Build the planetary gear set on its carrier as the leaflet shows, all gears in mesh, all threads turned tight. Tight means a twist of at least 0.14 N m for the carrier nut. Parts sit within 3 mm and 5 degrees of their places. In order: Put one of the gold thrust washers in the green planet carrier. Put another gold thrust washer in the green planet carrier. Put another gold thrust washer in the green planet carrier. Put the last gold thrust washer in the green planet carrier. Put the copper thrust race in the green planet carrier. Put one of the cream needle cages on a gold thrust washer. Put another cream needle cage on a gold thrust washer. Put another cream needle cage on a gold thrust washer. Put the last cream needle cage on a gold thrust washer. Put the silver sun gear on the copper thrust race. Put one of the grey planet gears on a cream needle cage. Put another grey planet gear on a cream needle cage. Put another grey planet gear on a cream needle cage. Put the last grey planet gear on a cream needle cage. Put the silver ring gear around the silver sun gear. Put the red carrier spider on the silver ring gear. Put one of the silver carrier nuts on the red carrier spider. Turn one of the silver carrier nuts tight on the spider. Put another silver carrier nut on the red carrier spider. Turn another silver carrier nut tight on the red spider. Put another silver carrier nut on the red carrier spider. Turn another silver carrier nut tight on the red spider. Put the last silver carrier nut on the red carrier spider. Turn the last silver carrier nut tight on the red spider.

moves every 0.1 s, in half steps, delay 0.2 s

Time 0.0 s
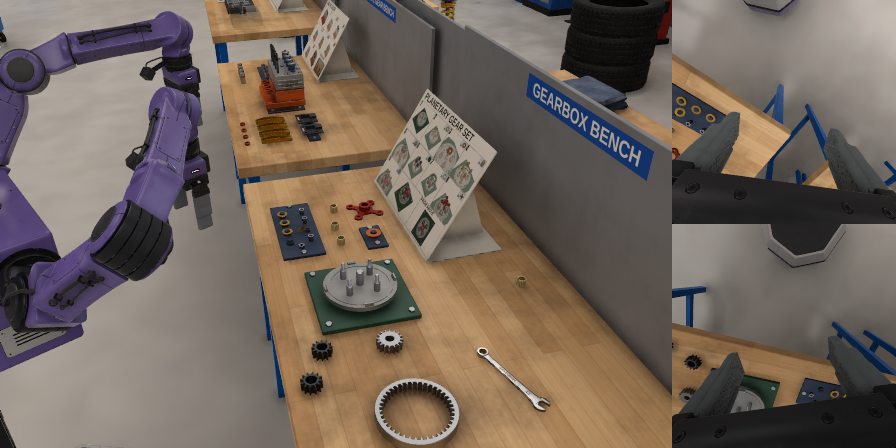C532 R425657516500600500439500579094e424617433 L404648620500600500439500580094e326604591

hold
R500496500 L500496500
R500486500e500488500 L500486500e500488500
R500472500e500474500 L500474500e500472500
R500458500e500458500 L500458500e500456500
R500446500e498446500 L498444500e500448500
R500436500e496440501 L500434500e502444498
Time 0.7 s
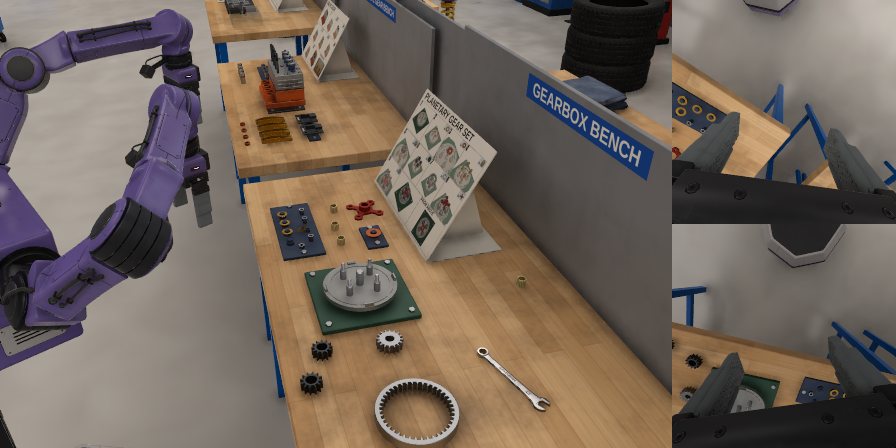C532 R425655516500600500439500579094e424615433 L404646620500600500440500580094e326603591

R500434500e496440501 L500434500e502444498
R500438500e498442500 L500440500e502444498
R498442500e500444500 L500444500e500446500
R498444500e500444500 L500444500e500446500
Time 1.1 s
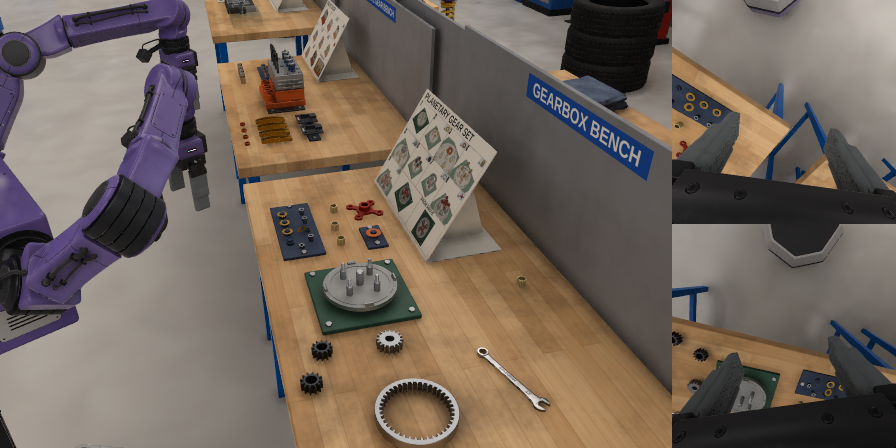C532 R425645516500600500439500580094e424606433 L404636620500600500440500580094e326594590

R498446500e500446500 L500444500e500446500
R500448500e500448500 L498448500e498446500
R500450500e500448500 L500448500e500446500
R500446500e500446500 L500446500e500446500
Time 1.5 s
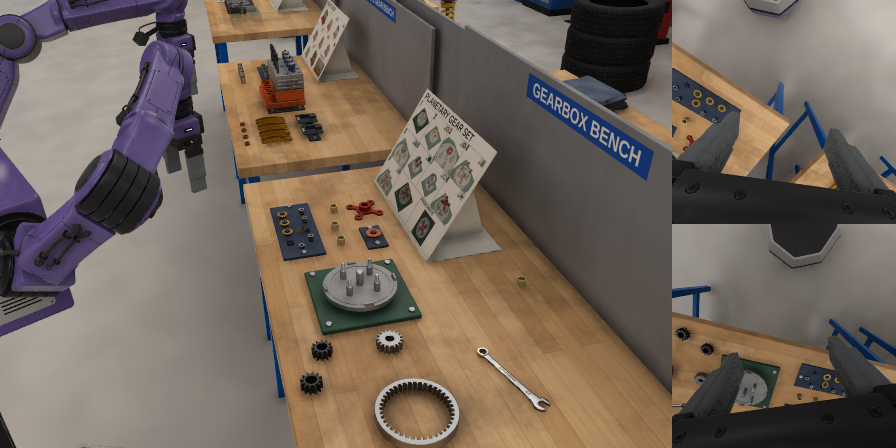C532 R425636516500600500439500580094e423597434 L404626620500600500440500580094e326585590

R500448500e500446500 L500446500e500446500
R500448500e500448500 L500448500e500446500
R500448498e500448500 L500448500e498446500
R500448498e502448500 L500448500e498446500
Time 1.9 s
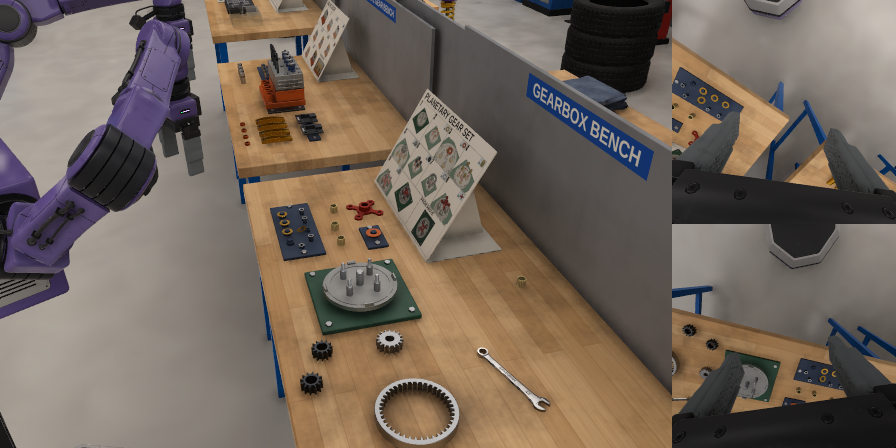C532 R425627516500600500439500580094e423588434 L404618620500600500440500580094e326576590

R500452500e502448500 L500452500e498444502
R500462500e504456499 L500464500e496450503
L500478500
R500490500
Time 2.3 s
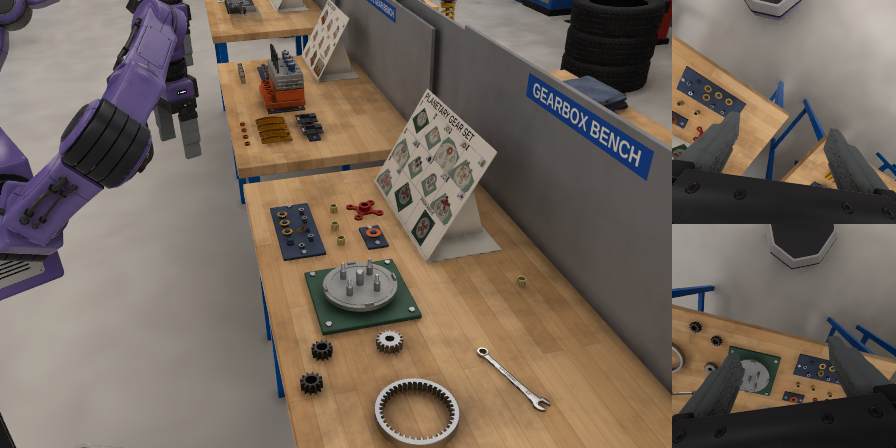C532 R425619516500600500439500579094e424579433 L404609620500600500440500580094e326567590

hold
hold
B500500498
B500500488
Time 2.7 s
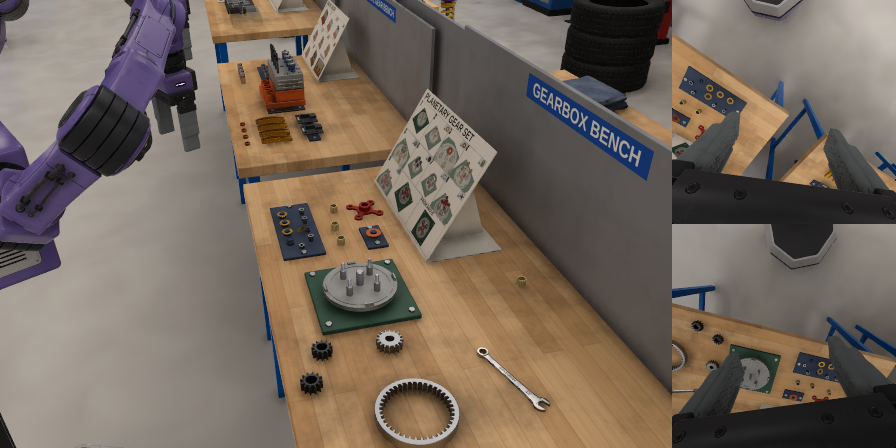C532 R425616516500600500439500579094e424576433 L404607620500600500439500580094e326563591

B500500472
L501498496 B500500456
R503500493 B500500444
L505498493 B500500435
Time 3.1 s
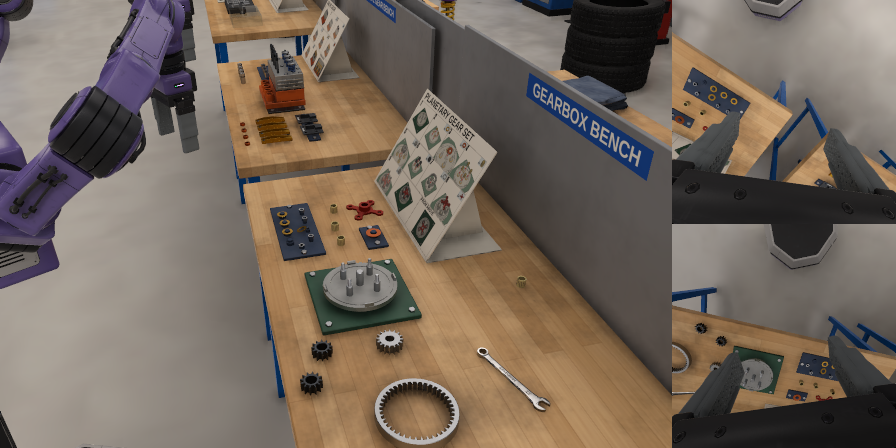C532 R425616514500600500441500581094e422576430 L406607619500600500441500581094e330563590

B500500430
L500500498 B500500430
B500500434
B500500441
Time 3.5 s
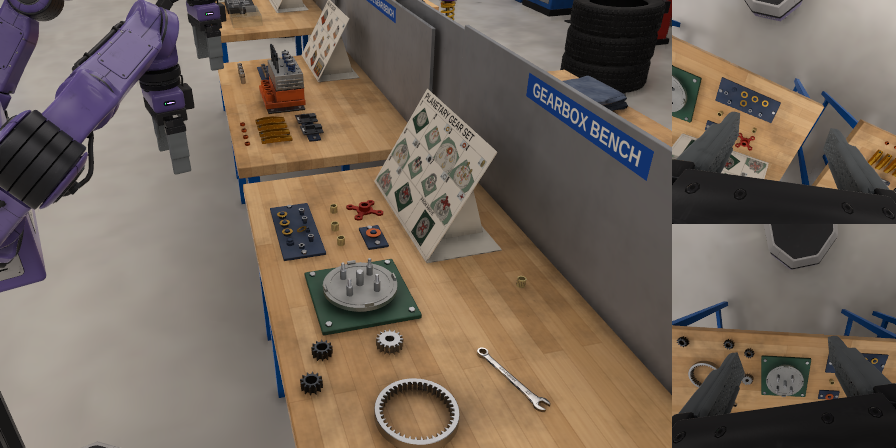C532 R427616492500600500459500591094e407576412 L430607598500600500459500591094e347564587

B500500451
B500500465
L499500504 B500500482
B503500494
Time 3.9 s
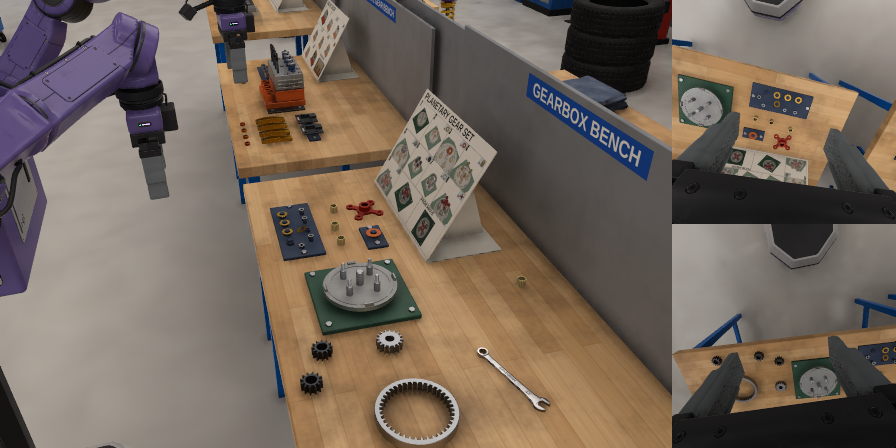C532 R424616473500600500476500597094e391576397 L446607576500600500476500597094e363563580

R499498506 L497500508 B513500495
B527500489
B541499483
B551499478
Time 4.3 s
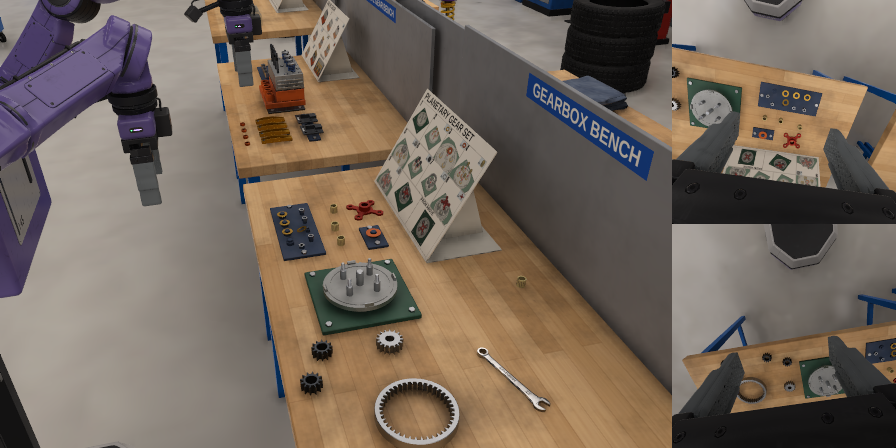C532 R424615469501600500479500598094e389576395 L450606572500600500480500598094e368563579

L516506496 B558499476
B561499474
B560498473
B555499475
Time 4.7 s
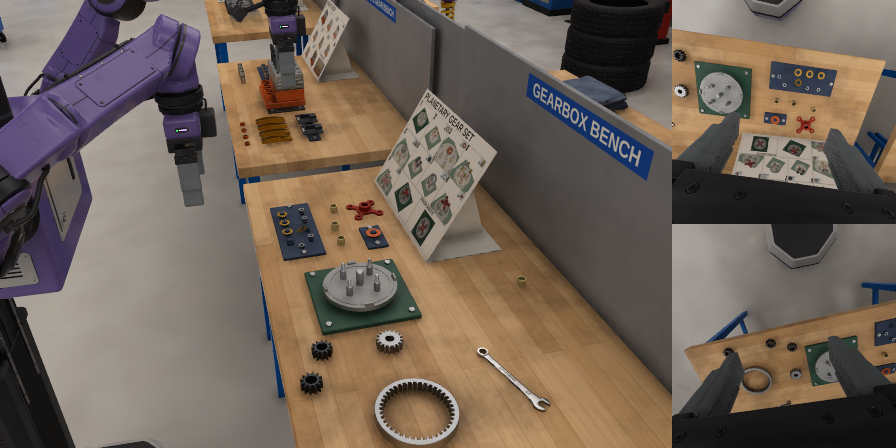C532 R444616467500600500485500599094e403576395 L476607568500600500486500599094e394563580

B548499481
B537499485
B524500489
L490496501 B510500497
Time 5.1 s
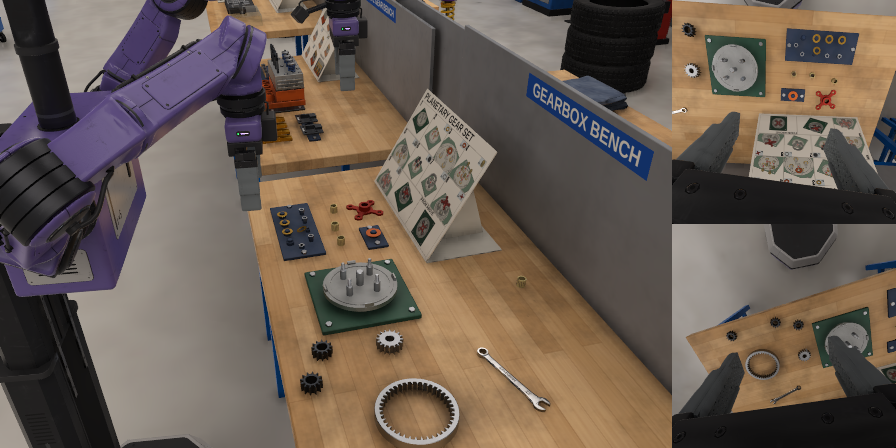C532 R463616463500600500492500600094e419576394 L502607562500600500492500600094e423563579

hold
hold
hold
hold
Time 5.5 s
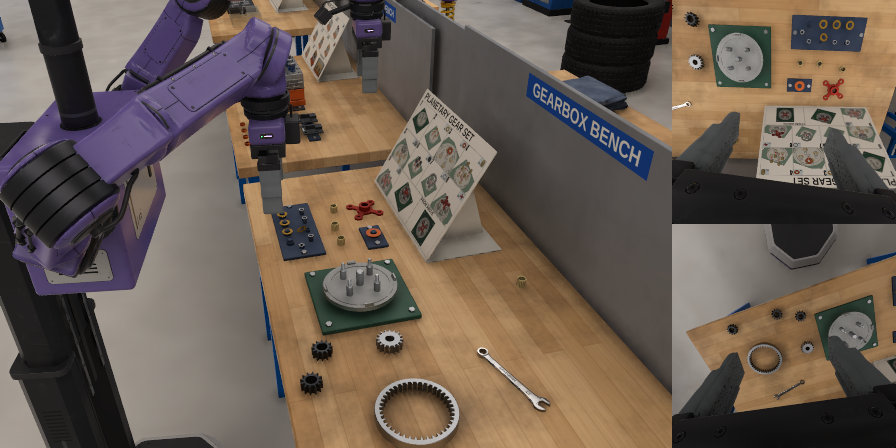C532 R471616461500600500495500600094e424576393 L513607559500600500495500600094e431563578

hold
hold
hold
L494496501
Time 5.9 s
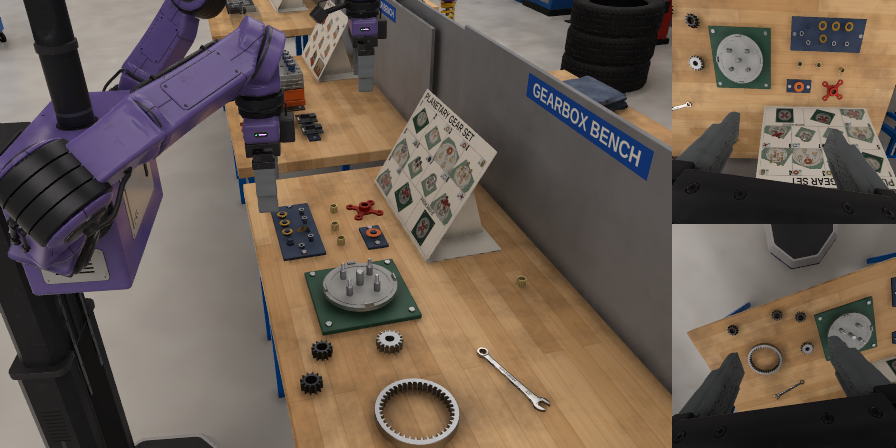C532 R471616461500600500494500600094e423576393 L512607559500600500495500600094e431563578

hold
hold
hold
hold
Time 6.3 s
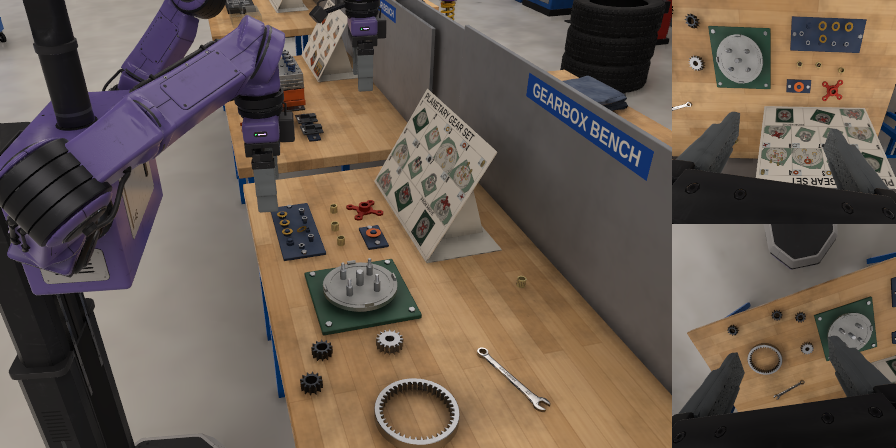C532 R470616461500600500494500600094e424576393 L511606559500600500495500600094e431563578

R501518490 L489518508500508500460
R503540477 L476540516500516500460
R506574461 L459570526500526500460
R512598446 L448592534500534500485
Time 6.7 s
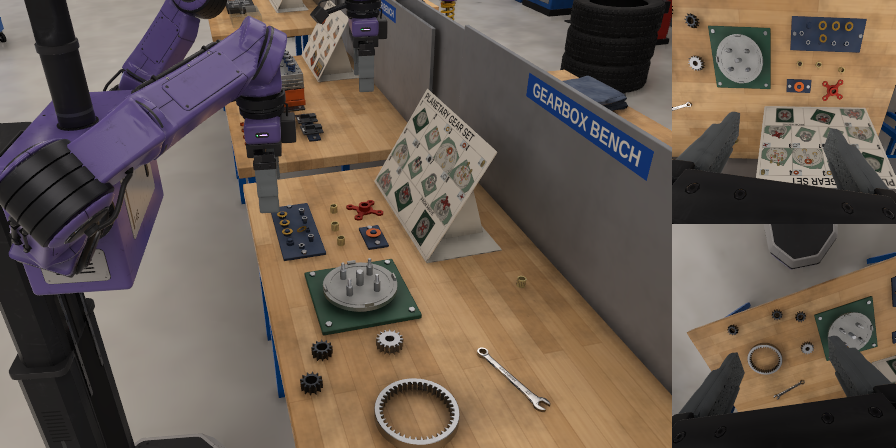C532 R471616461500600500494500600094e424576393 L512607559500600500496500600082e430563578

R513614437e494580446 L441606539500540500500
R513618435e492588447 L437612541500542500500
R513620435 L433614542500544500500e464522588
R513620434 L433616542500544500500e468530587
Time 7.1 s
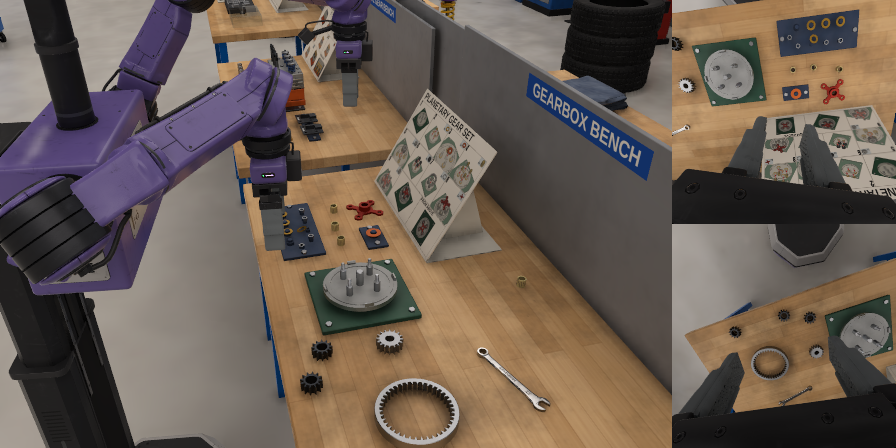C532 R472630453500600500494500600094e423585386 L504621564500600500513500599039e424562589

R513620434 L433614542500544500500e472536585
R513620434 L435614542500542500500e473540579
R513620434 L435614542500542500500e474546574
R513620434 L435616542500544500500e476550570
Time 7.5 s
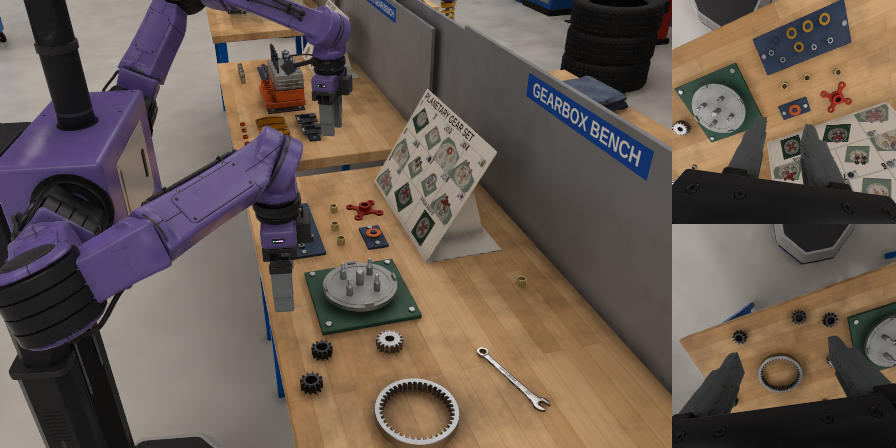C532 R475650442500600501494499600094e421600378 L493640571500600500537500593039e418566603

R513620434 L433616542500544502500e476556568
R513616435 L433614542500544502500e475560566
R510600446 L435614542500542502500
R508578456 L435614542500542500500
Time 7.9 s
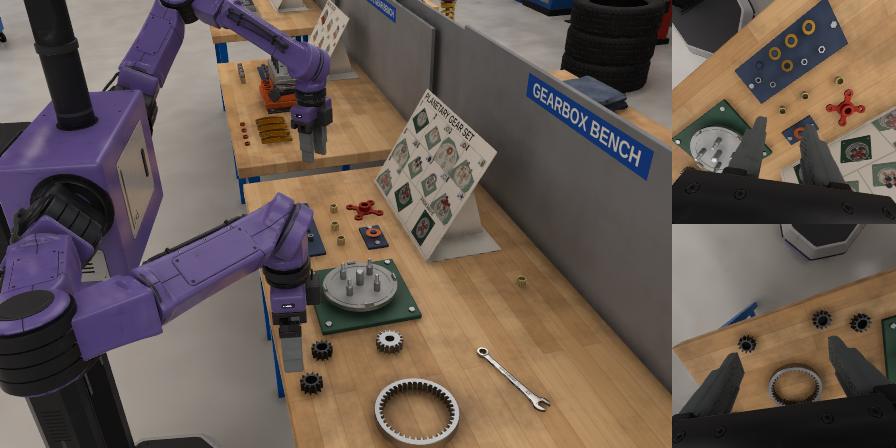C532 R477668433500600501495499600094e416611374 L484656577501600500556499583039e413574615

R504548473 L435616542500542500500
L435616542500542500500e470576555
R501508496 L441614539500540500500e473576548
L448608532500536500500e479574539
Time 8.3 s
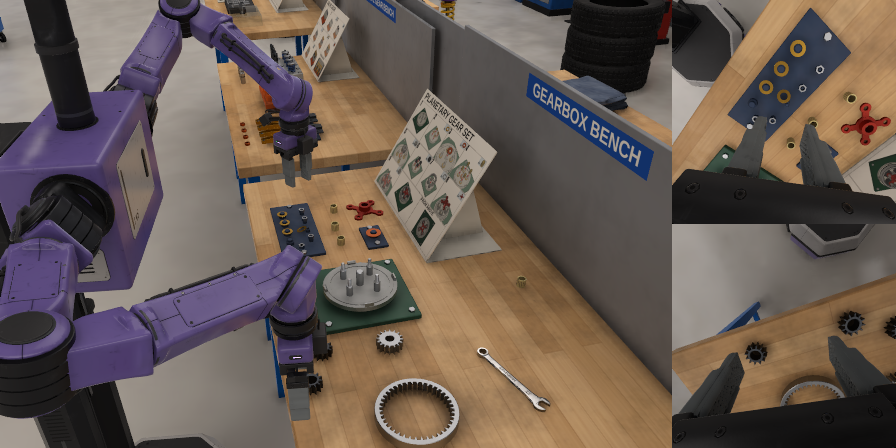C532 R479685423500600500494500600094e414615373 L472678585500600500576500564039e409584625

L463590522500524500500
L478568513500514500500
L491540505
L496520503
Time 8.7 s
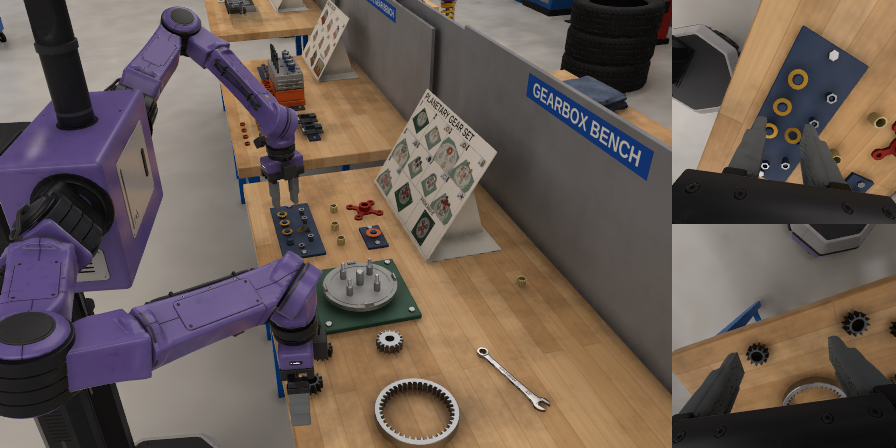C532 R479686423500600500494500600094e414616373 L463696590500600500588500547039e405596632

hold
hold
hold
hold
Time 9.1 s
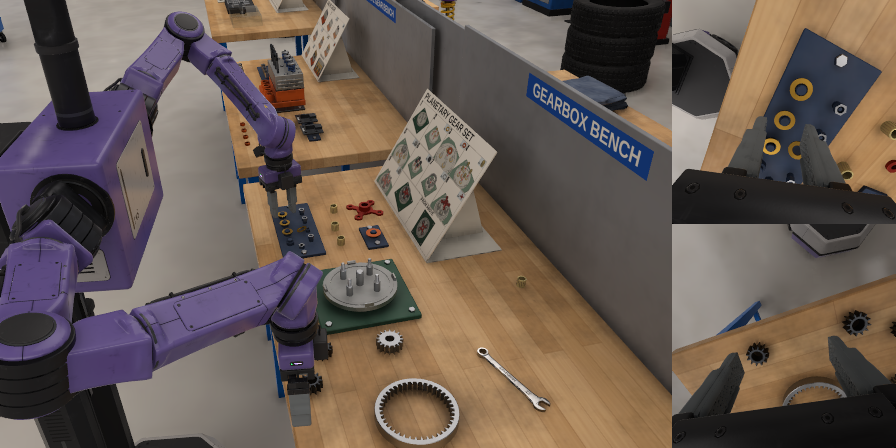C532 R479686423500600500495500600094e414616373 L462701591500600500589500545039e406599632

L502520500
L502538500
L502544500
L500538500
L500524500
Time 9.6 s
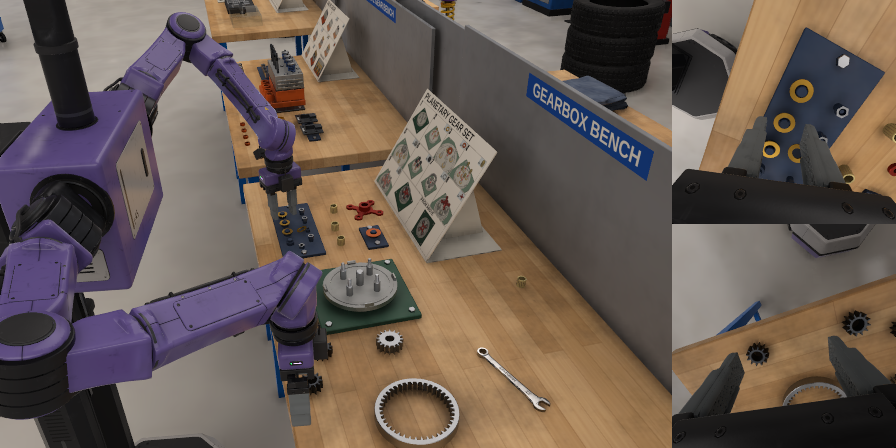C532 R479686423500600500495500600094e414616373 L462703591500600500589500545039e408599632

hold
hold
L500500500500500500461
L500500500
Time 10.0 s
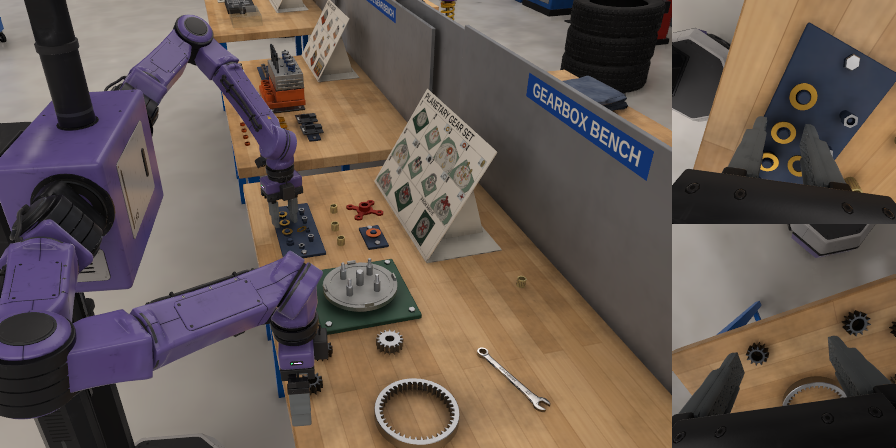C532 R479686423500600500495500600094e414616373 L462709591500600500589500545039e411600631

hold
hold
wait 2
L500480500e486498504
L502458498e477492505
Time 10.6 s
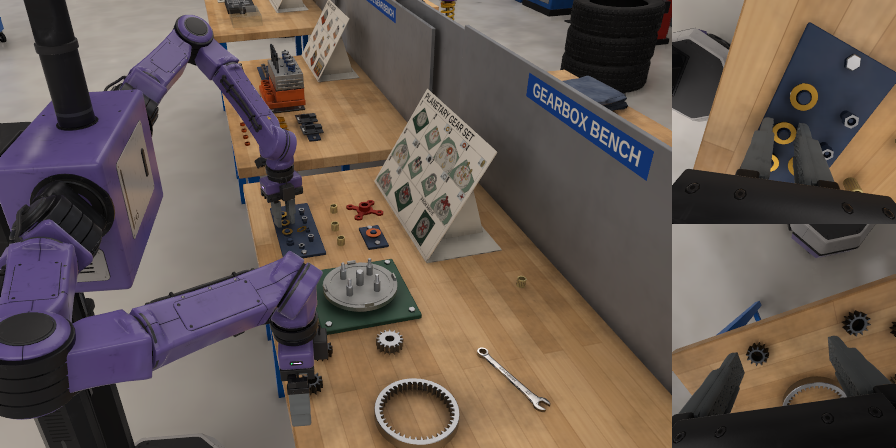C532 R479686423500600500495500600094e414616373 L462709591500600500589500545025e411600631

L507426491500504500500e468478505
L515406480502510500500e479464495
L532404457502522500500
L551418434500532500500
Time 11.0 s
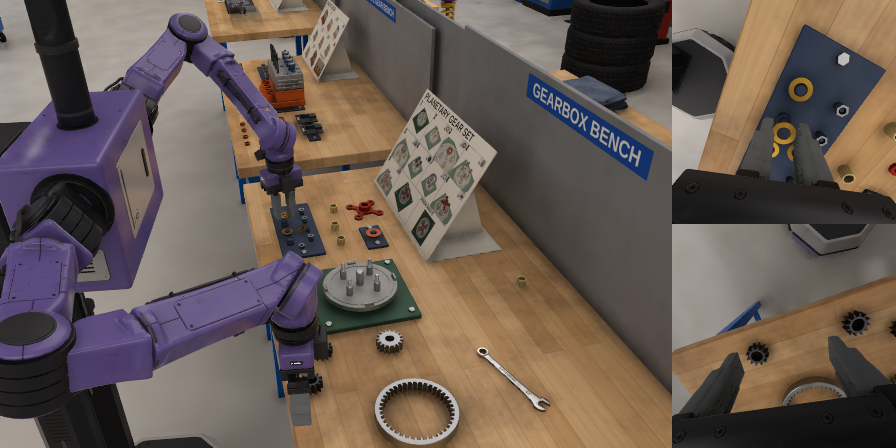C532 R479686423500600500495500600094e414616373 L463701590500600500590500544025e408599632

L568446411500540502500
L580472395498546502500
L584490385498552500500
L586498382498554498500e611502417
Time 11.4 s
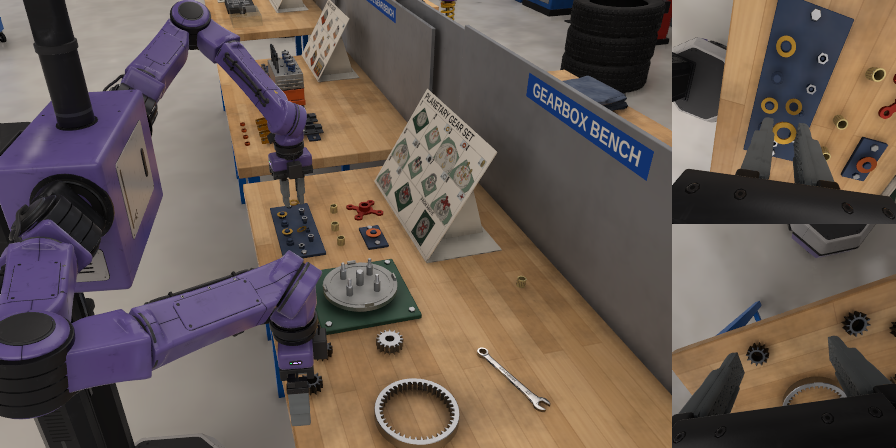C532 R479686423500600500495500600094e414616373 L471689580500600501596500528025e414591627

L586500380498554498500e603514416
L586500382498552498500
L588502382498552498500
L588502382498552498500
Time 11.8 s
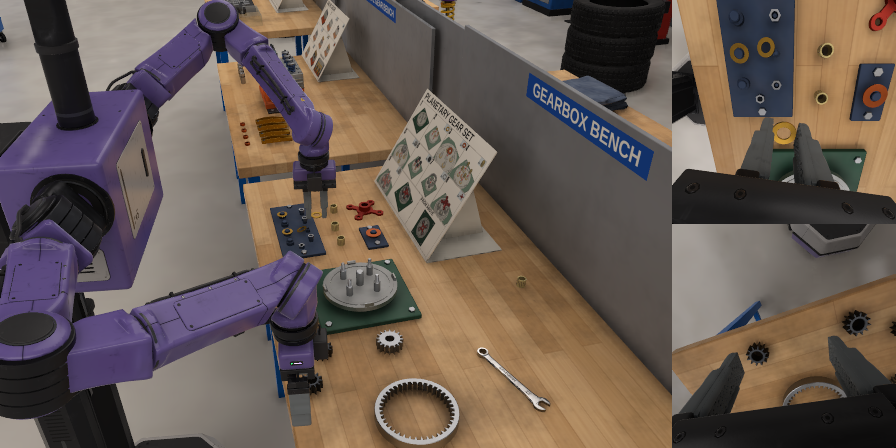C532 R479686423500600500495500600094e414616373 L484688564499600501600501501025e433589613

L588502382498554498500
L586502384498554498500e565548404
L583508391498550498500e559558405
L575516402498544498500
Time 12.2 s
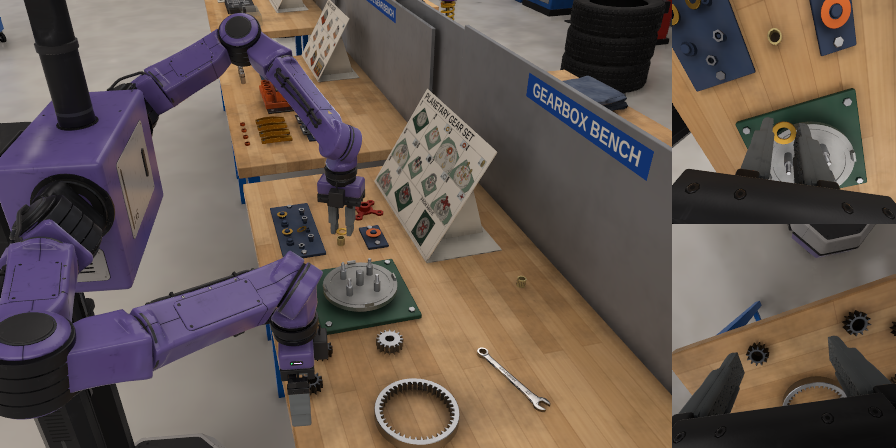C532 R479686423500600500495500600094e414615373 L498688545499600501596501472025e447593597

L553526432498532498500
L531530461500518498500
L514524486
hold
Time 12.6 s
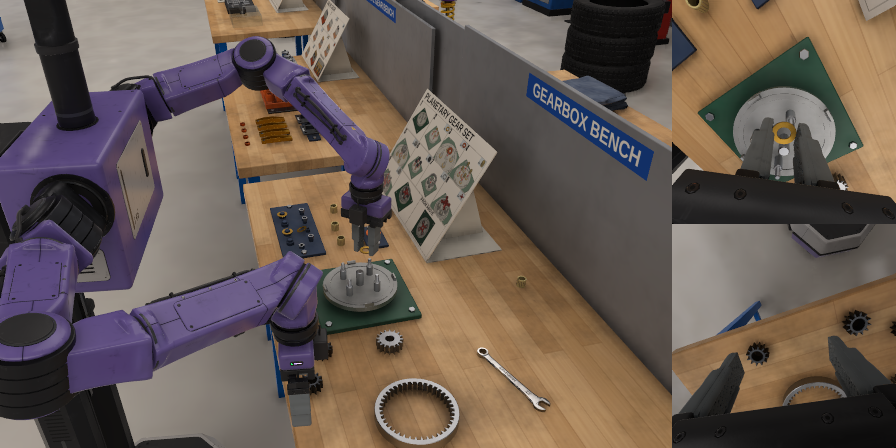C532 R479686423500600500495500600094e414616373 L511690528499600500585501448025e456602582

hold
L500502502
hold
hold
L500506502
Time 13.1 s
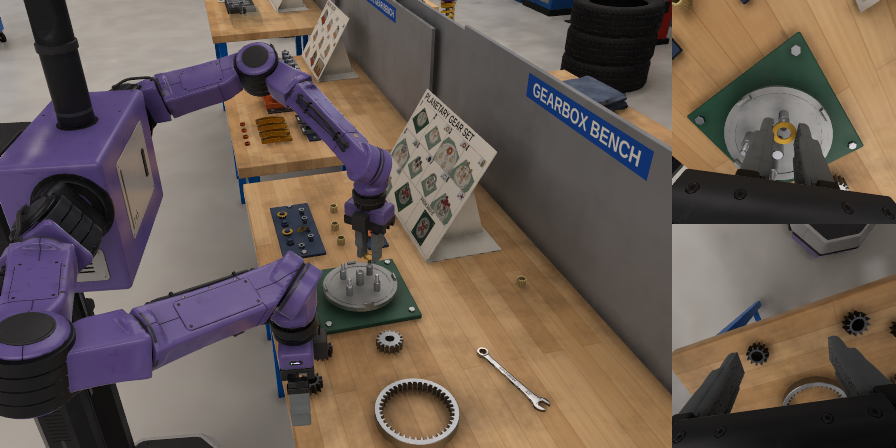C532 R479686423500600500495500600094e414616373 L513693527500600500584500445025e457604580

L500512502
L500520502
L500524502
L500524500
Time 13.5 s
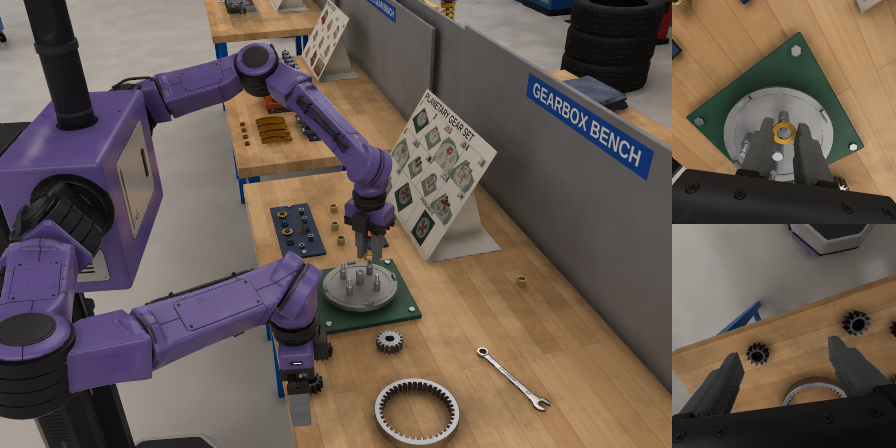C532 R479686423500600500495500600094e414616373 L513694527500600500584500445025e457605580

L500520500
L500514500
hold
L500504502
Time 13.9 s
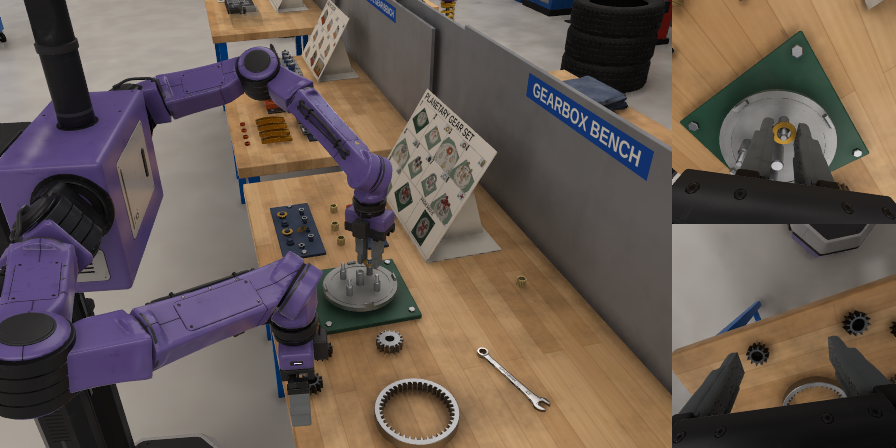C532 R479686423500600500495500600094e414616373 L513697527500600500584500445025e457607579

hold
hold
L498502500
hold
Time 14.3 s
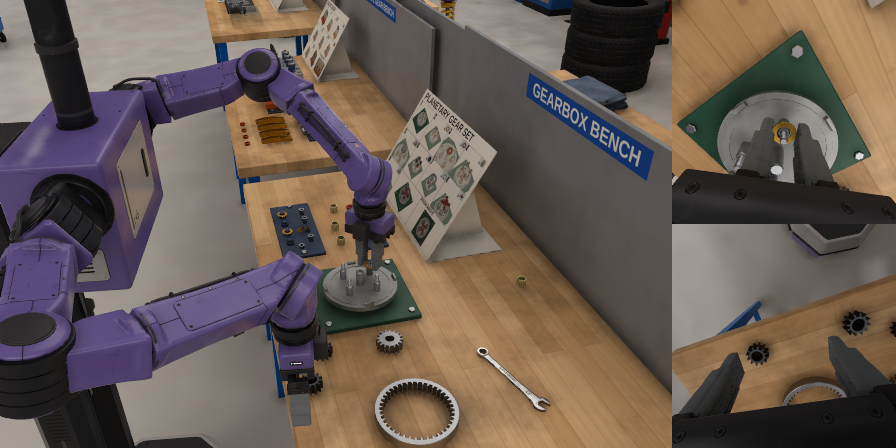C532 R479686423500600500495500600094e414616373 L513699527500600500584500445025e458607579

L500502498
hold
hold
L500502500
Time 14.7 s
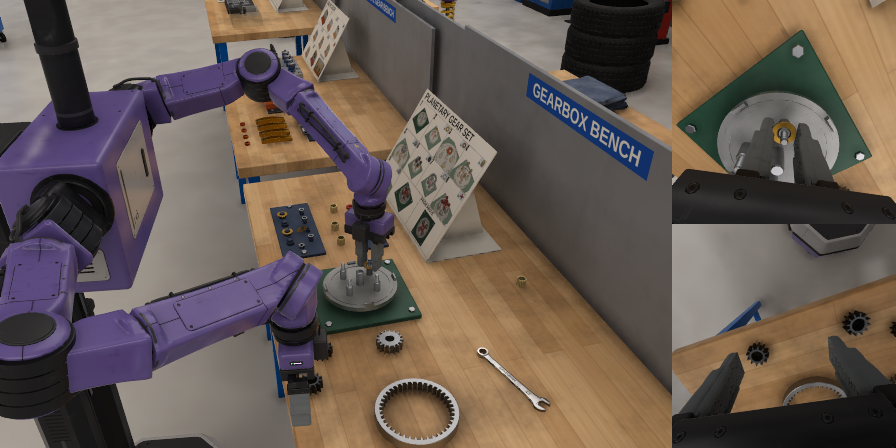C532 R479686423500600500495500600094e414616373 L513699527500600500584500445025e458607579

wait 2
L500502502
L500504500
L500508500
L500512500
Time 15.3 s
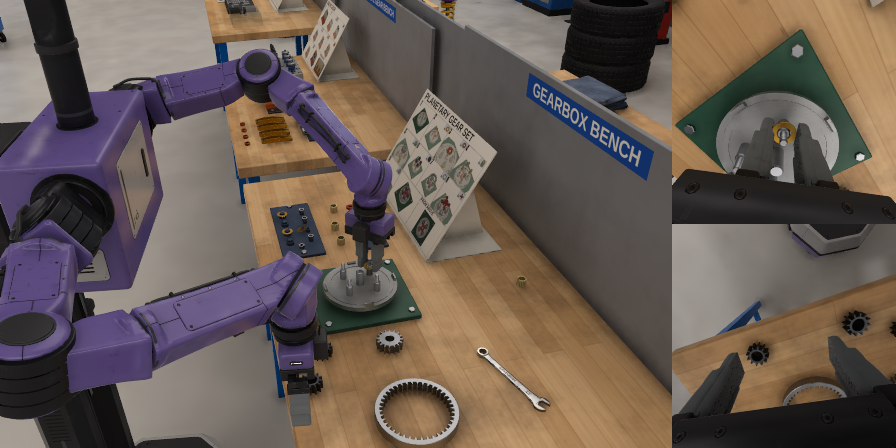C532 R479686423500600500495500600094e414616373 L513699527500600500584500445025e458608579

L500516500
L500516502
L500518502
L500514500
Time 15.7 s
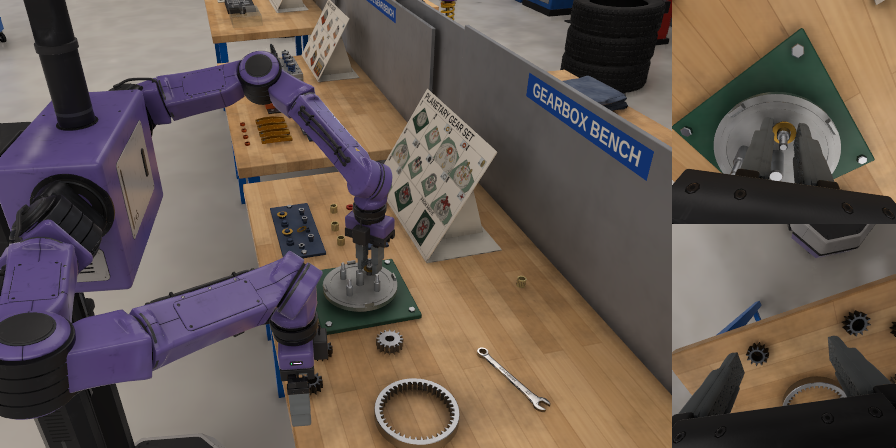C532 R479686423500600500495500600094e414616373 L513701527500600500584500445025e458609578

L500512500
hold
hold
hold
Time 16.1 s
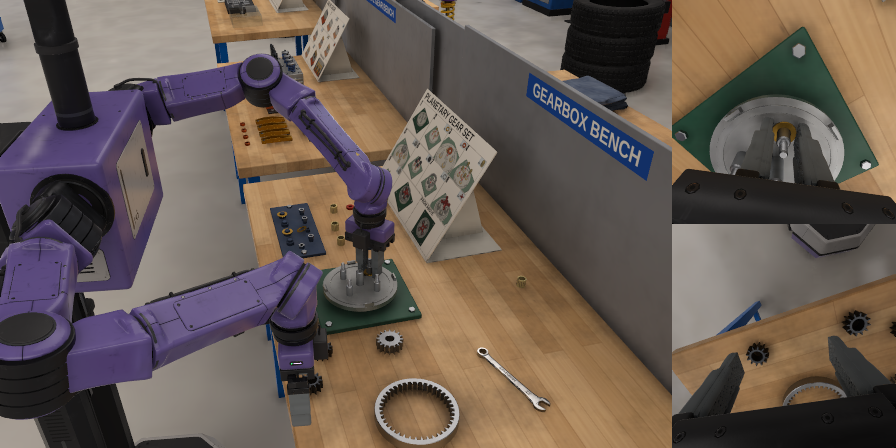C532 R479686423500600500495500600094e414616373 L513704527500600500584500445025e458610578

hold
L500500500500500500510
L500500500500500500506
hold
hold
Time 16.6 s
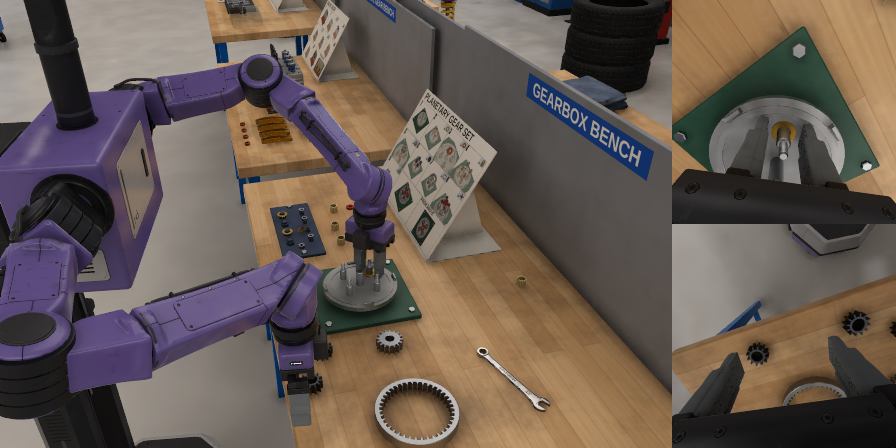C532 R479686423500600500495500600094e414616373 L513704527500600500584500445033e458610578

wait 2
L498480500
L498458500e495480511
L498426502e489464522
L491410509
L469422537
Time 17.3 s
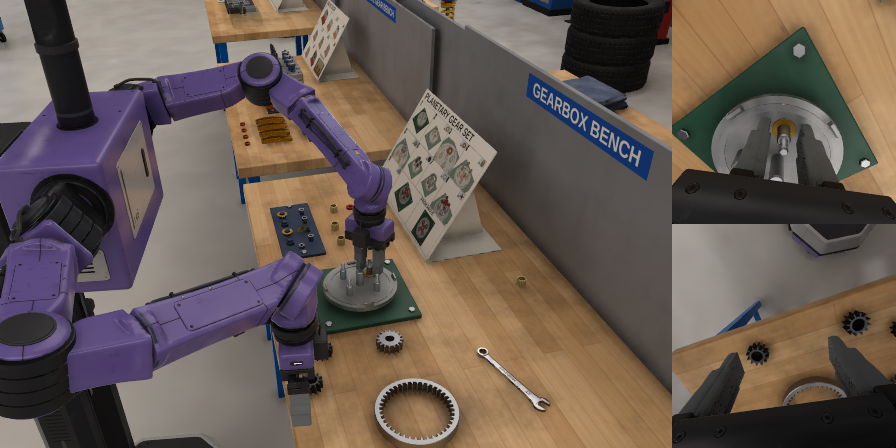C532 R479686423500600500495500600094e414616373 L513701527500600500584500445031e458609578

L441452567500500502508
L418484593
L408504604e442470614
L403514611
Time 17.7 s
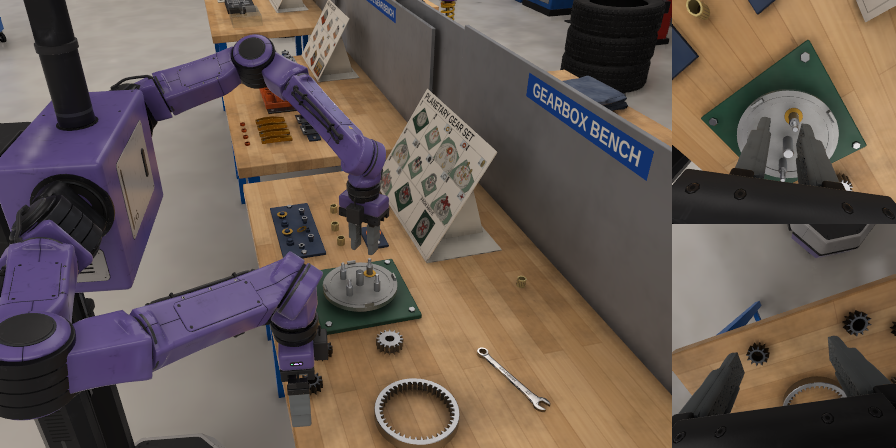C532 R479686423500600500495500600094e414615373 L510690530500600500584500445031e454600586

L401518611
L401518609
L401518609e412508606
L401518609
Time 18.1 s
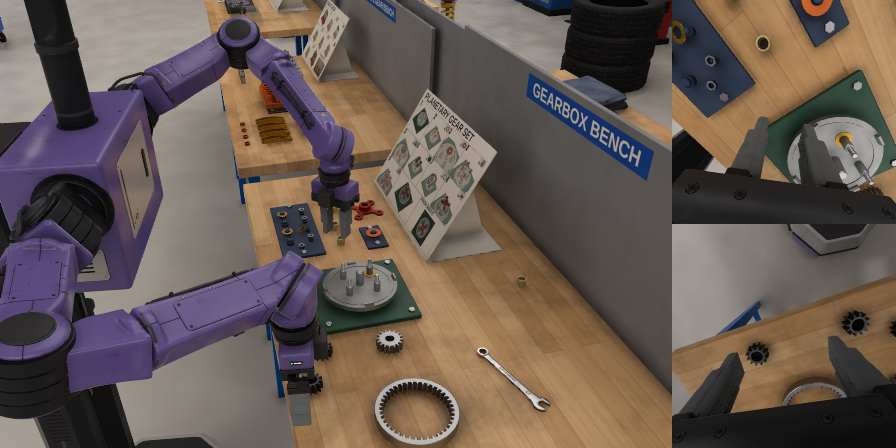C532 R479686423500600500495500600094e414616373 L493690549500600500584500445039e444596604

L401520609
L404526605
L411534596
L433542568
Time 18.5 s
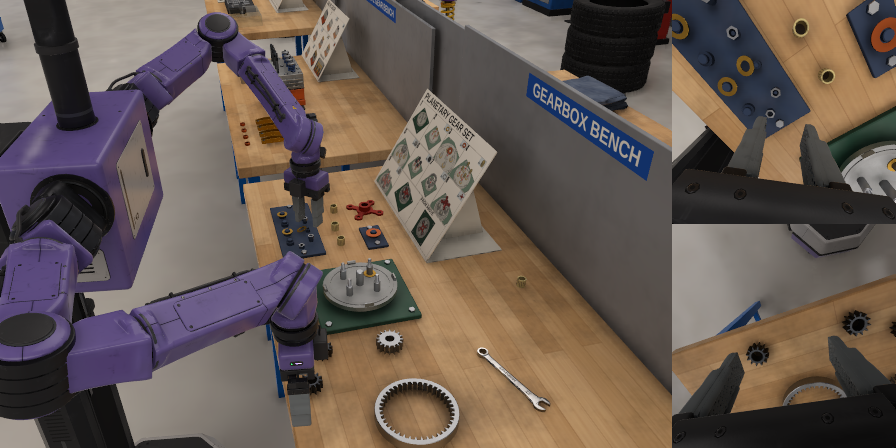C532 R479686423500600500495500600094e414616373 L477693567500600500584500445039e428598622

L458544543
L479534521
hold
hold
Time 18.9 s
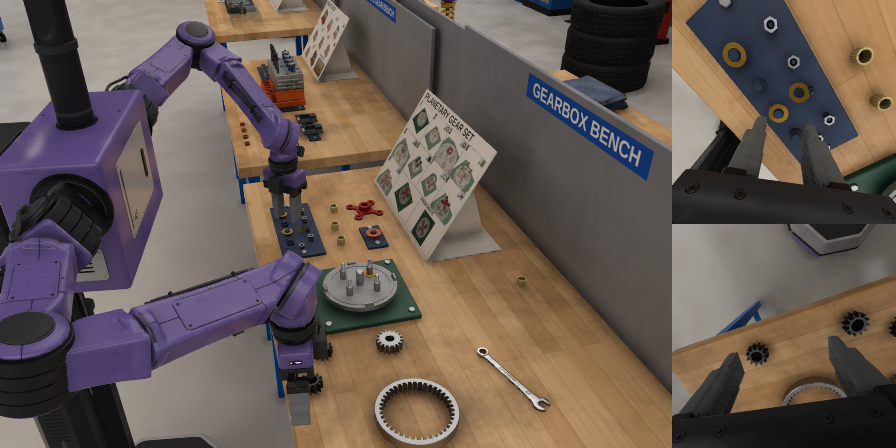C532 R479686423500600500495500600094e414616373 L465699579500600500584500445039e413604632

hold
hold
L500500500
L502512500e501510504
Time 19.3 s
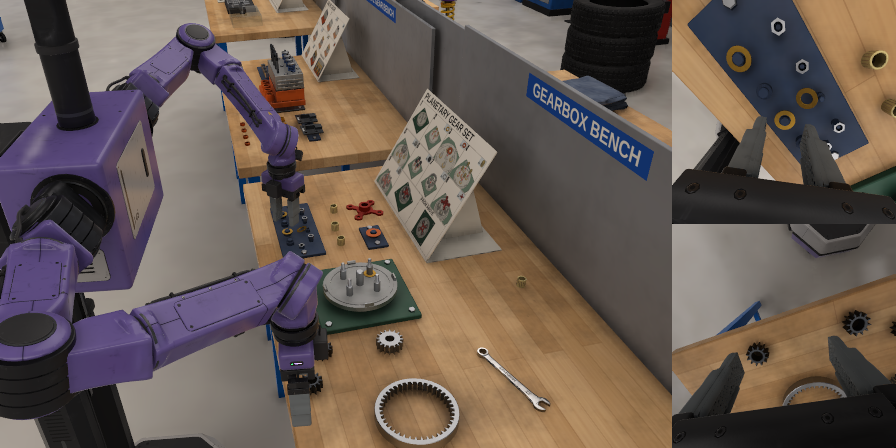C532 R479686423500600500495500600094e414616373 L464701580500600500584501445039e412605632

L502530500e512512498
L502544500500500498500
L502544500
L500532500
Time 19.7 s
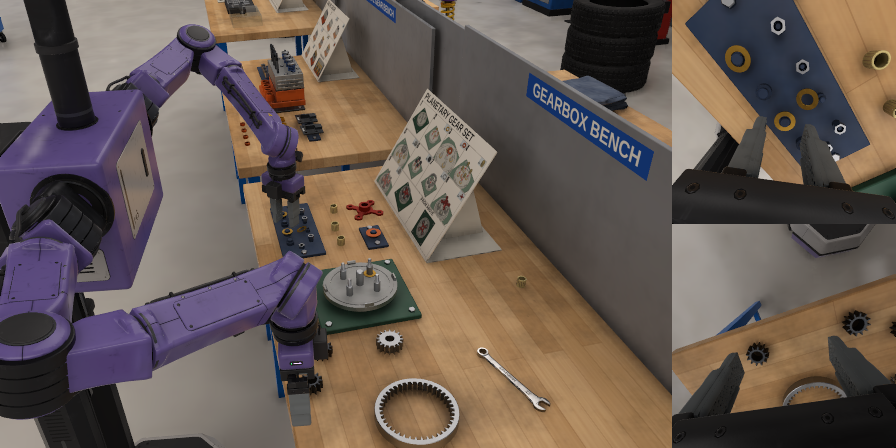C532 R479686423500600500495500600094e414616373 L464703580499600500584501445039e413607632

L500518500
hold
hold
L500500500500500500461
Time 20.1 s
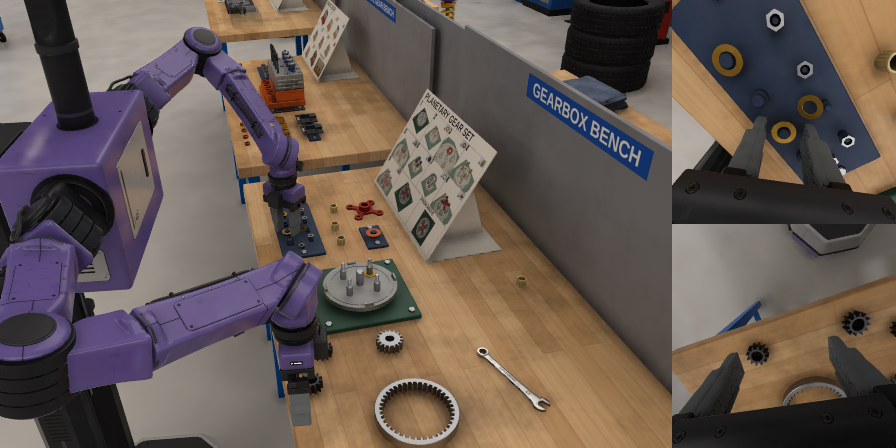C532 R479686423500600500495500600094e414616373 L464709580500600500584500445039e416608631

hold
hold
hold
hold
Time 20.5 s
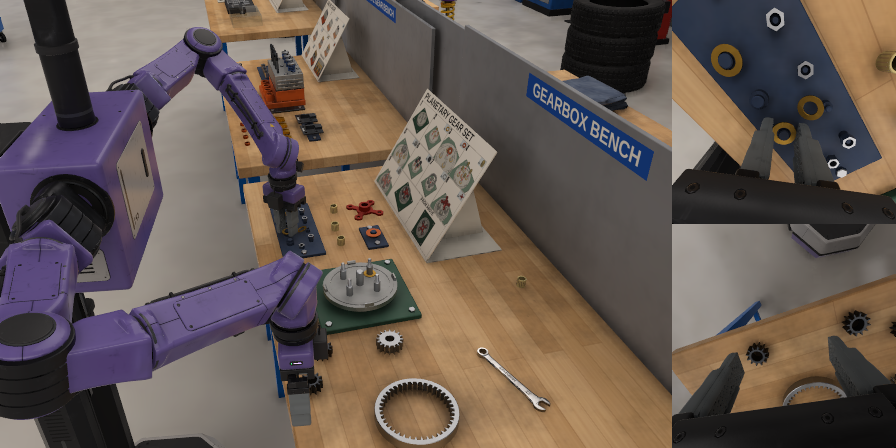C532 R479686423500600500495500600094e414616373 L464709580500600500584500445025e416608631

hold
L500480500
L500458498
L505428489
L509406478
L523404452e518454481
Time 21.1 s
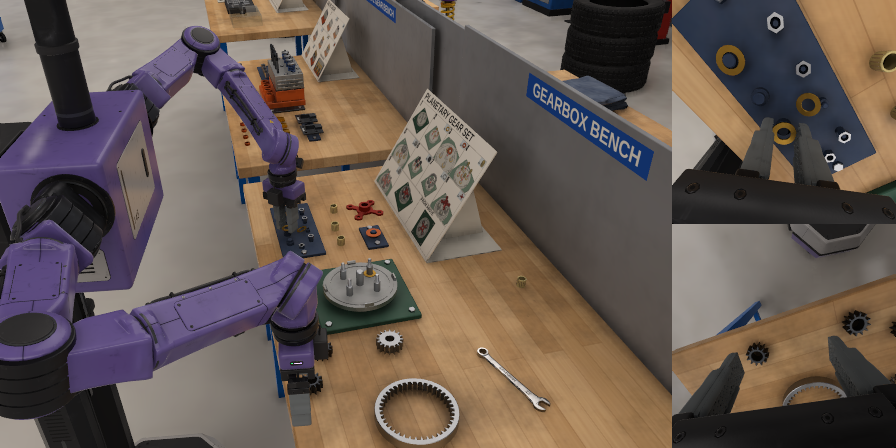C532 R479686423500600500495500600094e414616373 L465705580500600500584500445025e415607632

L536418426e555446458
L548446402
L558470384
L561488376
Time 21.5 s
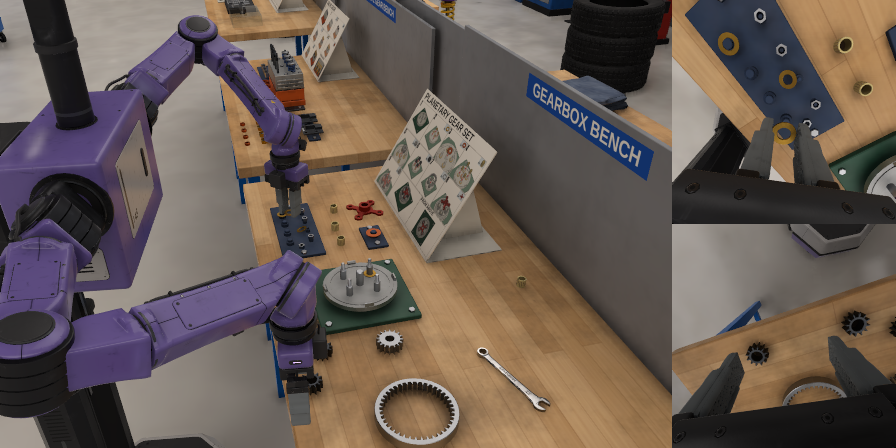C532 R479686423500600500495500600094e414615373 L468692574501600501584500445025e416600629

L562496372
L560500372e594492393
L562500370e585504393
L562500370
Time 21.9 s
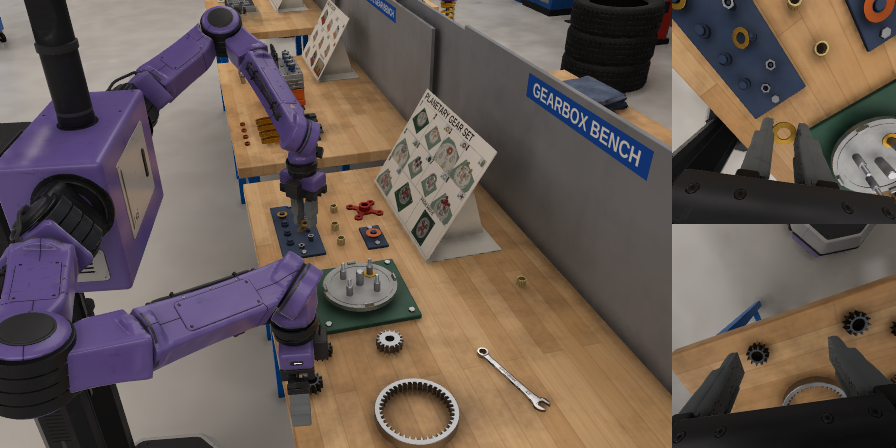C532 R479686423500600500495500600094e414616373 L479688553500600501584501445025e434592614

L564500369
L564502371
L563502374e550530388
L559508380
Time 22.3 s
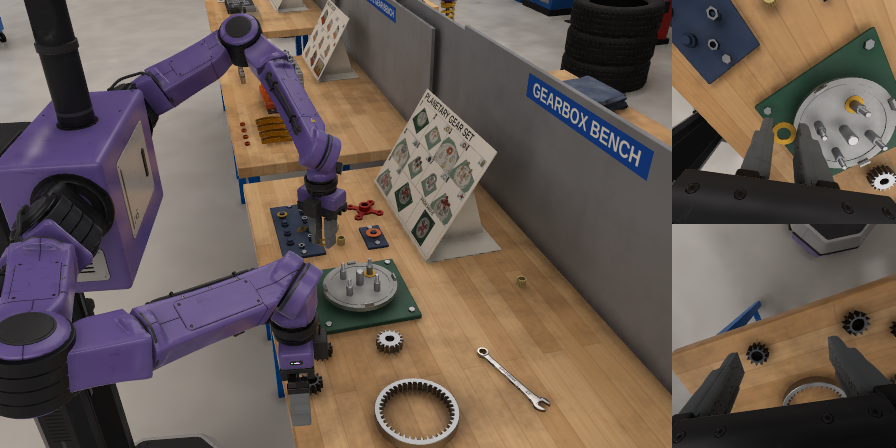C532 R479686423500600500495500600094e414615373 L489688532499600501584501445025e448593596

L553516393
L540526426
L522530458
L510524484
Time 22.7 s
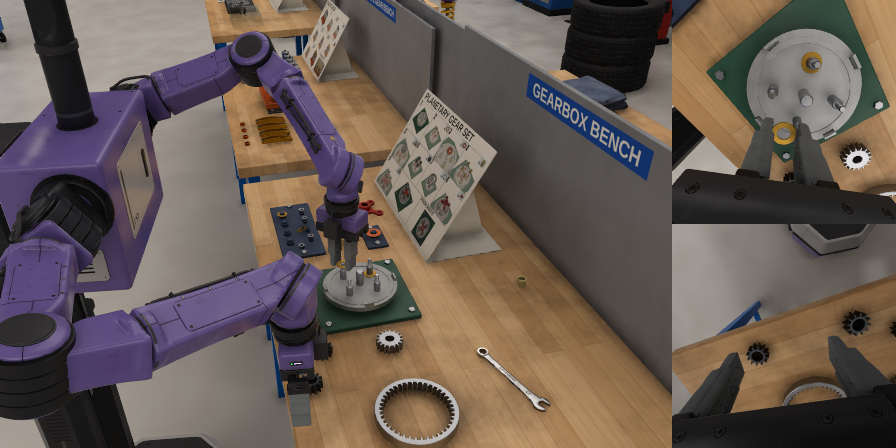C532 R479686423500600500495500600094e414616373 L498689515499600501584501445025e456598577

hold
hold
hold
hold
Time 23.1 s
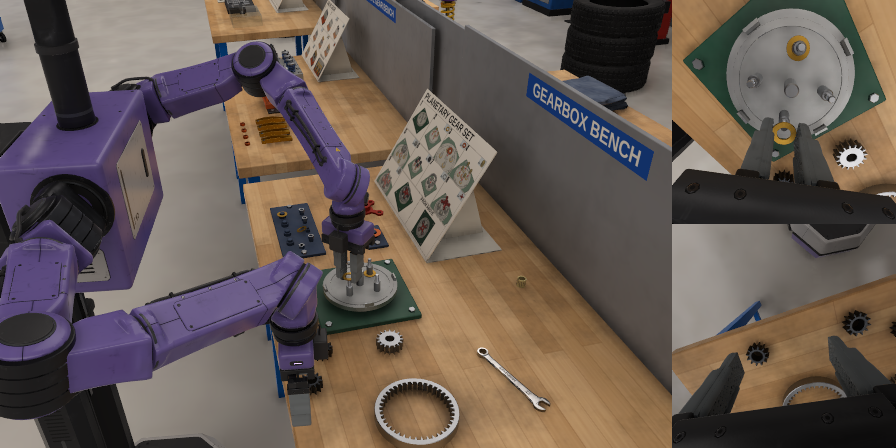C532 R479686423500600500495500600094e414616373 L501693509500600500584500445025e457602571

L500506502
L500512502
L500520502
L500524500
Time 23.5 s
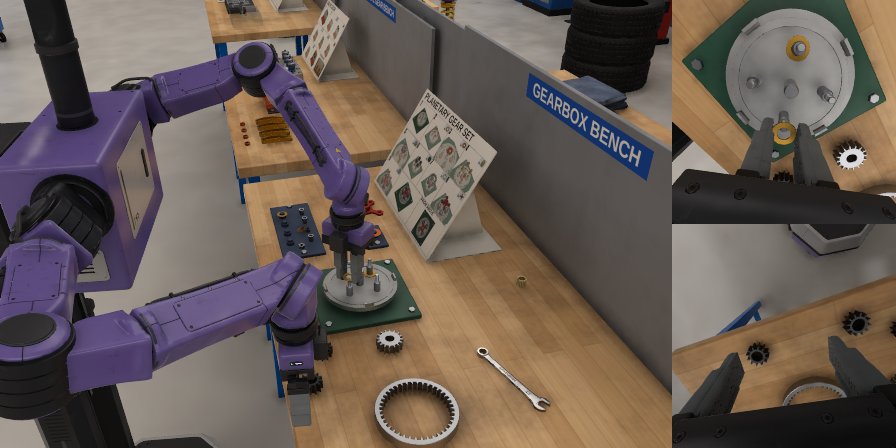C532 R479686423500600500495500600094e414616373 L501693509500600500584500445025e457602571

L500524500
L500522500
hold
L502508502
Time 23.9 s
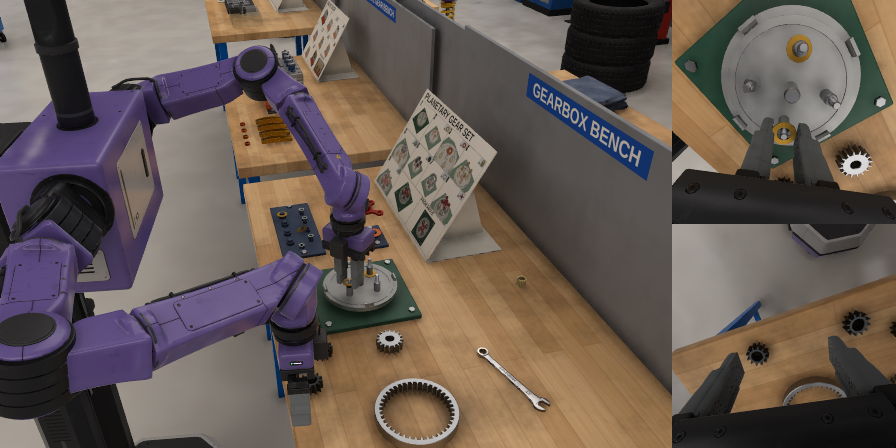C532 R479686423500600500495500600094e414616373 L501697509500600500584500445025e458604571

hold
L500502502
hold
L498502500
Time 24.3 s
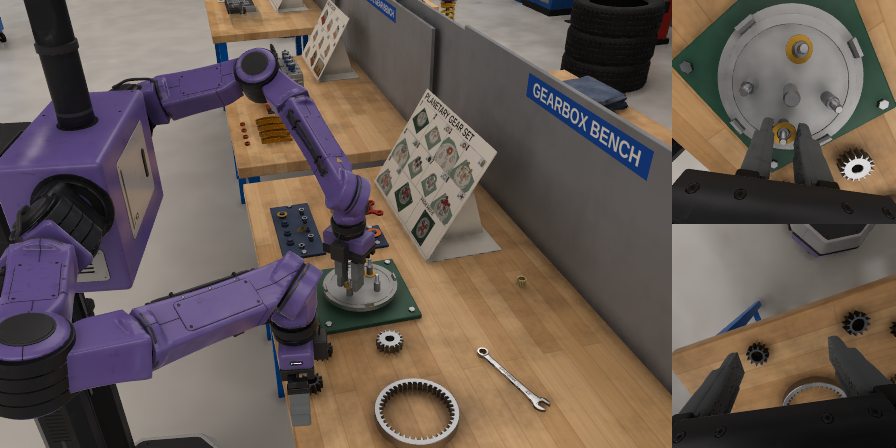C532 R479686423500600500495500600094e414616373 L501699509500600500584500445025e458605570

hold
L500502498
hold
hold
L500502500
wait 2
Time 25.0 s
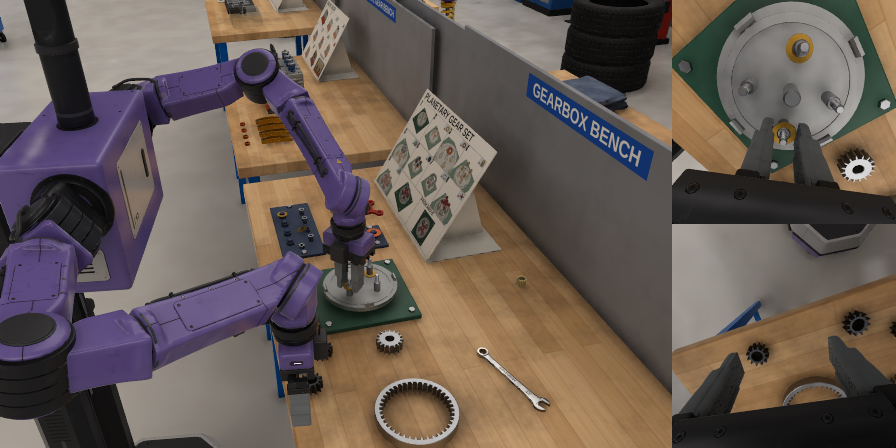C532 R479686423500600500495500600094e414616373 L501699509500600500584500445025e458605570

L500504500
L500506500
L500510500
L500516500
L500520500
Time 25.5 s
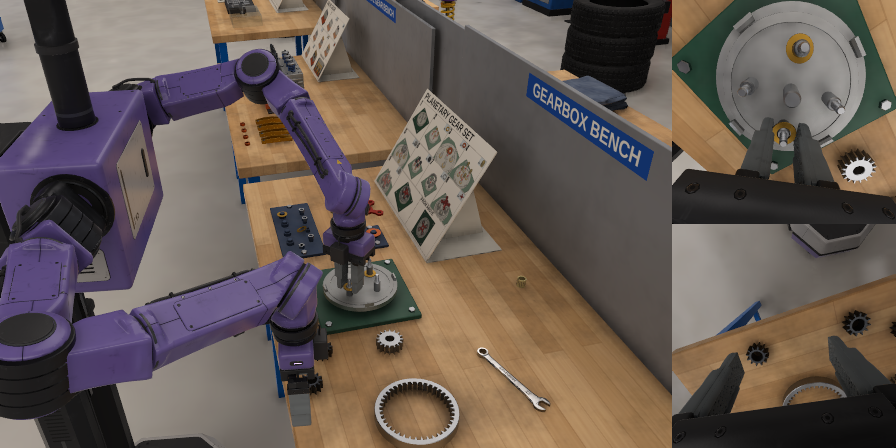C532 R479686423500600500495500600094e414616373 L501700509500600500584500445025e458605570

L500520500e504518499
L500516500
L500510500
hold
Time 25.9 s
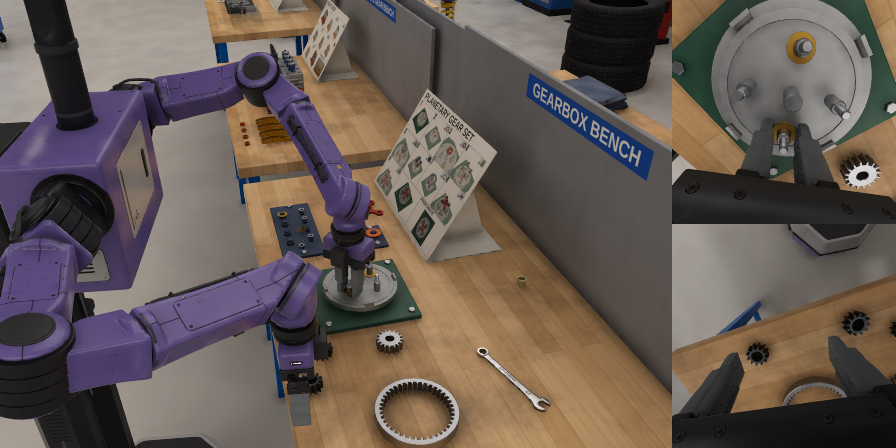C532 R479686423500600500495500600094e414616373 L501703509500600500584500445025e459607569

hold
hold
L500500500500500500510
L500500500500500500506
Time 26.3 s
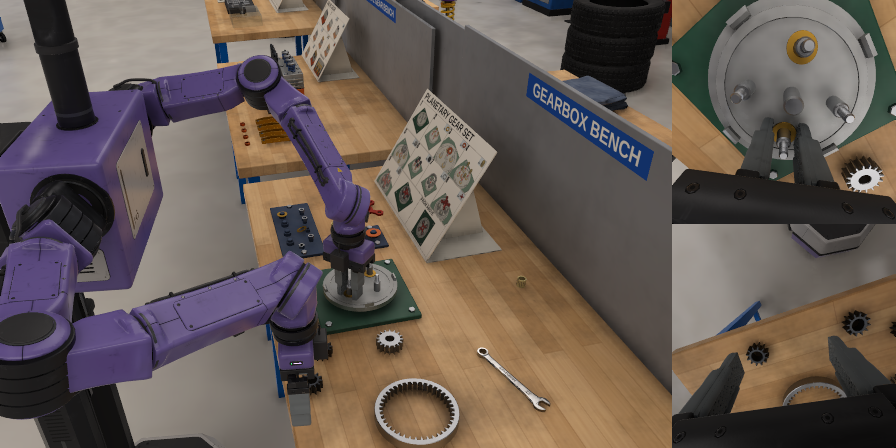C532 R479686423500600500495500600094e414616373 L501704509500600500584500445025e459608570

hold
hold
hold
hold
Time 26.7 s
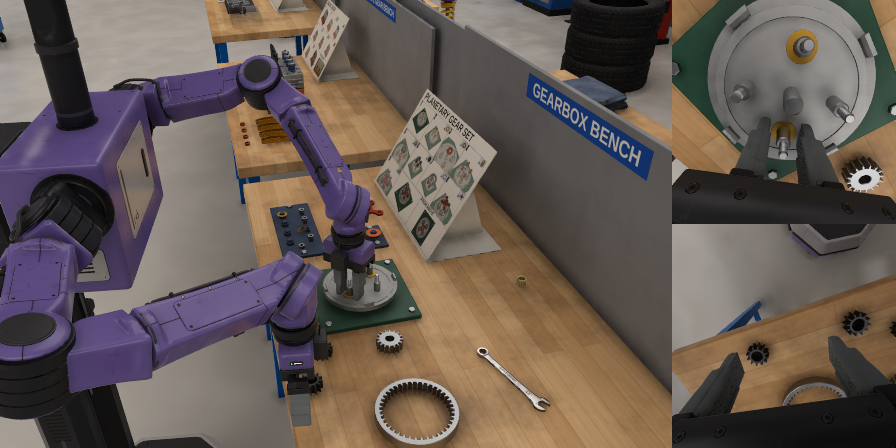C532 R479686423500600500495500600094e414616373 L501704509500600500584500445031e459608569

L500482502
L500460502
L498430502
L495412509500504500500
L484422541500516500500e482452555
L473446577500532500503e476464588
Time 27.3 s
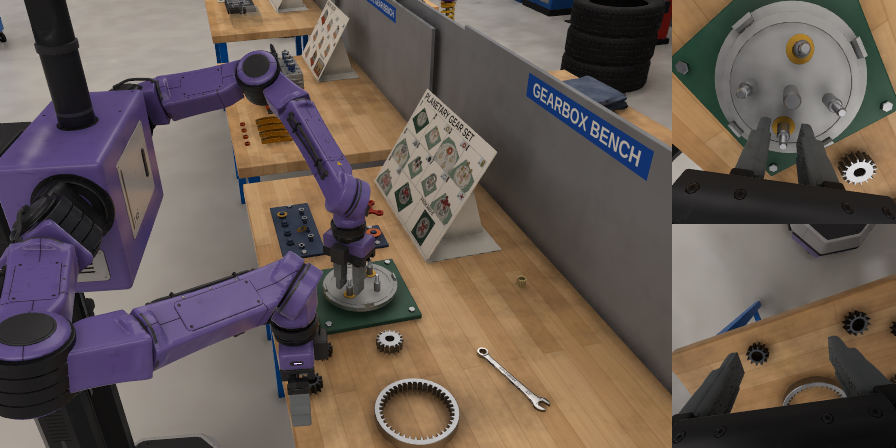C532 R479686423500600500495500600094e414616373 L501699509500600500584500445031e458605571

L461476607500544502500e472482611
L457498623500550502500e463494623
L454510630500552502500e456504626
L452516632500554502500e447512625
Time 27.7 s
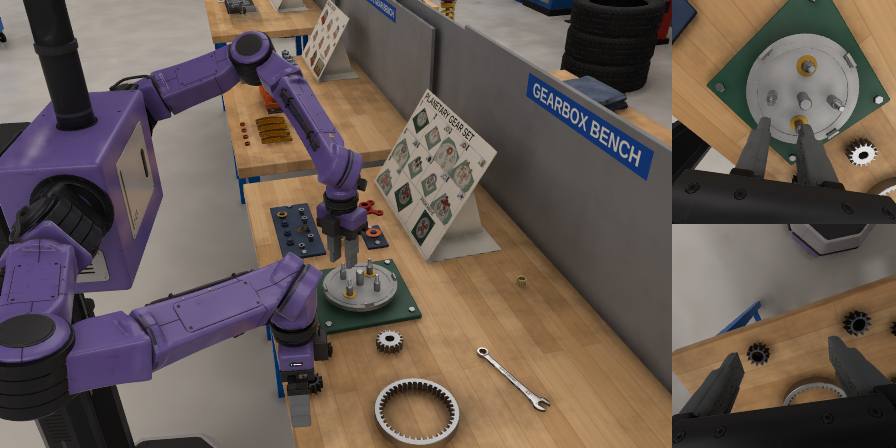C532 R479686423500600500495500600094e414616373 L498688519501600500575500434031e454598582

L450518632500554500500e439516620
L450518632500554500500e428522618
L451518634502554500500e419526613
L451518634502554502500e412534606
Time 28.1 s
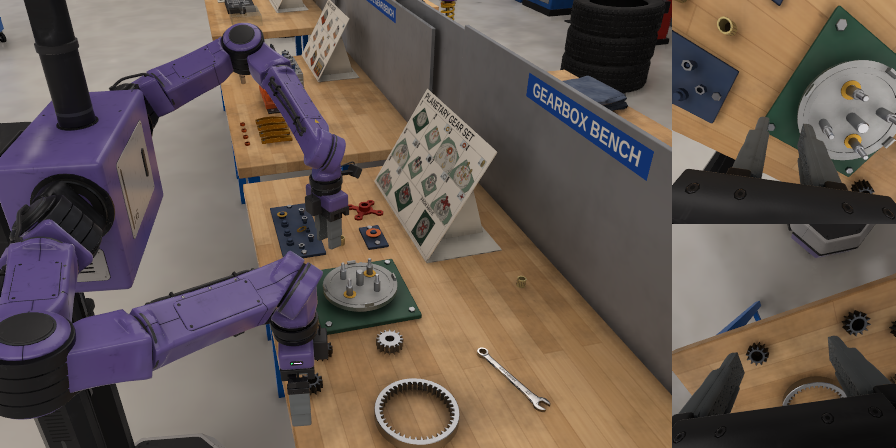C532 R479686423500600500495500600094e414616373 L490690540500600500553499415034e446599603

L451518634502554502500
L450518632500554502500
L454524626500554502500
L456530617500550502500
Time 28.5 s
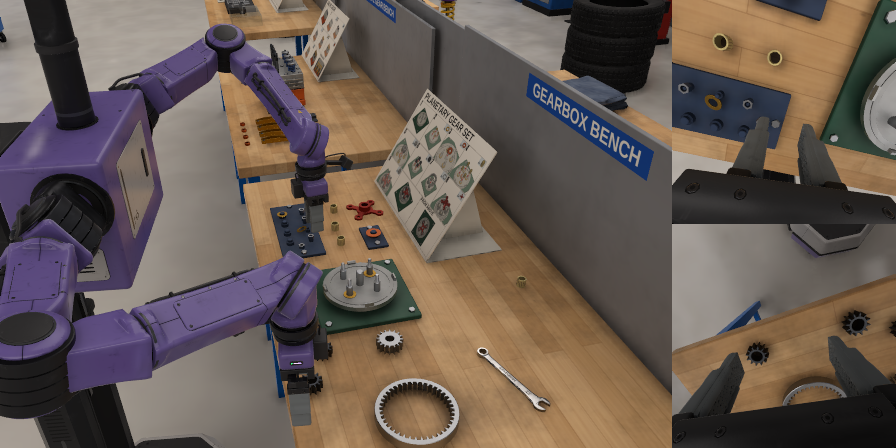C532 R479686423500600500495500600094e414616373 L482693562501600500525500403034e432604621

L466540588502536502500
L479542553502522500500
L490532526
hold
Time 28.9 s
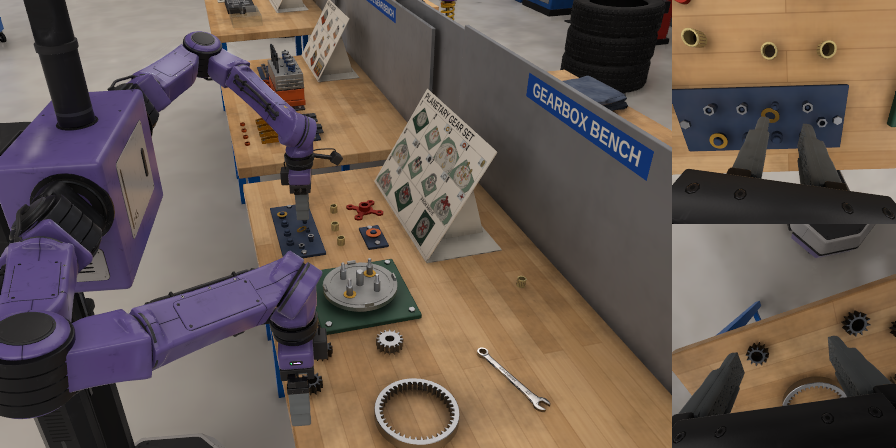C532 R479686423500600500495500600094e414616373 L474697581500600499497499400034e415611632

hold
hold
hold
L500512500500510500500
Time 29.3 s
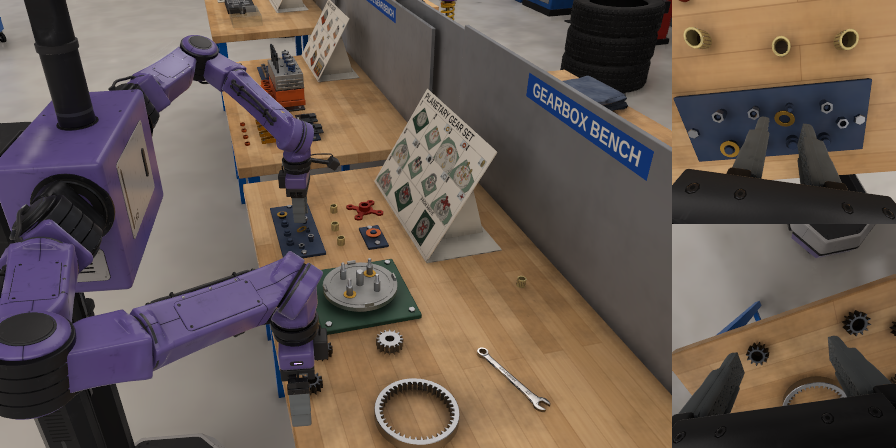C532 R479686423500600500495500600094e414616373 L473701584500600500492500400034e413613633

L502524498500520500500
L502538498500528500500
L500544498500532500500e517516493
L500542498500524500500e514514496
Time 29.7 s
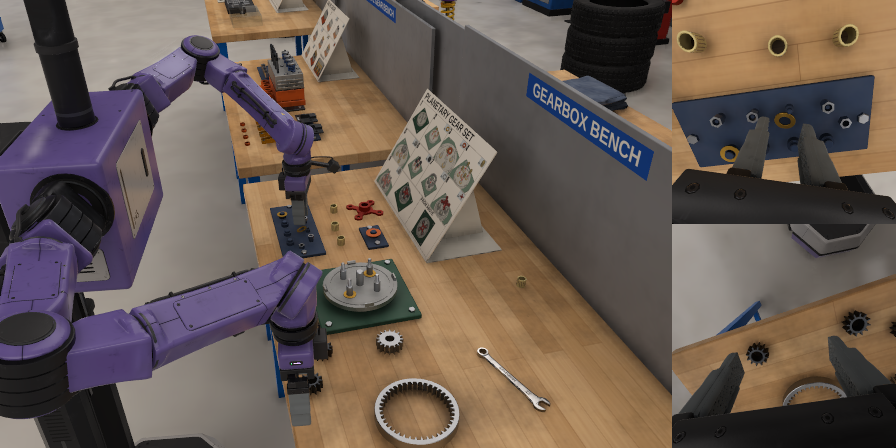C532 R479686423500600500495500600094e414616373 L473702584500600500488500401034e414613633

L500534500e510516497
L500520500e504508499
Le502504500
hold
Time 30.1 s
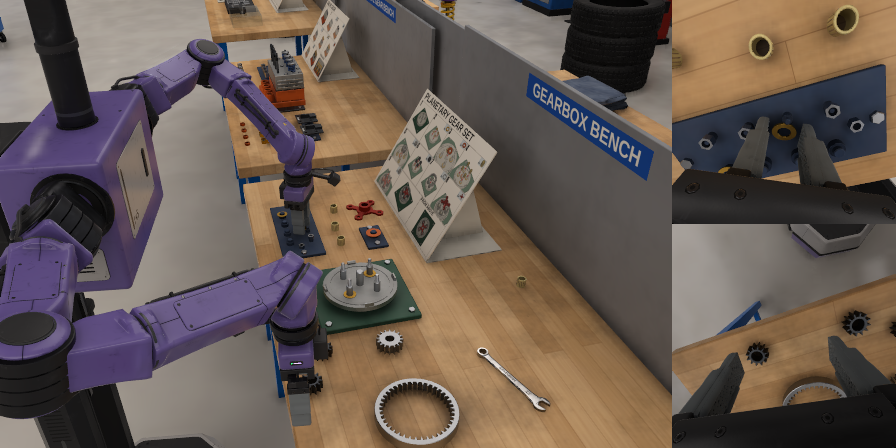C532 R479686423500600500495500600094e414615373 L473709584500600500474500403034e416615632

L500500500500500500466
hold
hold
hold
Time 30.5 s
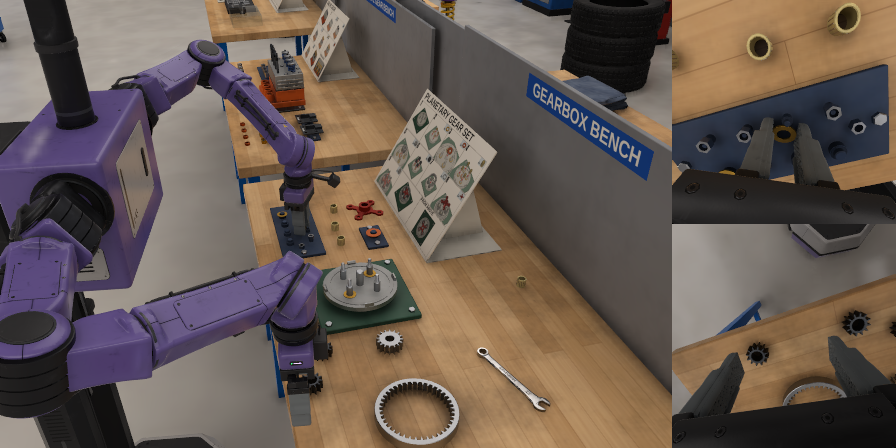C532 R479686423500600500495500600094e414615373 L473710584500600500474500404025e417615632

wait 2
L500482500
L500460498
L503428492500502502500
L505406481501504504500
L516402457503506508500
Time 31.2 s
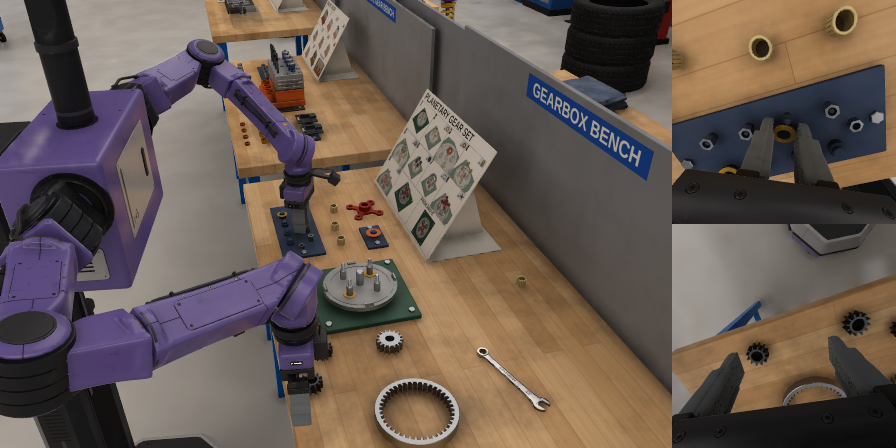C532 R479686423500600500495500600094e414615373 L473709584500600500474500404025e416615632

L526412432504510512500
L537440406506514515500
L544466386507516519500e618458408
L549486376507518519500e623470389
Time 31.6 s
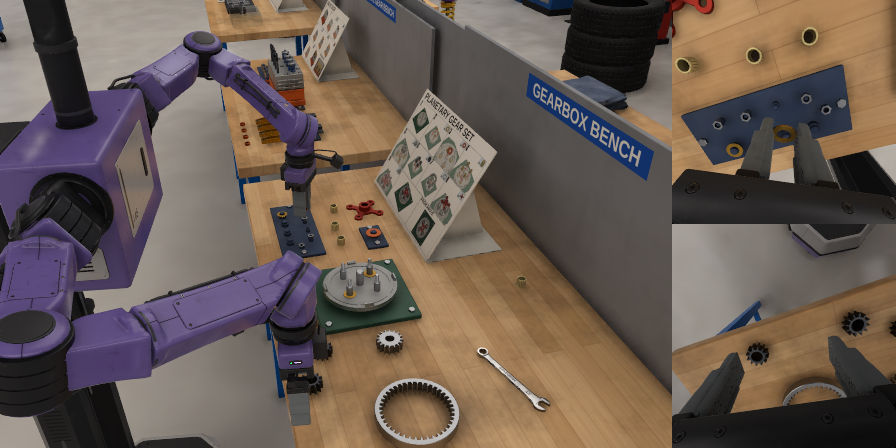C532 R479686423500600500495500600094e414615373 L475693578497600501471500404025e419609630

L548496372507518519500e618488378
L548498372507520519500e606496369
L548500372507520519500e593508363
L548500372509520517500e582516355
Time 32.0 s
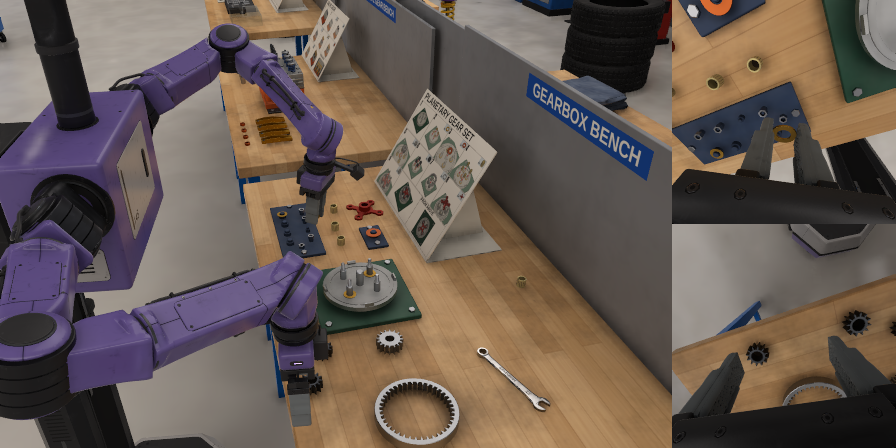C532 R479686423500600500495500600094e414616373 L484689560486599506462501408025e439602614

L548502374509518517500e569526349
L545506378509518517500e553536351
L541514391508516515500
L530524425505512509500
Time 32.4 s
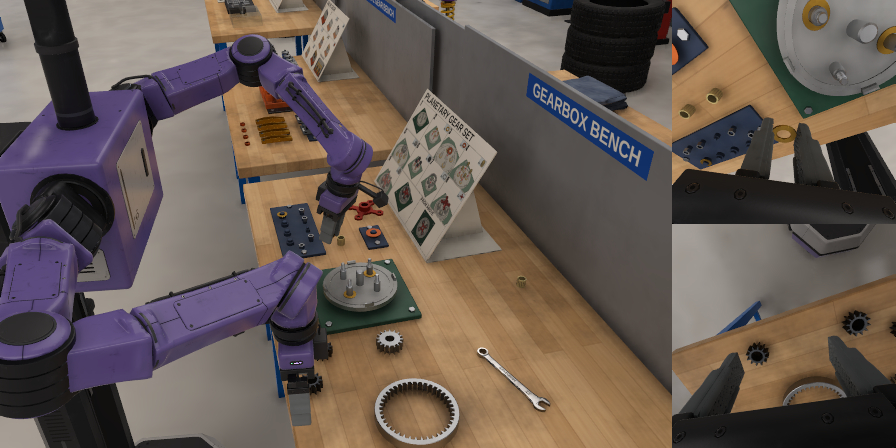C532 R479686423500600500495500600094e414615373 L492689539476596513452500413025e454604590

L516530459
L506524487
hold
hold
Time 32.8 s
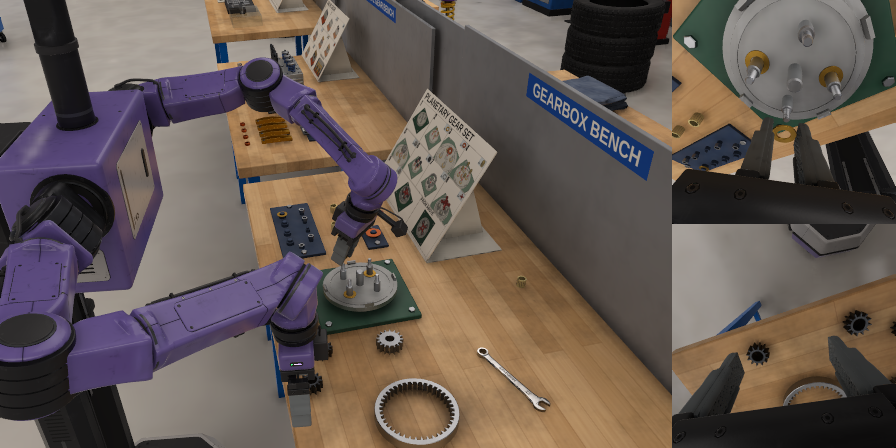C532 R479686422500600500495500600094e414615373 L497692524470594519445499416025e459611571

hold
hold
L502510500
L502520502
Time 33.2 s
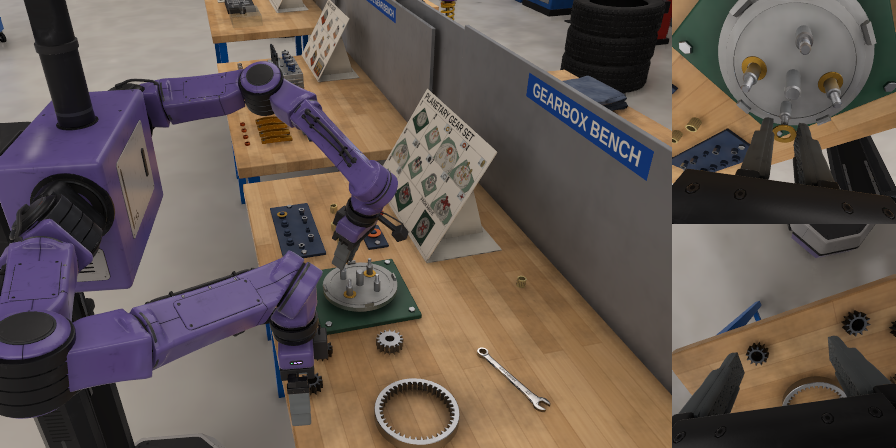C532 R479686423500600500495500600094e414615373 L498693524471594519445500417025e459612570

L500528502
L500530500
L500522498502500498500
hold
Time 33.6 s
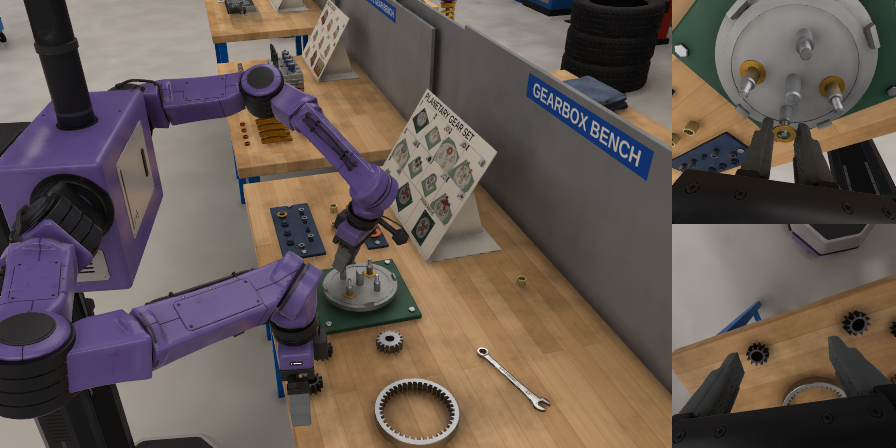C532 R479686423500600500495500600094e414615373 L498696524470594519445500417025e460613570

L500504500
L502502500
L502502502
L500502502
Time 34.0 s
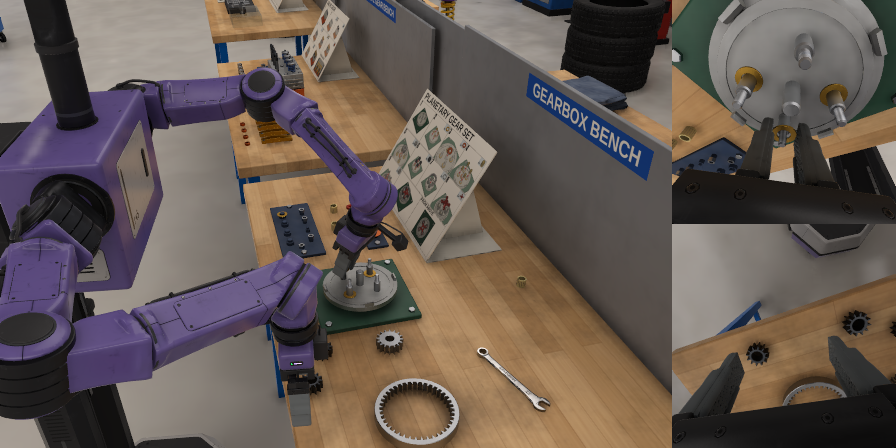C532 R479686423500600500495500600094e414615373 L498699524471594520445501417025e460615569

hold
L498502500
hold
hold
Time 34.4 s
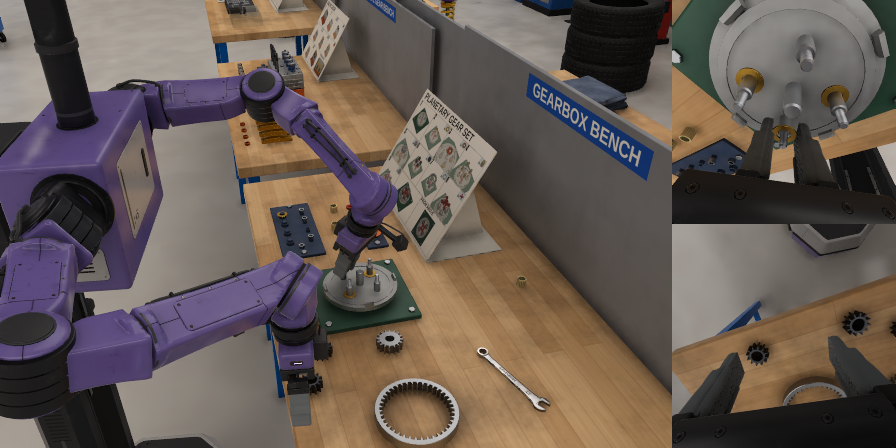C532 R479686423500600500495500600094e414615373 L498699524471594520445501417025e460615569

L500502500
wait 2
L500502500
L500504500
L500506500
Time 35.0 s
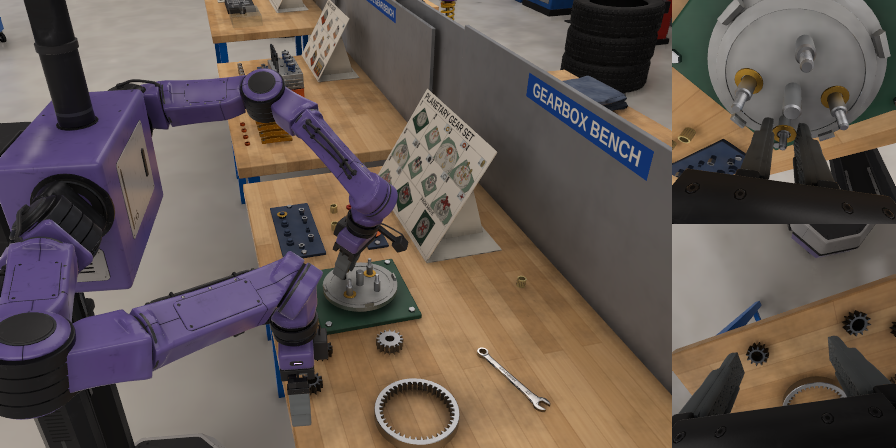C532 R479686423500600500495500600094e414615373 L498700524471594520445501417025e460615569

L500510500
L500514500
L500514500
L500512500
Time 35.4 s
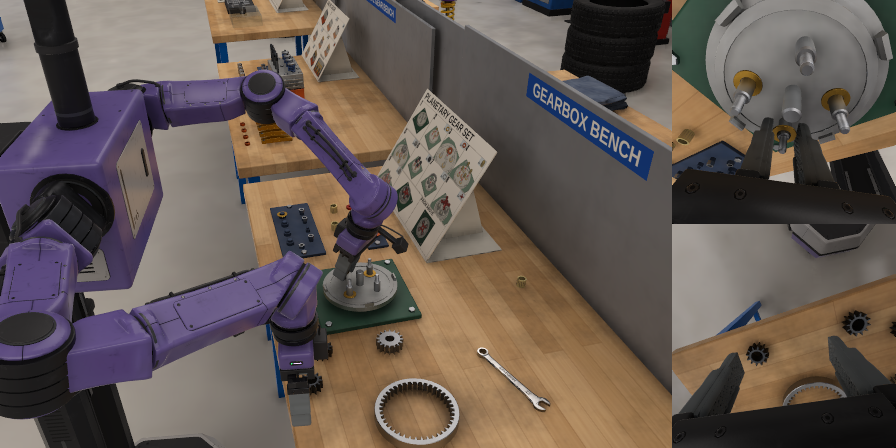C532 R479686423500600500495500600094e414615373 L498701524471594520445501417025e460616569

L500508500
hold
hold
hold
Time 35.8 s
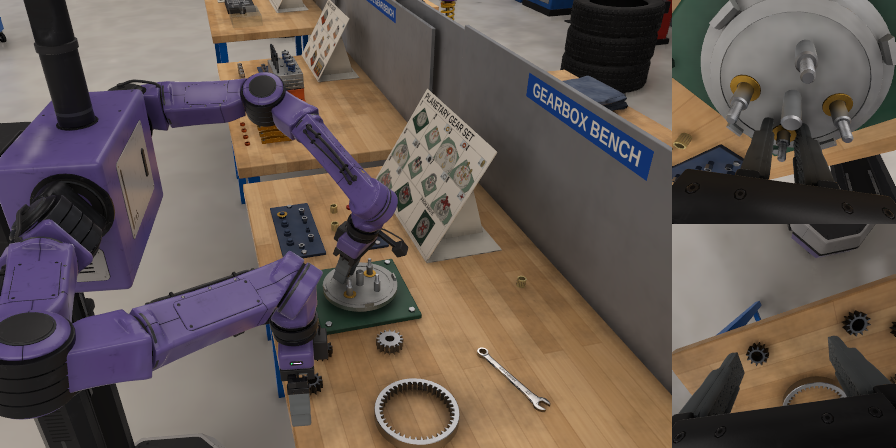C532 R479686423500600500495500600094e414615373 L498703524471594520445501417025e460617568

L500500500500500500510
L500500500500500500506
hold
hold
hold
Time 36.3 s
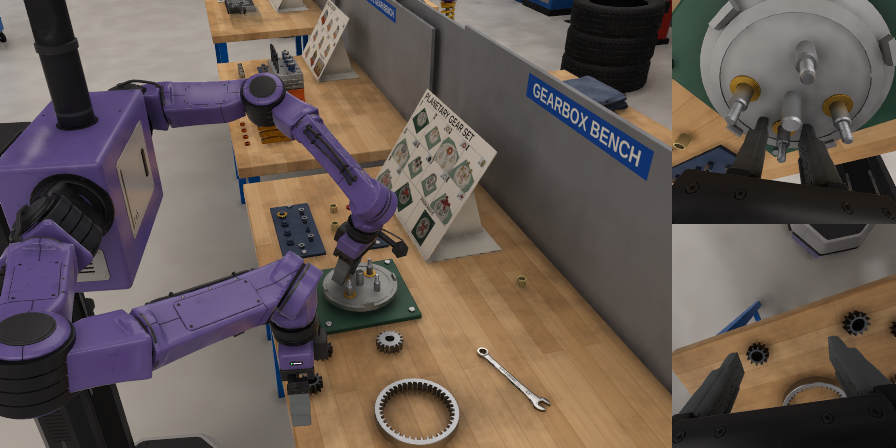C532 R479686423500600500495500600094e414615373 L498703524471594520445501417031e460617568

hold
L498482500
L498462502
L498432502
L495414509498500500500e494450527
L483422535497500496500e489448560
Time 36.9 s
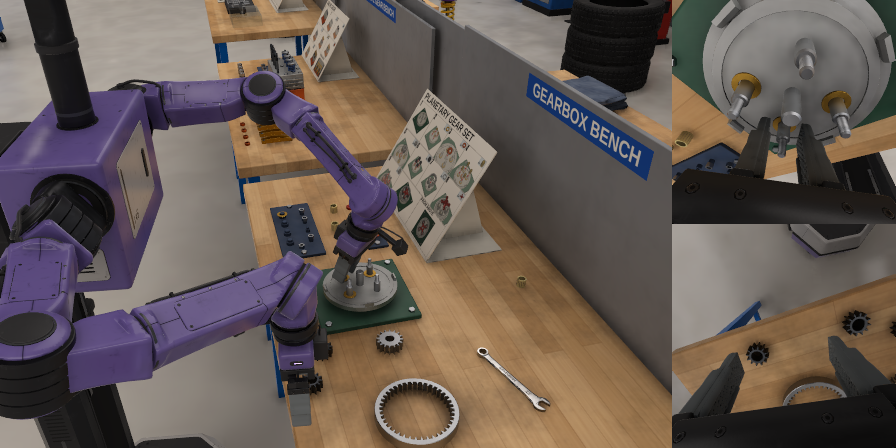C532 R479686423500600500495500600094e414615373 L498701524471594520445501417031e460616569

L469444567495500495508
L455474595493500491500
L448496613490500489500
L443510619490500489500
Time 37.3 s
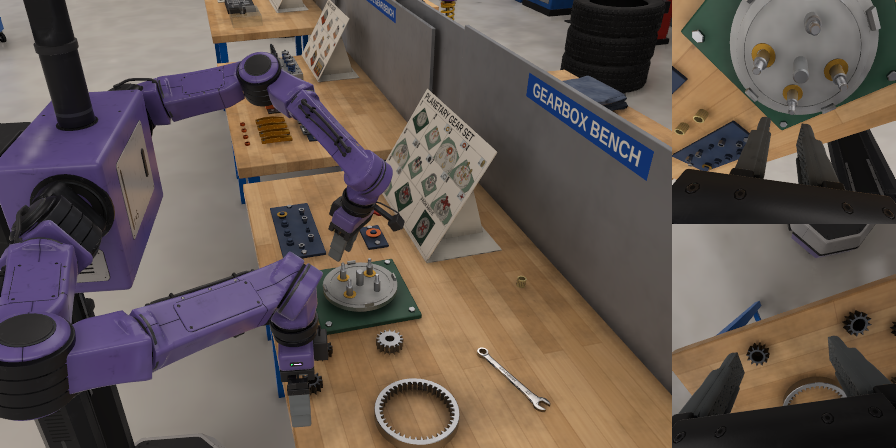C532 R479686423500600500495500600094e414616373 L496689527473594519445501417031e458607577

L441516620492500489500
L440516618492500489500e422504633
L441518620492500489500
L441516620490500487500
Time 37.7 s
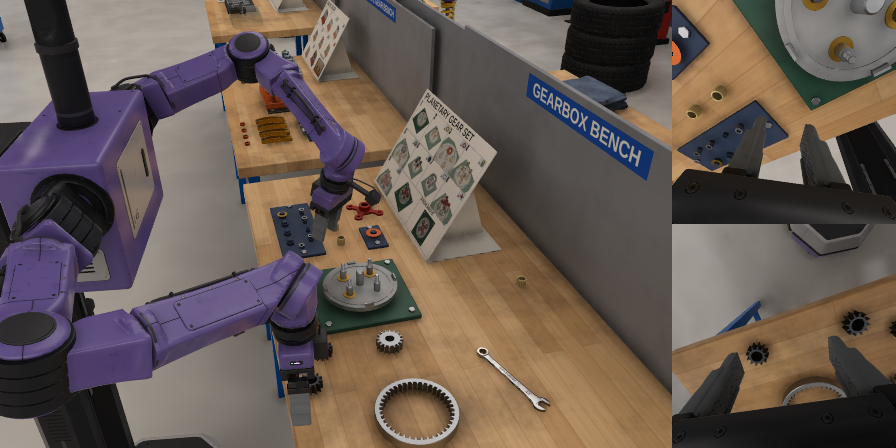C532 R479686423500600500495500600094e414616373 L488688545479597514445500417039e449603600

L441518622490500487500
L441516620492500487500
L441518620492500489500
L441516620492500489500
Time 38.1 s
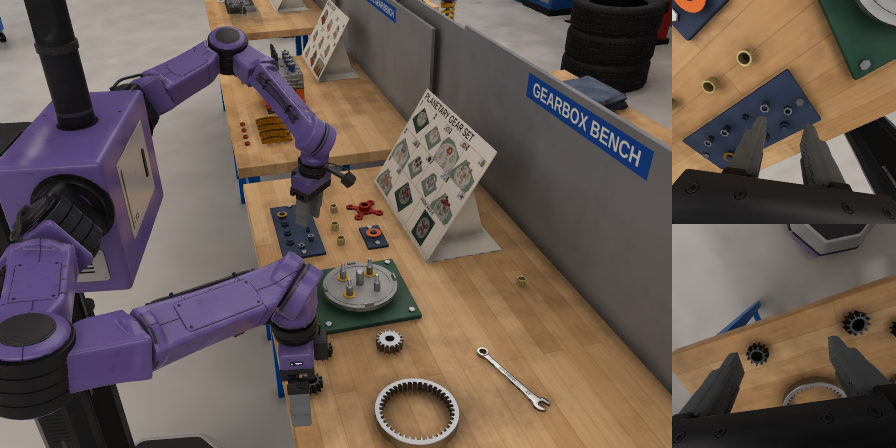C532 R479686423500600500495500600094e414616373 L477691567487599508445500417039e432605620

L441518620492500489500
L444524615492500489500
L447532607492500489500
L461540578
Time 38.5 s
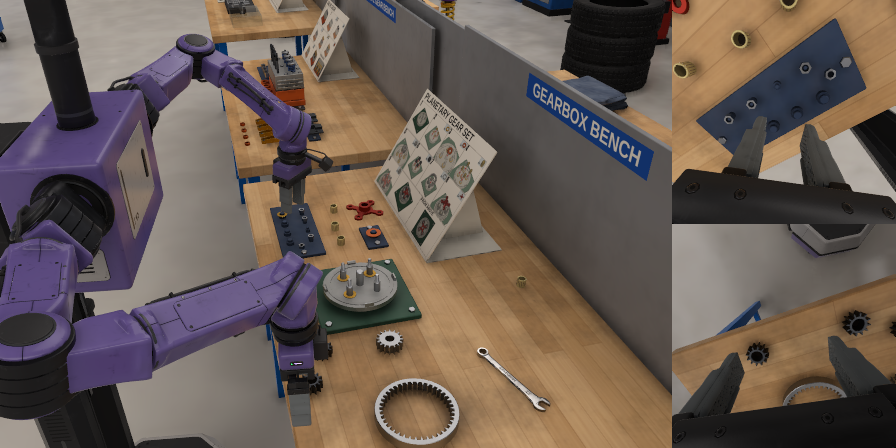C532 R479686423500600500495500600094e414616373 L467693586495600503445500416039e408613635

L475542548
L489532522
hold
L499506504
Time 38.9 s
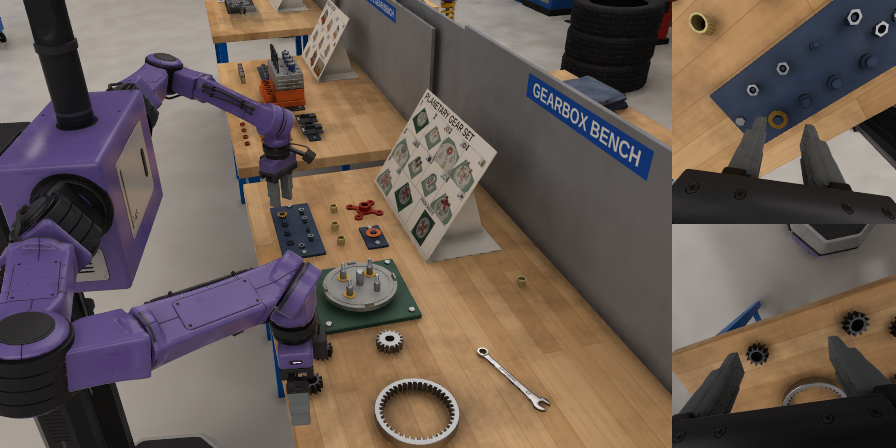C532 R479686423500600500495500600094e414616373 L460699600500600500445499416039e388624638

hold
L498500502
hold
L502512502
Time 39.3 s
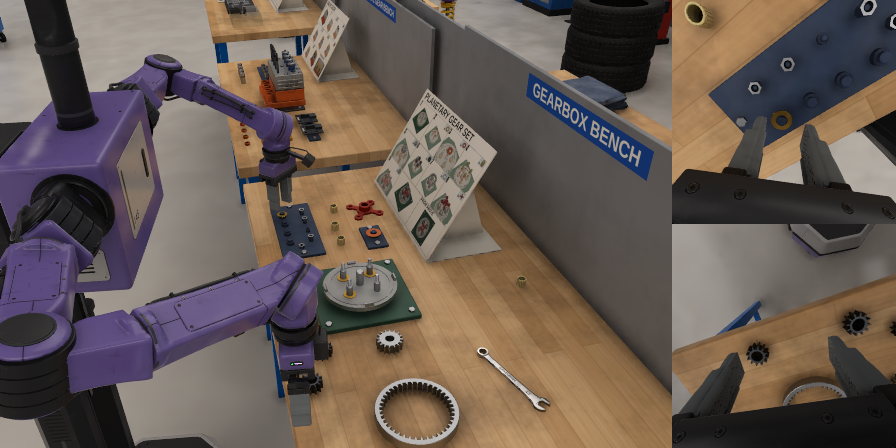C532 R479686423500600500495500600094e414616373 L460701601499600500445500416039e388624638

L503532504500500498500
L503544504
L501544504
L500532502
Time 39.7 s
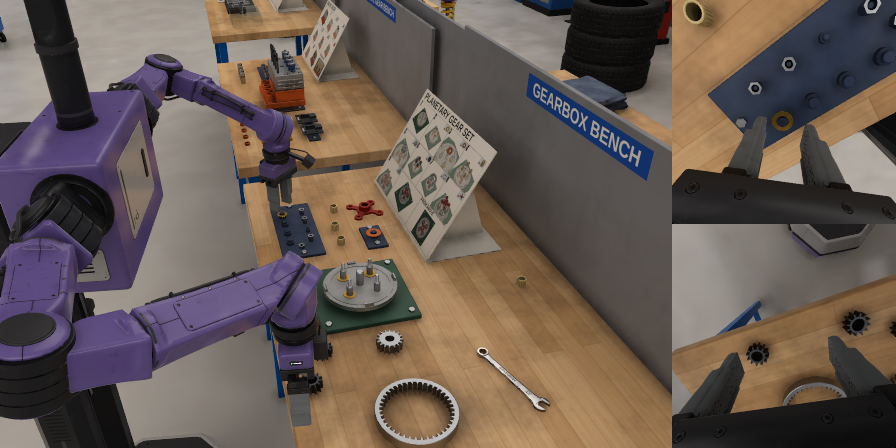C532 R479686423500600500495500600094e414616373 L460703601500600500445500416039e388624638

L500518500
hold
hold
L498500500500500500461
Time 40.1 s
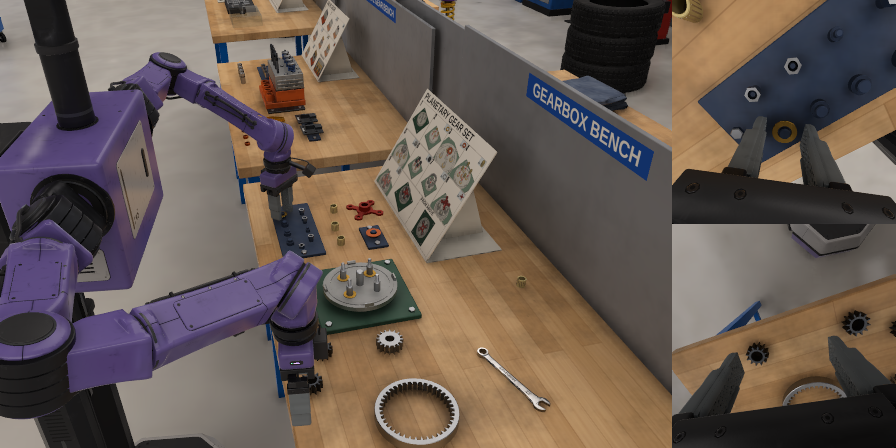C532 R479686423500600500495500600094e414616373 L460709602500600500445500416039e390623638

hold
hold
hold
hold
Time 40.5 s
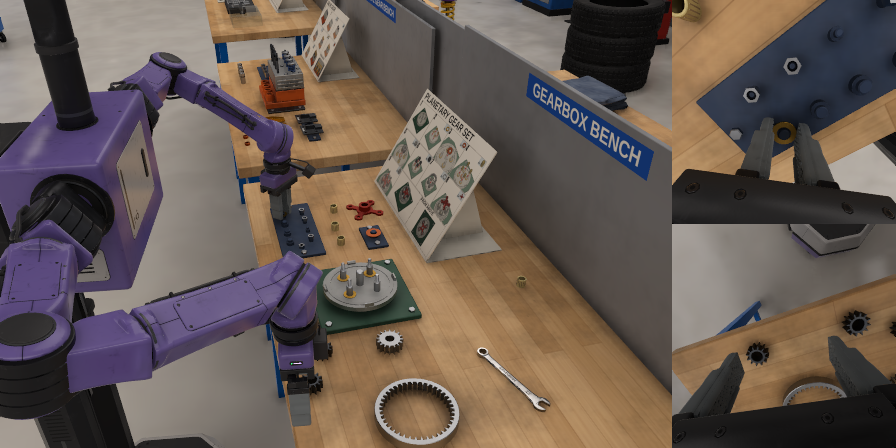C532 R479686423500600500495500600094e414616373 L460709602500600500445500416025e390623638

hold
L500480500
L502458498
L506426489
L515404478
L527404452
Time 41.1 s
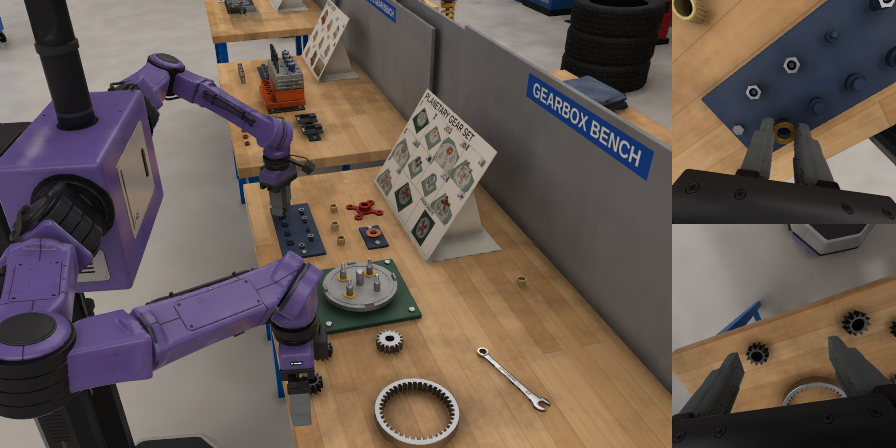C532 R479686423500600500495500600094e414616373 L460705602500600500445500416025e389624638

L544418427
L559446403e616434481
L569470389e638430464
L571490379e644436449
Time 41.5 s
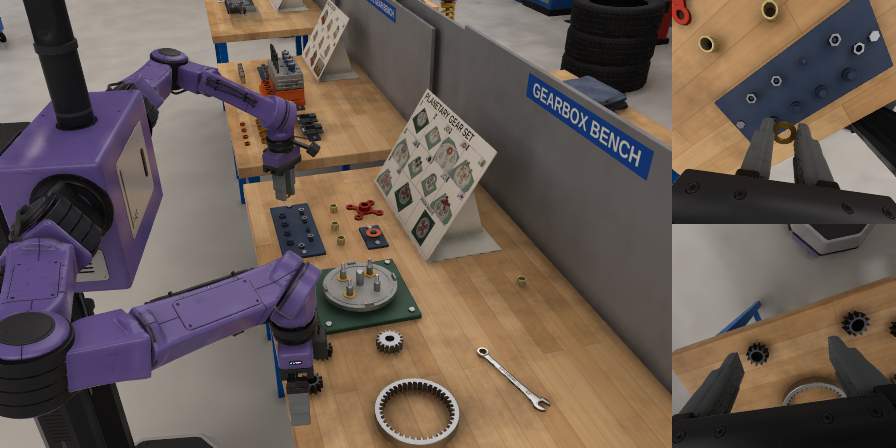C532 R479686423500600500495500600094e414616373 L465690594500600500445501416025e393620638

L573496374e644446433
L573500374e633456424
L573500374e625468413
L573502374e614478407
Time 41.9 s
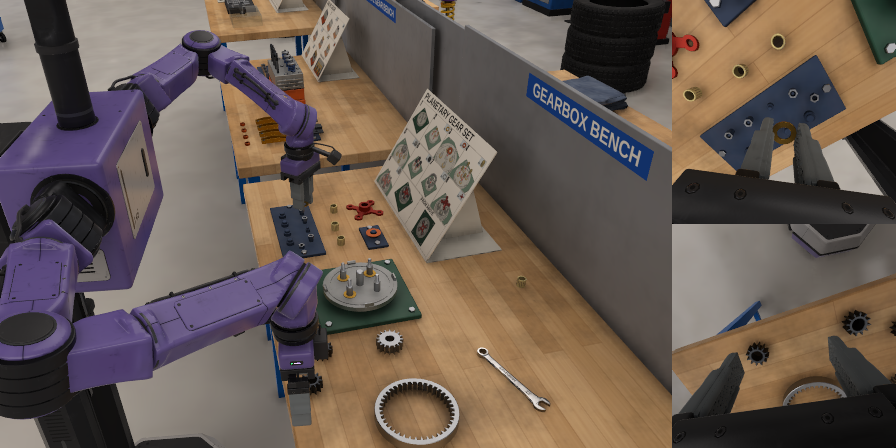C532 R479686423500600500495500600094e414616373 L475688577500600501445501416025e416609631

L575502374e605486400
L575500374e596492393
L575500376e587500388
L575500376e576506386
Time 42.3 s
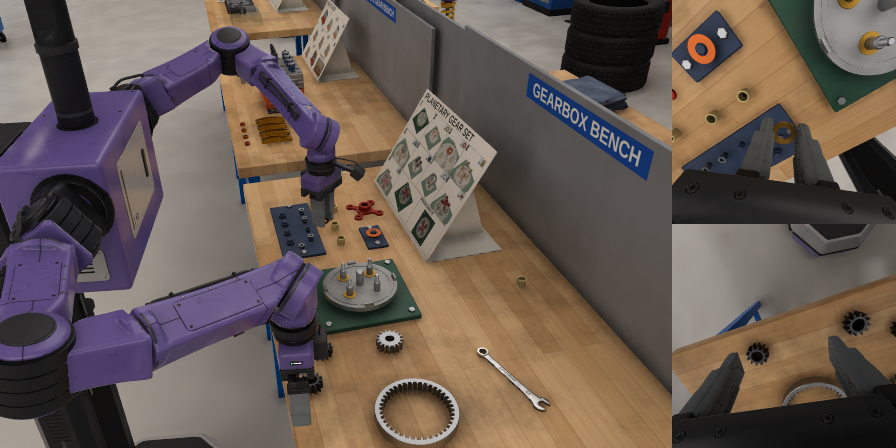C532 R479686423500600500495500600094e414616373 L488688557499600501445500417025e437604616

L575500376e568518383
L575500376
L575502378
L572508382
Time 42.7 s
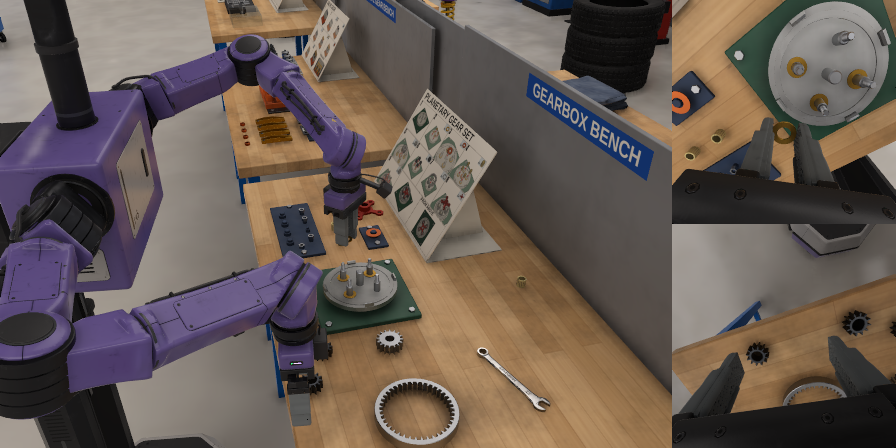C532 R479686423500600500495500600094e414616373 L502688534499600501445500417025e451605598

L564516396
L546524425
L527528460
L512524488
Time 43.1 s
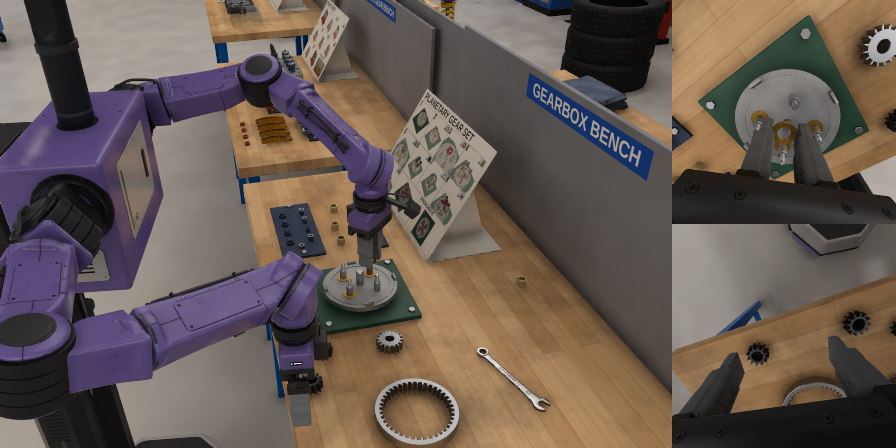C532 R479686423500600500495500600094e414616373 L513689515499600500445500417025e458610576

hold
hold
hold
hold
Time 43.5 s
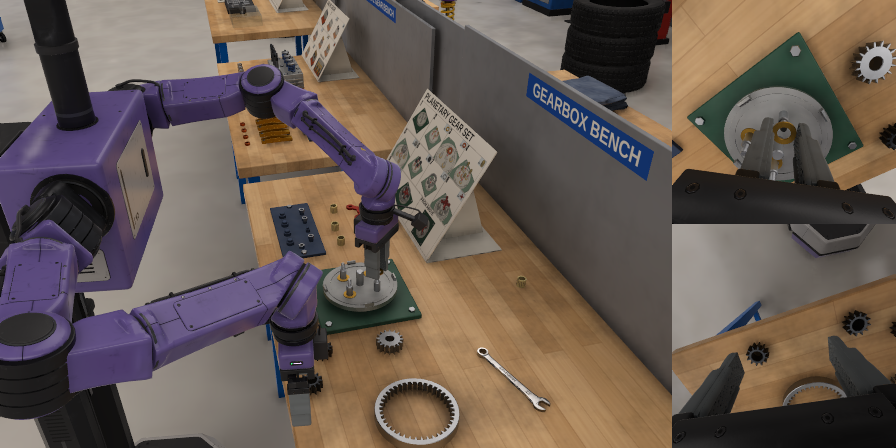C532 R479686423500600500495500600094e414616373 L515693512500600500445500417025e460613570

L500506500
L500512500
L500520500
L500524500
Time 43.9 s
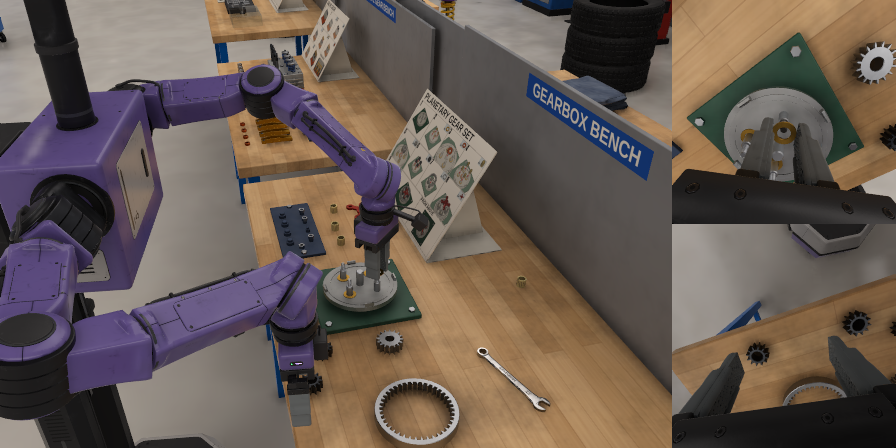C532 R479686423500600500495500600094e414616373 L516693512500600500445500416025e460613570

L500524500
L500520502
L498514502
L498508500
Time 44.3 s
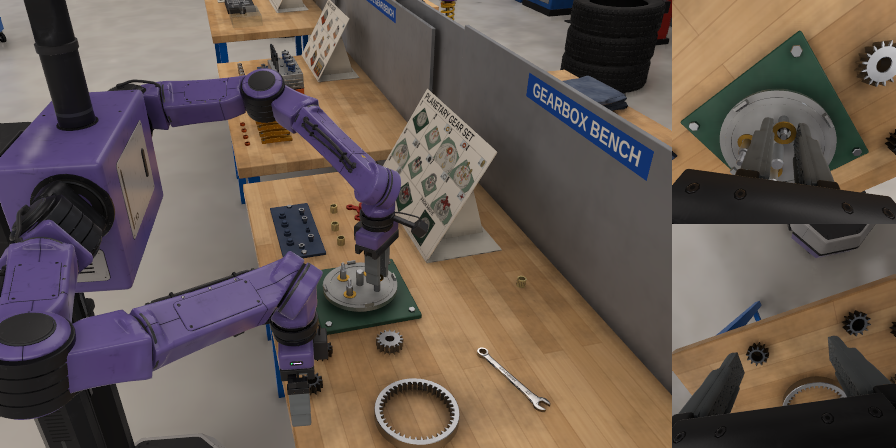C532 R479686423500600500495500600094e414616373 L516697512500600500445500417025e460615569

L500504500
hold
L500502500
L500502502
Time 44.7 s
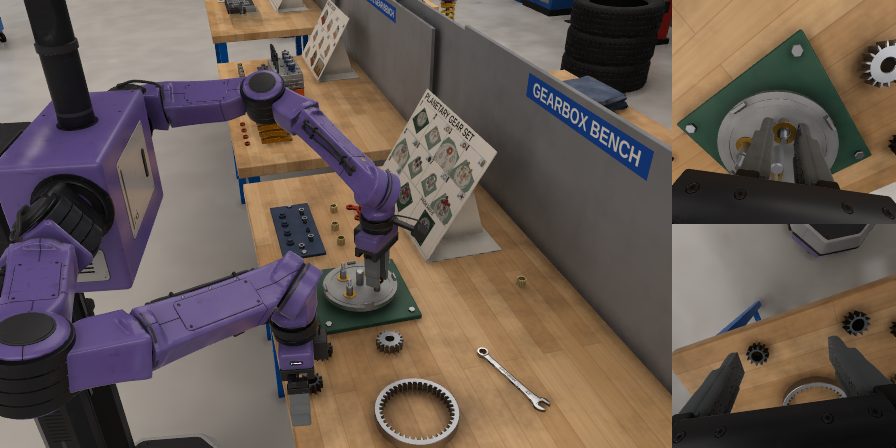C532 R479686423500600500495500600094e414616373 L516699512500600500445500416025e460616569

L498502502
L498502502
L498502500
hold
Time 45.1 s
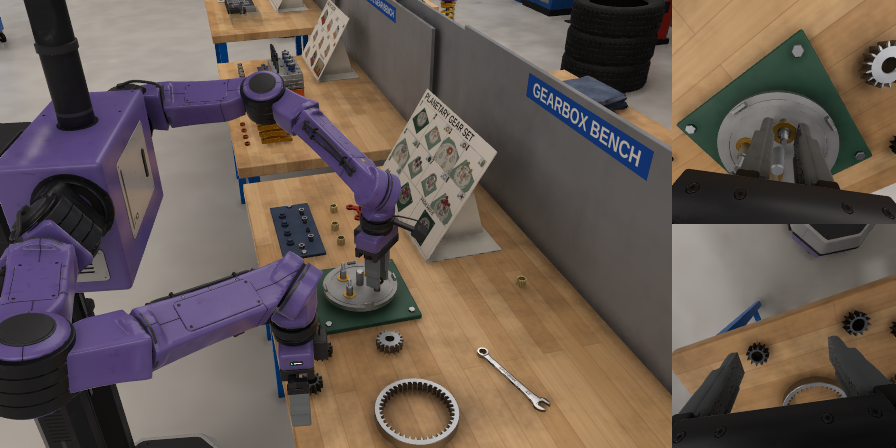C532 R479686423500600500495500600094e414616373 L516699512500600500445500417025e460616569

L500502498
L500502500
hold
L500502502
L500506500
L500510500
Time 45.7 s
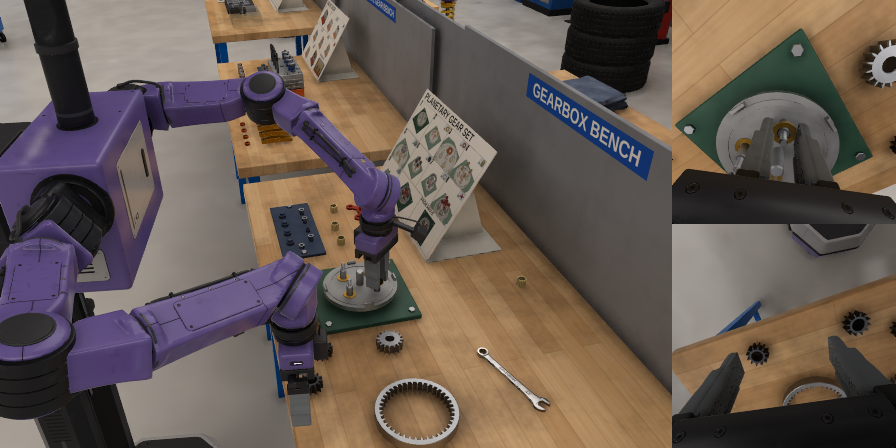C532 R479686423500600500495500600094e414616373 L515699512500600500445500417025e460617569

L500516500e500518502
L500520500e502518498
L500520502
L500516500
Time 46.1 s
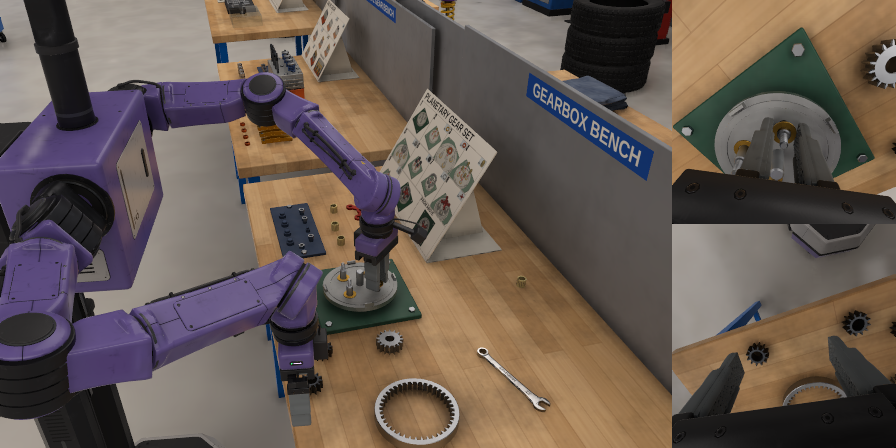C532 R479686423500600500495500600094e414616373 L515701512500600500445500417025e460618569

L500510500
hold
hold
hold
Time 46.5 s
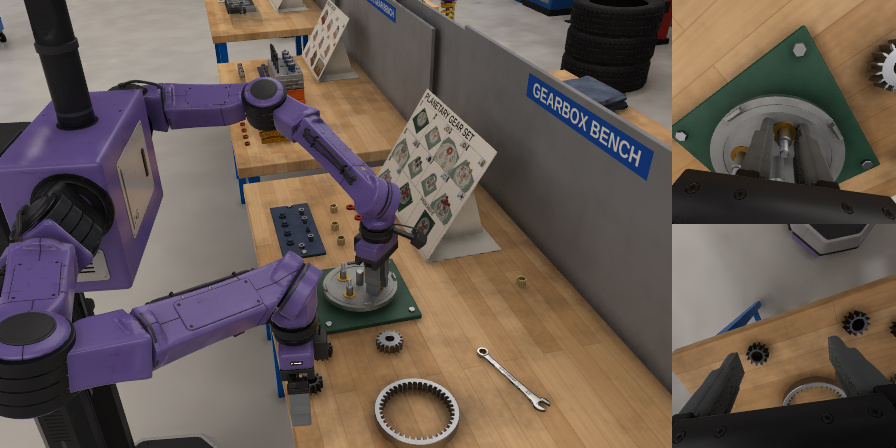C532 R479686423500600500495500600094e414615373 L516704512500600500445500416025e460620568

L500500500500500500510
L500500500500500500506
hold
hold
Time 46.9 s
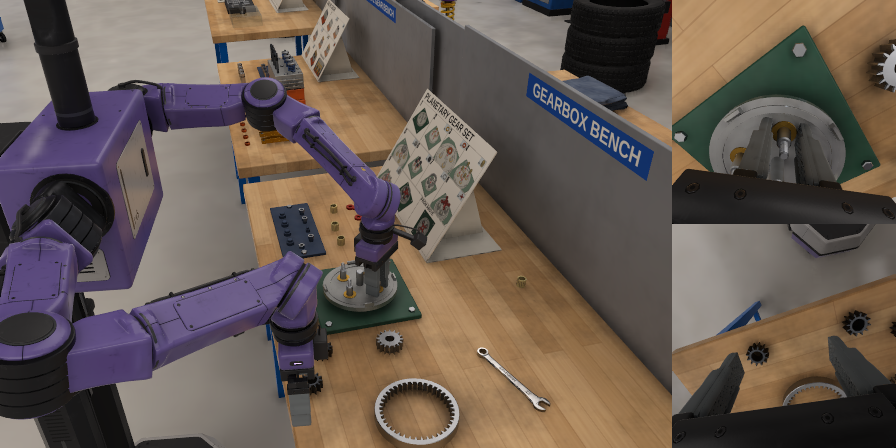C532 R479686423500600500495500600094e414615373 L516704512500600500445500416035e460620568

hold
hold
hold
hold
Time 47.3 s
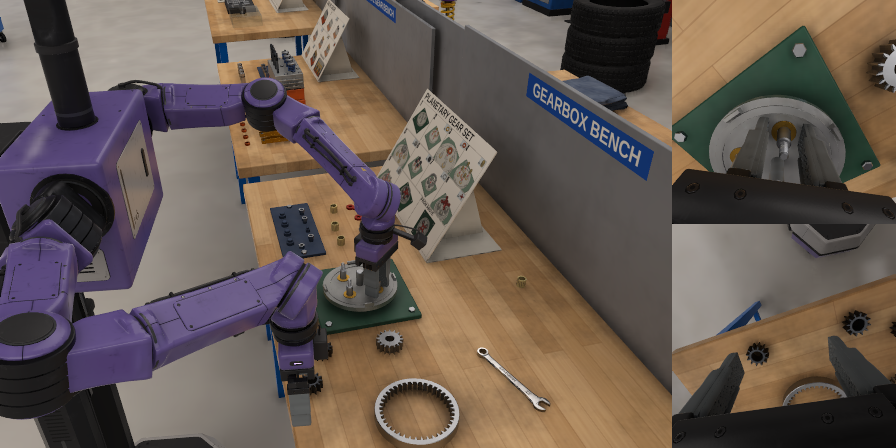C532 R479686423500600500495500600094e414615373 L516704512500600500445500416031e460620568

L500482500
L500460502
L500430502500498500500
L499412508500492500500
L501422534500470500500
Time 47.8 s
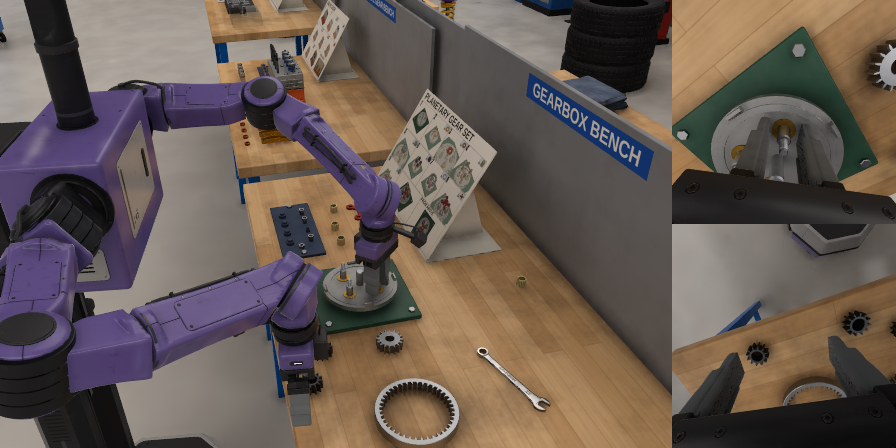C532 R479686423500600500495500600094e414615373 L516702512500600500445500417031e460618569

L501446564500446500519e490456554
L503476591500426502500e487470566
L505496604500416502500
L506508608500412502500
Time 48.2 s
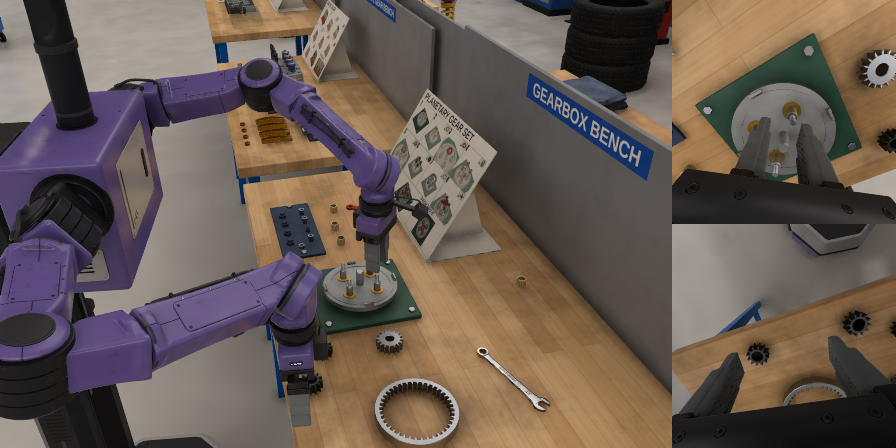C532 R479686423500600500495500600094e414616373 L516689517501600500457500410031e459610574

L506514608500410500500
L505516606500410500500
L505516606500410500500
L506514608500410500500e481492551
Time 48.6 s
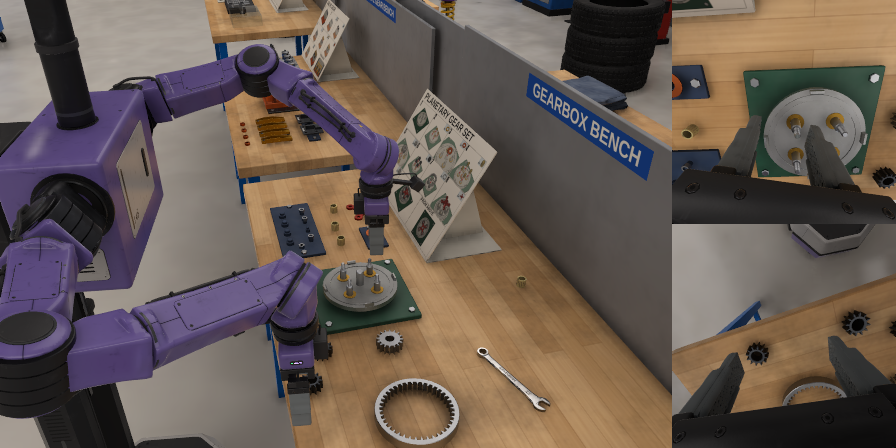C532 R479686423500600500495500600094e414615373 L516690534500600500505500400050e456606585

L504516609500410500500
L506514608500410500500
L506516608500410500500
L505522606500412502500
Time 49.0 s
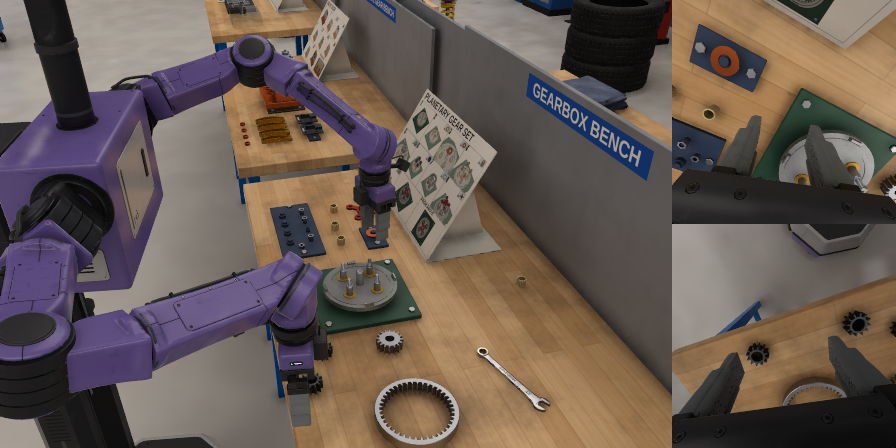C532 R479686423500600500495500600094e414616373 L517692552500600500554500416050e452604594

L504528600500416500500
L503536576500436500500
L501540548500460500500
L501532522
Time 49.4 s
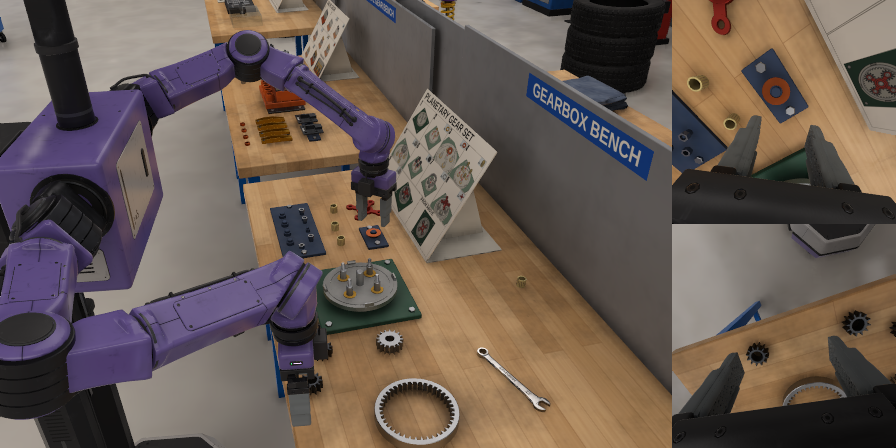C532 R479686423500600500495500600094e414616373 L518696569500600500588500452050e449603600

L501516508
L500504502502498500500
hold
hold
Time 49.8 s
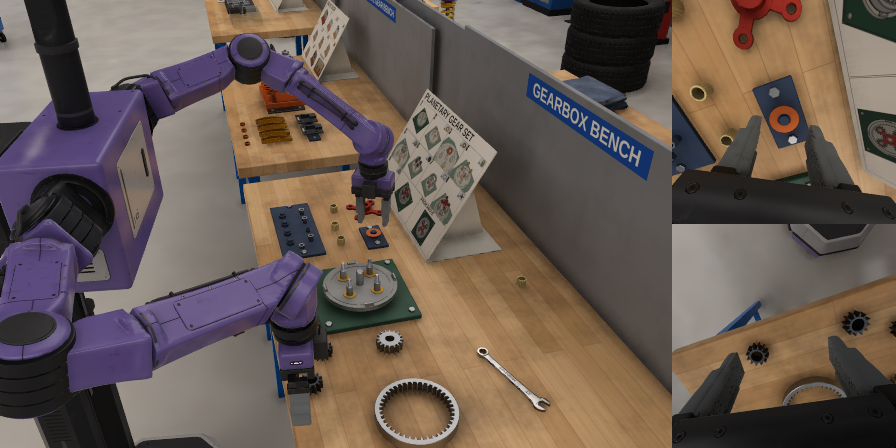C532 R479686423500600500495500600094e414616373 L518701575500600499595500469050e449605601

hold
L500522500
L502540500e508532499
L500548500e510534497
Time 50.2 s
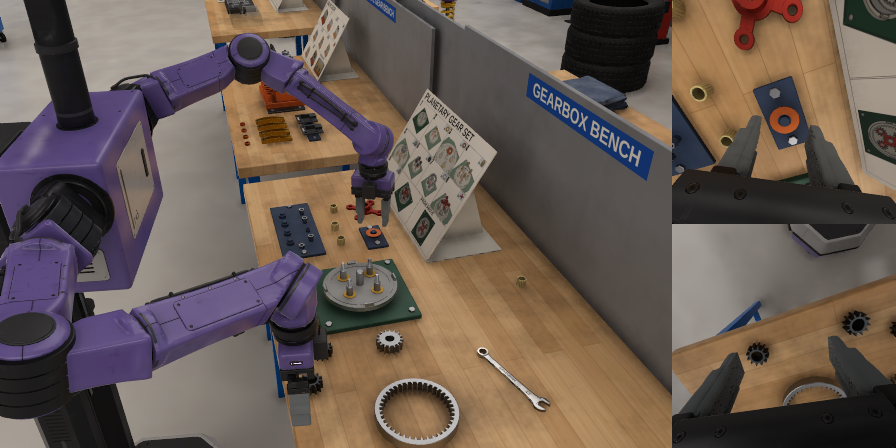C532 R479686423500600500495500600094e414616373 L518701575500600500595500469050e449605601

L502540500
L500524502
hold
hold
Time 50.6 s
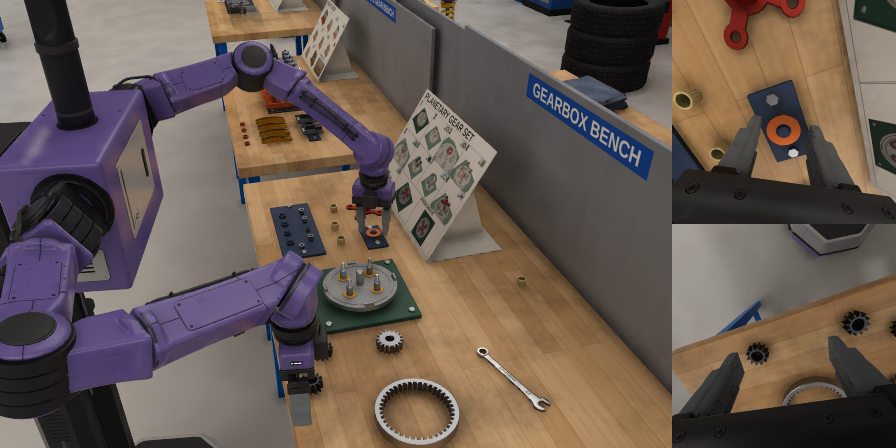C532 R479686423500600500495500600094e414615373 L518708575500600500595500469050e450609600

L500500500500500500460
L500500500500500500460
L500500500500500500461
hold
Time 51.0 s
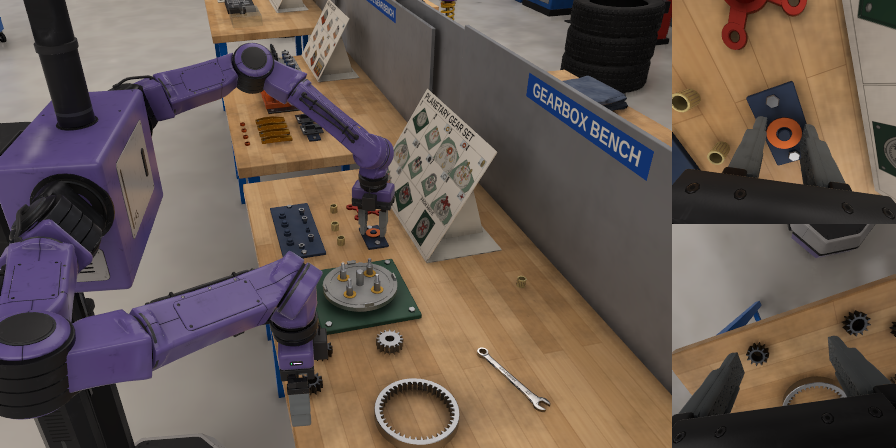C532 R479686423500600500495500600094e414615373 L518709576500600500595500469037e451610600

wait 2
L500480500
L500458498500502500500
L498426488500506500500
L494406473500514500500
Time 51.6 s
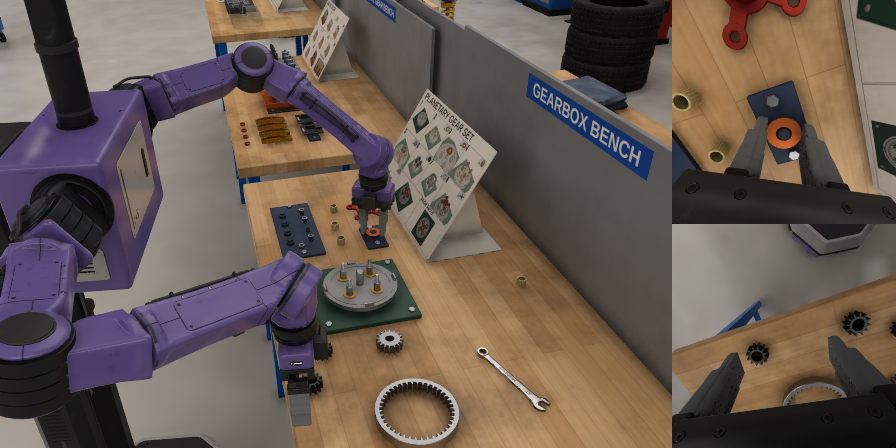C532 R479686423500600500495500600094e414615373 L518708575500600500595500469037e450610600

L488402445500528500500
L482418416500544502500
L476446388500558502500e506476473
L473472372500568502500
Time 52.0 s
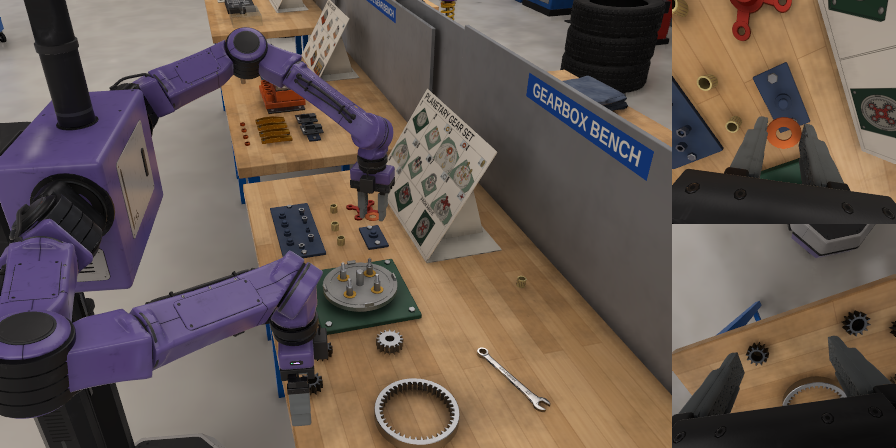C532 R479686423500600500495500600094e414615373 L517693570501600500591499459037e448602601

L470488363500572500500
L470496361498574500500
L469498359498574500500
L470502361498572500500e527516433
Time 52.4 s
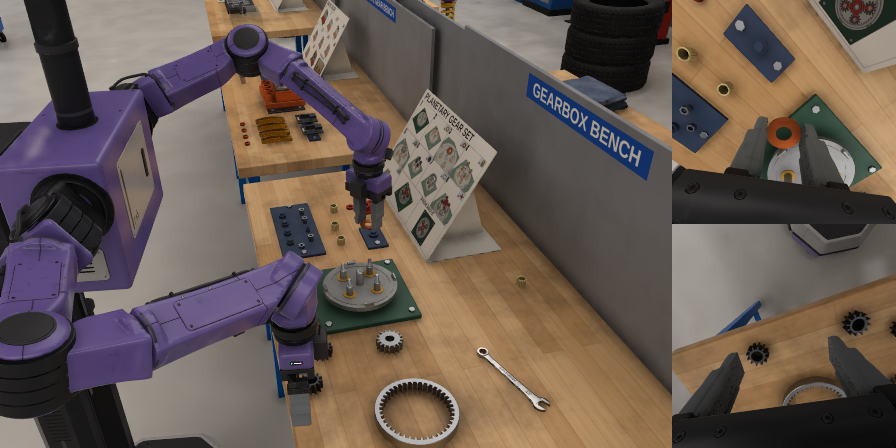C532 R479686423500600500495500600094e414615373 L513688549500600501570501428037e450598595

L471508367500570500500e525524434
L475516380500562500500
L482524416498544500500
L489528451498524500500
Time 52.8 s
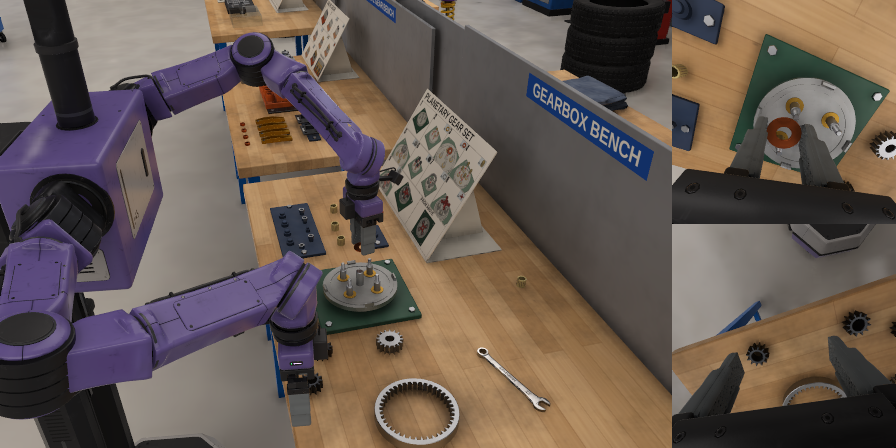C532 R479686423500600500495500600094e414615373 L509689527500600501535501406037e455600584

L495522480498510498500
hold
hold
L500500502500500500500
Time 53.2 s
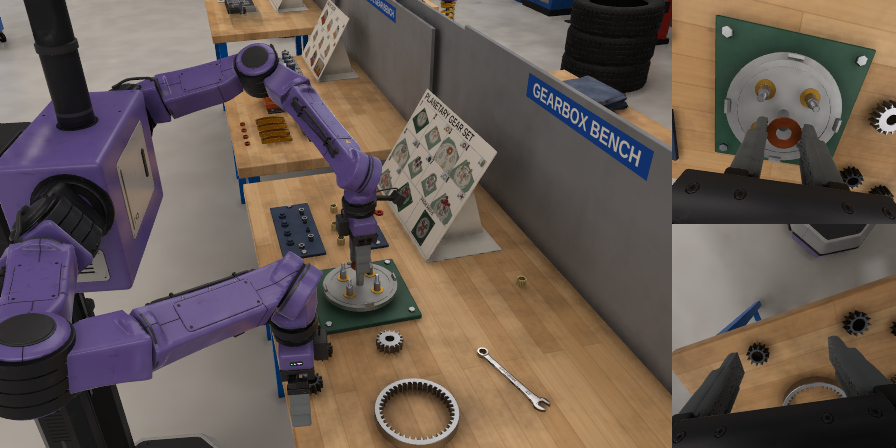C532 R479686423500600500495500600094e414616373 L507692518500600500521500402037e457604577

hold
hold
L500506500
L500510500
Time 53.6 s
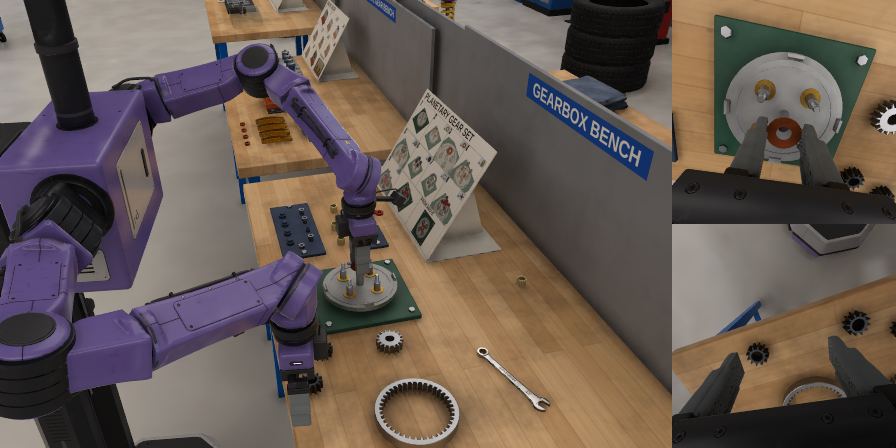C532 R479686423500600500495500600094e414616373 L507693518500600500520500402037e457604577

L500514500
L502514500
L500512500
L500508500
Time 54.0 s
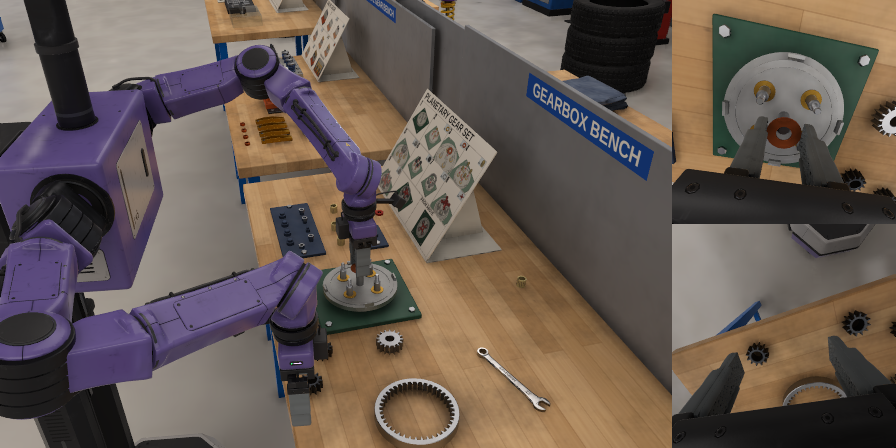C532 R479686423500600500495500600094e414616373 L507694518500600500520500402037e458605577

L500504502
L500502502
L500502502
hold
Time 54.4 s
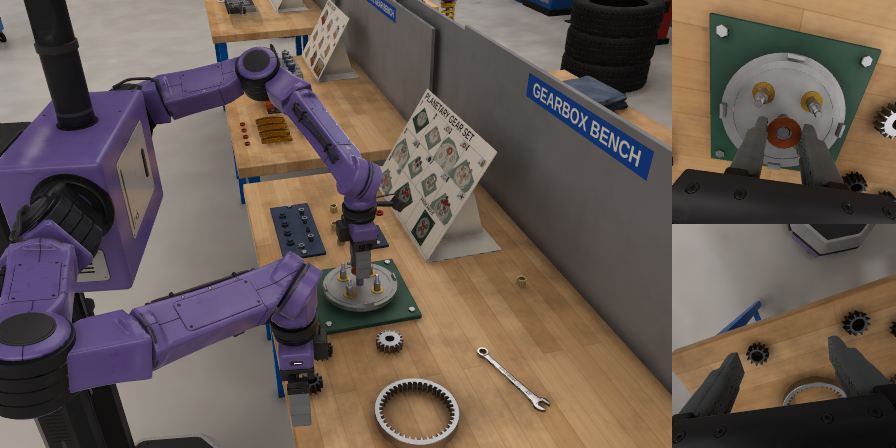C532 R479686423500600500495500600094e414616373 L507696518500600500520500402037e458606577

L498502500
hold
L498502498
hold
L500502500
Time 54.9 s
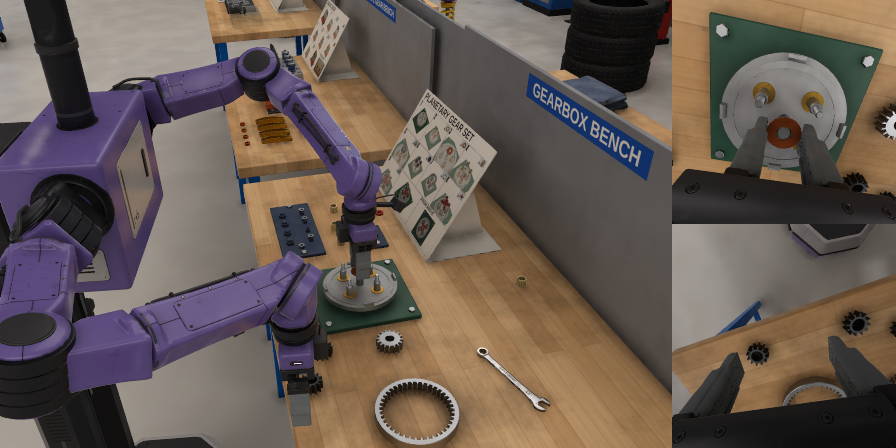C532 R479686423500600500495500600094e414616373 L507696518500600500520500402037e458606577

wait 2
L500502500
L500504500
L500508500
L500514500
L500518500
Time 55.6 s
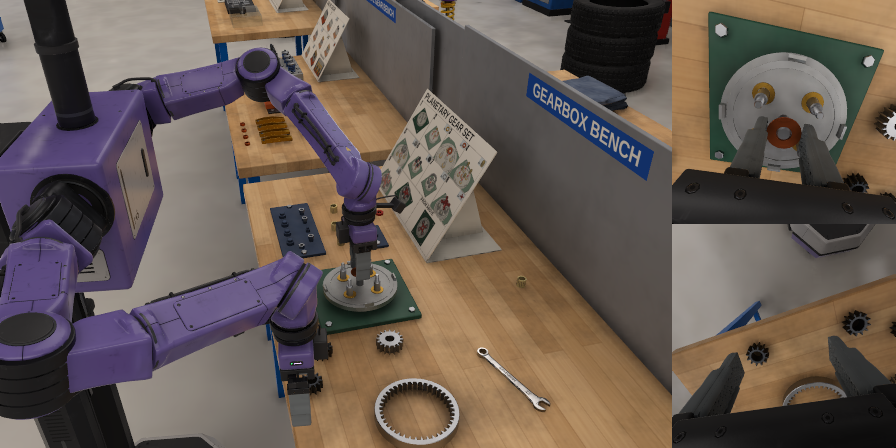C532 R479686423500600500495500600094e414616373 L507697518500600500521500402037e458606576

L500520500
L500522500
L500522500
L500522500
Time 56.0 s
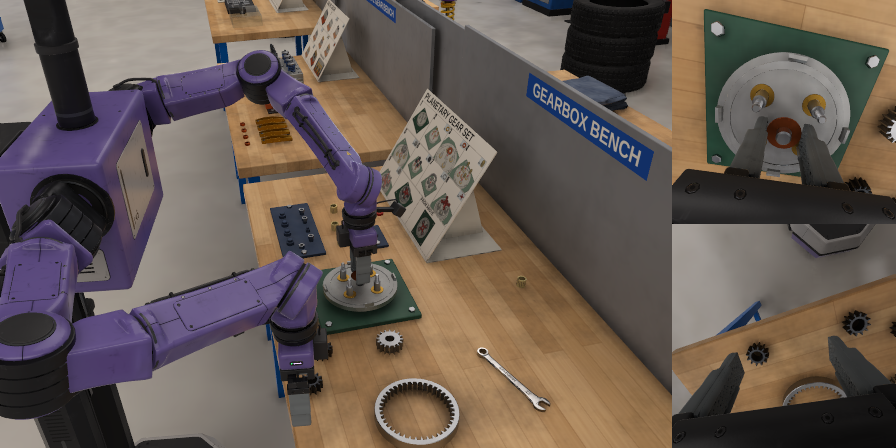C532 R479686423500600500495500600094e414616373 L507699518500600500521500402037e458608576

L500518500
L500514500
hold
hold
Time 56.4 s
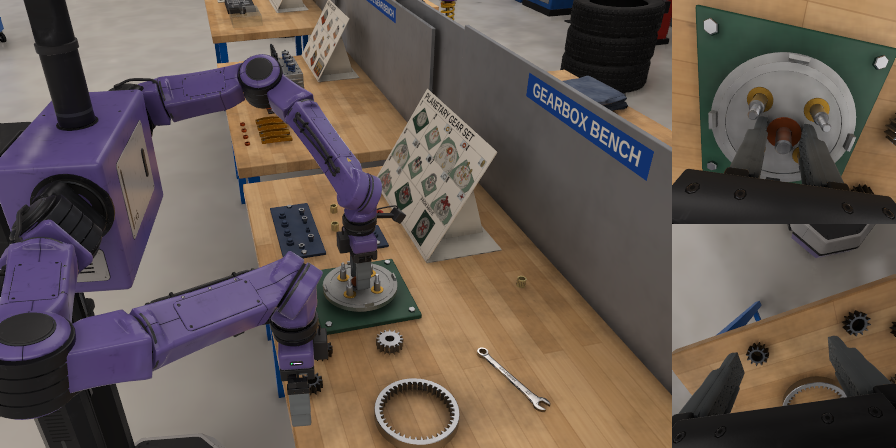C532 R479686423500600500495500600094e414616373 L507703518500600500520500402037e459610575

hold
hold
L500500500500500500510
L500500500500500500505
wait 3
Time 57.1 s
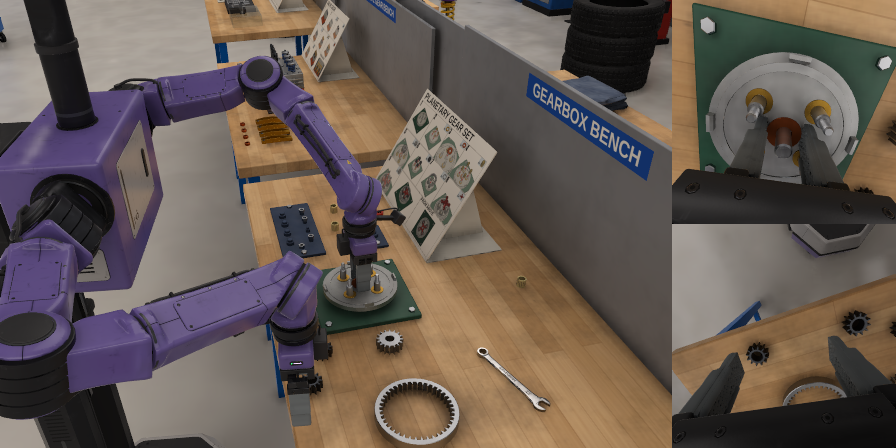C532 R479686423500600500495500600094e414616373 L507704518500600500521500402037e459610575

hold
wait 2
L498482502
L498462502
L500432502e492466515
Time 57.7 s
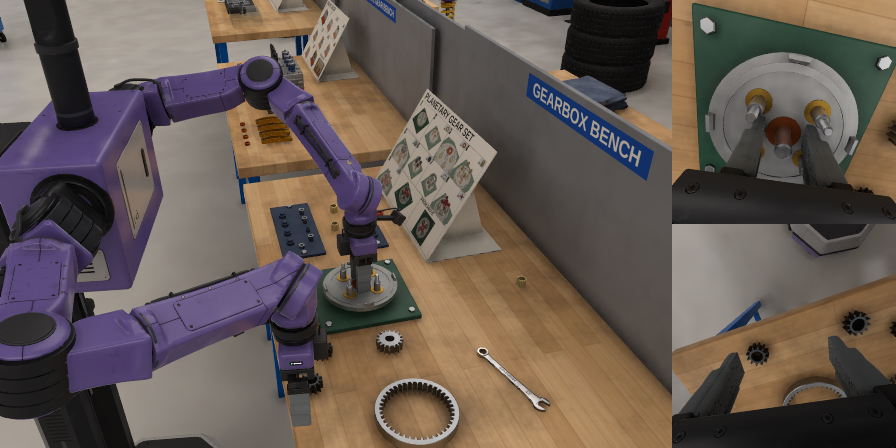C532 R479686423500600500495500600094e414616373 L507704518500600500520500402042e459610575

L499416508e489458522
L493424537e482456545
L488446572500500500490e476460568
L485478603e472478587
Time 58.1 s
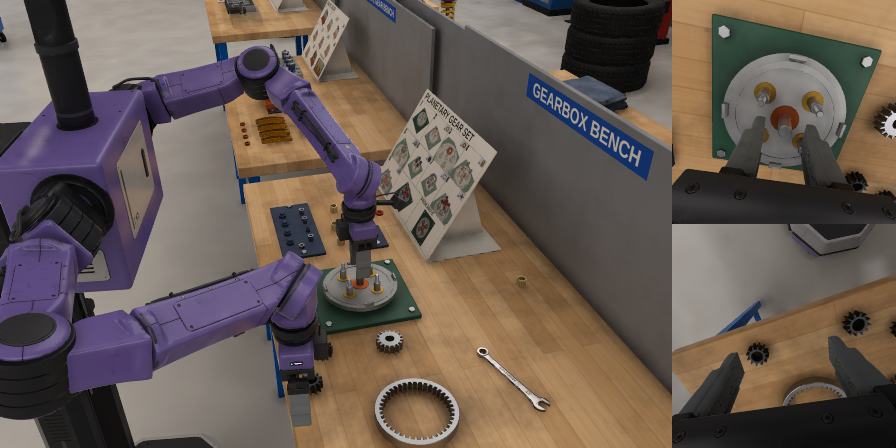C532 R479686423500600500495500600094e414616373 L507693519500600500520500402042e458606577

L481502622
L480516630
L478520630
L478522630e453512594
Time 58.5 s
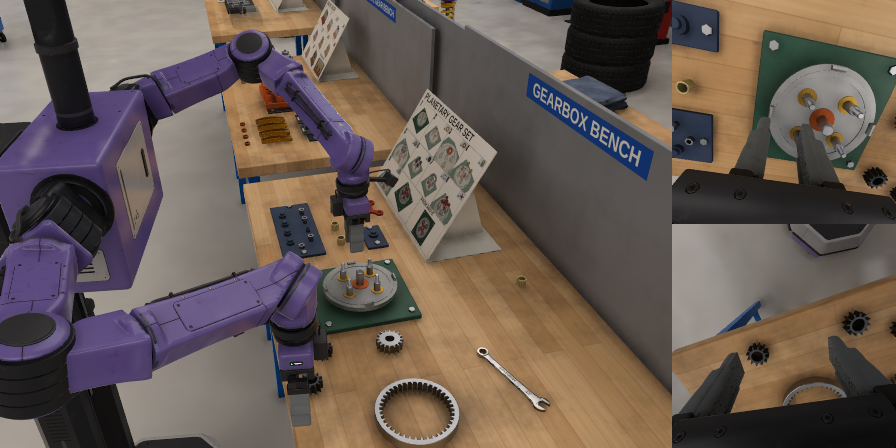C532 R479686423500600500495500600094e414616373 L504690535501600500520500402032e453600590

L478524628
L480530626
L482536614
L486542585
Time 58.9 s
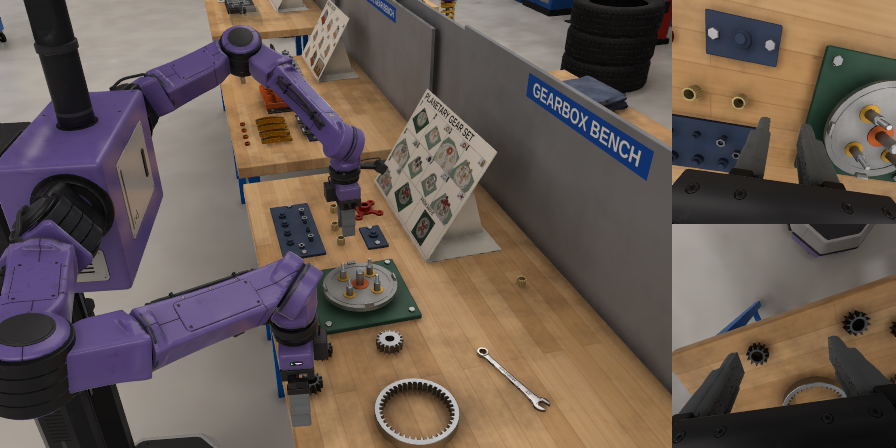C532 R479686423500600500495500600094e414616373 L500693557501600500520499402032e445602606

L491542550
L497530523
L499516508
hold
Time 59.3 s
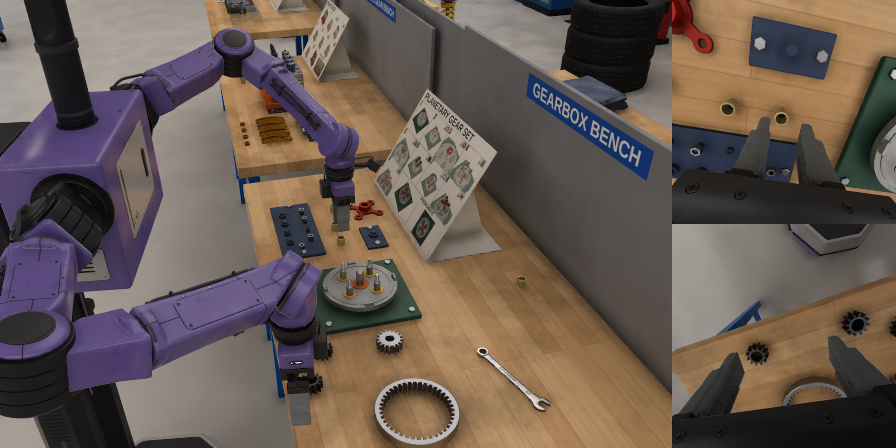C532 R479686423500600500495500600094e414616373 L498700570500600499520499402032e439605614

hold
hold
hold
L500514498
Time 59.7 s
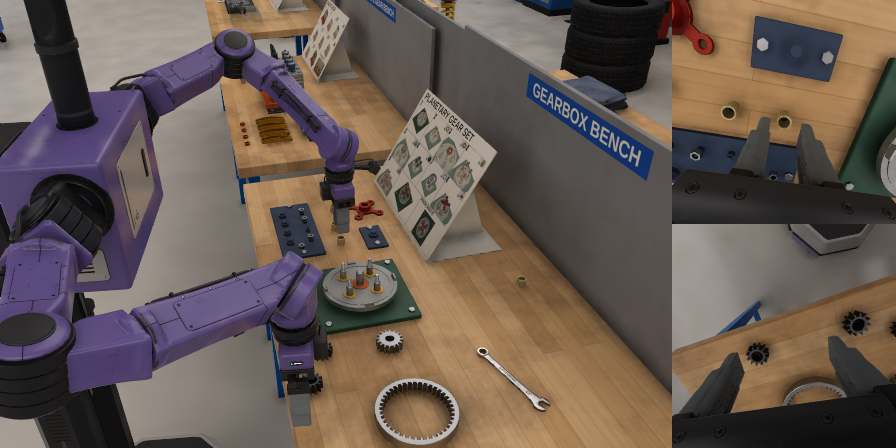C532 R479686423500600500495500600094e414616373 L498701571500600500520500402032e439606615

L498530498
L498544498
L498546498e511526494
L498540500
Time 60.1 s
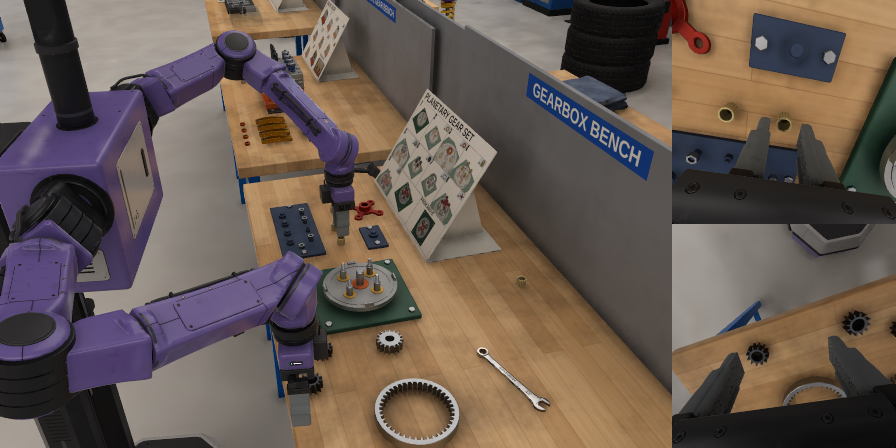C532 R479686423500600500495500600094e414616373 L498704570500600500521500402032e439606614

L498530500
hold
hold
L500502500
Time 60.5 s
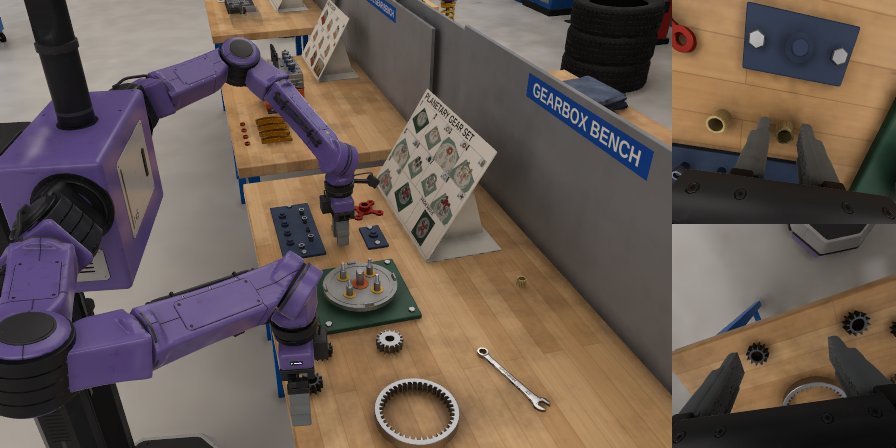C532 R479686423500600500495500600094e414615373 L498710570500600500520500402032e441610613

L500500500500500500468
hold
L500500500
hold
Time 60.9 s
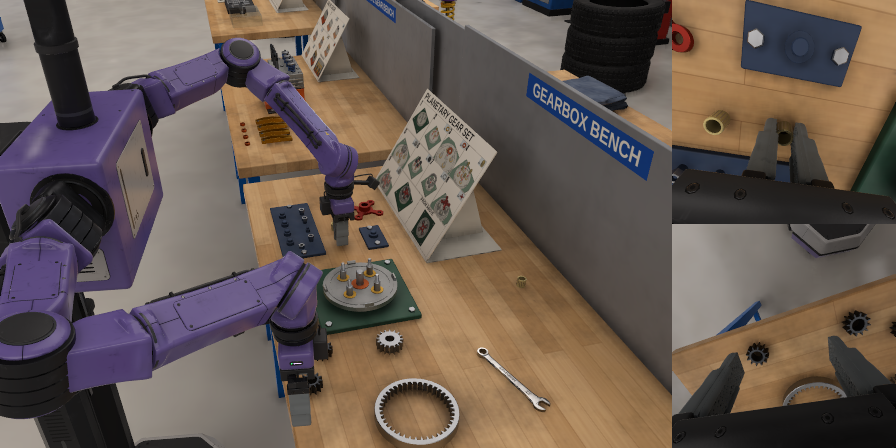C532 R479686423500600500495500600094e414615373 L498711570500600500520500402018e441610613

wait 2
L500482500
L500462500
L500432498
L501410494
L507400477e488458500
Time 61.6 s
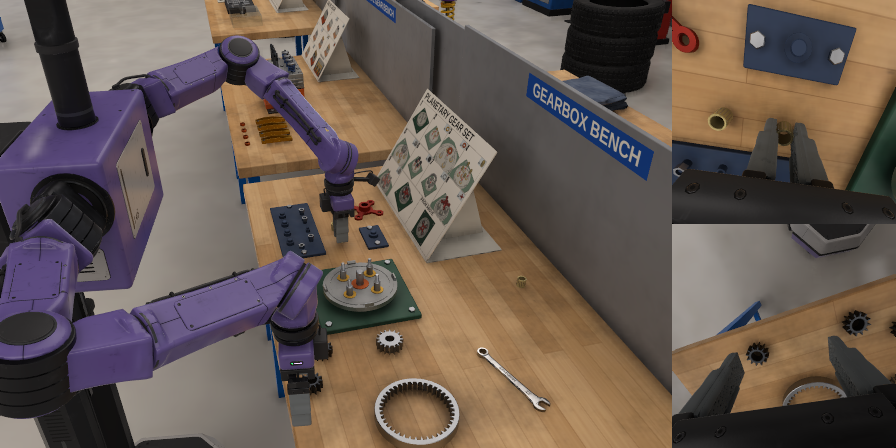C532 R479686423500600500495500600094e414615373 L498709570500600500520500402018e441609614

L514402458
L522420430
L531442407
L537466390
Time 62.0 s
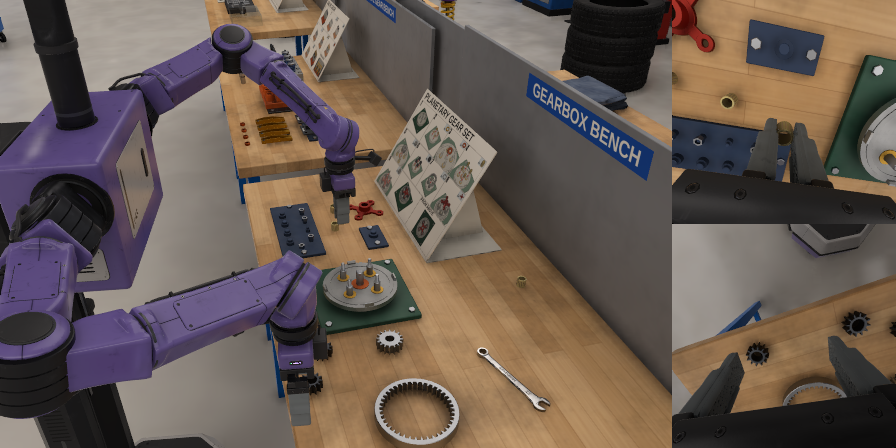C532 R479686423500600500495500600094e414616373 L499692566501600500521500402018e439602614

L539484379e558498409
L539494377e557508403
L539500377e552516401
L536508384e545522405
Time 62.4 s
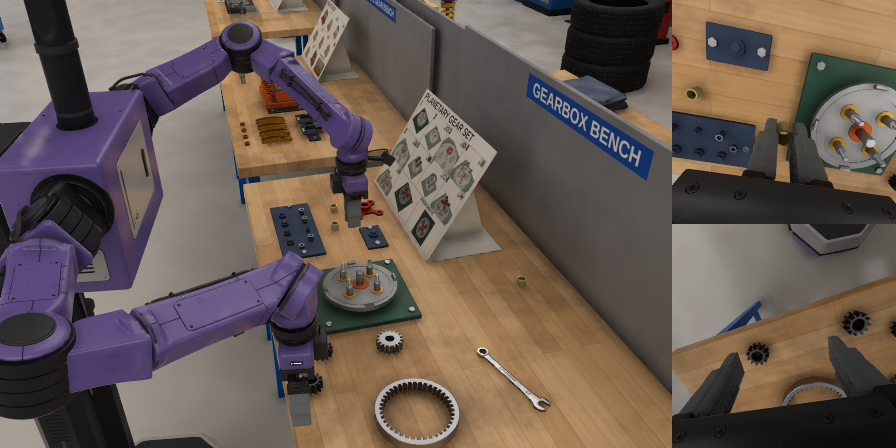C532 R479686423500600500495500600094e414616373 L505686548500600500520500402018e446598602

L531518396
L522526428
L512528460
L506522487
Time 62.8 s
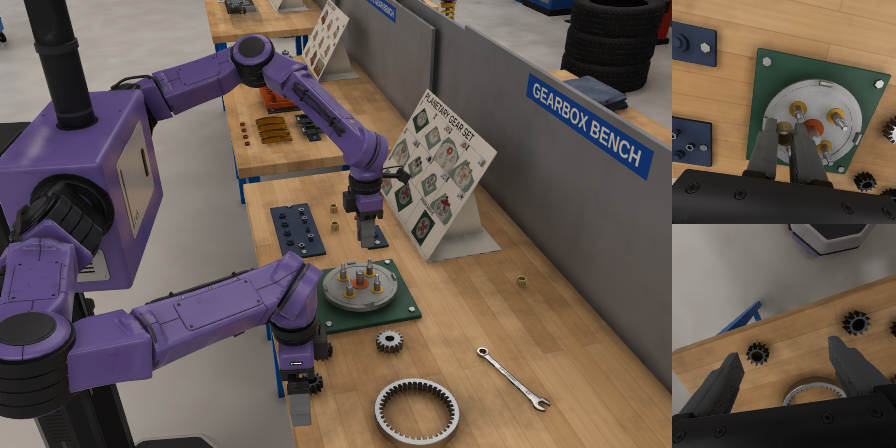C532 R479686423500600500495500600094e414615373 L511687530500600500520500402018e455602586

hold
hold
hold
hold
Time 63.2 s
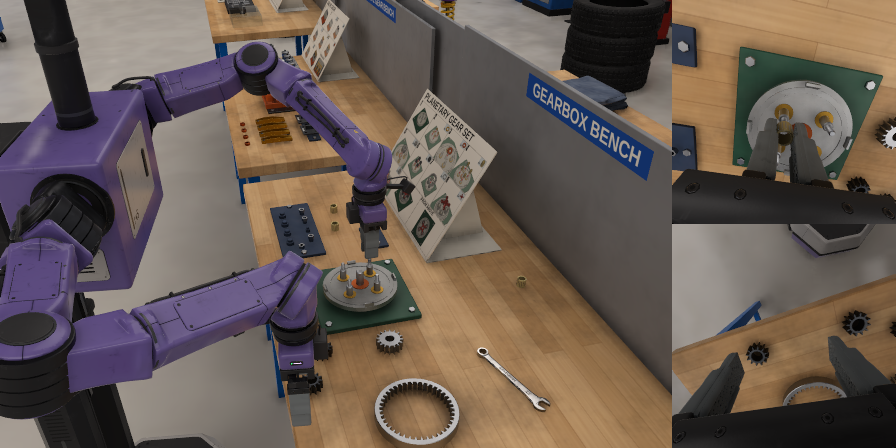C532 R479686423500600500495500600094e414616373 L513691527500600500520500402018e457604581

L500508498
L500516500
L500524500
L500530500
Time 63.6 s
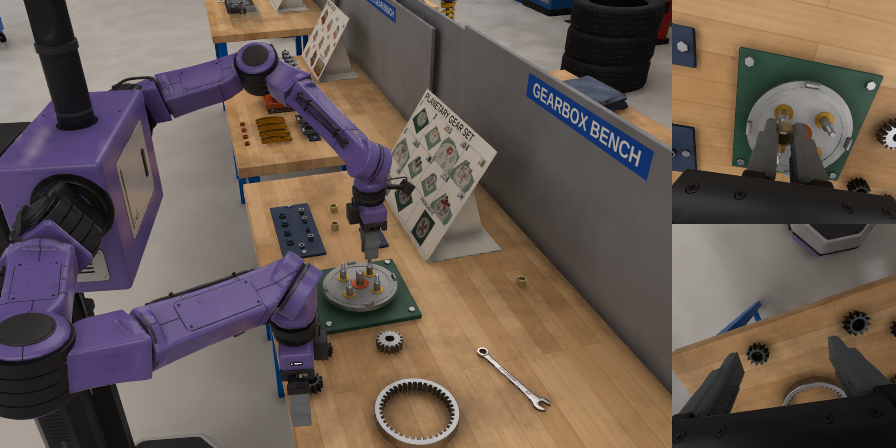C532 R479686423500600500495500600094e414616373 L513691527500600500520500402018e457605581

L500528500
L500522500
L500518500
L500518500
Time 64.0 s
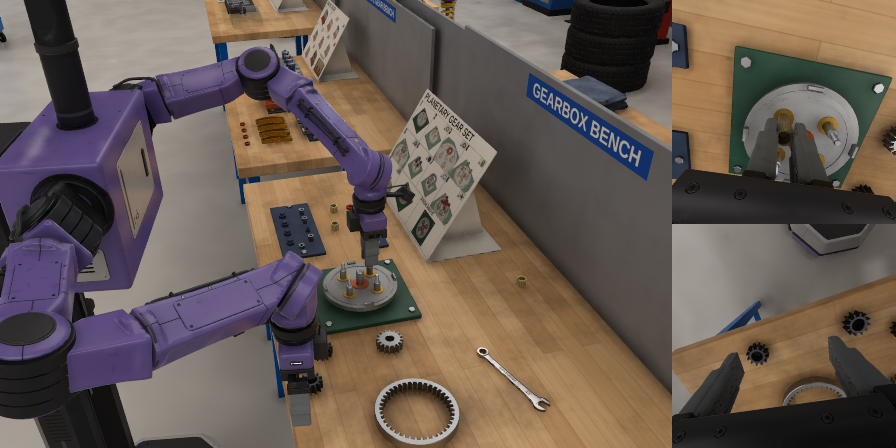C532 R479686423500600500495500600094e414616373 L513696527500600500520500402018e457607580

L500522500
L500528500
L500524500
L500518500
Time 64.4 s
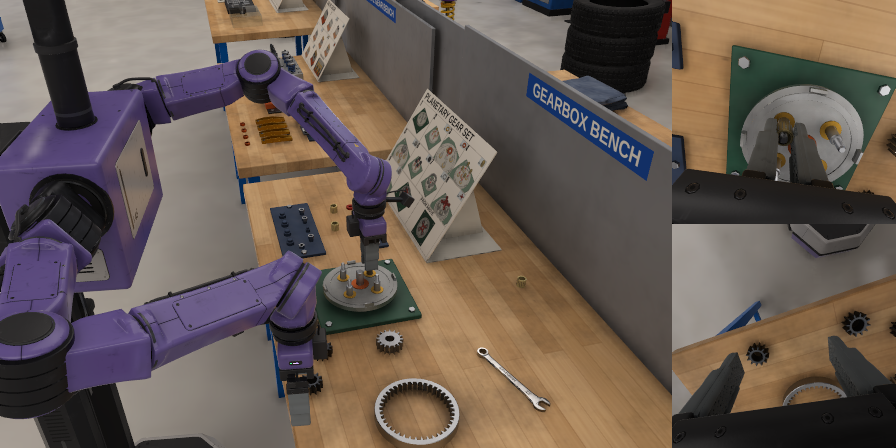C532 R479686423500600500495500600094e414616373 L513699527500600500520500402018e458608580

hold
hold
hold
hold
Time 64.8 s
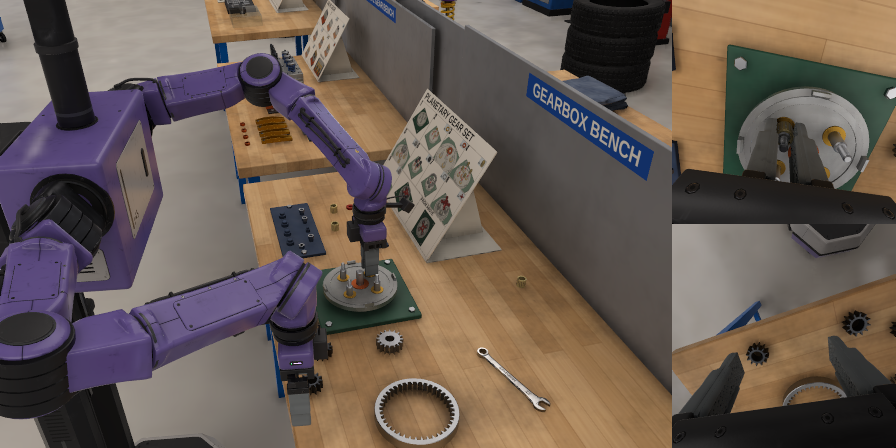C532 R479686423500600500495500600094e414616373 L513702527500600500520500402018e458610579

L500502500500500500510
L500502500500500500508
hold
hold
hold
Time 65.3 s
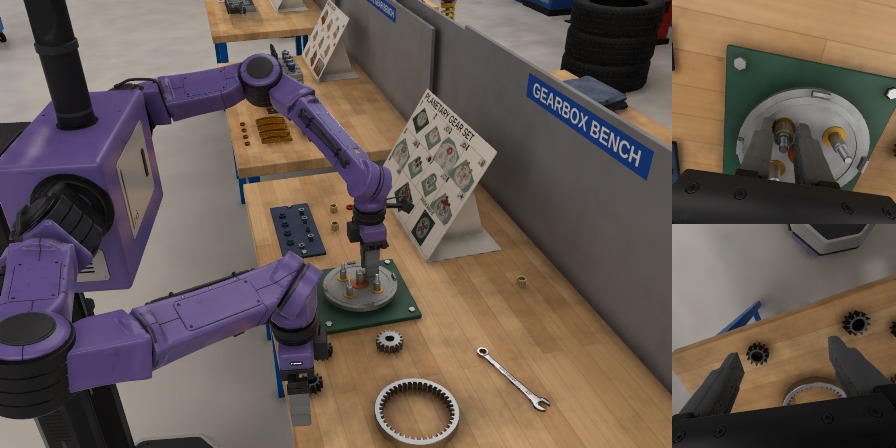C532 R479686423500600500495500600094e414616373 L513702527500600500520500402026e458610579

hold
L500480500
L500458502
L497428510e489462522
L494412525e483454537
L483432561e473456565
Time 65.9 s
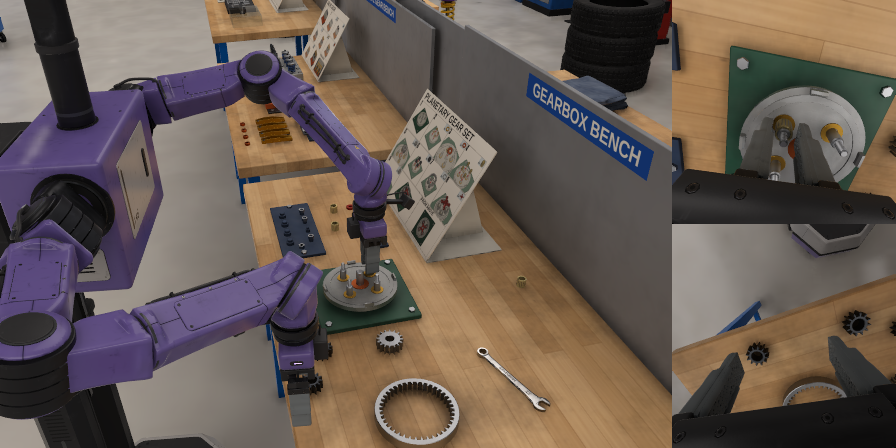C532 R479686423500600500495500600094e414616373 L513700527500600500520500402026e458609580

L472466599500500500506e464468588
L464500627e457486605
L462514639
L460520643
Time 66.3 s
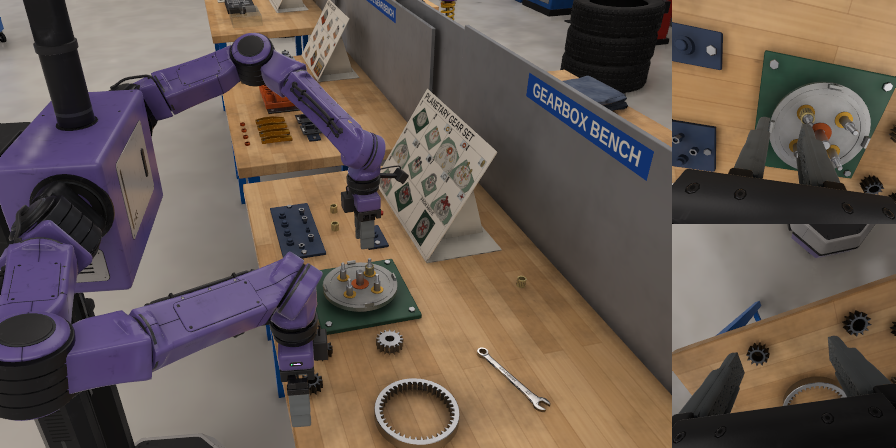C532 R479686423500600500495500600094e414616373 L510688537501600500520500402032e454602589

L458522642500500502500
L460520641e431512597
L460522639e428520591
L461526637e429524581
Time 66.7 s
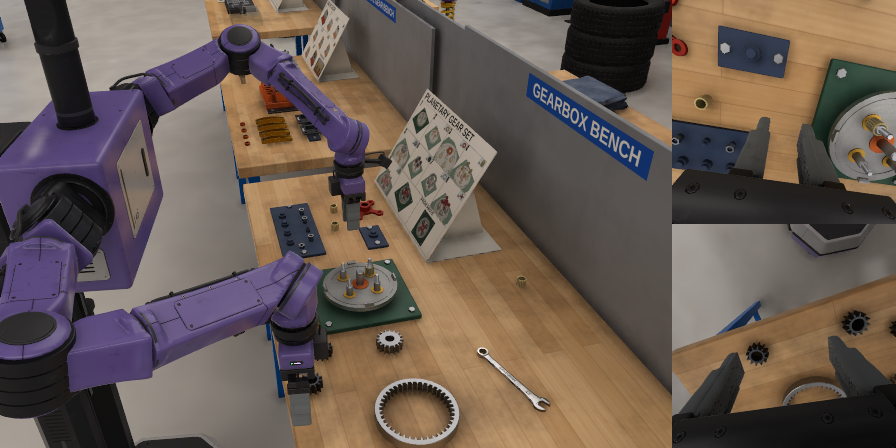C532 R479686423500600500495500600094e414615373 L503691561501600500520500402032e444601606

L464534627e433526568
L473540593e454524545
L482544557e479526523
L492532525
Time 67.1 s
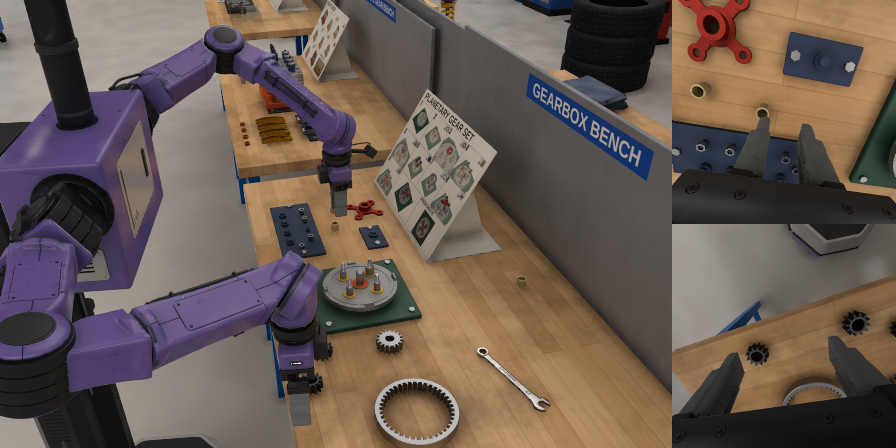C532 R479686423500600500495500600094e414616373 L496696583500600500520499402032e432605620

hold
hold
hold
hold
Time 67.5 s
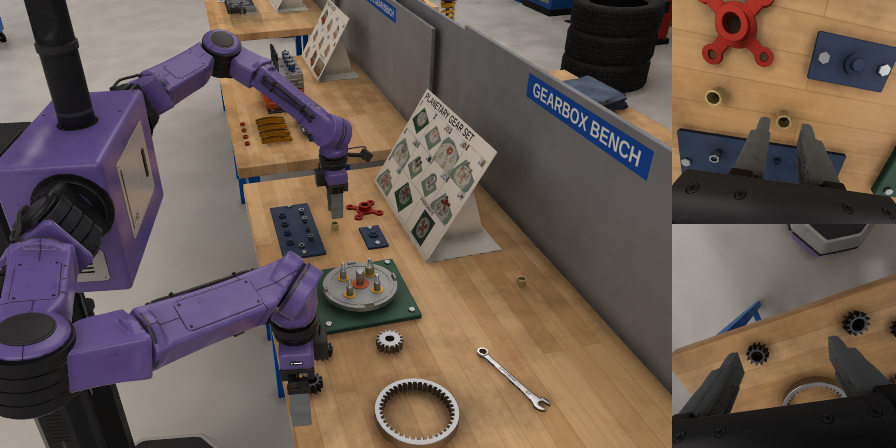C532 R479686423500600500495500600094e414616373 L495701587500600500520500402032e429608624

L498516500
L498530498
L498544498
L498546498
L498540500
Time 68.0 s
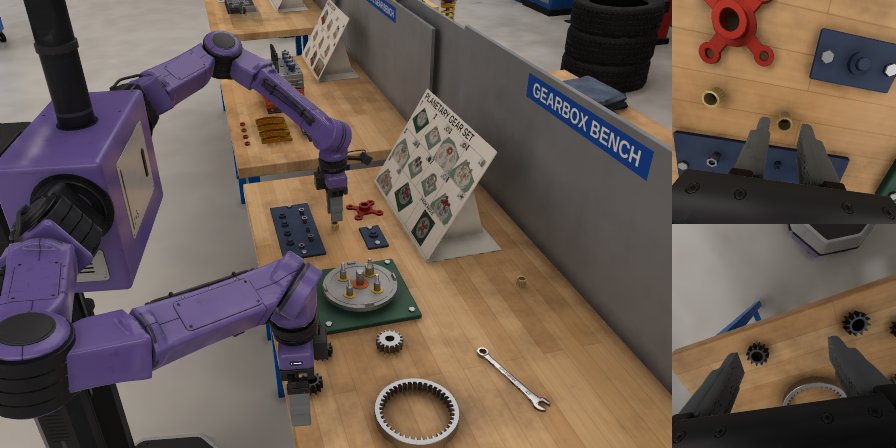C532 R479686423500600500495500600094e414616373 L494704587500600500520500402032e430608623

L498530500
hold
L500508500
hold
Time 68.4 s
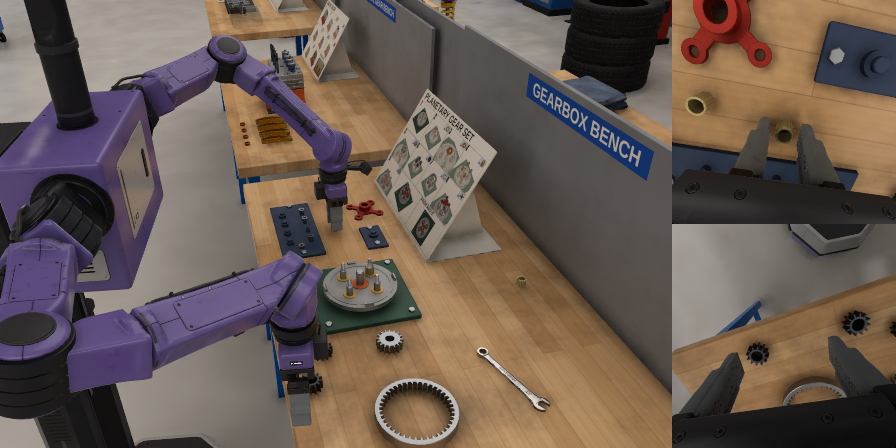C532 R479686423500600500495500600094e414616373 L494710587500600500520500402032e432611622

L500500500500500500468
hold
hold
hold
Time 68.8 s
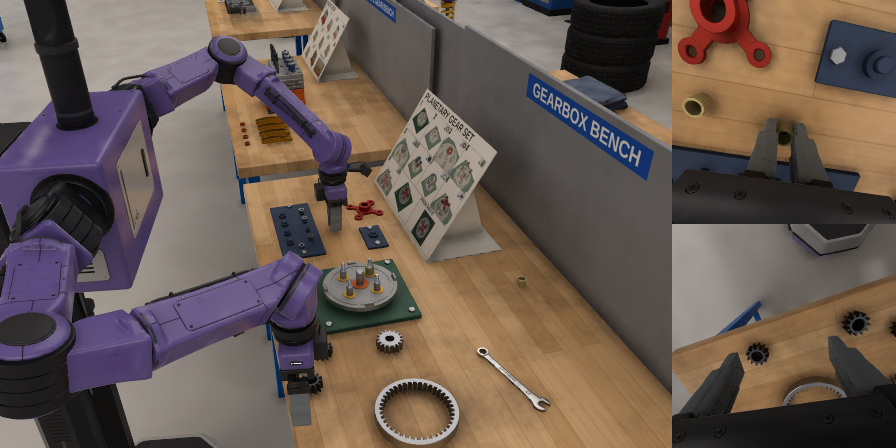C532 R479686423500600500495500600094e414616373 L494711587500600500520500402018e432611622

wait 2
L500480500
L500458498
L501424496
L502402488e479466509
L509392466e492462497
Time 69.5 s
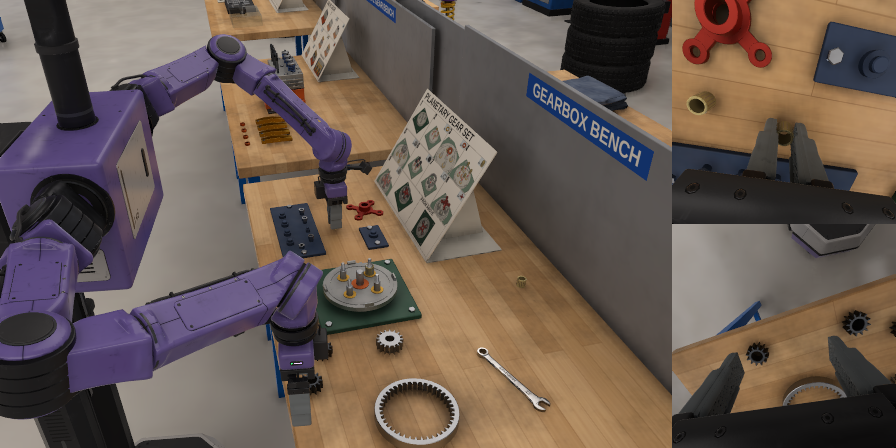C532 R479686423500600500495500600094e414616373 L494708587500600500520500402018e431610622

L516400441
L523426410
L530452385
L534476370
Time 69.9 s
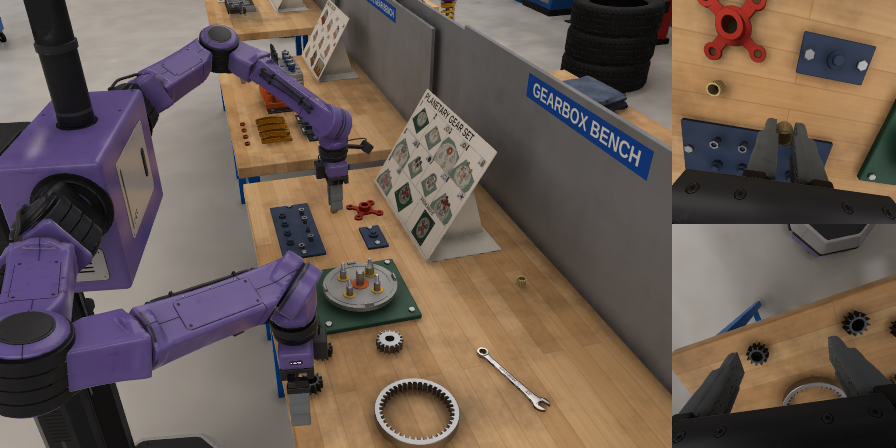C532 R479686423500600500495500600094e414615373 L496692583500600500520500402018e429604622

L537490363e574488410
L537498361e571496405
L536500359e567504401
L536500359e561508394
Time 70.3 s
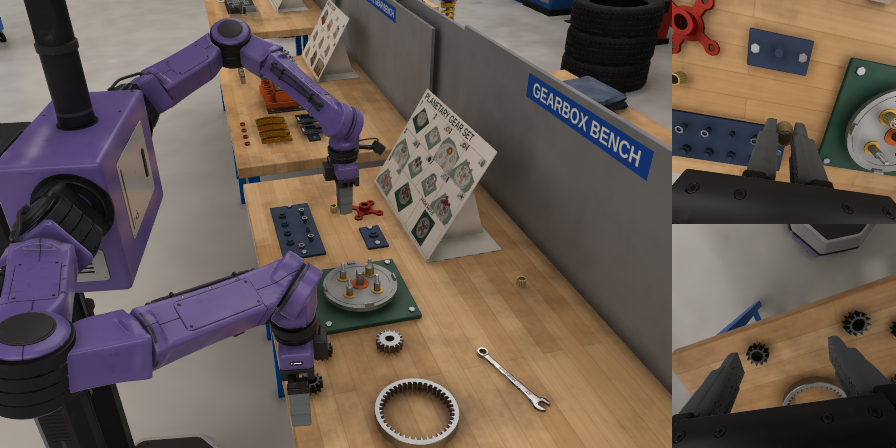C532 R479686423500600500495500600094e414616373 L501686563500600501520501402018e440599610

L536500359e555512391
L536500359e548518386
L536502359e543524379
L535508366e533532382
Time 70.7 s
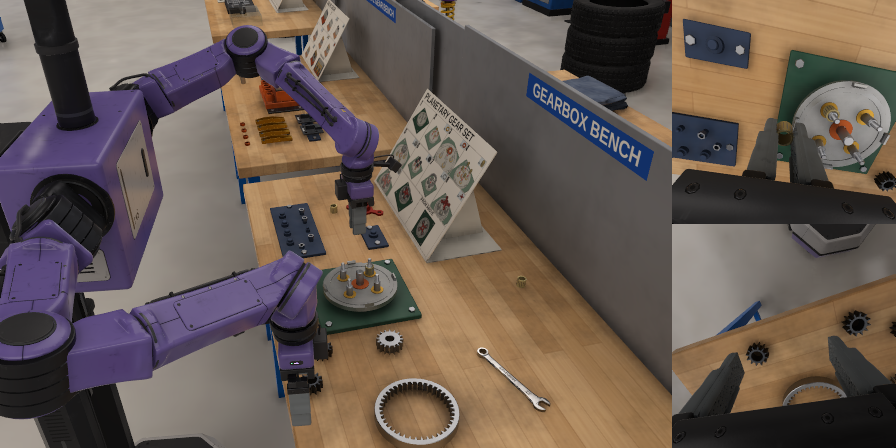C532 R479686423500600500495500600094e414616373 L508686540499600501520501402018e451599593

L531516380
L522524416
L513528454
L506522483
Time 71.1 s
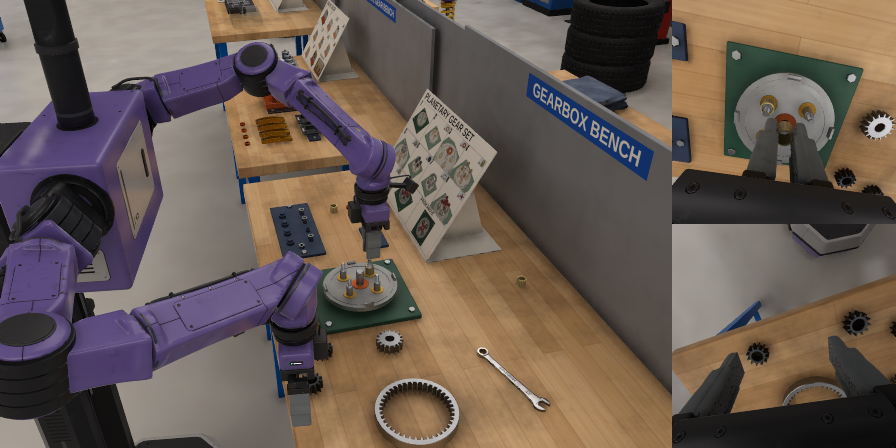C532 R479686423500600500495500600094e414616373 L513686521499600501520501402018e458604574

hold
hold
hold
hold
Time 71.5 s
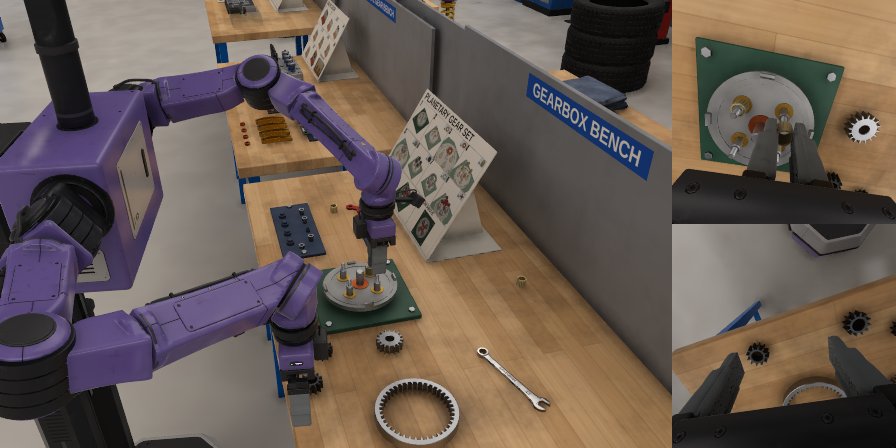C532 R479686423500600500495500600094e414616373 L515690512500600500520500402018e459608568

L502508500
L502516502
L500526502
L500530502
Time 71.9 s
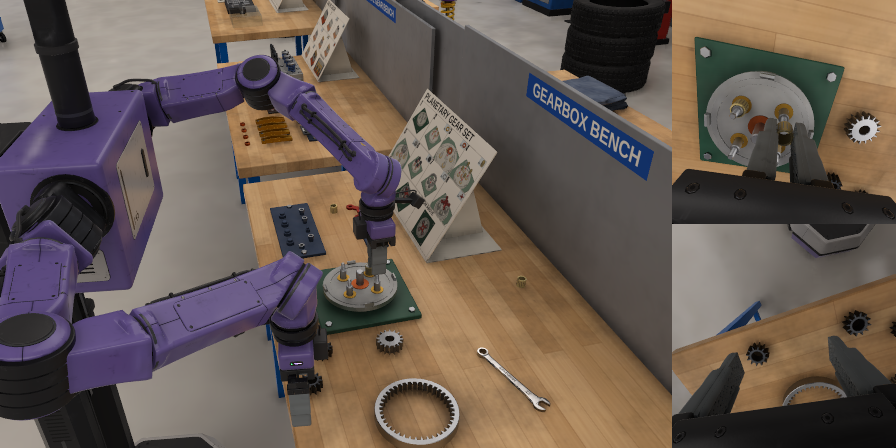C532 R479686423500600500495500600094e414616373 L515691512500600500520500402018e459608568

L500526500
L500522500
L500520500
L500520500
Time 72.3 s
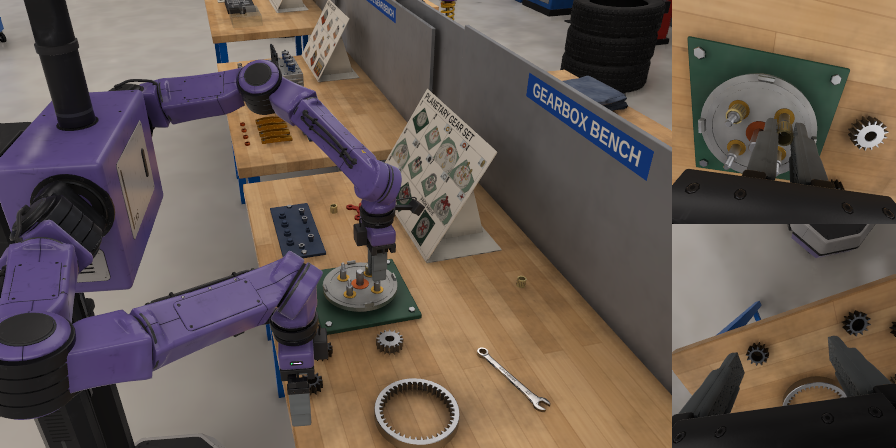C532 R479686423500600500495500600094e414616373 L516695512500600500520500402018e459610567

L500522500
L500524500
L500522500
L500518500
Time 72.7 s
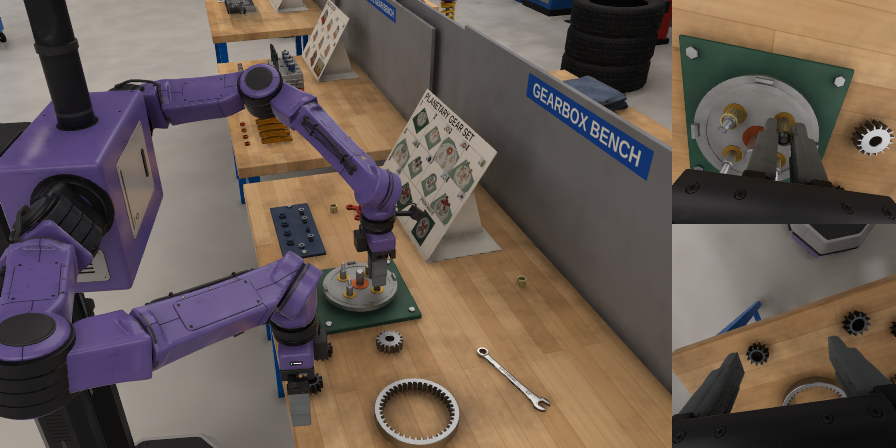C532 R479686423500600500495500600094e414616373 L516698512500600500520500402018e460612566

hold
hold
L500502500
hold
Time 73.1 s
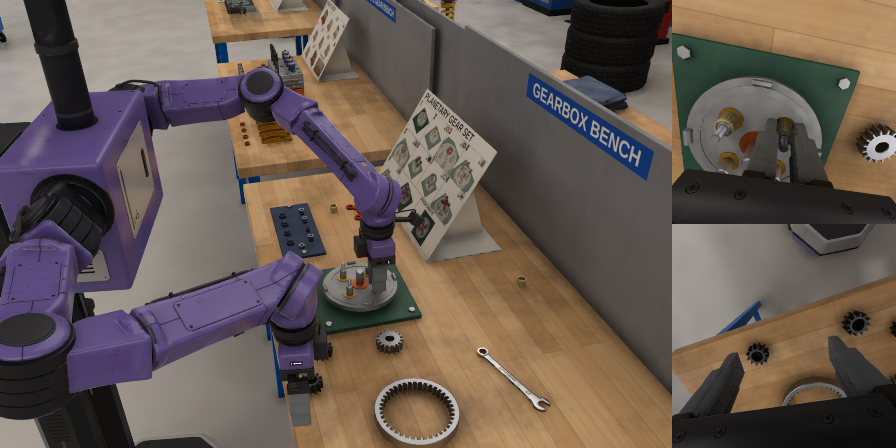C532 R479686423500600500495500600094e414616373 L516702512500600500520500402018e460614566

hold
L500502500500500500510
L500502500500500500508
hold
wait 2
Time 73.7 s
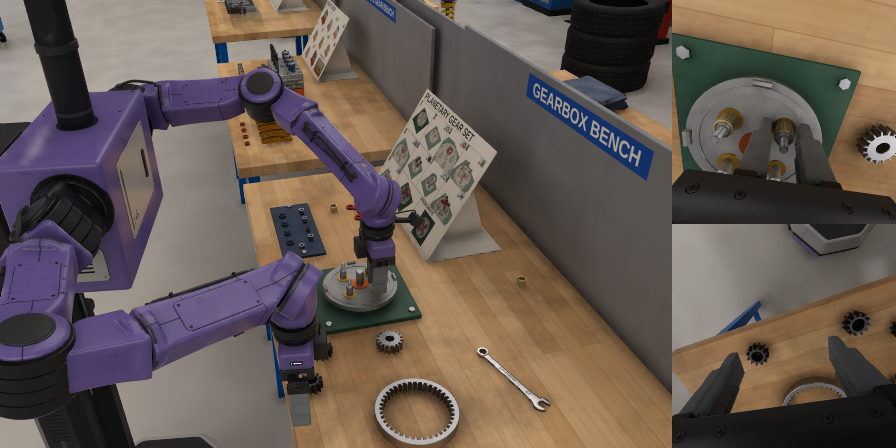C532 R479686423500600500495500600094e414616373 L516702512500600500520500402026e460614565

hold
L500480500
L500458502
L499428510e495460523
L494414525e492450540
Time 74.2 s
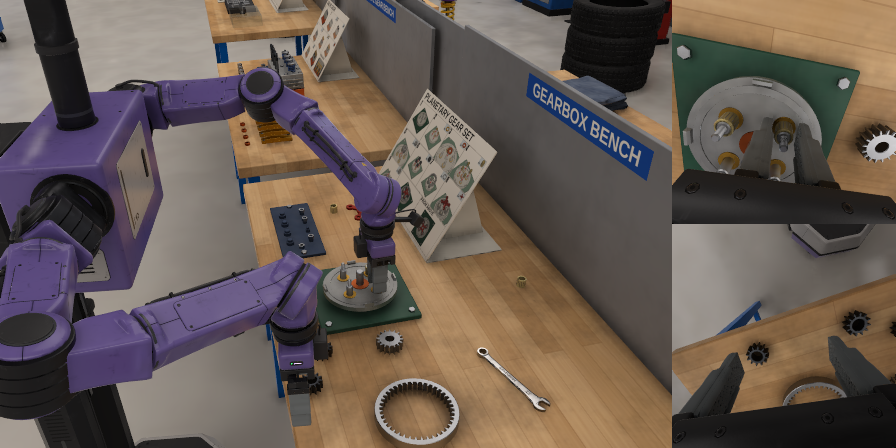C532 R479686423500600500495500600094e414616373 L516701512500600500520500402026e460614566

L487430563e486450571
L478460600500500500506e482458596
L474490629
L470506642
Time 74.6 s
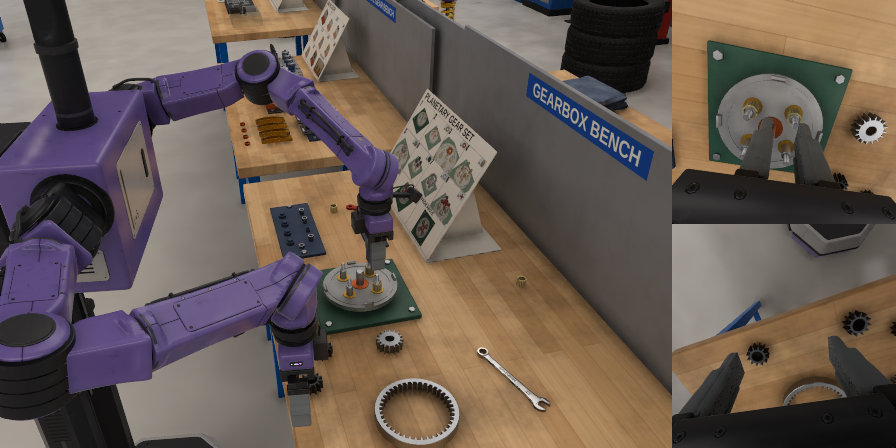C532 R479686423500600500495500600094e414616373 L514689518501600500520500402026e458606572

L469512646
L469514646500500502500e454498614
L468514644
L468516644
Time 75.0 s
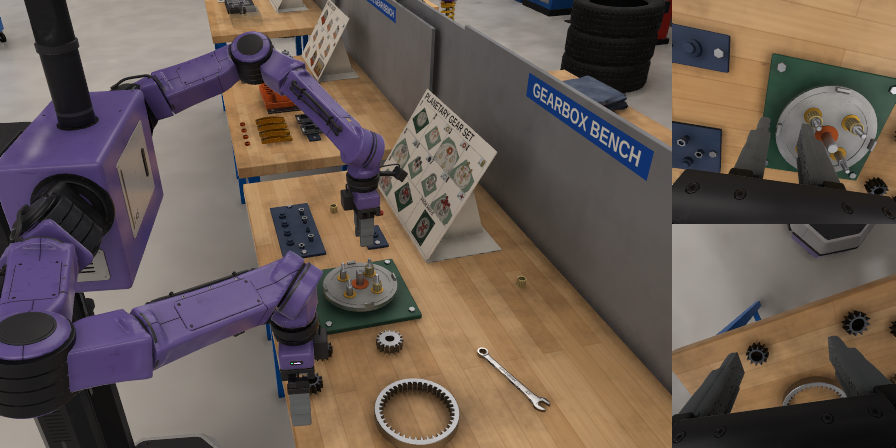C532 R479686423500600500495500600094e414616373 L510689541501600500520500402032e453601590

L468514644
L468514644
L468514644e428518587
L468514644
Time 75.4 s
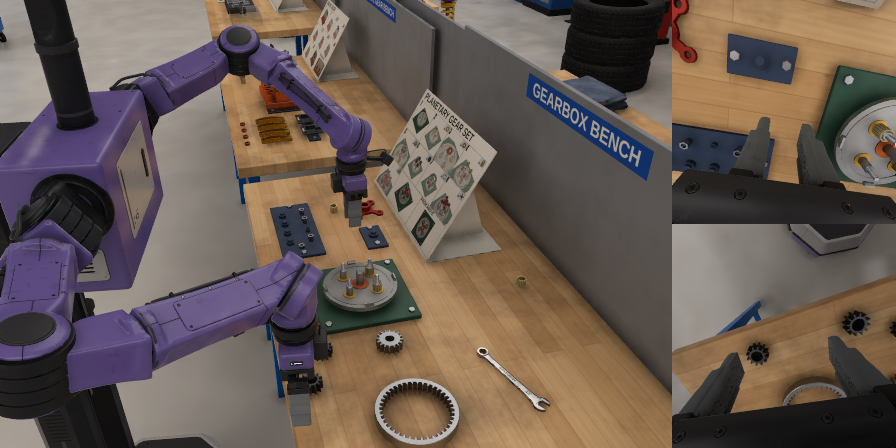C532 R479686423500600500495500600094e414616373 L504691564500600500520500402032e443602608

L468514644
L470514644
L470520640
L472526629
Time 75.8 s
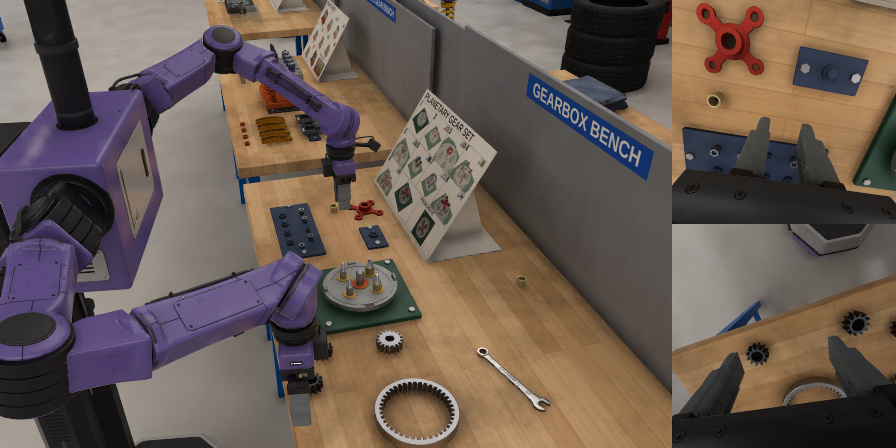C532 R479686423500600500495500600094e414616373 L499694588500600500520500402032e431605621

L478536596
L486540559
L494530527
L499516510
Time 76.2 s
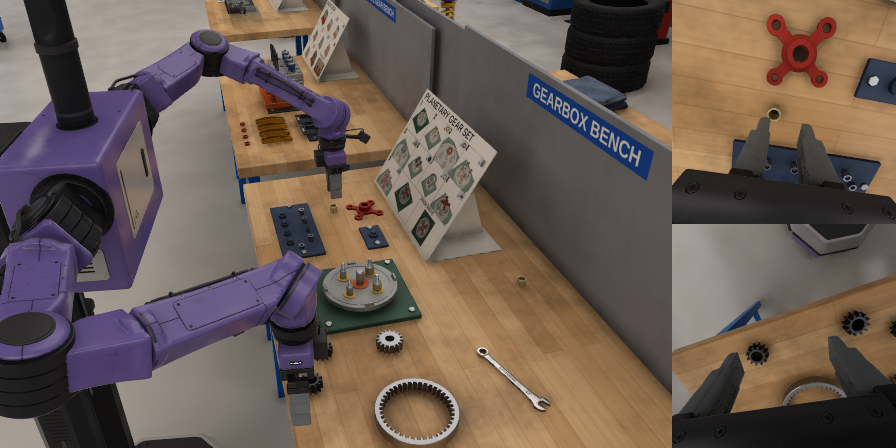C532 R479686423500600500495500600094e414616373 L494698608500600500520500402032e421609629

hold
hold
hold
L500516500e504510499
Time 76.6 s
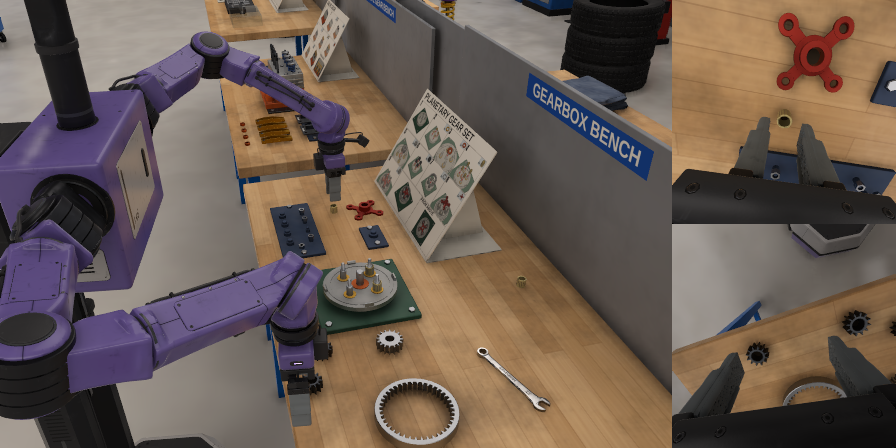C532 R479686423500600500495500600094e414616373 L494701610500600500520500402032e420610629

L500530498e506516499
L498544498
L498546498
L500540498
L500530500
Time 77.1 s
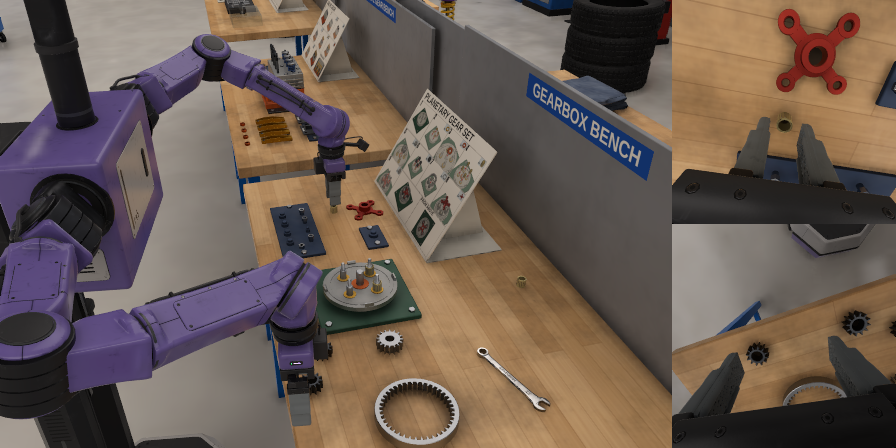C532 R479686423500600500495500600094e414615373 L494705610500600500521500402032e421612629

L500518500
hold
hold
L500500500500500500468
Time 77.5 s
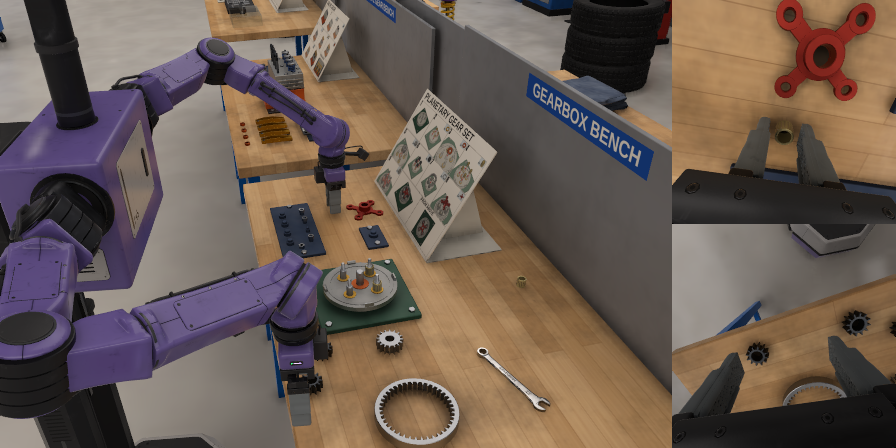C532 R479686423500600500495500600094e414615373 L494711610500600500521500402032e423614628

hold
hold
hold
hold
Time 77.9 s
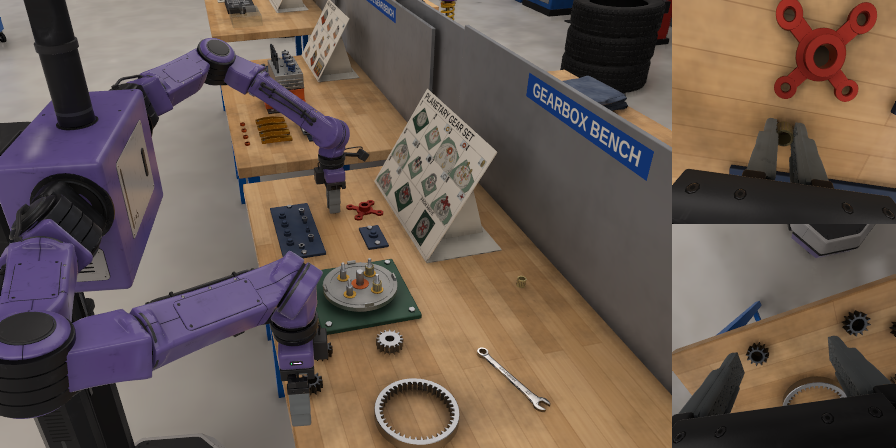C532 R479686423500600500495500600094e414615373 L494711610500600500521500402018e424614628

hold
L500480500
L500458498
L499426496
L501404490
L500394470
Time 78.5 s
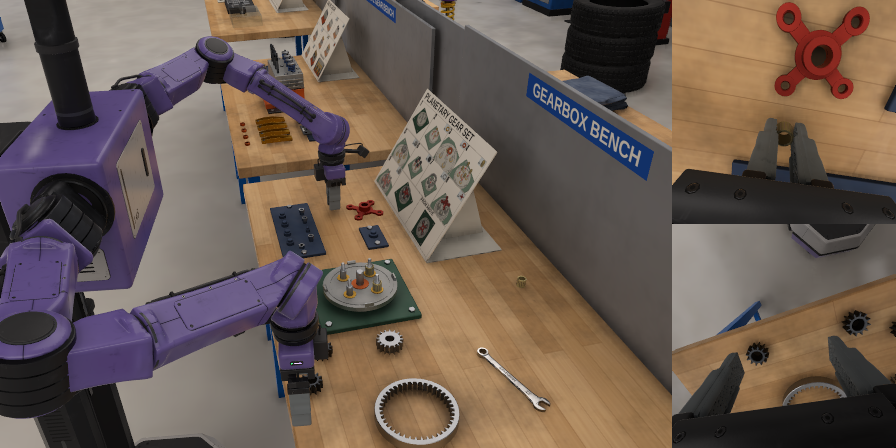C532 R479686423500600500495500600094e414615373 L494707609500600500521500402018e423613629

L500400445
L502422413e514470486
L504450388
L503474370
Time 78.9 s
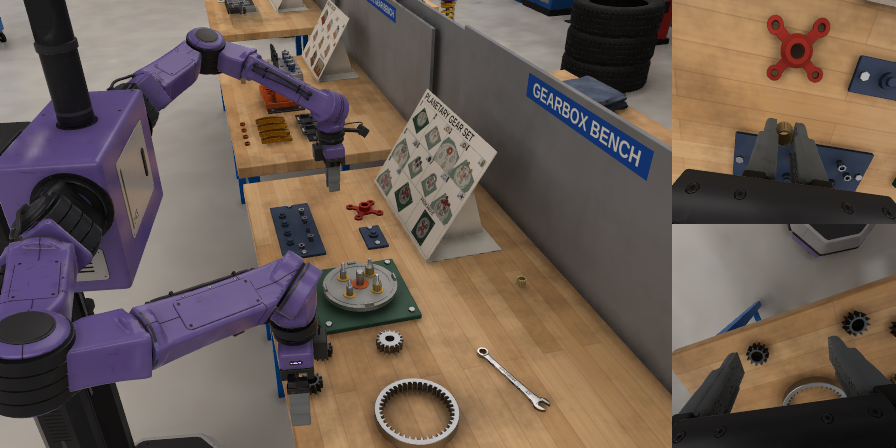C532 R479686423500600500495500600094e414615373 L494691604500600500521500402018e419607630

L505488364
L504496362
L504500360
L504500360e567482432
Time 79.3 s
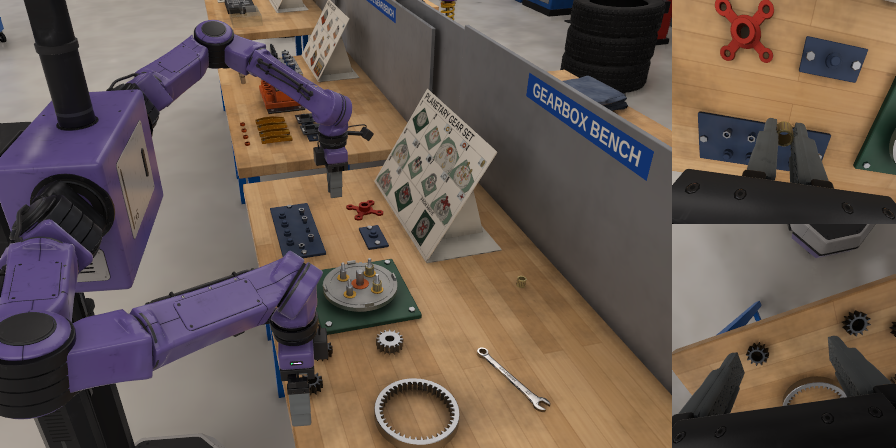C532 R479686423500600500495500600094e414616373 L495686583500600501521501402018e426602624

L504500360e564486428
L504500360e563492422
L504500360
L504500360
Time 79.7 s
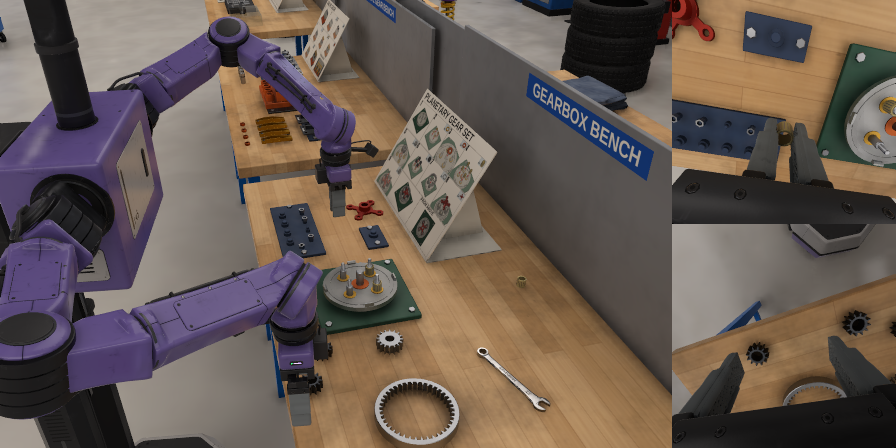C532 R479686423500600500495500600094e414616373 L496686560500600501520501402018e438598613

L502502362
L503508368
L503514380
L502524417e529518437
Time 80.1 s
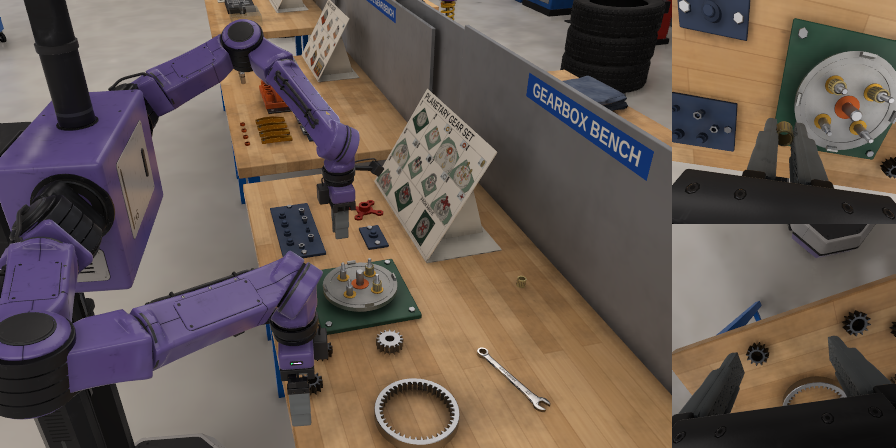C532 R479686423500600500495500600094e414616373 L497686540500600501520501402018e448596598

L500528456
L500522484
hold
L500504500
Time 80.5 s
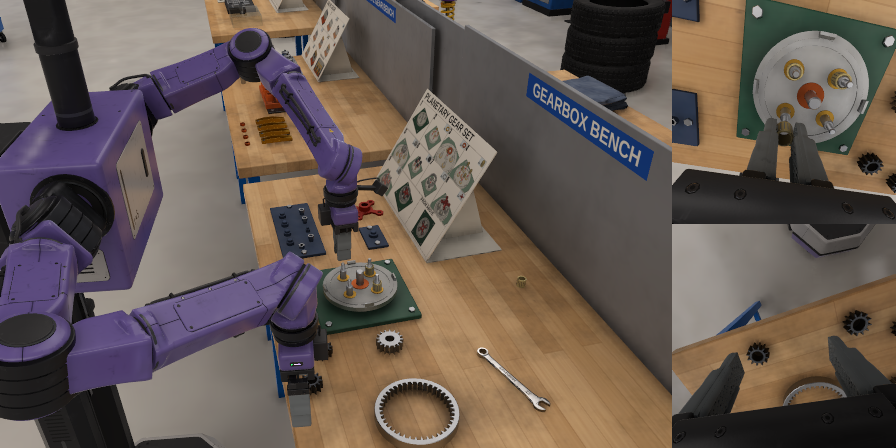C532 R479686422500600500495500600094e414615373 L498689524500600501521501402018e454598586

hold
hold
L500508500
L500516502
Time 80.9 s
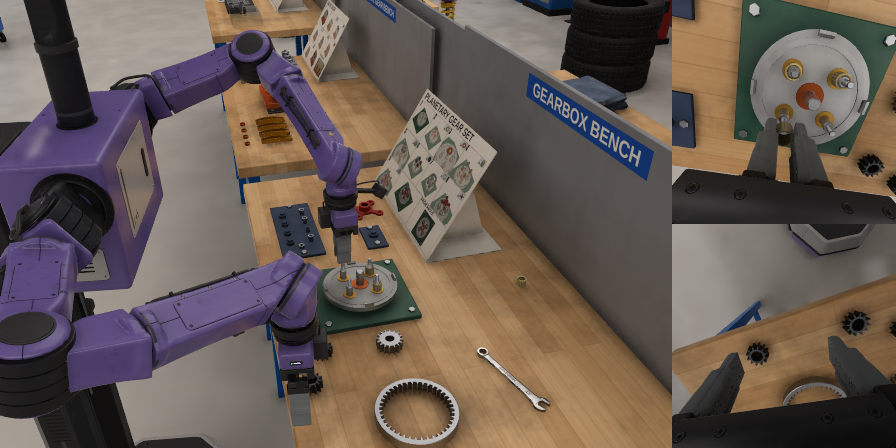C532 R479686423500600500495500600094e414615373 L498691524500600500521500402018e454599585

L500524502
L500528502
L500526500
L500522500
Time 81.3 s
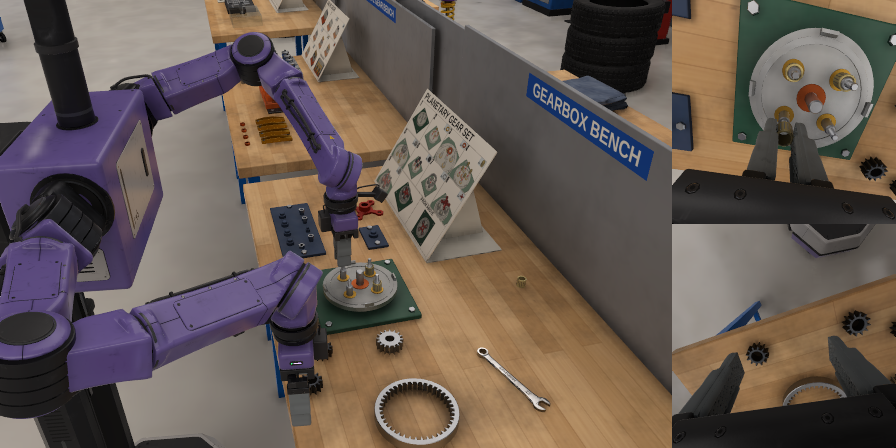C532 R479686423500600500495500600094e414615373 L498694524500600500520500402018e455600585

L500520500
L500520500
L500522500
L500524500
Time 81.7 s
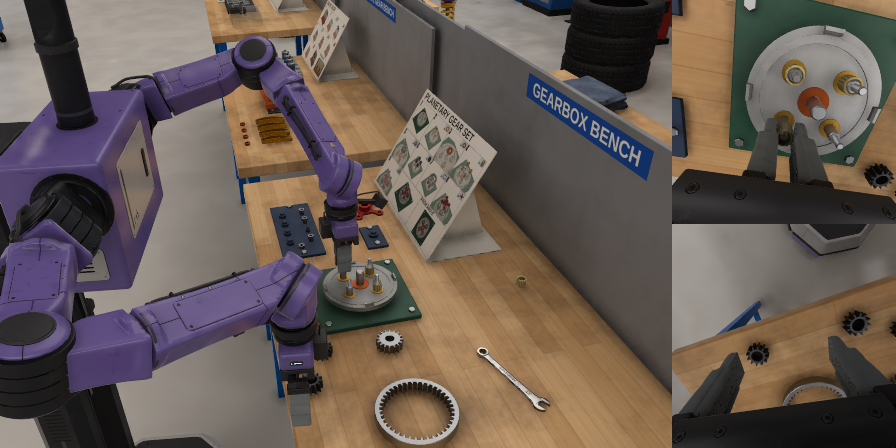C532 R479686423500600500495500600094e414615373 L498697524500600500521500402018e455602584

L500522500
L500518500
L500512500
hold
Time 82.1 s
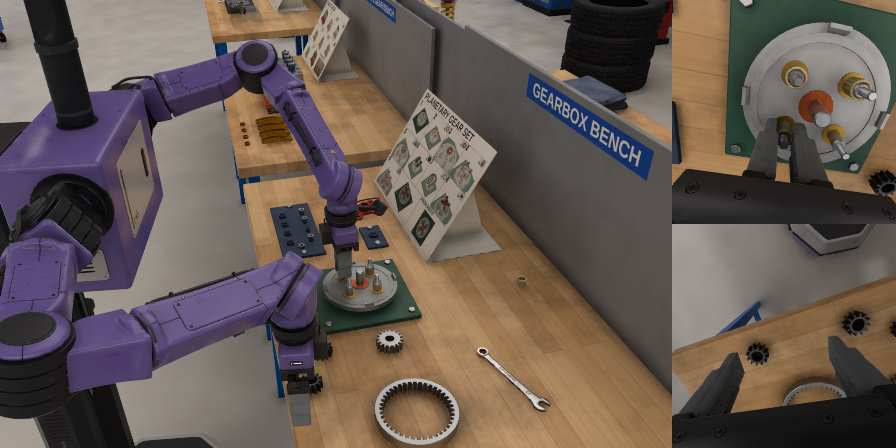C532 R479686423500600500495500600094e414615373 L498701524500600500521500402018e456604583

hold
L500502500500500500510
L500502500500500500508
hold
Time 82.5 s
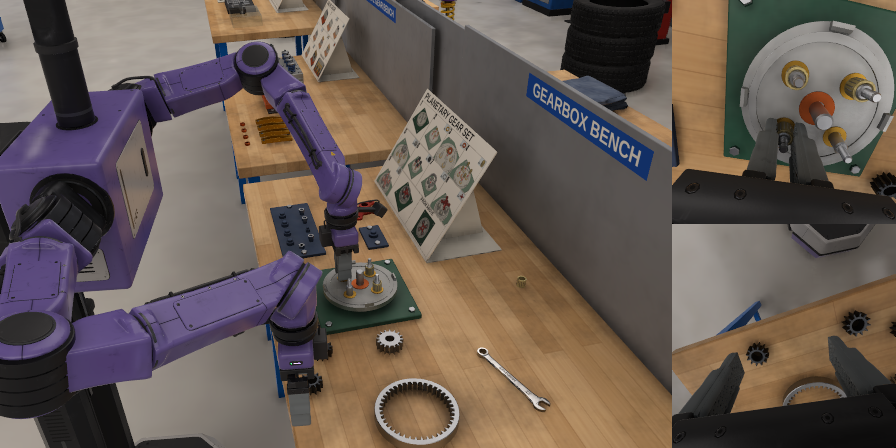C532 R479686423500600500495500600094e414615373 L498702524500600500521500402020e456605583

hold
hold
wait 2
R522500511500496498460 L500482502
R548502523499494494460 L500460502e494484511
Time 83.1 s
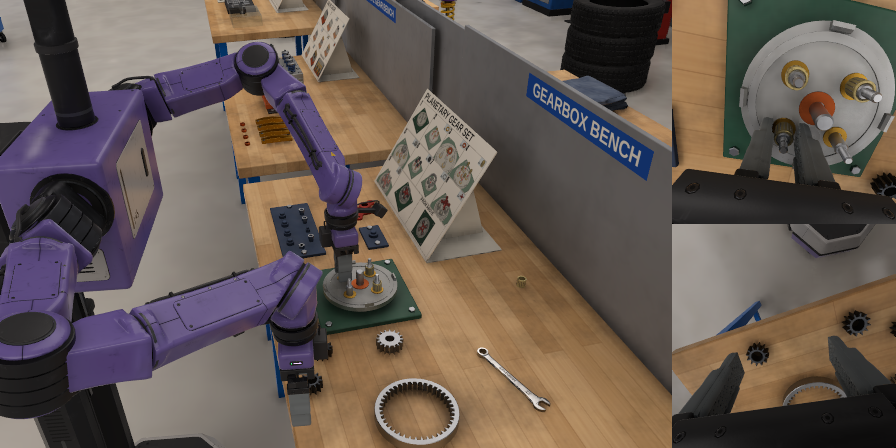C532 R479686423500600500495500600094e414615373 L498702524500600500520500402026e456605583

R585502540501488490460 L499430506
R615504552502484486478 L494414517
R632504562503482481500 L483424549
R639504565503480479500e604478566 L468448584
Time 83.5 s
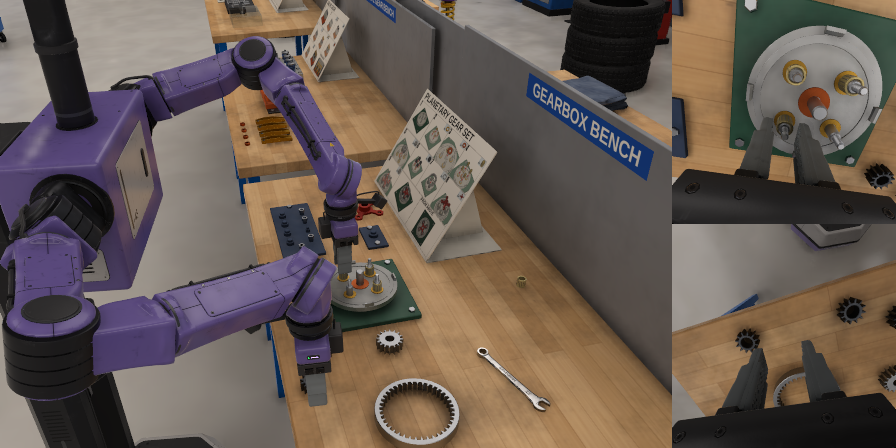C532 R488686427503600500490500600032e420612375 L498695524500600500521500402026e455603585

R641504568503480479500e599490571 L456474612e446478603
R641504568503480479500e594502575 L449488625e437490612
R642504570505480479500e588510578 L448496631e429500611
R641504568505480479500e580518581 L448500631e421506608
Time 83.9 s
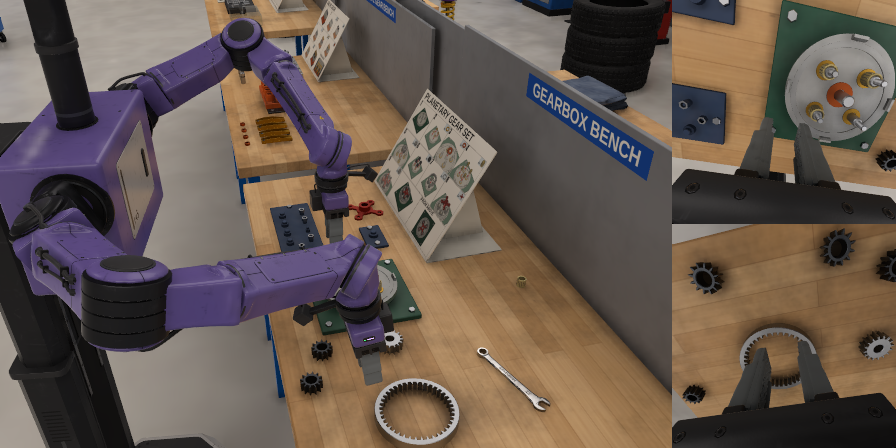C532 R510687437513599503480500598032e438607386 L493686537501600500521500402026e449595596

R641504568507480479500e575528584 L448500631
R641504566507480481500e572536593 L448500629
R639508565507480481500e567544599 L448500631
R628514562505482481500e559556601 L448500631
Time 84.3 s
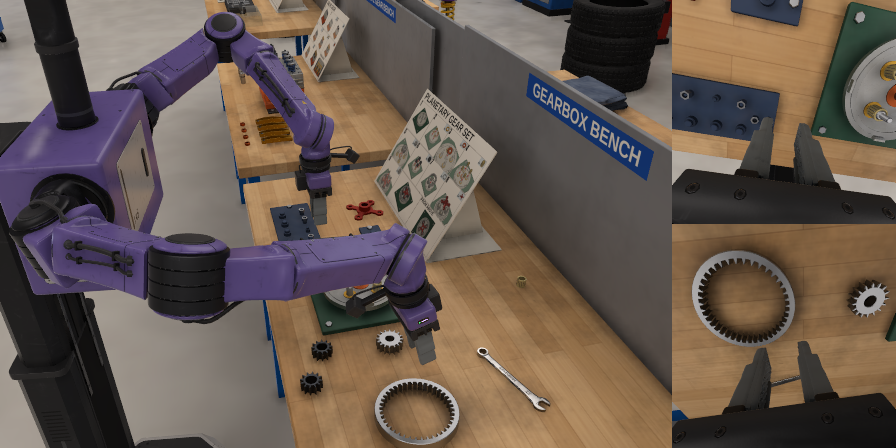C532 R533688449522597508469500595032e452609400 L484686559501600500521500402026e436596614

R596528547504486485500e543552585 L448500633
R559536530503492490500 L450500629
R528530512 L455502610
L462502584
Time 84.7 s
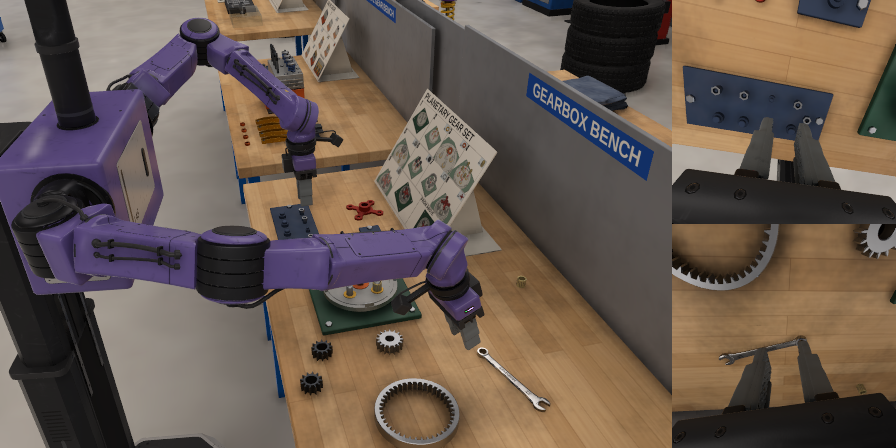C532 R552691459529595513459500591032e462617416 L476686580501600499521499402026e417601629

L475502550
L488502526
hold
hold
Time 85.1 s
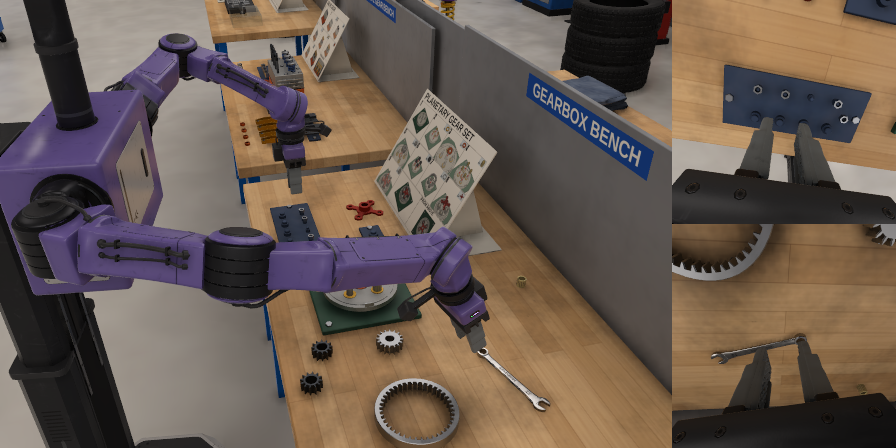C532 R554694460531594514459500591032e463620420 L470686593501600499521499402026e401611636

hold
hold
B504500505
B515500518
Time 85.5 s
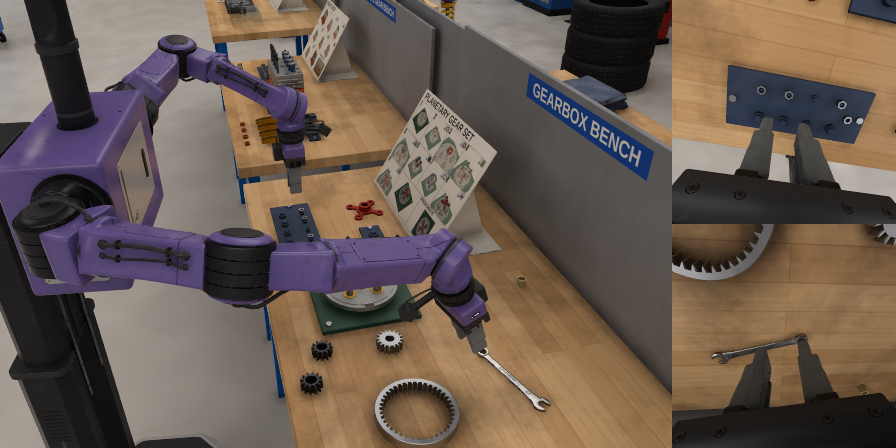C532 R555694460531594514459500591032e463620420 L470686594500600500520500402026e400612637

B530501535
R509506507 B544502551
L509506507 B553503560
B556503563
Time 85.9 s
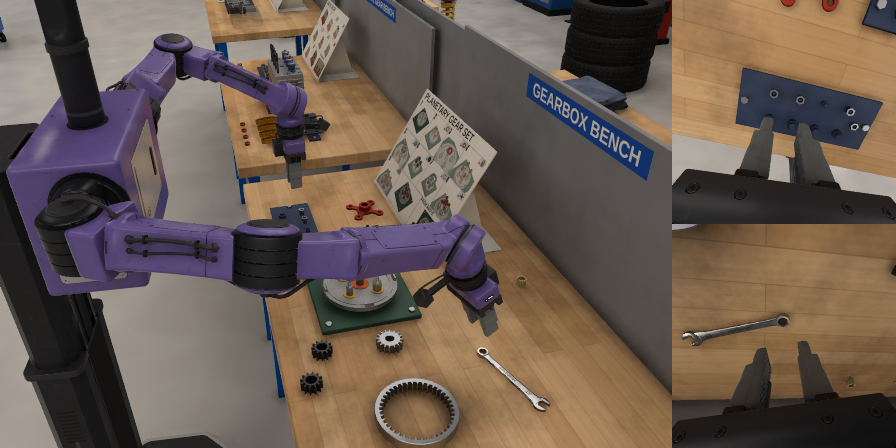C532 R565693473531594516452500588032e474620425 L471685601501600501528500404026e399612638

R501500504500498500500 B552503559
L494498499 B543502549
R493494497 B530501534
B514500516
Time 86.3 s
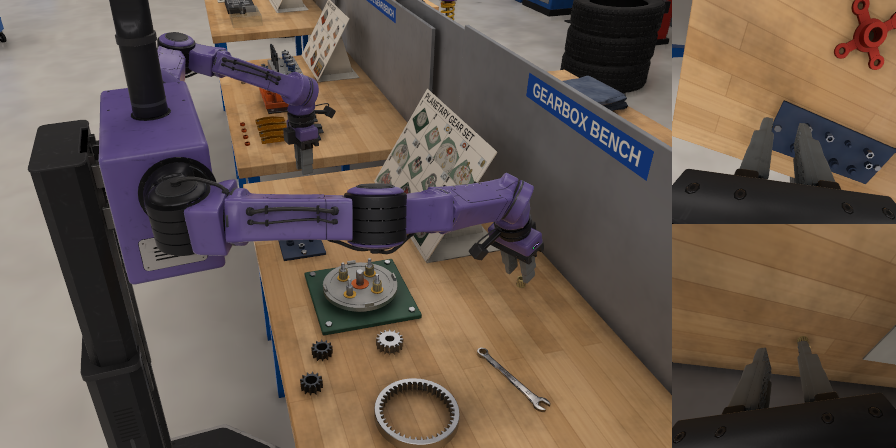C532 R592695514526594521436500577032e509620449 L475686622500600500545500411026e396612644

R495496491502502500500 L497496494
R494494489
hold
hold
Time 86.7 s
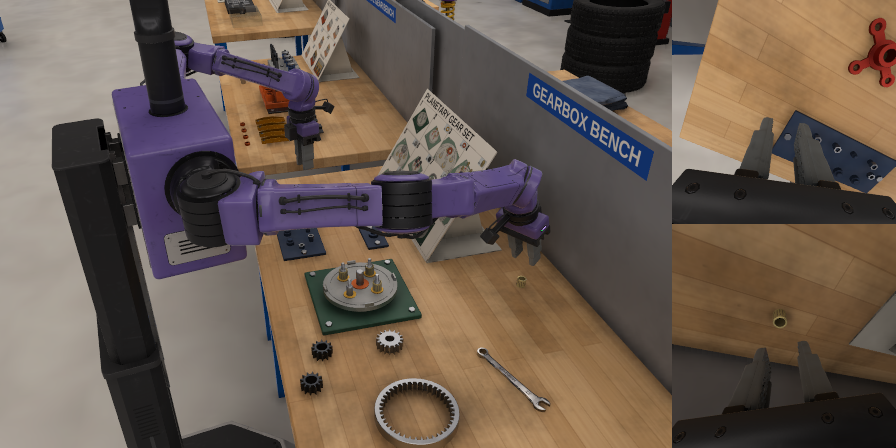C532 R596694523525594523433500574032e520620458 L475686626500600500549500413026e396612646

hold
hold
hold
L497498496
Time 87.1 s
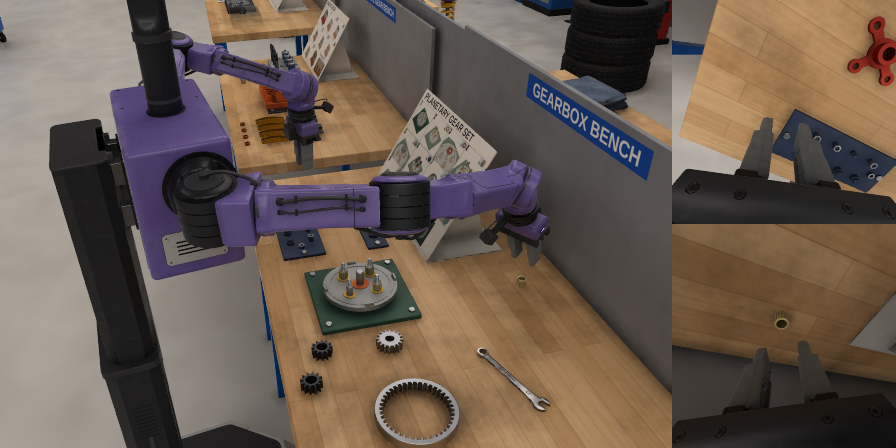C532 R596694523525594523434500575032e520620458 L475686626500600500549500413026e396612646

hold
hold
hold
hold
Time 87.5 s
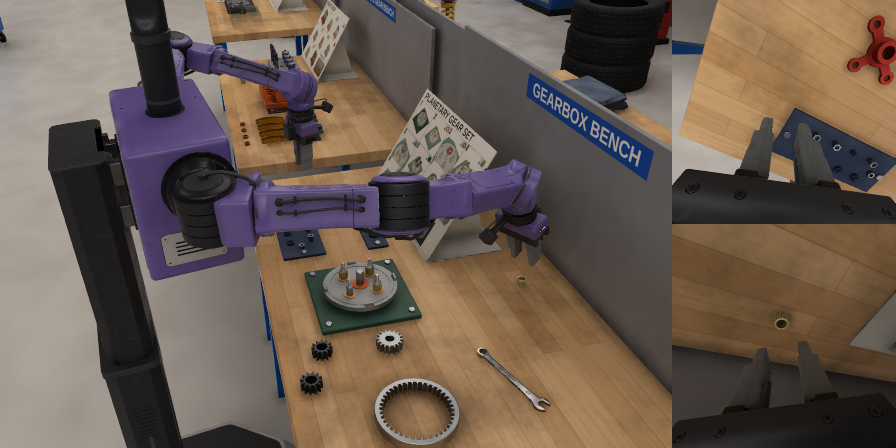C532 R596694523525594523434500575032e520620458 L475686626500600500549500413026e396612646

R500516500
R500534500
R500556500
R500568500
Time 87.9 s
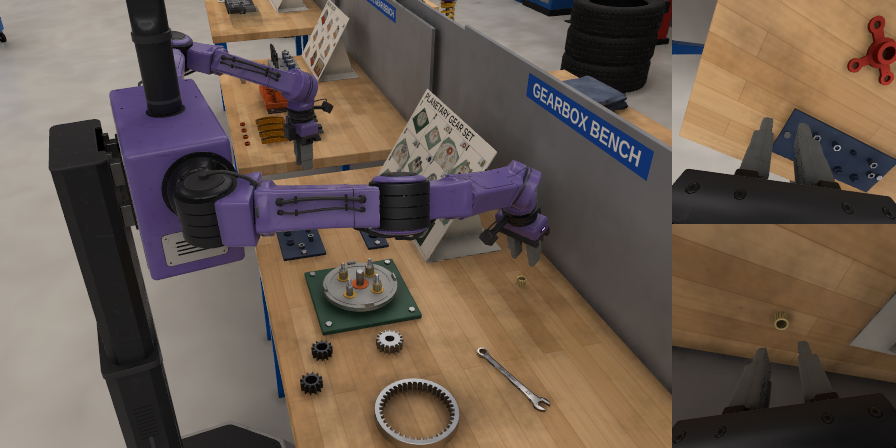C532 R596695523525594523434500575032e520620458 L475686626500600500549500413026e396612646

R500566502
R498558500500502498500
R500544500
R498532500
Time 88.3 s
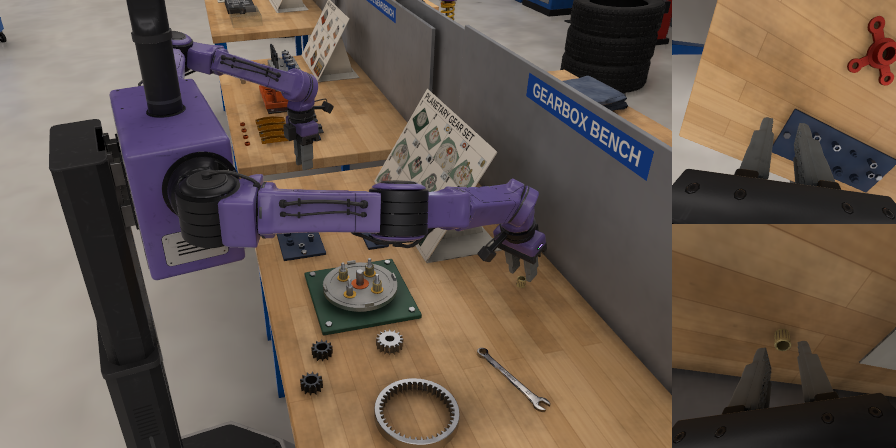C532 R596706523525594523434500575032e520625461 L475686626500600500549500413026e396612646

R500518500500500500500
hold
hold
R500500500500500500468
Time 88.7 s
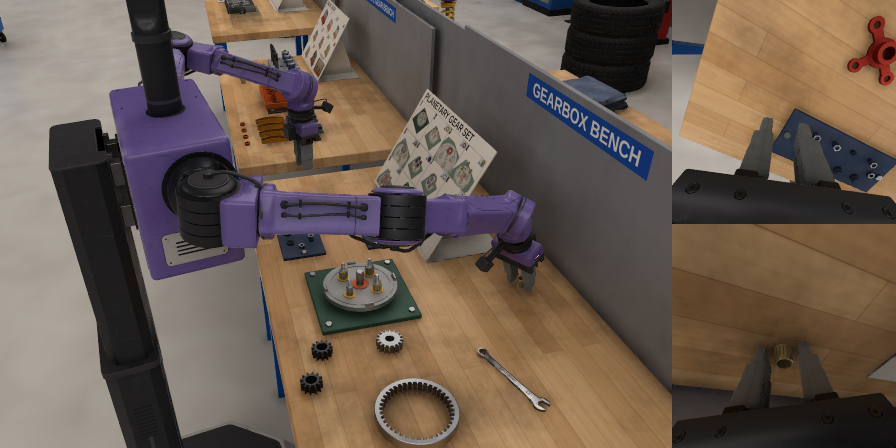C532 R596711523526594523434500575032e519629463 L475686626500600500549500413026e396612646

hold
hold
hold
hold
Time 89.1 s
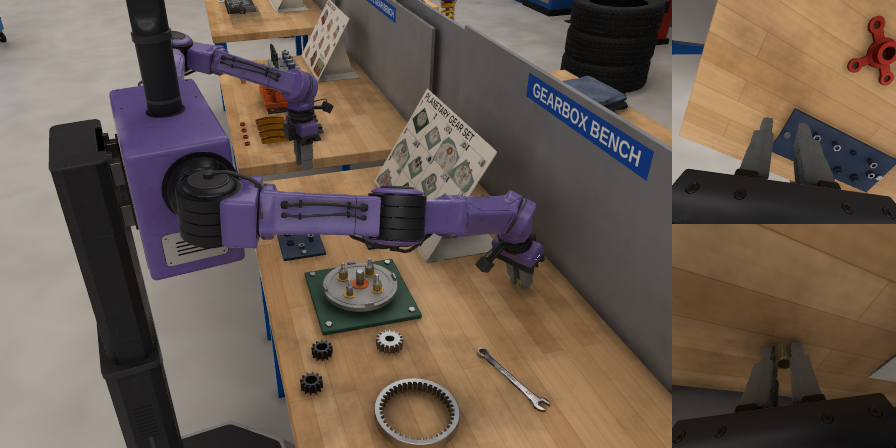C532 R596711523526594523434500575018e519629463 L475686626500600500549500413026e396612646

hold
R500480500
R498456500
R496422499500498500500e504458469
R486400498500494500500e504446455
R461390496500480500500e499436436
R432398494500466500500e492436418
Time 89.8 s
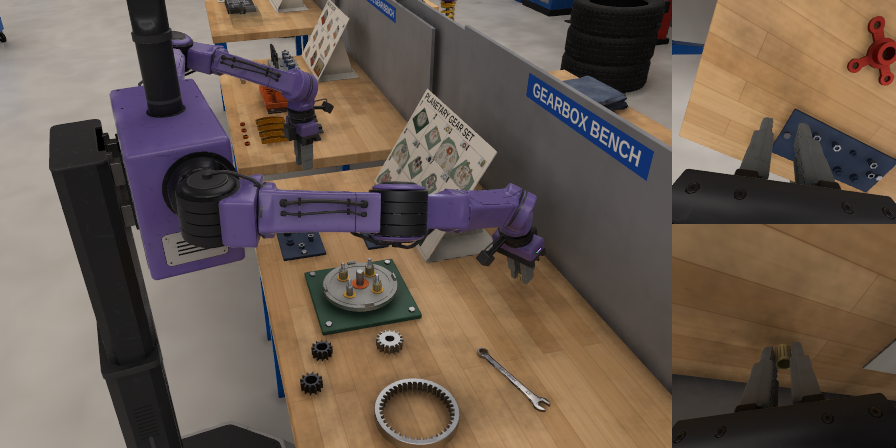C532 R596705523526594523434500575018e520625461 L475686626500600500549500413026e396612646

R399424488500452502500e484450401
R373454486500440502500e477470394
R356478484500430502500e471486395
R348490484500426502500e468496404
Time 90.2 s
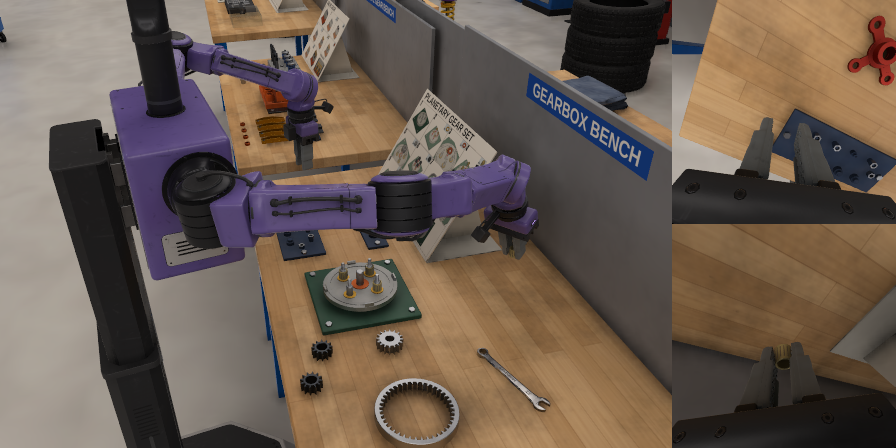C532 R587689522523594526423501564018e519615448 L475686626500600500549500413026e396612646

R346498482500424502500e468502416
R344500482498424502500e467506424
R344500482498424502500
R344502480500426502500
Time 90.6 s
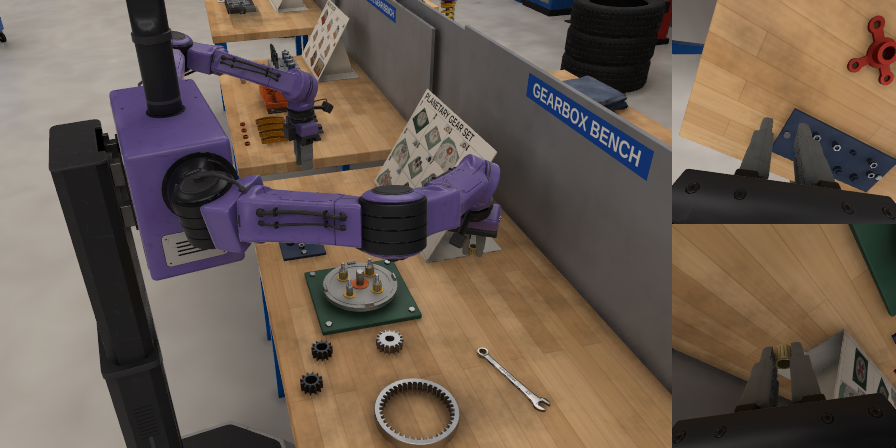C532 R563686519511594533404501530018e514613431 L475686626500600500549500413026e396612646

R346502480500426502500
R345502478500426502500e471508456
R345502478498424502500e474512459
R345502478498424502500
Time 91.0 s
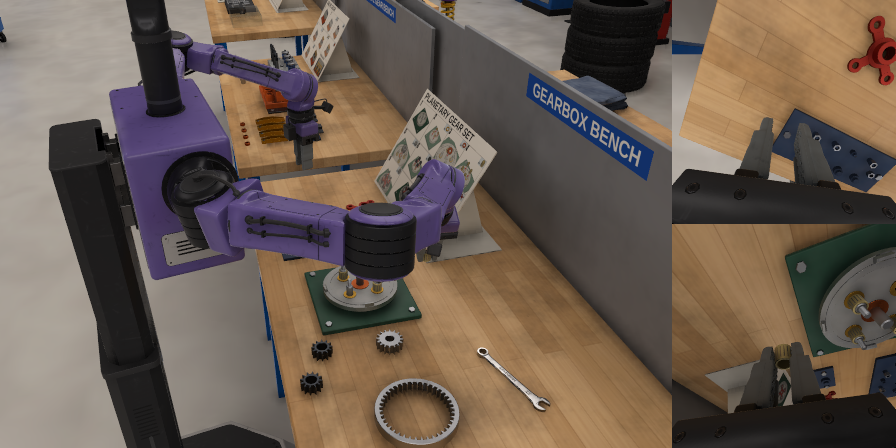C532 R538686515497594534401501488018e509614421 L475686626500600500549500413026e396612646

R351508479498428502500
R366514479500434502500
R405524483500452502500
R444530490
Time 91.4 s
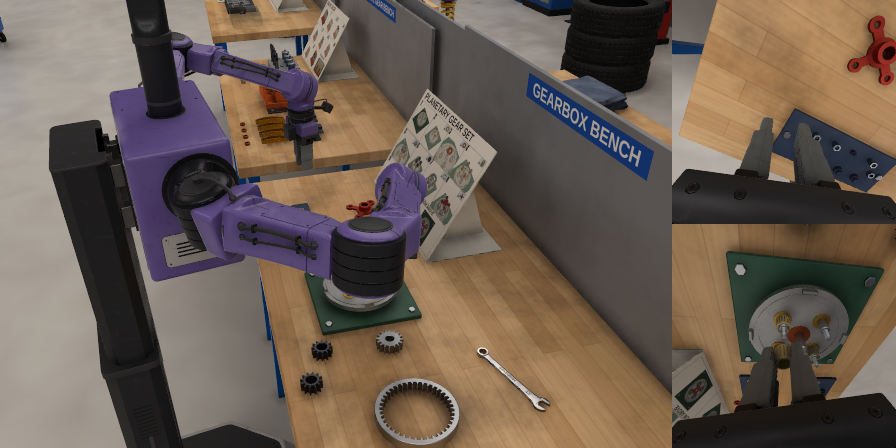C532 R516686512485594530412501453018e505616415 L475686626500600500549500413026e396613646

R477524495
R492514499500496500500
hold
hold
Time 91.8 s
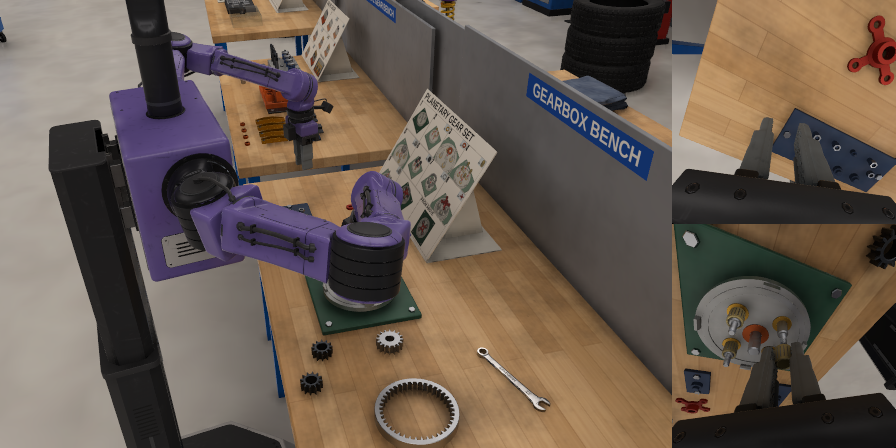C532 R501690509477594525426500432018e505617415 L475686626500600500549500413026e396613646

hold
hold
R500508500
R500516502
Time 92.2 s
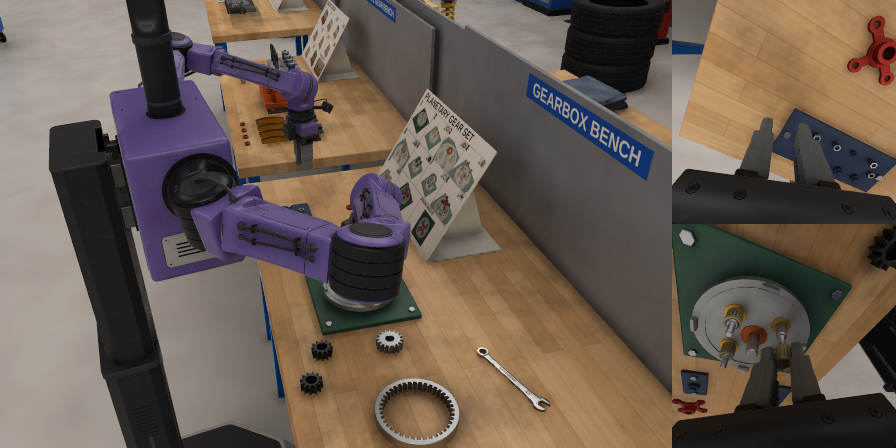C532 R501691509477594525427500432018e505617415 L475686626500600500549500413026e396613646

R498524502
R498530502e507518507
R498528502
R500522502
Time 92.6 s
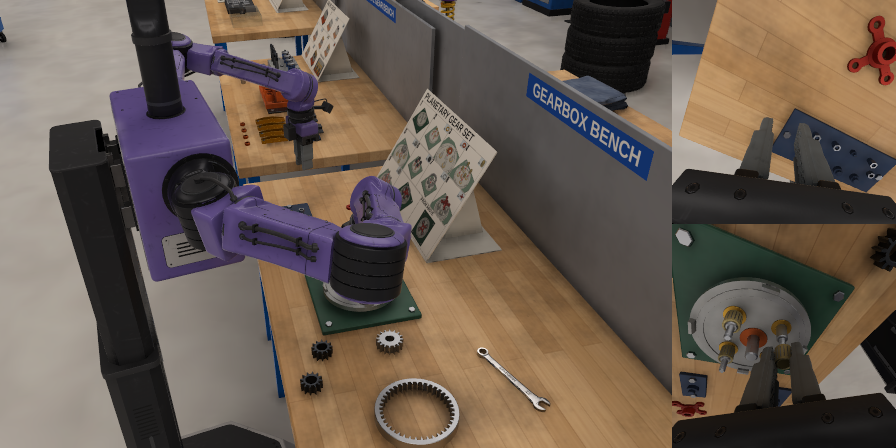C532 R501693509477594525427500432018e506618415 L475686626500600500549500413026e396613646

R500520500
R500518500
R500522500
R500524500
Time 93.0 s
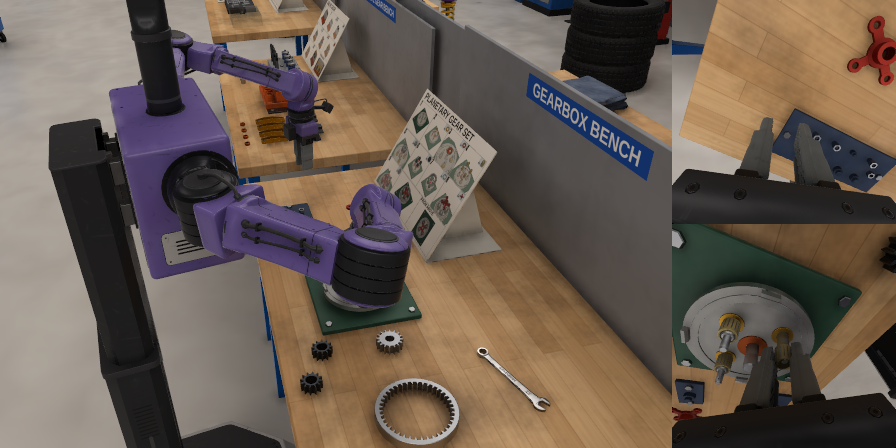C532 R501697510477594525427500432018e506620416 L475686626500600500549500413026e396611646

R500522500
R500518500
hold
hold
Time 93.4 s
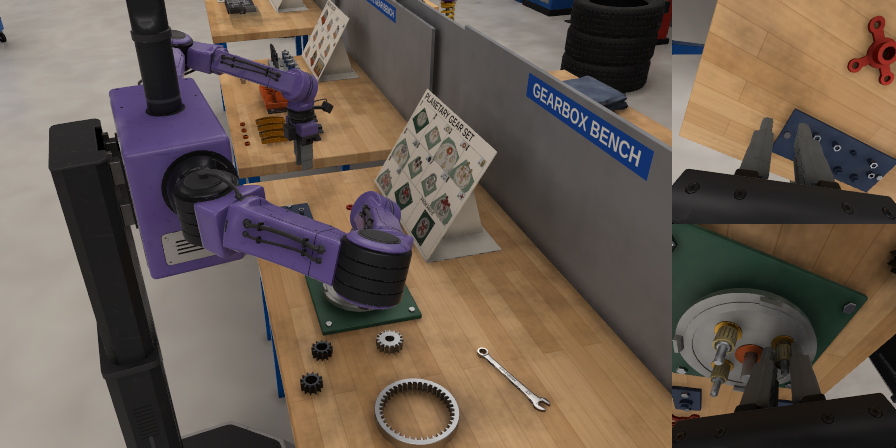C532 R501700510477594525427500432018e507621417 L475686626500600500549500413026e396612646

hold
R500502500500500500510
R500502500500500502508
hold
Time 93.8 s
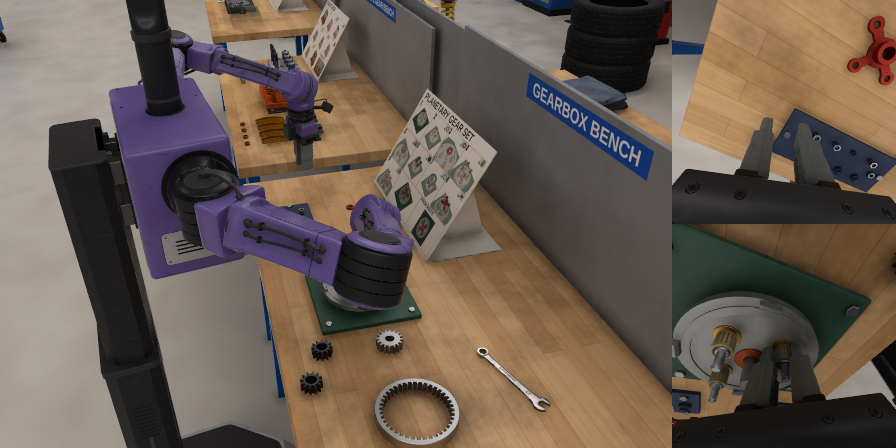C532 R501702510477594525427500432018e507622417 L475686626500600500549500413026e396611646

hold
hold
hold
R500480500
R500460498
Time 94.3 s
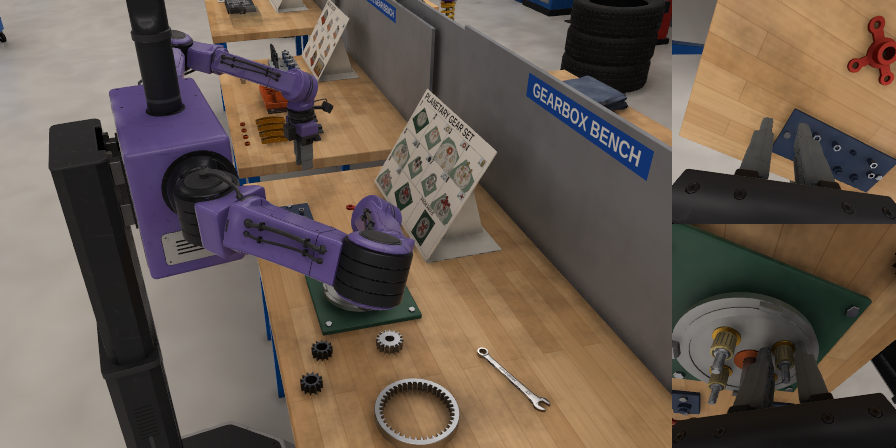C532 R501702510476594525427500432026e507622417 L475686626500600500549500413026e396612646

R501430496500500498500
R506414487495504497500
R526434456488510490500e468478462
R547470418480518485540
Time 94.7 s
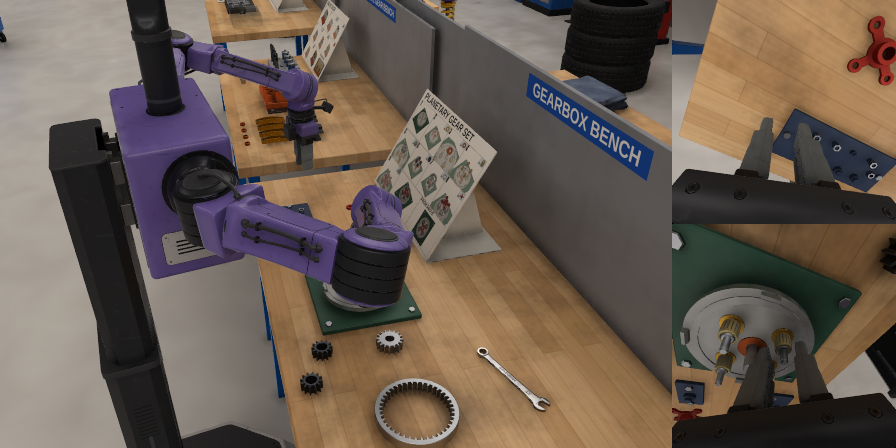C532 R501695509477594525427500432026e506619416 L475686626500600500549500413026e396612646

R561508390473524480500
R569528377469528478500
R567544377467528479500
R563550388469526480500
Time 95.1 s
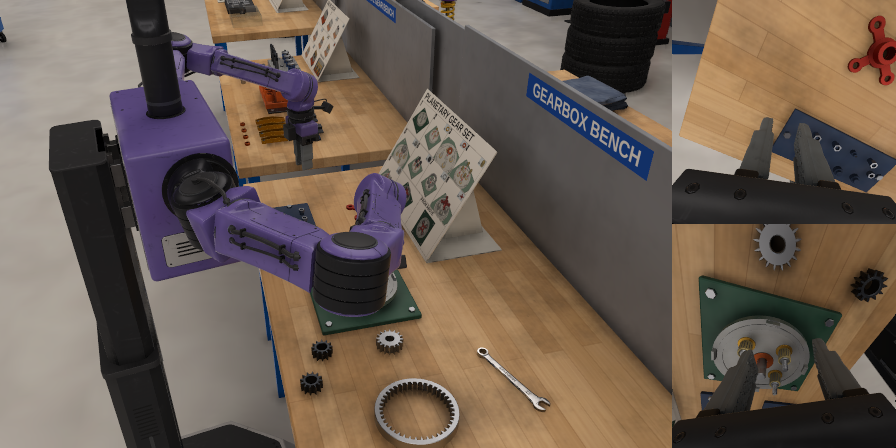C532 R507689499486597519421500438062e500617409 L475686626500600500549500413026e396613646

R545554417476518485500
R529550447485512492500
R512536474
R505520489496502499500
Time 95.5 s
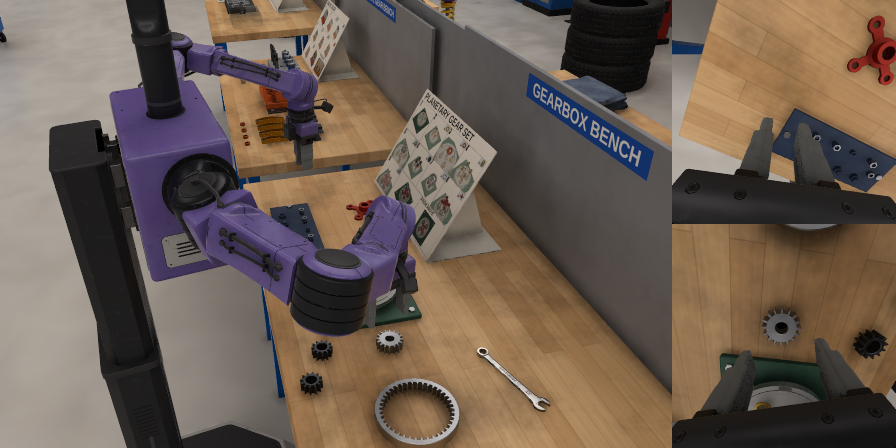C532 R518698480499600503413500451066e493619403 L475686626500600500549500413026e396613646

hold
hold
hold
R502514500
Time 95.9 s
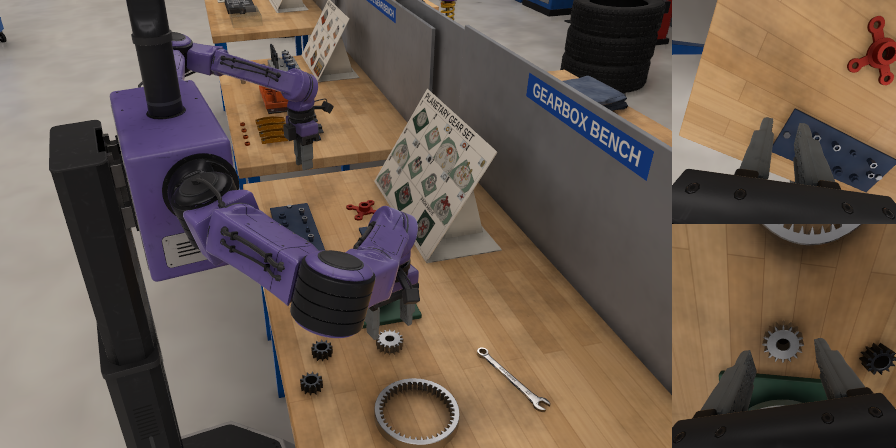C532 R519701478500600500412500452066e494619403 L475686626500600500549500413026e396613646

R502530500500502500500
R502542500
R500546500
R500540500
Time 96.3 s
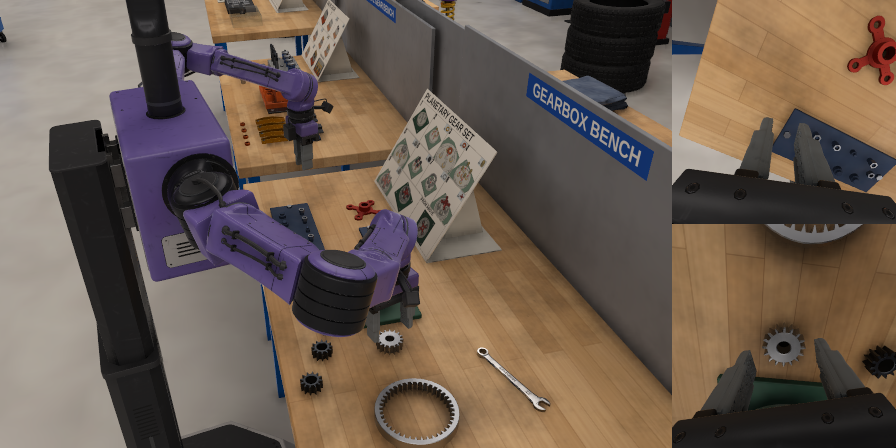C532 R519704478500600500412500452066e494620403 L475686626500600500549500413026e396613646

R500530500
R500518500
hold
hold
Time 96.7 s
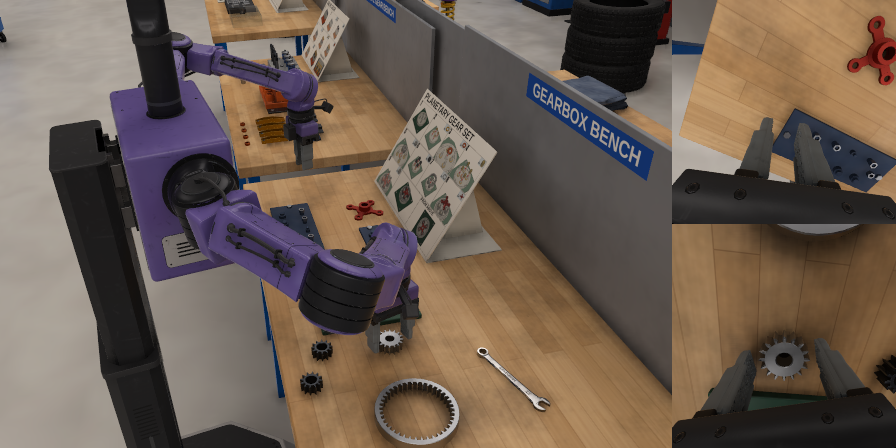C532 R519710478500600500412500453066e496621405 L475686626500600500549500413026e396613646

R500500498500500500460
R500500498500500500460
R500500500500500500460
R500500500500500500490
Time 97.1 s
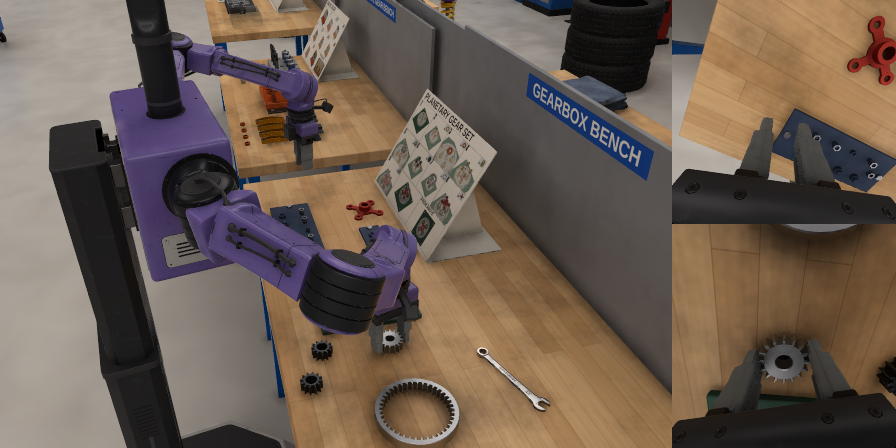C532 R519711478500600500412500453051e497621405 L475686626500600500549500413026e396613646

R500500500500500500490
R500500500500500500490
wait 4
R500480500
R500458500
R499424504
R495400511500502500500e484486486
R489390534500504500500
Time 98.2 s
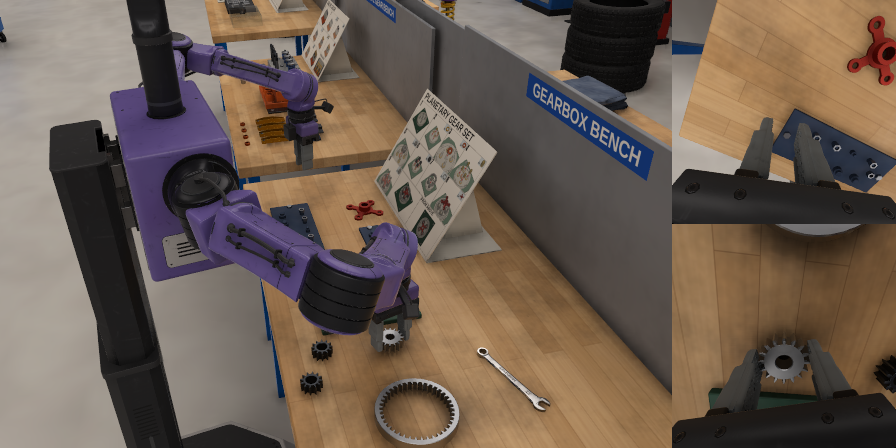C532 R519710478500600500412500453051e496620405 L475686626500600500549500413026e396613646

R482396559500508500500
R475422591500512500500
R468450612498516500500
R462474629500518500500e587460613
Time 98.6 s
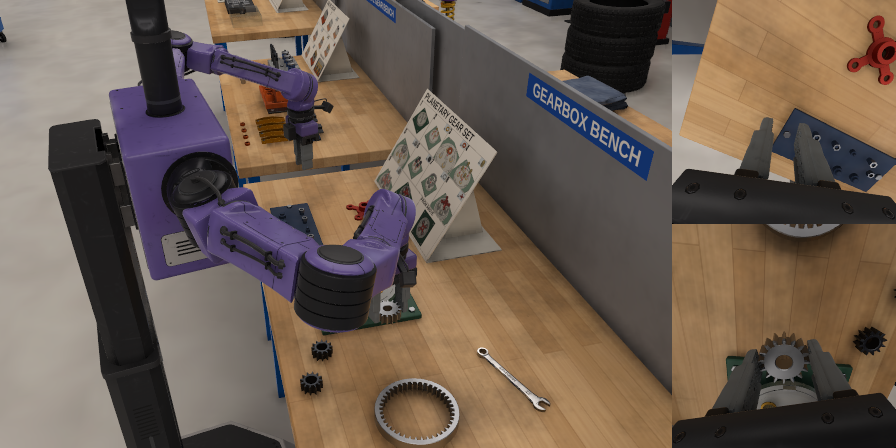C532 R518692483500600500411500455051e495617404 L475686626500600500549500413026e396612646

R459490633500518500500e583468627
R460504631502518500500e572478631
R463514619502516500500e557486627
R474524585502512500500e538498592
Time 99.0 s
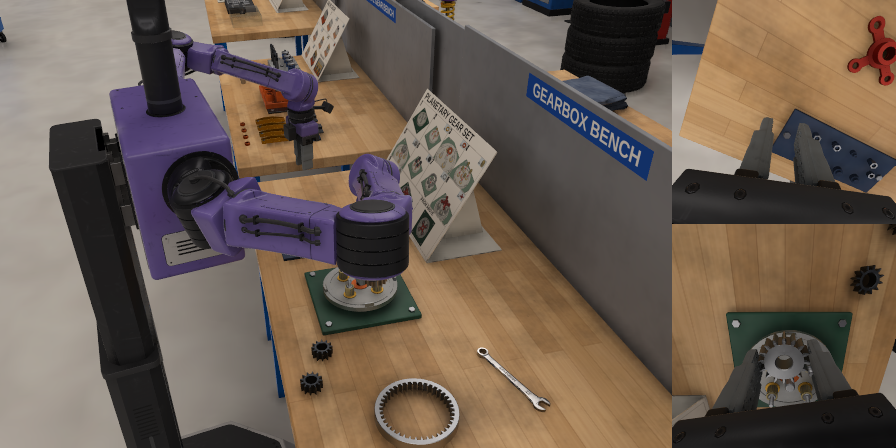C532 R513686499500600499407500462051e509610421 L475686626500600500549500413026e396612646

R485528547e520508556
R495522519
hold
hold
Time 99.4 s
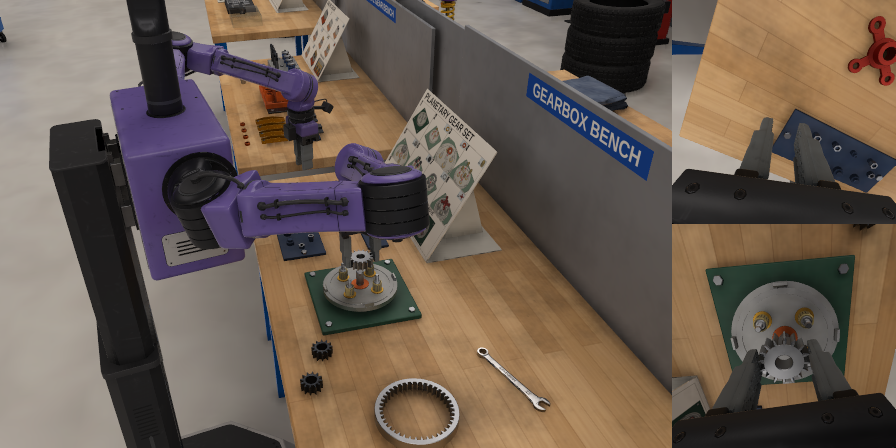C532 R507689518500600499405500470051e516609438 L475686626500600500549500413026e396612646

hold
hold
R500506500
R500514498
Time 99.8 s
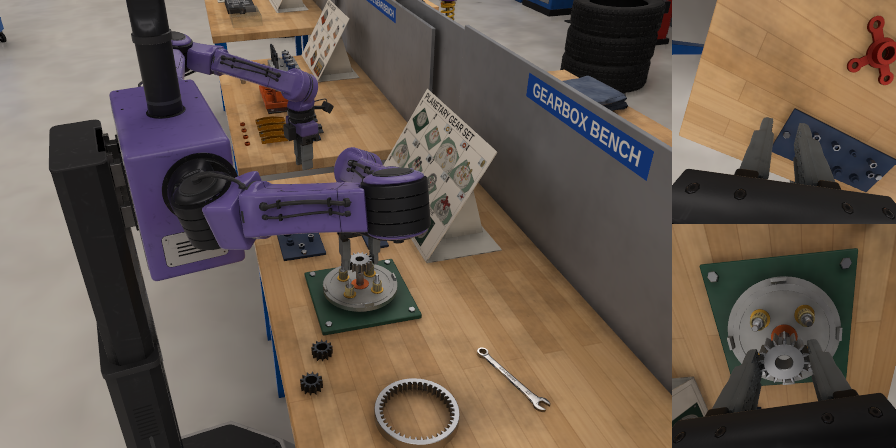C532 R507691518500600500404500471051e516609439 L475686626500600500549500413026e396612646

R500518498
R500518500
R498518500
R498518500
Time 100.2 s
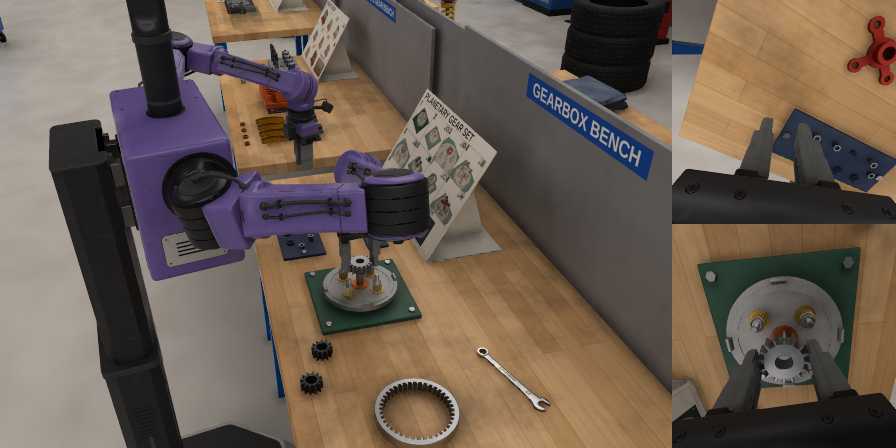C532 R507693518500600500404500471051e517610439 L475686626500600500549500413026e396612646

R498522500
R500526500
R500528500
R500528500e503524504
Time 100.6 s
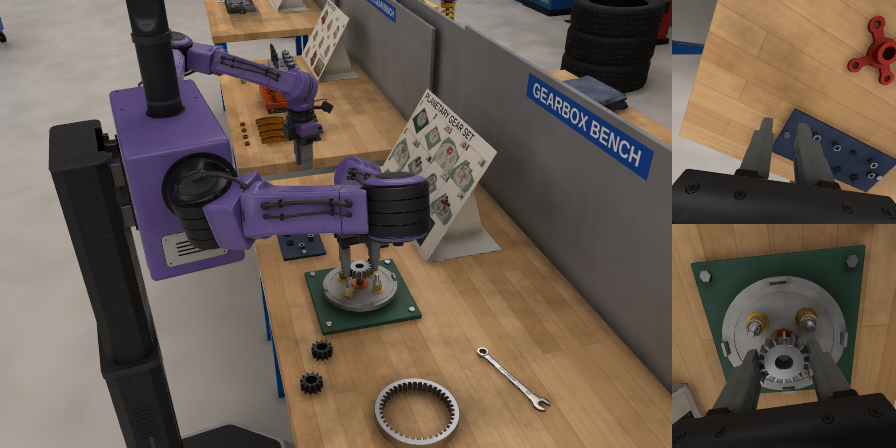C532 R507696518500600500404500471051e517612440 L475686626500600500549500413026e396612646

R500524500e503520504
R500518500
hold
hold
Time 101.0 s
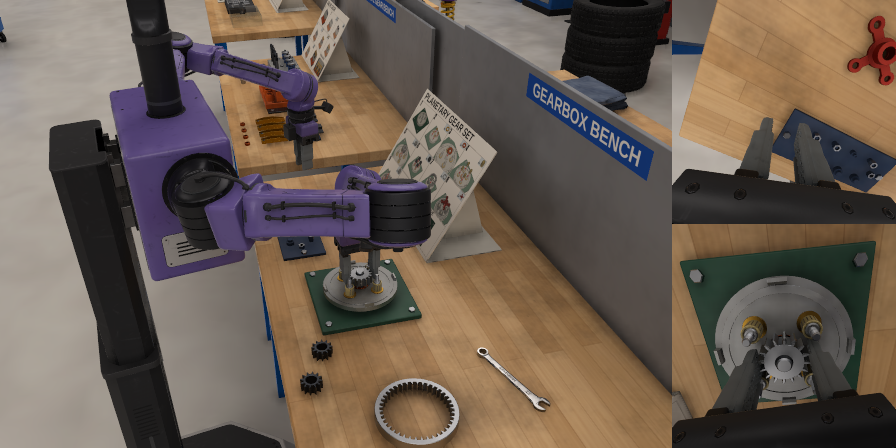C532 R507701518500600500404500471051e518615441 L475686626500600500549500413026e396613646

hold
R500502500500500500510
R500502500500500500505
hold
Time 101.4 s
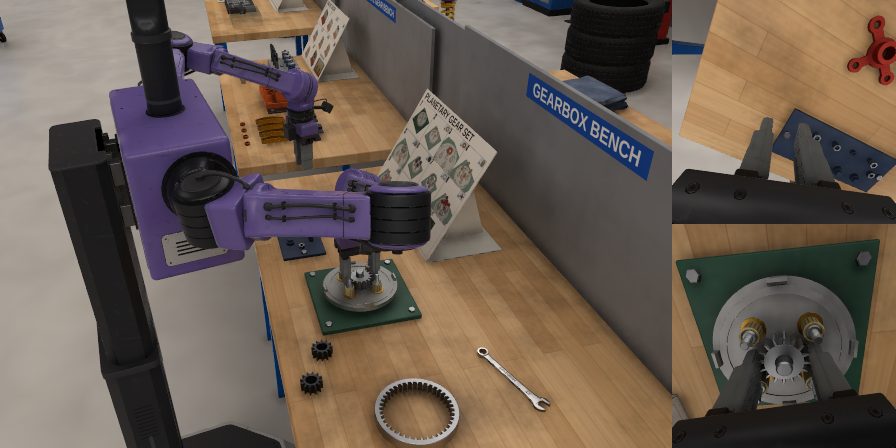C532 R507702518500600500404500471051e518616441 L475686626500600500549500413026e396612646

hold
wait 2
R500480500
R500458498
R503428492
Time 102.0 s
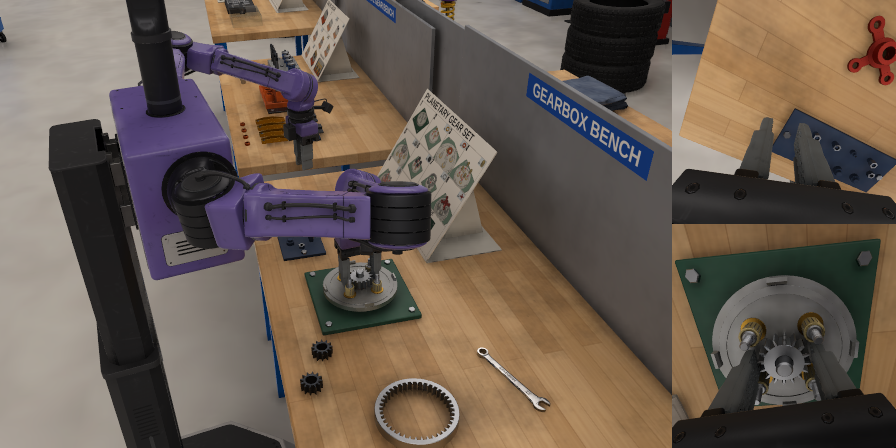C532 R507702518500600500404500471056e518616441 L475686626500600500549500413026e396612646

R507412477500498500500e482460456
R519428439500494500500e466476420
R530460401500490500496e449498386
R540488371500486500500e433520370
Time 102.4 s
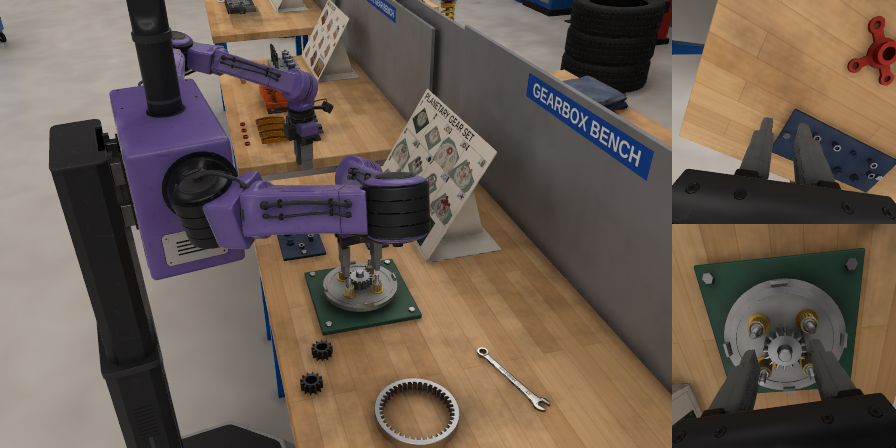C532 R507693517500600500404500470056e516610438 L475686626500600500549500413026e396612646

R542502358500484502500e416532365
R544510354498484502500e404538370
R544512356498484500500
R544512356498484500500
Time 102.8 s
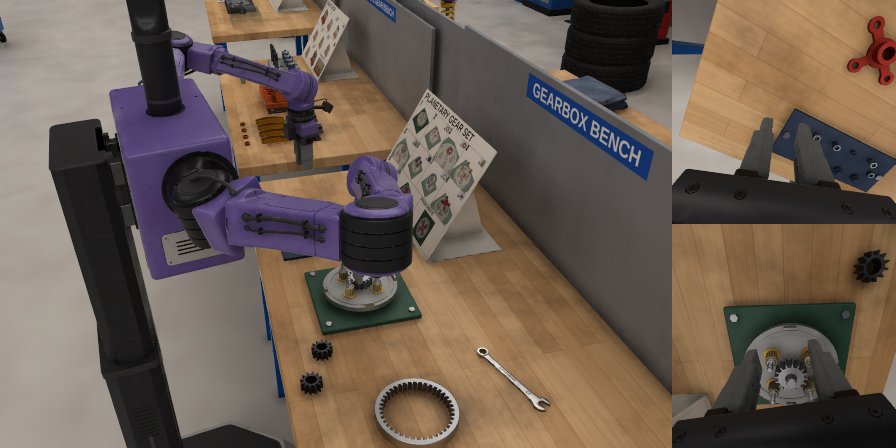C532 R513688499500600501407500464052e507612418 L475686626500600500549500413026e396612646

R544512354498484500500
R544512354498484500500
R546512354498486498500
R544512354498486498500
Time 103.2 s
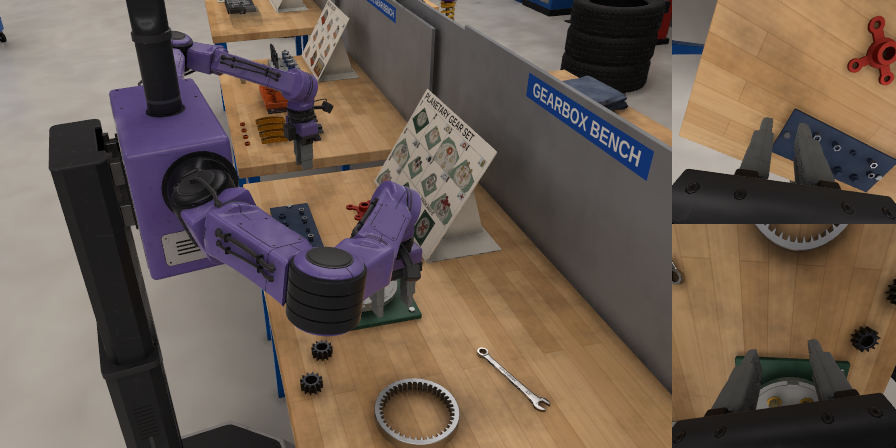C532 R520689479500600501410500457052e489618399 L475686626500600500549500413026e396612646

R545512352498484500500
R543512352498484500500
R545512352498484500500
R545512352498484498500
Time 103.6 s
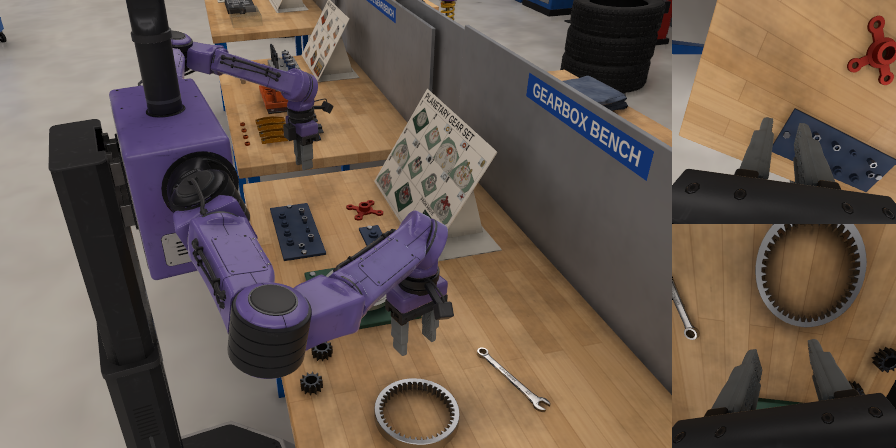C532 R528691456500600501414501449052e473624391 L475686626500600500549500413026e396612646

R545512352498484498500
R543512352498484500500
R544510354498484500500
R544510354498484500500
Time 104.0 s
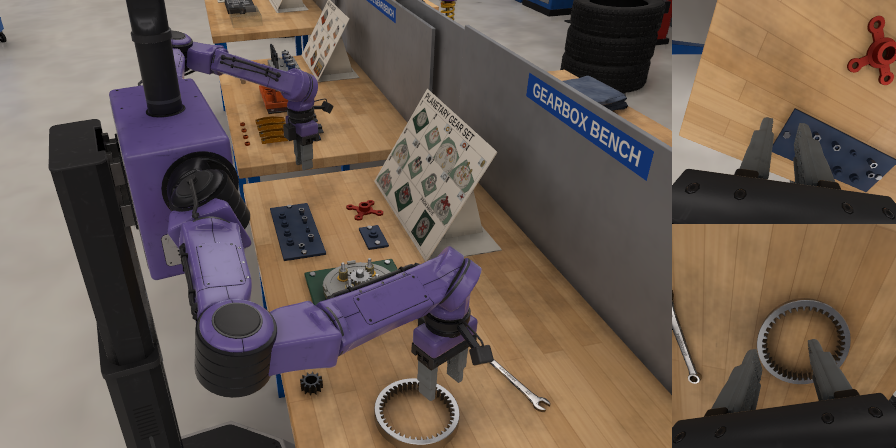C532 R537693429500600501420501441052e464627388 L475686626500600500549500413026e396612646

R546512354498486498500
R544516356498486498500
R541522367498486498500
R530532401
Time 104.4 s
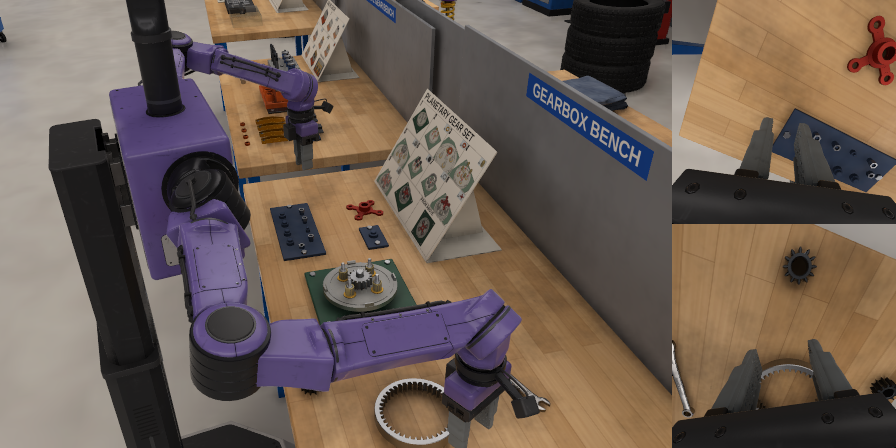C532 R544694406500600501425500434052e463628388 L475686626500600500549500413026e396612646

R519538437498494498500
R509530466
R504518485
R501506494498498500500
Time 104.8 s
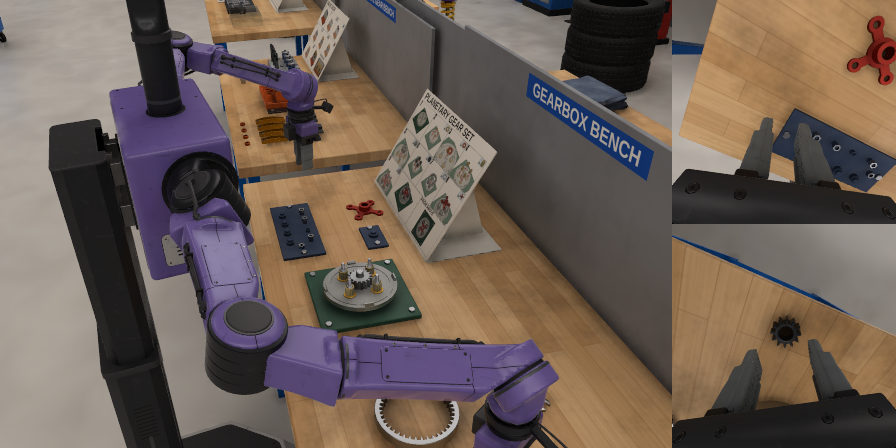C532 R550699388500600501429501429052e468627389 L475686626500600500549500413026e396612646

R500502498
hold
hold
R500514502500502500500
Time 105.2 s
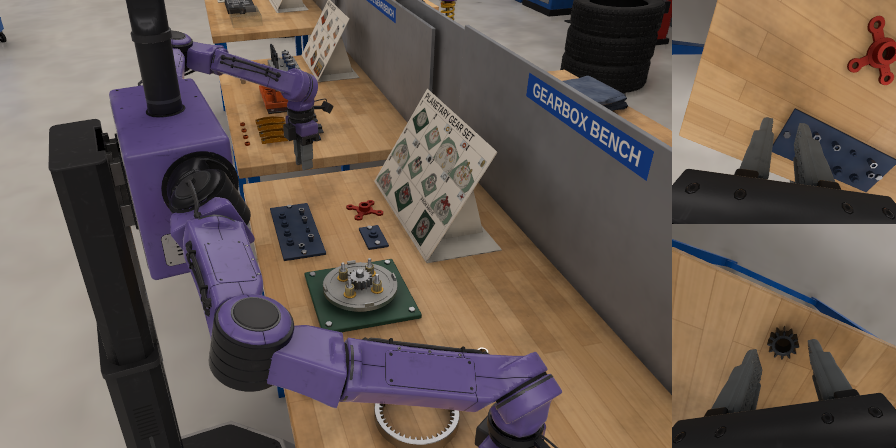C532 R551701386500600500430500429052e469626390 L475686626500600500549500413026e396612646

R500530502
R500542502
R500546502
R500540502
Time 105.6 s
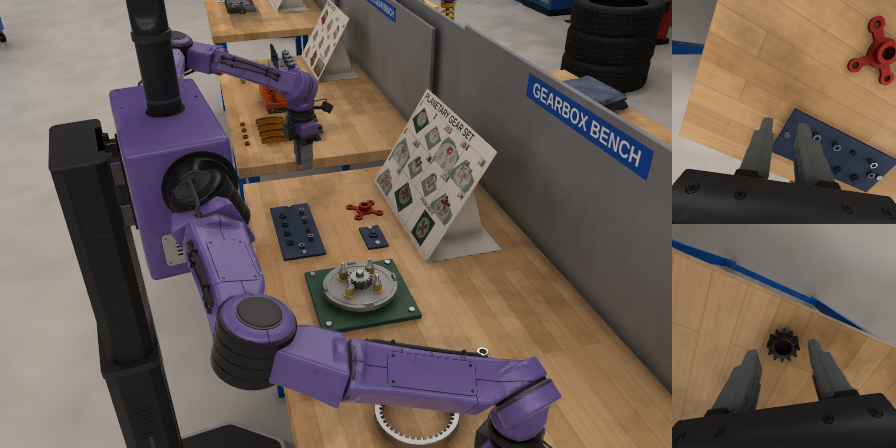C532 R551704387500600500430500429052e470626390 L475686626500600500549500413026e396612646

R500530500
R500518500
R498508500
hold
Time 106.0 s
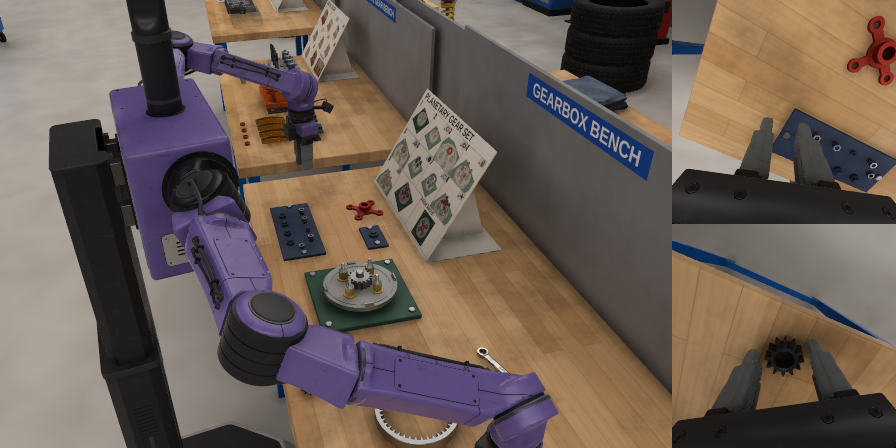C532 R551710387500600500430500429052e472625391 L475686626500600500549500413026e396612646

R500500500500500500460
R500500500500502500460
R500500500500500500461
hold
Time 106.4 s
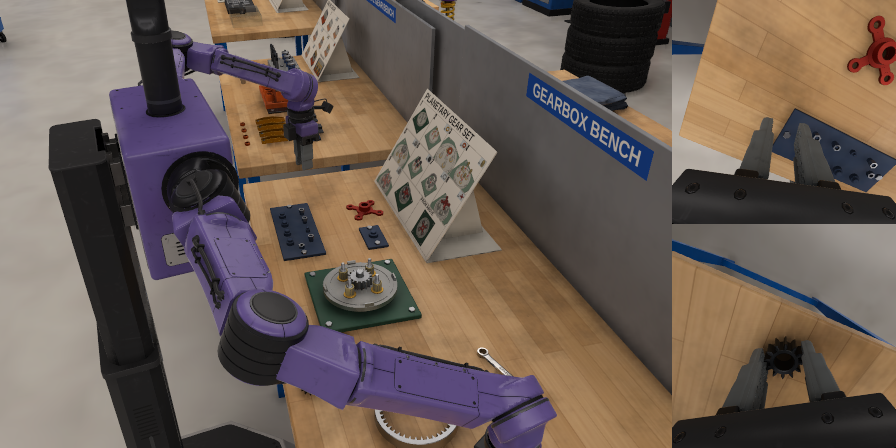C532 R551711387500600500430500429039e473625391 L475686626500600500549500413026e396612646

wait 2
R500480500
R500456502
R501424504
R495400511
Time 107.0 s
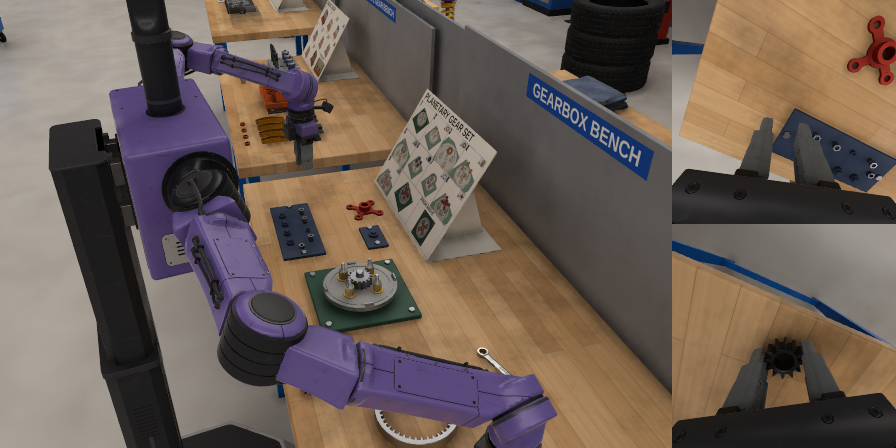C532 R551710387500600500430500429039e472626391 L475686626500600500549500413026e396612646

R491392534500498500500
R482396559500496500500
R475422591500494500500
R470450613500492502500
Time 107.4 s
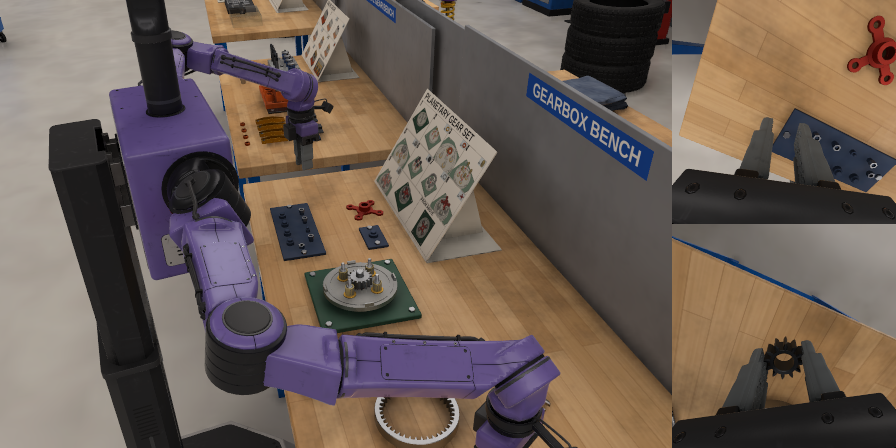C532 R550696389500600500430500429039e467627389 L475686626500600500549500413026e396612646

R465476632500490502500
R463490639500488502500
R462498643500488502500
R460500643502488502500
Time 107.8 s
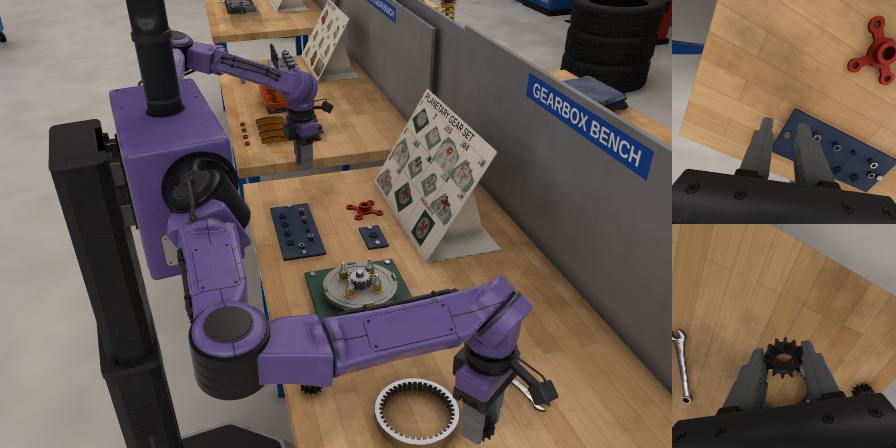C532 R545686408501600500433500426039e463628388 L475686626500600500549500413026e396612646

R460500643502488502500
R460500643502488500500
R460500643502490500500
R460502643502490502500
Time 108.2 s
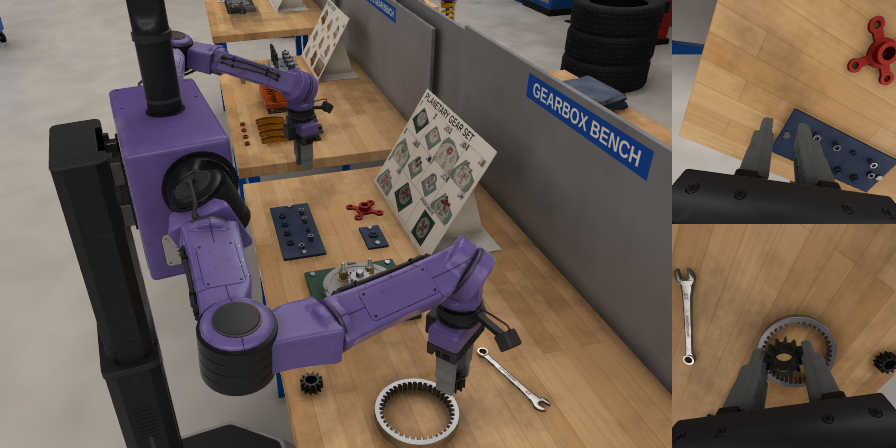C532 R539686431500600499438500421039e465627389 L475686626500600500549500413026e396612646

R460502643500490502500
R460502643500488502500
R460500643500488500500
R460500641502488500500
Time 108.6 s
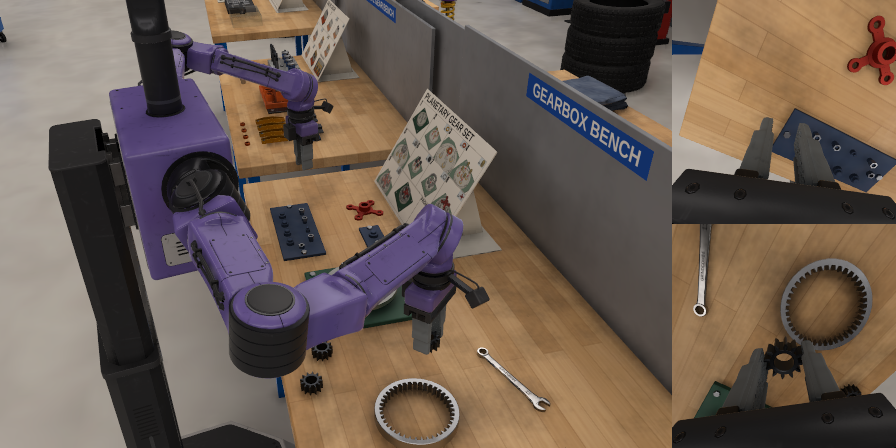C532 R532686454500600499443500418039e475623391 L475686626500600500549500413026e396612646

R460500641502488502500e598466565
R460500641502490502500
R462500643502490502500
R462500643502490500500
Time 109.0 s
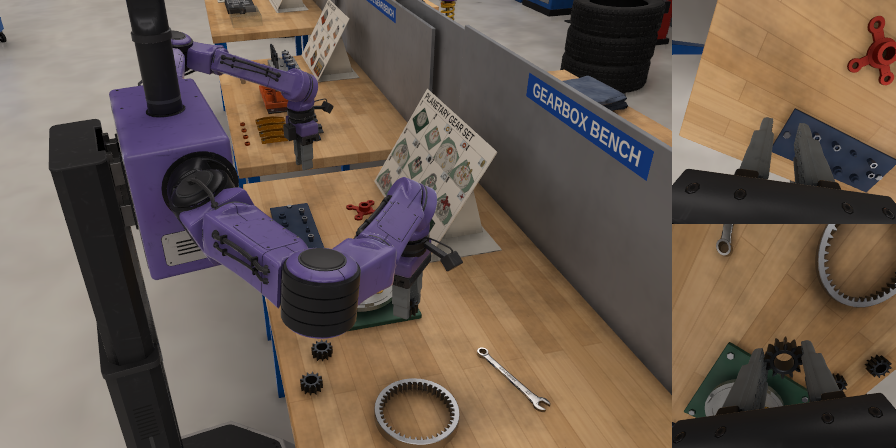C532 R526686477500600499449500414039e490617400 L475686626500600500549500413026e396612646

R462502641502488500500
R461504637502488500500e578476622
R467522610e560494605
R477540576502494502500e541514575
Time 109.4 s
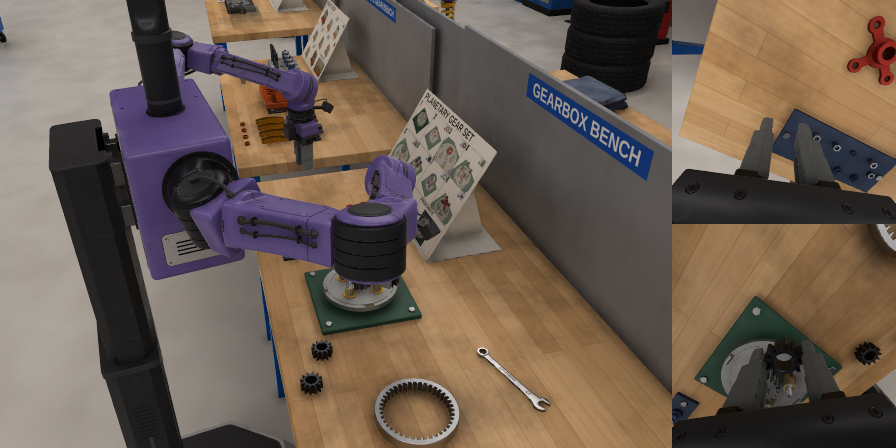C532 R520686500501600499454500411039e506611417 L475686626500600500549500413026e396612646

R488548540
R494544517
R499530504
R498514502500500500500
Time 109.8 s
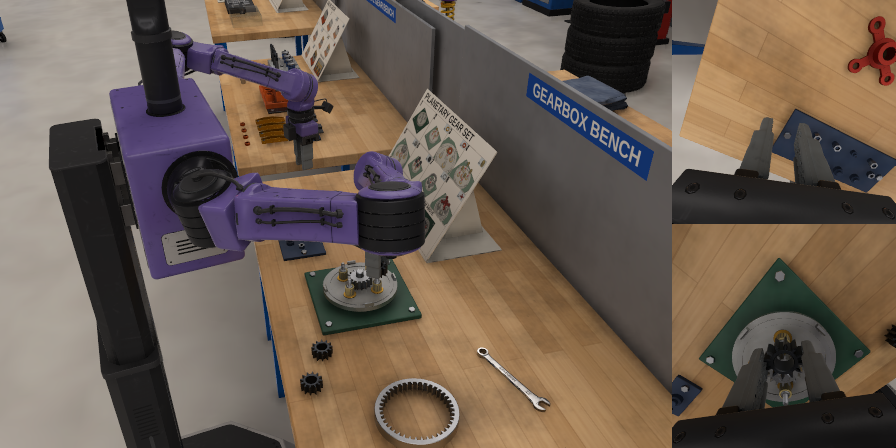C532 R516692512500600500457500410039e514611431 L475686626500600500549500413026e396612646

hold
hold
R500500500
hold
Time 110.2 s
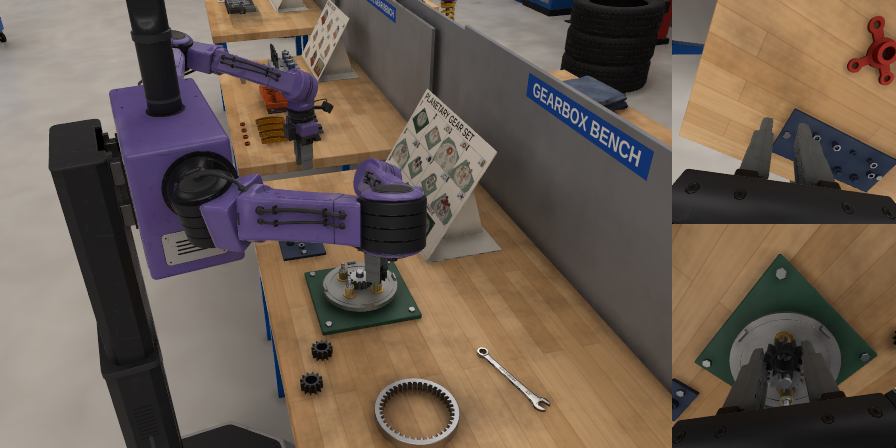C532 R516694512500600500457500410039e515613433 L475686626500600500549500413026e396612646

R500504498500498500500
R500510500500494500500
R500514500
R500514500500496500500
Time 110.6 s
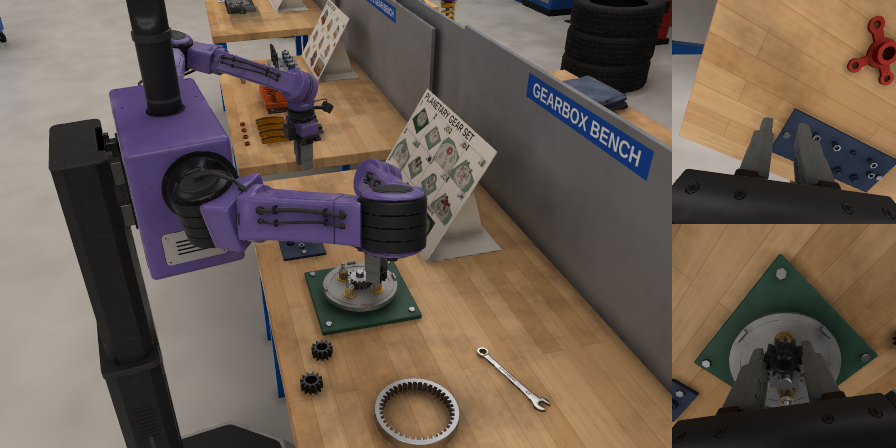C532 R516695512500600500458500409039e515613433 L475686626500600500549500413026e396612646

R500514500
R500516500
R500518500
R500522500
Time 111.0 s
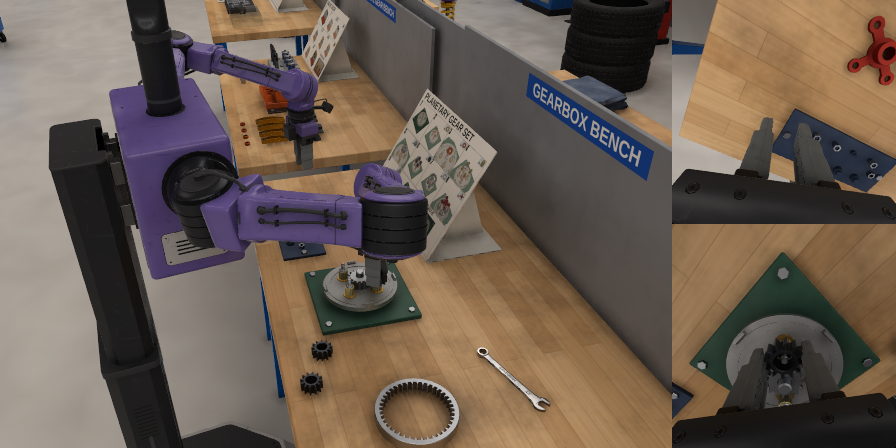C532 R516697512500600500460500408039e515614433 L475686626500600500549500413026e396612646

R500522500
R500518500
R500512500
hold
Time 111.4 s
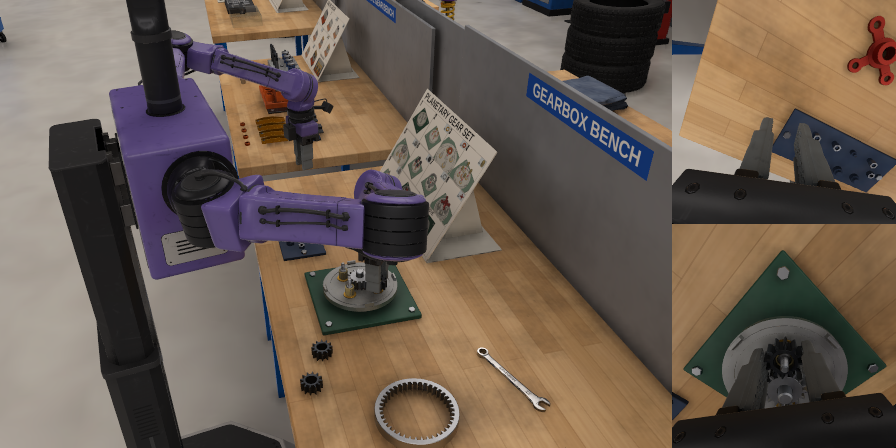C532 R516701512500600500460500408039e516615434 L475686626500600500549500413026e396612646

hold
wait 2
R500500500500500500510
R500500498500500500505
hold
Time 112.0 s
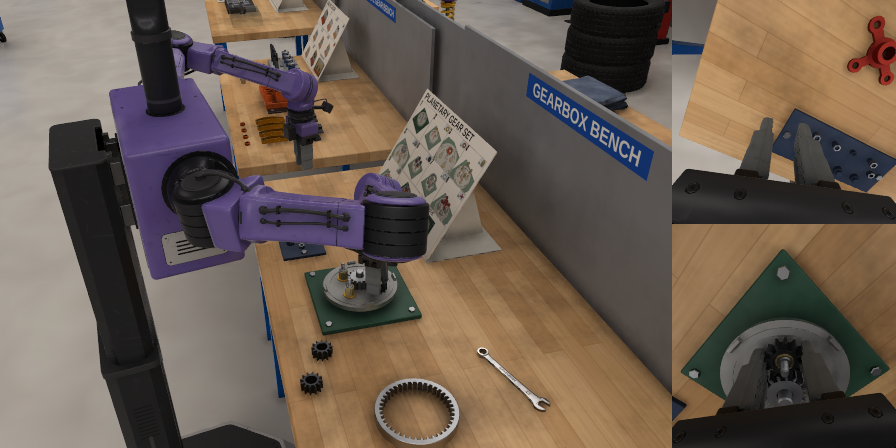C532 R516702512500600500460500408039e516616434 L475686626500600500549500413026e396612646

hold
R500500500
hold
hold
R498482500
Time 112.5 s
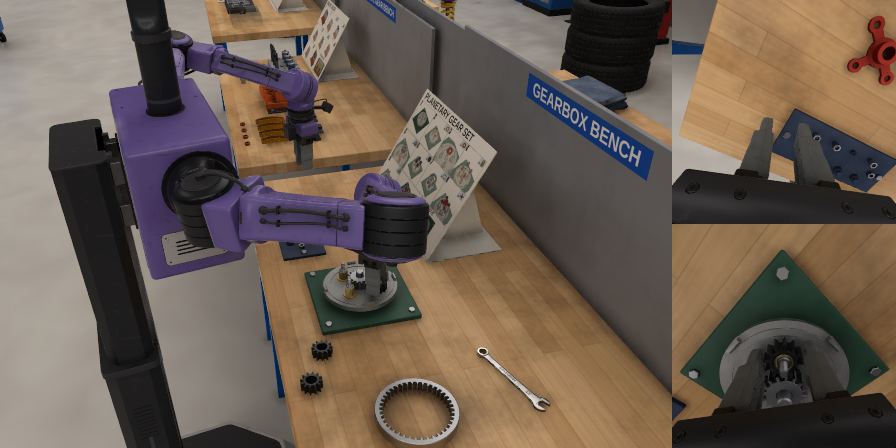C532 R516702512500600500460500408044e516616434 L475686626500600500549500413026e396612646

R500460498e494486489
R501430492500498500500e488472473
R501412478500496502500e478466461
R502428441503494506500e461480429
R504458402503490508509e440502395
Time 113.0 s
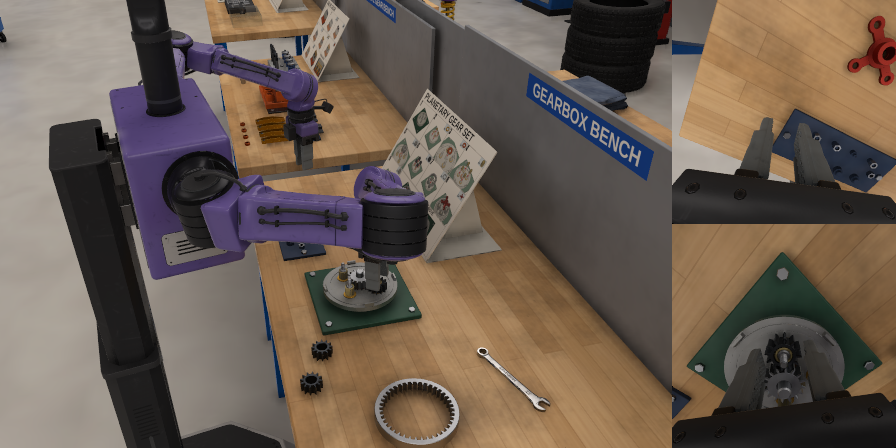C532 R516697512500600500460500408044e515614433 L475686626500600500549500413026e396612646

R506486372504486512500e419522372
R506504358504486512500
R503510354504484514500
R499512355504484514500
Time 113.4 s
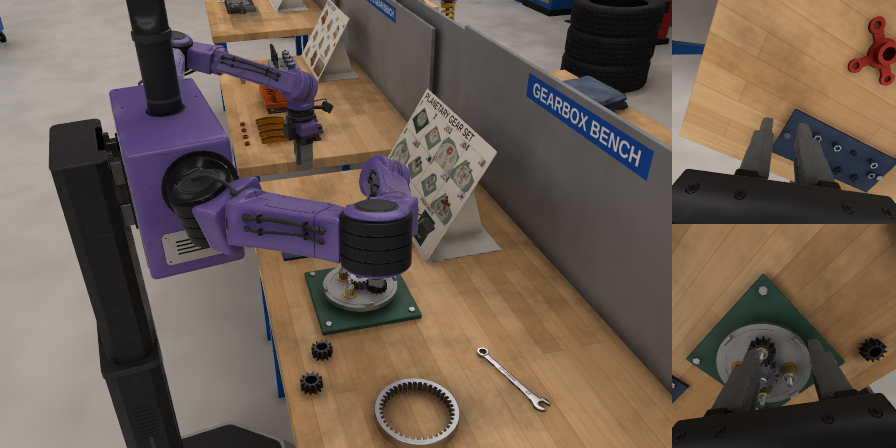C532 R517687499497600502465500406053e507613418 L475686626500600500549500413026e396612646

R493512355502484514500
R487512354502484514500
R479512354502484514500
R471512355502484514500
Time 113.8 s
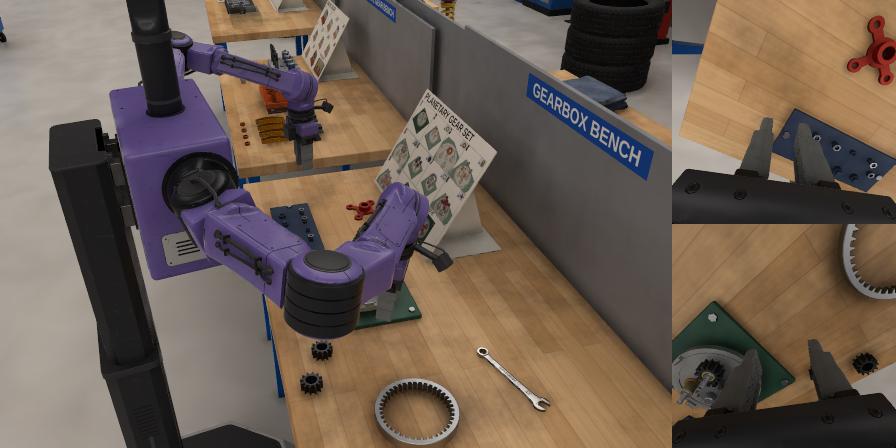C532 R518689476489599504473501404053e489619399 L475686626500600500549500413026e396612646

R461512356502484514500
R451512360500484514500
R440512365500484514500
R430512369500484514500e374520492
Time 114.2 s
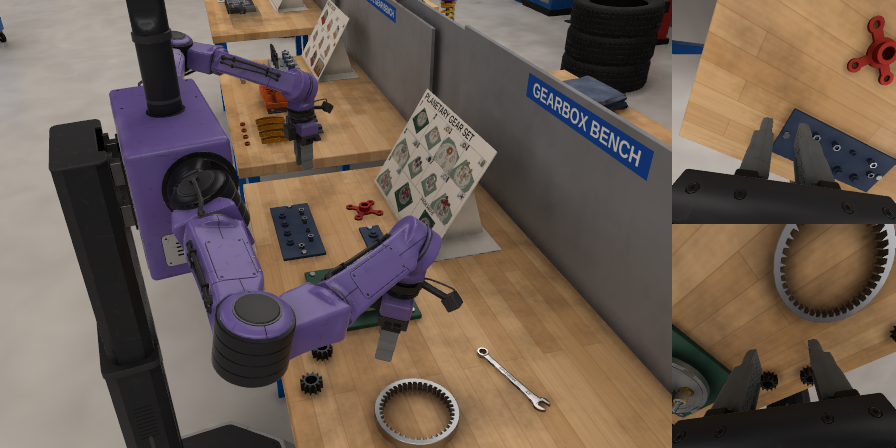C532 R514691452482598504482501402053e467626389 L475686626500600500549500413026e396612646

R423512372500484514500e381510501
R417512373500484514500e384504509
R416518379498486514500e391504514
R421524388498486514500e406510518
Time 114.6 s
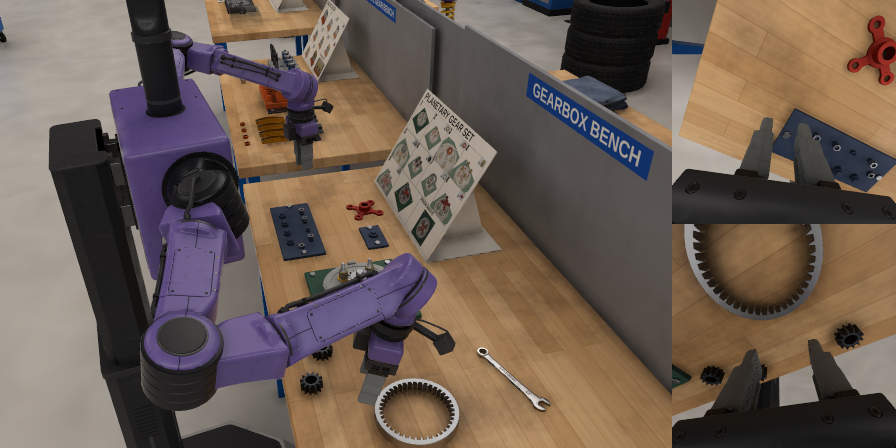C532 R506692433475597504489501401053e446630387 L475686626500600500549500413026e396612646

R441532416
R462538447499492508500
R482530474499496504500
R492518489
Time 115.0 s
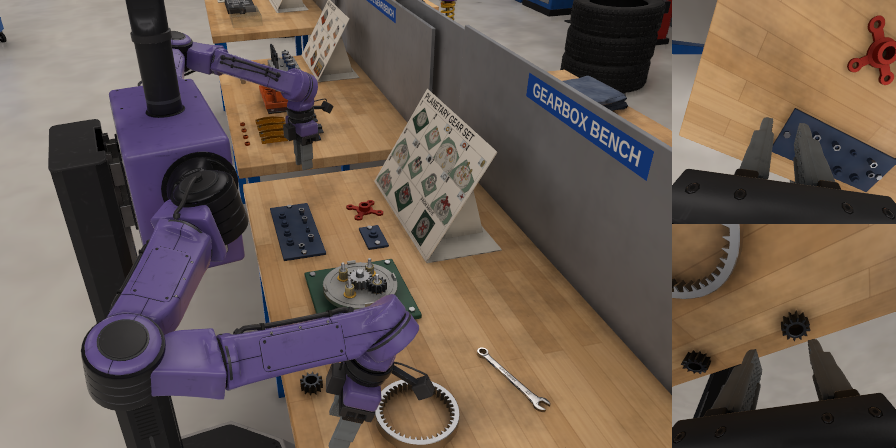C532 R492696412467595501498501400053e430632389 L475686626500600500549500413026e396612646

hold
hold
hold
R500500500
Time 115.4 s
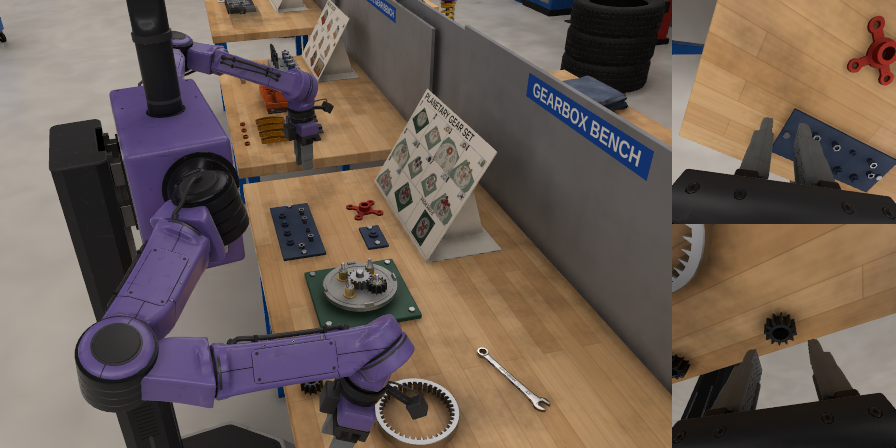C532 R490700409466594500500500400053e428633390 L475686626500600500549500413026e396612646

R502510500
R502526502500502500500
R503542504
R503550504
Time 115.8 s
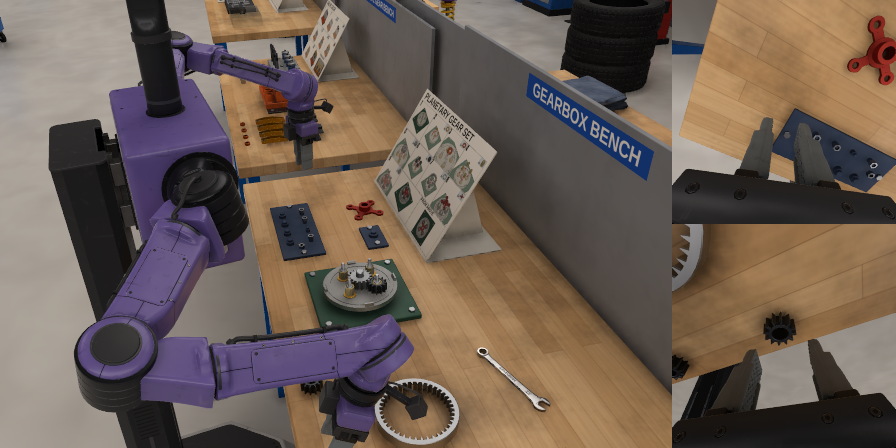C532 R490700409466594500500500400053e428633390 L475686626500600500549500413026e396612646

R502548502
R502540500
R500526500
R500514500
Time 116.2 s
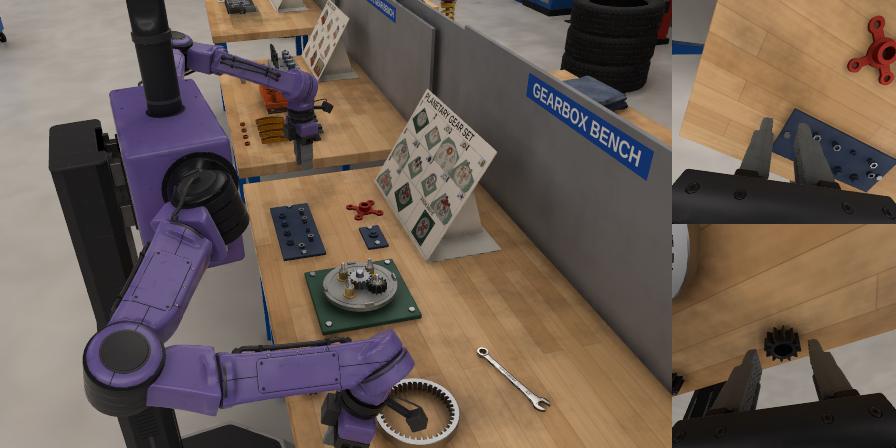C532 R490707409465594500499500400053e430636390 L475686626500600500549500413026e396612646

hold
hold
R500500500500500500460
R500500500500500500460
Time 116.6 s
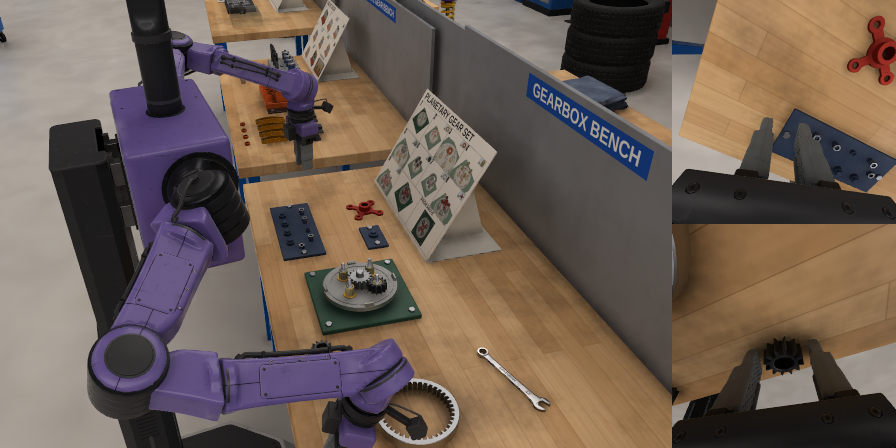C532 R490711409466594500499500400053e430637390 L475686626500600500549500413026e396612646

R500500500500500500460
hold
R500500500500500500461
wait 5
R500480502
R500456502e492488499
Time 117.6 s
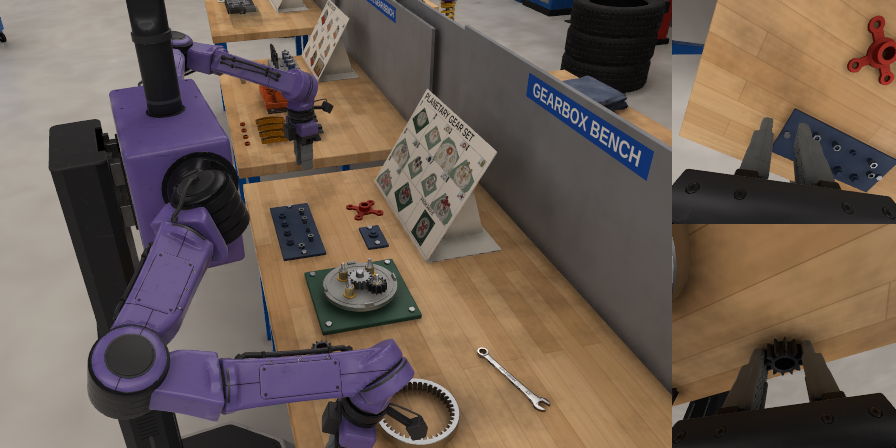C532 R490711409466594500499500400039e430637390 L475686626500600500549500413026e396612646

R503422504
R506398511500496500500
R518390530500488500500
R534398554500480502500
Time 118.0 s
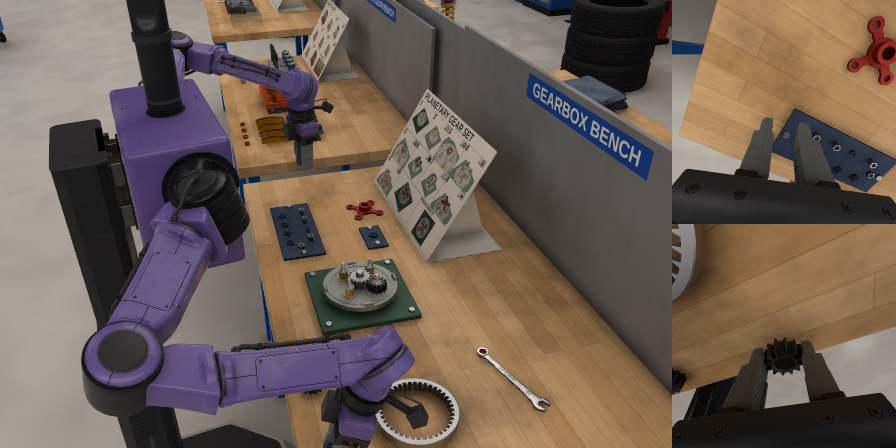C532 R491703409466594500499500400039e429635390 L475686626500600500549500413026e396612646

R552426581500472502500
R566454604500464502500
R572478617500458502500
R570490623500456500500
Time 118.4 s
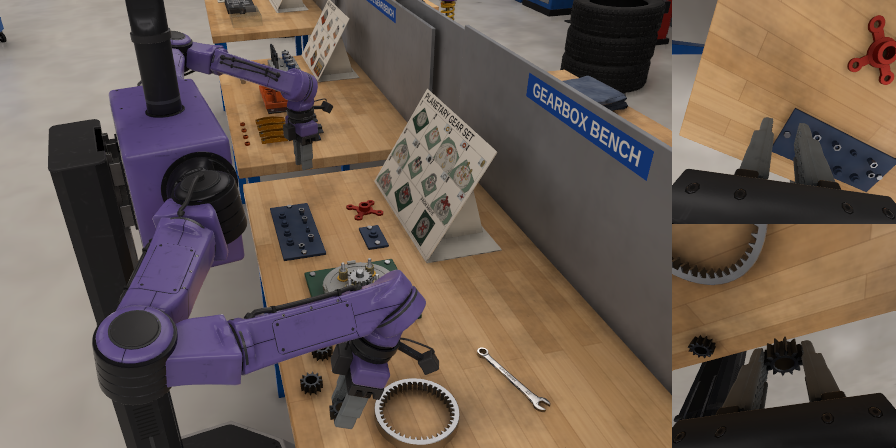C532 R496688418466594496510500401039e436627387 L475686626500600500549500413026e396612646

R565496628502454500500
R558498633502454500500
R546500637502454500500
R534500641502452498500
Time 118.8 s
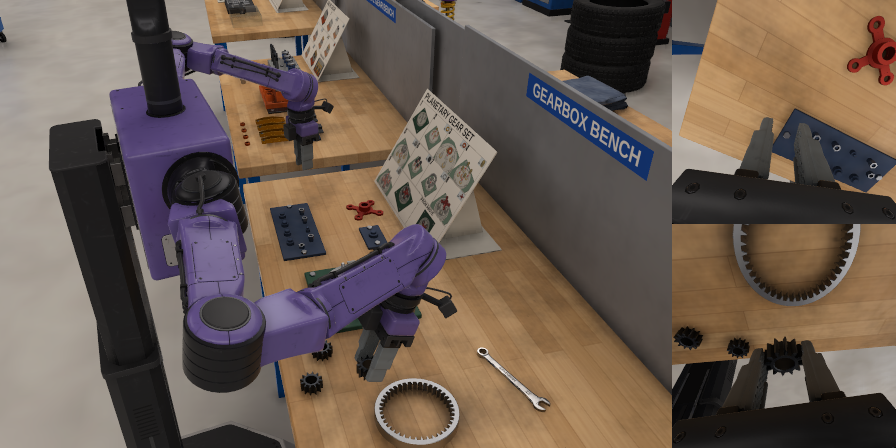C532 R507686439467594488535500406039e462624388 L475686626500600500549500413026e396612646

R519500643502452498500
R507500645502452498500
R491500645502454500500
R478500643502454500500
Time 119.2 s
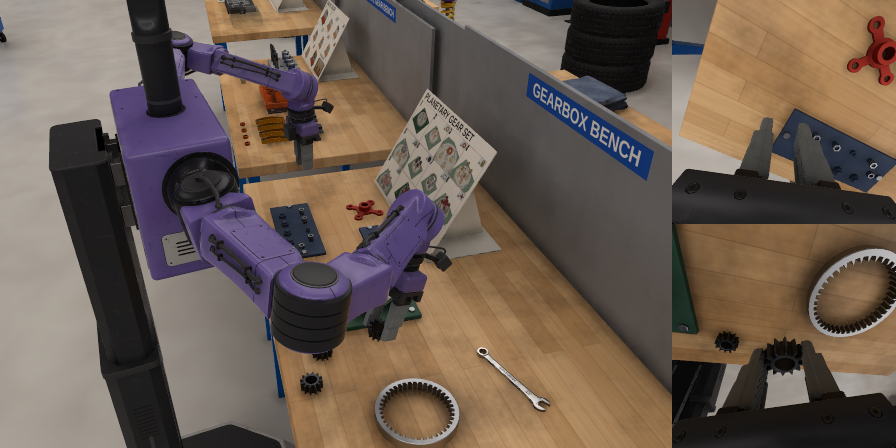C532 R512686462472594479559500419039e487620398 L475686626500600500549500413026e396612646

R468500640502456500500e598488621
R462500639502456500500e588494631
R458500640502456500500e577498642
R457502634502458500500e563500644
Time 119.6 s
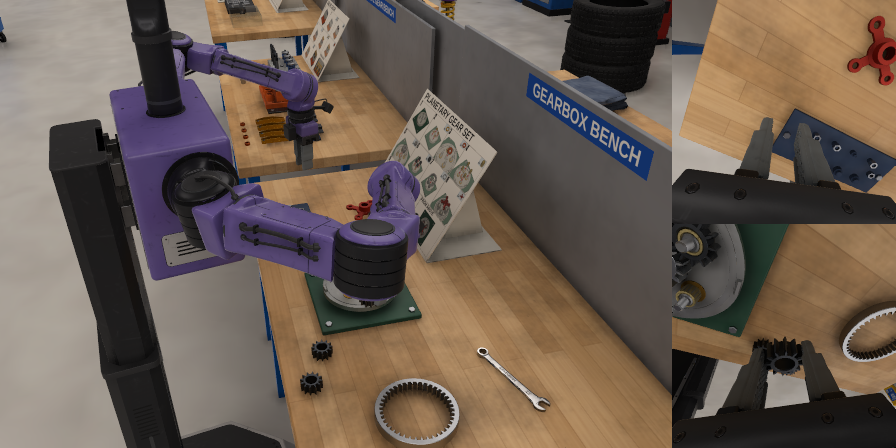C532 R509686485479594473578500438039e506617416 L475686626500600500549500413026e396612646

R465520608502466500500e544514623
R475540576502476500500
R488548540
R496544517502494500500
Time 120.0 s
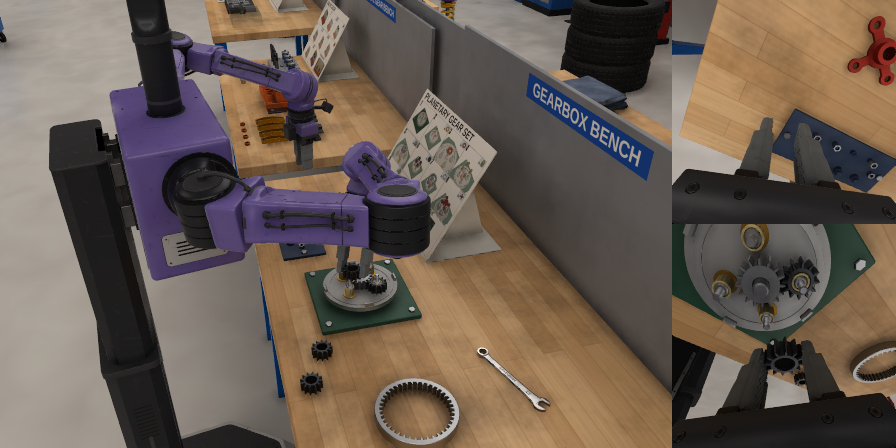C532 R502687505485594468590500456039e517617439 L475686626500600500549500413026e396612646

R501528504
R500514500
hold
hold
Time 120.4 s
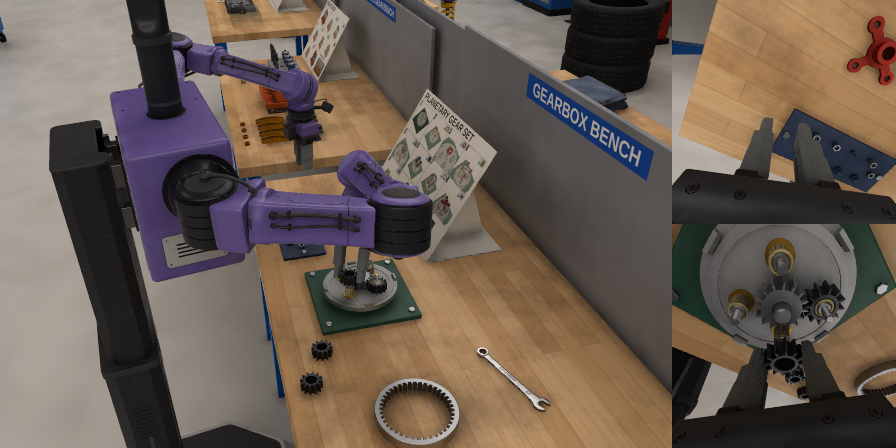C532 R501694509486594469592500460039e519621445 L475686626500600500549500413026e396613646

hold
hold
R502506500
R502514502
R502516502498500500500
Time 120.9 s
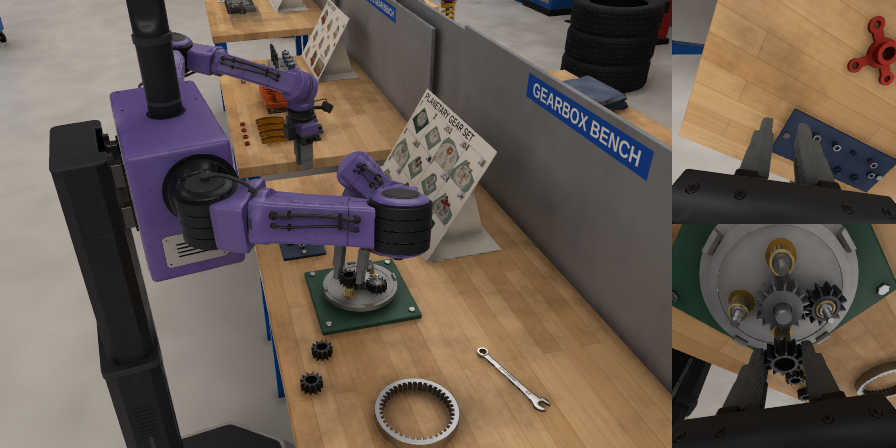C532 R501694509486594469592500460039e519622445 L475686626500600500549500413026e396613646

R500516500
R500514500
R498516500
R500520500
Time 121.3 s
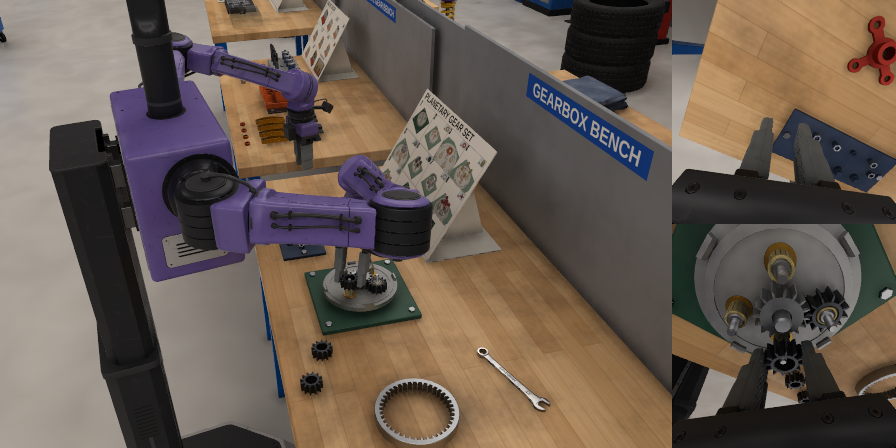C532 R501696509486594468592500460039e519623446 L475686626500600500549500413026e396613646

R500524500
R500520500
R500516500
R500510500
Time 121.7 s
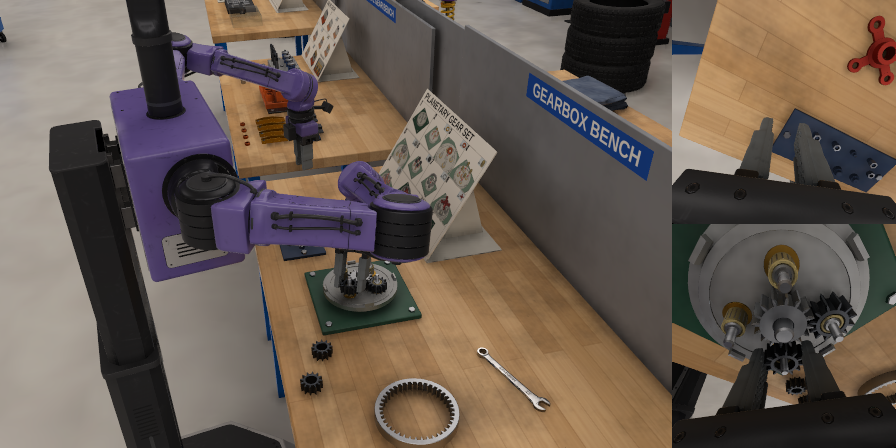C532 R501700509486594468592500460039e519624447 L475686626500600500549500413026e396613646

hold
hold
hold
R500500500500500500510
R500500500500500500505
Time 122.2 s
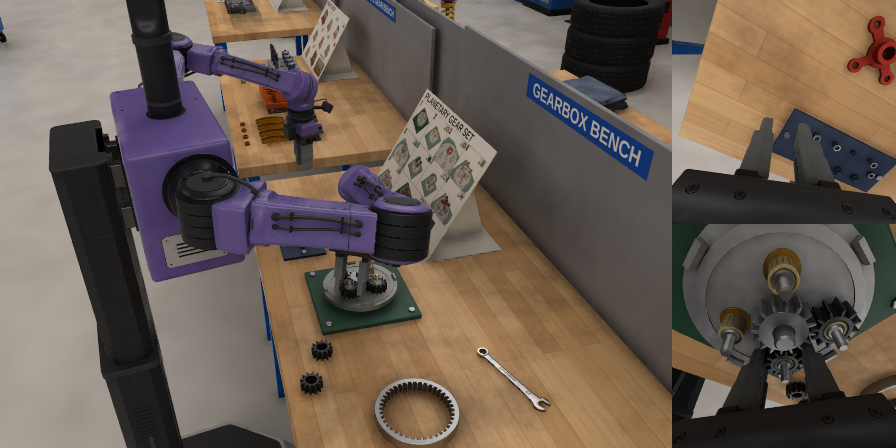C532 R501702509486594468592500460039e519626447 L475686626500600500549500413026e396613646

hold
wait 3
R500482500e499496494
R500460500
R502430500502500500500
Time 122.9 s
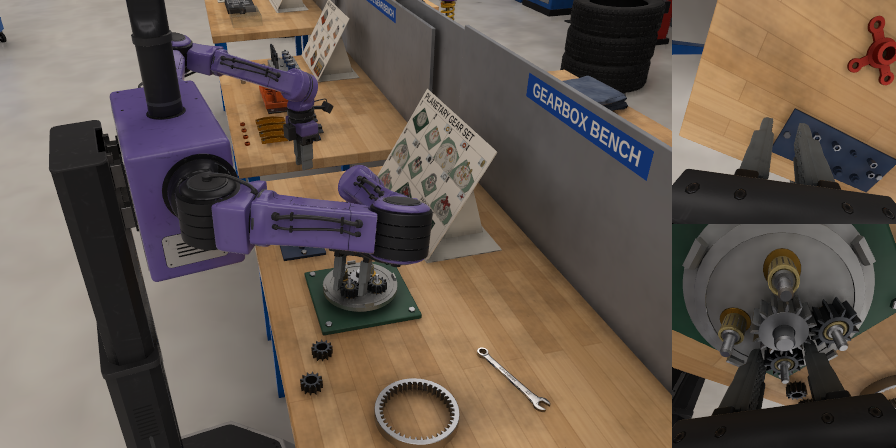C532 R501702509486594468592500460044e519626447 L475686626500600500549500413026e396613646

R512414502508500497500
R548424511525502488500e488470447
R585448518544504480509e478502420
R600474518549504477500e471526413 Le498502500
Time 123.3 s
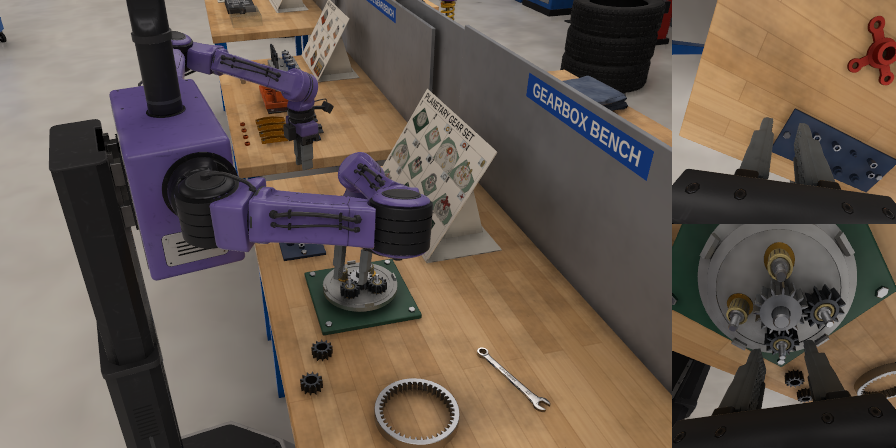C532 R502693509487594469592500460044e519621445 L475686626500600500549500413026e396612646

R591490515545504479500
R562498509528502486500
R531502506515500492500
hold
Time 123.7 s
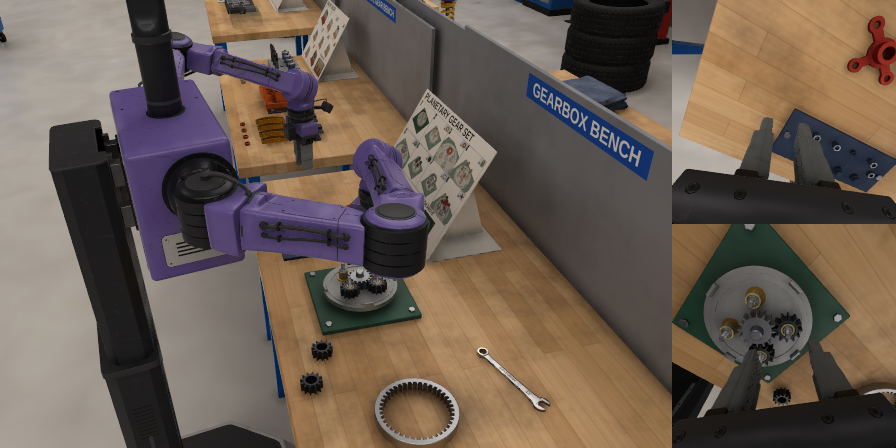C532 R515686512497600493591500458053e515622433 L475686626500600500549500413026e396612646

R502500502
hold
hold
B497500496
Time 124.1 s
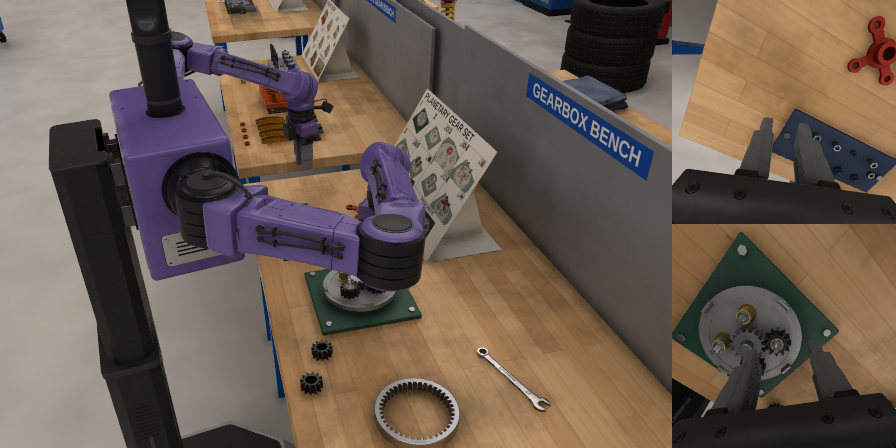C532 R519686513500600500591500458053e514623430 L475686626500600500549500413026e396612646

B488500483
B476501464
L495496495 B466502446
R493496491 B459503436
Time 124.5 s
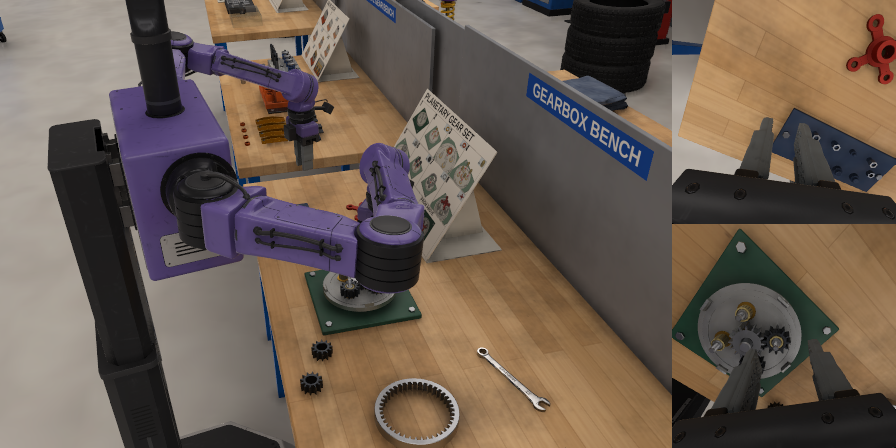C532 R518687511500600500590500457053e511623428 L475686625500600500547500412026e396612645

B457503434
R500500498500502500500 L500500500 B459503438
B465502448
B475501463
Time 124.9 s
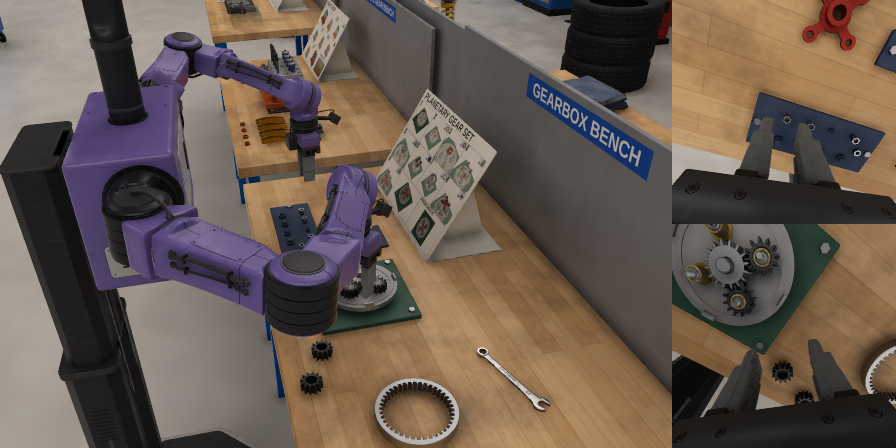C532 R500686487500600500582500442053e479623407 L478685606500600500532500405026e404612641

R503500504 B487501482
R505502503 L504502501
L505504503
R505502503 L503502504
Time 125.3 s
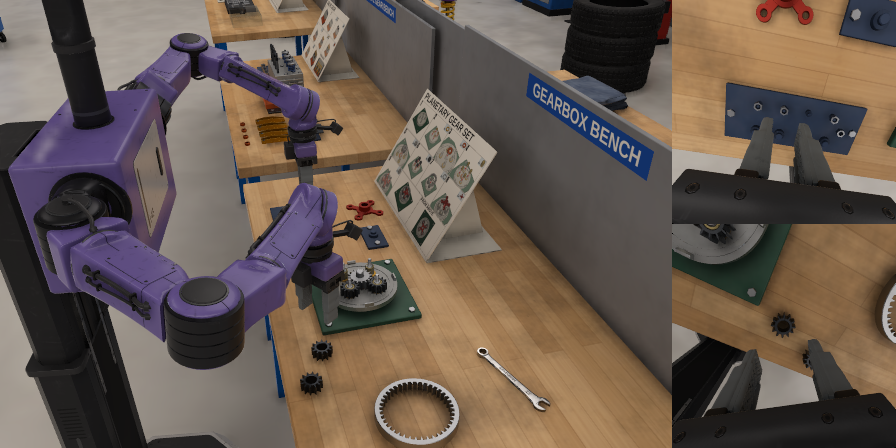C532 R485686473500600500574500432053e455623396 L477685594500600500520500402026e408612638

R500500502500498500500
hold
hold
hold
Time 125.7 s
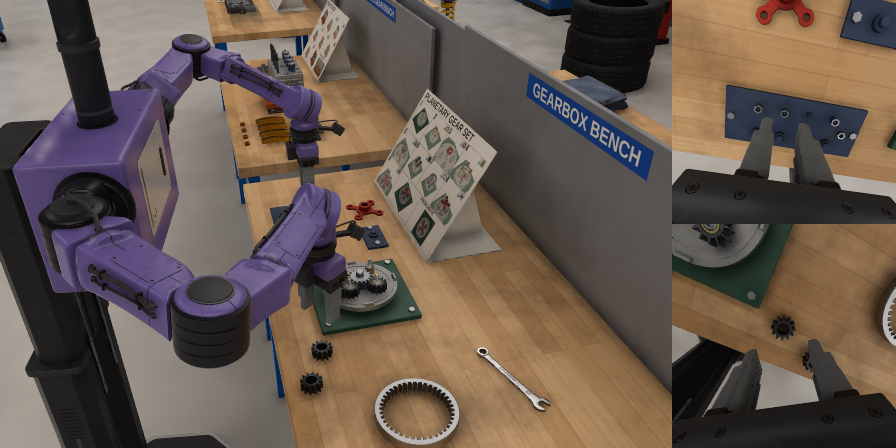C532 R486686474500600500574500433053e456623396 L478686595500600500520500402026e408612638

R502500500
hold
hold
hold
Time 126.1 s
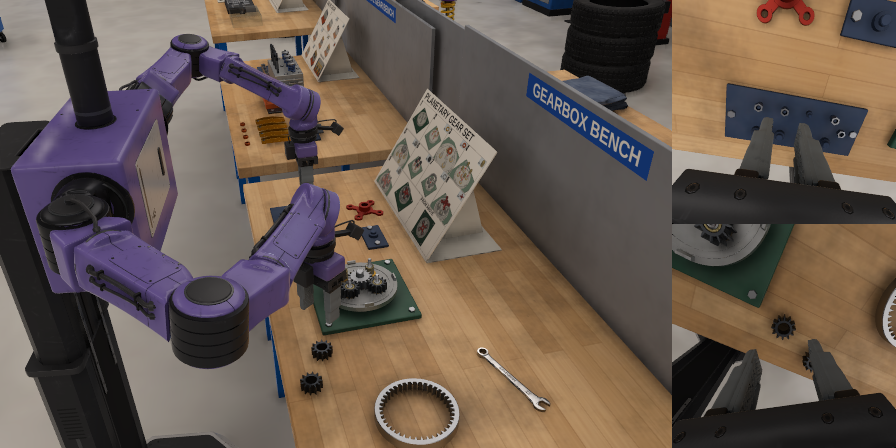C532 R486686474500600500574500433053e456623396 L477686595500600500521500402026e407612638

hold
R500528500 B500500500
R498558502
R496580503
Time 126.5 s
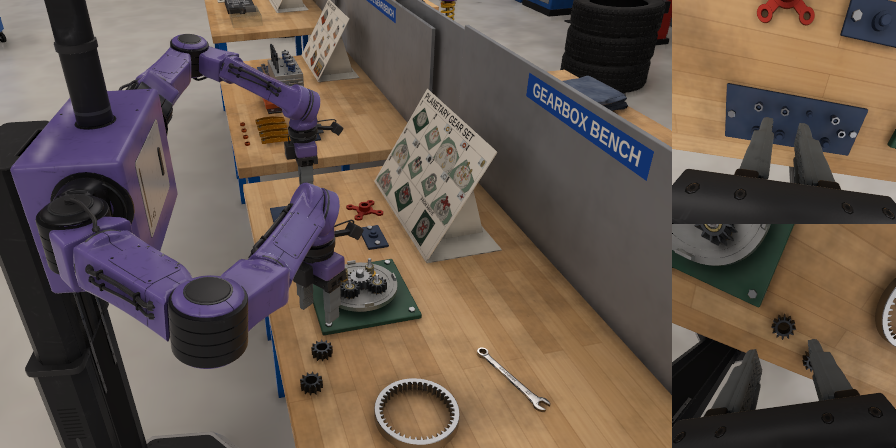C532 R486686474500600500574500433053e456623396 L477686595500600500521500402026e408612638

R496582503e501542508
R496560503
hold
hold
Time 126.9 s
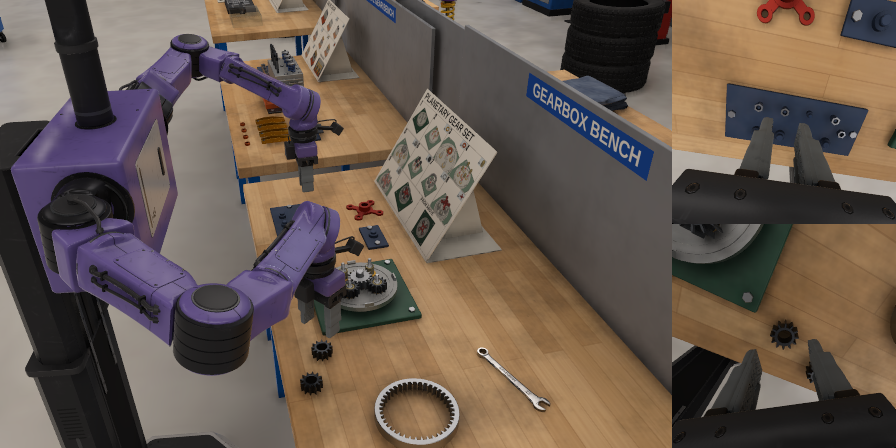C532 R486697475500600500574500433053e457628397 L477686595500600500521500402026e408612638

R500502500
hold
hold
R502514498
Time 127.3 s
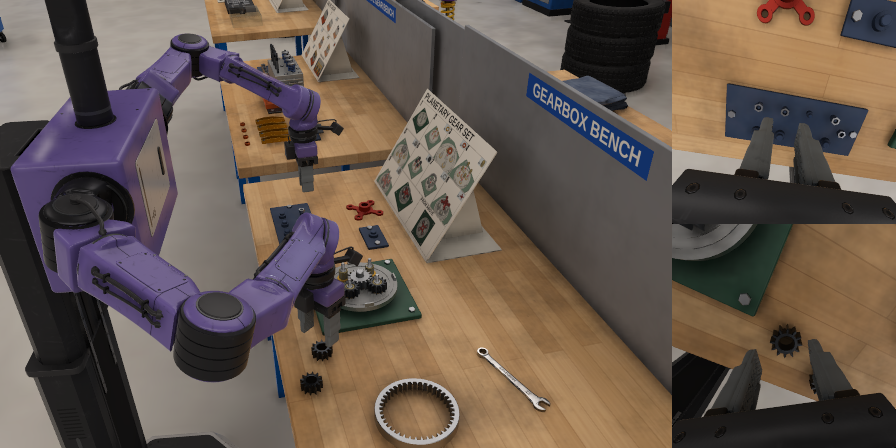C532 R486701475500600500574500433053e457630398 L477686595500600500520500402026e408612638

R504530497500502500500
R504544497
R504546499
R502540500
R502530500
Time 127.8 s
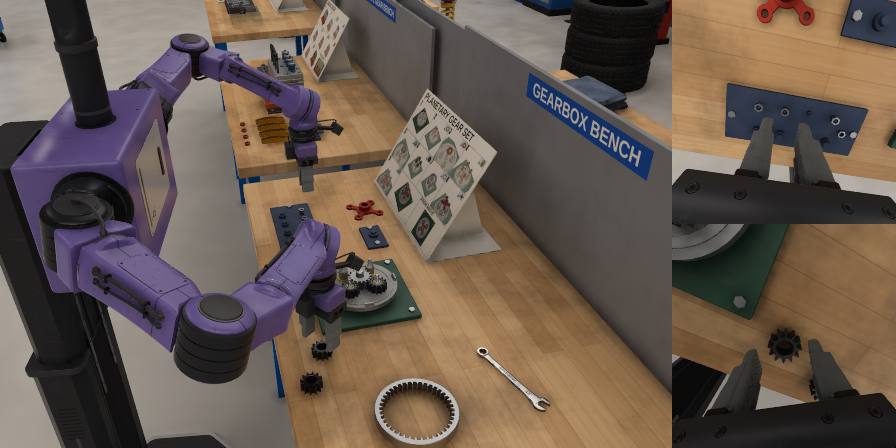C532 R486705475500600500574500433053e457632398 L477686595500600500520500402026e408612638

R500518500
hold
hold
R500500500500500500460
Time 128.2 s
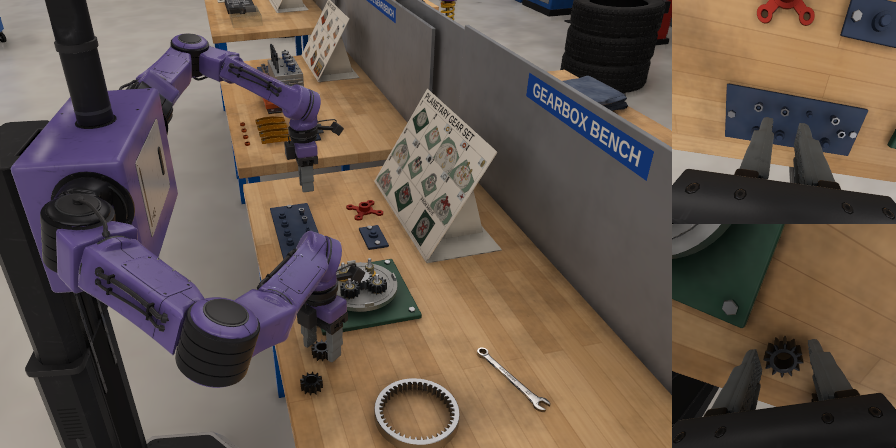C532 R486711474500600500574500433053e457634399 L477686595500600500520500402026e408612638

R500500500500500500460
R500500500500500500461
hold
hold
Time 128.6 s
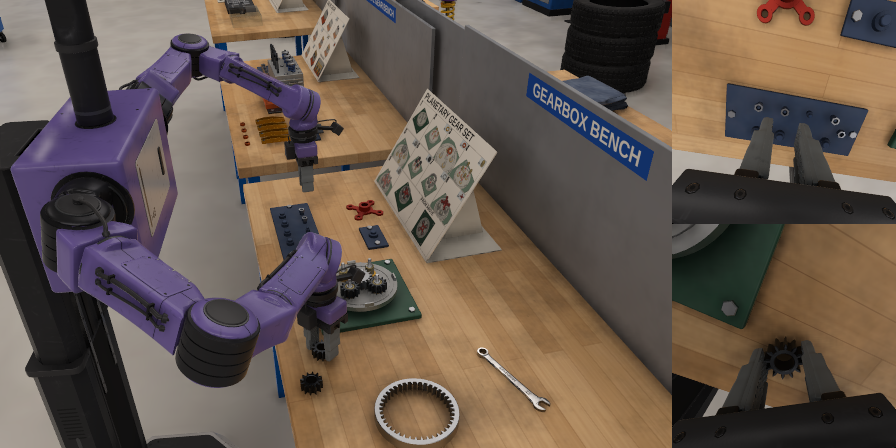C532 R486711475500600500574500433039e457634399 L477686595500600500521500402026e408612638

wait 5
R500480500
R500458500e499484494
R503424504e501470494
R504400512500498500500e506460497
R516390530500494500500e521456517
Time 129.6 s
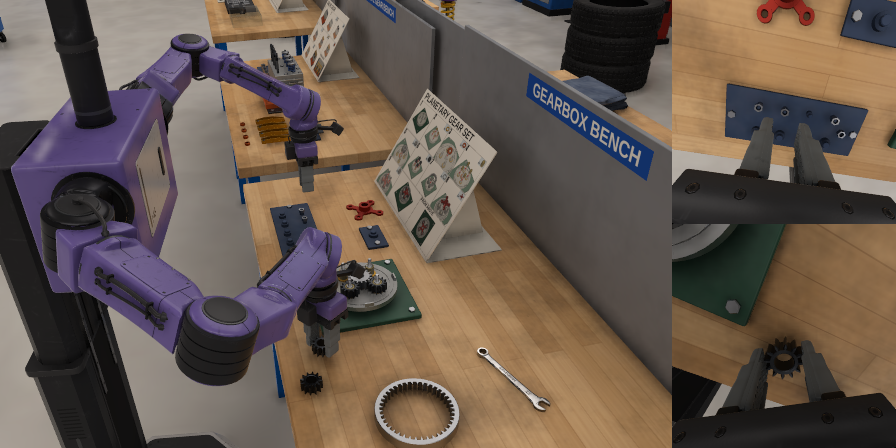C532 R487707475500600500574500433039e457633399 L477686595500600500520500402026e408612638

R526398555500490500500
R543424585500484500500
R554452607500480500500
R562476622500478500500e564494620
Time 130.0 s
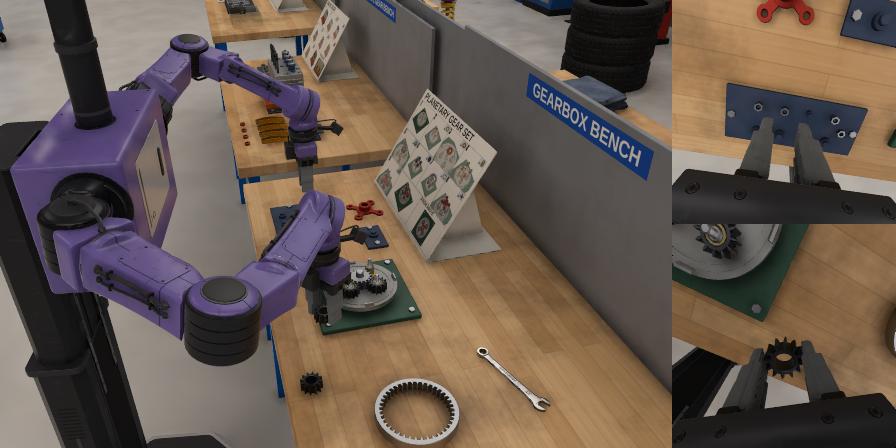C532 R489690480500600500576500435039e459627400 L477686595500600500521500402026e408612638

R565490628500478500500e555506627
R565496630500476498500e543514631
R565498628502476498500e534514639
R563500628502476498500e523512642
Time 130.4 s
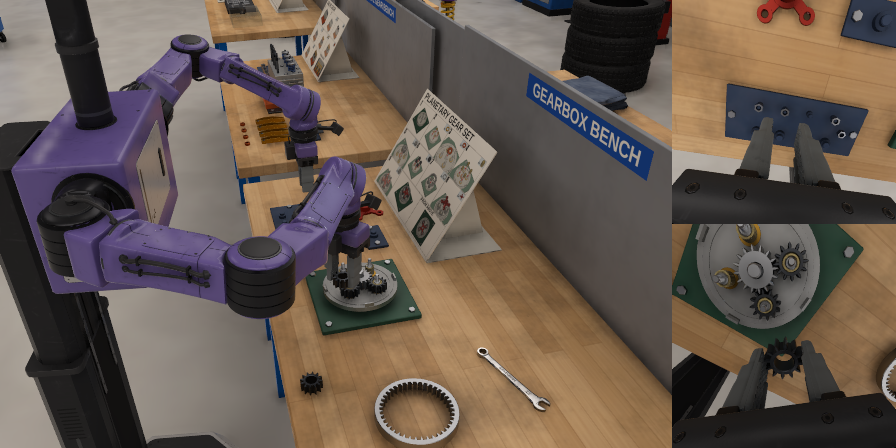C532 R499686500499600499584500445039e470624419 L477686595500600500521500402026e407613638

R560506625502478498500e511516644
R549524600502482498500
R534542568502488498500
R519548534
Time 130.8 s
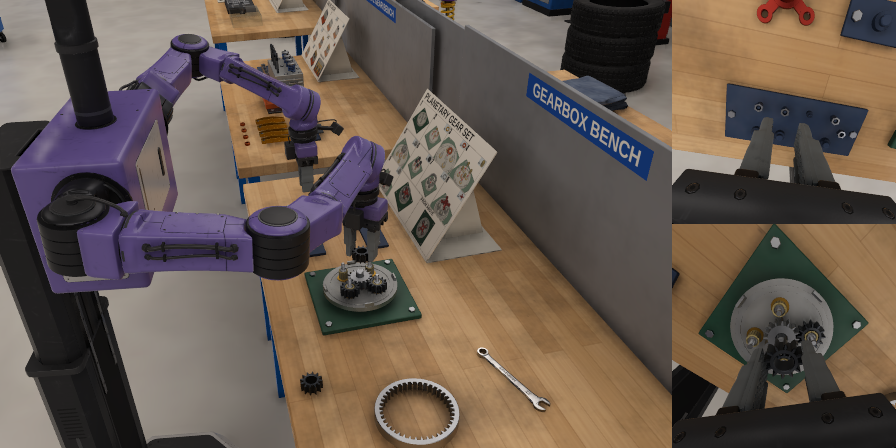C532 R509686521499600499590500457039e474626442 L477686595500600500520500402026e408612638

R508544513
R504528501
R500516500
hold
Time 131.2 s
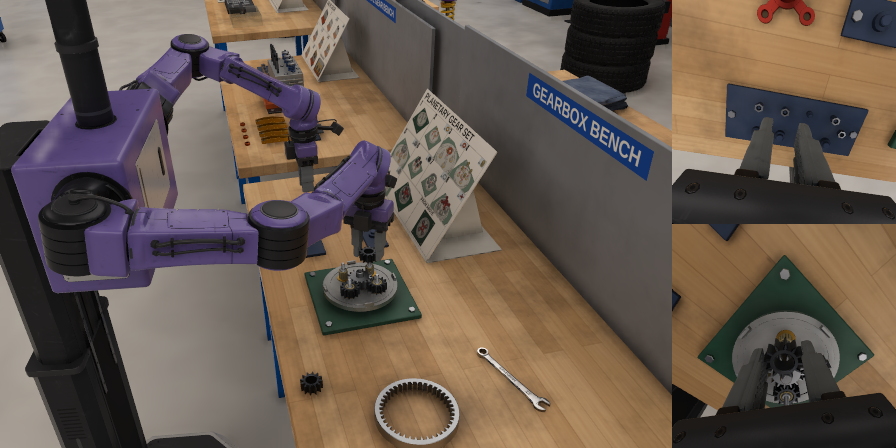C532 R512693527500600500592500460039e473630454 L477686595500600500520500402026e408612638

hold
hold
hold
R502506498500502500500
R503512495500506500500
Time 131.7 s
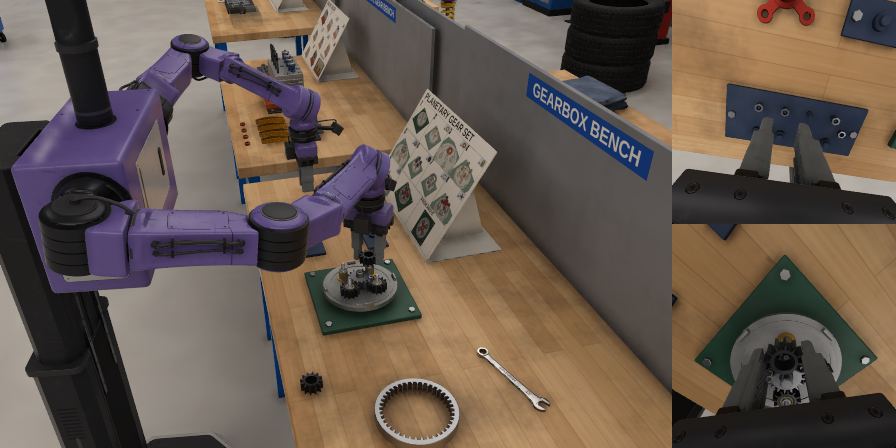C532 R512694527500600500592500460039e473631454 L477686595500600500520500402026e408612638

R503516495
R502514498500504500500
R500514498
R498516500
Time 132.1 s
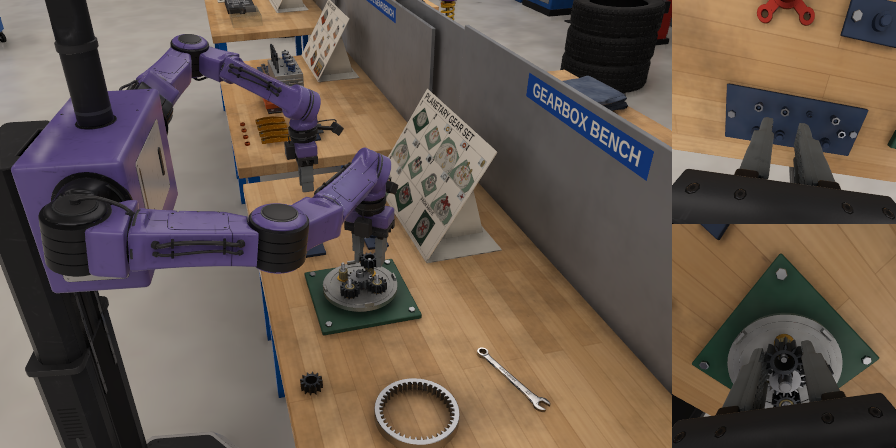C532 R513696527500600500591500458039e473631454 L477686595500600500521500402026e407612638

R498520500
R500522500e497518505
R500520500
R500516500
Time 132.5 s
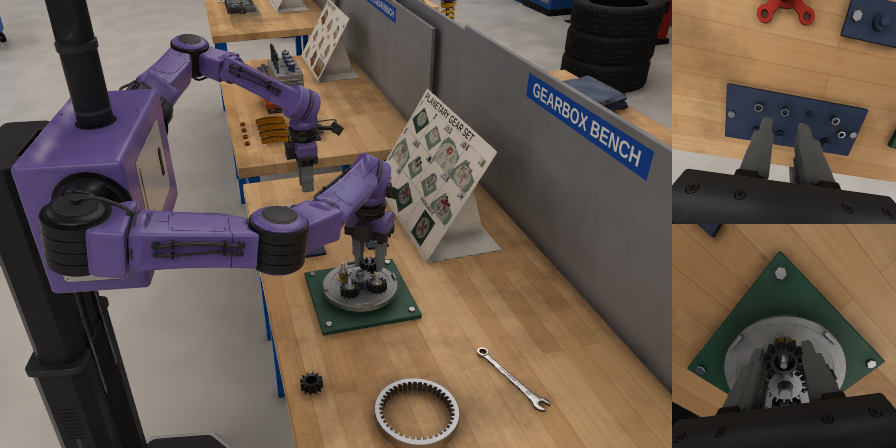C532 R513699527500600500591500458039e472633454 L477686595500600500521500402026e407612638

hold
hold
hold
R500500500
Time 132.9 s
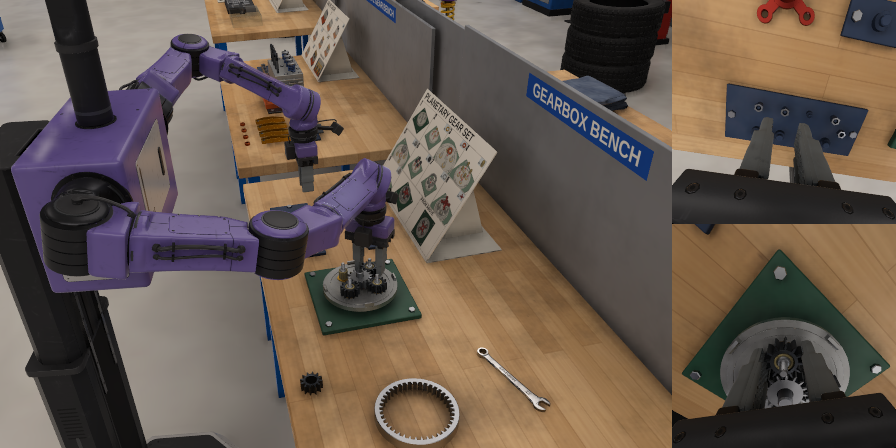C532 R513702527500600500591500458039e472635454 L477686595500600500520500402026e408612638

hold
hold
R500500500500500500510
R500500500500500500505
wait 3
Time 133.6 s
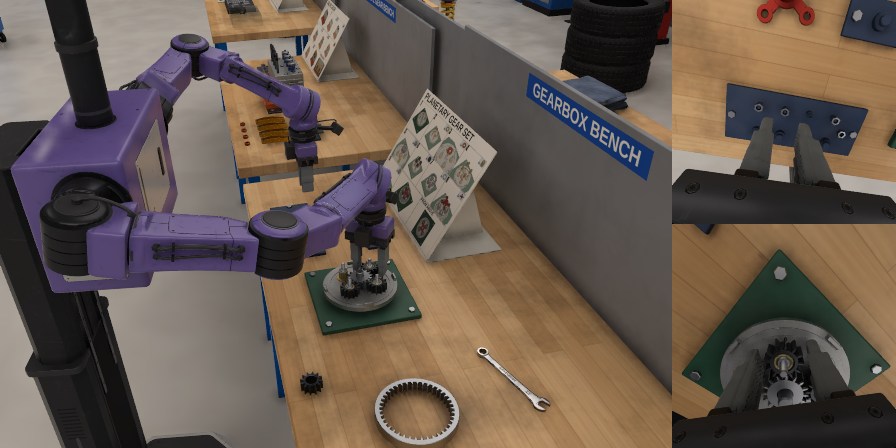C532 R513702527500600500591500458049e472635455 L477686595500600500520500402026e408612638

hold
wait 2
R500482500
R500462498500502500500
R497432494500504500500
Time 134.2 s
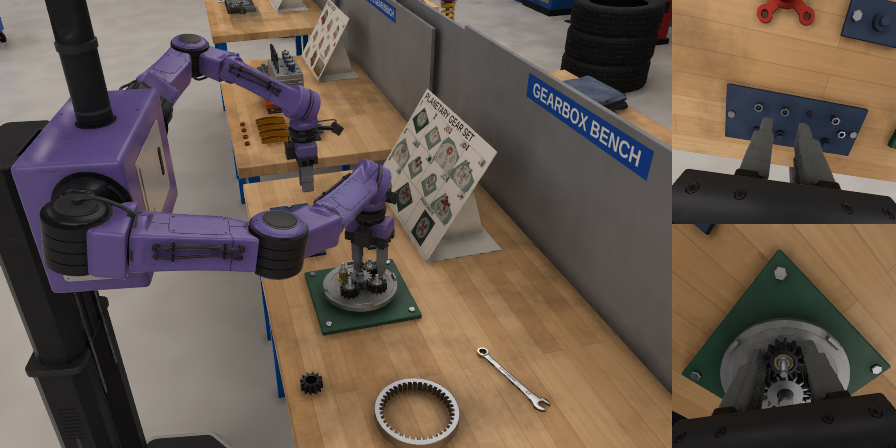C532 R513702527500600500591500458044e472635455 L477686595500600500520500402026e408612638

R493418483500510500500e510458472
R479430453500528500500e508462432
R464460416500548500509e505470398
R452488390500564502500e496478371
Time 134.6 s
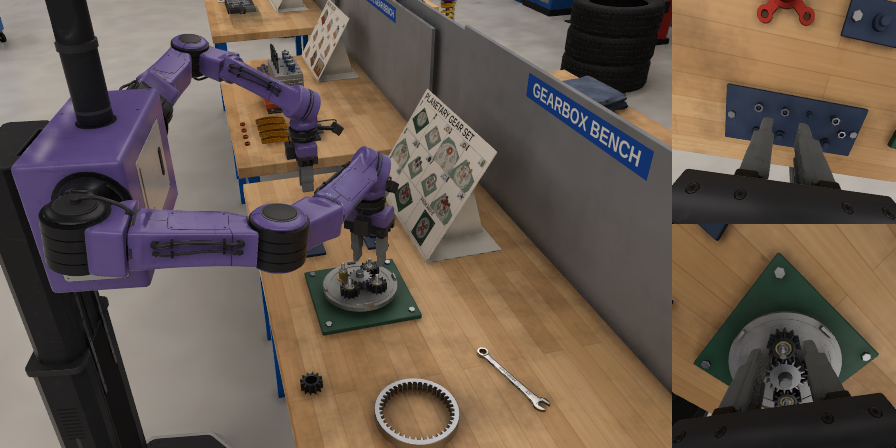C532 R512693526500600500590500456044e473630452 L477686595500600500521500402026e408612638

R446504377500572502500e487482369
R441512373500574502500
R441516373498576502500
R441516373498576502500e456486375
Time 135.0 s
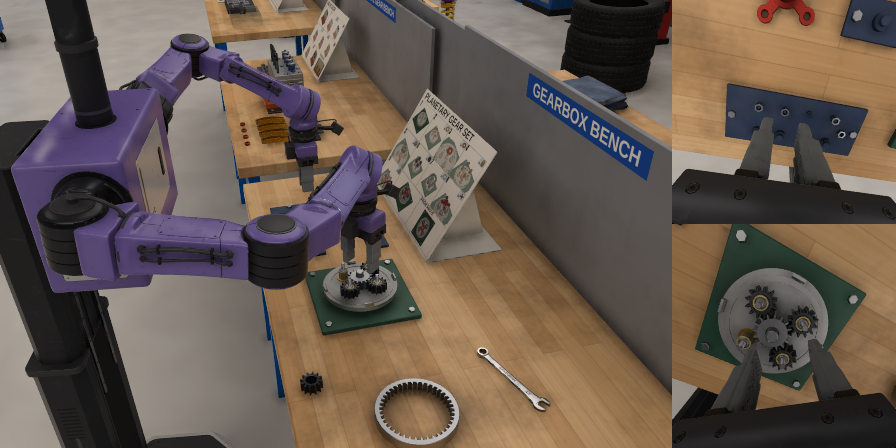C532 R506688511501600501572500431053e473626434 L477686595500600500520500402026e408612638

R441516373498576502500
R441518373500574502500
R441518373500576502500
R441518373500576502500e418494393
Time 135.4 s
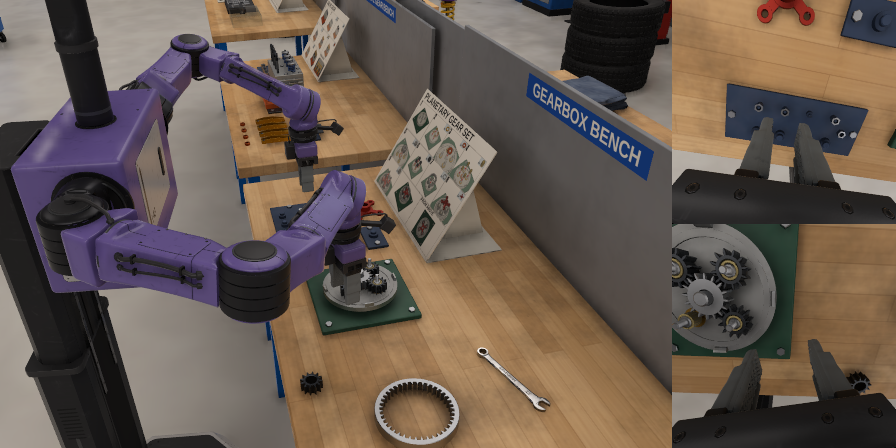C532 R497691490501600500537500407053e467623413 L477686595500600500521500402026e407612638

R441518375498576502500e411498400
R444522379498572502500e404504407
R449530388498566502500
R462538417498550500500
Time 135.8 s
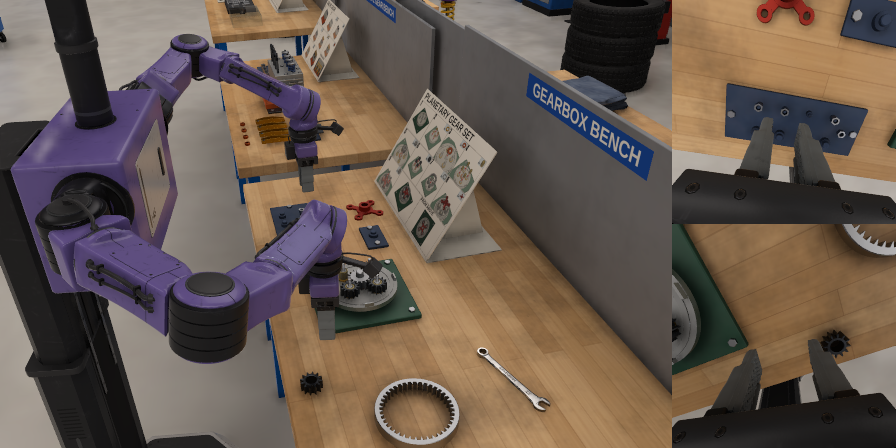C532 R488693469501600501495501400053e454622394 L477686595500600500520500402026e407612638

R476540449498530500500
R489530477500514500500
hold
hold
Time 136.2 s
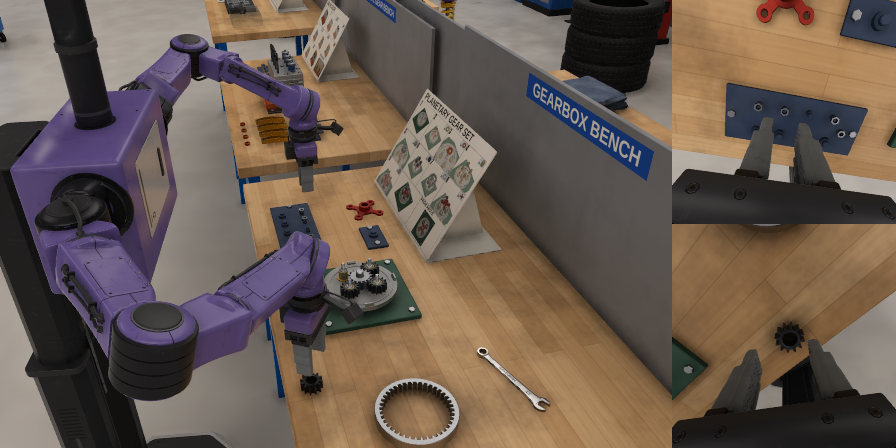C532 R482699454500600500465500406053e442623383 L477686595500600500521500402026e407613638

hold
hold
R500516498
R502530498500498500500
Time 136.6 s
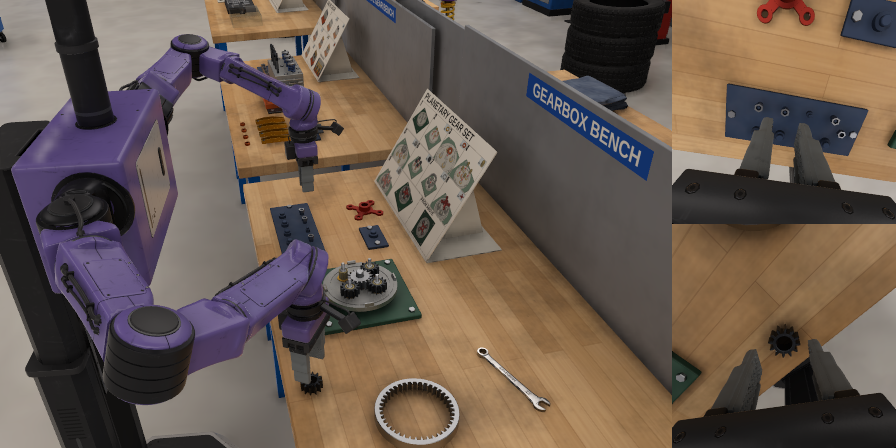C532 R481701453500600500463500407053e441623383 L477686595500600500521500402026e407613638

R502544500
R502546500
R502540500
R502530500
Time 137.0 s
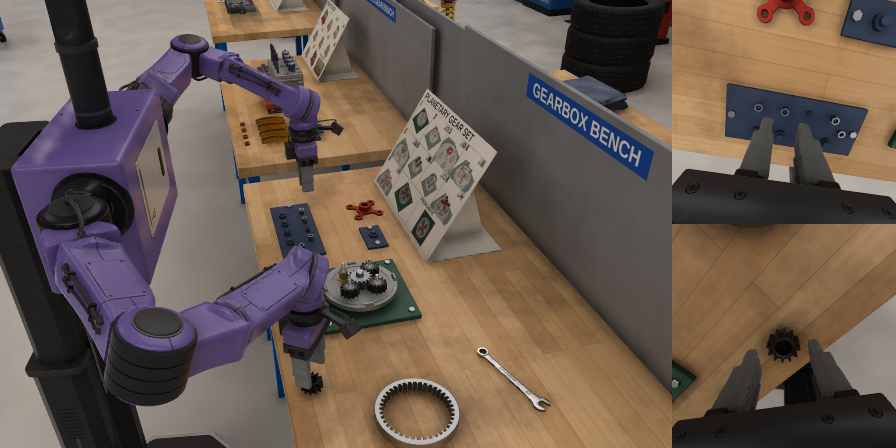C532 R482705453500600500463500407053e442624383 L477686595500600500520500402026e407613638

R500518500
hold
hold
R500500500500500500460
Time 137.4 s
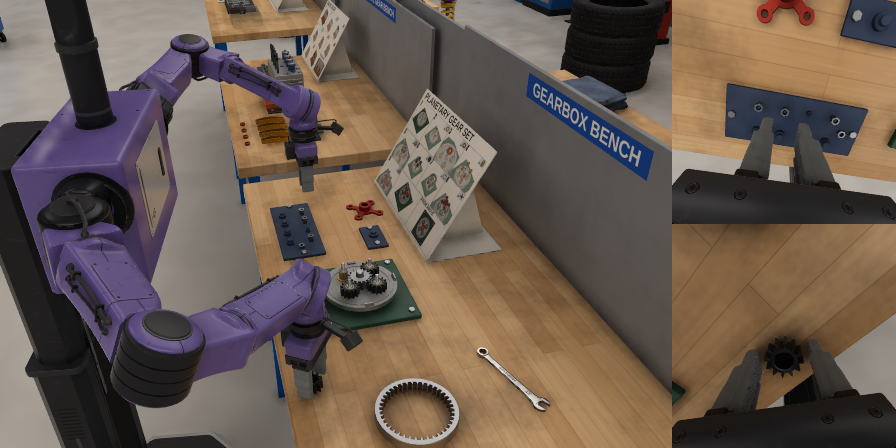C532 R482710453500600500463500407053e443626384 L477686595500600500520500402026e407613638

R500500500500500500460
R500500500500500500460
R500500500500500500490
R500500500500500500490
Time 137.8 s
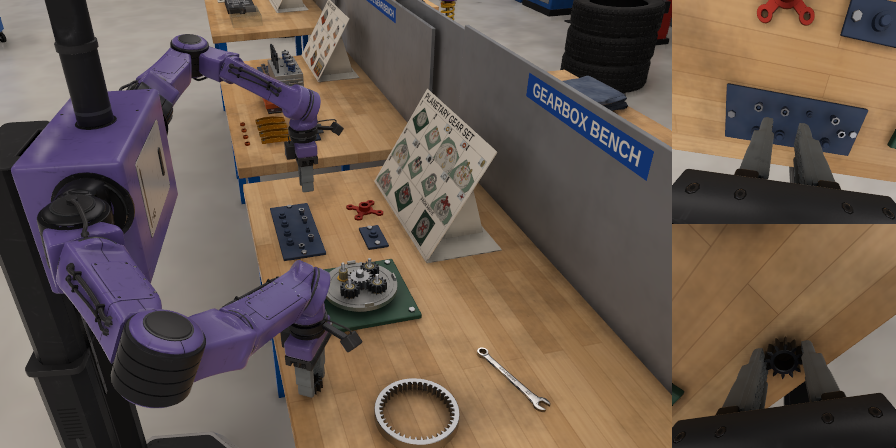C532 R482711453500600500463500407039e443626384 L477686595500600500521500402026e407613638

R500500500500500500490
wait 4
R500480500
R500456500e491488493
R501422504e489478492
R502400512e495472497
R509392537
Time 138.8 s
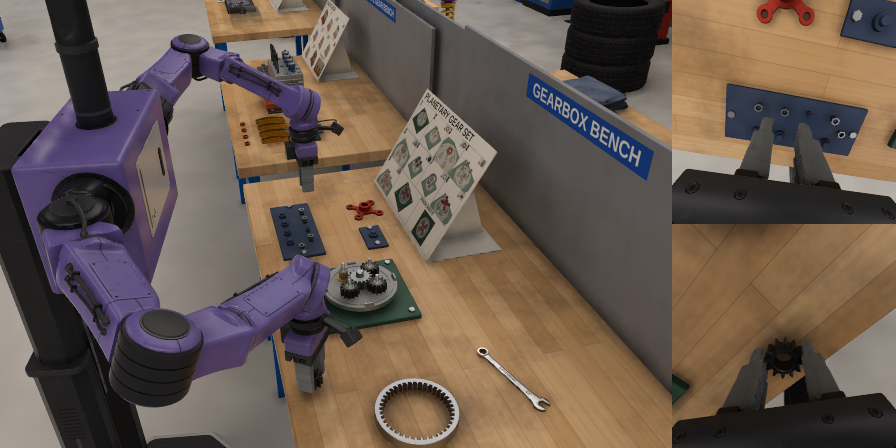C532 R482707453500600500463501407039e443625384 L477686595500600500521500402026e407613638

R515400562
R524426596498502502500
R529452619e595472585
R534476635500504500500e600484603
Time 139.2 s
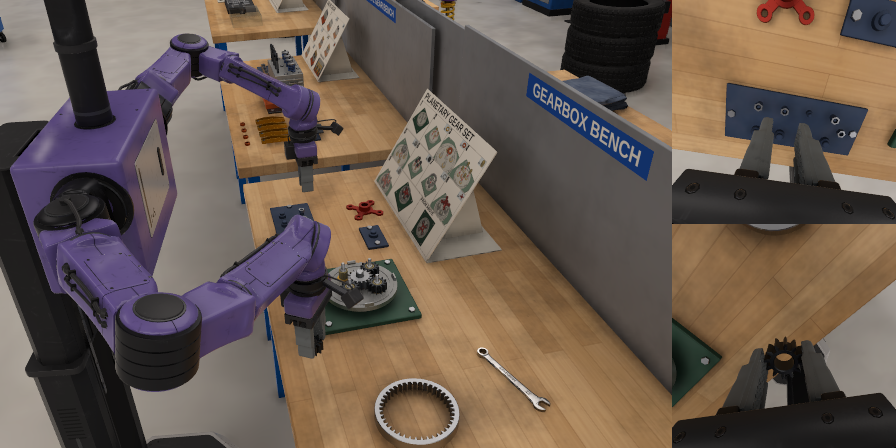C532 R483690460500600500463501407039e444620385 L477686595500600500520500402026e408612638

R534490641502504500500e593494614
R535496642502506498500e585498623
R533500645
R533500645502504498500
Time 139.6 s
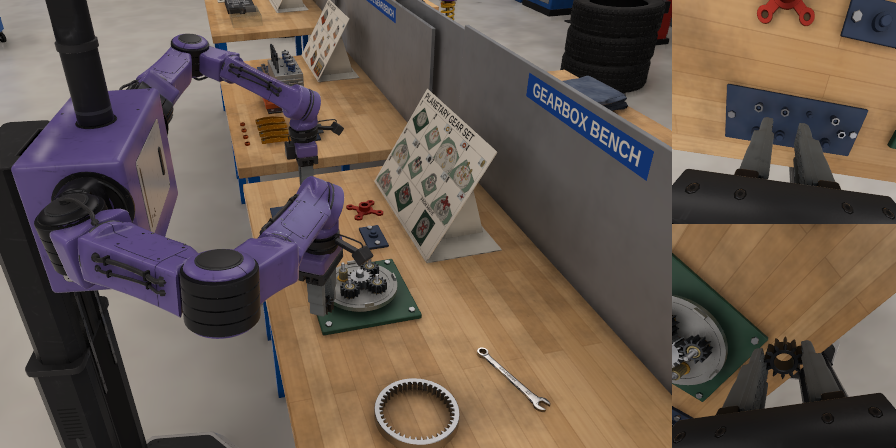C532 R488686478499600499462499408039e460616401 L478686595500600500521500402026e408612638

R535500644502504500500e550502634
R535500644502504500500e538506636
R534504639502506500500e528516637
R526522611
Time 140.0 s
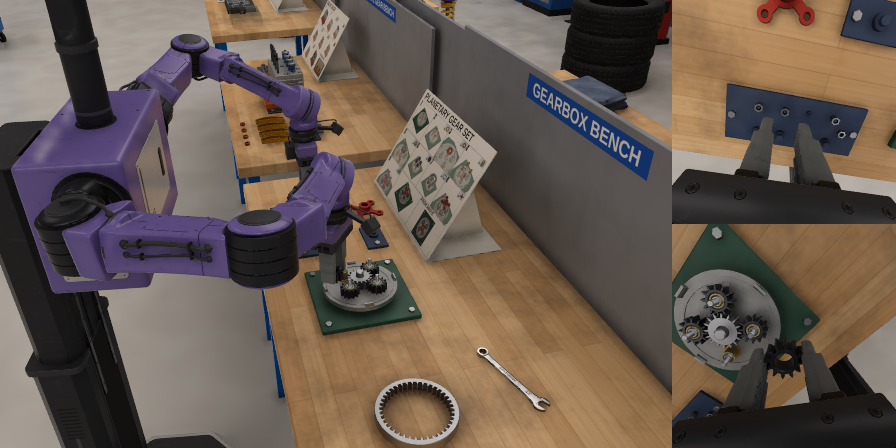C532 R494686505499600499459499409039e471616423 L477686595500600500520500402026e408612638

R519542578
R510550541
R506544515
R502530502
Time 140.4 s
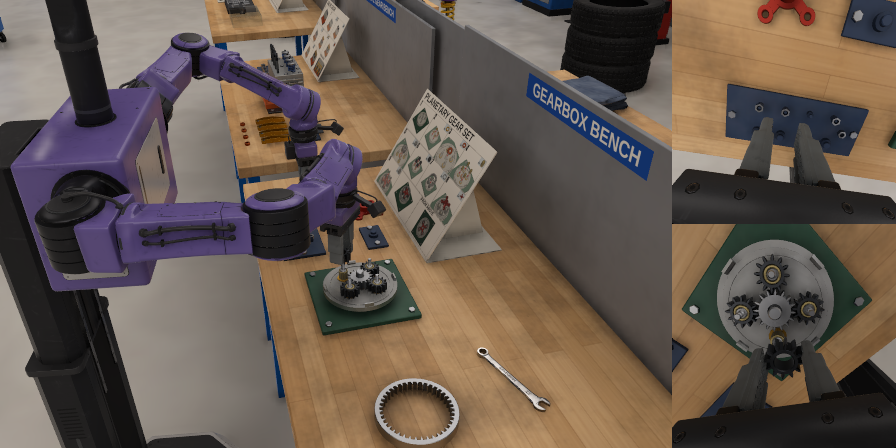C532 R498689523499600499457499410039e474619443 L477686595500600500520500402026e408612638

hold
R500506500
hold
hold
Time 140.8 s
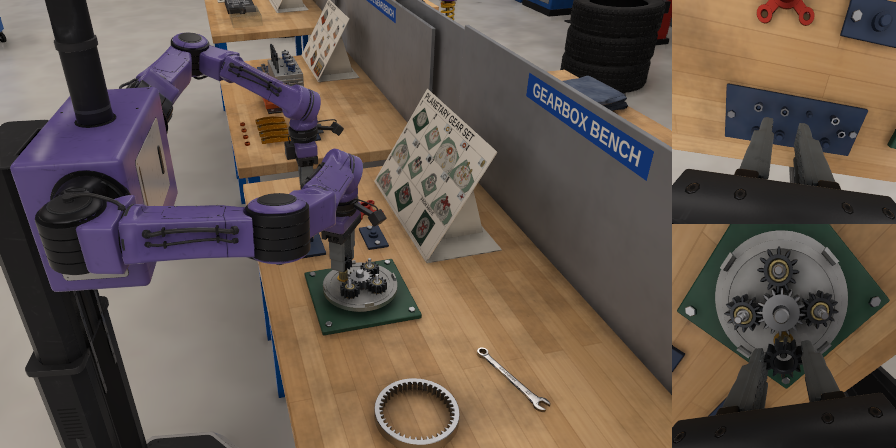C532 R498694524500600500457500410039e474622445 L477686595500600500520500402026e408612638

hold
R500506498
R500512500
R500516500
R500514500
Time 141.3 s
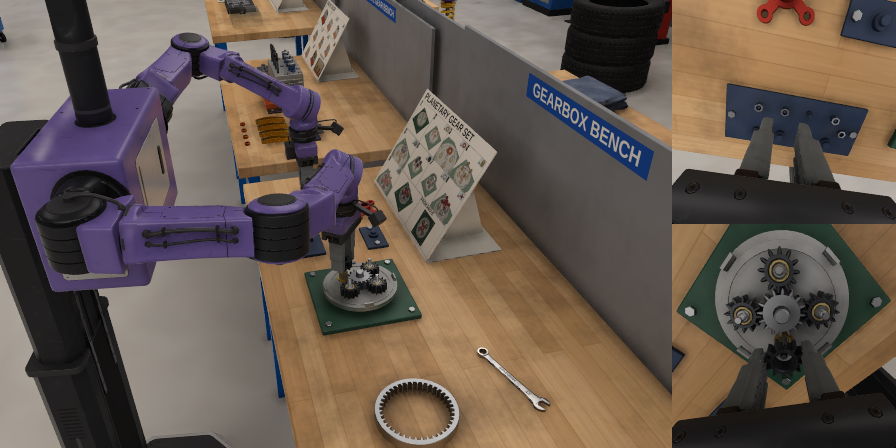C532 R498695524500600500457500410039e474622445 L477686595500600500520500402026e408612638

R500514500
R500516500e500518500
R500520500e498518498
R500522500 Le500506500
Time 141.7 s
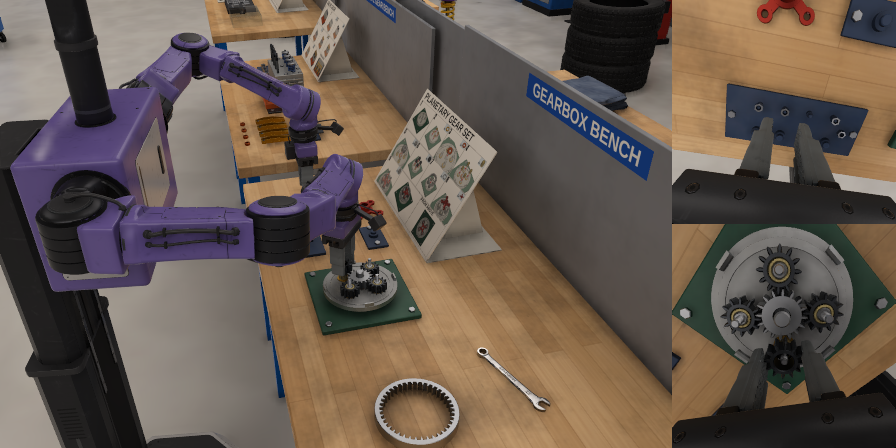C532 R498697524500600500457500410039e474623446 L477686595500600500520500402026e408612638

R500520500
R500518500
R500510500
R500504498500500498500
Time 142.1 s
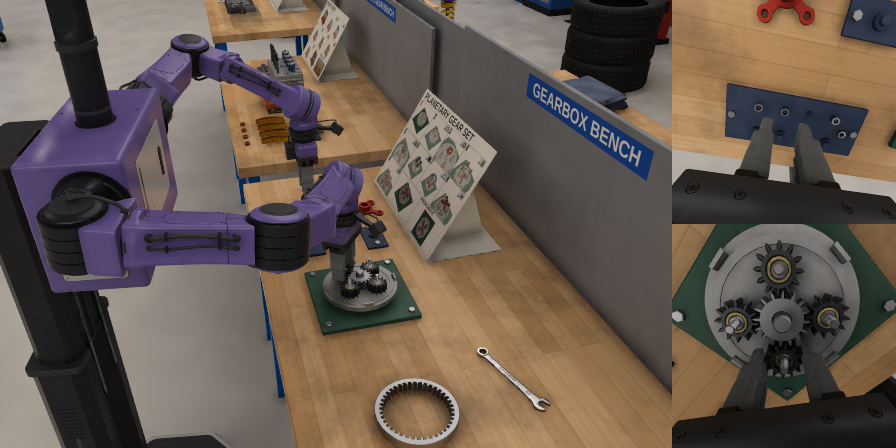C532 R498701524500600500457500410039e474626446 L477686595500600500521500402026e408612638

hold
hold
R500502500
hold
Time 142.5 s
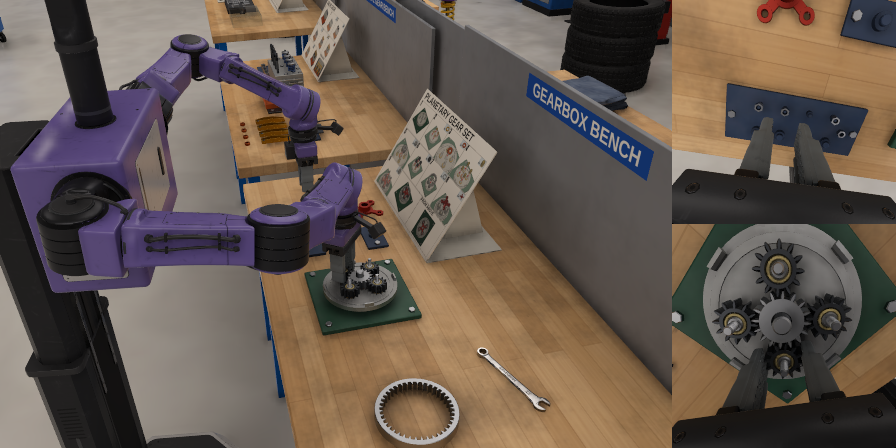C532 R498702524500600500457500410039e474627446 L477686595500600500521500402026e407613638

R500502500500500500510
R500502500500500500505
hold
hold
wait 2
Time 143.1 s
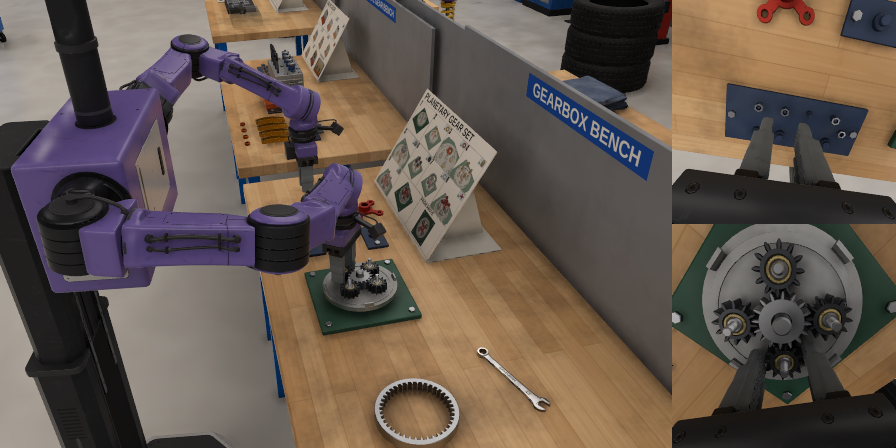C532 R498702524500600500457500410044e474627446 L477686595500600500521500402026e407613638

R500482500
R500462498
R501434494500498500500
R504418485500496500500
R515430453500488500500e499468454
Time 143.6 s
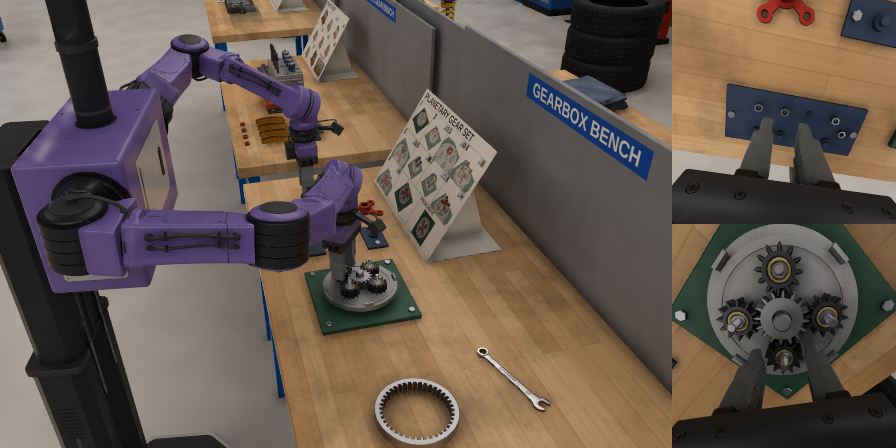C532 R498700524500600500457500410044e474625446 L477686595500600500520500402026e407613638

R526456417500480500485e495488426
R534486388500472502500e488504405
R540504375500470502500e484510401
R542512371500468502500e478516404
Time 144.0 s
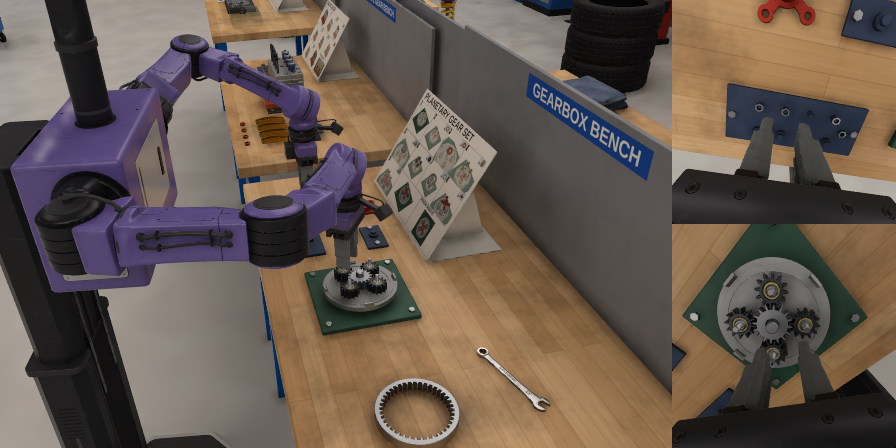C532 R500689518501600500462500407032e474620439 L477686595500600500521500402026e407613638

R540516371500468500500e472516405
R540516371498468500500e469518414
R540516371498468500500e466522420
R540516371498468500500
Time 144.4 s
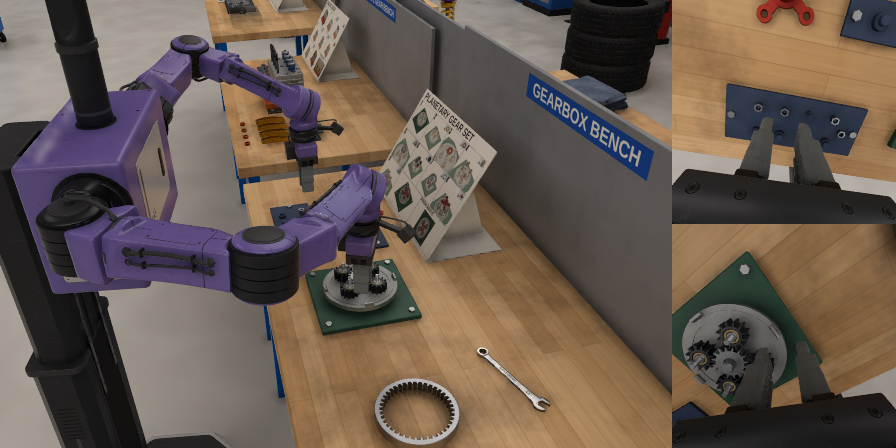C532 R508690495500600501481501402029e471622422 L477686595500600500520500402026e407613638

R540516371500468500500
R542516371500468500500
R540516373500468500500e464518445
R539522377500470500500
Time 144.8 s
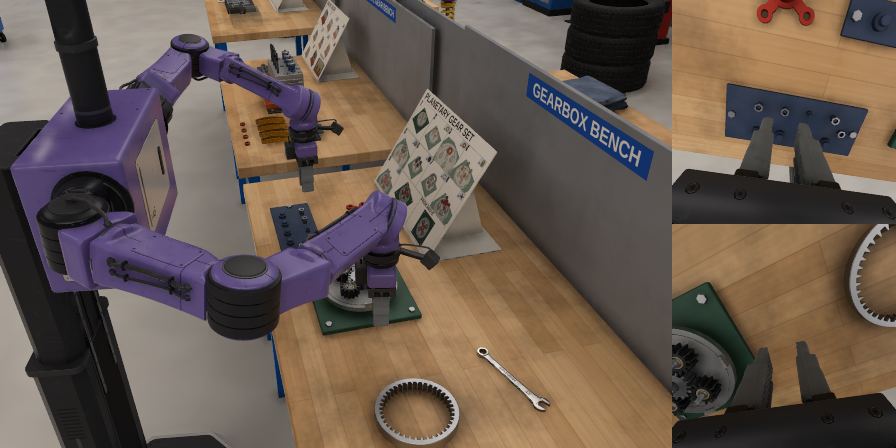C532 R515693473500600500500500400029e465625409 L477686595500600500520500402026e408612638

R536528386498472498500
R526536415498480498500
R517538449500486498500
R507530477500494500500
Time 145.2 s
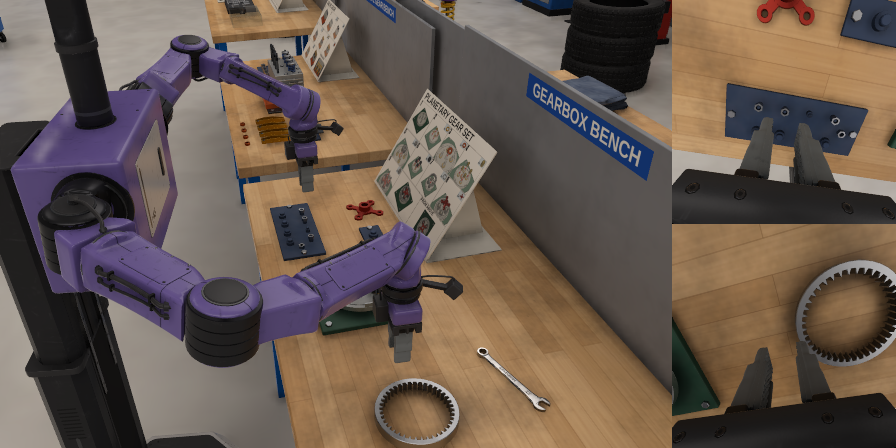C532 R522696454500600500517500401029e460627401 L477686595500600500521500402026e407613638

hold
hold
hold
hold
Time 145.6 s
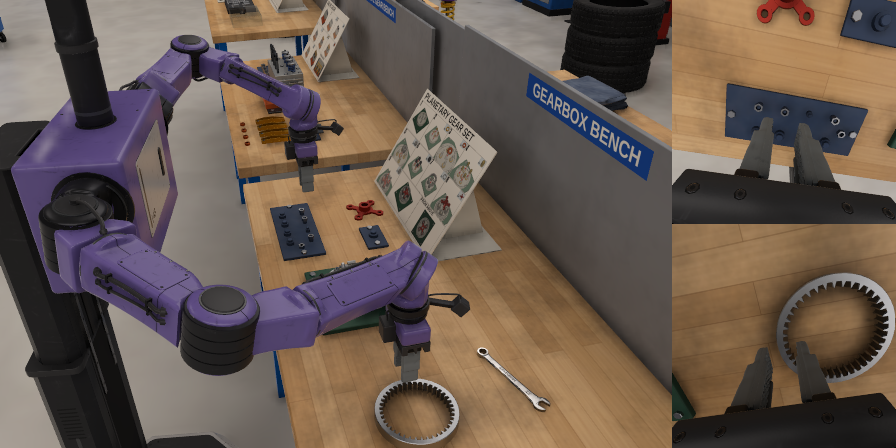C532 R524701449500600500521500402029e458629399 L477686595500600500521500402026e407613638

R502516502500504500500
R502532502500506500500
R504548501500508500500e503522510
R502550500e503524510
R502544500e501524508
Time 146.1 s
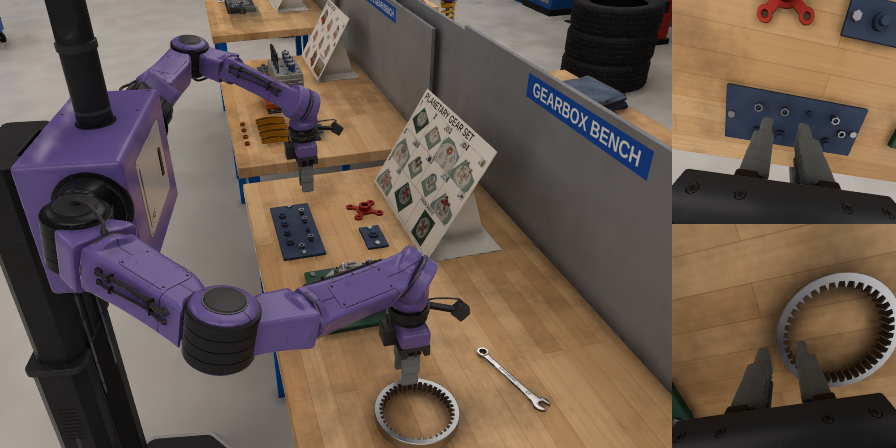C532 R524703449500600500519500402029e459630400 L477686595500600500521500402026e407613638

R500532500
R500518500
hold
hold
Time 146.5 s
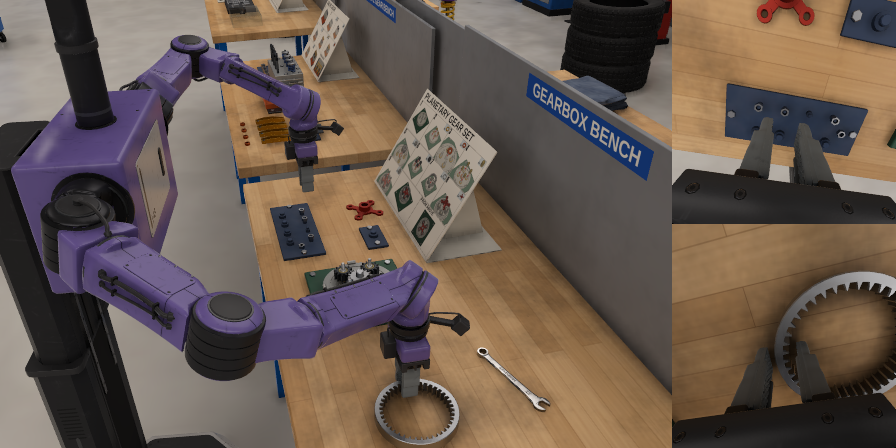C532 R524711449500600500517500401029e459634401 L477686595500600500520500402026e407613638

R500500500500500500471
hold
hold
hold
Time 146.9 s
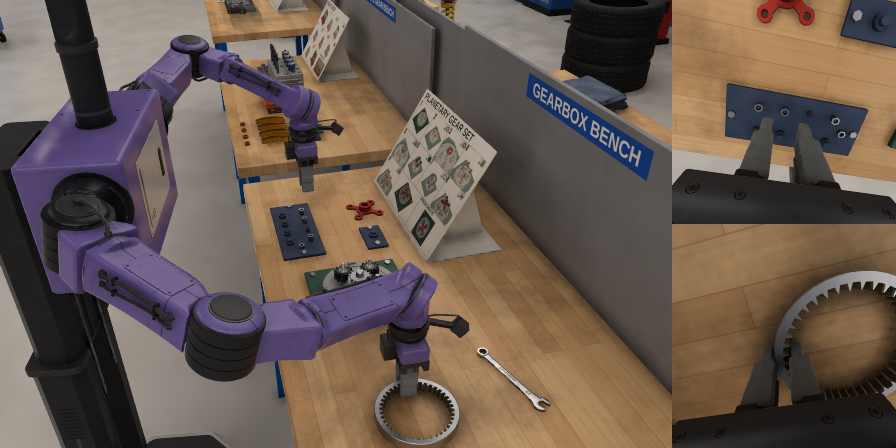C532 R524712450500600500517500401015e459634401 L477686595500600500521500402026e407613638

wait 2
R500490500
R500480500
R500462500
R500444500
R497426507
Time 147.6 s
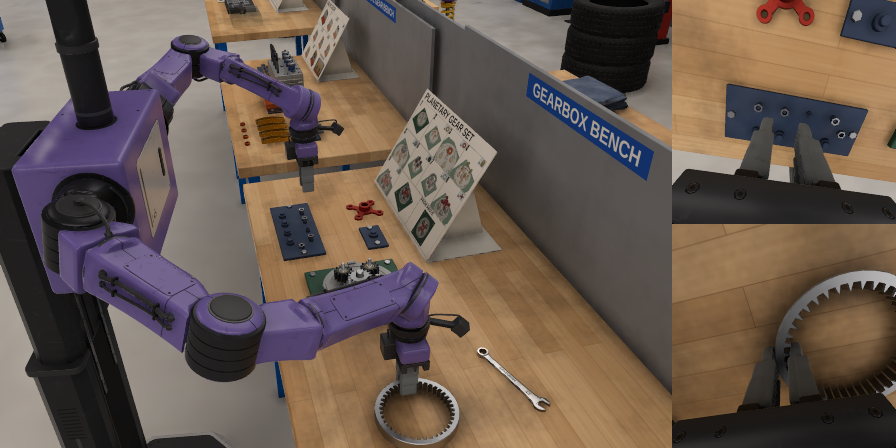C532 R524711450500600501517502401015e459634401 L478686595500600500520500402026e407613638

R496410517e504468497
R492408531
R489414550
R482430573498496498500
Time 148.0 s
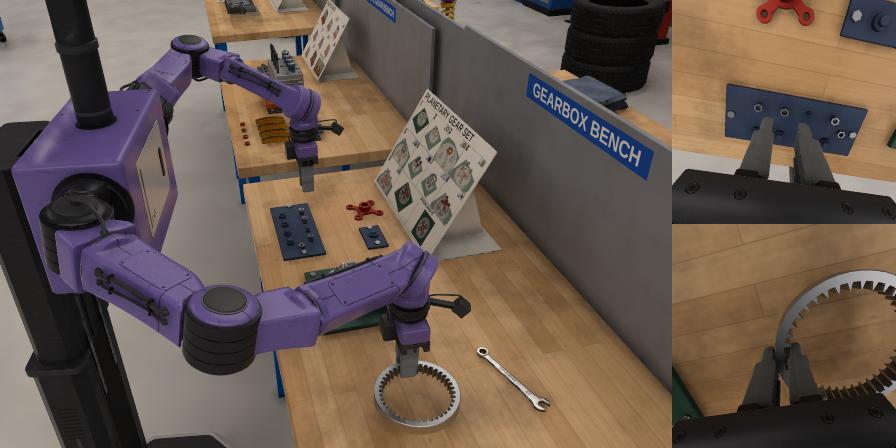C532 R524699451500600502516502401015e459629400 L478686595500600500521500402026e407613638

R477444594
R472460615496496501500e533482550
R468472628496496501500
R467484636
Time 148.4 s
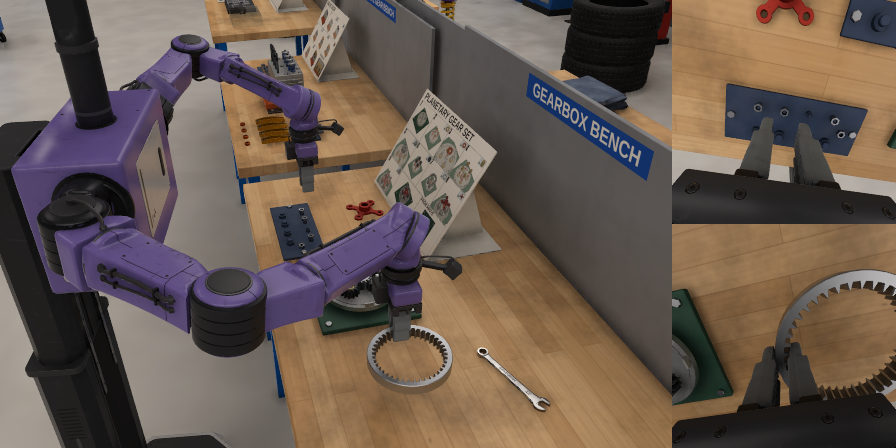C532 R522689461500600502517502402015e461625402 L478686595500600500521500402026e407613638

R466492640498494498500e543494585
R464494643e539498591
R464494643498494498500
R464494643
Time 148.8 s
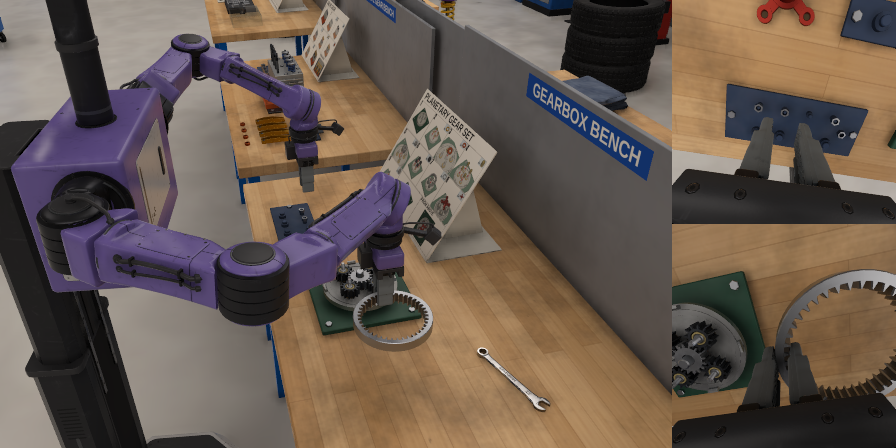C532 R515687485499600501520501402015e468623414 L478686595500600500520500402026e408612638

R464494641498496498500e527498613
R463498639498496498500
R467502632498496498500
R471510617498496498500
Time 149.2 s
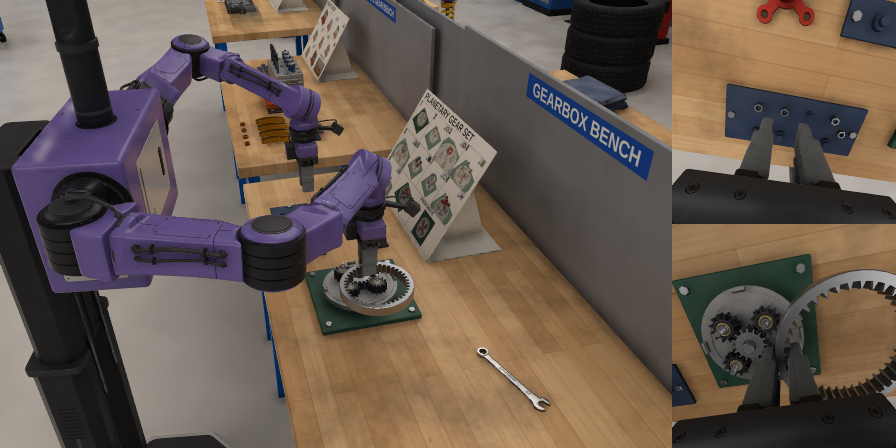C532 R509687509499600501522501402015e473623431 L478686595500600500521500402026e408613638

R474518601498496498500
R481526576e495518578
R485528553
R492526529
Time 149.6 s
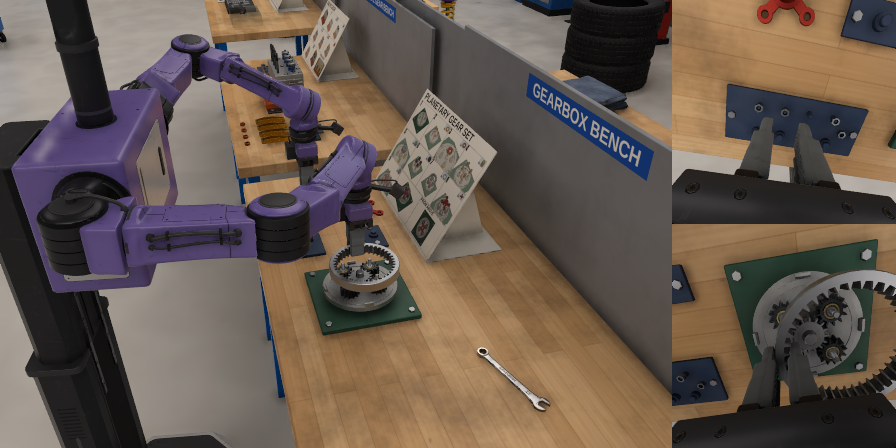C532 R504689528500600501524501403015e474623448 L478686595500600500520500402026e408613638

R496520513
R498512502
hold
hold
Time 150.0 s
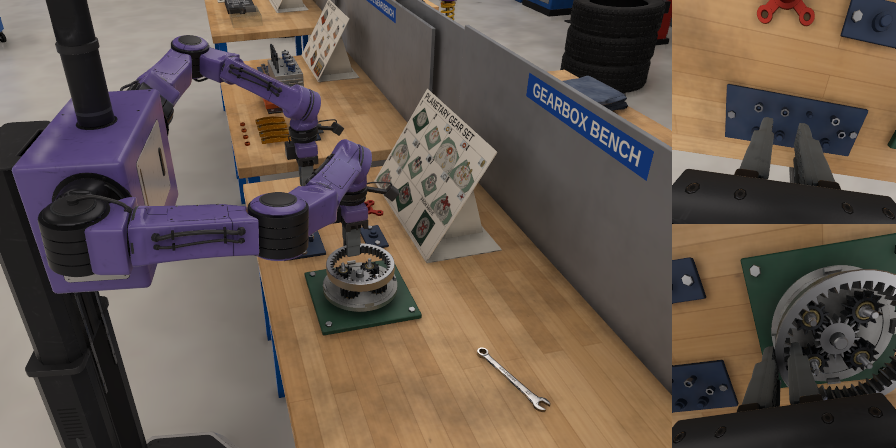C532 R503694534500600501525501403015e473627455 L478686595500600500520500402026e407613638

hold
R498500498496500499500
R500504498494500499500
R500510500
R500510500494502499500
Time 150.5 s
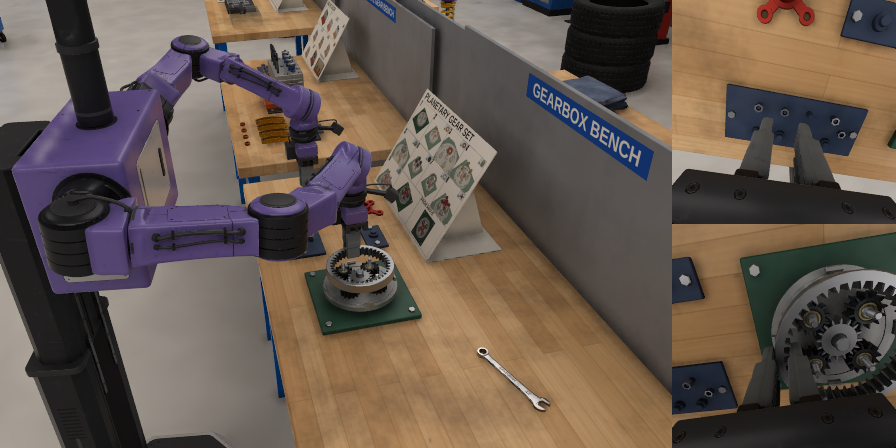C532 R503695534500600501525501403015e473627456 L478686595500600500520500402026e407613638

R498508500
R498504498
R498502498
R498502498
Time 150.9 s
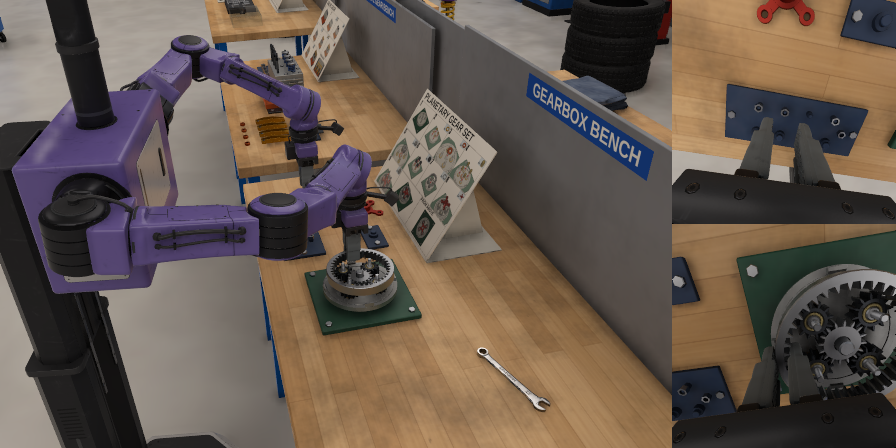C532 R503697534500600499524499403015e472628457 L478686595500600500521500402026e407613638

hold
hold
hold
hold
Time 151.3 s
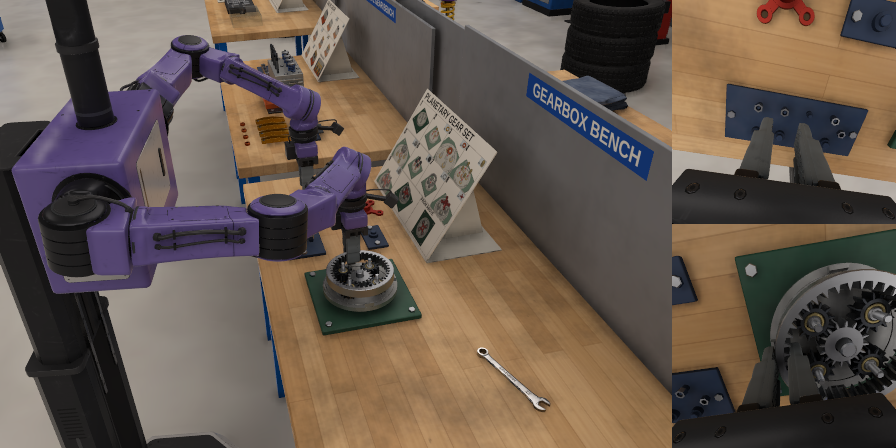C532 R503698534500600499524499403015e472629457 L478686595500600500520500402026e407613638

hold
hold
hold
R497494496
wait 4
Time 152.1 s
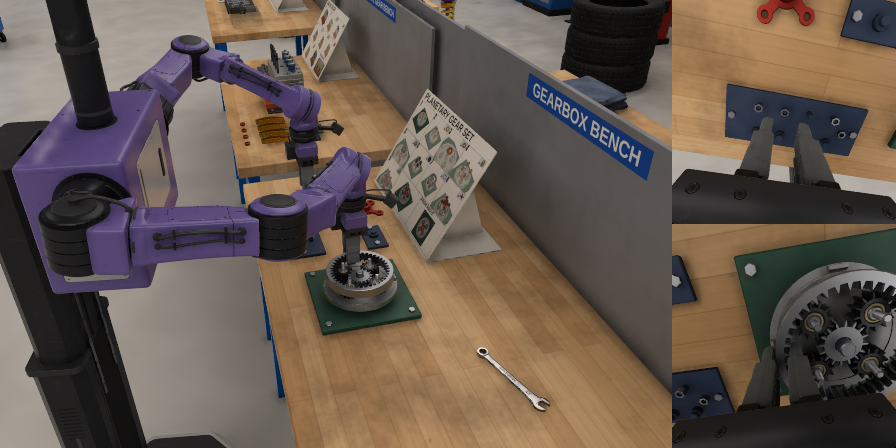C532 R503698534500600499524499403015e472629457 L478686595500600500520500402026e407613638

R500498500
R500502500
R498508500
R498512498
R498512498
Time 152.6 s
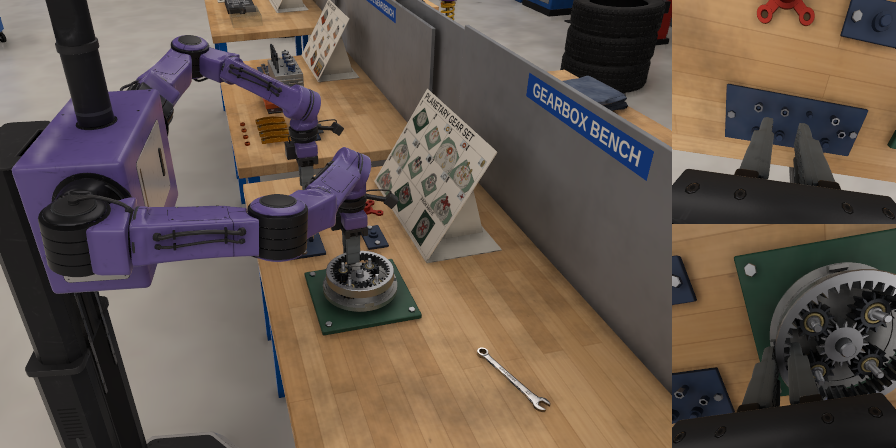C532 R503699534500600499524499403015e472629457 L478686595500600500521500402026e407613638

R500510498
hold
hold
hold
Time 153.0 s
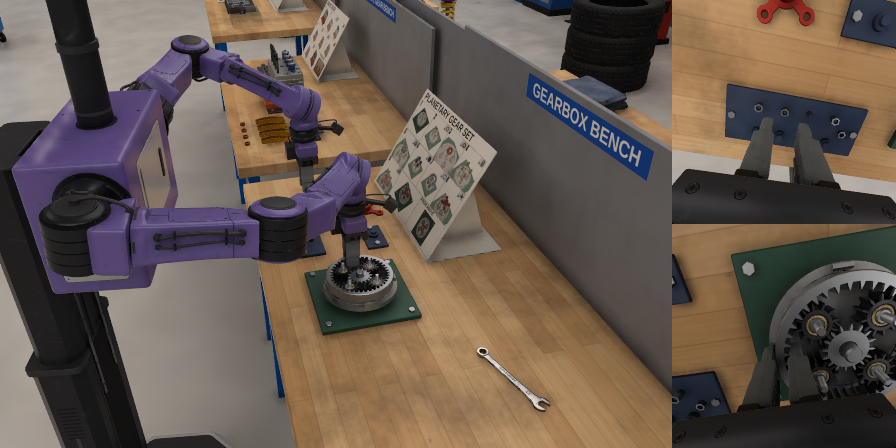C532 R503701534500600499524499403015e472630458 L478686595500600500520500402026e407613638

hold
R498498498500500500510
R498498498500500500504
hold
hold
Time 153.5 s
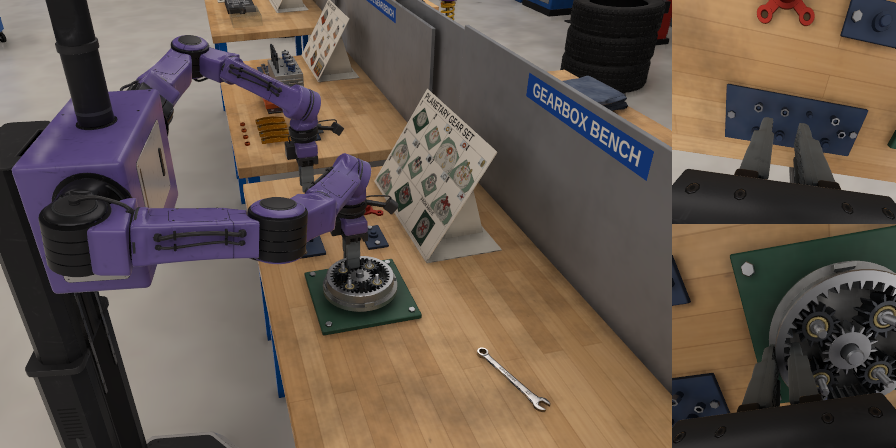C532 R503702534500600500524500403020e472630458 L478686595500600500520500402026e407613638

hold
hold
hold
hold
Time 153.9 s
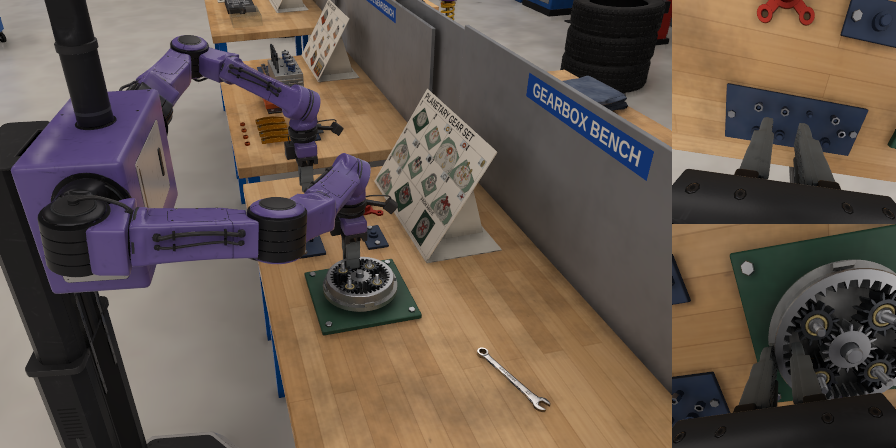C532 R503702534500600499524499403019e472630458 L477686595500600500521500402026e407613638

R500482500e499500496 L521504507500498500518
R500462498 L547510515500496500500
R499432494 L581520529500492500500
R499416482 L606528537500490500500
R492424447500504500500e511454440 L624532545500488498500
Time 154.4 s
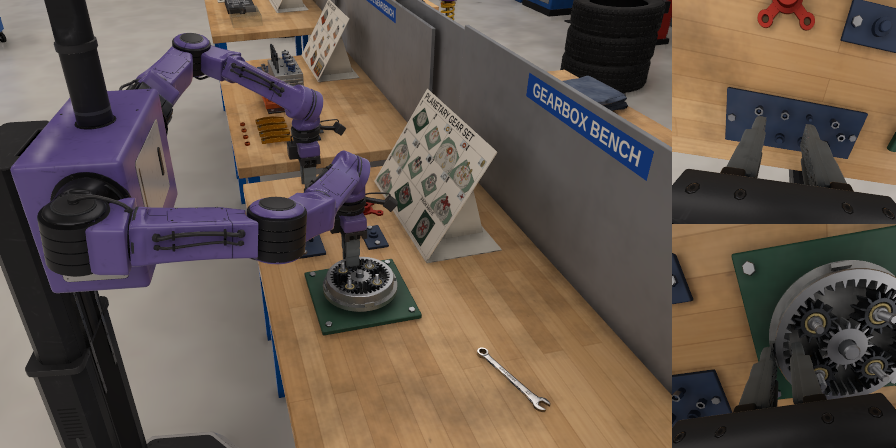C532 R503699534500600499524499403019e472630457 L480686596500600500521500402044e410611637

R485448409500508500500e508466402 L632532546500486498500e564492468
R481474380500510502500e500478375 L628536544500486498500e601502445
R477488366500510502500e493484366 L619542539500488498500
R476496360500510502500e480488363 L589548530502492498500
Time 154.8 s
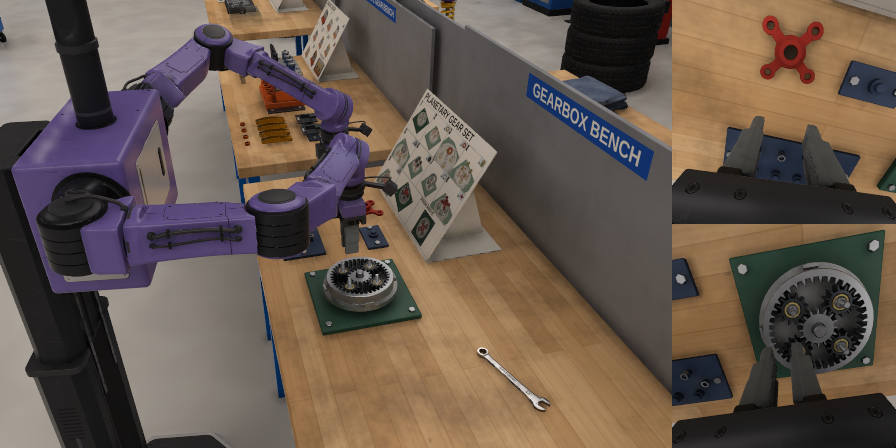C532 R502688527501600499522499402019e474623448 L498692604499600500528500404044e425606631

R475500358498512502500e470494365 L555546518
R474500360498512502500e459496369 L525532508
R474500360498512502500e449498374 L509516505500498498500
R474500360498510502500
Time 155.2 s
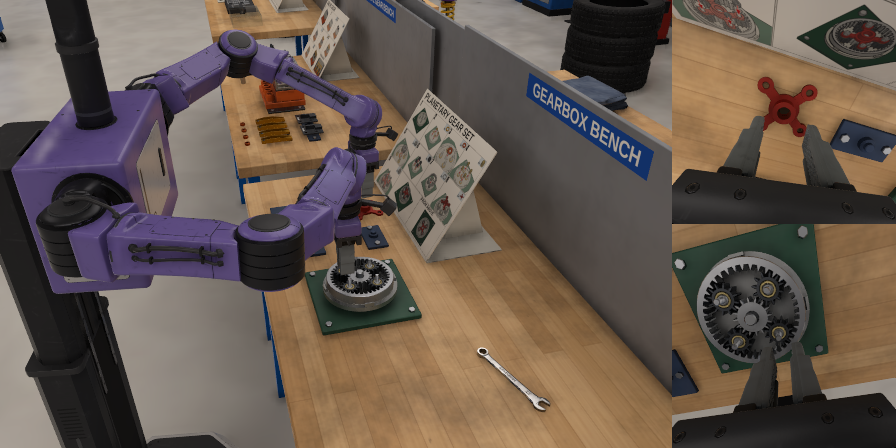C532 R499686508501600500517500401019e472621426 L513698609499600500532500405044e439609623

R475500358500510500500
R475500358500510500500
R476500360500512502500e412502394
R474500360498512502500e407508402
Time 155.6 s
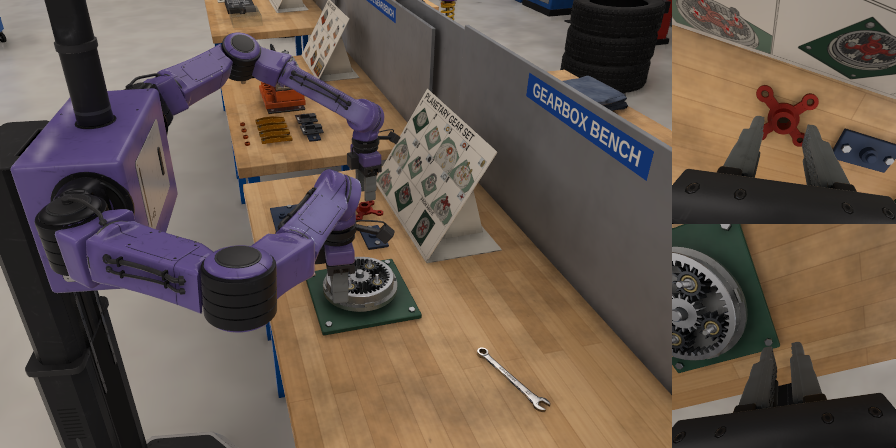C532 R495686482500600500510500401019e463620405 L515701610500600500533500406044e441610622

R474500360498512502500
R474500360498512502500 L500500500
R476500360500510500500
R475500358500510500500
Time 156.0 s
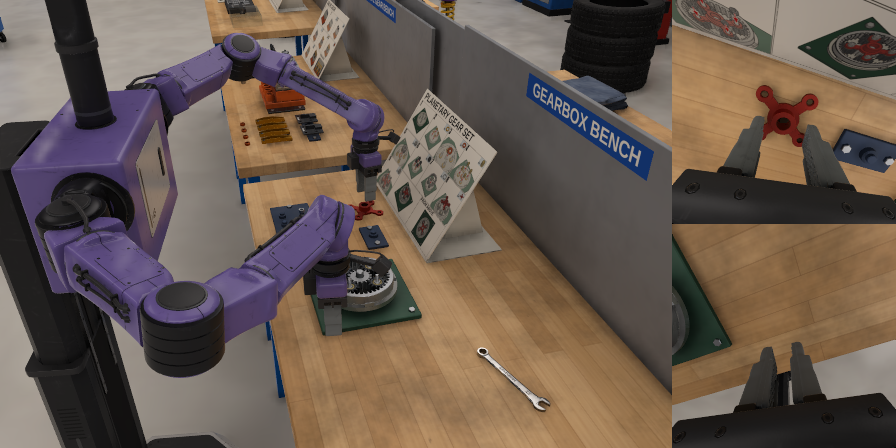C532 R492686459500600500504500400019e448620388 L515701610500600500533500406044e441610622

R476502362500510500500
R479500382498510502500
R483500408498508502500
R490500443
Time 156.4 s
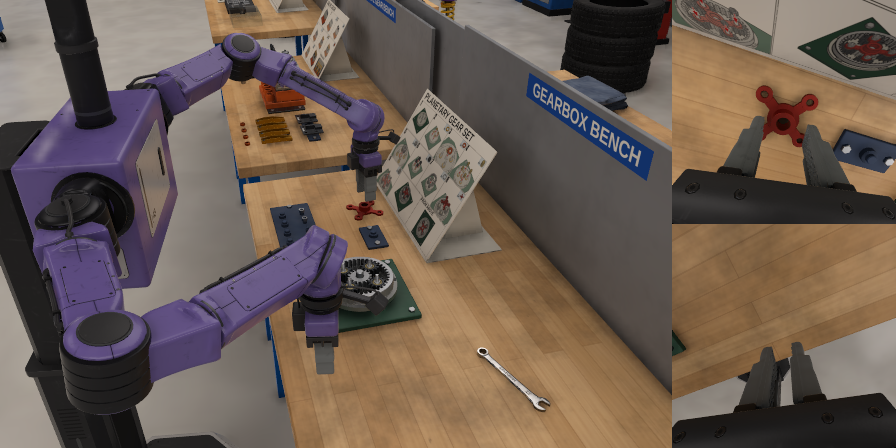C532 R489685439501600501498501400019e429621377 L515701610500600500533500406044e441610622

hold
hold
hold
hold
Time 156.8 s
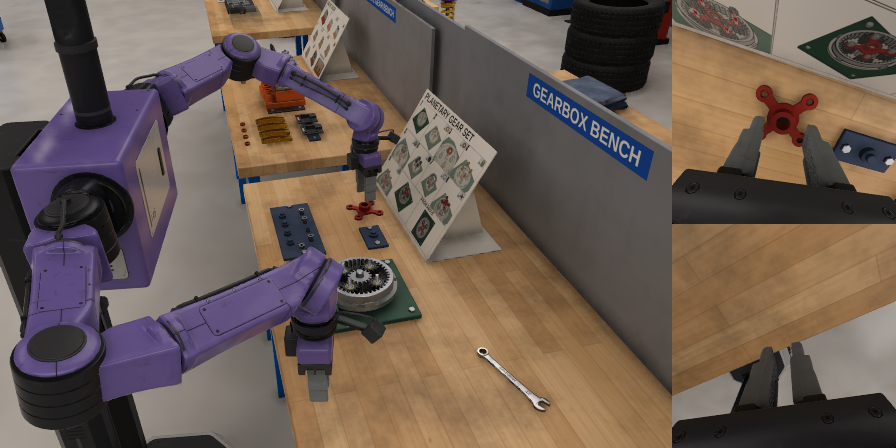C532 R487685424500600500494500400019e420621374 L515701610500600500533500406044e441610622

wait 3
R502502502
hold
hold
R500500500
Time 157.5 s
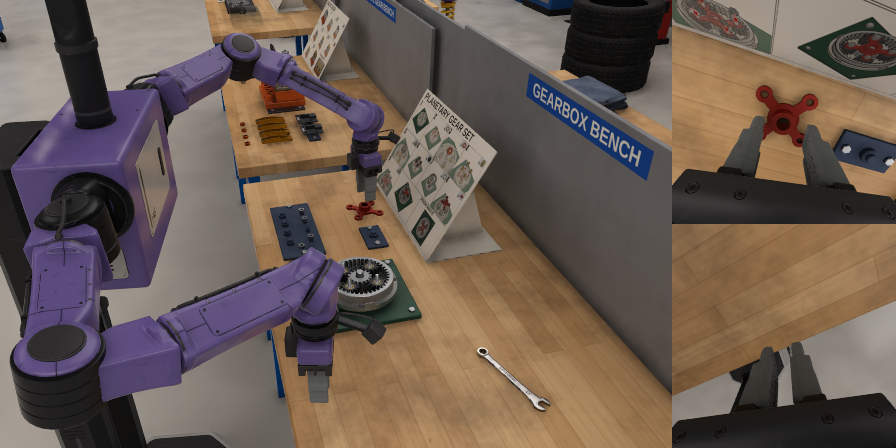C532 R487686424500600500494500400019e420621374 L515701610500600500533500406044e441610622

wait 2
L498514498
L494528499
L494542499
L494546499
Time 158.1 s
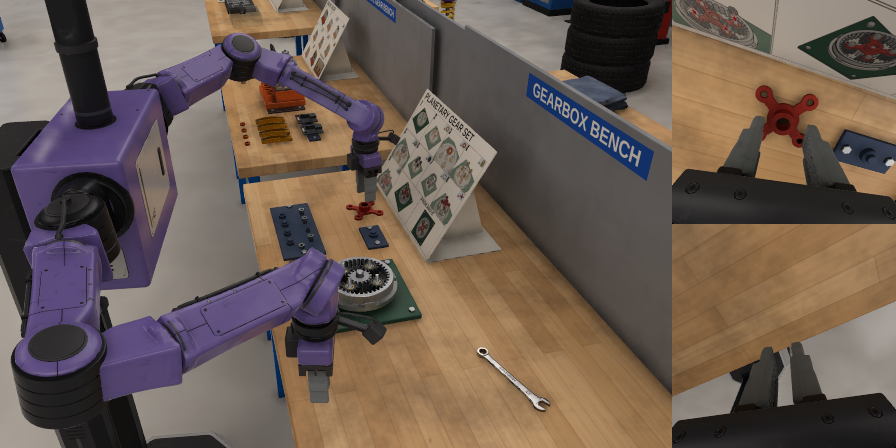C532 R487686424500600500494500400019e421621374 L515702610500600500534500406044e441610622

L496540499
L498532498
hold
hold
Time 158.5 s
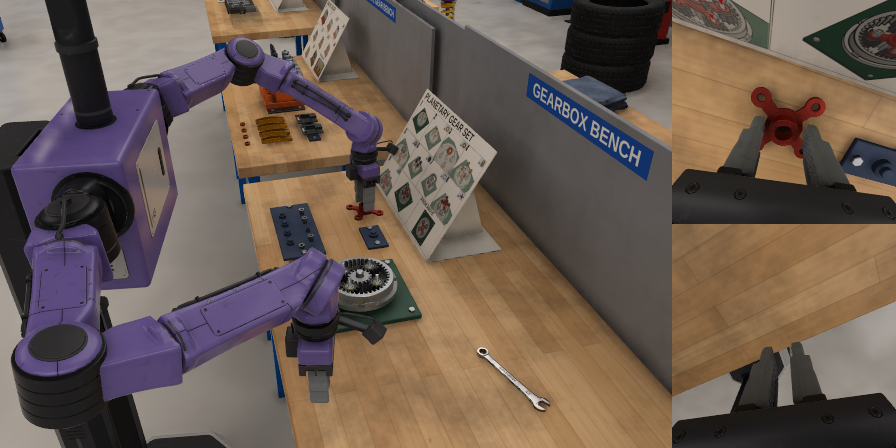C532 R487686424500600500494500400019e421621374 L514709609500600500533500406044e442613621

hold
L500500500500500500460
L500500500500500500460
L500500500500500500461
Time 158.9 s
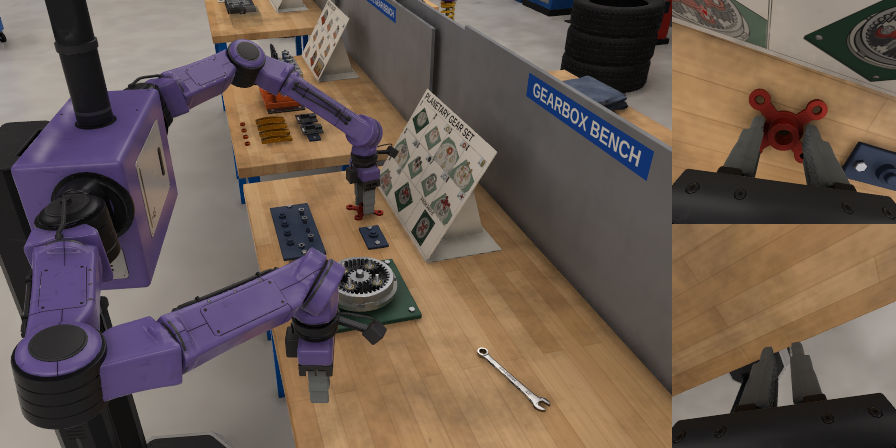C532 R487686424500600500494500400019e421621374 L514711609500600500533500406044e443613621

hold
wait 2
L500480500
L500456500
L499422496
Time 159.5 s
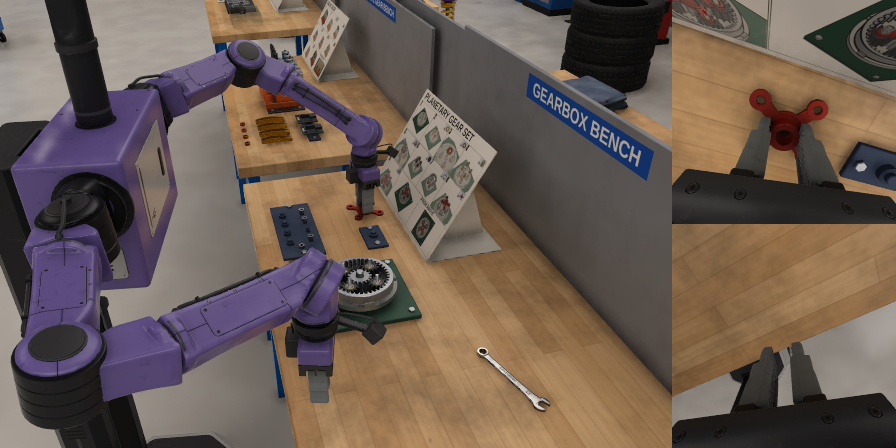C532 R487686424500600500494500400019e421621374 L514711609500600500533500406031e443613621

L496400488
L495390464500502500500
L493398436e484454500
L490424404500504502500e500462488
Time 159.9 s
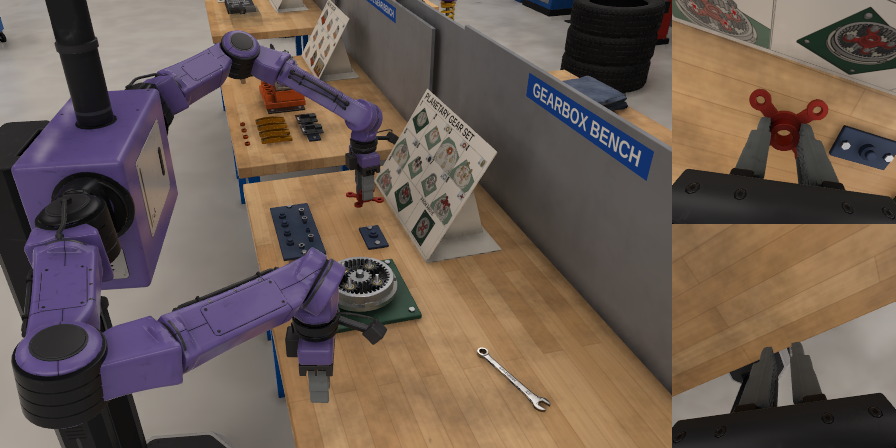C532 R487686424499600500494500400019e421621374 L514701609500600500533500406031e440609622

L488452378500506502500
L486476363500508502500
L485490357500508500500
L485496355500506500500
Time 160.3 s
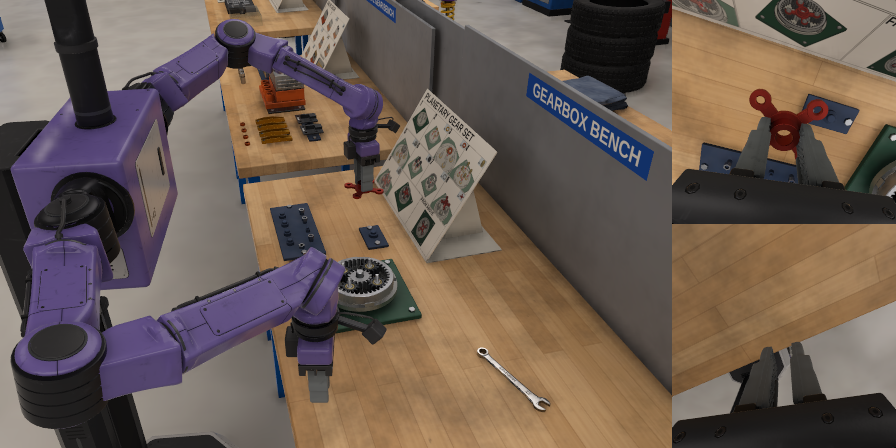C532 R487686424500600500494500400019e421621374 L513686593500600500531500405031e439602621

L485498355500506500500e546484441
L483500353498506500500
L483500353498506500500
L485500355498506500500
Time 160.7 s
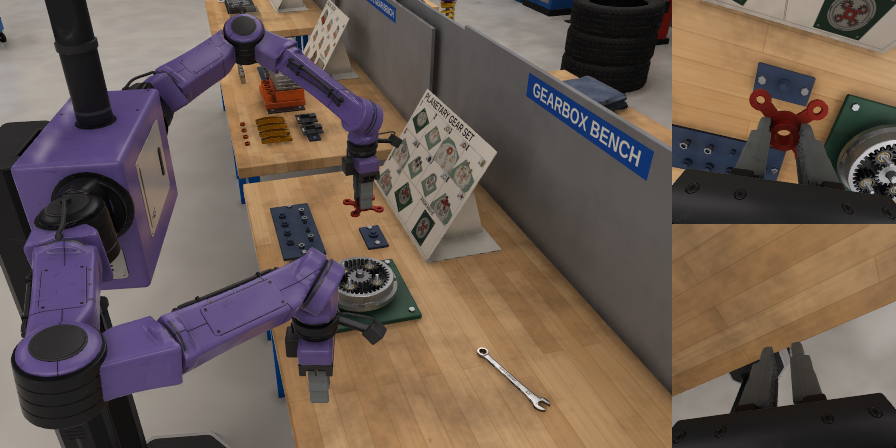C532 R487686424500600500494500400019e421621374 L511685572500600501528501404031e446597612

L485500355500506500500
L485500355500508500500
L485500355e539500405
L484506361498506500500e535510408
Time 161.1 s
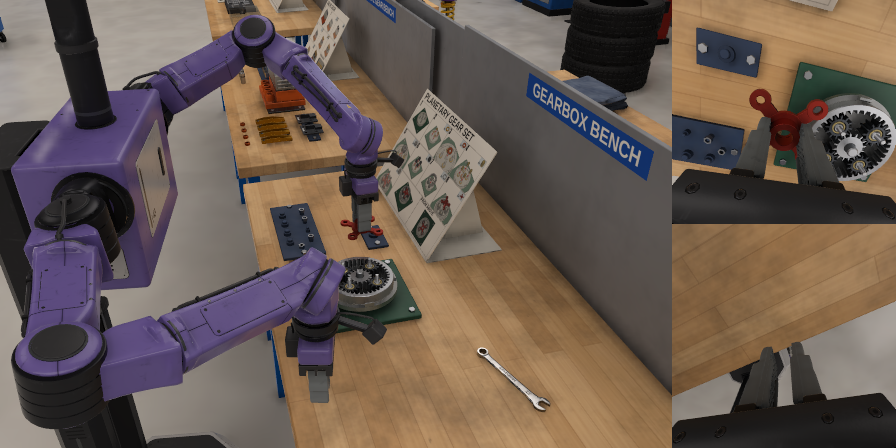C532 R487686424500600500494500400019e421621374 L509686545500600501524501403031e454595599

L486514375498506498500e530514413
L489524411e521518436
L495528450
L497522480
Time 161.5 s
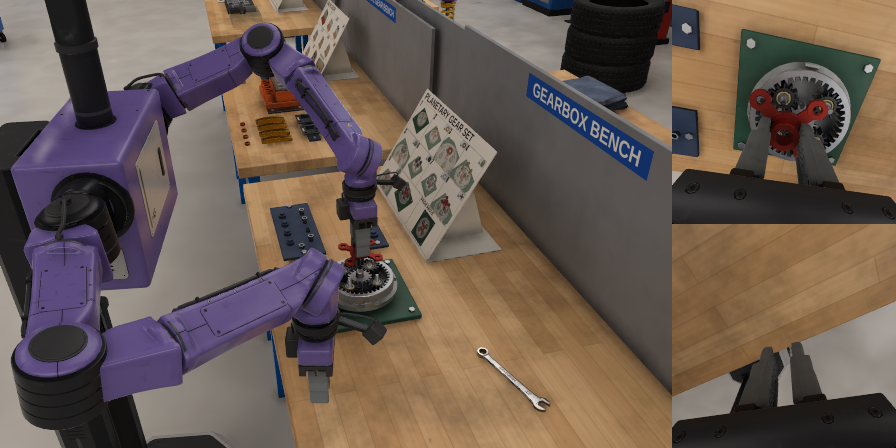C532 R487686424500600500494500400019e421621374 L507687522500600500520501402031e461595584

hold
hold
hold
hold
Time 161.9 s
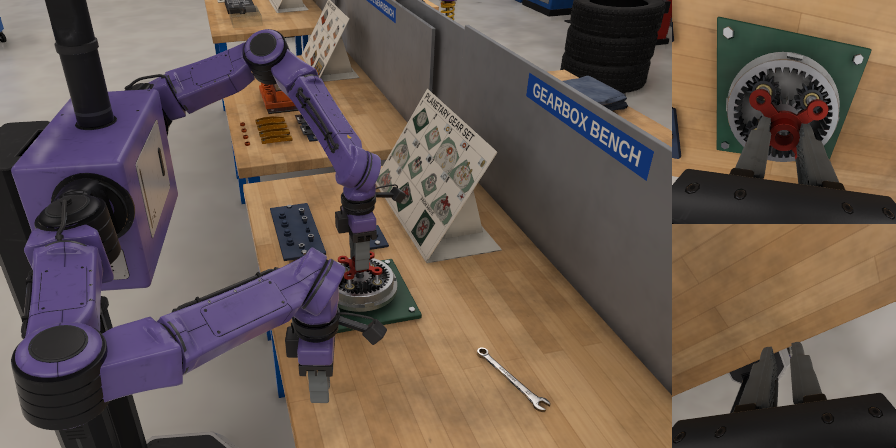C532 R487686424500600500494500400019e421621374 L507690518500600500520500402031e463598579

L500504502
L500510502
L500512502
L500510500
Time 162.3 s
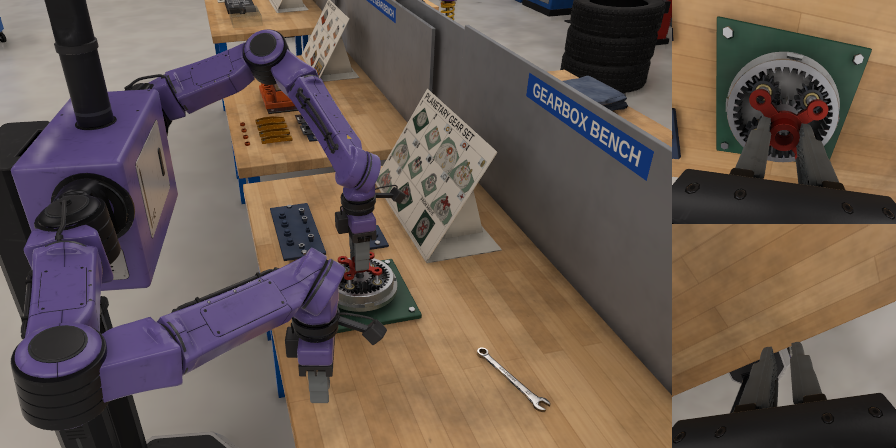C532 R487686424500600500494500400019e421621374 L507691518500600500520500402031e463598579

L500508500
L500508500
hold
hold
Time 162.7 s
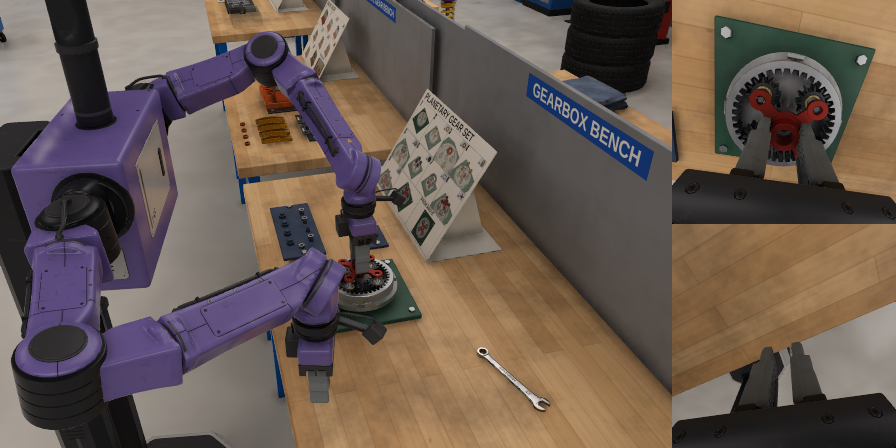C532 R487686424500600500494500400019e421621374 L507693518500600500520500402031e463599579

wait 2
L500502500
L500506500
L500512500
L498516500
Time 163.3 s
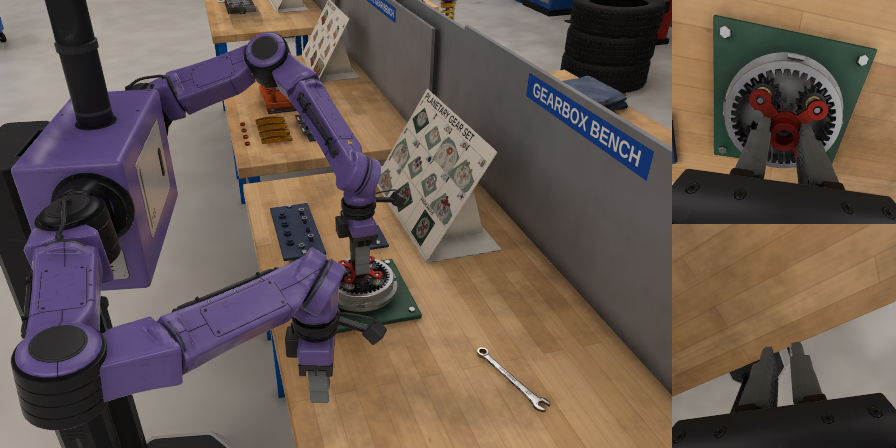C532 R487686424500600500494500400019e421621374 L507693518500600500520500402031e463599578

L498516500
L500514500
L500508500
hold
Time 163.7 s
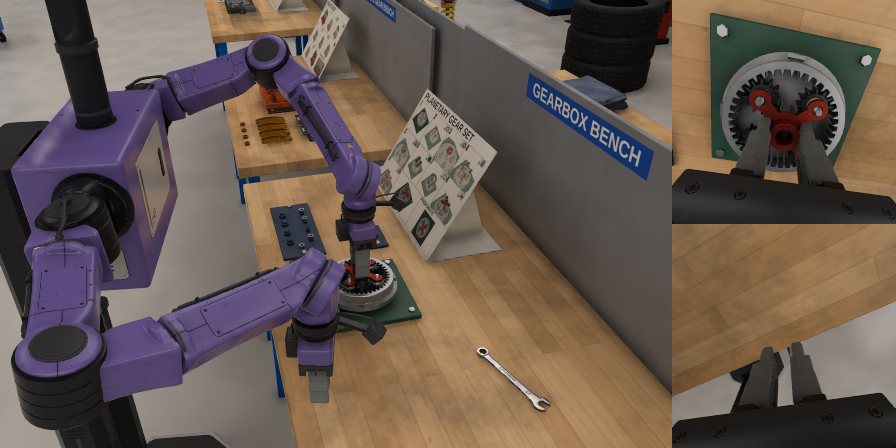C532 R487686424500600500494500400019e421621374 L507695518500600500520500402031e464600578

hold
L500502500500500500510
L500502500500500500507
hold
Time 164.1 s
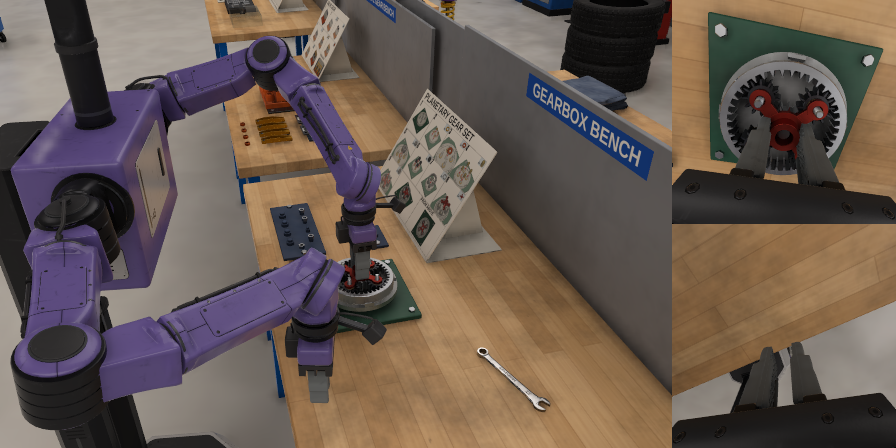C532 R487686424500600500494500400019e421621374 L507696518500600500520500402031e464601578

hold
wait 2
L500482502
L499464504
L491444520
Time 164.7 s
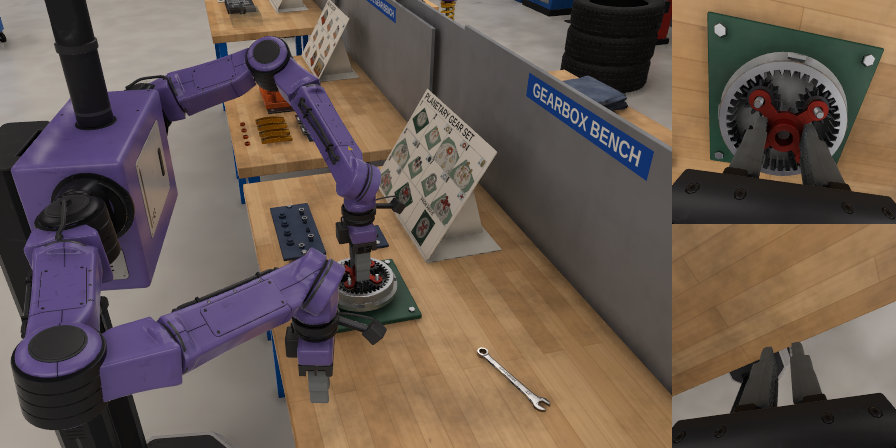C532 R487686424500600500494500400019e421621374 L507697518500600500520500402038e464601577

L478440542
L464458572e468464575
L452486598500500502486e463476594
L444510615e458486601
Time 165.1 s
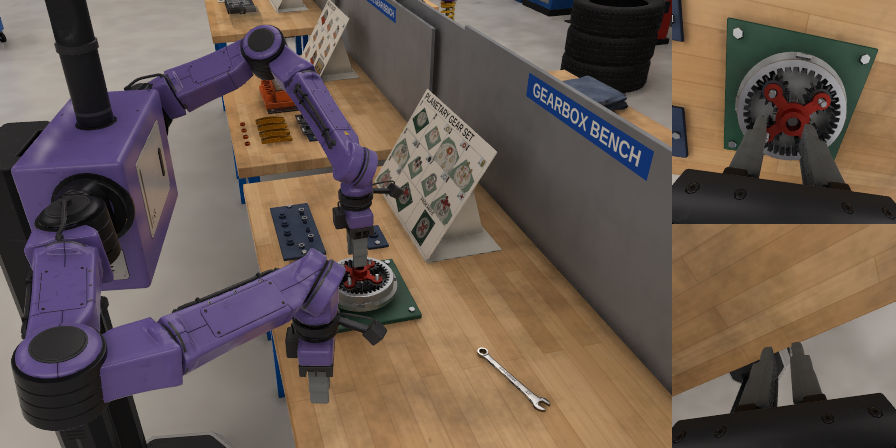C532 R487686424500600500494500400019e421621374 L506690520501600500520500402038e462596581

L443520619e450492604
L441524622e444498603
L441522620e438504602
L439522620e430508601
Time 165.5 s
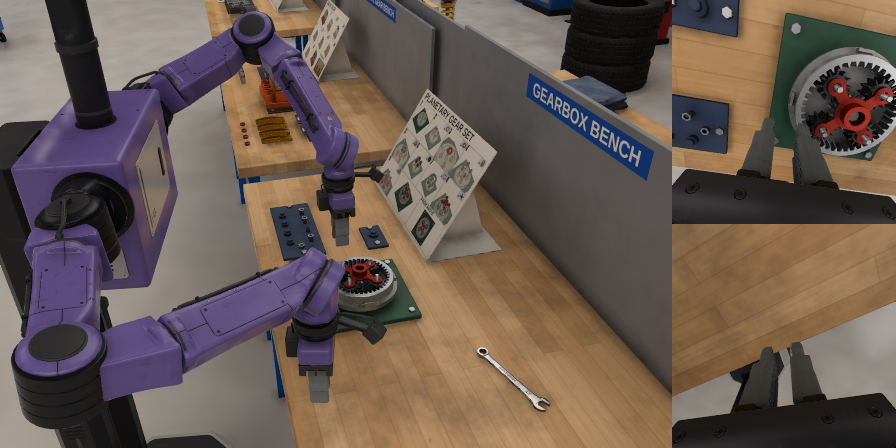C532 R487686424500600500494500400019e421621374 L496689540500600500520500402024e455592597

L439524620e423514598
L442530616e422522590
L446536605e427532579
L461542576e449530554
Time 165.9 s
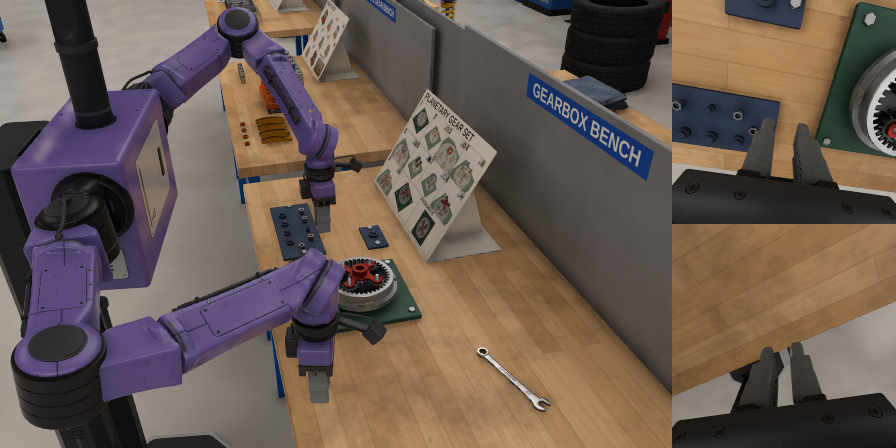C532 R487686424500600500494500400019e421621374 L486693560500600500520500402024e443593614

L476542546
L489532522
hold
hold
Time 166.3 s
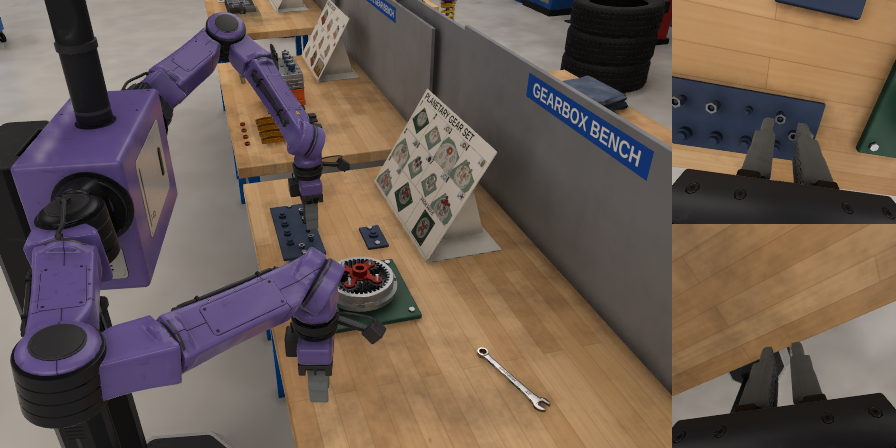C532 R487686424500600500494500400019e421621374 L480699571500600500520500402024e433598624

hold
hold
L498520502
L498540500500502500500
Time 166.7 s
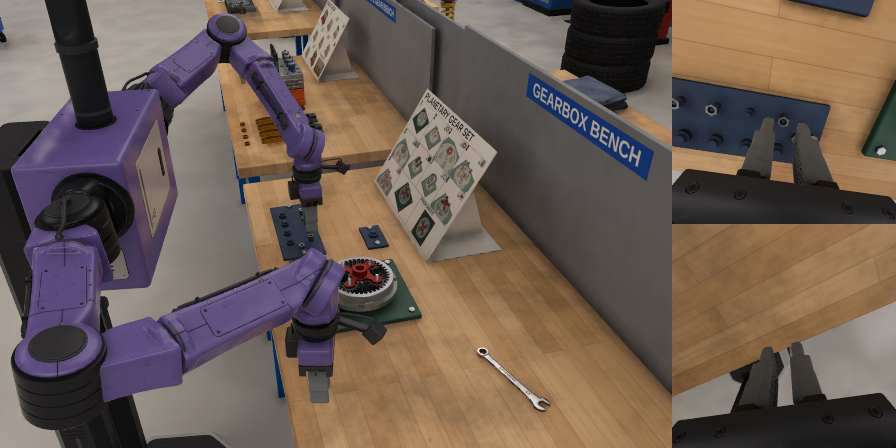C532 R487686424500600500494500400019e421621374 L479701572500600500520500402024e433599624

L500548500
R500500500 L500540500
L500524500
hold
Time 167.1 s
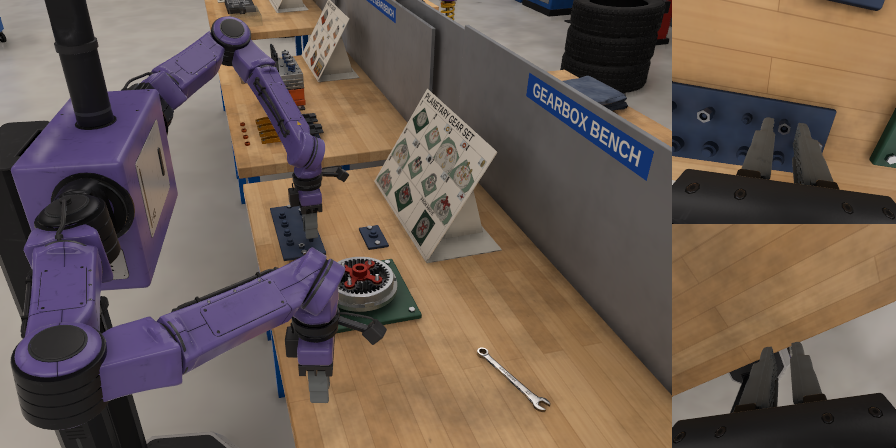C532 R487686424500600500494500400019e421621374 L479706572499600500519500402024e436601623

L500504500500500498500
L500500500500500498476
hold
hold
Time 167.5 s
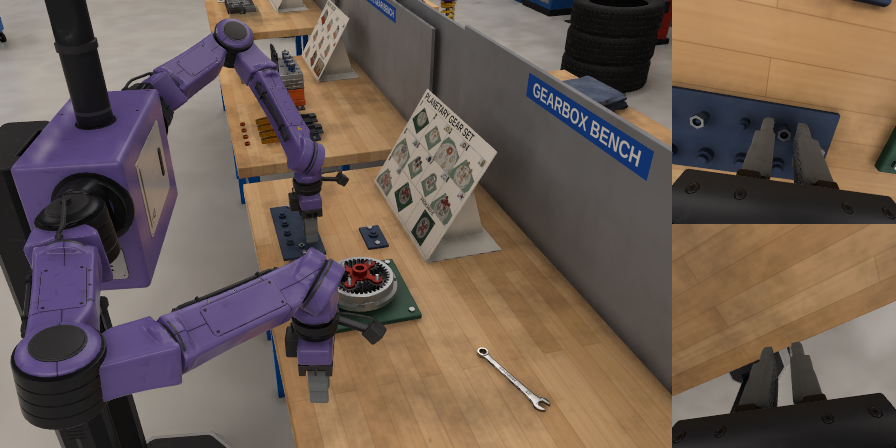C532 R487686424500600500494500400019e421621374 L479708572500600500519500402024e437602623

hold
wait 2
L500482500
L502458498
L505428491500496500500e477474507
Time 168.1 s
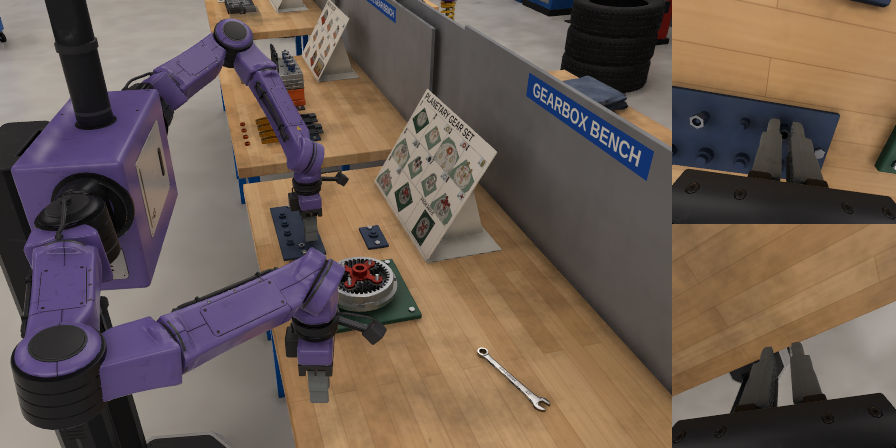C532 R487686424500600500494500400019e421621374 L479708572500600500519500402012e437602623

L513406480500492500500e480464501
L530404457500484502500
L547418435500476502500
L564444412500468502500
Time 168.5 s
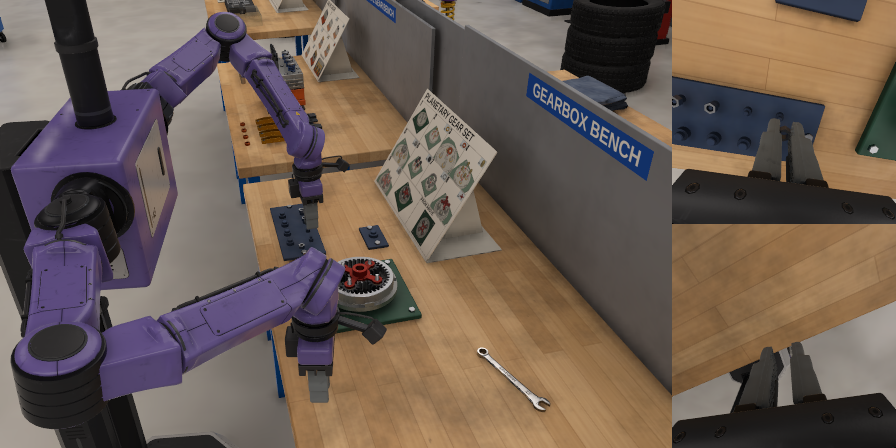C532 R487686424500600500494500400019e421621374 L481697570501600500522500402012e434598624

L574470396500462500500
L579488388500458500500
L580496383498458498500e579498390
L580500383498458498500e571508389
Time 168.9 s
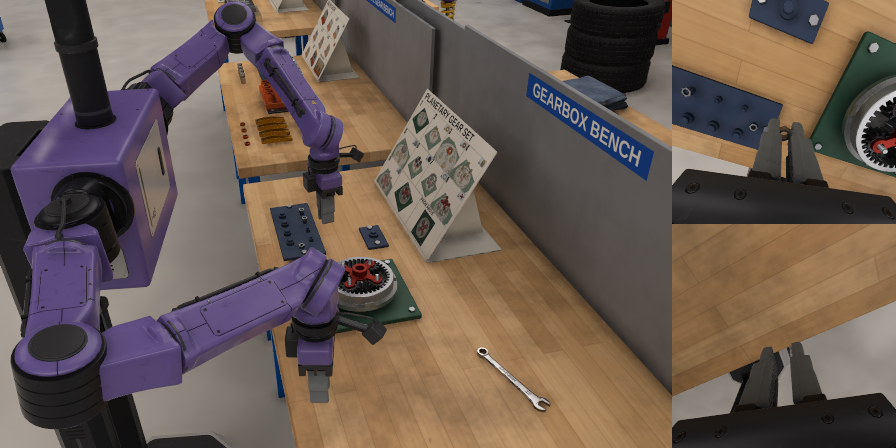C532 R487686424500600500494500400019e421621374 L491688557499600501539501408012e442590613

L578502386498458498500e563518388
L575508392500460498500e555524389
L569516401500464498500
L550524430500474498500
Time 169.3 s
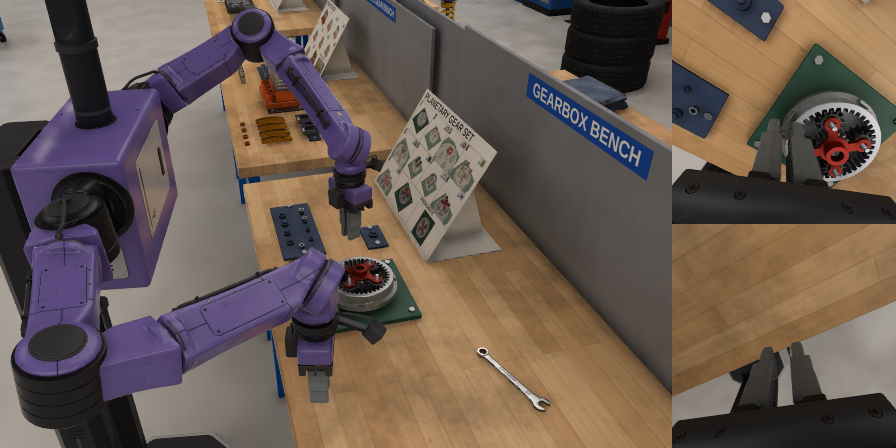C532 R487686424500600500494500400019e421621374 L504688538499600500560501420012e455590594

L529528461
L512522488
L504514499
hold
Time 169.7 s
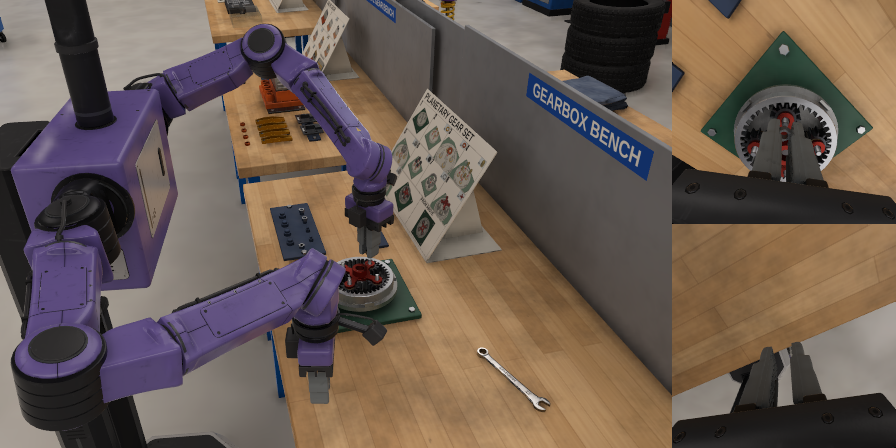C532 R487686424500600500494500400019e421621374 L512691527499600501570501429012e462595580

hold
hold
L498506500500498500500
L498510502
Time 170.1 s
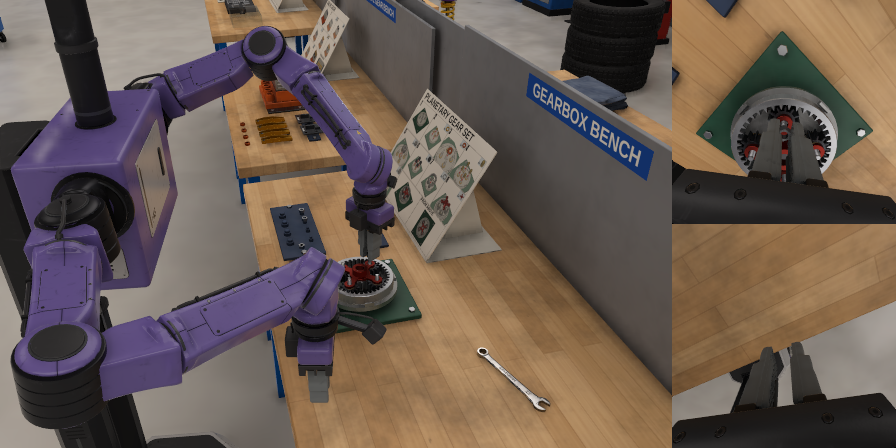C532 R487686424500600500494500400019e421621374 L513692527500600500571500429012e462596579

L498512502
L500512502
L500514500
L500514500
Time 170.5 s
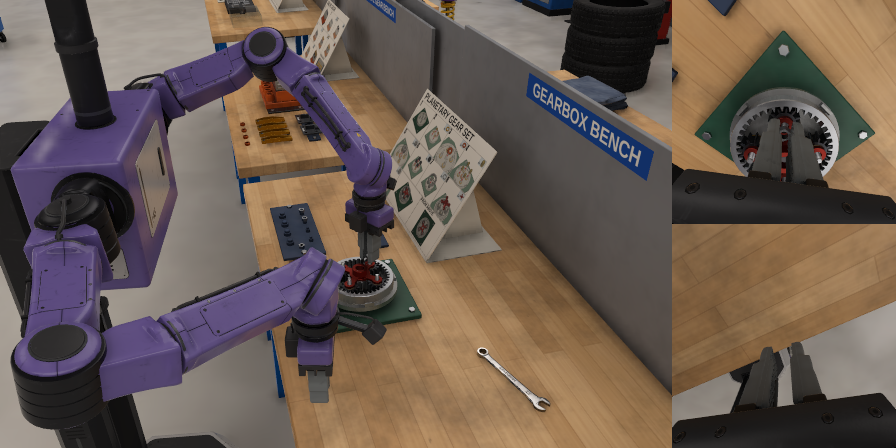C532 R487686424500600500494500400019e421621374 L512694527500600500571500430012e462596579

hold
hold
hold
L500502502500500500510
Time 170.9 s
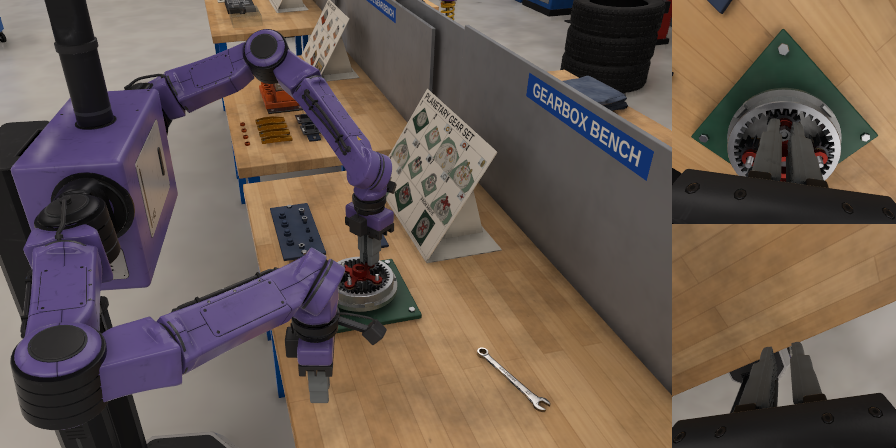C532 R487686424500600500494500400019e421621374 L512696527500600500571500430012e463597579

L500502502500500500507
hold
L500500500
L500500500500492500500
L500500498500476500500
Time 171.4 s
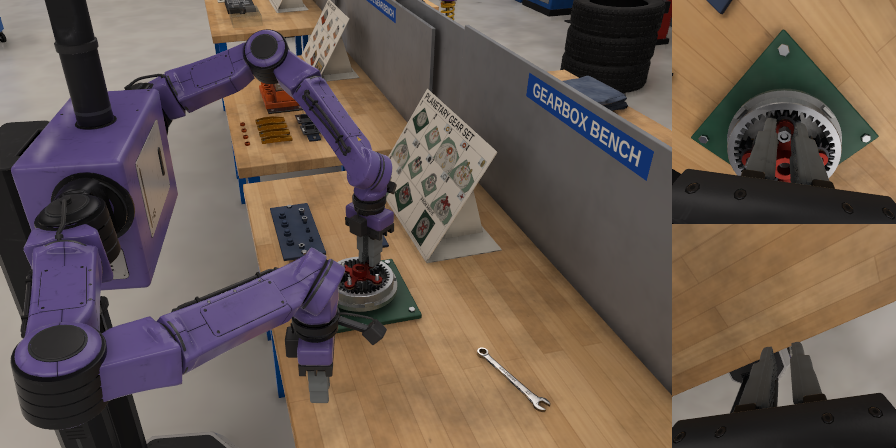C532 R487686424500600500494500400019e421621374 L513696527500600500571500430019e463598579

L500500500500446500500
L500498500500410500500e495478479
L500498500500382500500
L500500500500366500500
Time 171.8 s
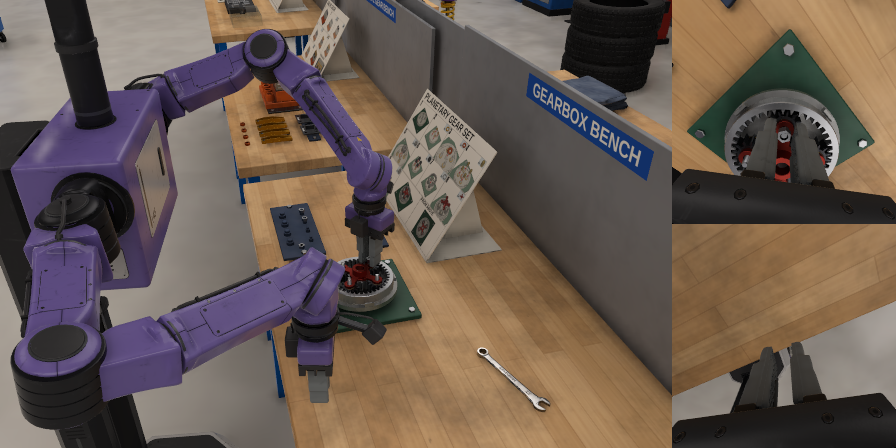C532 R487686424500600500494500400019e421621374 L513696527500600500579500439019e463597578

L500500500500360500500
L500500500500358500500
L500498500500358500500e487472453
L500498500500358500500
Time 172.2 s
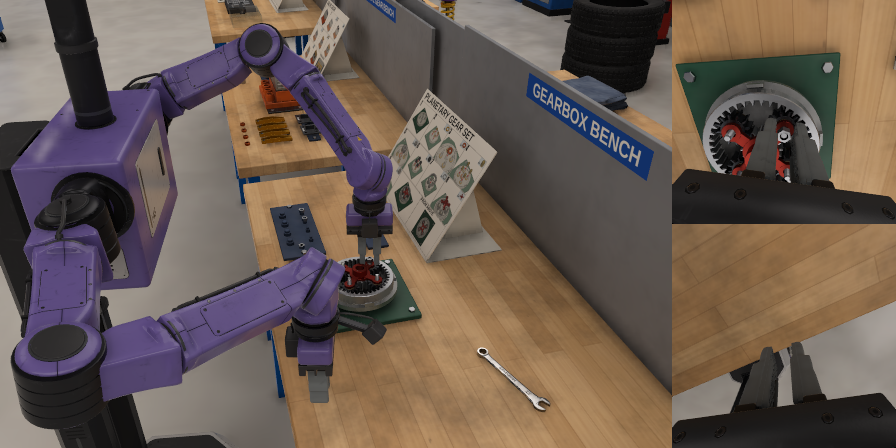C532 R487686424500600500494500400019e421621374 L513696527500600500600500505019e461592572

L500498502500358500500
L500500502500358500500
L500500500500358500500
L500500500500358500500
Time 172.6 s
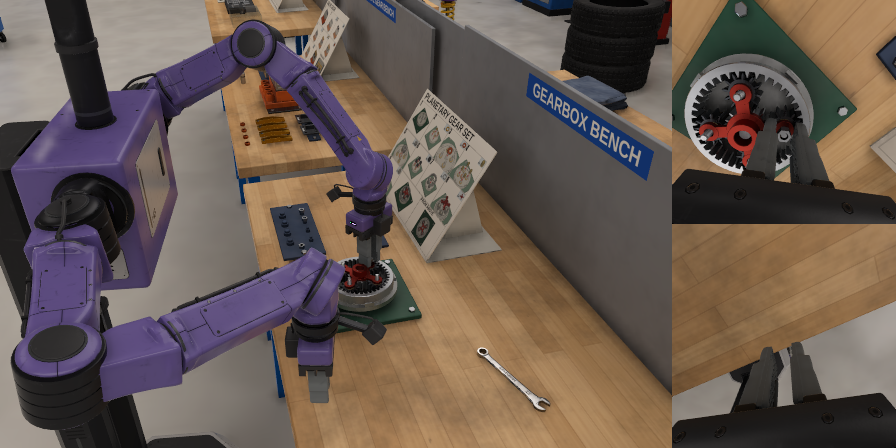C532 R487686424500600500494500400019e421621374 L512696527500600500565500576019e459587563

L500500500500358500500
L502498500500358500500e488492461
L500498500500372500500e492496475
L500500500500400500500e497498492
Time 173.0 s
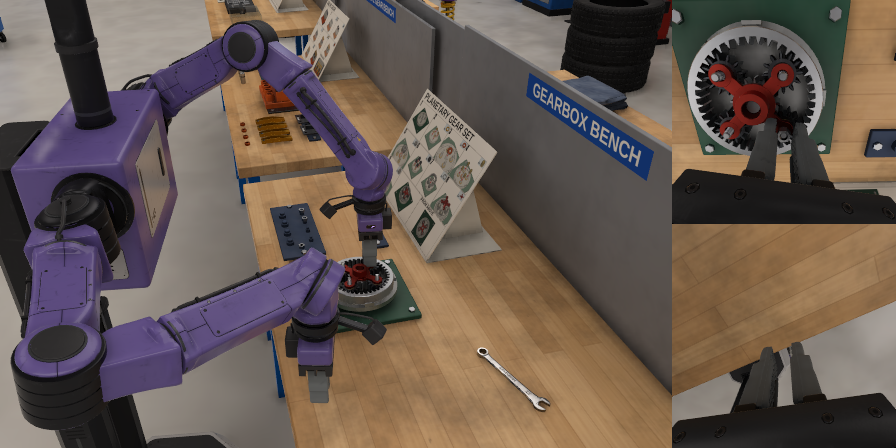C532 R487686424500600500494500400019e421621374 L512696527500600500489500599019e457584554

L500500502500434500500
Le501500506
L500500500500486500500
hold
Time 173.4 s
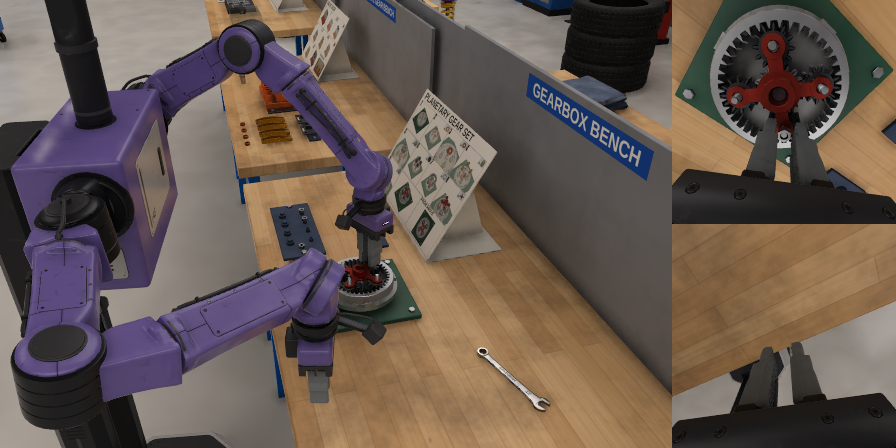C532 R487686424500600500494500400019e421621374 L513696527500600500433500574019e456584551

L500500500500500500481
hold
hold
L500500500500500500500
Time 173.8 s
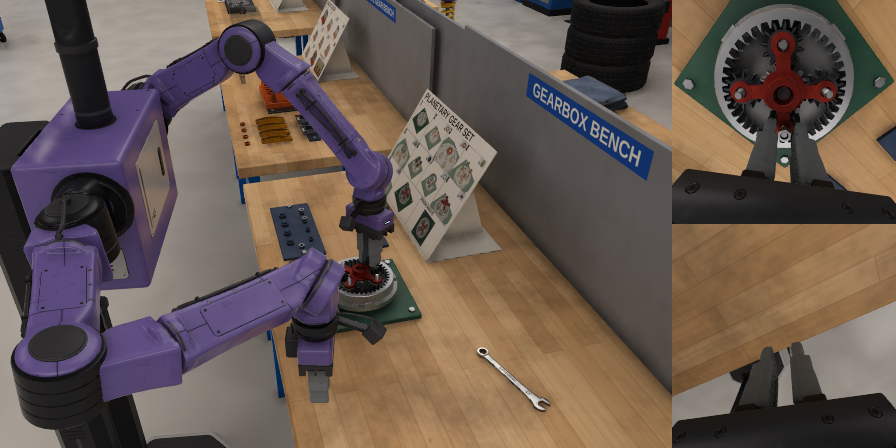C532 R487686424500600500494500400019e421621374 L513696527500600500429500570019e456584552

L500500500500508500500
L500500500500524500500
L500500500500554500500
L500500500500590500500
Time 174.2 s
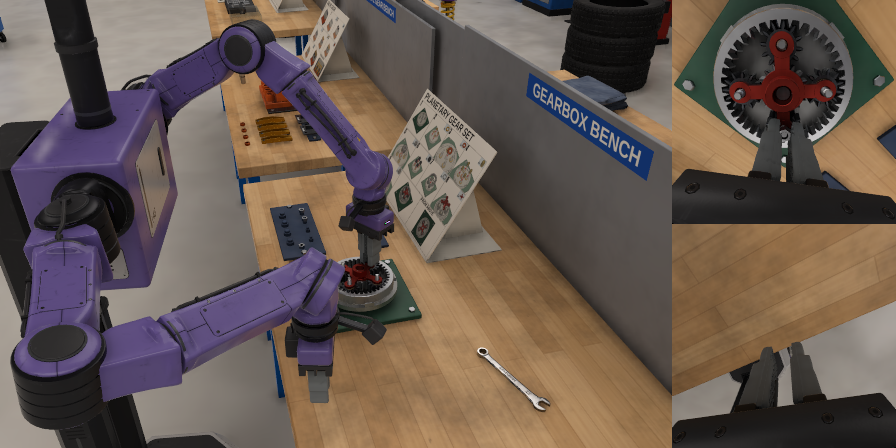C532 R487686424500600500494500400019e421621374 L513696527500600500430500571012e456584552

L500500500500618500500
L500500500500632500500
L500500500500638500500e517518558
L500500500500640500500
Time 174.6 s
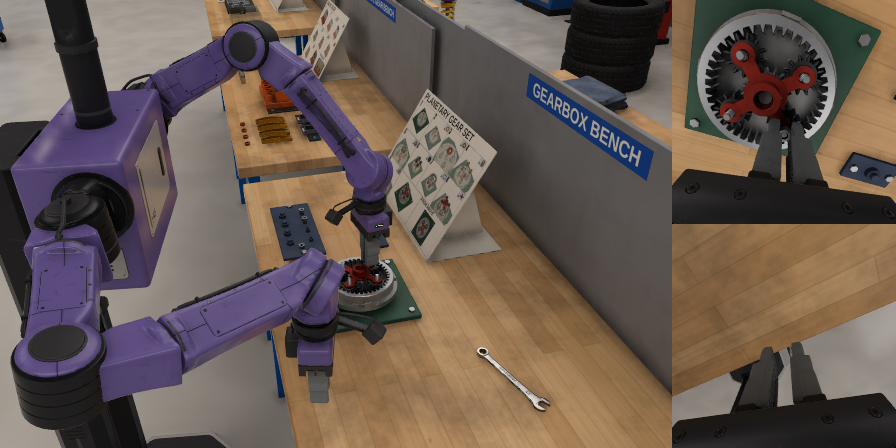C532 R487686424500600500494500400019e421621374 L513696527500600500474500597012e457585556

L500500500500640500500
L500500500500640500500
L500500500500640500500
L500500502500640500500e514532553
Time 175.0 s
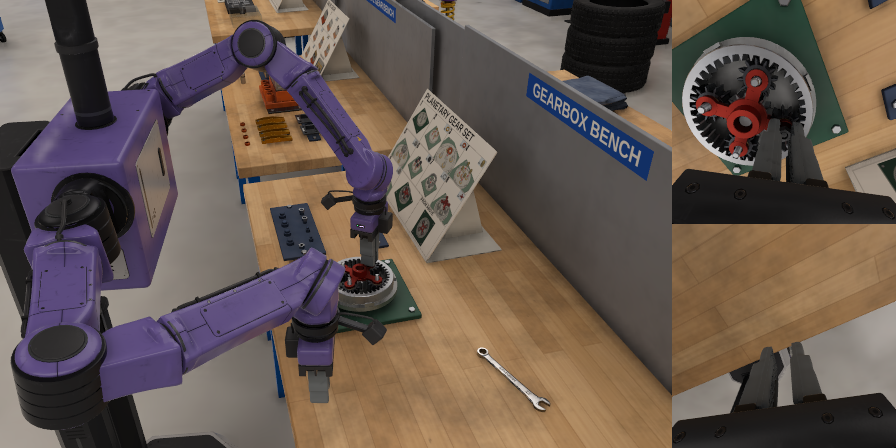C532 R487686424500600500494500400019e421621374 L513696527500600500542500591012e460588565

L500498502500640500500
L500498502500640500500
L500498502500640500500
L500498502500640500500e508540541
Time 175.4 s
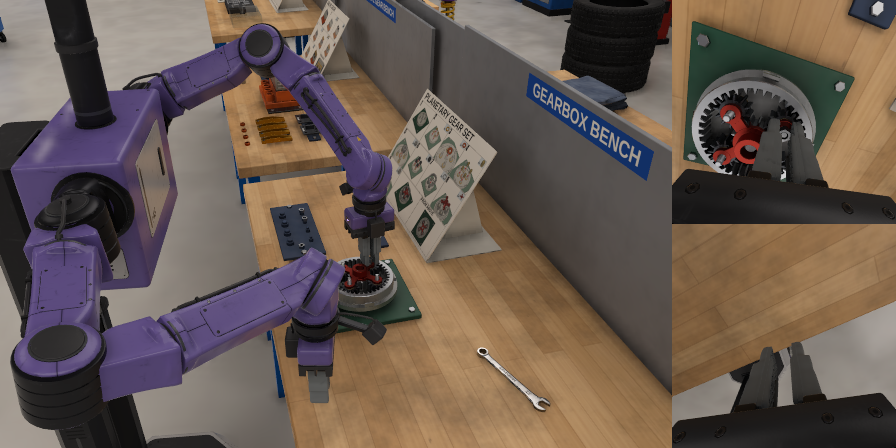C532 R487686424500600500494500400019e421621374 L513696527500600500597500523012e462593573

L500498502500640500500
L500498502500640500500
L500498502500640500500
L500498502500640500500e504540530
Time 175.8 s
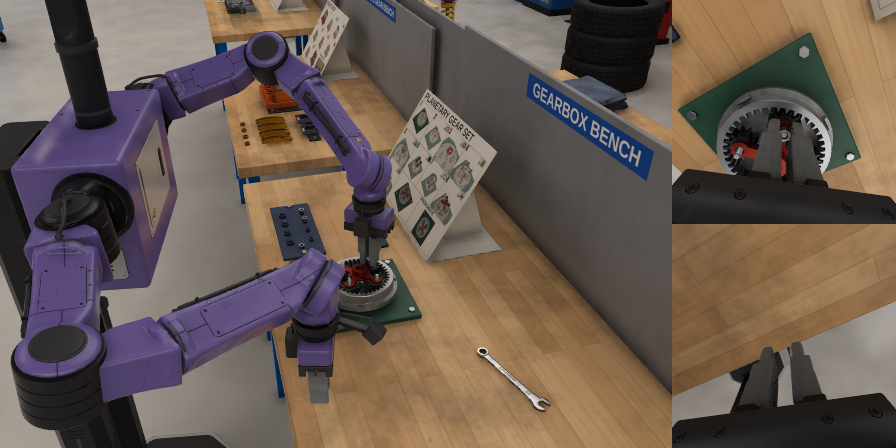C532 R487686424500600500494500400019e421621374 L512696527500600500584500446012e463599580

L500498502500640500500
L500498502500640500500
L502498502500640500500e501538522
L502498500500640500500
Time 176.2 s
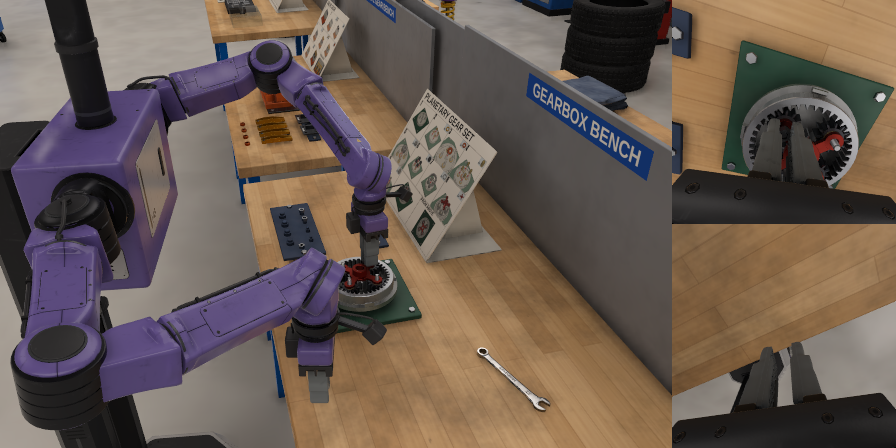C532 R487686424500600500494500400019e421621374 L512696527500600500520500402012e463605585

L502498500500624500500
L502498500500598500500
L502498500500564500500
L500498500500534500500
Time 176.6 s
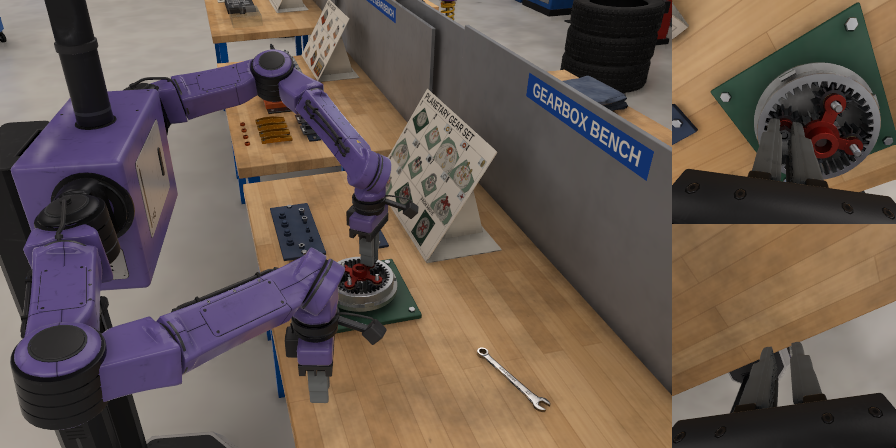C532 R487686424500600500494500400019e421621374 L512696527500600500447500415012e464611588

hold
hold
hold
hold
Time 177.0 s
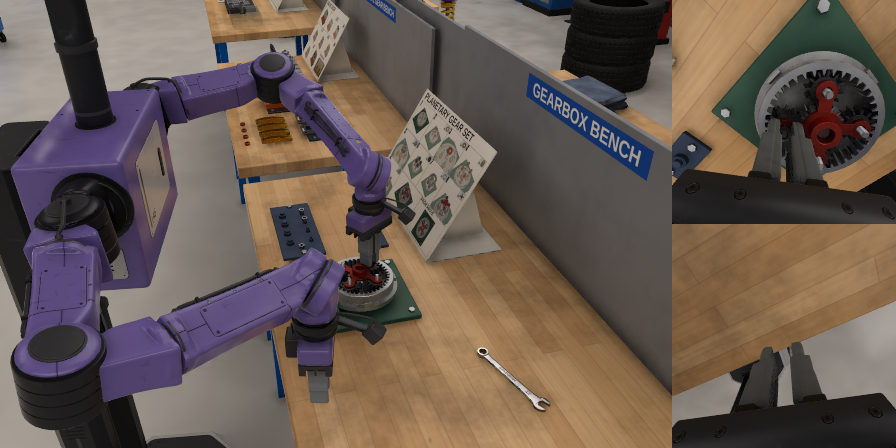C532 R487686424500600500494500400019e421621374 L512696527500600500431500428012e464612589

L500498500500500500510
L500498500500500500507
hold
hold
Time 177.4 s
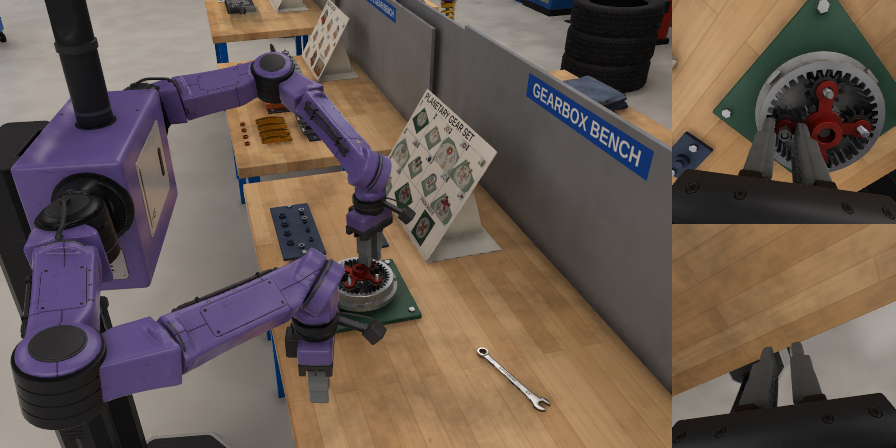C532 R487686424500600500494500400019e421621374 L513696527500600500430500428022e464612589

L500502500500490500500e500506502
L500502500500474500500
L500504500500444500500
L500502500500408500500
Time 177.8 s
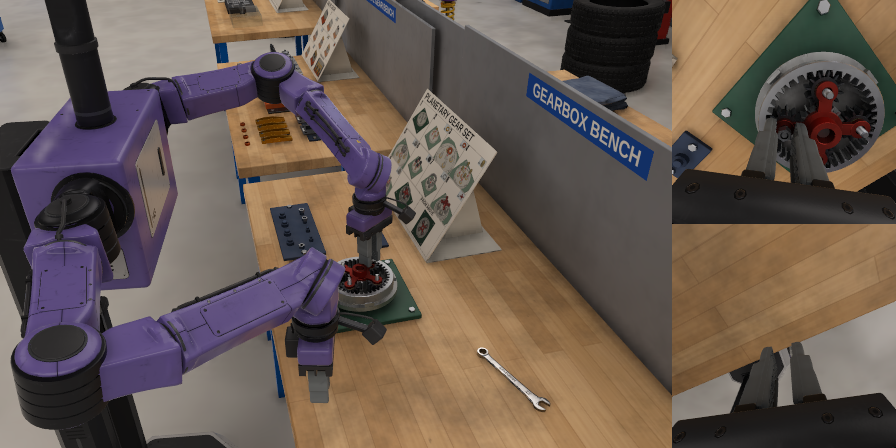C532 R487686424500600500494500400019e421621374 L513696527500600500432500427019e464612589

L500500500500380500500e500472486
L500498500500364500500
L500500500500358500500
L500498500500356500500e497462478
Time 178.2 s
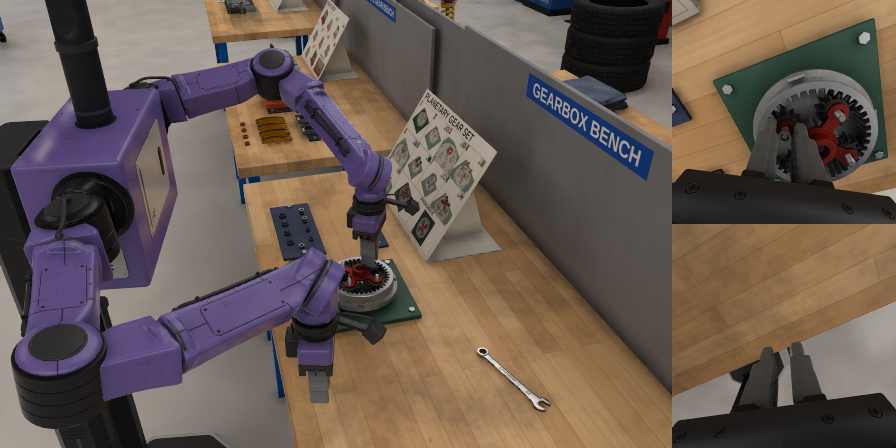C532 R487686424500600500494500400019e421621374 L513696527500600500477500403019e464610587

L500500500500356500500
L498500500500356500500
L500500500500356500500e496462470
L500498500500356500500
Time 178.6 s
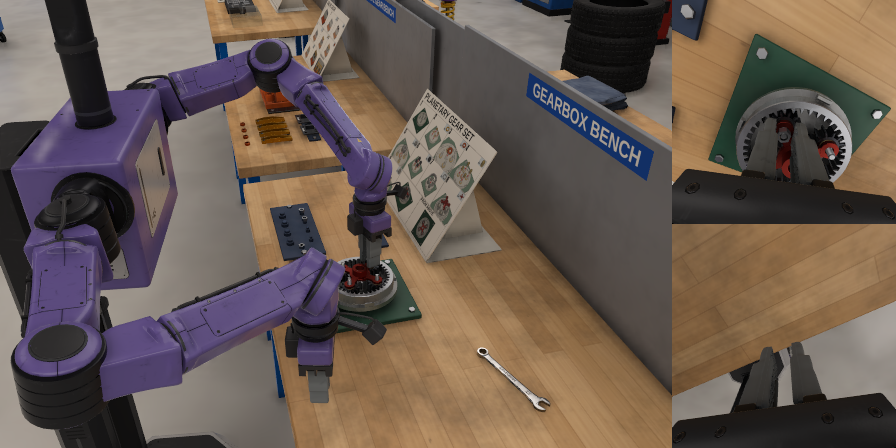C532 R487686424500600500494500400019e421621374 L513696527500600500555500417019e464604584

L500498500500356500500e493464467
L500498502502356500500
L500500502502356500500
L500500500500356500500e492466457
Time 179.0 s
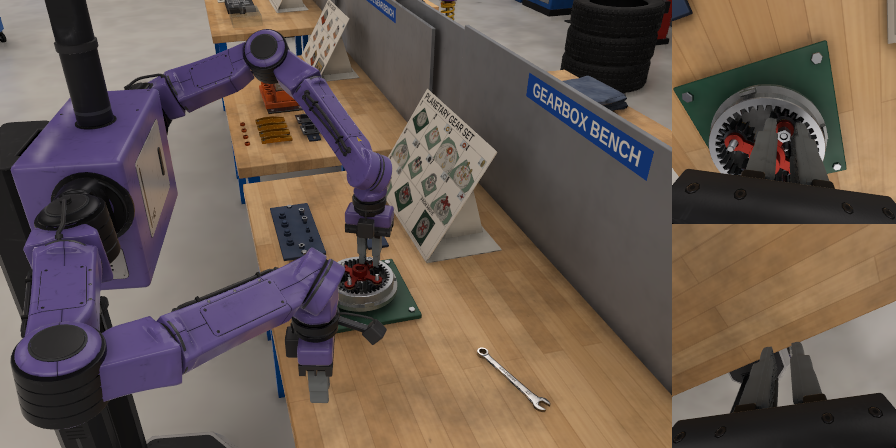C532 R487686424500600500494500400019e421621374 L512696527500600500599500484019e463597578

L500500500500356500500
L500498500500356500500
L500498502500356500500
L500498502500356500500e487476451
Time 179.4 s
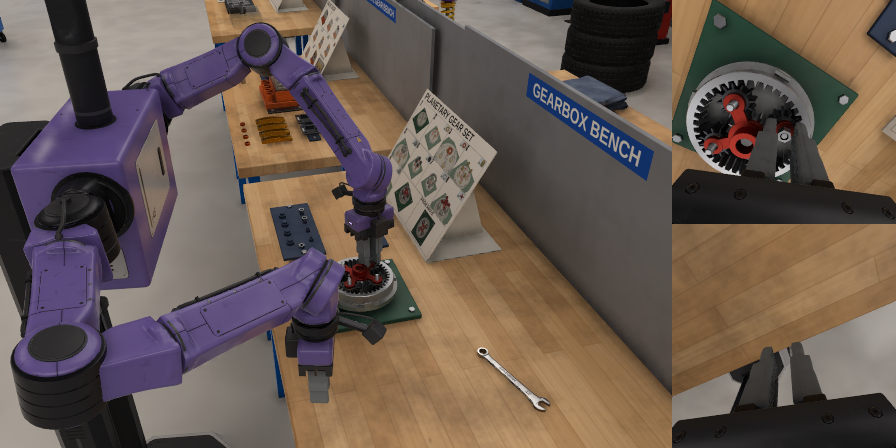C532 R487686424500600500494500400019e421621374 L512696527500600500579500561019e461592571

L500500500500356500500
L500500500500356500500
L500500500500356500500
L500498500500356500500
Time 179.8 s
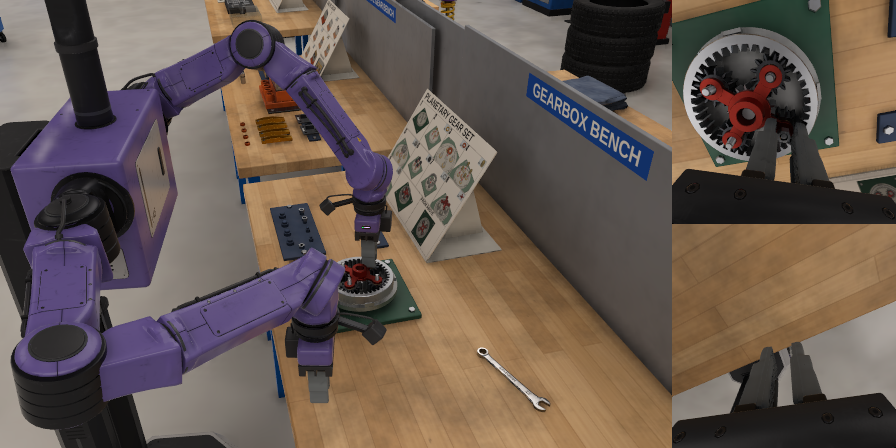C532 R487686424500600500494500400019e421621374 L512696527500600500508500600019e459587563

L500498500500356500500e483490452
L502498500500356498500e489494467
L500500502500372500500e496498486
L500500502500400500500
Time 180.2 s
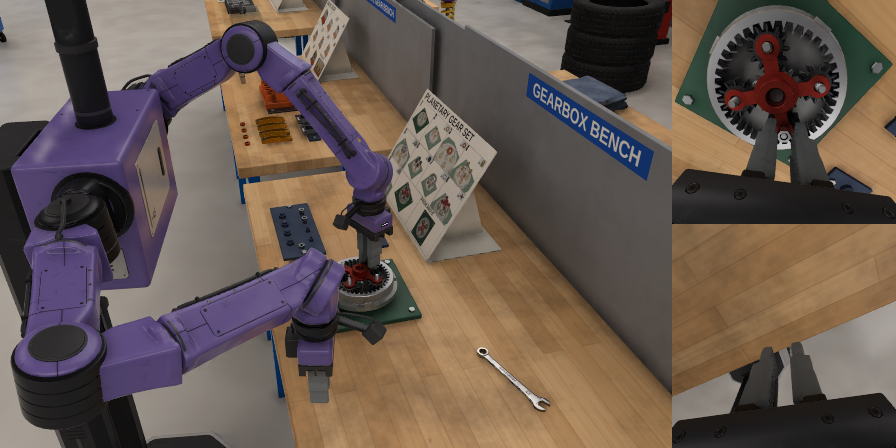C532 R487686424500600500494500400019e421621374 L512696527500600500433500574019e457585553

L500500502500434500500
L500500500e499500496
L500500500500486500500
hold
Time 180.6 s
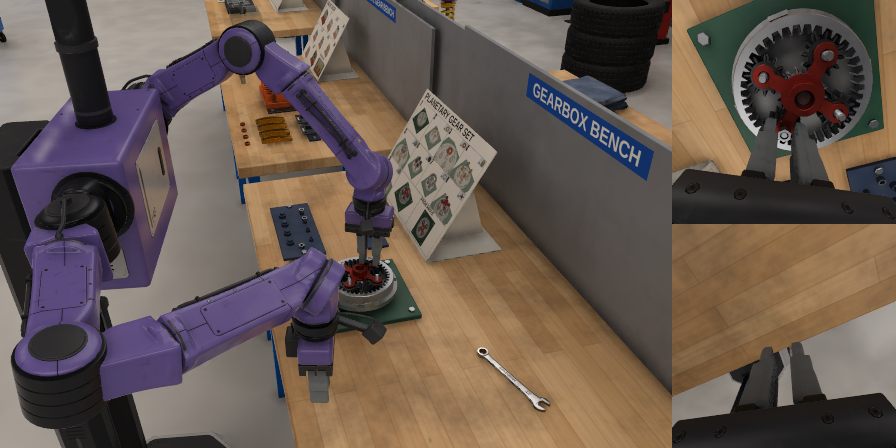C532 R487686424500600500494500400019e421621374 L513696527500600500404500528019e456584551

L500500500500500500481
hold
hold
hold
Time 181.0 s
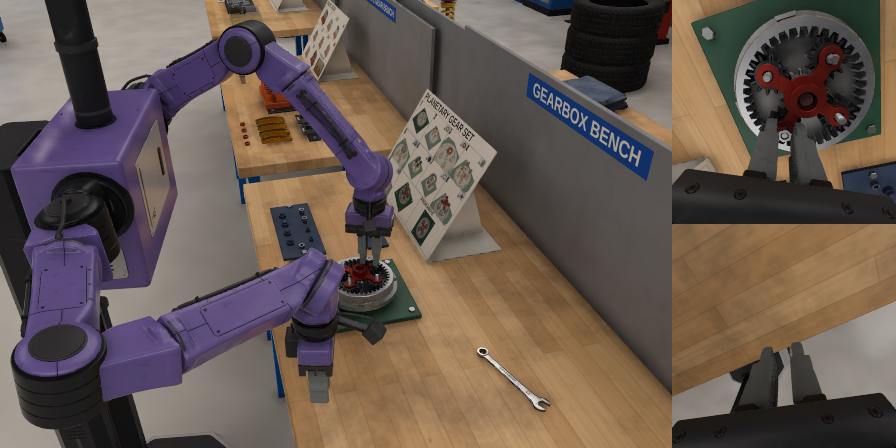C532 R487686424500600500494500400019e421621374 L513696527500600500403500524012e456584551

L500500500500508500500
L500500500500524500500
L500500500500554500500
L500500500500592500500
L500500500500620500500
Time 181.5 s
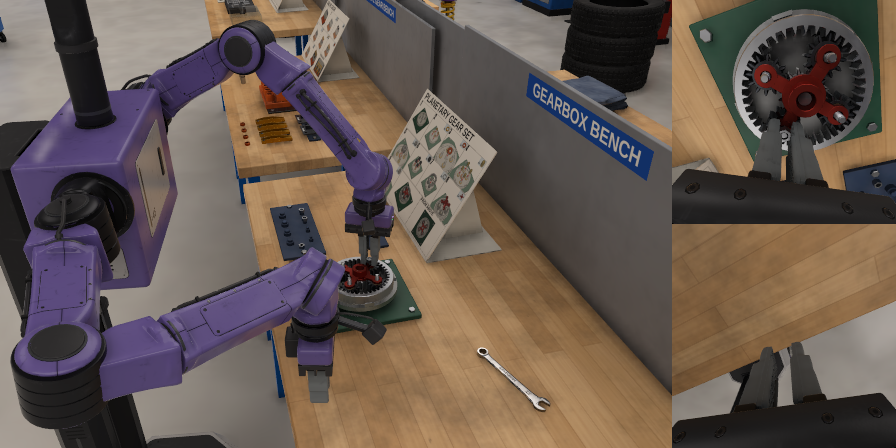C532 R487686424500600500494500400019e421621374 L513696527500600500404500529012e456584551

L500500500500636500500e516514556
L500500500500642500500
L500500500500644500500
L500500500500644500500
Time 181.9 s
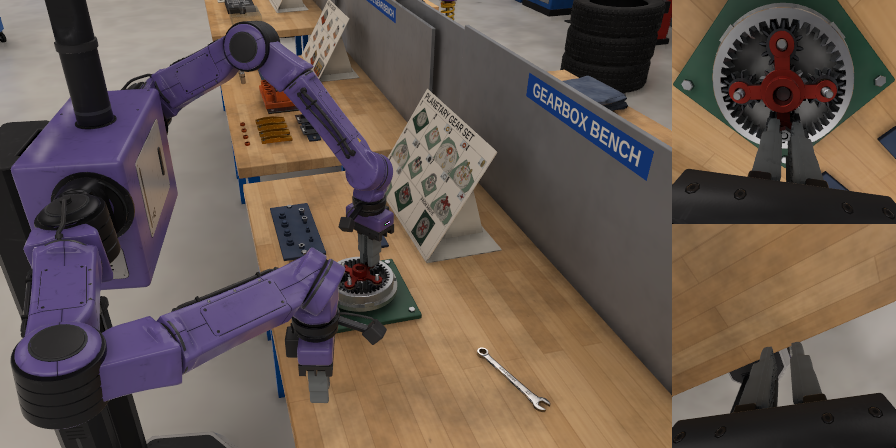C532 R487686424500600500494500400019e421621374 L513696527500600500437500578012e458585557

L498500500500644500500
L498500500500644500500e514530557
L498500500500644502500
L498500500500644502500
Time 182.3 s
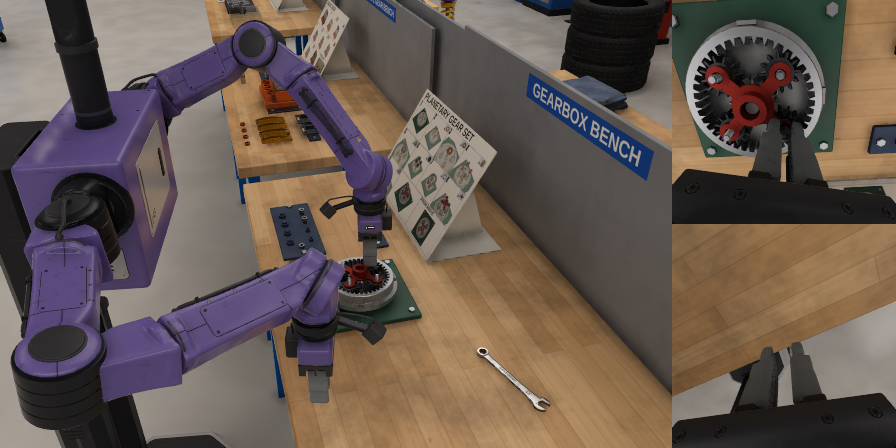C532 R487686424500600500494500400019e421621374 L513696527500600500514500599012e460589566

L498500502500644500500
L500498502500644500500e511538545
L500498502500642500500
L500498502500642500500
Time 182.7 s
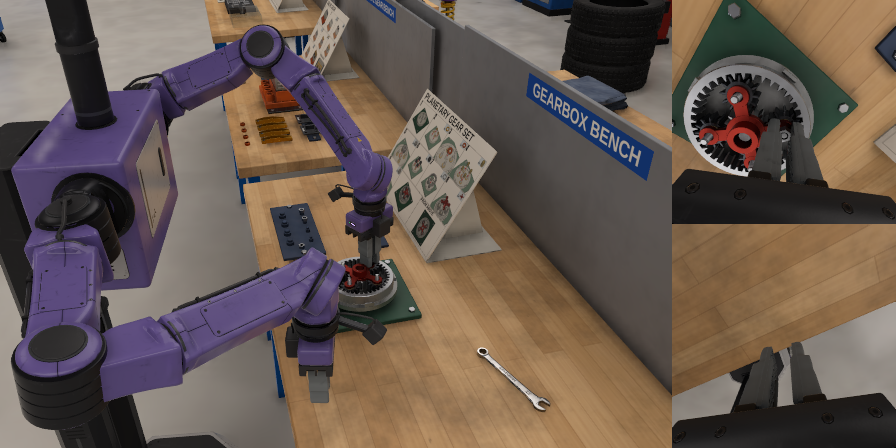C532 R487686424500600500494500400019e421621374 L513696527500600500582500557012e462594575

L500498502500644500500e505540536
L500498502500644500500
L500498502500644500500
L500498502500644500500e502538528
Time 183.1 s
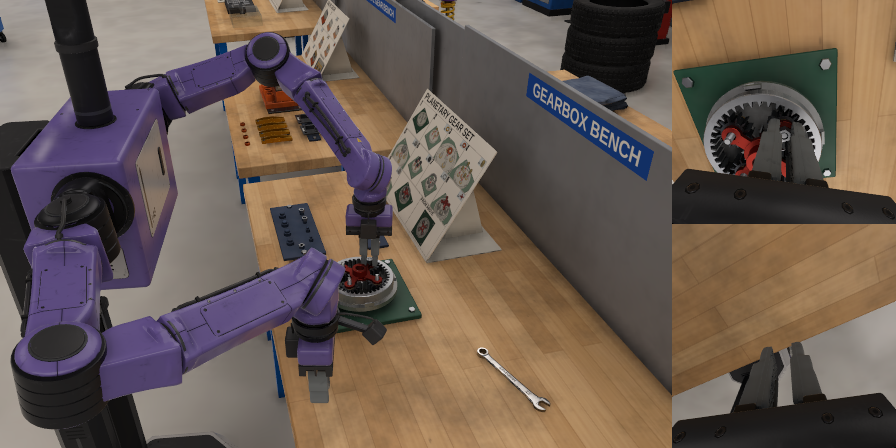C532 R487686424500600500494500400019e421621374 L512696527500600500598500479012e463600581

L500498502500644500500
L500498502500644500500e503542522
L502498502500644500500
L502498502500644500500
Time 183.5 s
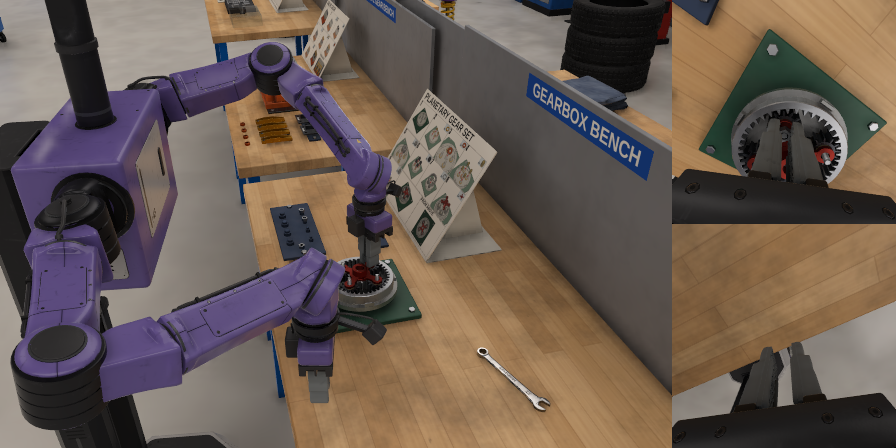C532 R487686424500600500494500400019e421621374 L512696527500600500551500414012e464607586

L502498502500644500500e499538518
L502498500500628500500
L502498500498600500500
L502498500498566500500
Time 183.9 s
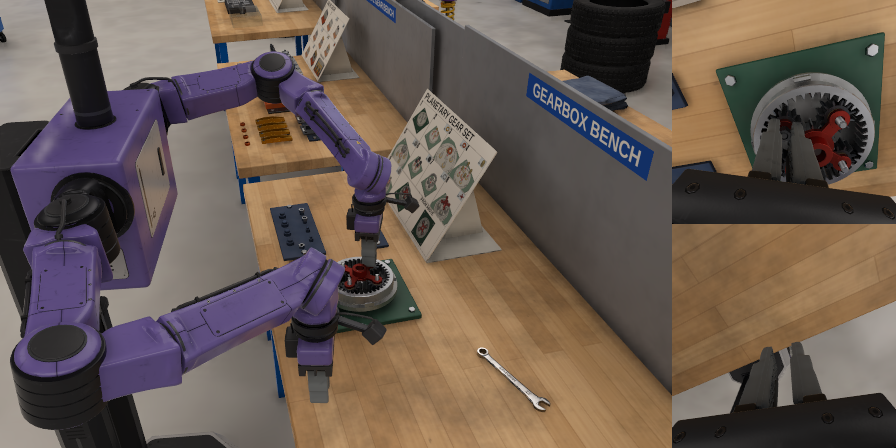C532 R487686424500600500494500400019e421621374 L512696527500600500482500402012e464613589

hold
L502498500500514500500
hold
hold
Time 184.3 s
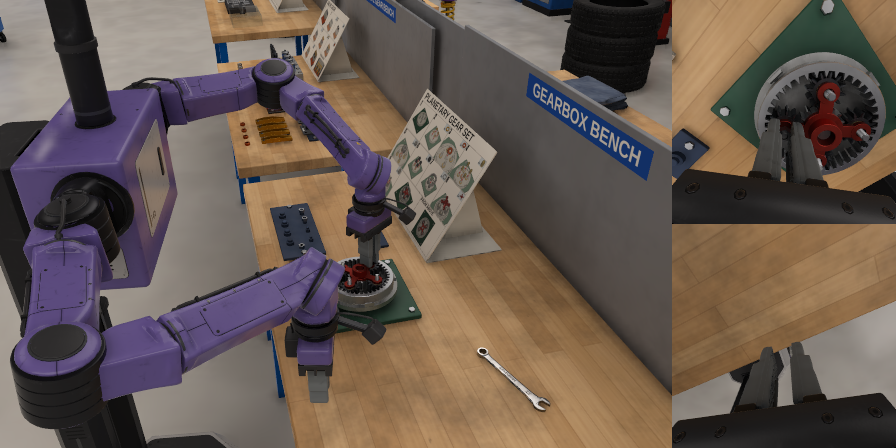C532 R487686424500600500494500400019e421621374 L512697527500600500432500427012e464616590

hold
L502498500500500500510
L502498500500500500507
hold
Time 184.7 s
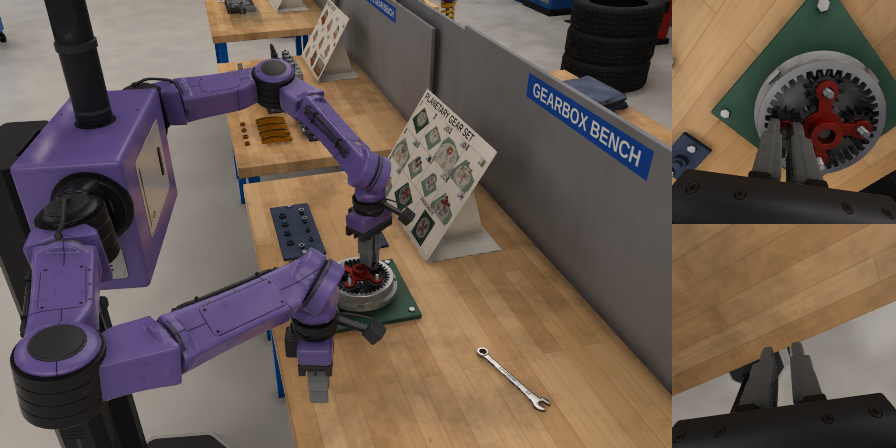C532 R487686424500600500494500400019e421621374 L512697527500600500430500428012e464616590

hold
L498500498500490500500
L498500498500474500500
L498500500500444500500
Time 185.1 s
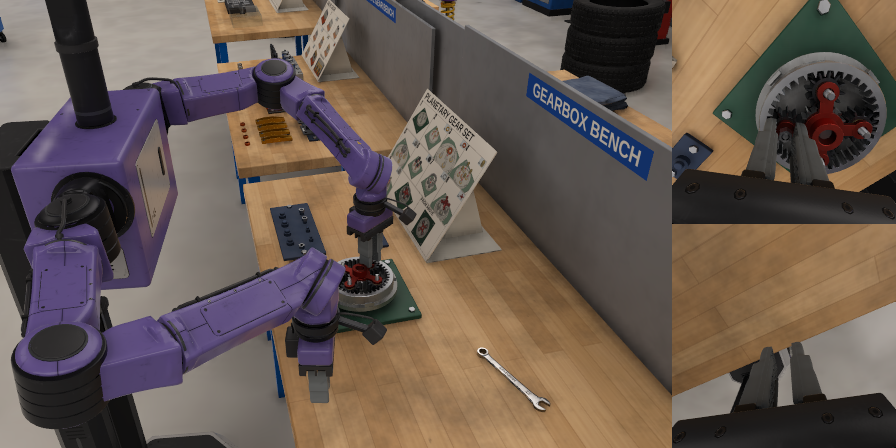C532 R487686424500600500494500400019e421621374 L513696527500600500430500428019e464616590

L498500500500408500500e499484496
L500500500500380498500
L500500500500364500500
L500498500500358500500
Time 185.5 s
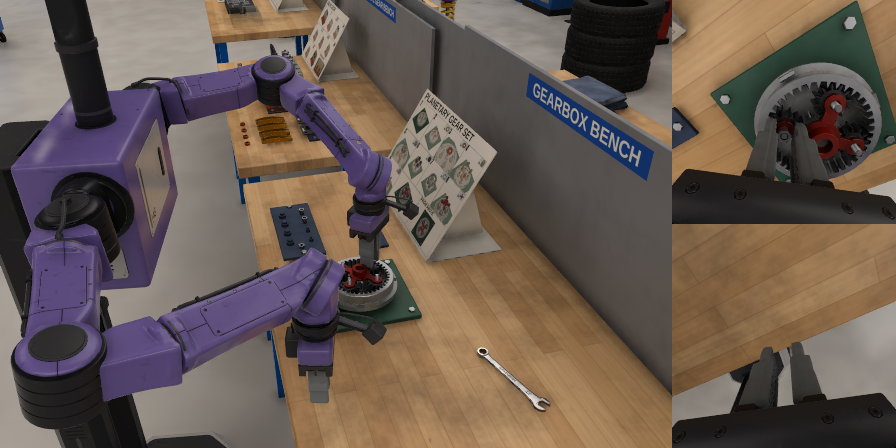C532 R487686424500600500494500400019e421621374 L513696527500600500459500409019e464614589

L500498500500356500500e499464482
L500498500500356500500
L500500500500356500500
L500500502500356500500e497464478
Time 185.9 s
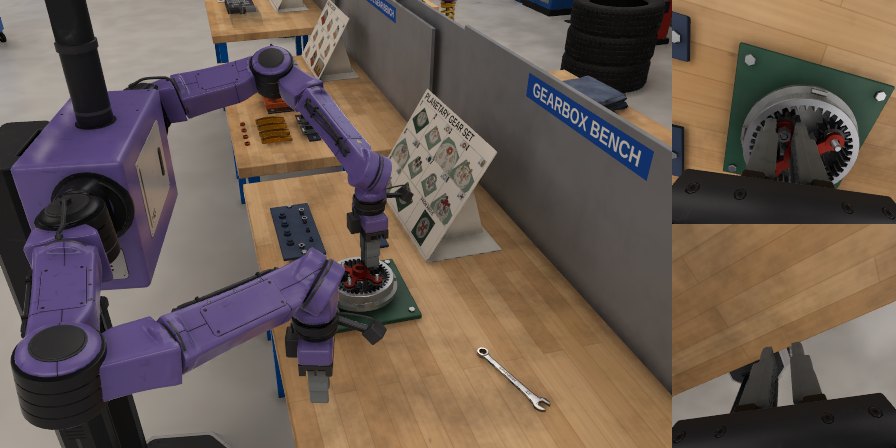C532 R487686424500600500494500400019e421621374 L513696527500600500537500407019e464609587

L500500502500356500500
L500500500500356500500
L500498500500356500500e495462468
L500498500500356500500
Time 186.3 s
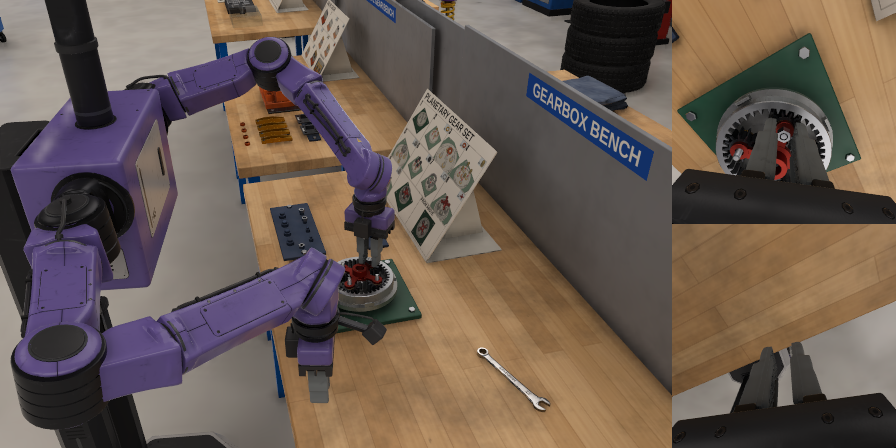C532 R487686424500600500494500400019e421621374 L513696527500600500593500464019e463603583

L500498500500356500500
L500500500500356500500e492466461
L500500502500356500500
L500500502500356500500
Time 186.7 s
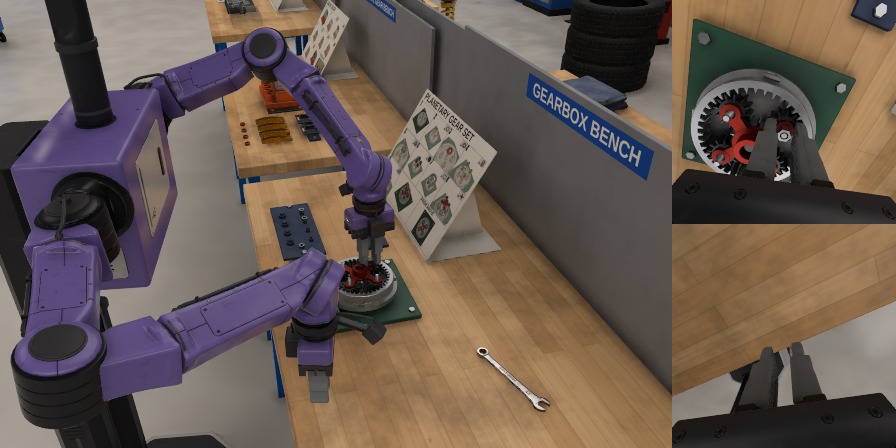C532 R487686424500600500494500400019e421621374 L513696527500600500594500535019e463596577

L500500502500356500500
L500498500500356500500e487472451
L500498500500356500500
L500498500500356500500
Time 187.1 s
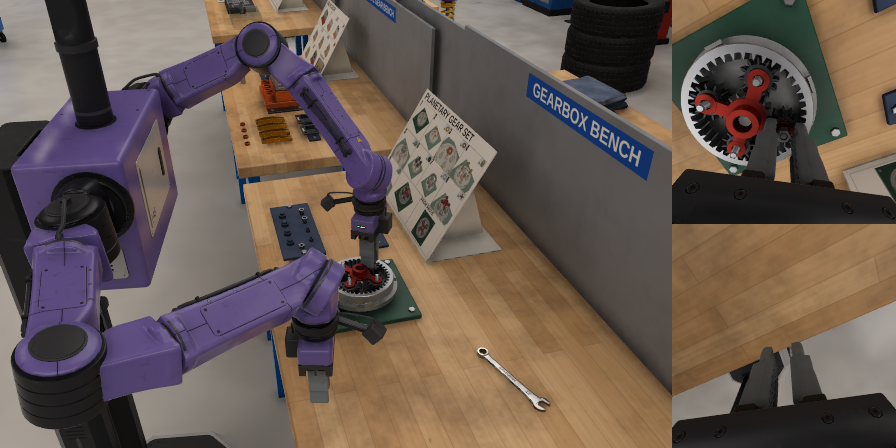C532 R487686424500600500494500400019e421621374 L513696527500600500529500596019e461590569

L500500500500356500500
L500498500500356500500
L500500500500356500500e485486450
L500498502500372500500
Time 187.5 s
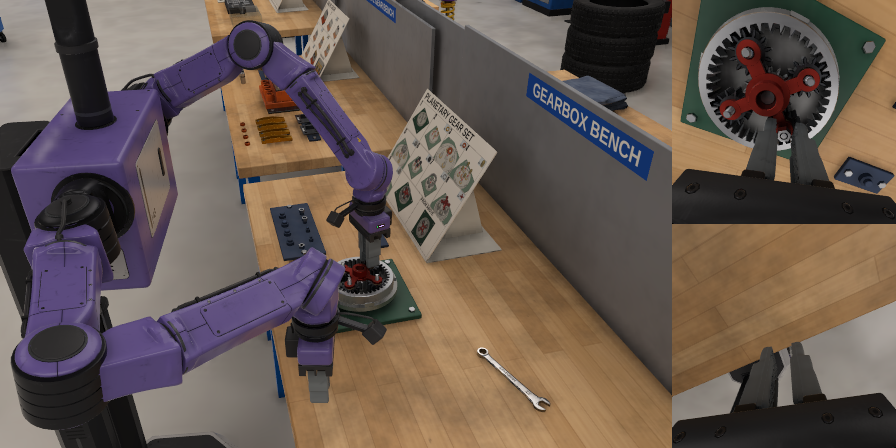C532 R487686424500600500494500400019e421621374 L512696527500600500458500591019e459586561

L500500502500400500500
L500500502500434500500
L500500500
L500500500500486500500
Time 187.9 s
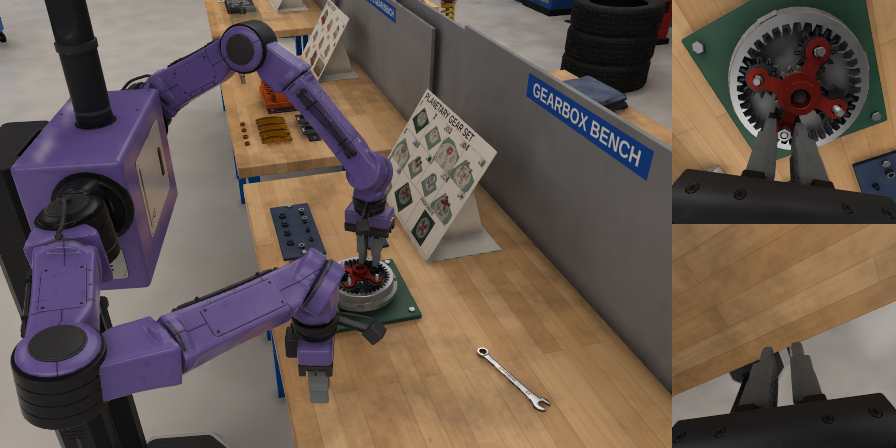C532 R487686424500600500494500400019e421621374 L513696527500600500406500534019e456584553

hold
L500500500500498500481
hold
hold
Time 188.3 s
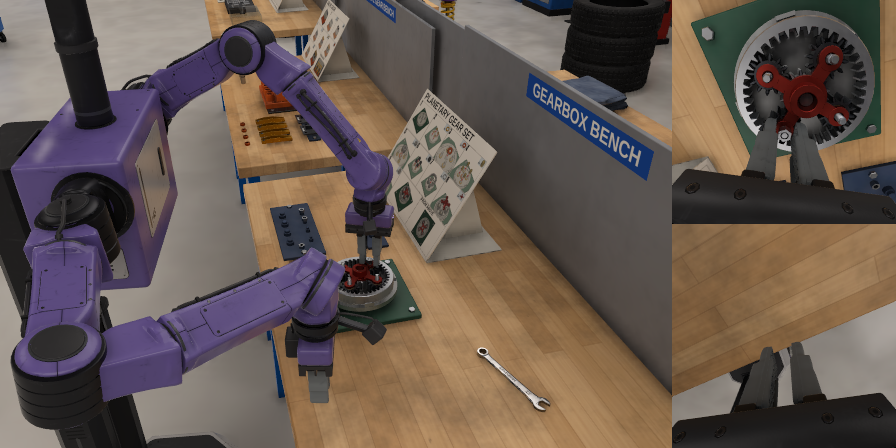C532 R487686424500600500494500400019e421621374 L513696527500600500403500524019e456584551

hold
L500500500500510498500
L500500500500526498500
L500500500500556500500
L500500500500592500500
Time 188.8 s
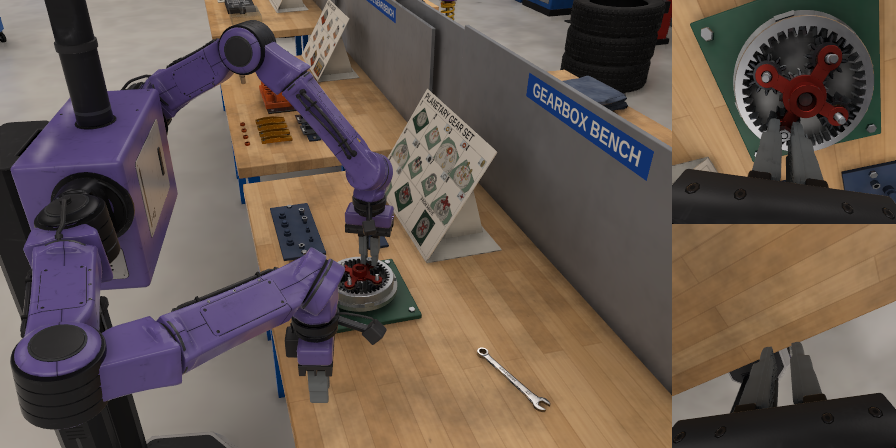C532 R487686424500600500494500400019e421621374 L513696527500600500404500526012e456584551

L500500500500620500500e515510550
L500500500500636500500
L500500500500642500500
L500500500500642500500
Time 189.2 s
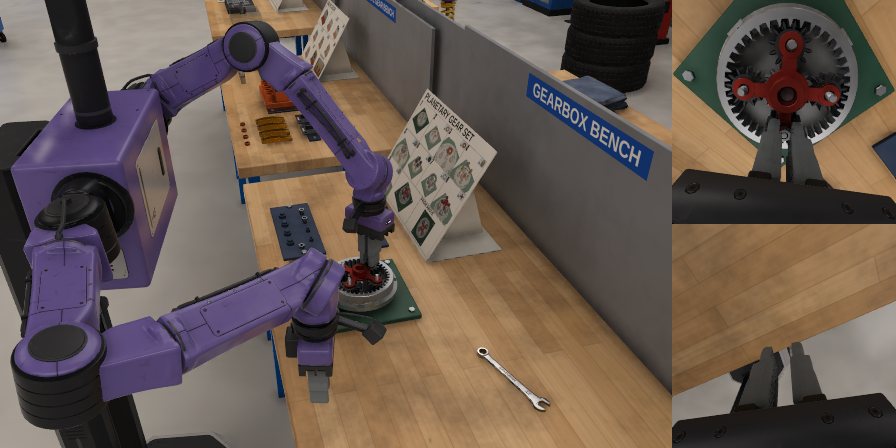C532 R487686424500600500494500400019e421621374 L513696527500600500430500571012e457585556

L500500500500644502500
L500500500500644502500e515530560
L500500500500644502500
L500500500500644500500
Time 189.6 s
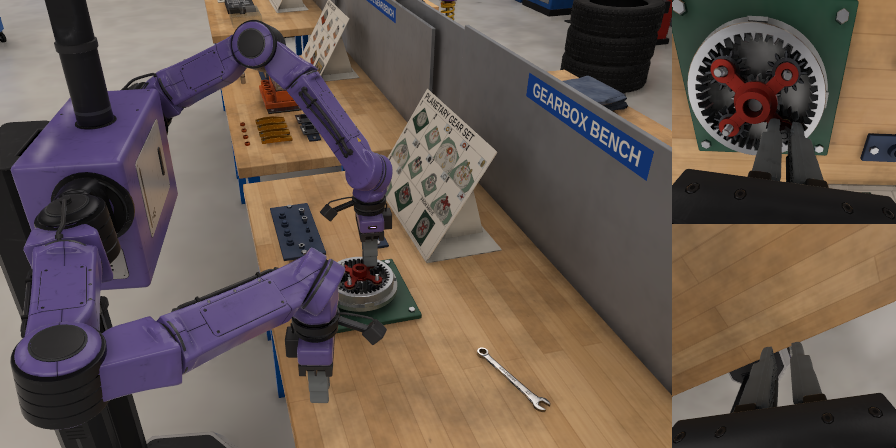C532 R487686424500600500494500400019e421621374 L513696527500600500504500600012e460588564

L500500500500644500500
L500500502500644500500e509536549
L500498502500644500500
L500498502500644500500
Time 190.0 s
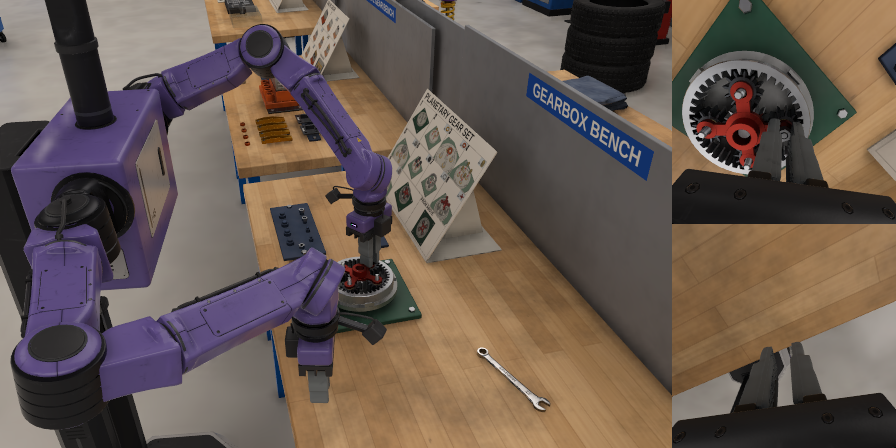C532 R487686424500600500494500400019e421621374 L513696527500600500569500573012e462593573

L500498502500644500500e506540540
L500498502500642500500
L500498502500642500500
L500498502500644500500e504542530
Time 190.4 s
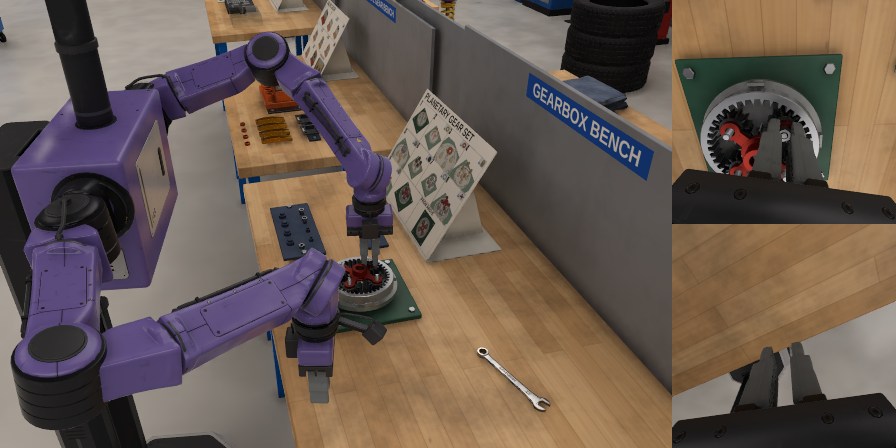C532 R487686424500600500494500400019e421621374 L512696527500600500599500489012e463599580

L500498502500644500500
L500498502500644500500
L500498502500644500500
L500498502500644500500e501540520
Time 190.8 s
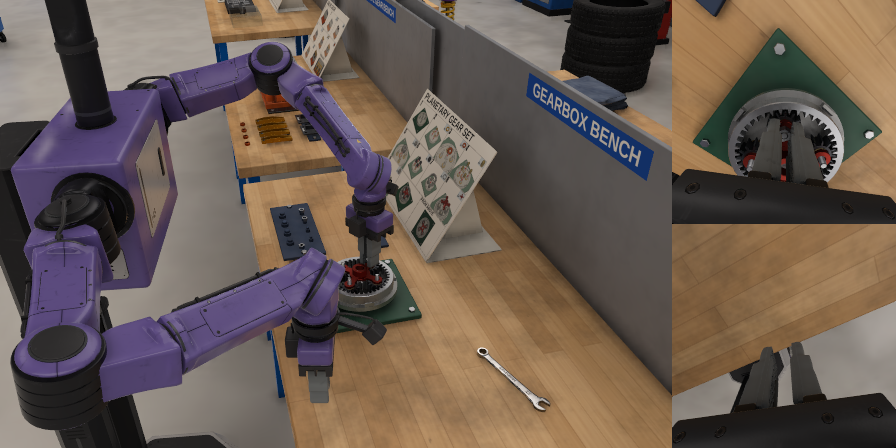C532 R487686424500600500494500400019e421621374 L512696527500600500560500420012e464606585

L500498502500644500500
L502498500500644500500
L502498500500628500500
L502498500500602500500e499524508
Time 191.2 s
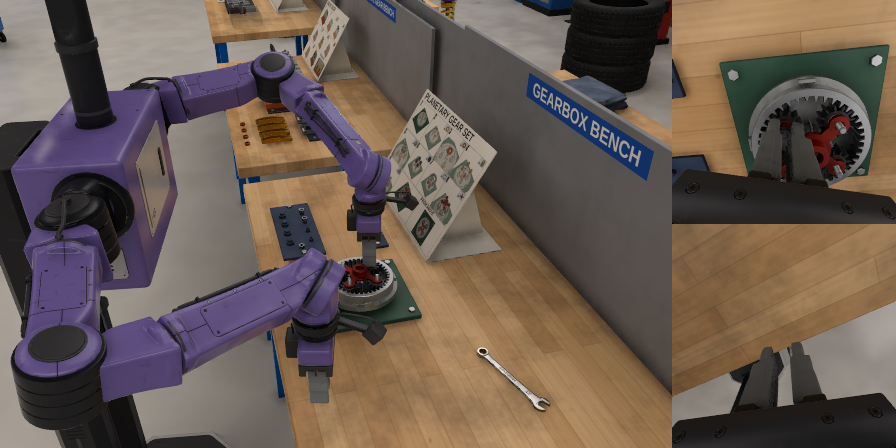C532 R487686424500600500494500400019e421621374 L512697527500600500492500400012e464612589

L500498500500566500500
L500498500500536500500
hold
hold
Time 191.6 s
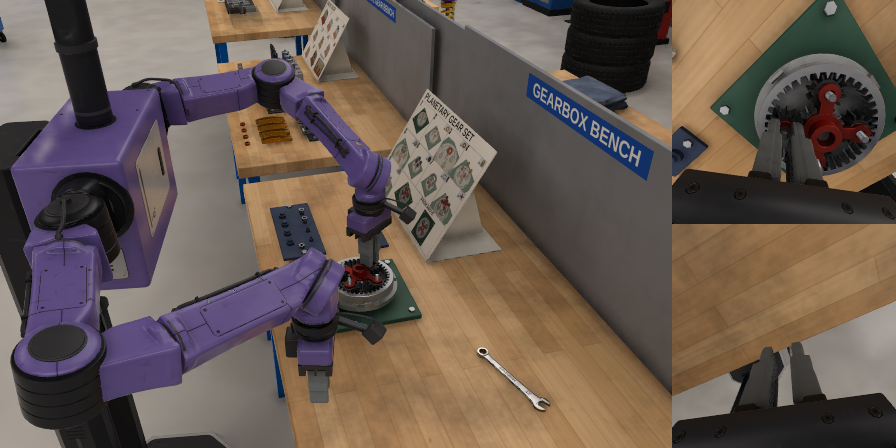C532 R487686424500600500494500400019e421621374 L512697527500600500435500424012e464616590

hold
hold
L500498500500498500510
L500498500500498500507
L500498500
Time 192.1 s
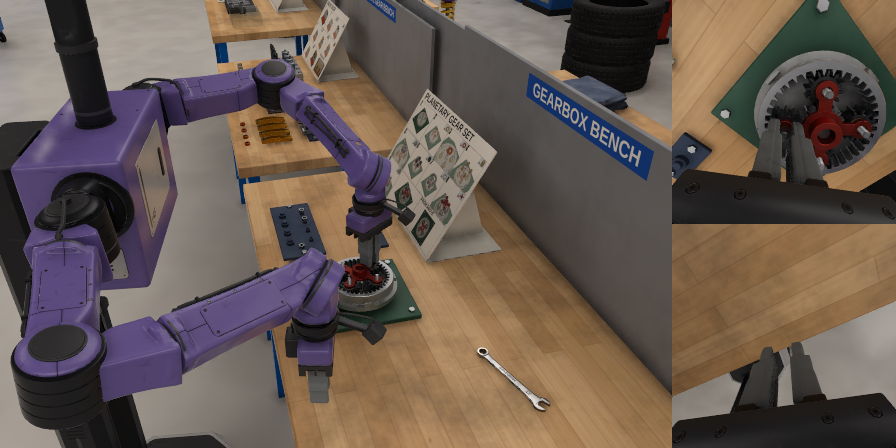C532 R487686424500600500494500400019e421621374 L512697527500600500430500429012e463617590

hold
L500500500500492500500
L500500500500476500500
L500500500500446500500
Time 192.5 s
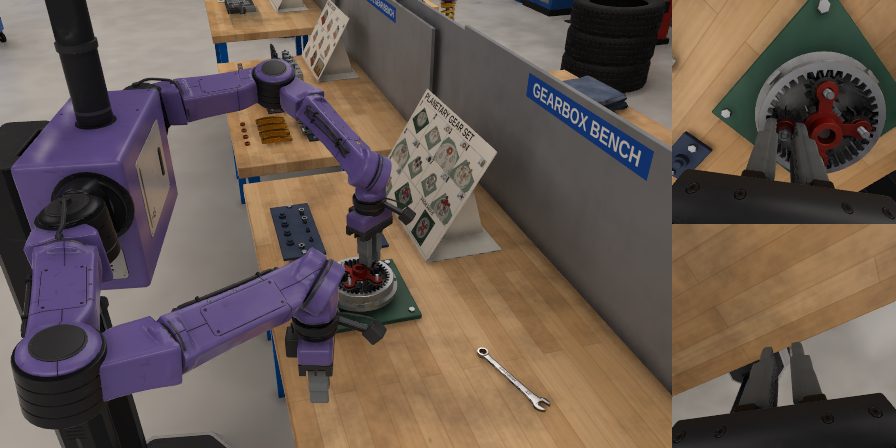C532 R487686424500600500494500400019e421621374 L513696527500600500431500428019e463616590

L498500500500408500500e499484496
L500500500500380500500
L500500500500364498500
L500500500500358500500
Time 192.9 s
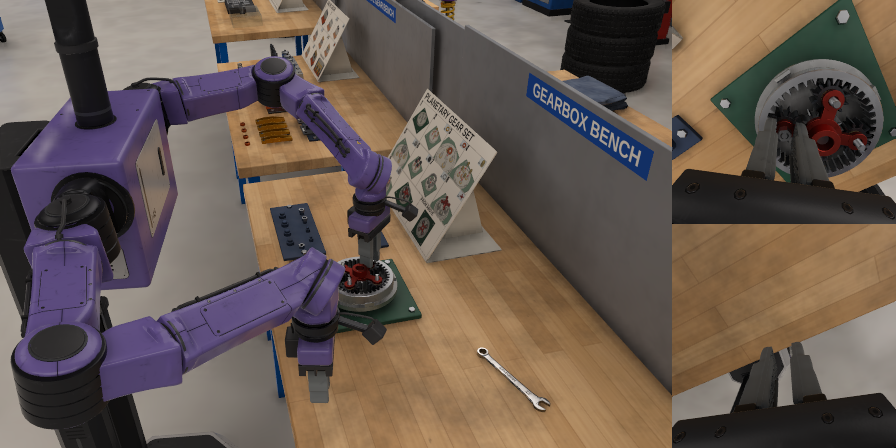C532 R487686424500600500494500400019e421621374 L513696527500600500451500413019e464615589

L500500500500356500500e500466484
L500498500500356500500
L500498500500356500500
L500500500500356500500e497462476
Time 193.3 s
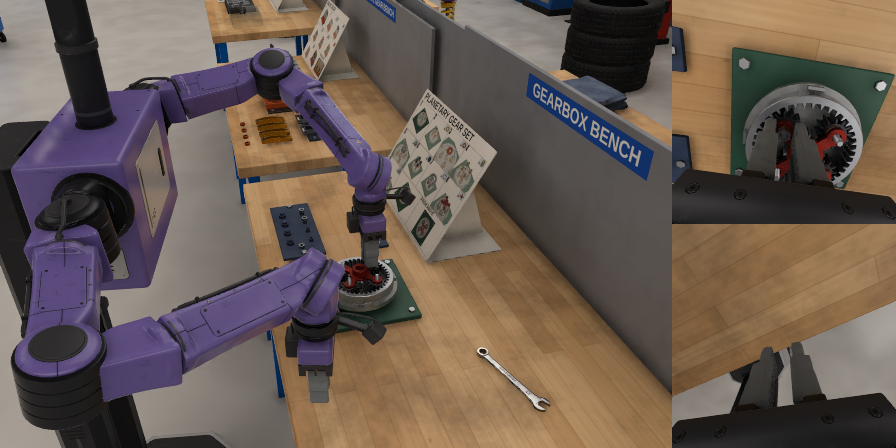C532 R487686424500600500494500400019e421621374 L513696527500600500527500404019e464609587

L500500500500356500500
L500500500500356500500e496464472
L500498502500356500500
L500498502500354500500
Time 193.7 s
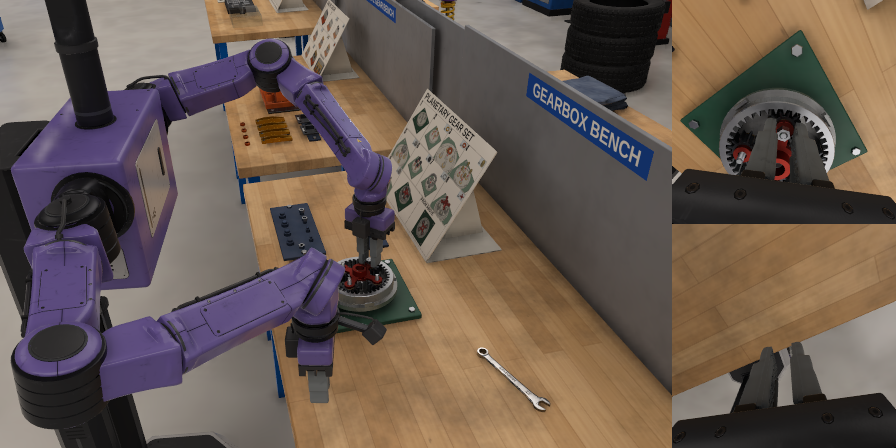C532 R487686424500600500494500400019e421621374 L513696527500600500589500455019e463603583

L498498500500356500500e493464465
L500498500500356500500
L500500500500356500500
L500500500500356500500
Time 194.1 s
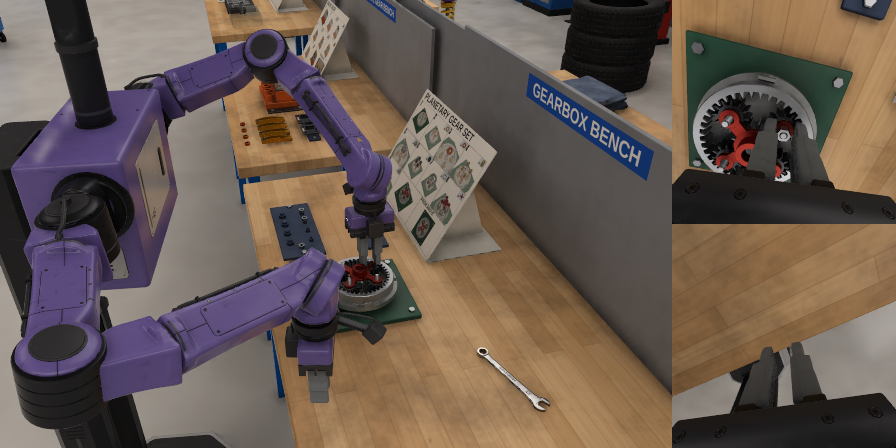C532 R487686424500600500494500400019e421621374 L513696527500600500594500535019e463596577

L500500500500356500500e489468453
L500498500500356500500
L500498500500356500500
L500500502500356500500
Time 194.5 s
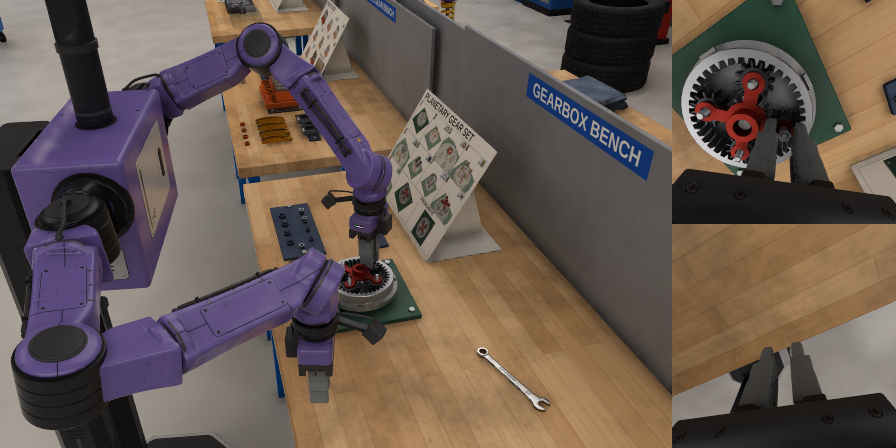C532 R487686424500600500494500400019e421621374 L512696527500600500538500592019e461591570

L500500502500356500500e485480450
L500498500500356500500
L500498500500356500500
L500498500500372500500
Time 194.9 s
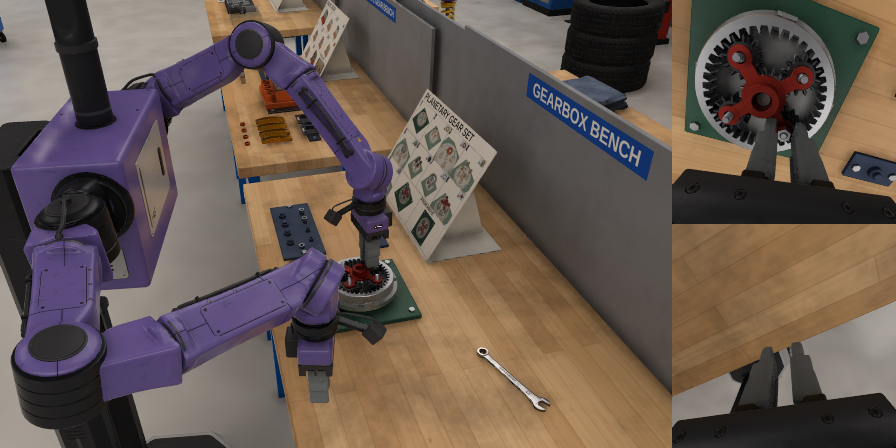C532 R487686424500600500494500400019e421621374 L512696527500600500468500595019e459587561

L500500500500400500500
L502500500500434498500
hold
L500500502500486500500
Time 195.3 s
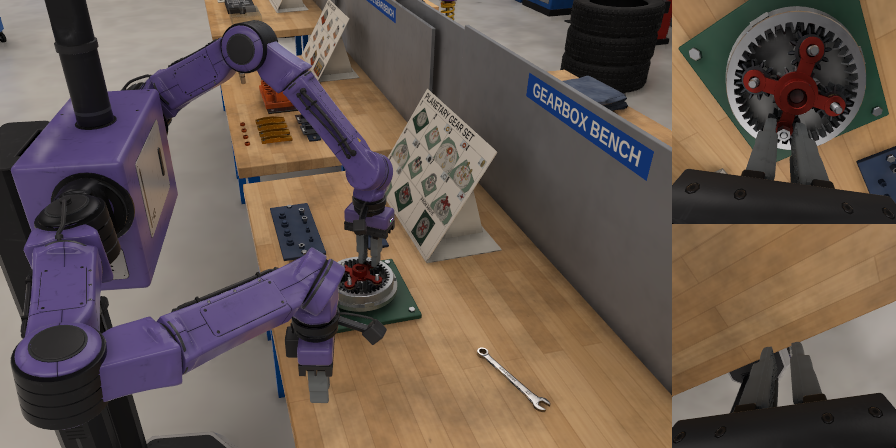C532 R487686424500600500494500400019e421621374 L512696527500600500408500539019e456585553

hold
L500500500500498500481
L500500500500500500500
hold
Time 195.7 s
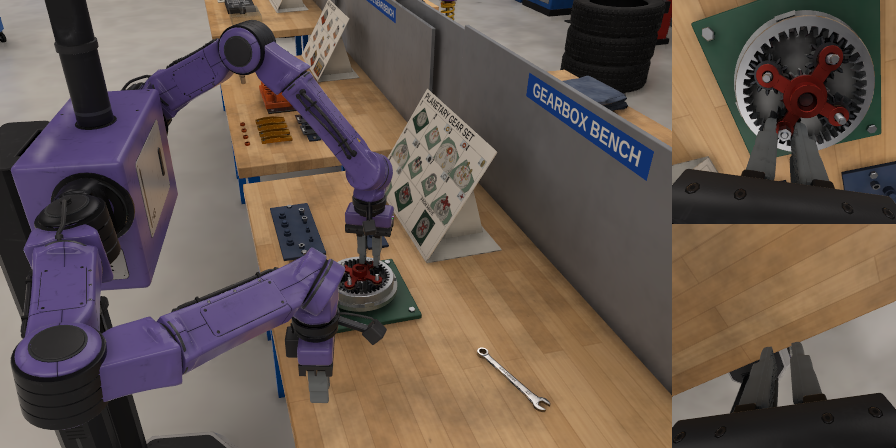C532 R487686424500600500494500400019e421621374 L513696527500600500403500524019e456584551

hold
L500500500500510500500
L500500500500526500500e506502515
L500500500500556500500
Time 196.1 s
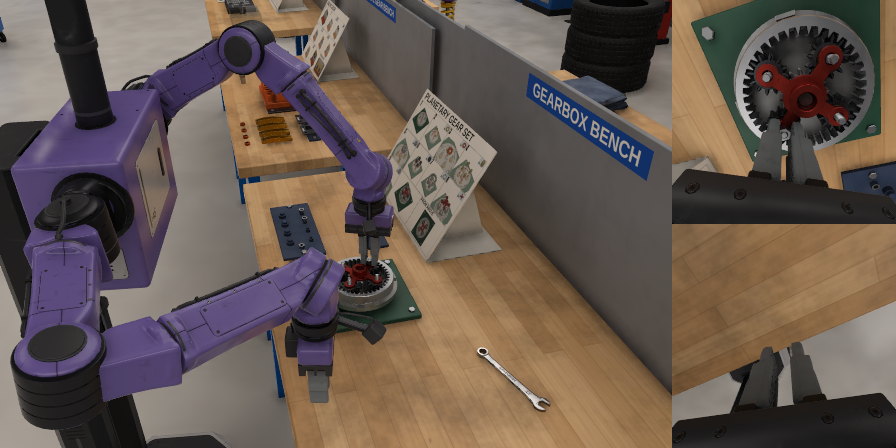C532 R487686424500600500494500400019e421621374 L513696527500600500403500524012e456584551

L500500500500592500500
L500500500500620500500
L500500500500636500500e516514554
L500500500500640500500
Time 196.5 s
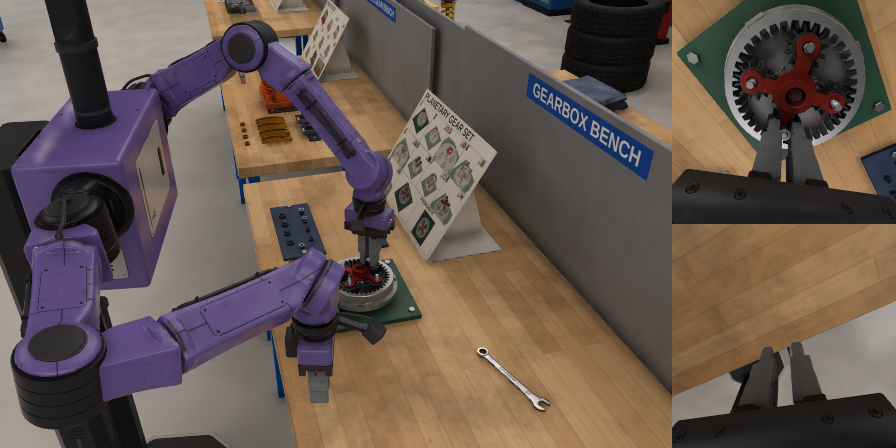C532 R487686424500600500494500400019e421621374 L513696527500600500417500556012e457585554

L500500500500642502500
L498500500500644502500e517526558
L498500500500644502500
L498500500500644502500
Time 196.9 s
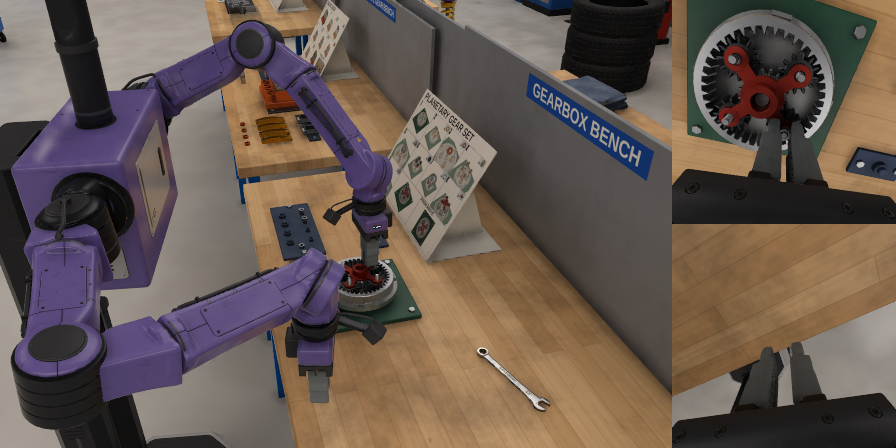C532 R487686424500600500494500400019e421621374 L513696527501600500473500596012e459587563

L498500500500644502500
L498500500500644502500e511538551
L498500502498644500500
L500500502498644500500
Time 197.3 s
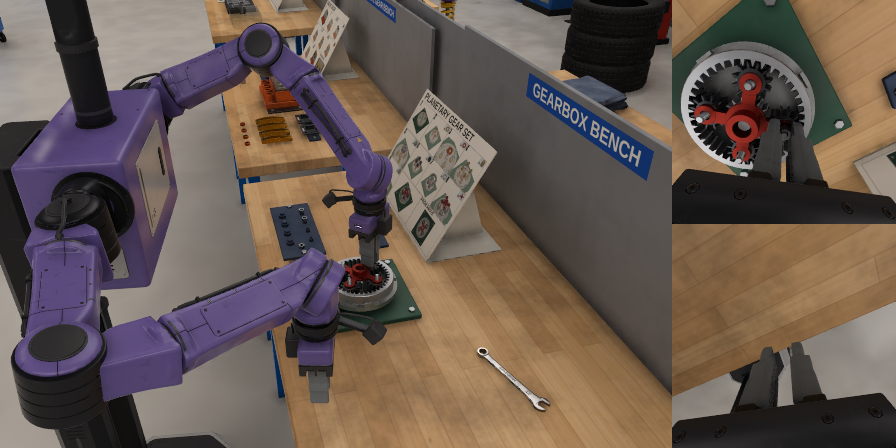C532 R487686424500600500494500400019e421621374 L513696527500600501561499579012e461592571

L500500502500644500500
L500498502500644500500e505540538
L500498502500644500500
L500498502500644500500
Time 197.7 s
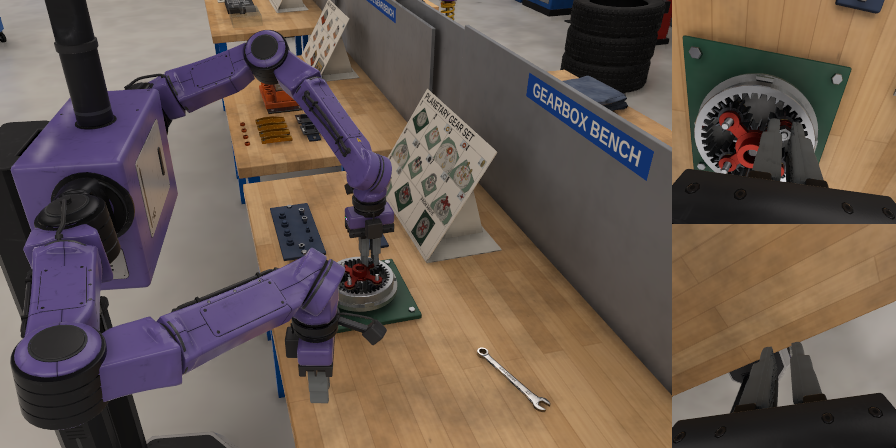C532 R487686424500600500494500400019e421621374 L513696527500600500598500519012e463598579

L500498502500644500500e502538530
L500498502500644500500
L500498502500644500500e502542526
L500498502500644500500
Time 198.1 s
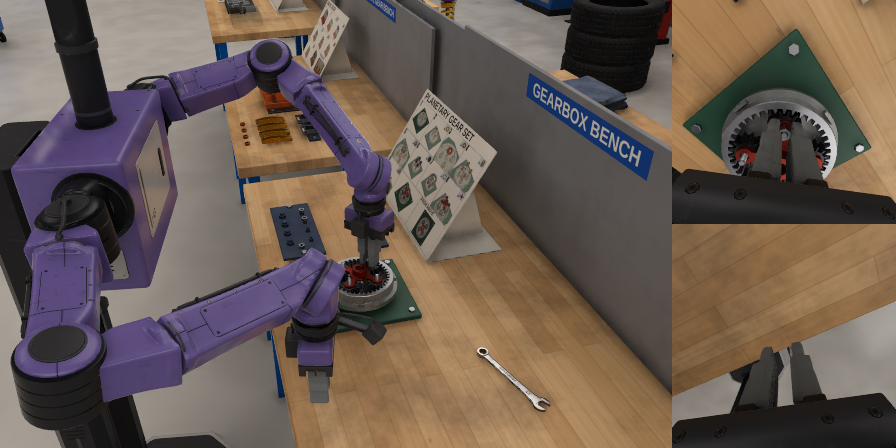C532 R487686424500600500494500400019e421621374 L512696527500600500574500433012e463604584

L502498502500644500500
L502498502500644500500e500536516
L502498502500644500500
L502498500500628500500
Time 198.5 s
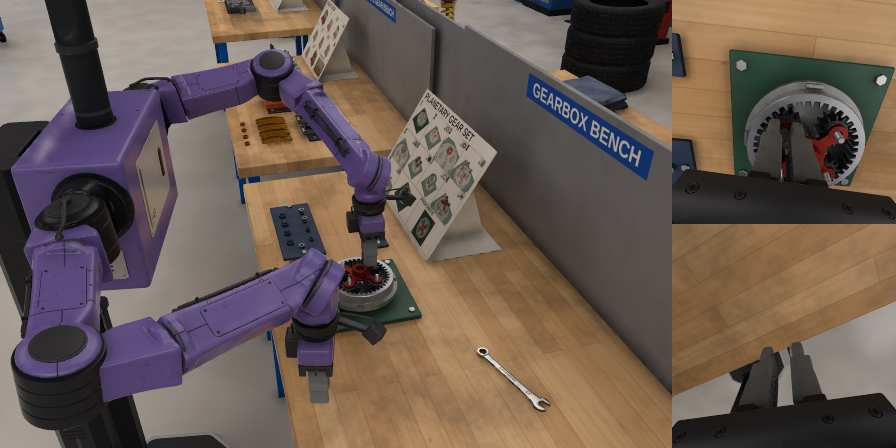C532 R487686424500600500494500400019e421621374 L512696527500600500502500400012e464611588

L502498500500600500500e498528512
L502498500500566500500
hold
hold
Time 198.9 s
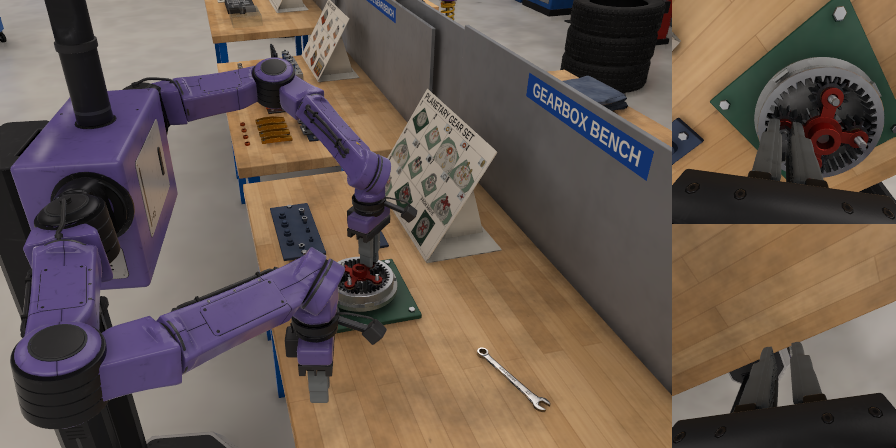C532 R487686424500600500494500400019e421621374 L512697527500600501438500422012e464616590

hold
hold
hold
L502498500498500500510
L502498500500500500507
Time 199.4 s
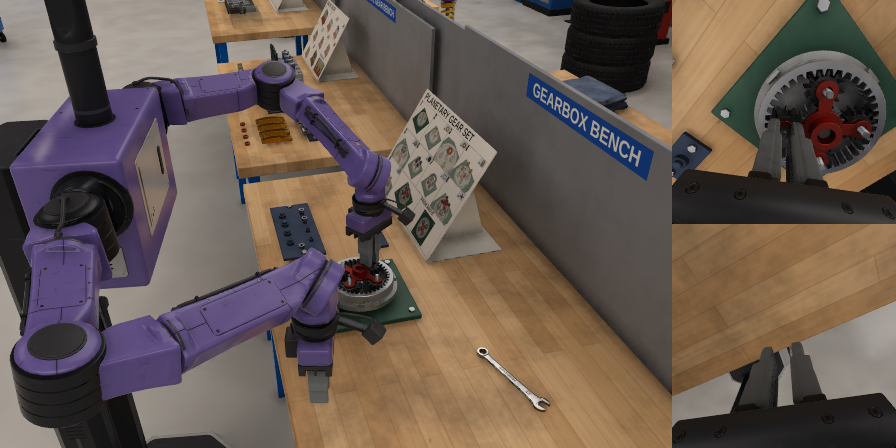C532 R487686424500600500494500400019e421620374 L512697527500600501430500428012e463618591

hold
hold
L498500498500490500500
L498500498500474500500
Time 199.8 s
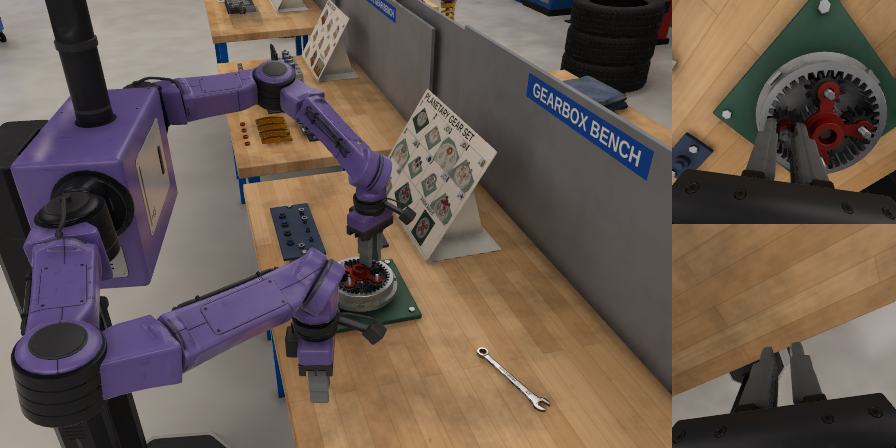C532 R487686424500600500494500400019e421620374 L513696527500600500430500429019e463617591

L498500500500444500500
L498500500500408500500
L500500500500380498500e499470492
L500500500500364498500
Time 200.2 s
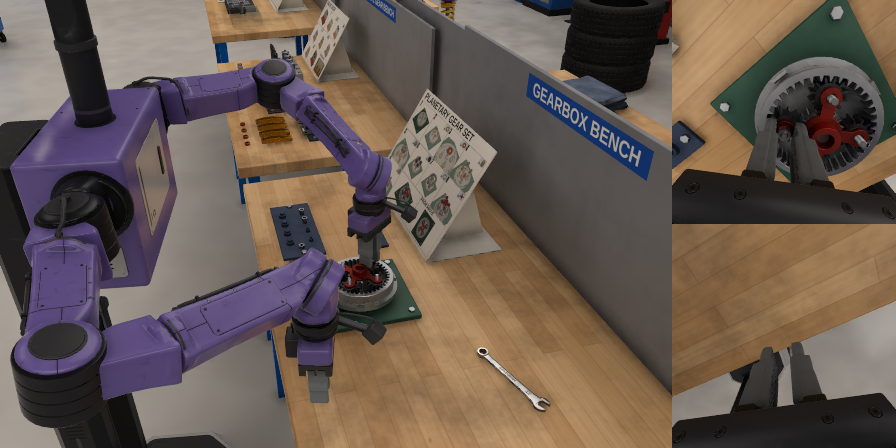C532 R487686424500600500494500400019e421620374 L513696527500600500440500420019e464616590

L500498500500358500500
L500498500500356500500e500468484
L500498502500356500500
L500500502500356500500
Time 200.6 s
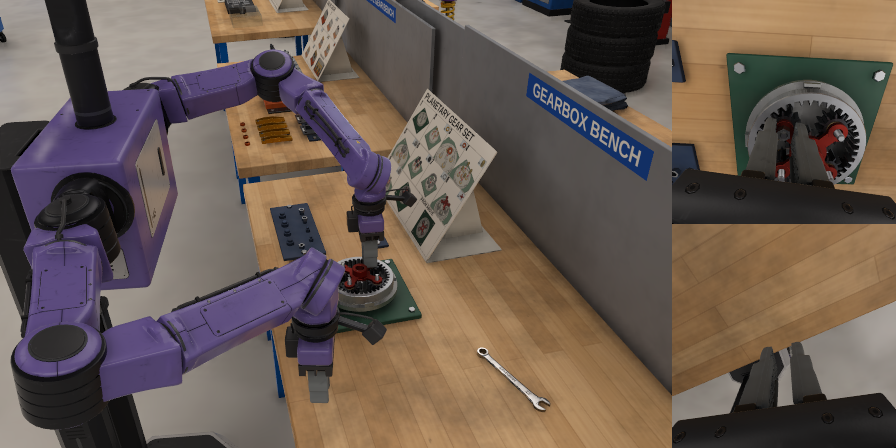C532 R487686424500600500494500400019e421621374 L513696527500600500517500402019e464611588

L500500500500356500500
L500500500500356500500e496462474
L500498500500356500500
L500498500500356500500
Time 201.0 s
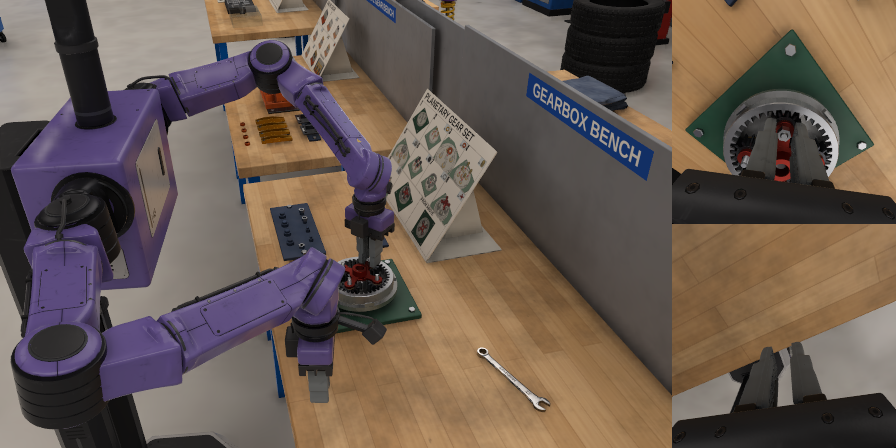C532 R487686424500600500494500400019e421621374 L513696527500600500584500446019e464605584

L500500500500356500500e495464466
L500500500500356500500
L500500502500354500500
L500498502500354500500e492466461
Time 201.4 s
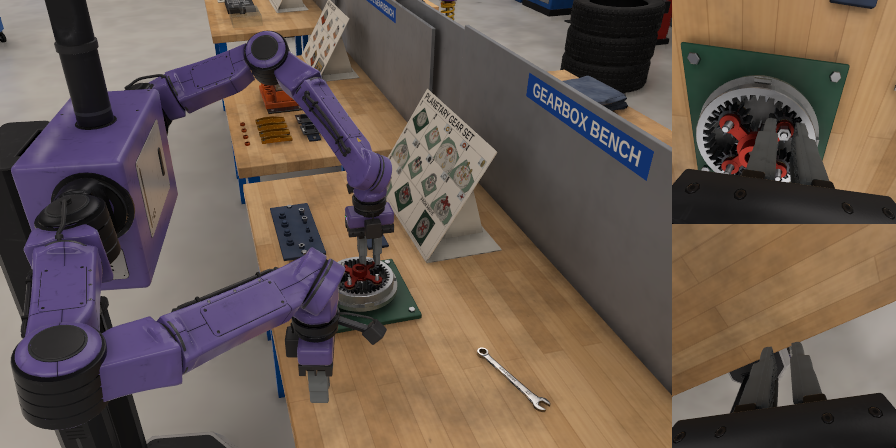C532 R487686424500600500494500400019e421621374 L513696527500600500597500525019e463598579

L500498500500356500500
L500500500500356500500
L500500500500356500500
L500500502500356500500e487472451
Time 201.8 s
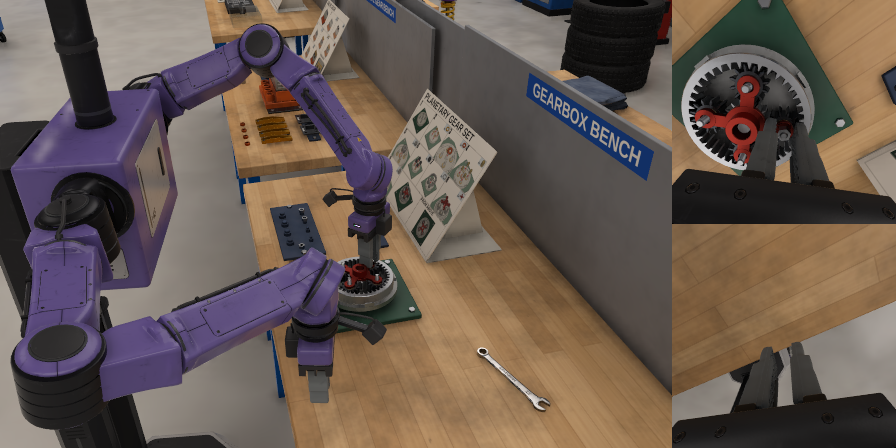C532 R487686424500600500494500400019e421621374 L512696527500600500548500588019e462593573

L500498500500356500500
L500498500500356500500
L500498500500356500500
L500500500500356500500e485486450
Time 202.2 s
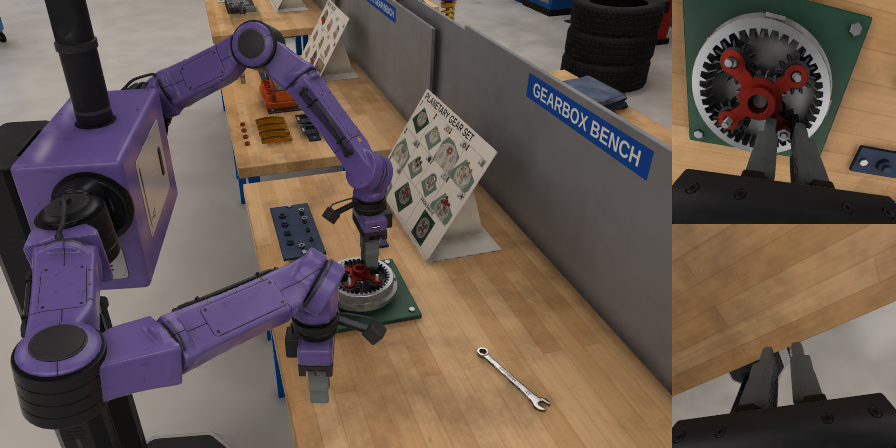C532 R487686424500600500494500400019e421621374 L512696527500600500468500595019e460588564

L500500500500372500500
L500500500500400500500
L502498502500434500500
hold
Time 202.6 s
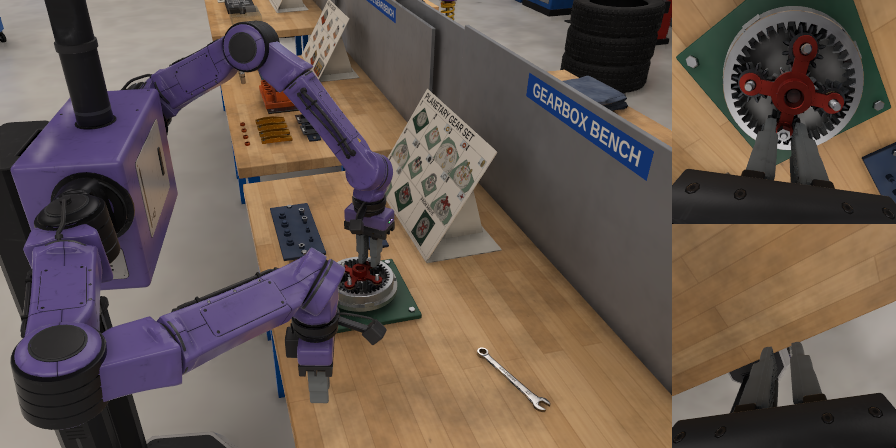C532 R487686424500600500494500400019e421621374 L512696527500600500410500544019e457585556

L500500500
hold
L498500500500500500481
hold
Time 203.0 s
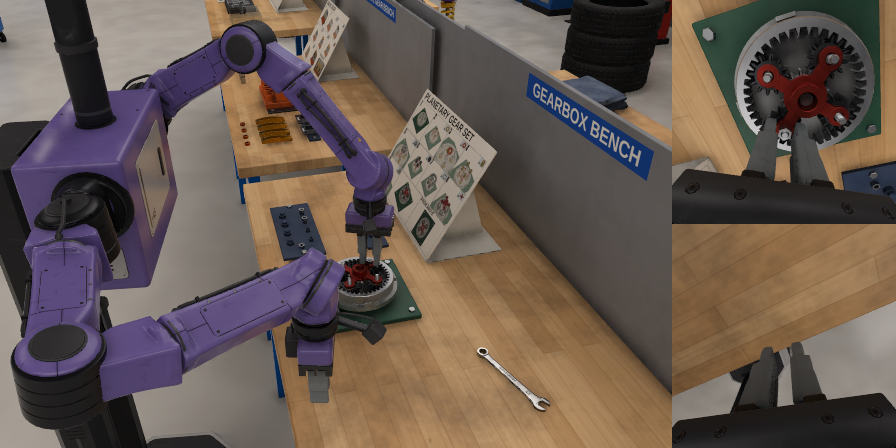C532 R487686424500600500494500400019e421621374 L513696527500600500403500524019e456584553

hold
hold
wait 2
L500500500500516500500
L500500500500538500500
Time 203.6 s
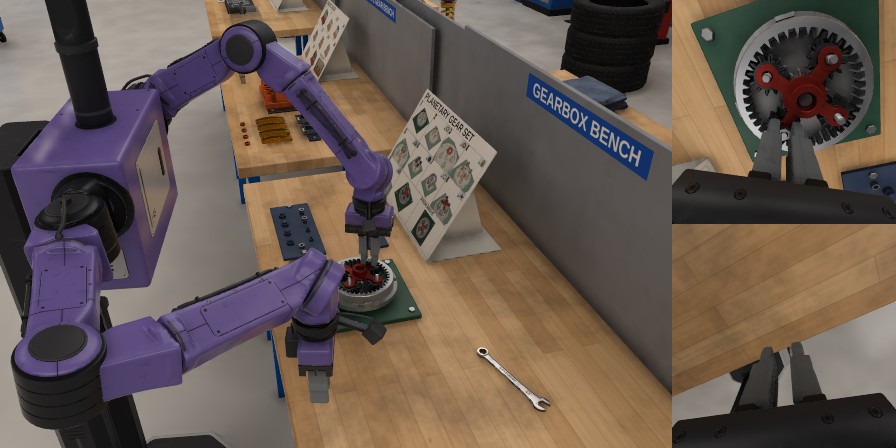C532 R487686424500600500494500400019e421621374 L512696527500600500403500524012e456584552

L500500500500574500500
L500500500500606500500
L500500500500628500500e516514552
L500500500500638500500
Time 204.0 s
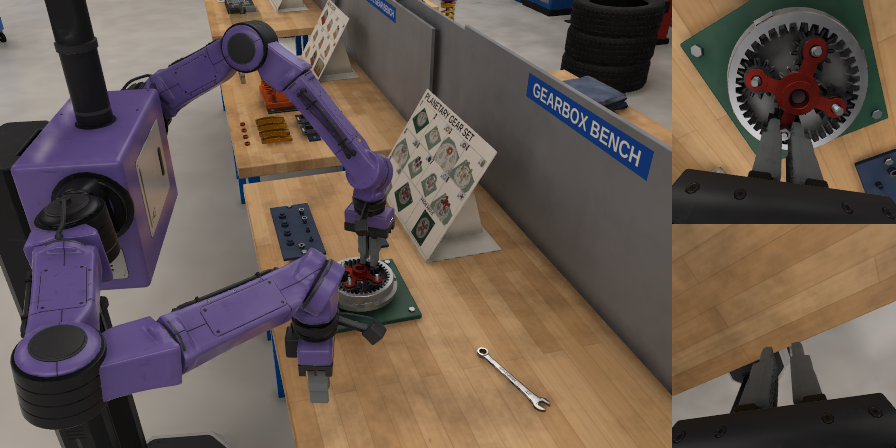C532 R487686424500600500494500400019e421621374 L513696527500600500413500549012e457585554

L500500500500640500500
L500500500500640500500
L500500500500640500500e514526557
L500500500500642500500
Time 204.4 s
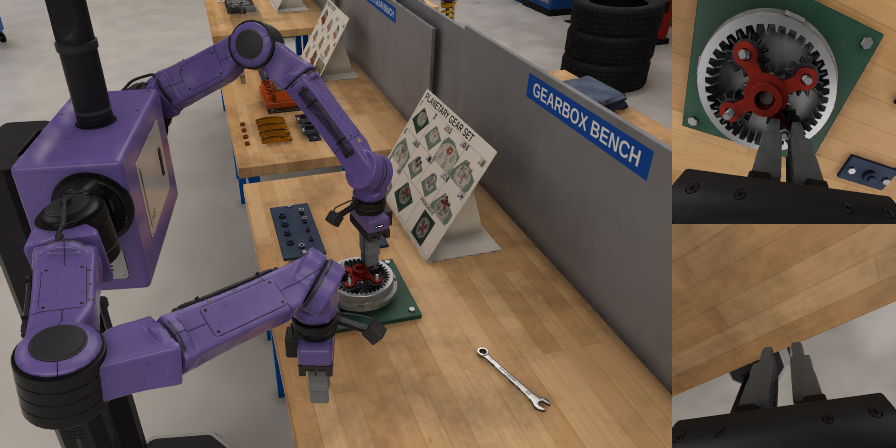C532 R487686424500600500494500400019e421621374 L513696527500600500472500596012e459587562

L500500500498642500500
L500500500498642502500
L500500500500642502500e511540549
L500500500500642500500
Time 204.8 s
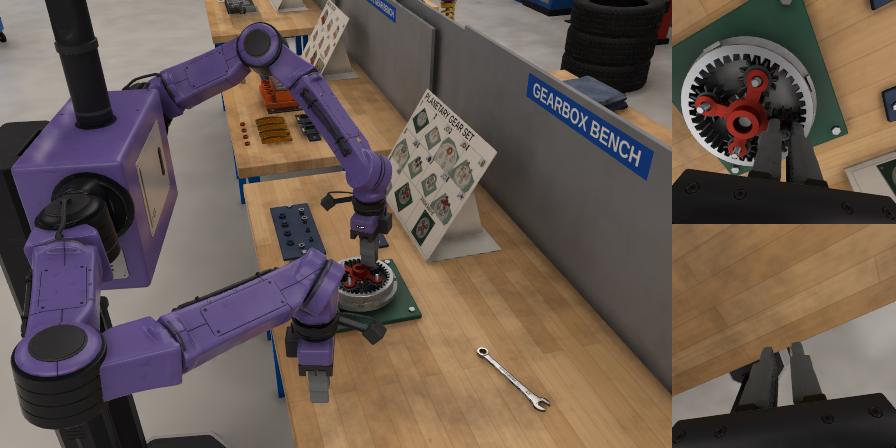C532 R487686424500600500494500400019e421621374 L513696527500600500550500587012e461591571

L500500500500642500500
L500500500500640500500
L500500500500640500500e503538538
L500500500500642500500
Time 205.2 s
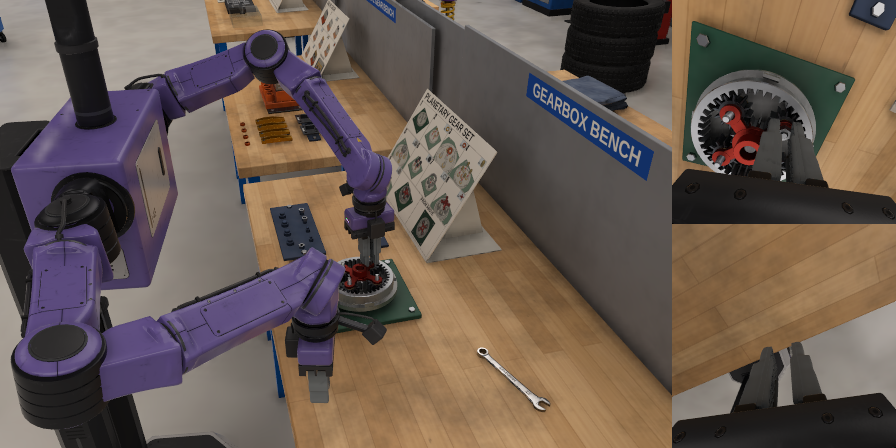C532 R487686424500600500494500400019e421621374 L513696527500600500597500523012e463597578

L500498502500642500500
L500498502500642500500e502540530
L500498502500642500500
L500498500500640500500
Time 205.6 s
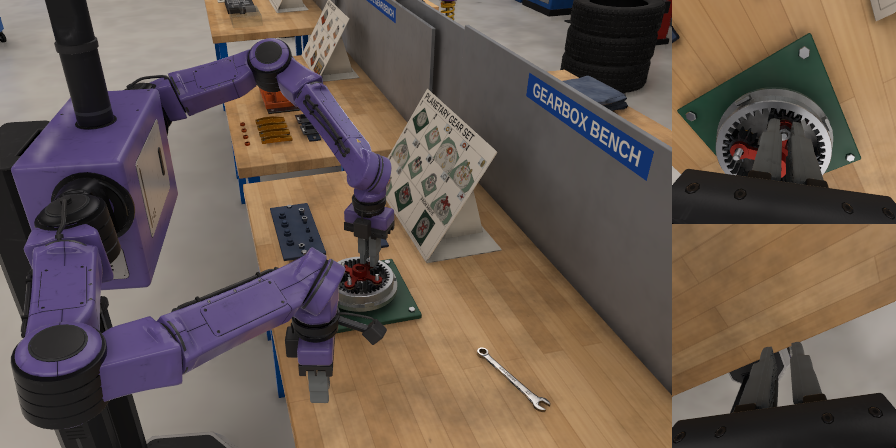C532 R487686424500600500494500400019e421621374 L512696527500600500589500455012e463604583

L500498500500634500500e501538520
L500498500500622500500
L500498500500604500500
L500498500500586500500
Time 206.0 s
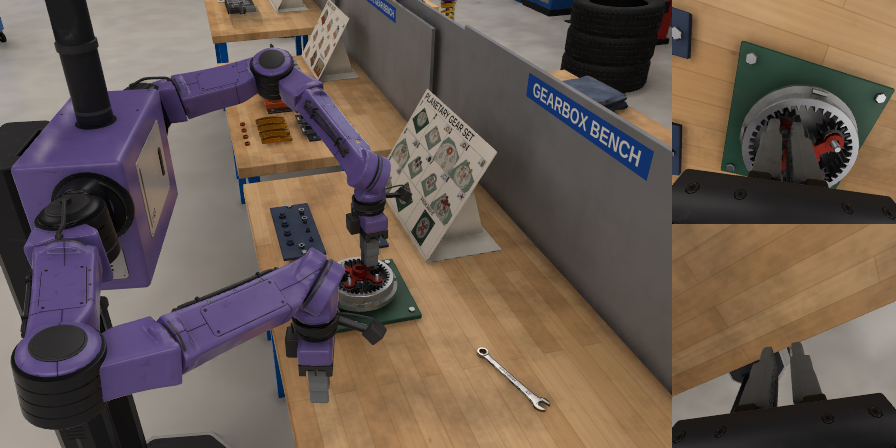C532 R487686424500600500494500400019e421621374 L512696527500600500521500402012e464610587

L500498500500568500500
L500498500500552500500
L500498500500542500500
L500498500500534500500
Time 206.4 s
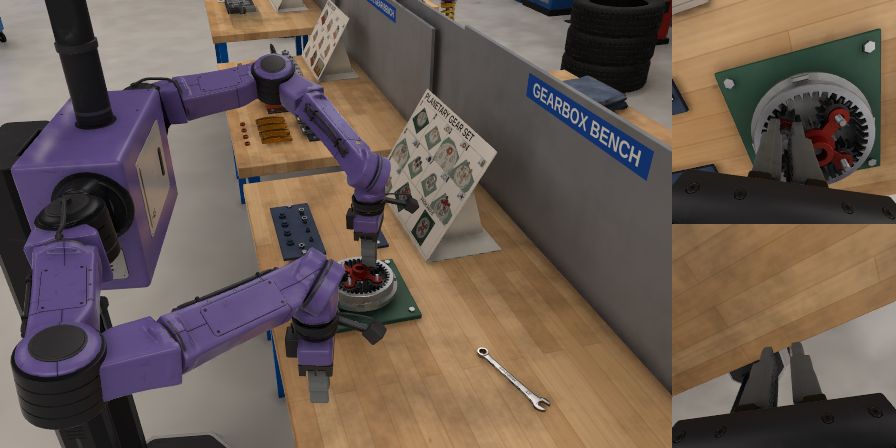C532 R487686424500600500494500400019e421621374 L512696527500600500474500404012e464613589

L500498502500532500500
L500498502500530500500e501514504
L500498502500530500500
L500498502500530500500
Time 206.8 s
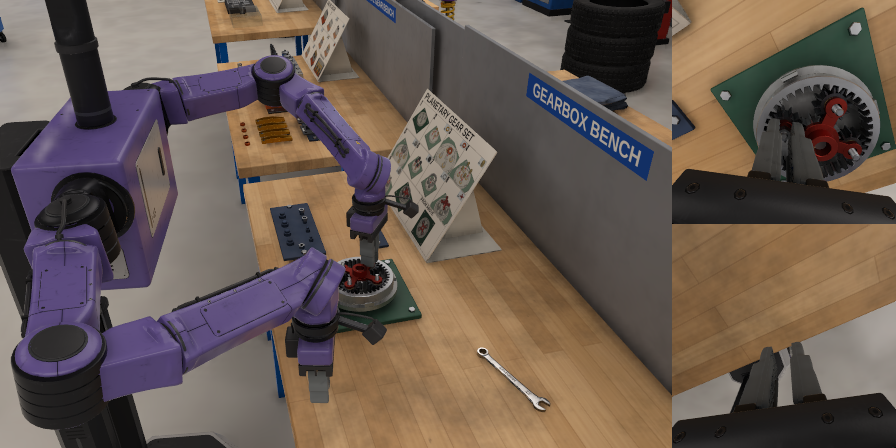C532 R487686424500600500494500400019e421621374 L513696527500600500456500410012e464614590

L500498502500530500500
L498498502500528500500
L498498502500520500500
hold
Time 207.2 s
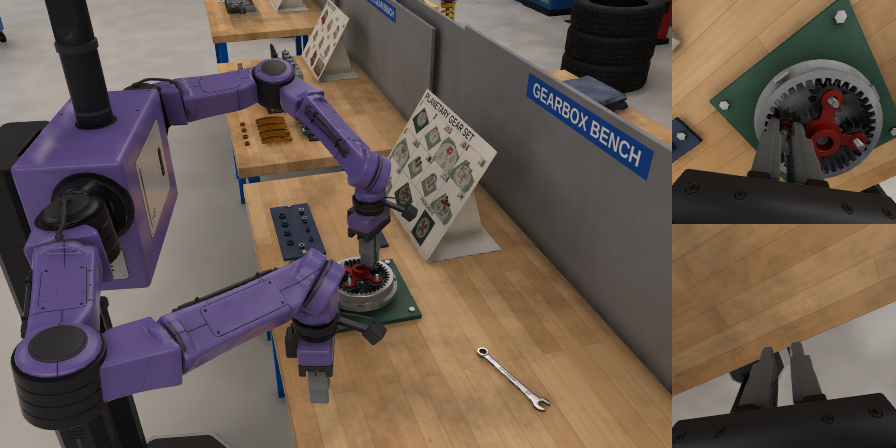C532 R487686424500600500494500400019e421621374 L513696527500600500442500419013e463616590

hold
hold
hold
L500498502502502500510
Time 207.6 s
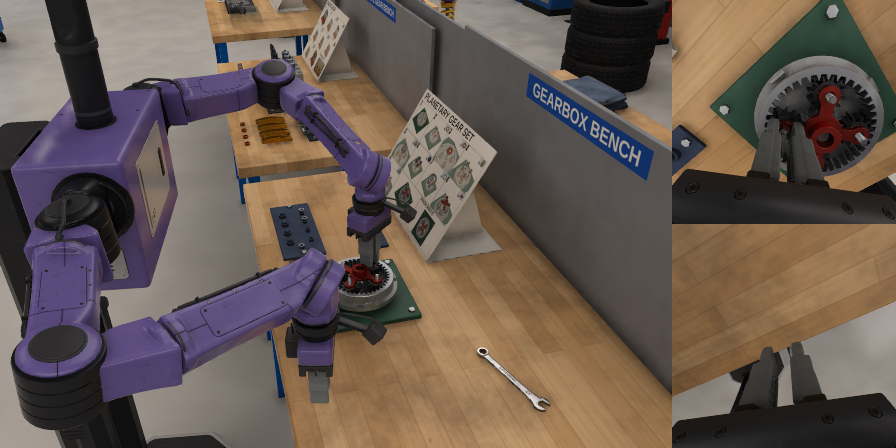C532 R487686424500600500494500400019e421621374 L513696527500600499437500422013e463617591

L500498502502502500507
hold
hold
hold
hold
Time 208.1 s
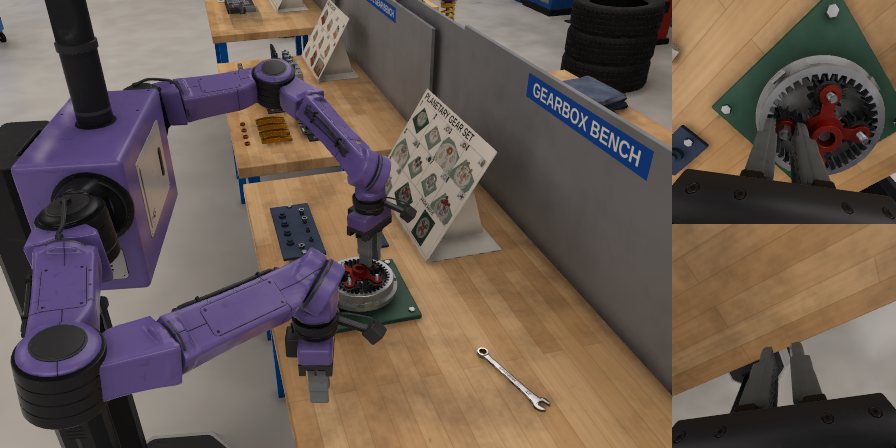C532 R487686424500600500494500400019e421621374 L513696527500600500436500423020e463616590

L498482500
L496462503500496500500
L489444520498478500500
L479440539498456500500e478456544
L469458563500432500500e468460561
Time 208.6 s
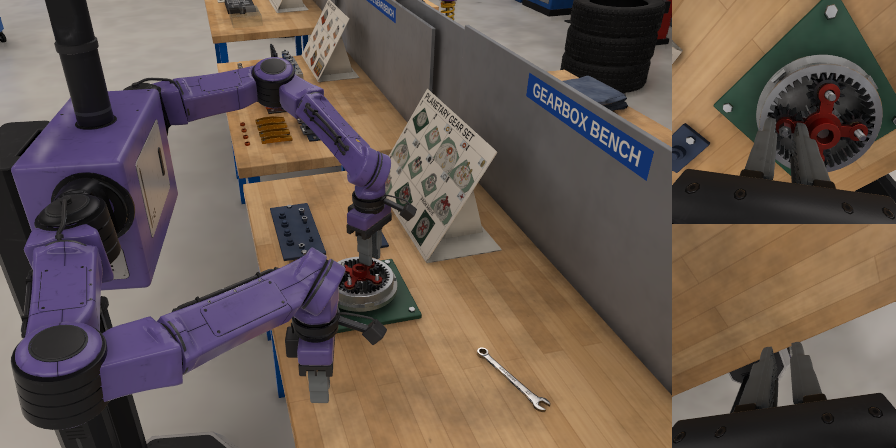C532 R487686424500600500494500400019e421621374 L513694527500600500437501423020e463615591

L463482576500418502503e463470568
L458502585500408502500
L456510585500406502500
L456512587500404500500
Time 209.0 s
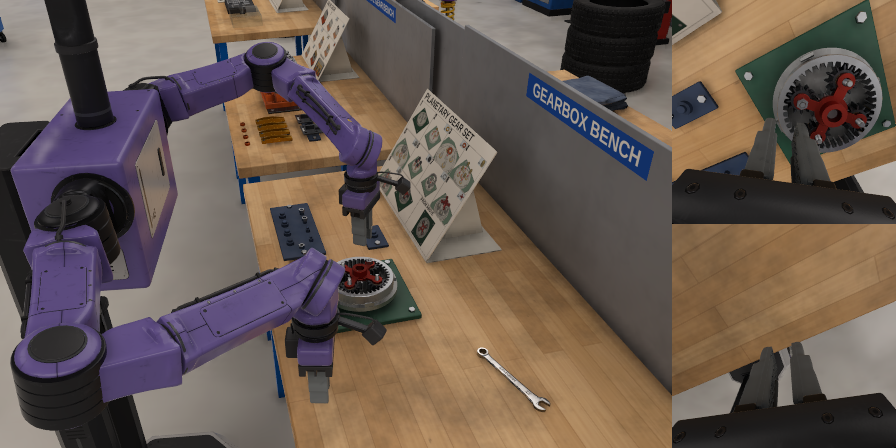C532 R487686424500600500494500400019e421621374 L508686535501600500464500407022e459608599

L456510585500404500500e447482566
L456510587500404502500
L454512587500404502500
L456512587500404502500
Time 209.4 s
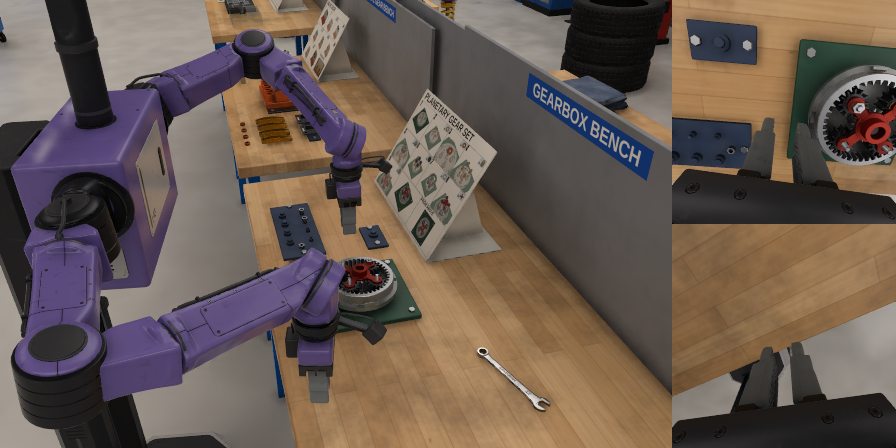C532 R487686424499600500494500400019e421621374 L501688549501600500517500402023e450604611

L456512585500404500500e436496558
L456510585500404500500e433502556
L456510585500404502500e431510554
L456510587500406502500
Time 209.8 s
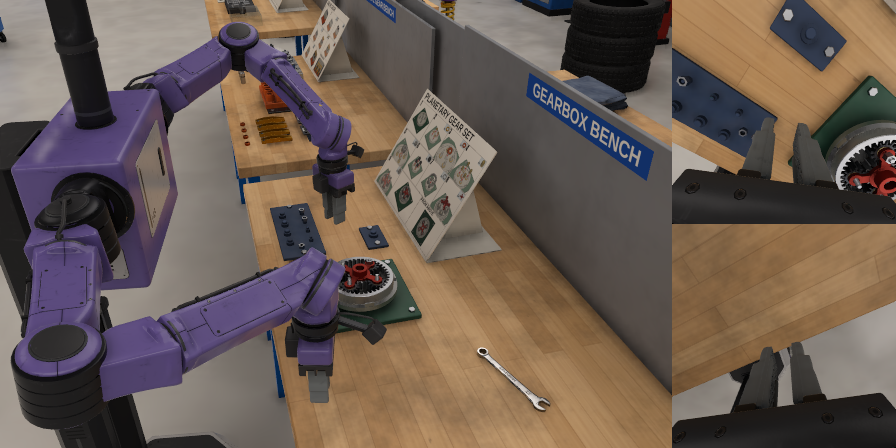C532 R487686424500600500494500400019e421621374 L494690564501600500566499425023e440603620

L456512587500406502500
L456512587500406500500
L456512585500404502500
L456512585502404502500
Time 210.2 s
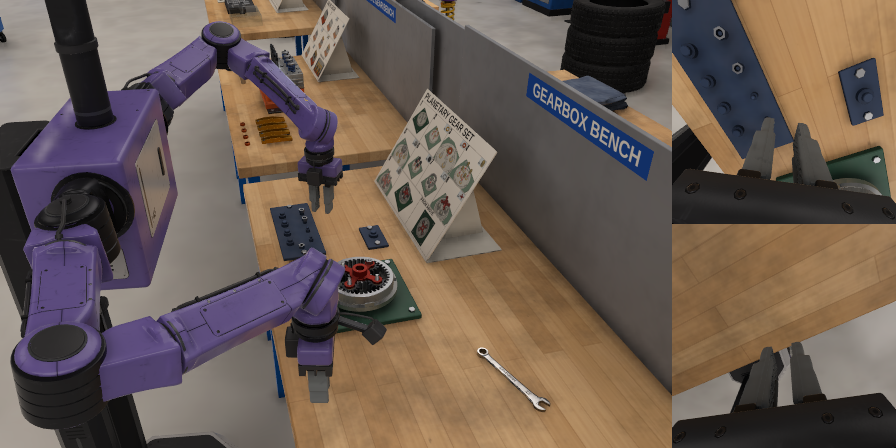C532 R487686424500600500494500400019e421621374 L486692578500600499596499470023e428604630

L456512585502404502500
L456518585502404502500
L459526583500408500500
L469534565500430500500
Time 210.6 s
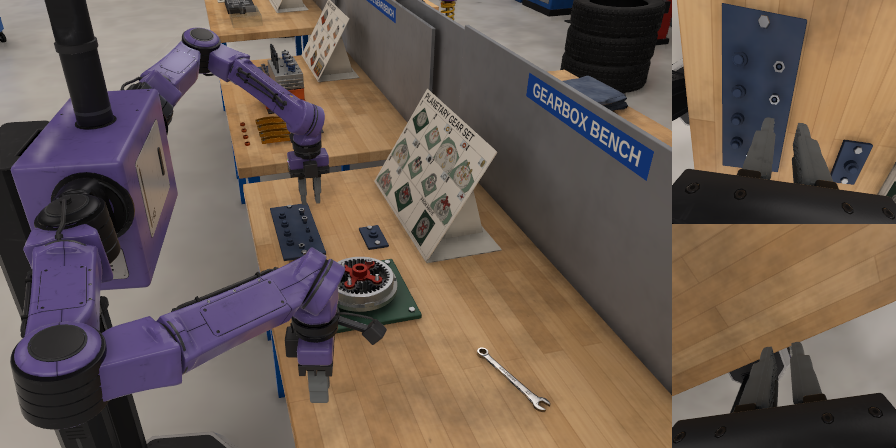C532 R487686424500600500494500400019e421621374 L479694592500600500597500525023e413610636

L478540542500454500500
L489530522
L495518509502490502500
hold
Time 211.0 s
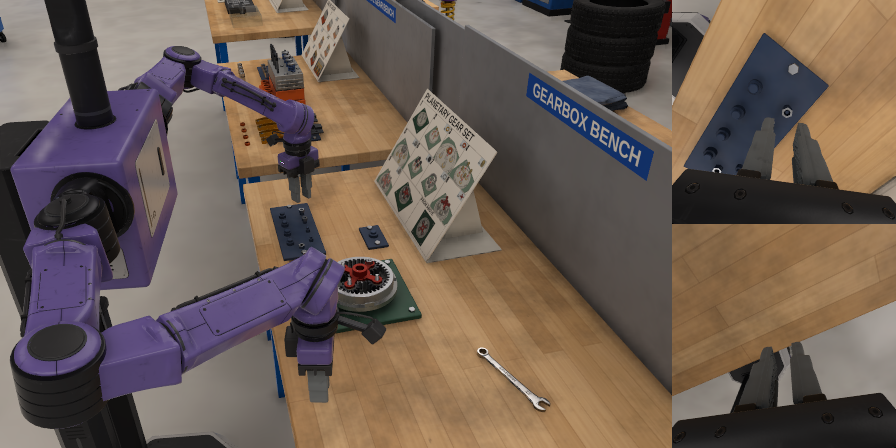C532 R487686424500600500494500400019e421621374 L473698603501600499577500563023e400621639

hold
hold
L500520502500502500500
L502536502
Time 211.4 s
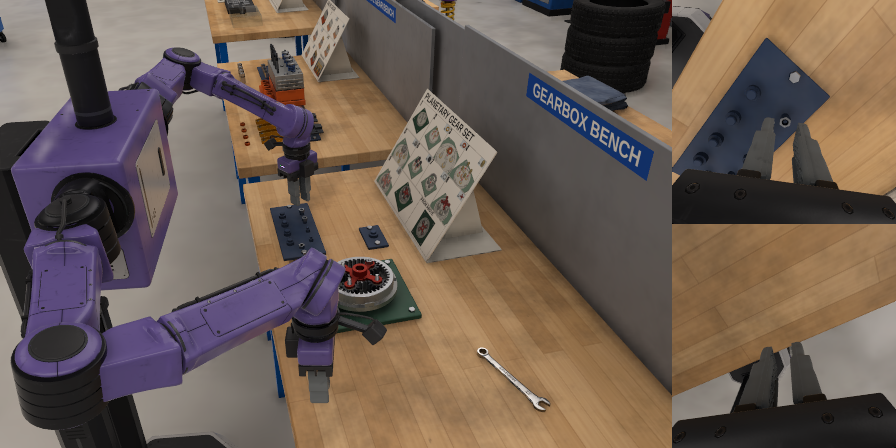C532 R487686424500600500494500400019e421621374 L472701604500600500575500567023e400621639

L502544502
L502538500500502500500
L500524500
hold
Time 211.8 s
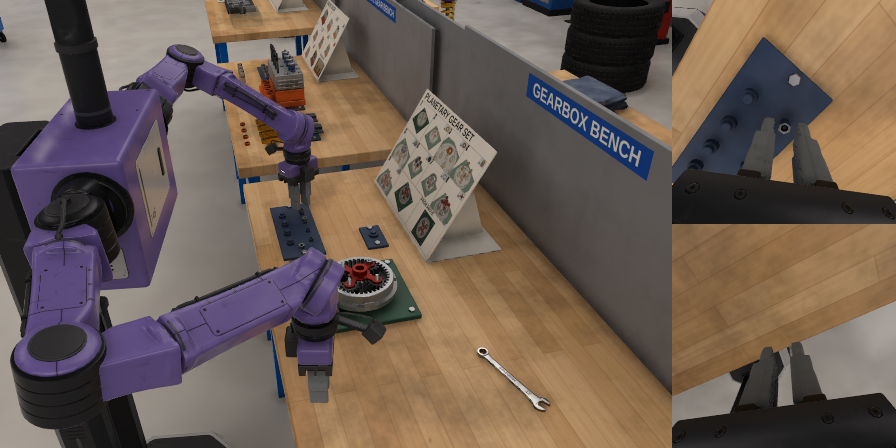C532 R487686424500600500494500400019e421621374 L472705604500600500575500566023e403619639

hold
L500500500500500500477
hold
hold
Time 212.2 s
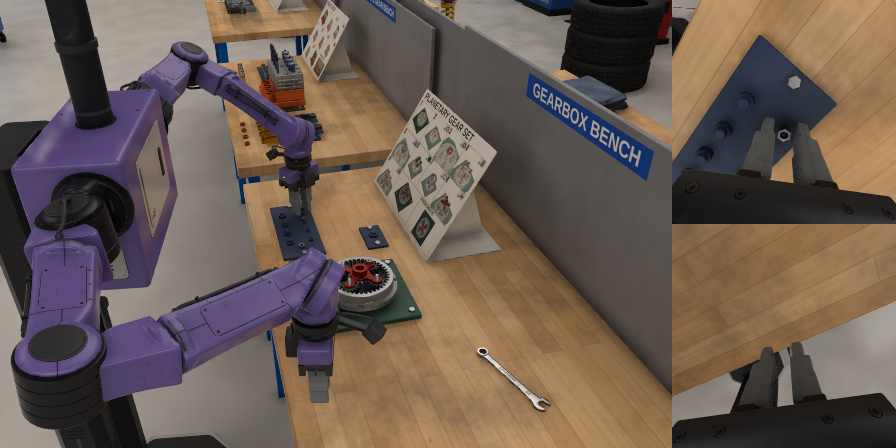C532 R487686424500600500494500400019e421621374 L472708605500600500576500566023e405618639

hold
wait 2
L500482500
L502460498
L505428491500494500500
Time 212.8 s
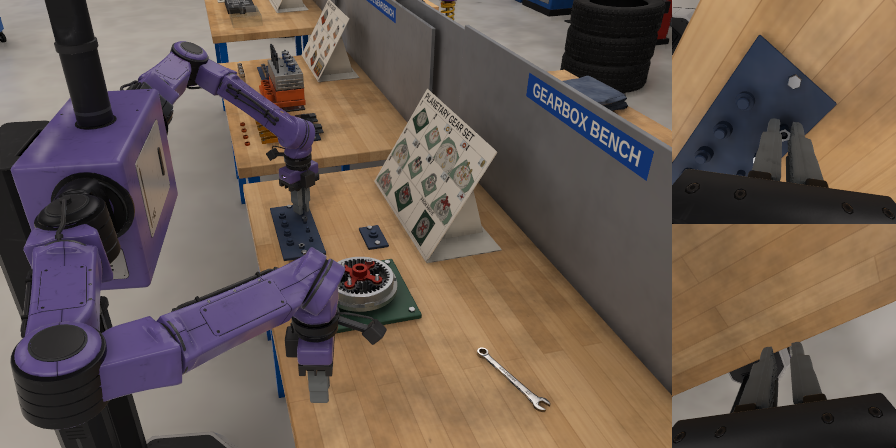C532 R487686424500600500494500400019e421621374 L472708605500600500576500566012e405618639

L509406478500488500500
L519404453500474500500e520474497
L532416427500460500500
L545444403500446500500
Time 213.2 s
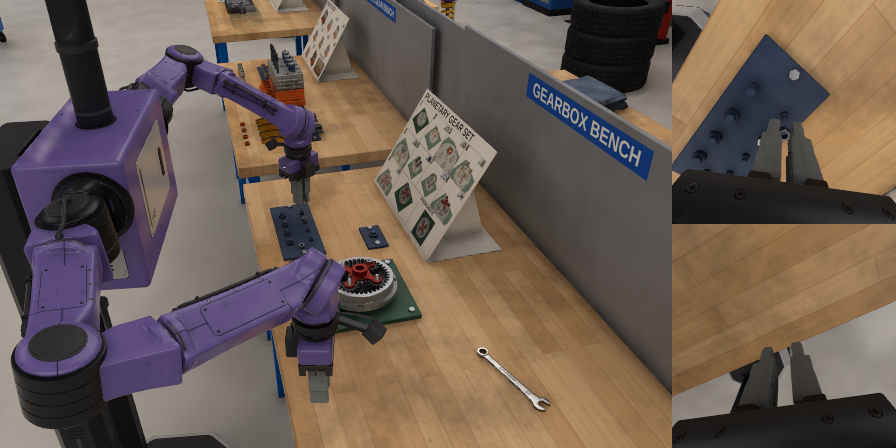C532 R487686424500600500494500400019e421621374 L473699603500600500574500568012e401619639

L552470385500438500500
L555488375498432500500
L556496371498430500500e629422417
L556500371498428498500e622440408
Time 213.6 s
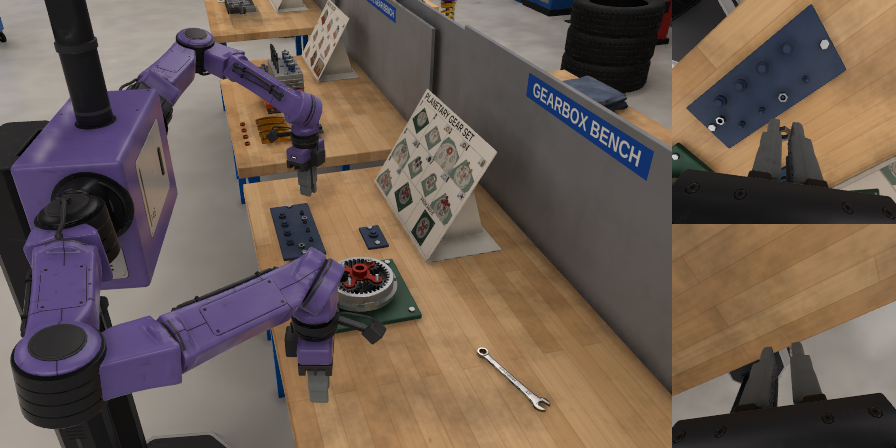C532 R487686424500600500494500400019e421621374 L480688590500600501553499585012e415606635

L556502369498428498500e613454399
L558502368498428498500e604462392
L558502370498430498500e593470386
L558500370498430498500e582476381
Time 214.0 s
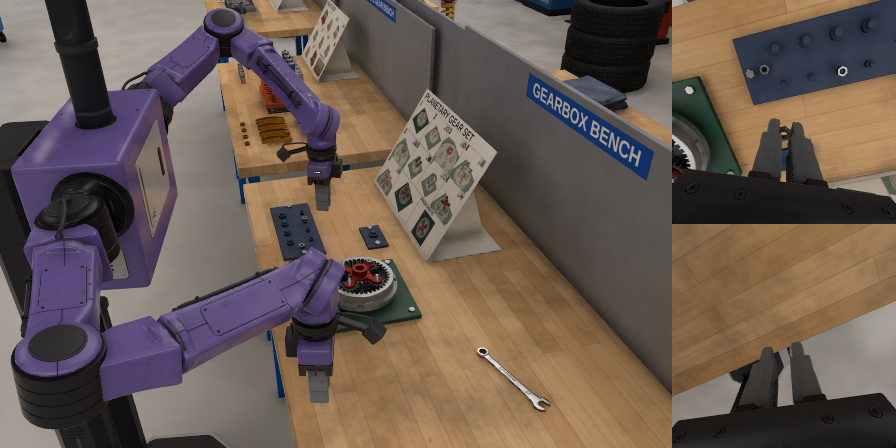C532 R487686424500600500494500400019e421621374 L488687572499600501521499598012e436594621

L558500370498428498500e573484378
L558500370498428498500e565492375
L558500370500428498500e556500373
L558500372500430498500e546508372
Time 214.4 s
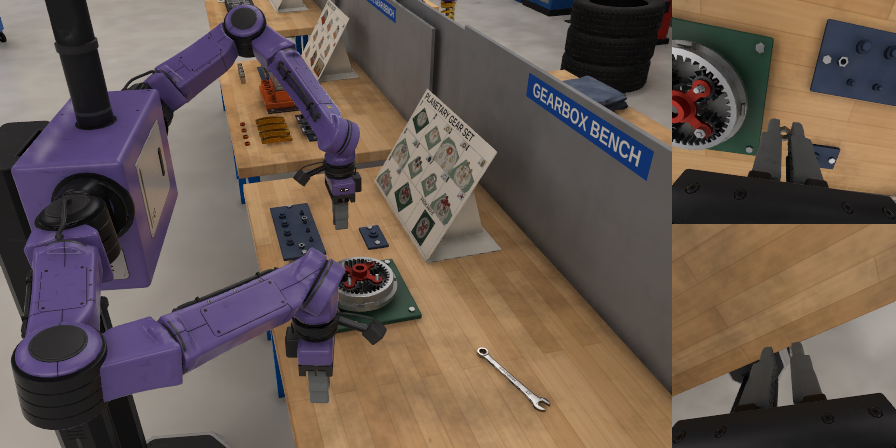C532 R487686424500600500494500400019e421621374 L499687548499600501475499597012e451590602

L558502372500430498500e538516371
L555508379500432498500e531526376
L551516390497440496500e524534387
L535524422497458496500e517534421
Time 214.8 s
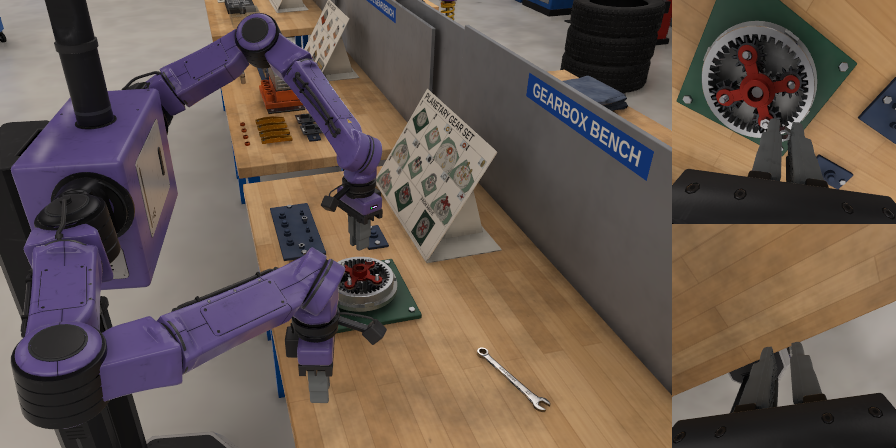C532 R487686424500600500494500400019e421621374 L508687527499600501439499579012e460591580

L522528458497476496500
L510522486
hold
L502504502500498500500
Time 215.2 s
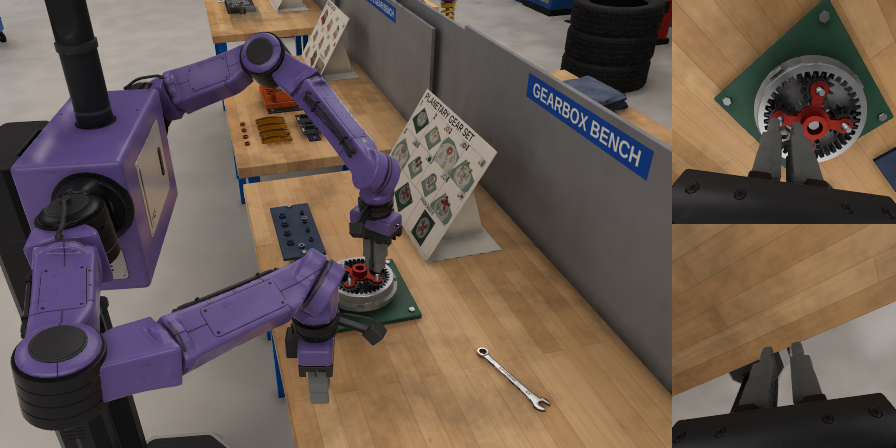C532 R487686424500600500494500400019e421621374 L515691512500600500420500560012e463596566

hold
hold
hold
L500504500
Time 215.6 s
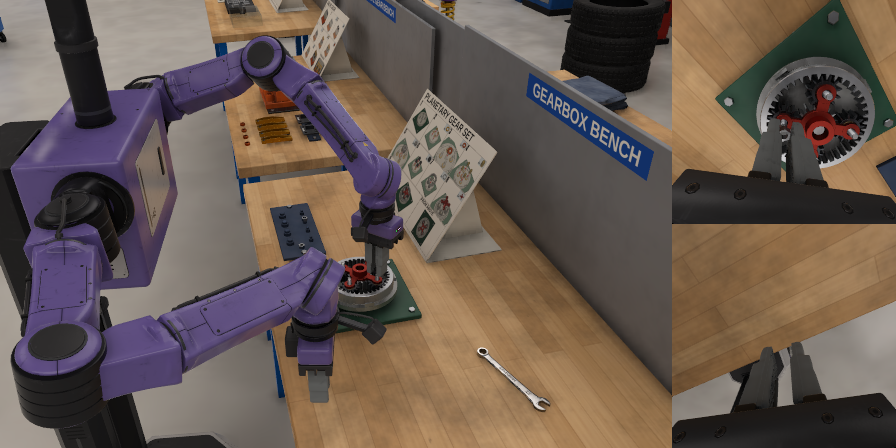C532 R487686424500600500494500400019e421621374 L516692512500600500419500558012e464597565

L500510500
L500514500
L500514500
L500514500
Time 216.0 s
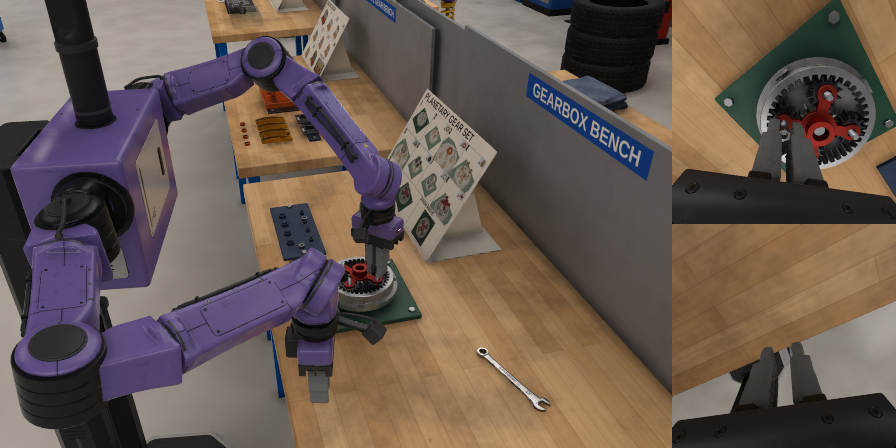C532 R487686424500600500494500400019e421621374 L516693512500600500419500558012e464597564

L500514500
L500510500
hold
hold
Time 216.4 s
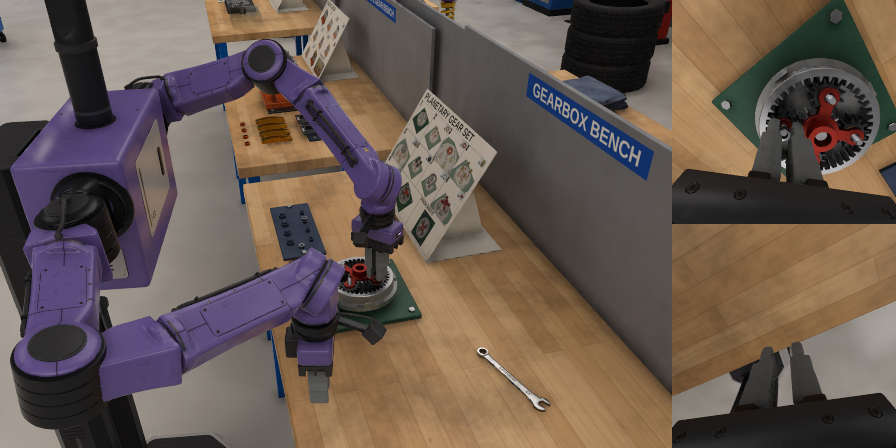C532 R487686424500600500494500400019e421621374 L515695512500600500419500558012e464599564

L500504500500516500500
L500504500500538500500
L500504500500574500500e507522519
L500504500500604500500
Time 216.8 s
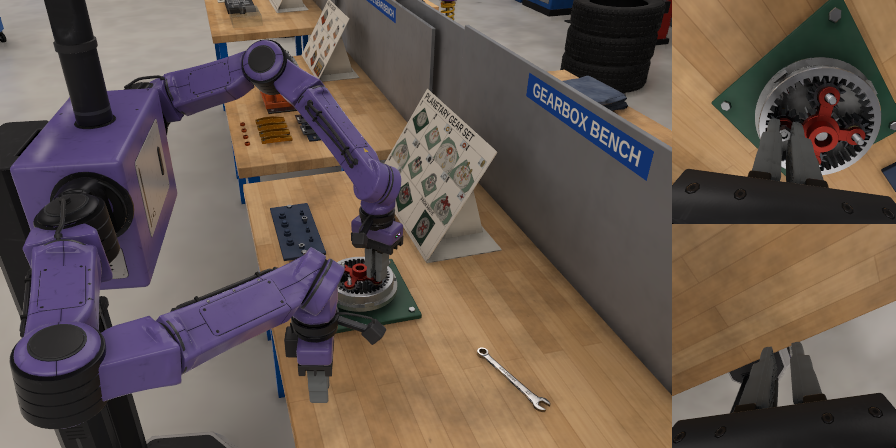C532 R487686424500600500494500400019e421621374 L515695512500600500421500562012e464599564

L500504500500626500500
L500504500500634500500e509536531
L500504500500638500500
L500504500500638500500
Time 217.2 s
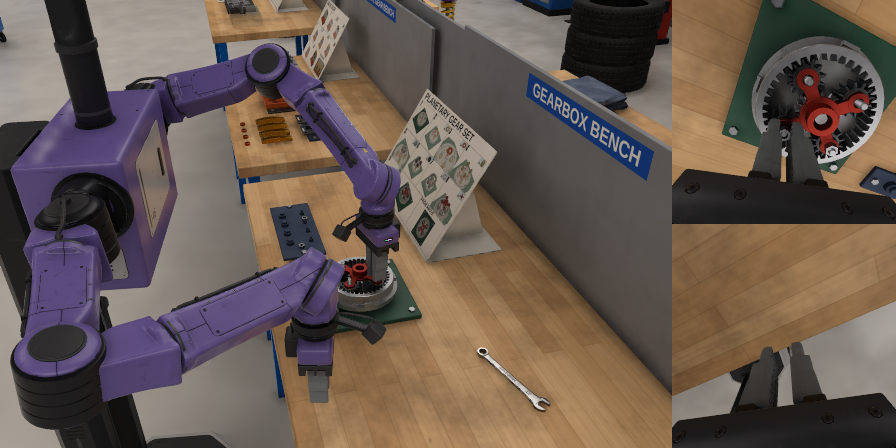C532 R487686424500600500494500400019e421621374 L515695512500600500467500594012e465602567

L500504500500640500500e507540523
L500504500500640500500
L500504500500640500500e507542519
L500504498500638500500
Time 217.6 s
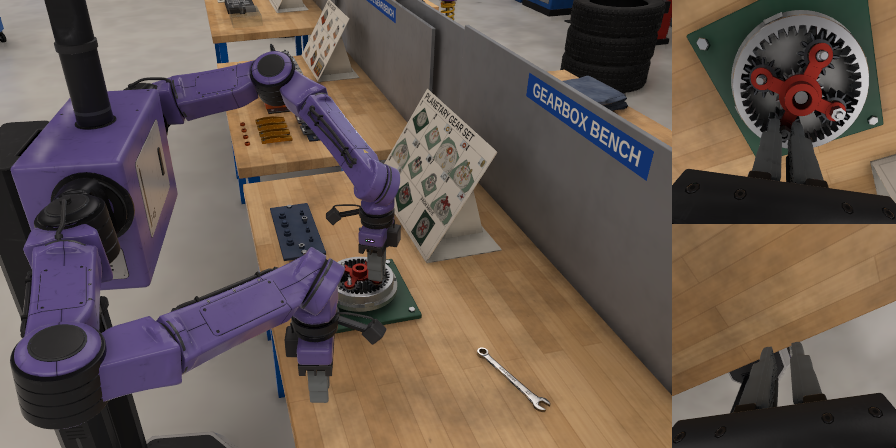C532 R487686424500600500494500400019e421621374 L515695512500600500543500590012e466607572

L500504498500638500500e502536516
L500504498500638500500
L500504498500640500500e502538512
L500504498500640500500
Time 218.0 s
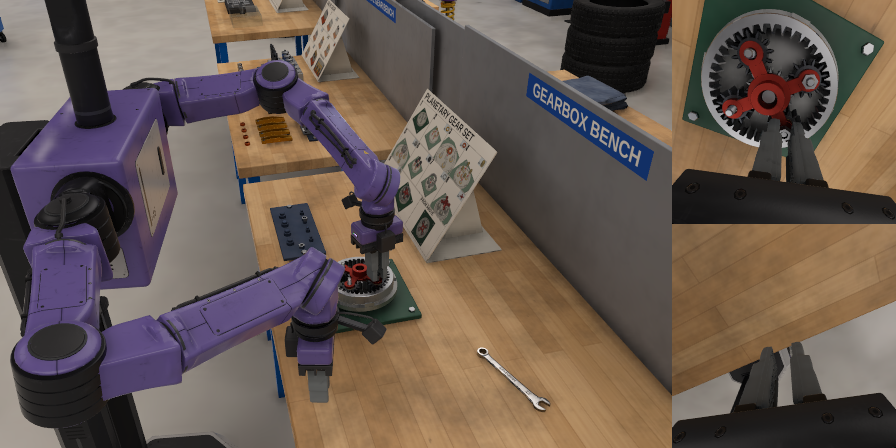C532 R487686424500600500494500400019e421621374 L515695512500600500594500534012e467613575

L500504498500640500500e500536512
L500504498500638500500
L500504498500638500500e497536510
L500504498500638500500
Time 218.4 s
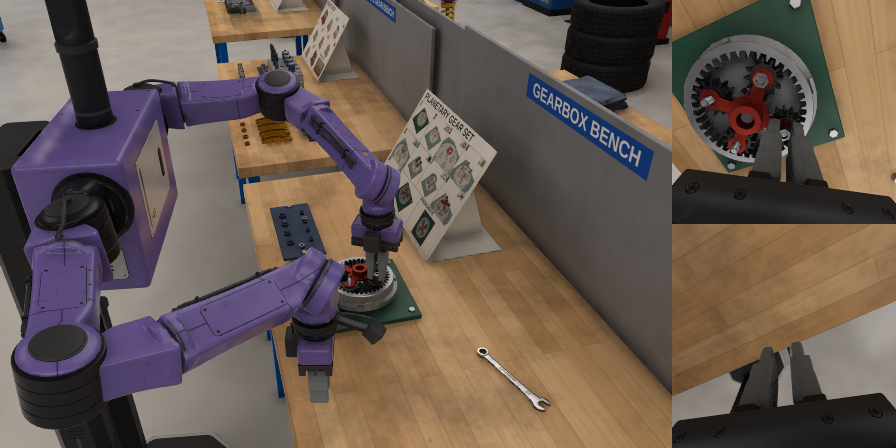C532 R487686424500600500494500400019e421621374 L516695512500600500590500457012e467618577

L500504498500640500500e499534504
L498504498500640500500
L498504498500640500500e497530507
L498504498500638500500
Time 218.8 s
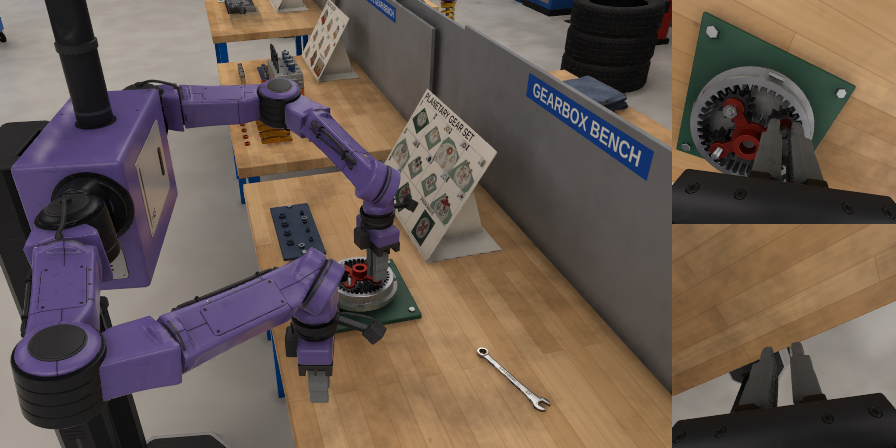C532 R487686424500600500494500400019e421621374 L516695512500600500534500406012e467623578

L498504500500638500500e498534502
L498504500500634500500
L498504500500612502500
L498504500500584502500e498522498
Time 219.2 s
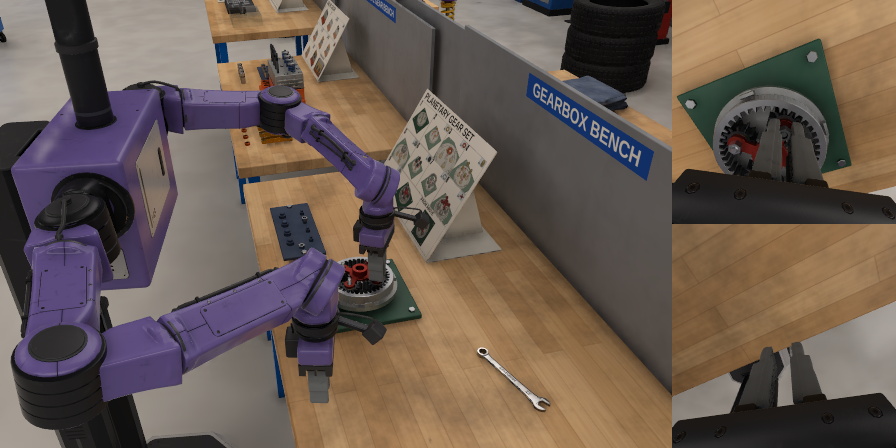C532 R487686424500600500494500400019e421621374 L516695512501600500458500409012e466627579

L498502500500550502500
L498502500500526500500
hold
hold
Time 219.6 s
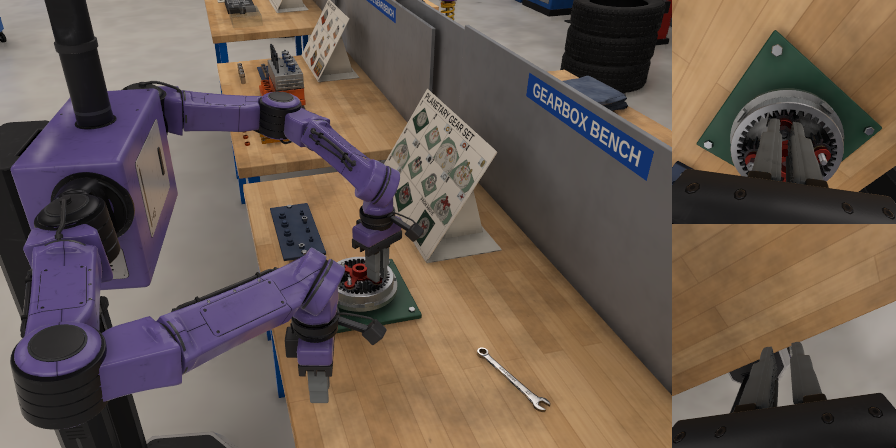C532 R487686424500600500494500400019e421621374 L516695512500600500424500435012e466631579

hold
L498502500500500502510
L498502500500500502507
L500502500500498500500
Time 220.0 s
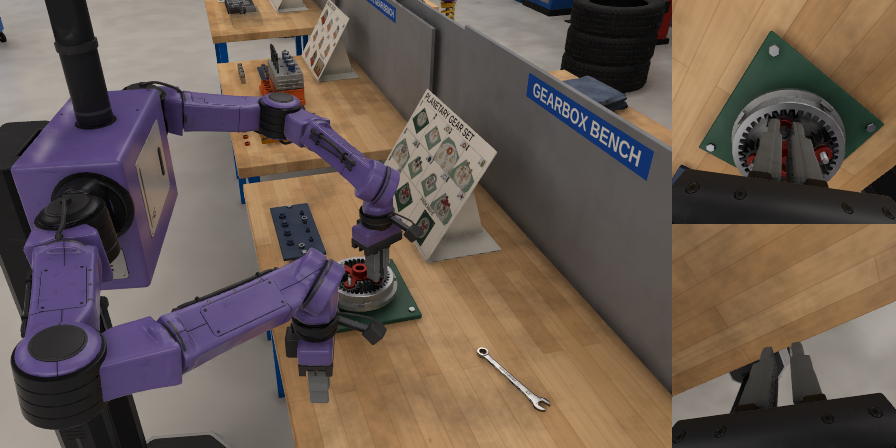C532 R487686424500600500494500400019e421621374 L516695512501600500421501439012e466631579

L500502500500484500500
L500504500500462500500
L500502500500426500500
L500500500500392500500e502482500
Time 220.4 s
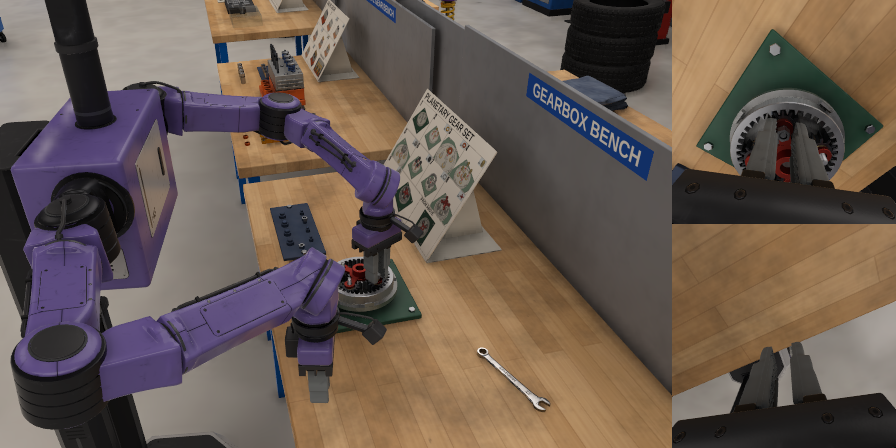C532 R487686424500600500494500400019e421621374 L515696512500600500424500435019e466631579

L500500500500370500500
L500500500500360500500e500478502
L500500500500358498500
L500500502500356500500e502476498
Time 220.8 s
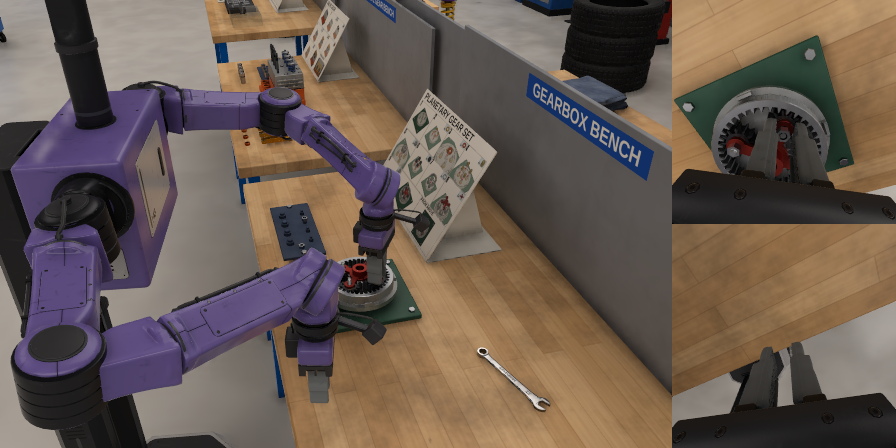C532 R487686424500600500494500400019e421621374 L515696512500600500473500404019e466628579

L500498500500356500500
L500498500500356500500
L500500500500356500500e501470490
L500500500500356500500
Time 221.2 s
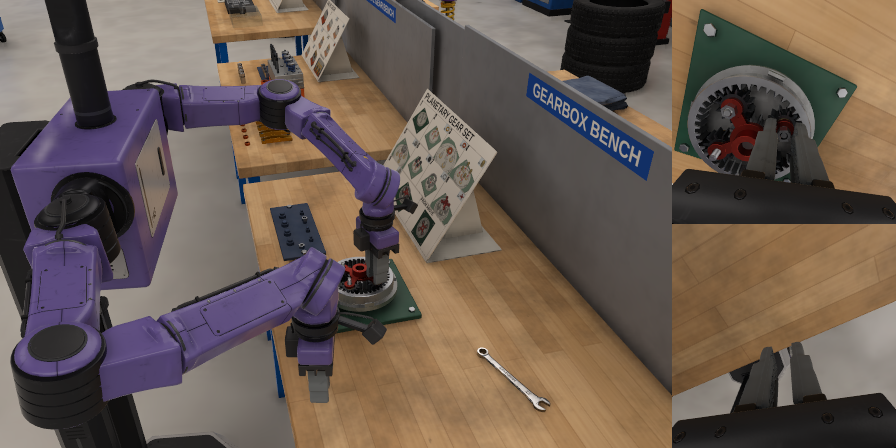C532 R487686424500600500494500400019e421621374 L515696512500600500552500415019e467624578

L500500500500356500500e501472490
L500498500500356500500
L500498502500354500500e500470488
L500500502500354500500
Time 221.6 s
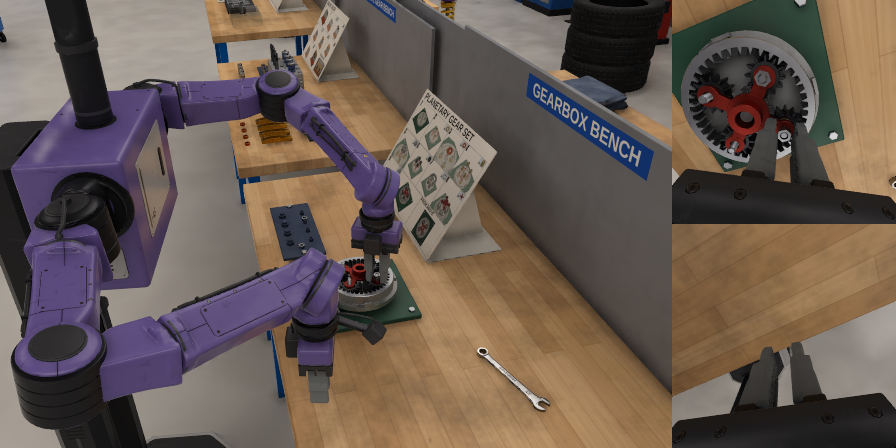C532 R487686424500600500494500400019e421621374 L515696512500600500598500480019e467618577

L500500500500356500500e498470486
L500500500500356500500
L500500500500356500500e497470482
L500500500500356500500
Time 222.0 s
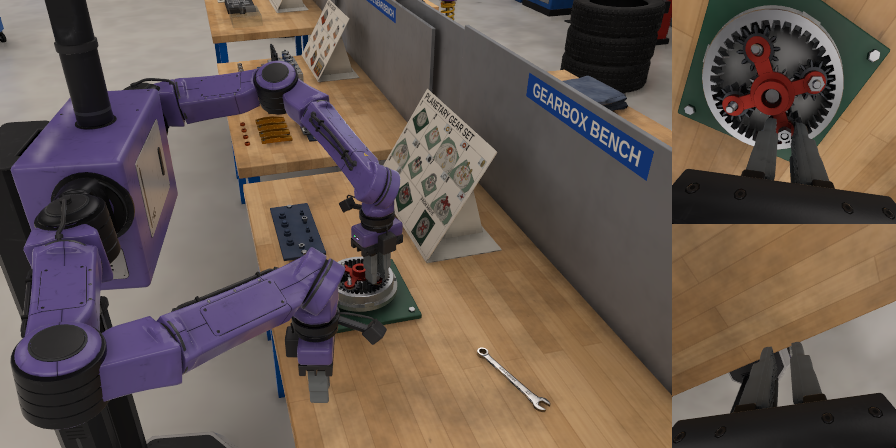C532 R487686424500600500494500400019e421621374 L515696512500600500581500558019e467613574

L500498500500356500500e495470480
L500498502500356500500
L500498500498356500500
L500498500500356500500e492466473
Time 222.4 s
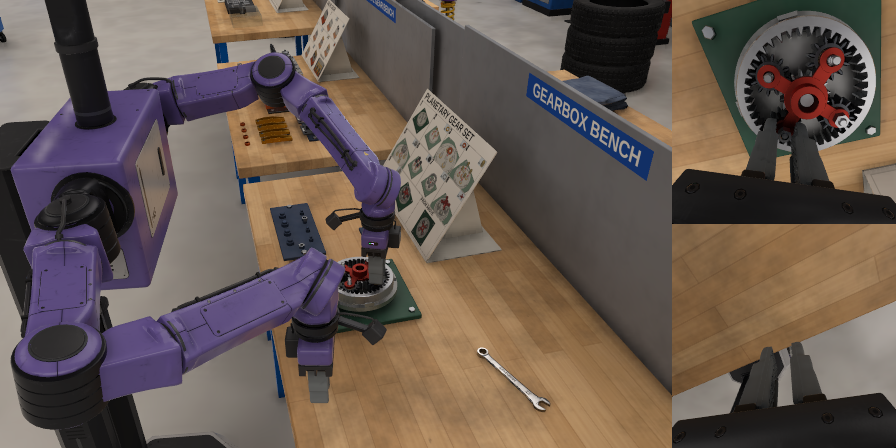C532 R487686424500600500494500400019e421621374 L516696512500600500523500597019e466608571

L500500500500356500500
L500500502500360500500
L500500502500384500500e491474477
L500498500500414500500
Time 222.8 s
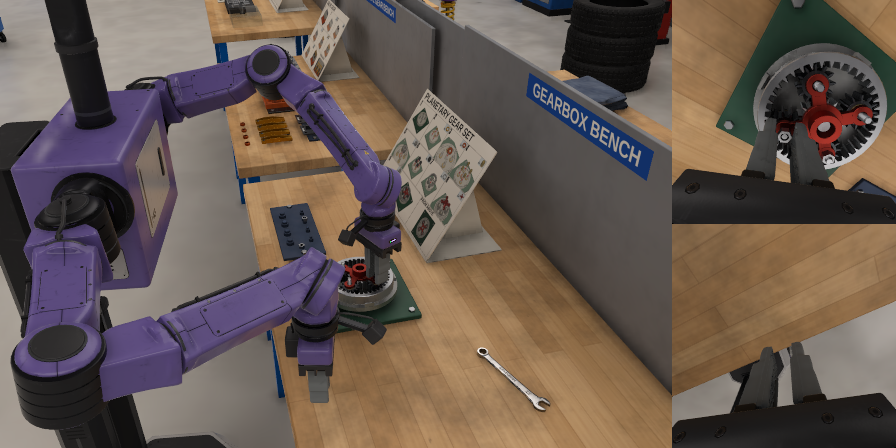C532 R487686424500600500494500400019e421621374 L515696512500600500444500583019e465602566

L500500500500450500500
L500500500
hold
L500500500500500500481
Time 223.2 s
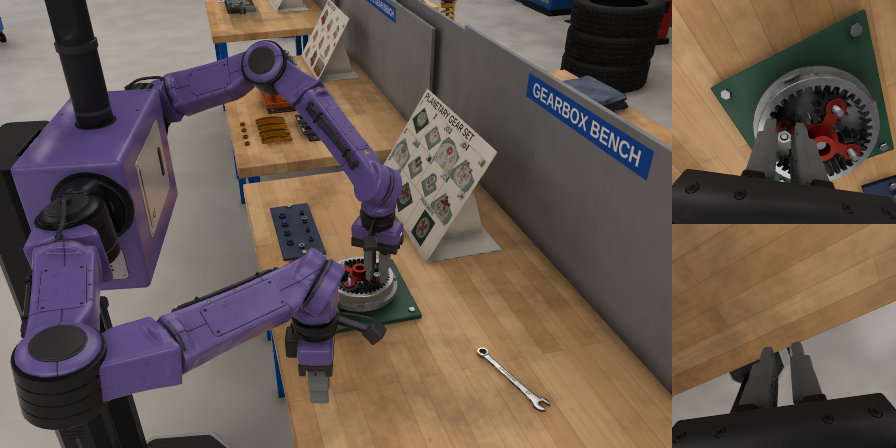C532 R487686424500600500494500400019e421621374 L516696512500600500408500539019e464599563

hold
L500500500
hold
L500500500500502500500
L500500500500516498500
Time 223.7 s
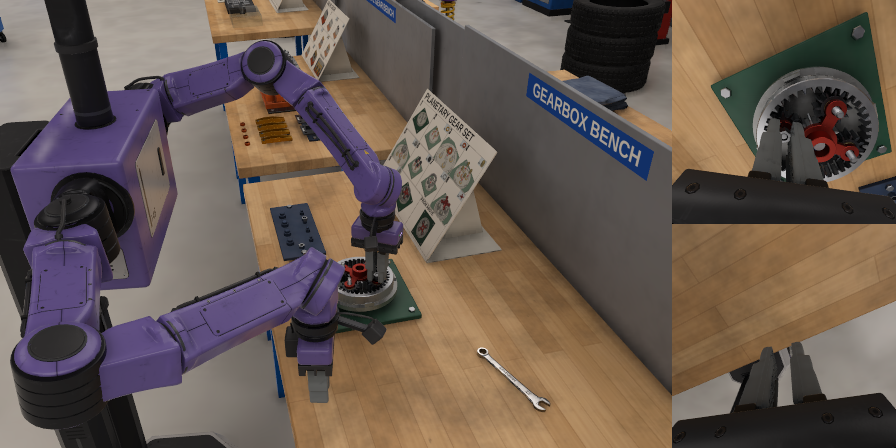C532 R487686424500600500494500400019e421621374 L515696512500600500408500538012e464598562

L500500500500536500500
L500500500500574500500e507518519
L500500500500608500500
L500500500500630500500e509532535
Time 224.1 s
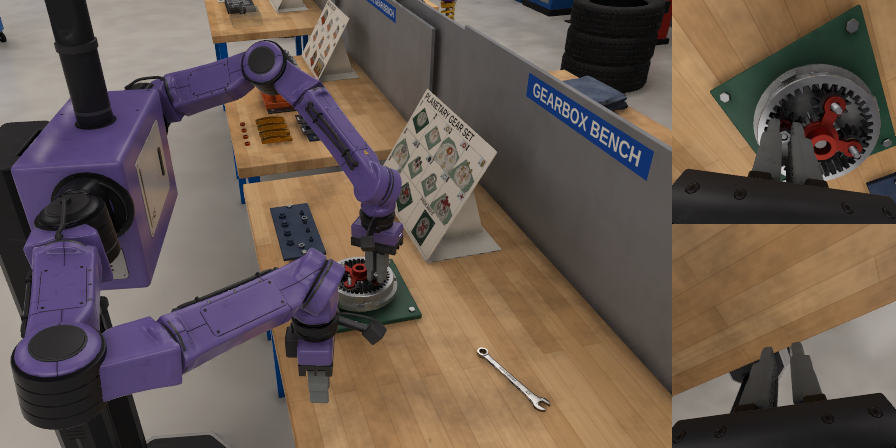C532 R487686424500600500494500400019e421621374 L515696512500600500411500545012e464599563

L500500500500640500500
L500500500500642500500
L500500500500644500500e507538531
L500500500500644500500
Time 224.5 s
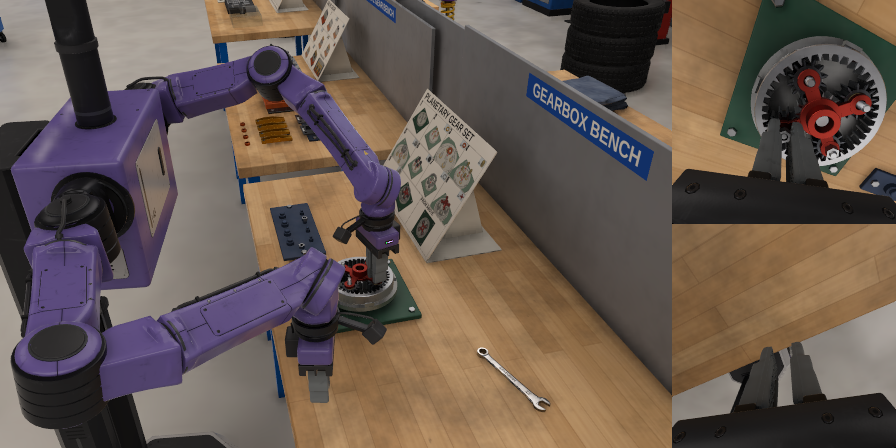C532 R487686424500600500494500400019e421621374 L515696512500600500467500594012e465603568

L500500500500644500500
L500500500500644500500e505534520
L500500498500644502500
L500500498500644502500e503540518
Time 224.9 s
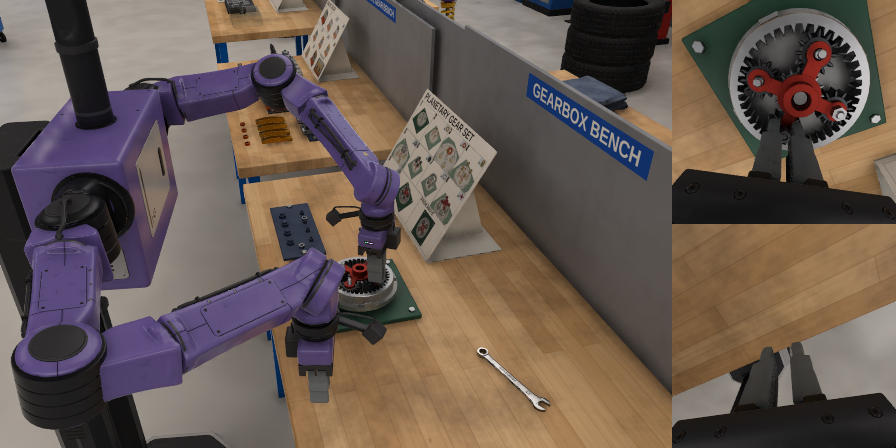C532 R487686424500600500494500400019e421621374 L515696512500600500547499588012e466609572

L500498498500644500500
L500498498498644500500e502538516
L500498498498644500500
L500498498500644500500e500536514
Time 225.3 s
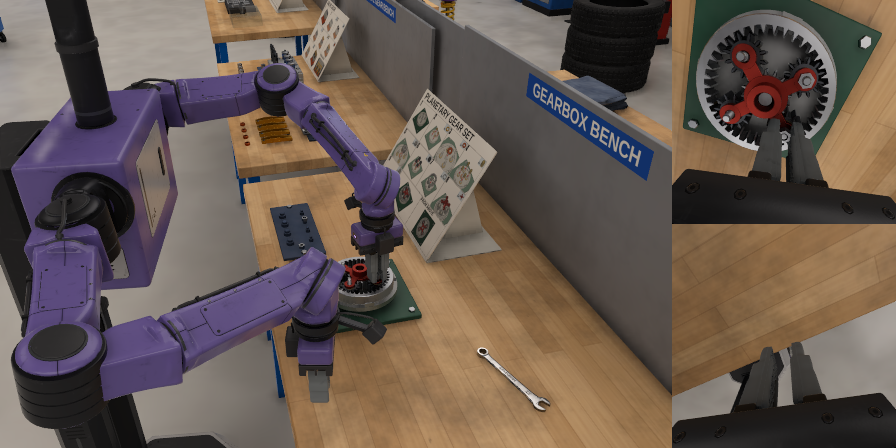C532 R487686424500600500494500400019e421621374 L515696512500600500597500526012e467615575

L500498498500644500500
L500498498500644500500
L500498498500646500500e499534506
L500498498500646500500
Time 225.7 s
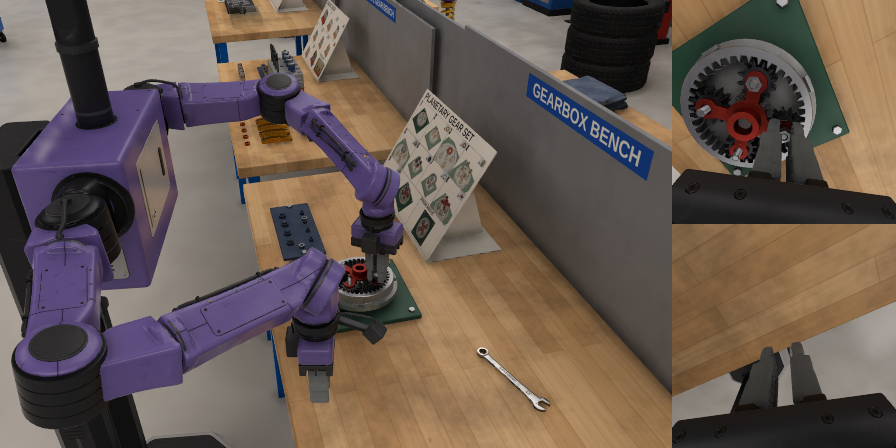C532 R487686424500600500494500400019e421621374 L516696512500600500590500456012e467620577

L498498498500644500500
L498498498500644500500e497528507
L498498498500644500500
L498498500500644502500e496532503
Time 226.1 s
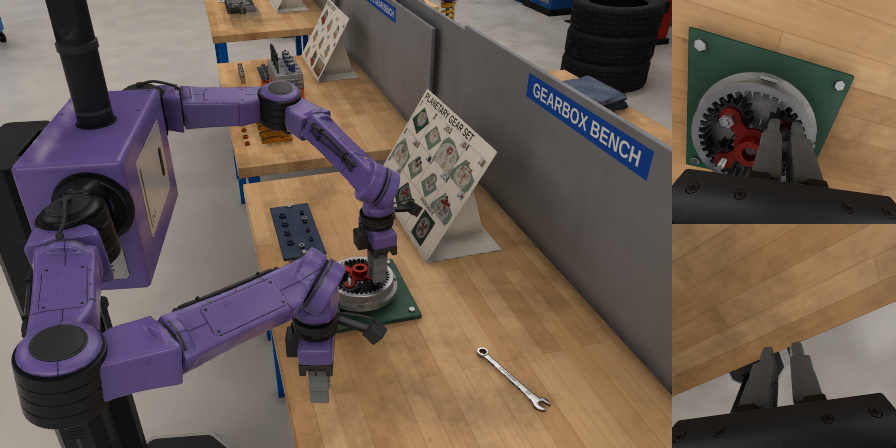C532 R487686424499600500494500400019e421621374 L516697512500600500519500402012e466625578

L498498500500640502500
L498498500500616500500
L498498500500586500500
L498498500500550500500e498512500
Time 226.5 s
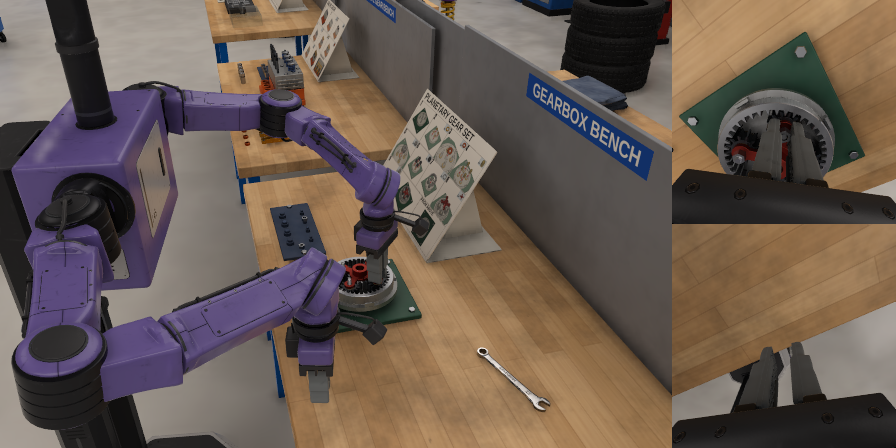C532 R487686424500600500494500400019e421621374 L516697512500600500442500419012e466630579

hold
hold
hold
hold
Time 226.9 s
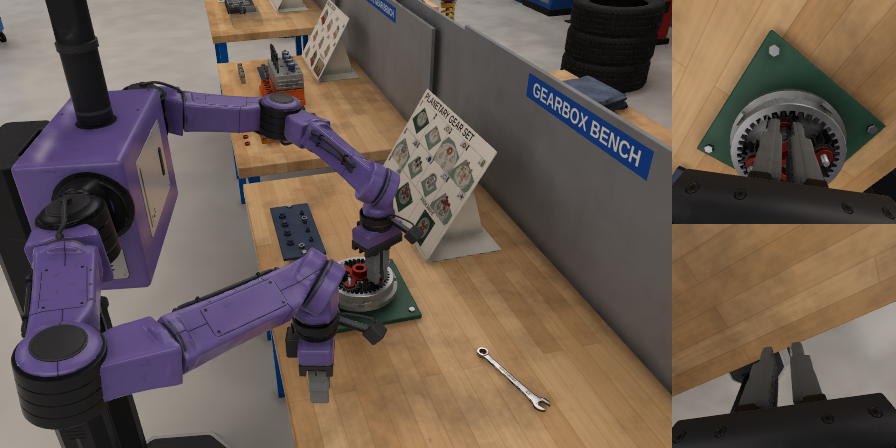C532 R487686424500600500494500400019e421621374 L516697512500600500421500439012e466632579

L498498500500500500510
L498498500500500500507
L500498500500496500500
L500500500500484500500
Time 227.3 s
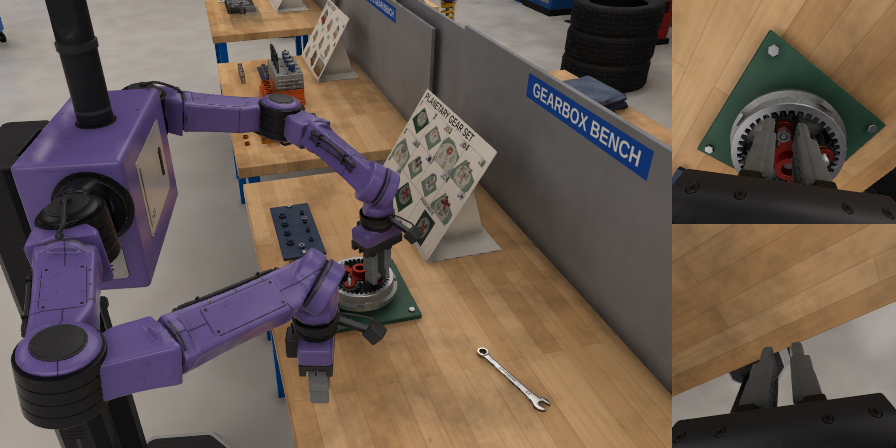C532 R487686424500600500494500400019e421621374 L515696512500600500421500439020e466632579

L500500500500462500500
L500500500500426500500e502488500
L500500500500392500500
L500500500500370500500e503480495
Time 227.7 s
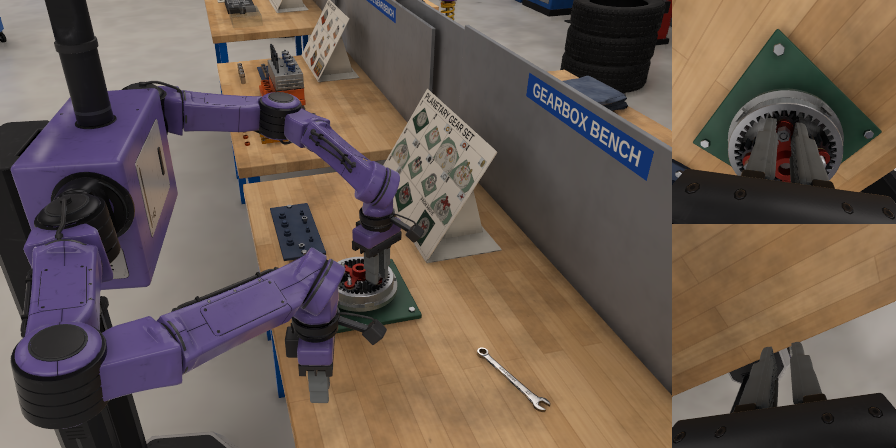C532 R487686424500600500494500400019e421621374 L515696512500600500429500429019e466631579

L500500500500360500500
L500500502500358500500e503474495
L500498502500356500500
L500498502500356500500e502474498
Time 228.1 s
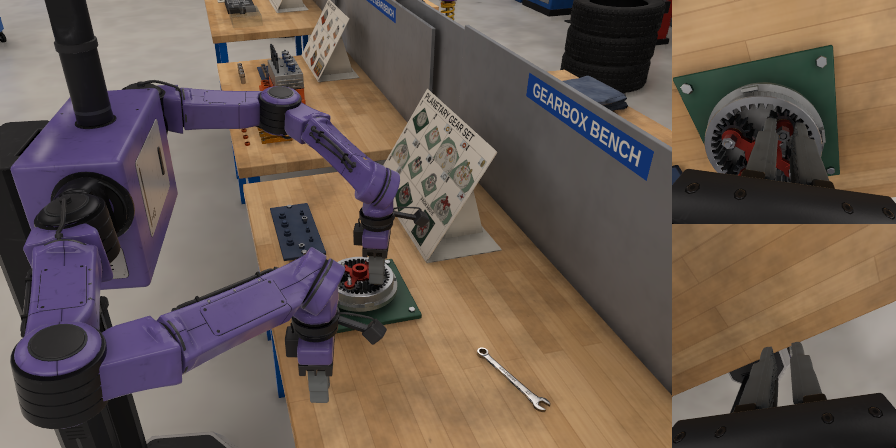C532 R487686424500600500494500400019e421621374 L516696512500600500493500400019e466628579

L500498500500356500500
L500500500500356500500e501472496
L500500500500356500500
L500500500500356500500e501468490
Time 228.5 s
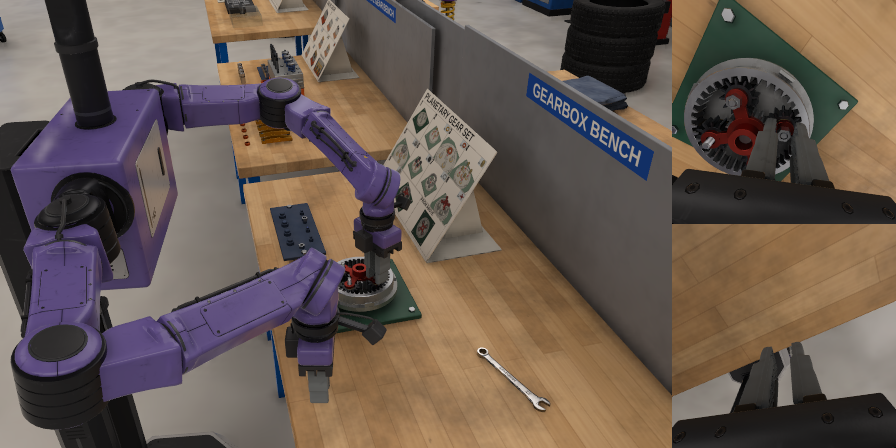C532 R487686424500600500494500400019e421621374 L516696512500600500568500427019e467623578

L500498500500356500500e501470490
L500500500500354500500
L500500500500354500500e498468488
L500500502500356500500
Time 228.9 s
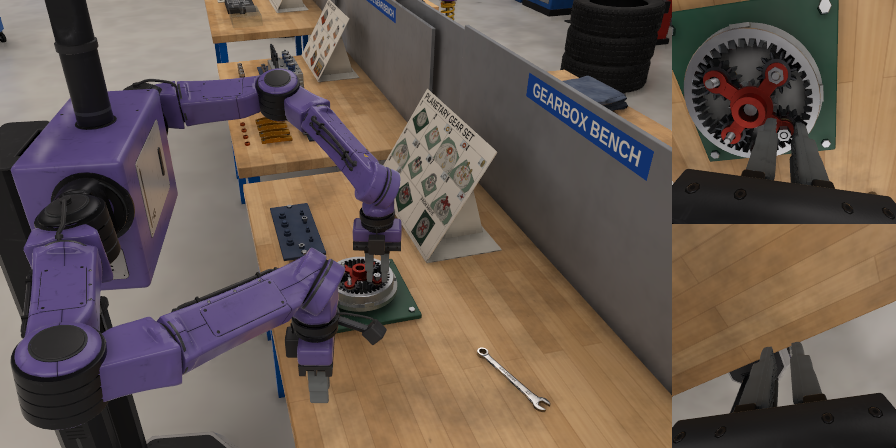C532 R487686424500600500494500400019e421621374 L516696512500600500599500490019e467618576

L500500502500356500500e498470486
L500498500500356500500
L500498500500356500500e497468480
L500498500500356500500
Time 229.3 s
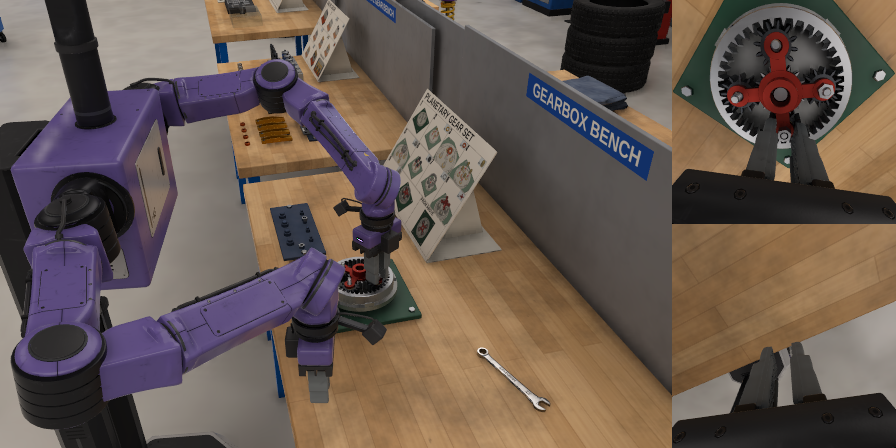C532 R487686424500600500494500400019e421621374 L516696512500600500568500574019e467612574

L498500502500356500500e495468479
L500500500500356500500
L500500500500356500500
L500498500500356500500e492466471
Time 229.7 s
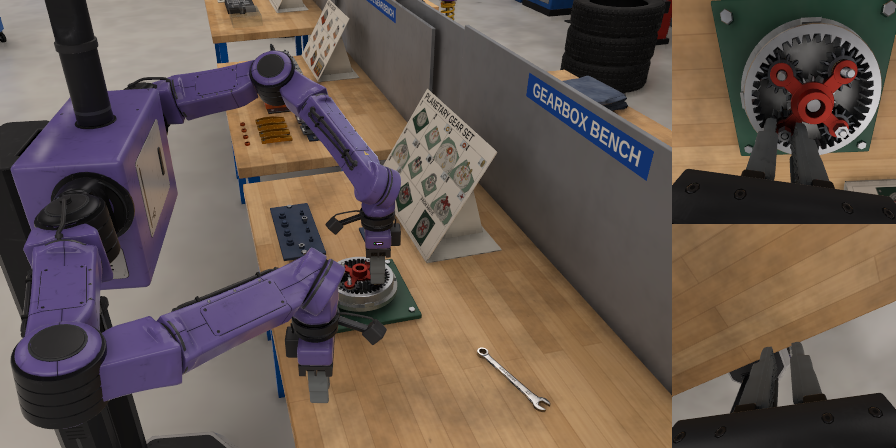C532 R487686424500600500494500400019e421621374 L515696512500600500492500600019e466607570

L500498502500360500500
L500500502500384500500
L500500502500416498500
L500500500500450500500e495492495
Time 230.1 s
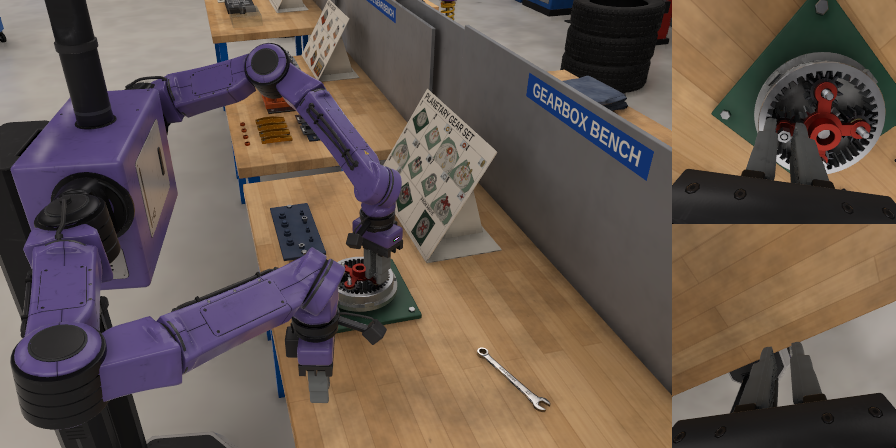C532 R487686424500600500494500400019e421621374 L515696512500600500423500563019e465601565

hold
hold
L500500500500498500481
hold
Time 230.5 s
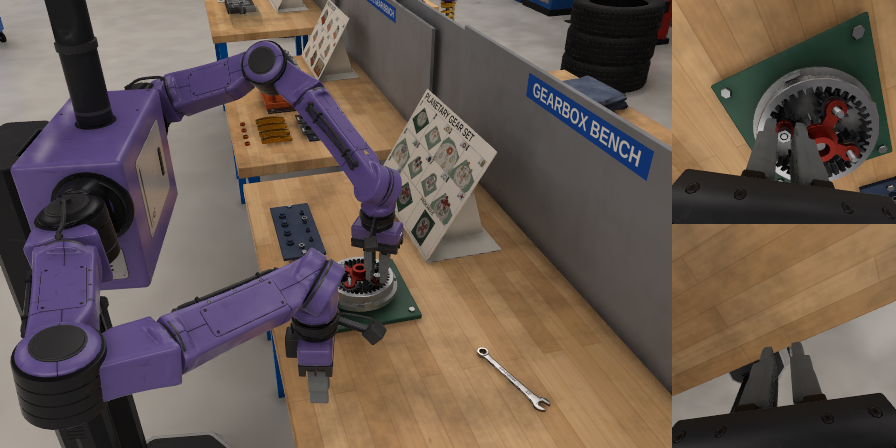C532 R487686424500600500494500400019e421621374 L516696512500600500408500538019e464599563

hold
L500500500
L500500500500504500500
L500500500500518500500
L500500500500538500500
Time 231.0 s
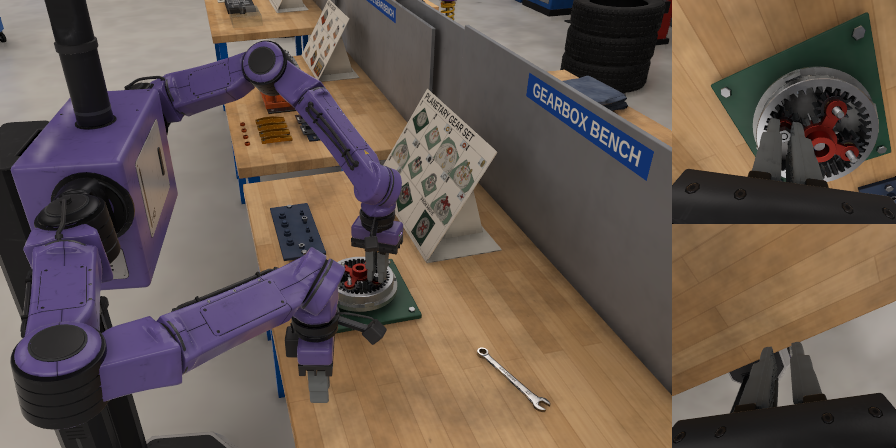C532 R487686424500600500494500400019e421621374 L515696512500600500407500538012e464599563

L500500500500574500500
L500500500500606500500e508524525
L500500500500630500500
L500500500500640500500e509536535
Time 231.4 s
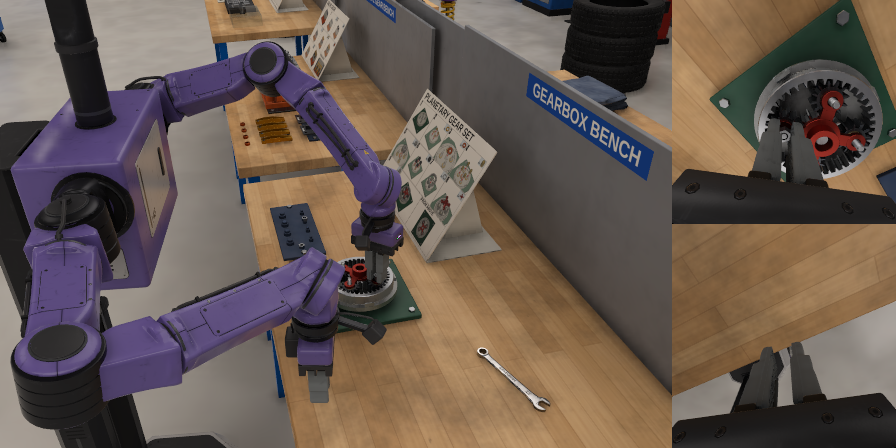C532 R487686424500600500494500400019e421621374 L515696512500600500421500561012e464600564

L500500500498644500500
L500500500500644500500
L500500500500644500500e506536525
L500500500500644500500
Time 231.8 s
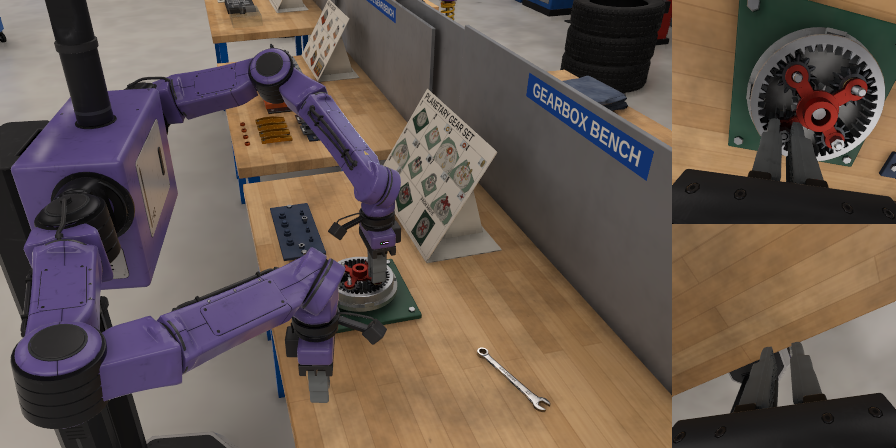C532 R487686424500600500494500400019e421621374 L515696512500600500487500599012e466605569

L500500500500644500500e503538524
L500500500500644500500
L500500498500644500500e503538518
L500498498500644500500
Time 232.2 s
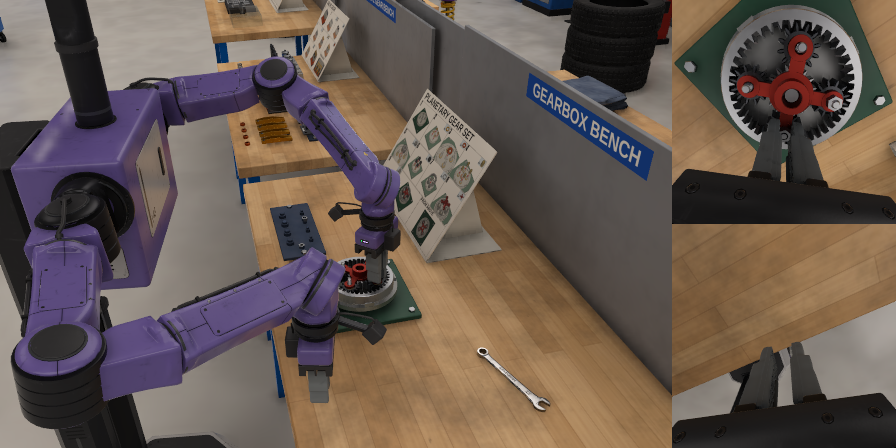C532 R487686424500600500494500400019e421621374 L515696512500600500564500577012e467611573

L500498498500644500500e500536516
L500498498500644500500
L500498498500644500500e501534510
L500498498500644500500
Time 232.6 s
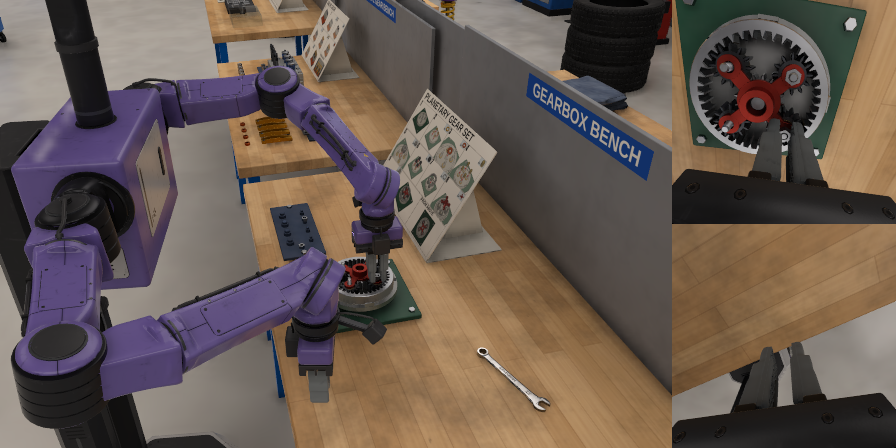C532 R487686424500600500494500400019e421621374 L516696512500600500600500506012e467616576

L500498498500644500500e497534510
L500498498500644500500
L500498498500644500500e499532504
L500498498500644500500
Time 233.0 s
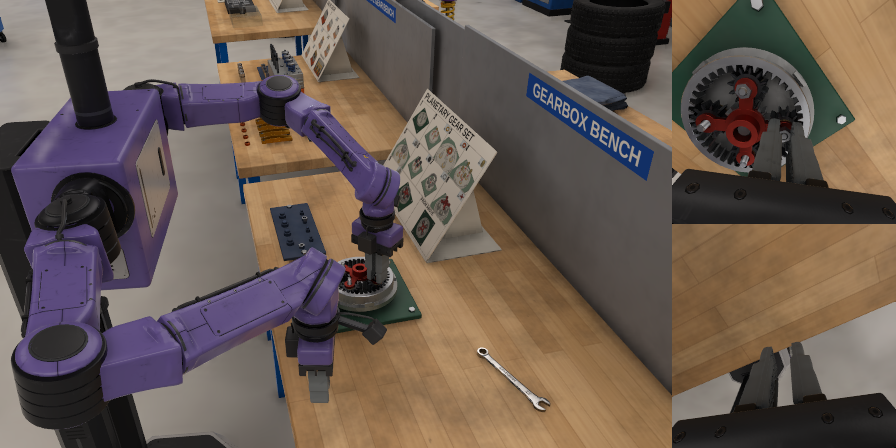C532 R487686424500600500494500400019e421621374 L516696512500600500572500431012e467622578

L500498500500646500500e498530502
L500498500500646500500
L498498500500644500500e497530505
L498498500500640500500
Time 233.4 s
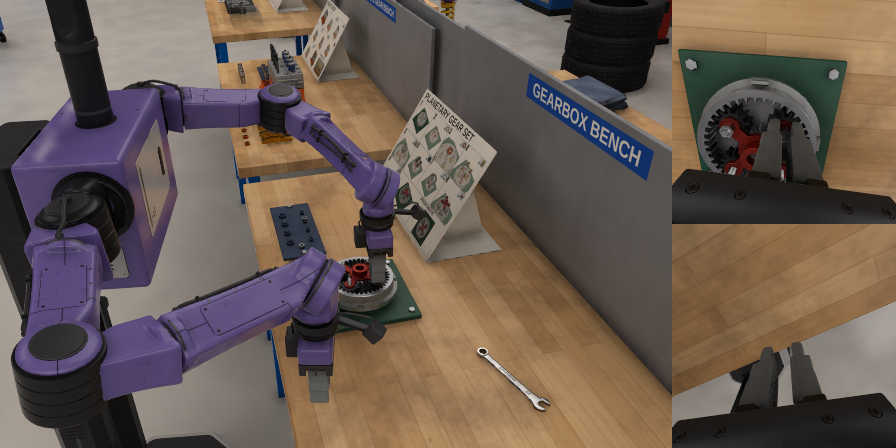C532 R487686424500600500494500400019e421621374 L516697512500600500498500400012e466626579

L500498500500616500500
L500498500500584500500e498516500
L500498500500548500500
L500498500500524500500
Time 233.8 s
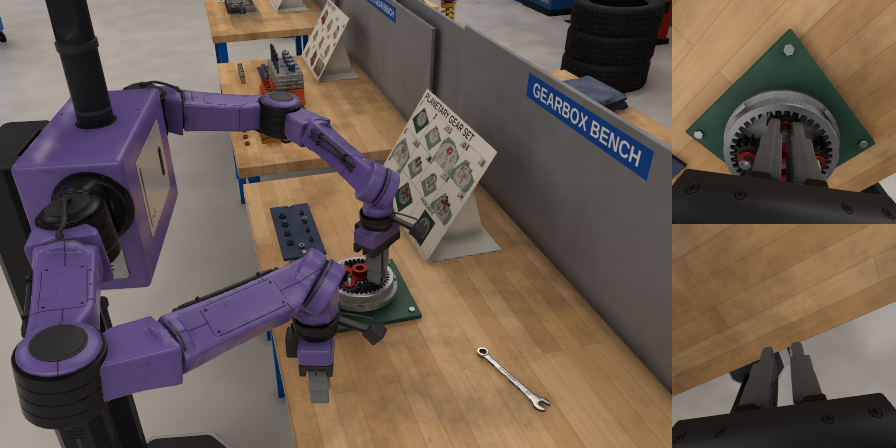C532 R487686424500600500494500400019e421621374 L516697512500600500431500428012e466630579

hold
hold
hold
hold
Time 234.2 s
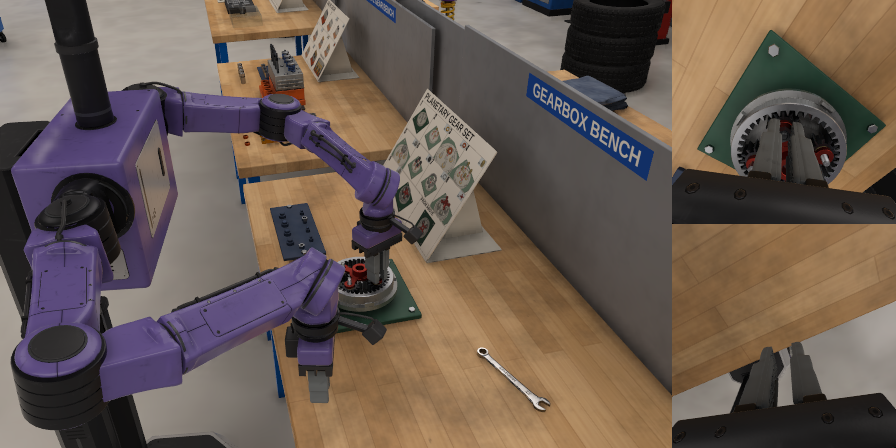C532 R487686424500600500494500400019e421621374 L516697512500600500421500439012e466632579

L500498500500500500510
L500498500500500500507
hold
L498500500
L498500500500490500500
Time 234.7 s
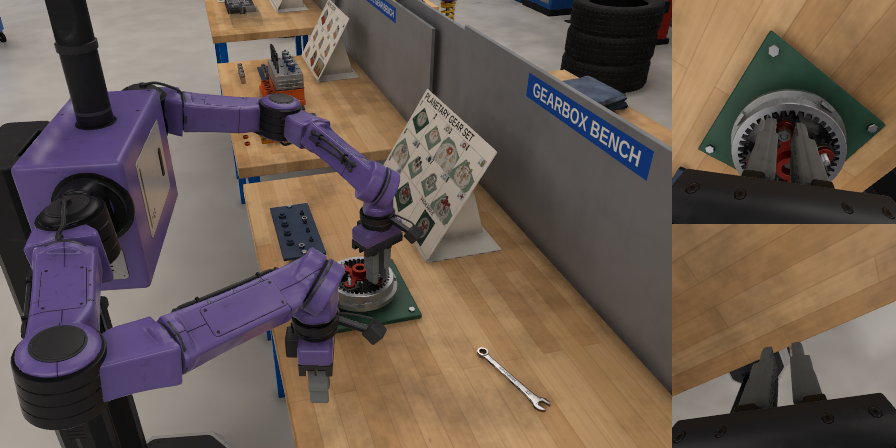C532 R487686424500600500494500400019e421621374 L516696512500600500421500439019e466632579

L498500500500474500500
L500500500500444500500
L500500500500408500500e503486495
L500498500500380500500
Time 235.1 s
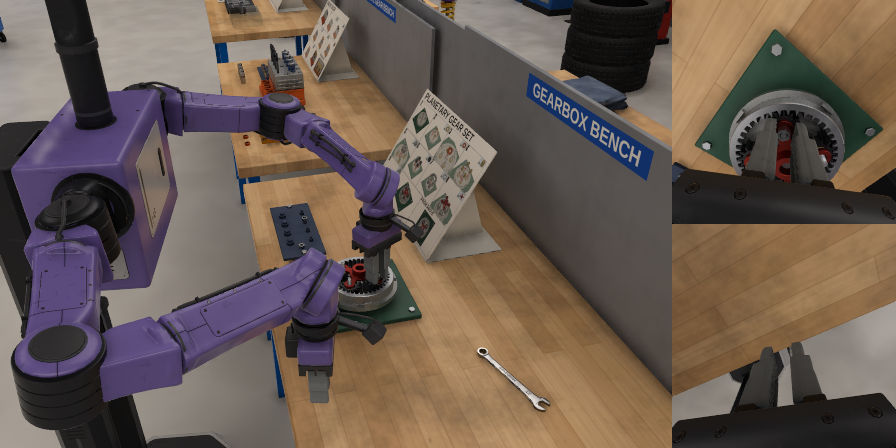C532 R487686424500600500494500400019e421621374 L515696512500600500426500433019e466631579

L500500500500364500500e502482498
L500500500500358500500
L500500500500356500500
L500500500500356500500e503472493
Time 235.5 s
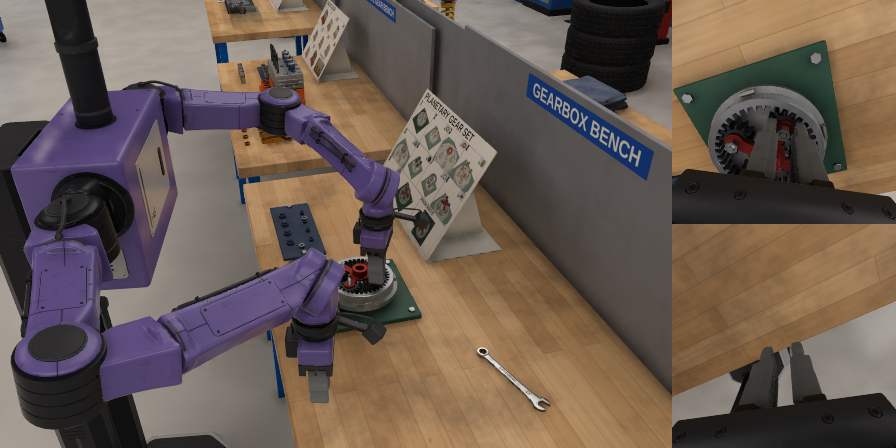C532 R487686424500600500494500400019e421621374 L515696512500600500483500401019e466628579

L500498502500356500500
L500500502500356500500e501474496
L500498502500356500500
L500500500500356500500e499470494
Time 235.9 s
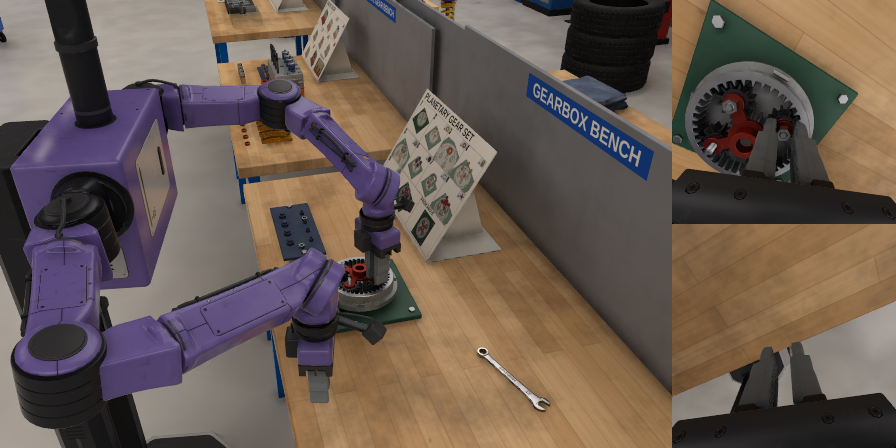C532 R487686424500600500494500400019e421621374 L516696512500600500560500420019e467624578

L500498500500356500500
L500500500500356500500e501474490
L500498500500356500500
L500500500500354500500
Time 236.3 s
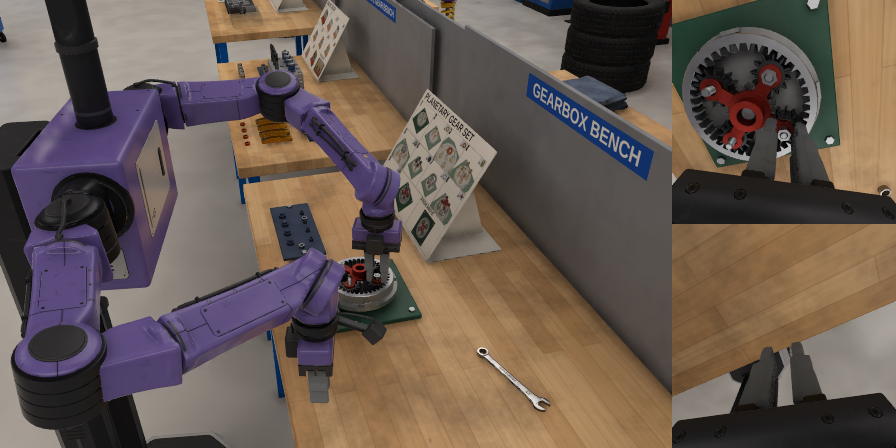C532 R487686424500600500494500400019e421621374 L516696512500600500599500490019e467619577

L500500500500354500500e498468486
L500500500500356500500
L500498502500356500500
L500498502500356500500e495466482
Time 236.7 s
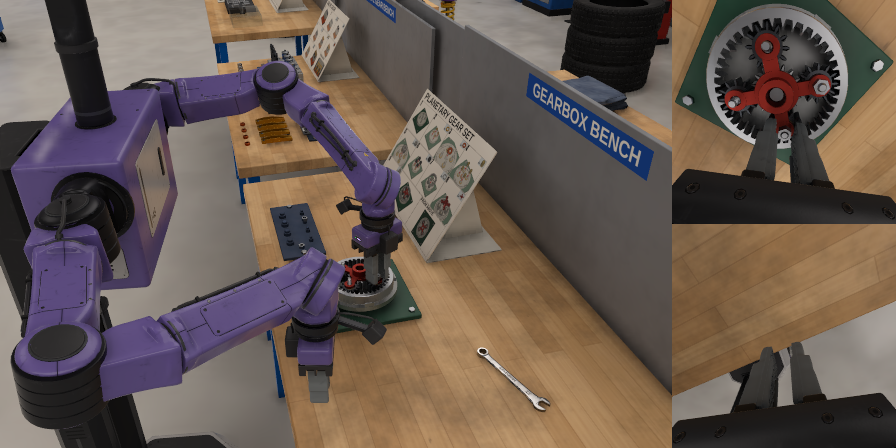C532 R487686424500600500494500400019e421621374 L516696512500600500575500566019e467613574

L500498500500356500500
L498500500500356500500e495470479
L498500500500356500500
L500500500500356500500e492468475
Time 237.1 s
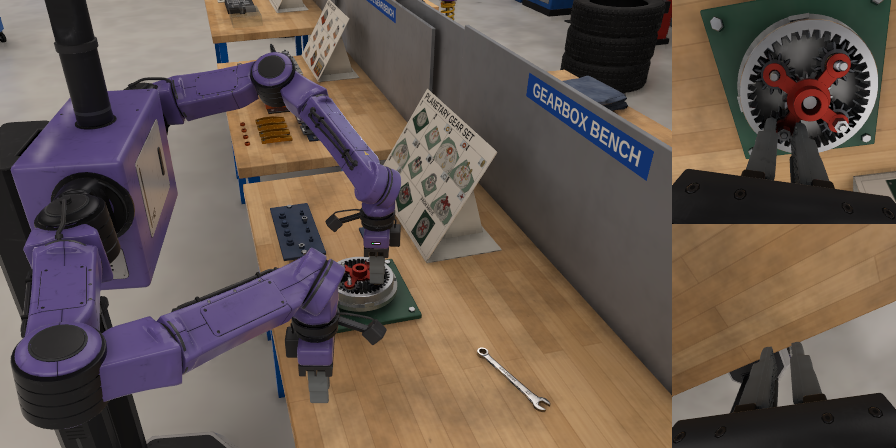C532 R487686424500600500494500400019e421621374 L516696512500600500502500600019e466608571

L500498500500356500500
L500498500500370500500
L500498500500398498500e493478479
L500500500500434498500
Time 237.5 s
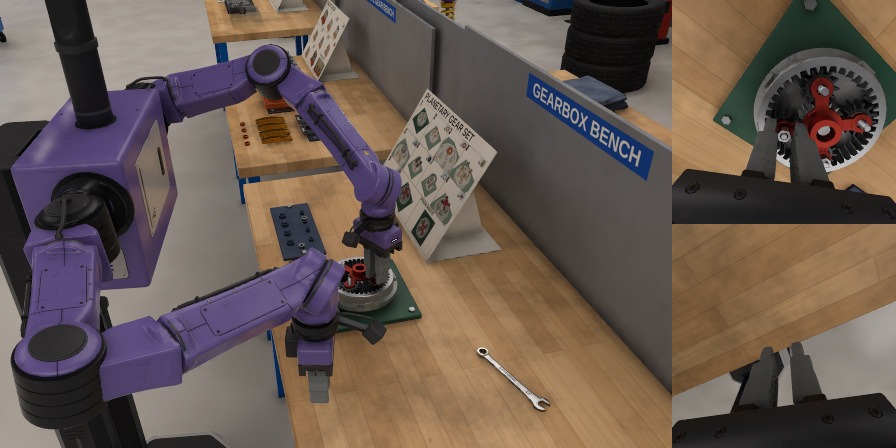C532 R487686424500600500494500400019e421621374 L515696512500600500429500570019e465602567

L500500502500466500500
hold
hold
L500500500500500500481
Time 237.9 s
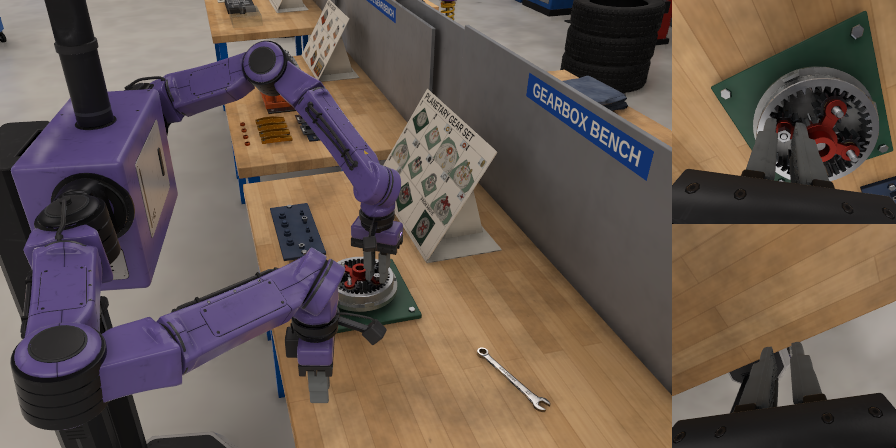C532 R487686424500600500494500400019e421621374 L515696512500600500408500539019e464599564

hold
hold
hold
L500500500500508500500
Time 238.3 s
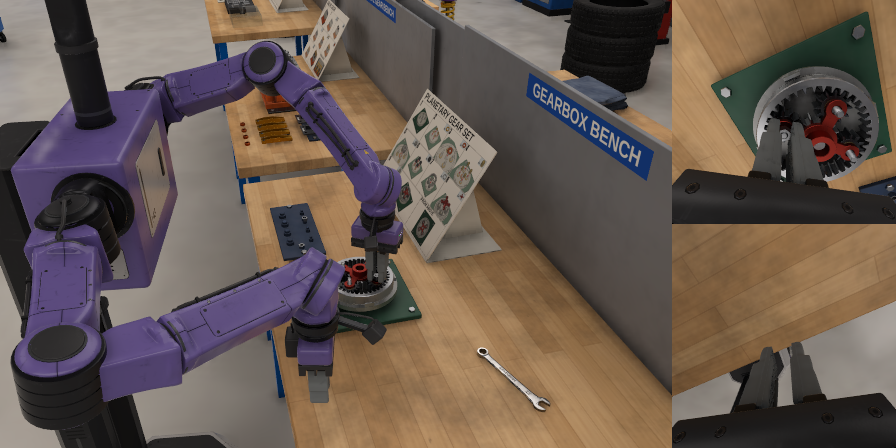C532 R487686424500600500494500400019e421621374 L516696512500600500408500538012e464599564

L500500500500524500500
L500500500500554500500
L500500500500592500500
L500500500500620500500e508528529
L500500500500636500500
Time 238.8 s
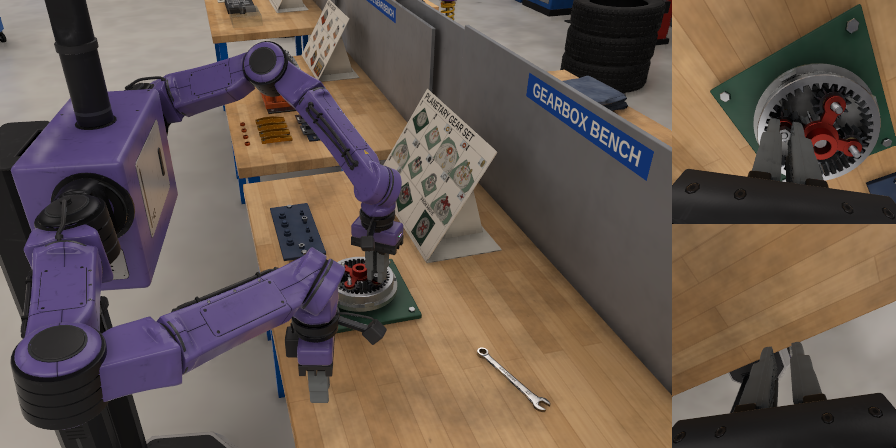C532 R487686424500600500494500400019e421621374 L516696512500600500413500549012e464600564

L500500500500642500500e509540535
L500500500500644500500
L500500500498644500500
L500500500498644502500e505536523
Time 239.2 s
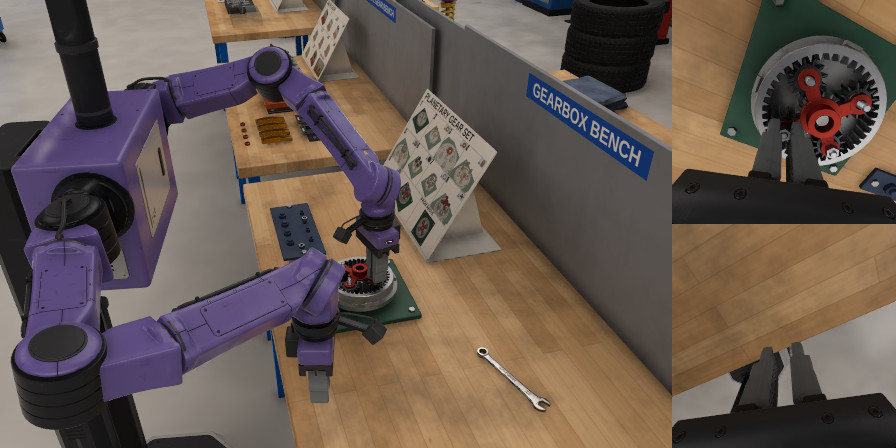C532 R487686424500600500494500400019e421621374 L516696512500600501467500594012e466604569

L500500500500644502500
L500500500500644500500e505540520
L500500500500644500500
L500500500500644500500e502536516
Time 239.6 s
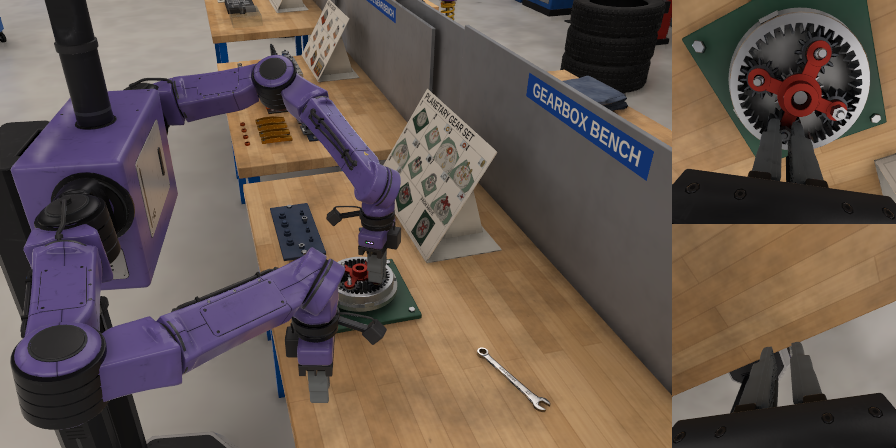C532 R487686424500600500494500400019e421621374 L516696512500600500547500588012e466610573

L500500500500644500500
L500500500500644500500e500538516
L500500500500644500500
L500500500500644500500
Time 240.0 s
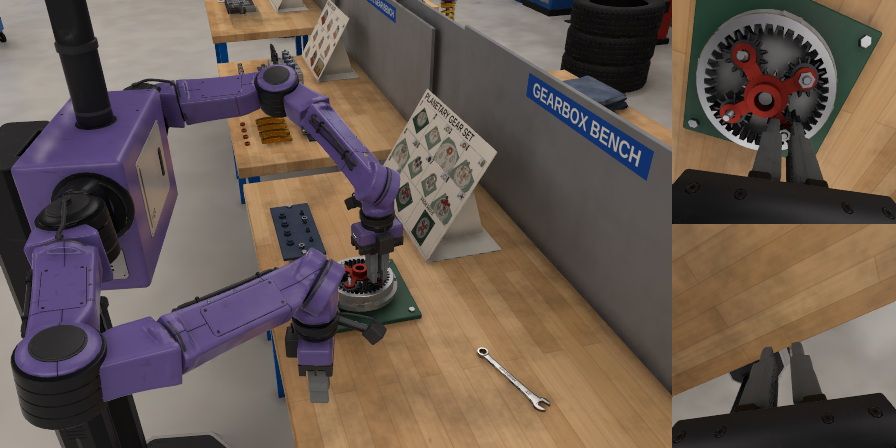C532 R487686424500600500494500400019e421621374 L516696512500600500597500526012e467616576

L500500500500644500500e499532508
L500500500500644500500
L500498500500646500500e499534506
L500498500500646500500
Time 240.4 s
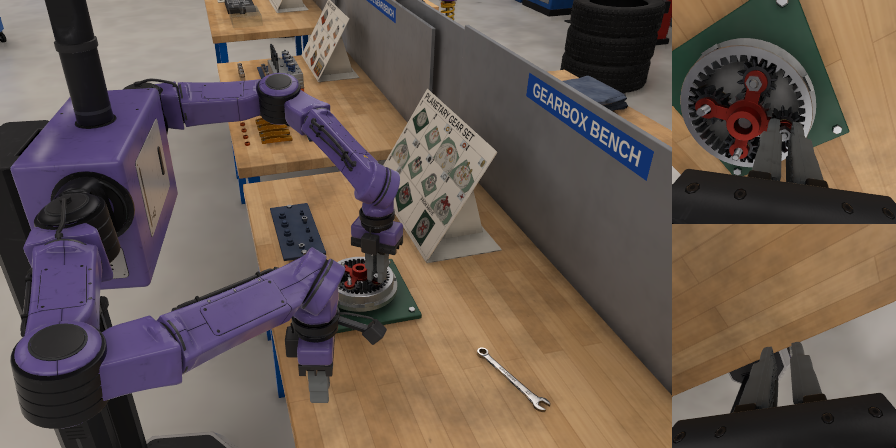C532 R487686424500600500494500400019e421621374 L516696512500600500590500456012e467621578

L500498500500644500500e497530507
L500498500500644500500
L500498500500644500500e498530500
L500498500500644500500
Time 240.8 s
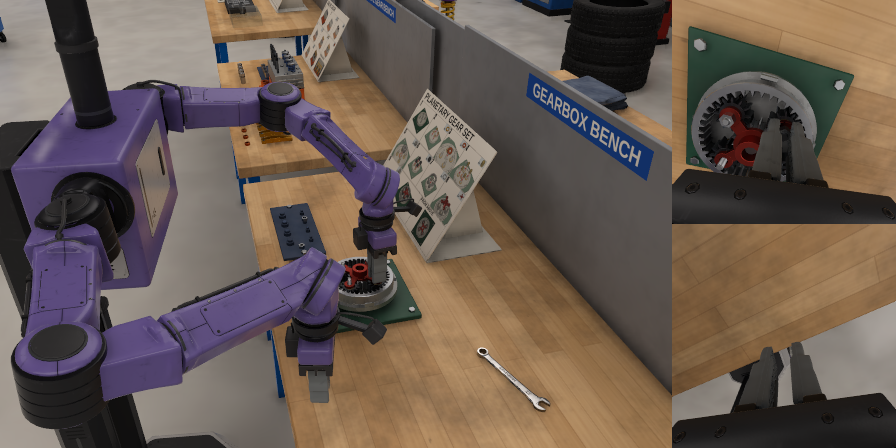C532 R487686424500600500494500400019e421621374 L516696512500600500519500402012e466626579

L500498500500628500500e498526498
L500498500500602500500
L500498500500566500500
L500498500500536500500
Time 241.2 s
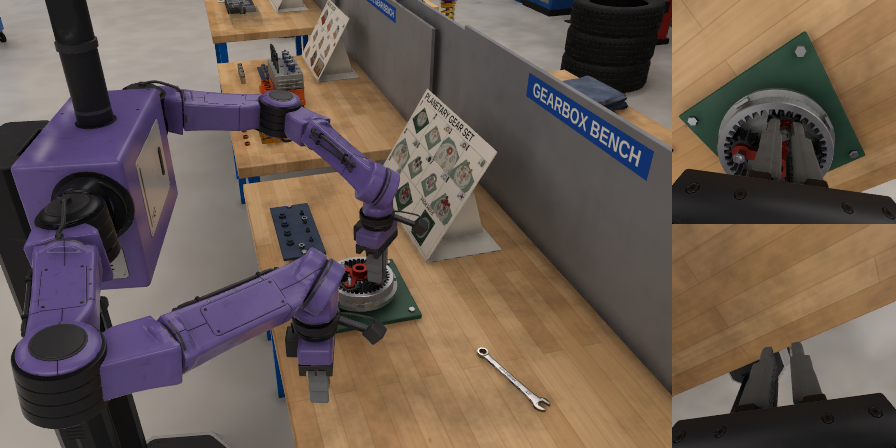C532 R487686424500600500494500400019e421621374 L516696512500600500450500414012e466630579

hold
hold
hold
hold
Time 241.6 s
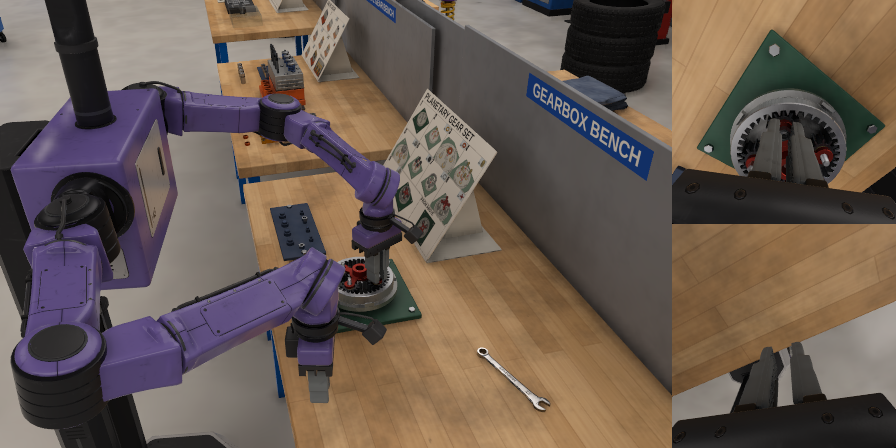C532 R487686424500600500494500400019e421621374 L516696512500600500421500439012e465632579

L500498500500500500510
L500498500500500500507
L498500500500496500500
L498500500500482500500
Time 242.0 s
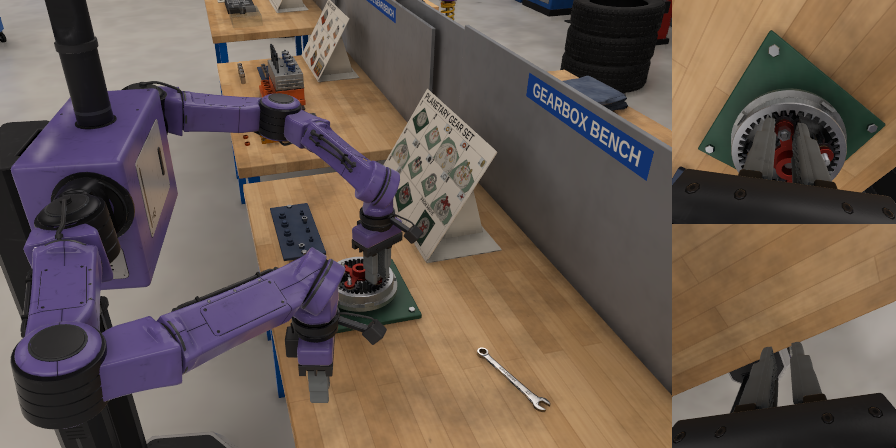C532 R487686424500600500494500400019e421621374 L516696512500600500421500439021e466632579

L500500500500462500500
L500500500500426500500e503492495
L500500500500394500500
L500500500500370500500e502482500
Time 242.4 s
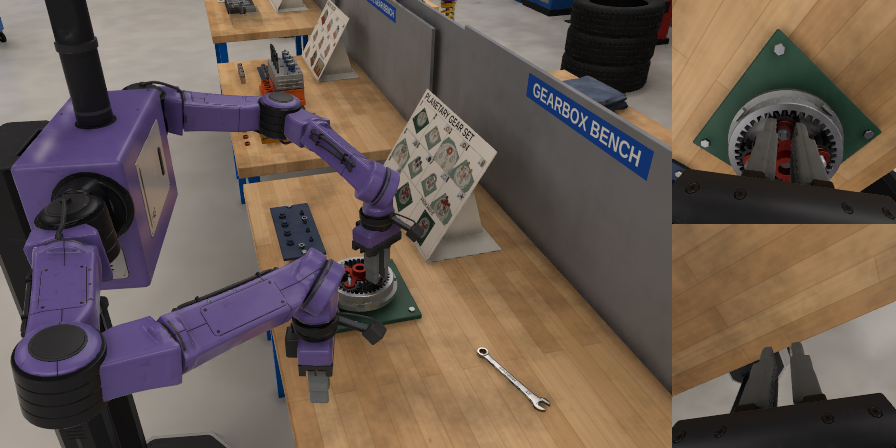C532 R487686424500600500494500400019e421621374 L516696512500600500426500433019e466631579

L500500500500360500500
L498500500500358500500e503478495
L500498500500356500500
L500500500500356500500
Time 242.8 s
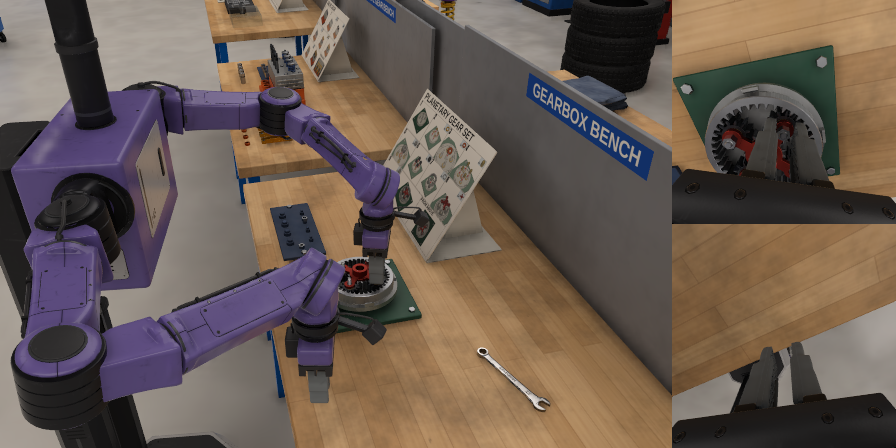C532 R487686424500600500494500400019e421621374 L516696512500600500493500400019e466628579

L500500500500356500500e501472496
L500500502500356500500
L500500502500356500500e501474494
L500498500500354500500
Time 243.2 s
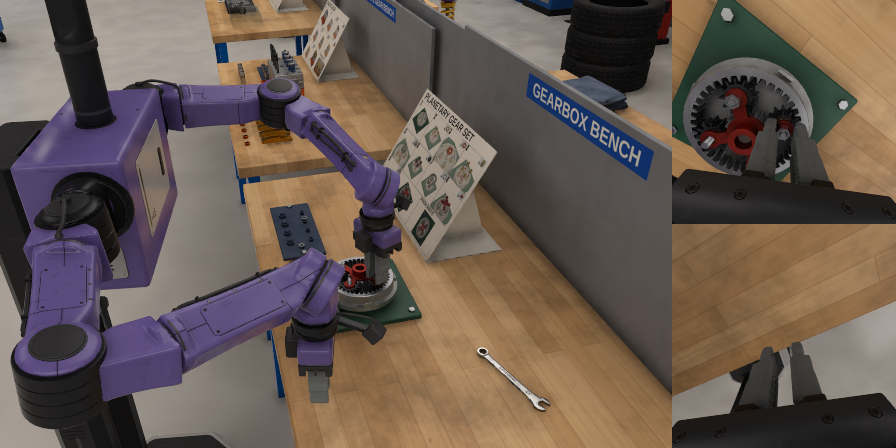C532 R487686424500600500494500400019e421621374 L515696512500600500568500427019e467623578

L500498500500354500500e501472490
L500498500500356500500
L500498500500356500500
L500500500500356500500e498470488
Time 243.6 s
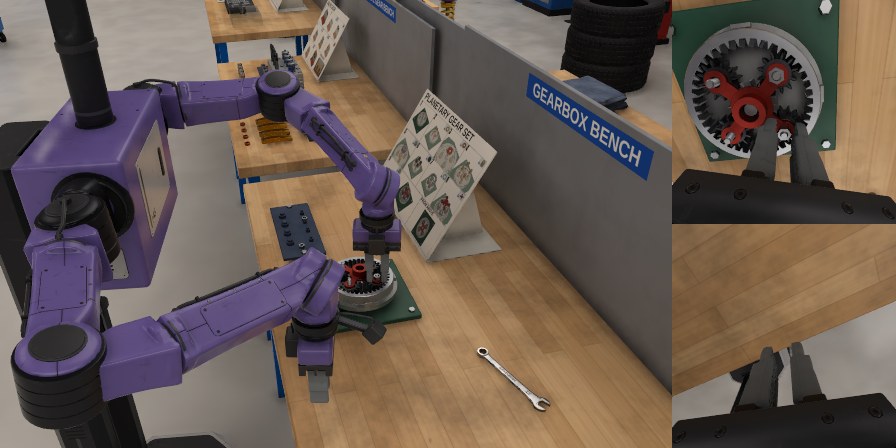C532 R487686424500600500494500400019e421621374 L516696512500600500600500501019e467618577

L500500500500356500500
L500500500498356500500
L500500502500356500500e497468482
L498500500500356500500
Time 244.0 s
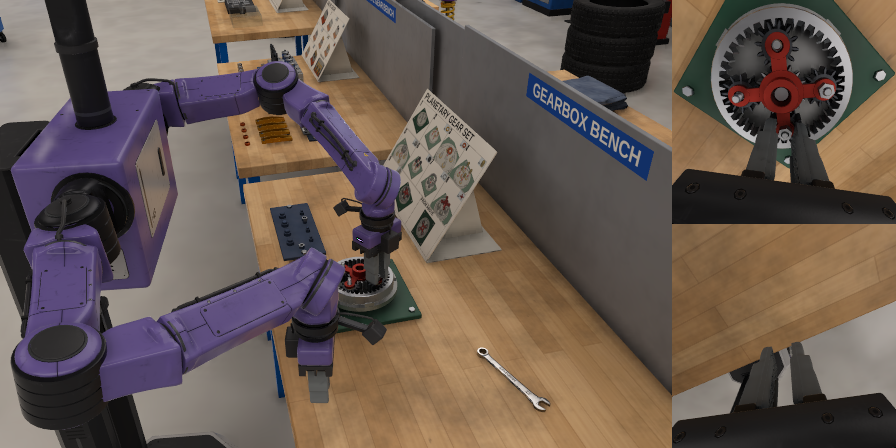C532 R487686424500600500494500400019e421621374 L515696512500600500568500574019e467613574

L500498500500356500500
L500498500500356500500e495466477
L500498500500356500500
L500500502500354500500e492468475
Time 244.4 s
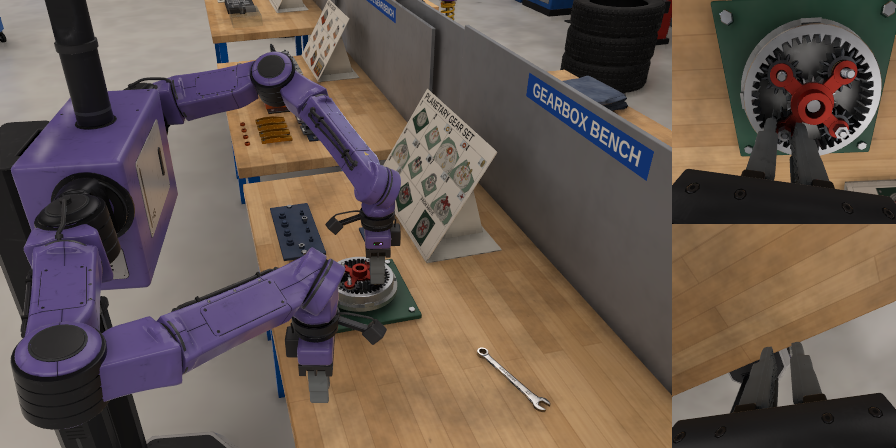C532 R487686424500600500494500400019e421621374 L515696512500600500492500600019e466607571

L500500502500360500500
L500500502500384500500
L500500500500416500500e493482483
L500498500500452500500
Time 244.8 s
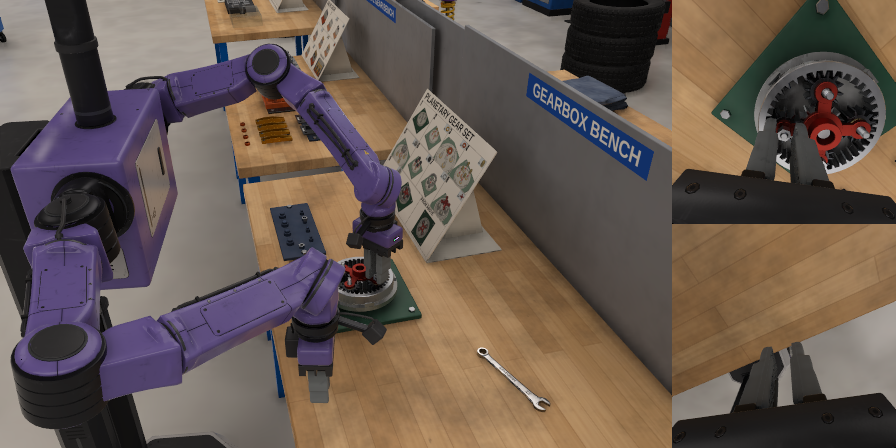C532 R487686424500600500494500400019e421621374 L515696512500600500422500563019e465602566

L500498500500476500500
hold
L500500500500498500481
hold
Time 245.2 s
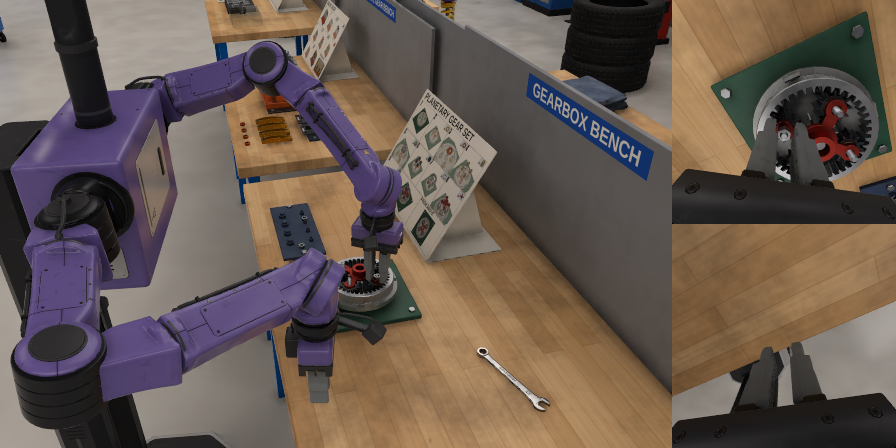C532 R487686424500600500494500400019e421621374 L515696512500600500408500538019e464599564

hold
hold
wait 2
L500500500500516500500
L500500500500538500500
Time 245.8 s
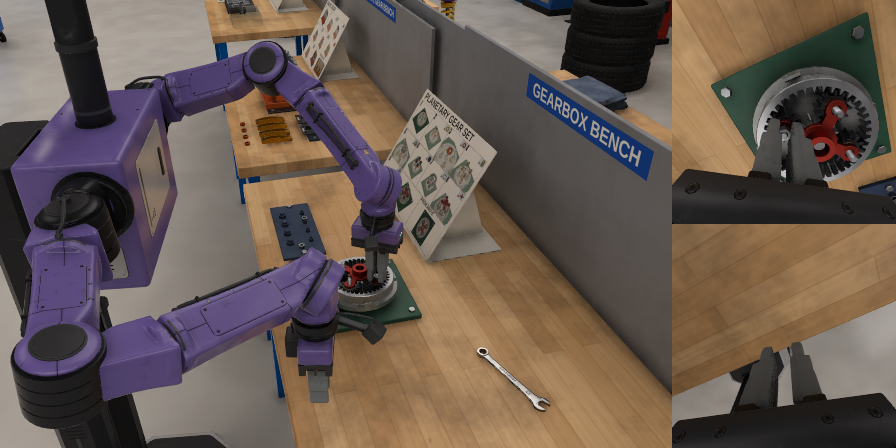C532 R487686424500600500494500400019e421621374 L515696512500600500407500538012e464599564

L500500500500576500500e505518520
L500500500500610500500
L500500500500632500500e509534533
L500500500500642500500
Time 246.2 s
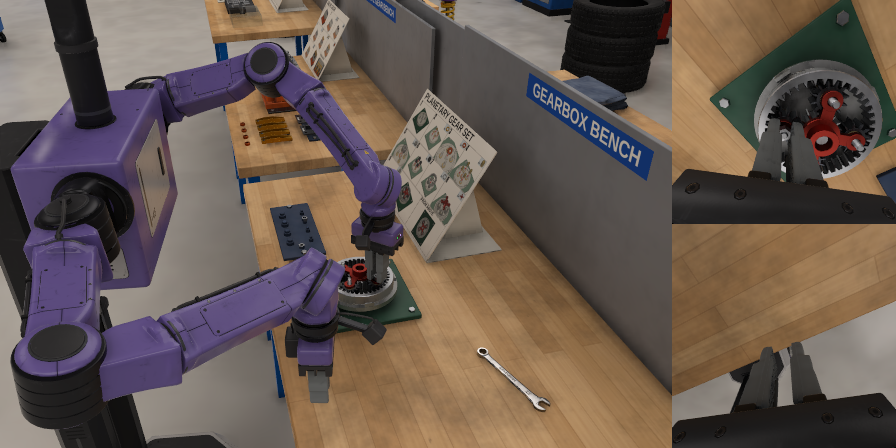C532 R487686424500600500494500400019e421621374 L515696512500600500421500561012e465600565

L500500500498644500500
L500500500498646500500e506538529
L500500500498646500500
L500500500500646500500e505540523
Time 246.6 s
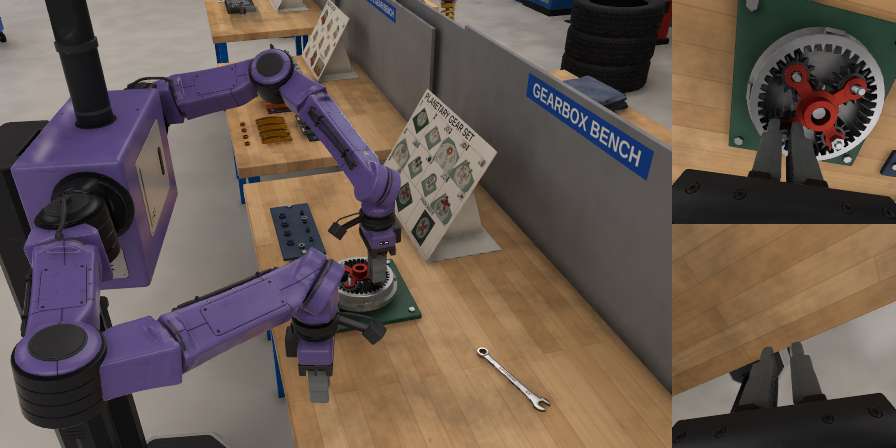C532 R487686424500600500494500400019e421621374 L515696512500600500488500599012e466605570

L500500500500646500500
L500500500500646500500e503538520
L500500498500646500500
L500500498500646500500e500536516
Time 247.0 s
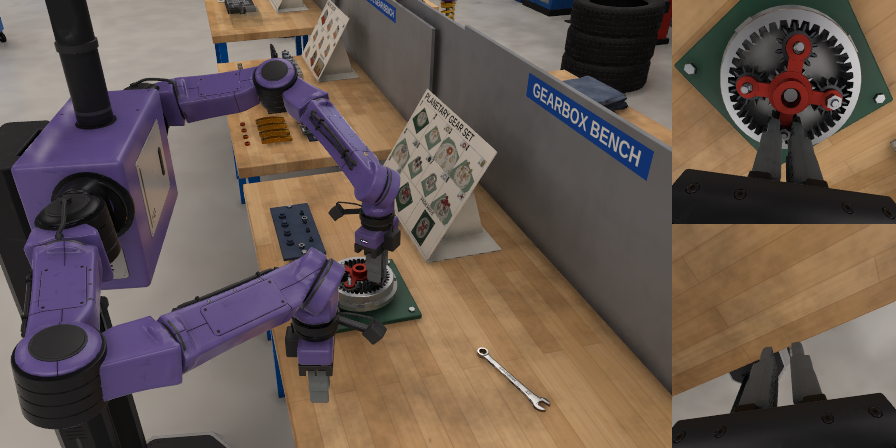C532 R487686424500600500494500400019e421621374 L515696512500600500566500575012e467611574

L500500498500646500500
L500500498500646500500e502538512
L500500498500646500500
L500500498500646500500e499534508
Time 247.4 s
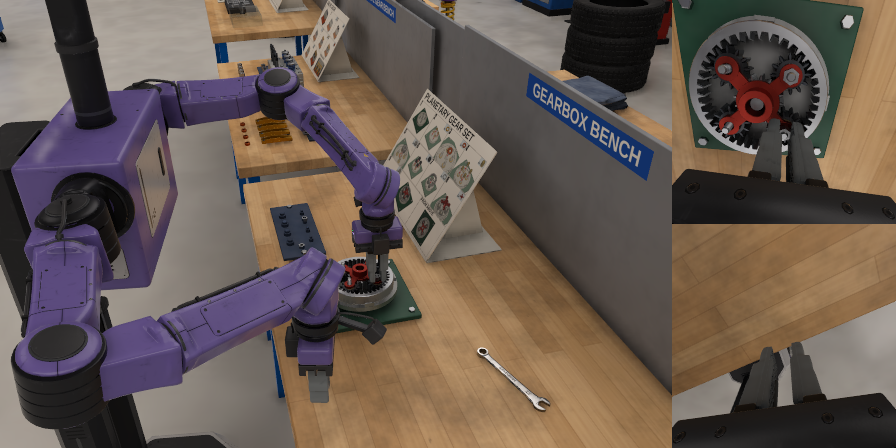C532 R487686424500600500494500400019e421621374 L516696512500600500600500502012e467617576

L500500498500646500500
L500500498500644500500e497532508
L500500500500636500500
L500500500500626500500
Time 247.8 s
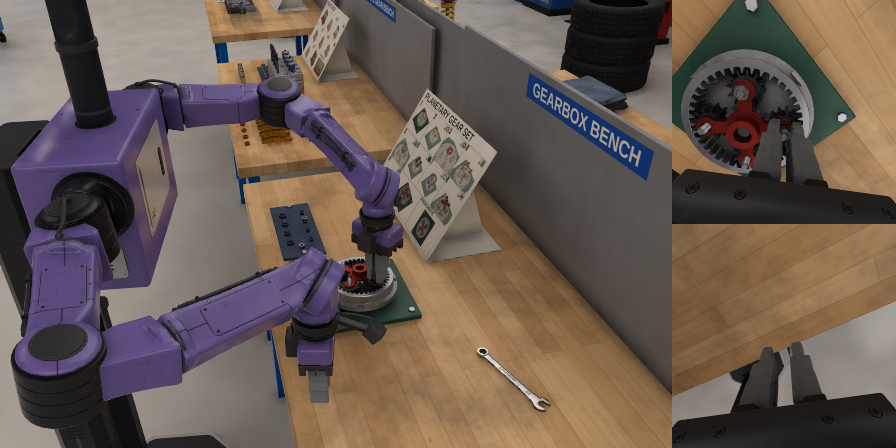C532 R487686424500600500494500400019e421621374 L516696512500600500569500428012e467622578

L500498500500606500500e500522500
L500498500500588500500
L500498500500568500500
L500498500500552500500
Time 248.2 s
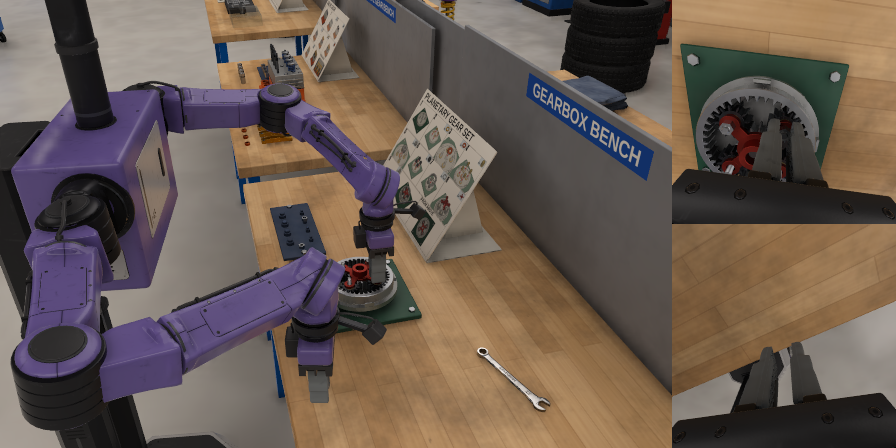C532 R487686424500600500494500400019e421621374 L516696512500600500507500400012e466626579

L500498500500540500500
L500498500500534500500e498508502
L500498500500530500500
L500498500500530500500
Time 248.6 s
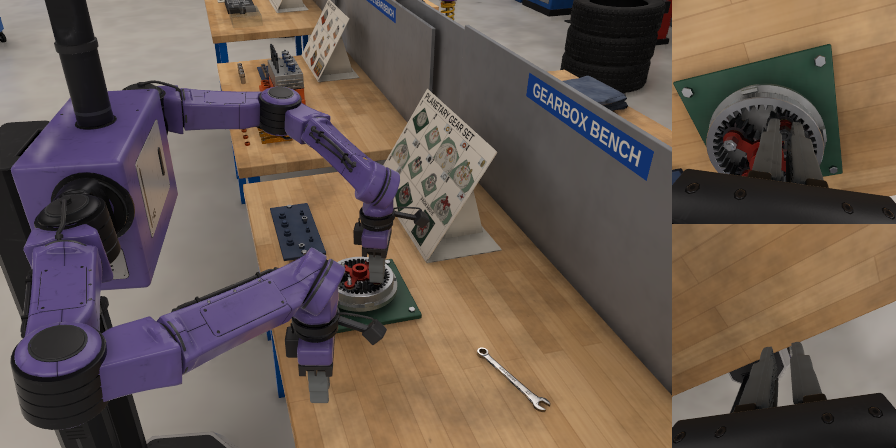C532 R487686424500600500494500400019e421621374 L516696512500600500480500402012e466628579

L500498500500530500500
L498498500500530500500
L498498500500530500500
L498498500500528500500
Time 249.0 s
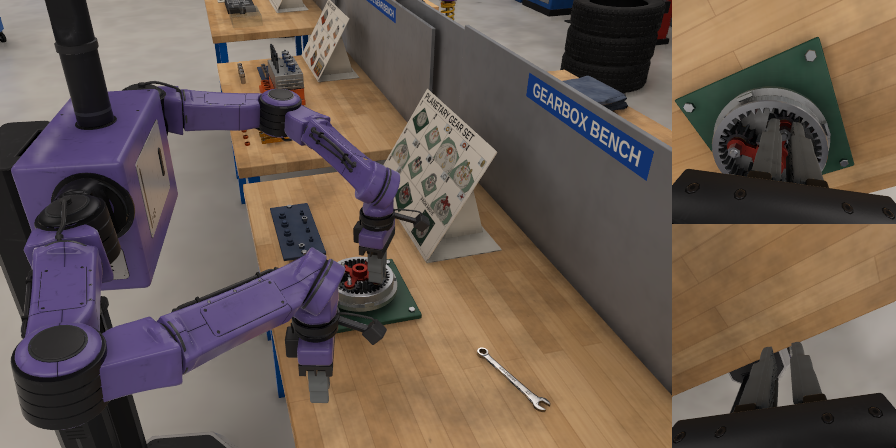C532 R487686424500600500494500400019e421621374 L516696512500600500462500407012e466629579

L498498500500522500500
Le500510498
hold
hold
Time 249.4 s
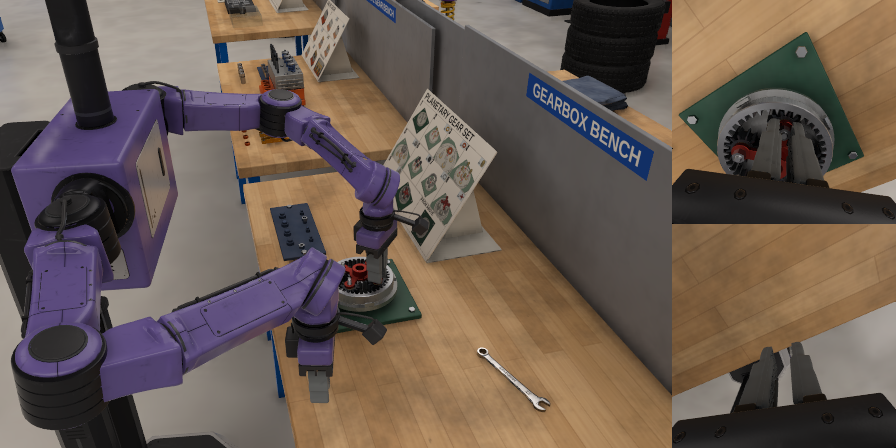C532 R487686424500600500494500400019e421621374 L516696512500600500451500413013e466630579

hold
hold
L500498500500510500500
L500498500500518500500
L500498500500526500500
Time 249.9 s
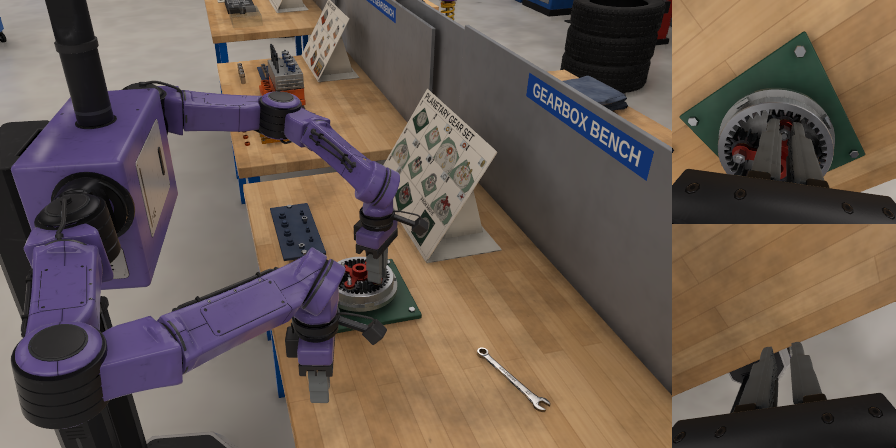C532 R487686424500600500494500400019e421621374 L516696512500600500449500414013e466631579

L500500500500528500500
L500500500500530500500
L498500500500530500500
L498500500500530500500
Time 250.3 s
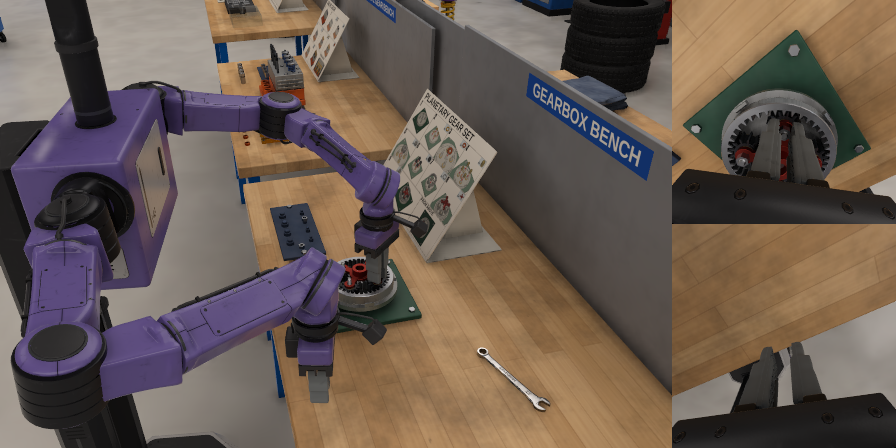C532 R487686424500600500494500400019e421621374 L516696512500600500440500420013e466631579

L498500500500528500500
hold
hold
hold
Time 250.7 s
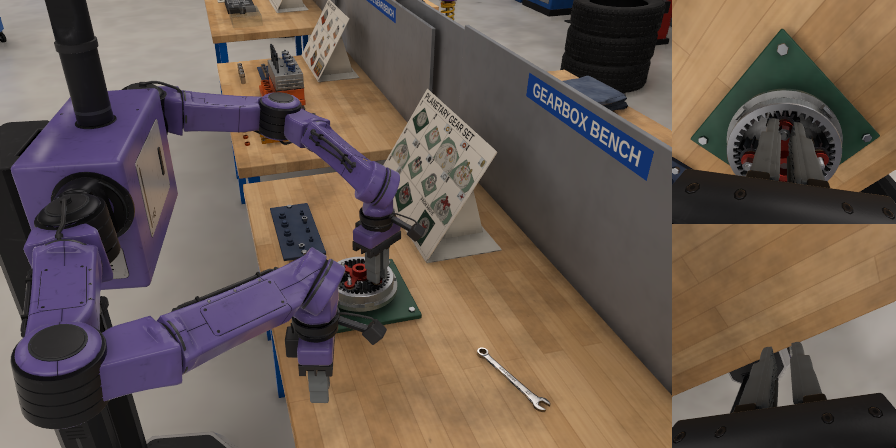C532 R487686424500600500494500400019e421621374 L516696512500600500429500429014e466631579

hold
L500500500500502500510
L500500500500502500507
hold
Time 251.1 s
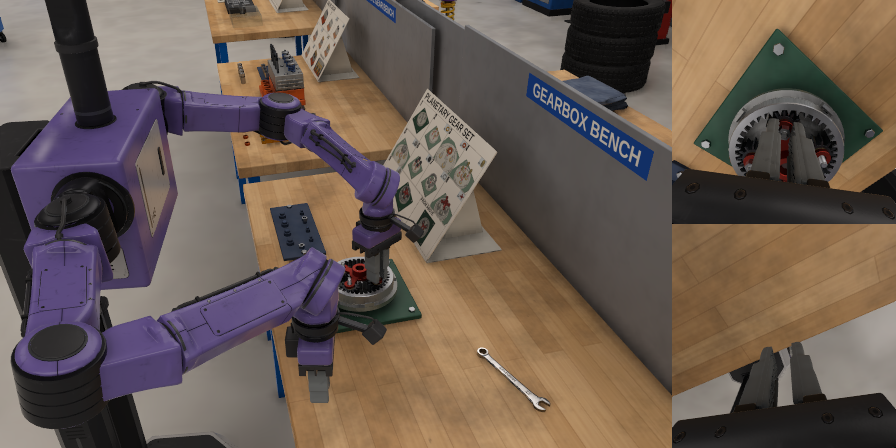C532 R487686424500600500494500400019e421621374 L516696512500600500425500434014e466631579

hold
hold
hold
L500480500e500498502
L498462502500496500500
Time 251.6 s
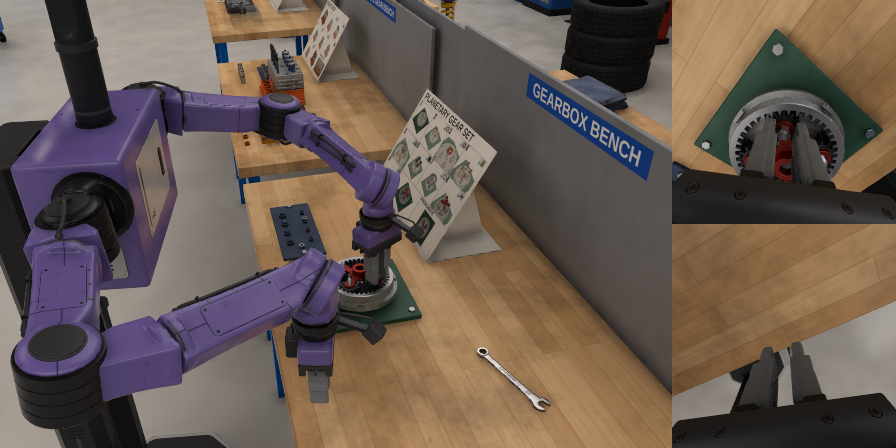C532 R487686424500600500494500400019e421621374 L516696512500600500425500434021e466631579

L490444518500480500500
L481440537500458500500
L472456561500436500500
L464480574500420500503e481470578
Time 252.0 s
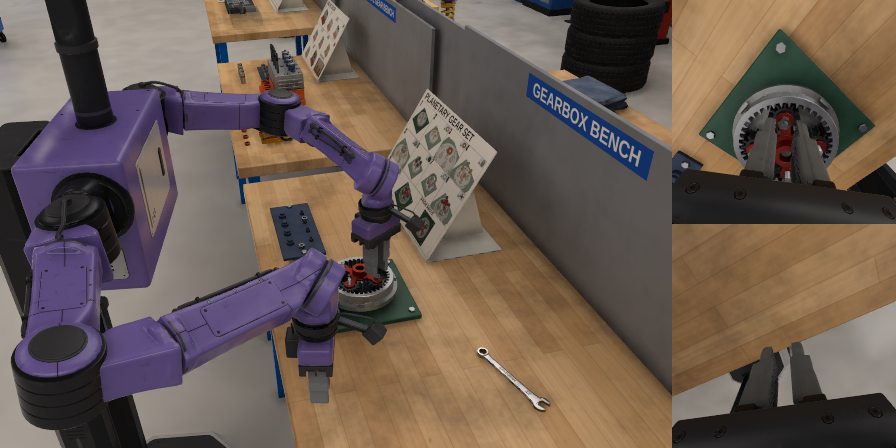C532 R487686424500600500494500400019e421621374 L515690513500600500429500430021e466630580

L459498583500412502500e474480583
L458508585500408502500e466484588
L458510585500408502500e462482584
L458512585500406502500e459482581
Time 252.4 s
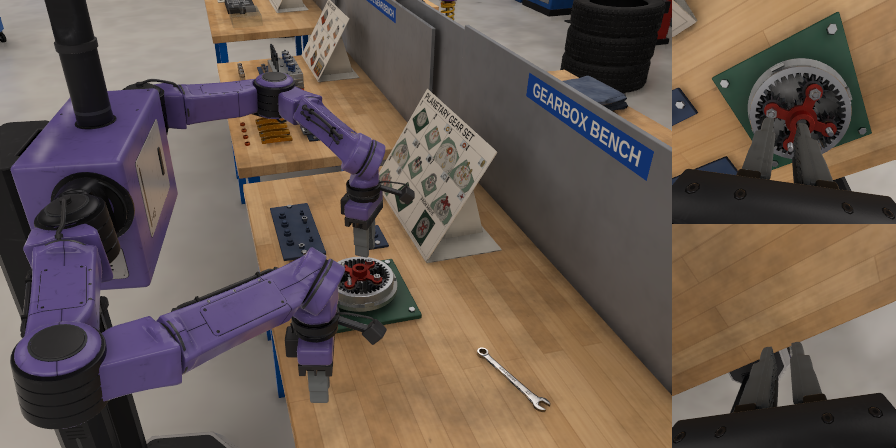C532 R487686424500600500494500400019e421621374 L509687525501600500465500406024e463624593

L458510585500406502500e456478573
L458512585500406500500e452482574
L458510585500408500500e448488572
L460510585500408500500
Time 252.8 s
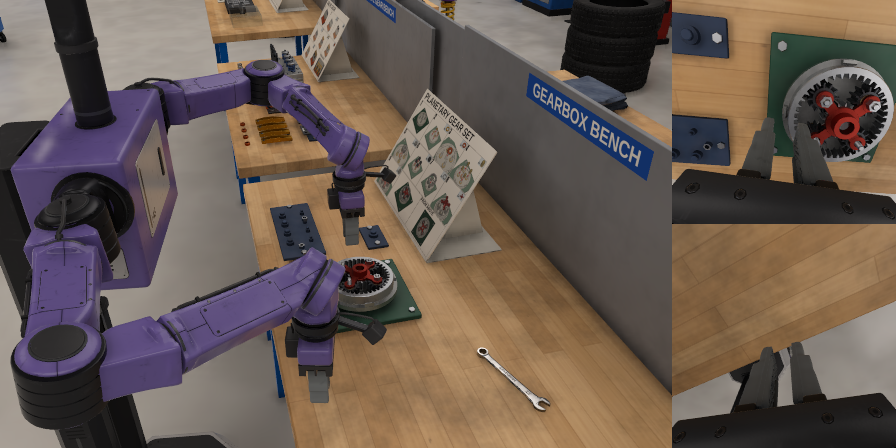C532 R487686424500600500494500400019e421621374 L502688539500600500518500402024e456621606

L458510585500408502500
L457510583500408502500
L459510583500408502500e434494560
L459510583500406502500
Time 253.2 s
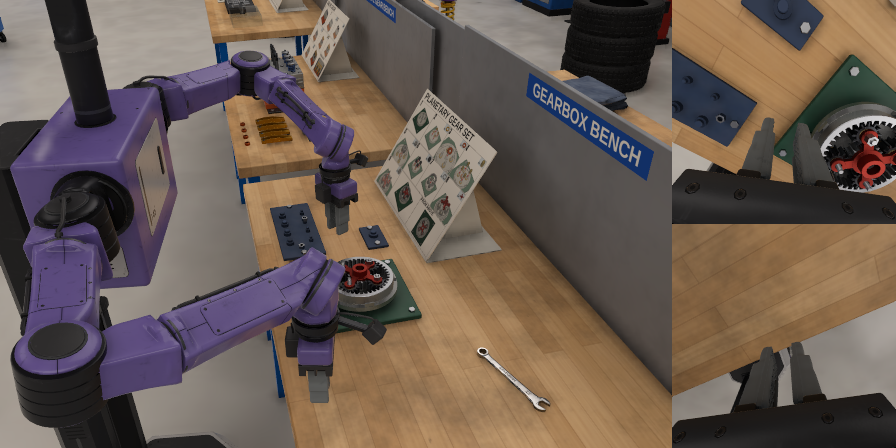C532 R487686424500600500494500400019e421620374 L495690553501600500565500424024e447618618

L459510583500406502500
L459510583500408500500
L457510583500408500500
L457510583500408500500
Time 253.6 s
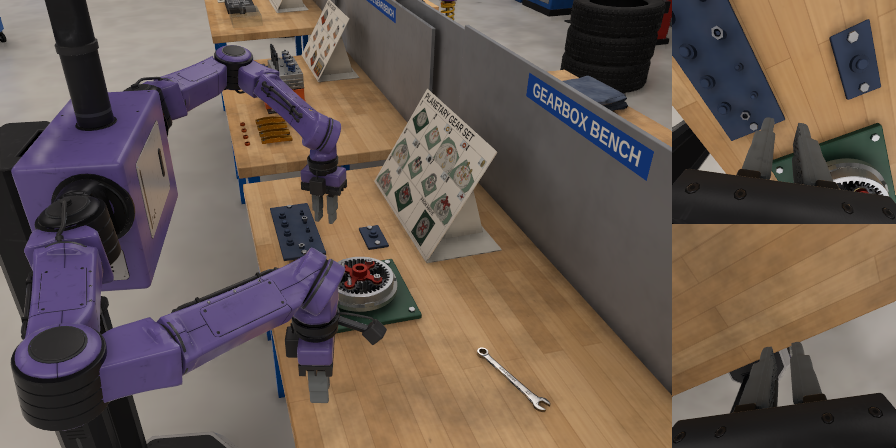C532 R487686424500600500494500400019e421621374 L489692565500600500592500462024e436617627

L457510583500408502500
L459512583500408502500
L459518583500408502500
L461526578500412502500
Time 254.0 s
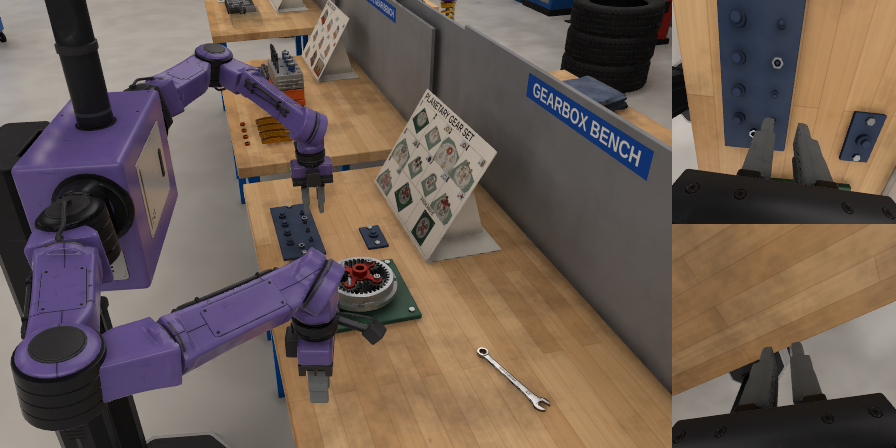C532 R487686424500600500494500400019e421621374 L482693578501600500599499513024e422618634

L468534561500432502500
L480538541502456500500
L491530520502478500500
hold
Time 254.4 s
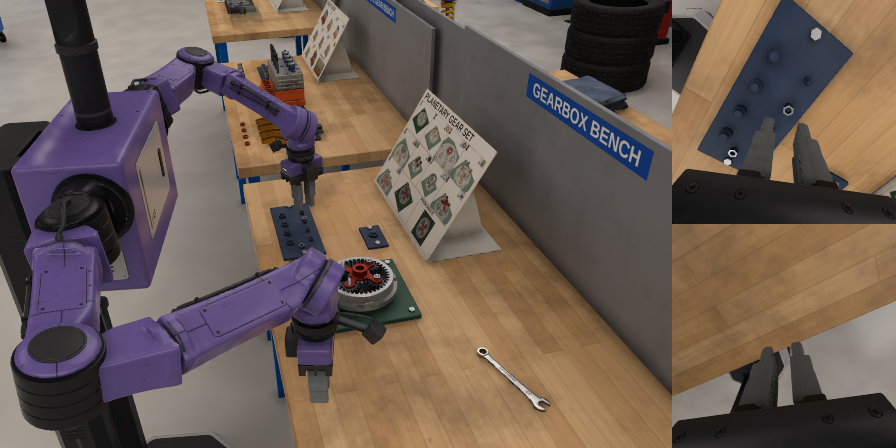C532 R487686424500600500494500400019e421621374 L475698592500600499579500562024e409620638

hold
hold
hold
L500520502
L502538502
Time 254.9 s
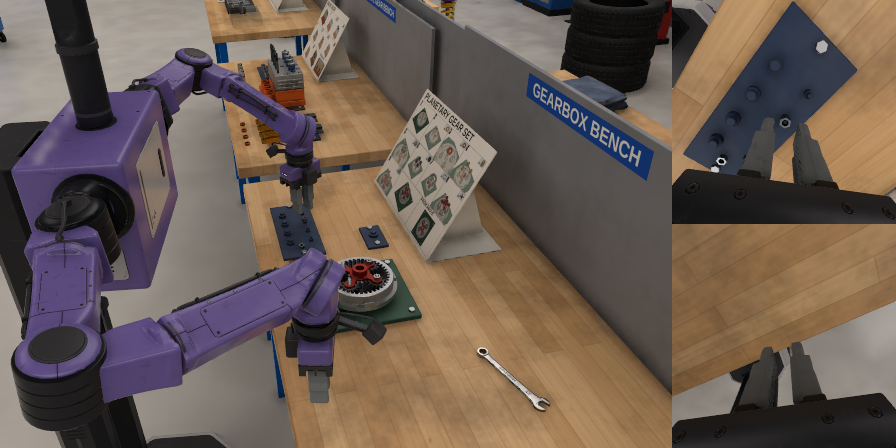C532 R487686424500600500494500400019e421621374 L474701594500600500575500566024e407621638

L502544502
L502538500
L502524500
hold
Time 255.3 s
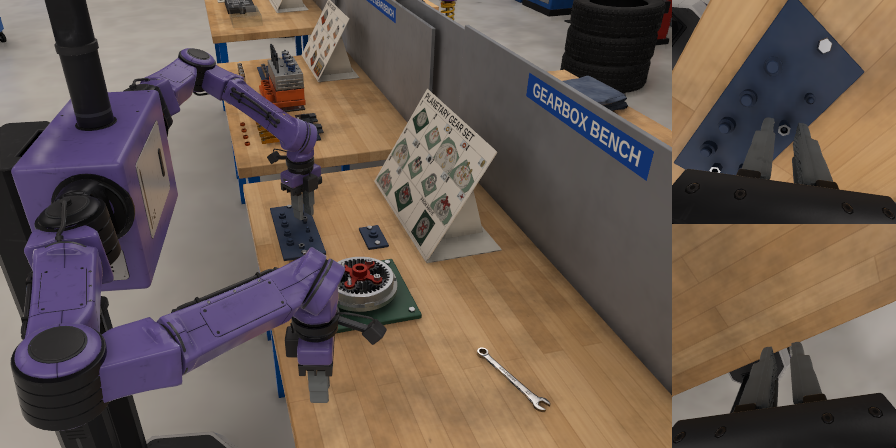C532 R487686424500600500494500400019e421621374 L475706594500600500575500566024e409622638

hold
L500500500500500500476
hold
hold
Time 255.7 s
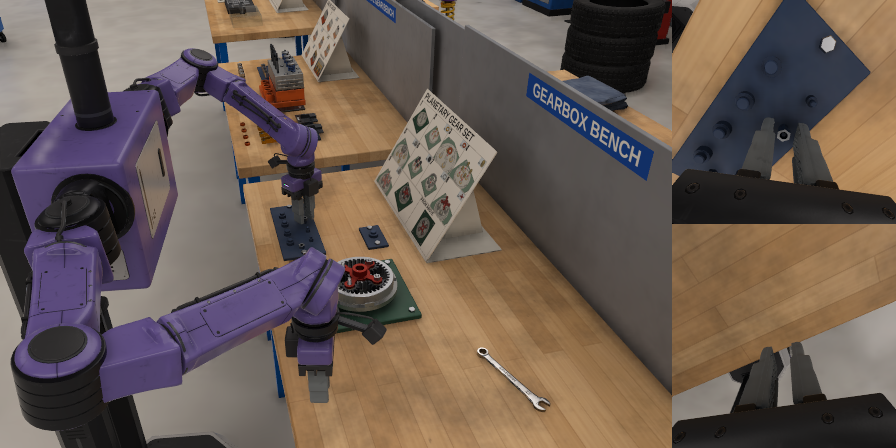C532 R487686424500600500494500400019e421621374 L475708594500600500575500566023e410622638

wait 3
L500480500
L500456498
L504422487500492500500
L508402473500482500500
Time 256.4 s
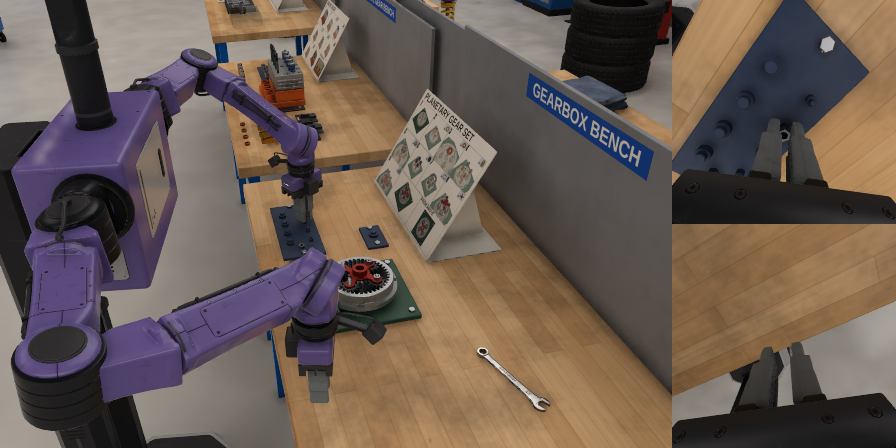C532 R487686424500600500494500400019e421621374 L475707594500600500575500566012e410622638

L518404441500462500500e533480493
L528420411500444502500e568478482
L536450384500426502500e600470467
L542474369498416500500
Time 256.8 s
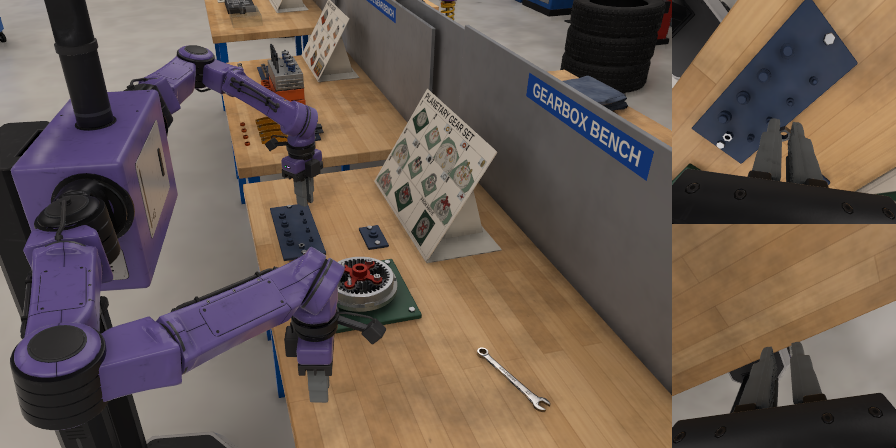C532 R487686424500600500494500400019e421621374 L476694590501600500568499573012e410619638

L542490360498410500500
L544496358498406498500e626466419
L542500357500406498500e620466408
L544500356500406498500e612470397
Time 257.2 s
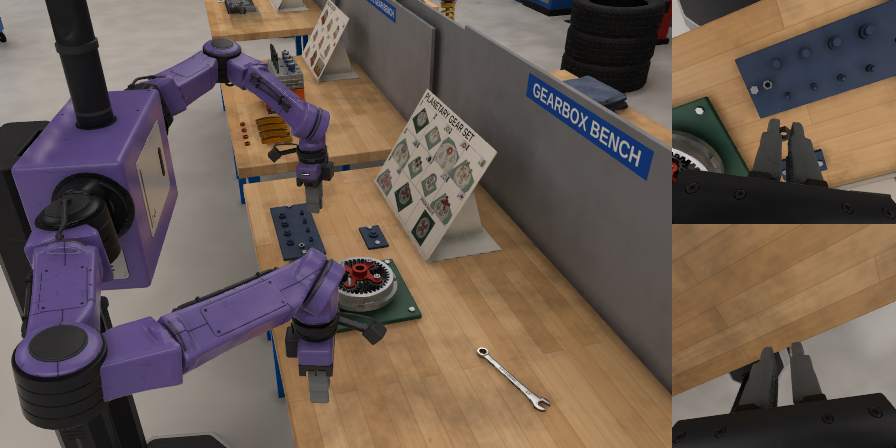C532 R487686424500600500494500400019e421621374 L484687567499600500524500597012e428614631

L544502356498406498500e602468384
L546502358498406498500e590472380
L543508362498410498500e577480378
L539514375498418498500e564490382
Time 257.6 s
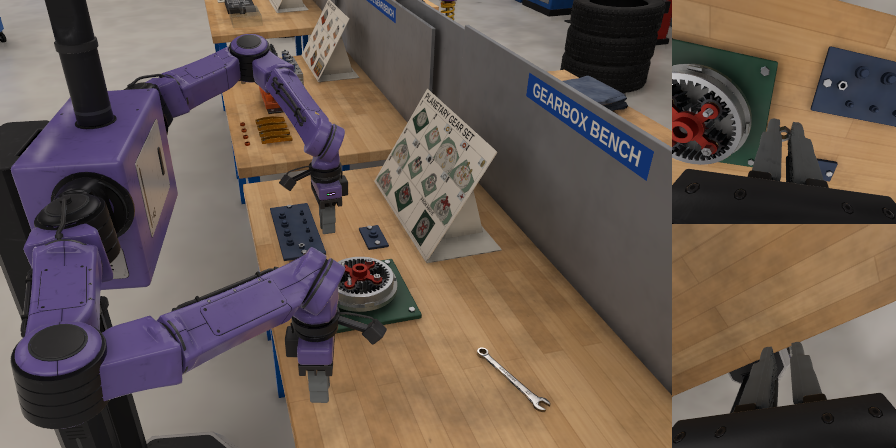C532 R487686424500600500494500400019e421621374 L491687544499600501471499596012e448608615

L528524411498442498500e542502415
L517528451498466498500
L508524483
hold
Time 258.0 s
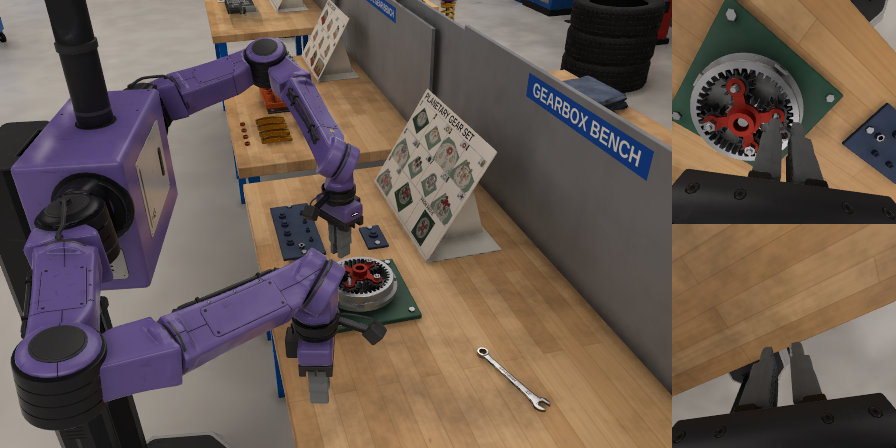C532 R487686424500600500494500400019e421621374 L497690525499600501435499576012e460606596

hold
hold
hold
L500506500
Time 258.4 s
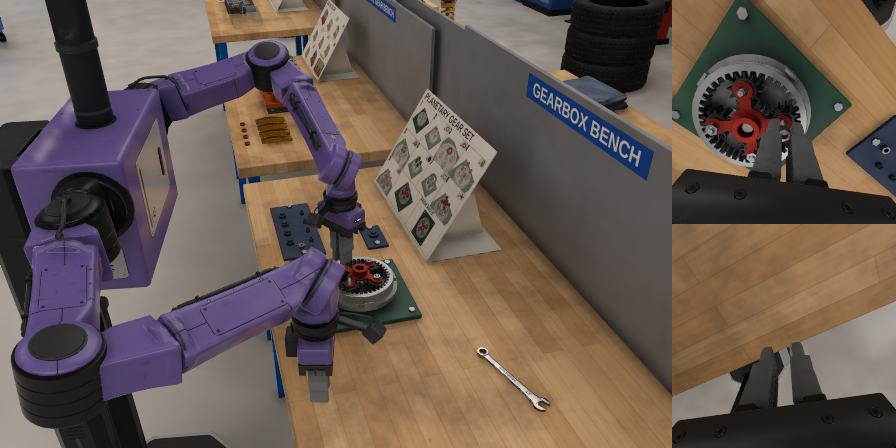C532 R487686424500600500494500400019e421621374 L498692524500600500432500573012e461607593

L500510500
L500514500
L500514500
L500514500
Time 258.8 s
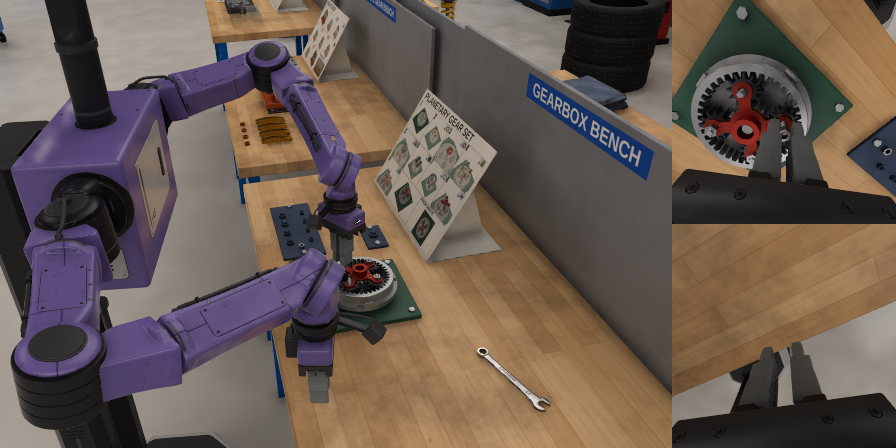C532 R487686424500600500494500400019e421621374 L498693524500600500432500573012e461607593

L500514500
hold
hold
hold
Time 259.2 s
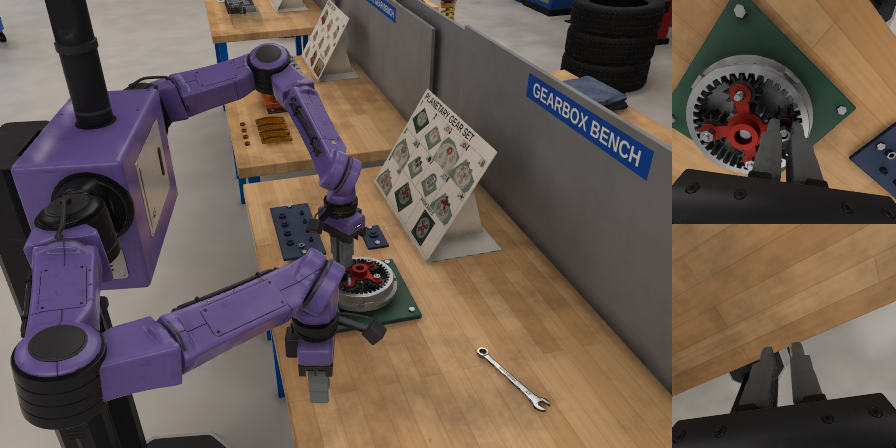C532 R487686424500600500494500400019e421621374 L498695524500600500432500573012e462608593

hold
L500506500500516500500
L500506500500538500500e501518506
L500506500500574500500
L500506500500604500500e500532512
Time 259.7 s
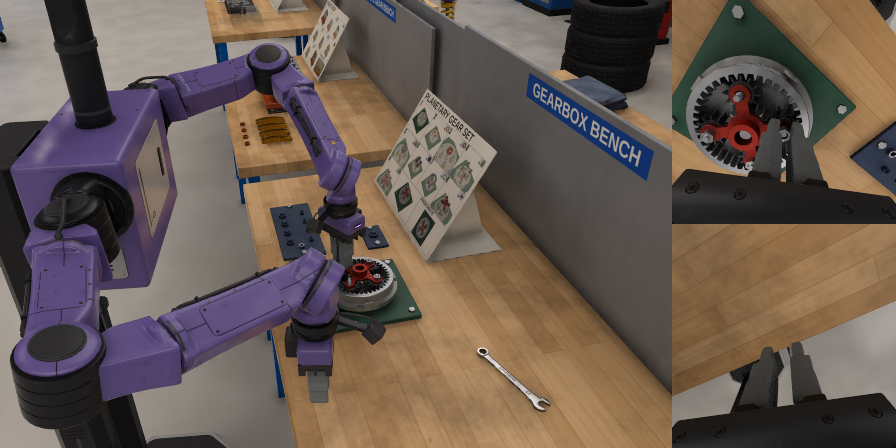C532 R487686424500600500494500400019e421621374 L498695524500600500435500576012e462609593

L500506500500626500500e500538512
L500504500500636500500
L500504500500640500500e498538512
L500504500500640500500
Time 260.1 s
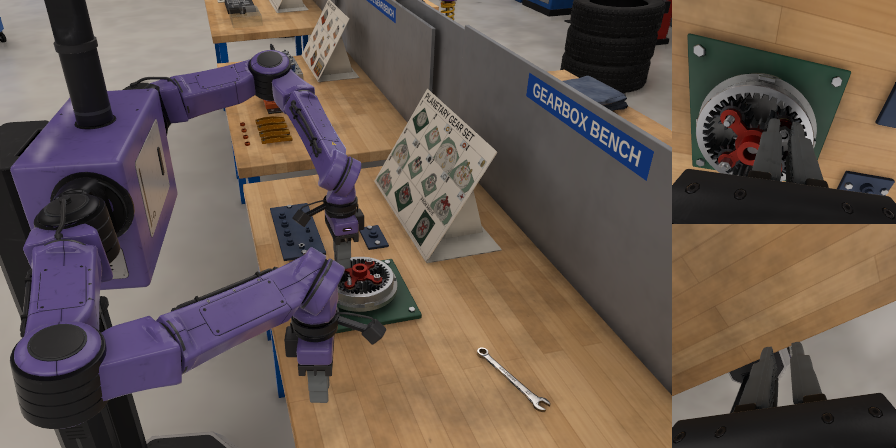C532 R487686424500600500494500400019e421621374 L498695524500600500486500599012e462613594

L500504500500640500500e499540508
L500504500500640500500
L500504500500640500500e497538507
Re498500502 L500504500500642500500
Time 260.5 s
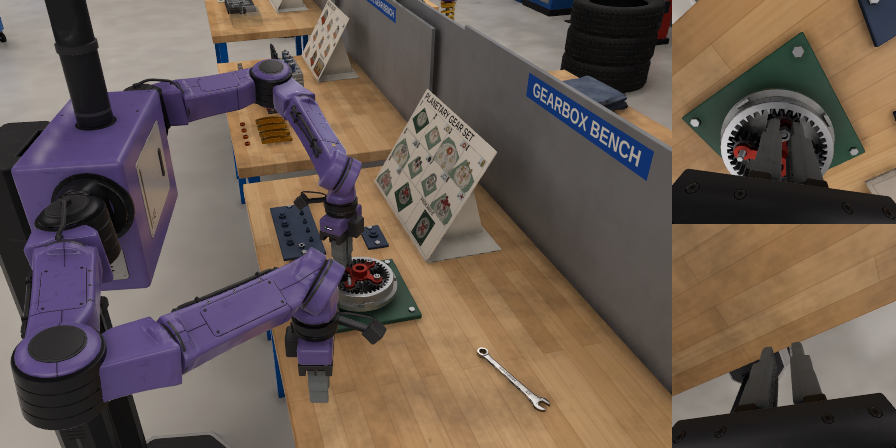C532 R487686424500600500494500400019e421621374 L498695524500600500553500585012e461618596

L500504498500642500500
L500504498500642500500e495534507
L500504498500640500500
L500504498500640500500e495532505
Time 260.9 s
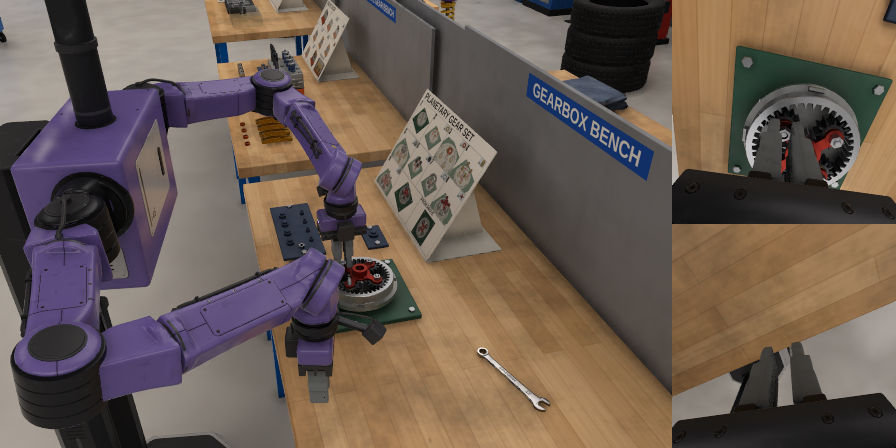C532 R487686424500600500494500400019e421621374 L498695524500600500598500522012e461624597

L500504498500640500500
L500504498500640500500e494534503
L498504498500642500500
L498504498500642500500e494534501
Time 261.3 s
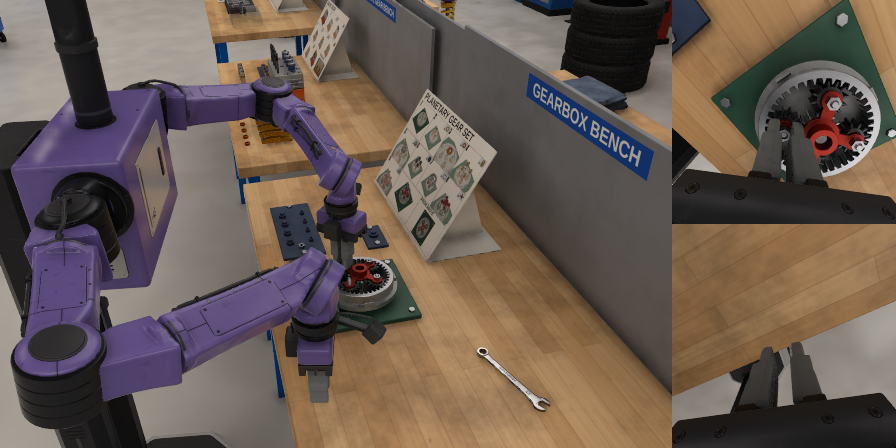C532 R487686424500600500494500400019e421621374 L498695524500600500578500438012e460628598

L498504498498642500500
L498504500498640500500e492536501
L498504500500640502500
L498504500500640502500e493534497
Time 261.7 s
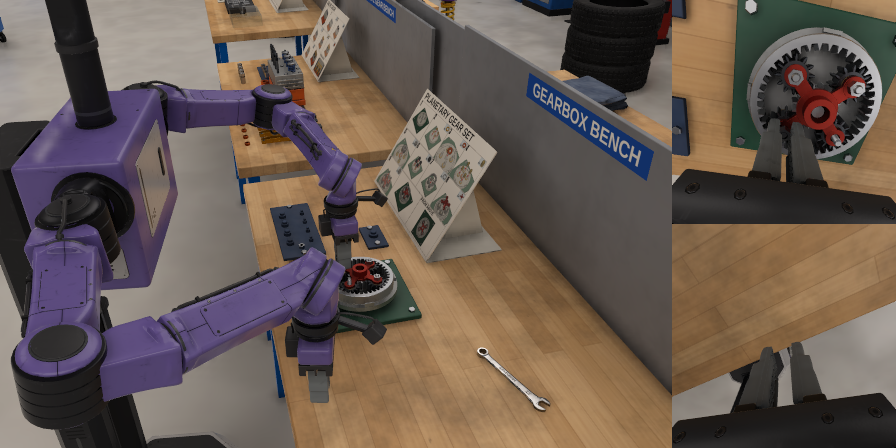C532 R487686424500600500494500400019e421621374 L498696524500600500510500401012e459633598

L498504500500640502500
L498504500500636500500e492530499
L498504500500614500500
L498504500500586500500
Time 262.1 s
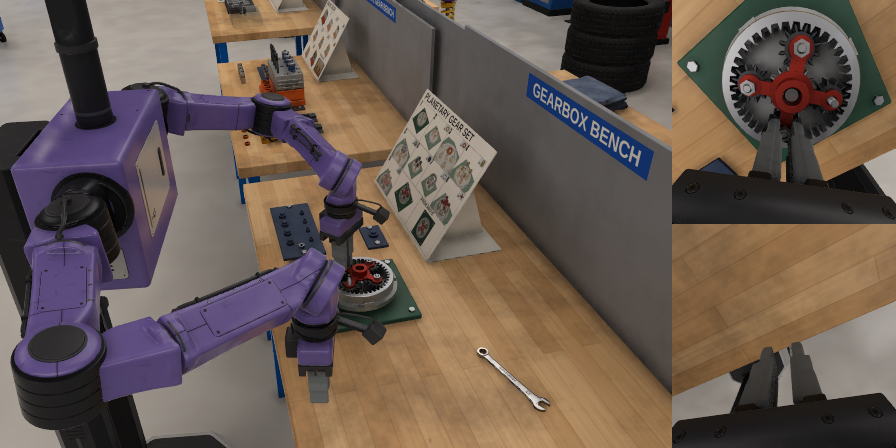C532 R487686424500600500494500400019e421621374 L498696524500600500437500422012e458637598

L498504500500550502500
hold
hold
hold
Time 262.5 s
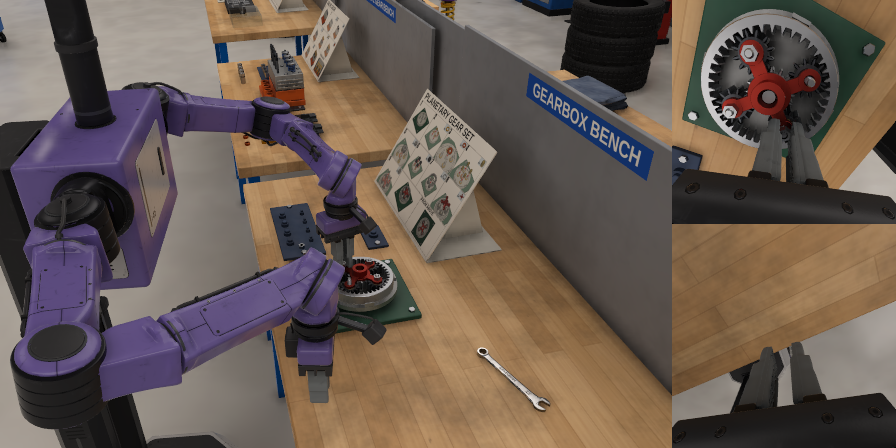C532 R487686424500600500494500400019e421621374 L498696524500600500409500458012e458640597

hold
L498504500500502500510
L498504502500502500507
hold
hold
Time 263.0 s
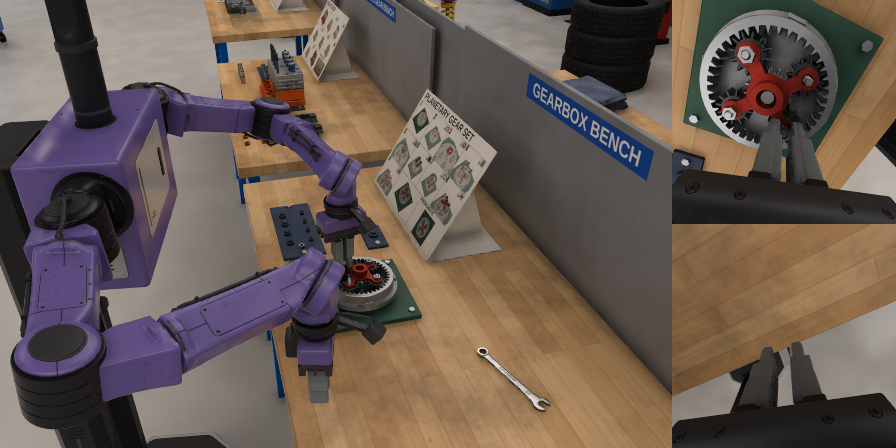C532 R487686424500600500494500400019e421621374 L498696524500600500408500460017e458640597

L500498500500496500500
L500500500500482500500
L500502500500462500500e502500498
L500502500500426500500
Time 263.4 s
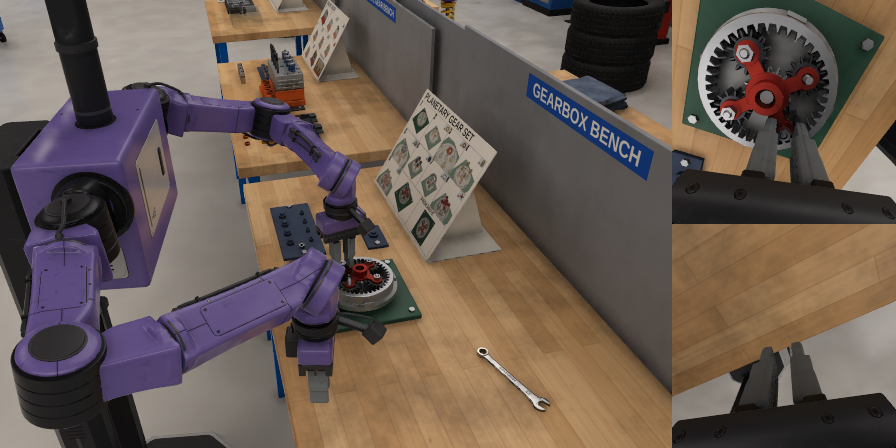C532 R487686424500600500494500400019e421621374 L498696524500600500408500460019e458640598

L500500500500394500500e504484501
L500500500500370500500
L500500500500360500500e504480501
L500500500500356500500
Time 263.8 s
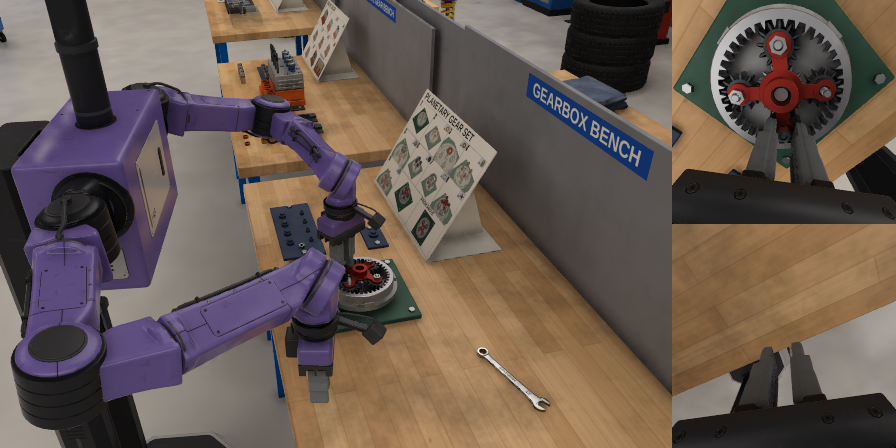C532 R487686424500600500494500400019e421621374 L498696524500600500434500425019e458639598

L500500500500356500500e504478501
L500500500500356500500
L500500500500356500500e504474501
L500498500500356500500
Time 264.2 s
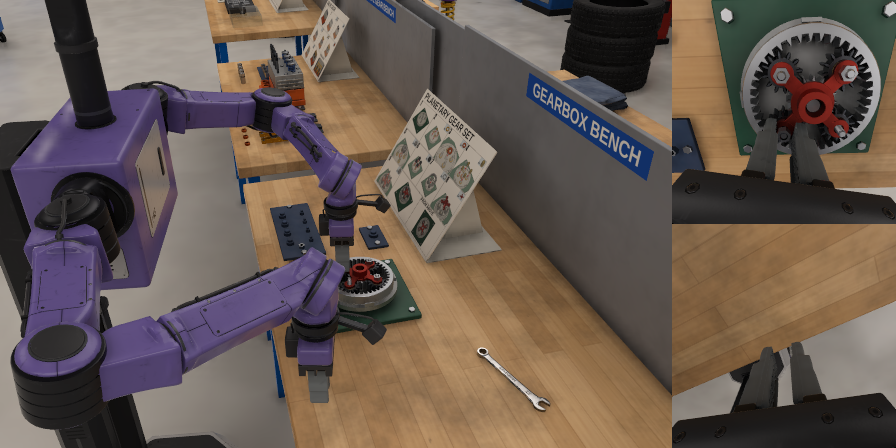C532 R487686424500600500494500400019e421621374 L498696524500600500509500400019e459635598

L500500500500356500500e504474499
L500498500500356500500
L500500500500356500500e502474502
L500500500500356500500
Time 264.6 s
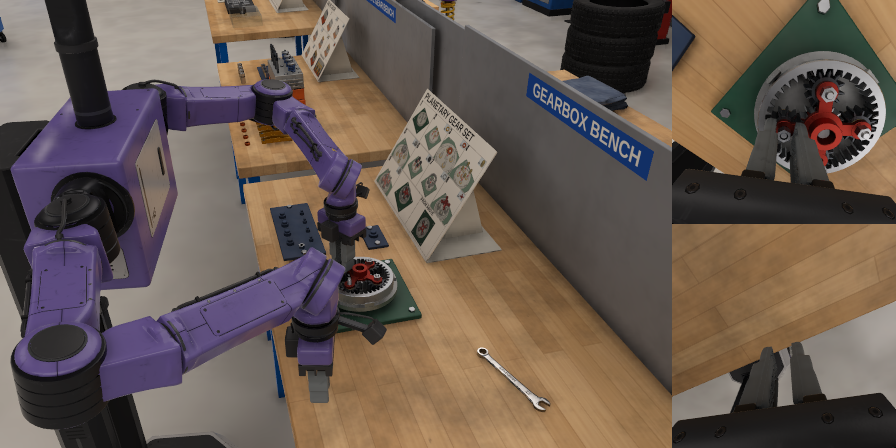C532 R487686424500600500494500400019e421621374 L498696524500600500579500439019e460630598

L500500500500356500500e502474500
L500498500500356500500
L500500500500356500500e503472495
L500500500500354500500
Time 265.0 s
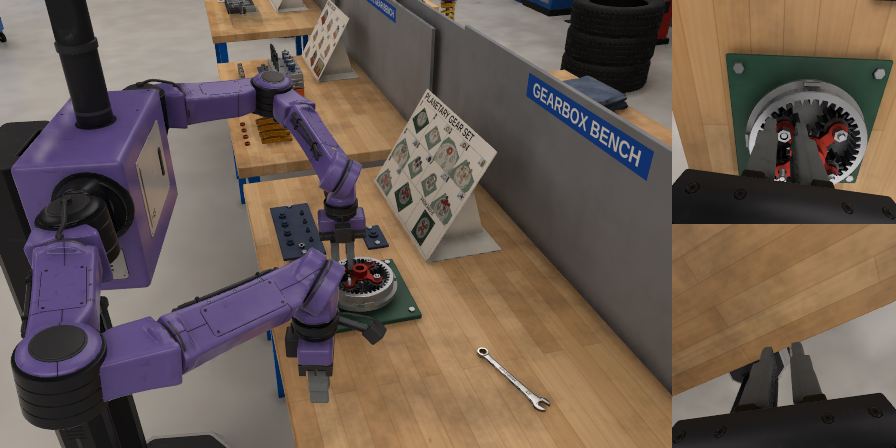C532 R487686424500600500494500400019e421621374 L498696524500600500599500516019e461625597

L500500500500354500500e503472493
L500498502500356500500
L500500502500356500500e501468494
L500500502500356500500e501466492
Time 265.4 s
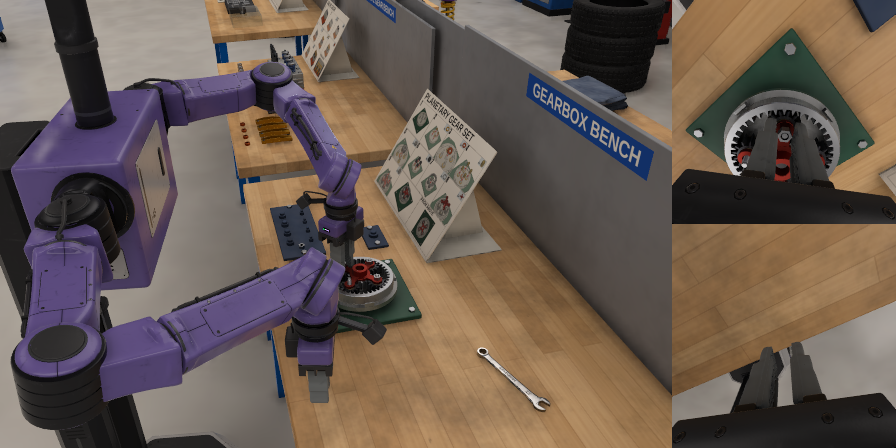C532 R487686424500600500494500400019e421621374 L498696524500600500555500583019e461620596

L498500500500356500500e502468488
L498498500500356500500
L500498500500360500500e500466488
L500500500498384500500
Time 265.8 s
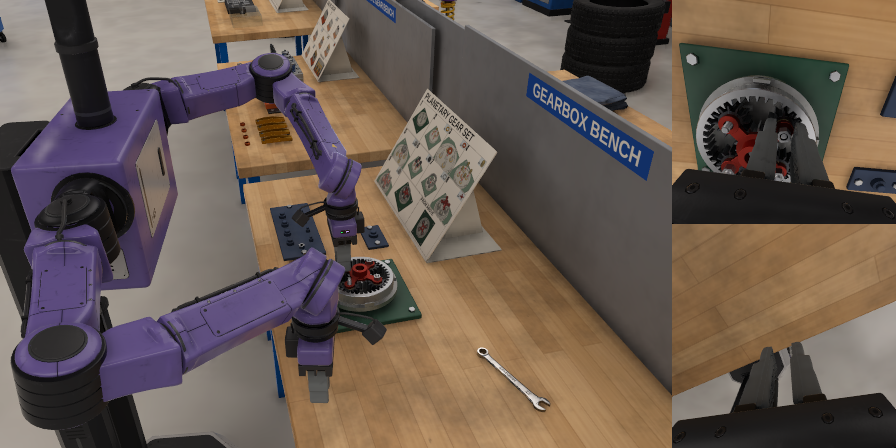C532 R487686424500600500494500400019e421621374 L498696524500600500477500597019e462614594

L500500500500416500500
L500500500500450500500
hold
hold
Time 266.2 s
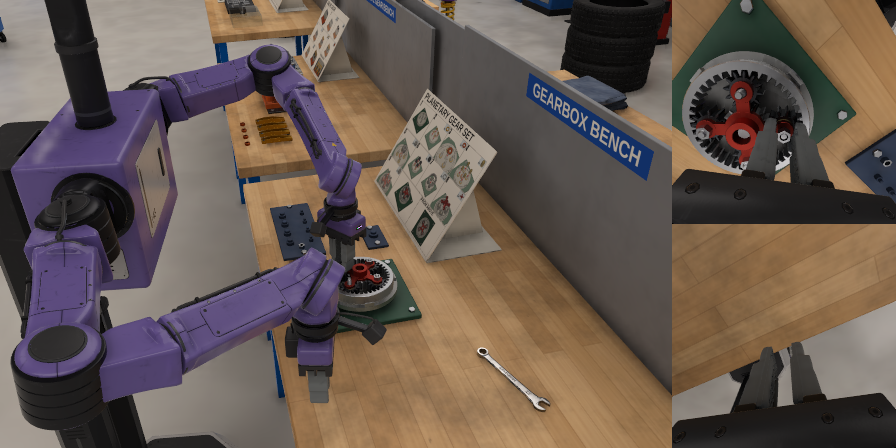C532 R487686424500600500494500400019e421621374 L498696524500600500424500565019e462609592

L500500500500498500481
hold
hold
hold
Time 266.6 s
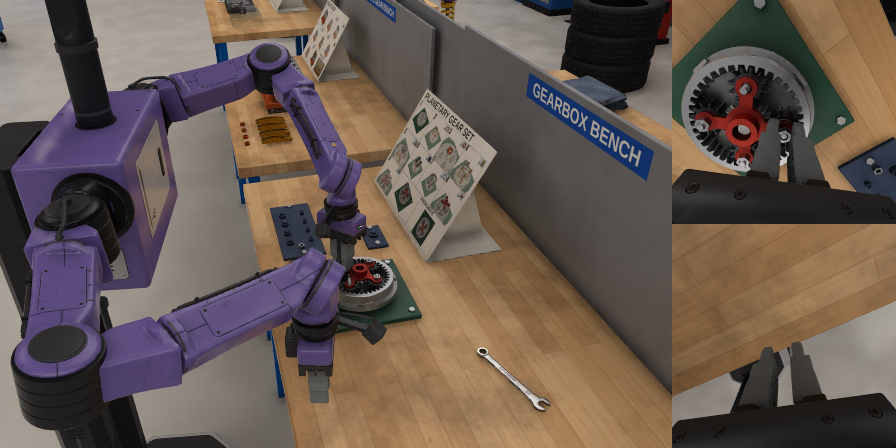C532 R487686424500600500494500400019e421621374 L498696524500600500420500560012e462608592

L500500500500504500500
L500500500500518500500
L500500500500538500500e499512508
L500500500500574500500
L500500500500606500500e500534514
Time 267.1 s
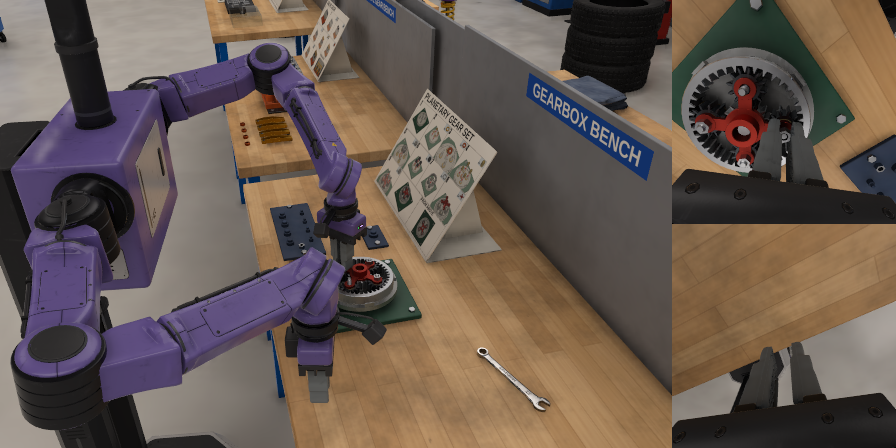C532 R487686424500600500494500400019e421621374 L498696524500600500423500564012e462608592

L500500500500630500500
L500500500500640500500e498542516
L500500500500642500500
L500500500500644500500e498540512
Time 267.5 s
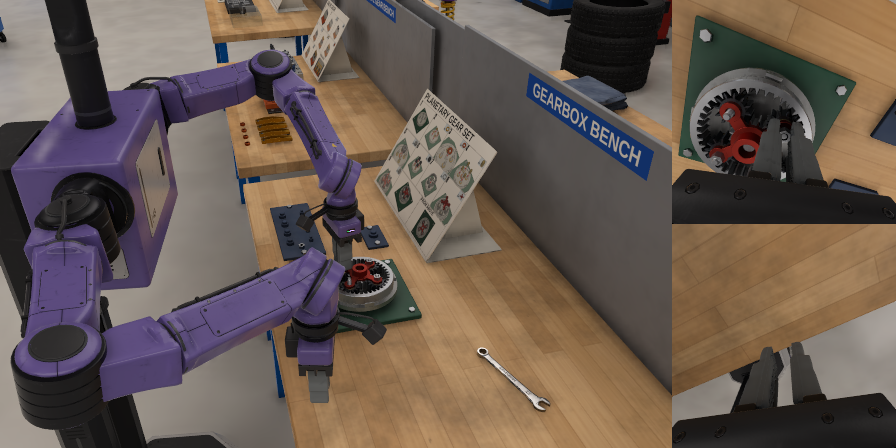C532 R487686424500600500494500400019e421621374 L498696524500600500472500596012e462612594

L500500500500644500500
L500500500500644500500e495534509
L500500500500644500500e497536507
L500498500500644500500
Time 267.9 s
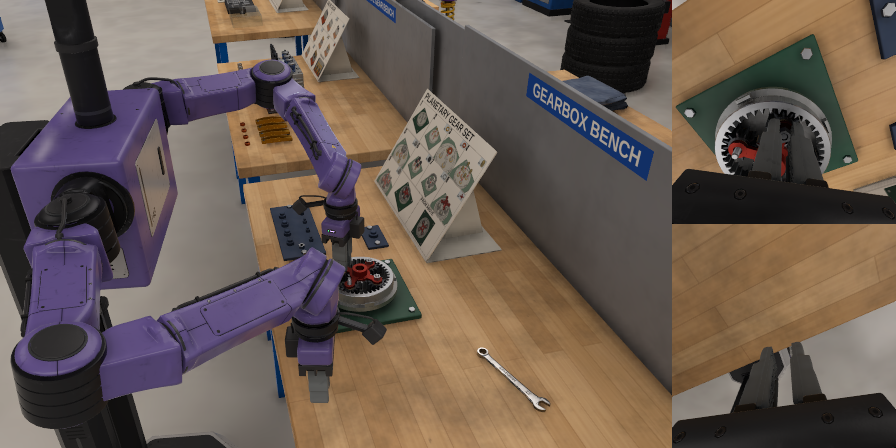C532 R487686424500600500494500400019e421621374 L498696524500600500551500586012e461618596

L500498500500644500500e497534505
L500498500500644500500
L500498500500646500500e496534503
L500498500500646500500
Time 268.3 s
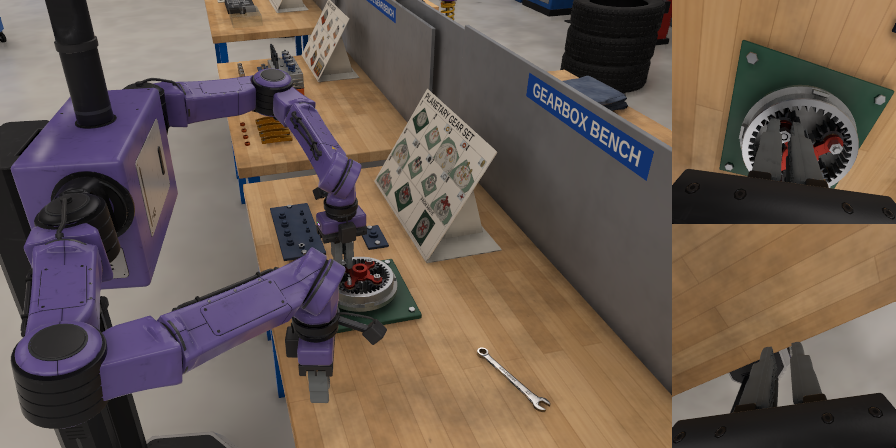C532 R487686424500600500494500400019e421621374 L498696524500600500598500522012e461624597

L500498500500644500500e496534501
L500498500500644500500
L500498500500644500500e494530503
L500498500500644500500
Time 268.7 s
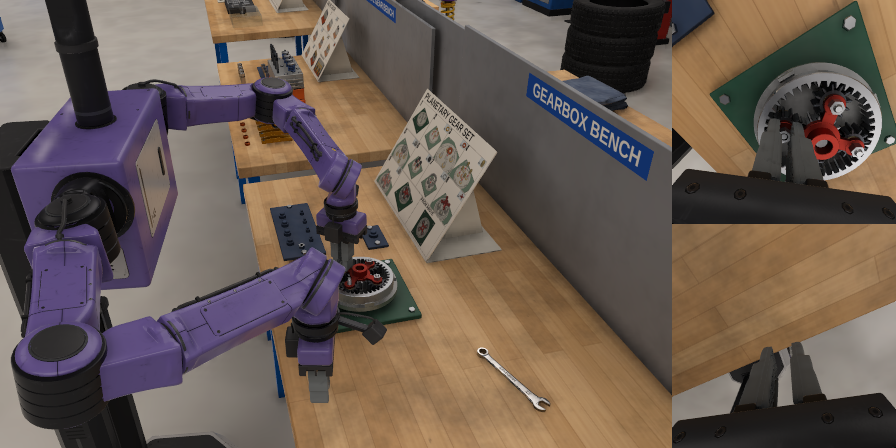C532 R487686424500600500494500400019e421621374 L498697524500600500582500443012e460629598

L500498500500644500500e494528501
L500498500500644500500
L500498500500644500500e494530499
L500498500500646500500
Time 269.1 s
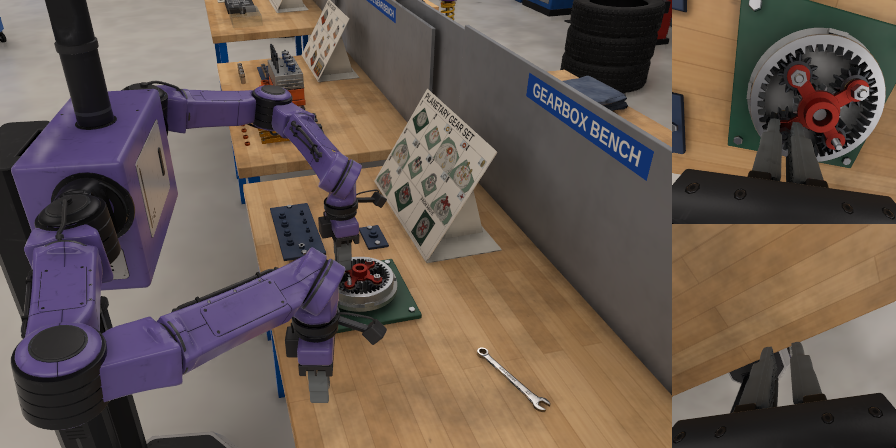C532 R487686424500600500494500400019e421621374 L498697524500600500514500401012e459633598

L500498500500646500500e493530497
L500498500500640500500
L500498500500614500500e494524499
L500498500500584500500
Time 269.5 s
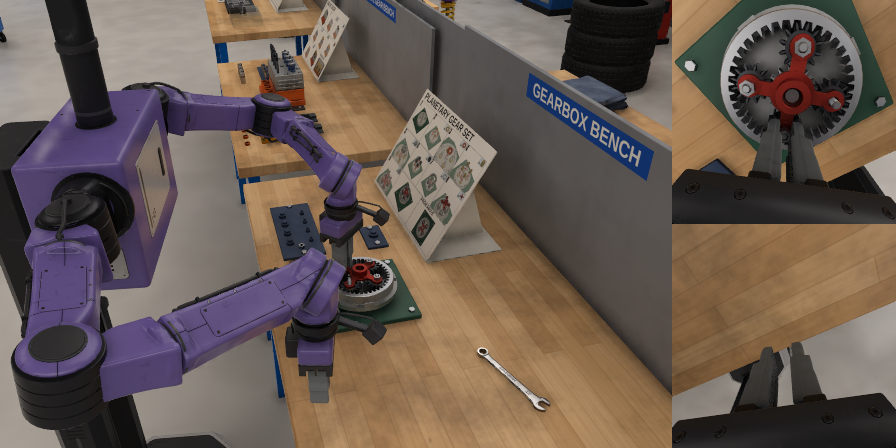C532 R487686424500600500494500400019e421621374 L498697524500600500445500416012e458638598

L500498500500550500500
hold
hold
hold
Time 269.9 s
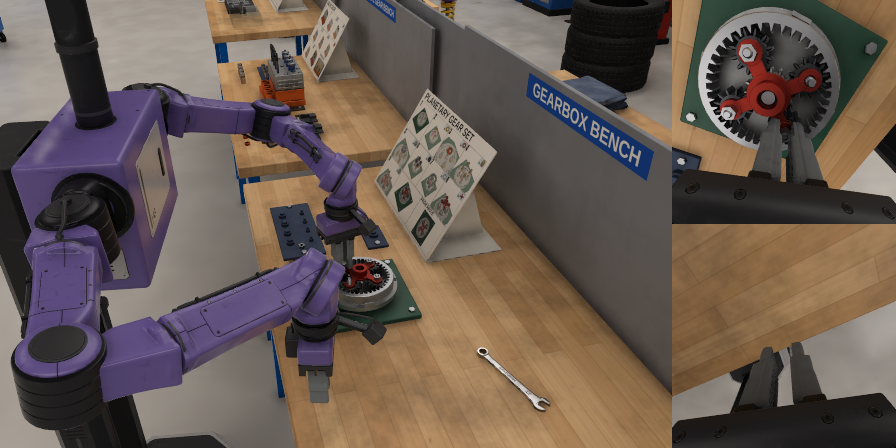C532 R487686424500600500494500400019e421621374 L498697524500600500409500459012e458641597

hold
L500498500500500500510
L500498500500500500507
hold
L498500500
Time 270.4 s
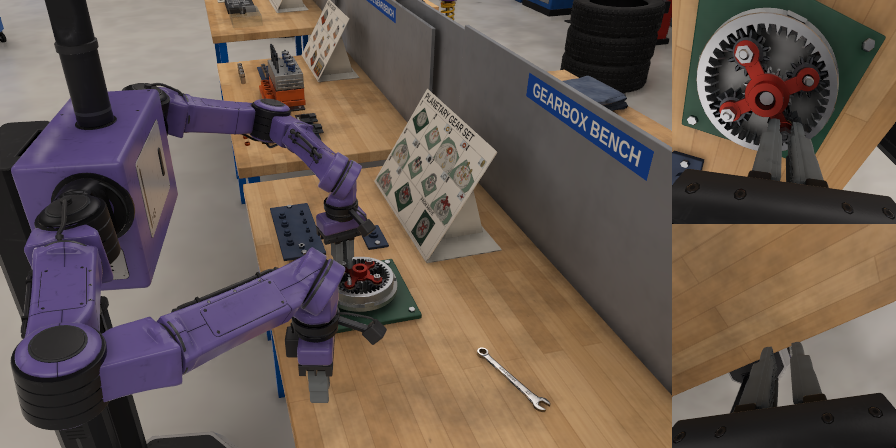C532 R487686424500600500494500400019e421621374 L498697524500600500408500461012e458641597

L498500500500496500500
L498500500500484500500
L500500500500462500500
L500500500500426500500e502490502
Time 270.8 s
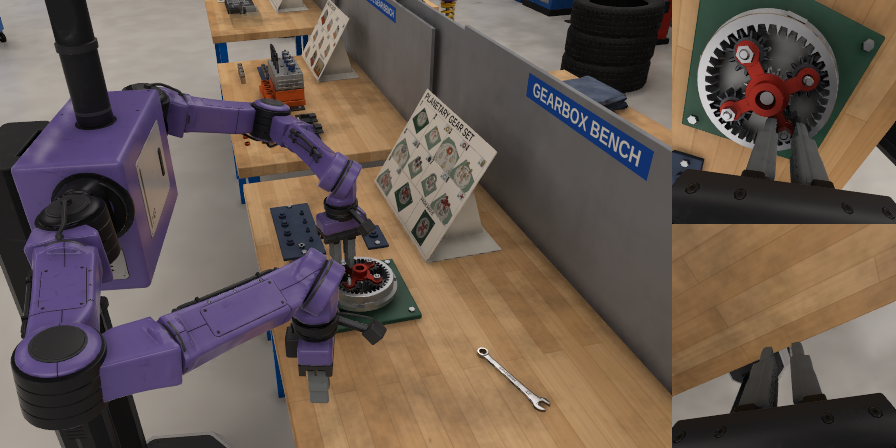C532 R487686424500600500494500400019e421621374 L498696524500600500408500460019e458641597

L500500500500392500500
L500500500498370500500e504480501
L500500502500360500500
L500500502500358500500e503476506
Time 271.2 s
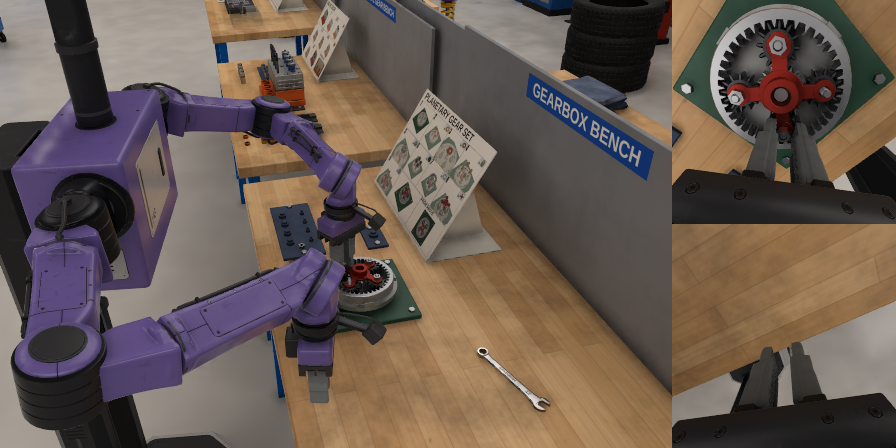C532 R487686424500600500494500400019e421621374 L498696524500600500427500431019e458639597

L500500502500356500500
L500500500500356500500e504478501
L500498500500356500500
L500498500500356500500e506476497
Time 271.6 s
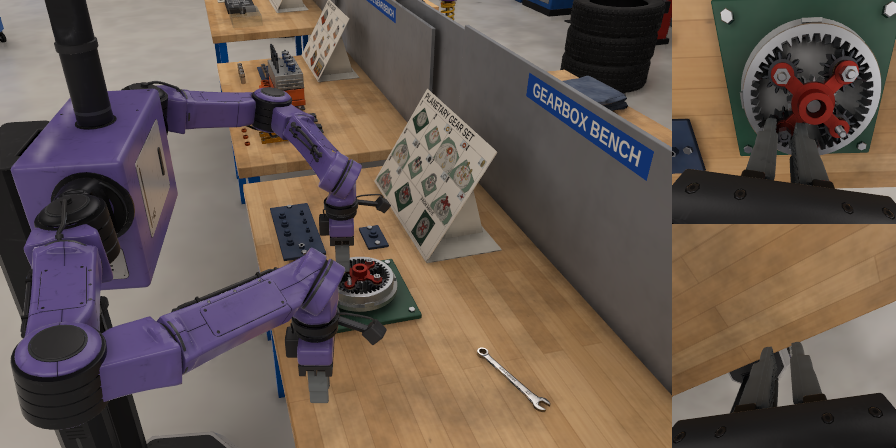C532 R487686424500600500494500400019e421621374 L498696524500600500509500400019e459635598

L498498500500356500500
L500500500500356500500e504472499
L500500500500356500500e505472495
L500500500500354500500
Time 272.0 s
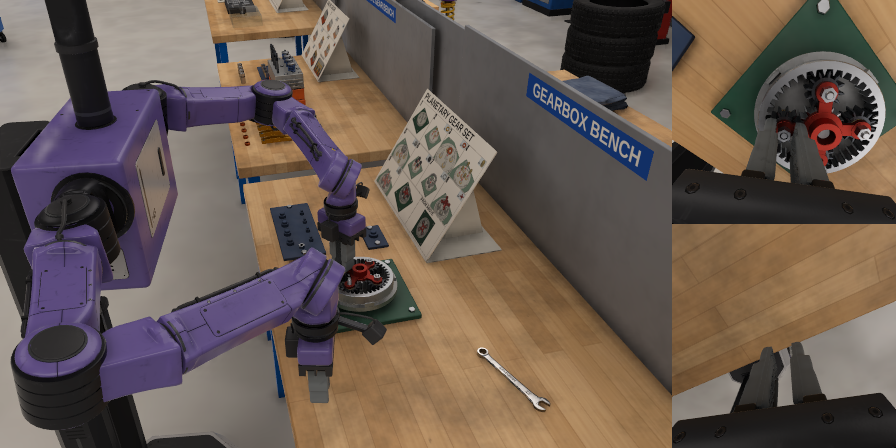C532 R487686424500600500494500400019e421621374 L498696524500600500579500438019e460630598

L500498500500354500500e505472493
L500500500500356500500
L498500500500356500500e503474495
L500500500500356500500
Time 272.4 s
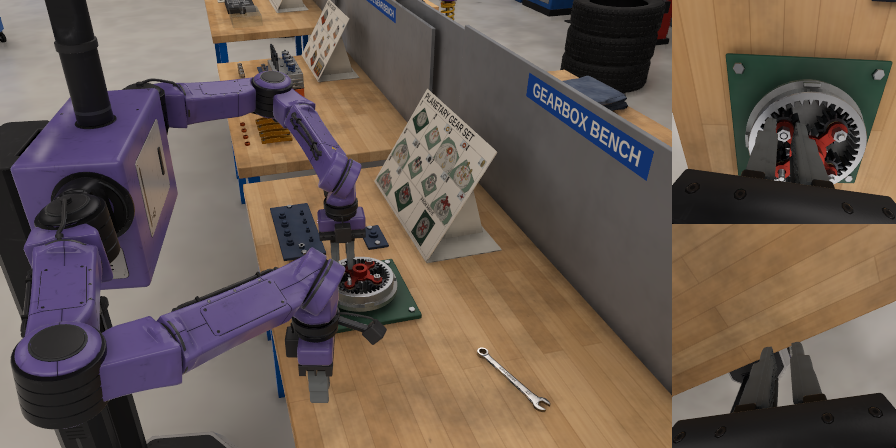C532 R487686424500600500494500400019e421621374 L498696524500600500599500516019e461625597

L500500500500356500500e503472493
L500498500500356500500
L500498500498356500500e501468494
L500500500500356500500e503468490
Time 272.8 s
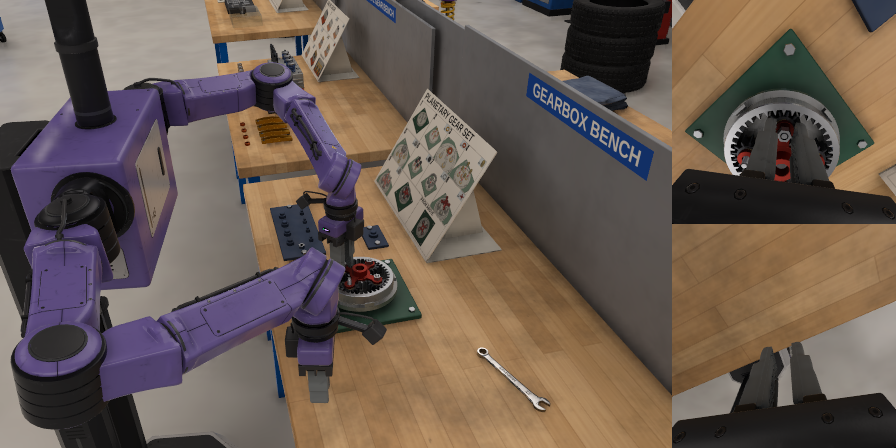C532 R487686424500600500494500400019e421621374 L498696524500600500555500583019e461620596

L498500500500356500500
L500500500500354500500e502464486
L500498500500360500500
L500500500498384500500e499474492
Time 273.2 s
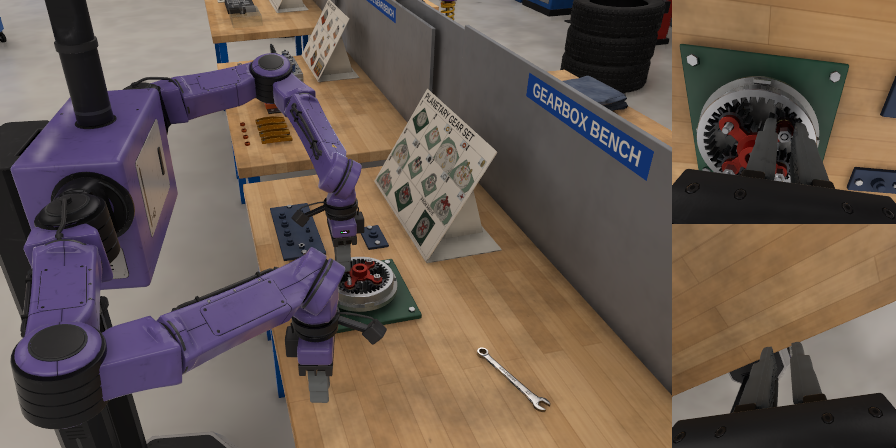C532 R487686424500600500494500400019e421621374 L498696524500600500477500597019e462614594

L500498500500416500500
L500500502500450500500
hold
hold
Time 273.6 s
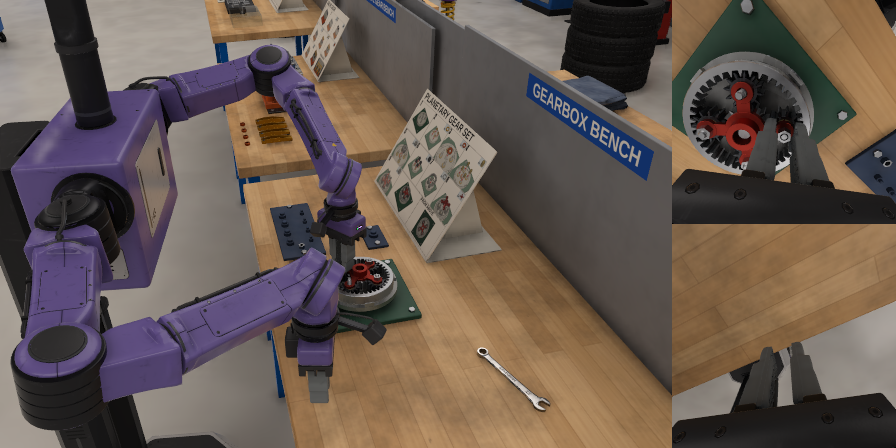C532 R487686424500600500494500400019e421621374 L498696524500600500424500565019e462609592

L500500500500498500481
hold
hold
hold
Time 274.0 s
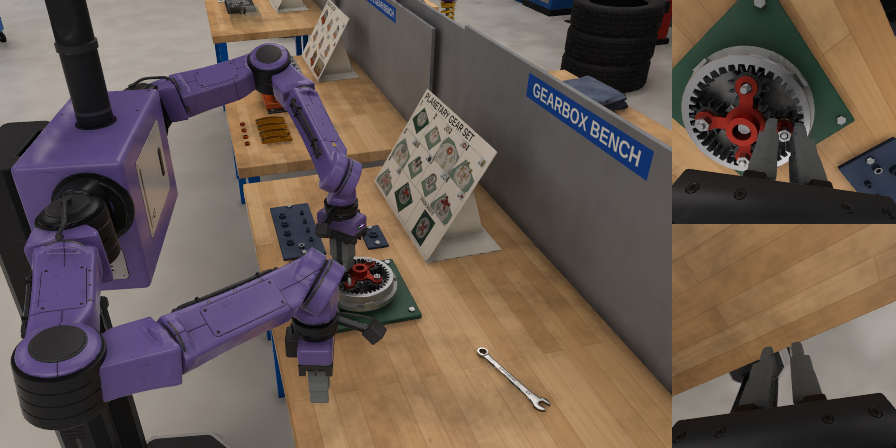C532 R487686424500600500494500400019e421621374 L498696524500600500420500560012e462608592

L500500500500504500500
L500500500500518500500
L500500500500538500500e499512508
L500500500500574500500
L500500500500606500500e498532516
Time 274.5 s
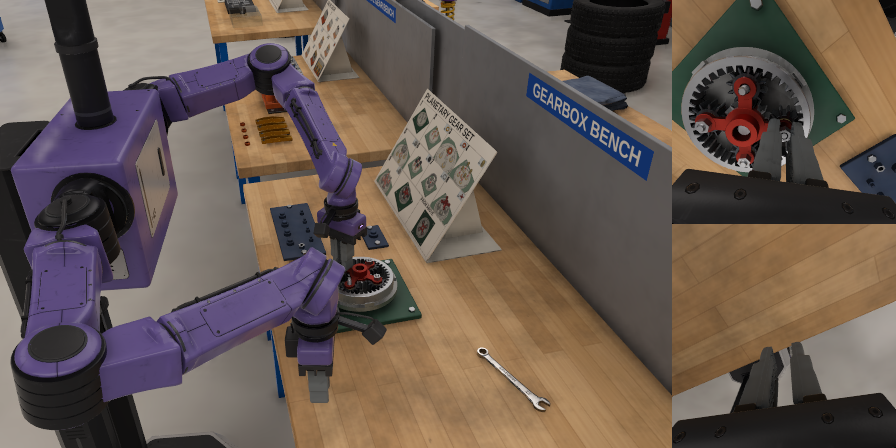C532 R487686424500600500494500400019e421621374 L498696524500600500421500562012e462608592

L500500500500630500500
L500500500500640500500e497540519
L500500500500644500500
L498500500500644500500e498538512
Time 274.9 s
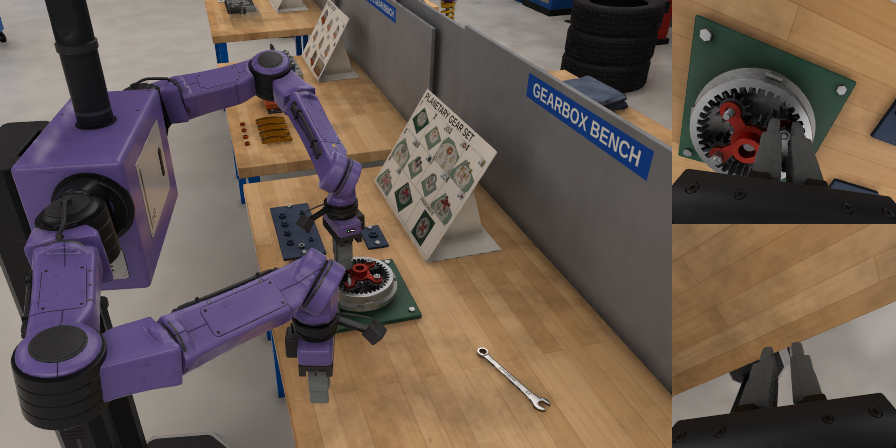C532 R487686424500600500494500400019e421621374 L498696524500600500462500593012e462613594

L498500500500644500500
L498500500500644500500e497534510
L498500500500644500500e497534507
L500498500500644500500e495538509
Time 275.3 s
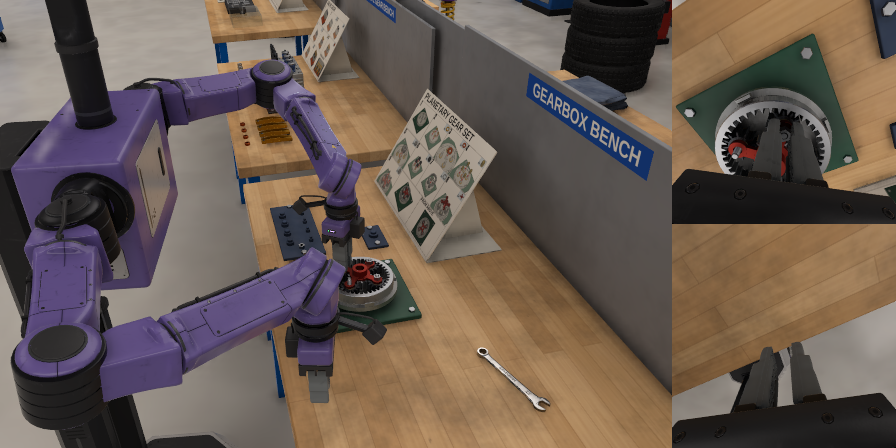C532 R487686424500600500494500400019e421621374 L498696524500600500542500591012e461618596

L500498500500644500500
L500498500500644500500e495532507
L500498500500644500500
L500498500500644500500e495532505
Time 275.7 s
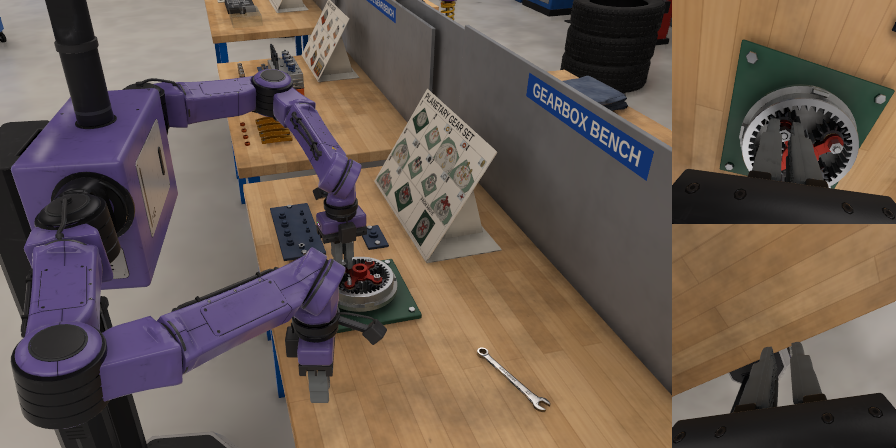C532 R487686424500600500494500400019e421621374 L498696524500600500598500521012e461624597

L500498500500644500500
L500498500500644500500e494532503
L500498500500644500500
L500498500500644500500e494532501
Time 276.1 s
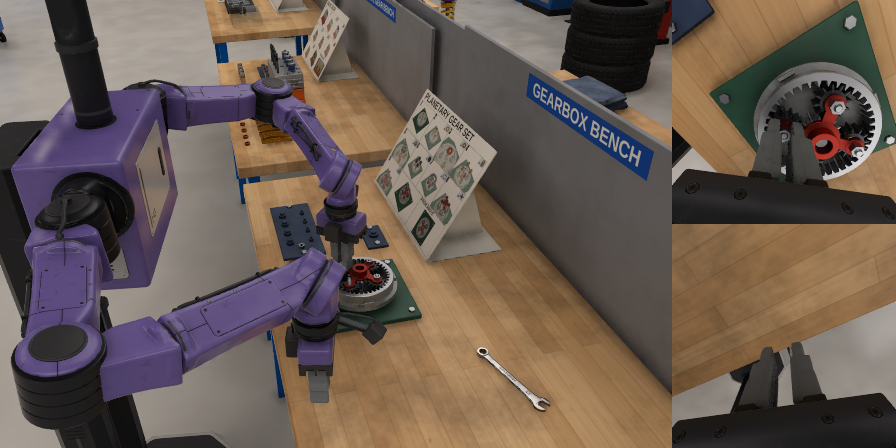C532 R487686424500600500494500400019e421621374 L498697524500600500582500443012e460629598

L500498500500646500500
L500498500500646500500e494530499
L500498500500644500500
L500498500500644500500e494528499
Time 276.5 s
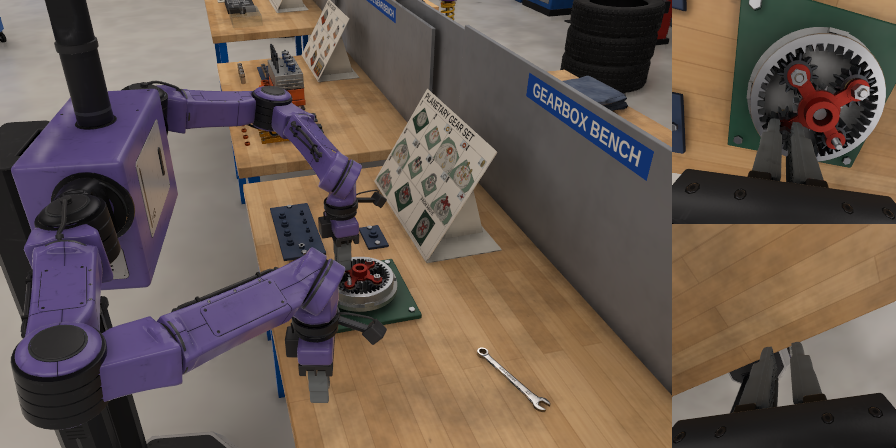C532 R487686424500600500494500400019e421621374 L498697524500600500514500401012e459634598

L500498500500644500500
L500498500500640500500e493528497
L500498500500616500500
L500498500500586500500
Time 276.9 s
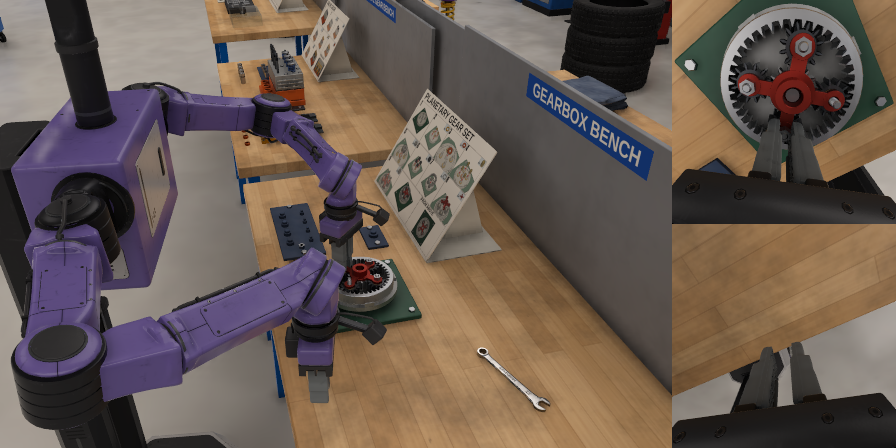C532 R487686424500600500494500400019e421621374 L498697524500600500437500422012e458638598

L500498500500550500500
hold
hold
hold
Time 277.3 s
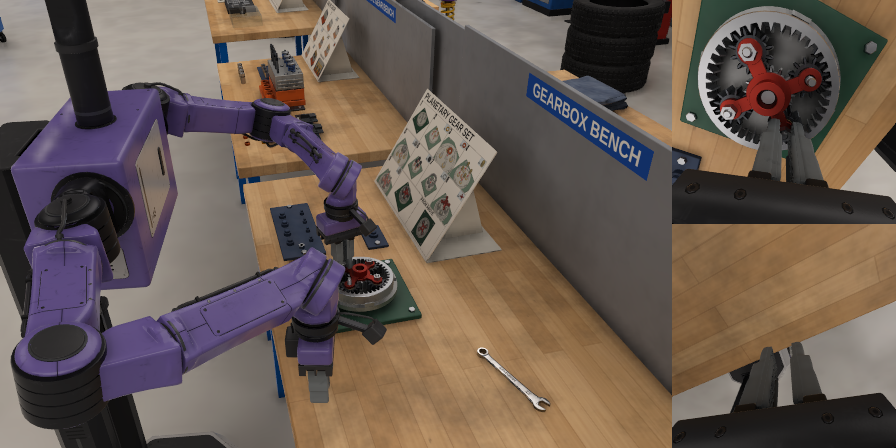C532 R487686424500600500494500400019e421621374 L498697524500600500409500459012e458641597

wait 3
L500496500
hold
hold
L500496500500500500510
L500496500500500500507
hold
hold
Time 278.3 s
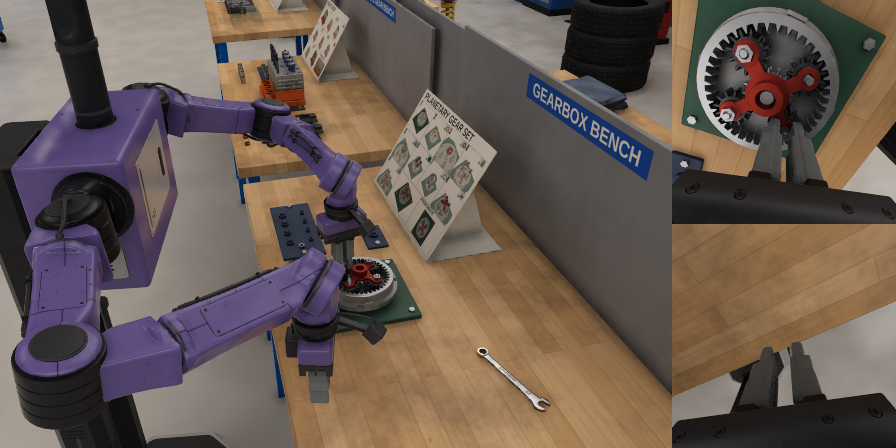C532 R487686424500600500494500400019e421621374 L498697524500600500408500461020e458641597

L500500500500490500500
L500500500500476500500e498502502
L498500500500446500500
L498500500500408500500e503486504
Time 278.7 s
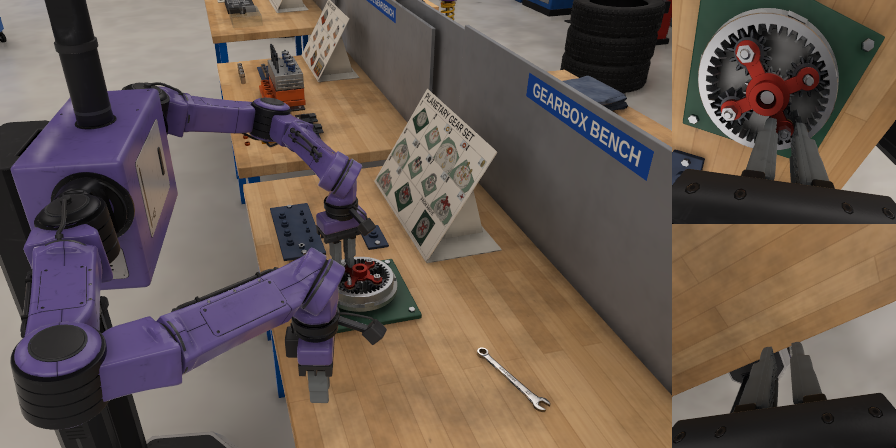C532 R487686424500600500494500400019e421621374 L498696524500600500408500461019e458640597

L500500500500380500500
L500500500500364500500e505478503
L500500500500358500500
L500500500500356500500e505474503
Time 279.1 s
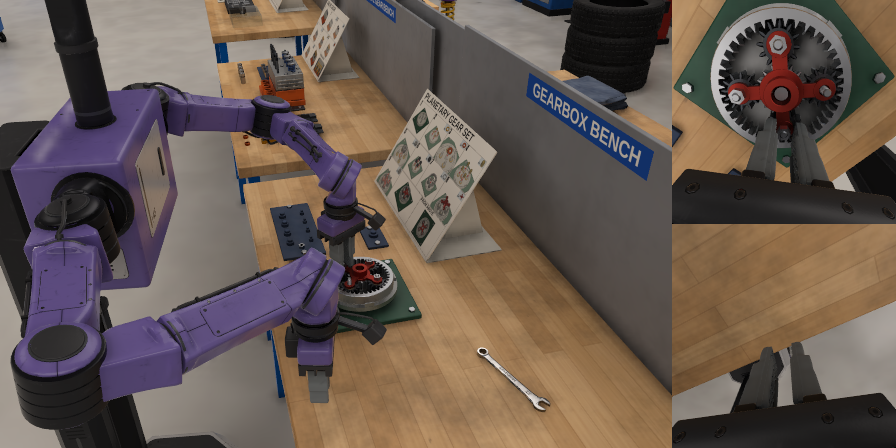C532 R487686424500600500494500400019e421621374 L498696524500600500434500425019e458638598

L500498500500356500500e506474499
L500498500500356500500
L500500500500354500500e504472501
L500500500500354500500e506474497
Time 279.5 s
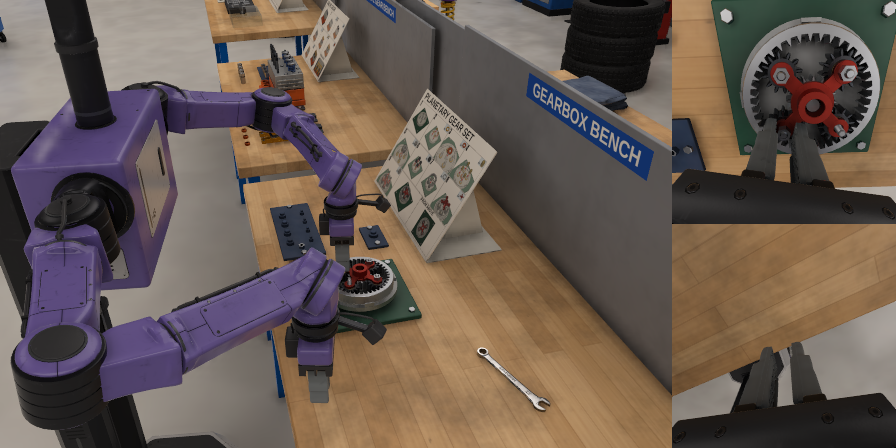C532 R487686424500600500494500400019e421621374 L498696524500600500509500400019e459634598

L500500500500356500500
L500500500500356500500e504472499
L500498500500356500500e505472495
L500498500500356500500
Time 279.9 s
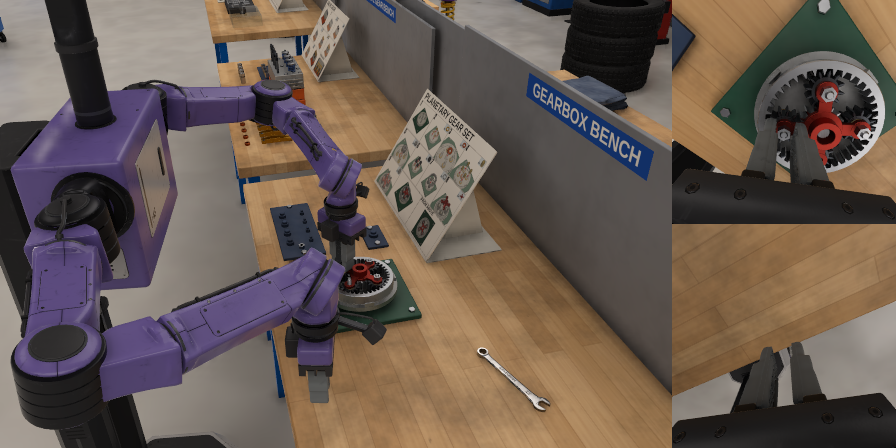C532 R487686424500600500494500400019e421621374 L498696524500600500573500431019e460629598

L498500500500356500500e505472493
L500500502500356500500
L500500502500356500500e503472495
L500498500500356500500
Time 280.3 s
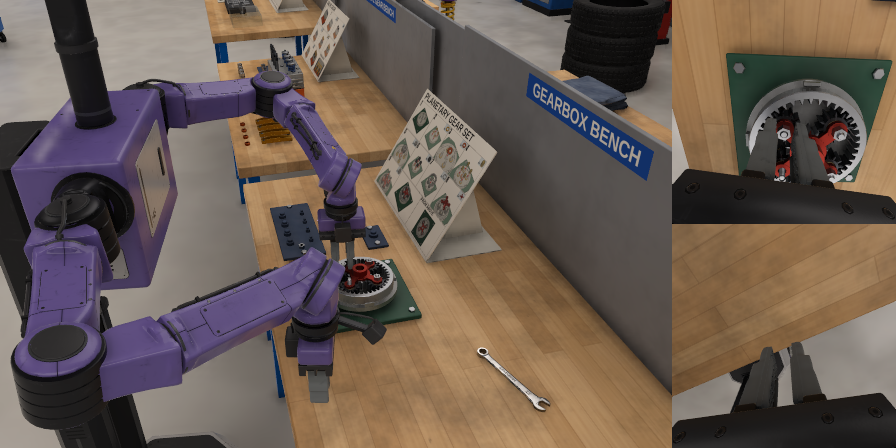C532 R487686424500600500494500400019e421621374 L498696524500600500599500516019e461624597

L500498500500354500500e505470489
L500498500500354500500
L500500502500356500500e501472494
L500500500498356500500
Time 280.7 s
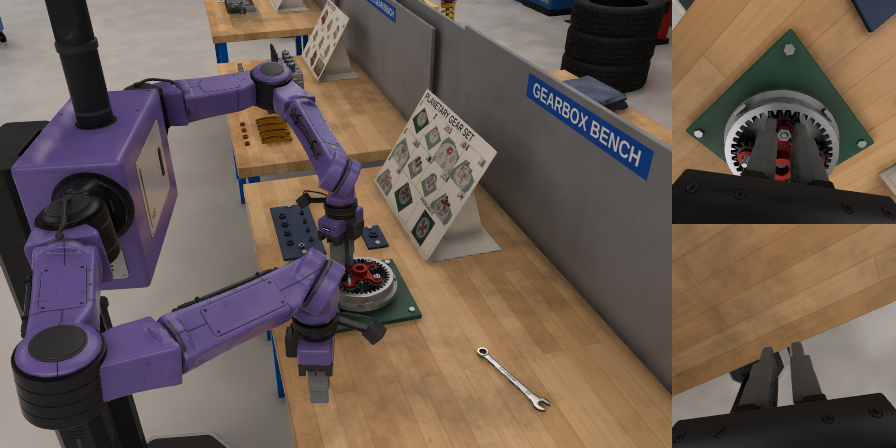C532 R487686424500600500494500400019e421621374 L498696524500600500555500583019e461619596

L500500500498356500500e501466490
L500500500500356500500e500464488
L498500500500372500500
L500500500500398500500
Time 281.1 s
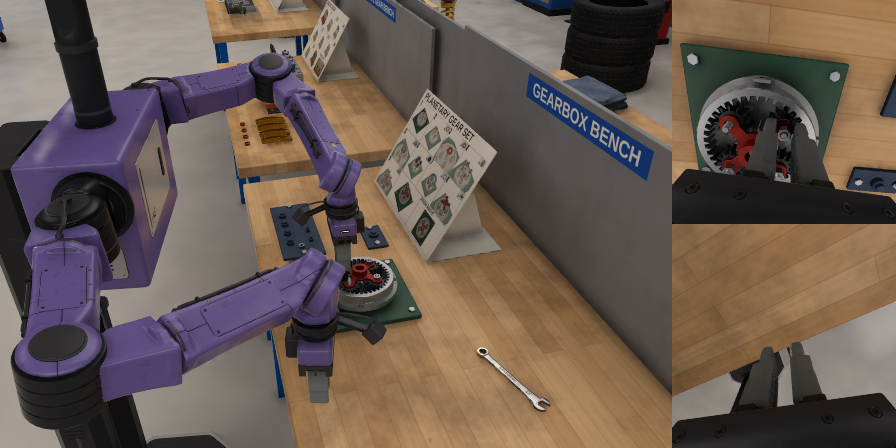C532 R487686424500600500494500400019e421621374 L498696524500600500487500599019e462613594

L500498500500434500500e499482494
L500498500500464500500
hold
hold
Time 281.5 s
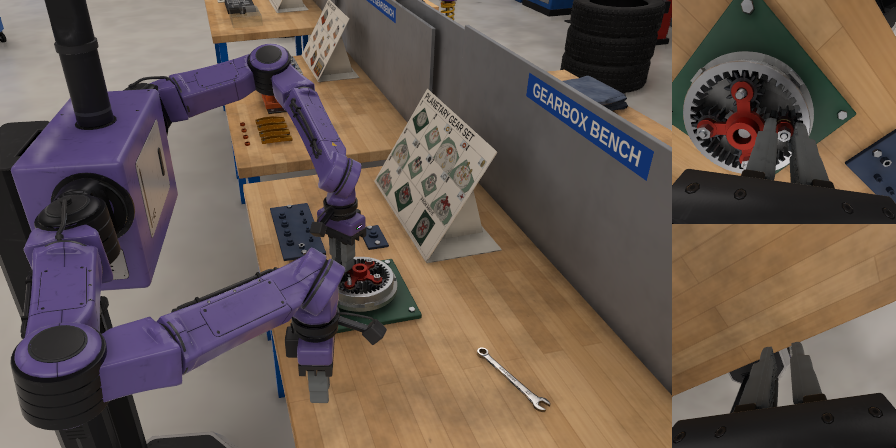C532 R487686424500600500494500400019e421621374 L498696524500600500424500565019e462608592

L500500500500500500481
hold
hold
hold
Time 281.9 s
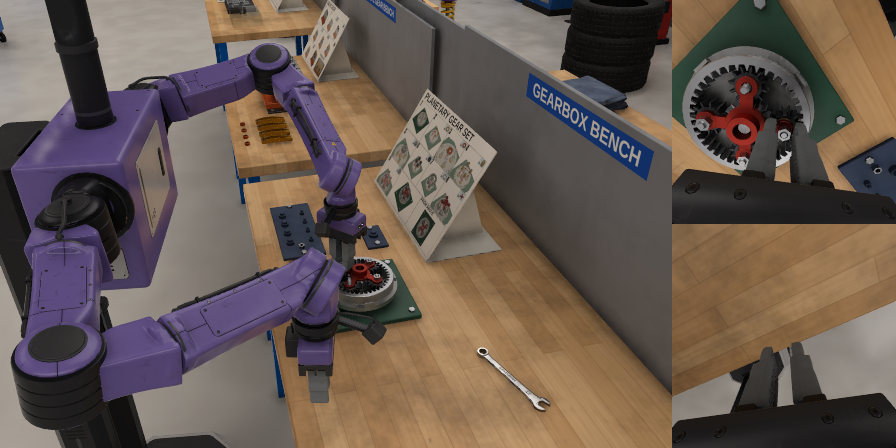C532 R487686424500600500494500400019e421621374 L498696524500600500420500560014e462608592

L500500500500510500500
L500500500500526500500
L500500500500556500500e499518510
L500500500500590500500
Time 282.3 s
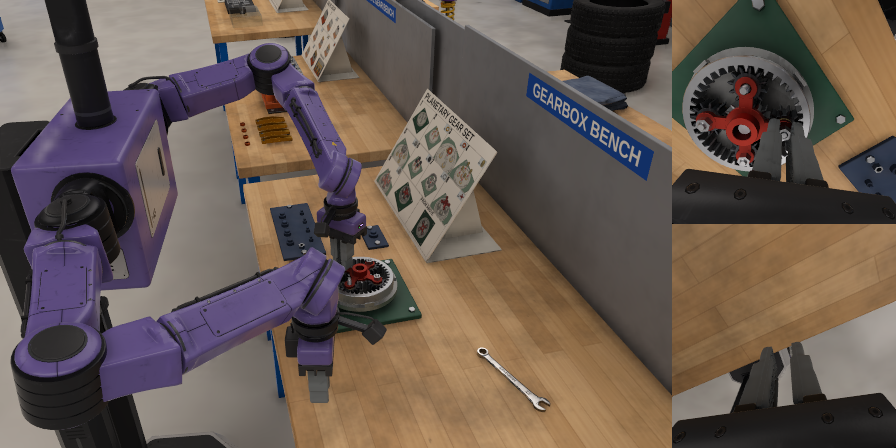C532 R487686424500600500494500400019e421621374 L498696524500600500421500562012e462608592

L500500500500620500500e498534516
L500500500500636500500
L500500500500642500500e498538514
L500500500500644500500
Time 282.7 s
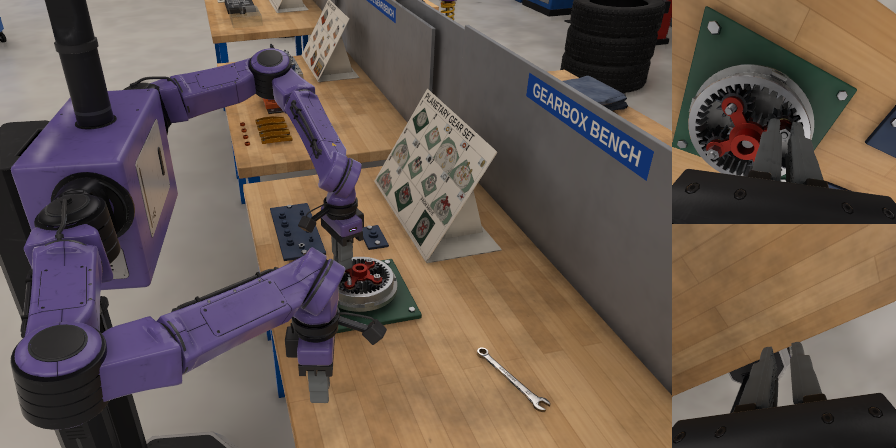C532 R487686424500600500494500400019e421621374 L498696524500600500462500593012e462612594

L500500500500644500500e498542512
L500500500500644500500
L500500500500644500500e495538511
L500500500500644500500
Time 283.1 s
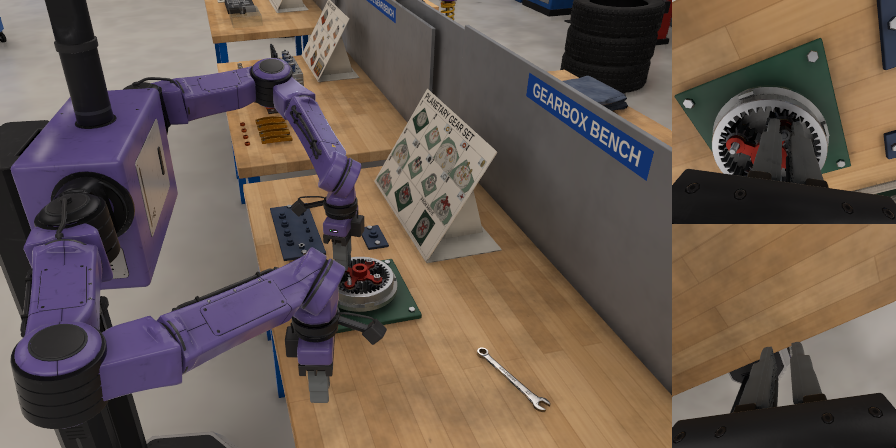C532 R487686424500600500494500400019e421621374 L498696524500600500542500591012e461617596

L500500500500644500500e495534509
L500500500500644500500
L500500500500644500500e496536503
L500500500500644500500
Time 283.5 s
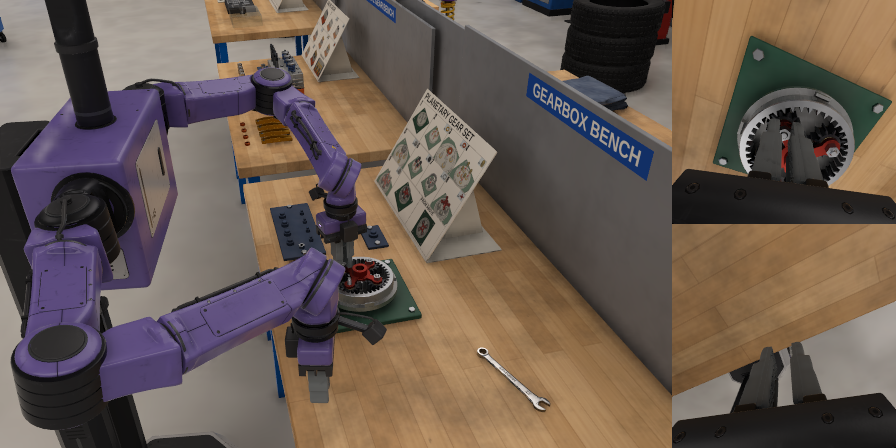C532 R487686424500600500494500400019e421621374 L498696524500600500595500531012e461623597

L500500500500644500500e496534501
L500500500500644500500
L500500500500644500500e494530503
L500500500500646500500
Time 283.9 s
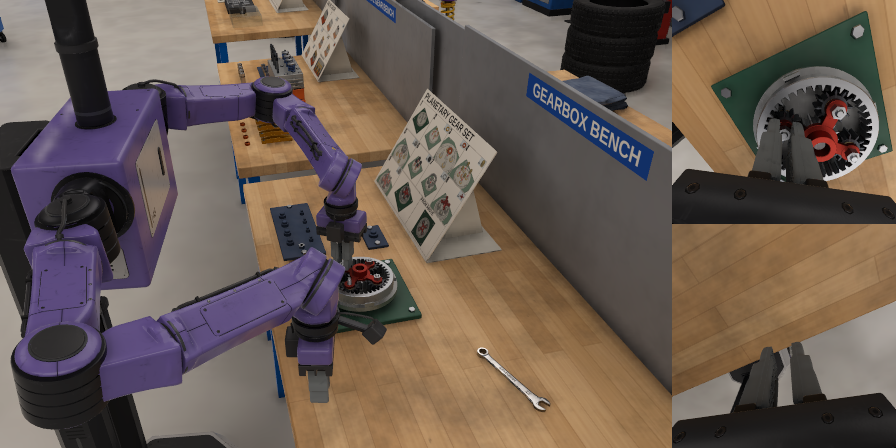C532 R487686424500600500494500400019e421621374 L498696524500600500588500452012e460628598

L500500500500646500500e494530501
L500500500500644500500
L498500500500644500500e494532499
L498500500500644500500
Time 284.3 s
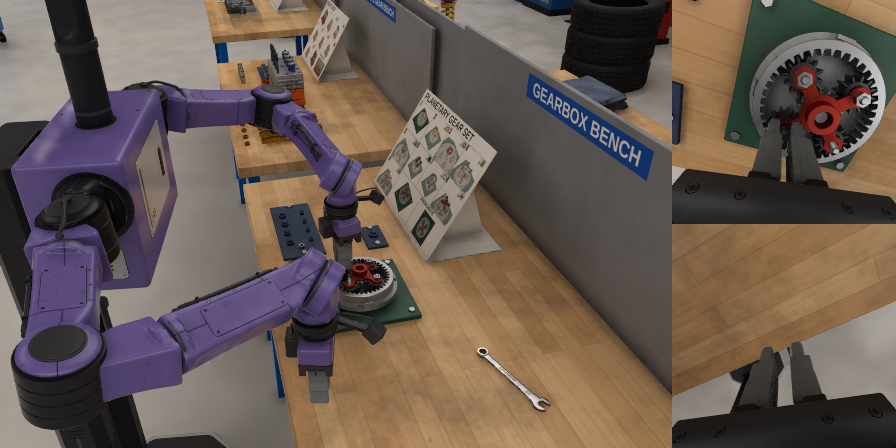C532 R487686424500600500494500400019e421621374 L498696524500600500524500403012e459633598

L498498500500644500500e492528501
L498498500500644500500e493530497
L498498500500630500500
L500498500500602500500
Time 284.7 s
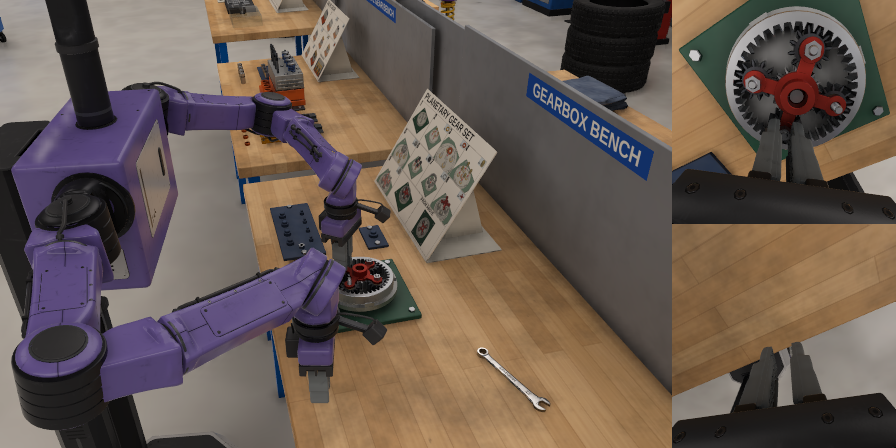C532 R487686424500600500494500400019e421621374 L498696524500600500445500416012e458637598

L500498500500566500500
L500498500500536500500
hold
hold
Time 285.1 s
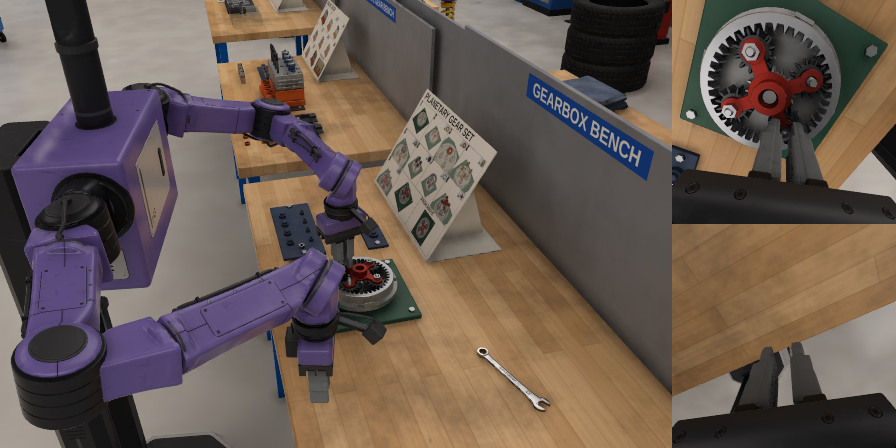C532 R487686424500600500494500400019e421621374 L498696524500600500410500457012e458640597

hold
hold
L500498500500498500510
L500498500500498500507
hold
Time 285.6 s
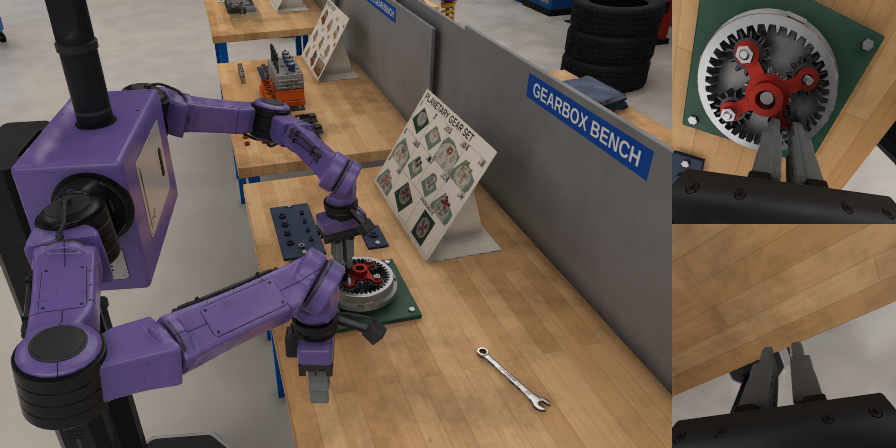C532 R487686424500600500494500400019e421621374 L498696524500600500408500461012e458641597

hold
L498502500500498500500
L498500500500484500500e498504500
L498500500500464500500
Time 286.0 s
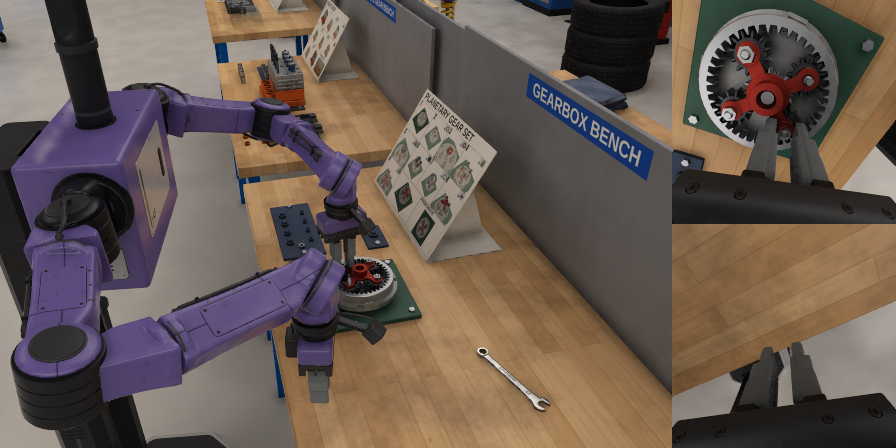C532 R487686424500600500494500400019e421621374 L498696524500600500408500460019e458640597

L500500500500426500500
L500500500500394500500e504484501
L500500502500370500500
L500500502500360500500e505478503
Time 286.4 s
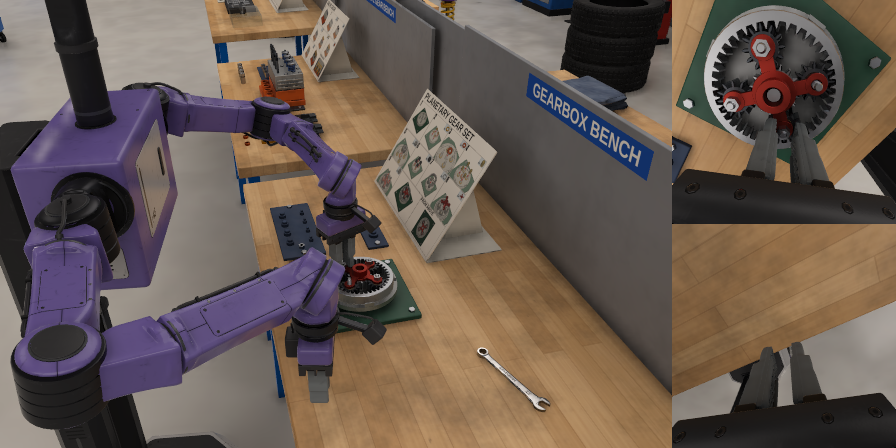C532 R487686424500600500494500400019e421621374 L498696524500600500421500438019e458640597

L500500502500356500500
L500500500500356500500e505472503
L500498500500356500500e504476501
L500498500500356500500
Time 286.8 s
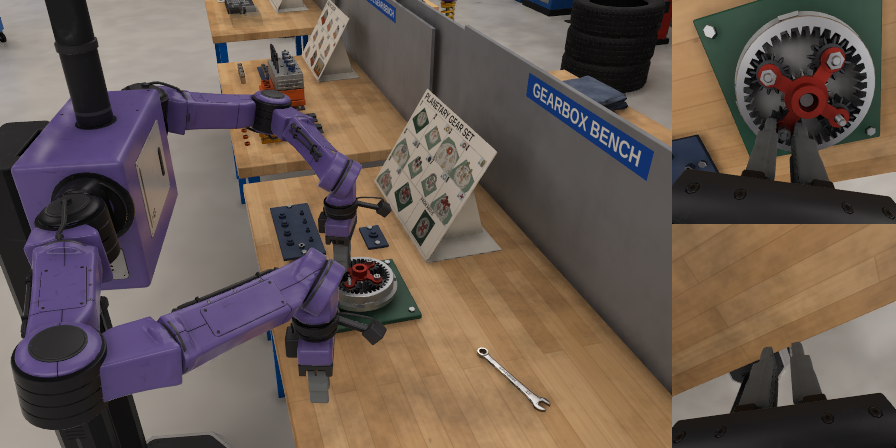C532 R487686424500600500494500400019e421621374 L498696524500600500488500401019e459636598

L500500500500356500500e506476497
L500500500500356500500
L500500500500356500500e506470497
L500500500500354500500e504470499
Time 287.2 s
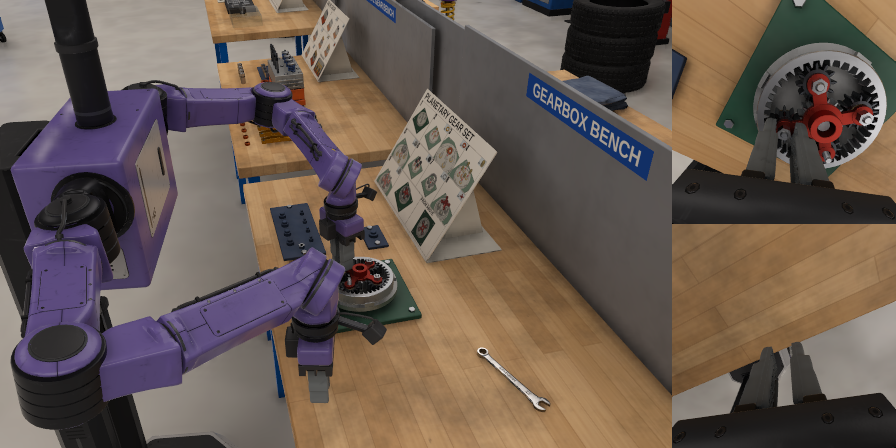C532 R487686424500600500494500400019e421621374 L498696524500600500565500424019e460631598

L500498500500354500500
L500498500500356500500e504470497
L500498500500356500500e503472495
L500500500500356500500
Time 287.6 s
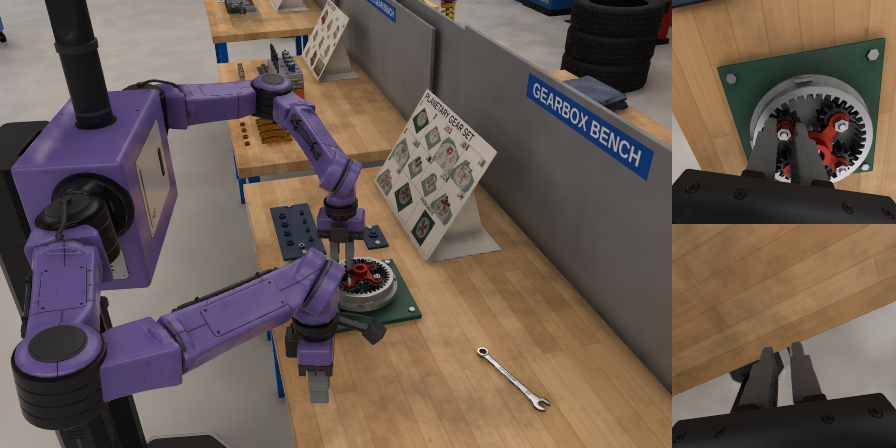C532 R487686424500600500494500400019e421621374 L498696524500600500600500496019e460626598

L500500500500356500500e503472495
L500500500500356500500
L498500500500356500500e503468492
L500498500500356500500e503470492
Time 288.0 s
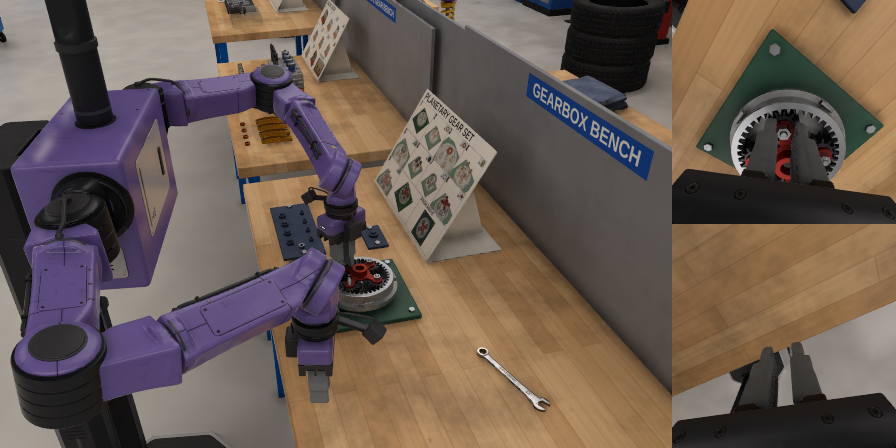C532 R487686424500600500494500400019e421621374 L498696524500600500571500570019e461621597

L500500500500356500500
L500500500500354500500e502466488
L500500500500354500500
L500498500498360500500e500464488
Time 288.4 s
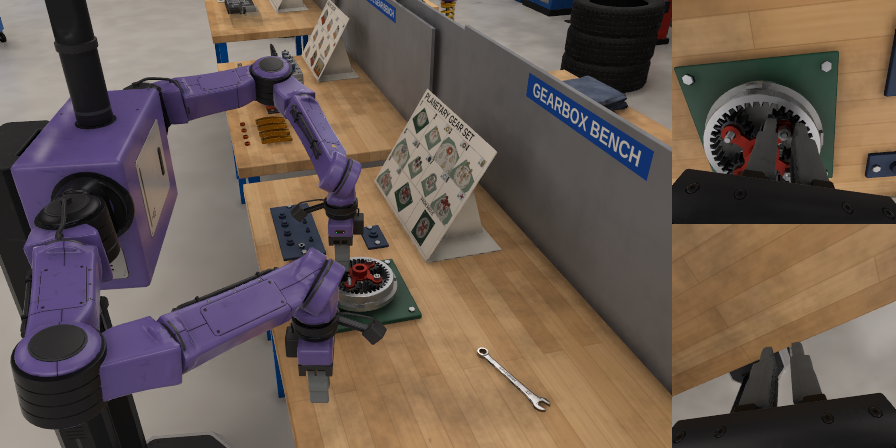C532 R487686424500600500494500400019e421621374 L498696524500600500497500600019e462616595

L500498500498384500500
L500498500500416500500e499482494
L498500502500452500500
hold
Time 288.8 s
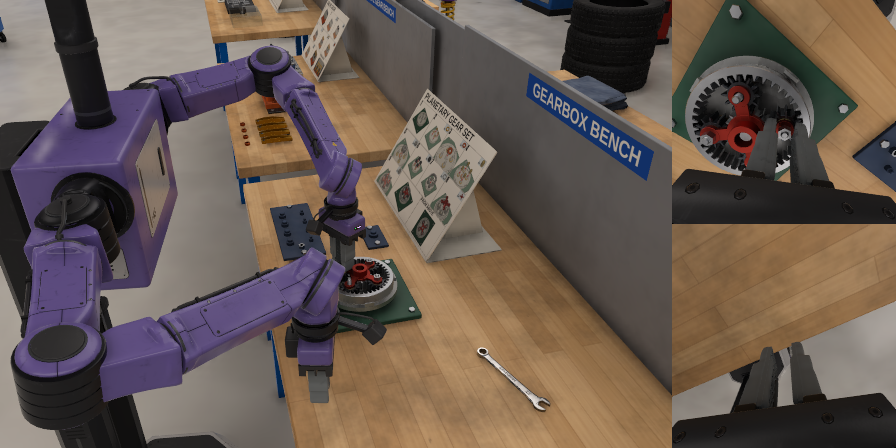C532 R487686424500600500494500400019e421621374 L498696524500600500430500571019e462610593

L500500502500492500500
L500500500500498500481
hold
hold
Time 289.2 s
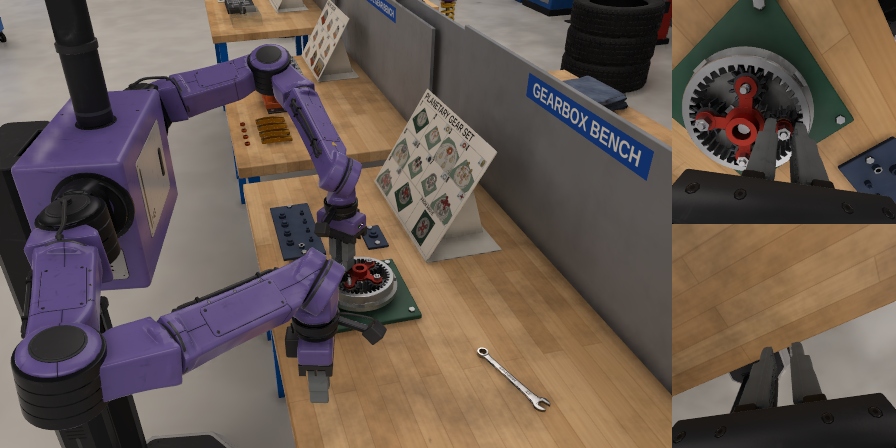C532 R487686424500600500494500400019e421621374 L498696524500600500420500560019e462609593

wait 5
L498502500
hold
hold
L498502500500516500500
L498502500500538500500
L498502498500574500500e499522510
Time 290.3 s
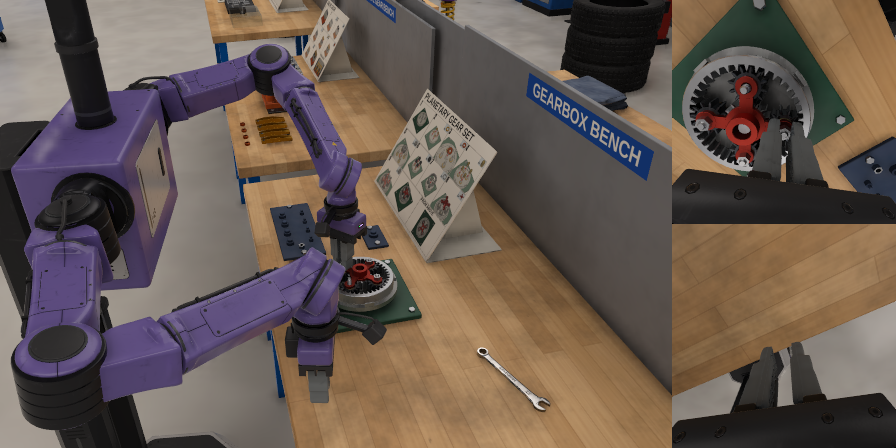C532 R487686424500600500494500400019e421621374 L498696524500600500420500560012e462609592

L498502498500608500500
L498502498500630500500e498538516
L498502498500640500500
L498502500500644500500e499540510
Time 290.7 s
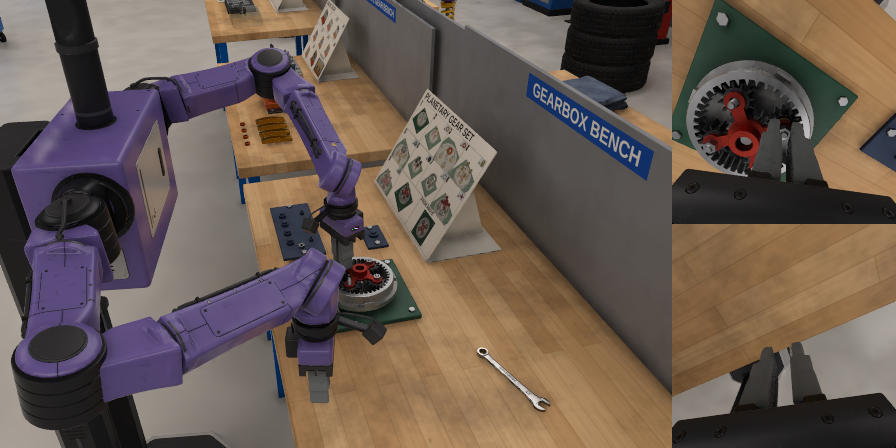C532 R487686424500600500494500400019e421621374 L498696524500600500453500588012e462611594

L498502500500646500500
L498502500500646500500e497538510
Re500500500 L498502500500646500500e497538508
L498502500500646502500
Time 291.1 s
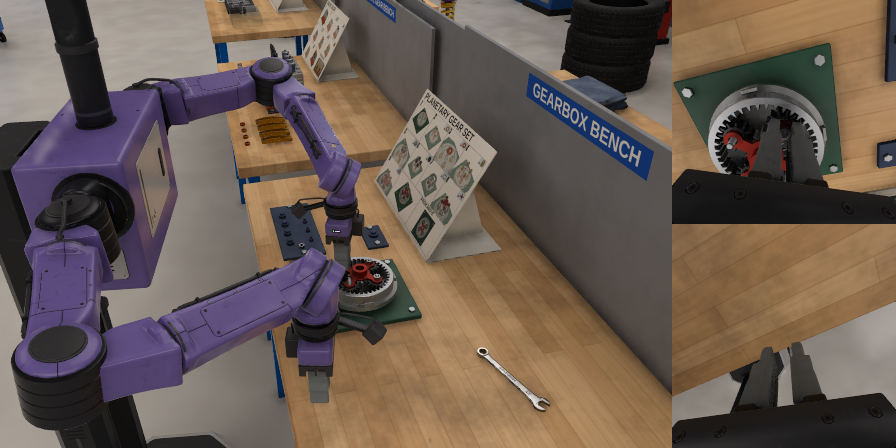C532 R487686424499600500494500400019e421621374 L498696524500600500521500598012e461617596

L498502500500646502500e495536509
L498502500500644500500
L498502500500644500500e495536507
L498502500500646500500
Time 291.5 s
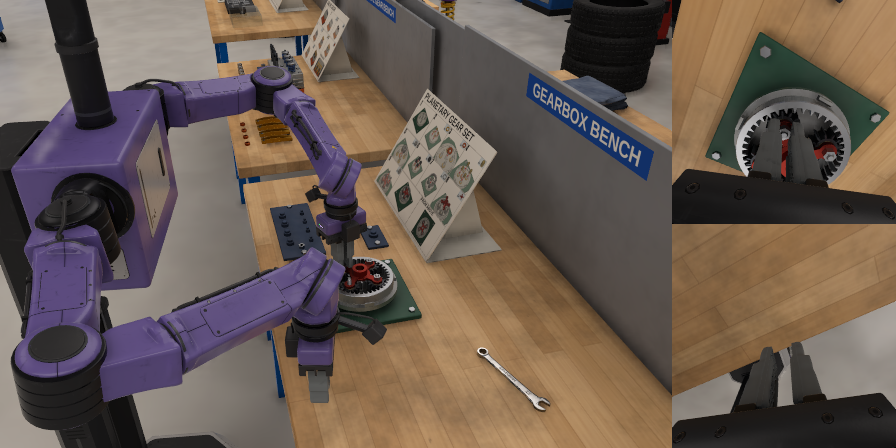C532 R487686424500600500494500400019e421621374 L498696524500600500591500542012e461622597

L498500500500646500500e495534505
L498500500500646500500
L498500500500644500500e494532503
L498500500500644500500e496532499
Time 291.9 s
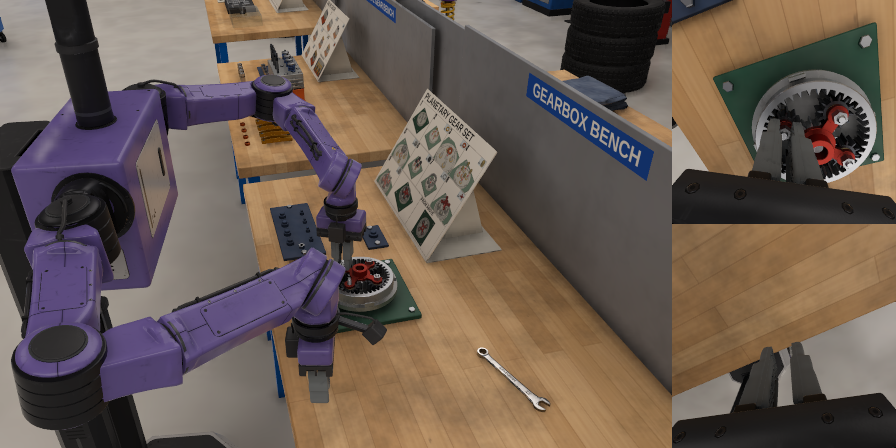C532 R487686424500600500494500400019e421621374 L498696524500600500593500462012e460627598

L498500500500642500500
L498500500500636500500e494528501
L498500500500624500500
L498500500500606500500e495528497
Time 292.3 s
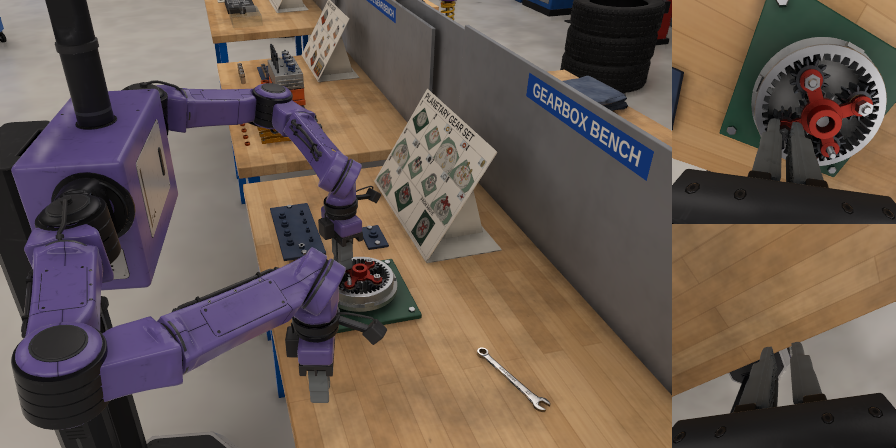C532 R487686424500600500494500400019e421621374 L498696524500600500536500407012e459632598

L498500500500588500500
L498500500500568500500
L498500500500552500500
L498500500500540500500
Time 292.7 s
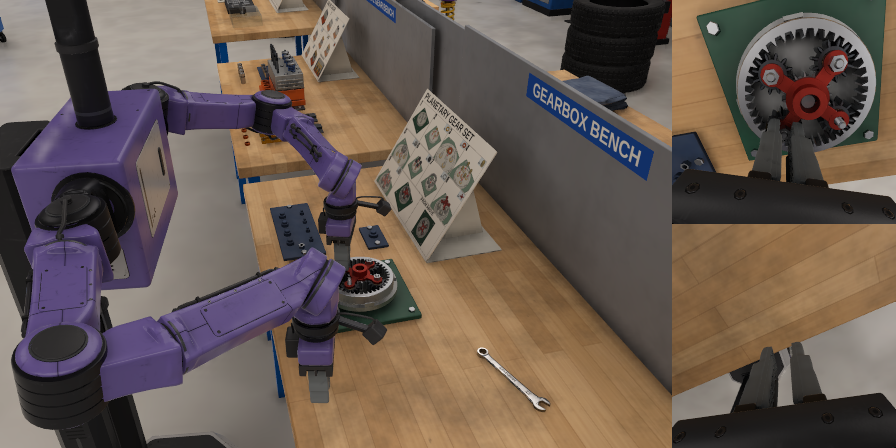C532 R487686424500600500494500400019e421621374 L498696524500600500477500403012e459636598

L498500500500534500500
L498500500500530500500
L498500500500530500500e498510498
L498500500500530502500
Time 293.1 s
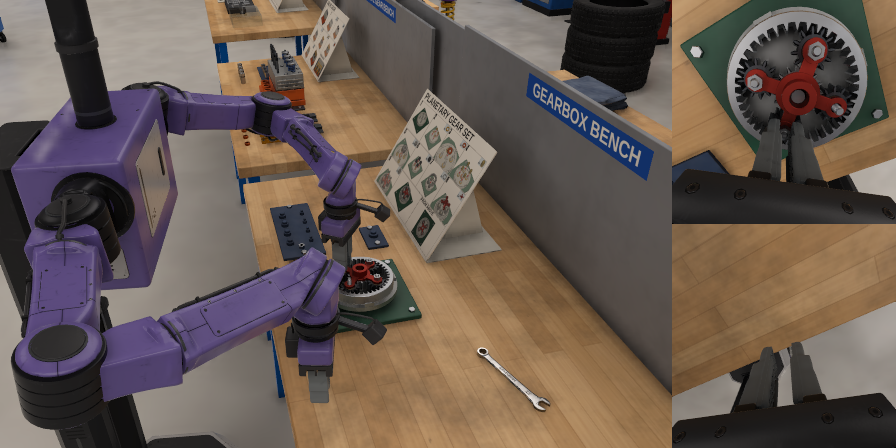C532 R487686424500600500494500400019e421621374 L498696524500600500456500410012e458637598

L500500500500530502500
L500500498500530500500
L500500498500528500500
L500500498500522500500
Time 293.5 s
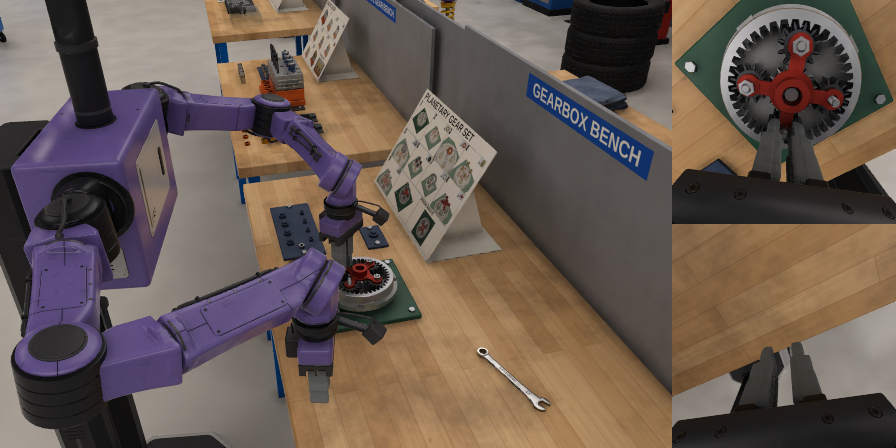C532 R487686424500600500494500400019e421621374 L498696524500600500442500418012e458638598

hold
hold
hold
hold
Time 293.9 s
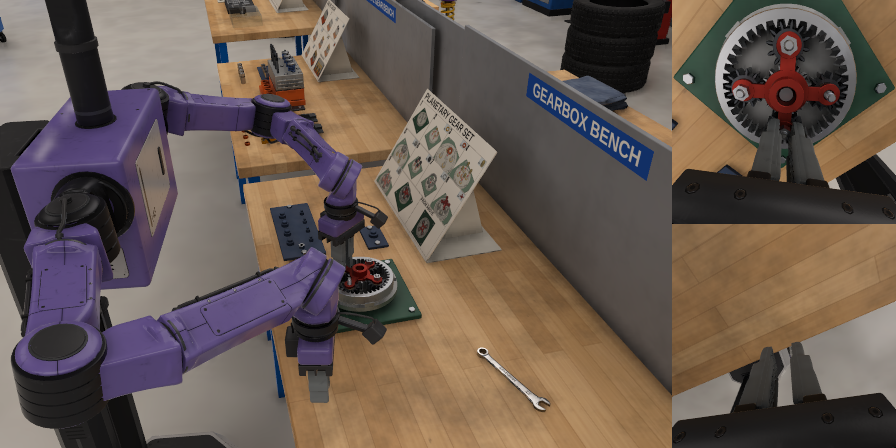C532 R487686424500600500494500400019e421621374 L498696524500600500434500425013e458638597

L498500500500510500500
L498500500500518500500
L498500500500526500500e496514501
L498500498498528500500
L500500498498530500500
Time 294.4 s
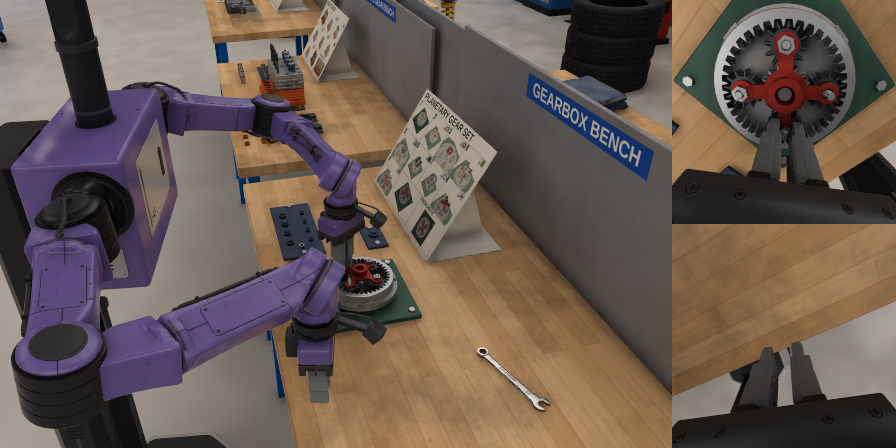C532 R487686424500600500494500400019e421621374 L498696524500600500431500427013e458638598

L500500498498530500500
L500500498500530500500
L498500498500528500500
hold
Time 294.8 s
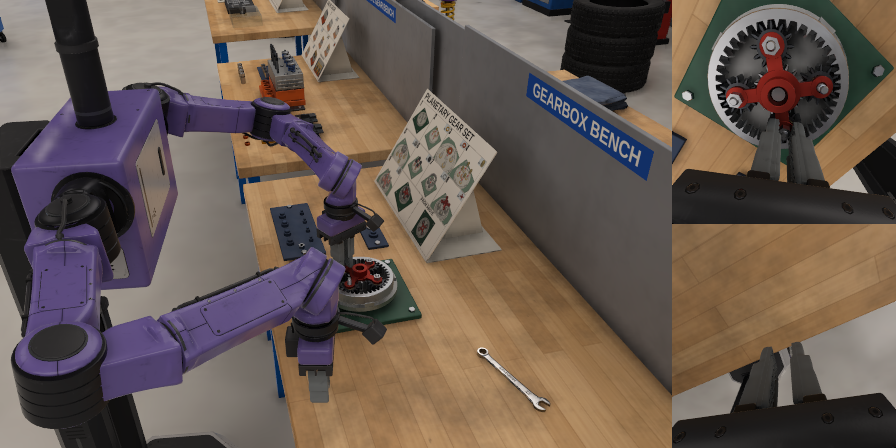C532 R487686424500600500494500400019e421621374 L498696524500600500421500439013e458640598

L498500500
hold
L498500500500502500500
hold
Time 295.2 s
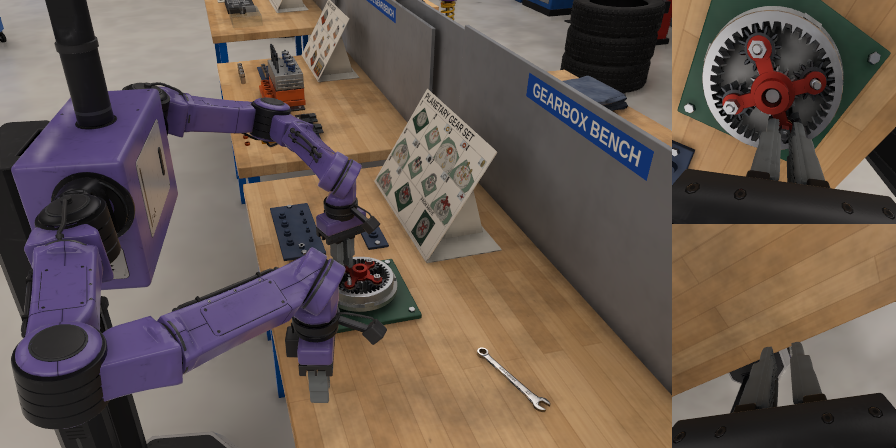C532 R487686424500600500494500400019e421621374 L498696524500600500414500449014e458640598

hold
L498500500500502500510
L498500500500500500507
hold
hold
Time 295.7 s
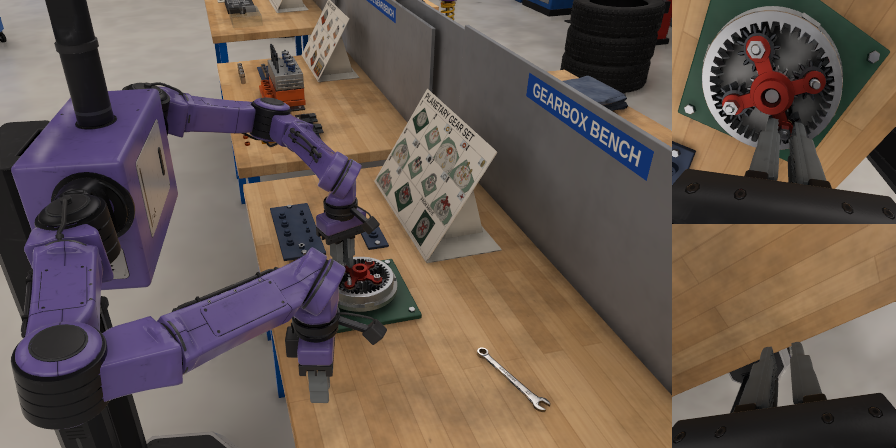C532 R487686424500600500494500400019e421621374 L498696524500600500414500450024e458640598

hold
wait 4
L502500500
hold
hold
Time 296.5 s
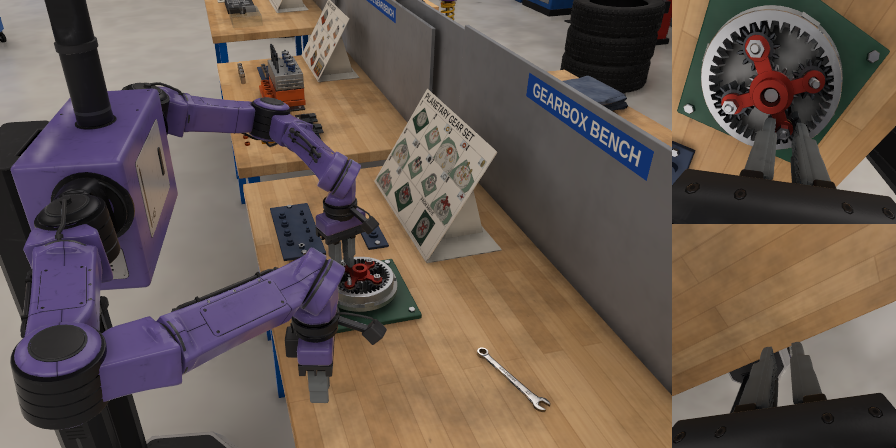C532 R487686424500600500494500400019e421621374 L498696524500600500414500449021e458640598

hold
L500482500
L498462502500498500500
L494446511500478500500e502470514
L487444524500456500500e496464527
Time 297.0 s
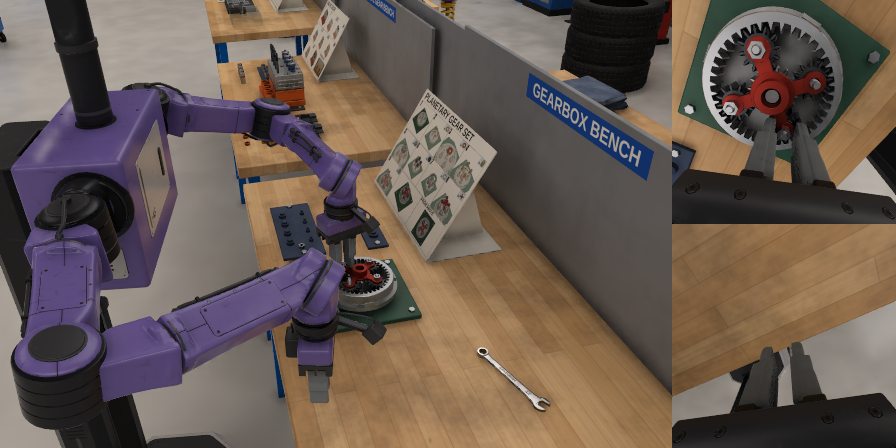C532 R487686424500600500494500400019e421621374 L498696524500600500414500449021e458640598

L481460533500434500500e489466536
L476480542500420502503e484472541
L474498544500414502500
L474506546500410502500
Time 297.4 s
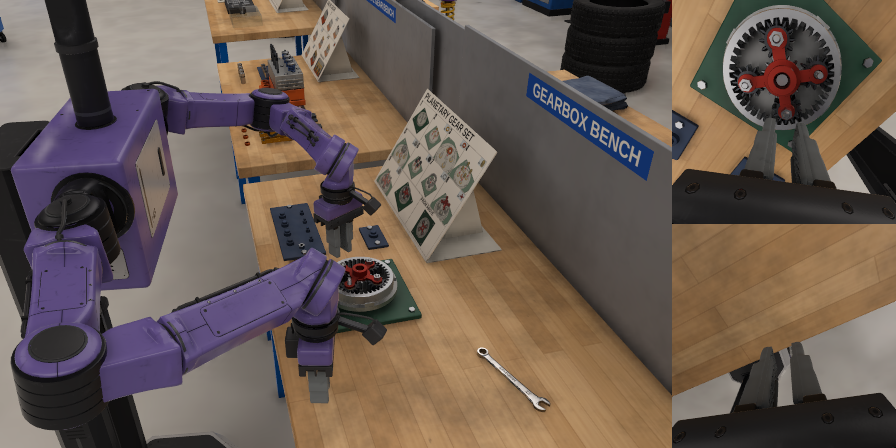C532 R487686424500600500494500400019e421621374 L496687527501600500425500433021e457635601

L474510544500410500500e474482544
L474512544500410500500e473486540
L472512544500410500500e470488543
L474510546500410500500e470486541
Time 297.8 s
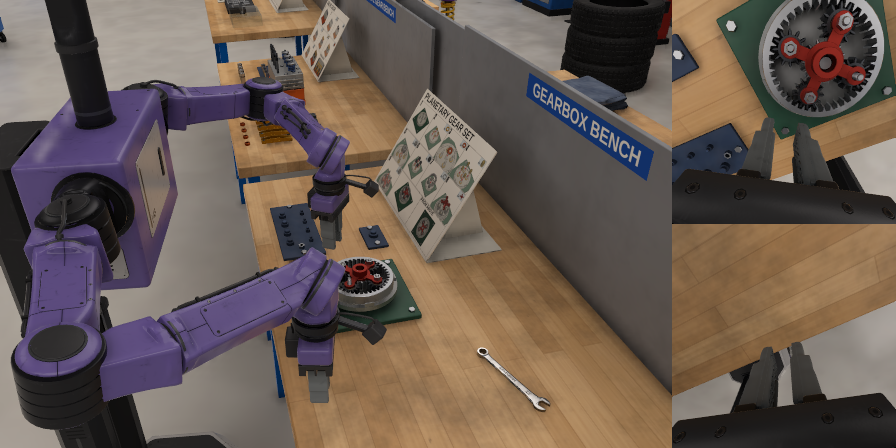C532 R487686424500600500494500400019e421621374 L492688534500600500467500406024e453631609

L474512546500410500500e468486541
L474512546500410502500e467486539
L472512544500410502500e467492535
L474510544500410502500
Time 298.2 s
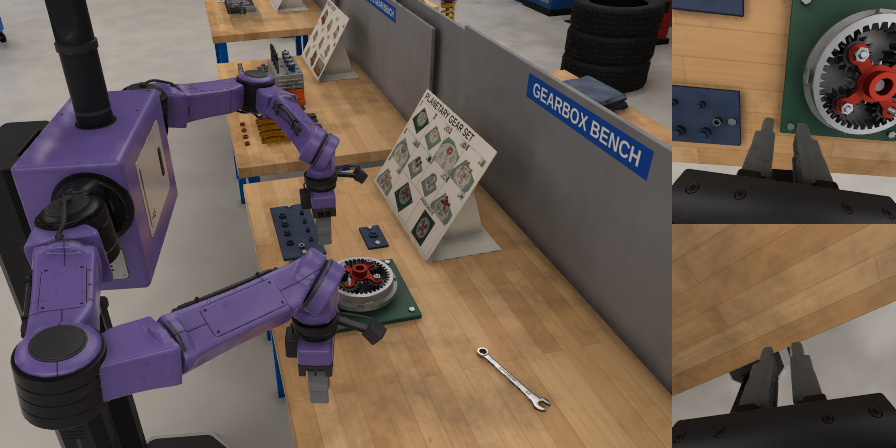C532 R487686424500600500494500400019e421621374 L488690541501600500517500402024e448629615

L474510544500408500500
L474512546500408500500
L472512546500410500500e458494534
L474512546500410500500e458494532
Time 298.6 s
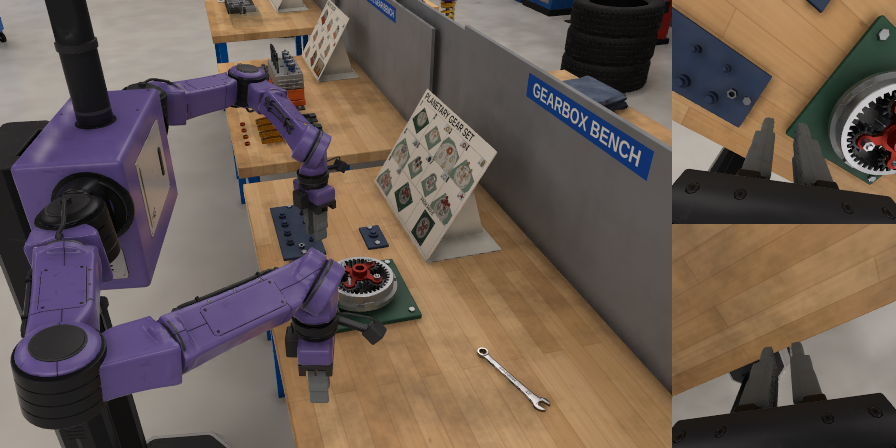C532 R487686424500600500494500400019e421621374 L483691549500600500564500423024e442627621

L474512544500410502500e460494530
L474514544500410502500e458498528
L474520544500410502500
L474526544500412500500
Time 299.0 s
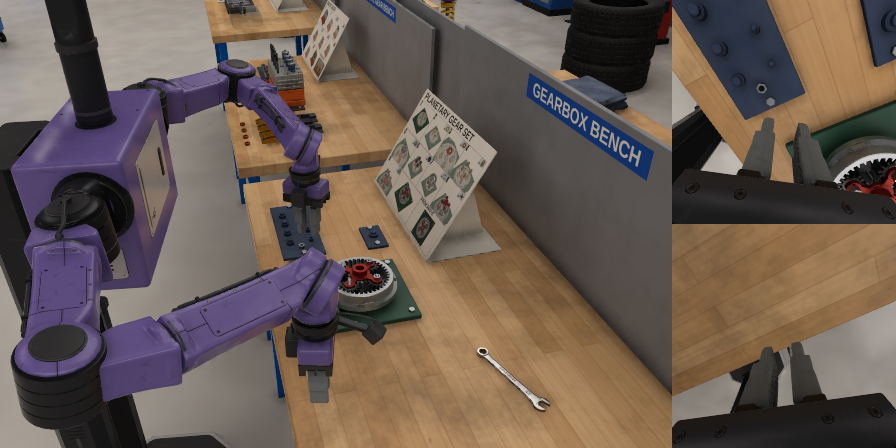C532 R487686424500600500494500400019e421621374 L479694556500600500594499465024e435626627

L479534535500430500500
L485538524500452500500
L492528513
L497516505502488500500
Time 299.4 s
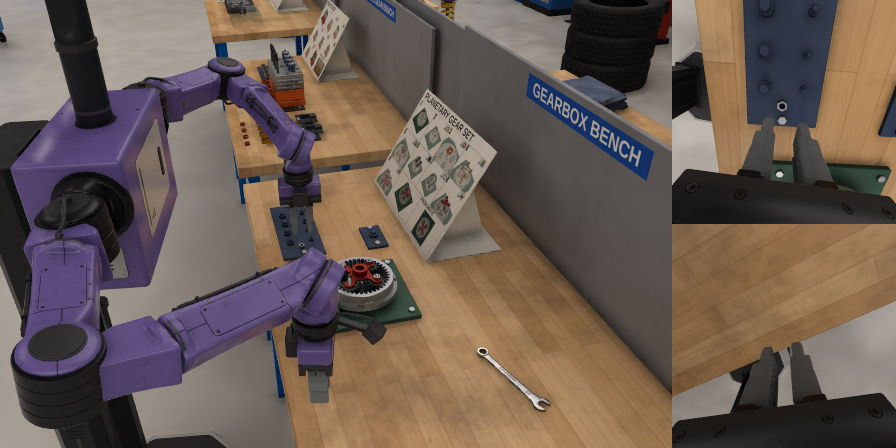C532 R487686424500600500494500400019e421621374 L475697563500600500599500513024e428626631

hold
hold
L500500500500500500500
hold
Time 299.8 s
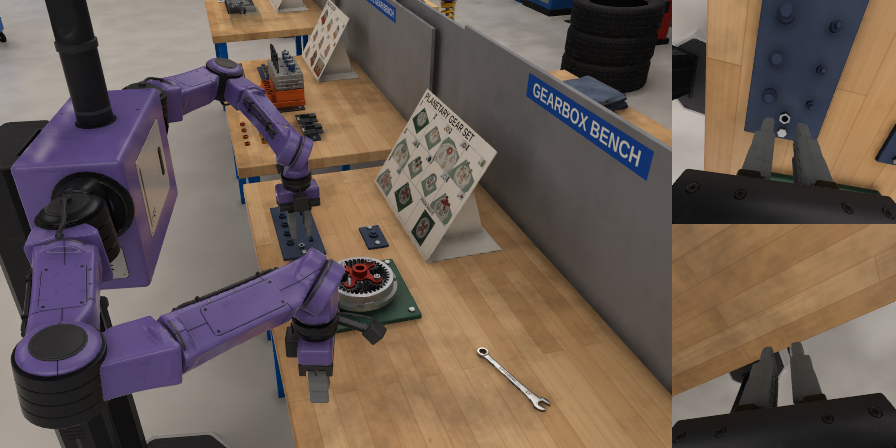C532 R487686424500600500494500400019e421621374 L474701565500600500597500524024e427626632

L500506500
L502518500500502500500
L502532500
L502542500500504500500
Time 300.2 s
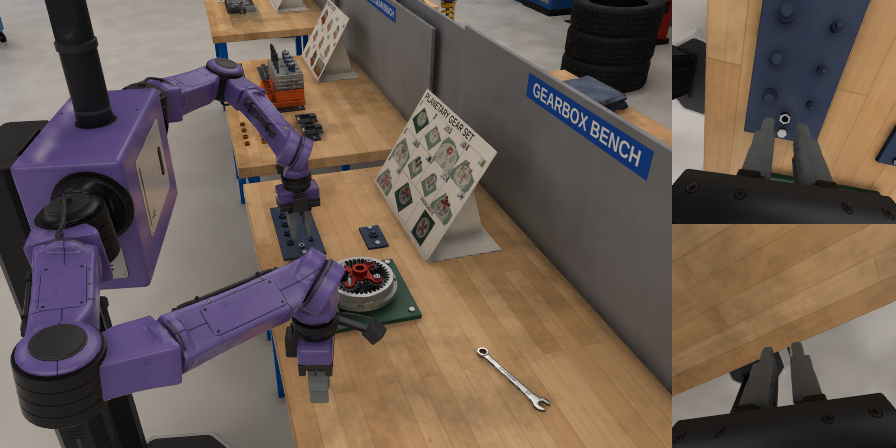C532 R487686424500600500494500400019e421621374 L474702564500600500597500525024e427626632

L500542500
L500534500
L500522500
hold
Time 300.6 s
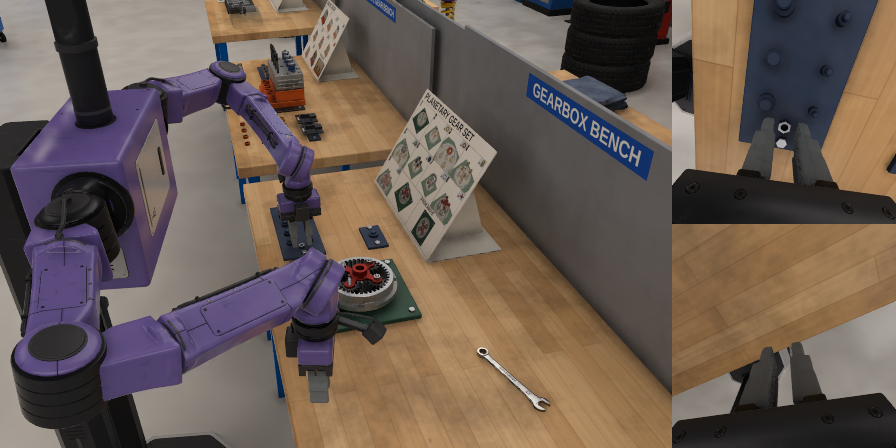C532 R487686424500600500494500400019e421621374 L474708564500600500597500523024e428628631

hold
hold
L500500500500500500476
hold
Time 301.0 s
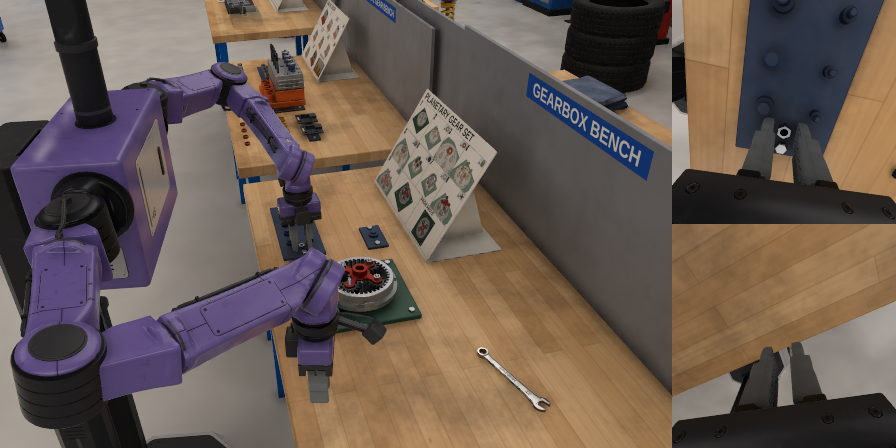C532 R487686424500600500494500400019e421621374 L474710564500600500597500523024e429629630

hold
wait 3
L500482500e494502503
L500460500
L501428496500494500500
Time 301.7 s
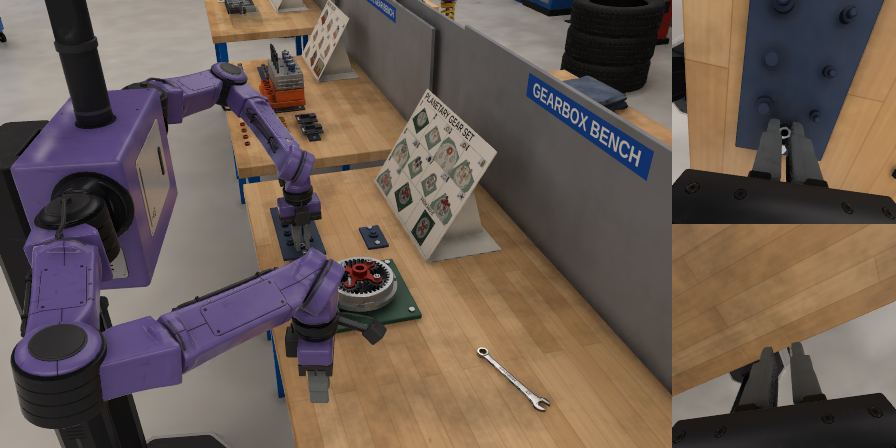C532 R487686424500600500494500400019e421621374 L474710564500600500597500523012e429629630

L506406487500486500500
L517400465500468500500
L528408441500448502500
L537434422500430502500e578468450
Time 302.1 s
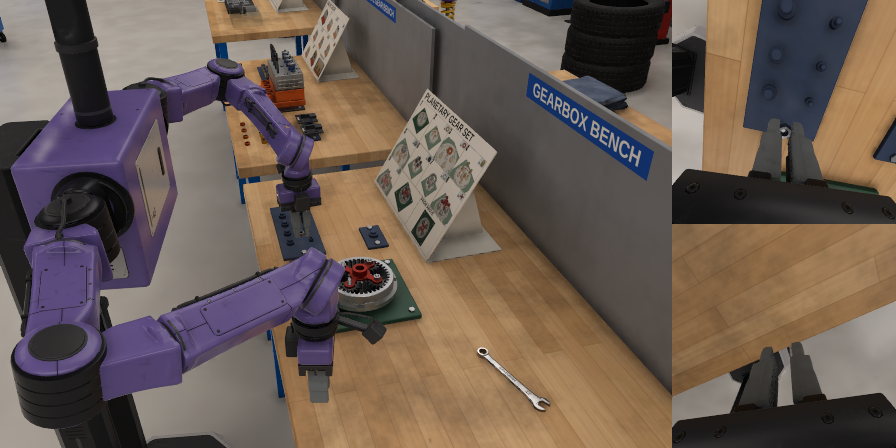C532 R487686424500600500494500400019e421621374 L475698563501600500596499527012e428626631

L544458411500418502500e584476439
L545480407500412500500e583482431
L547492404500410498500e582482421
L547498404500410498500e575482418
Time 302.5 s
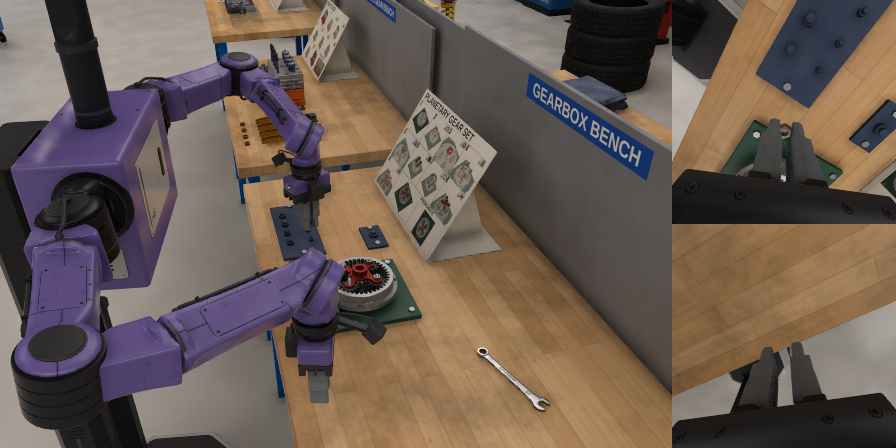C532 R487686424500600500494500400019e421621374 L481688551499600501578500562012e439621625

L545500403498410498500e570482411
L546500402498408498500e563482408
L546500402498408498500e557482405
L547500404500408498500e549484406
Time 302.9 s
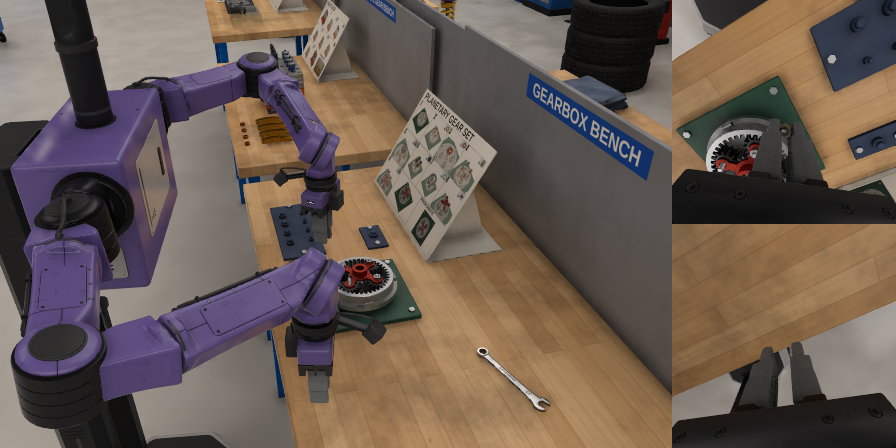C532 R487686424500600500494500400019e421621374 L489687535500600501538500593012e452618611

L547502404500410498500
L545508407498412498500
L542516415498420498500
L532524439498442498500e519508435
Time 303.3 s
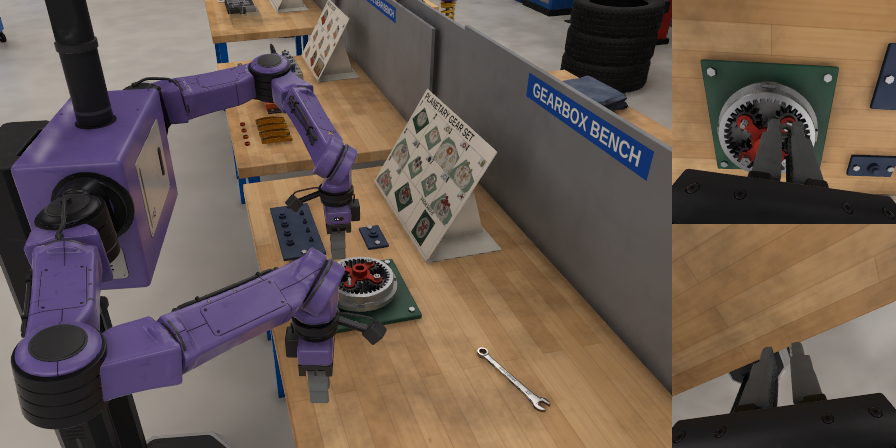C532 R487686424500600500494500400019e421621374 L497687519499600501487499599012e461615596

L517528467500466498500
L506524487
hold
L500506500
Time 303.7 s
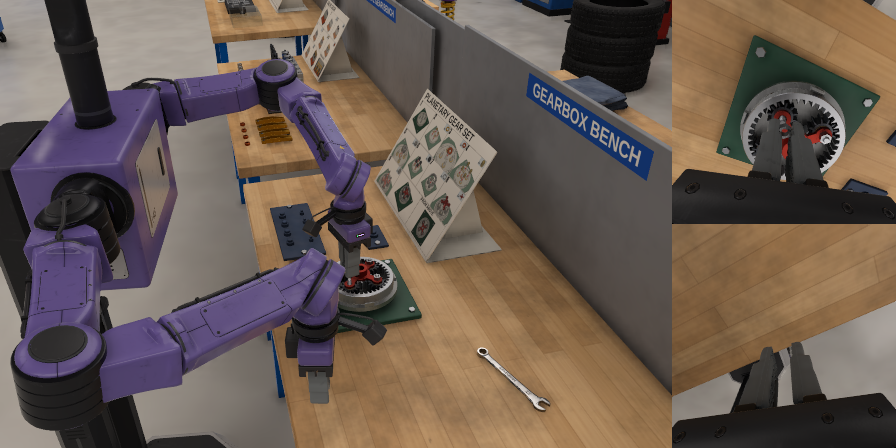C532 R487686424500600500494500400019e421621374 L501691510500600500457500590012e465614583

hold
hold
hold
L500504502
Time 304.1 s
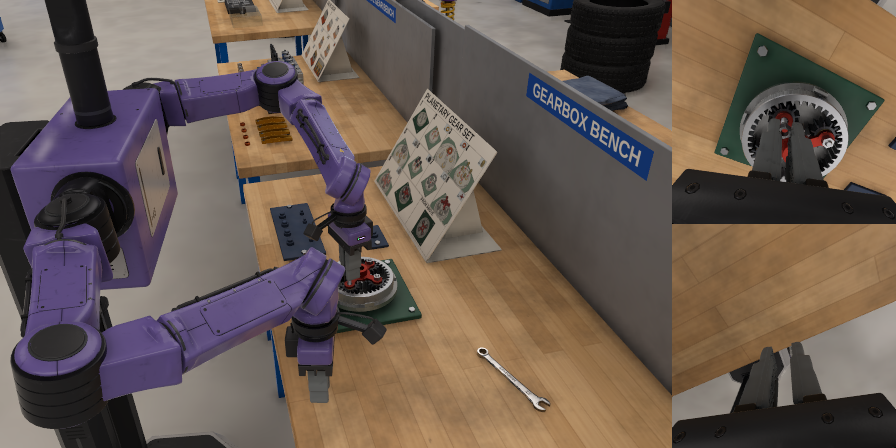C532 R487686424500600500494500400019e421621374 L502692510500600500455500590012e466615582

L500510502
L500514500
L500514500
L500514500
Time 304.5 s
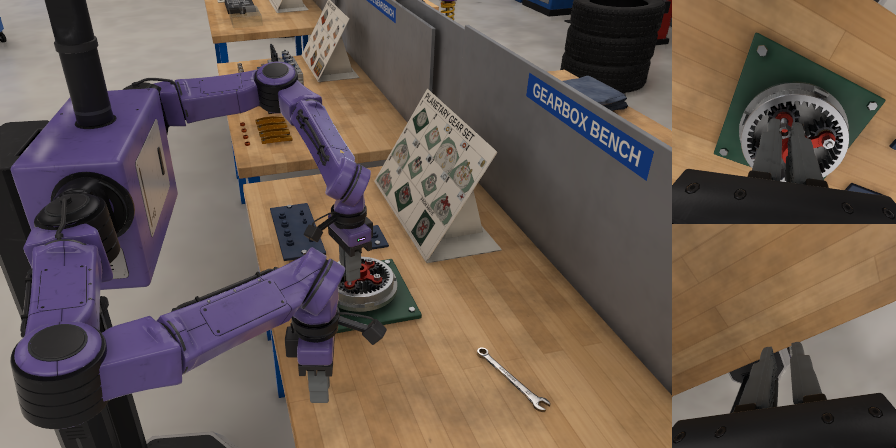C532 R487686424500600500494500400019e421621374 L502693510500600500456500590012e466616582

L500514500
hold
hold
hold
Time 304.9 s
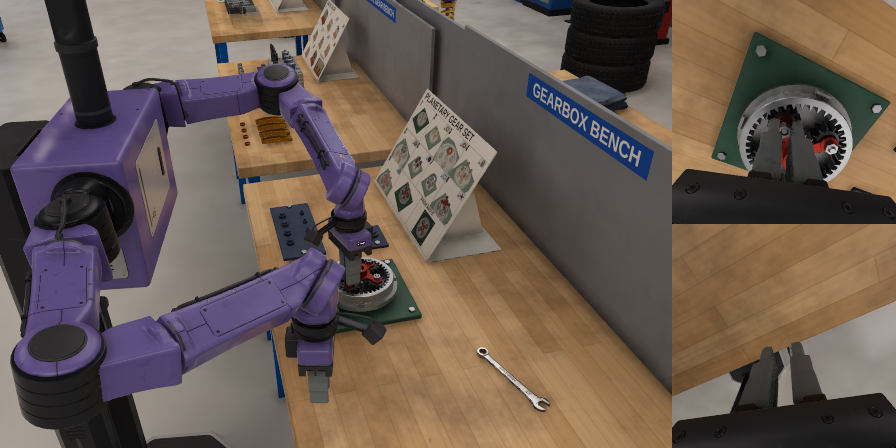C532 R487686424500600500494500400019e421621374 L502695510500600500456500590012e466617582

L500504500500516500500
L500504500500538500500e499514506
L500504500500572500500
L500504498500604502500e501532506
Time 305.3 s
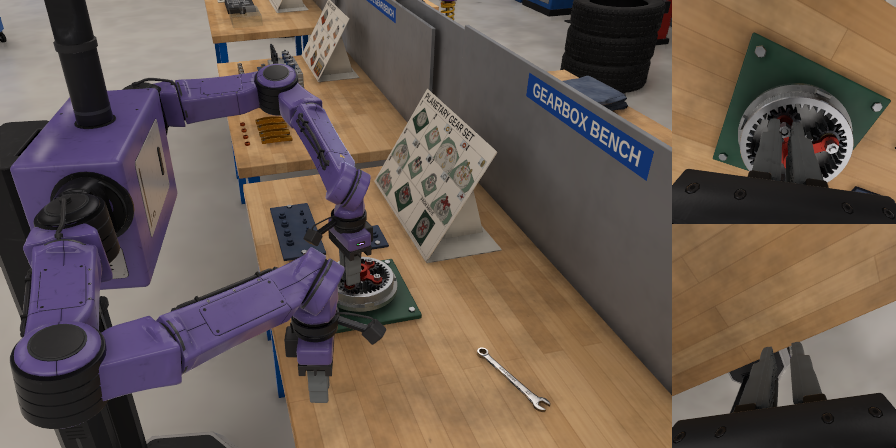C532 R487686424500600500494500400019e421621374 L502695510500600500459500591012e466617582

L500504498500624502500
L500504498500634500500e497540508
L498504498500636500500
L498504498500638500500e498538502
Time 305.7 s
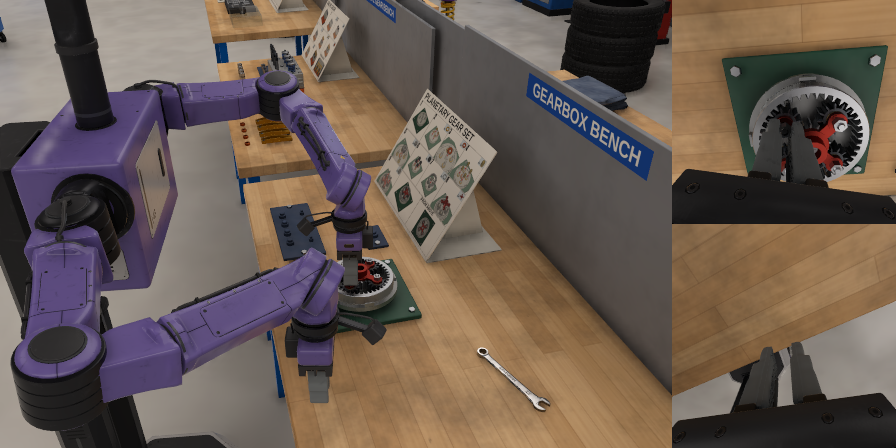C532 R487686424500600500494500400019e421621374 L502695509500600500515500599012e466620583

L498504498500638500500
L498504498500638500500e496538503
L496504501500638500500
L496504501500638500500e495534505
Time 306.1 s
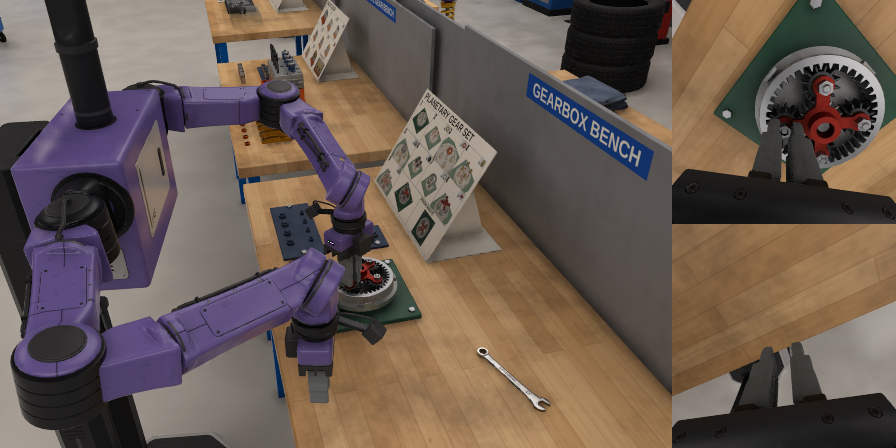C532 R487686424500600500494500400019e421621374 L501695509500600500580500560012e465626583

L496504501500638500500e494534503
L496504501500638500500
L496504503500638500500e494534501
L496504503500638500500
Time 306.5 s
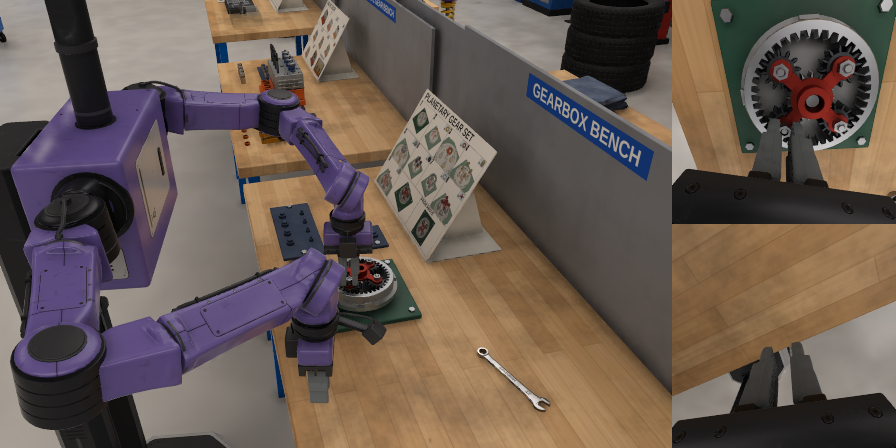C532 R487686424500600500494500400019e421621374 L501695509500600500600500496012e465631584

L498504502500638500500e494534499
L499504504500638500500
L499504504500638500500e492534501
L499504504500638500500
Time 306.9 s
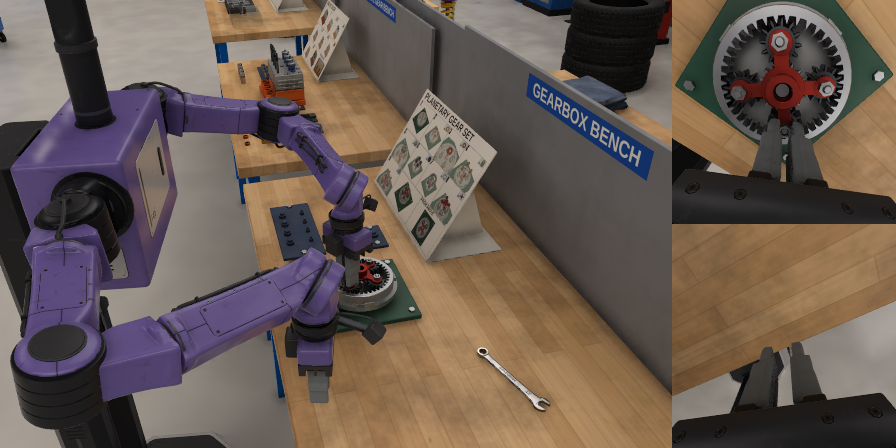C532 R487686424500600500494500400019e421621374 L500695509500600500561500421012e464635584

L501504504500638500500e492532499
L501504504500638500500
L501504504500638500500e490532497
L503504504500638500500
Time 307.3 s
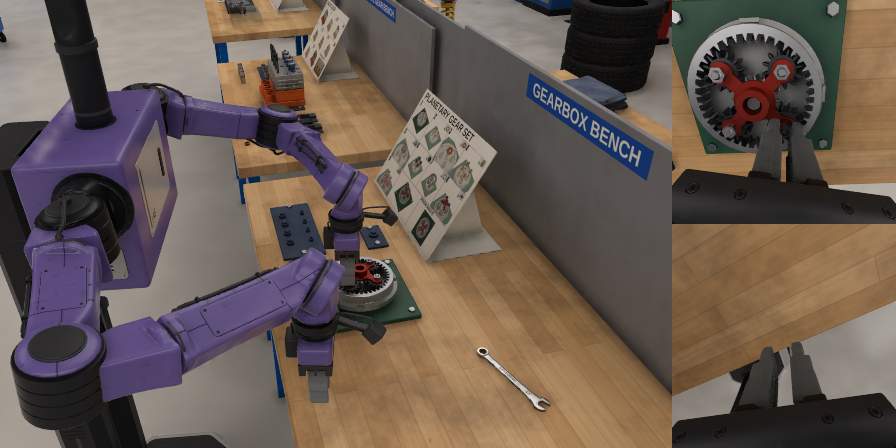C532 R487686424500600500494500400019e421621374 L500695509500600500488500401012e463640584

L503504504500638500500e489532495
L502504502500634500500
L502504502500612500500e491526495
L502504502500584500500
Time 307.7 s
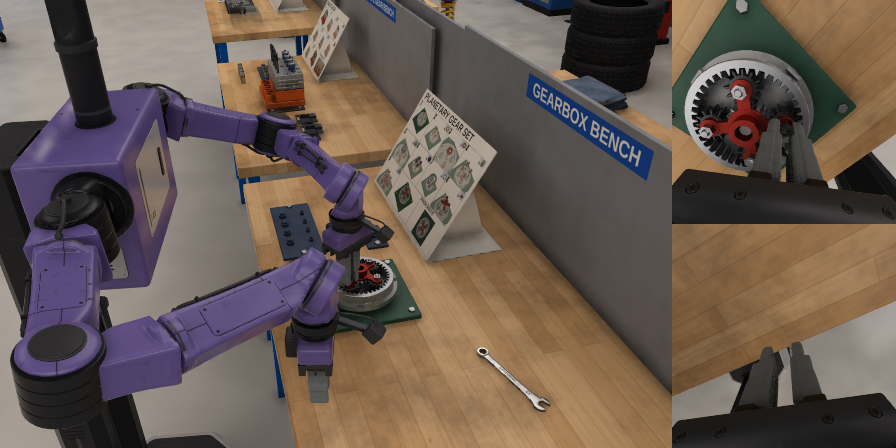C532 R487686424500600500494500400019e421621374 L500695510500600500428500430012e461644584

L500504502500550500500
L500504500
hold
hold
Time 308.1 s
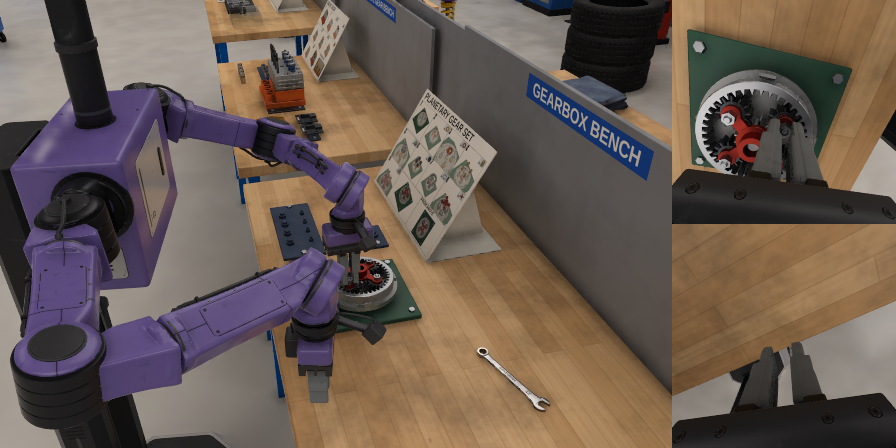C532 R487686424500600500494500400019e421621374 L501695510500600500402500478012e460647583

hold
L500504500500502500510
L500504500500500500507
L500502500
L500498500500500500500
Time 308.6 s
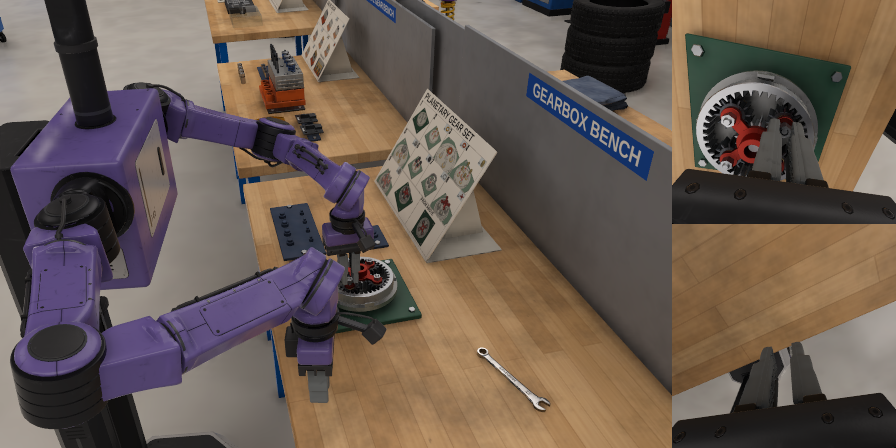C532 R487686424500600500494500400019e421621374 L501696510500600500402500480022e460647583

L500498500500498500500
L500502498500484500500
L501504496500464500500e502498498
L501504496500426500500
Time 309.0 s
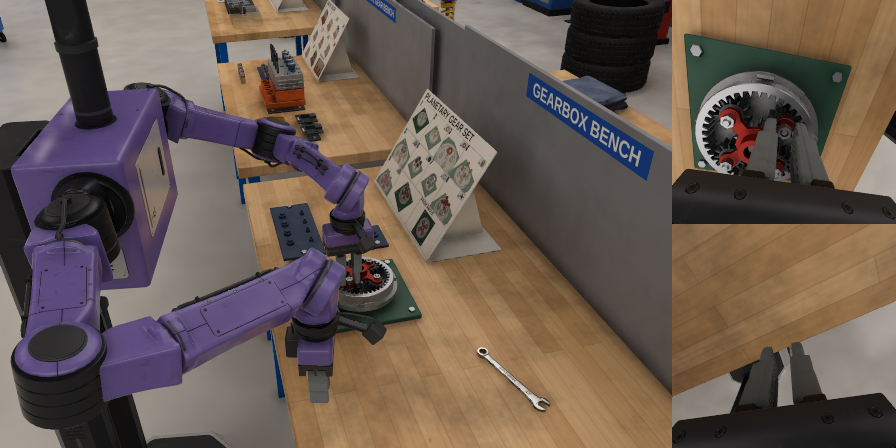C532 R487686424500600500494500400019e421621374 L501696510500600500402500480019e460647583

L500502498500392500500e505486503
L500500500500370500500
L500500500500360500500e507480503
L500498500500358500500
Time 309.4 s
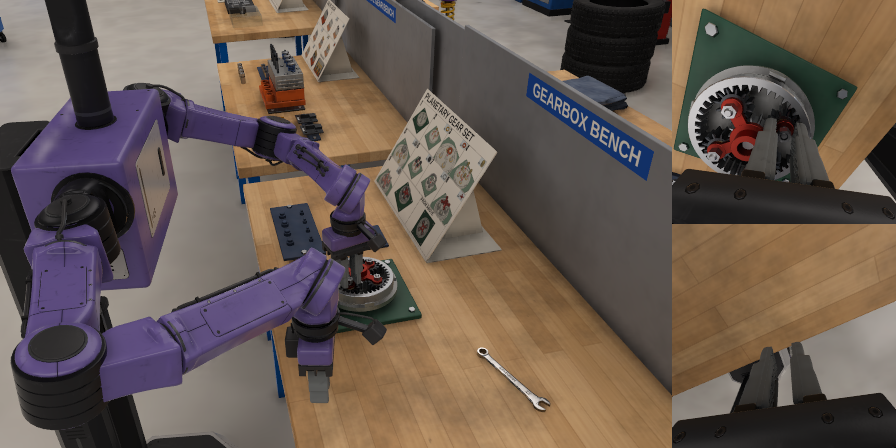C532 R487686424500600500494500400019e421621374 L501696509500600500415500448019e461646583

L500498500500356500500e507478503
L500500500500356500500
L500500500500356500500e507474503
L500500502500356500500e505476505
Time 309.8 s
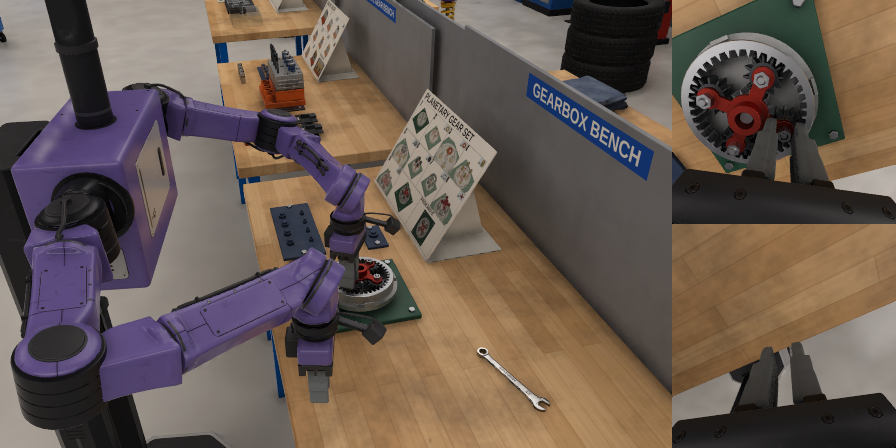C532 R487686424500600500494500400019e421621374 L501696509500600500478500403019e462642584

L500500502500354500500
L500500500500354500500e506474501
L500500500500356500500
L498500500500356500500e506472499
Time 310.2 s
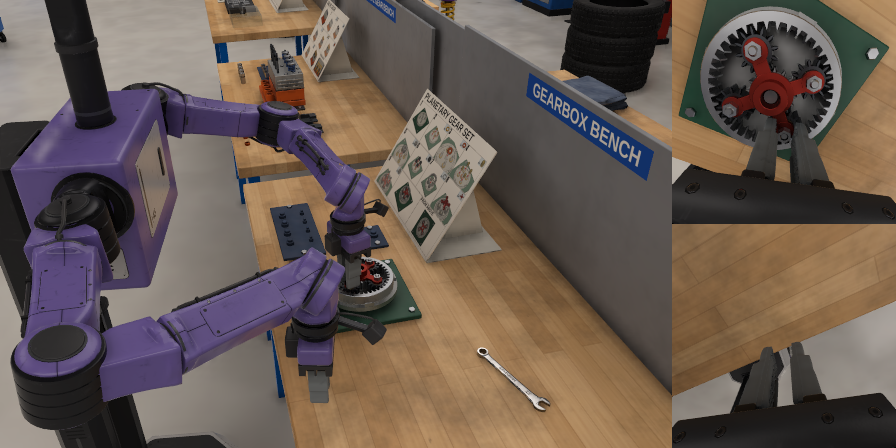C532 R487686424500600500494500400019e421621374 L501696509500600500556500417019e463637584

L498498500500356500500e504472501
L500498500500356500500
L500498500500356500500e505472495
L500500500500356502500
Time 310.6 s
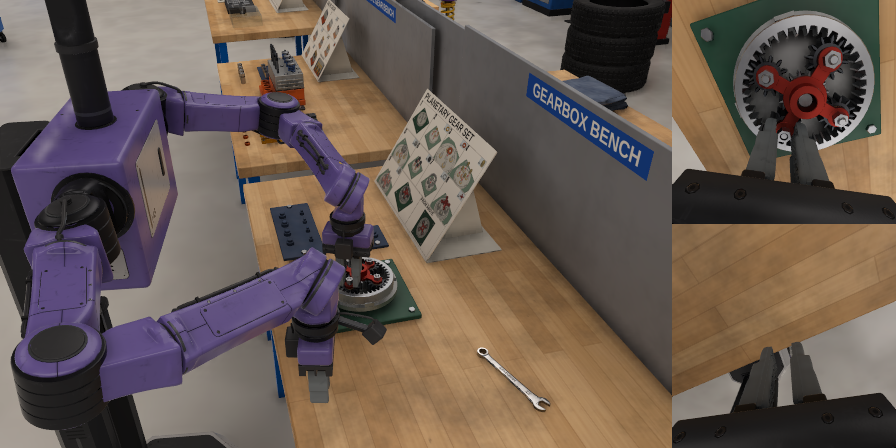C532 R487686424500600500494500400019e421621374 L501696509500600500599500485019e464632584

L500500500500356502500e502472500
L500500502500354500500
L500500500500354500500e503472495
L500498500500356500500
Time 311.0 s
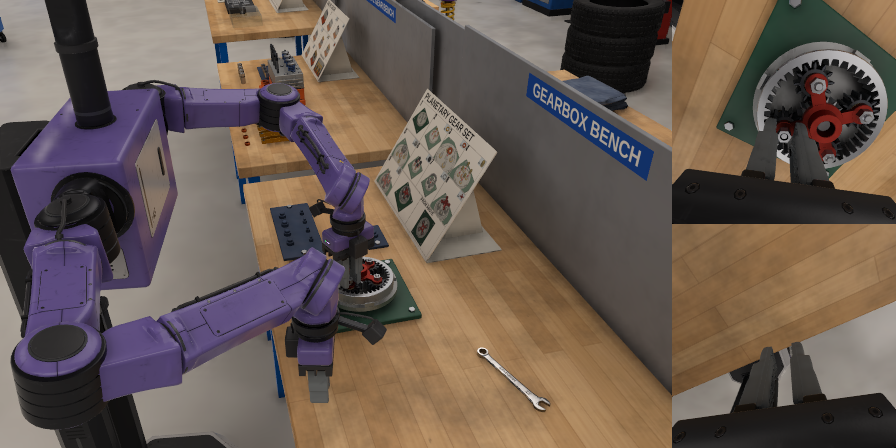C532 R487686424500600500494500400019e421621374 L501696509500600500578500562019e465627584

L500500500500356500500e503468493
L500498500500356500500e501468494
L500500500500360500500
L500500500500384500500e501474492
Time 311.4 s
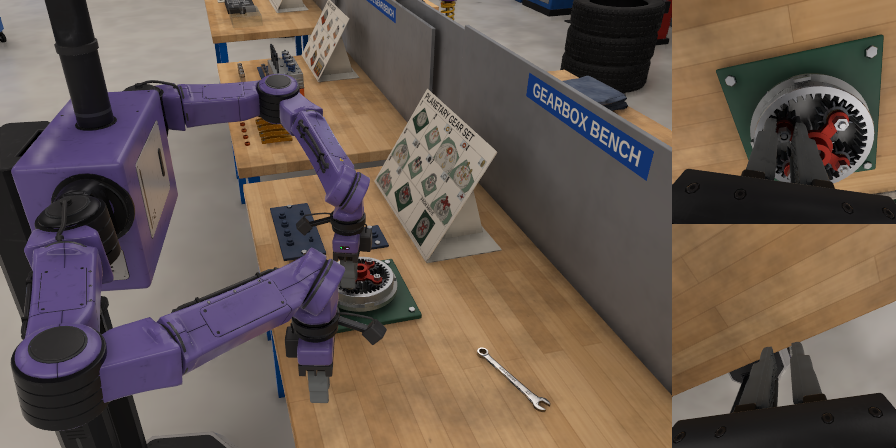C532 R487686424500600500494500400019e421621374 L501696509500600500507500600019e466622583

L500500502500416500500
L500500500500450500500
hold
hold
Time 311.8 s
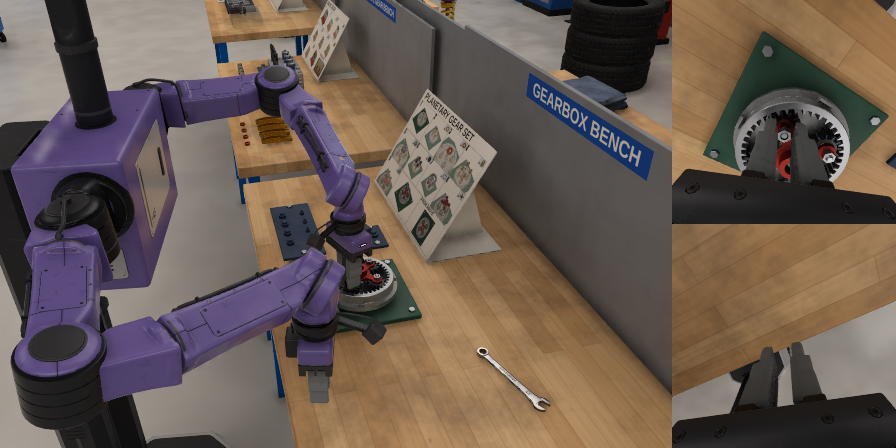C532 R487686424500600500494500400019e421621374 L501696509500600500442500582019e466617581

L500500502500498500481
hold
hold
hold
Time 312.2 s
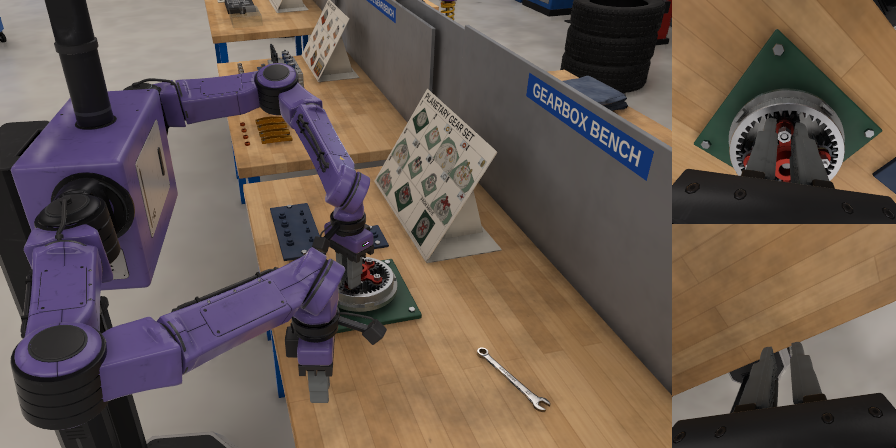C532 R487686424500600500494500400019e421621374 L501696509500600500434500575014e466616581

L500500500500504500500
L500500500500518500500
L500500500500538500500e499512506
L500500500500574500500
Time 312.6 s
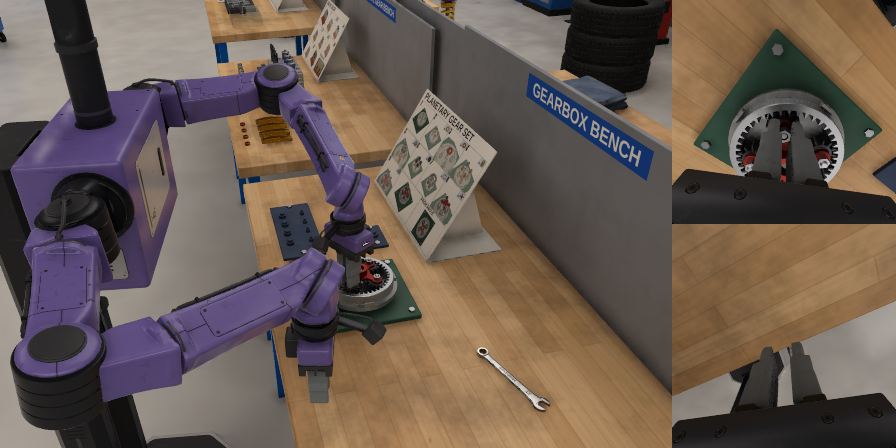C532 R487686424500600500494500400019e421621374 L501696509500600500435500576012e466616581

L500500500500606500500e499530510
L500500500500628500500
L500500500498638500500e497538510
L500500500498642500500
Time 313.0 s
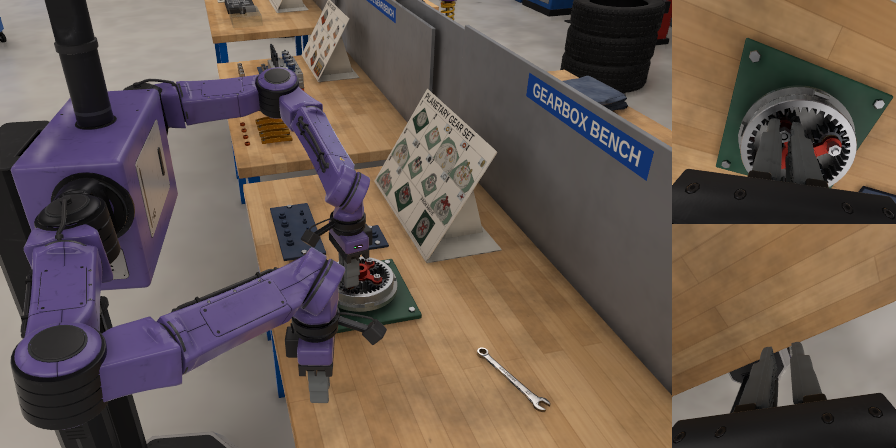C532 R487686424500600500494500400019e421621374 L501696509500600500472500596012e466619582

L500500500500644500500e497538507
L500498500500644500500
L500498500500642500500e495536507
L500498500500642500500
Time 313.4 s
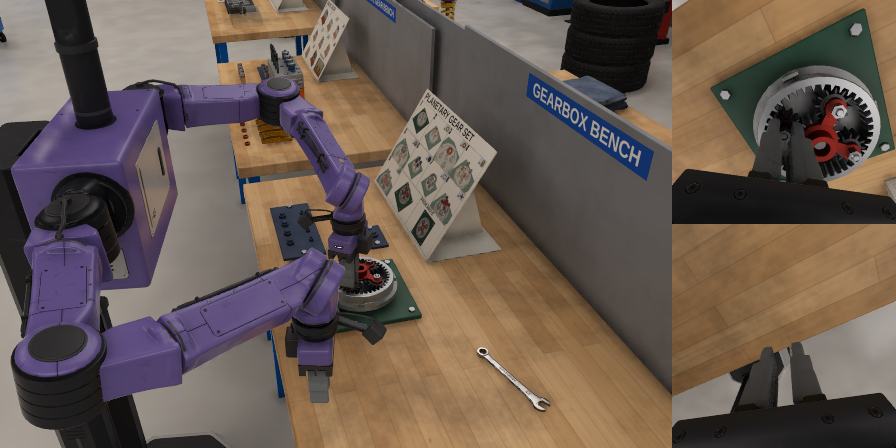C532 R487686424500600500494500400019e421621374 L501696509500600500550500586012e465624583

L500498500500642500500e493534507
L500498500500644500500
L500498500498644500500e494534503
L500498500498644500500
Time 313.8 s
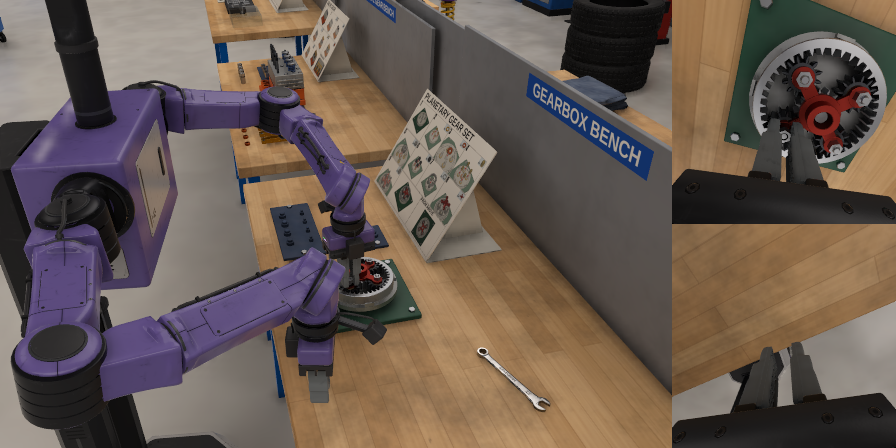C532 R487686424500600500494500400019e421621374 L501696509500600500597500523012e465630584

L500498500498644500500e492532503
L500498500500644500500
L500498500500642500500e492532499
L500498500500642500500
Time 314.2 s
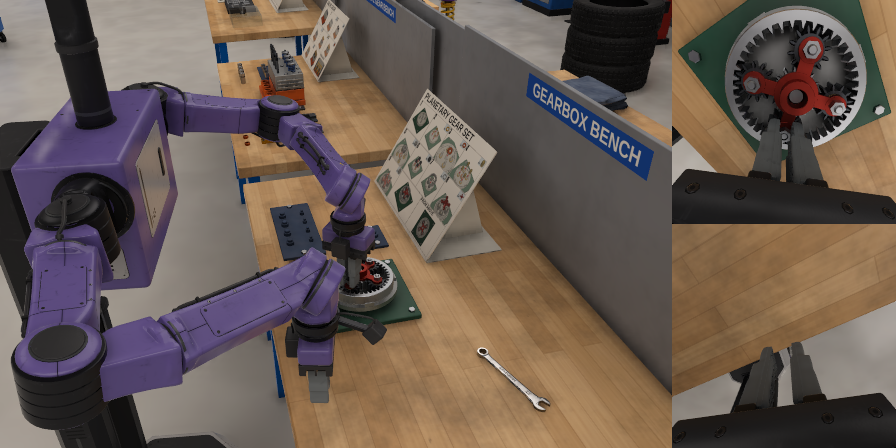C532 R487686424500600500494500400019e421621374 L501696509500600500583500444012e464635584

L500498500498642500500e492532499
L500498500498644500500
L500498500498644500500e492528499
L500498500500644500500
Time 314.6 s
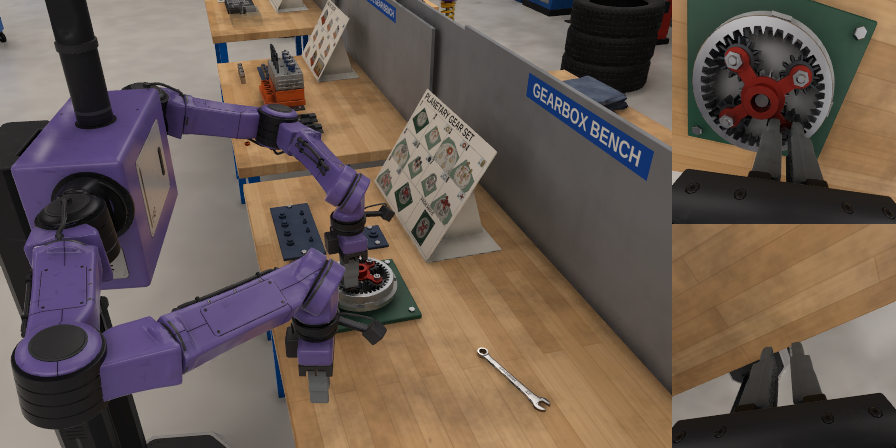C532 R487686424500600500494500400019e421621374 L501697509500600500517500401012e463639584

L500498500500644500500e492526497
L500498500498644500500e491528495
L500498500498638500500
L500498500498614500500e492522497
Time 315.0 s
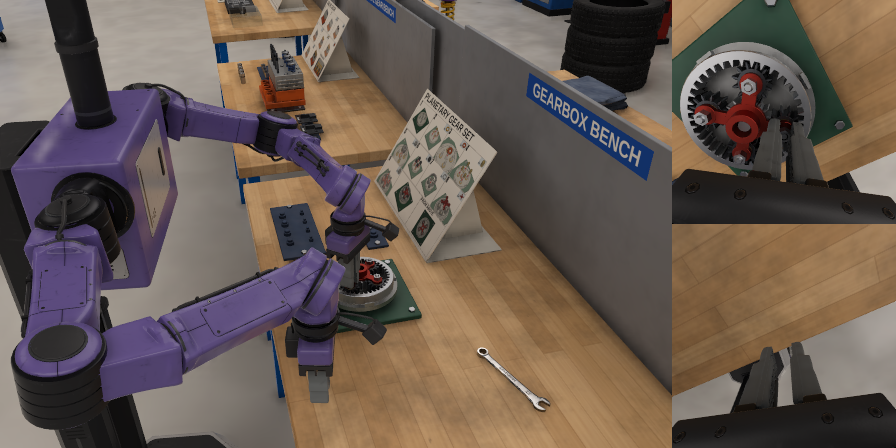C532 R487686424500600500494500400019e421621374 L501697509500600500439500420012e462643583

L500498500500584500500
L500498500500550500500
hold
hold
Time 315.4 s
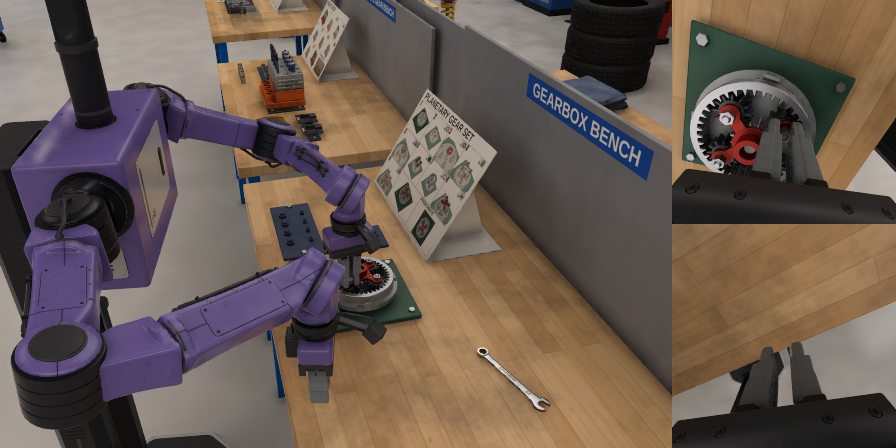C532 R487686424500600500494500400019e421621374 L501697509500600500404500470012e461647582

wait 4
L500496500
hold
hold
L500496500500500500510
L500496500500500500507
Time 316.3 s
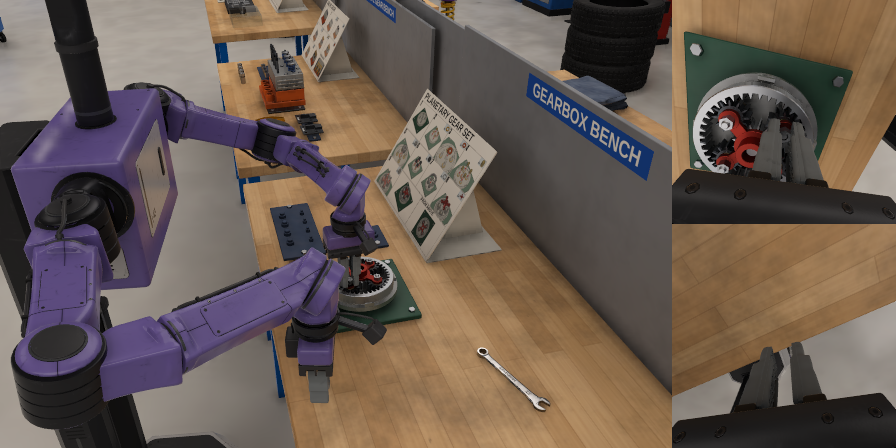C532 R487686424500600500494500400019e421621374 L501697509500600500403500477012e460647582

hold
hold
L498500500500496500500
L498500500500484500500
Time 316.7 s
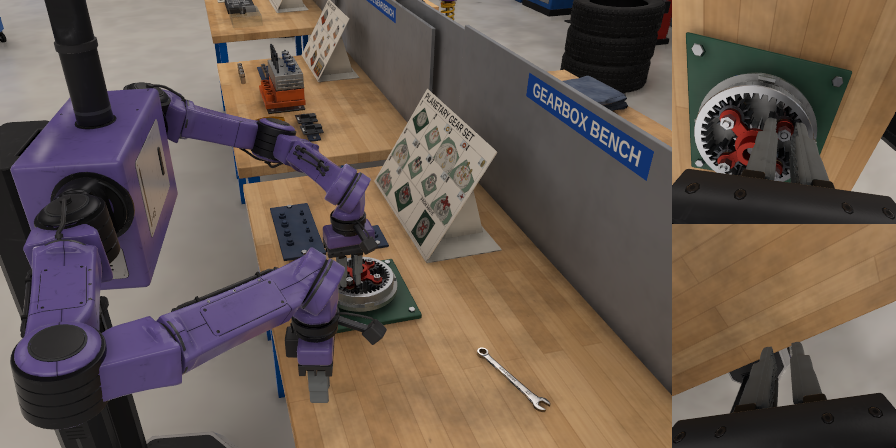C532 R487686424500600500494500400019e421621374 L501696509500600500403500477019e461647582

L498500502500462500500e501498504
L500500502500426500500
L500500500500392500500e505484505
L500500500500370500500e507480505
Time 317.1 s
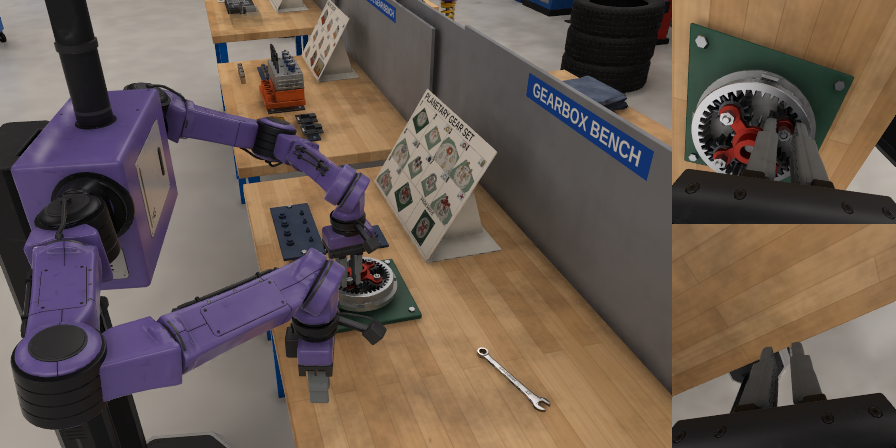C532 R487686424500600500494500400019e421621374 L501696509500600500406500465019e461647583

L500500500500360500500
L500500500500358500500e507476505
L500498500500356500500e507476503
L500500500500356500500
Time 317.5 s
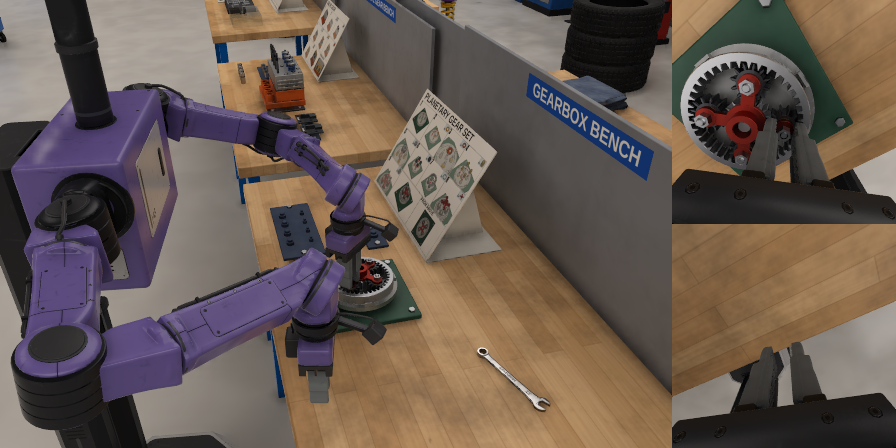C532 R487686424500600500494500400019e421621374 L501696509500600500453500412019e462644583

L500498500500356500500e507474503
L500500500500356500500
L498500500500356500500e506476501
L500500502500356500500
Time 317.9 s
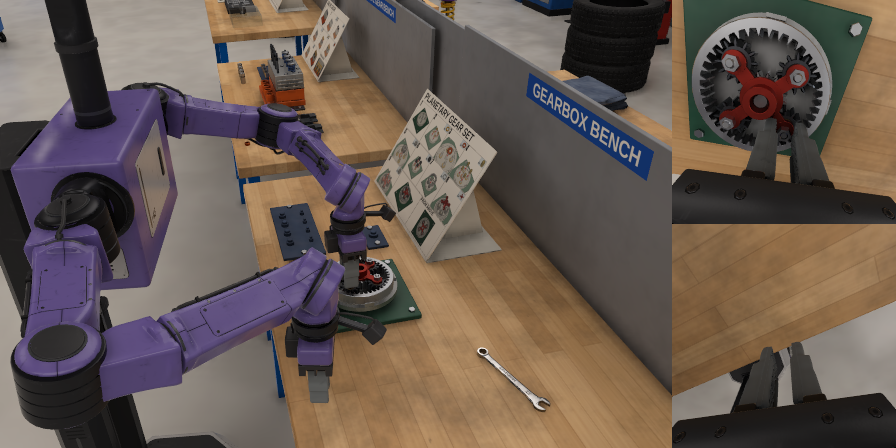C532 R487686424500600500494500400019e421621374 L501696509500600500532500405019e463639584

L500500502500356500500e506476499
L500498500500354500500
L500500500500354502500e506472497
L500498500500356502500e506470497
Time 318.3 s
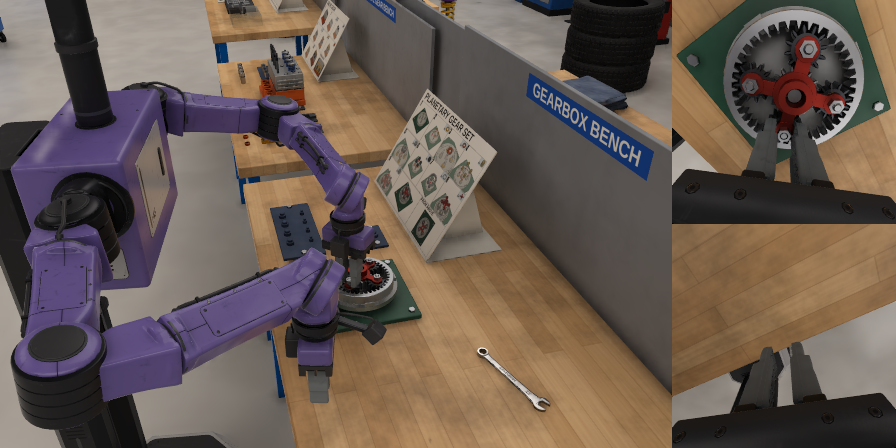C532 R487686424500600500494500400019e421621374 L501696509500600500591500459019e464635585

L500500500500356500500e504470499
L498500500500356500500e505470495
L500498500500356500500e504468497
L500498500500356500500e503472495
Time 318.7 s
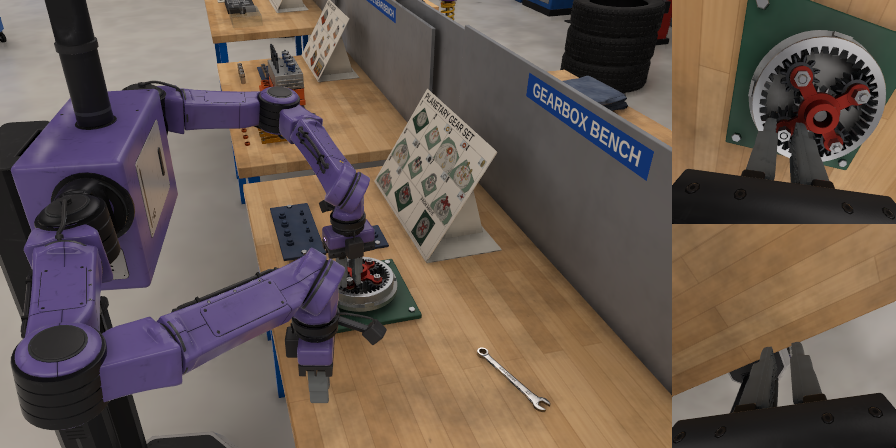C532 R487686424500600500494500400019e421621374 L501696509500600500592500540019e465630584

L500500500500356500500
L500500500500356500500e503466493
L500500500500356500500
L500500500500354500500e501468494
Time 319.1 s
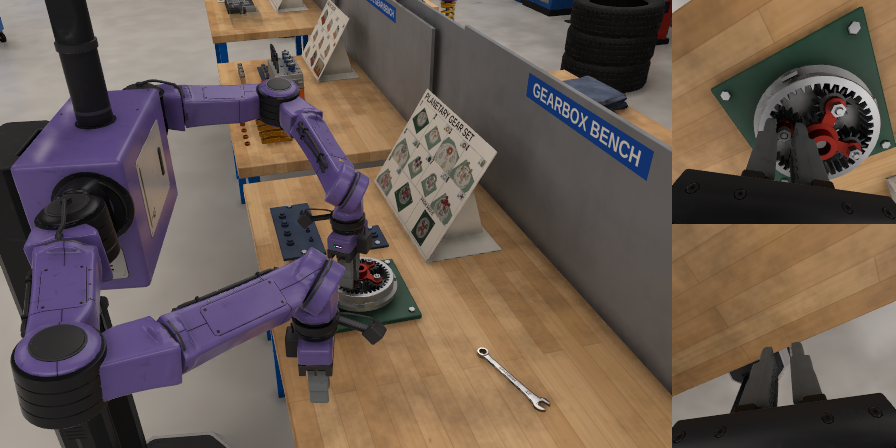C532 R487686424500600500494500400019e421621374 L501696509500600500534500594019e465625584

L500498502500360500500
L500498502498384500500
L500500502498416500500e500482498
L498500500500450500500
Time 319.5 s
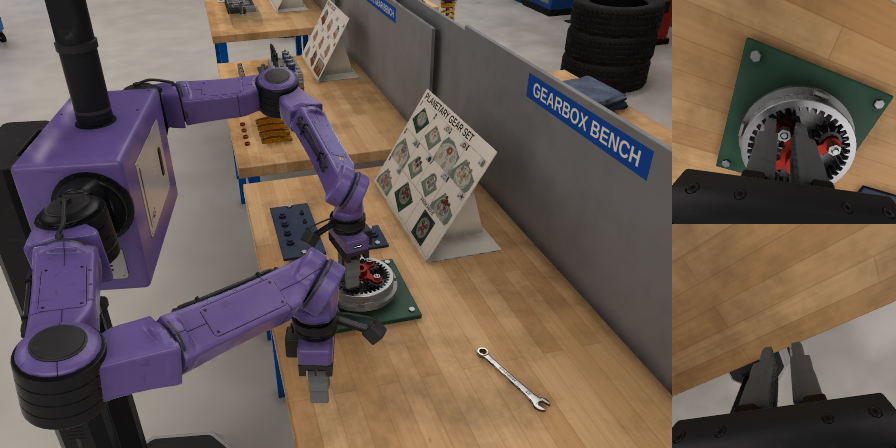C532 R487686424500600500494500400019e421621374 L501696509500600500463500593019e466619582

hold
hold
L500500500500498500481
hold
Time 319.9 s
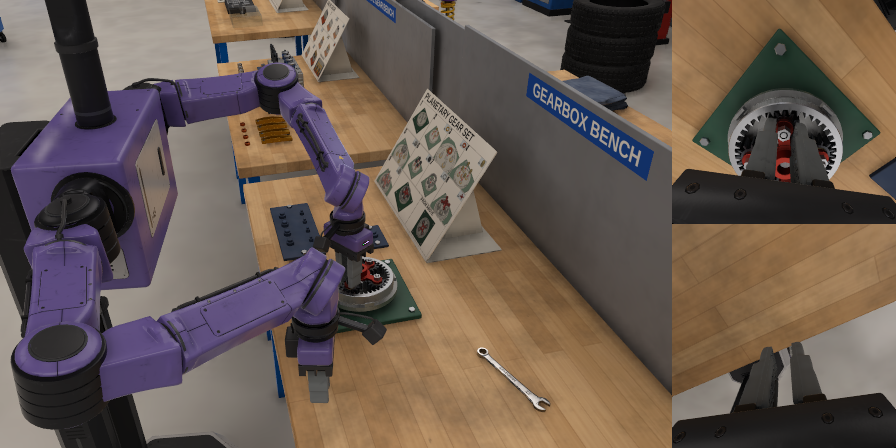C532 R487686424500600500494500400019e421621374 L501696509500600500431500572019e466616581

hold
hold
L500500500500504500500
L500500500500518500500
L500500500500538500500
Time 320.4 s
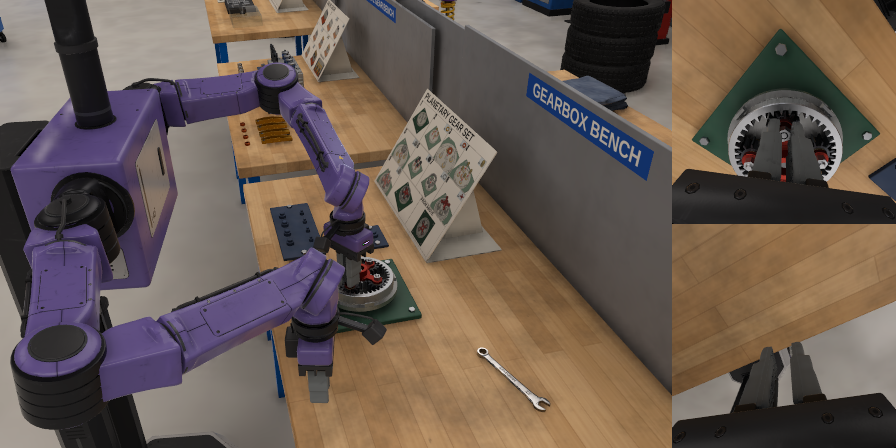C532 R487686424500600500494500400019e421621374 L501696509500600500431500572012e466616581

L500500500500574500500e499522508
L500500500500606500500
Re502500500 L500500500500630500500e497536510
L500500500500640500500
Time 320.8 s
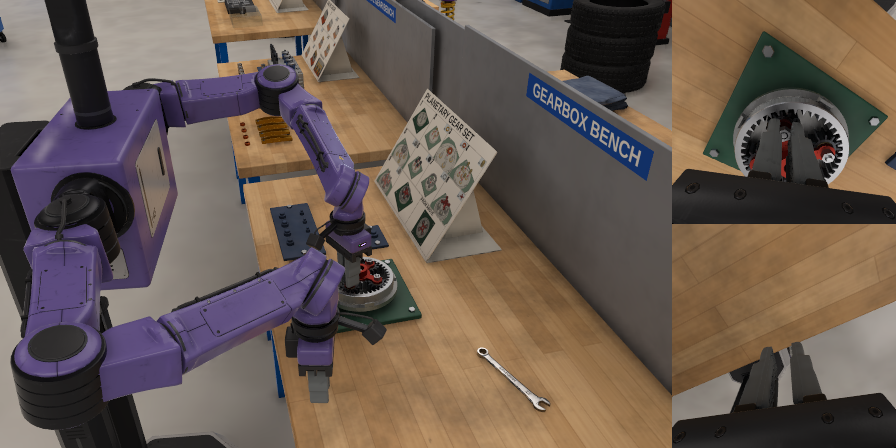C532 R487686424500600500494500400019e421621374 L501696509500600500452500588012e466617582

L500500500500642500500e497538508
L500500500500644500500
L500500500500644500500e495538509
L500500500500644500500
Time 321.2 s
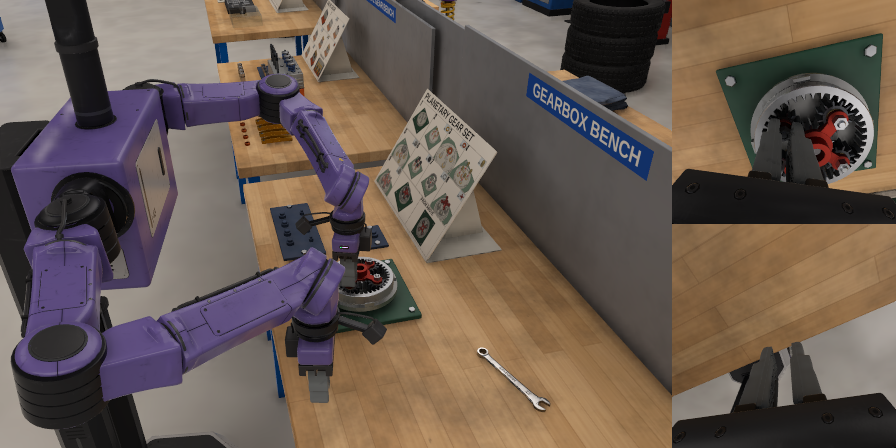C532 R487686424500600500494500400019e421621374 L501696509500600500528500596012e466622583

L500500500500644500500e496536503
L500500500500644500500
L500500500500644500500e494536503
L500500500500644500500
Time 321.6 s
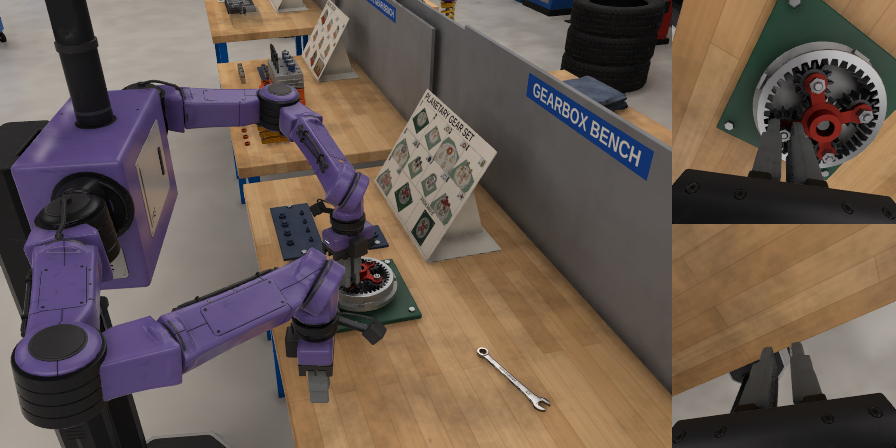C532 R487686424500600500494500400019e421621374 L501696509500600500584500554012e465628584

L500500500500644500500e494534501
L500500500500644500500
L500500500500644500500e494532499
L500498500500644500500
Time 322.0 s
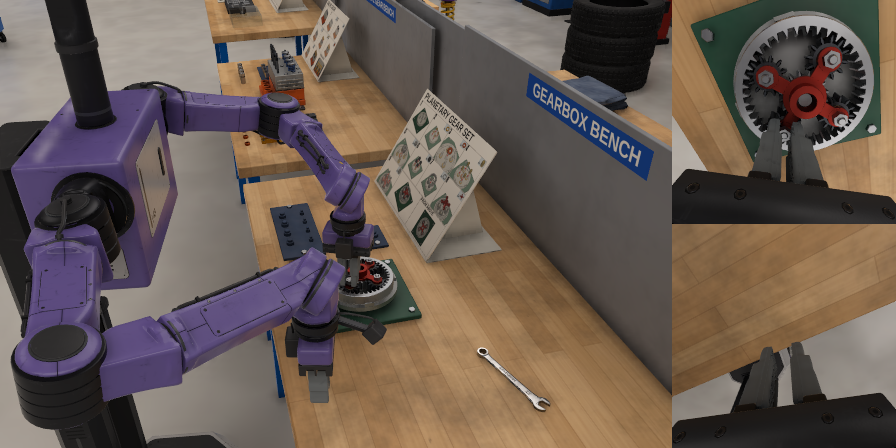C532 R487686424500600500494500400019e421621374 L501696509500600500597500475012e464633584

L500498500500644500500e492532499
L498498500500644500500
L498498500500644500500e492532497
L498498500500644500500
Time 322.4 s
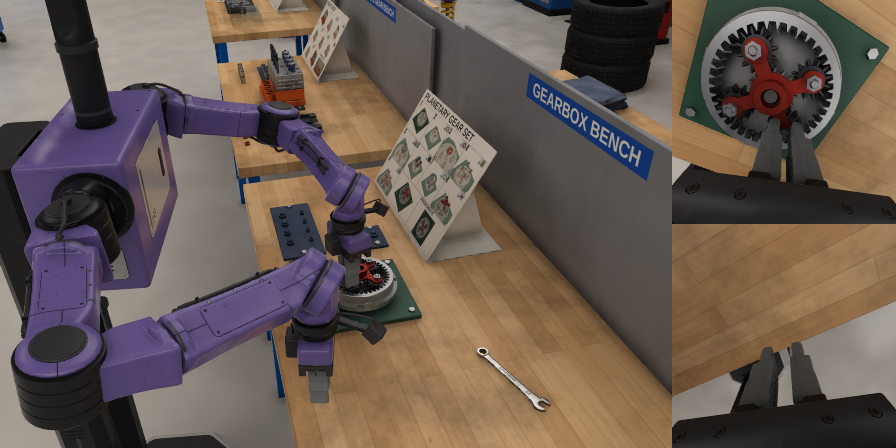C532 R487686424500600500494500400019e421621374 L501696509500600500538500408012e463638584

L498498500500644500500e491530495
L498498500500644500500
L498498500500646500500e491528495
L498498500500640500500
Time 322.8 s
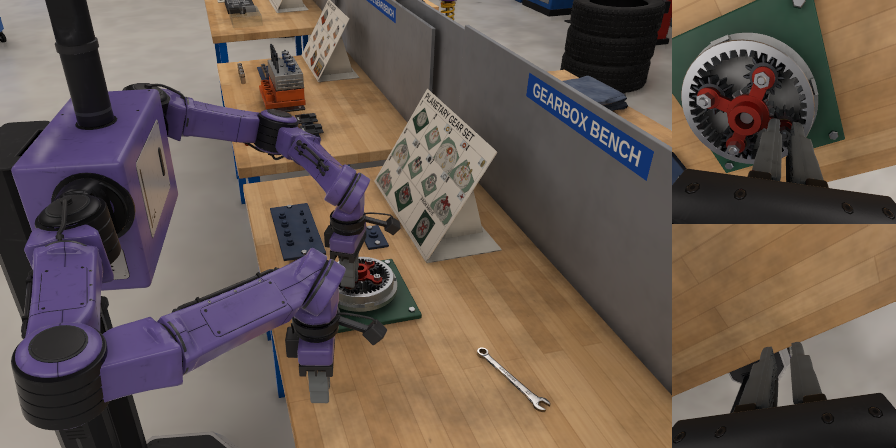C532 R487686424499600500494500400019e421621374 L501696509500600500459500409012e462643584

L498498500500616500500e493522495
L500498500500584500500
L500498500500550500500
hold
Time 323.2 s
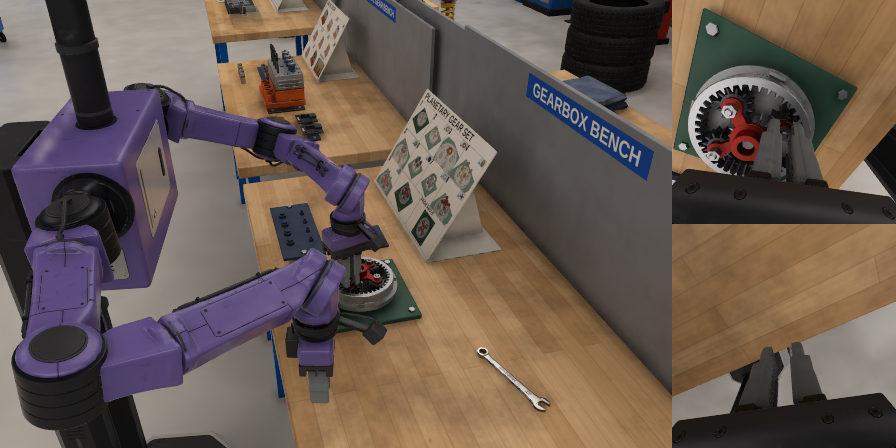C532 R487686424499600500494500400019e421621374 L501696509500600500408500461012e461647583

hold
hold
hold
L500498500500500500510
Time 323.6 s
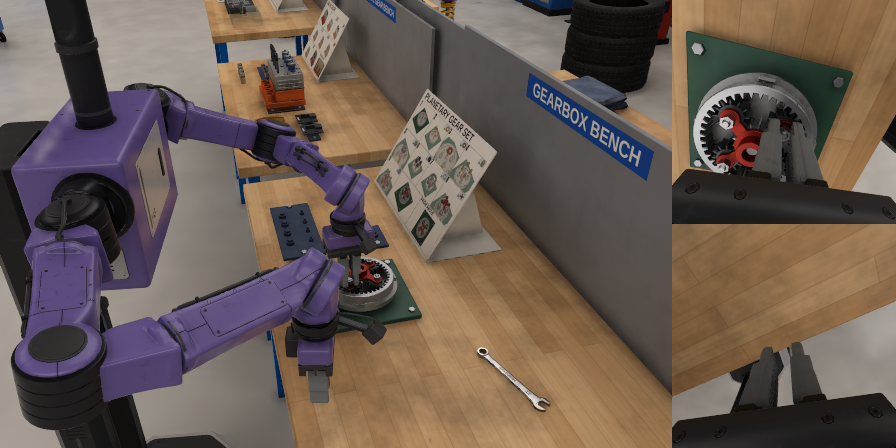C532 R487686424500600500494500400019e421621374 L501696509500600500403500476012e460648582

L500498500500500500507
L498500500500496500500
L498500502500482500500
L498500502500462500500e500496502
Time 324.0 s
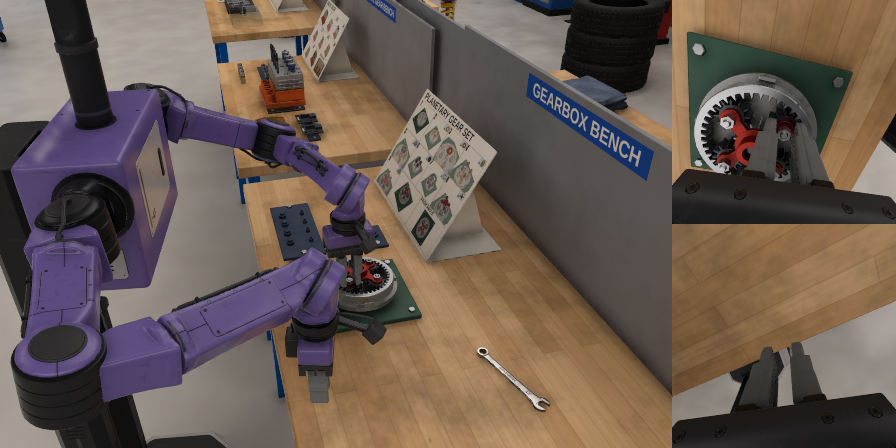C532 R487686424500600500494500400019e421621374 L501696509500600500403500476019e461647582

L500500502500426500500
L500500500500394500500e505484503
L500500500500370500500
L500500500500360500500e507478505
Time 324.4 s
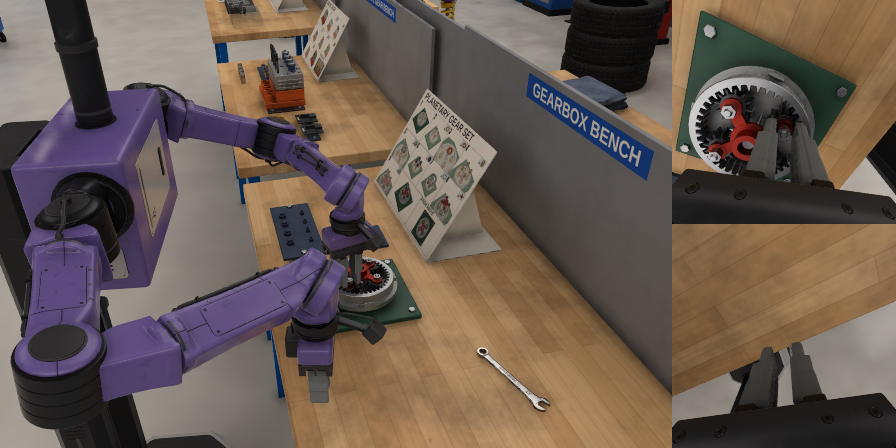C532 R487686424500600500494500400019e421621374 L501696509500600500413500451019e461647583

L500500500500358500500
L500500500500356500500e507478503
L500500500500356500500
L500498500500356500500e507474503
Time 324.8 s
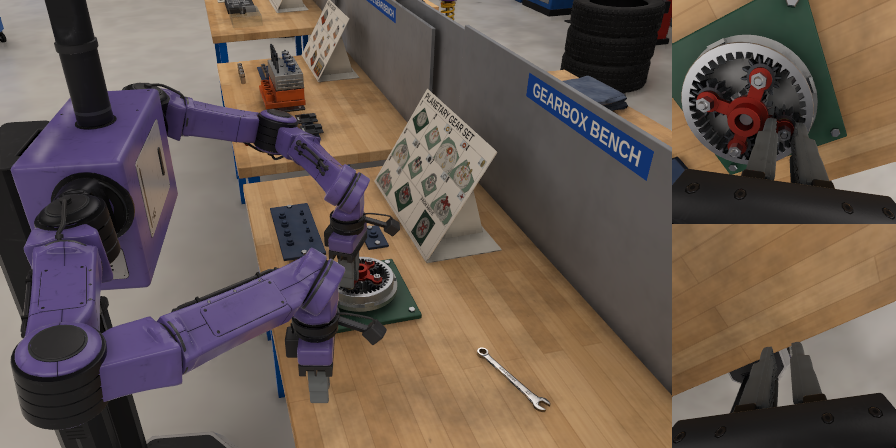C532 R487686424500600500494500400019e421621374 L501696509500600500473500404019e462643584

L500498500500356500500e506476501
L498500500500356500500
L500500500500356500500e505474503
L500500500500356500500
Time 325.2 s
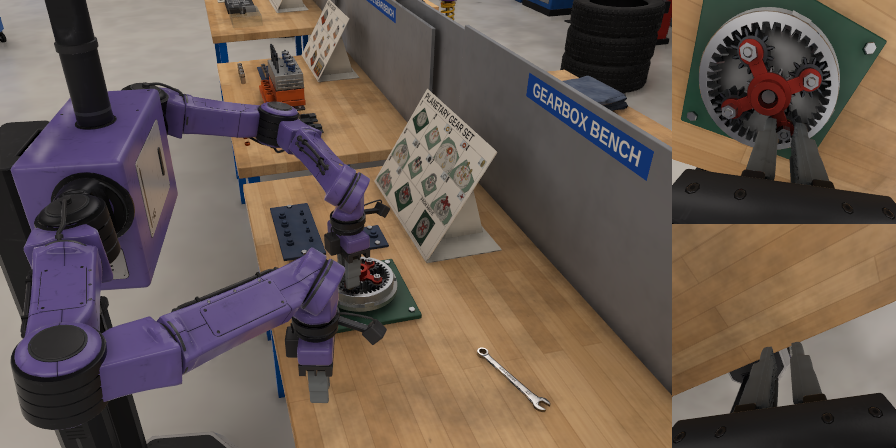C532 R487686424500600500494500400019e421621374 L501696509500600500552500414019e463638584

L500498500500354500500e504474501
L500498500500354500500
L500500500500356500500e504476499
L500500500500356500500
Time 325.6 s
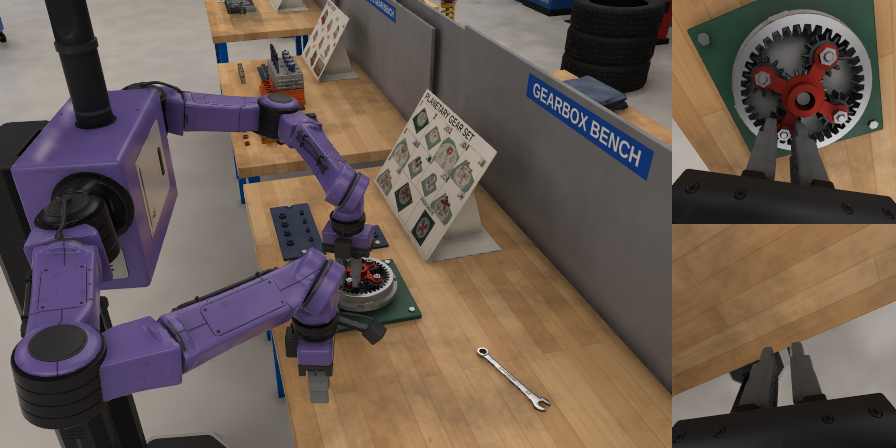C532 R487686424500600500494500400019e421621374 L501696509500600500598500480019e464633584

L498500500500356500500e502472502
L500498502500356500500
L500500500500356500500e502470500
L500500500500356500500
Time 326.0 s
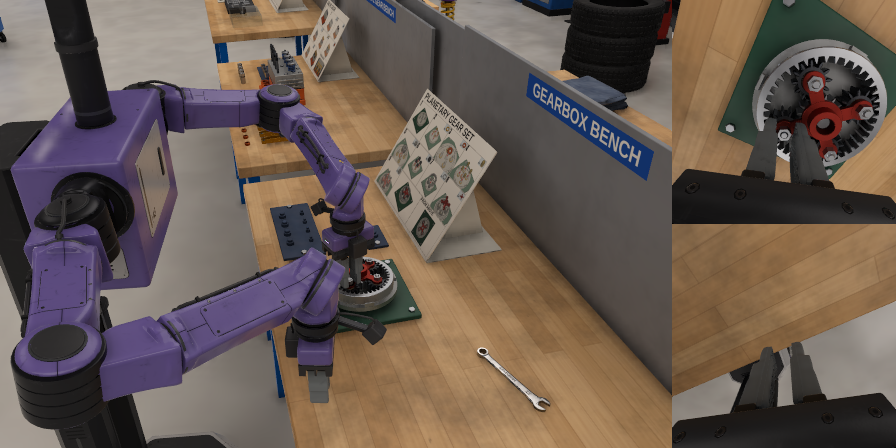C532 R487686424500600500494500400019e421621374 L501696509500600500581500558019e465629584

L500500500500354500500e503470493
L500498500500356500500
L500498502498356500500e503468492
L500498502498360500500
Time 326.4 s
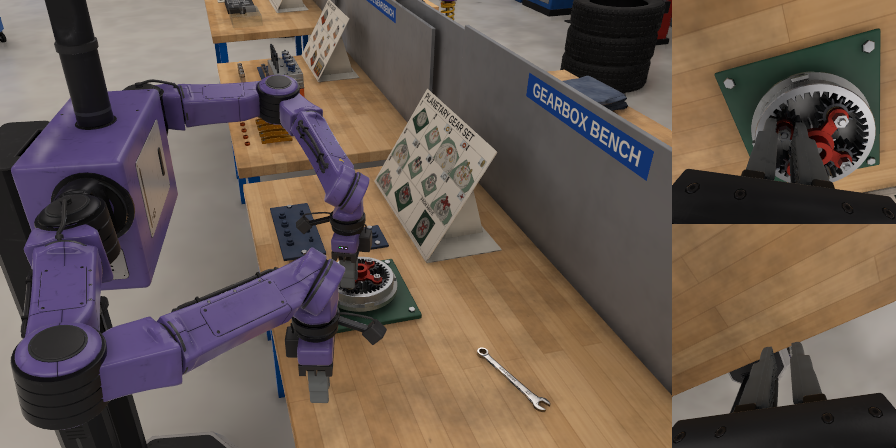C532 R487686424500600500494500400019e421621374 L501696509500600500512500599019e466623583

L500500500500384500500e501474492
L500500500500414500500
L500500500500450500500
hold
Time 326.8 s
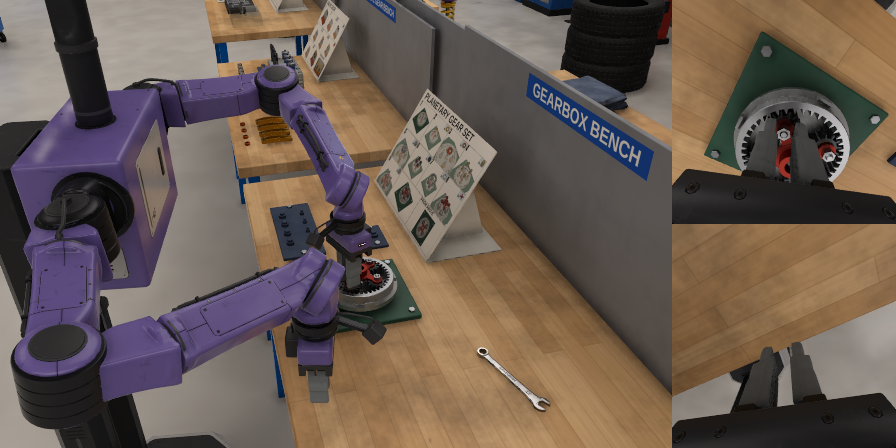C532 R487686424500600500494500400019e421621374 L501696509500600500442500582019e466617582

hold
L498500500500498500481
hold
hold
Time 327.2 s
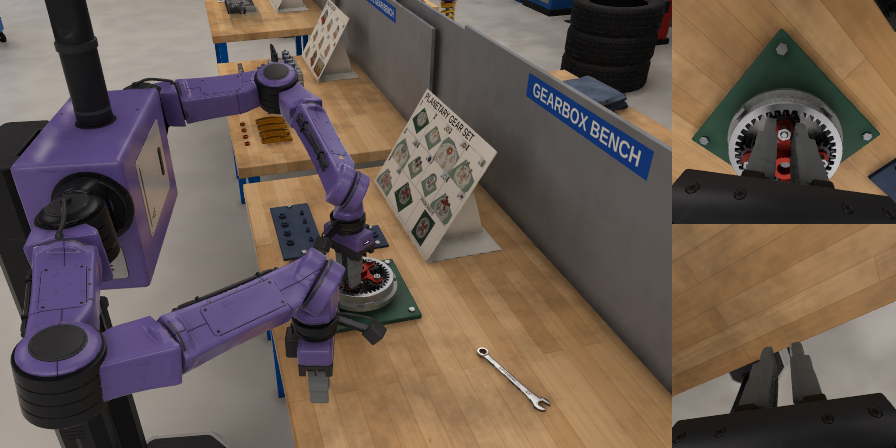C532 R487686424500600500494500400019e421621374 L501696509500600500430500572019e466616581

hold
L500500500500504500500
L500500500500518500500
L500500500500538500500e500512502
L500500500500574500500e499522508
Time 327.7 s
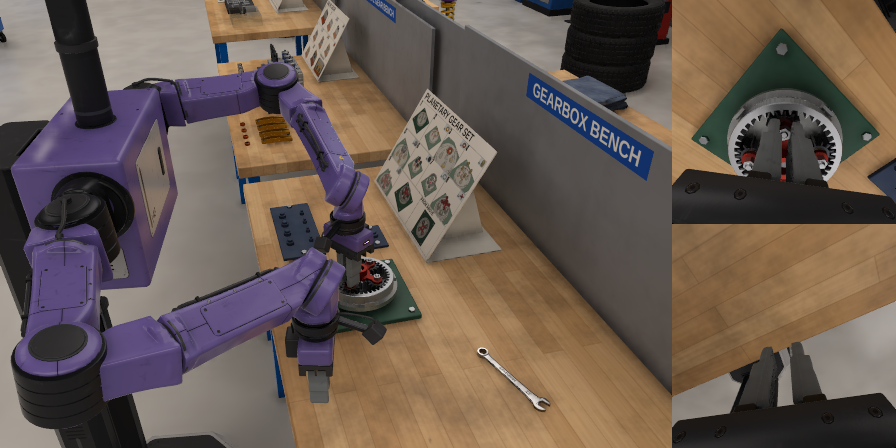C532 R487686424500600500494500400019e421621374 L501696509500600500430500572012e466616581

L500500500500606500500e499532510
L498500500500630500500
L498500500500640500500e499538506
L498500500500644500500
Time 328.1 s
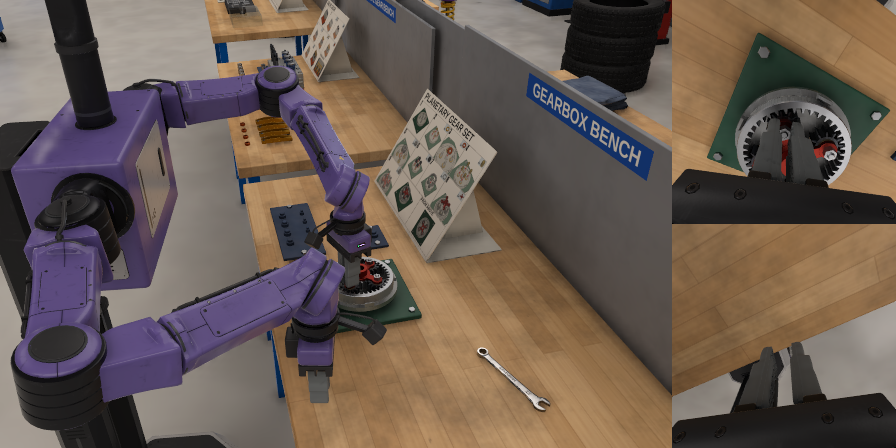C532 R487686424500600500494500400019e421621374 L501696509500600500451500587012e466619582

L498500500500644500500e495540511
L498500500500644500500
L498500500500644500500e497534505
L498500500500644500500e496534503
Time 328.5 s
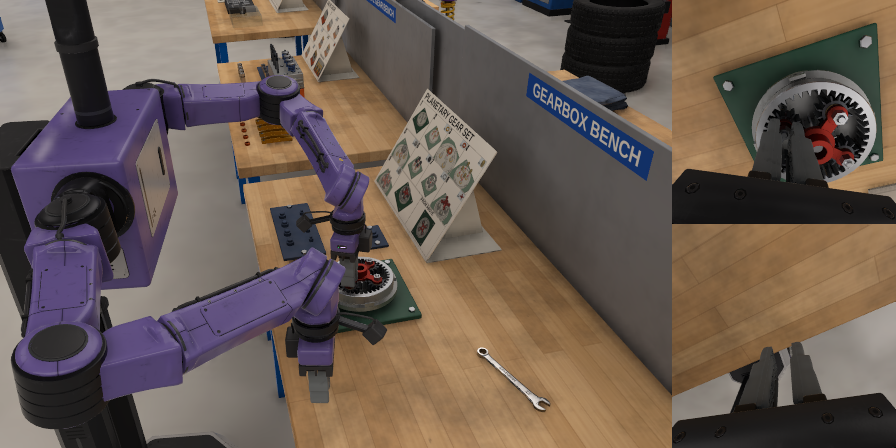C532 R487686424500600500494500400019e421621374 L501696509500600500527500596012e465624584

L498500500500644500500
L500500500500644500500e494534503
L500500500500644500500
L500500500500646500500e494534501
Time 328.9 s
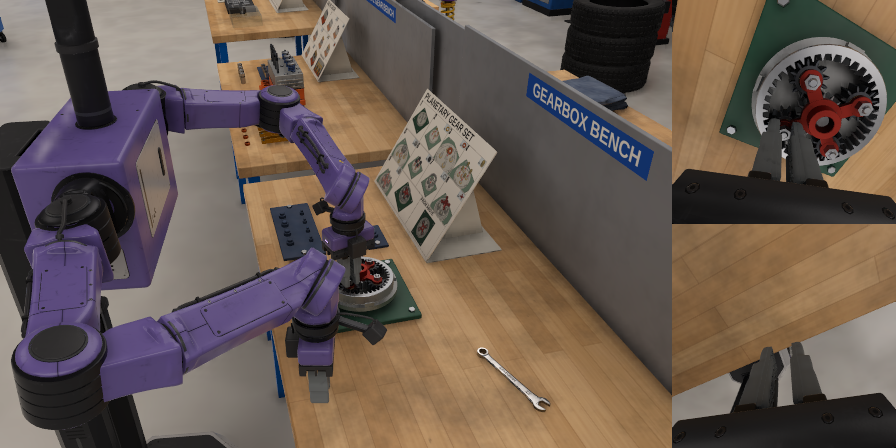C532 R487686424499600500494500400019e421621374 L501696509500600500593500536012e465630584

L500500500500646500500e494532499
L500500500500644500500e493534497
L500500500500644500500
L500500500500644500500e493528497
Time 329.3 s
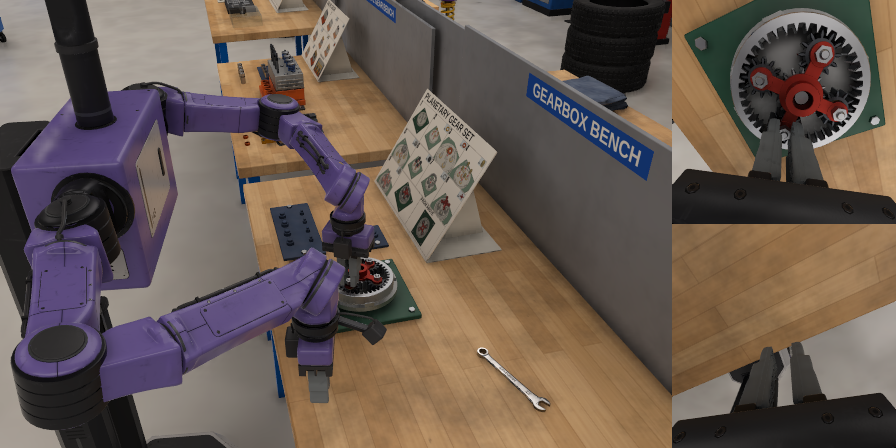C532 R487686424500600500494500400019e421621374 L501696509500600500590500456012e464635584

L500500500500644500500
L500500500500644500500e492530497
L500498500500644500500
L500498500500646500500e492530497
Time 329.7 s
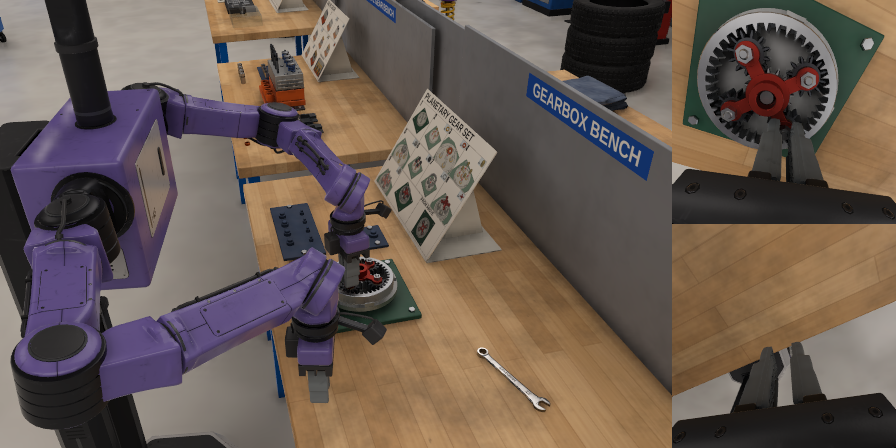C532 R487686424500600500494500400019e421621374 L501696509500600500529500404012e463639584

L500498500498646500500
L500498500498644500500e491530495
L500498500498640500500
L500498500498616500500e491524495
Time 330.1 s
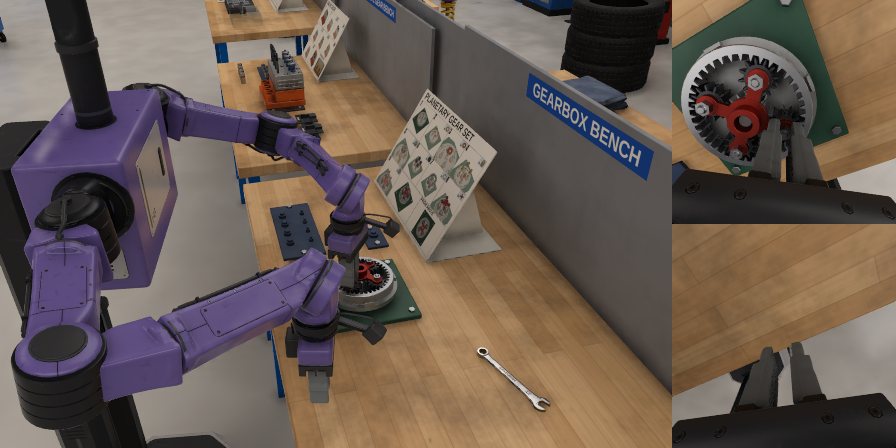C532 R487686424499600500494500400019e421621374 L501696509500600500449500414012e462644583

L500498500500584500500
L500498500500548500500
L500498500500524500500
hold
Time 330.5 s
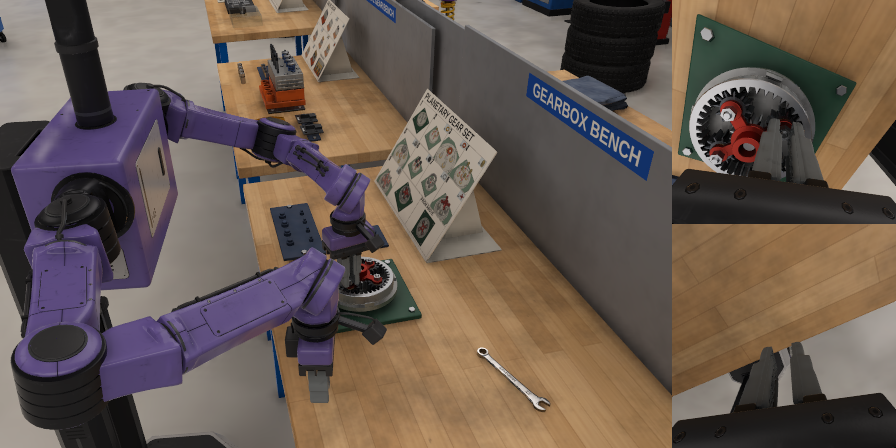C532 R487686424500600500494500400019e421621374 L501696509500600500406500466012e461647583

hold
hold
hold
L500498500500500500510
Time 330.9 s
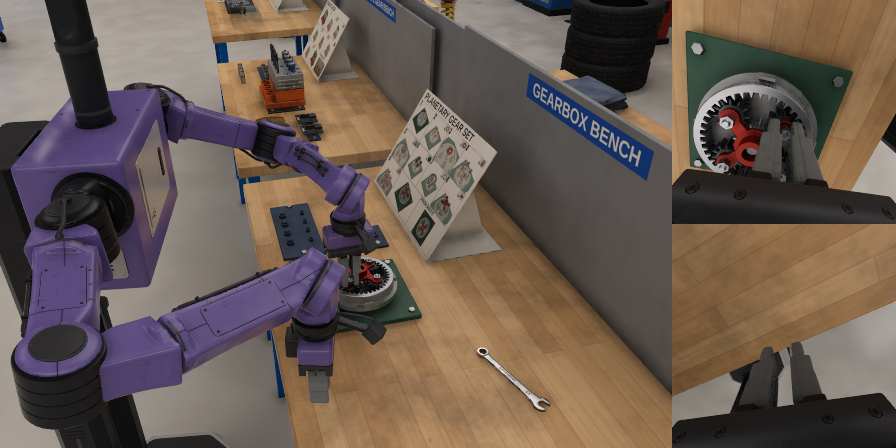C532 R487686424500600500494500400019e421621374 L501696509500600500403500476012e460648582

L500498500500500500507
hold
hold
L498500500500490500500
L498500500500474500500
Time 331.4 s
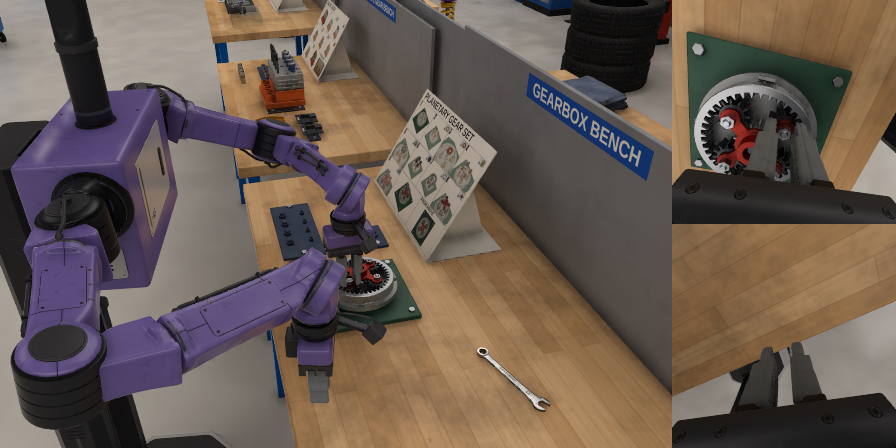C532 R487686424500600500494500400019e421621374 L501696509500600500403500476019e460648582

L500500500500444500500e502494502
L500500500500408500500
L500500502500380500500e505484505
L500500502500364500500
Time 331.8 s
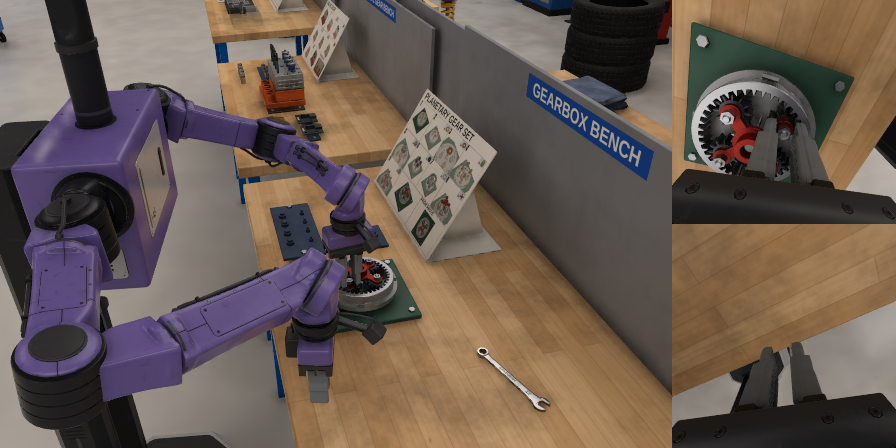C532 R487686424500600500494500400019e421621374 L501696509500600500407500464019e461647583

L500500500500358500500e507478505
L500500500500356500500
L500500500500356500500e507478503
L500500500500356500500
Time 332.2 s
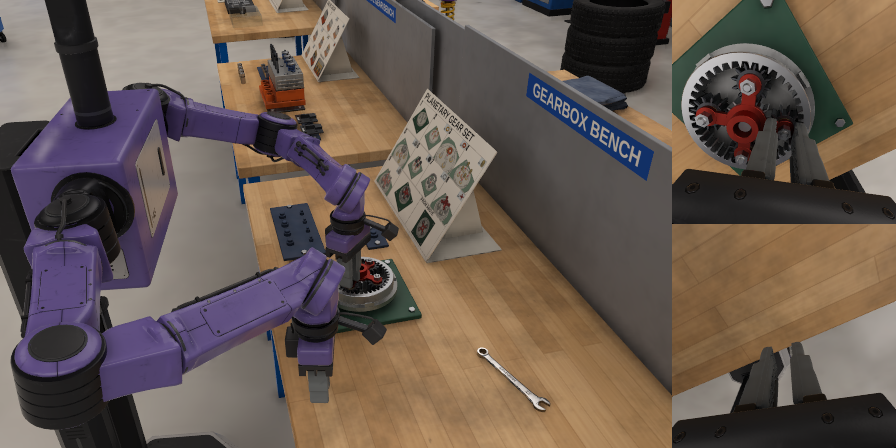C532 R487686424500600500494500400019e421621374 L501696509500600500454500411019e462643584

L498500500500356500500e506476501
L500498500500356500500
L498500500500356500500e506478499
L500498500500356500500
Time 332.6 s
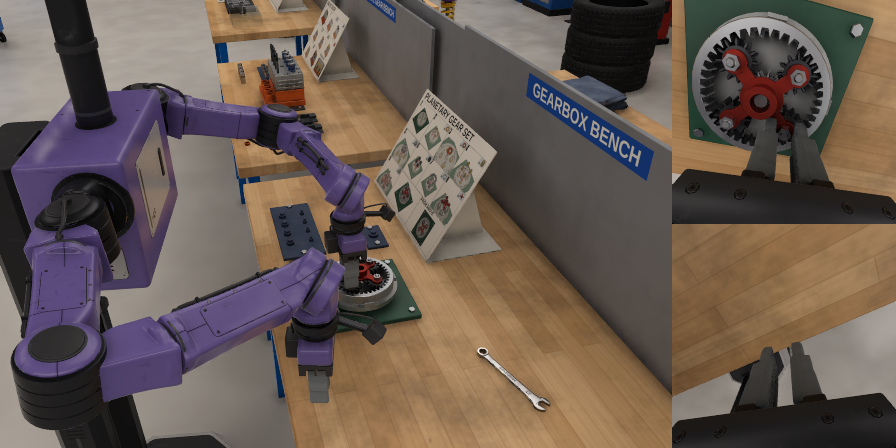C532 R487686424500600500494500400019e421621374 L501696509500600500524500403019e463639584

L500500500500356500500e504476501
L500500502500354500500
L500500500500354500500e506472497
L500498500500356500500
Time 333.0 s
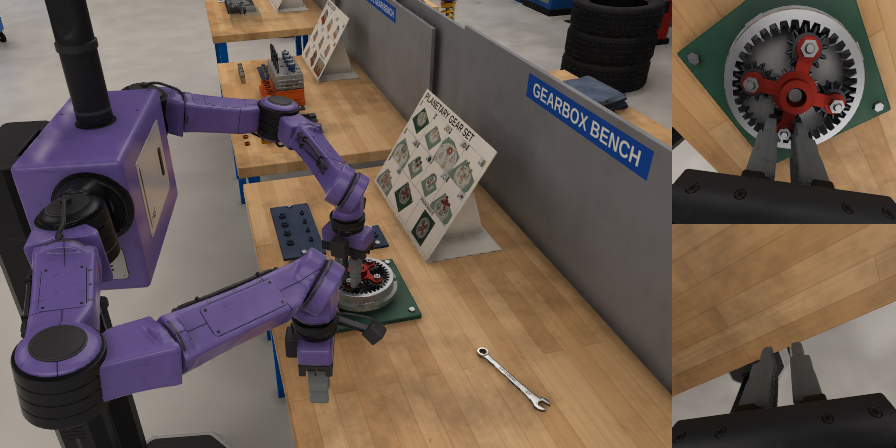C532 R487686424500600500494500400019e421621374 L501696509500600500592500460019e464634584

L500498500500356500500e505472495
L500500500500356500500
L498500500500356500500e502472500
L500498500500356500500
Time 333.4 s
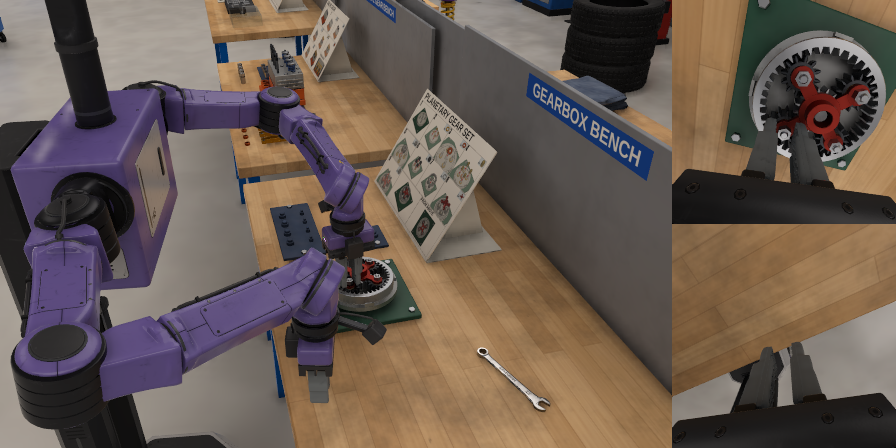C532 R487686424500600500494500400019e421621374 L501696509500600500591500540019e465629584

L500498500498356500500e503470495
L500500500498356500500
L500500502500356500500e501470496
L500500502500354500500
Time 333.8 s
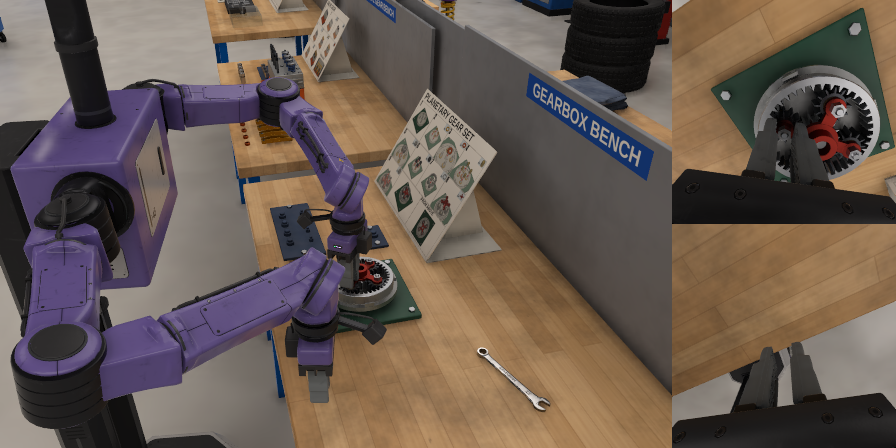C532 R487686424500600500494500400019e421621374 L501696509500600500533500595019e466624583

L500500502500370500500e501470492
L500500500500398500500
L500498500500434500500
hold
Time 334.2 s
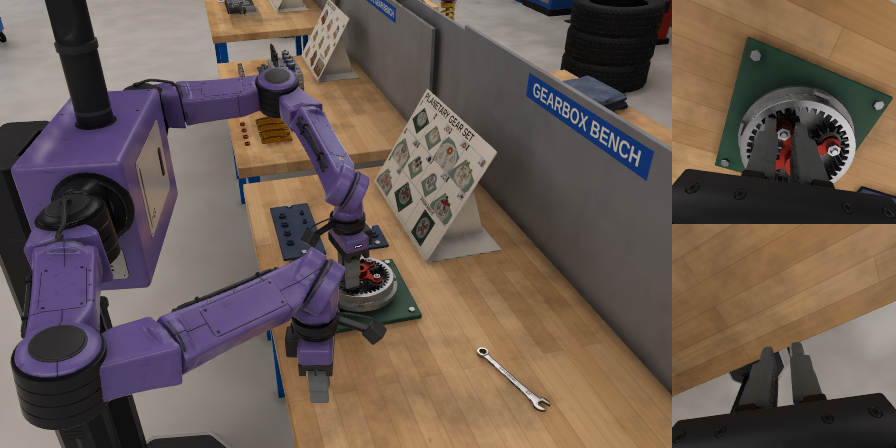C532 R487686424500600500494500400019e421621374 L501696509500600500454500589019e466618582

L500500500498486500500
hold
L500500500500498500481
L500500500500500500500
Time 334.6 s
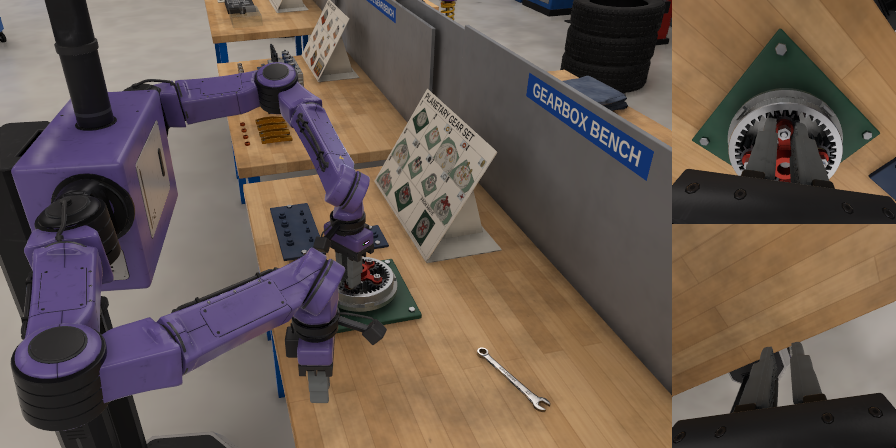C532 R487686424500600500494500400019e421621374 L501696509500600500431500572019e466616581

hold
hold
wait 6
L500502500500516500500e500508502
L498502500500538500500
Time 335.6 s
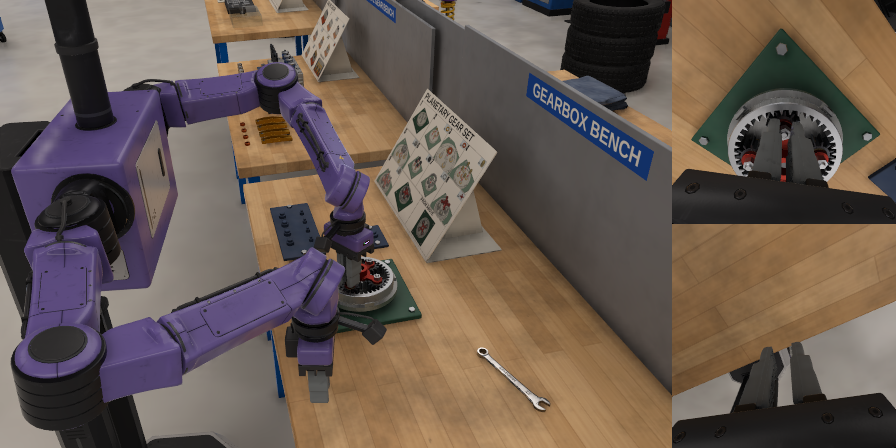C532 R487686424500600500494500400019e421621374 L501696509500600500430500572012e466616581

L498502500500574500500e499526510
L498500500500604500500
L498500500500626500500e499536508
L498500500500634500500
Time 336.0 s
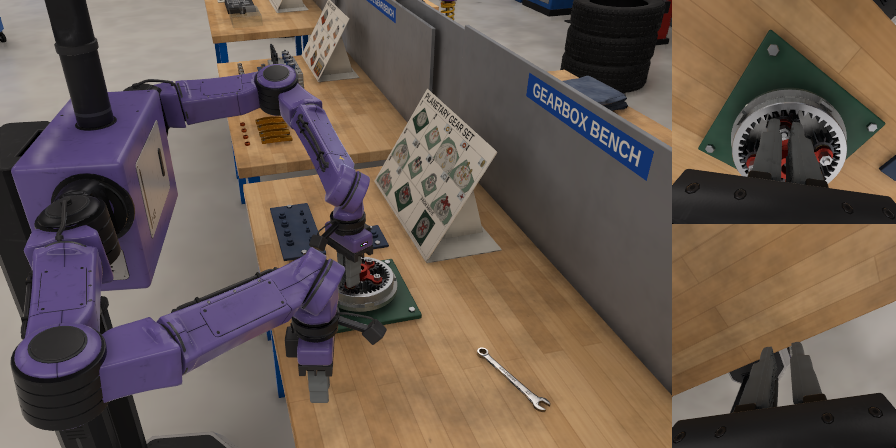C532 R487686424500600500494500400019e421621374 L501696509500600500444500583012e466617582

L498500500500638500500e497540508
L498500500500638500500
L498500500500638500500e497538505
L498500500500638500500
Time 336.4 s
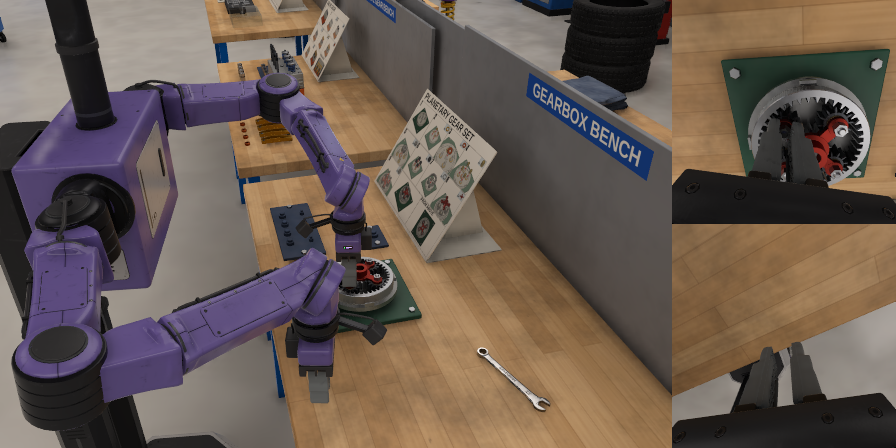C532 R487686424499600500494500400019e421621374 L501696509500600500514500599012e466623583

L498500500500638500500e496534503
L498500500500640500500
L498500500500640500500e496532501
L500500500500638500500
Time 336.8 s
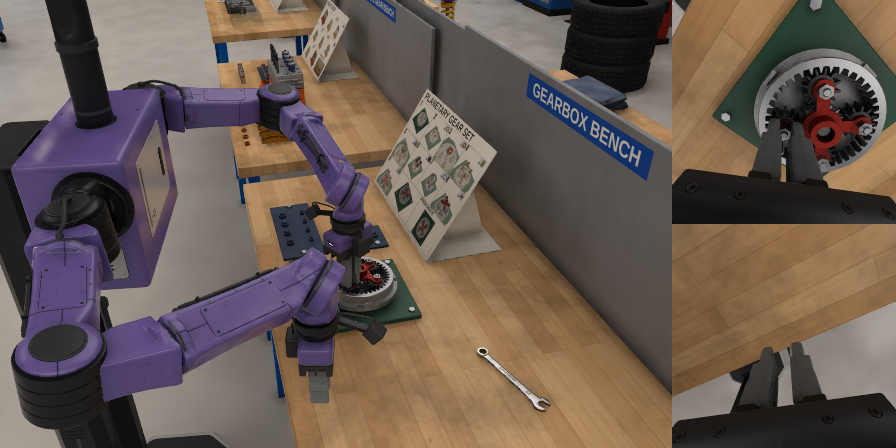C532 R487686424500600500494500400019e421621374 L501696509500600500580500560012e465628584

L500500500500638500500e494532501
L500500500500638500500
L500500500500638500500e494532499
L500500500500638500500
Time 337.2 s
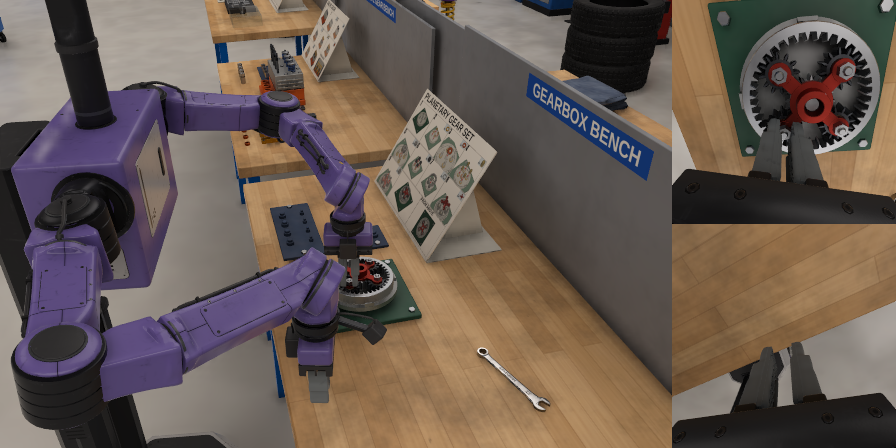C532 R487686424500600500494500400019e421621374 L501696509500600500599500485012e464633584

L500500500500638500500e492532499
L500500500500640500500
L500500500500640500500e492532497
L500500500500638500500
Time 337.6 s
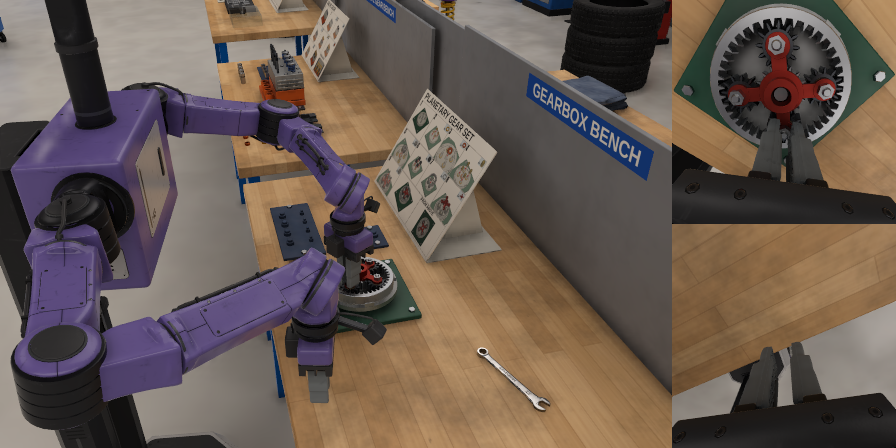C532 R487686424500600500494500400019e421621374 L501696509500600500567500426012e463637584

L500500500500630500500e492528497
L500500500500622500500
L500500500500604500500e493520497
L500500500500588500500
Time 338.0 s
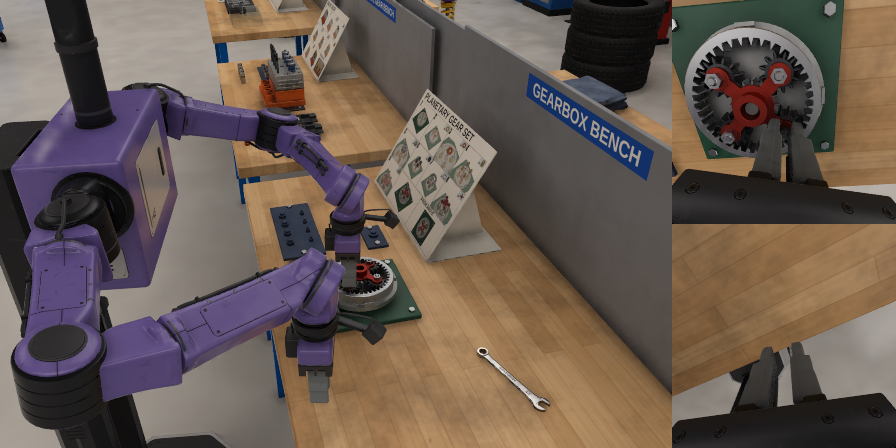C532 R487686424500600500494500400019e421621374 L501696509500600500485500401012e462642584

L500500500500568500500
L500500500500552500500
L500500500498540500500e498512498
L500500500498534500500
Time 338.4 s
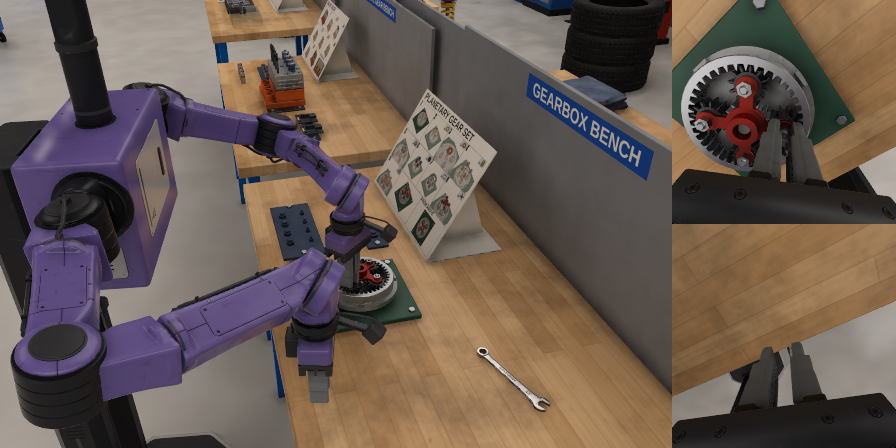C532 R487686424500600500494500400019e421621374 L501696509500600500437500423012e461644583

L500500500500532500500
L500500500500530500500
L500500500500530500500
L500500500500530500500
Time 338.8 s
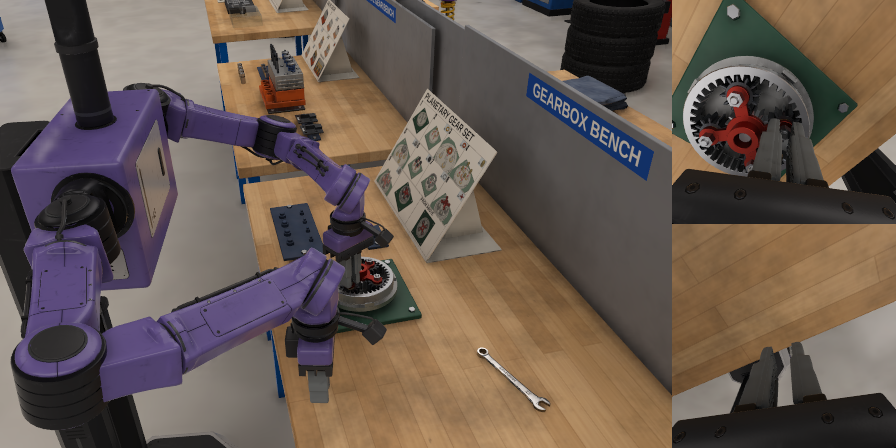C532 R487686424500600500494500400019e421621374 L501696509500600500422500437012e461646583

L500500500500530500500e497508496
L500500500500528500500
L500500500500520500500
L498500500500512500500
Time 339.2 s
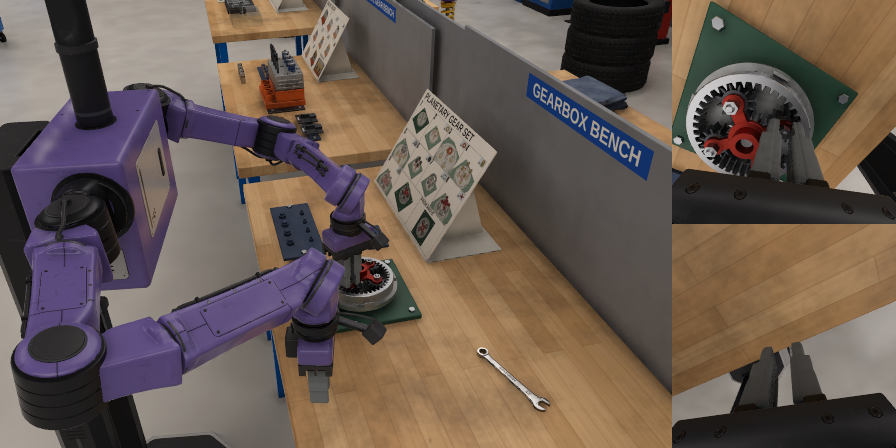C532 R487686424500600500494500400019e421621374 L501696509500600500413500450013e461646583

hold
hold
hold
L498500500500502500510
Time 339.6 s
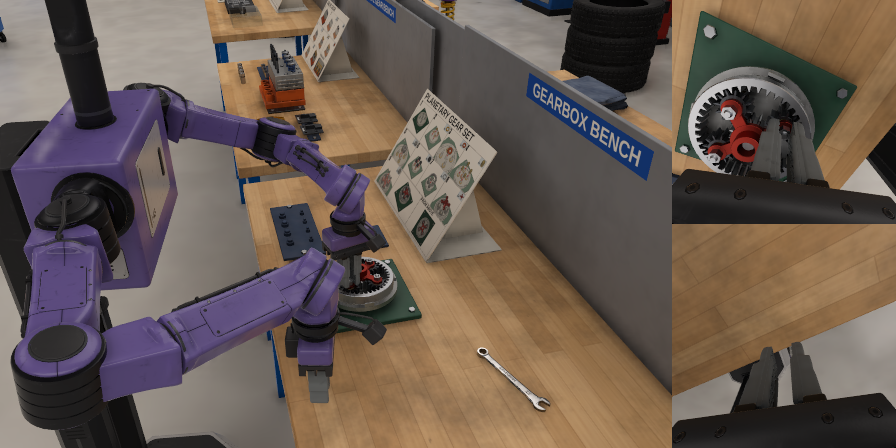C532 R487686424500600500494500400019e421621374 L501696509500600500409500458013e461647583

L498500500500502500507
hold
hold
hold
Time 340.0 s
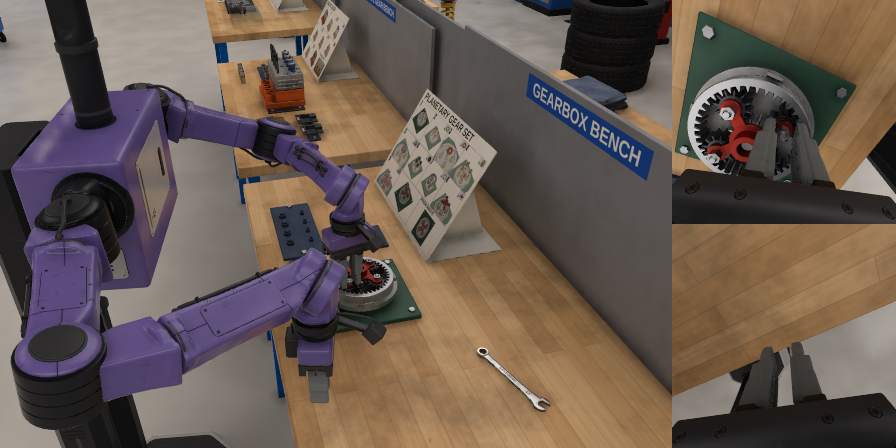C532 R487686424500600500494500400019e421621374 L501696509500600500409500458020e461647583

hold
L500482502
L499462504
L492438517e507470519
L483424535e502462540
L469432563e490466568
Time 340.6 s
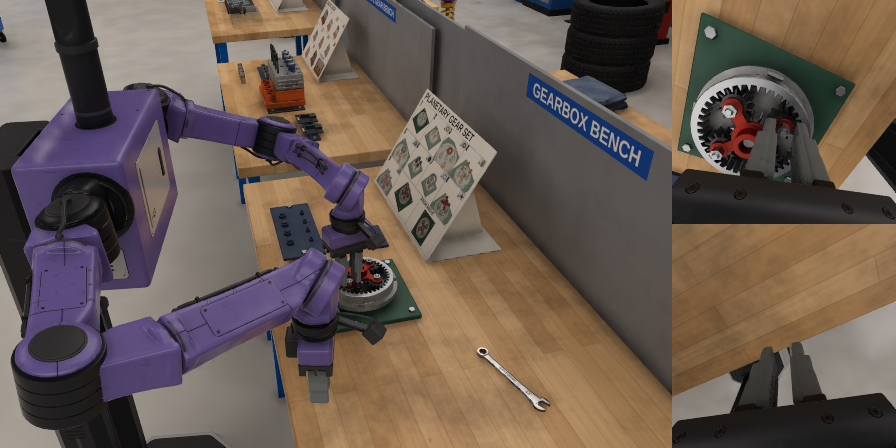C532 R487686424500600500494500400019e421621374 L501694509500600500409500459020e461646583

L456446589500500500540e475470593
L444462605500500502540e461476607
L442466614500500502532e450476612
L440468614e441478610
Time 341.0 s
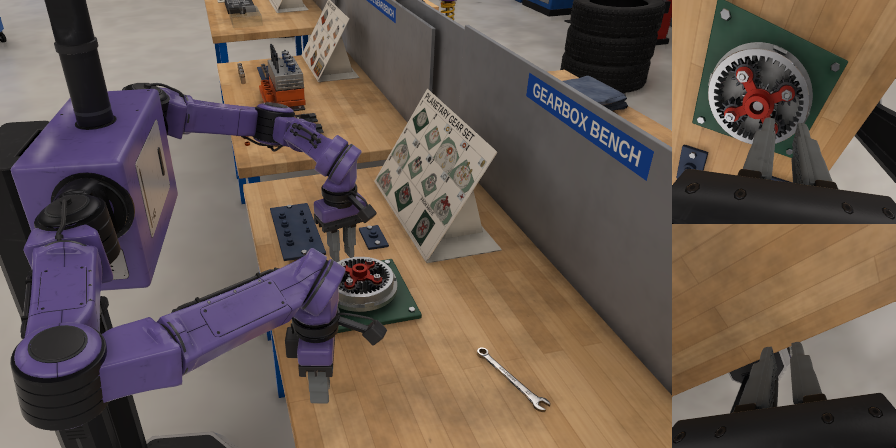C532 R487686424500600500494500400019e421621374 L498684516501600500409500459022e460640593

L441470612e434478603
L449476596e438480586
L459482577e447482564
L473490548
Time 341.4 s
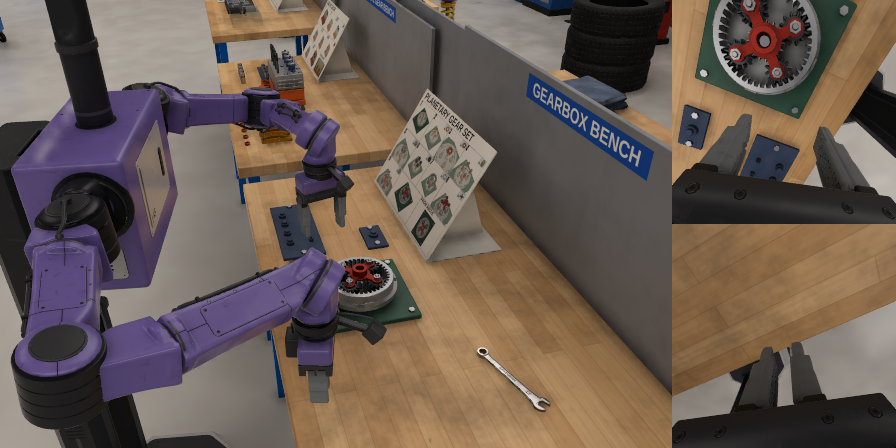C532 R487686424499600500494500400019e421621374 L487678536501600499409500459070e450637611

hold
L495498507
hold
hold
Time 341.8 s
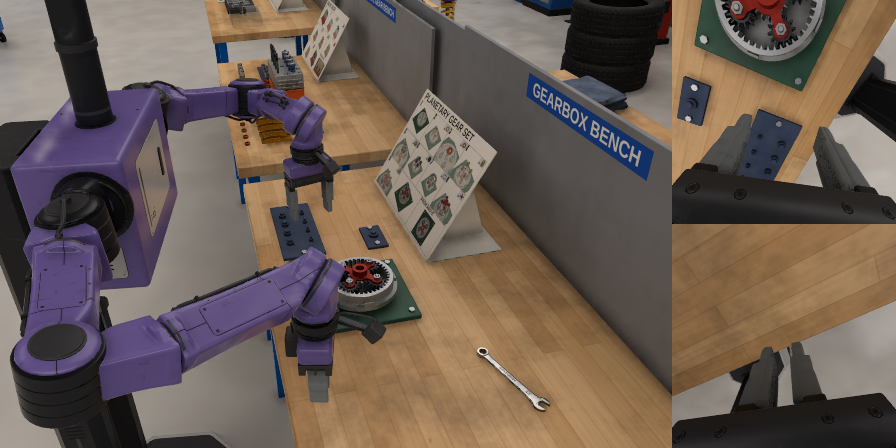C532 R487686424500600500494500400019e421621374 L481675546500600499409500459070e443634619

hold
hold
hold
hold
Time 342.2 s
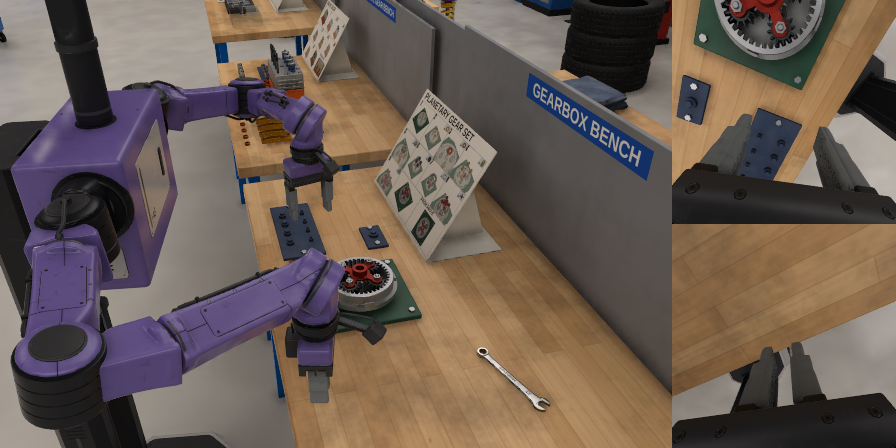C532 R487686424500600500494500400019e421621374 L481675546500600500409500459070e443634619

hold
hold
hold
hold
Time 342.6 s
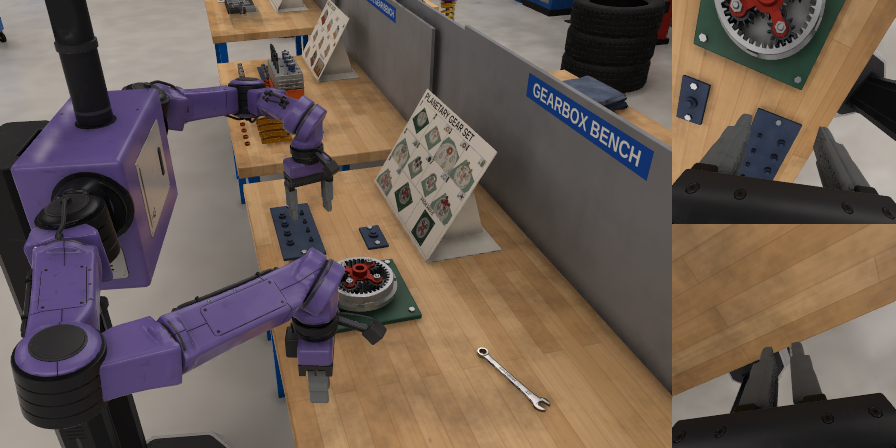C532 R487686424500600500494500400019e421621374 L481675546500600500409500459070e443634619

hold
hold
hold
hold
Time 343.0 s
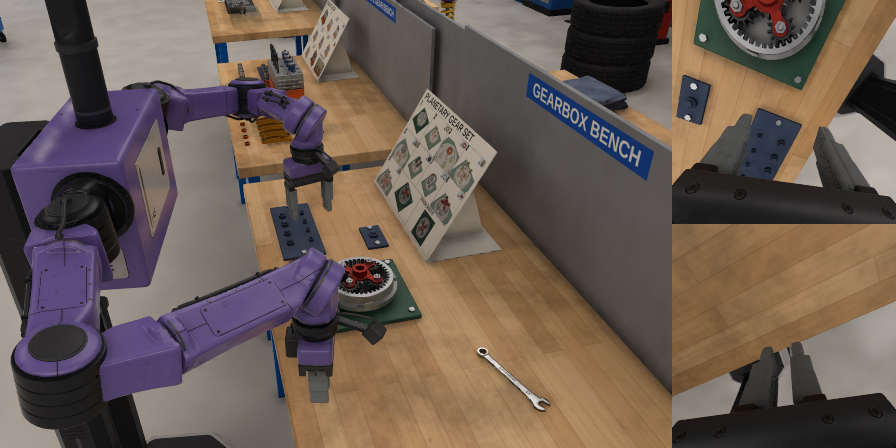C532 R487686424500600500494500400019e421621374 L481675546500600500409500459070e443634619

done
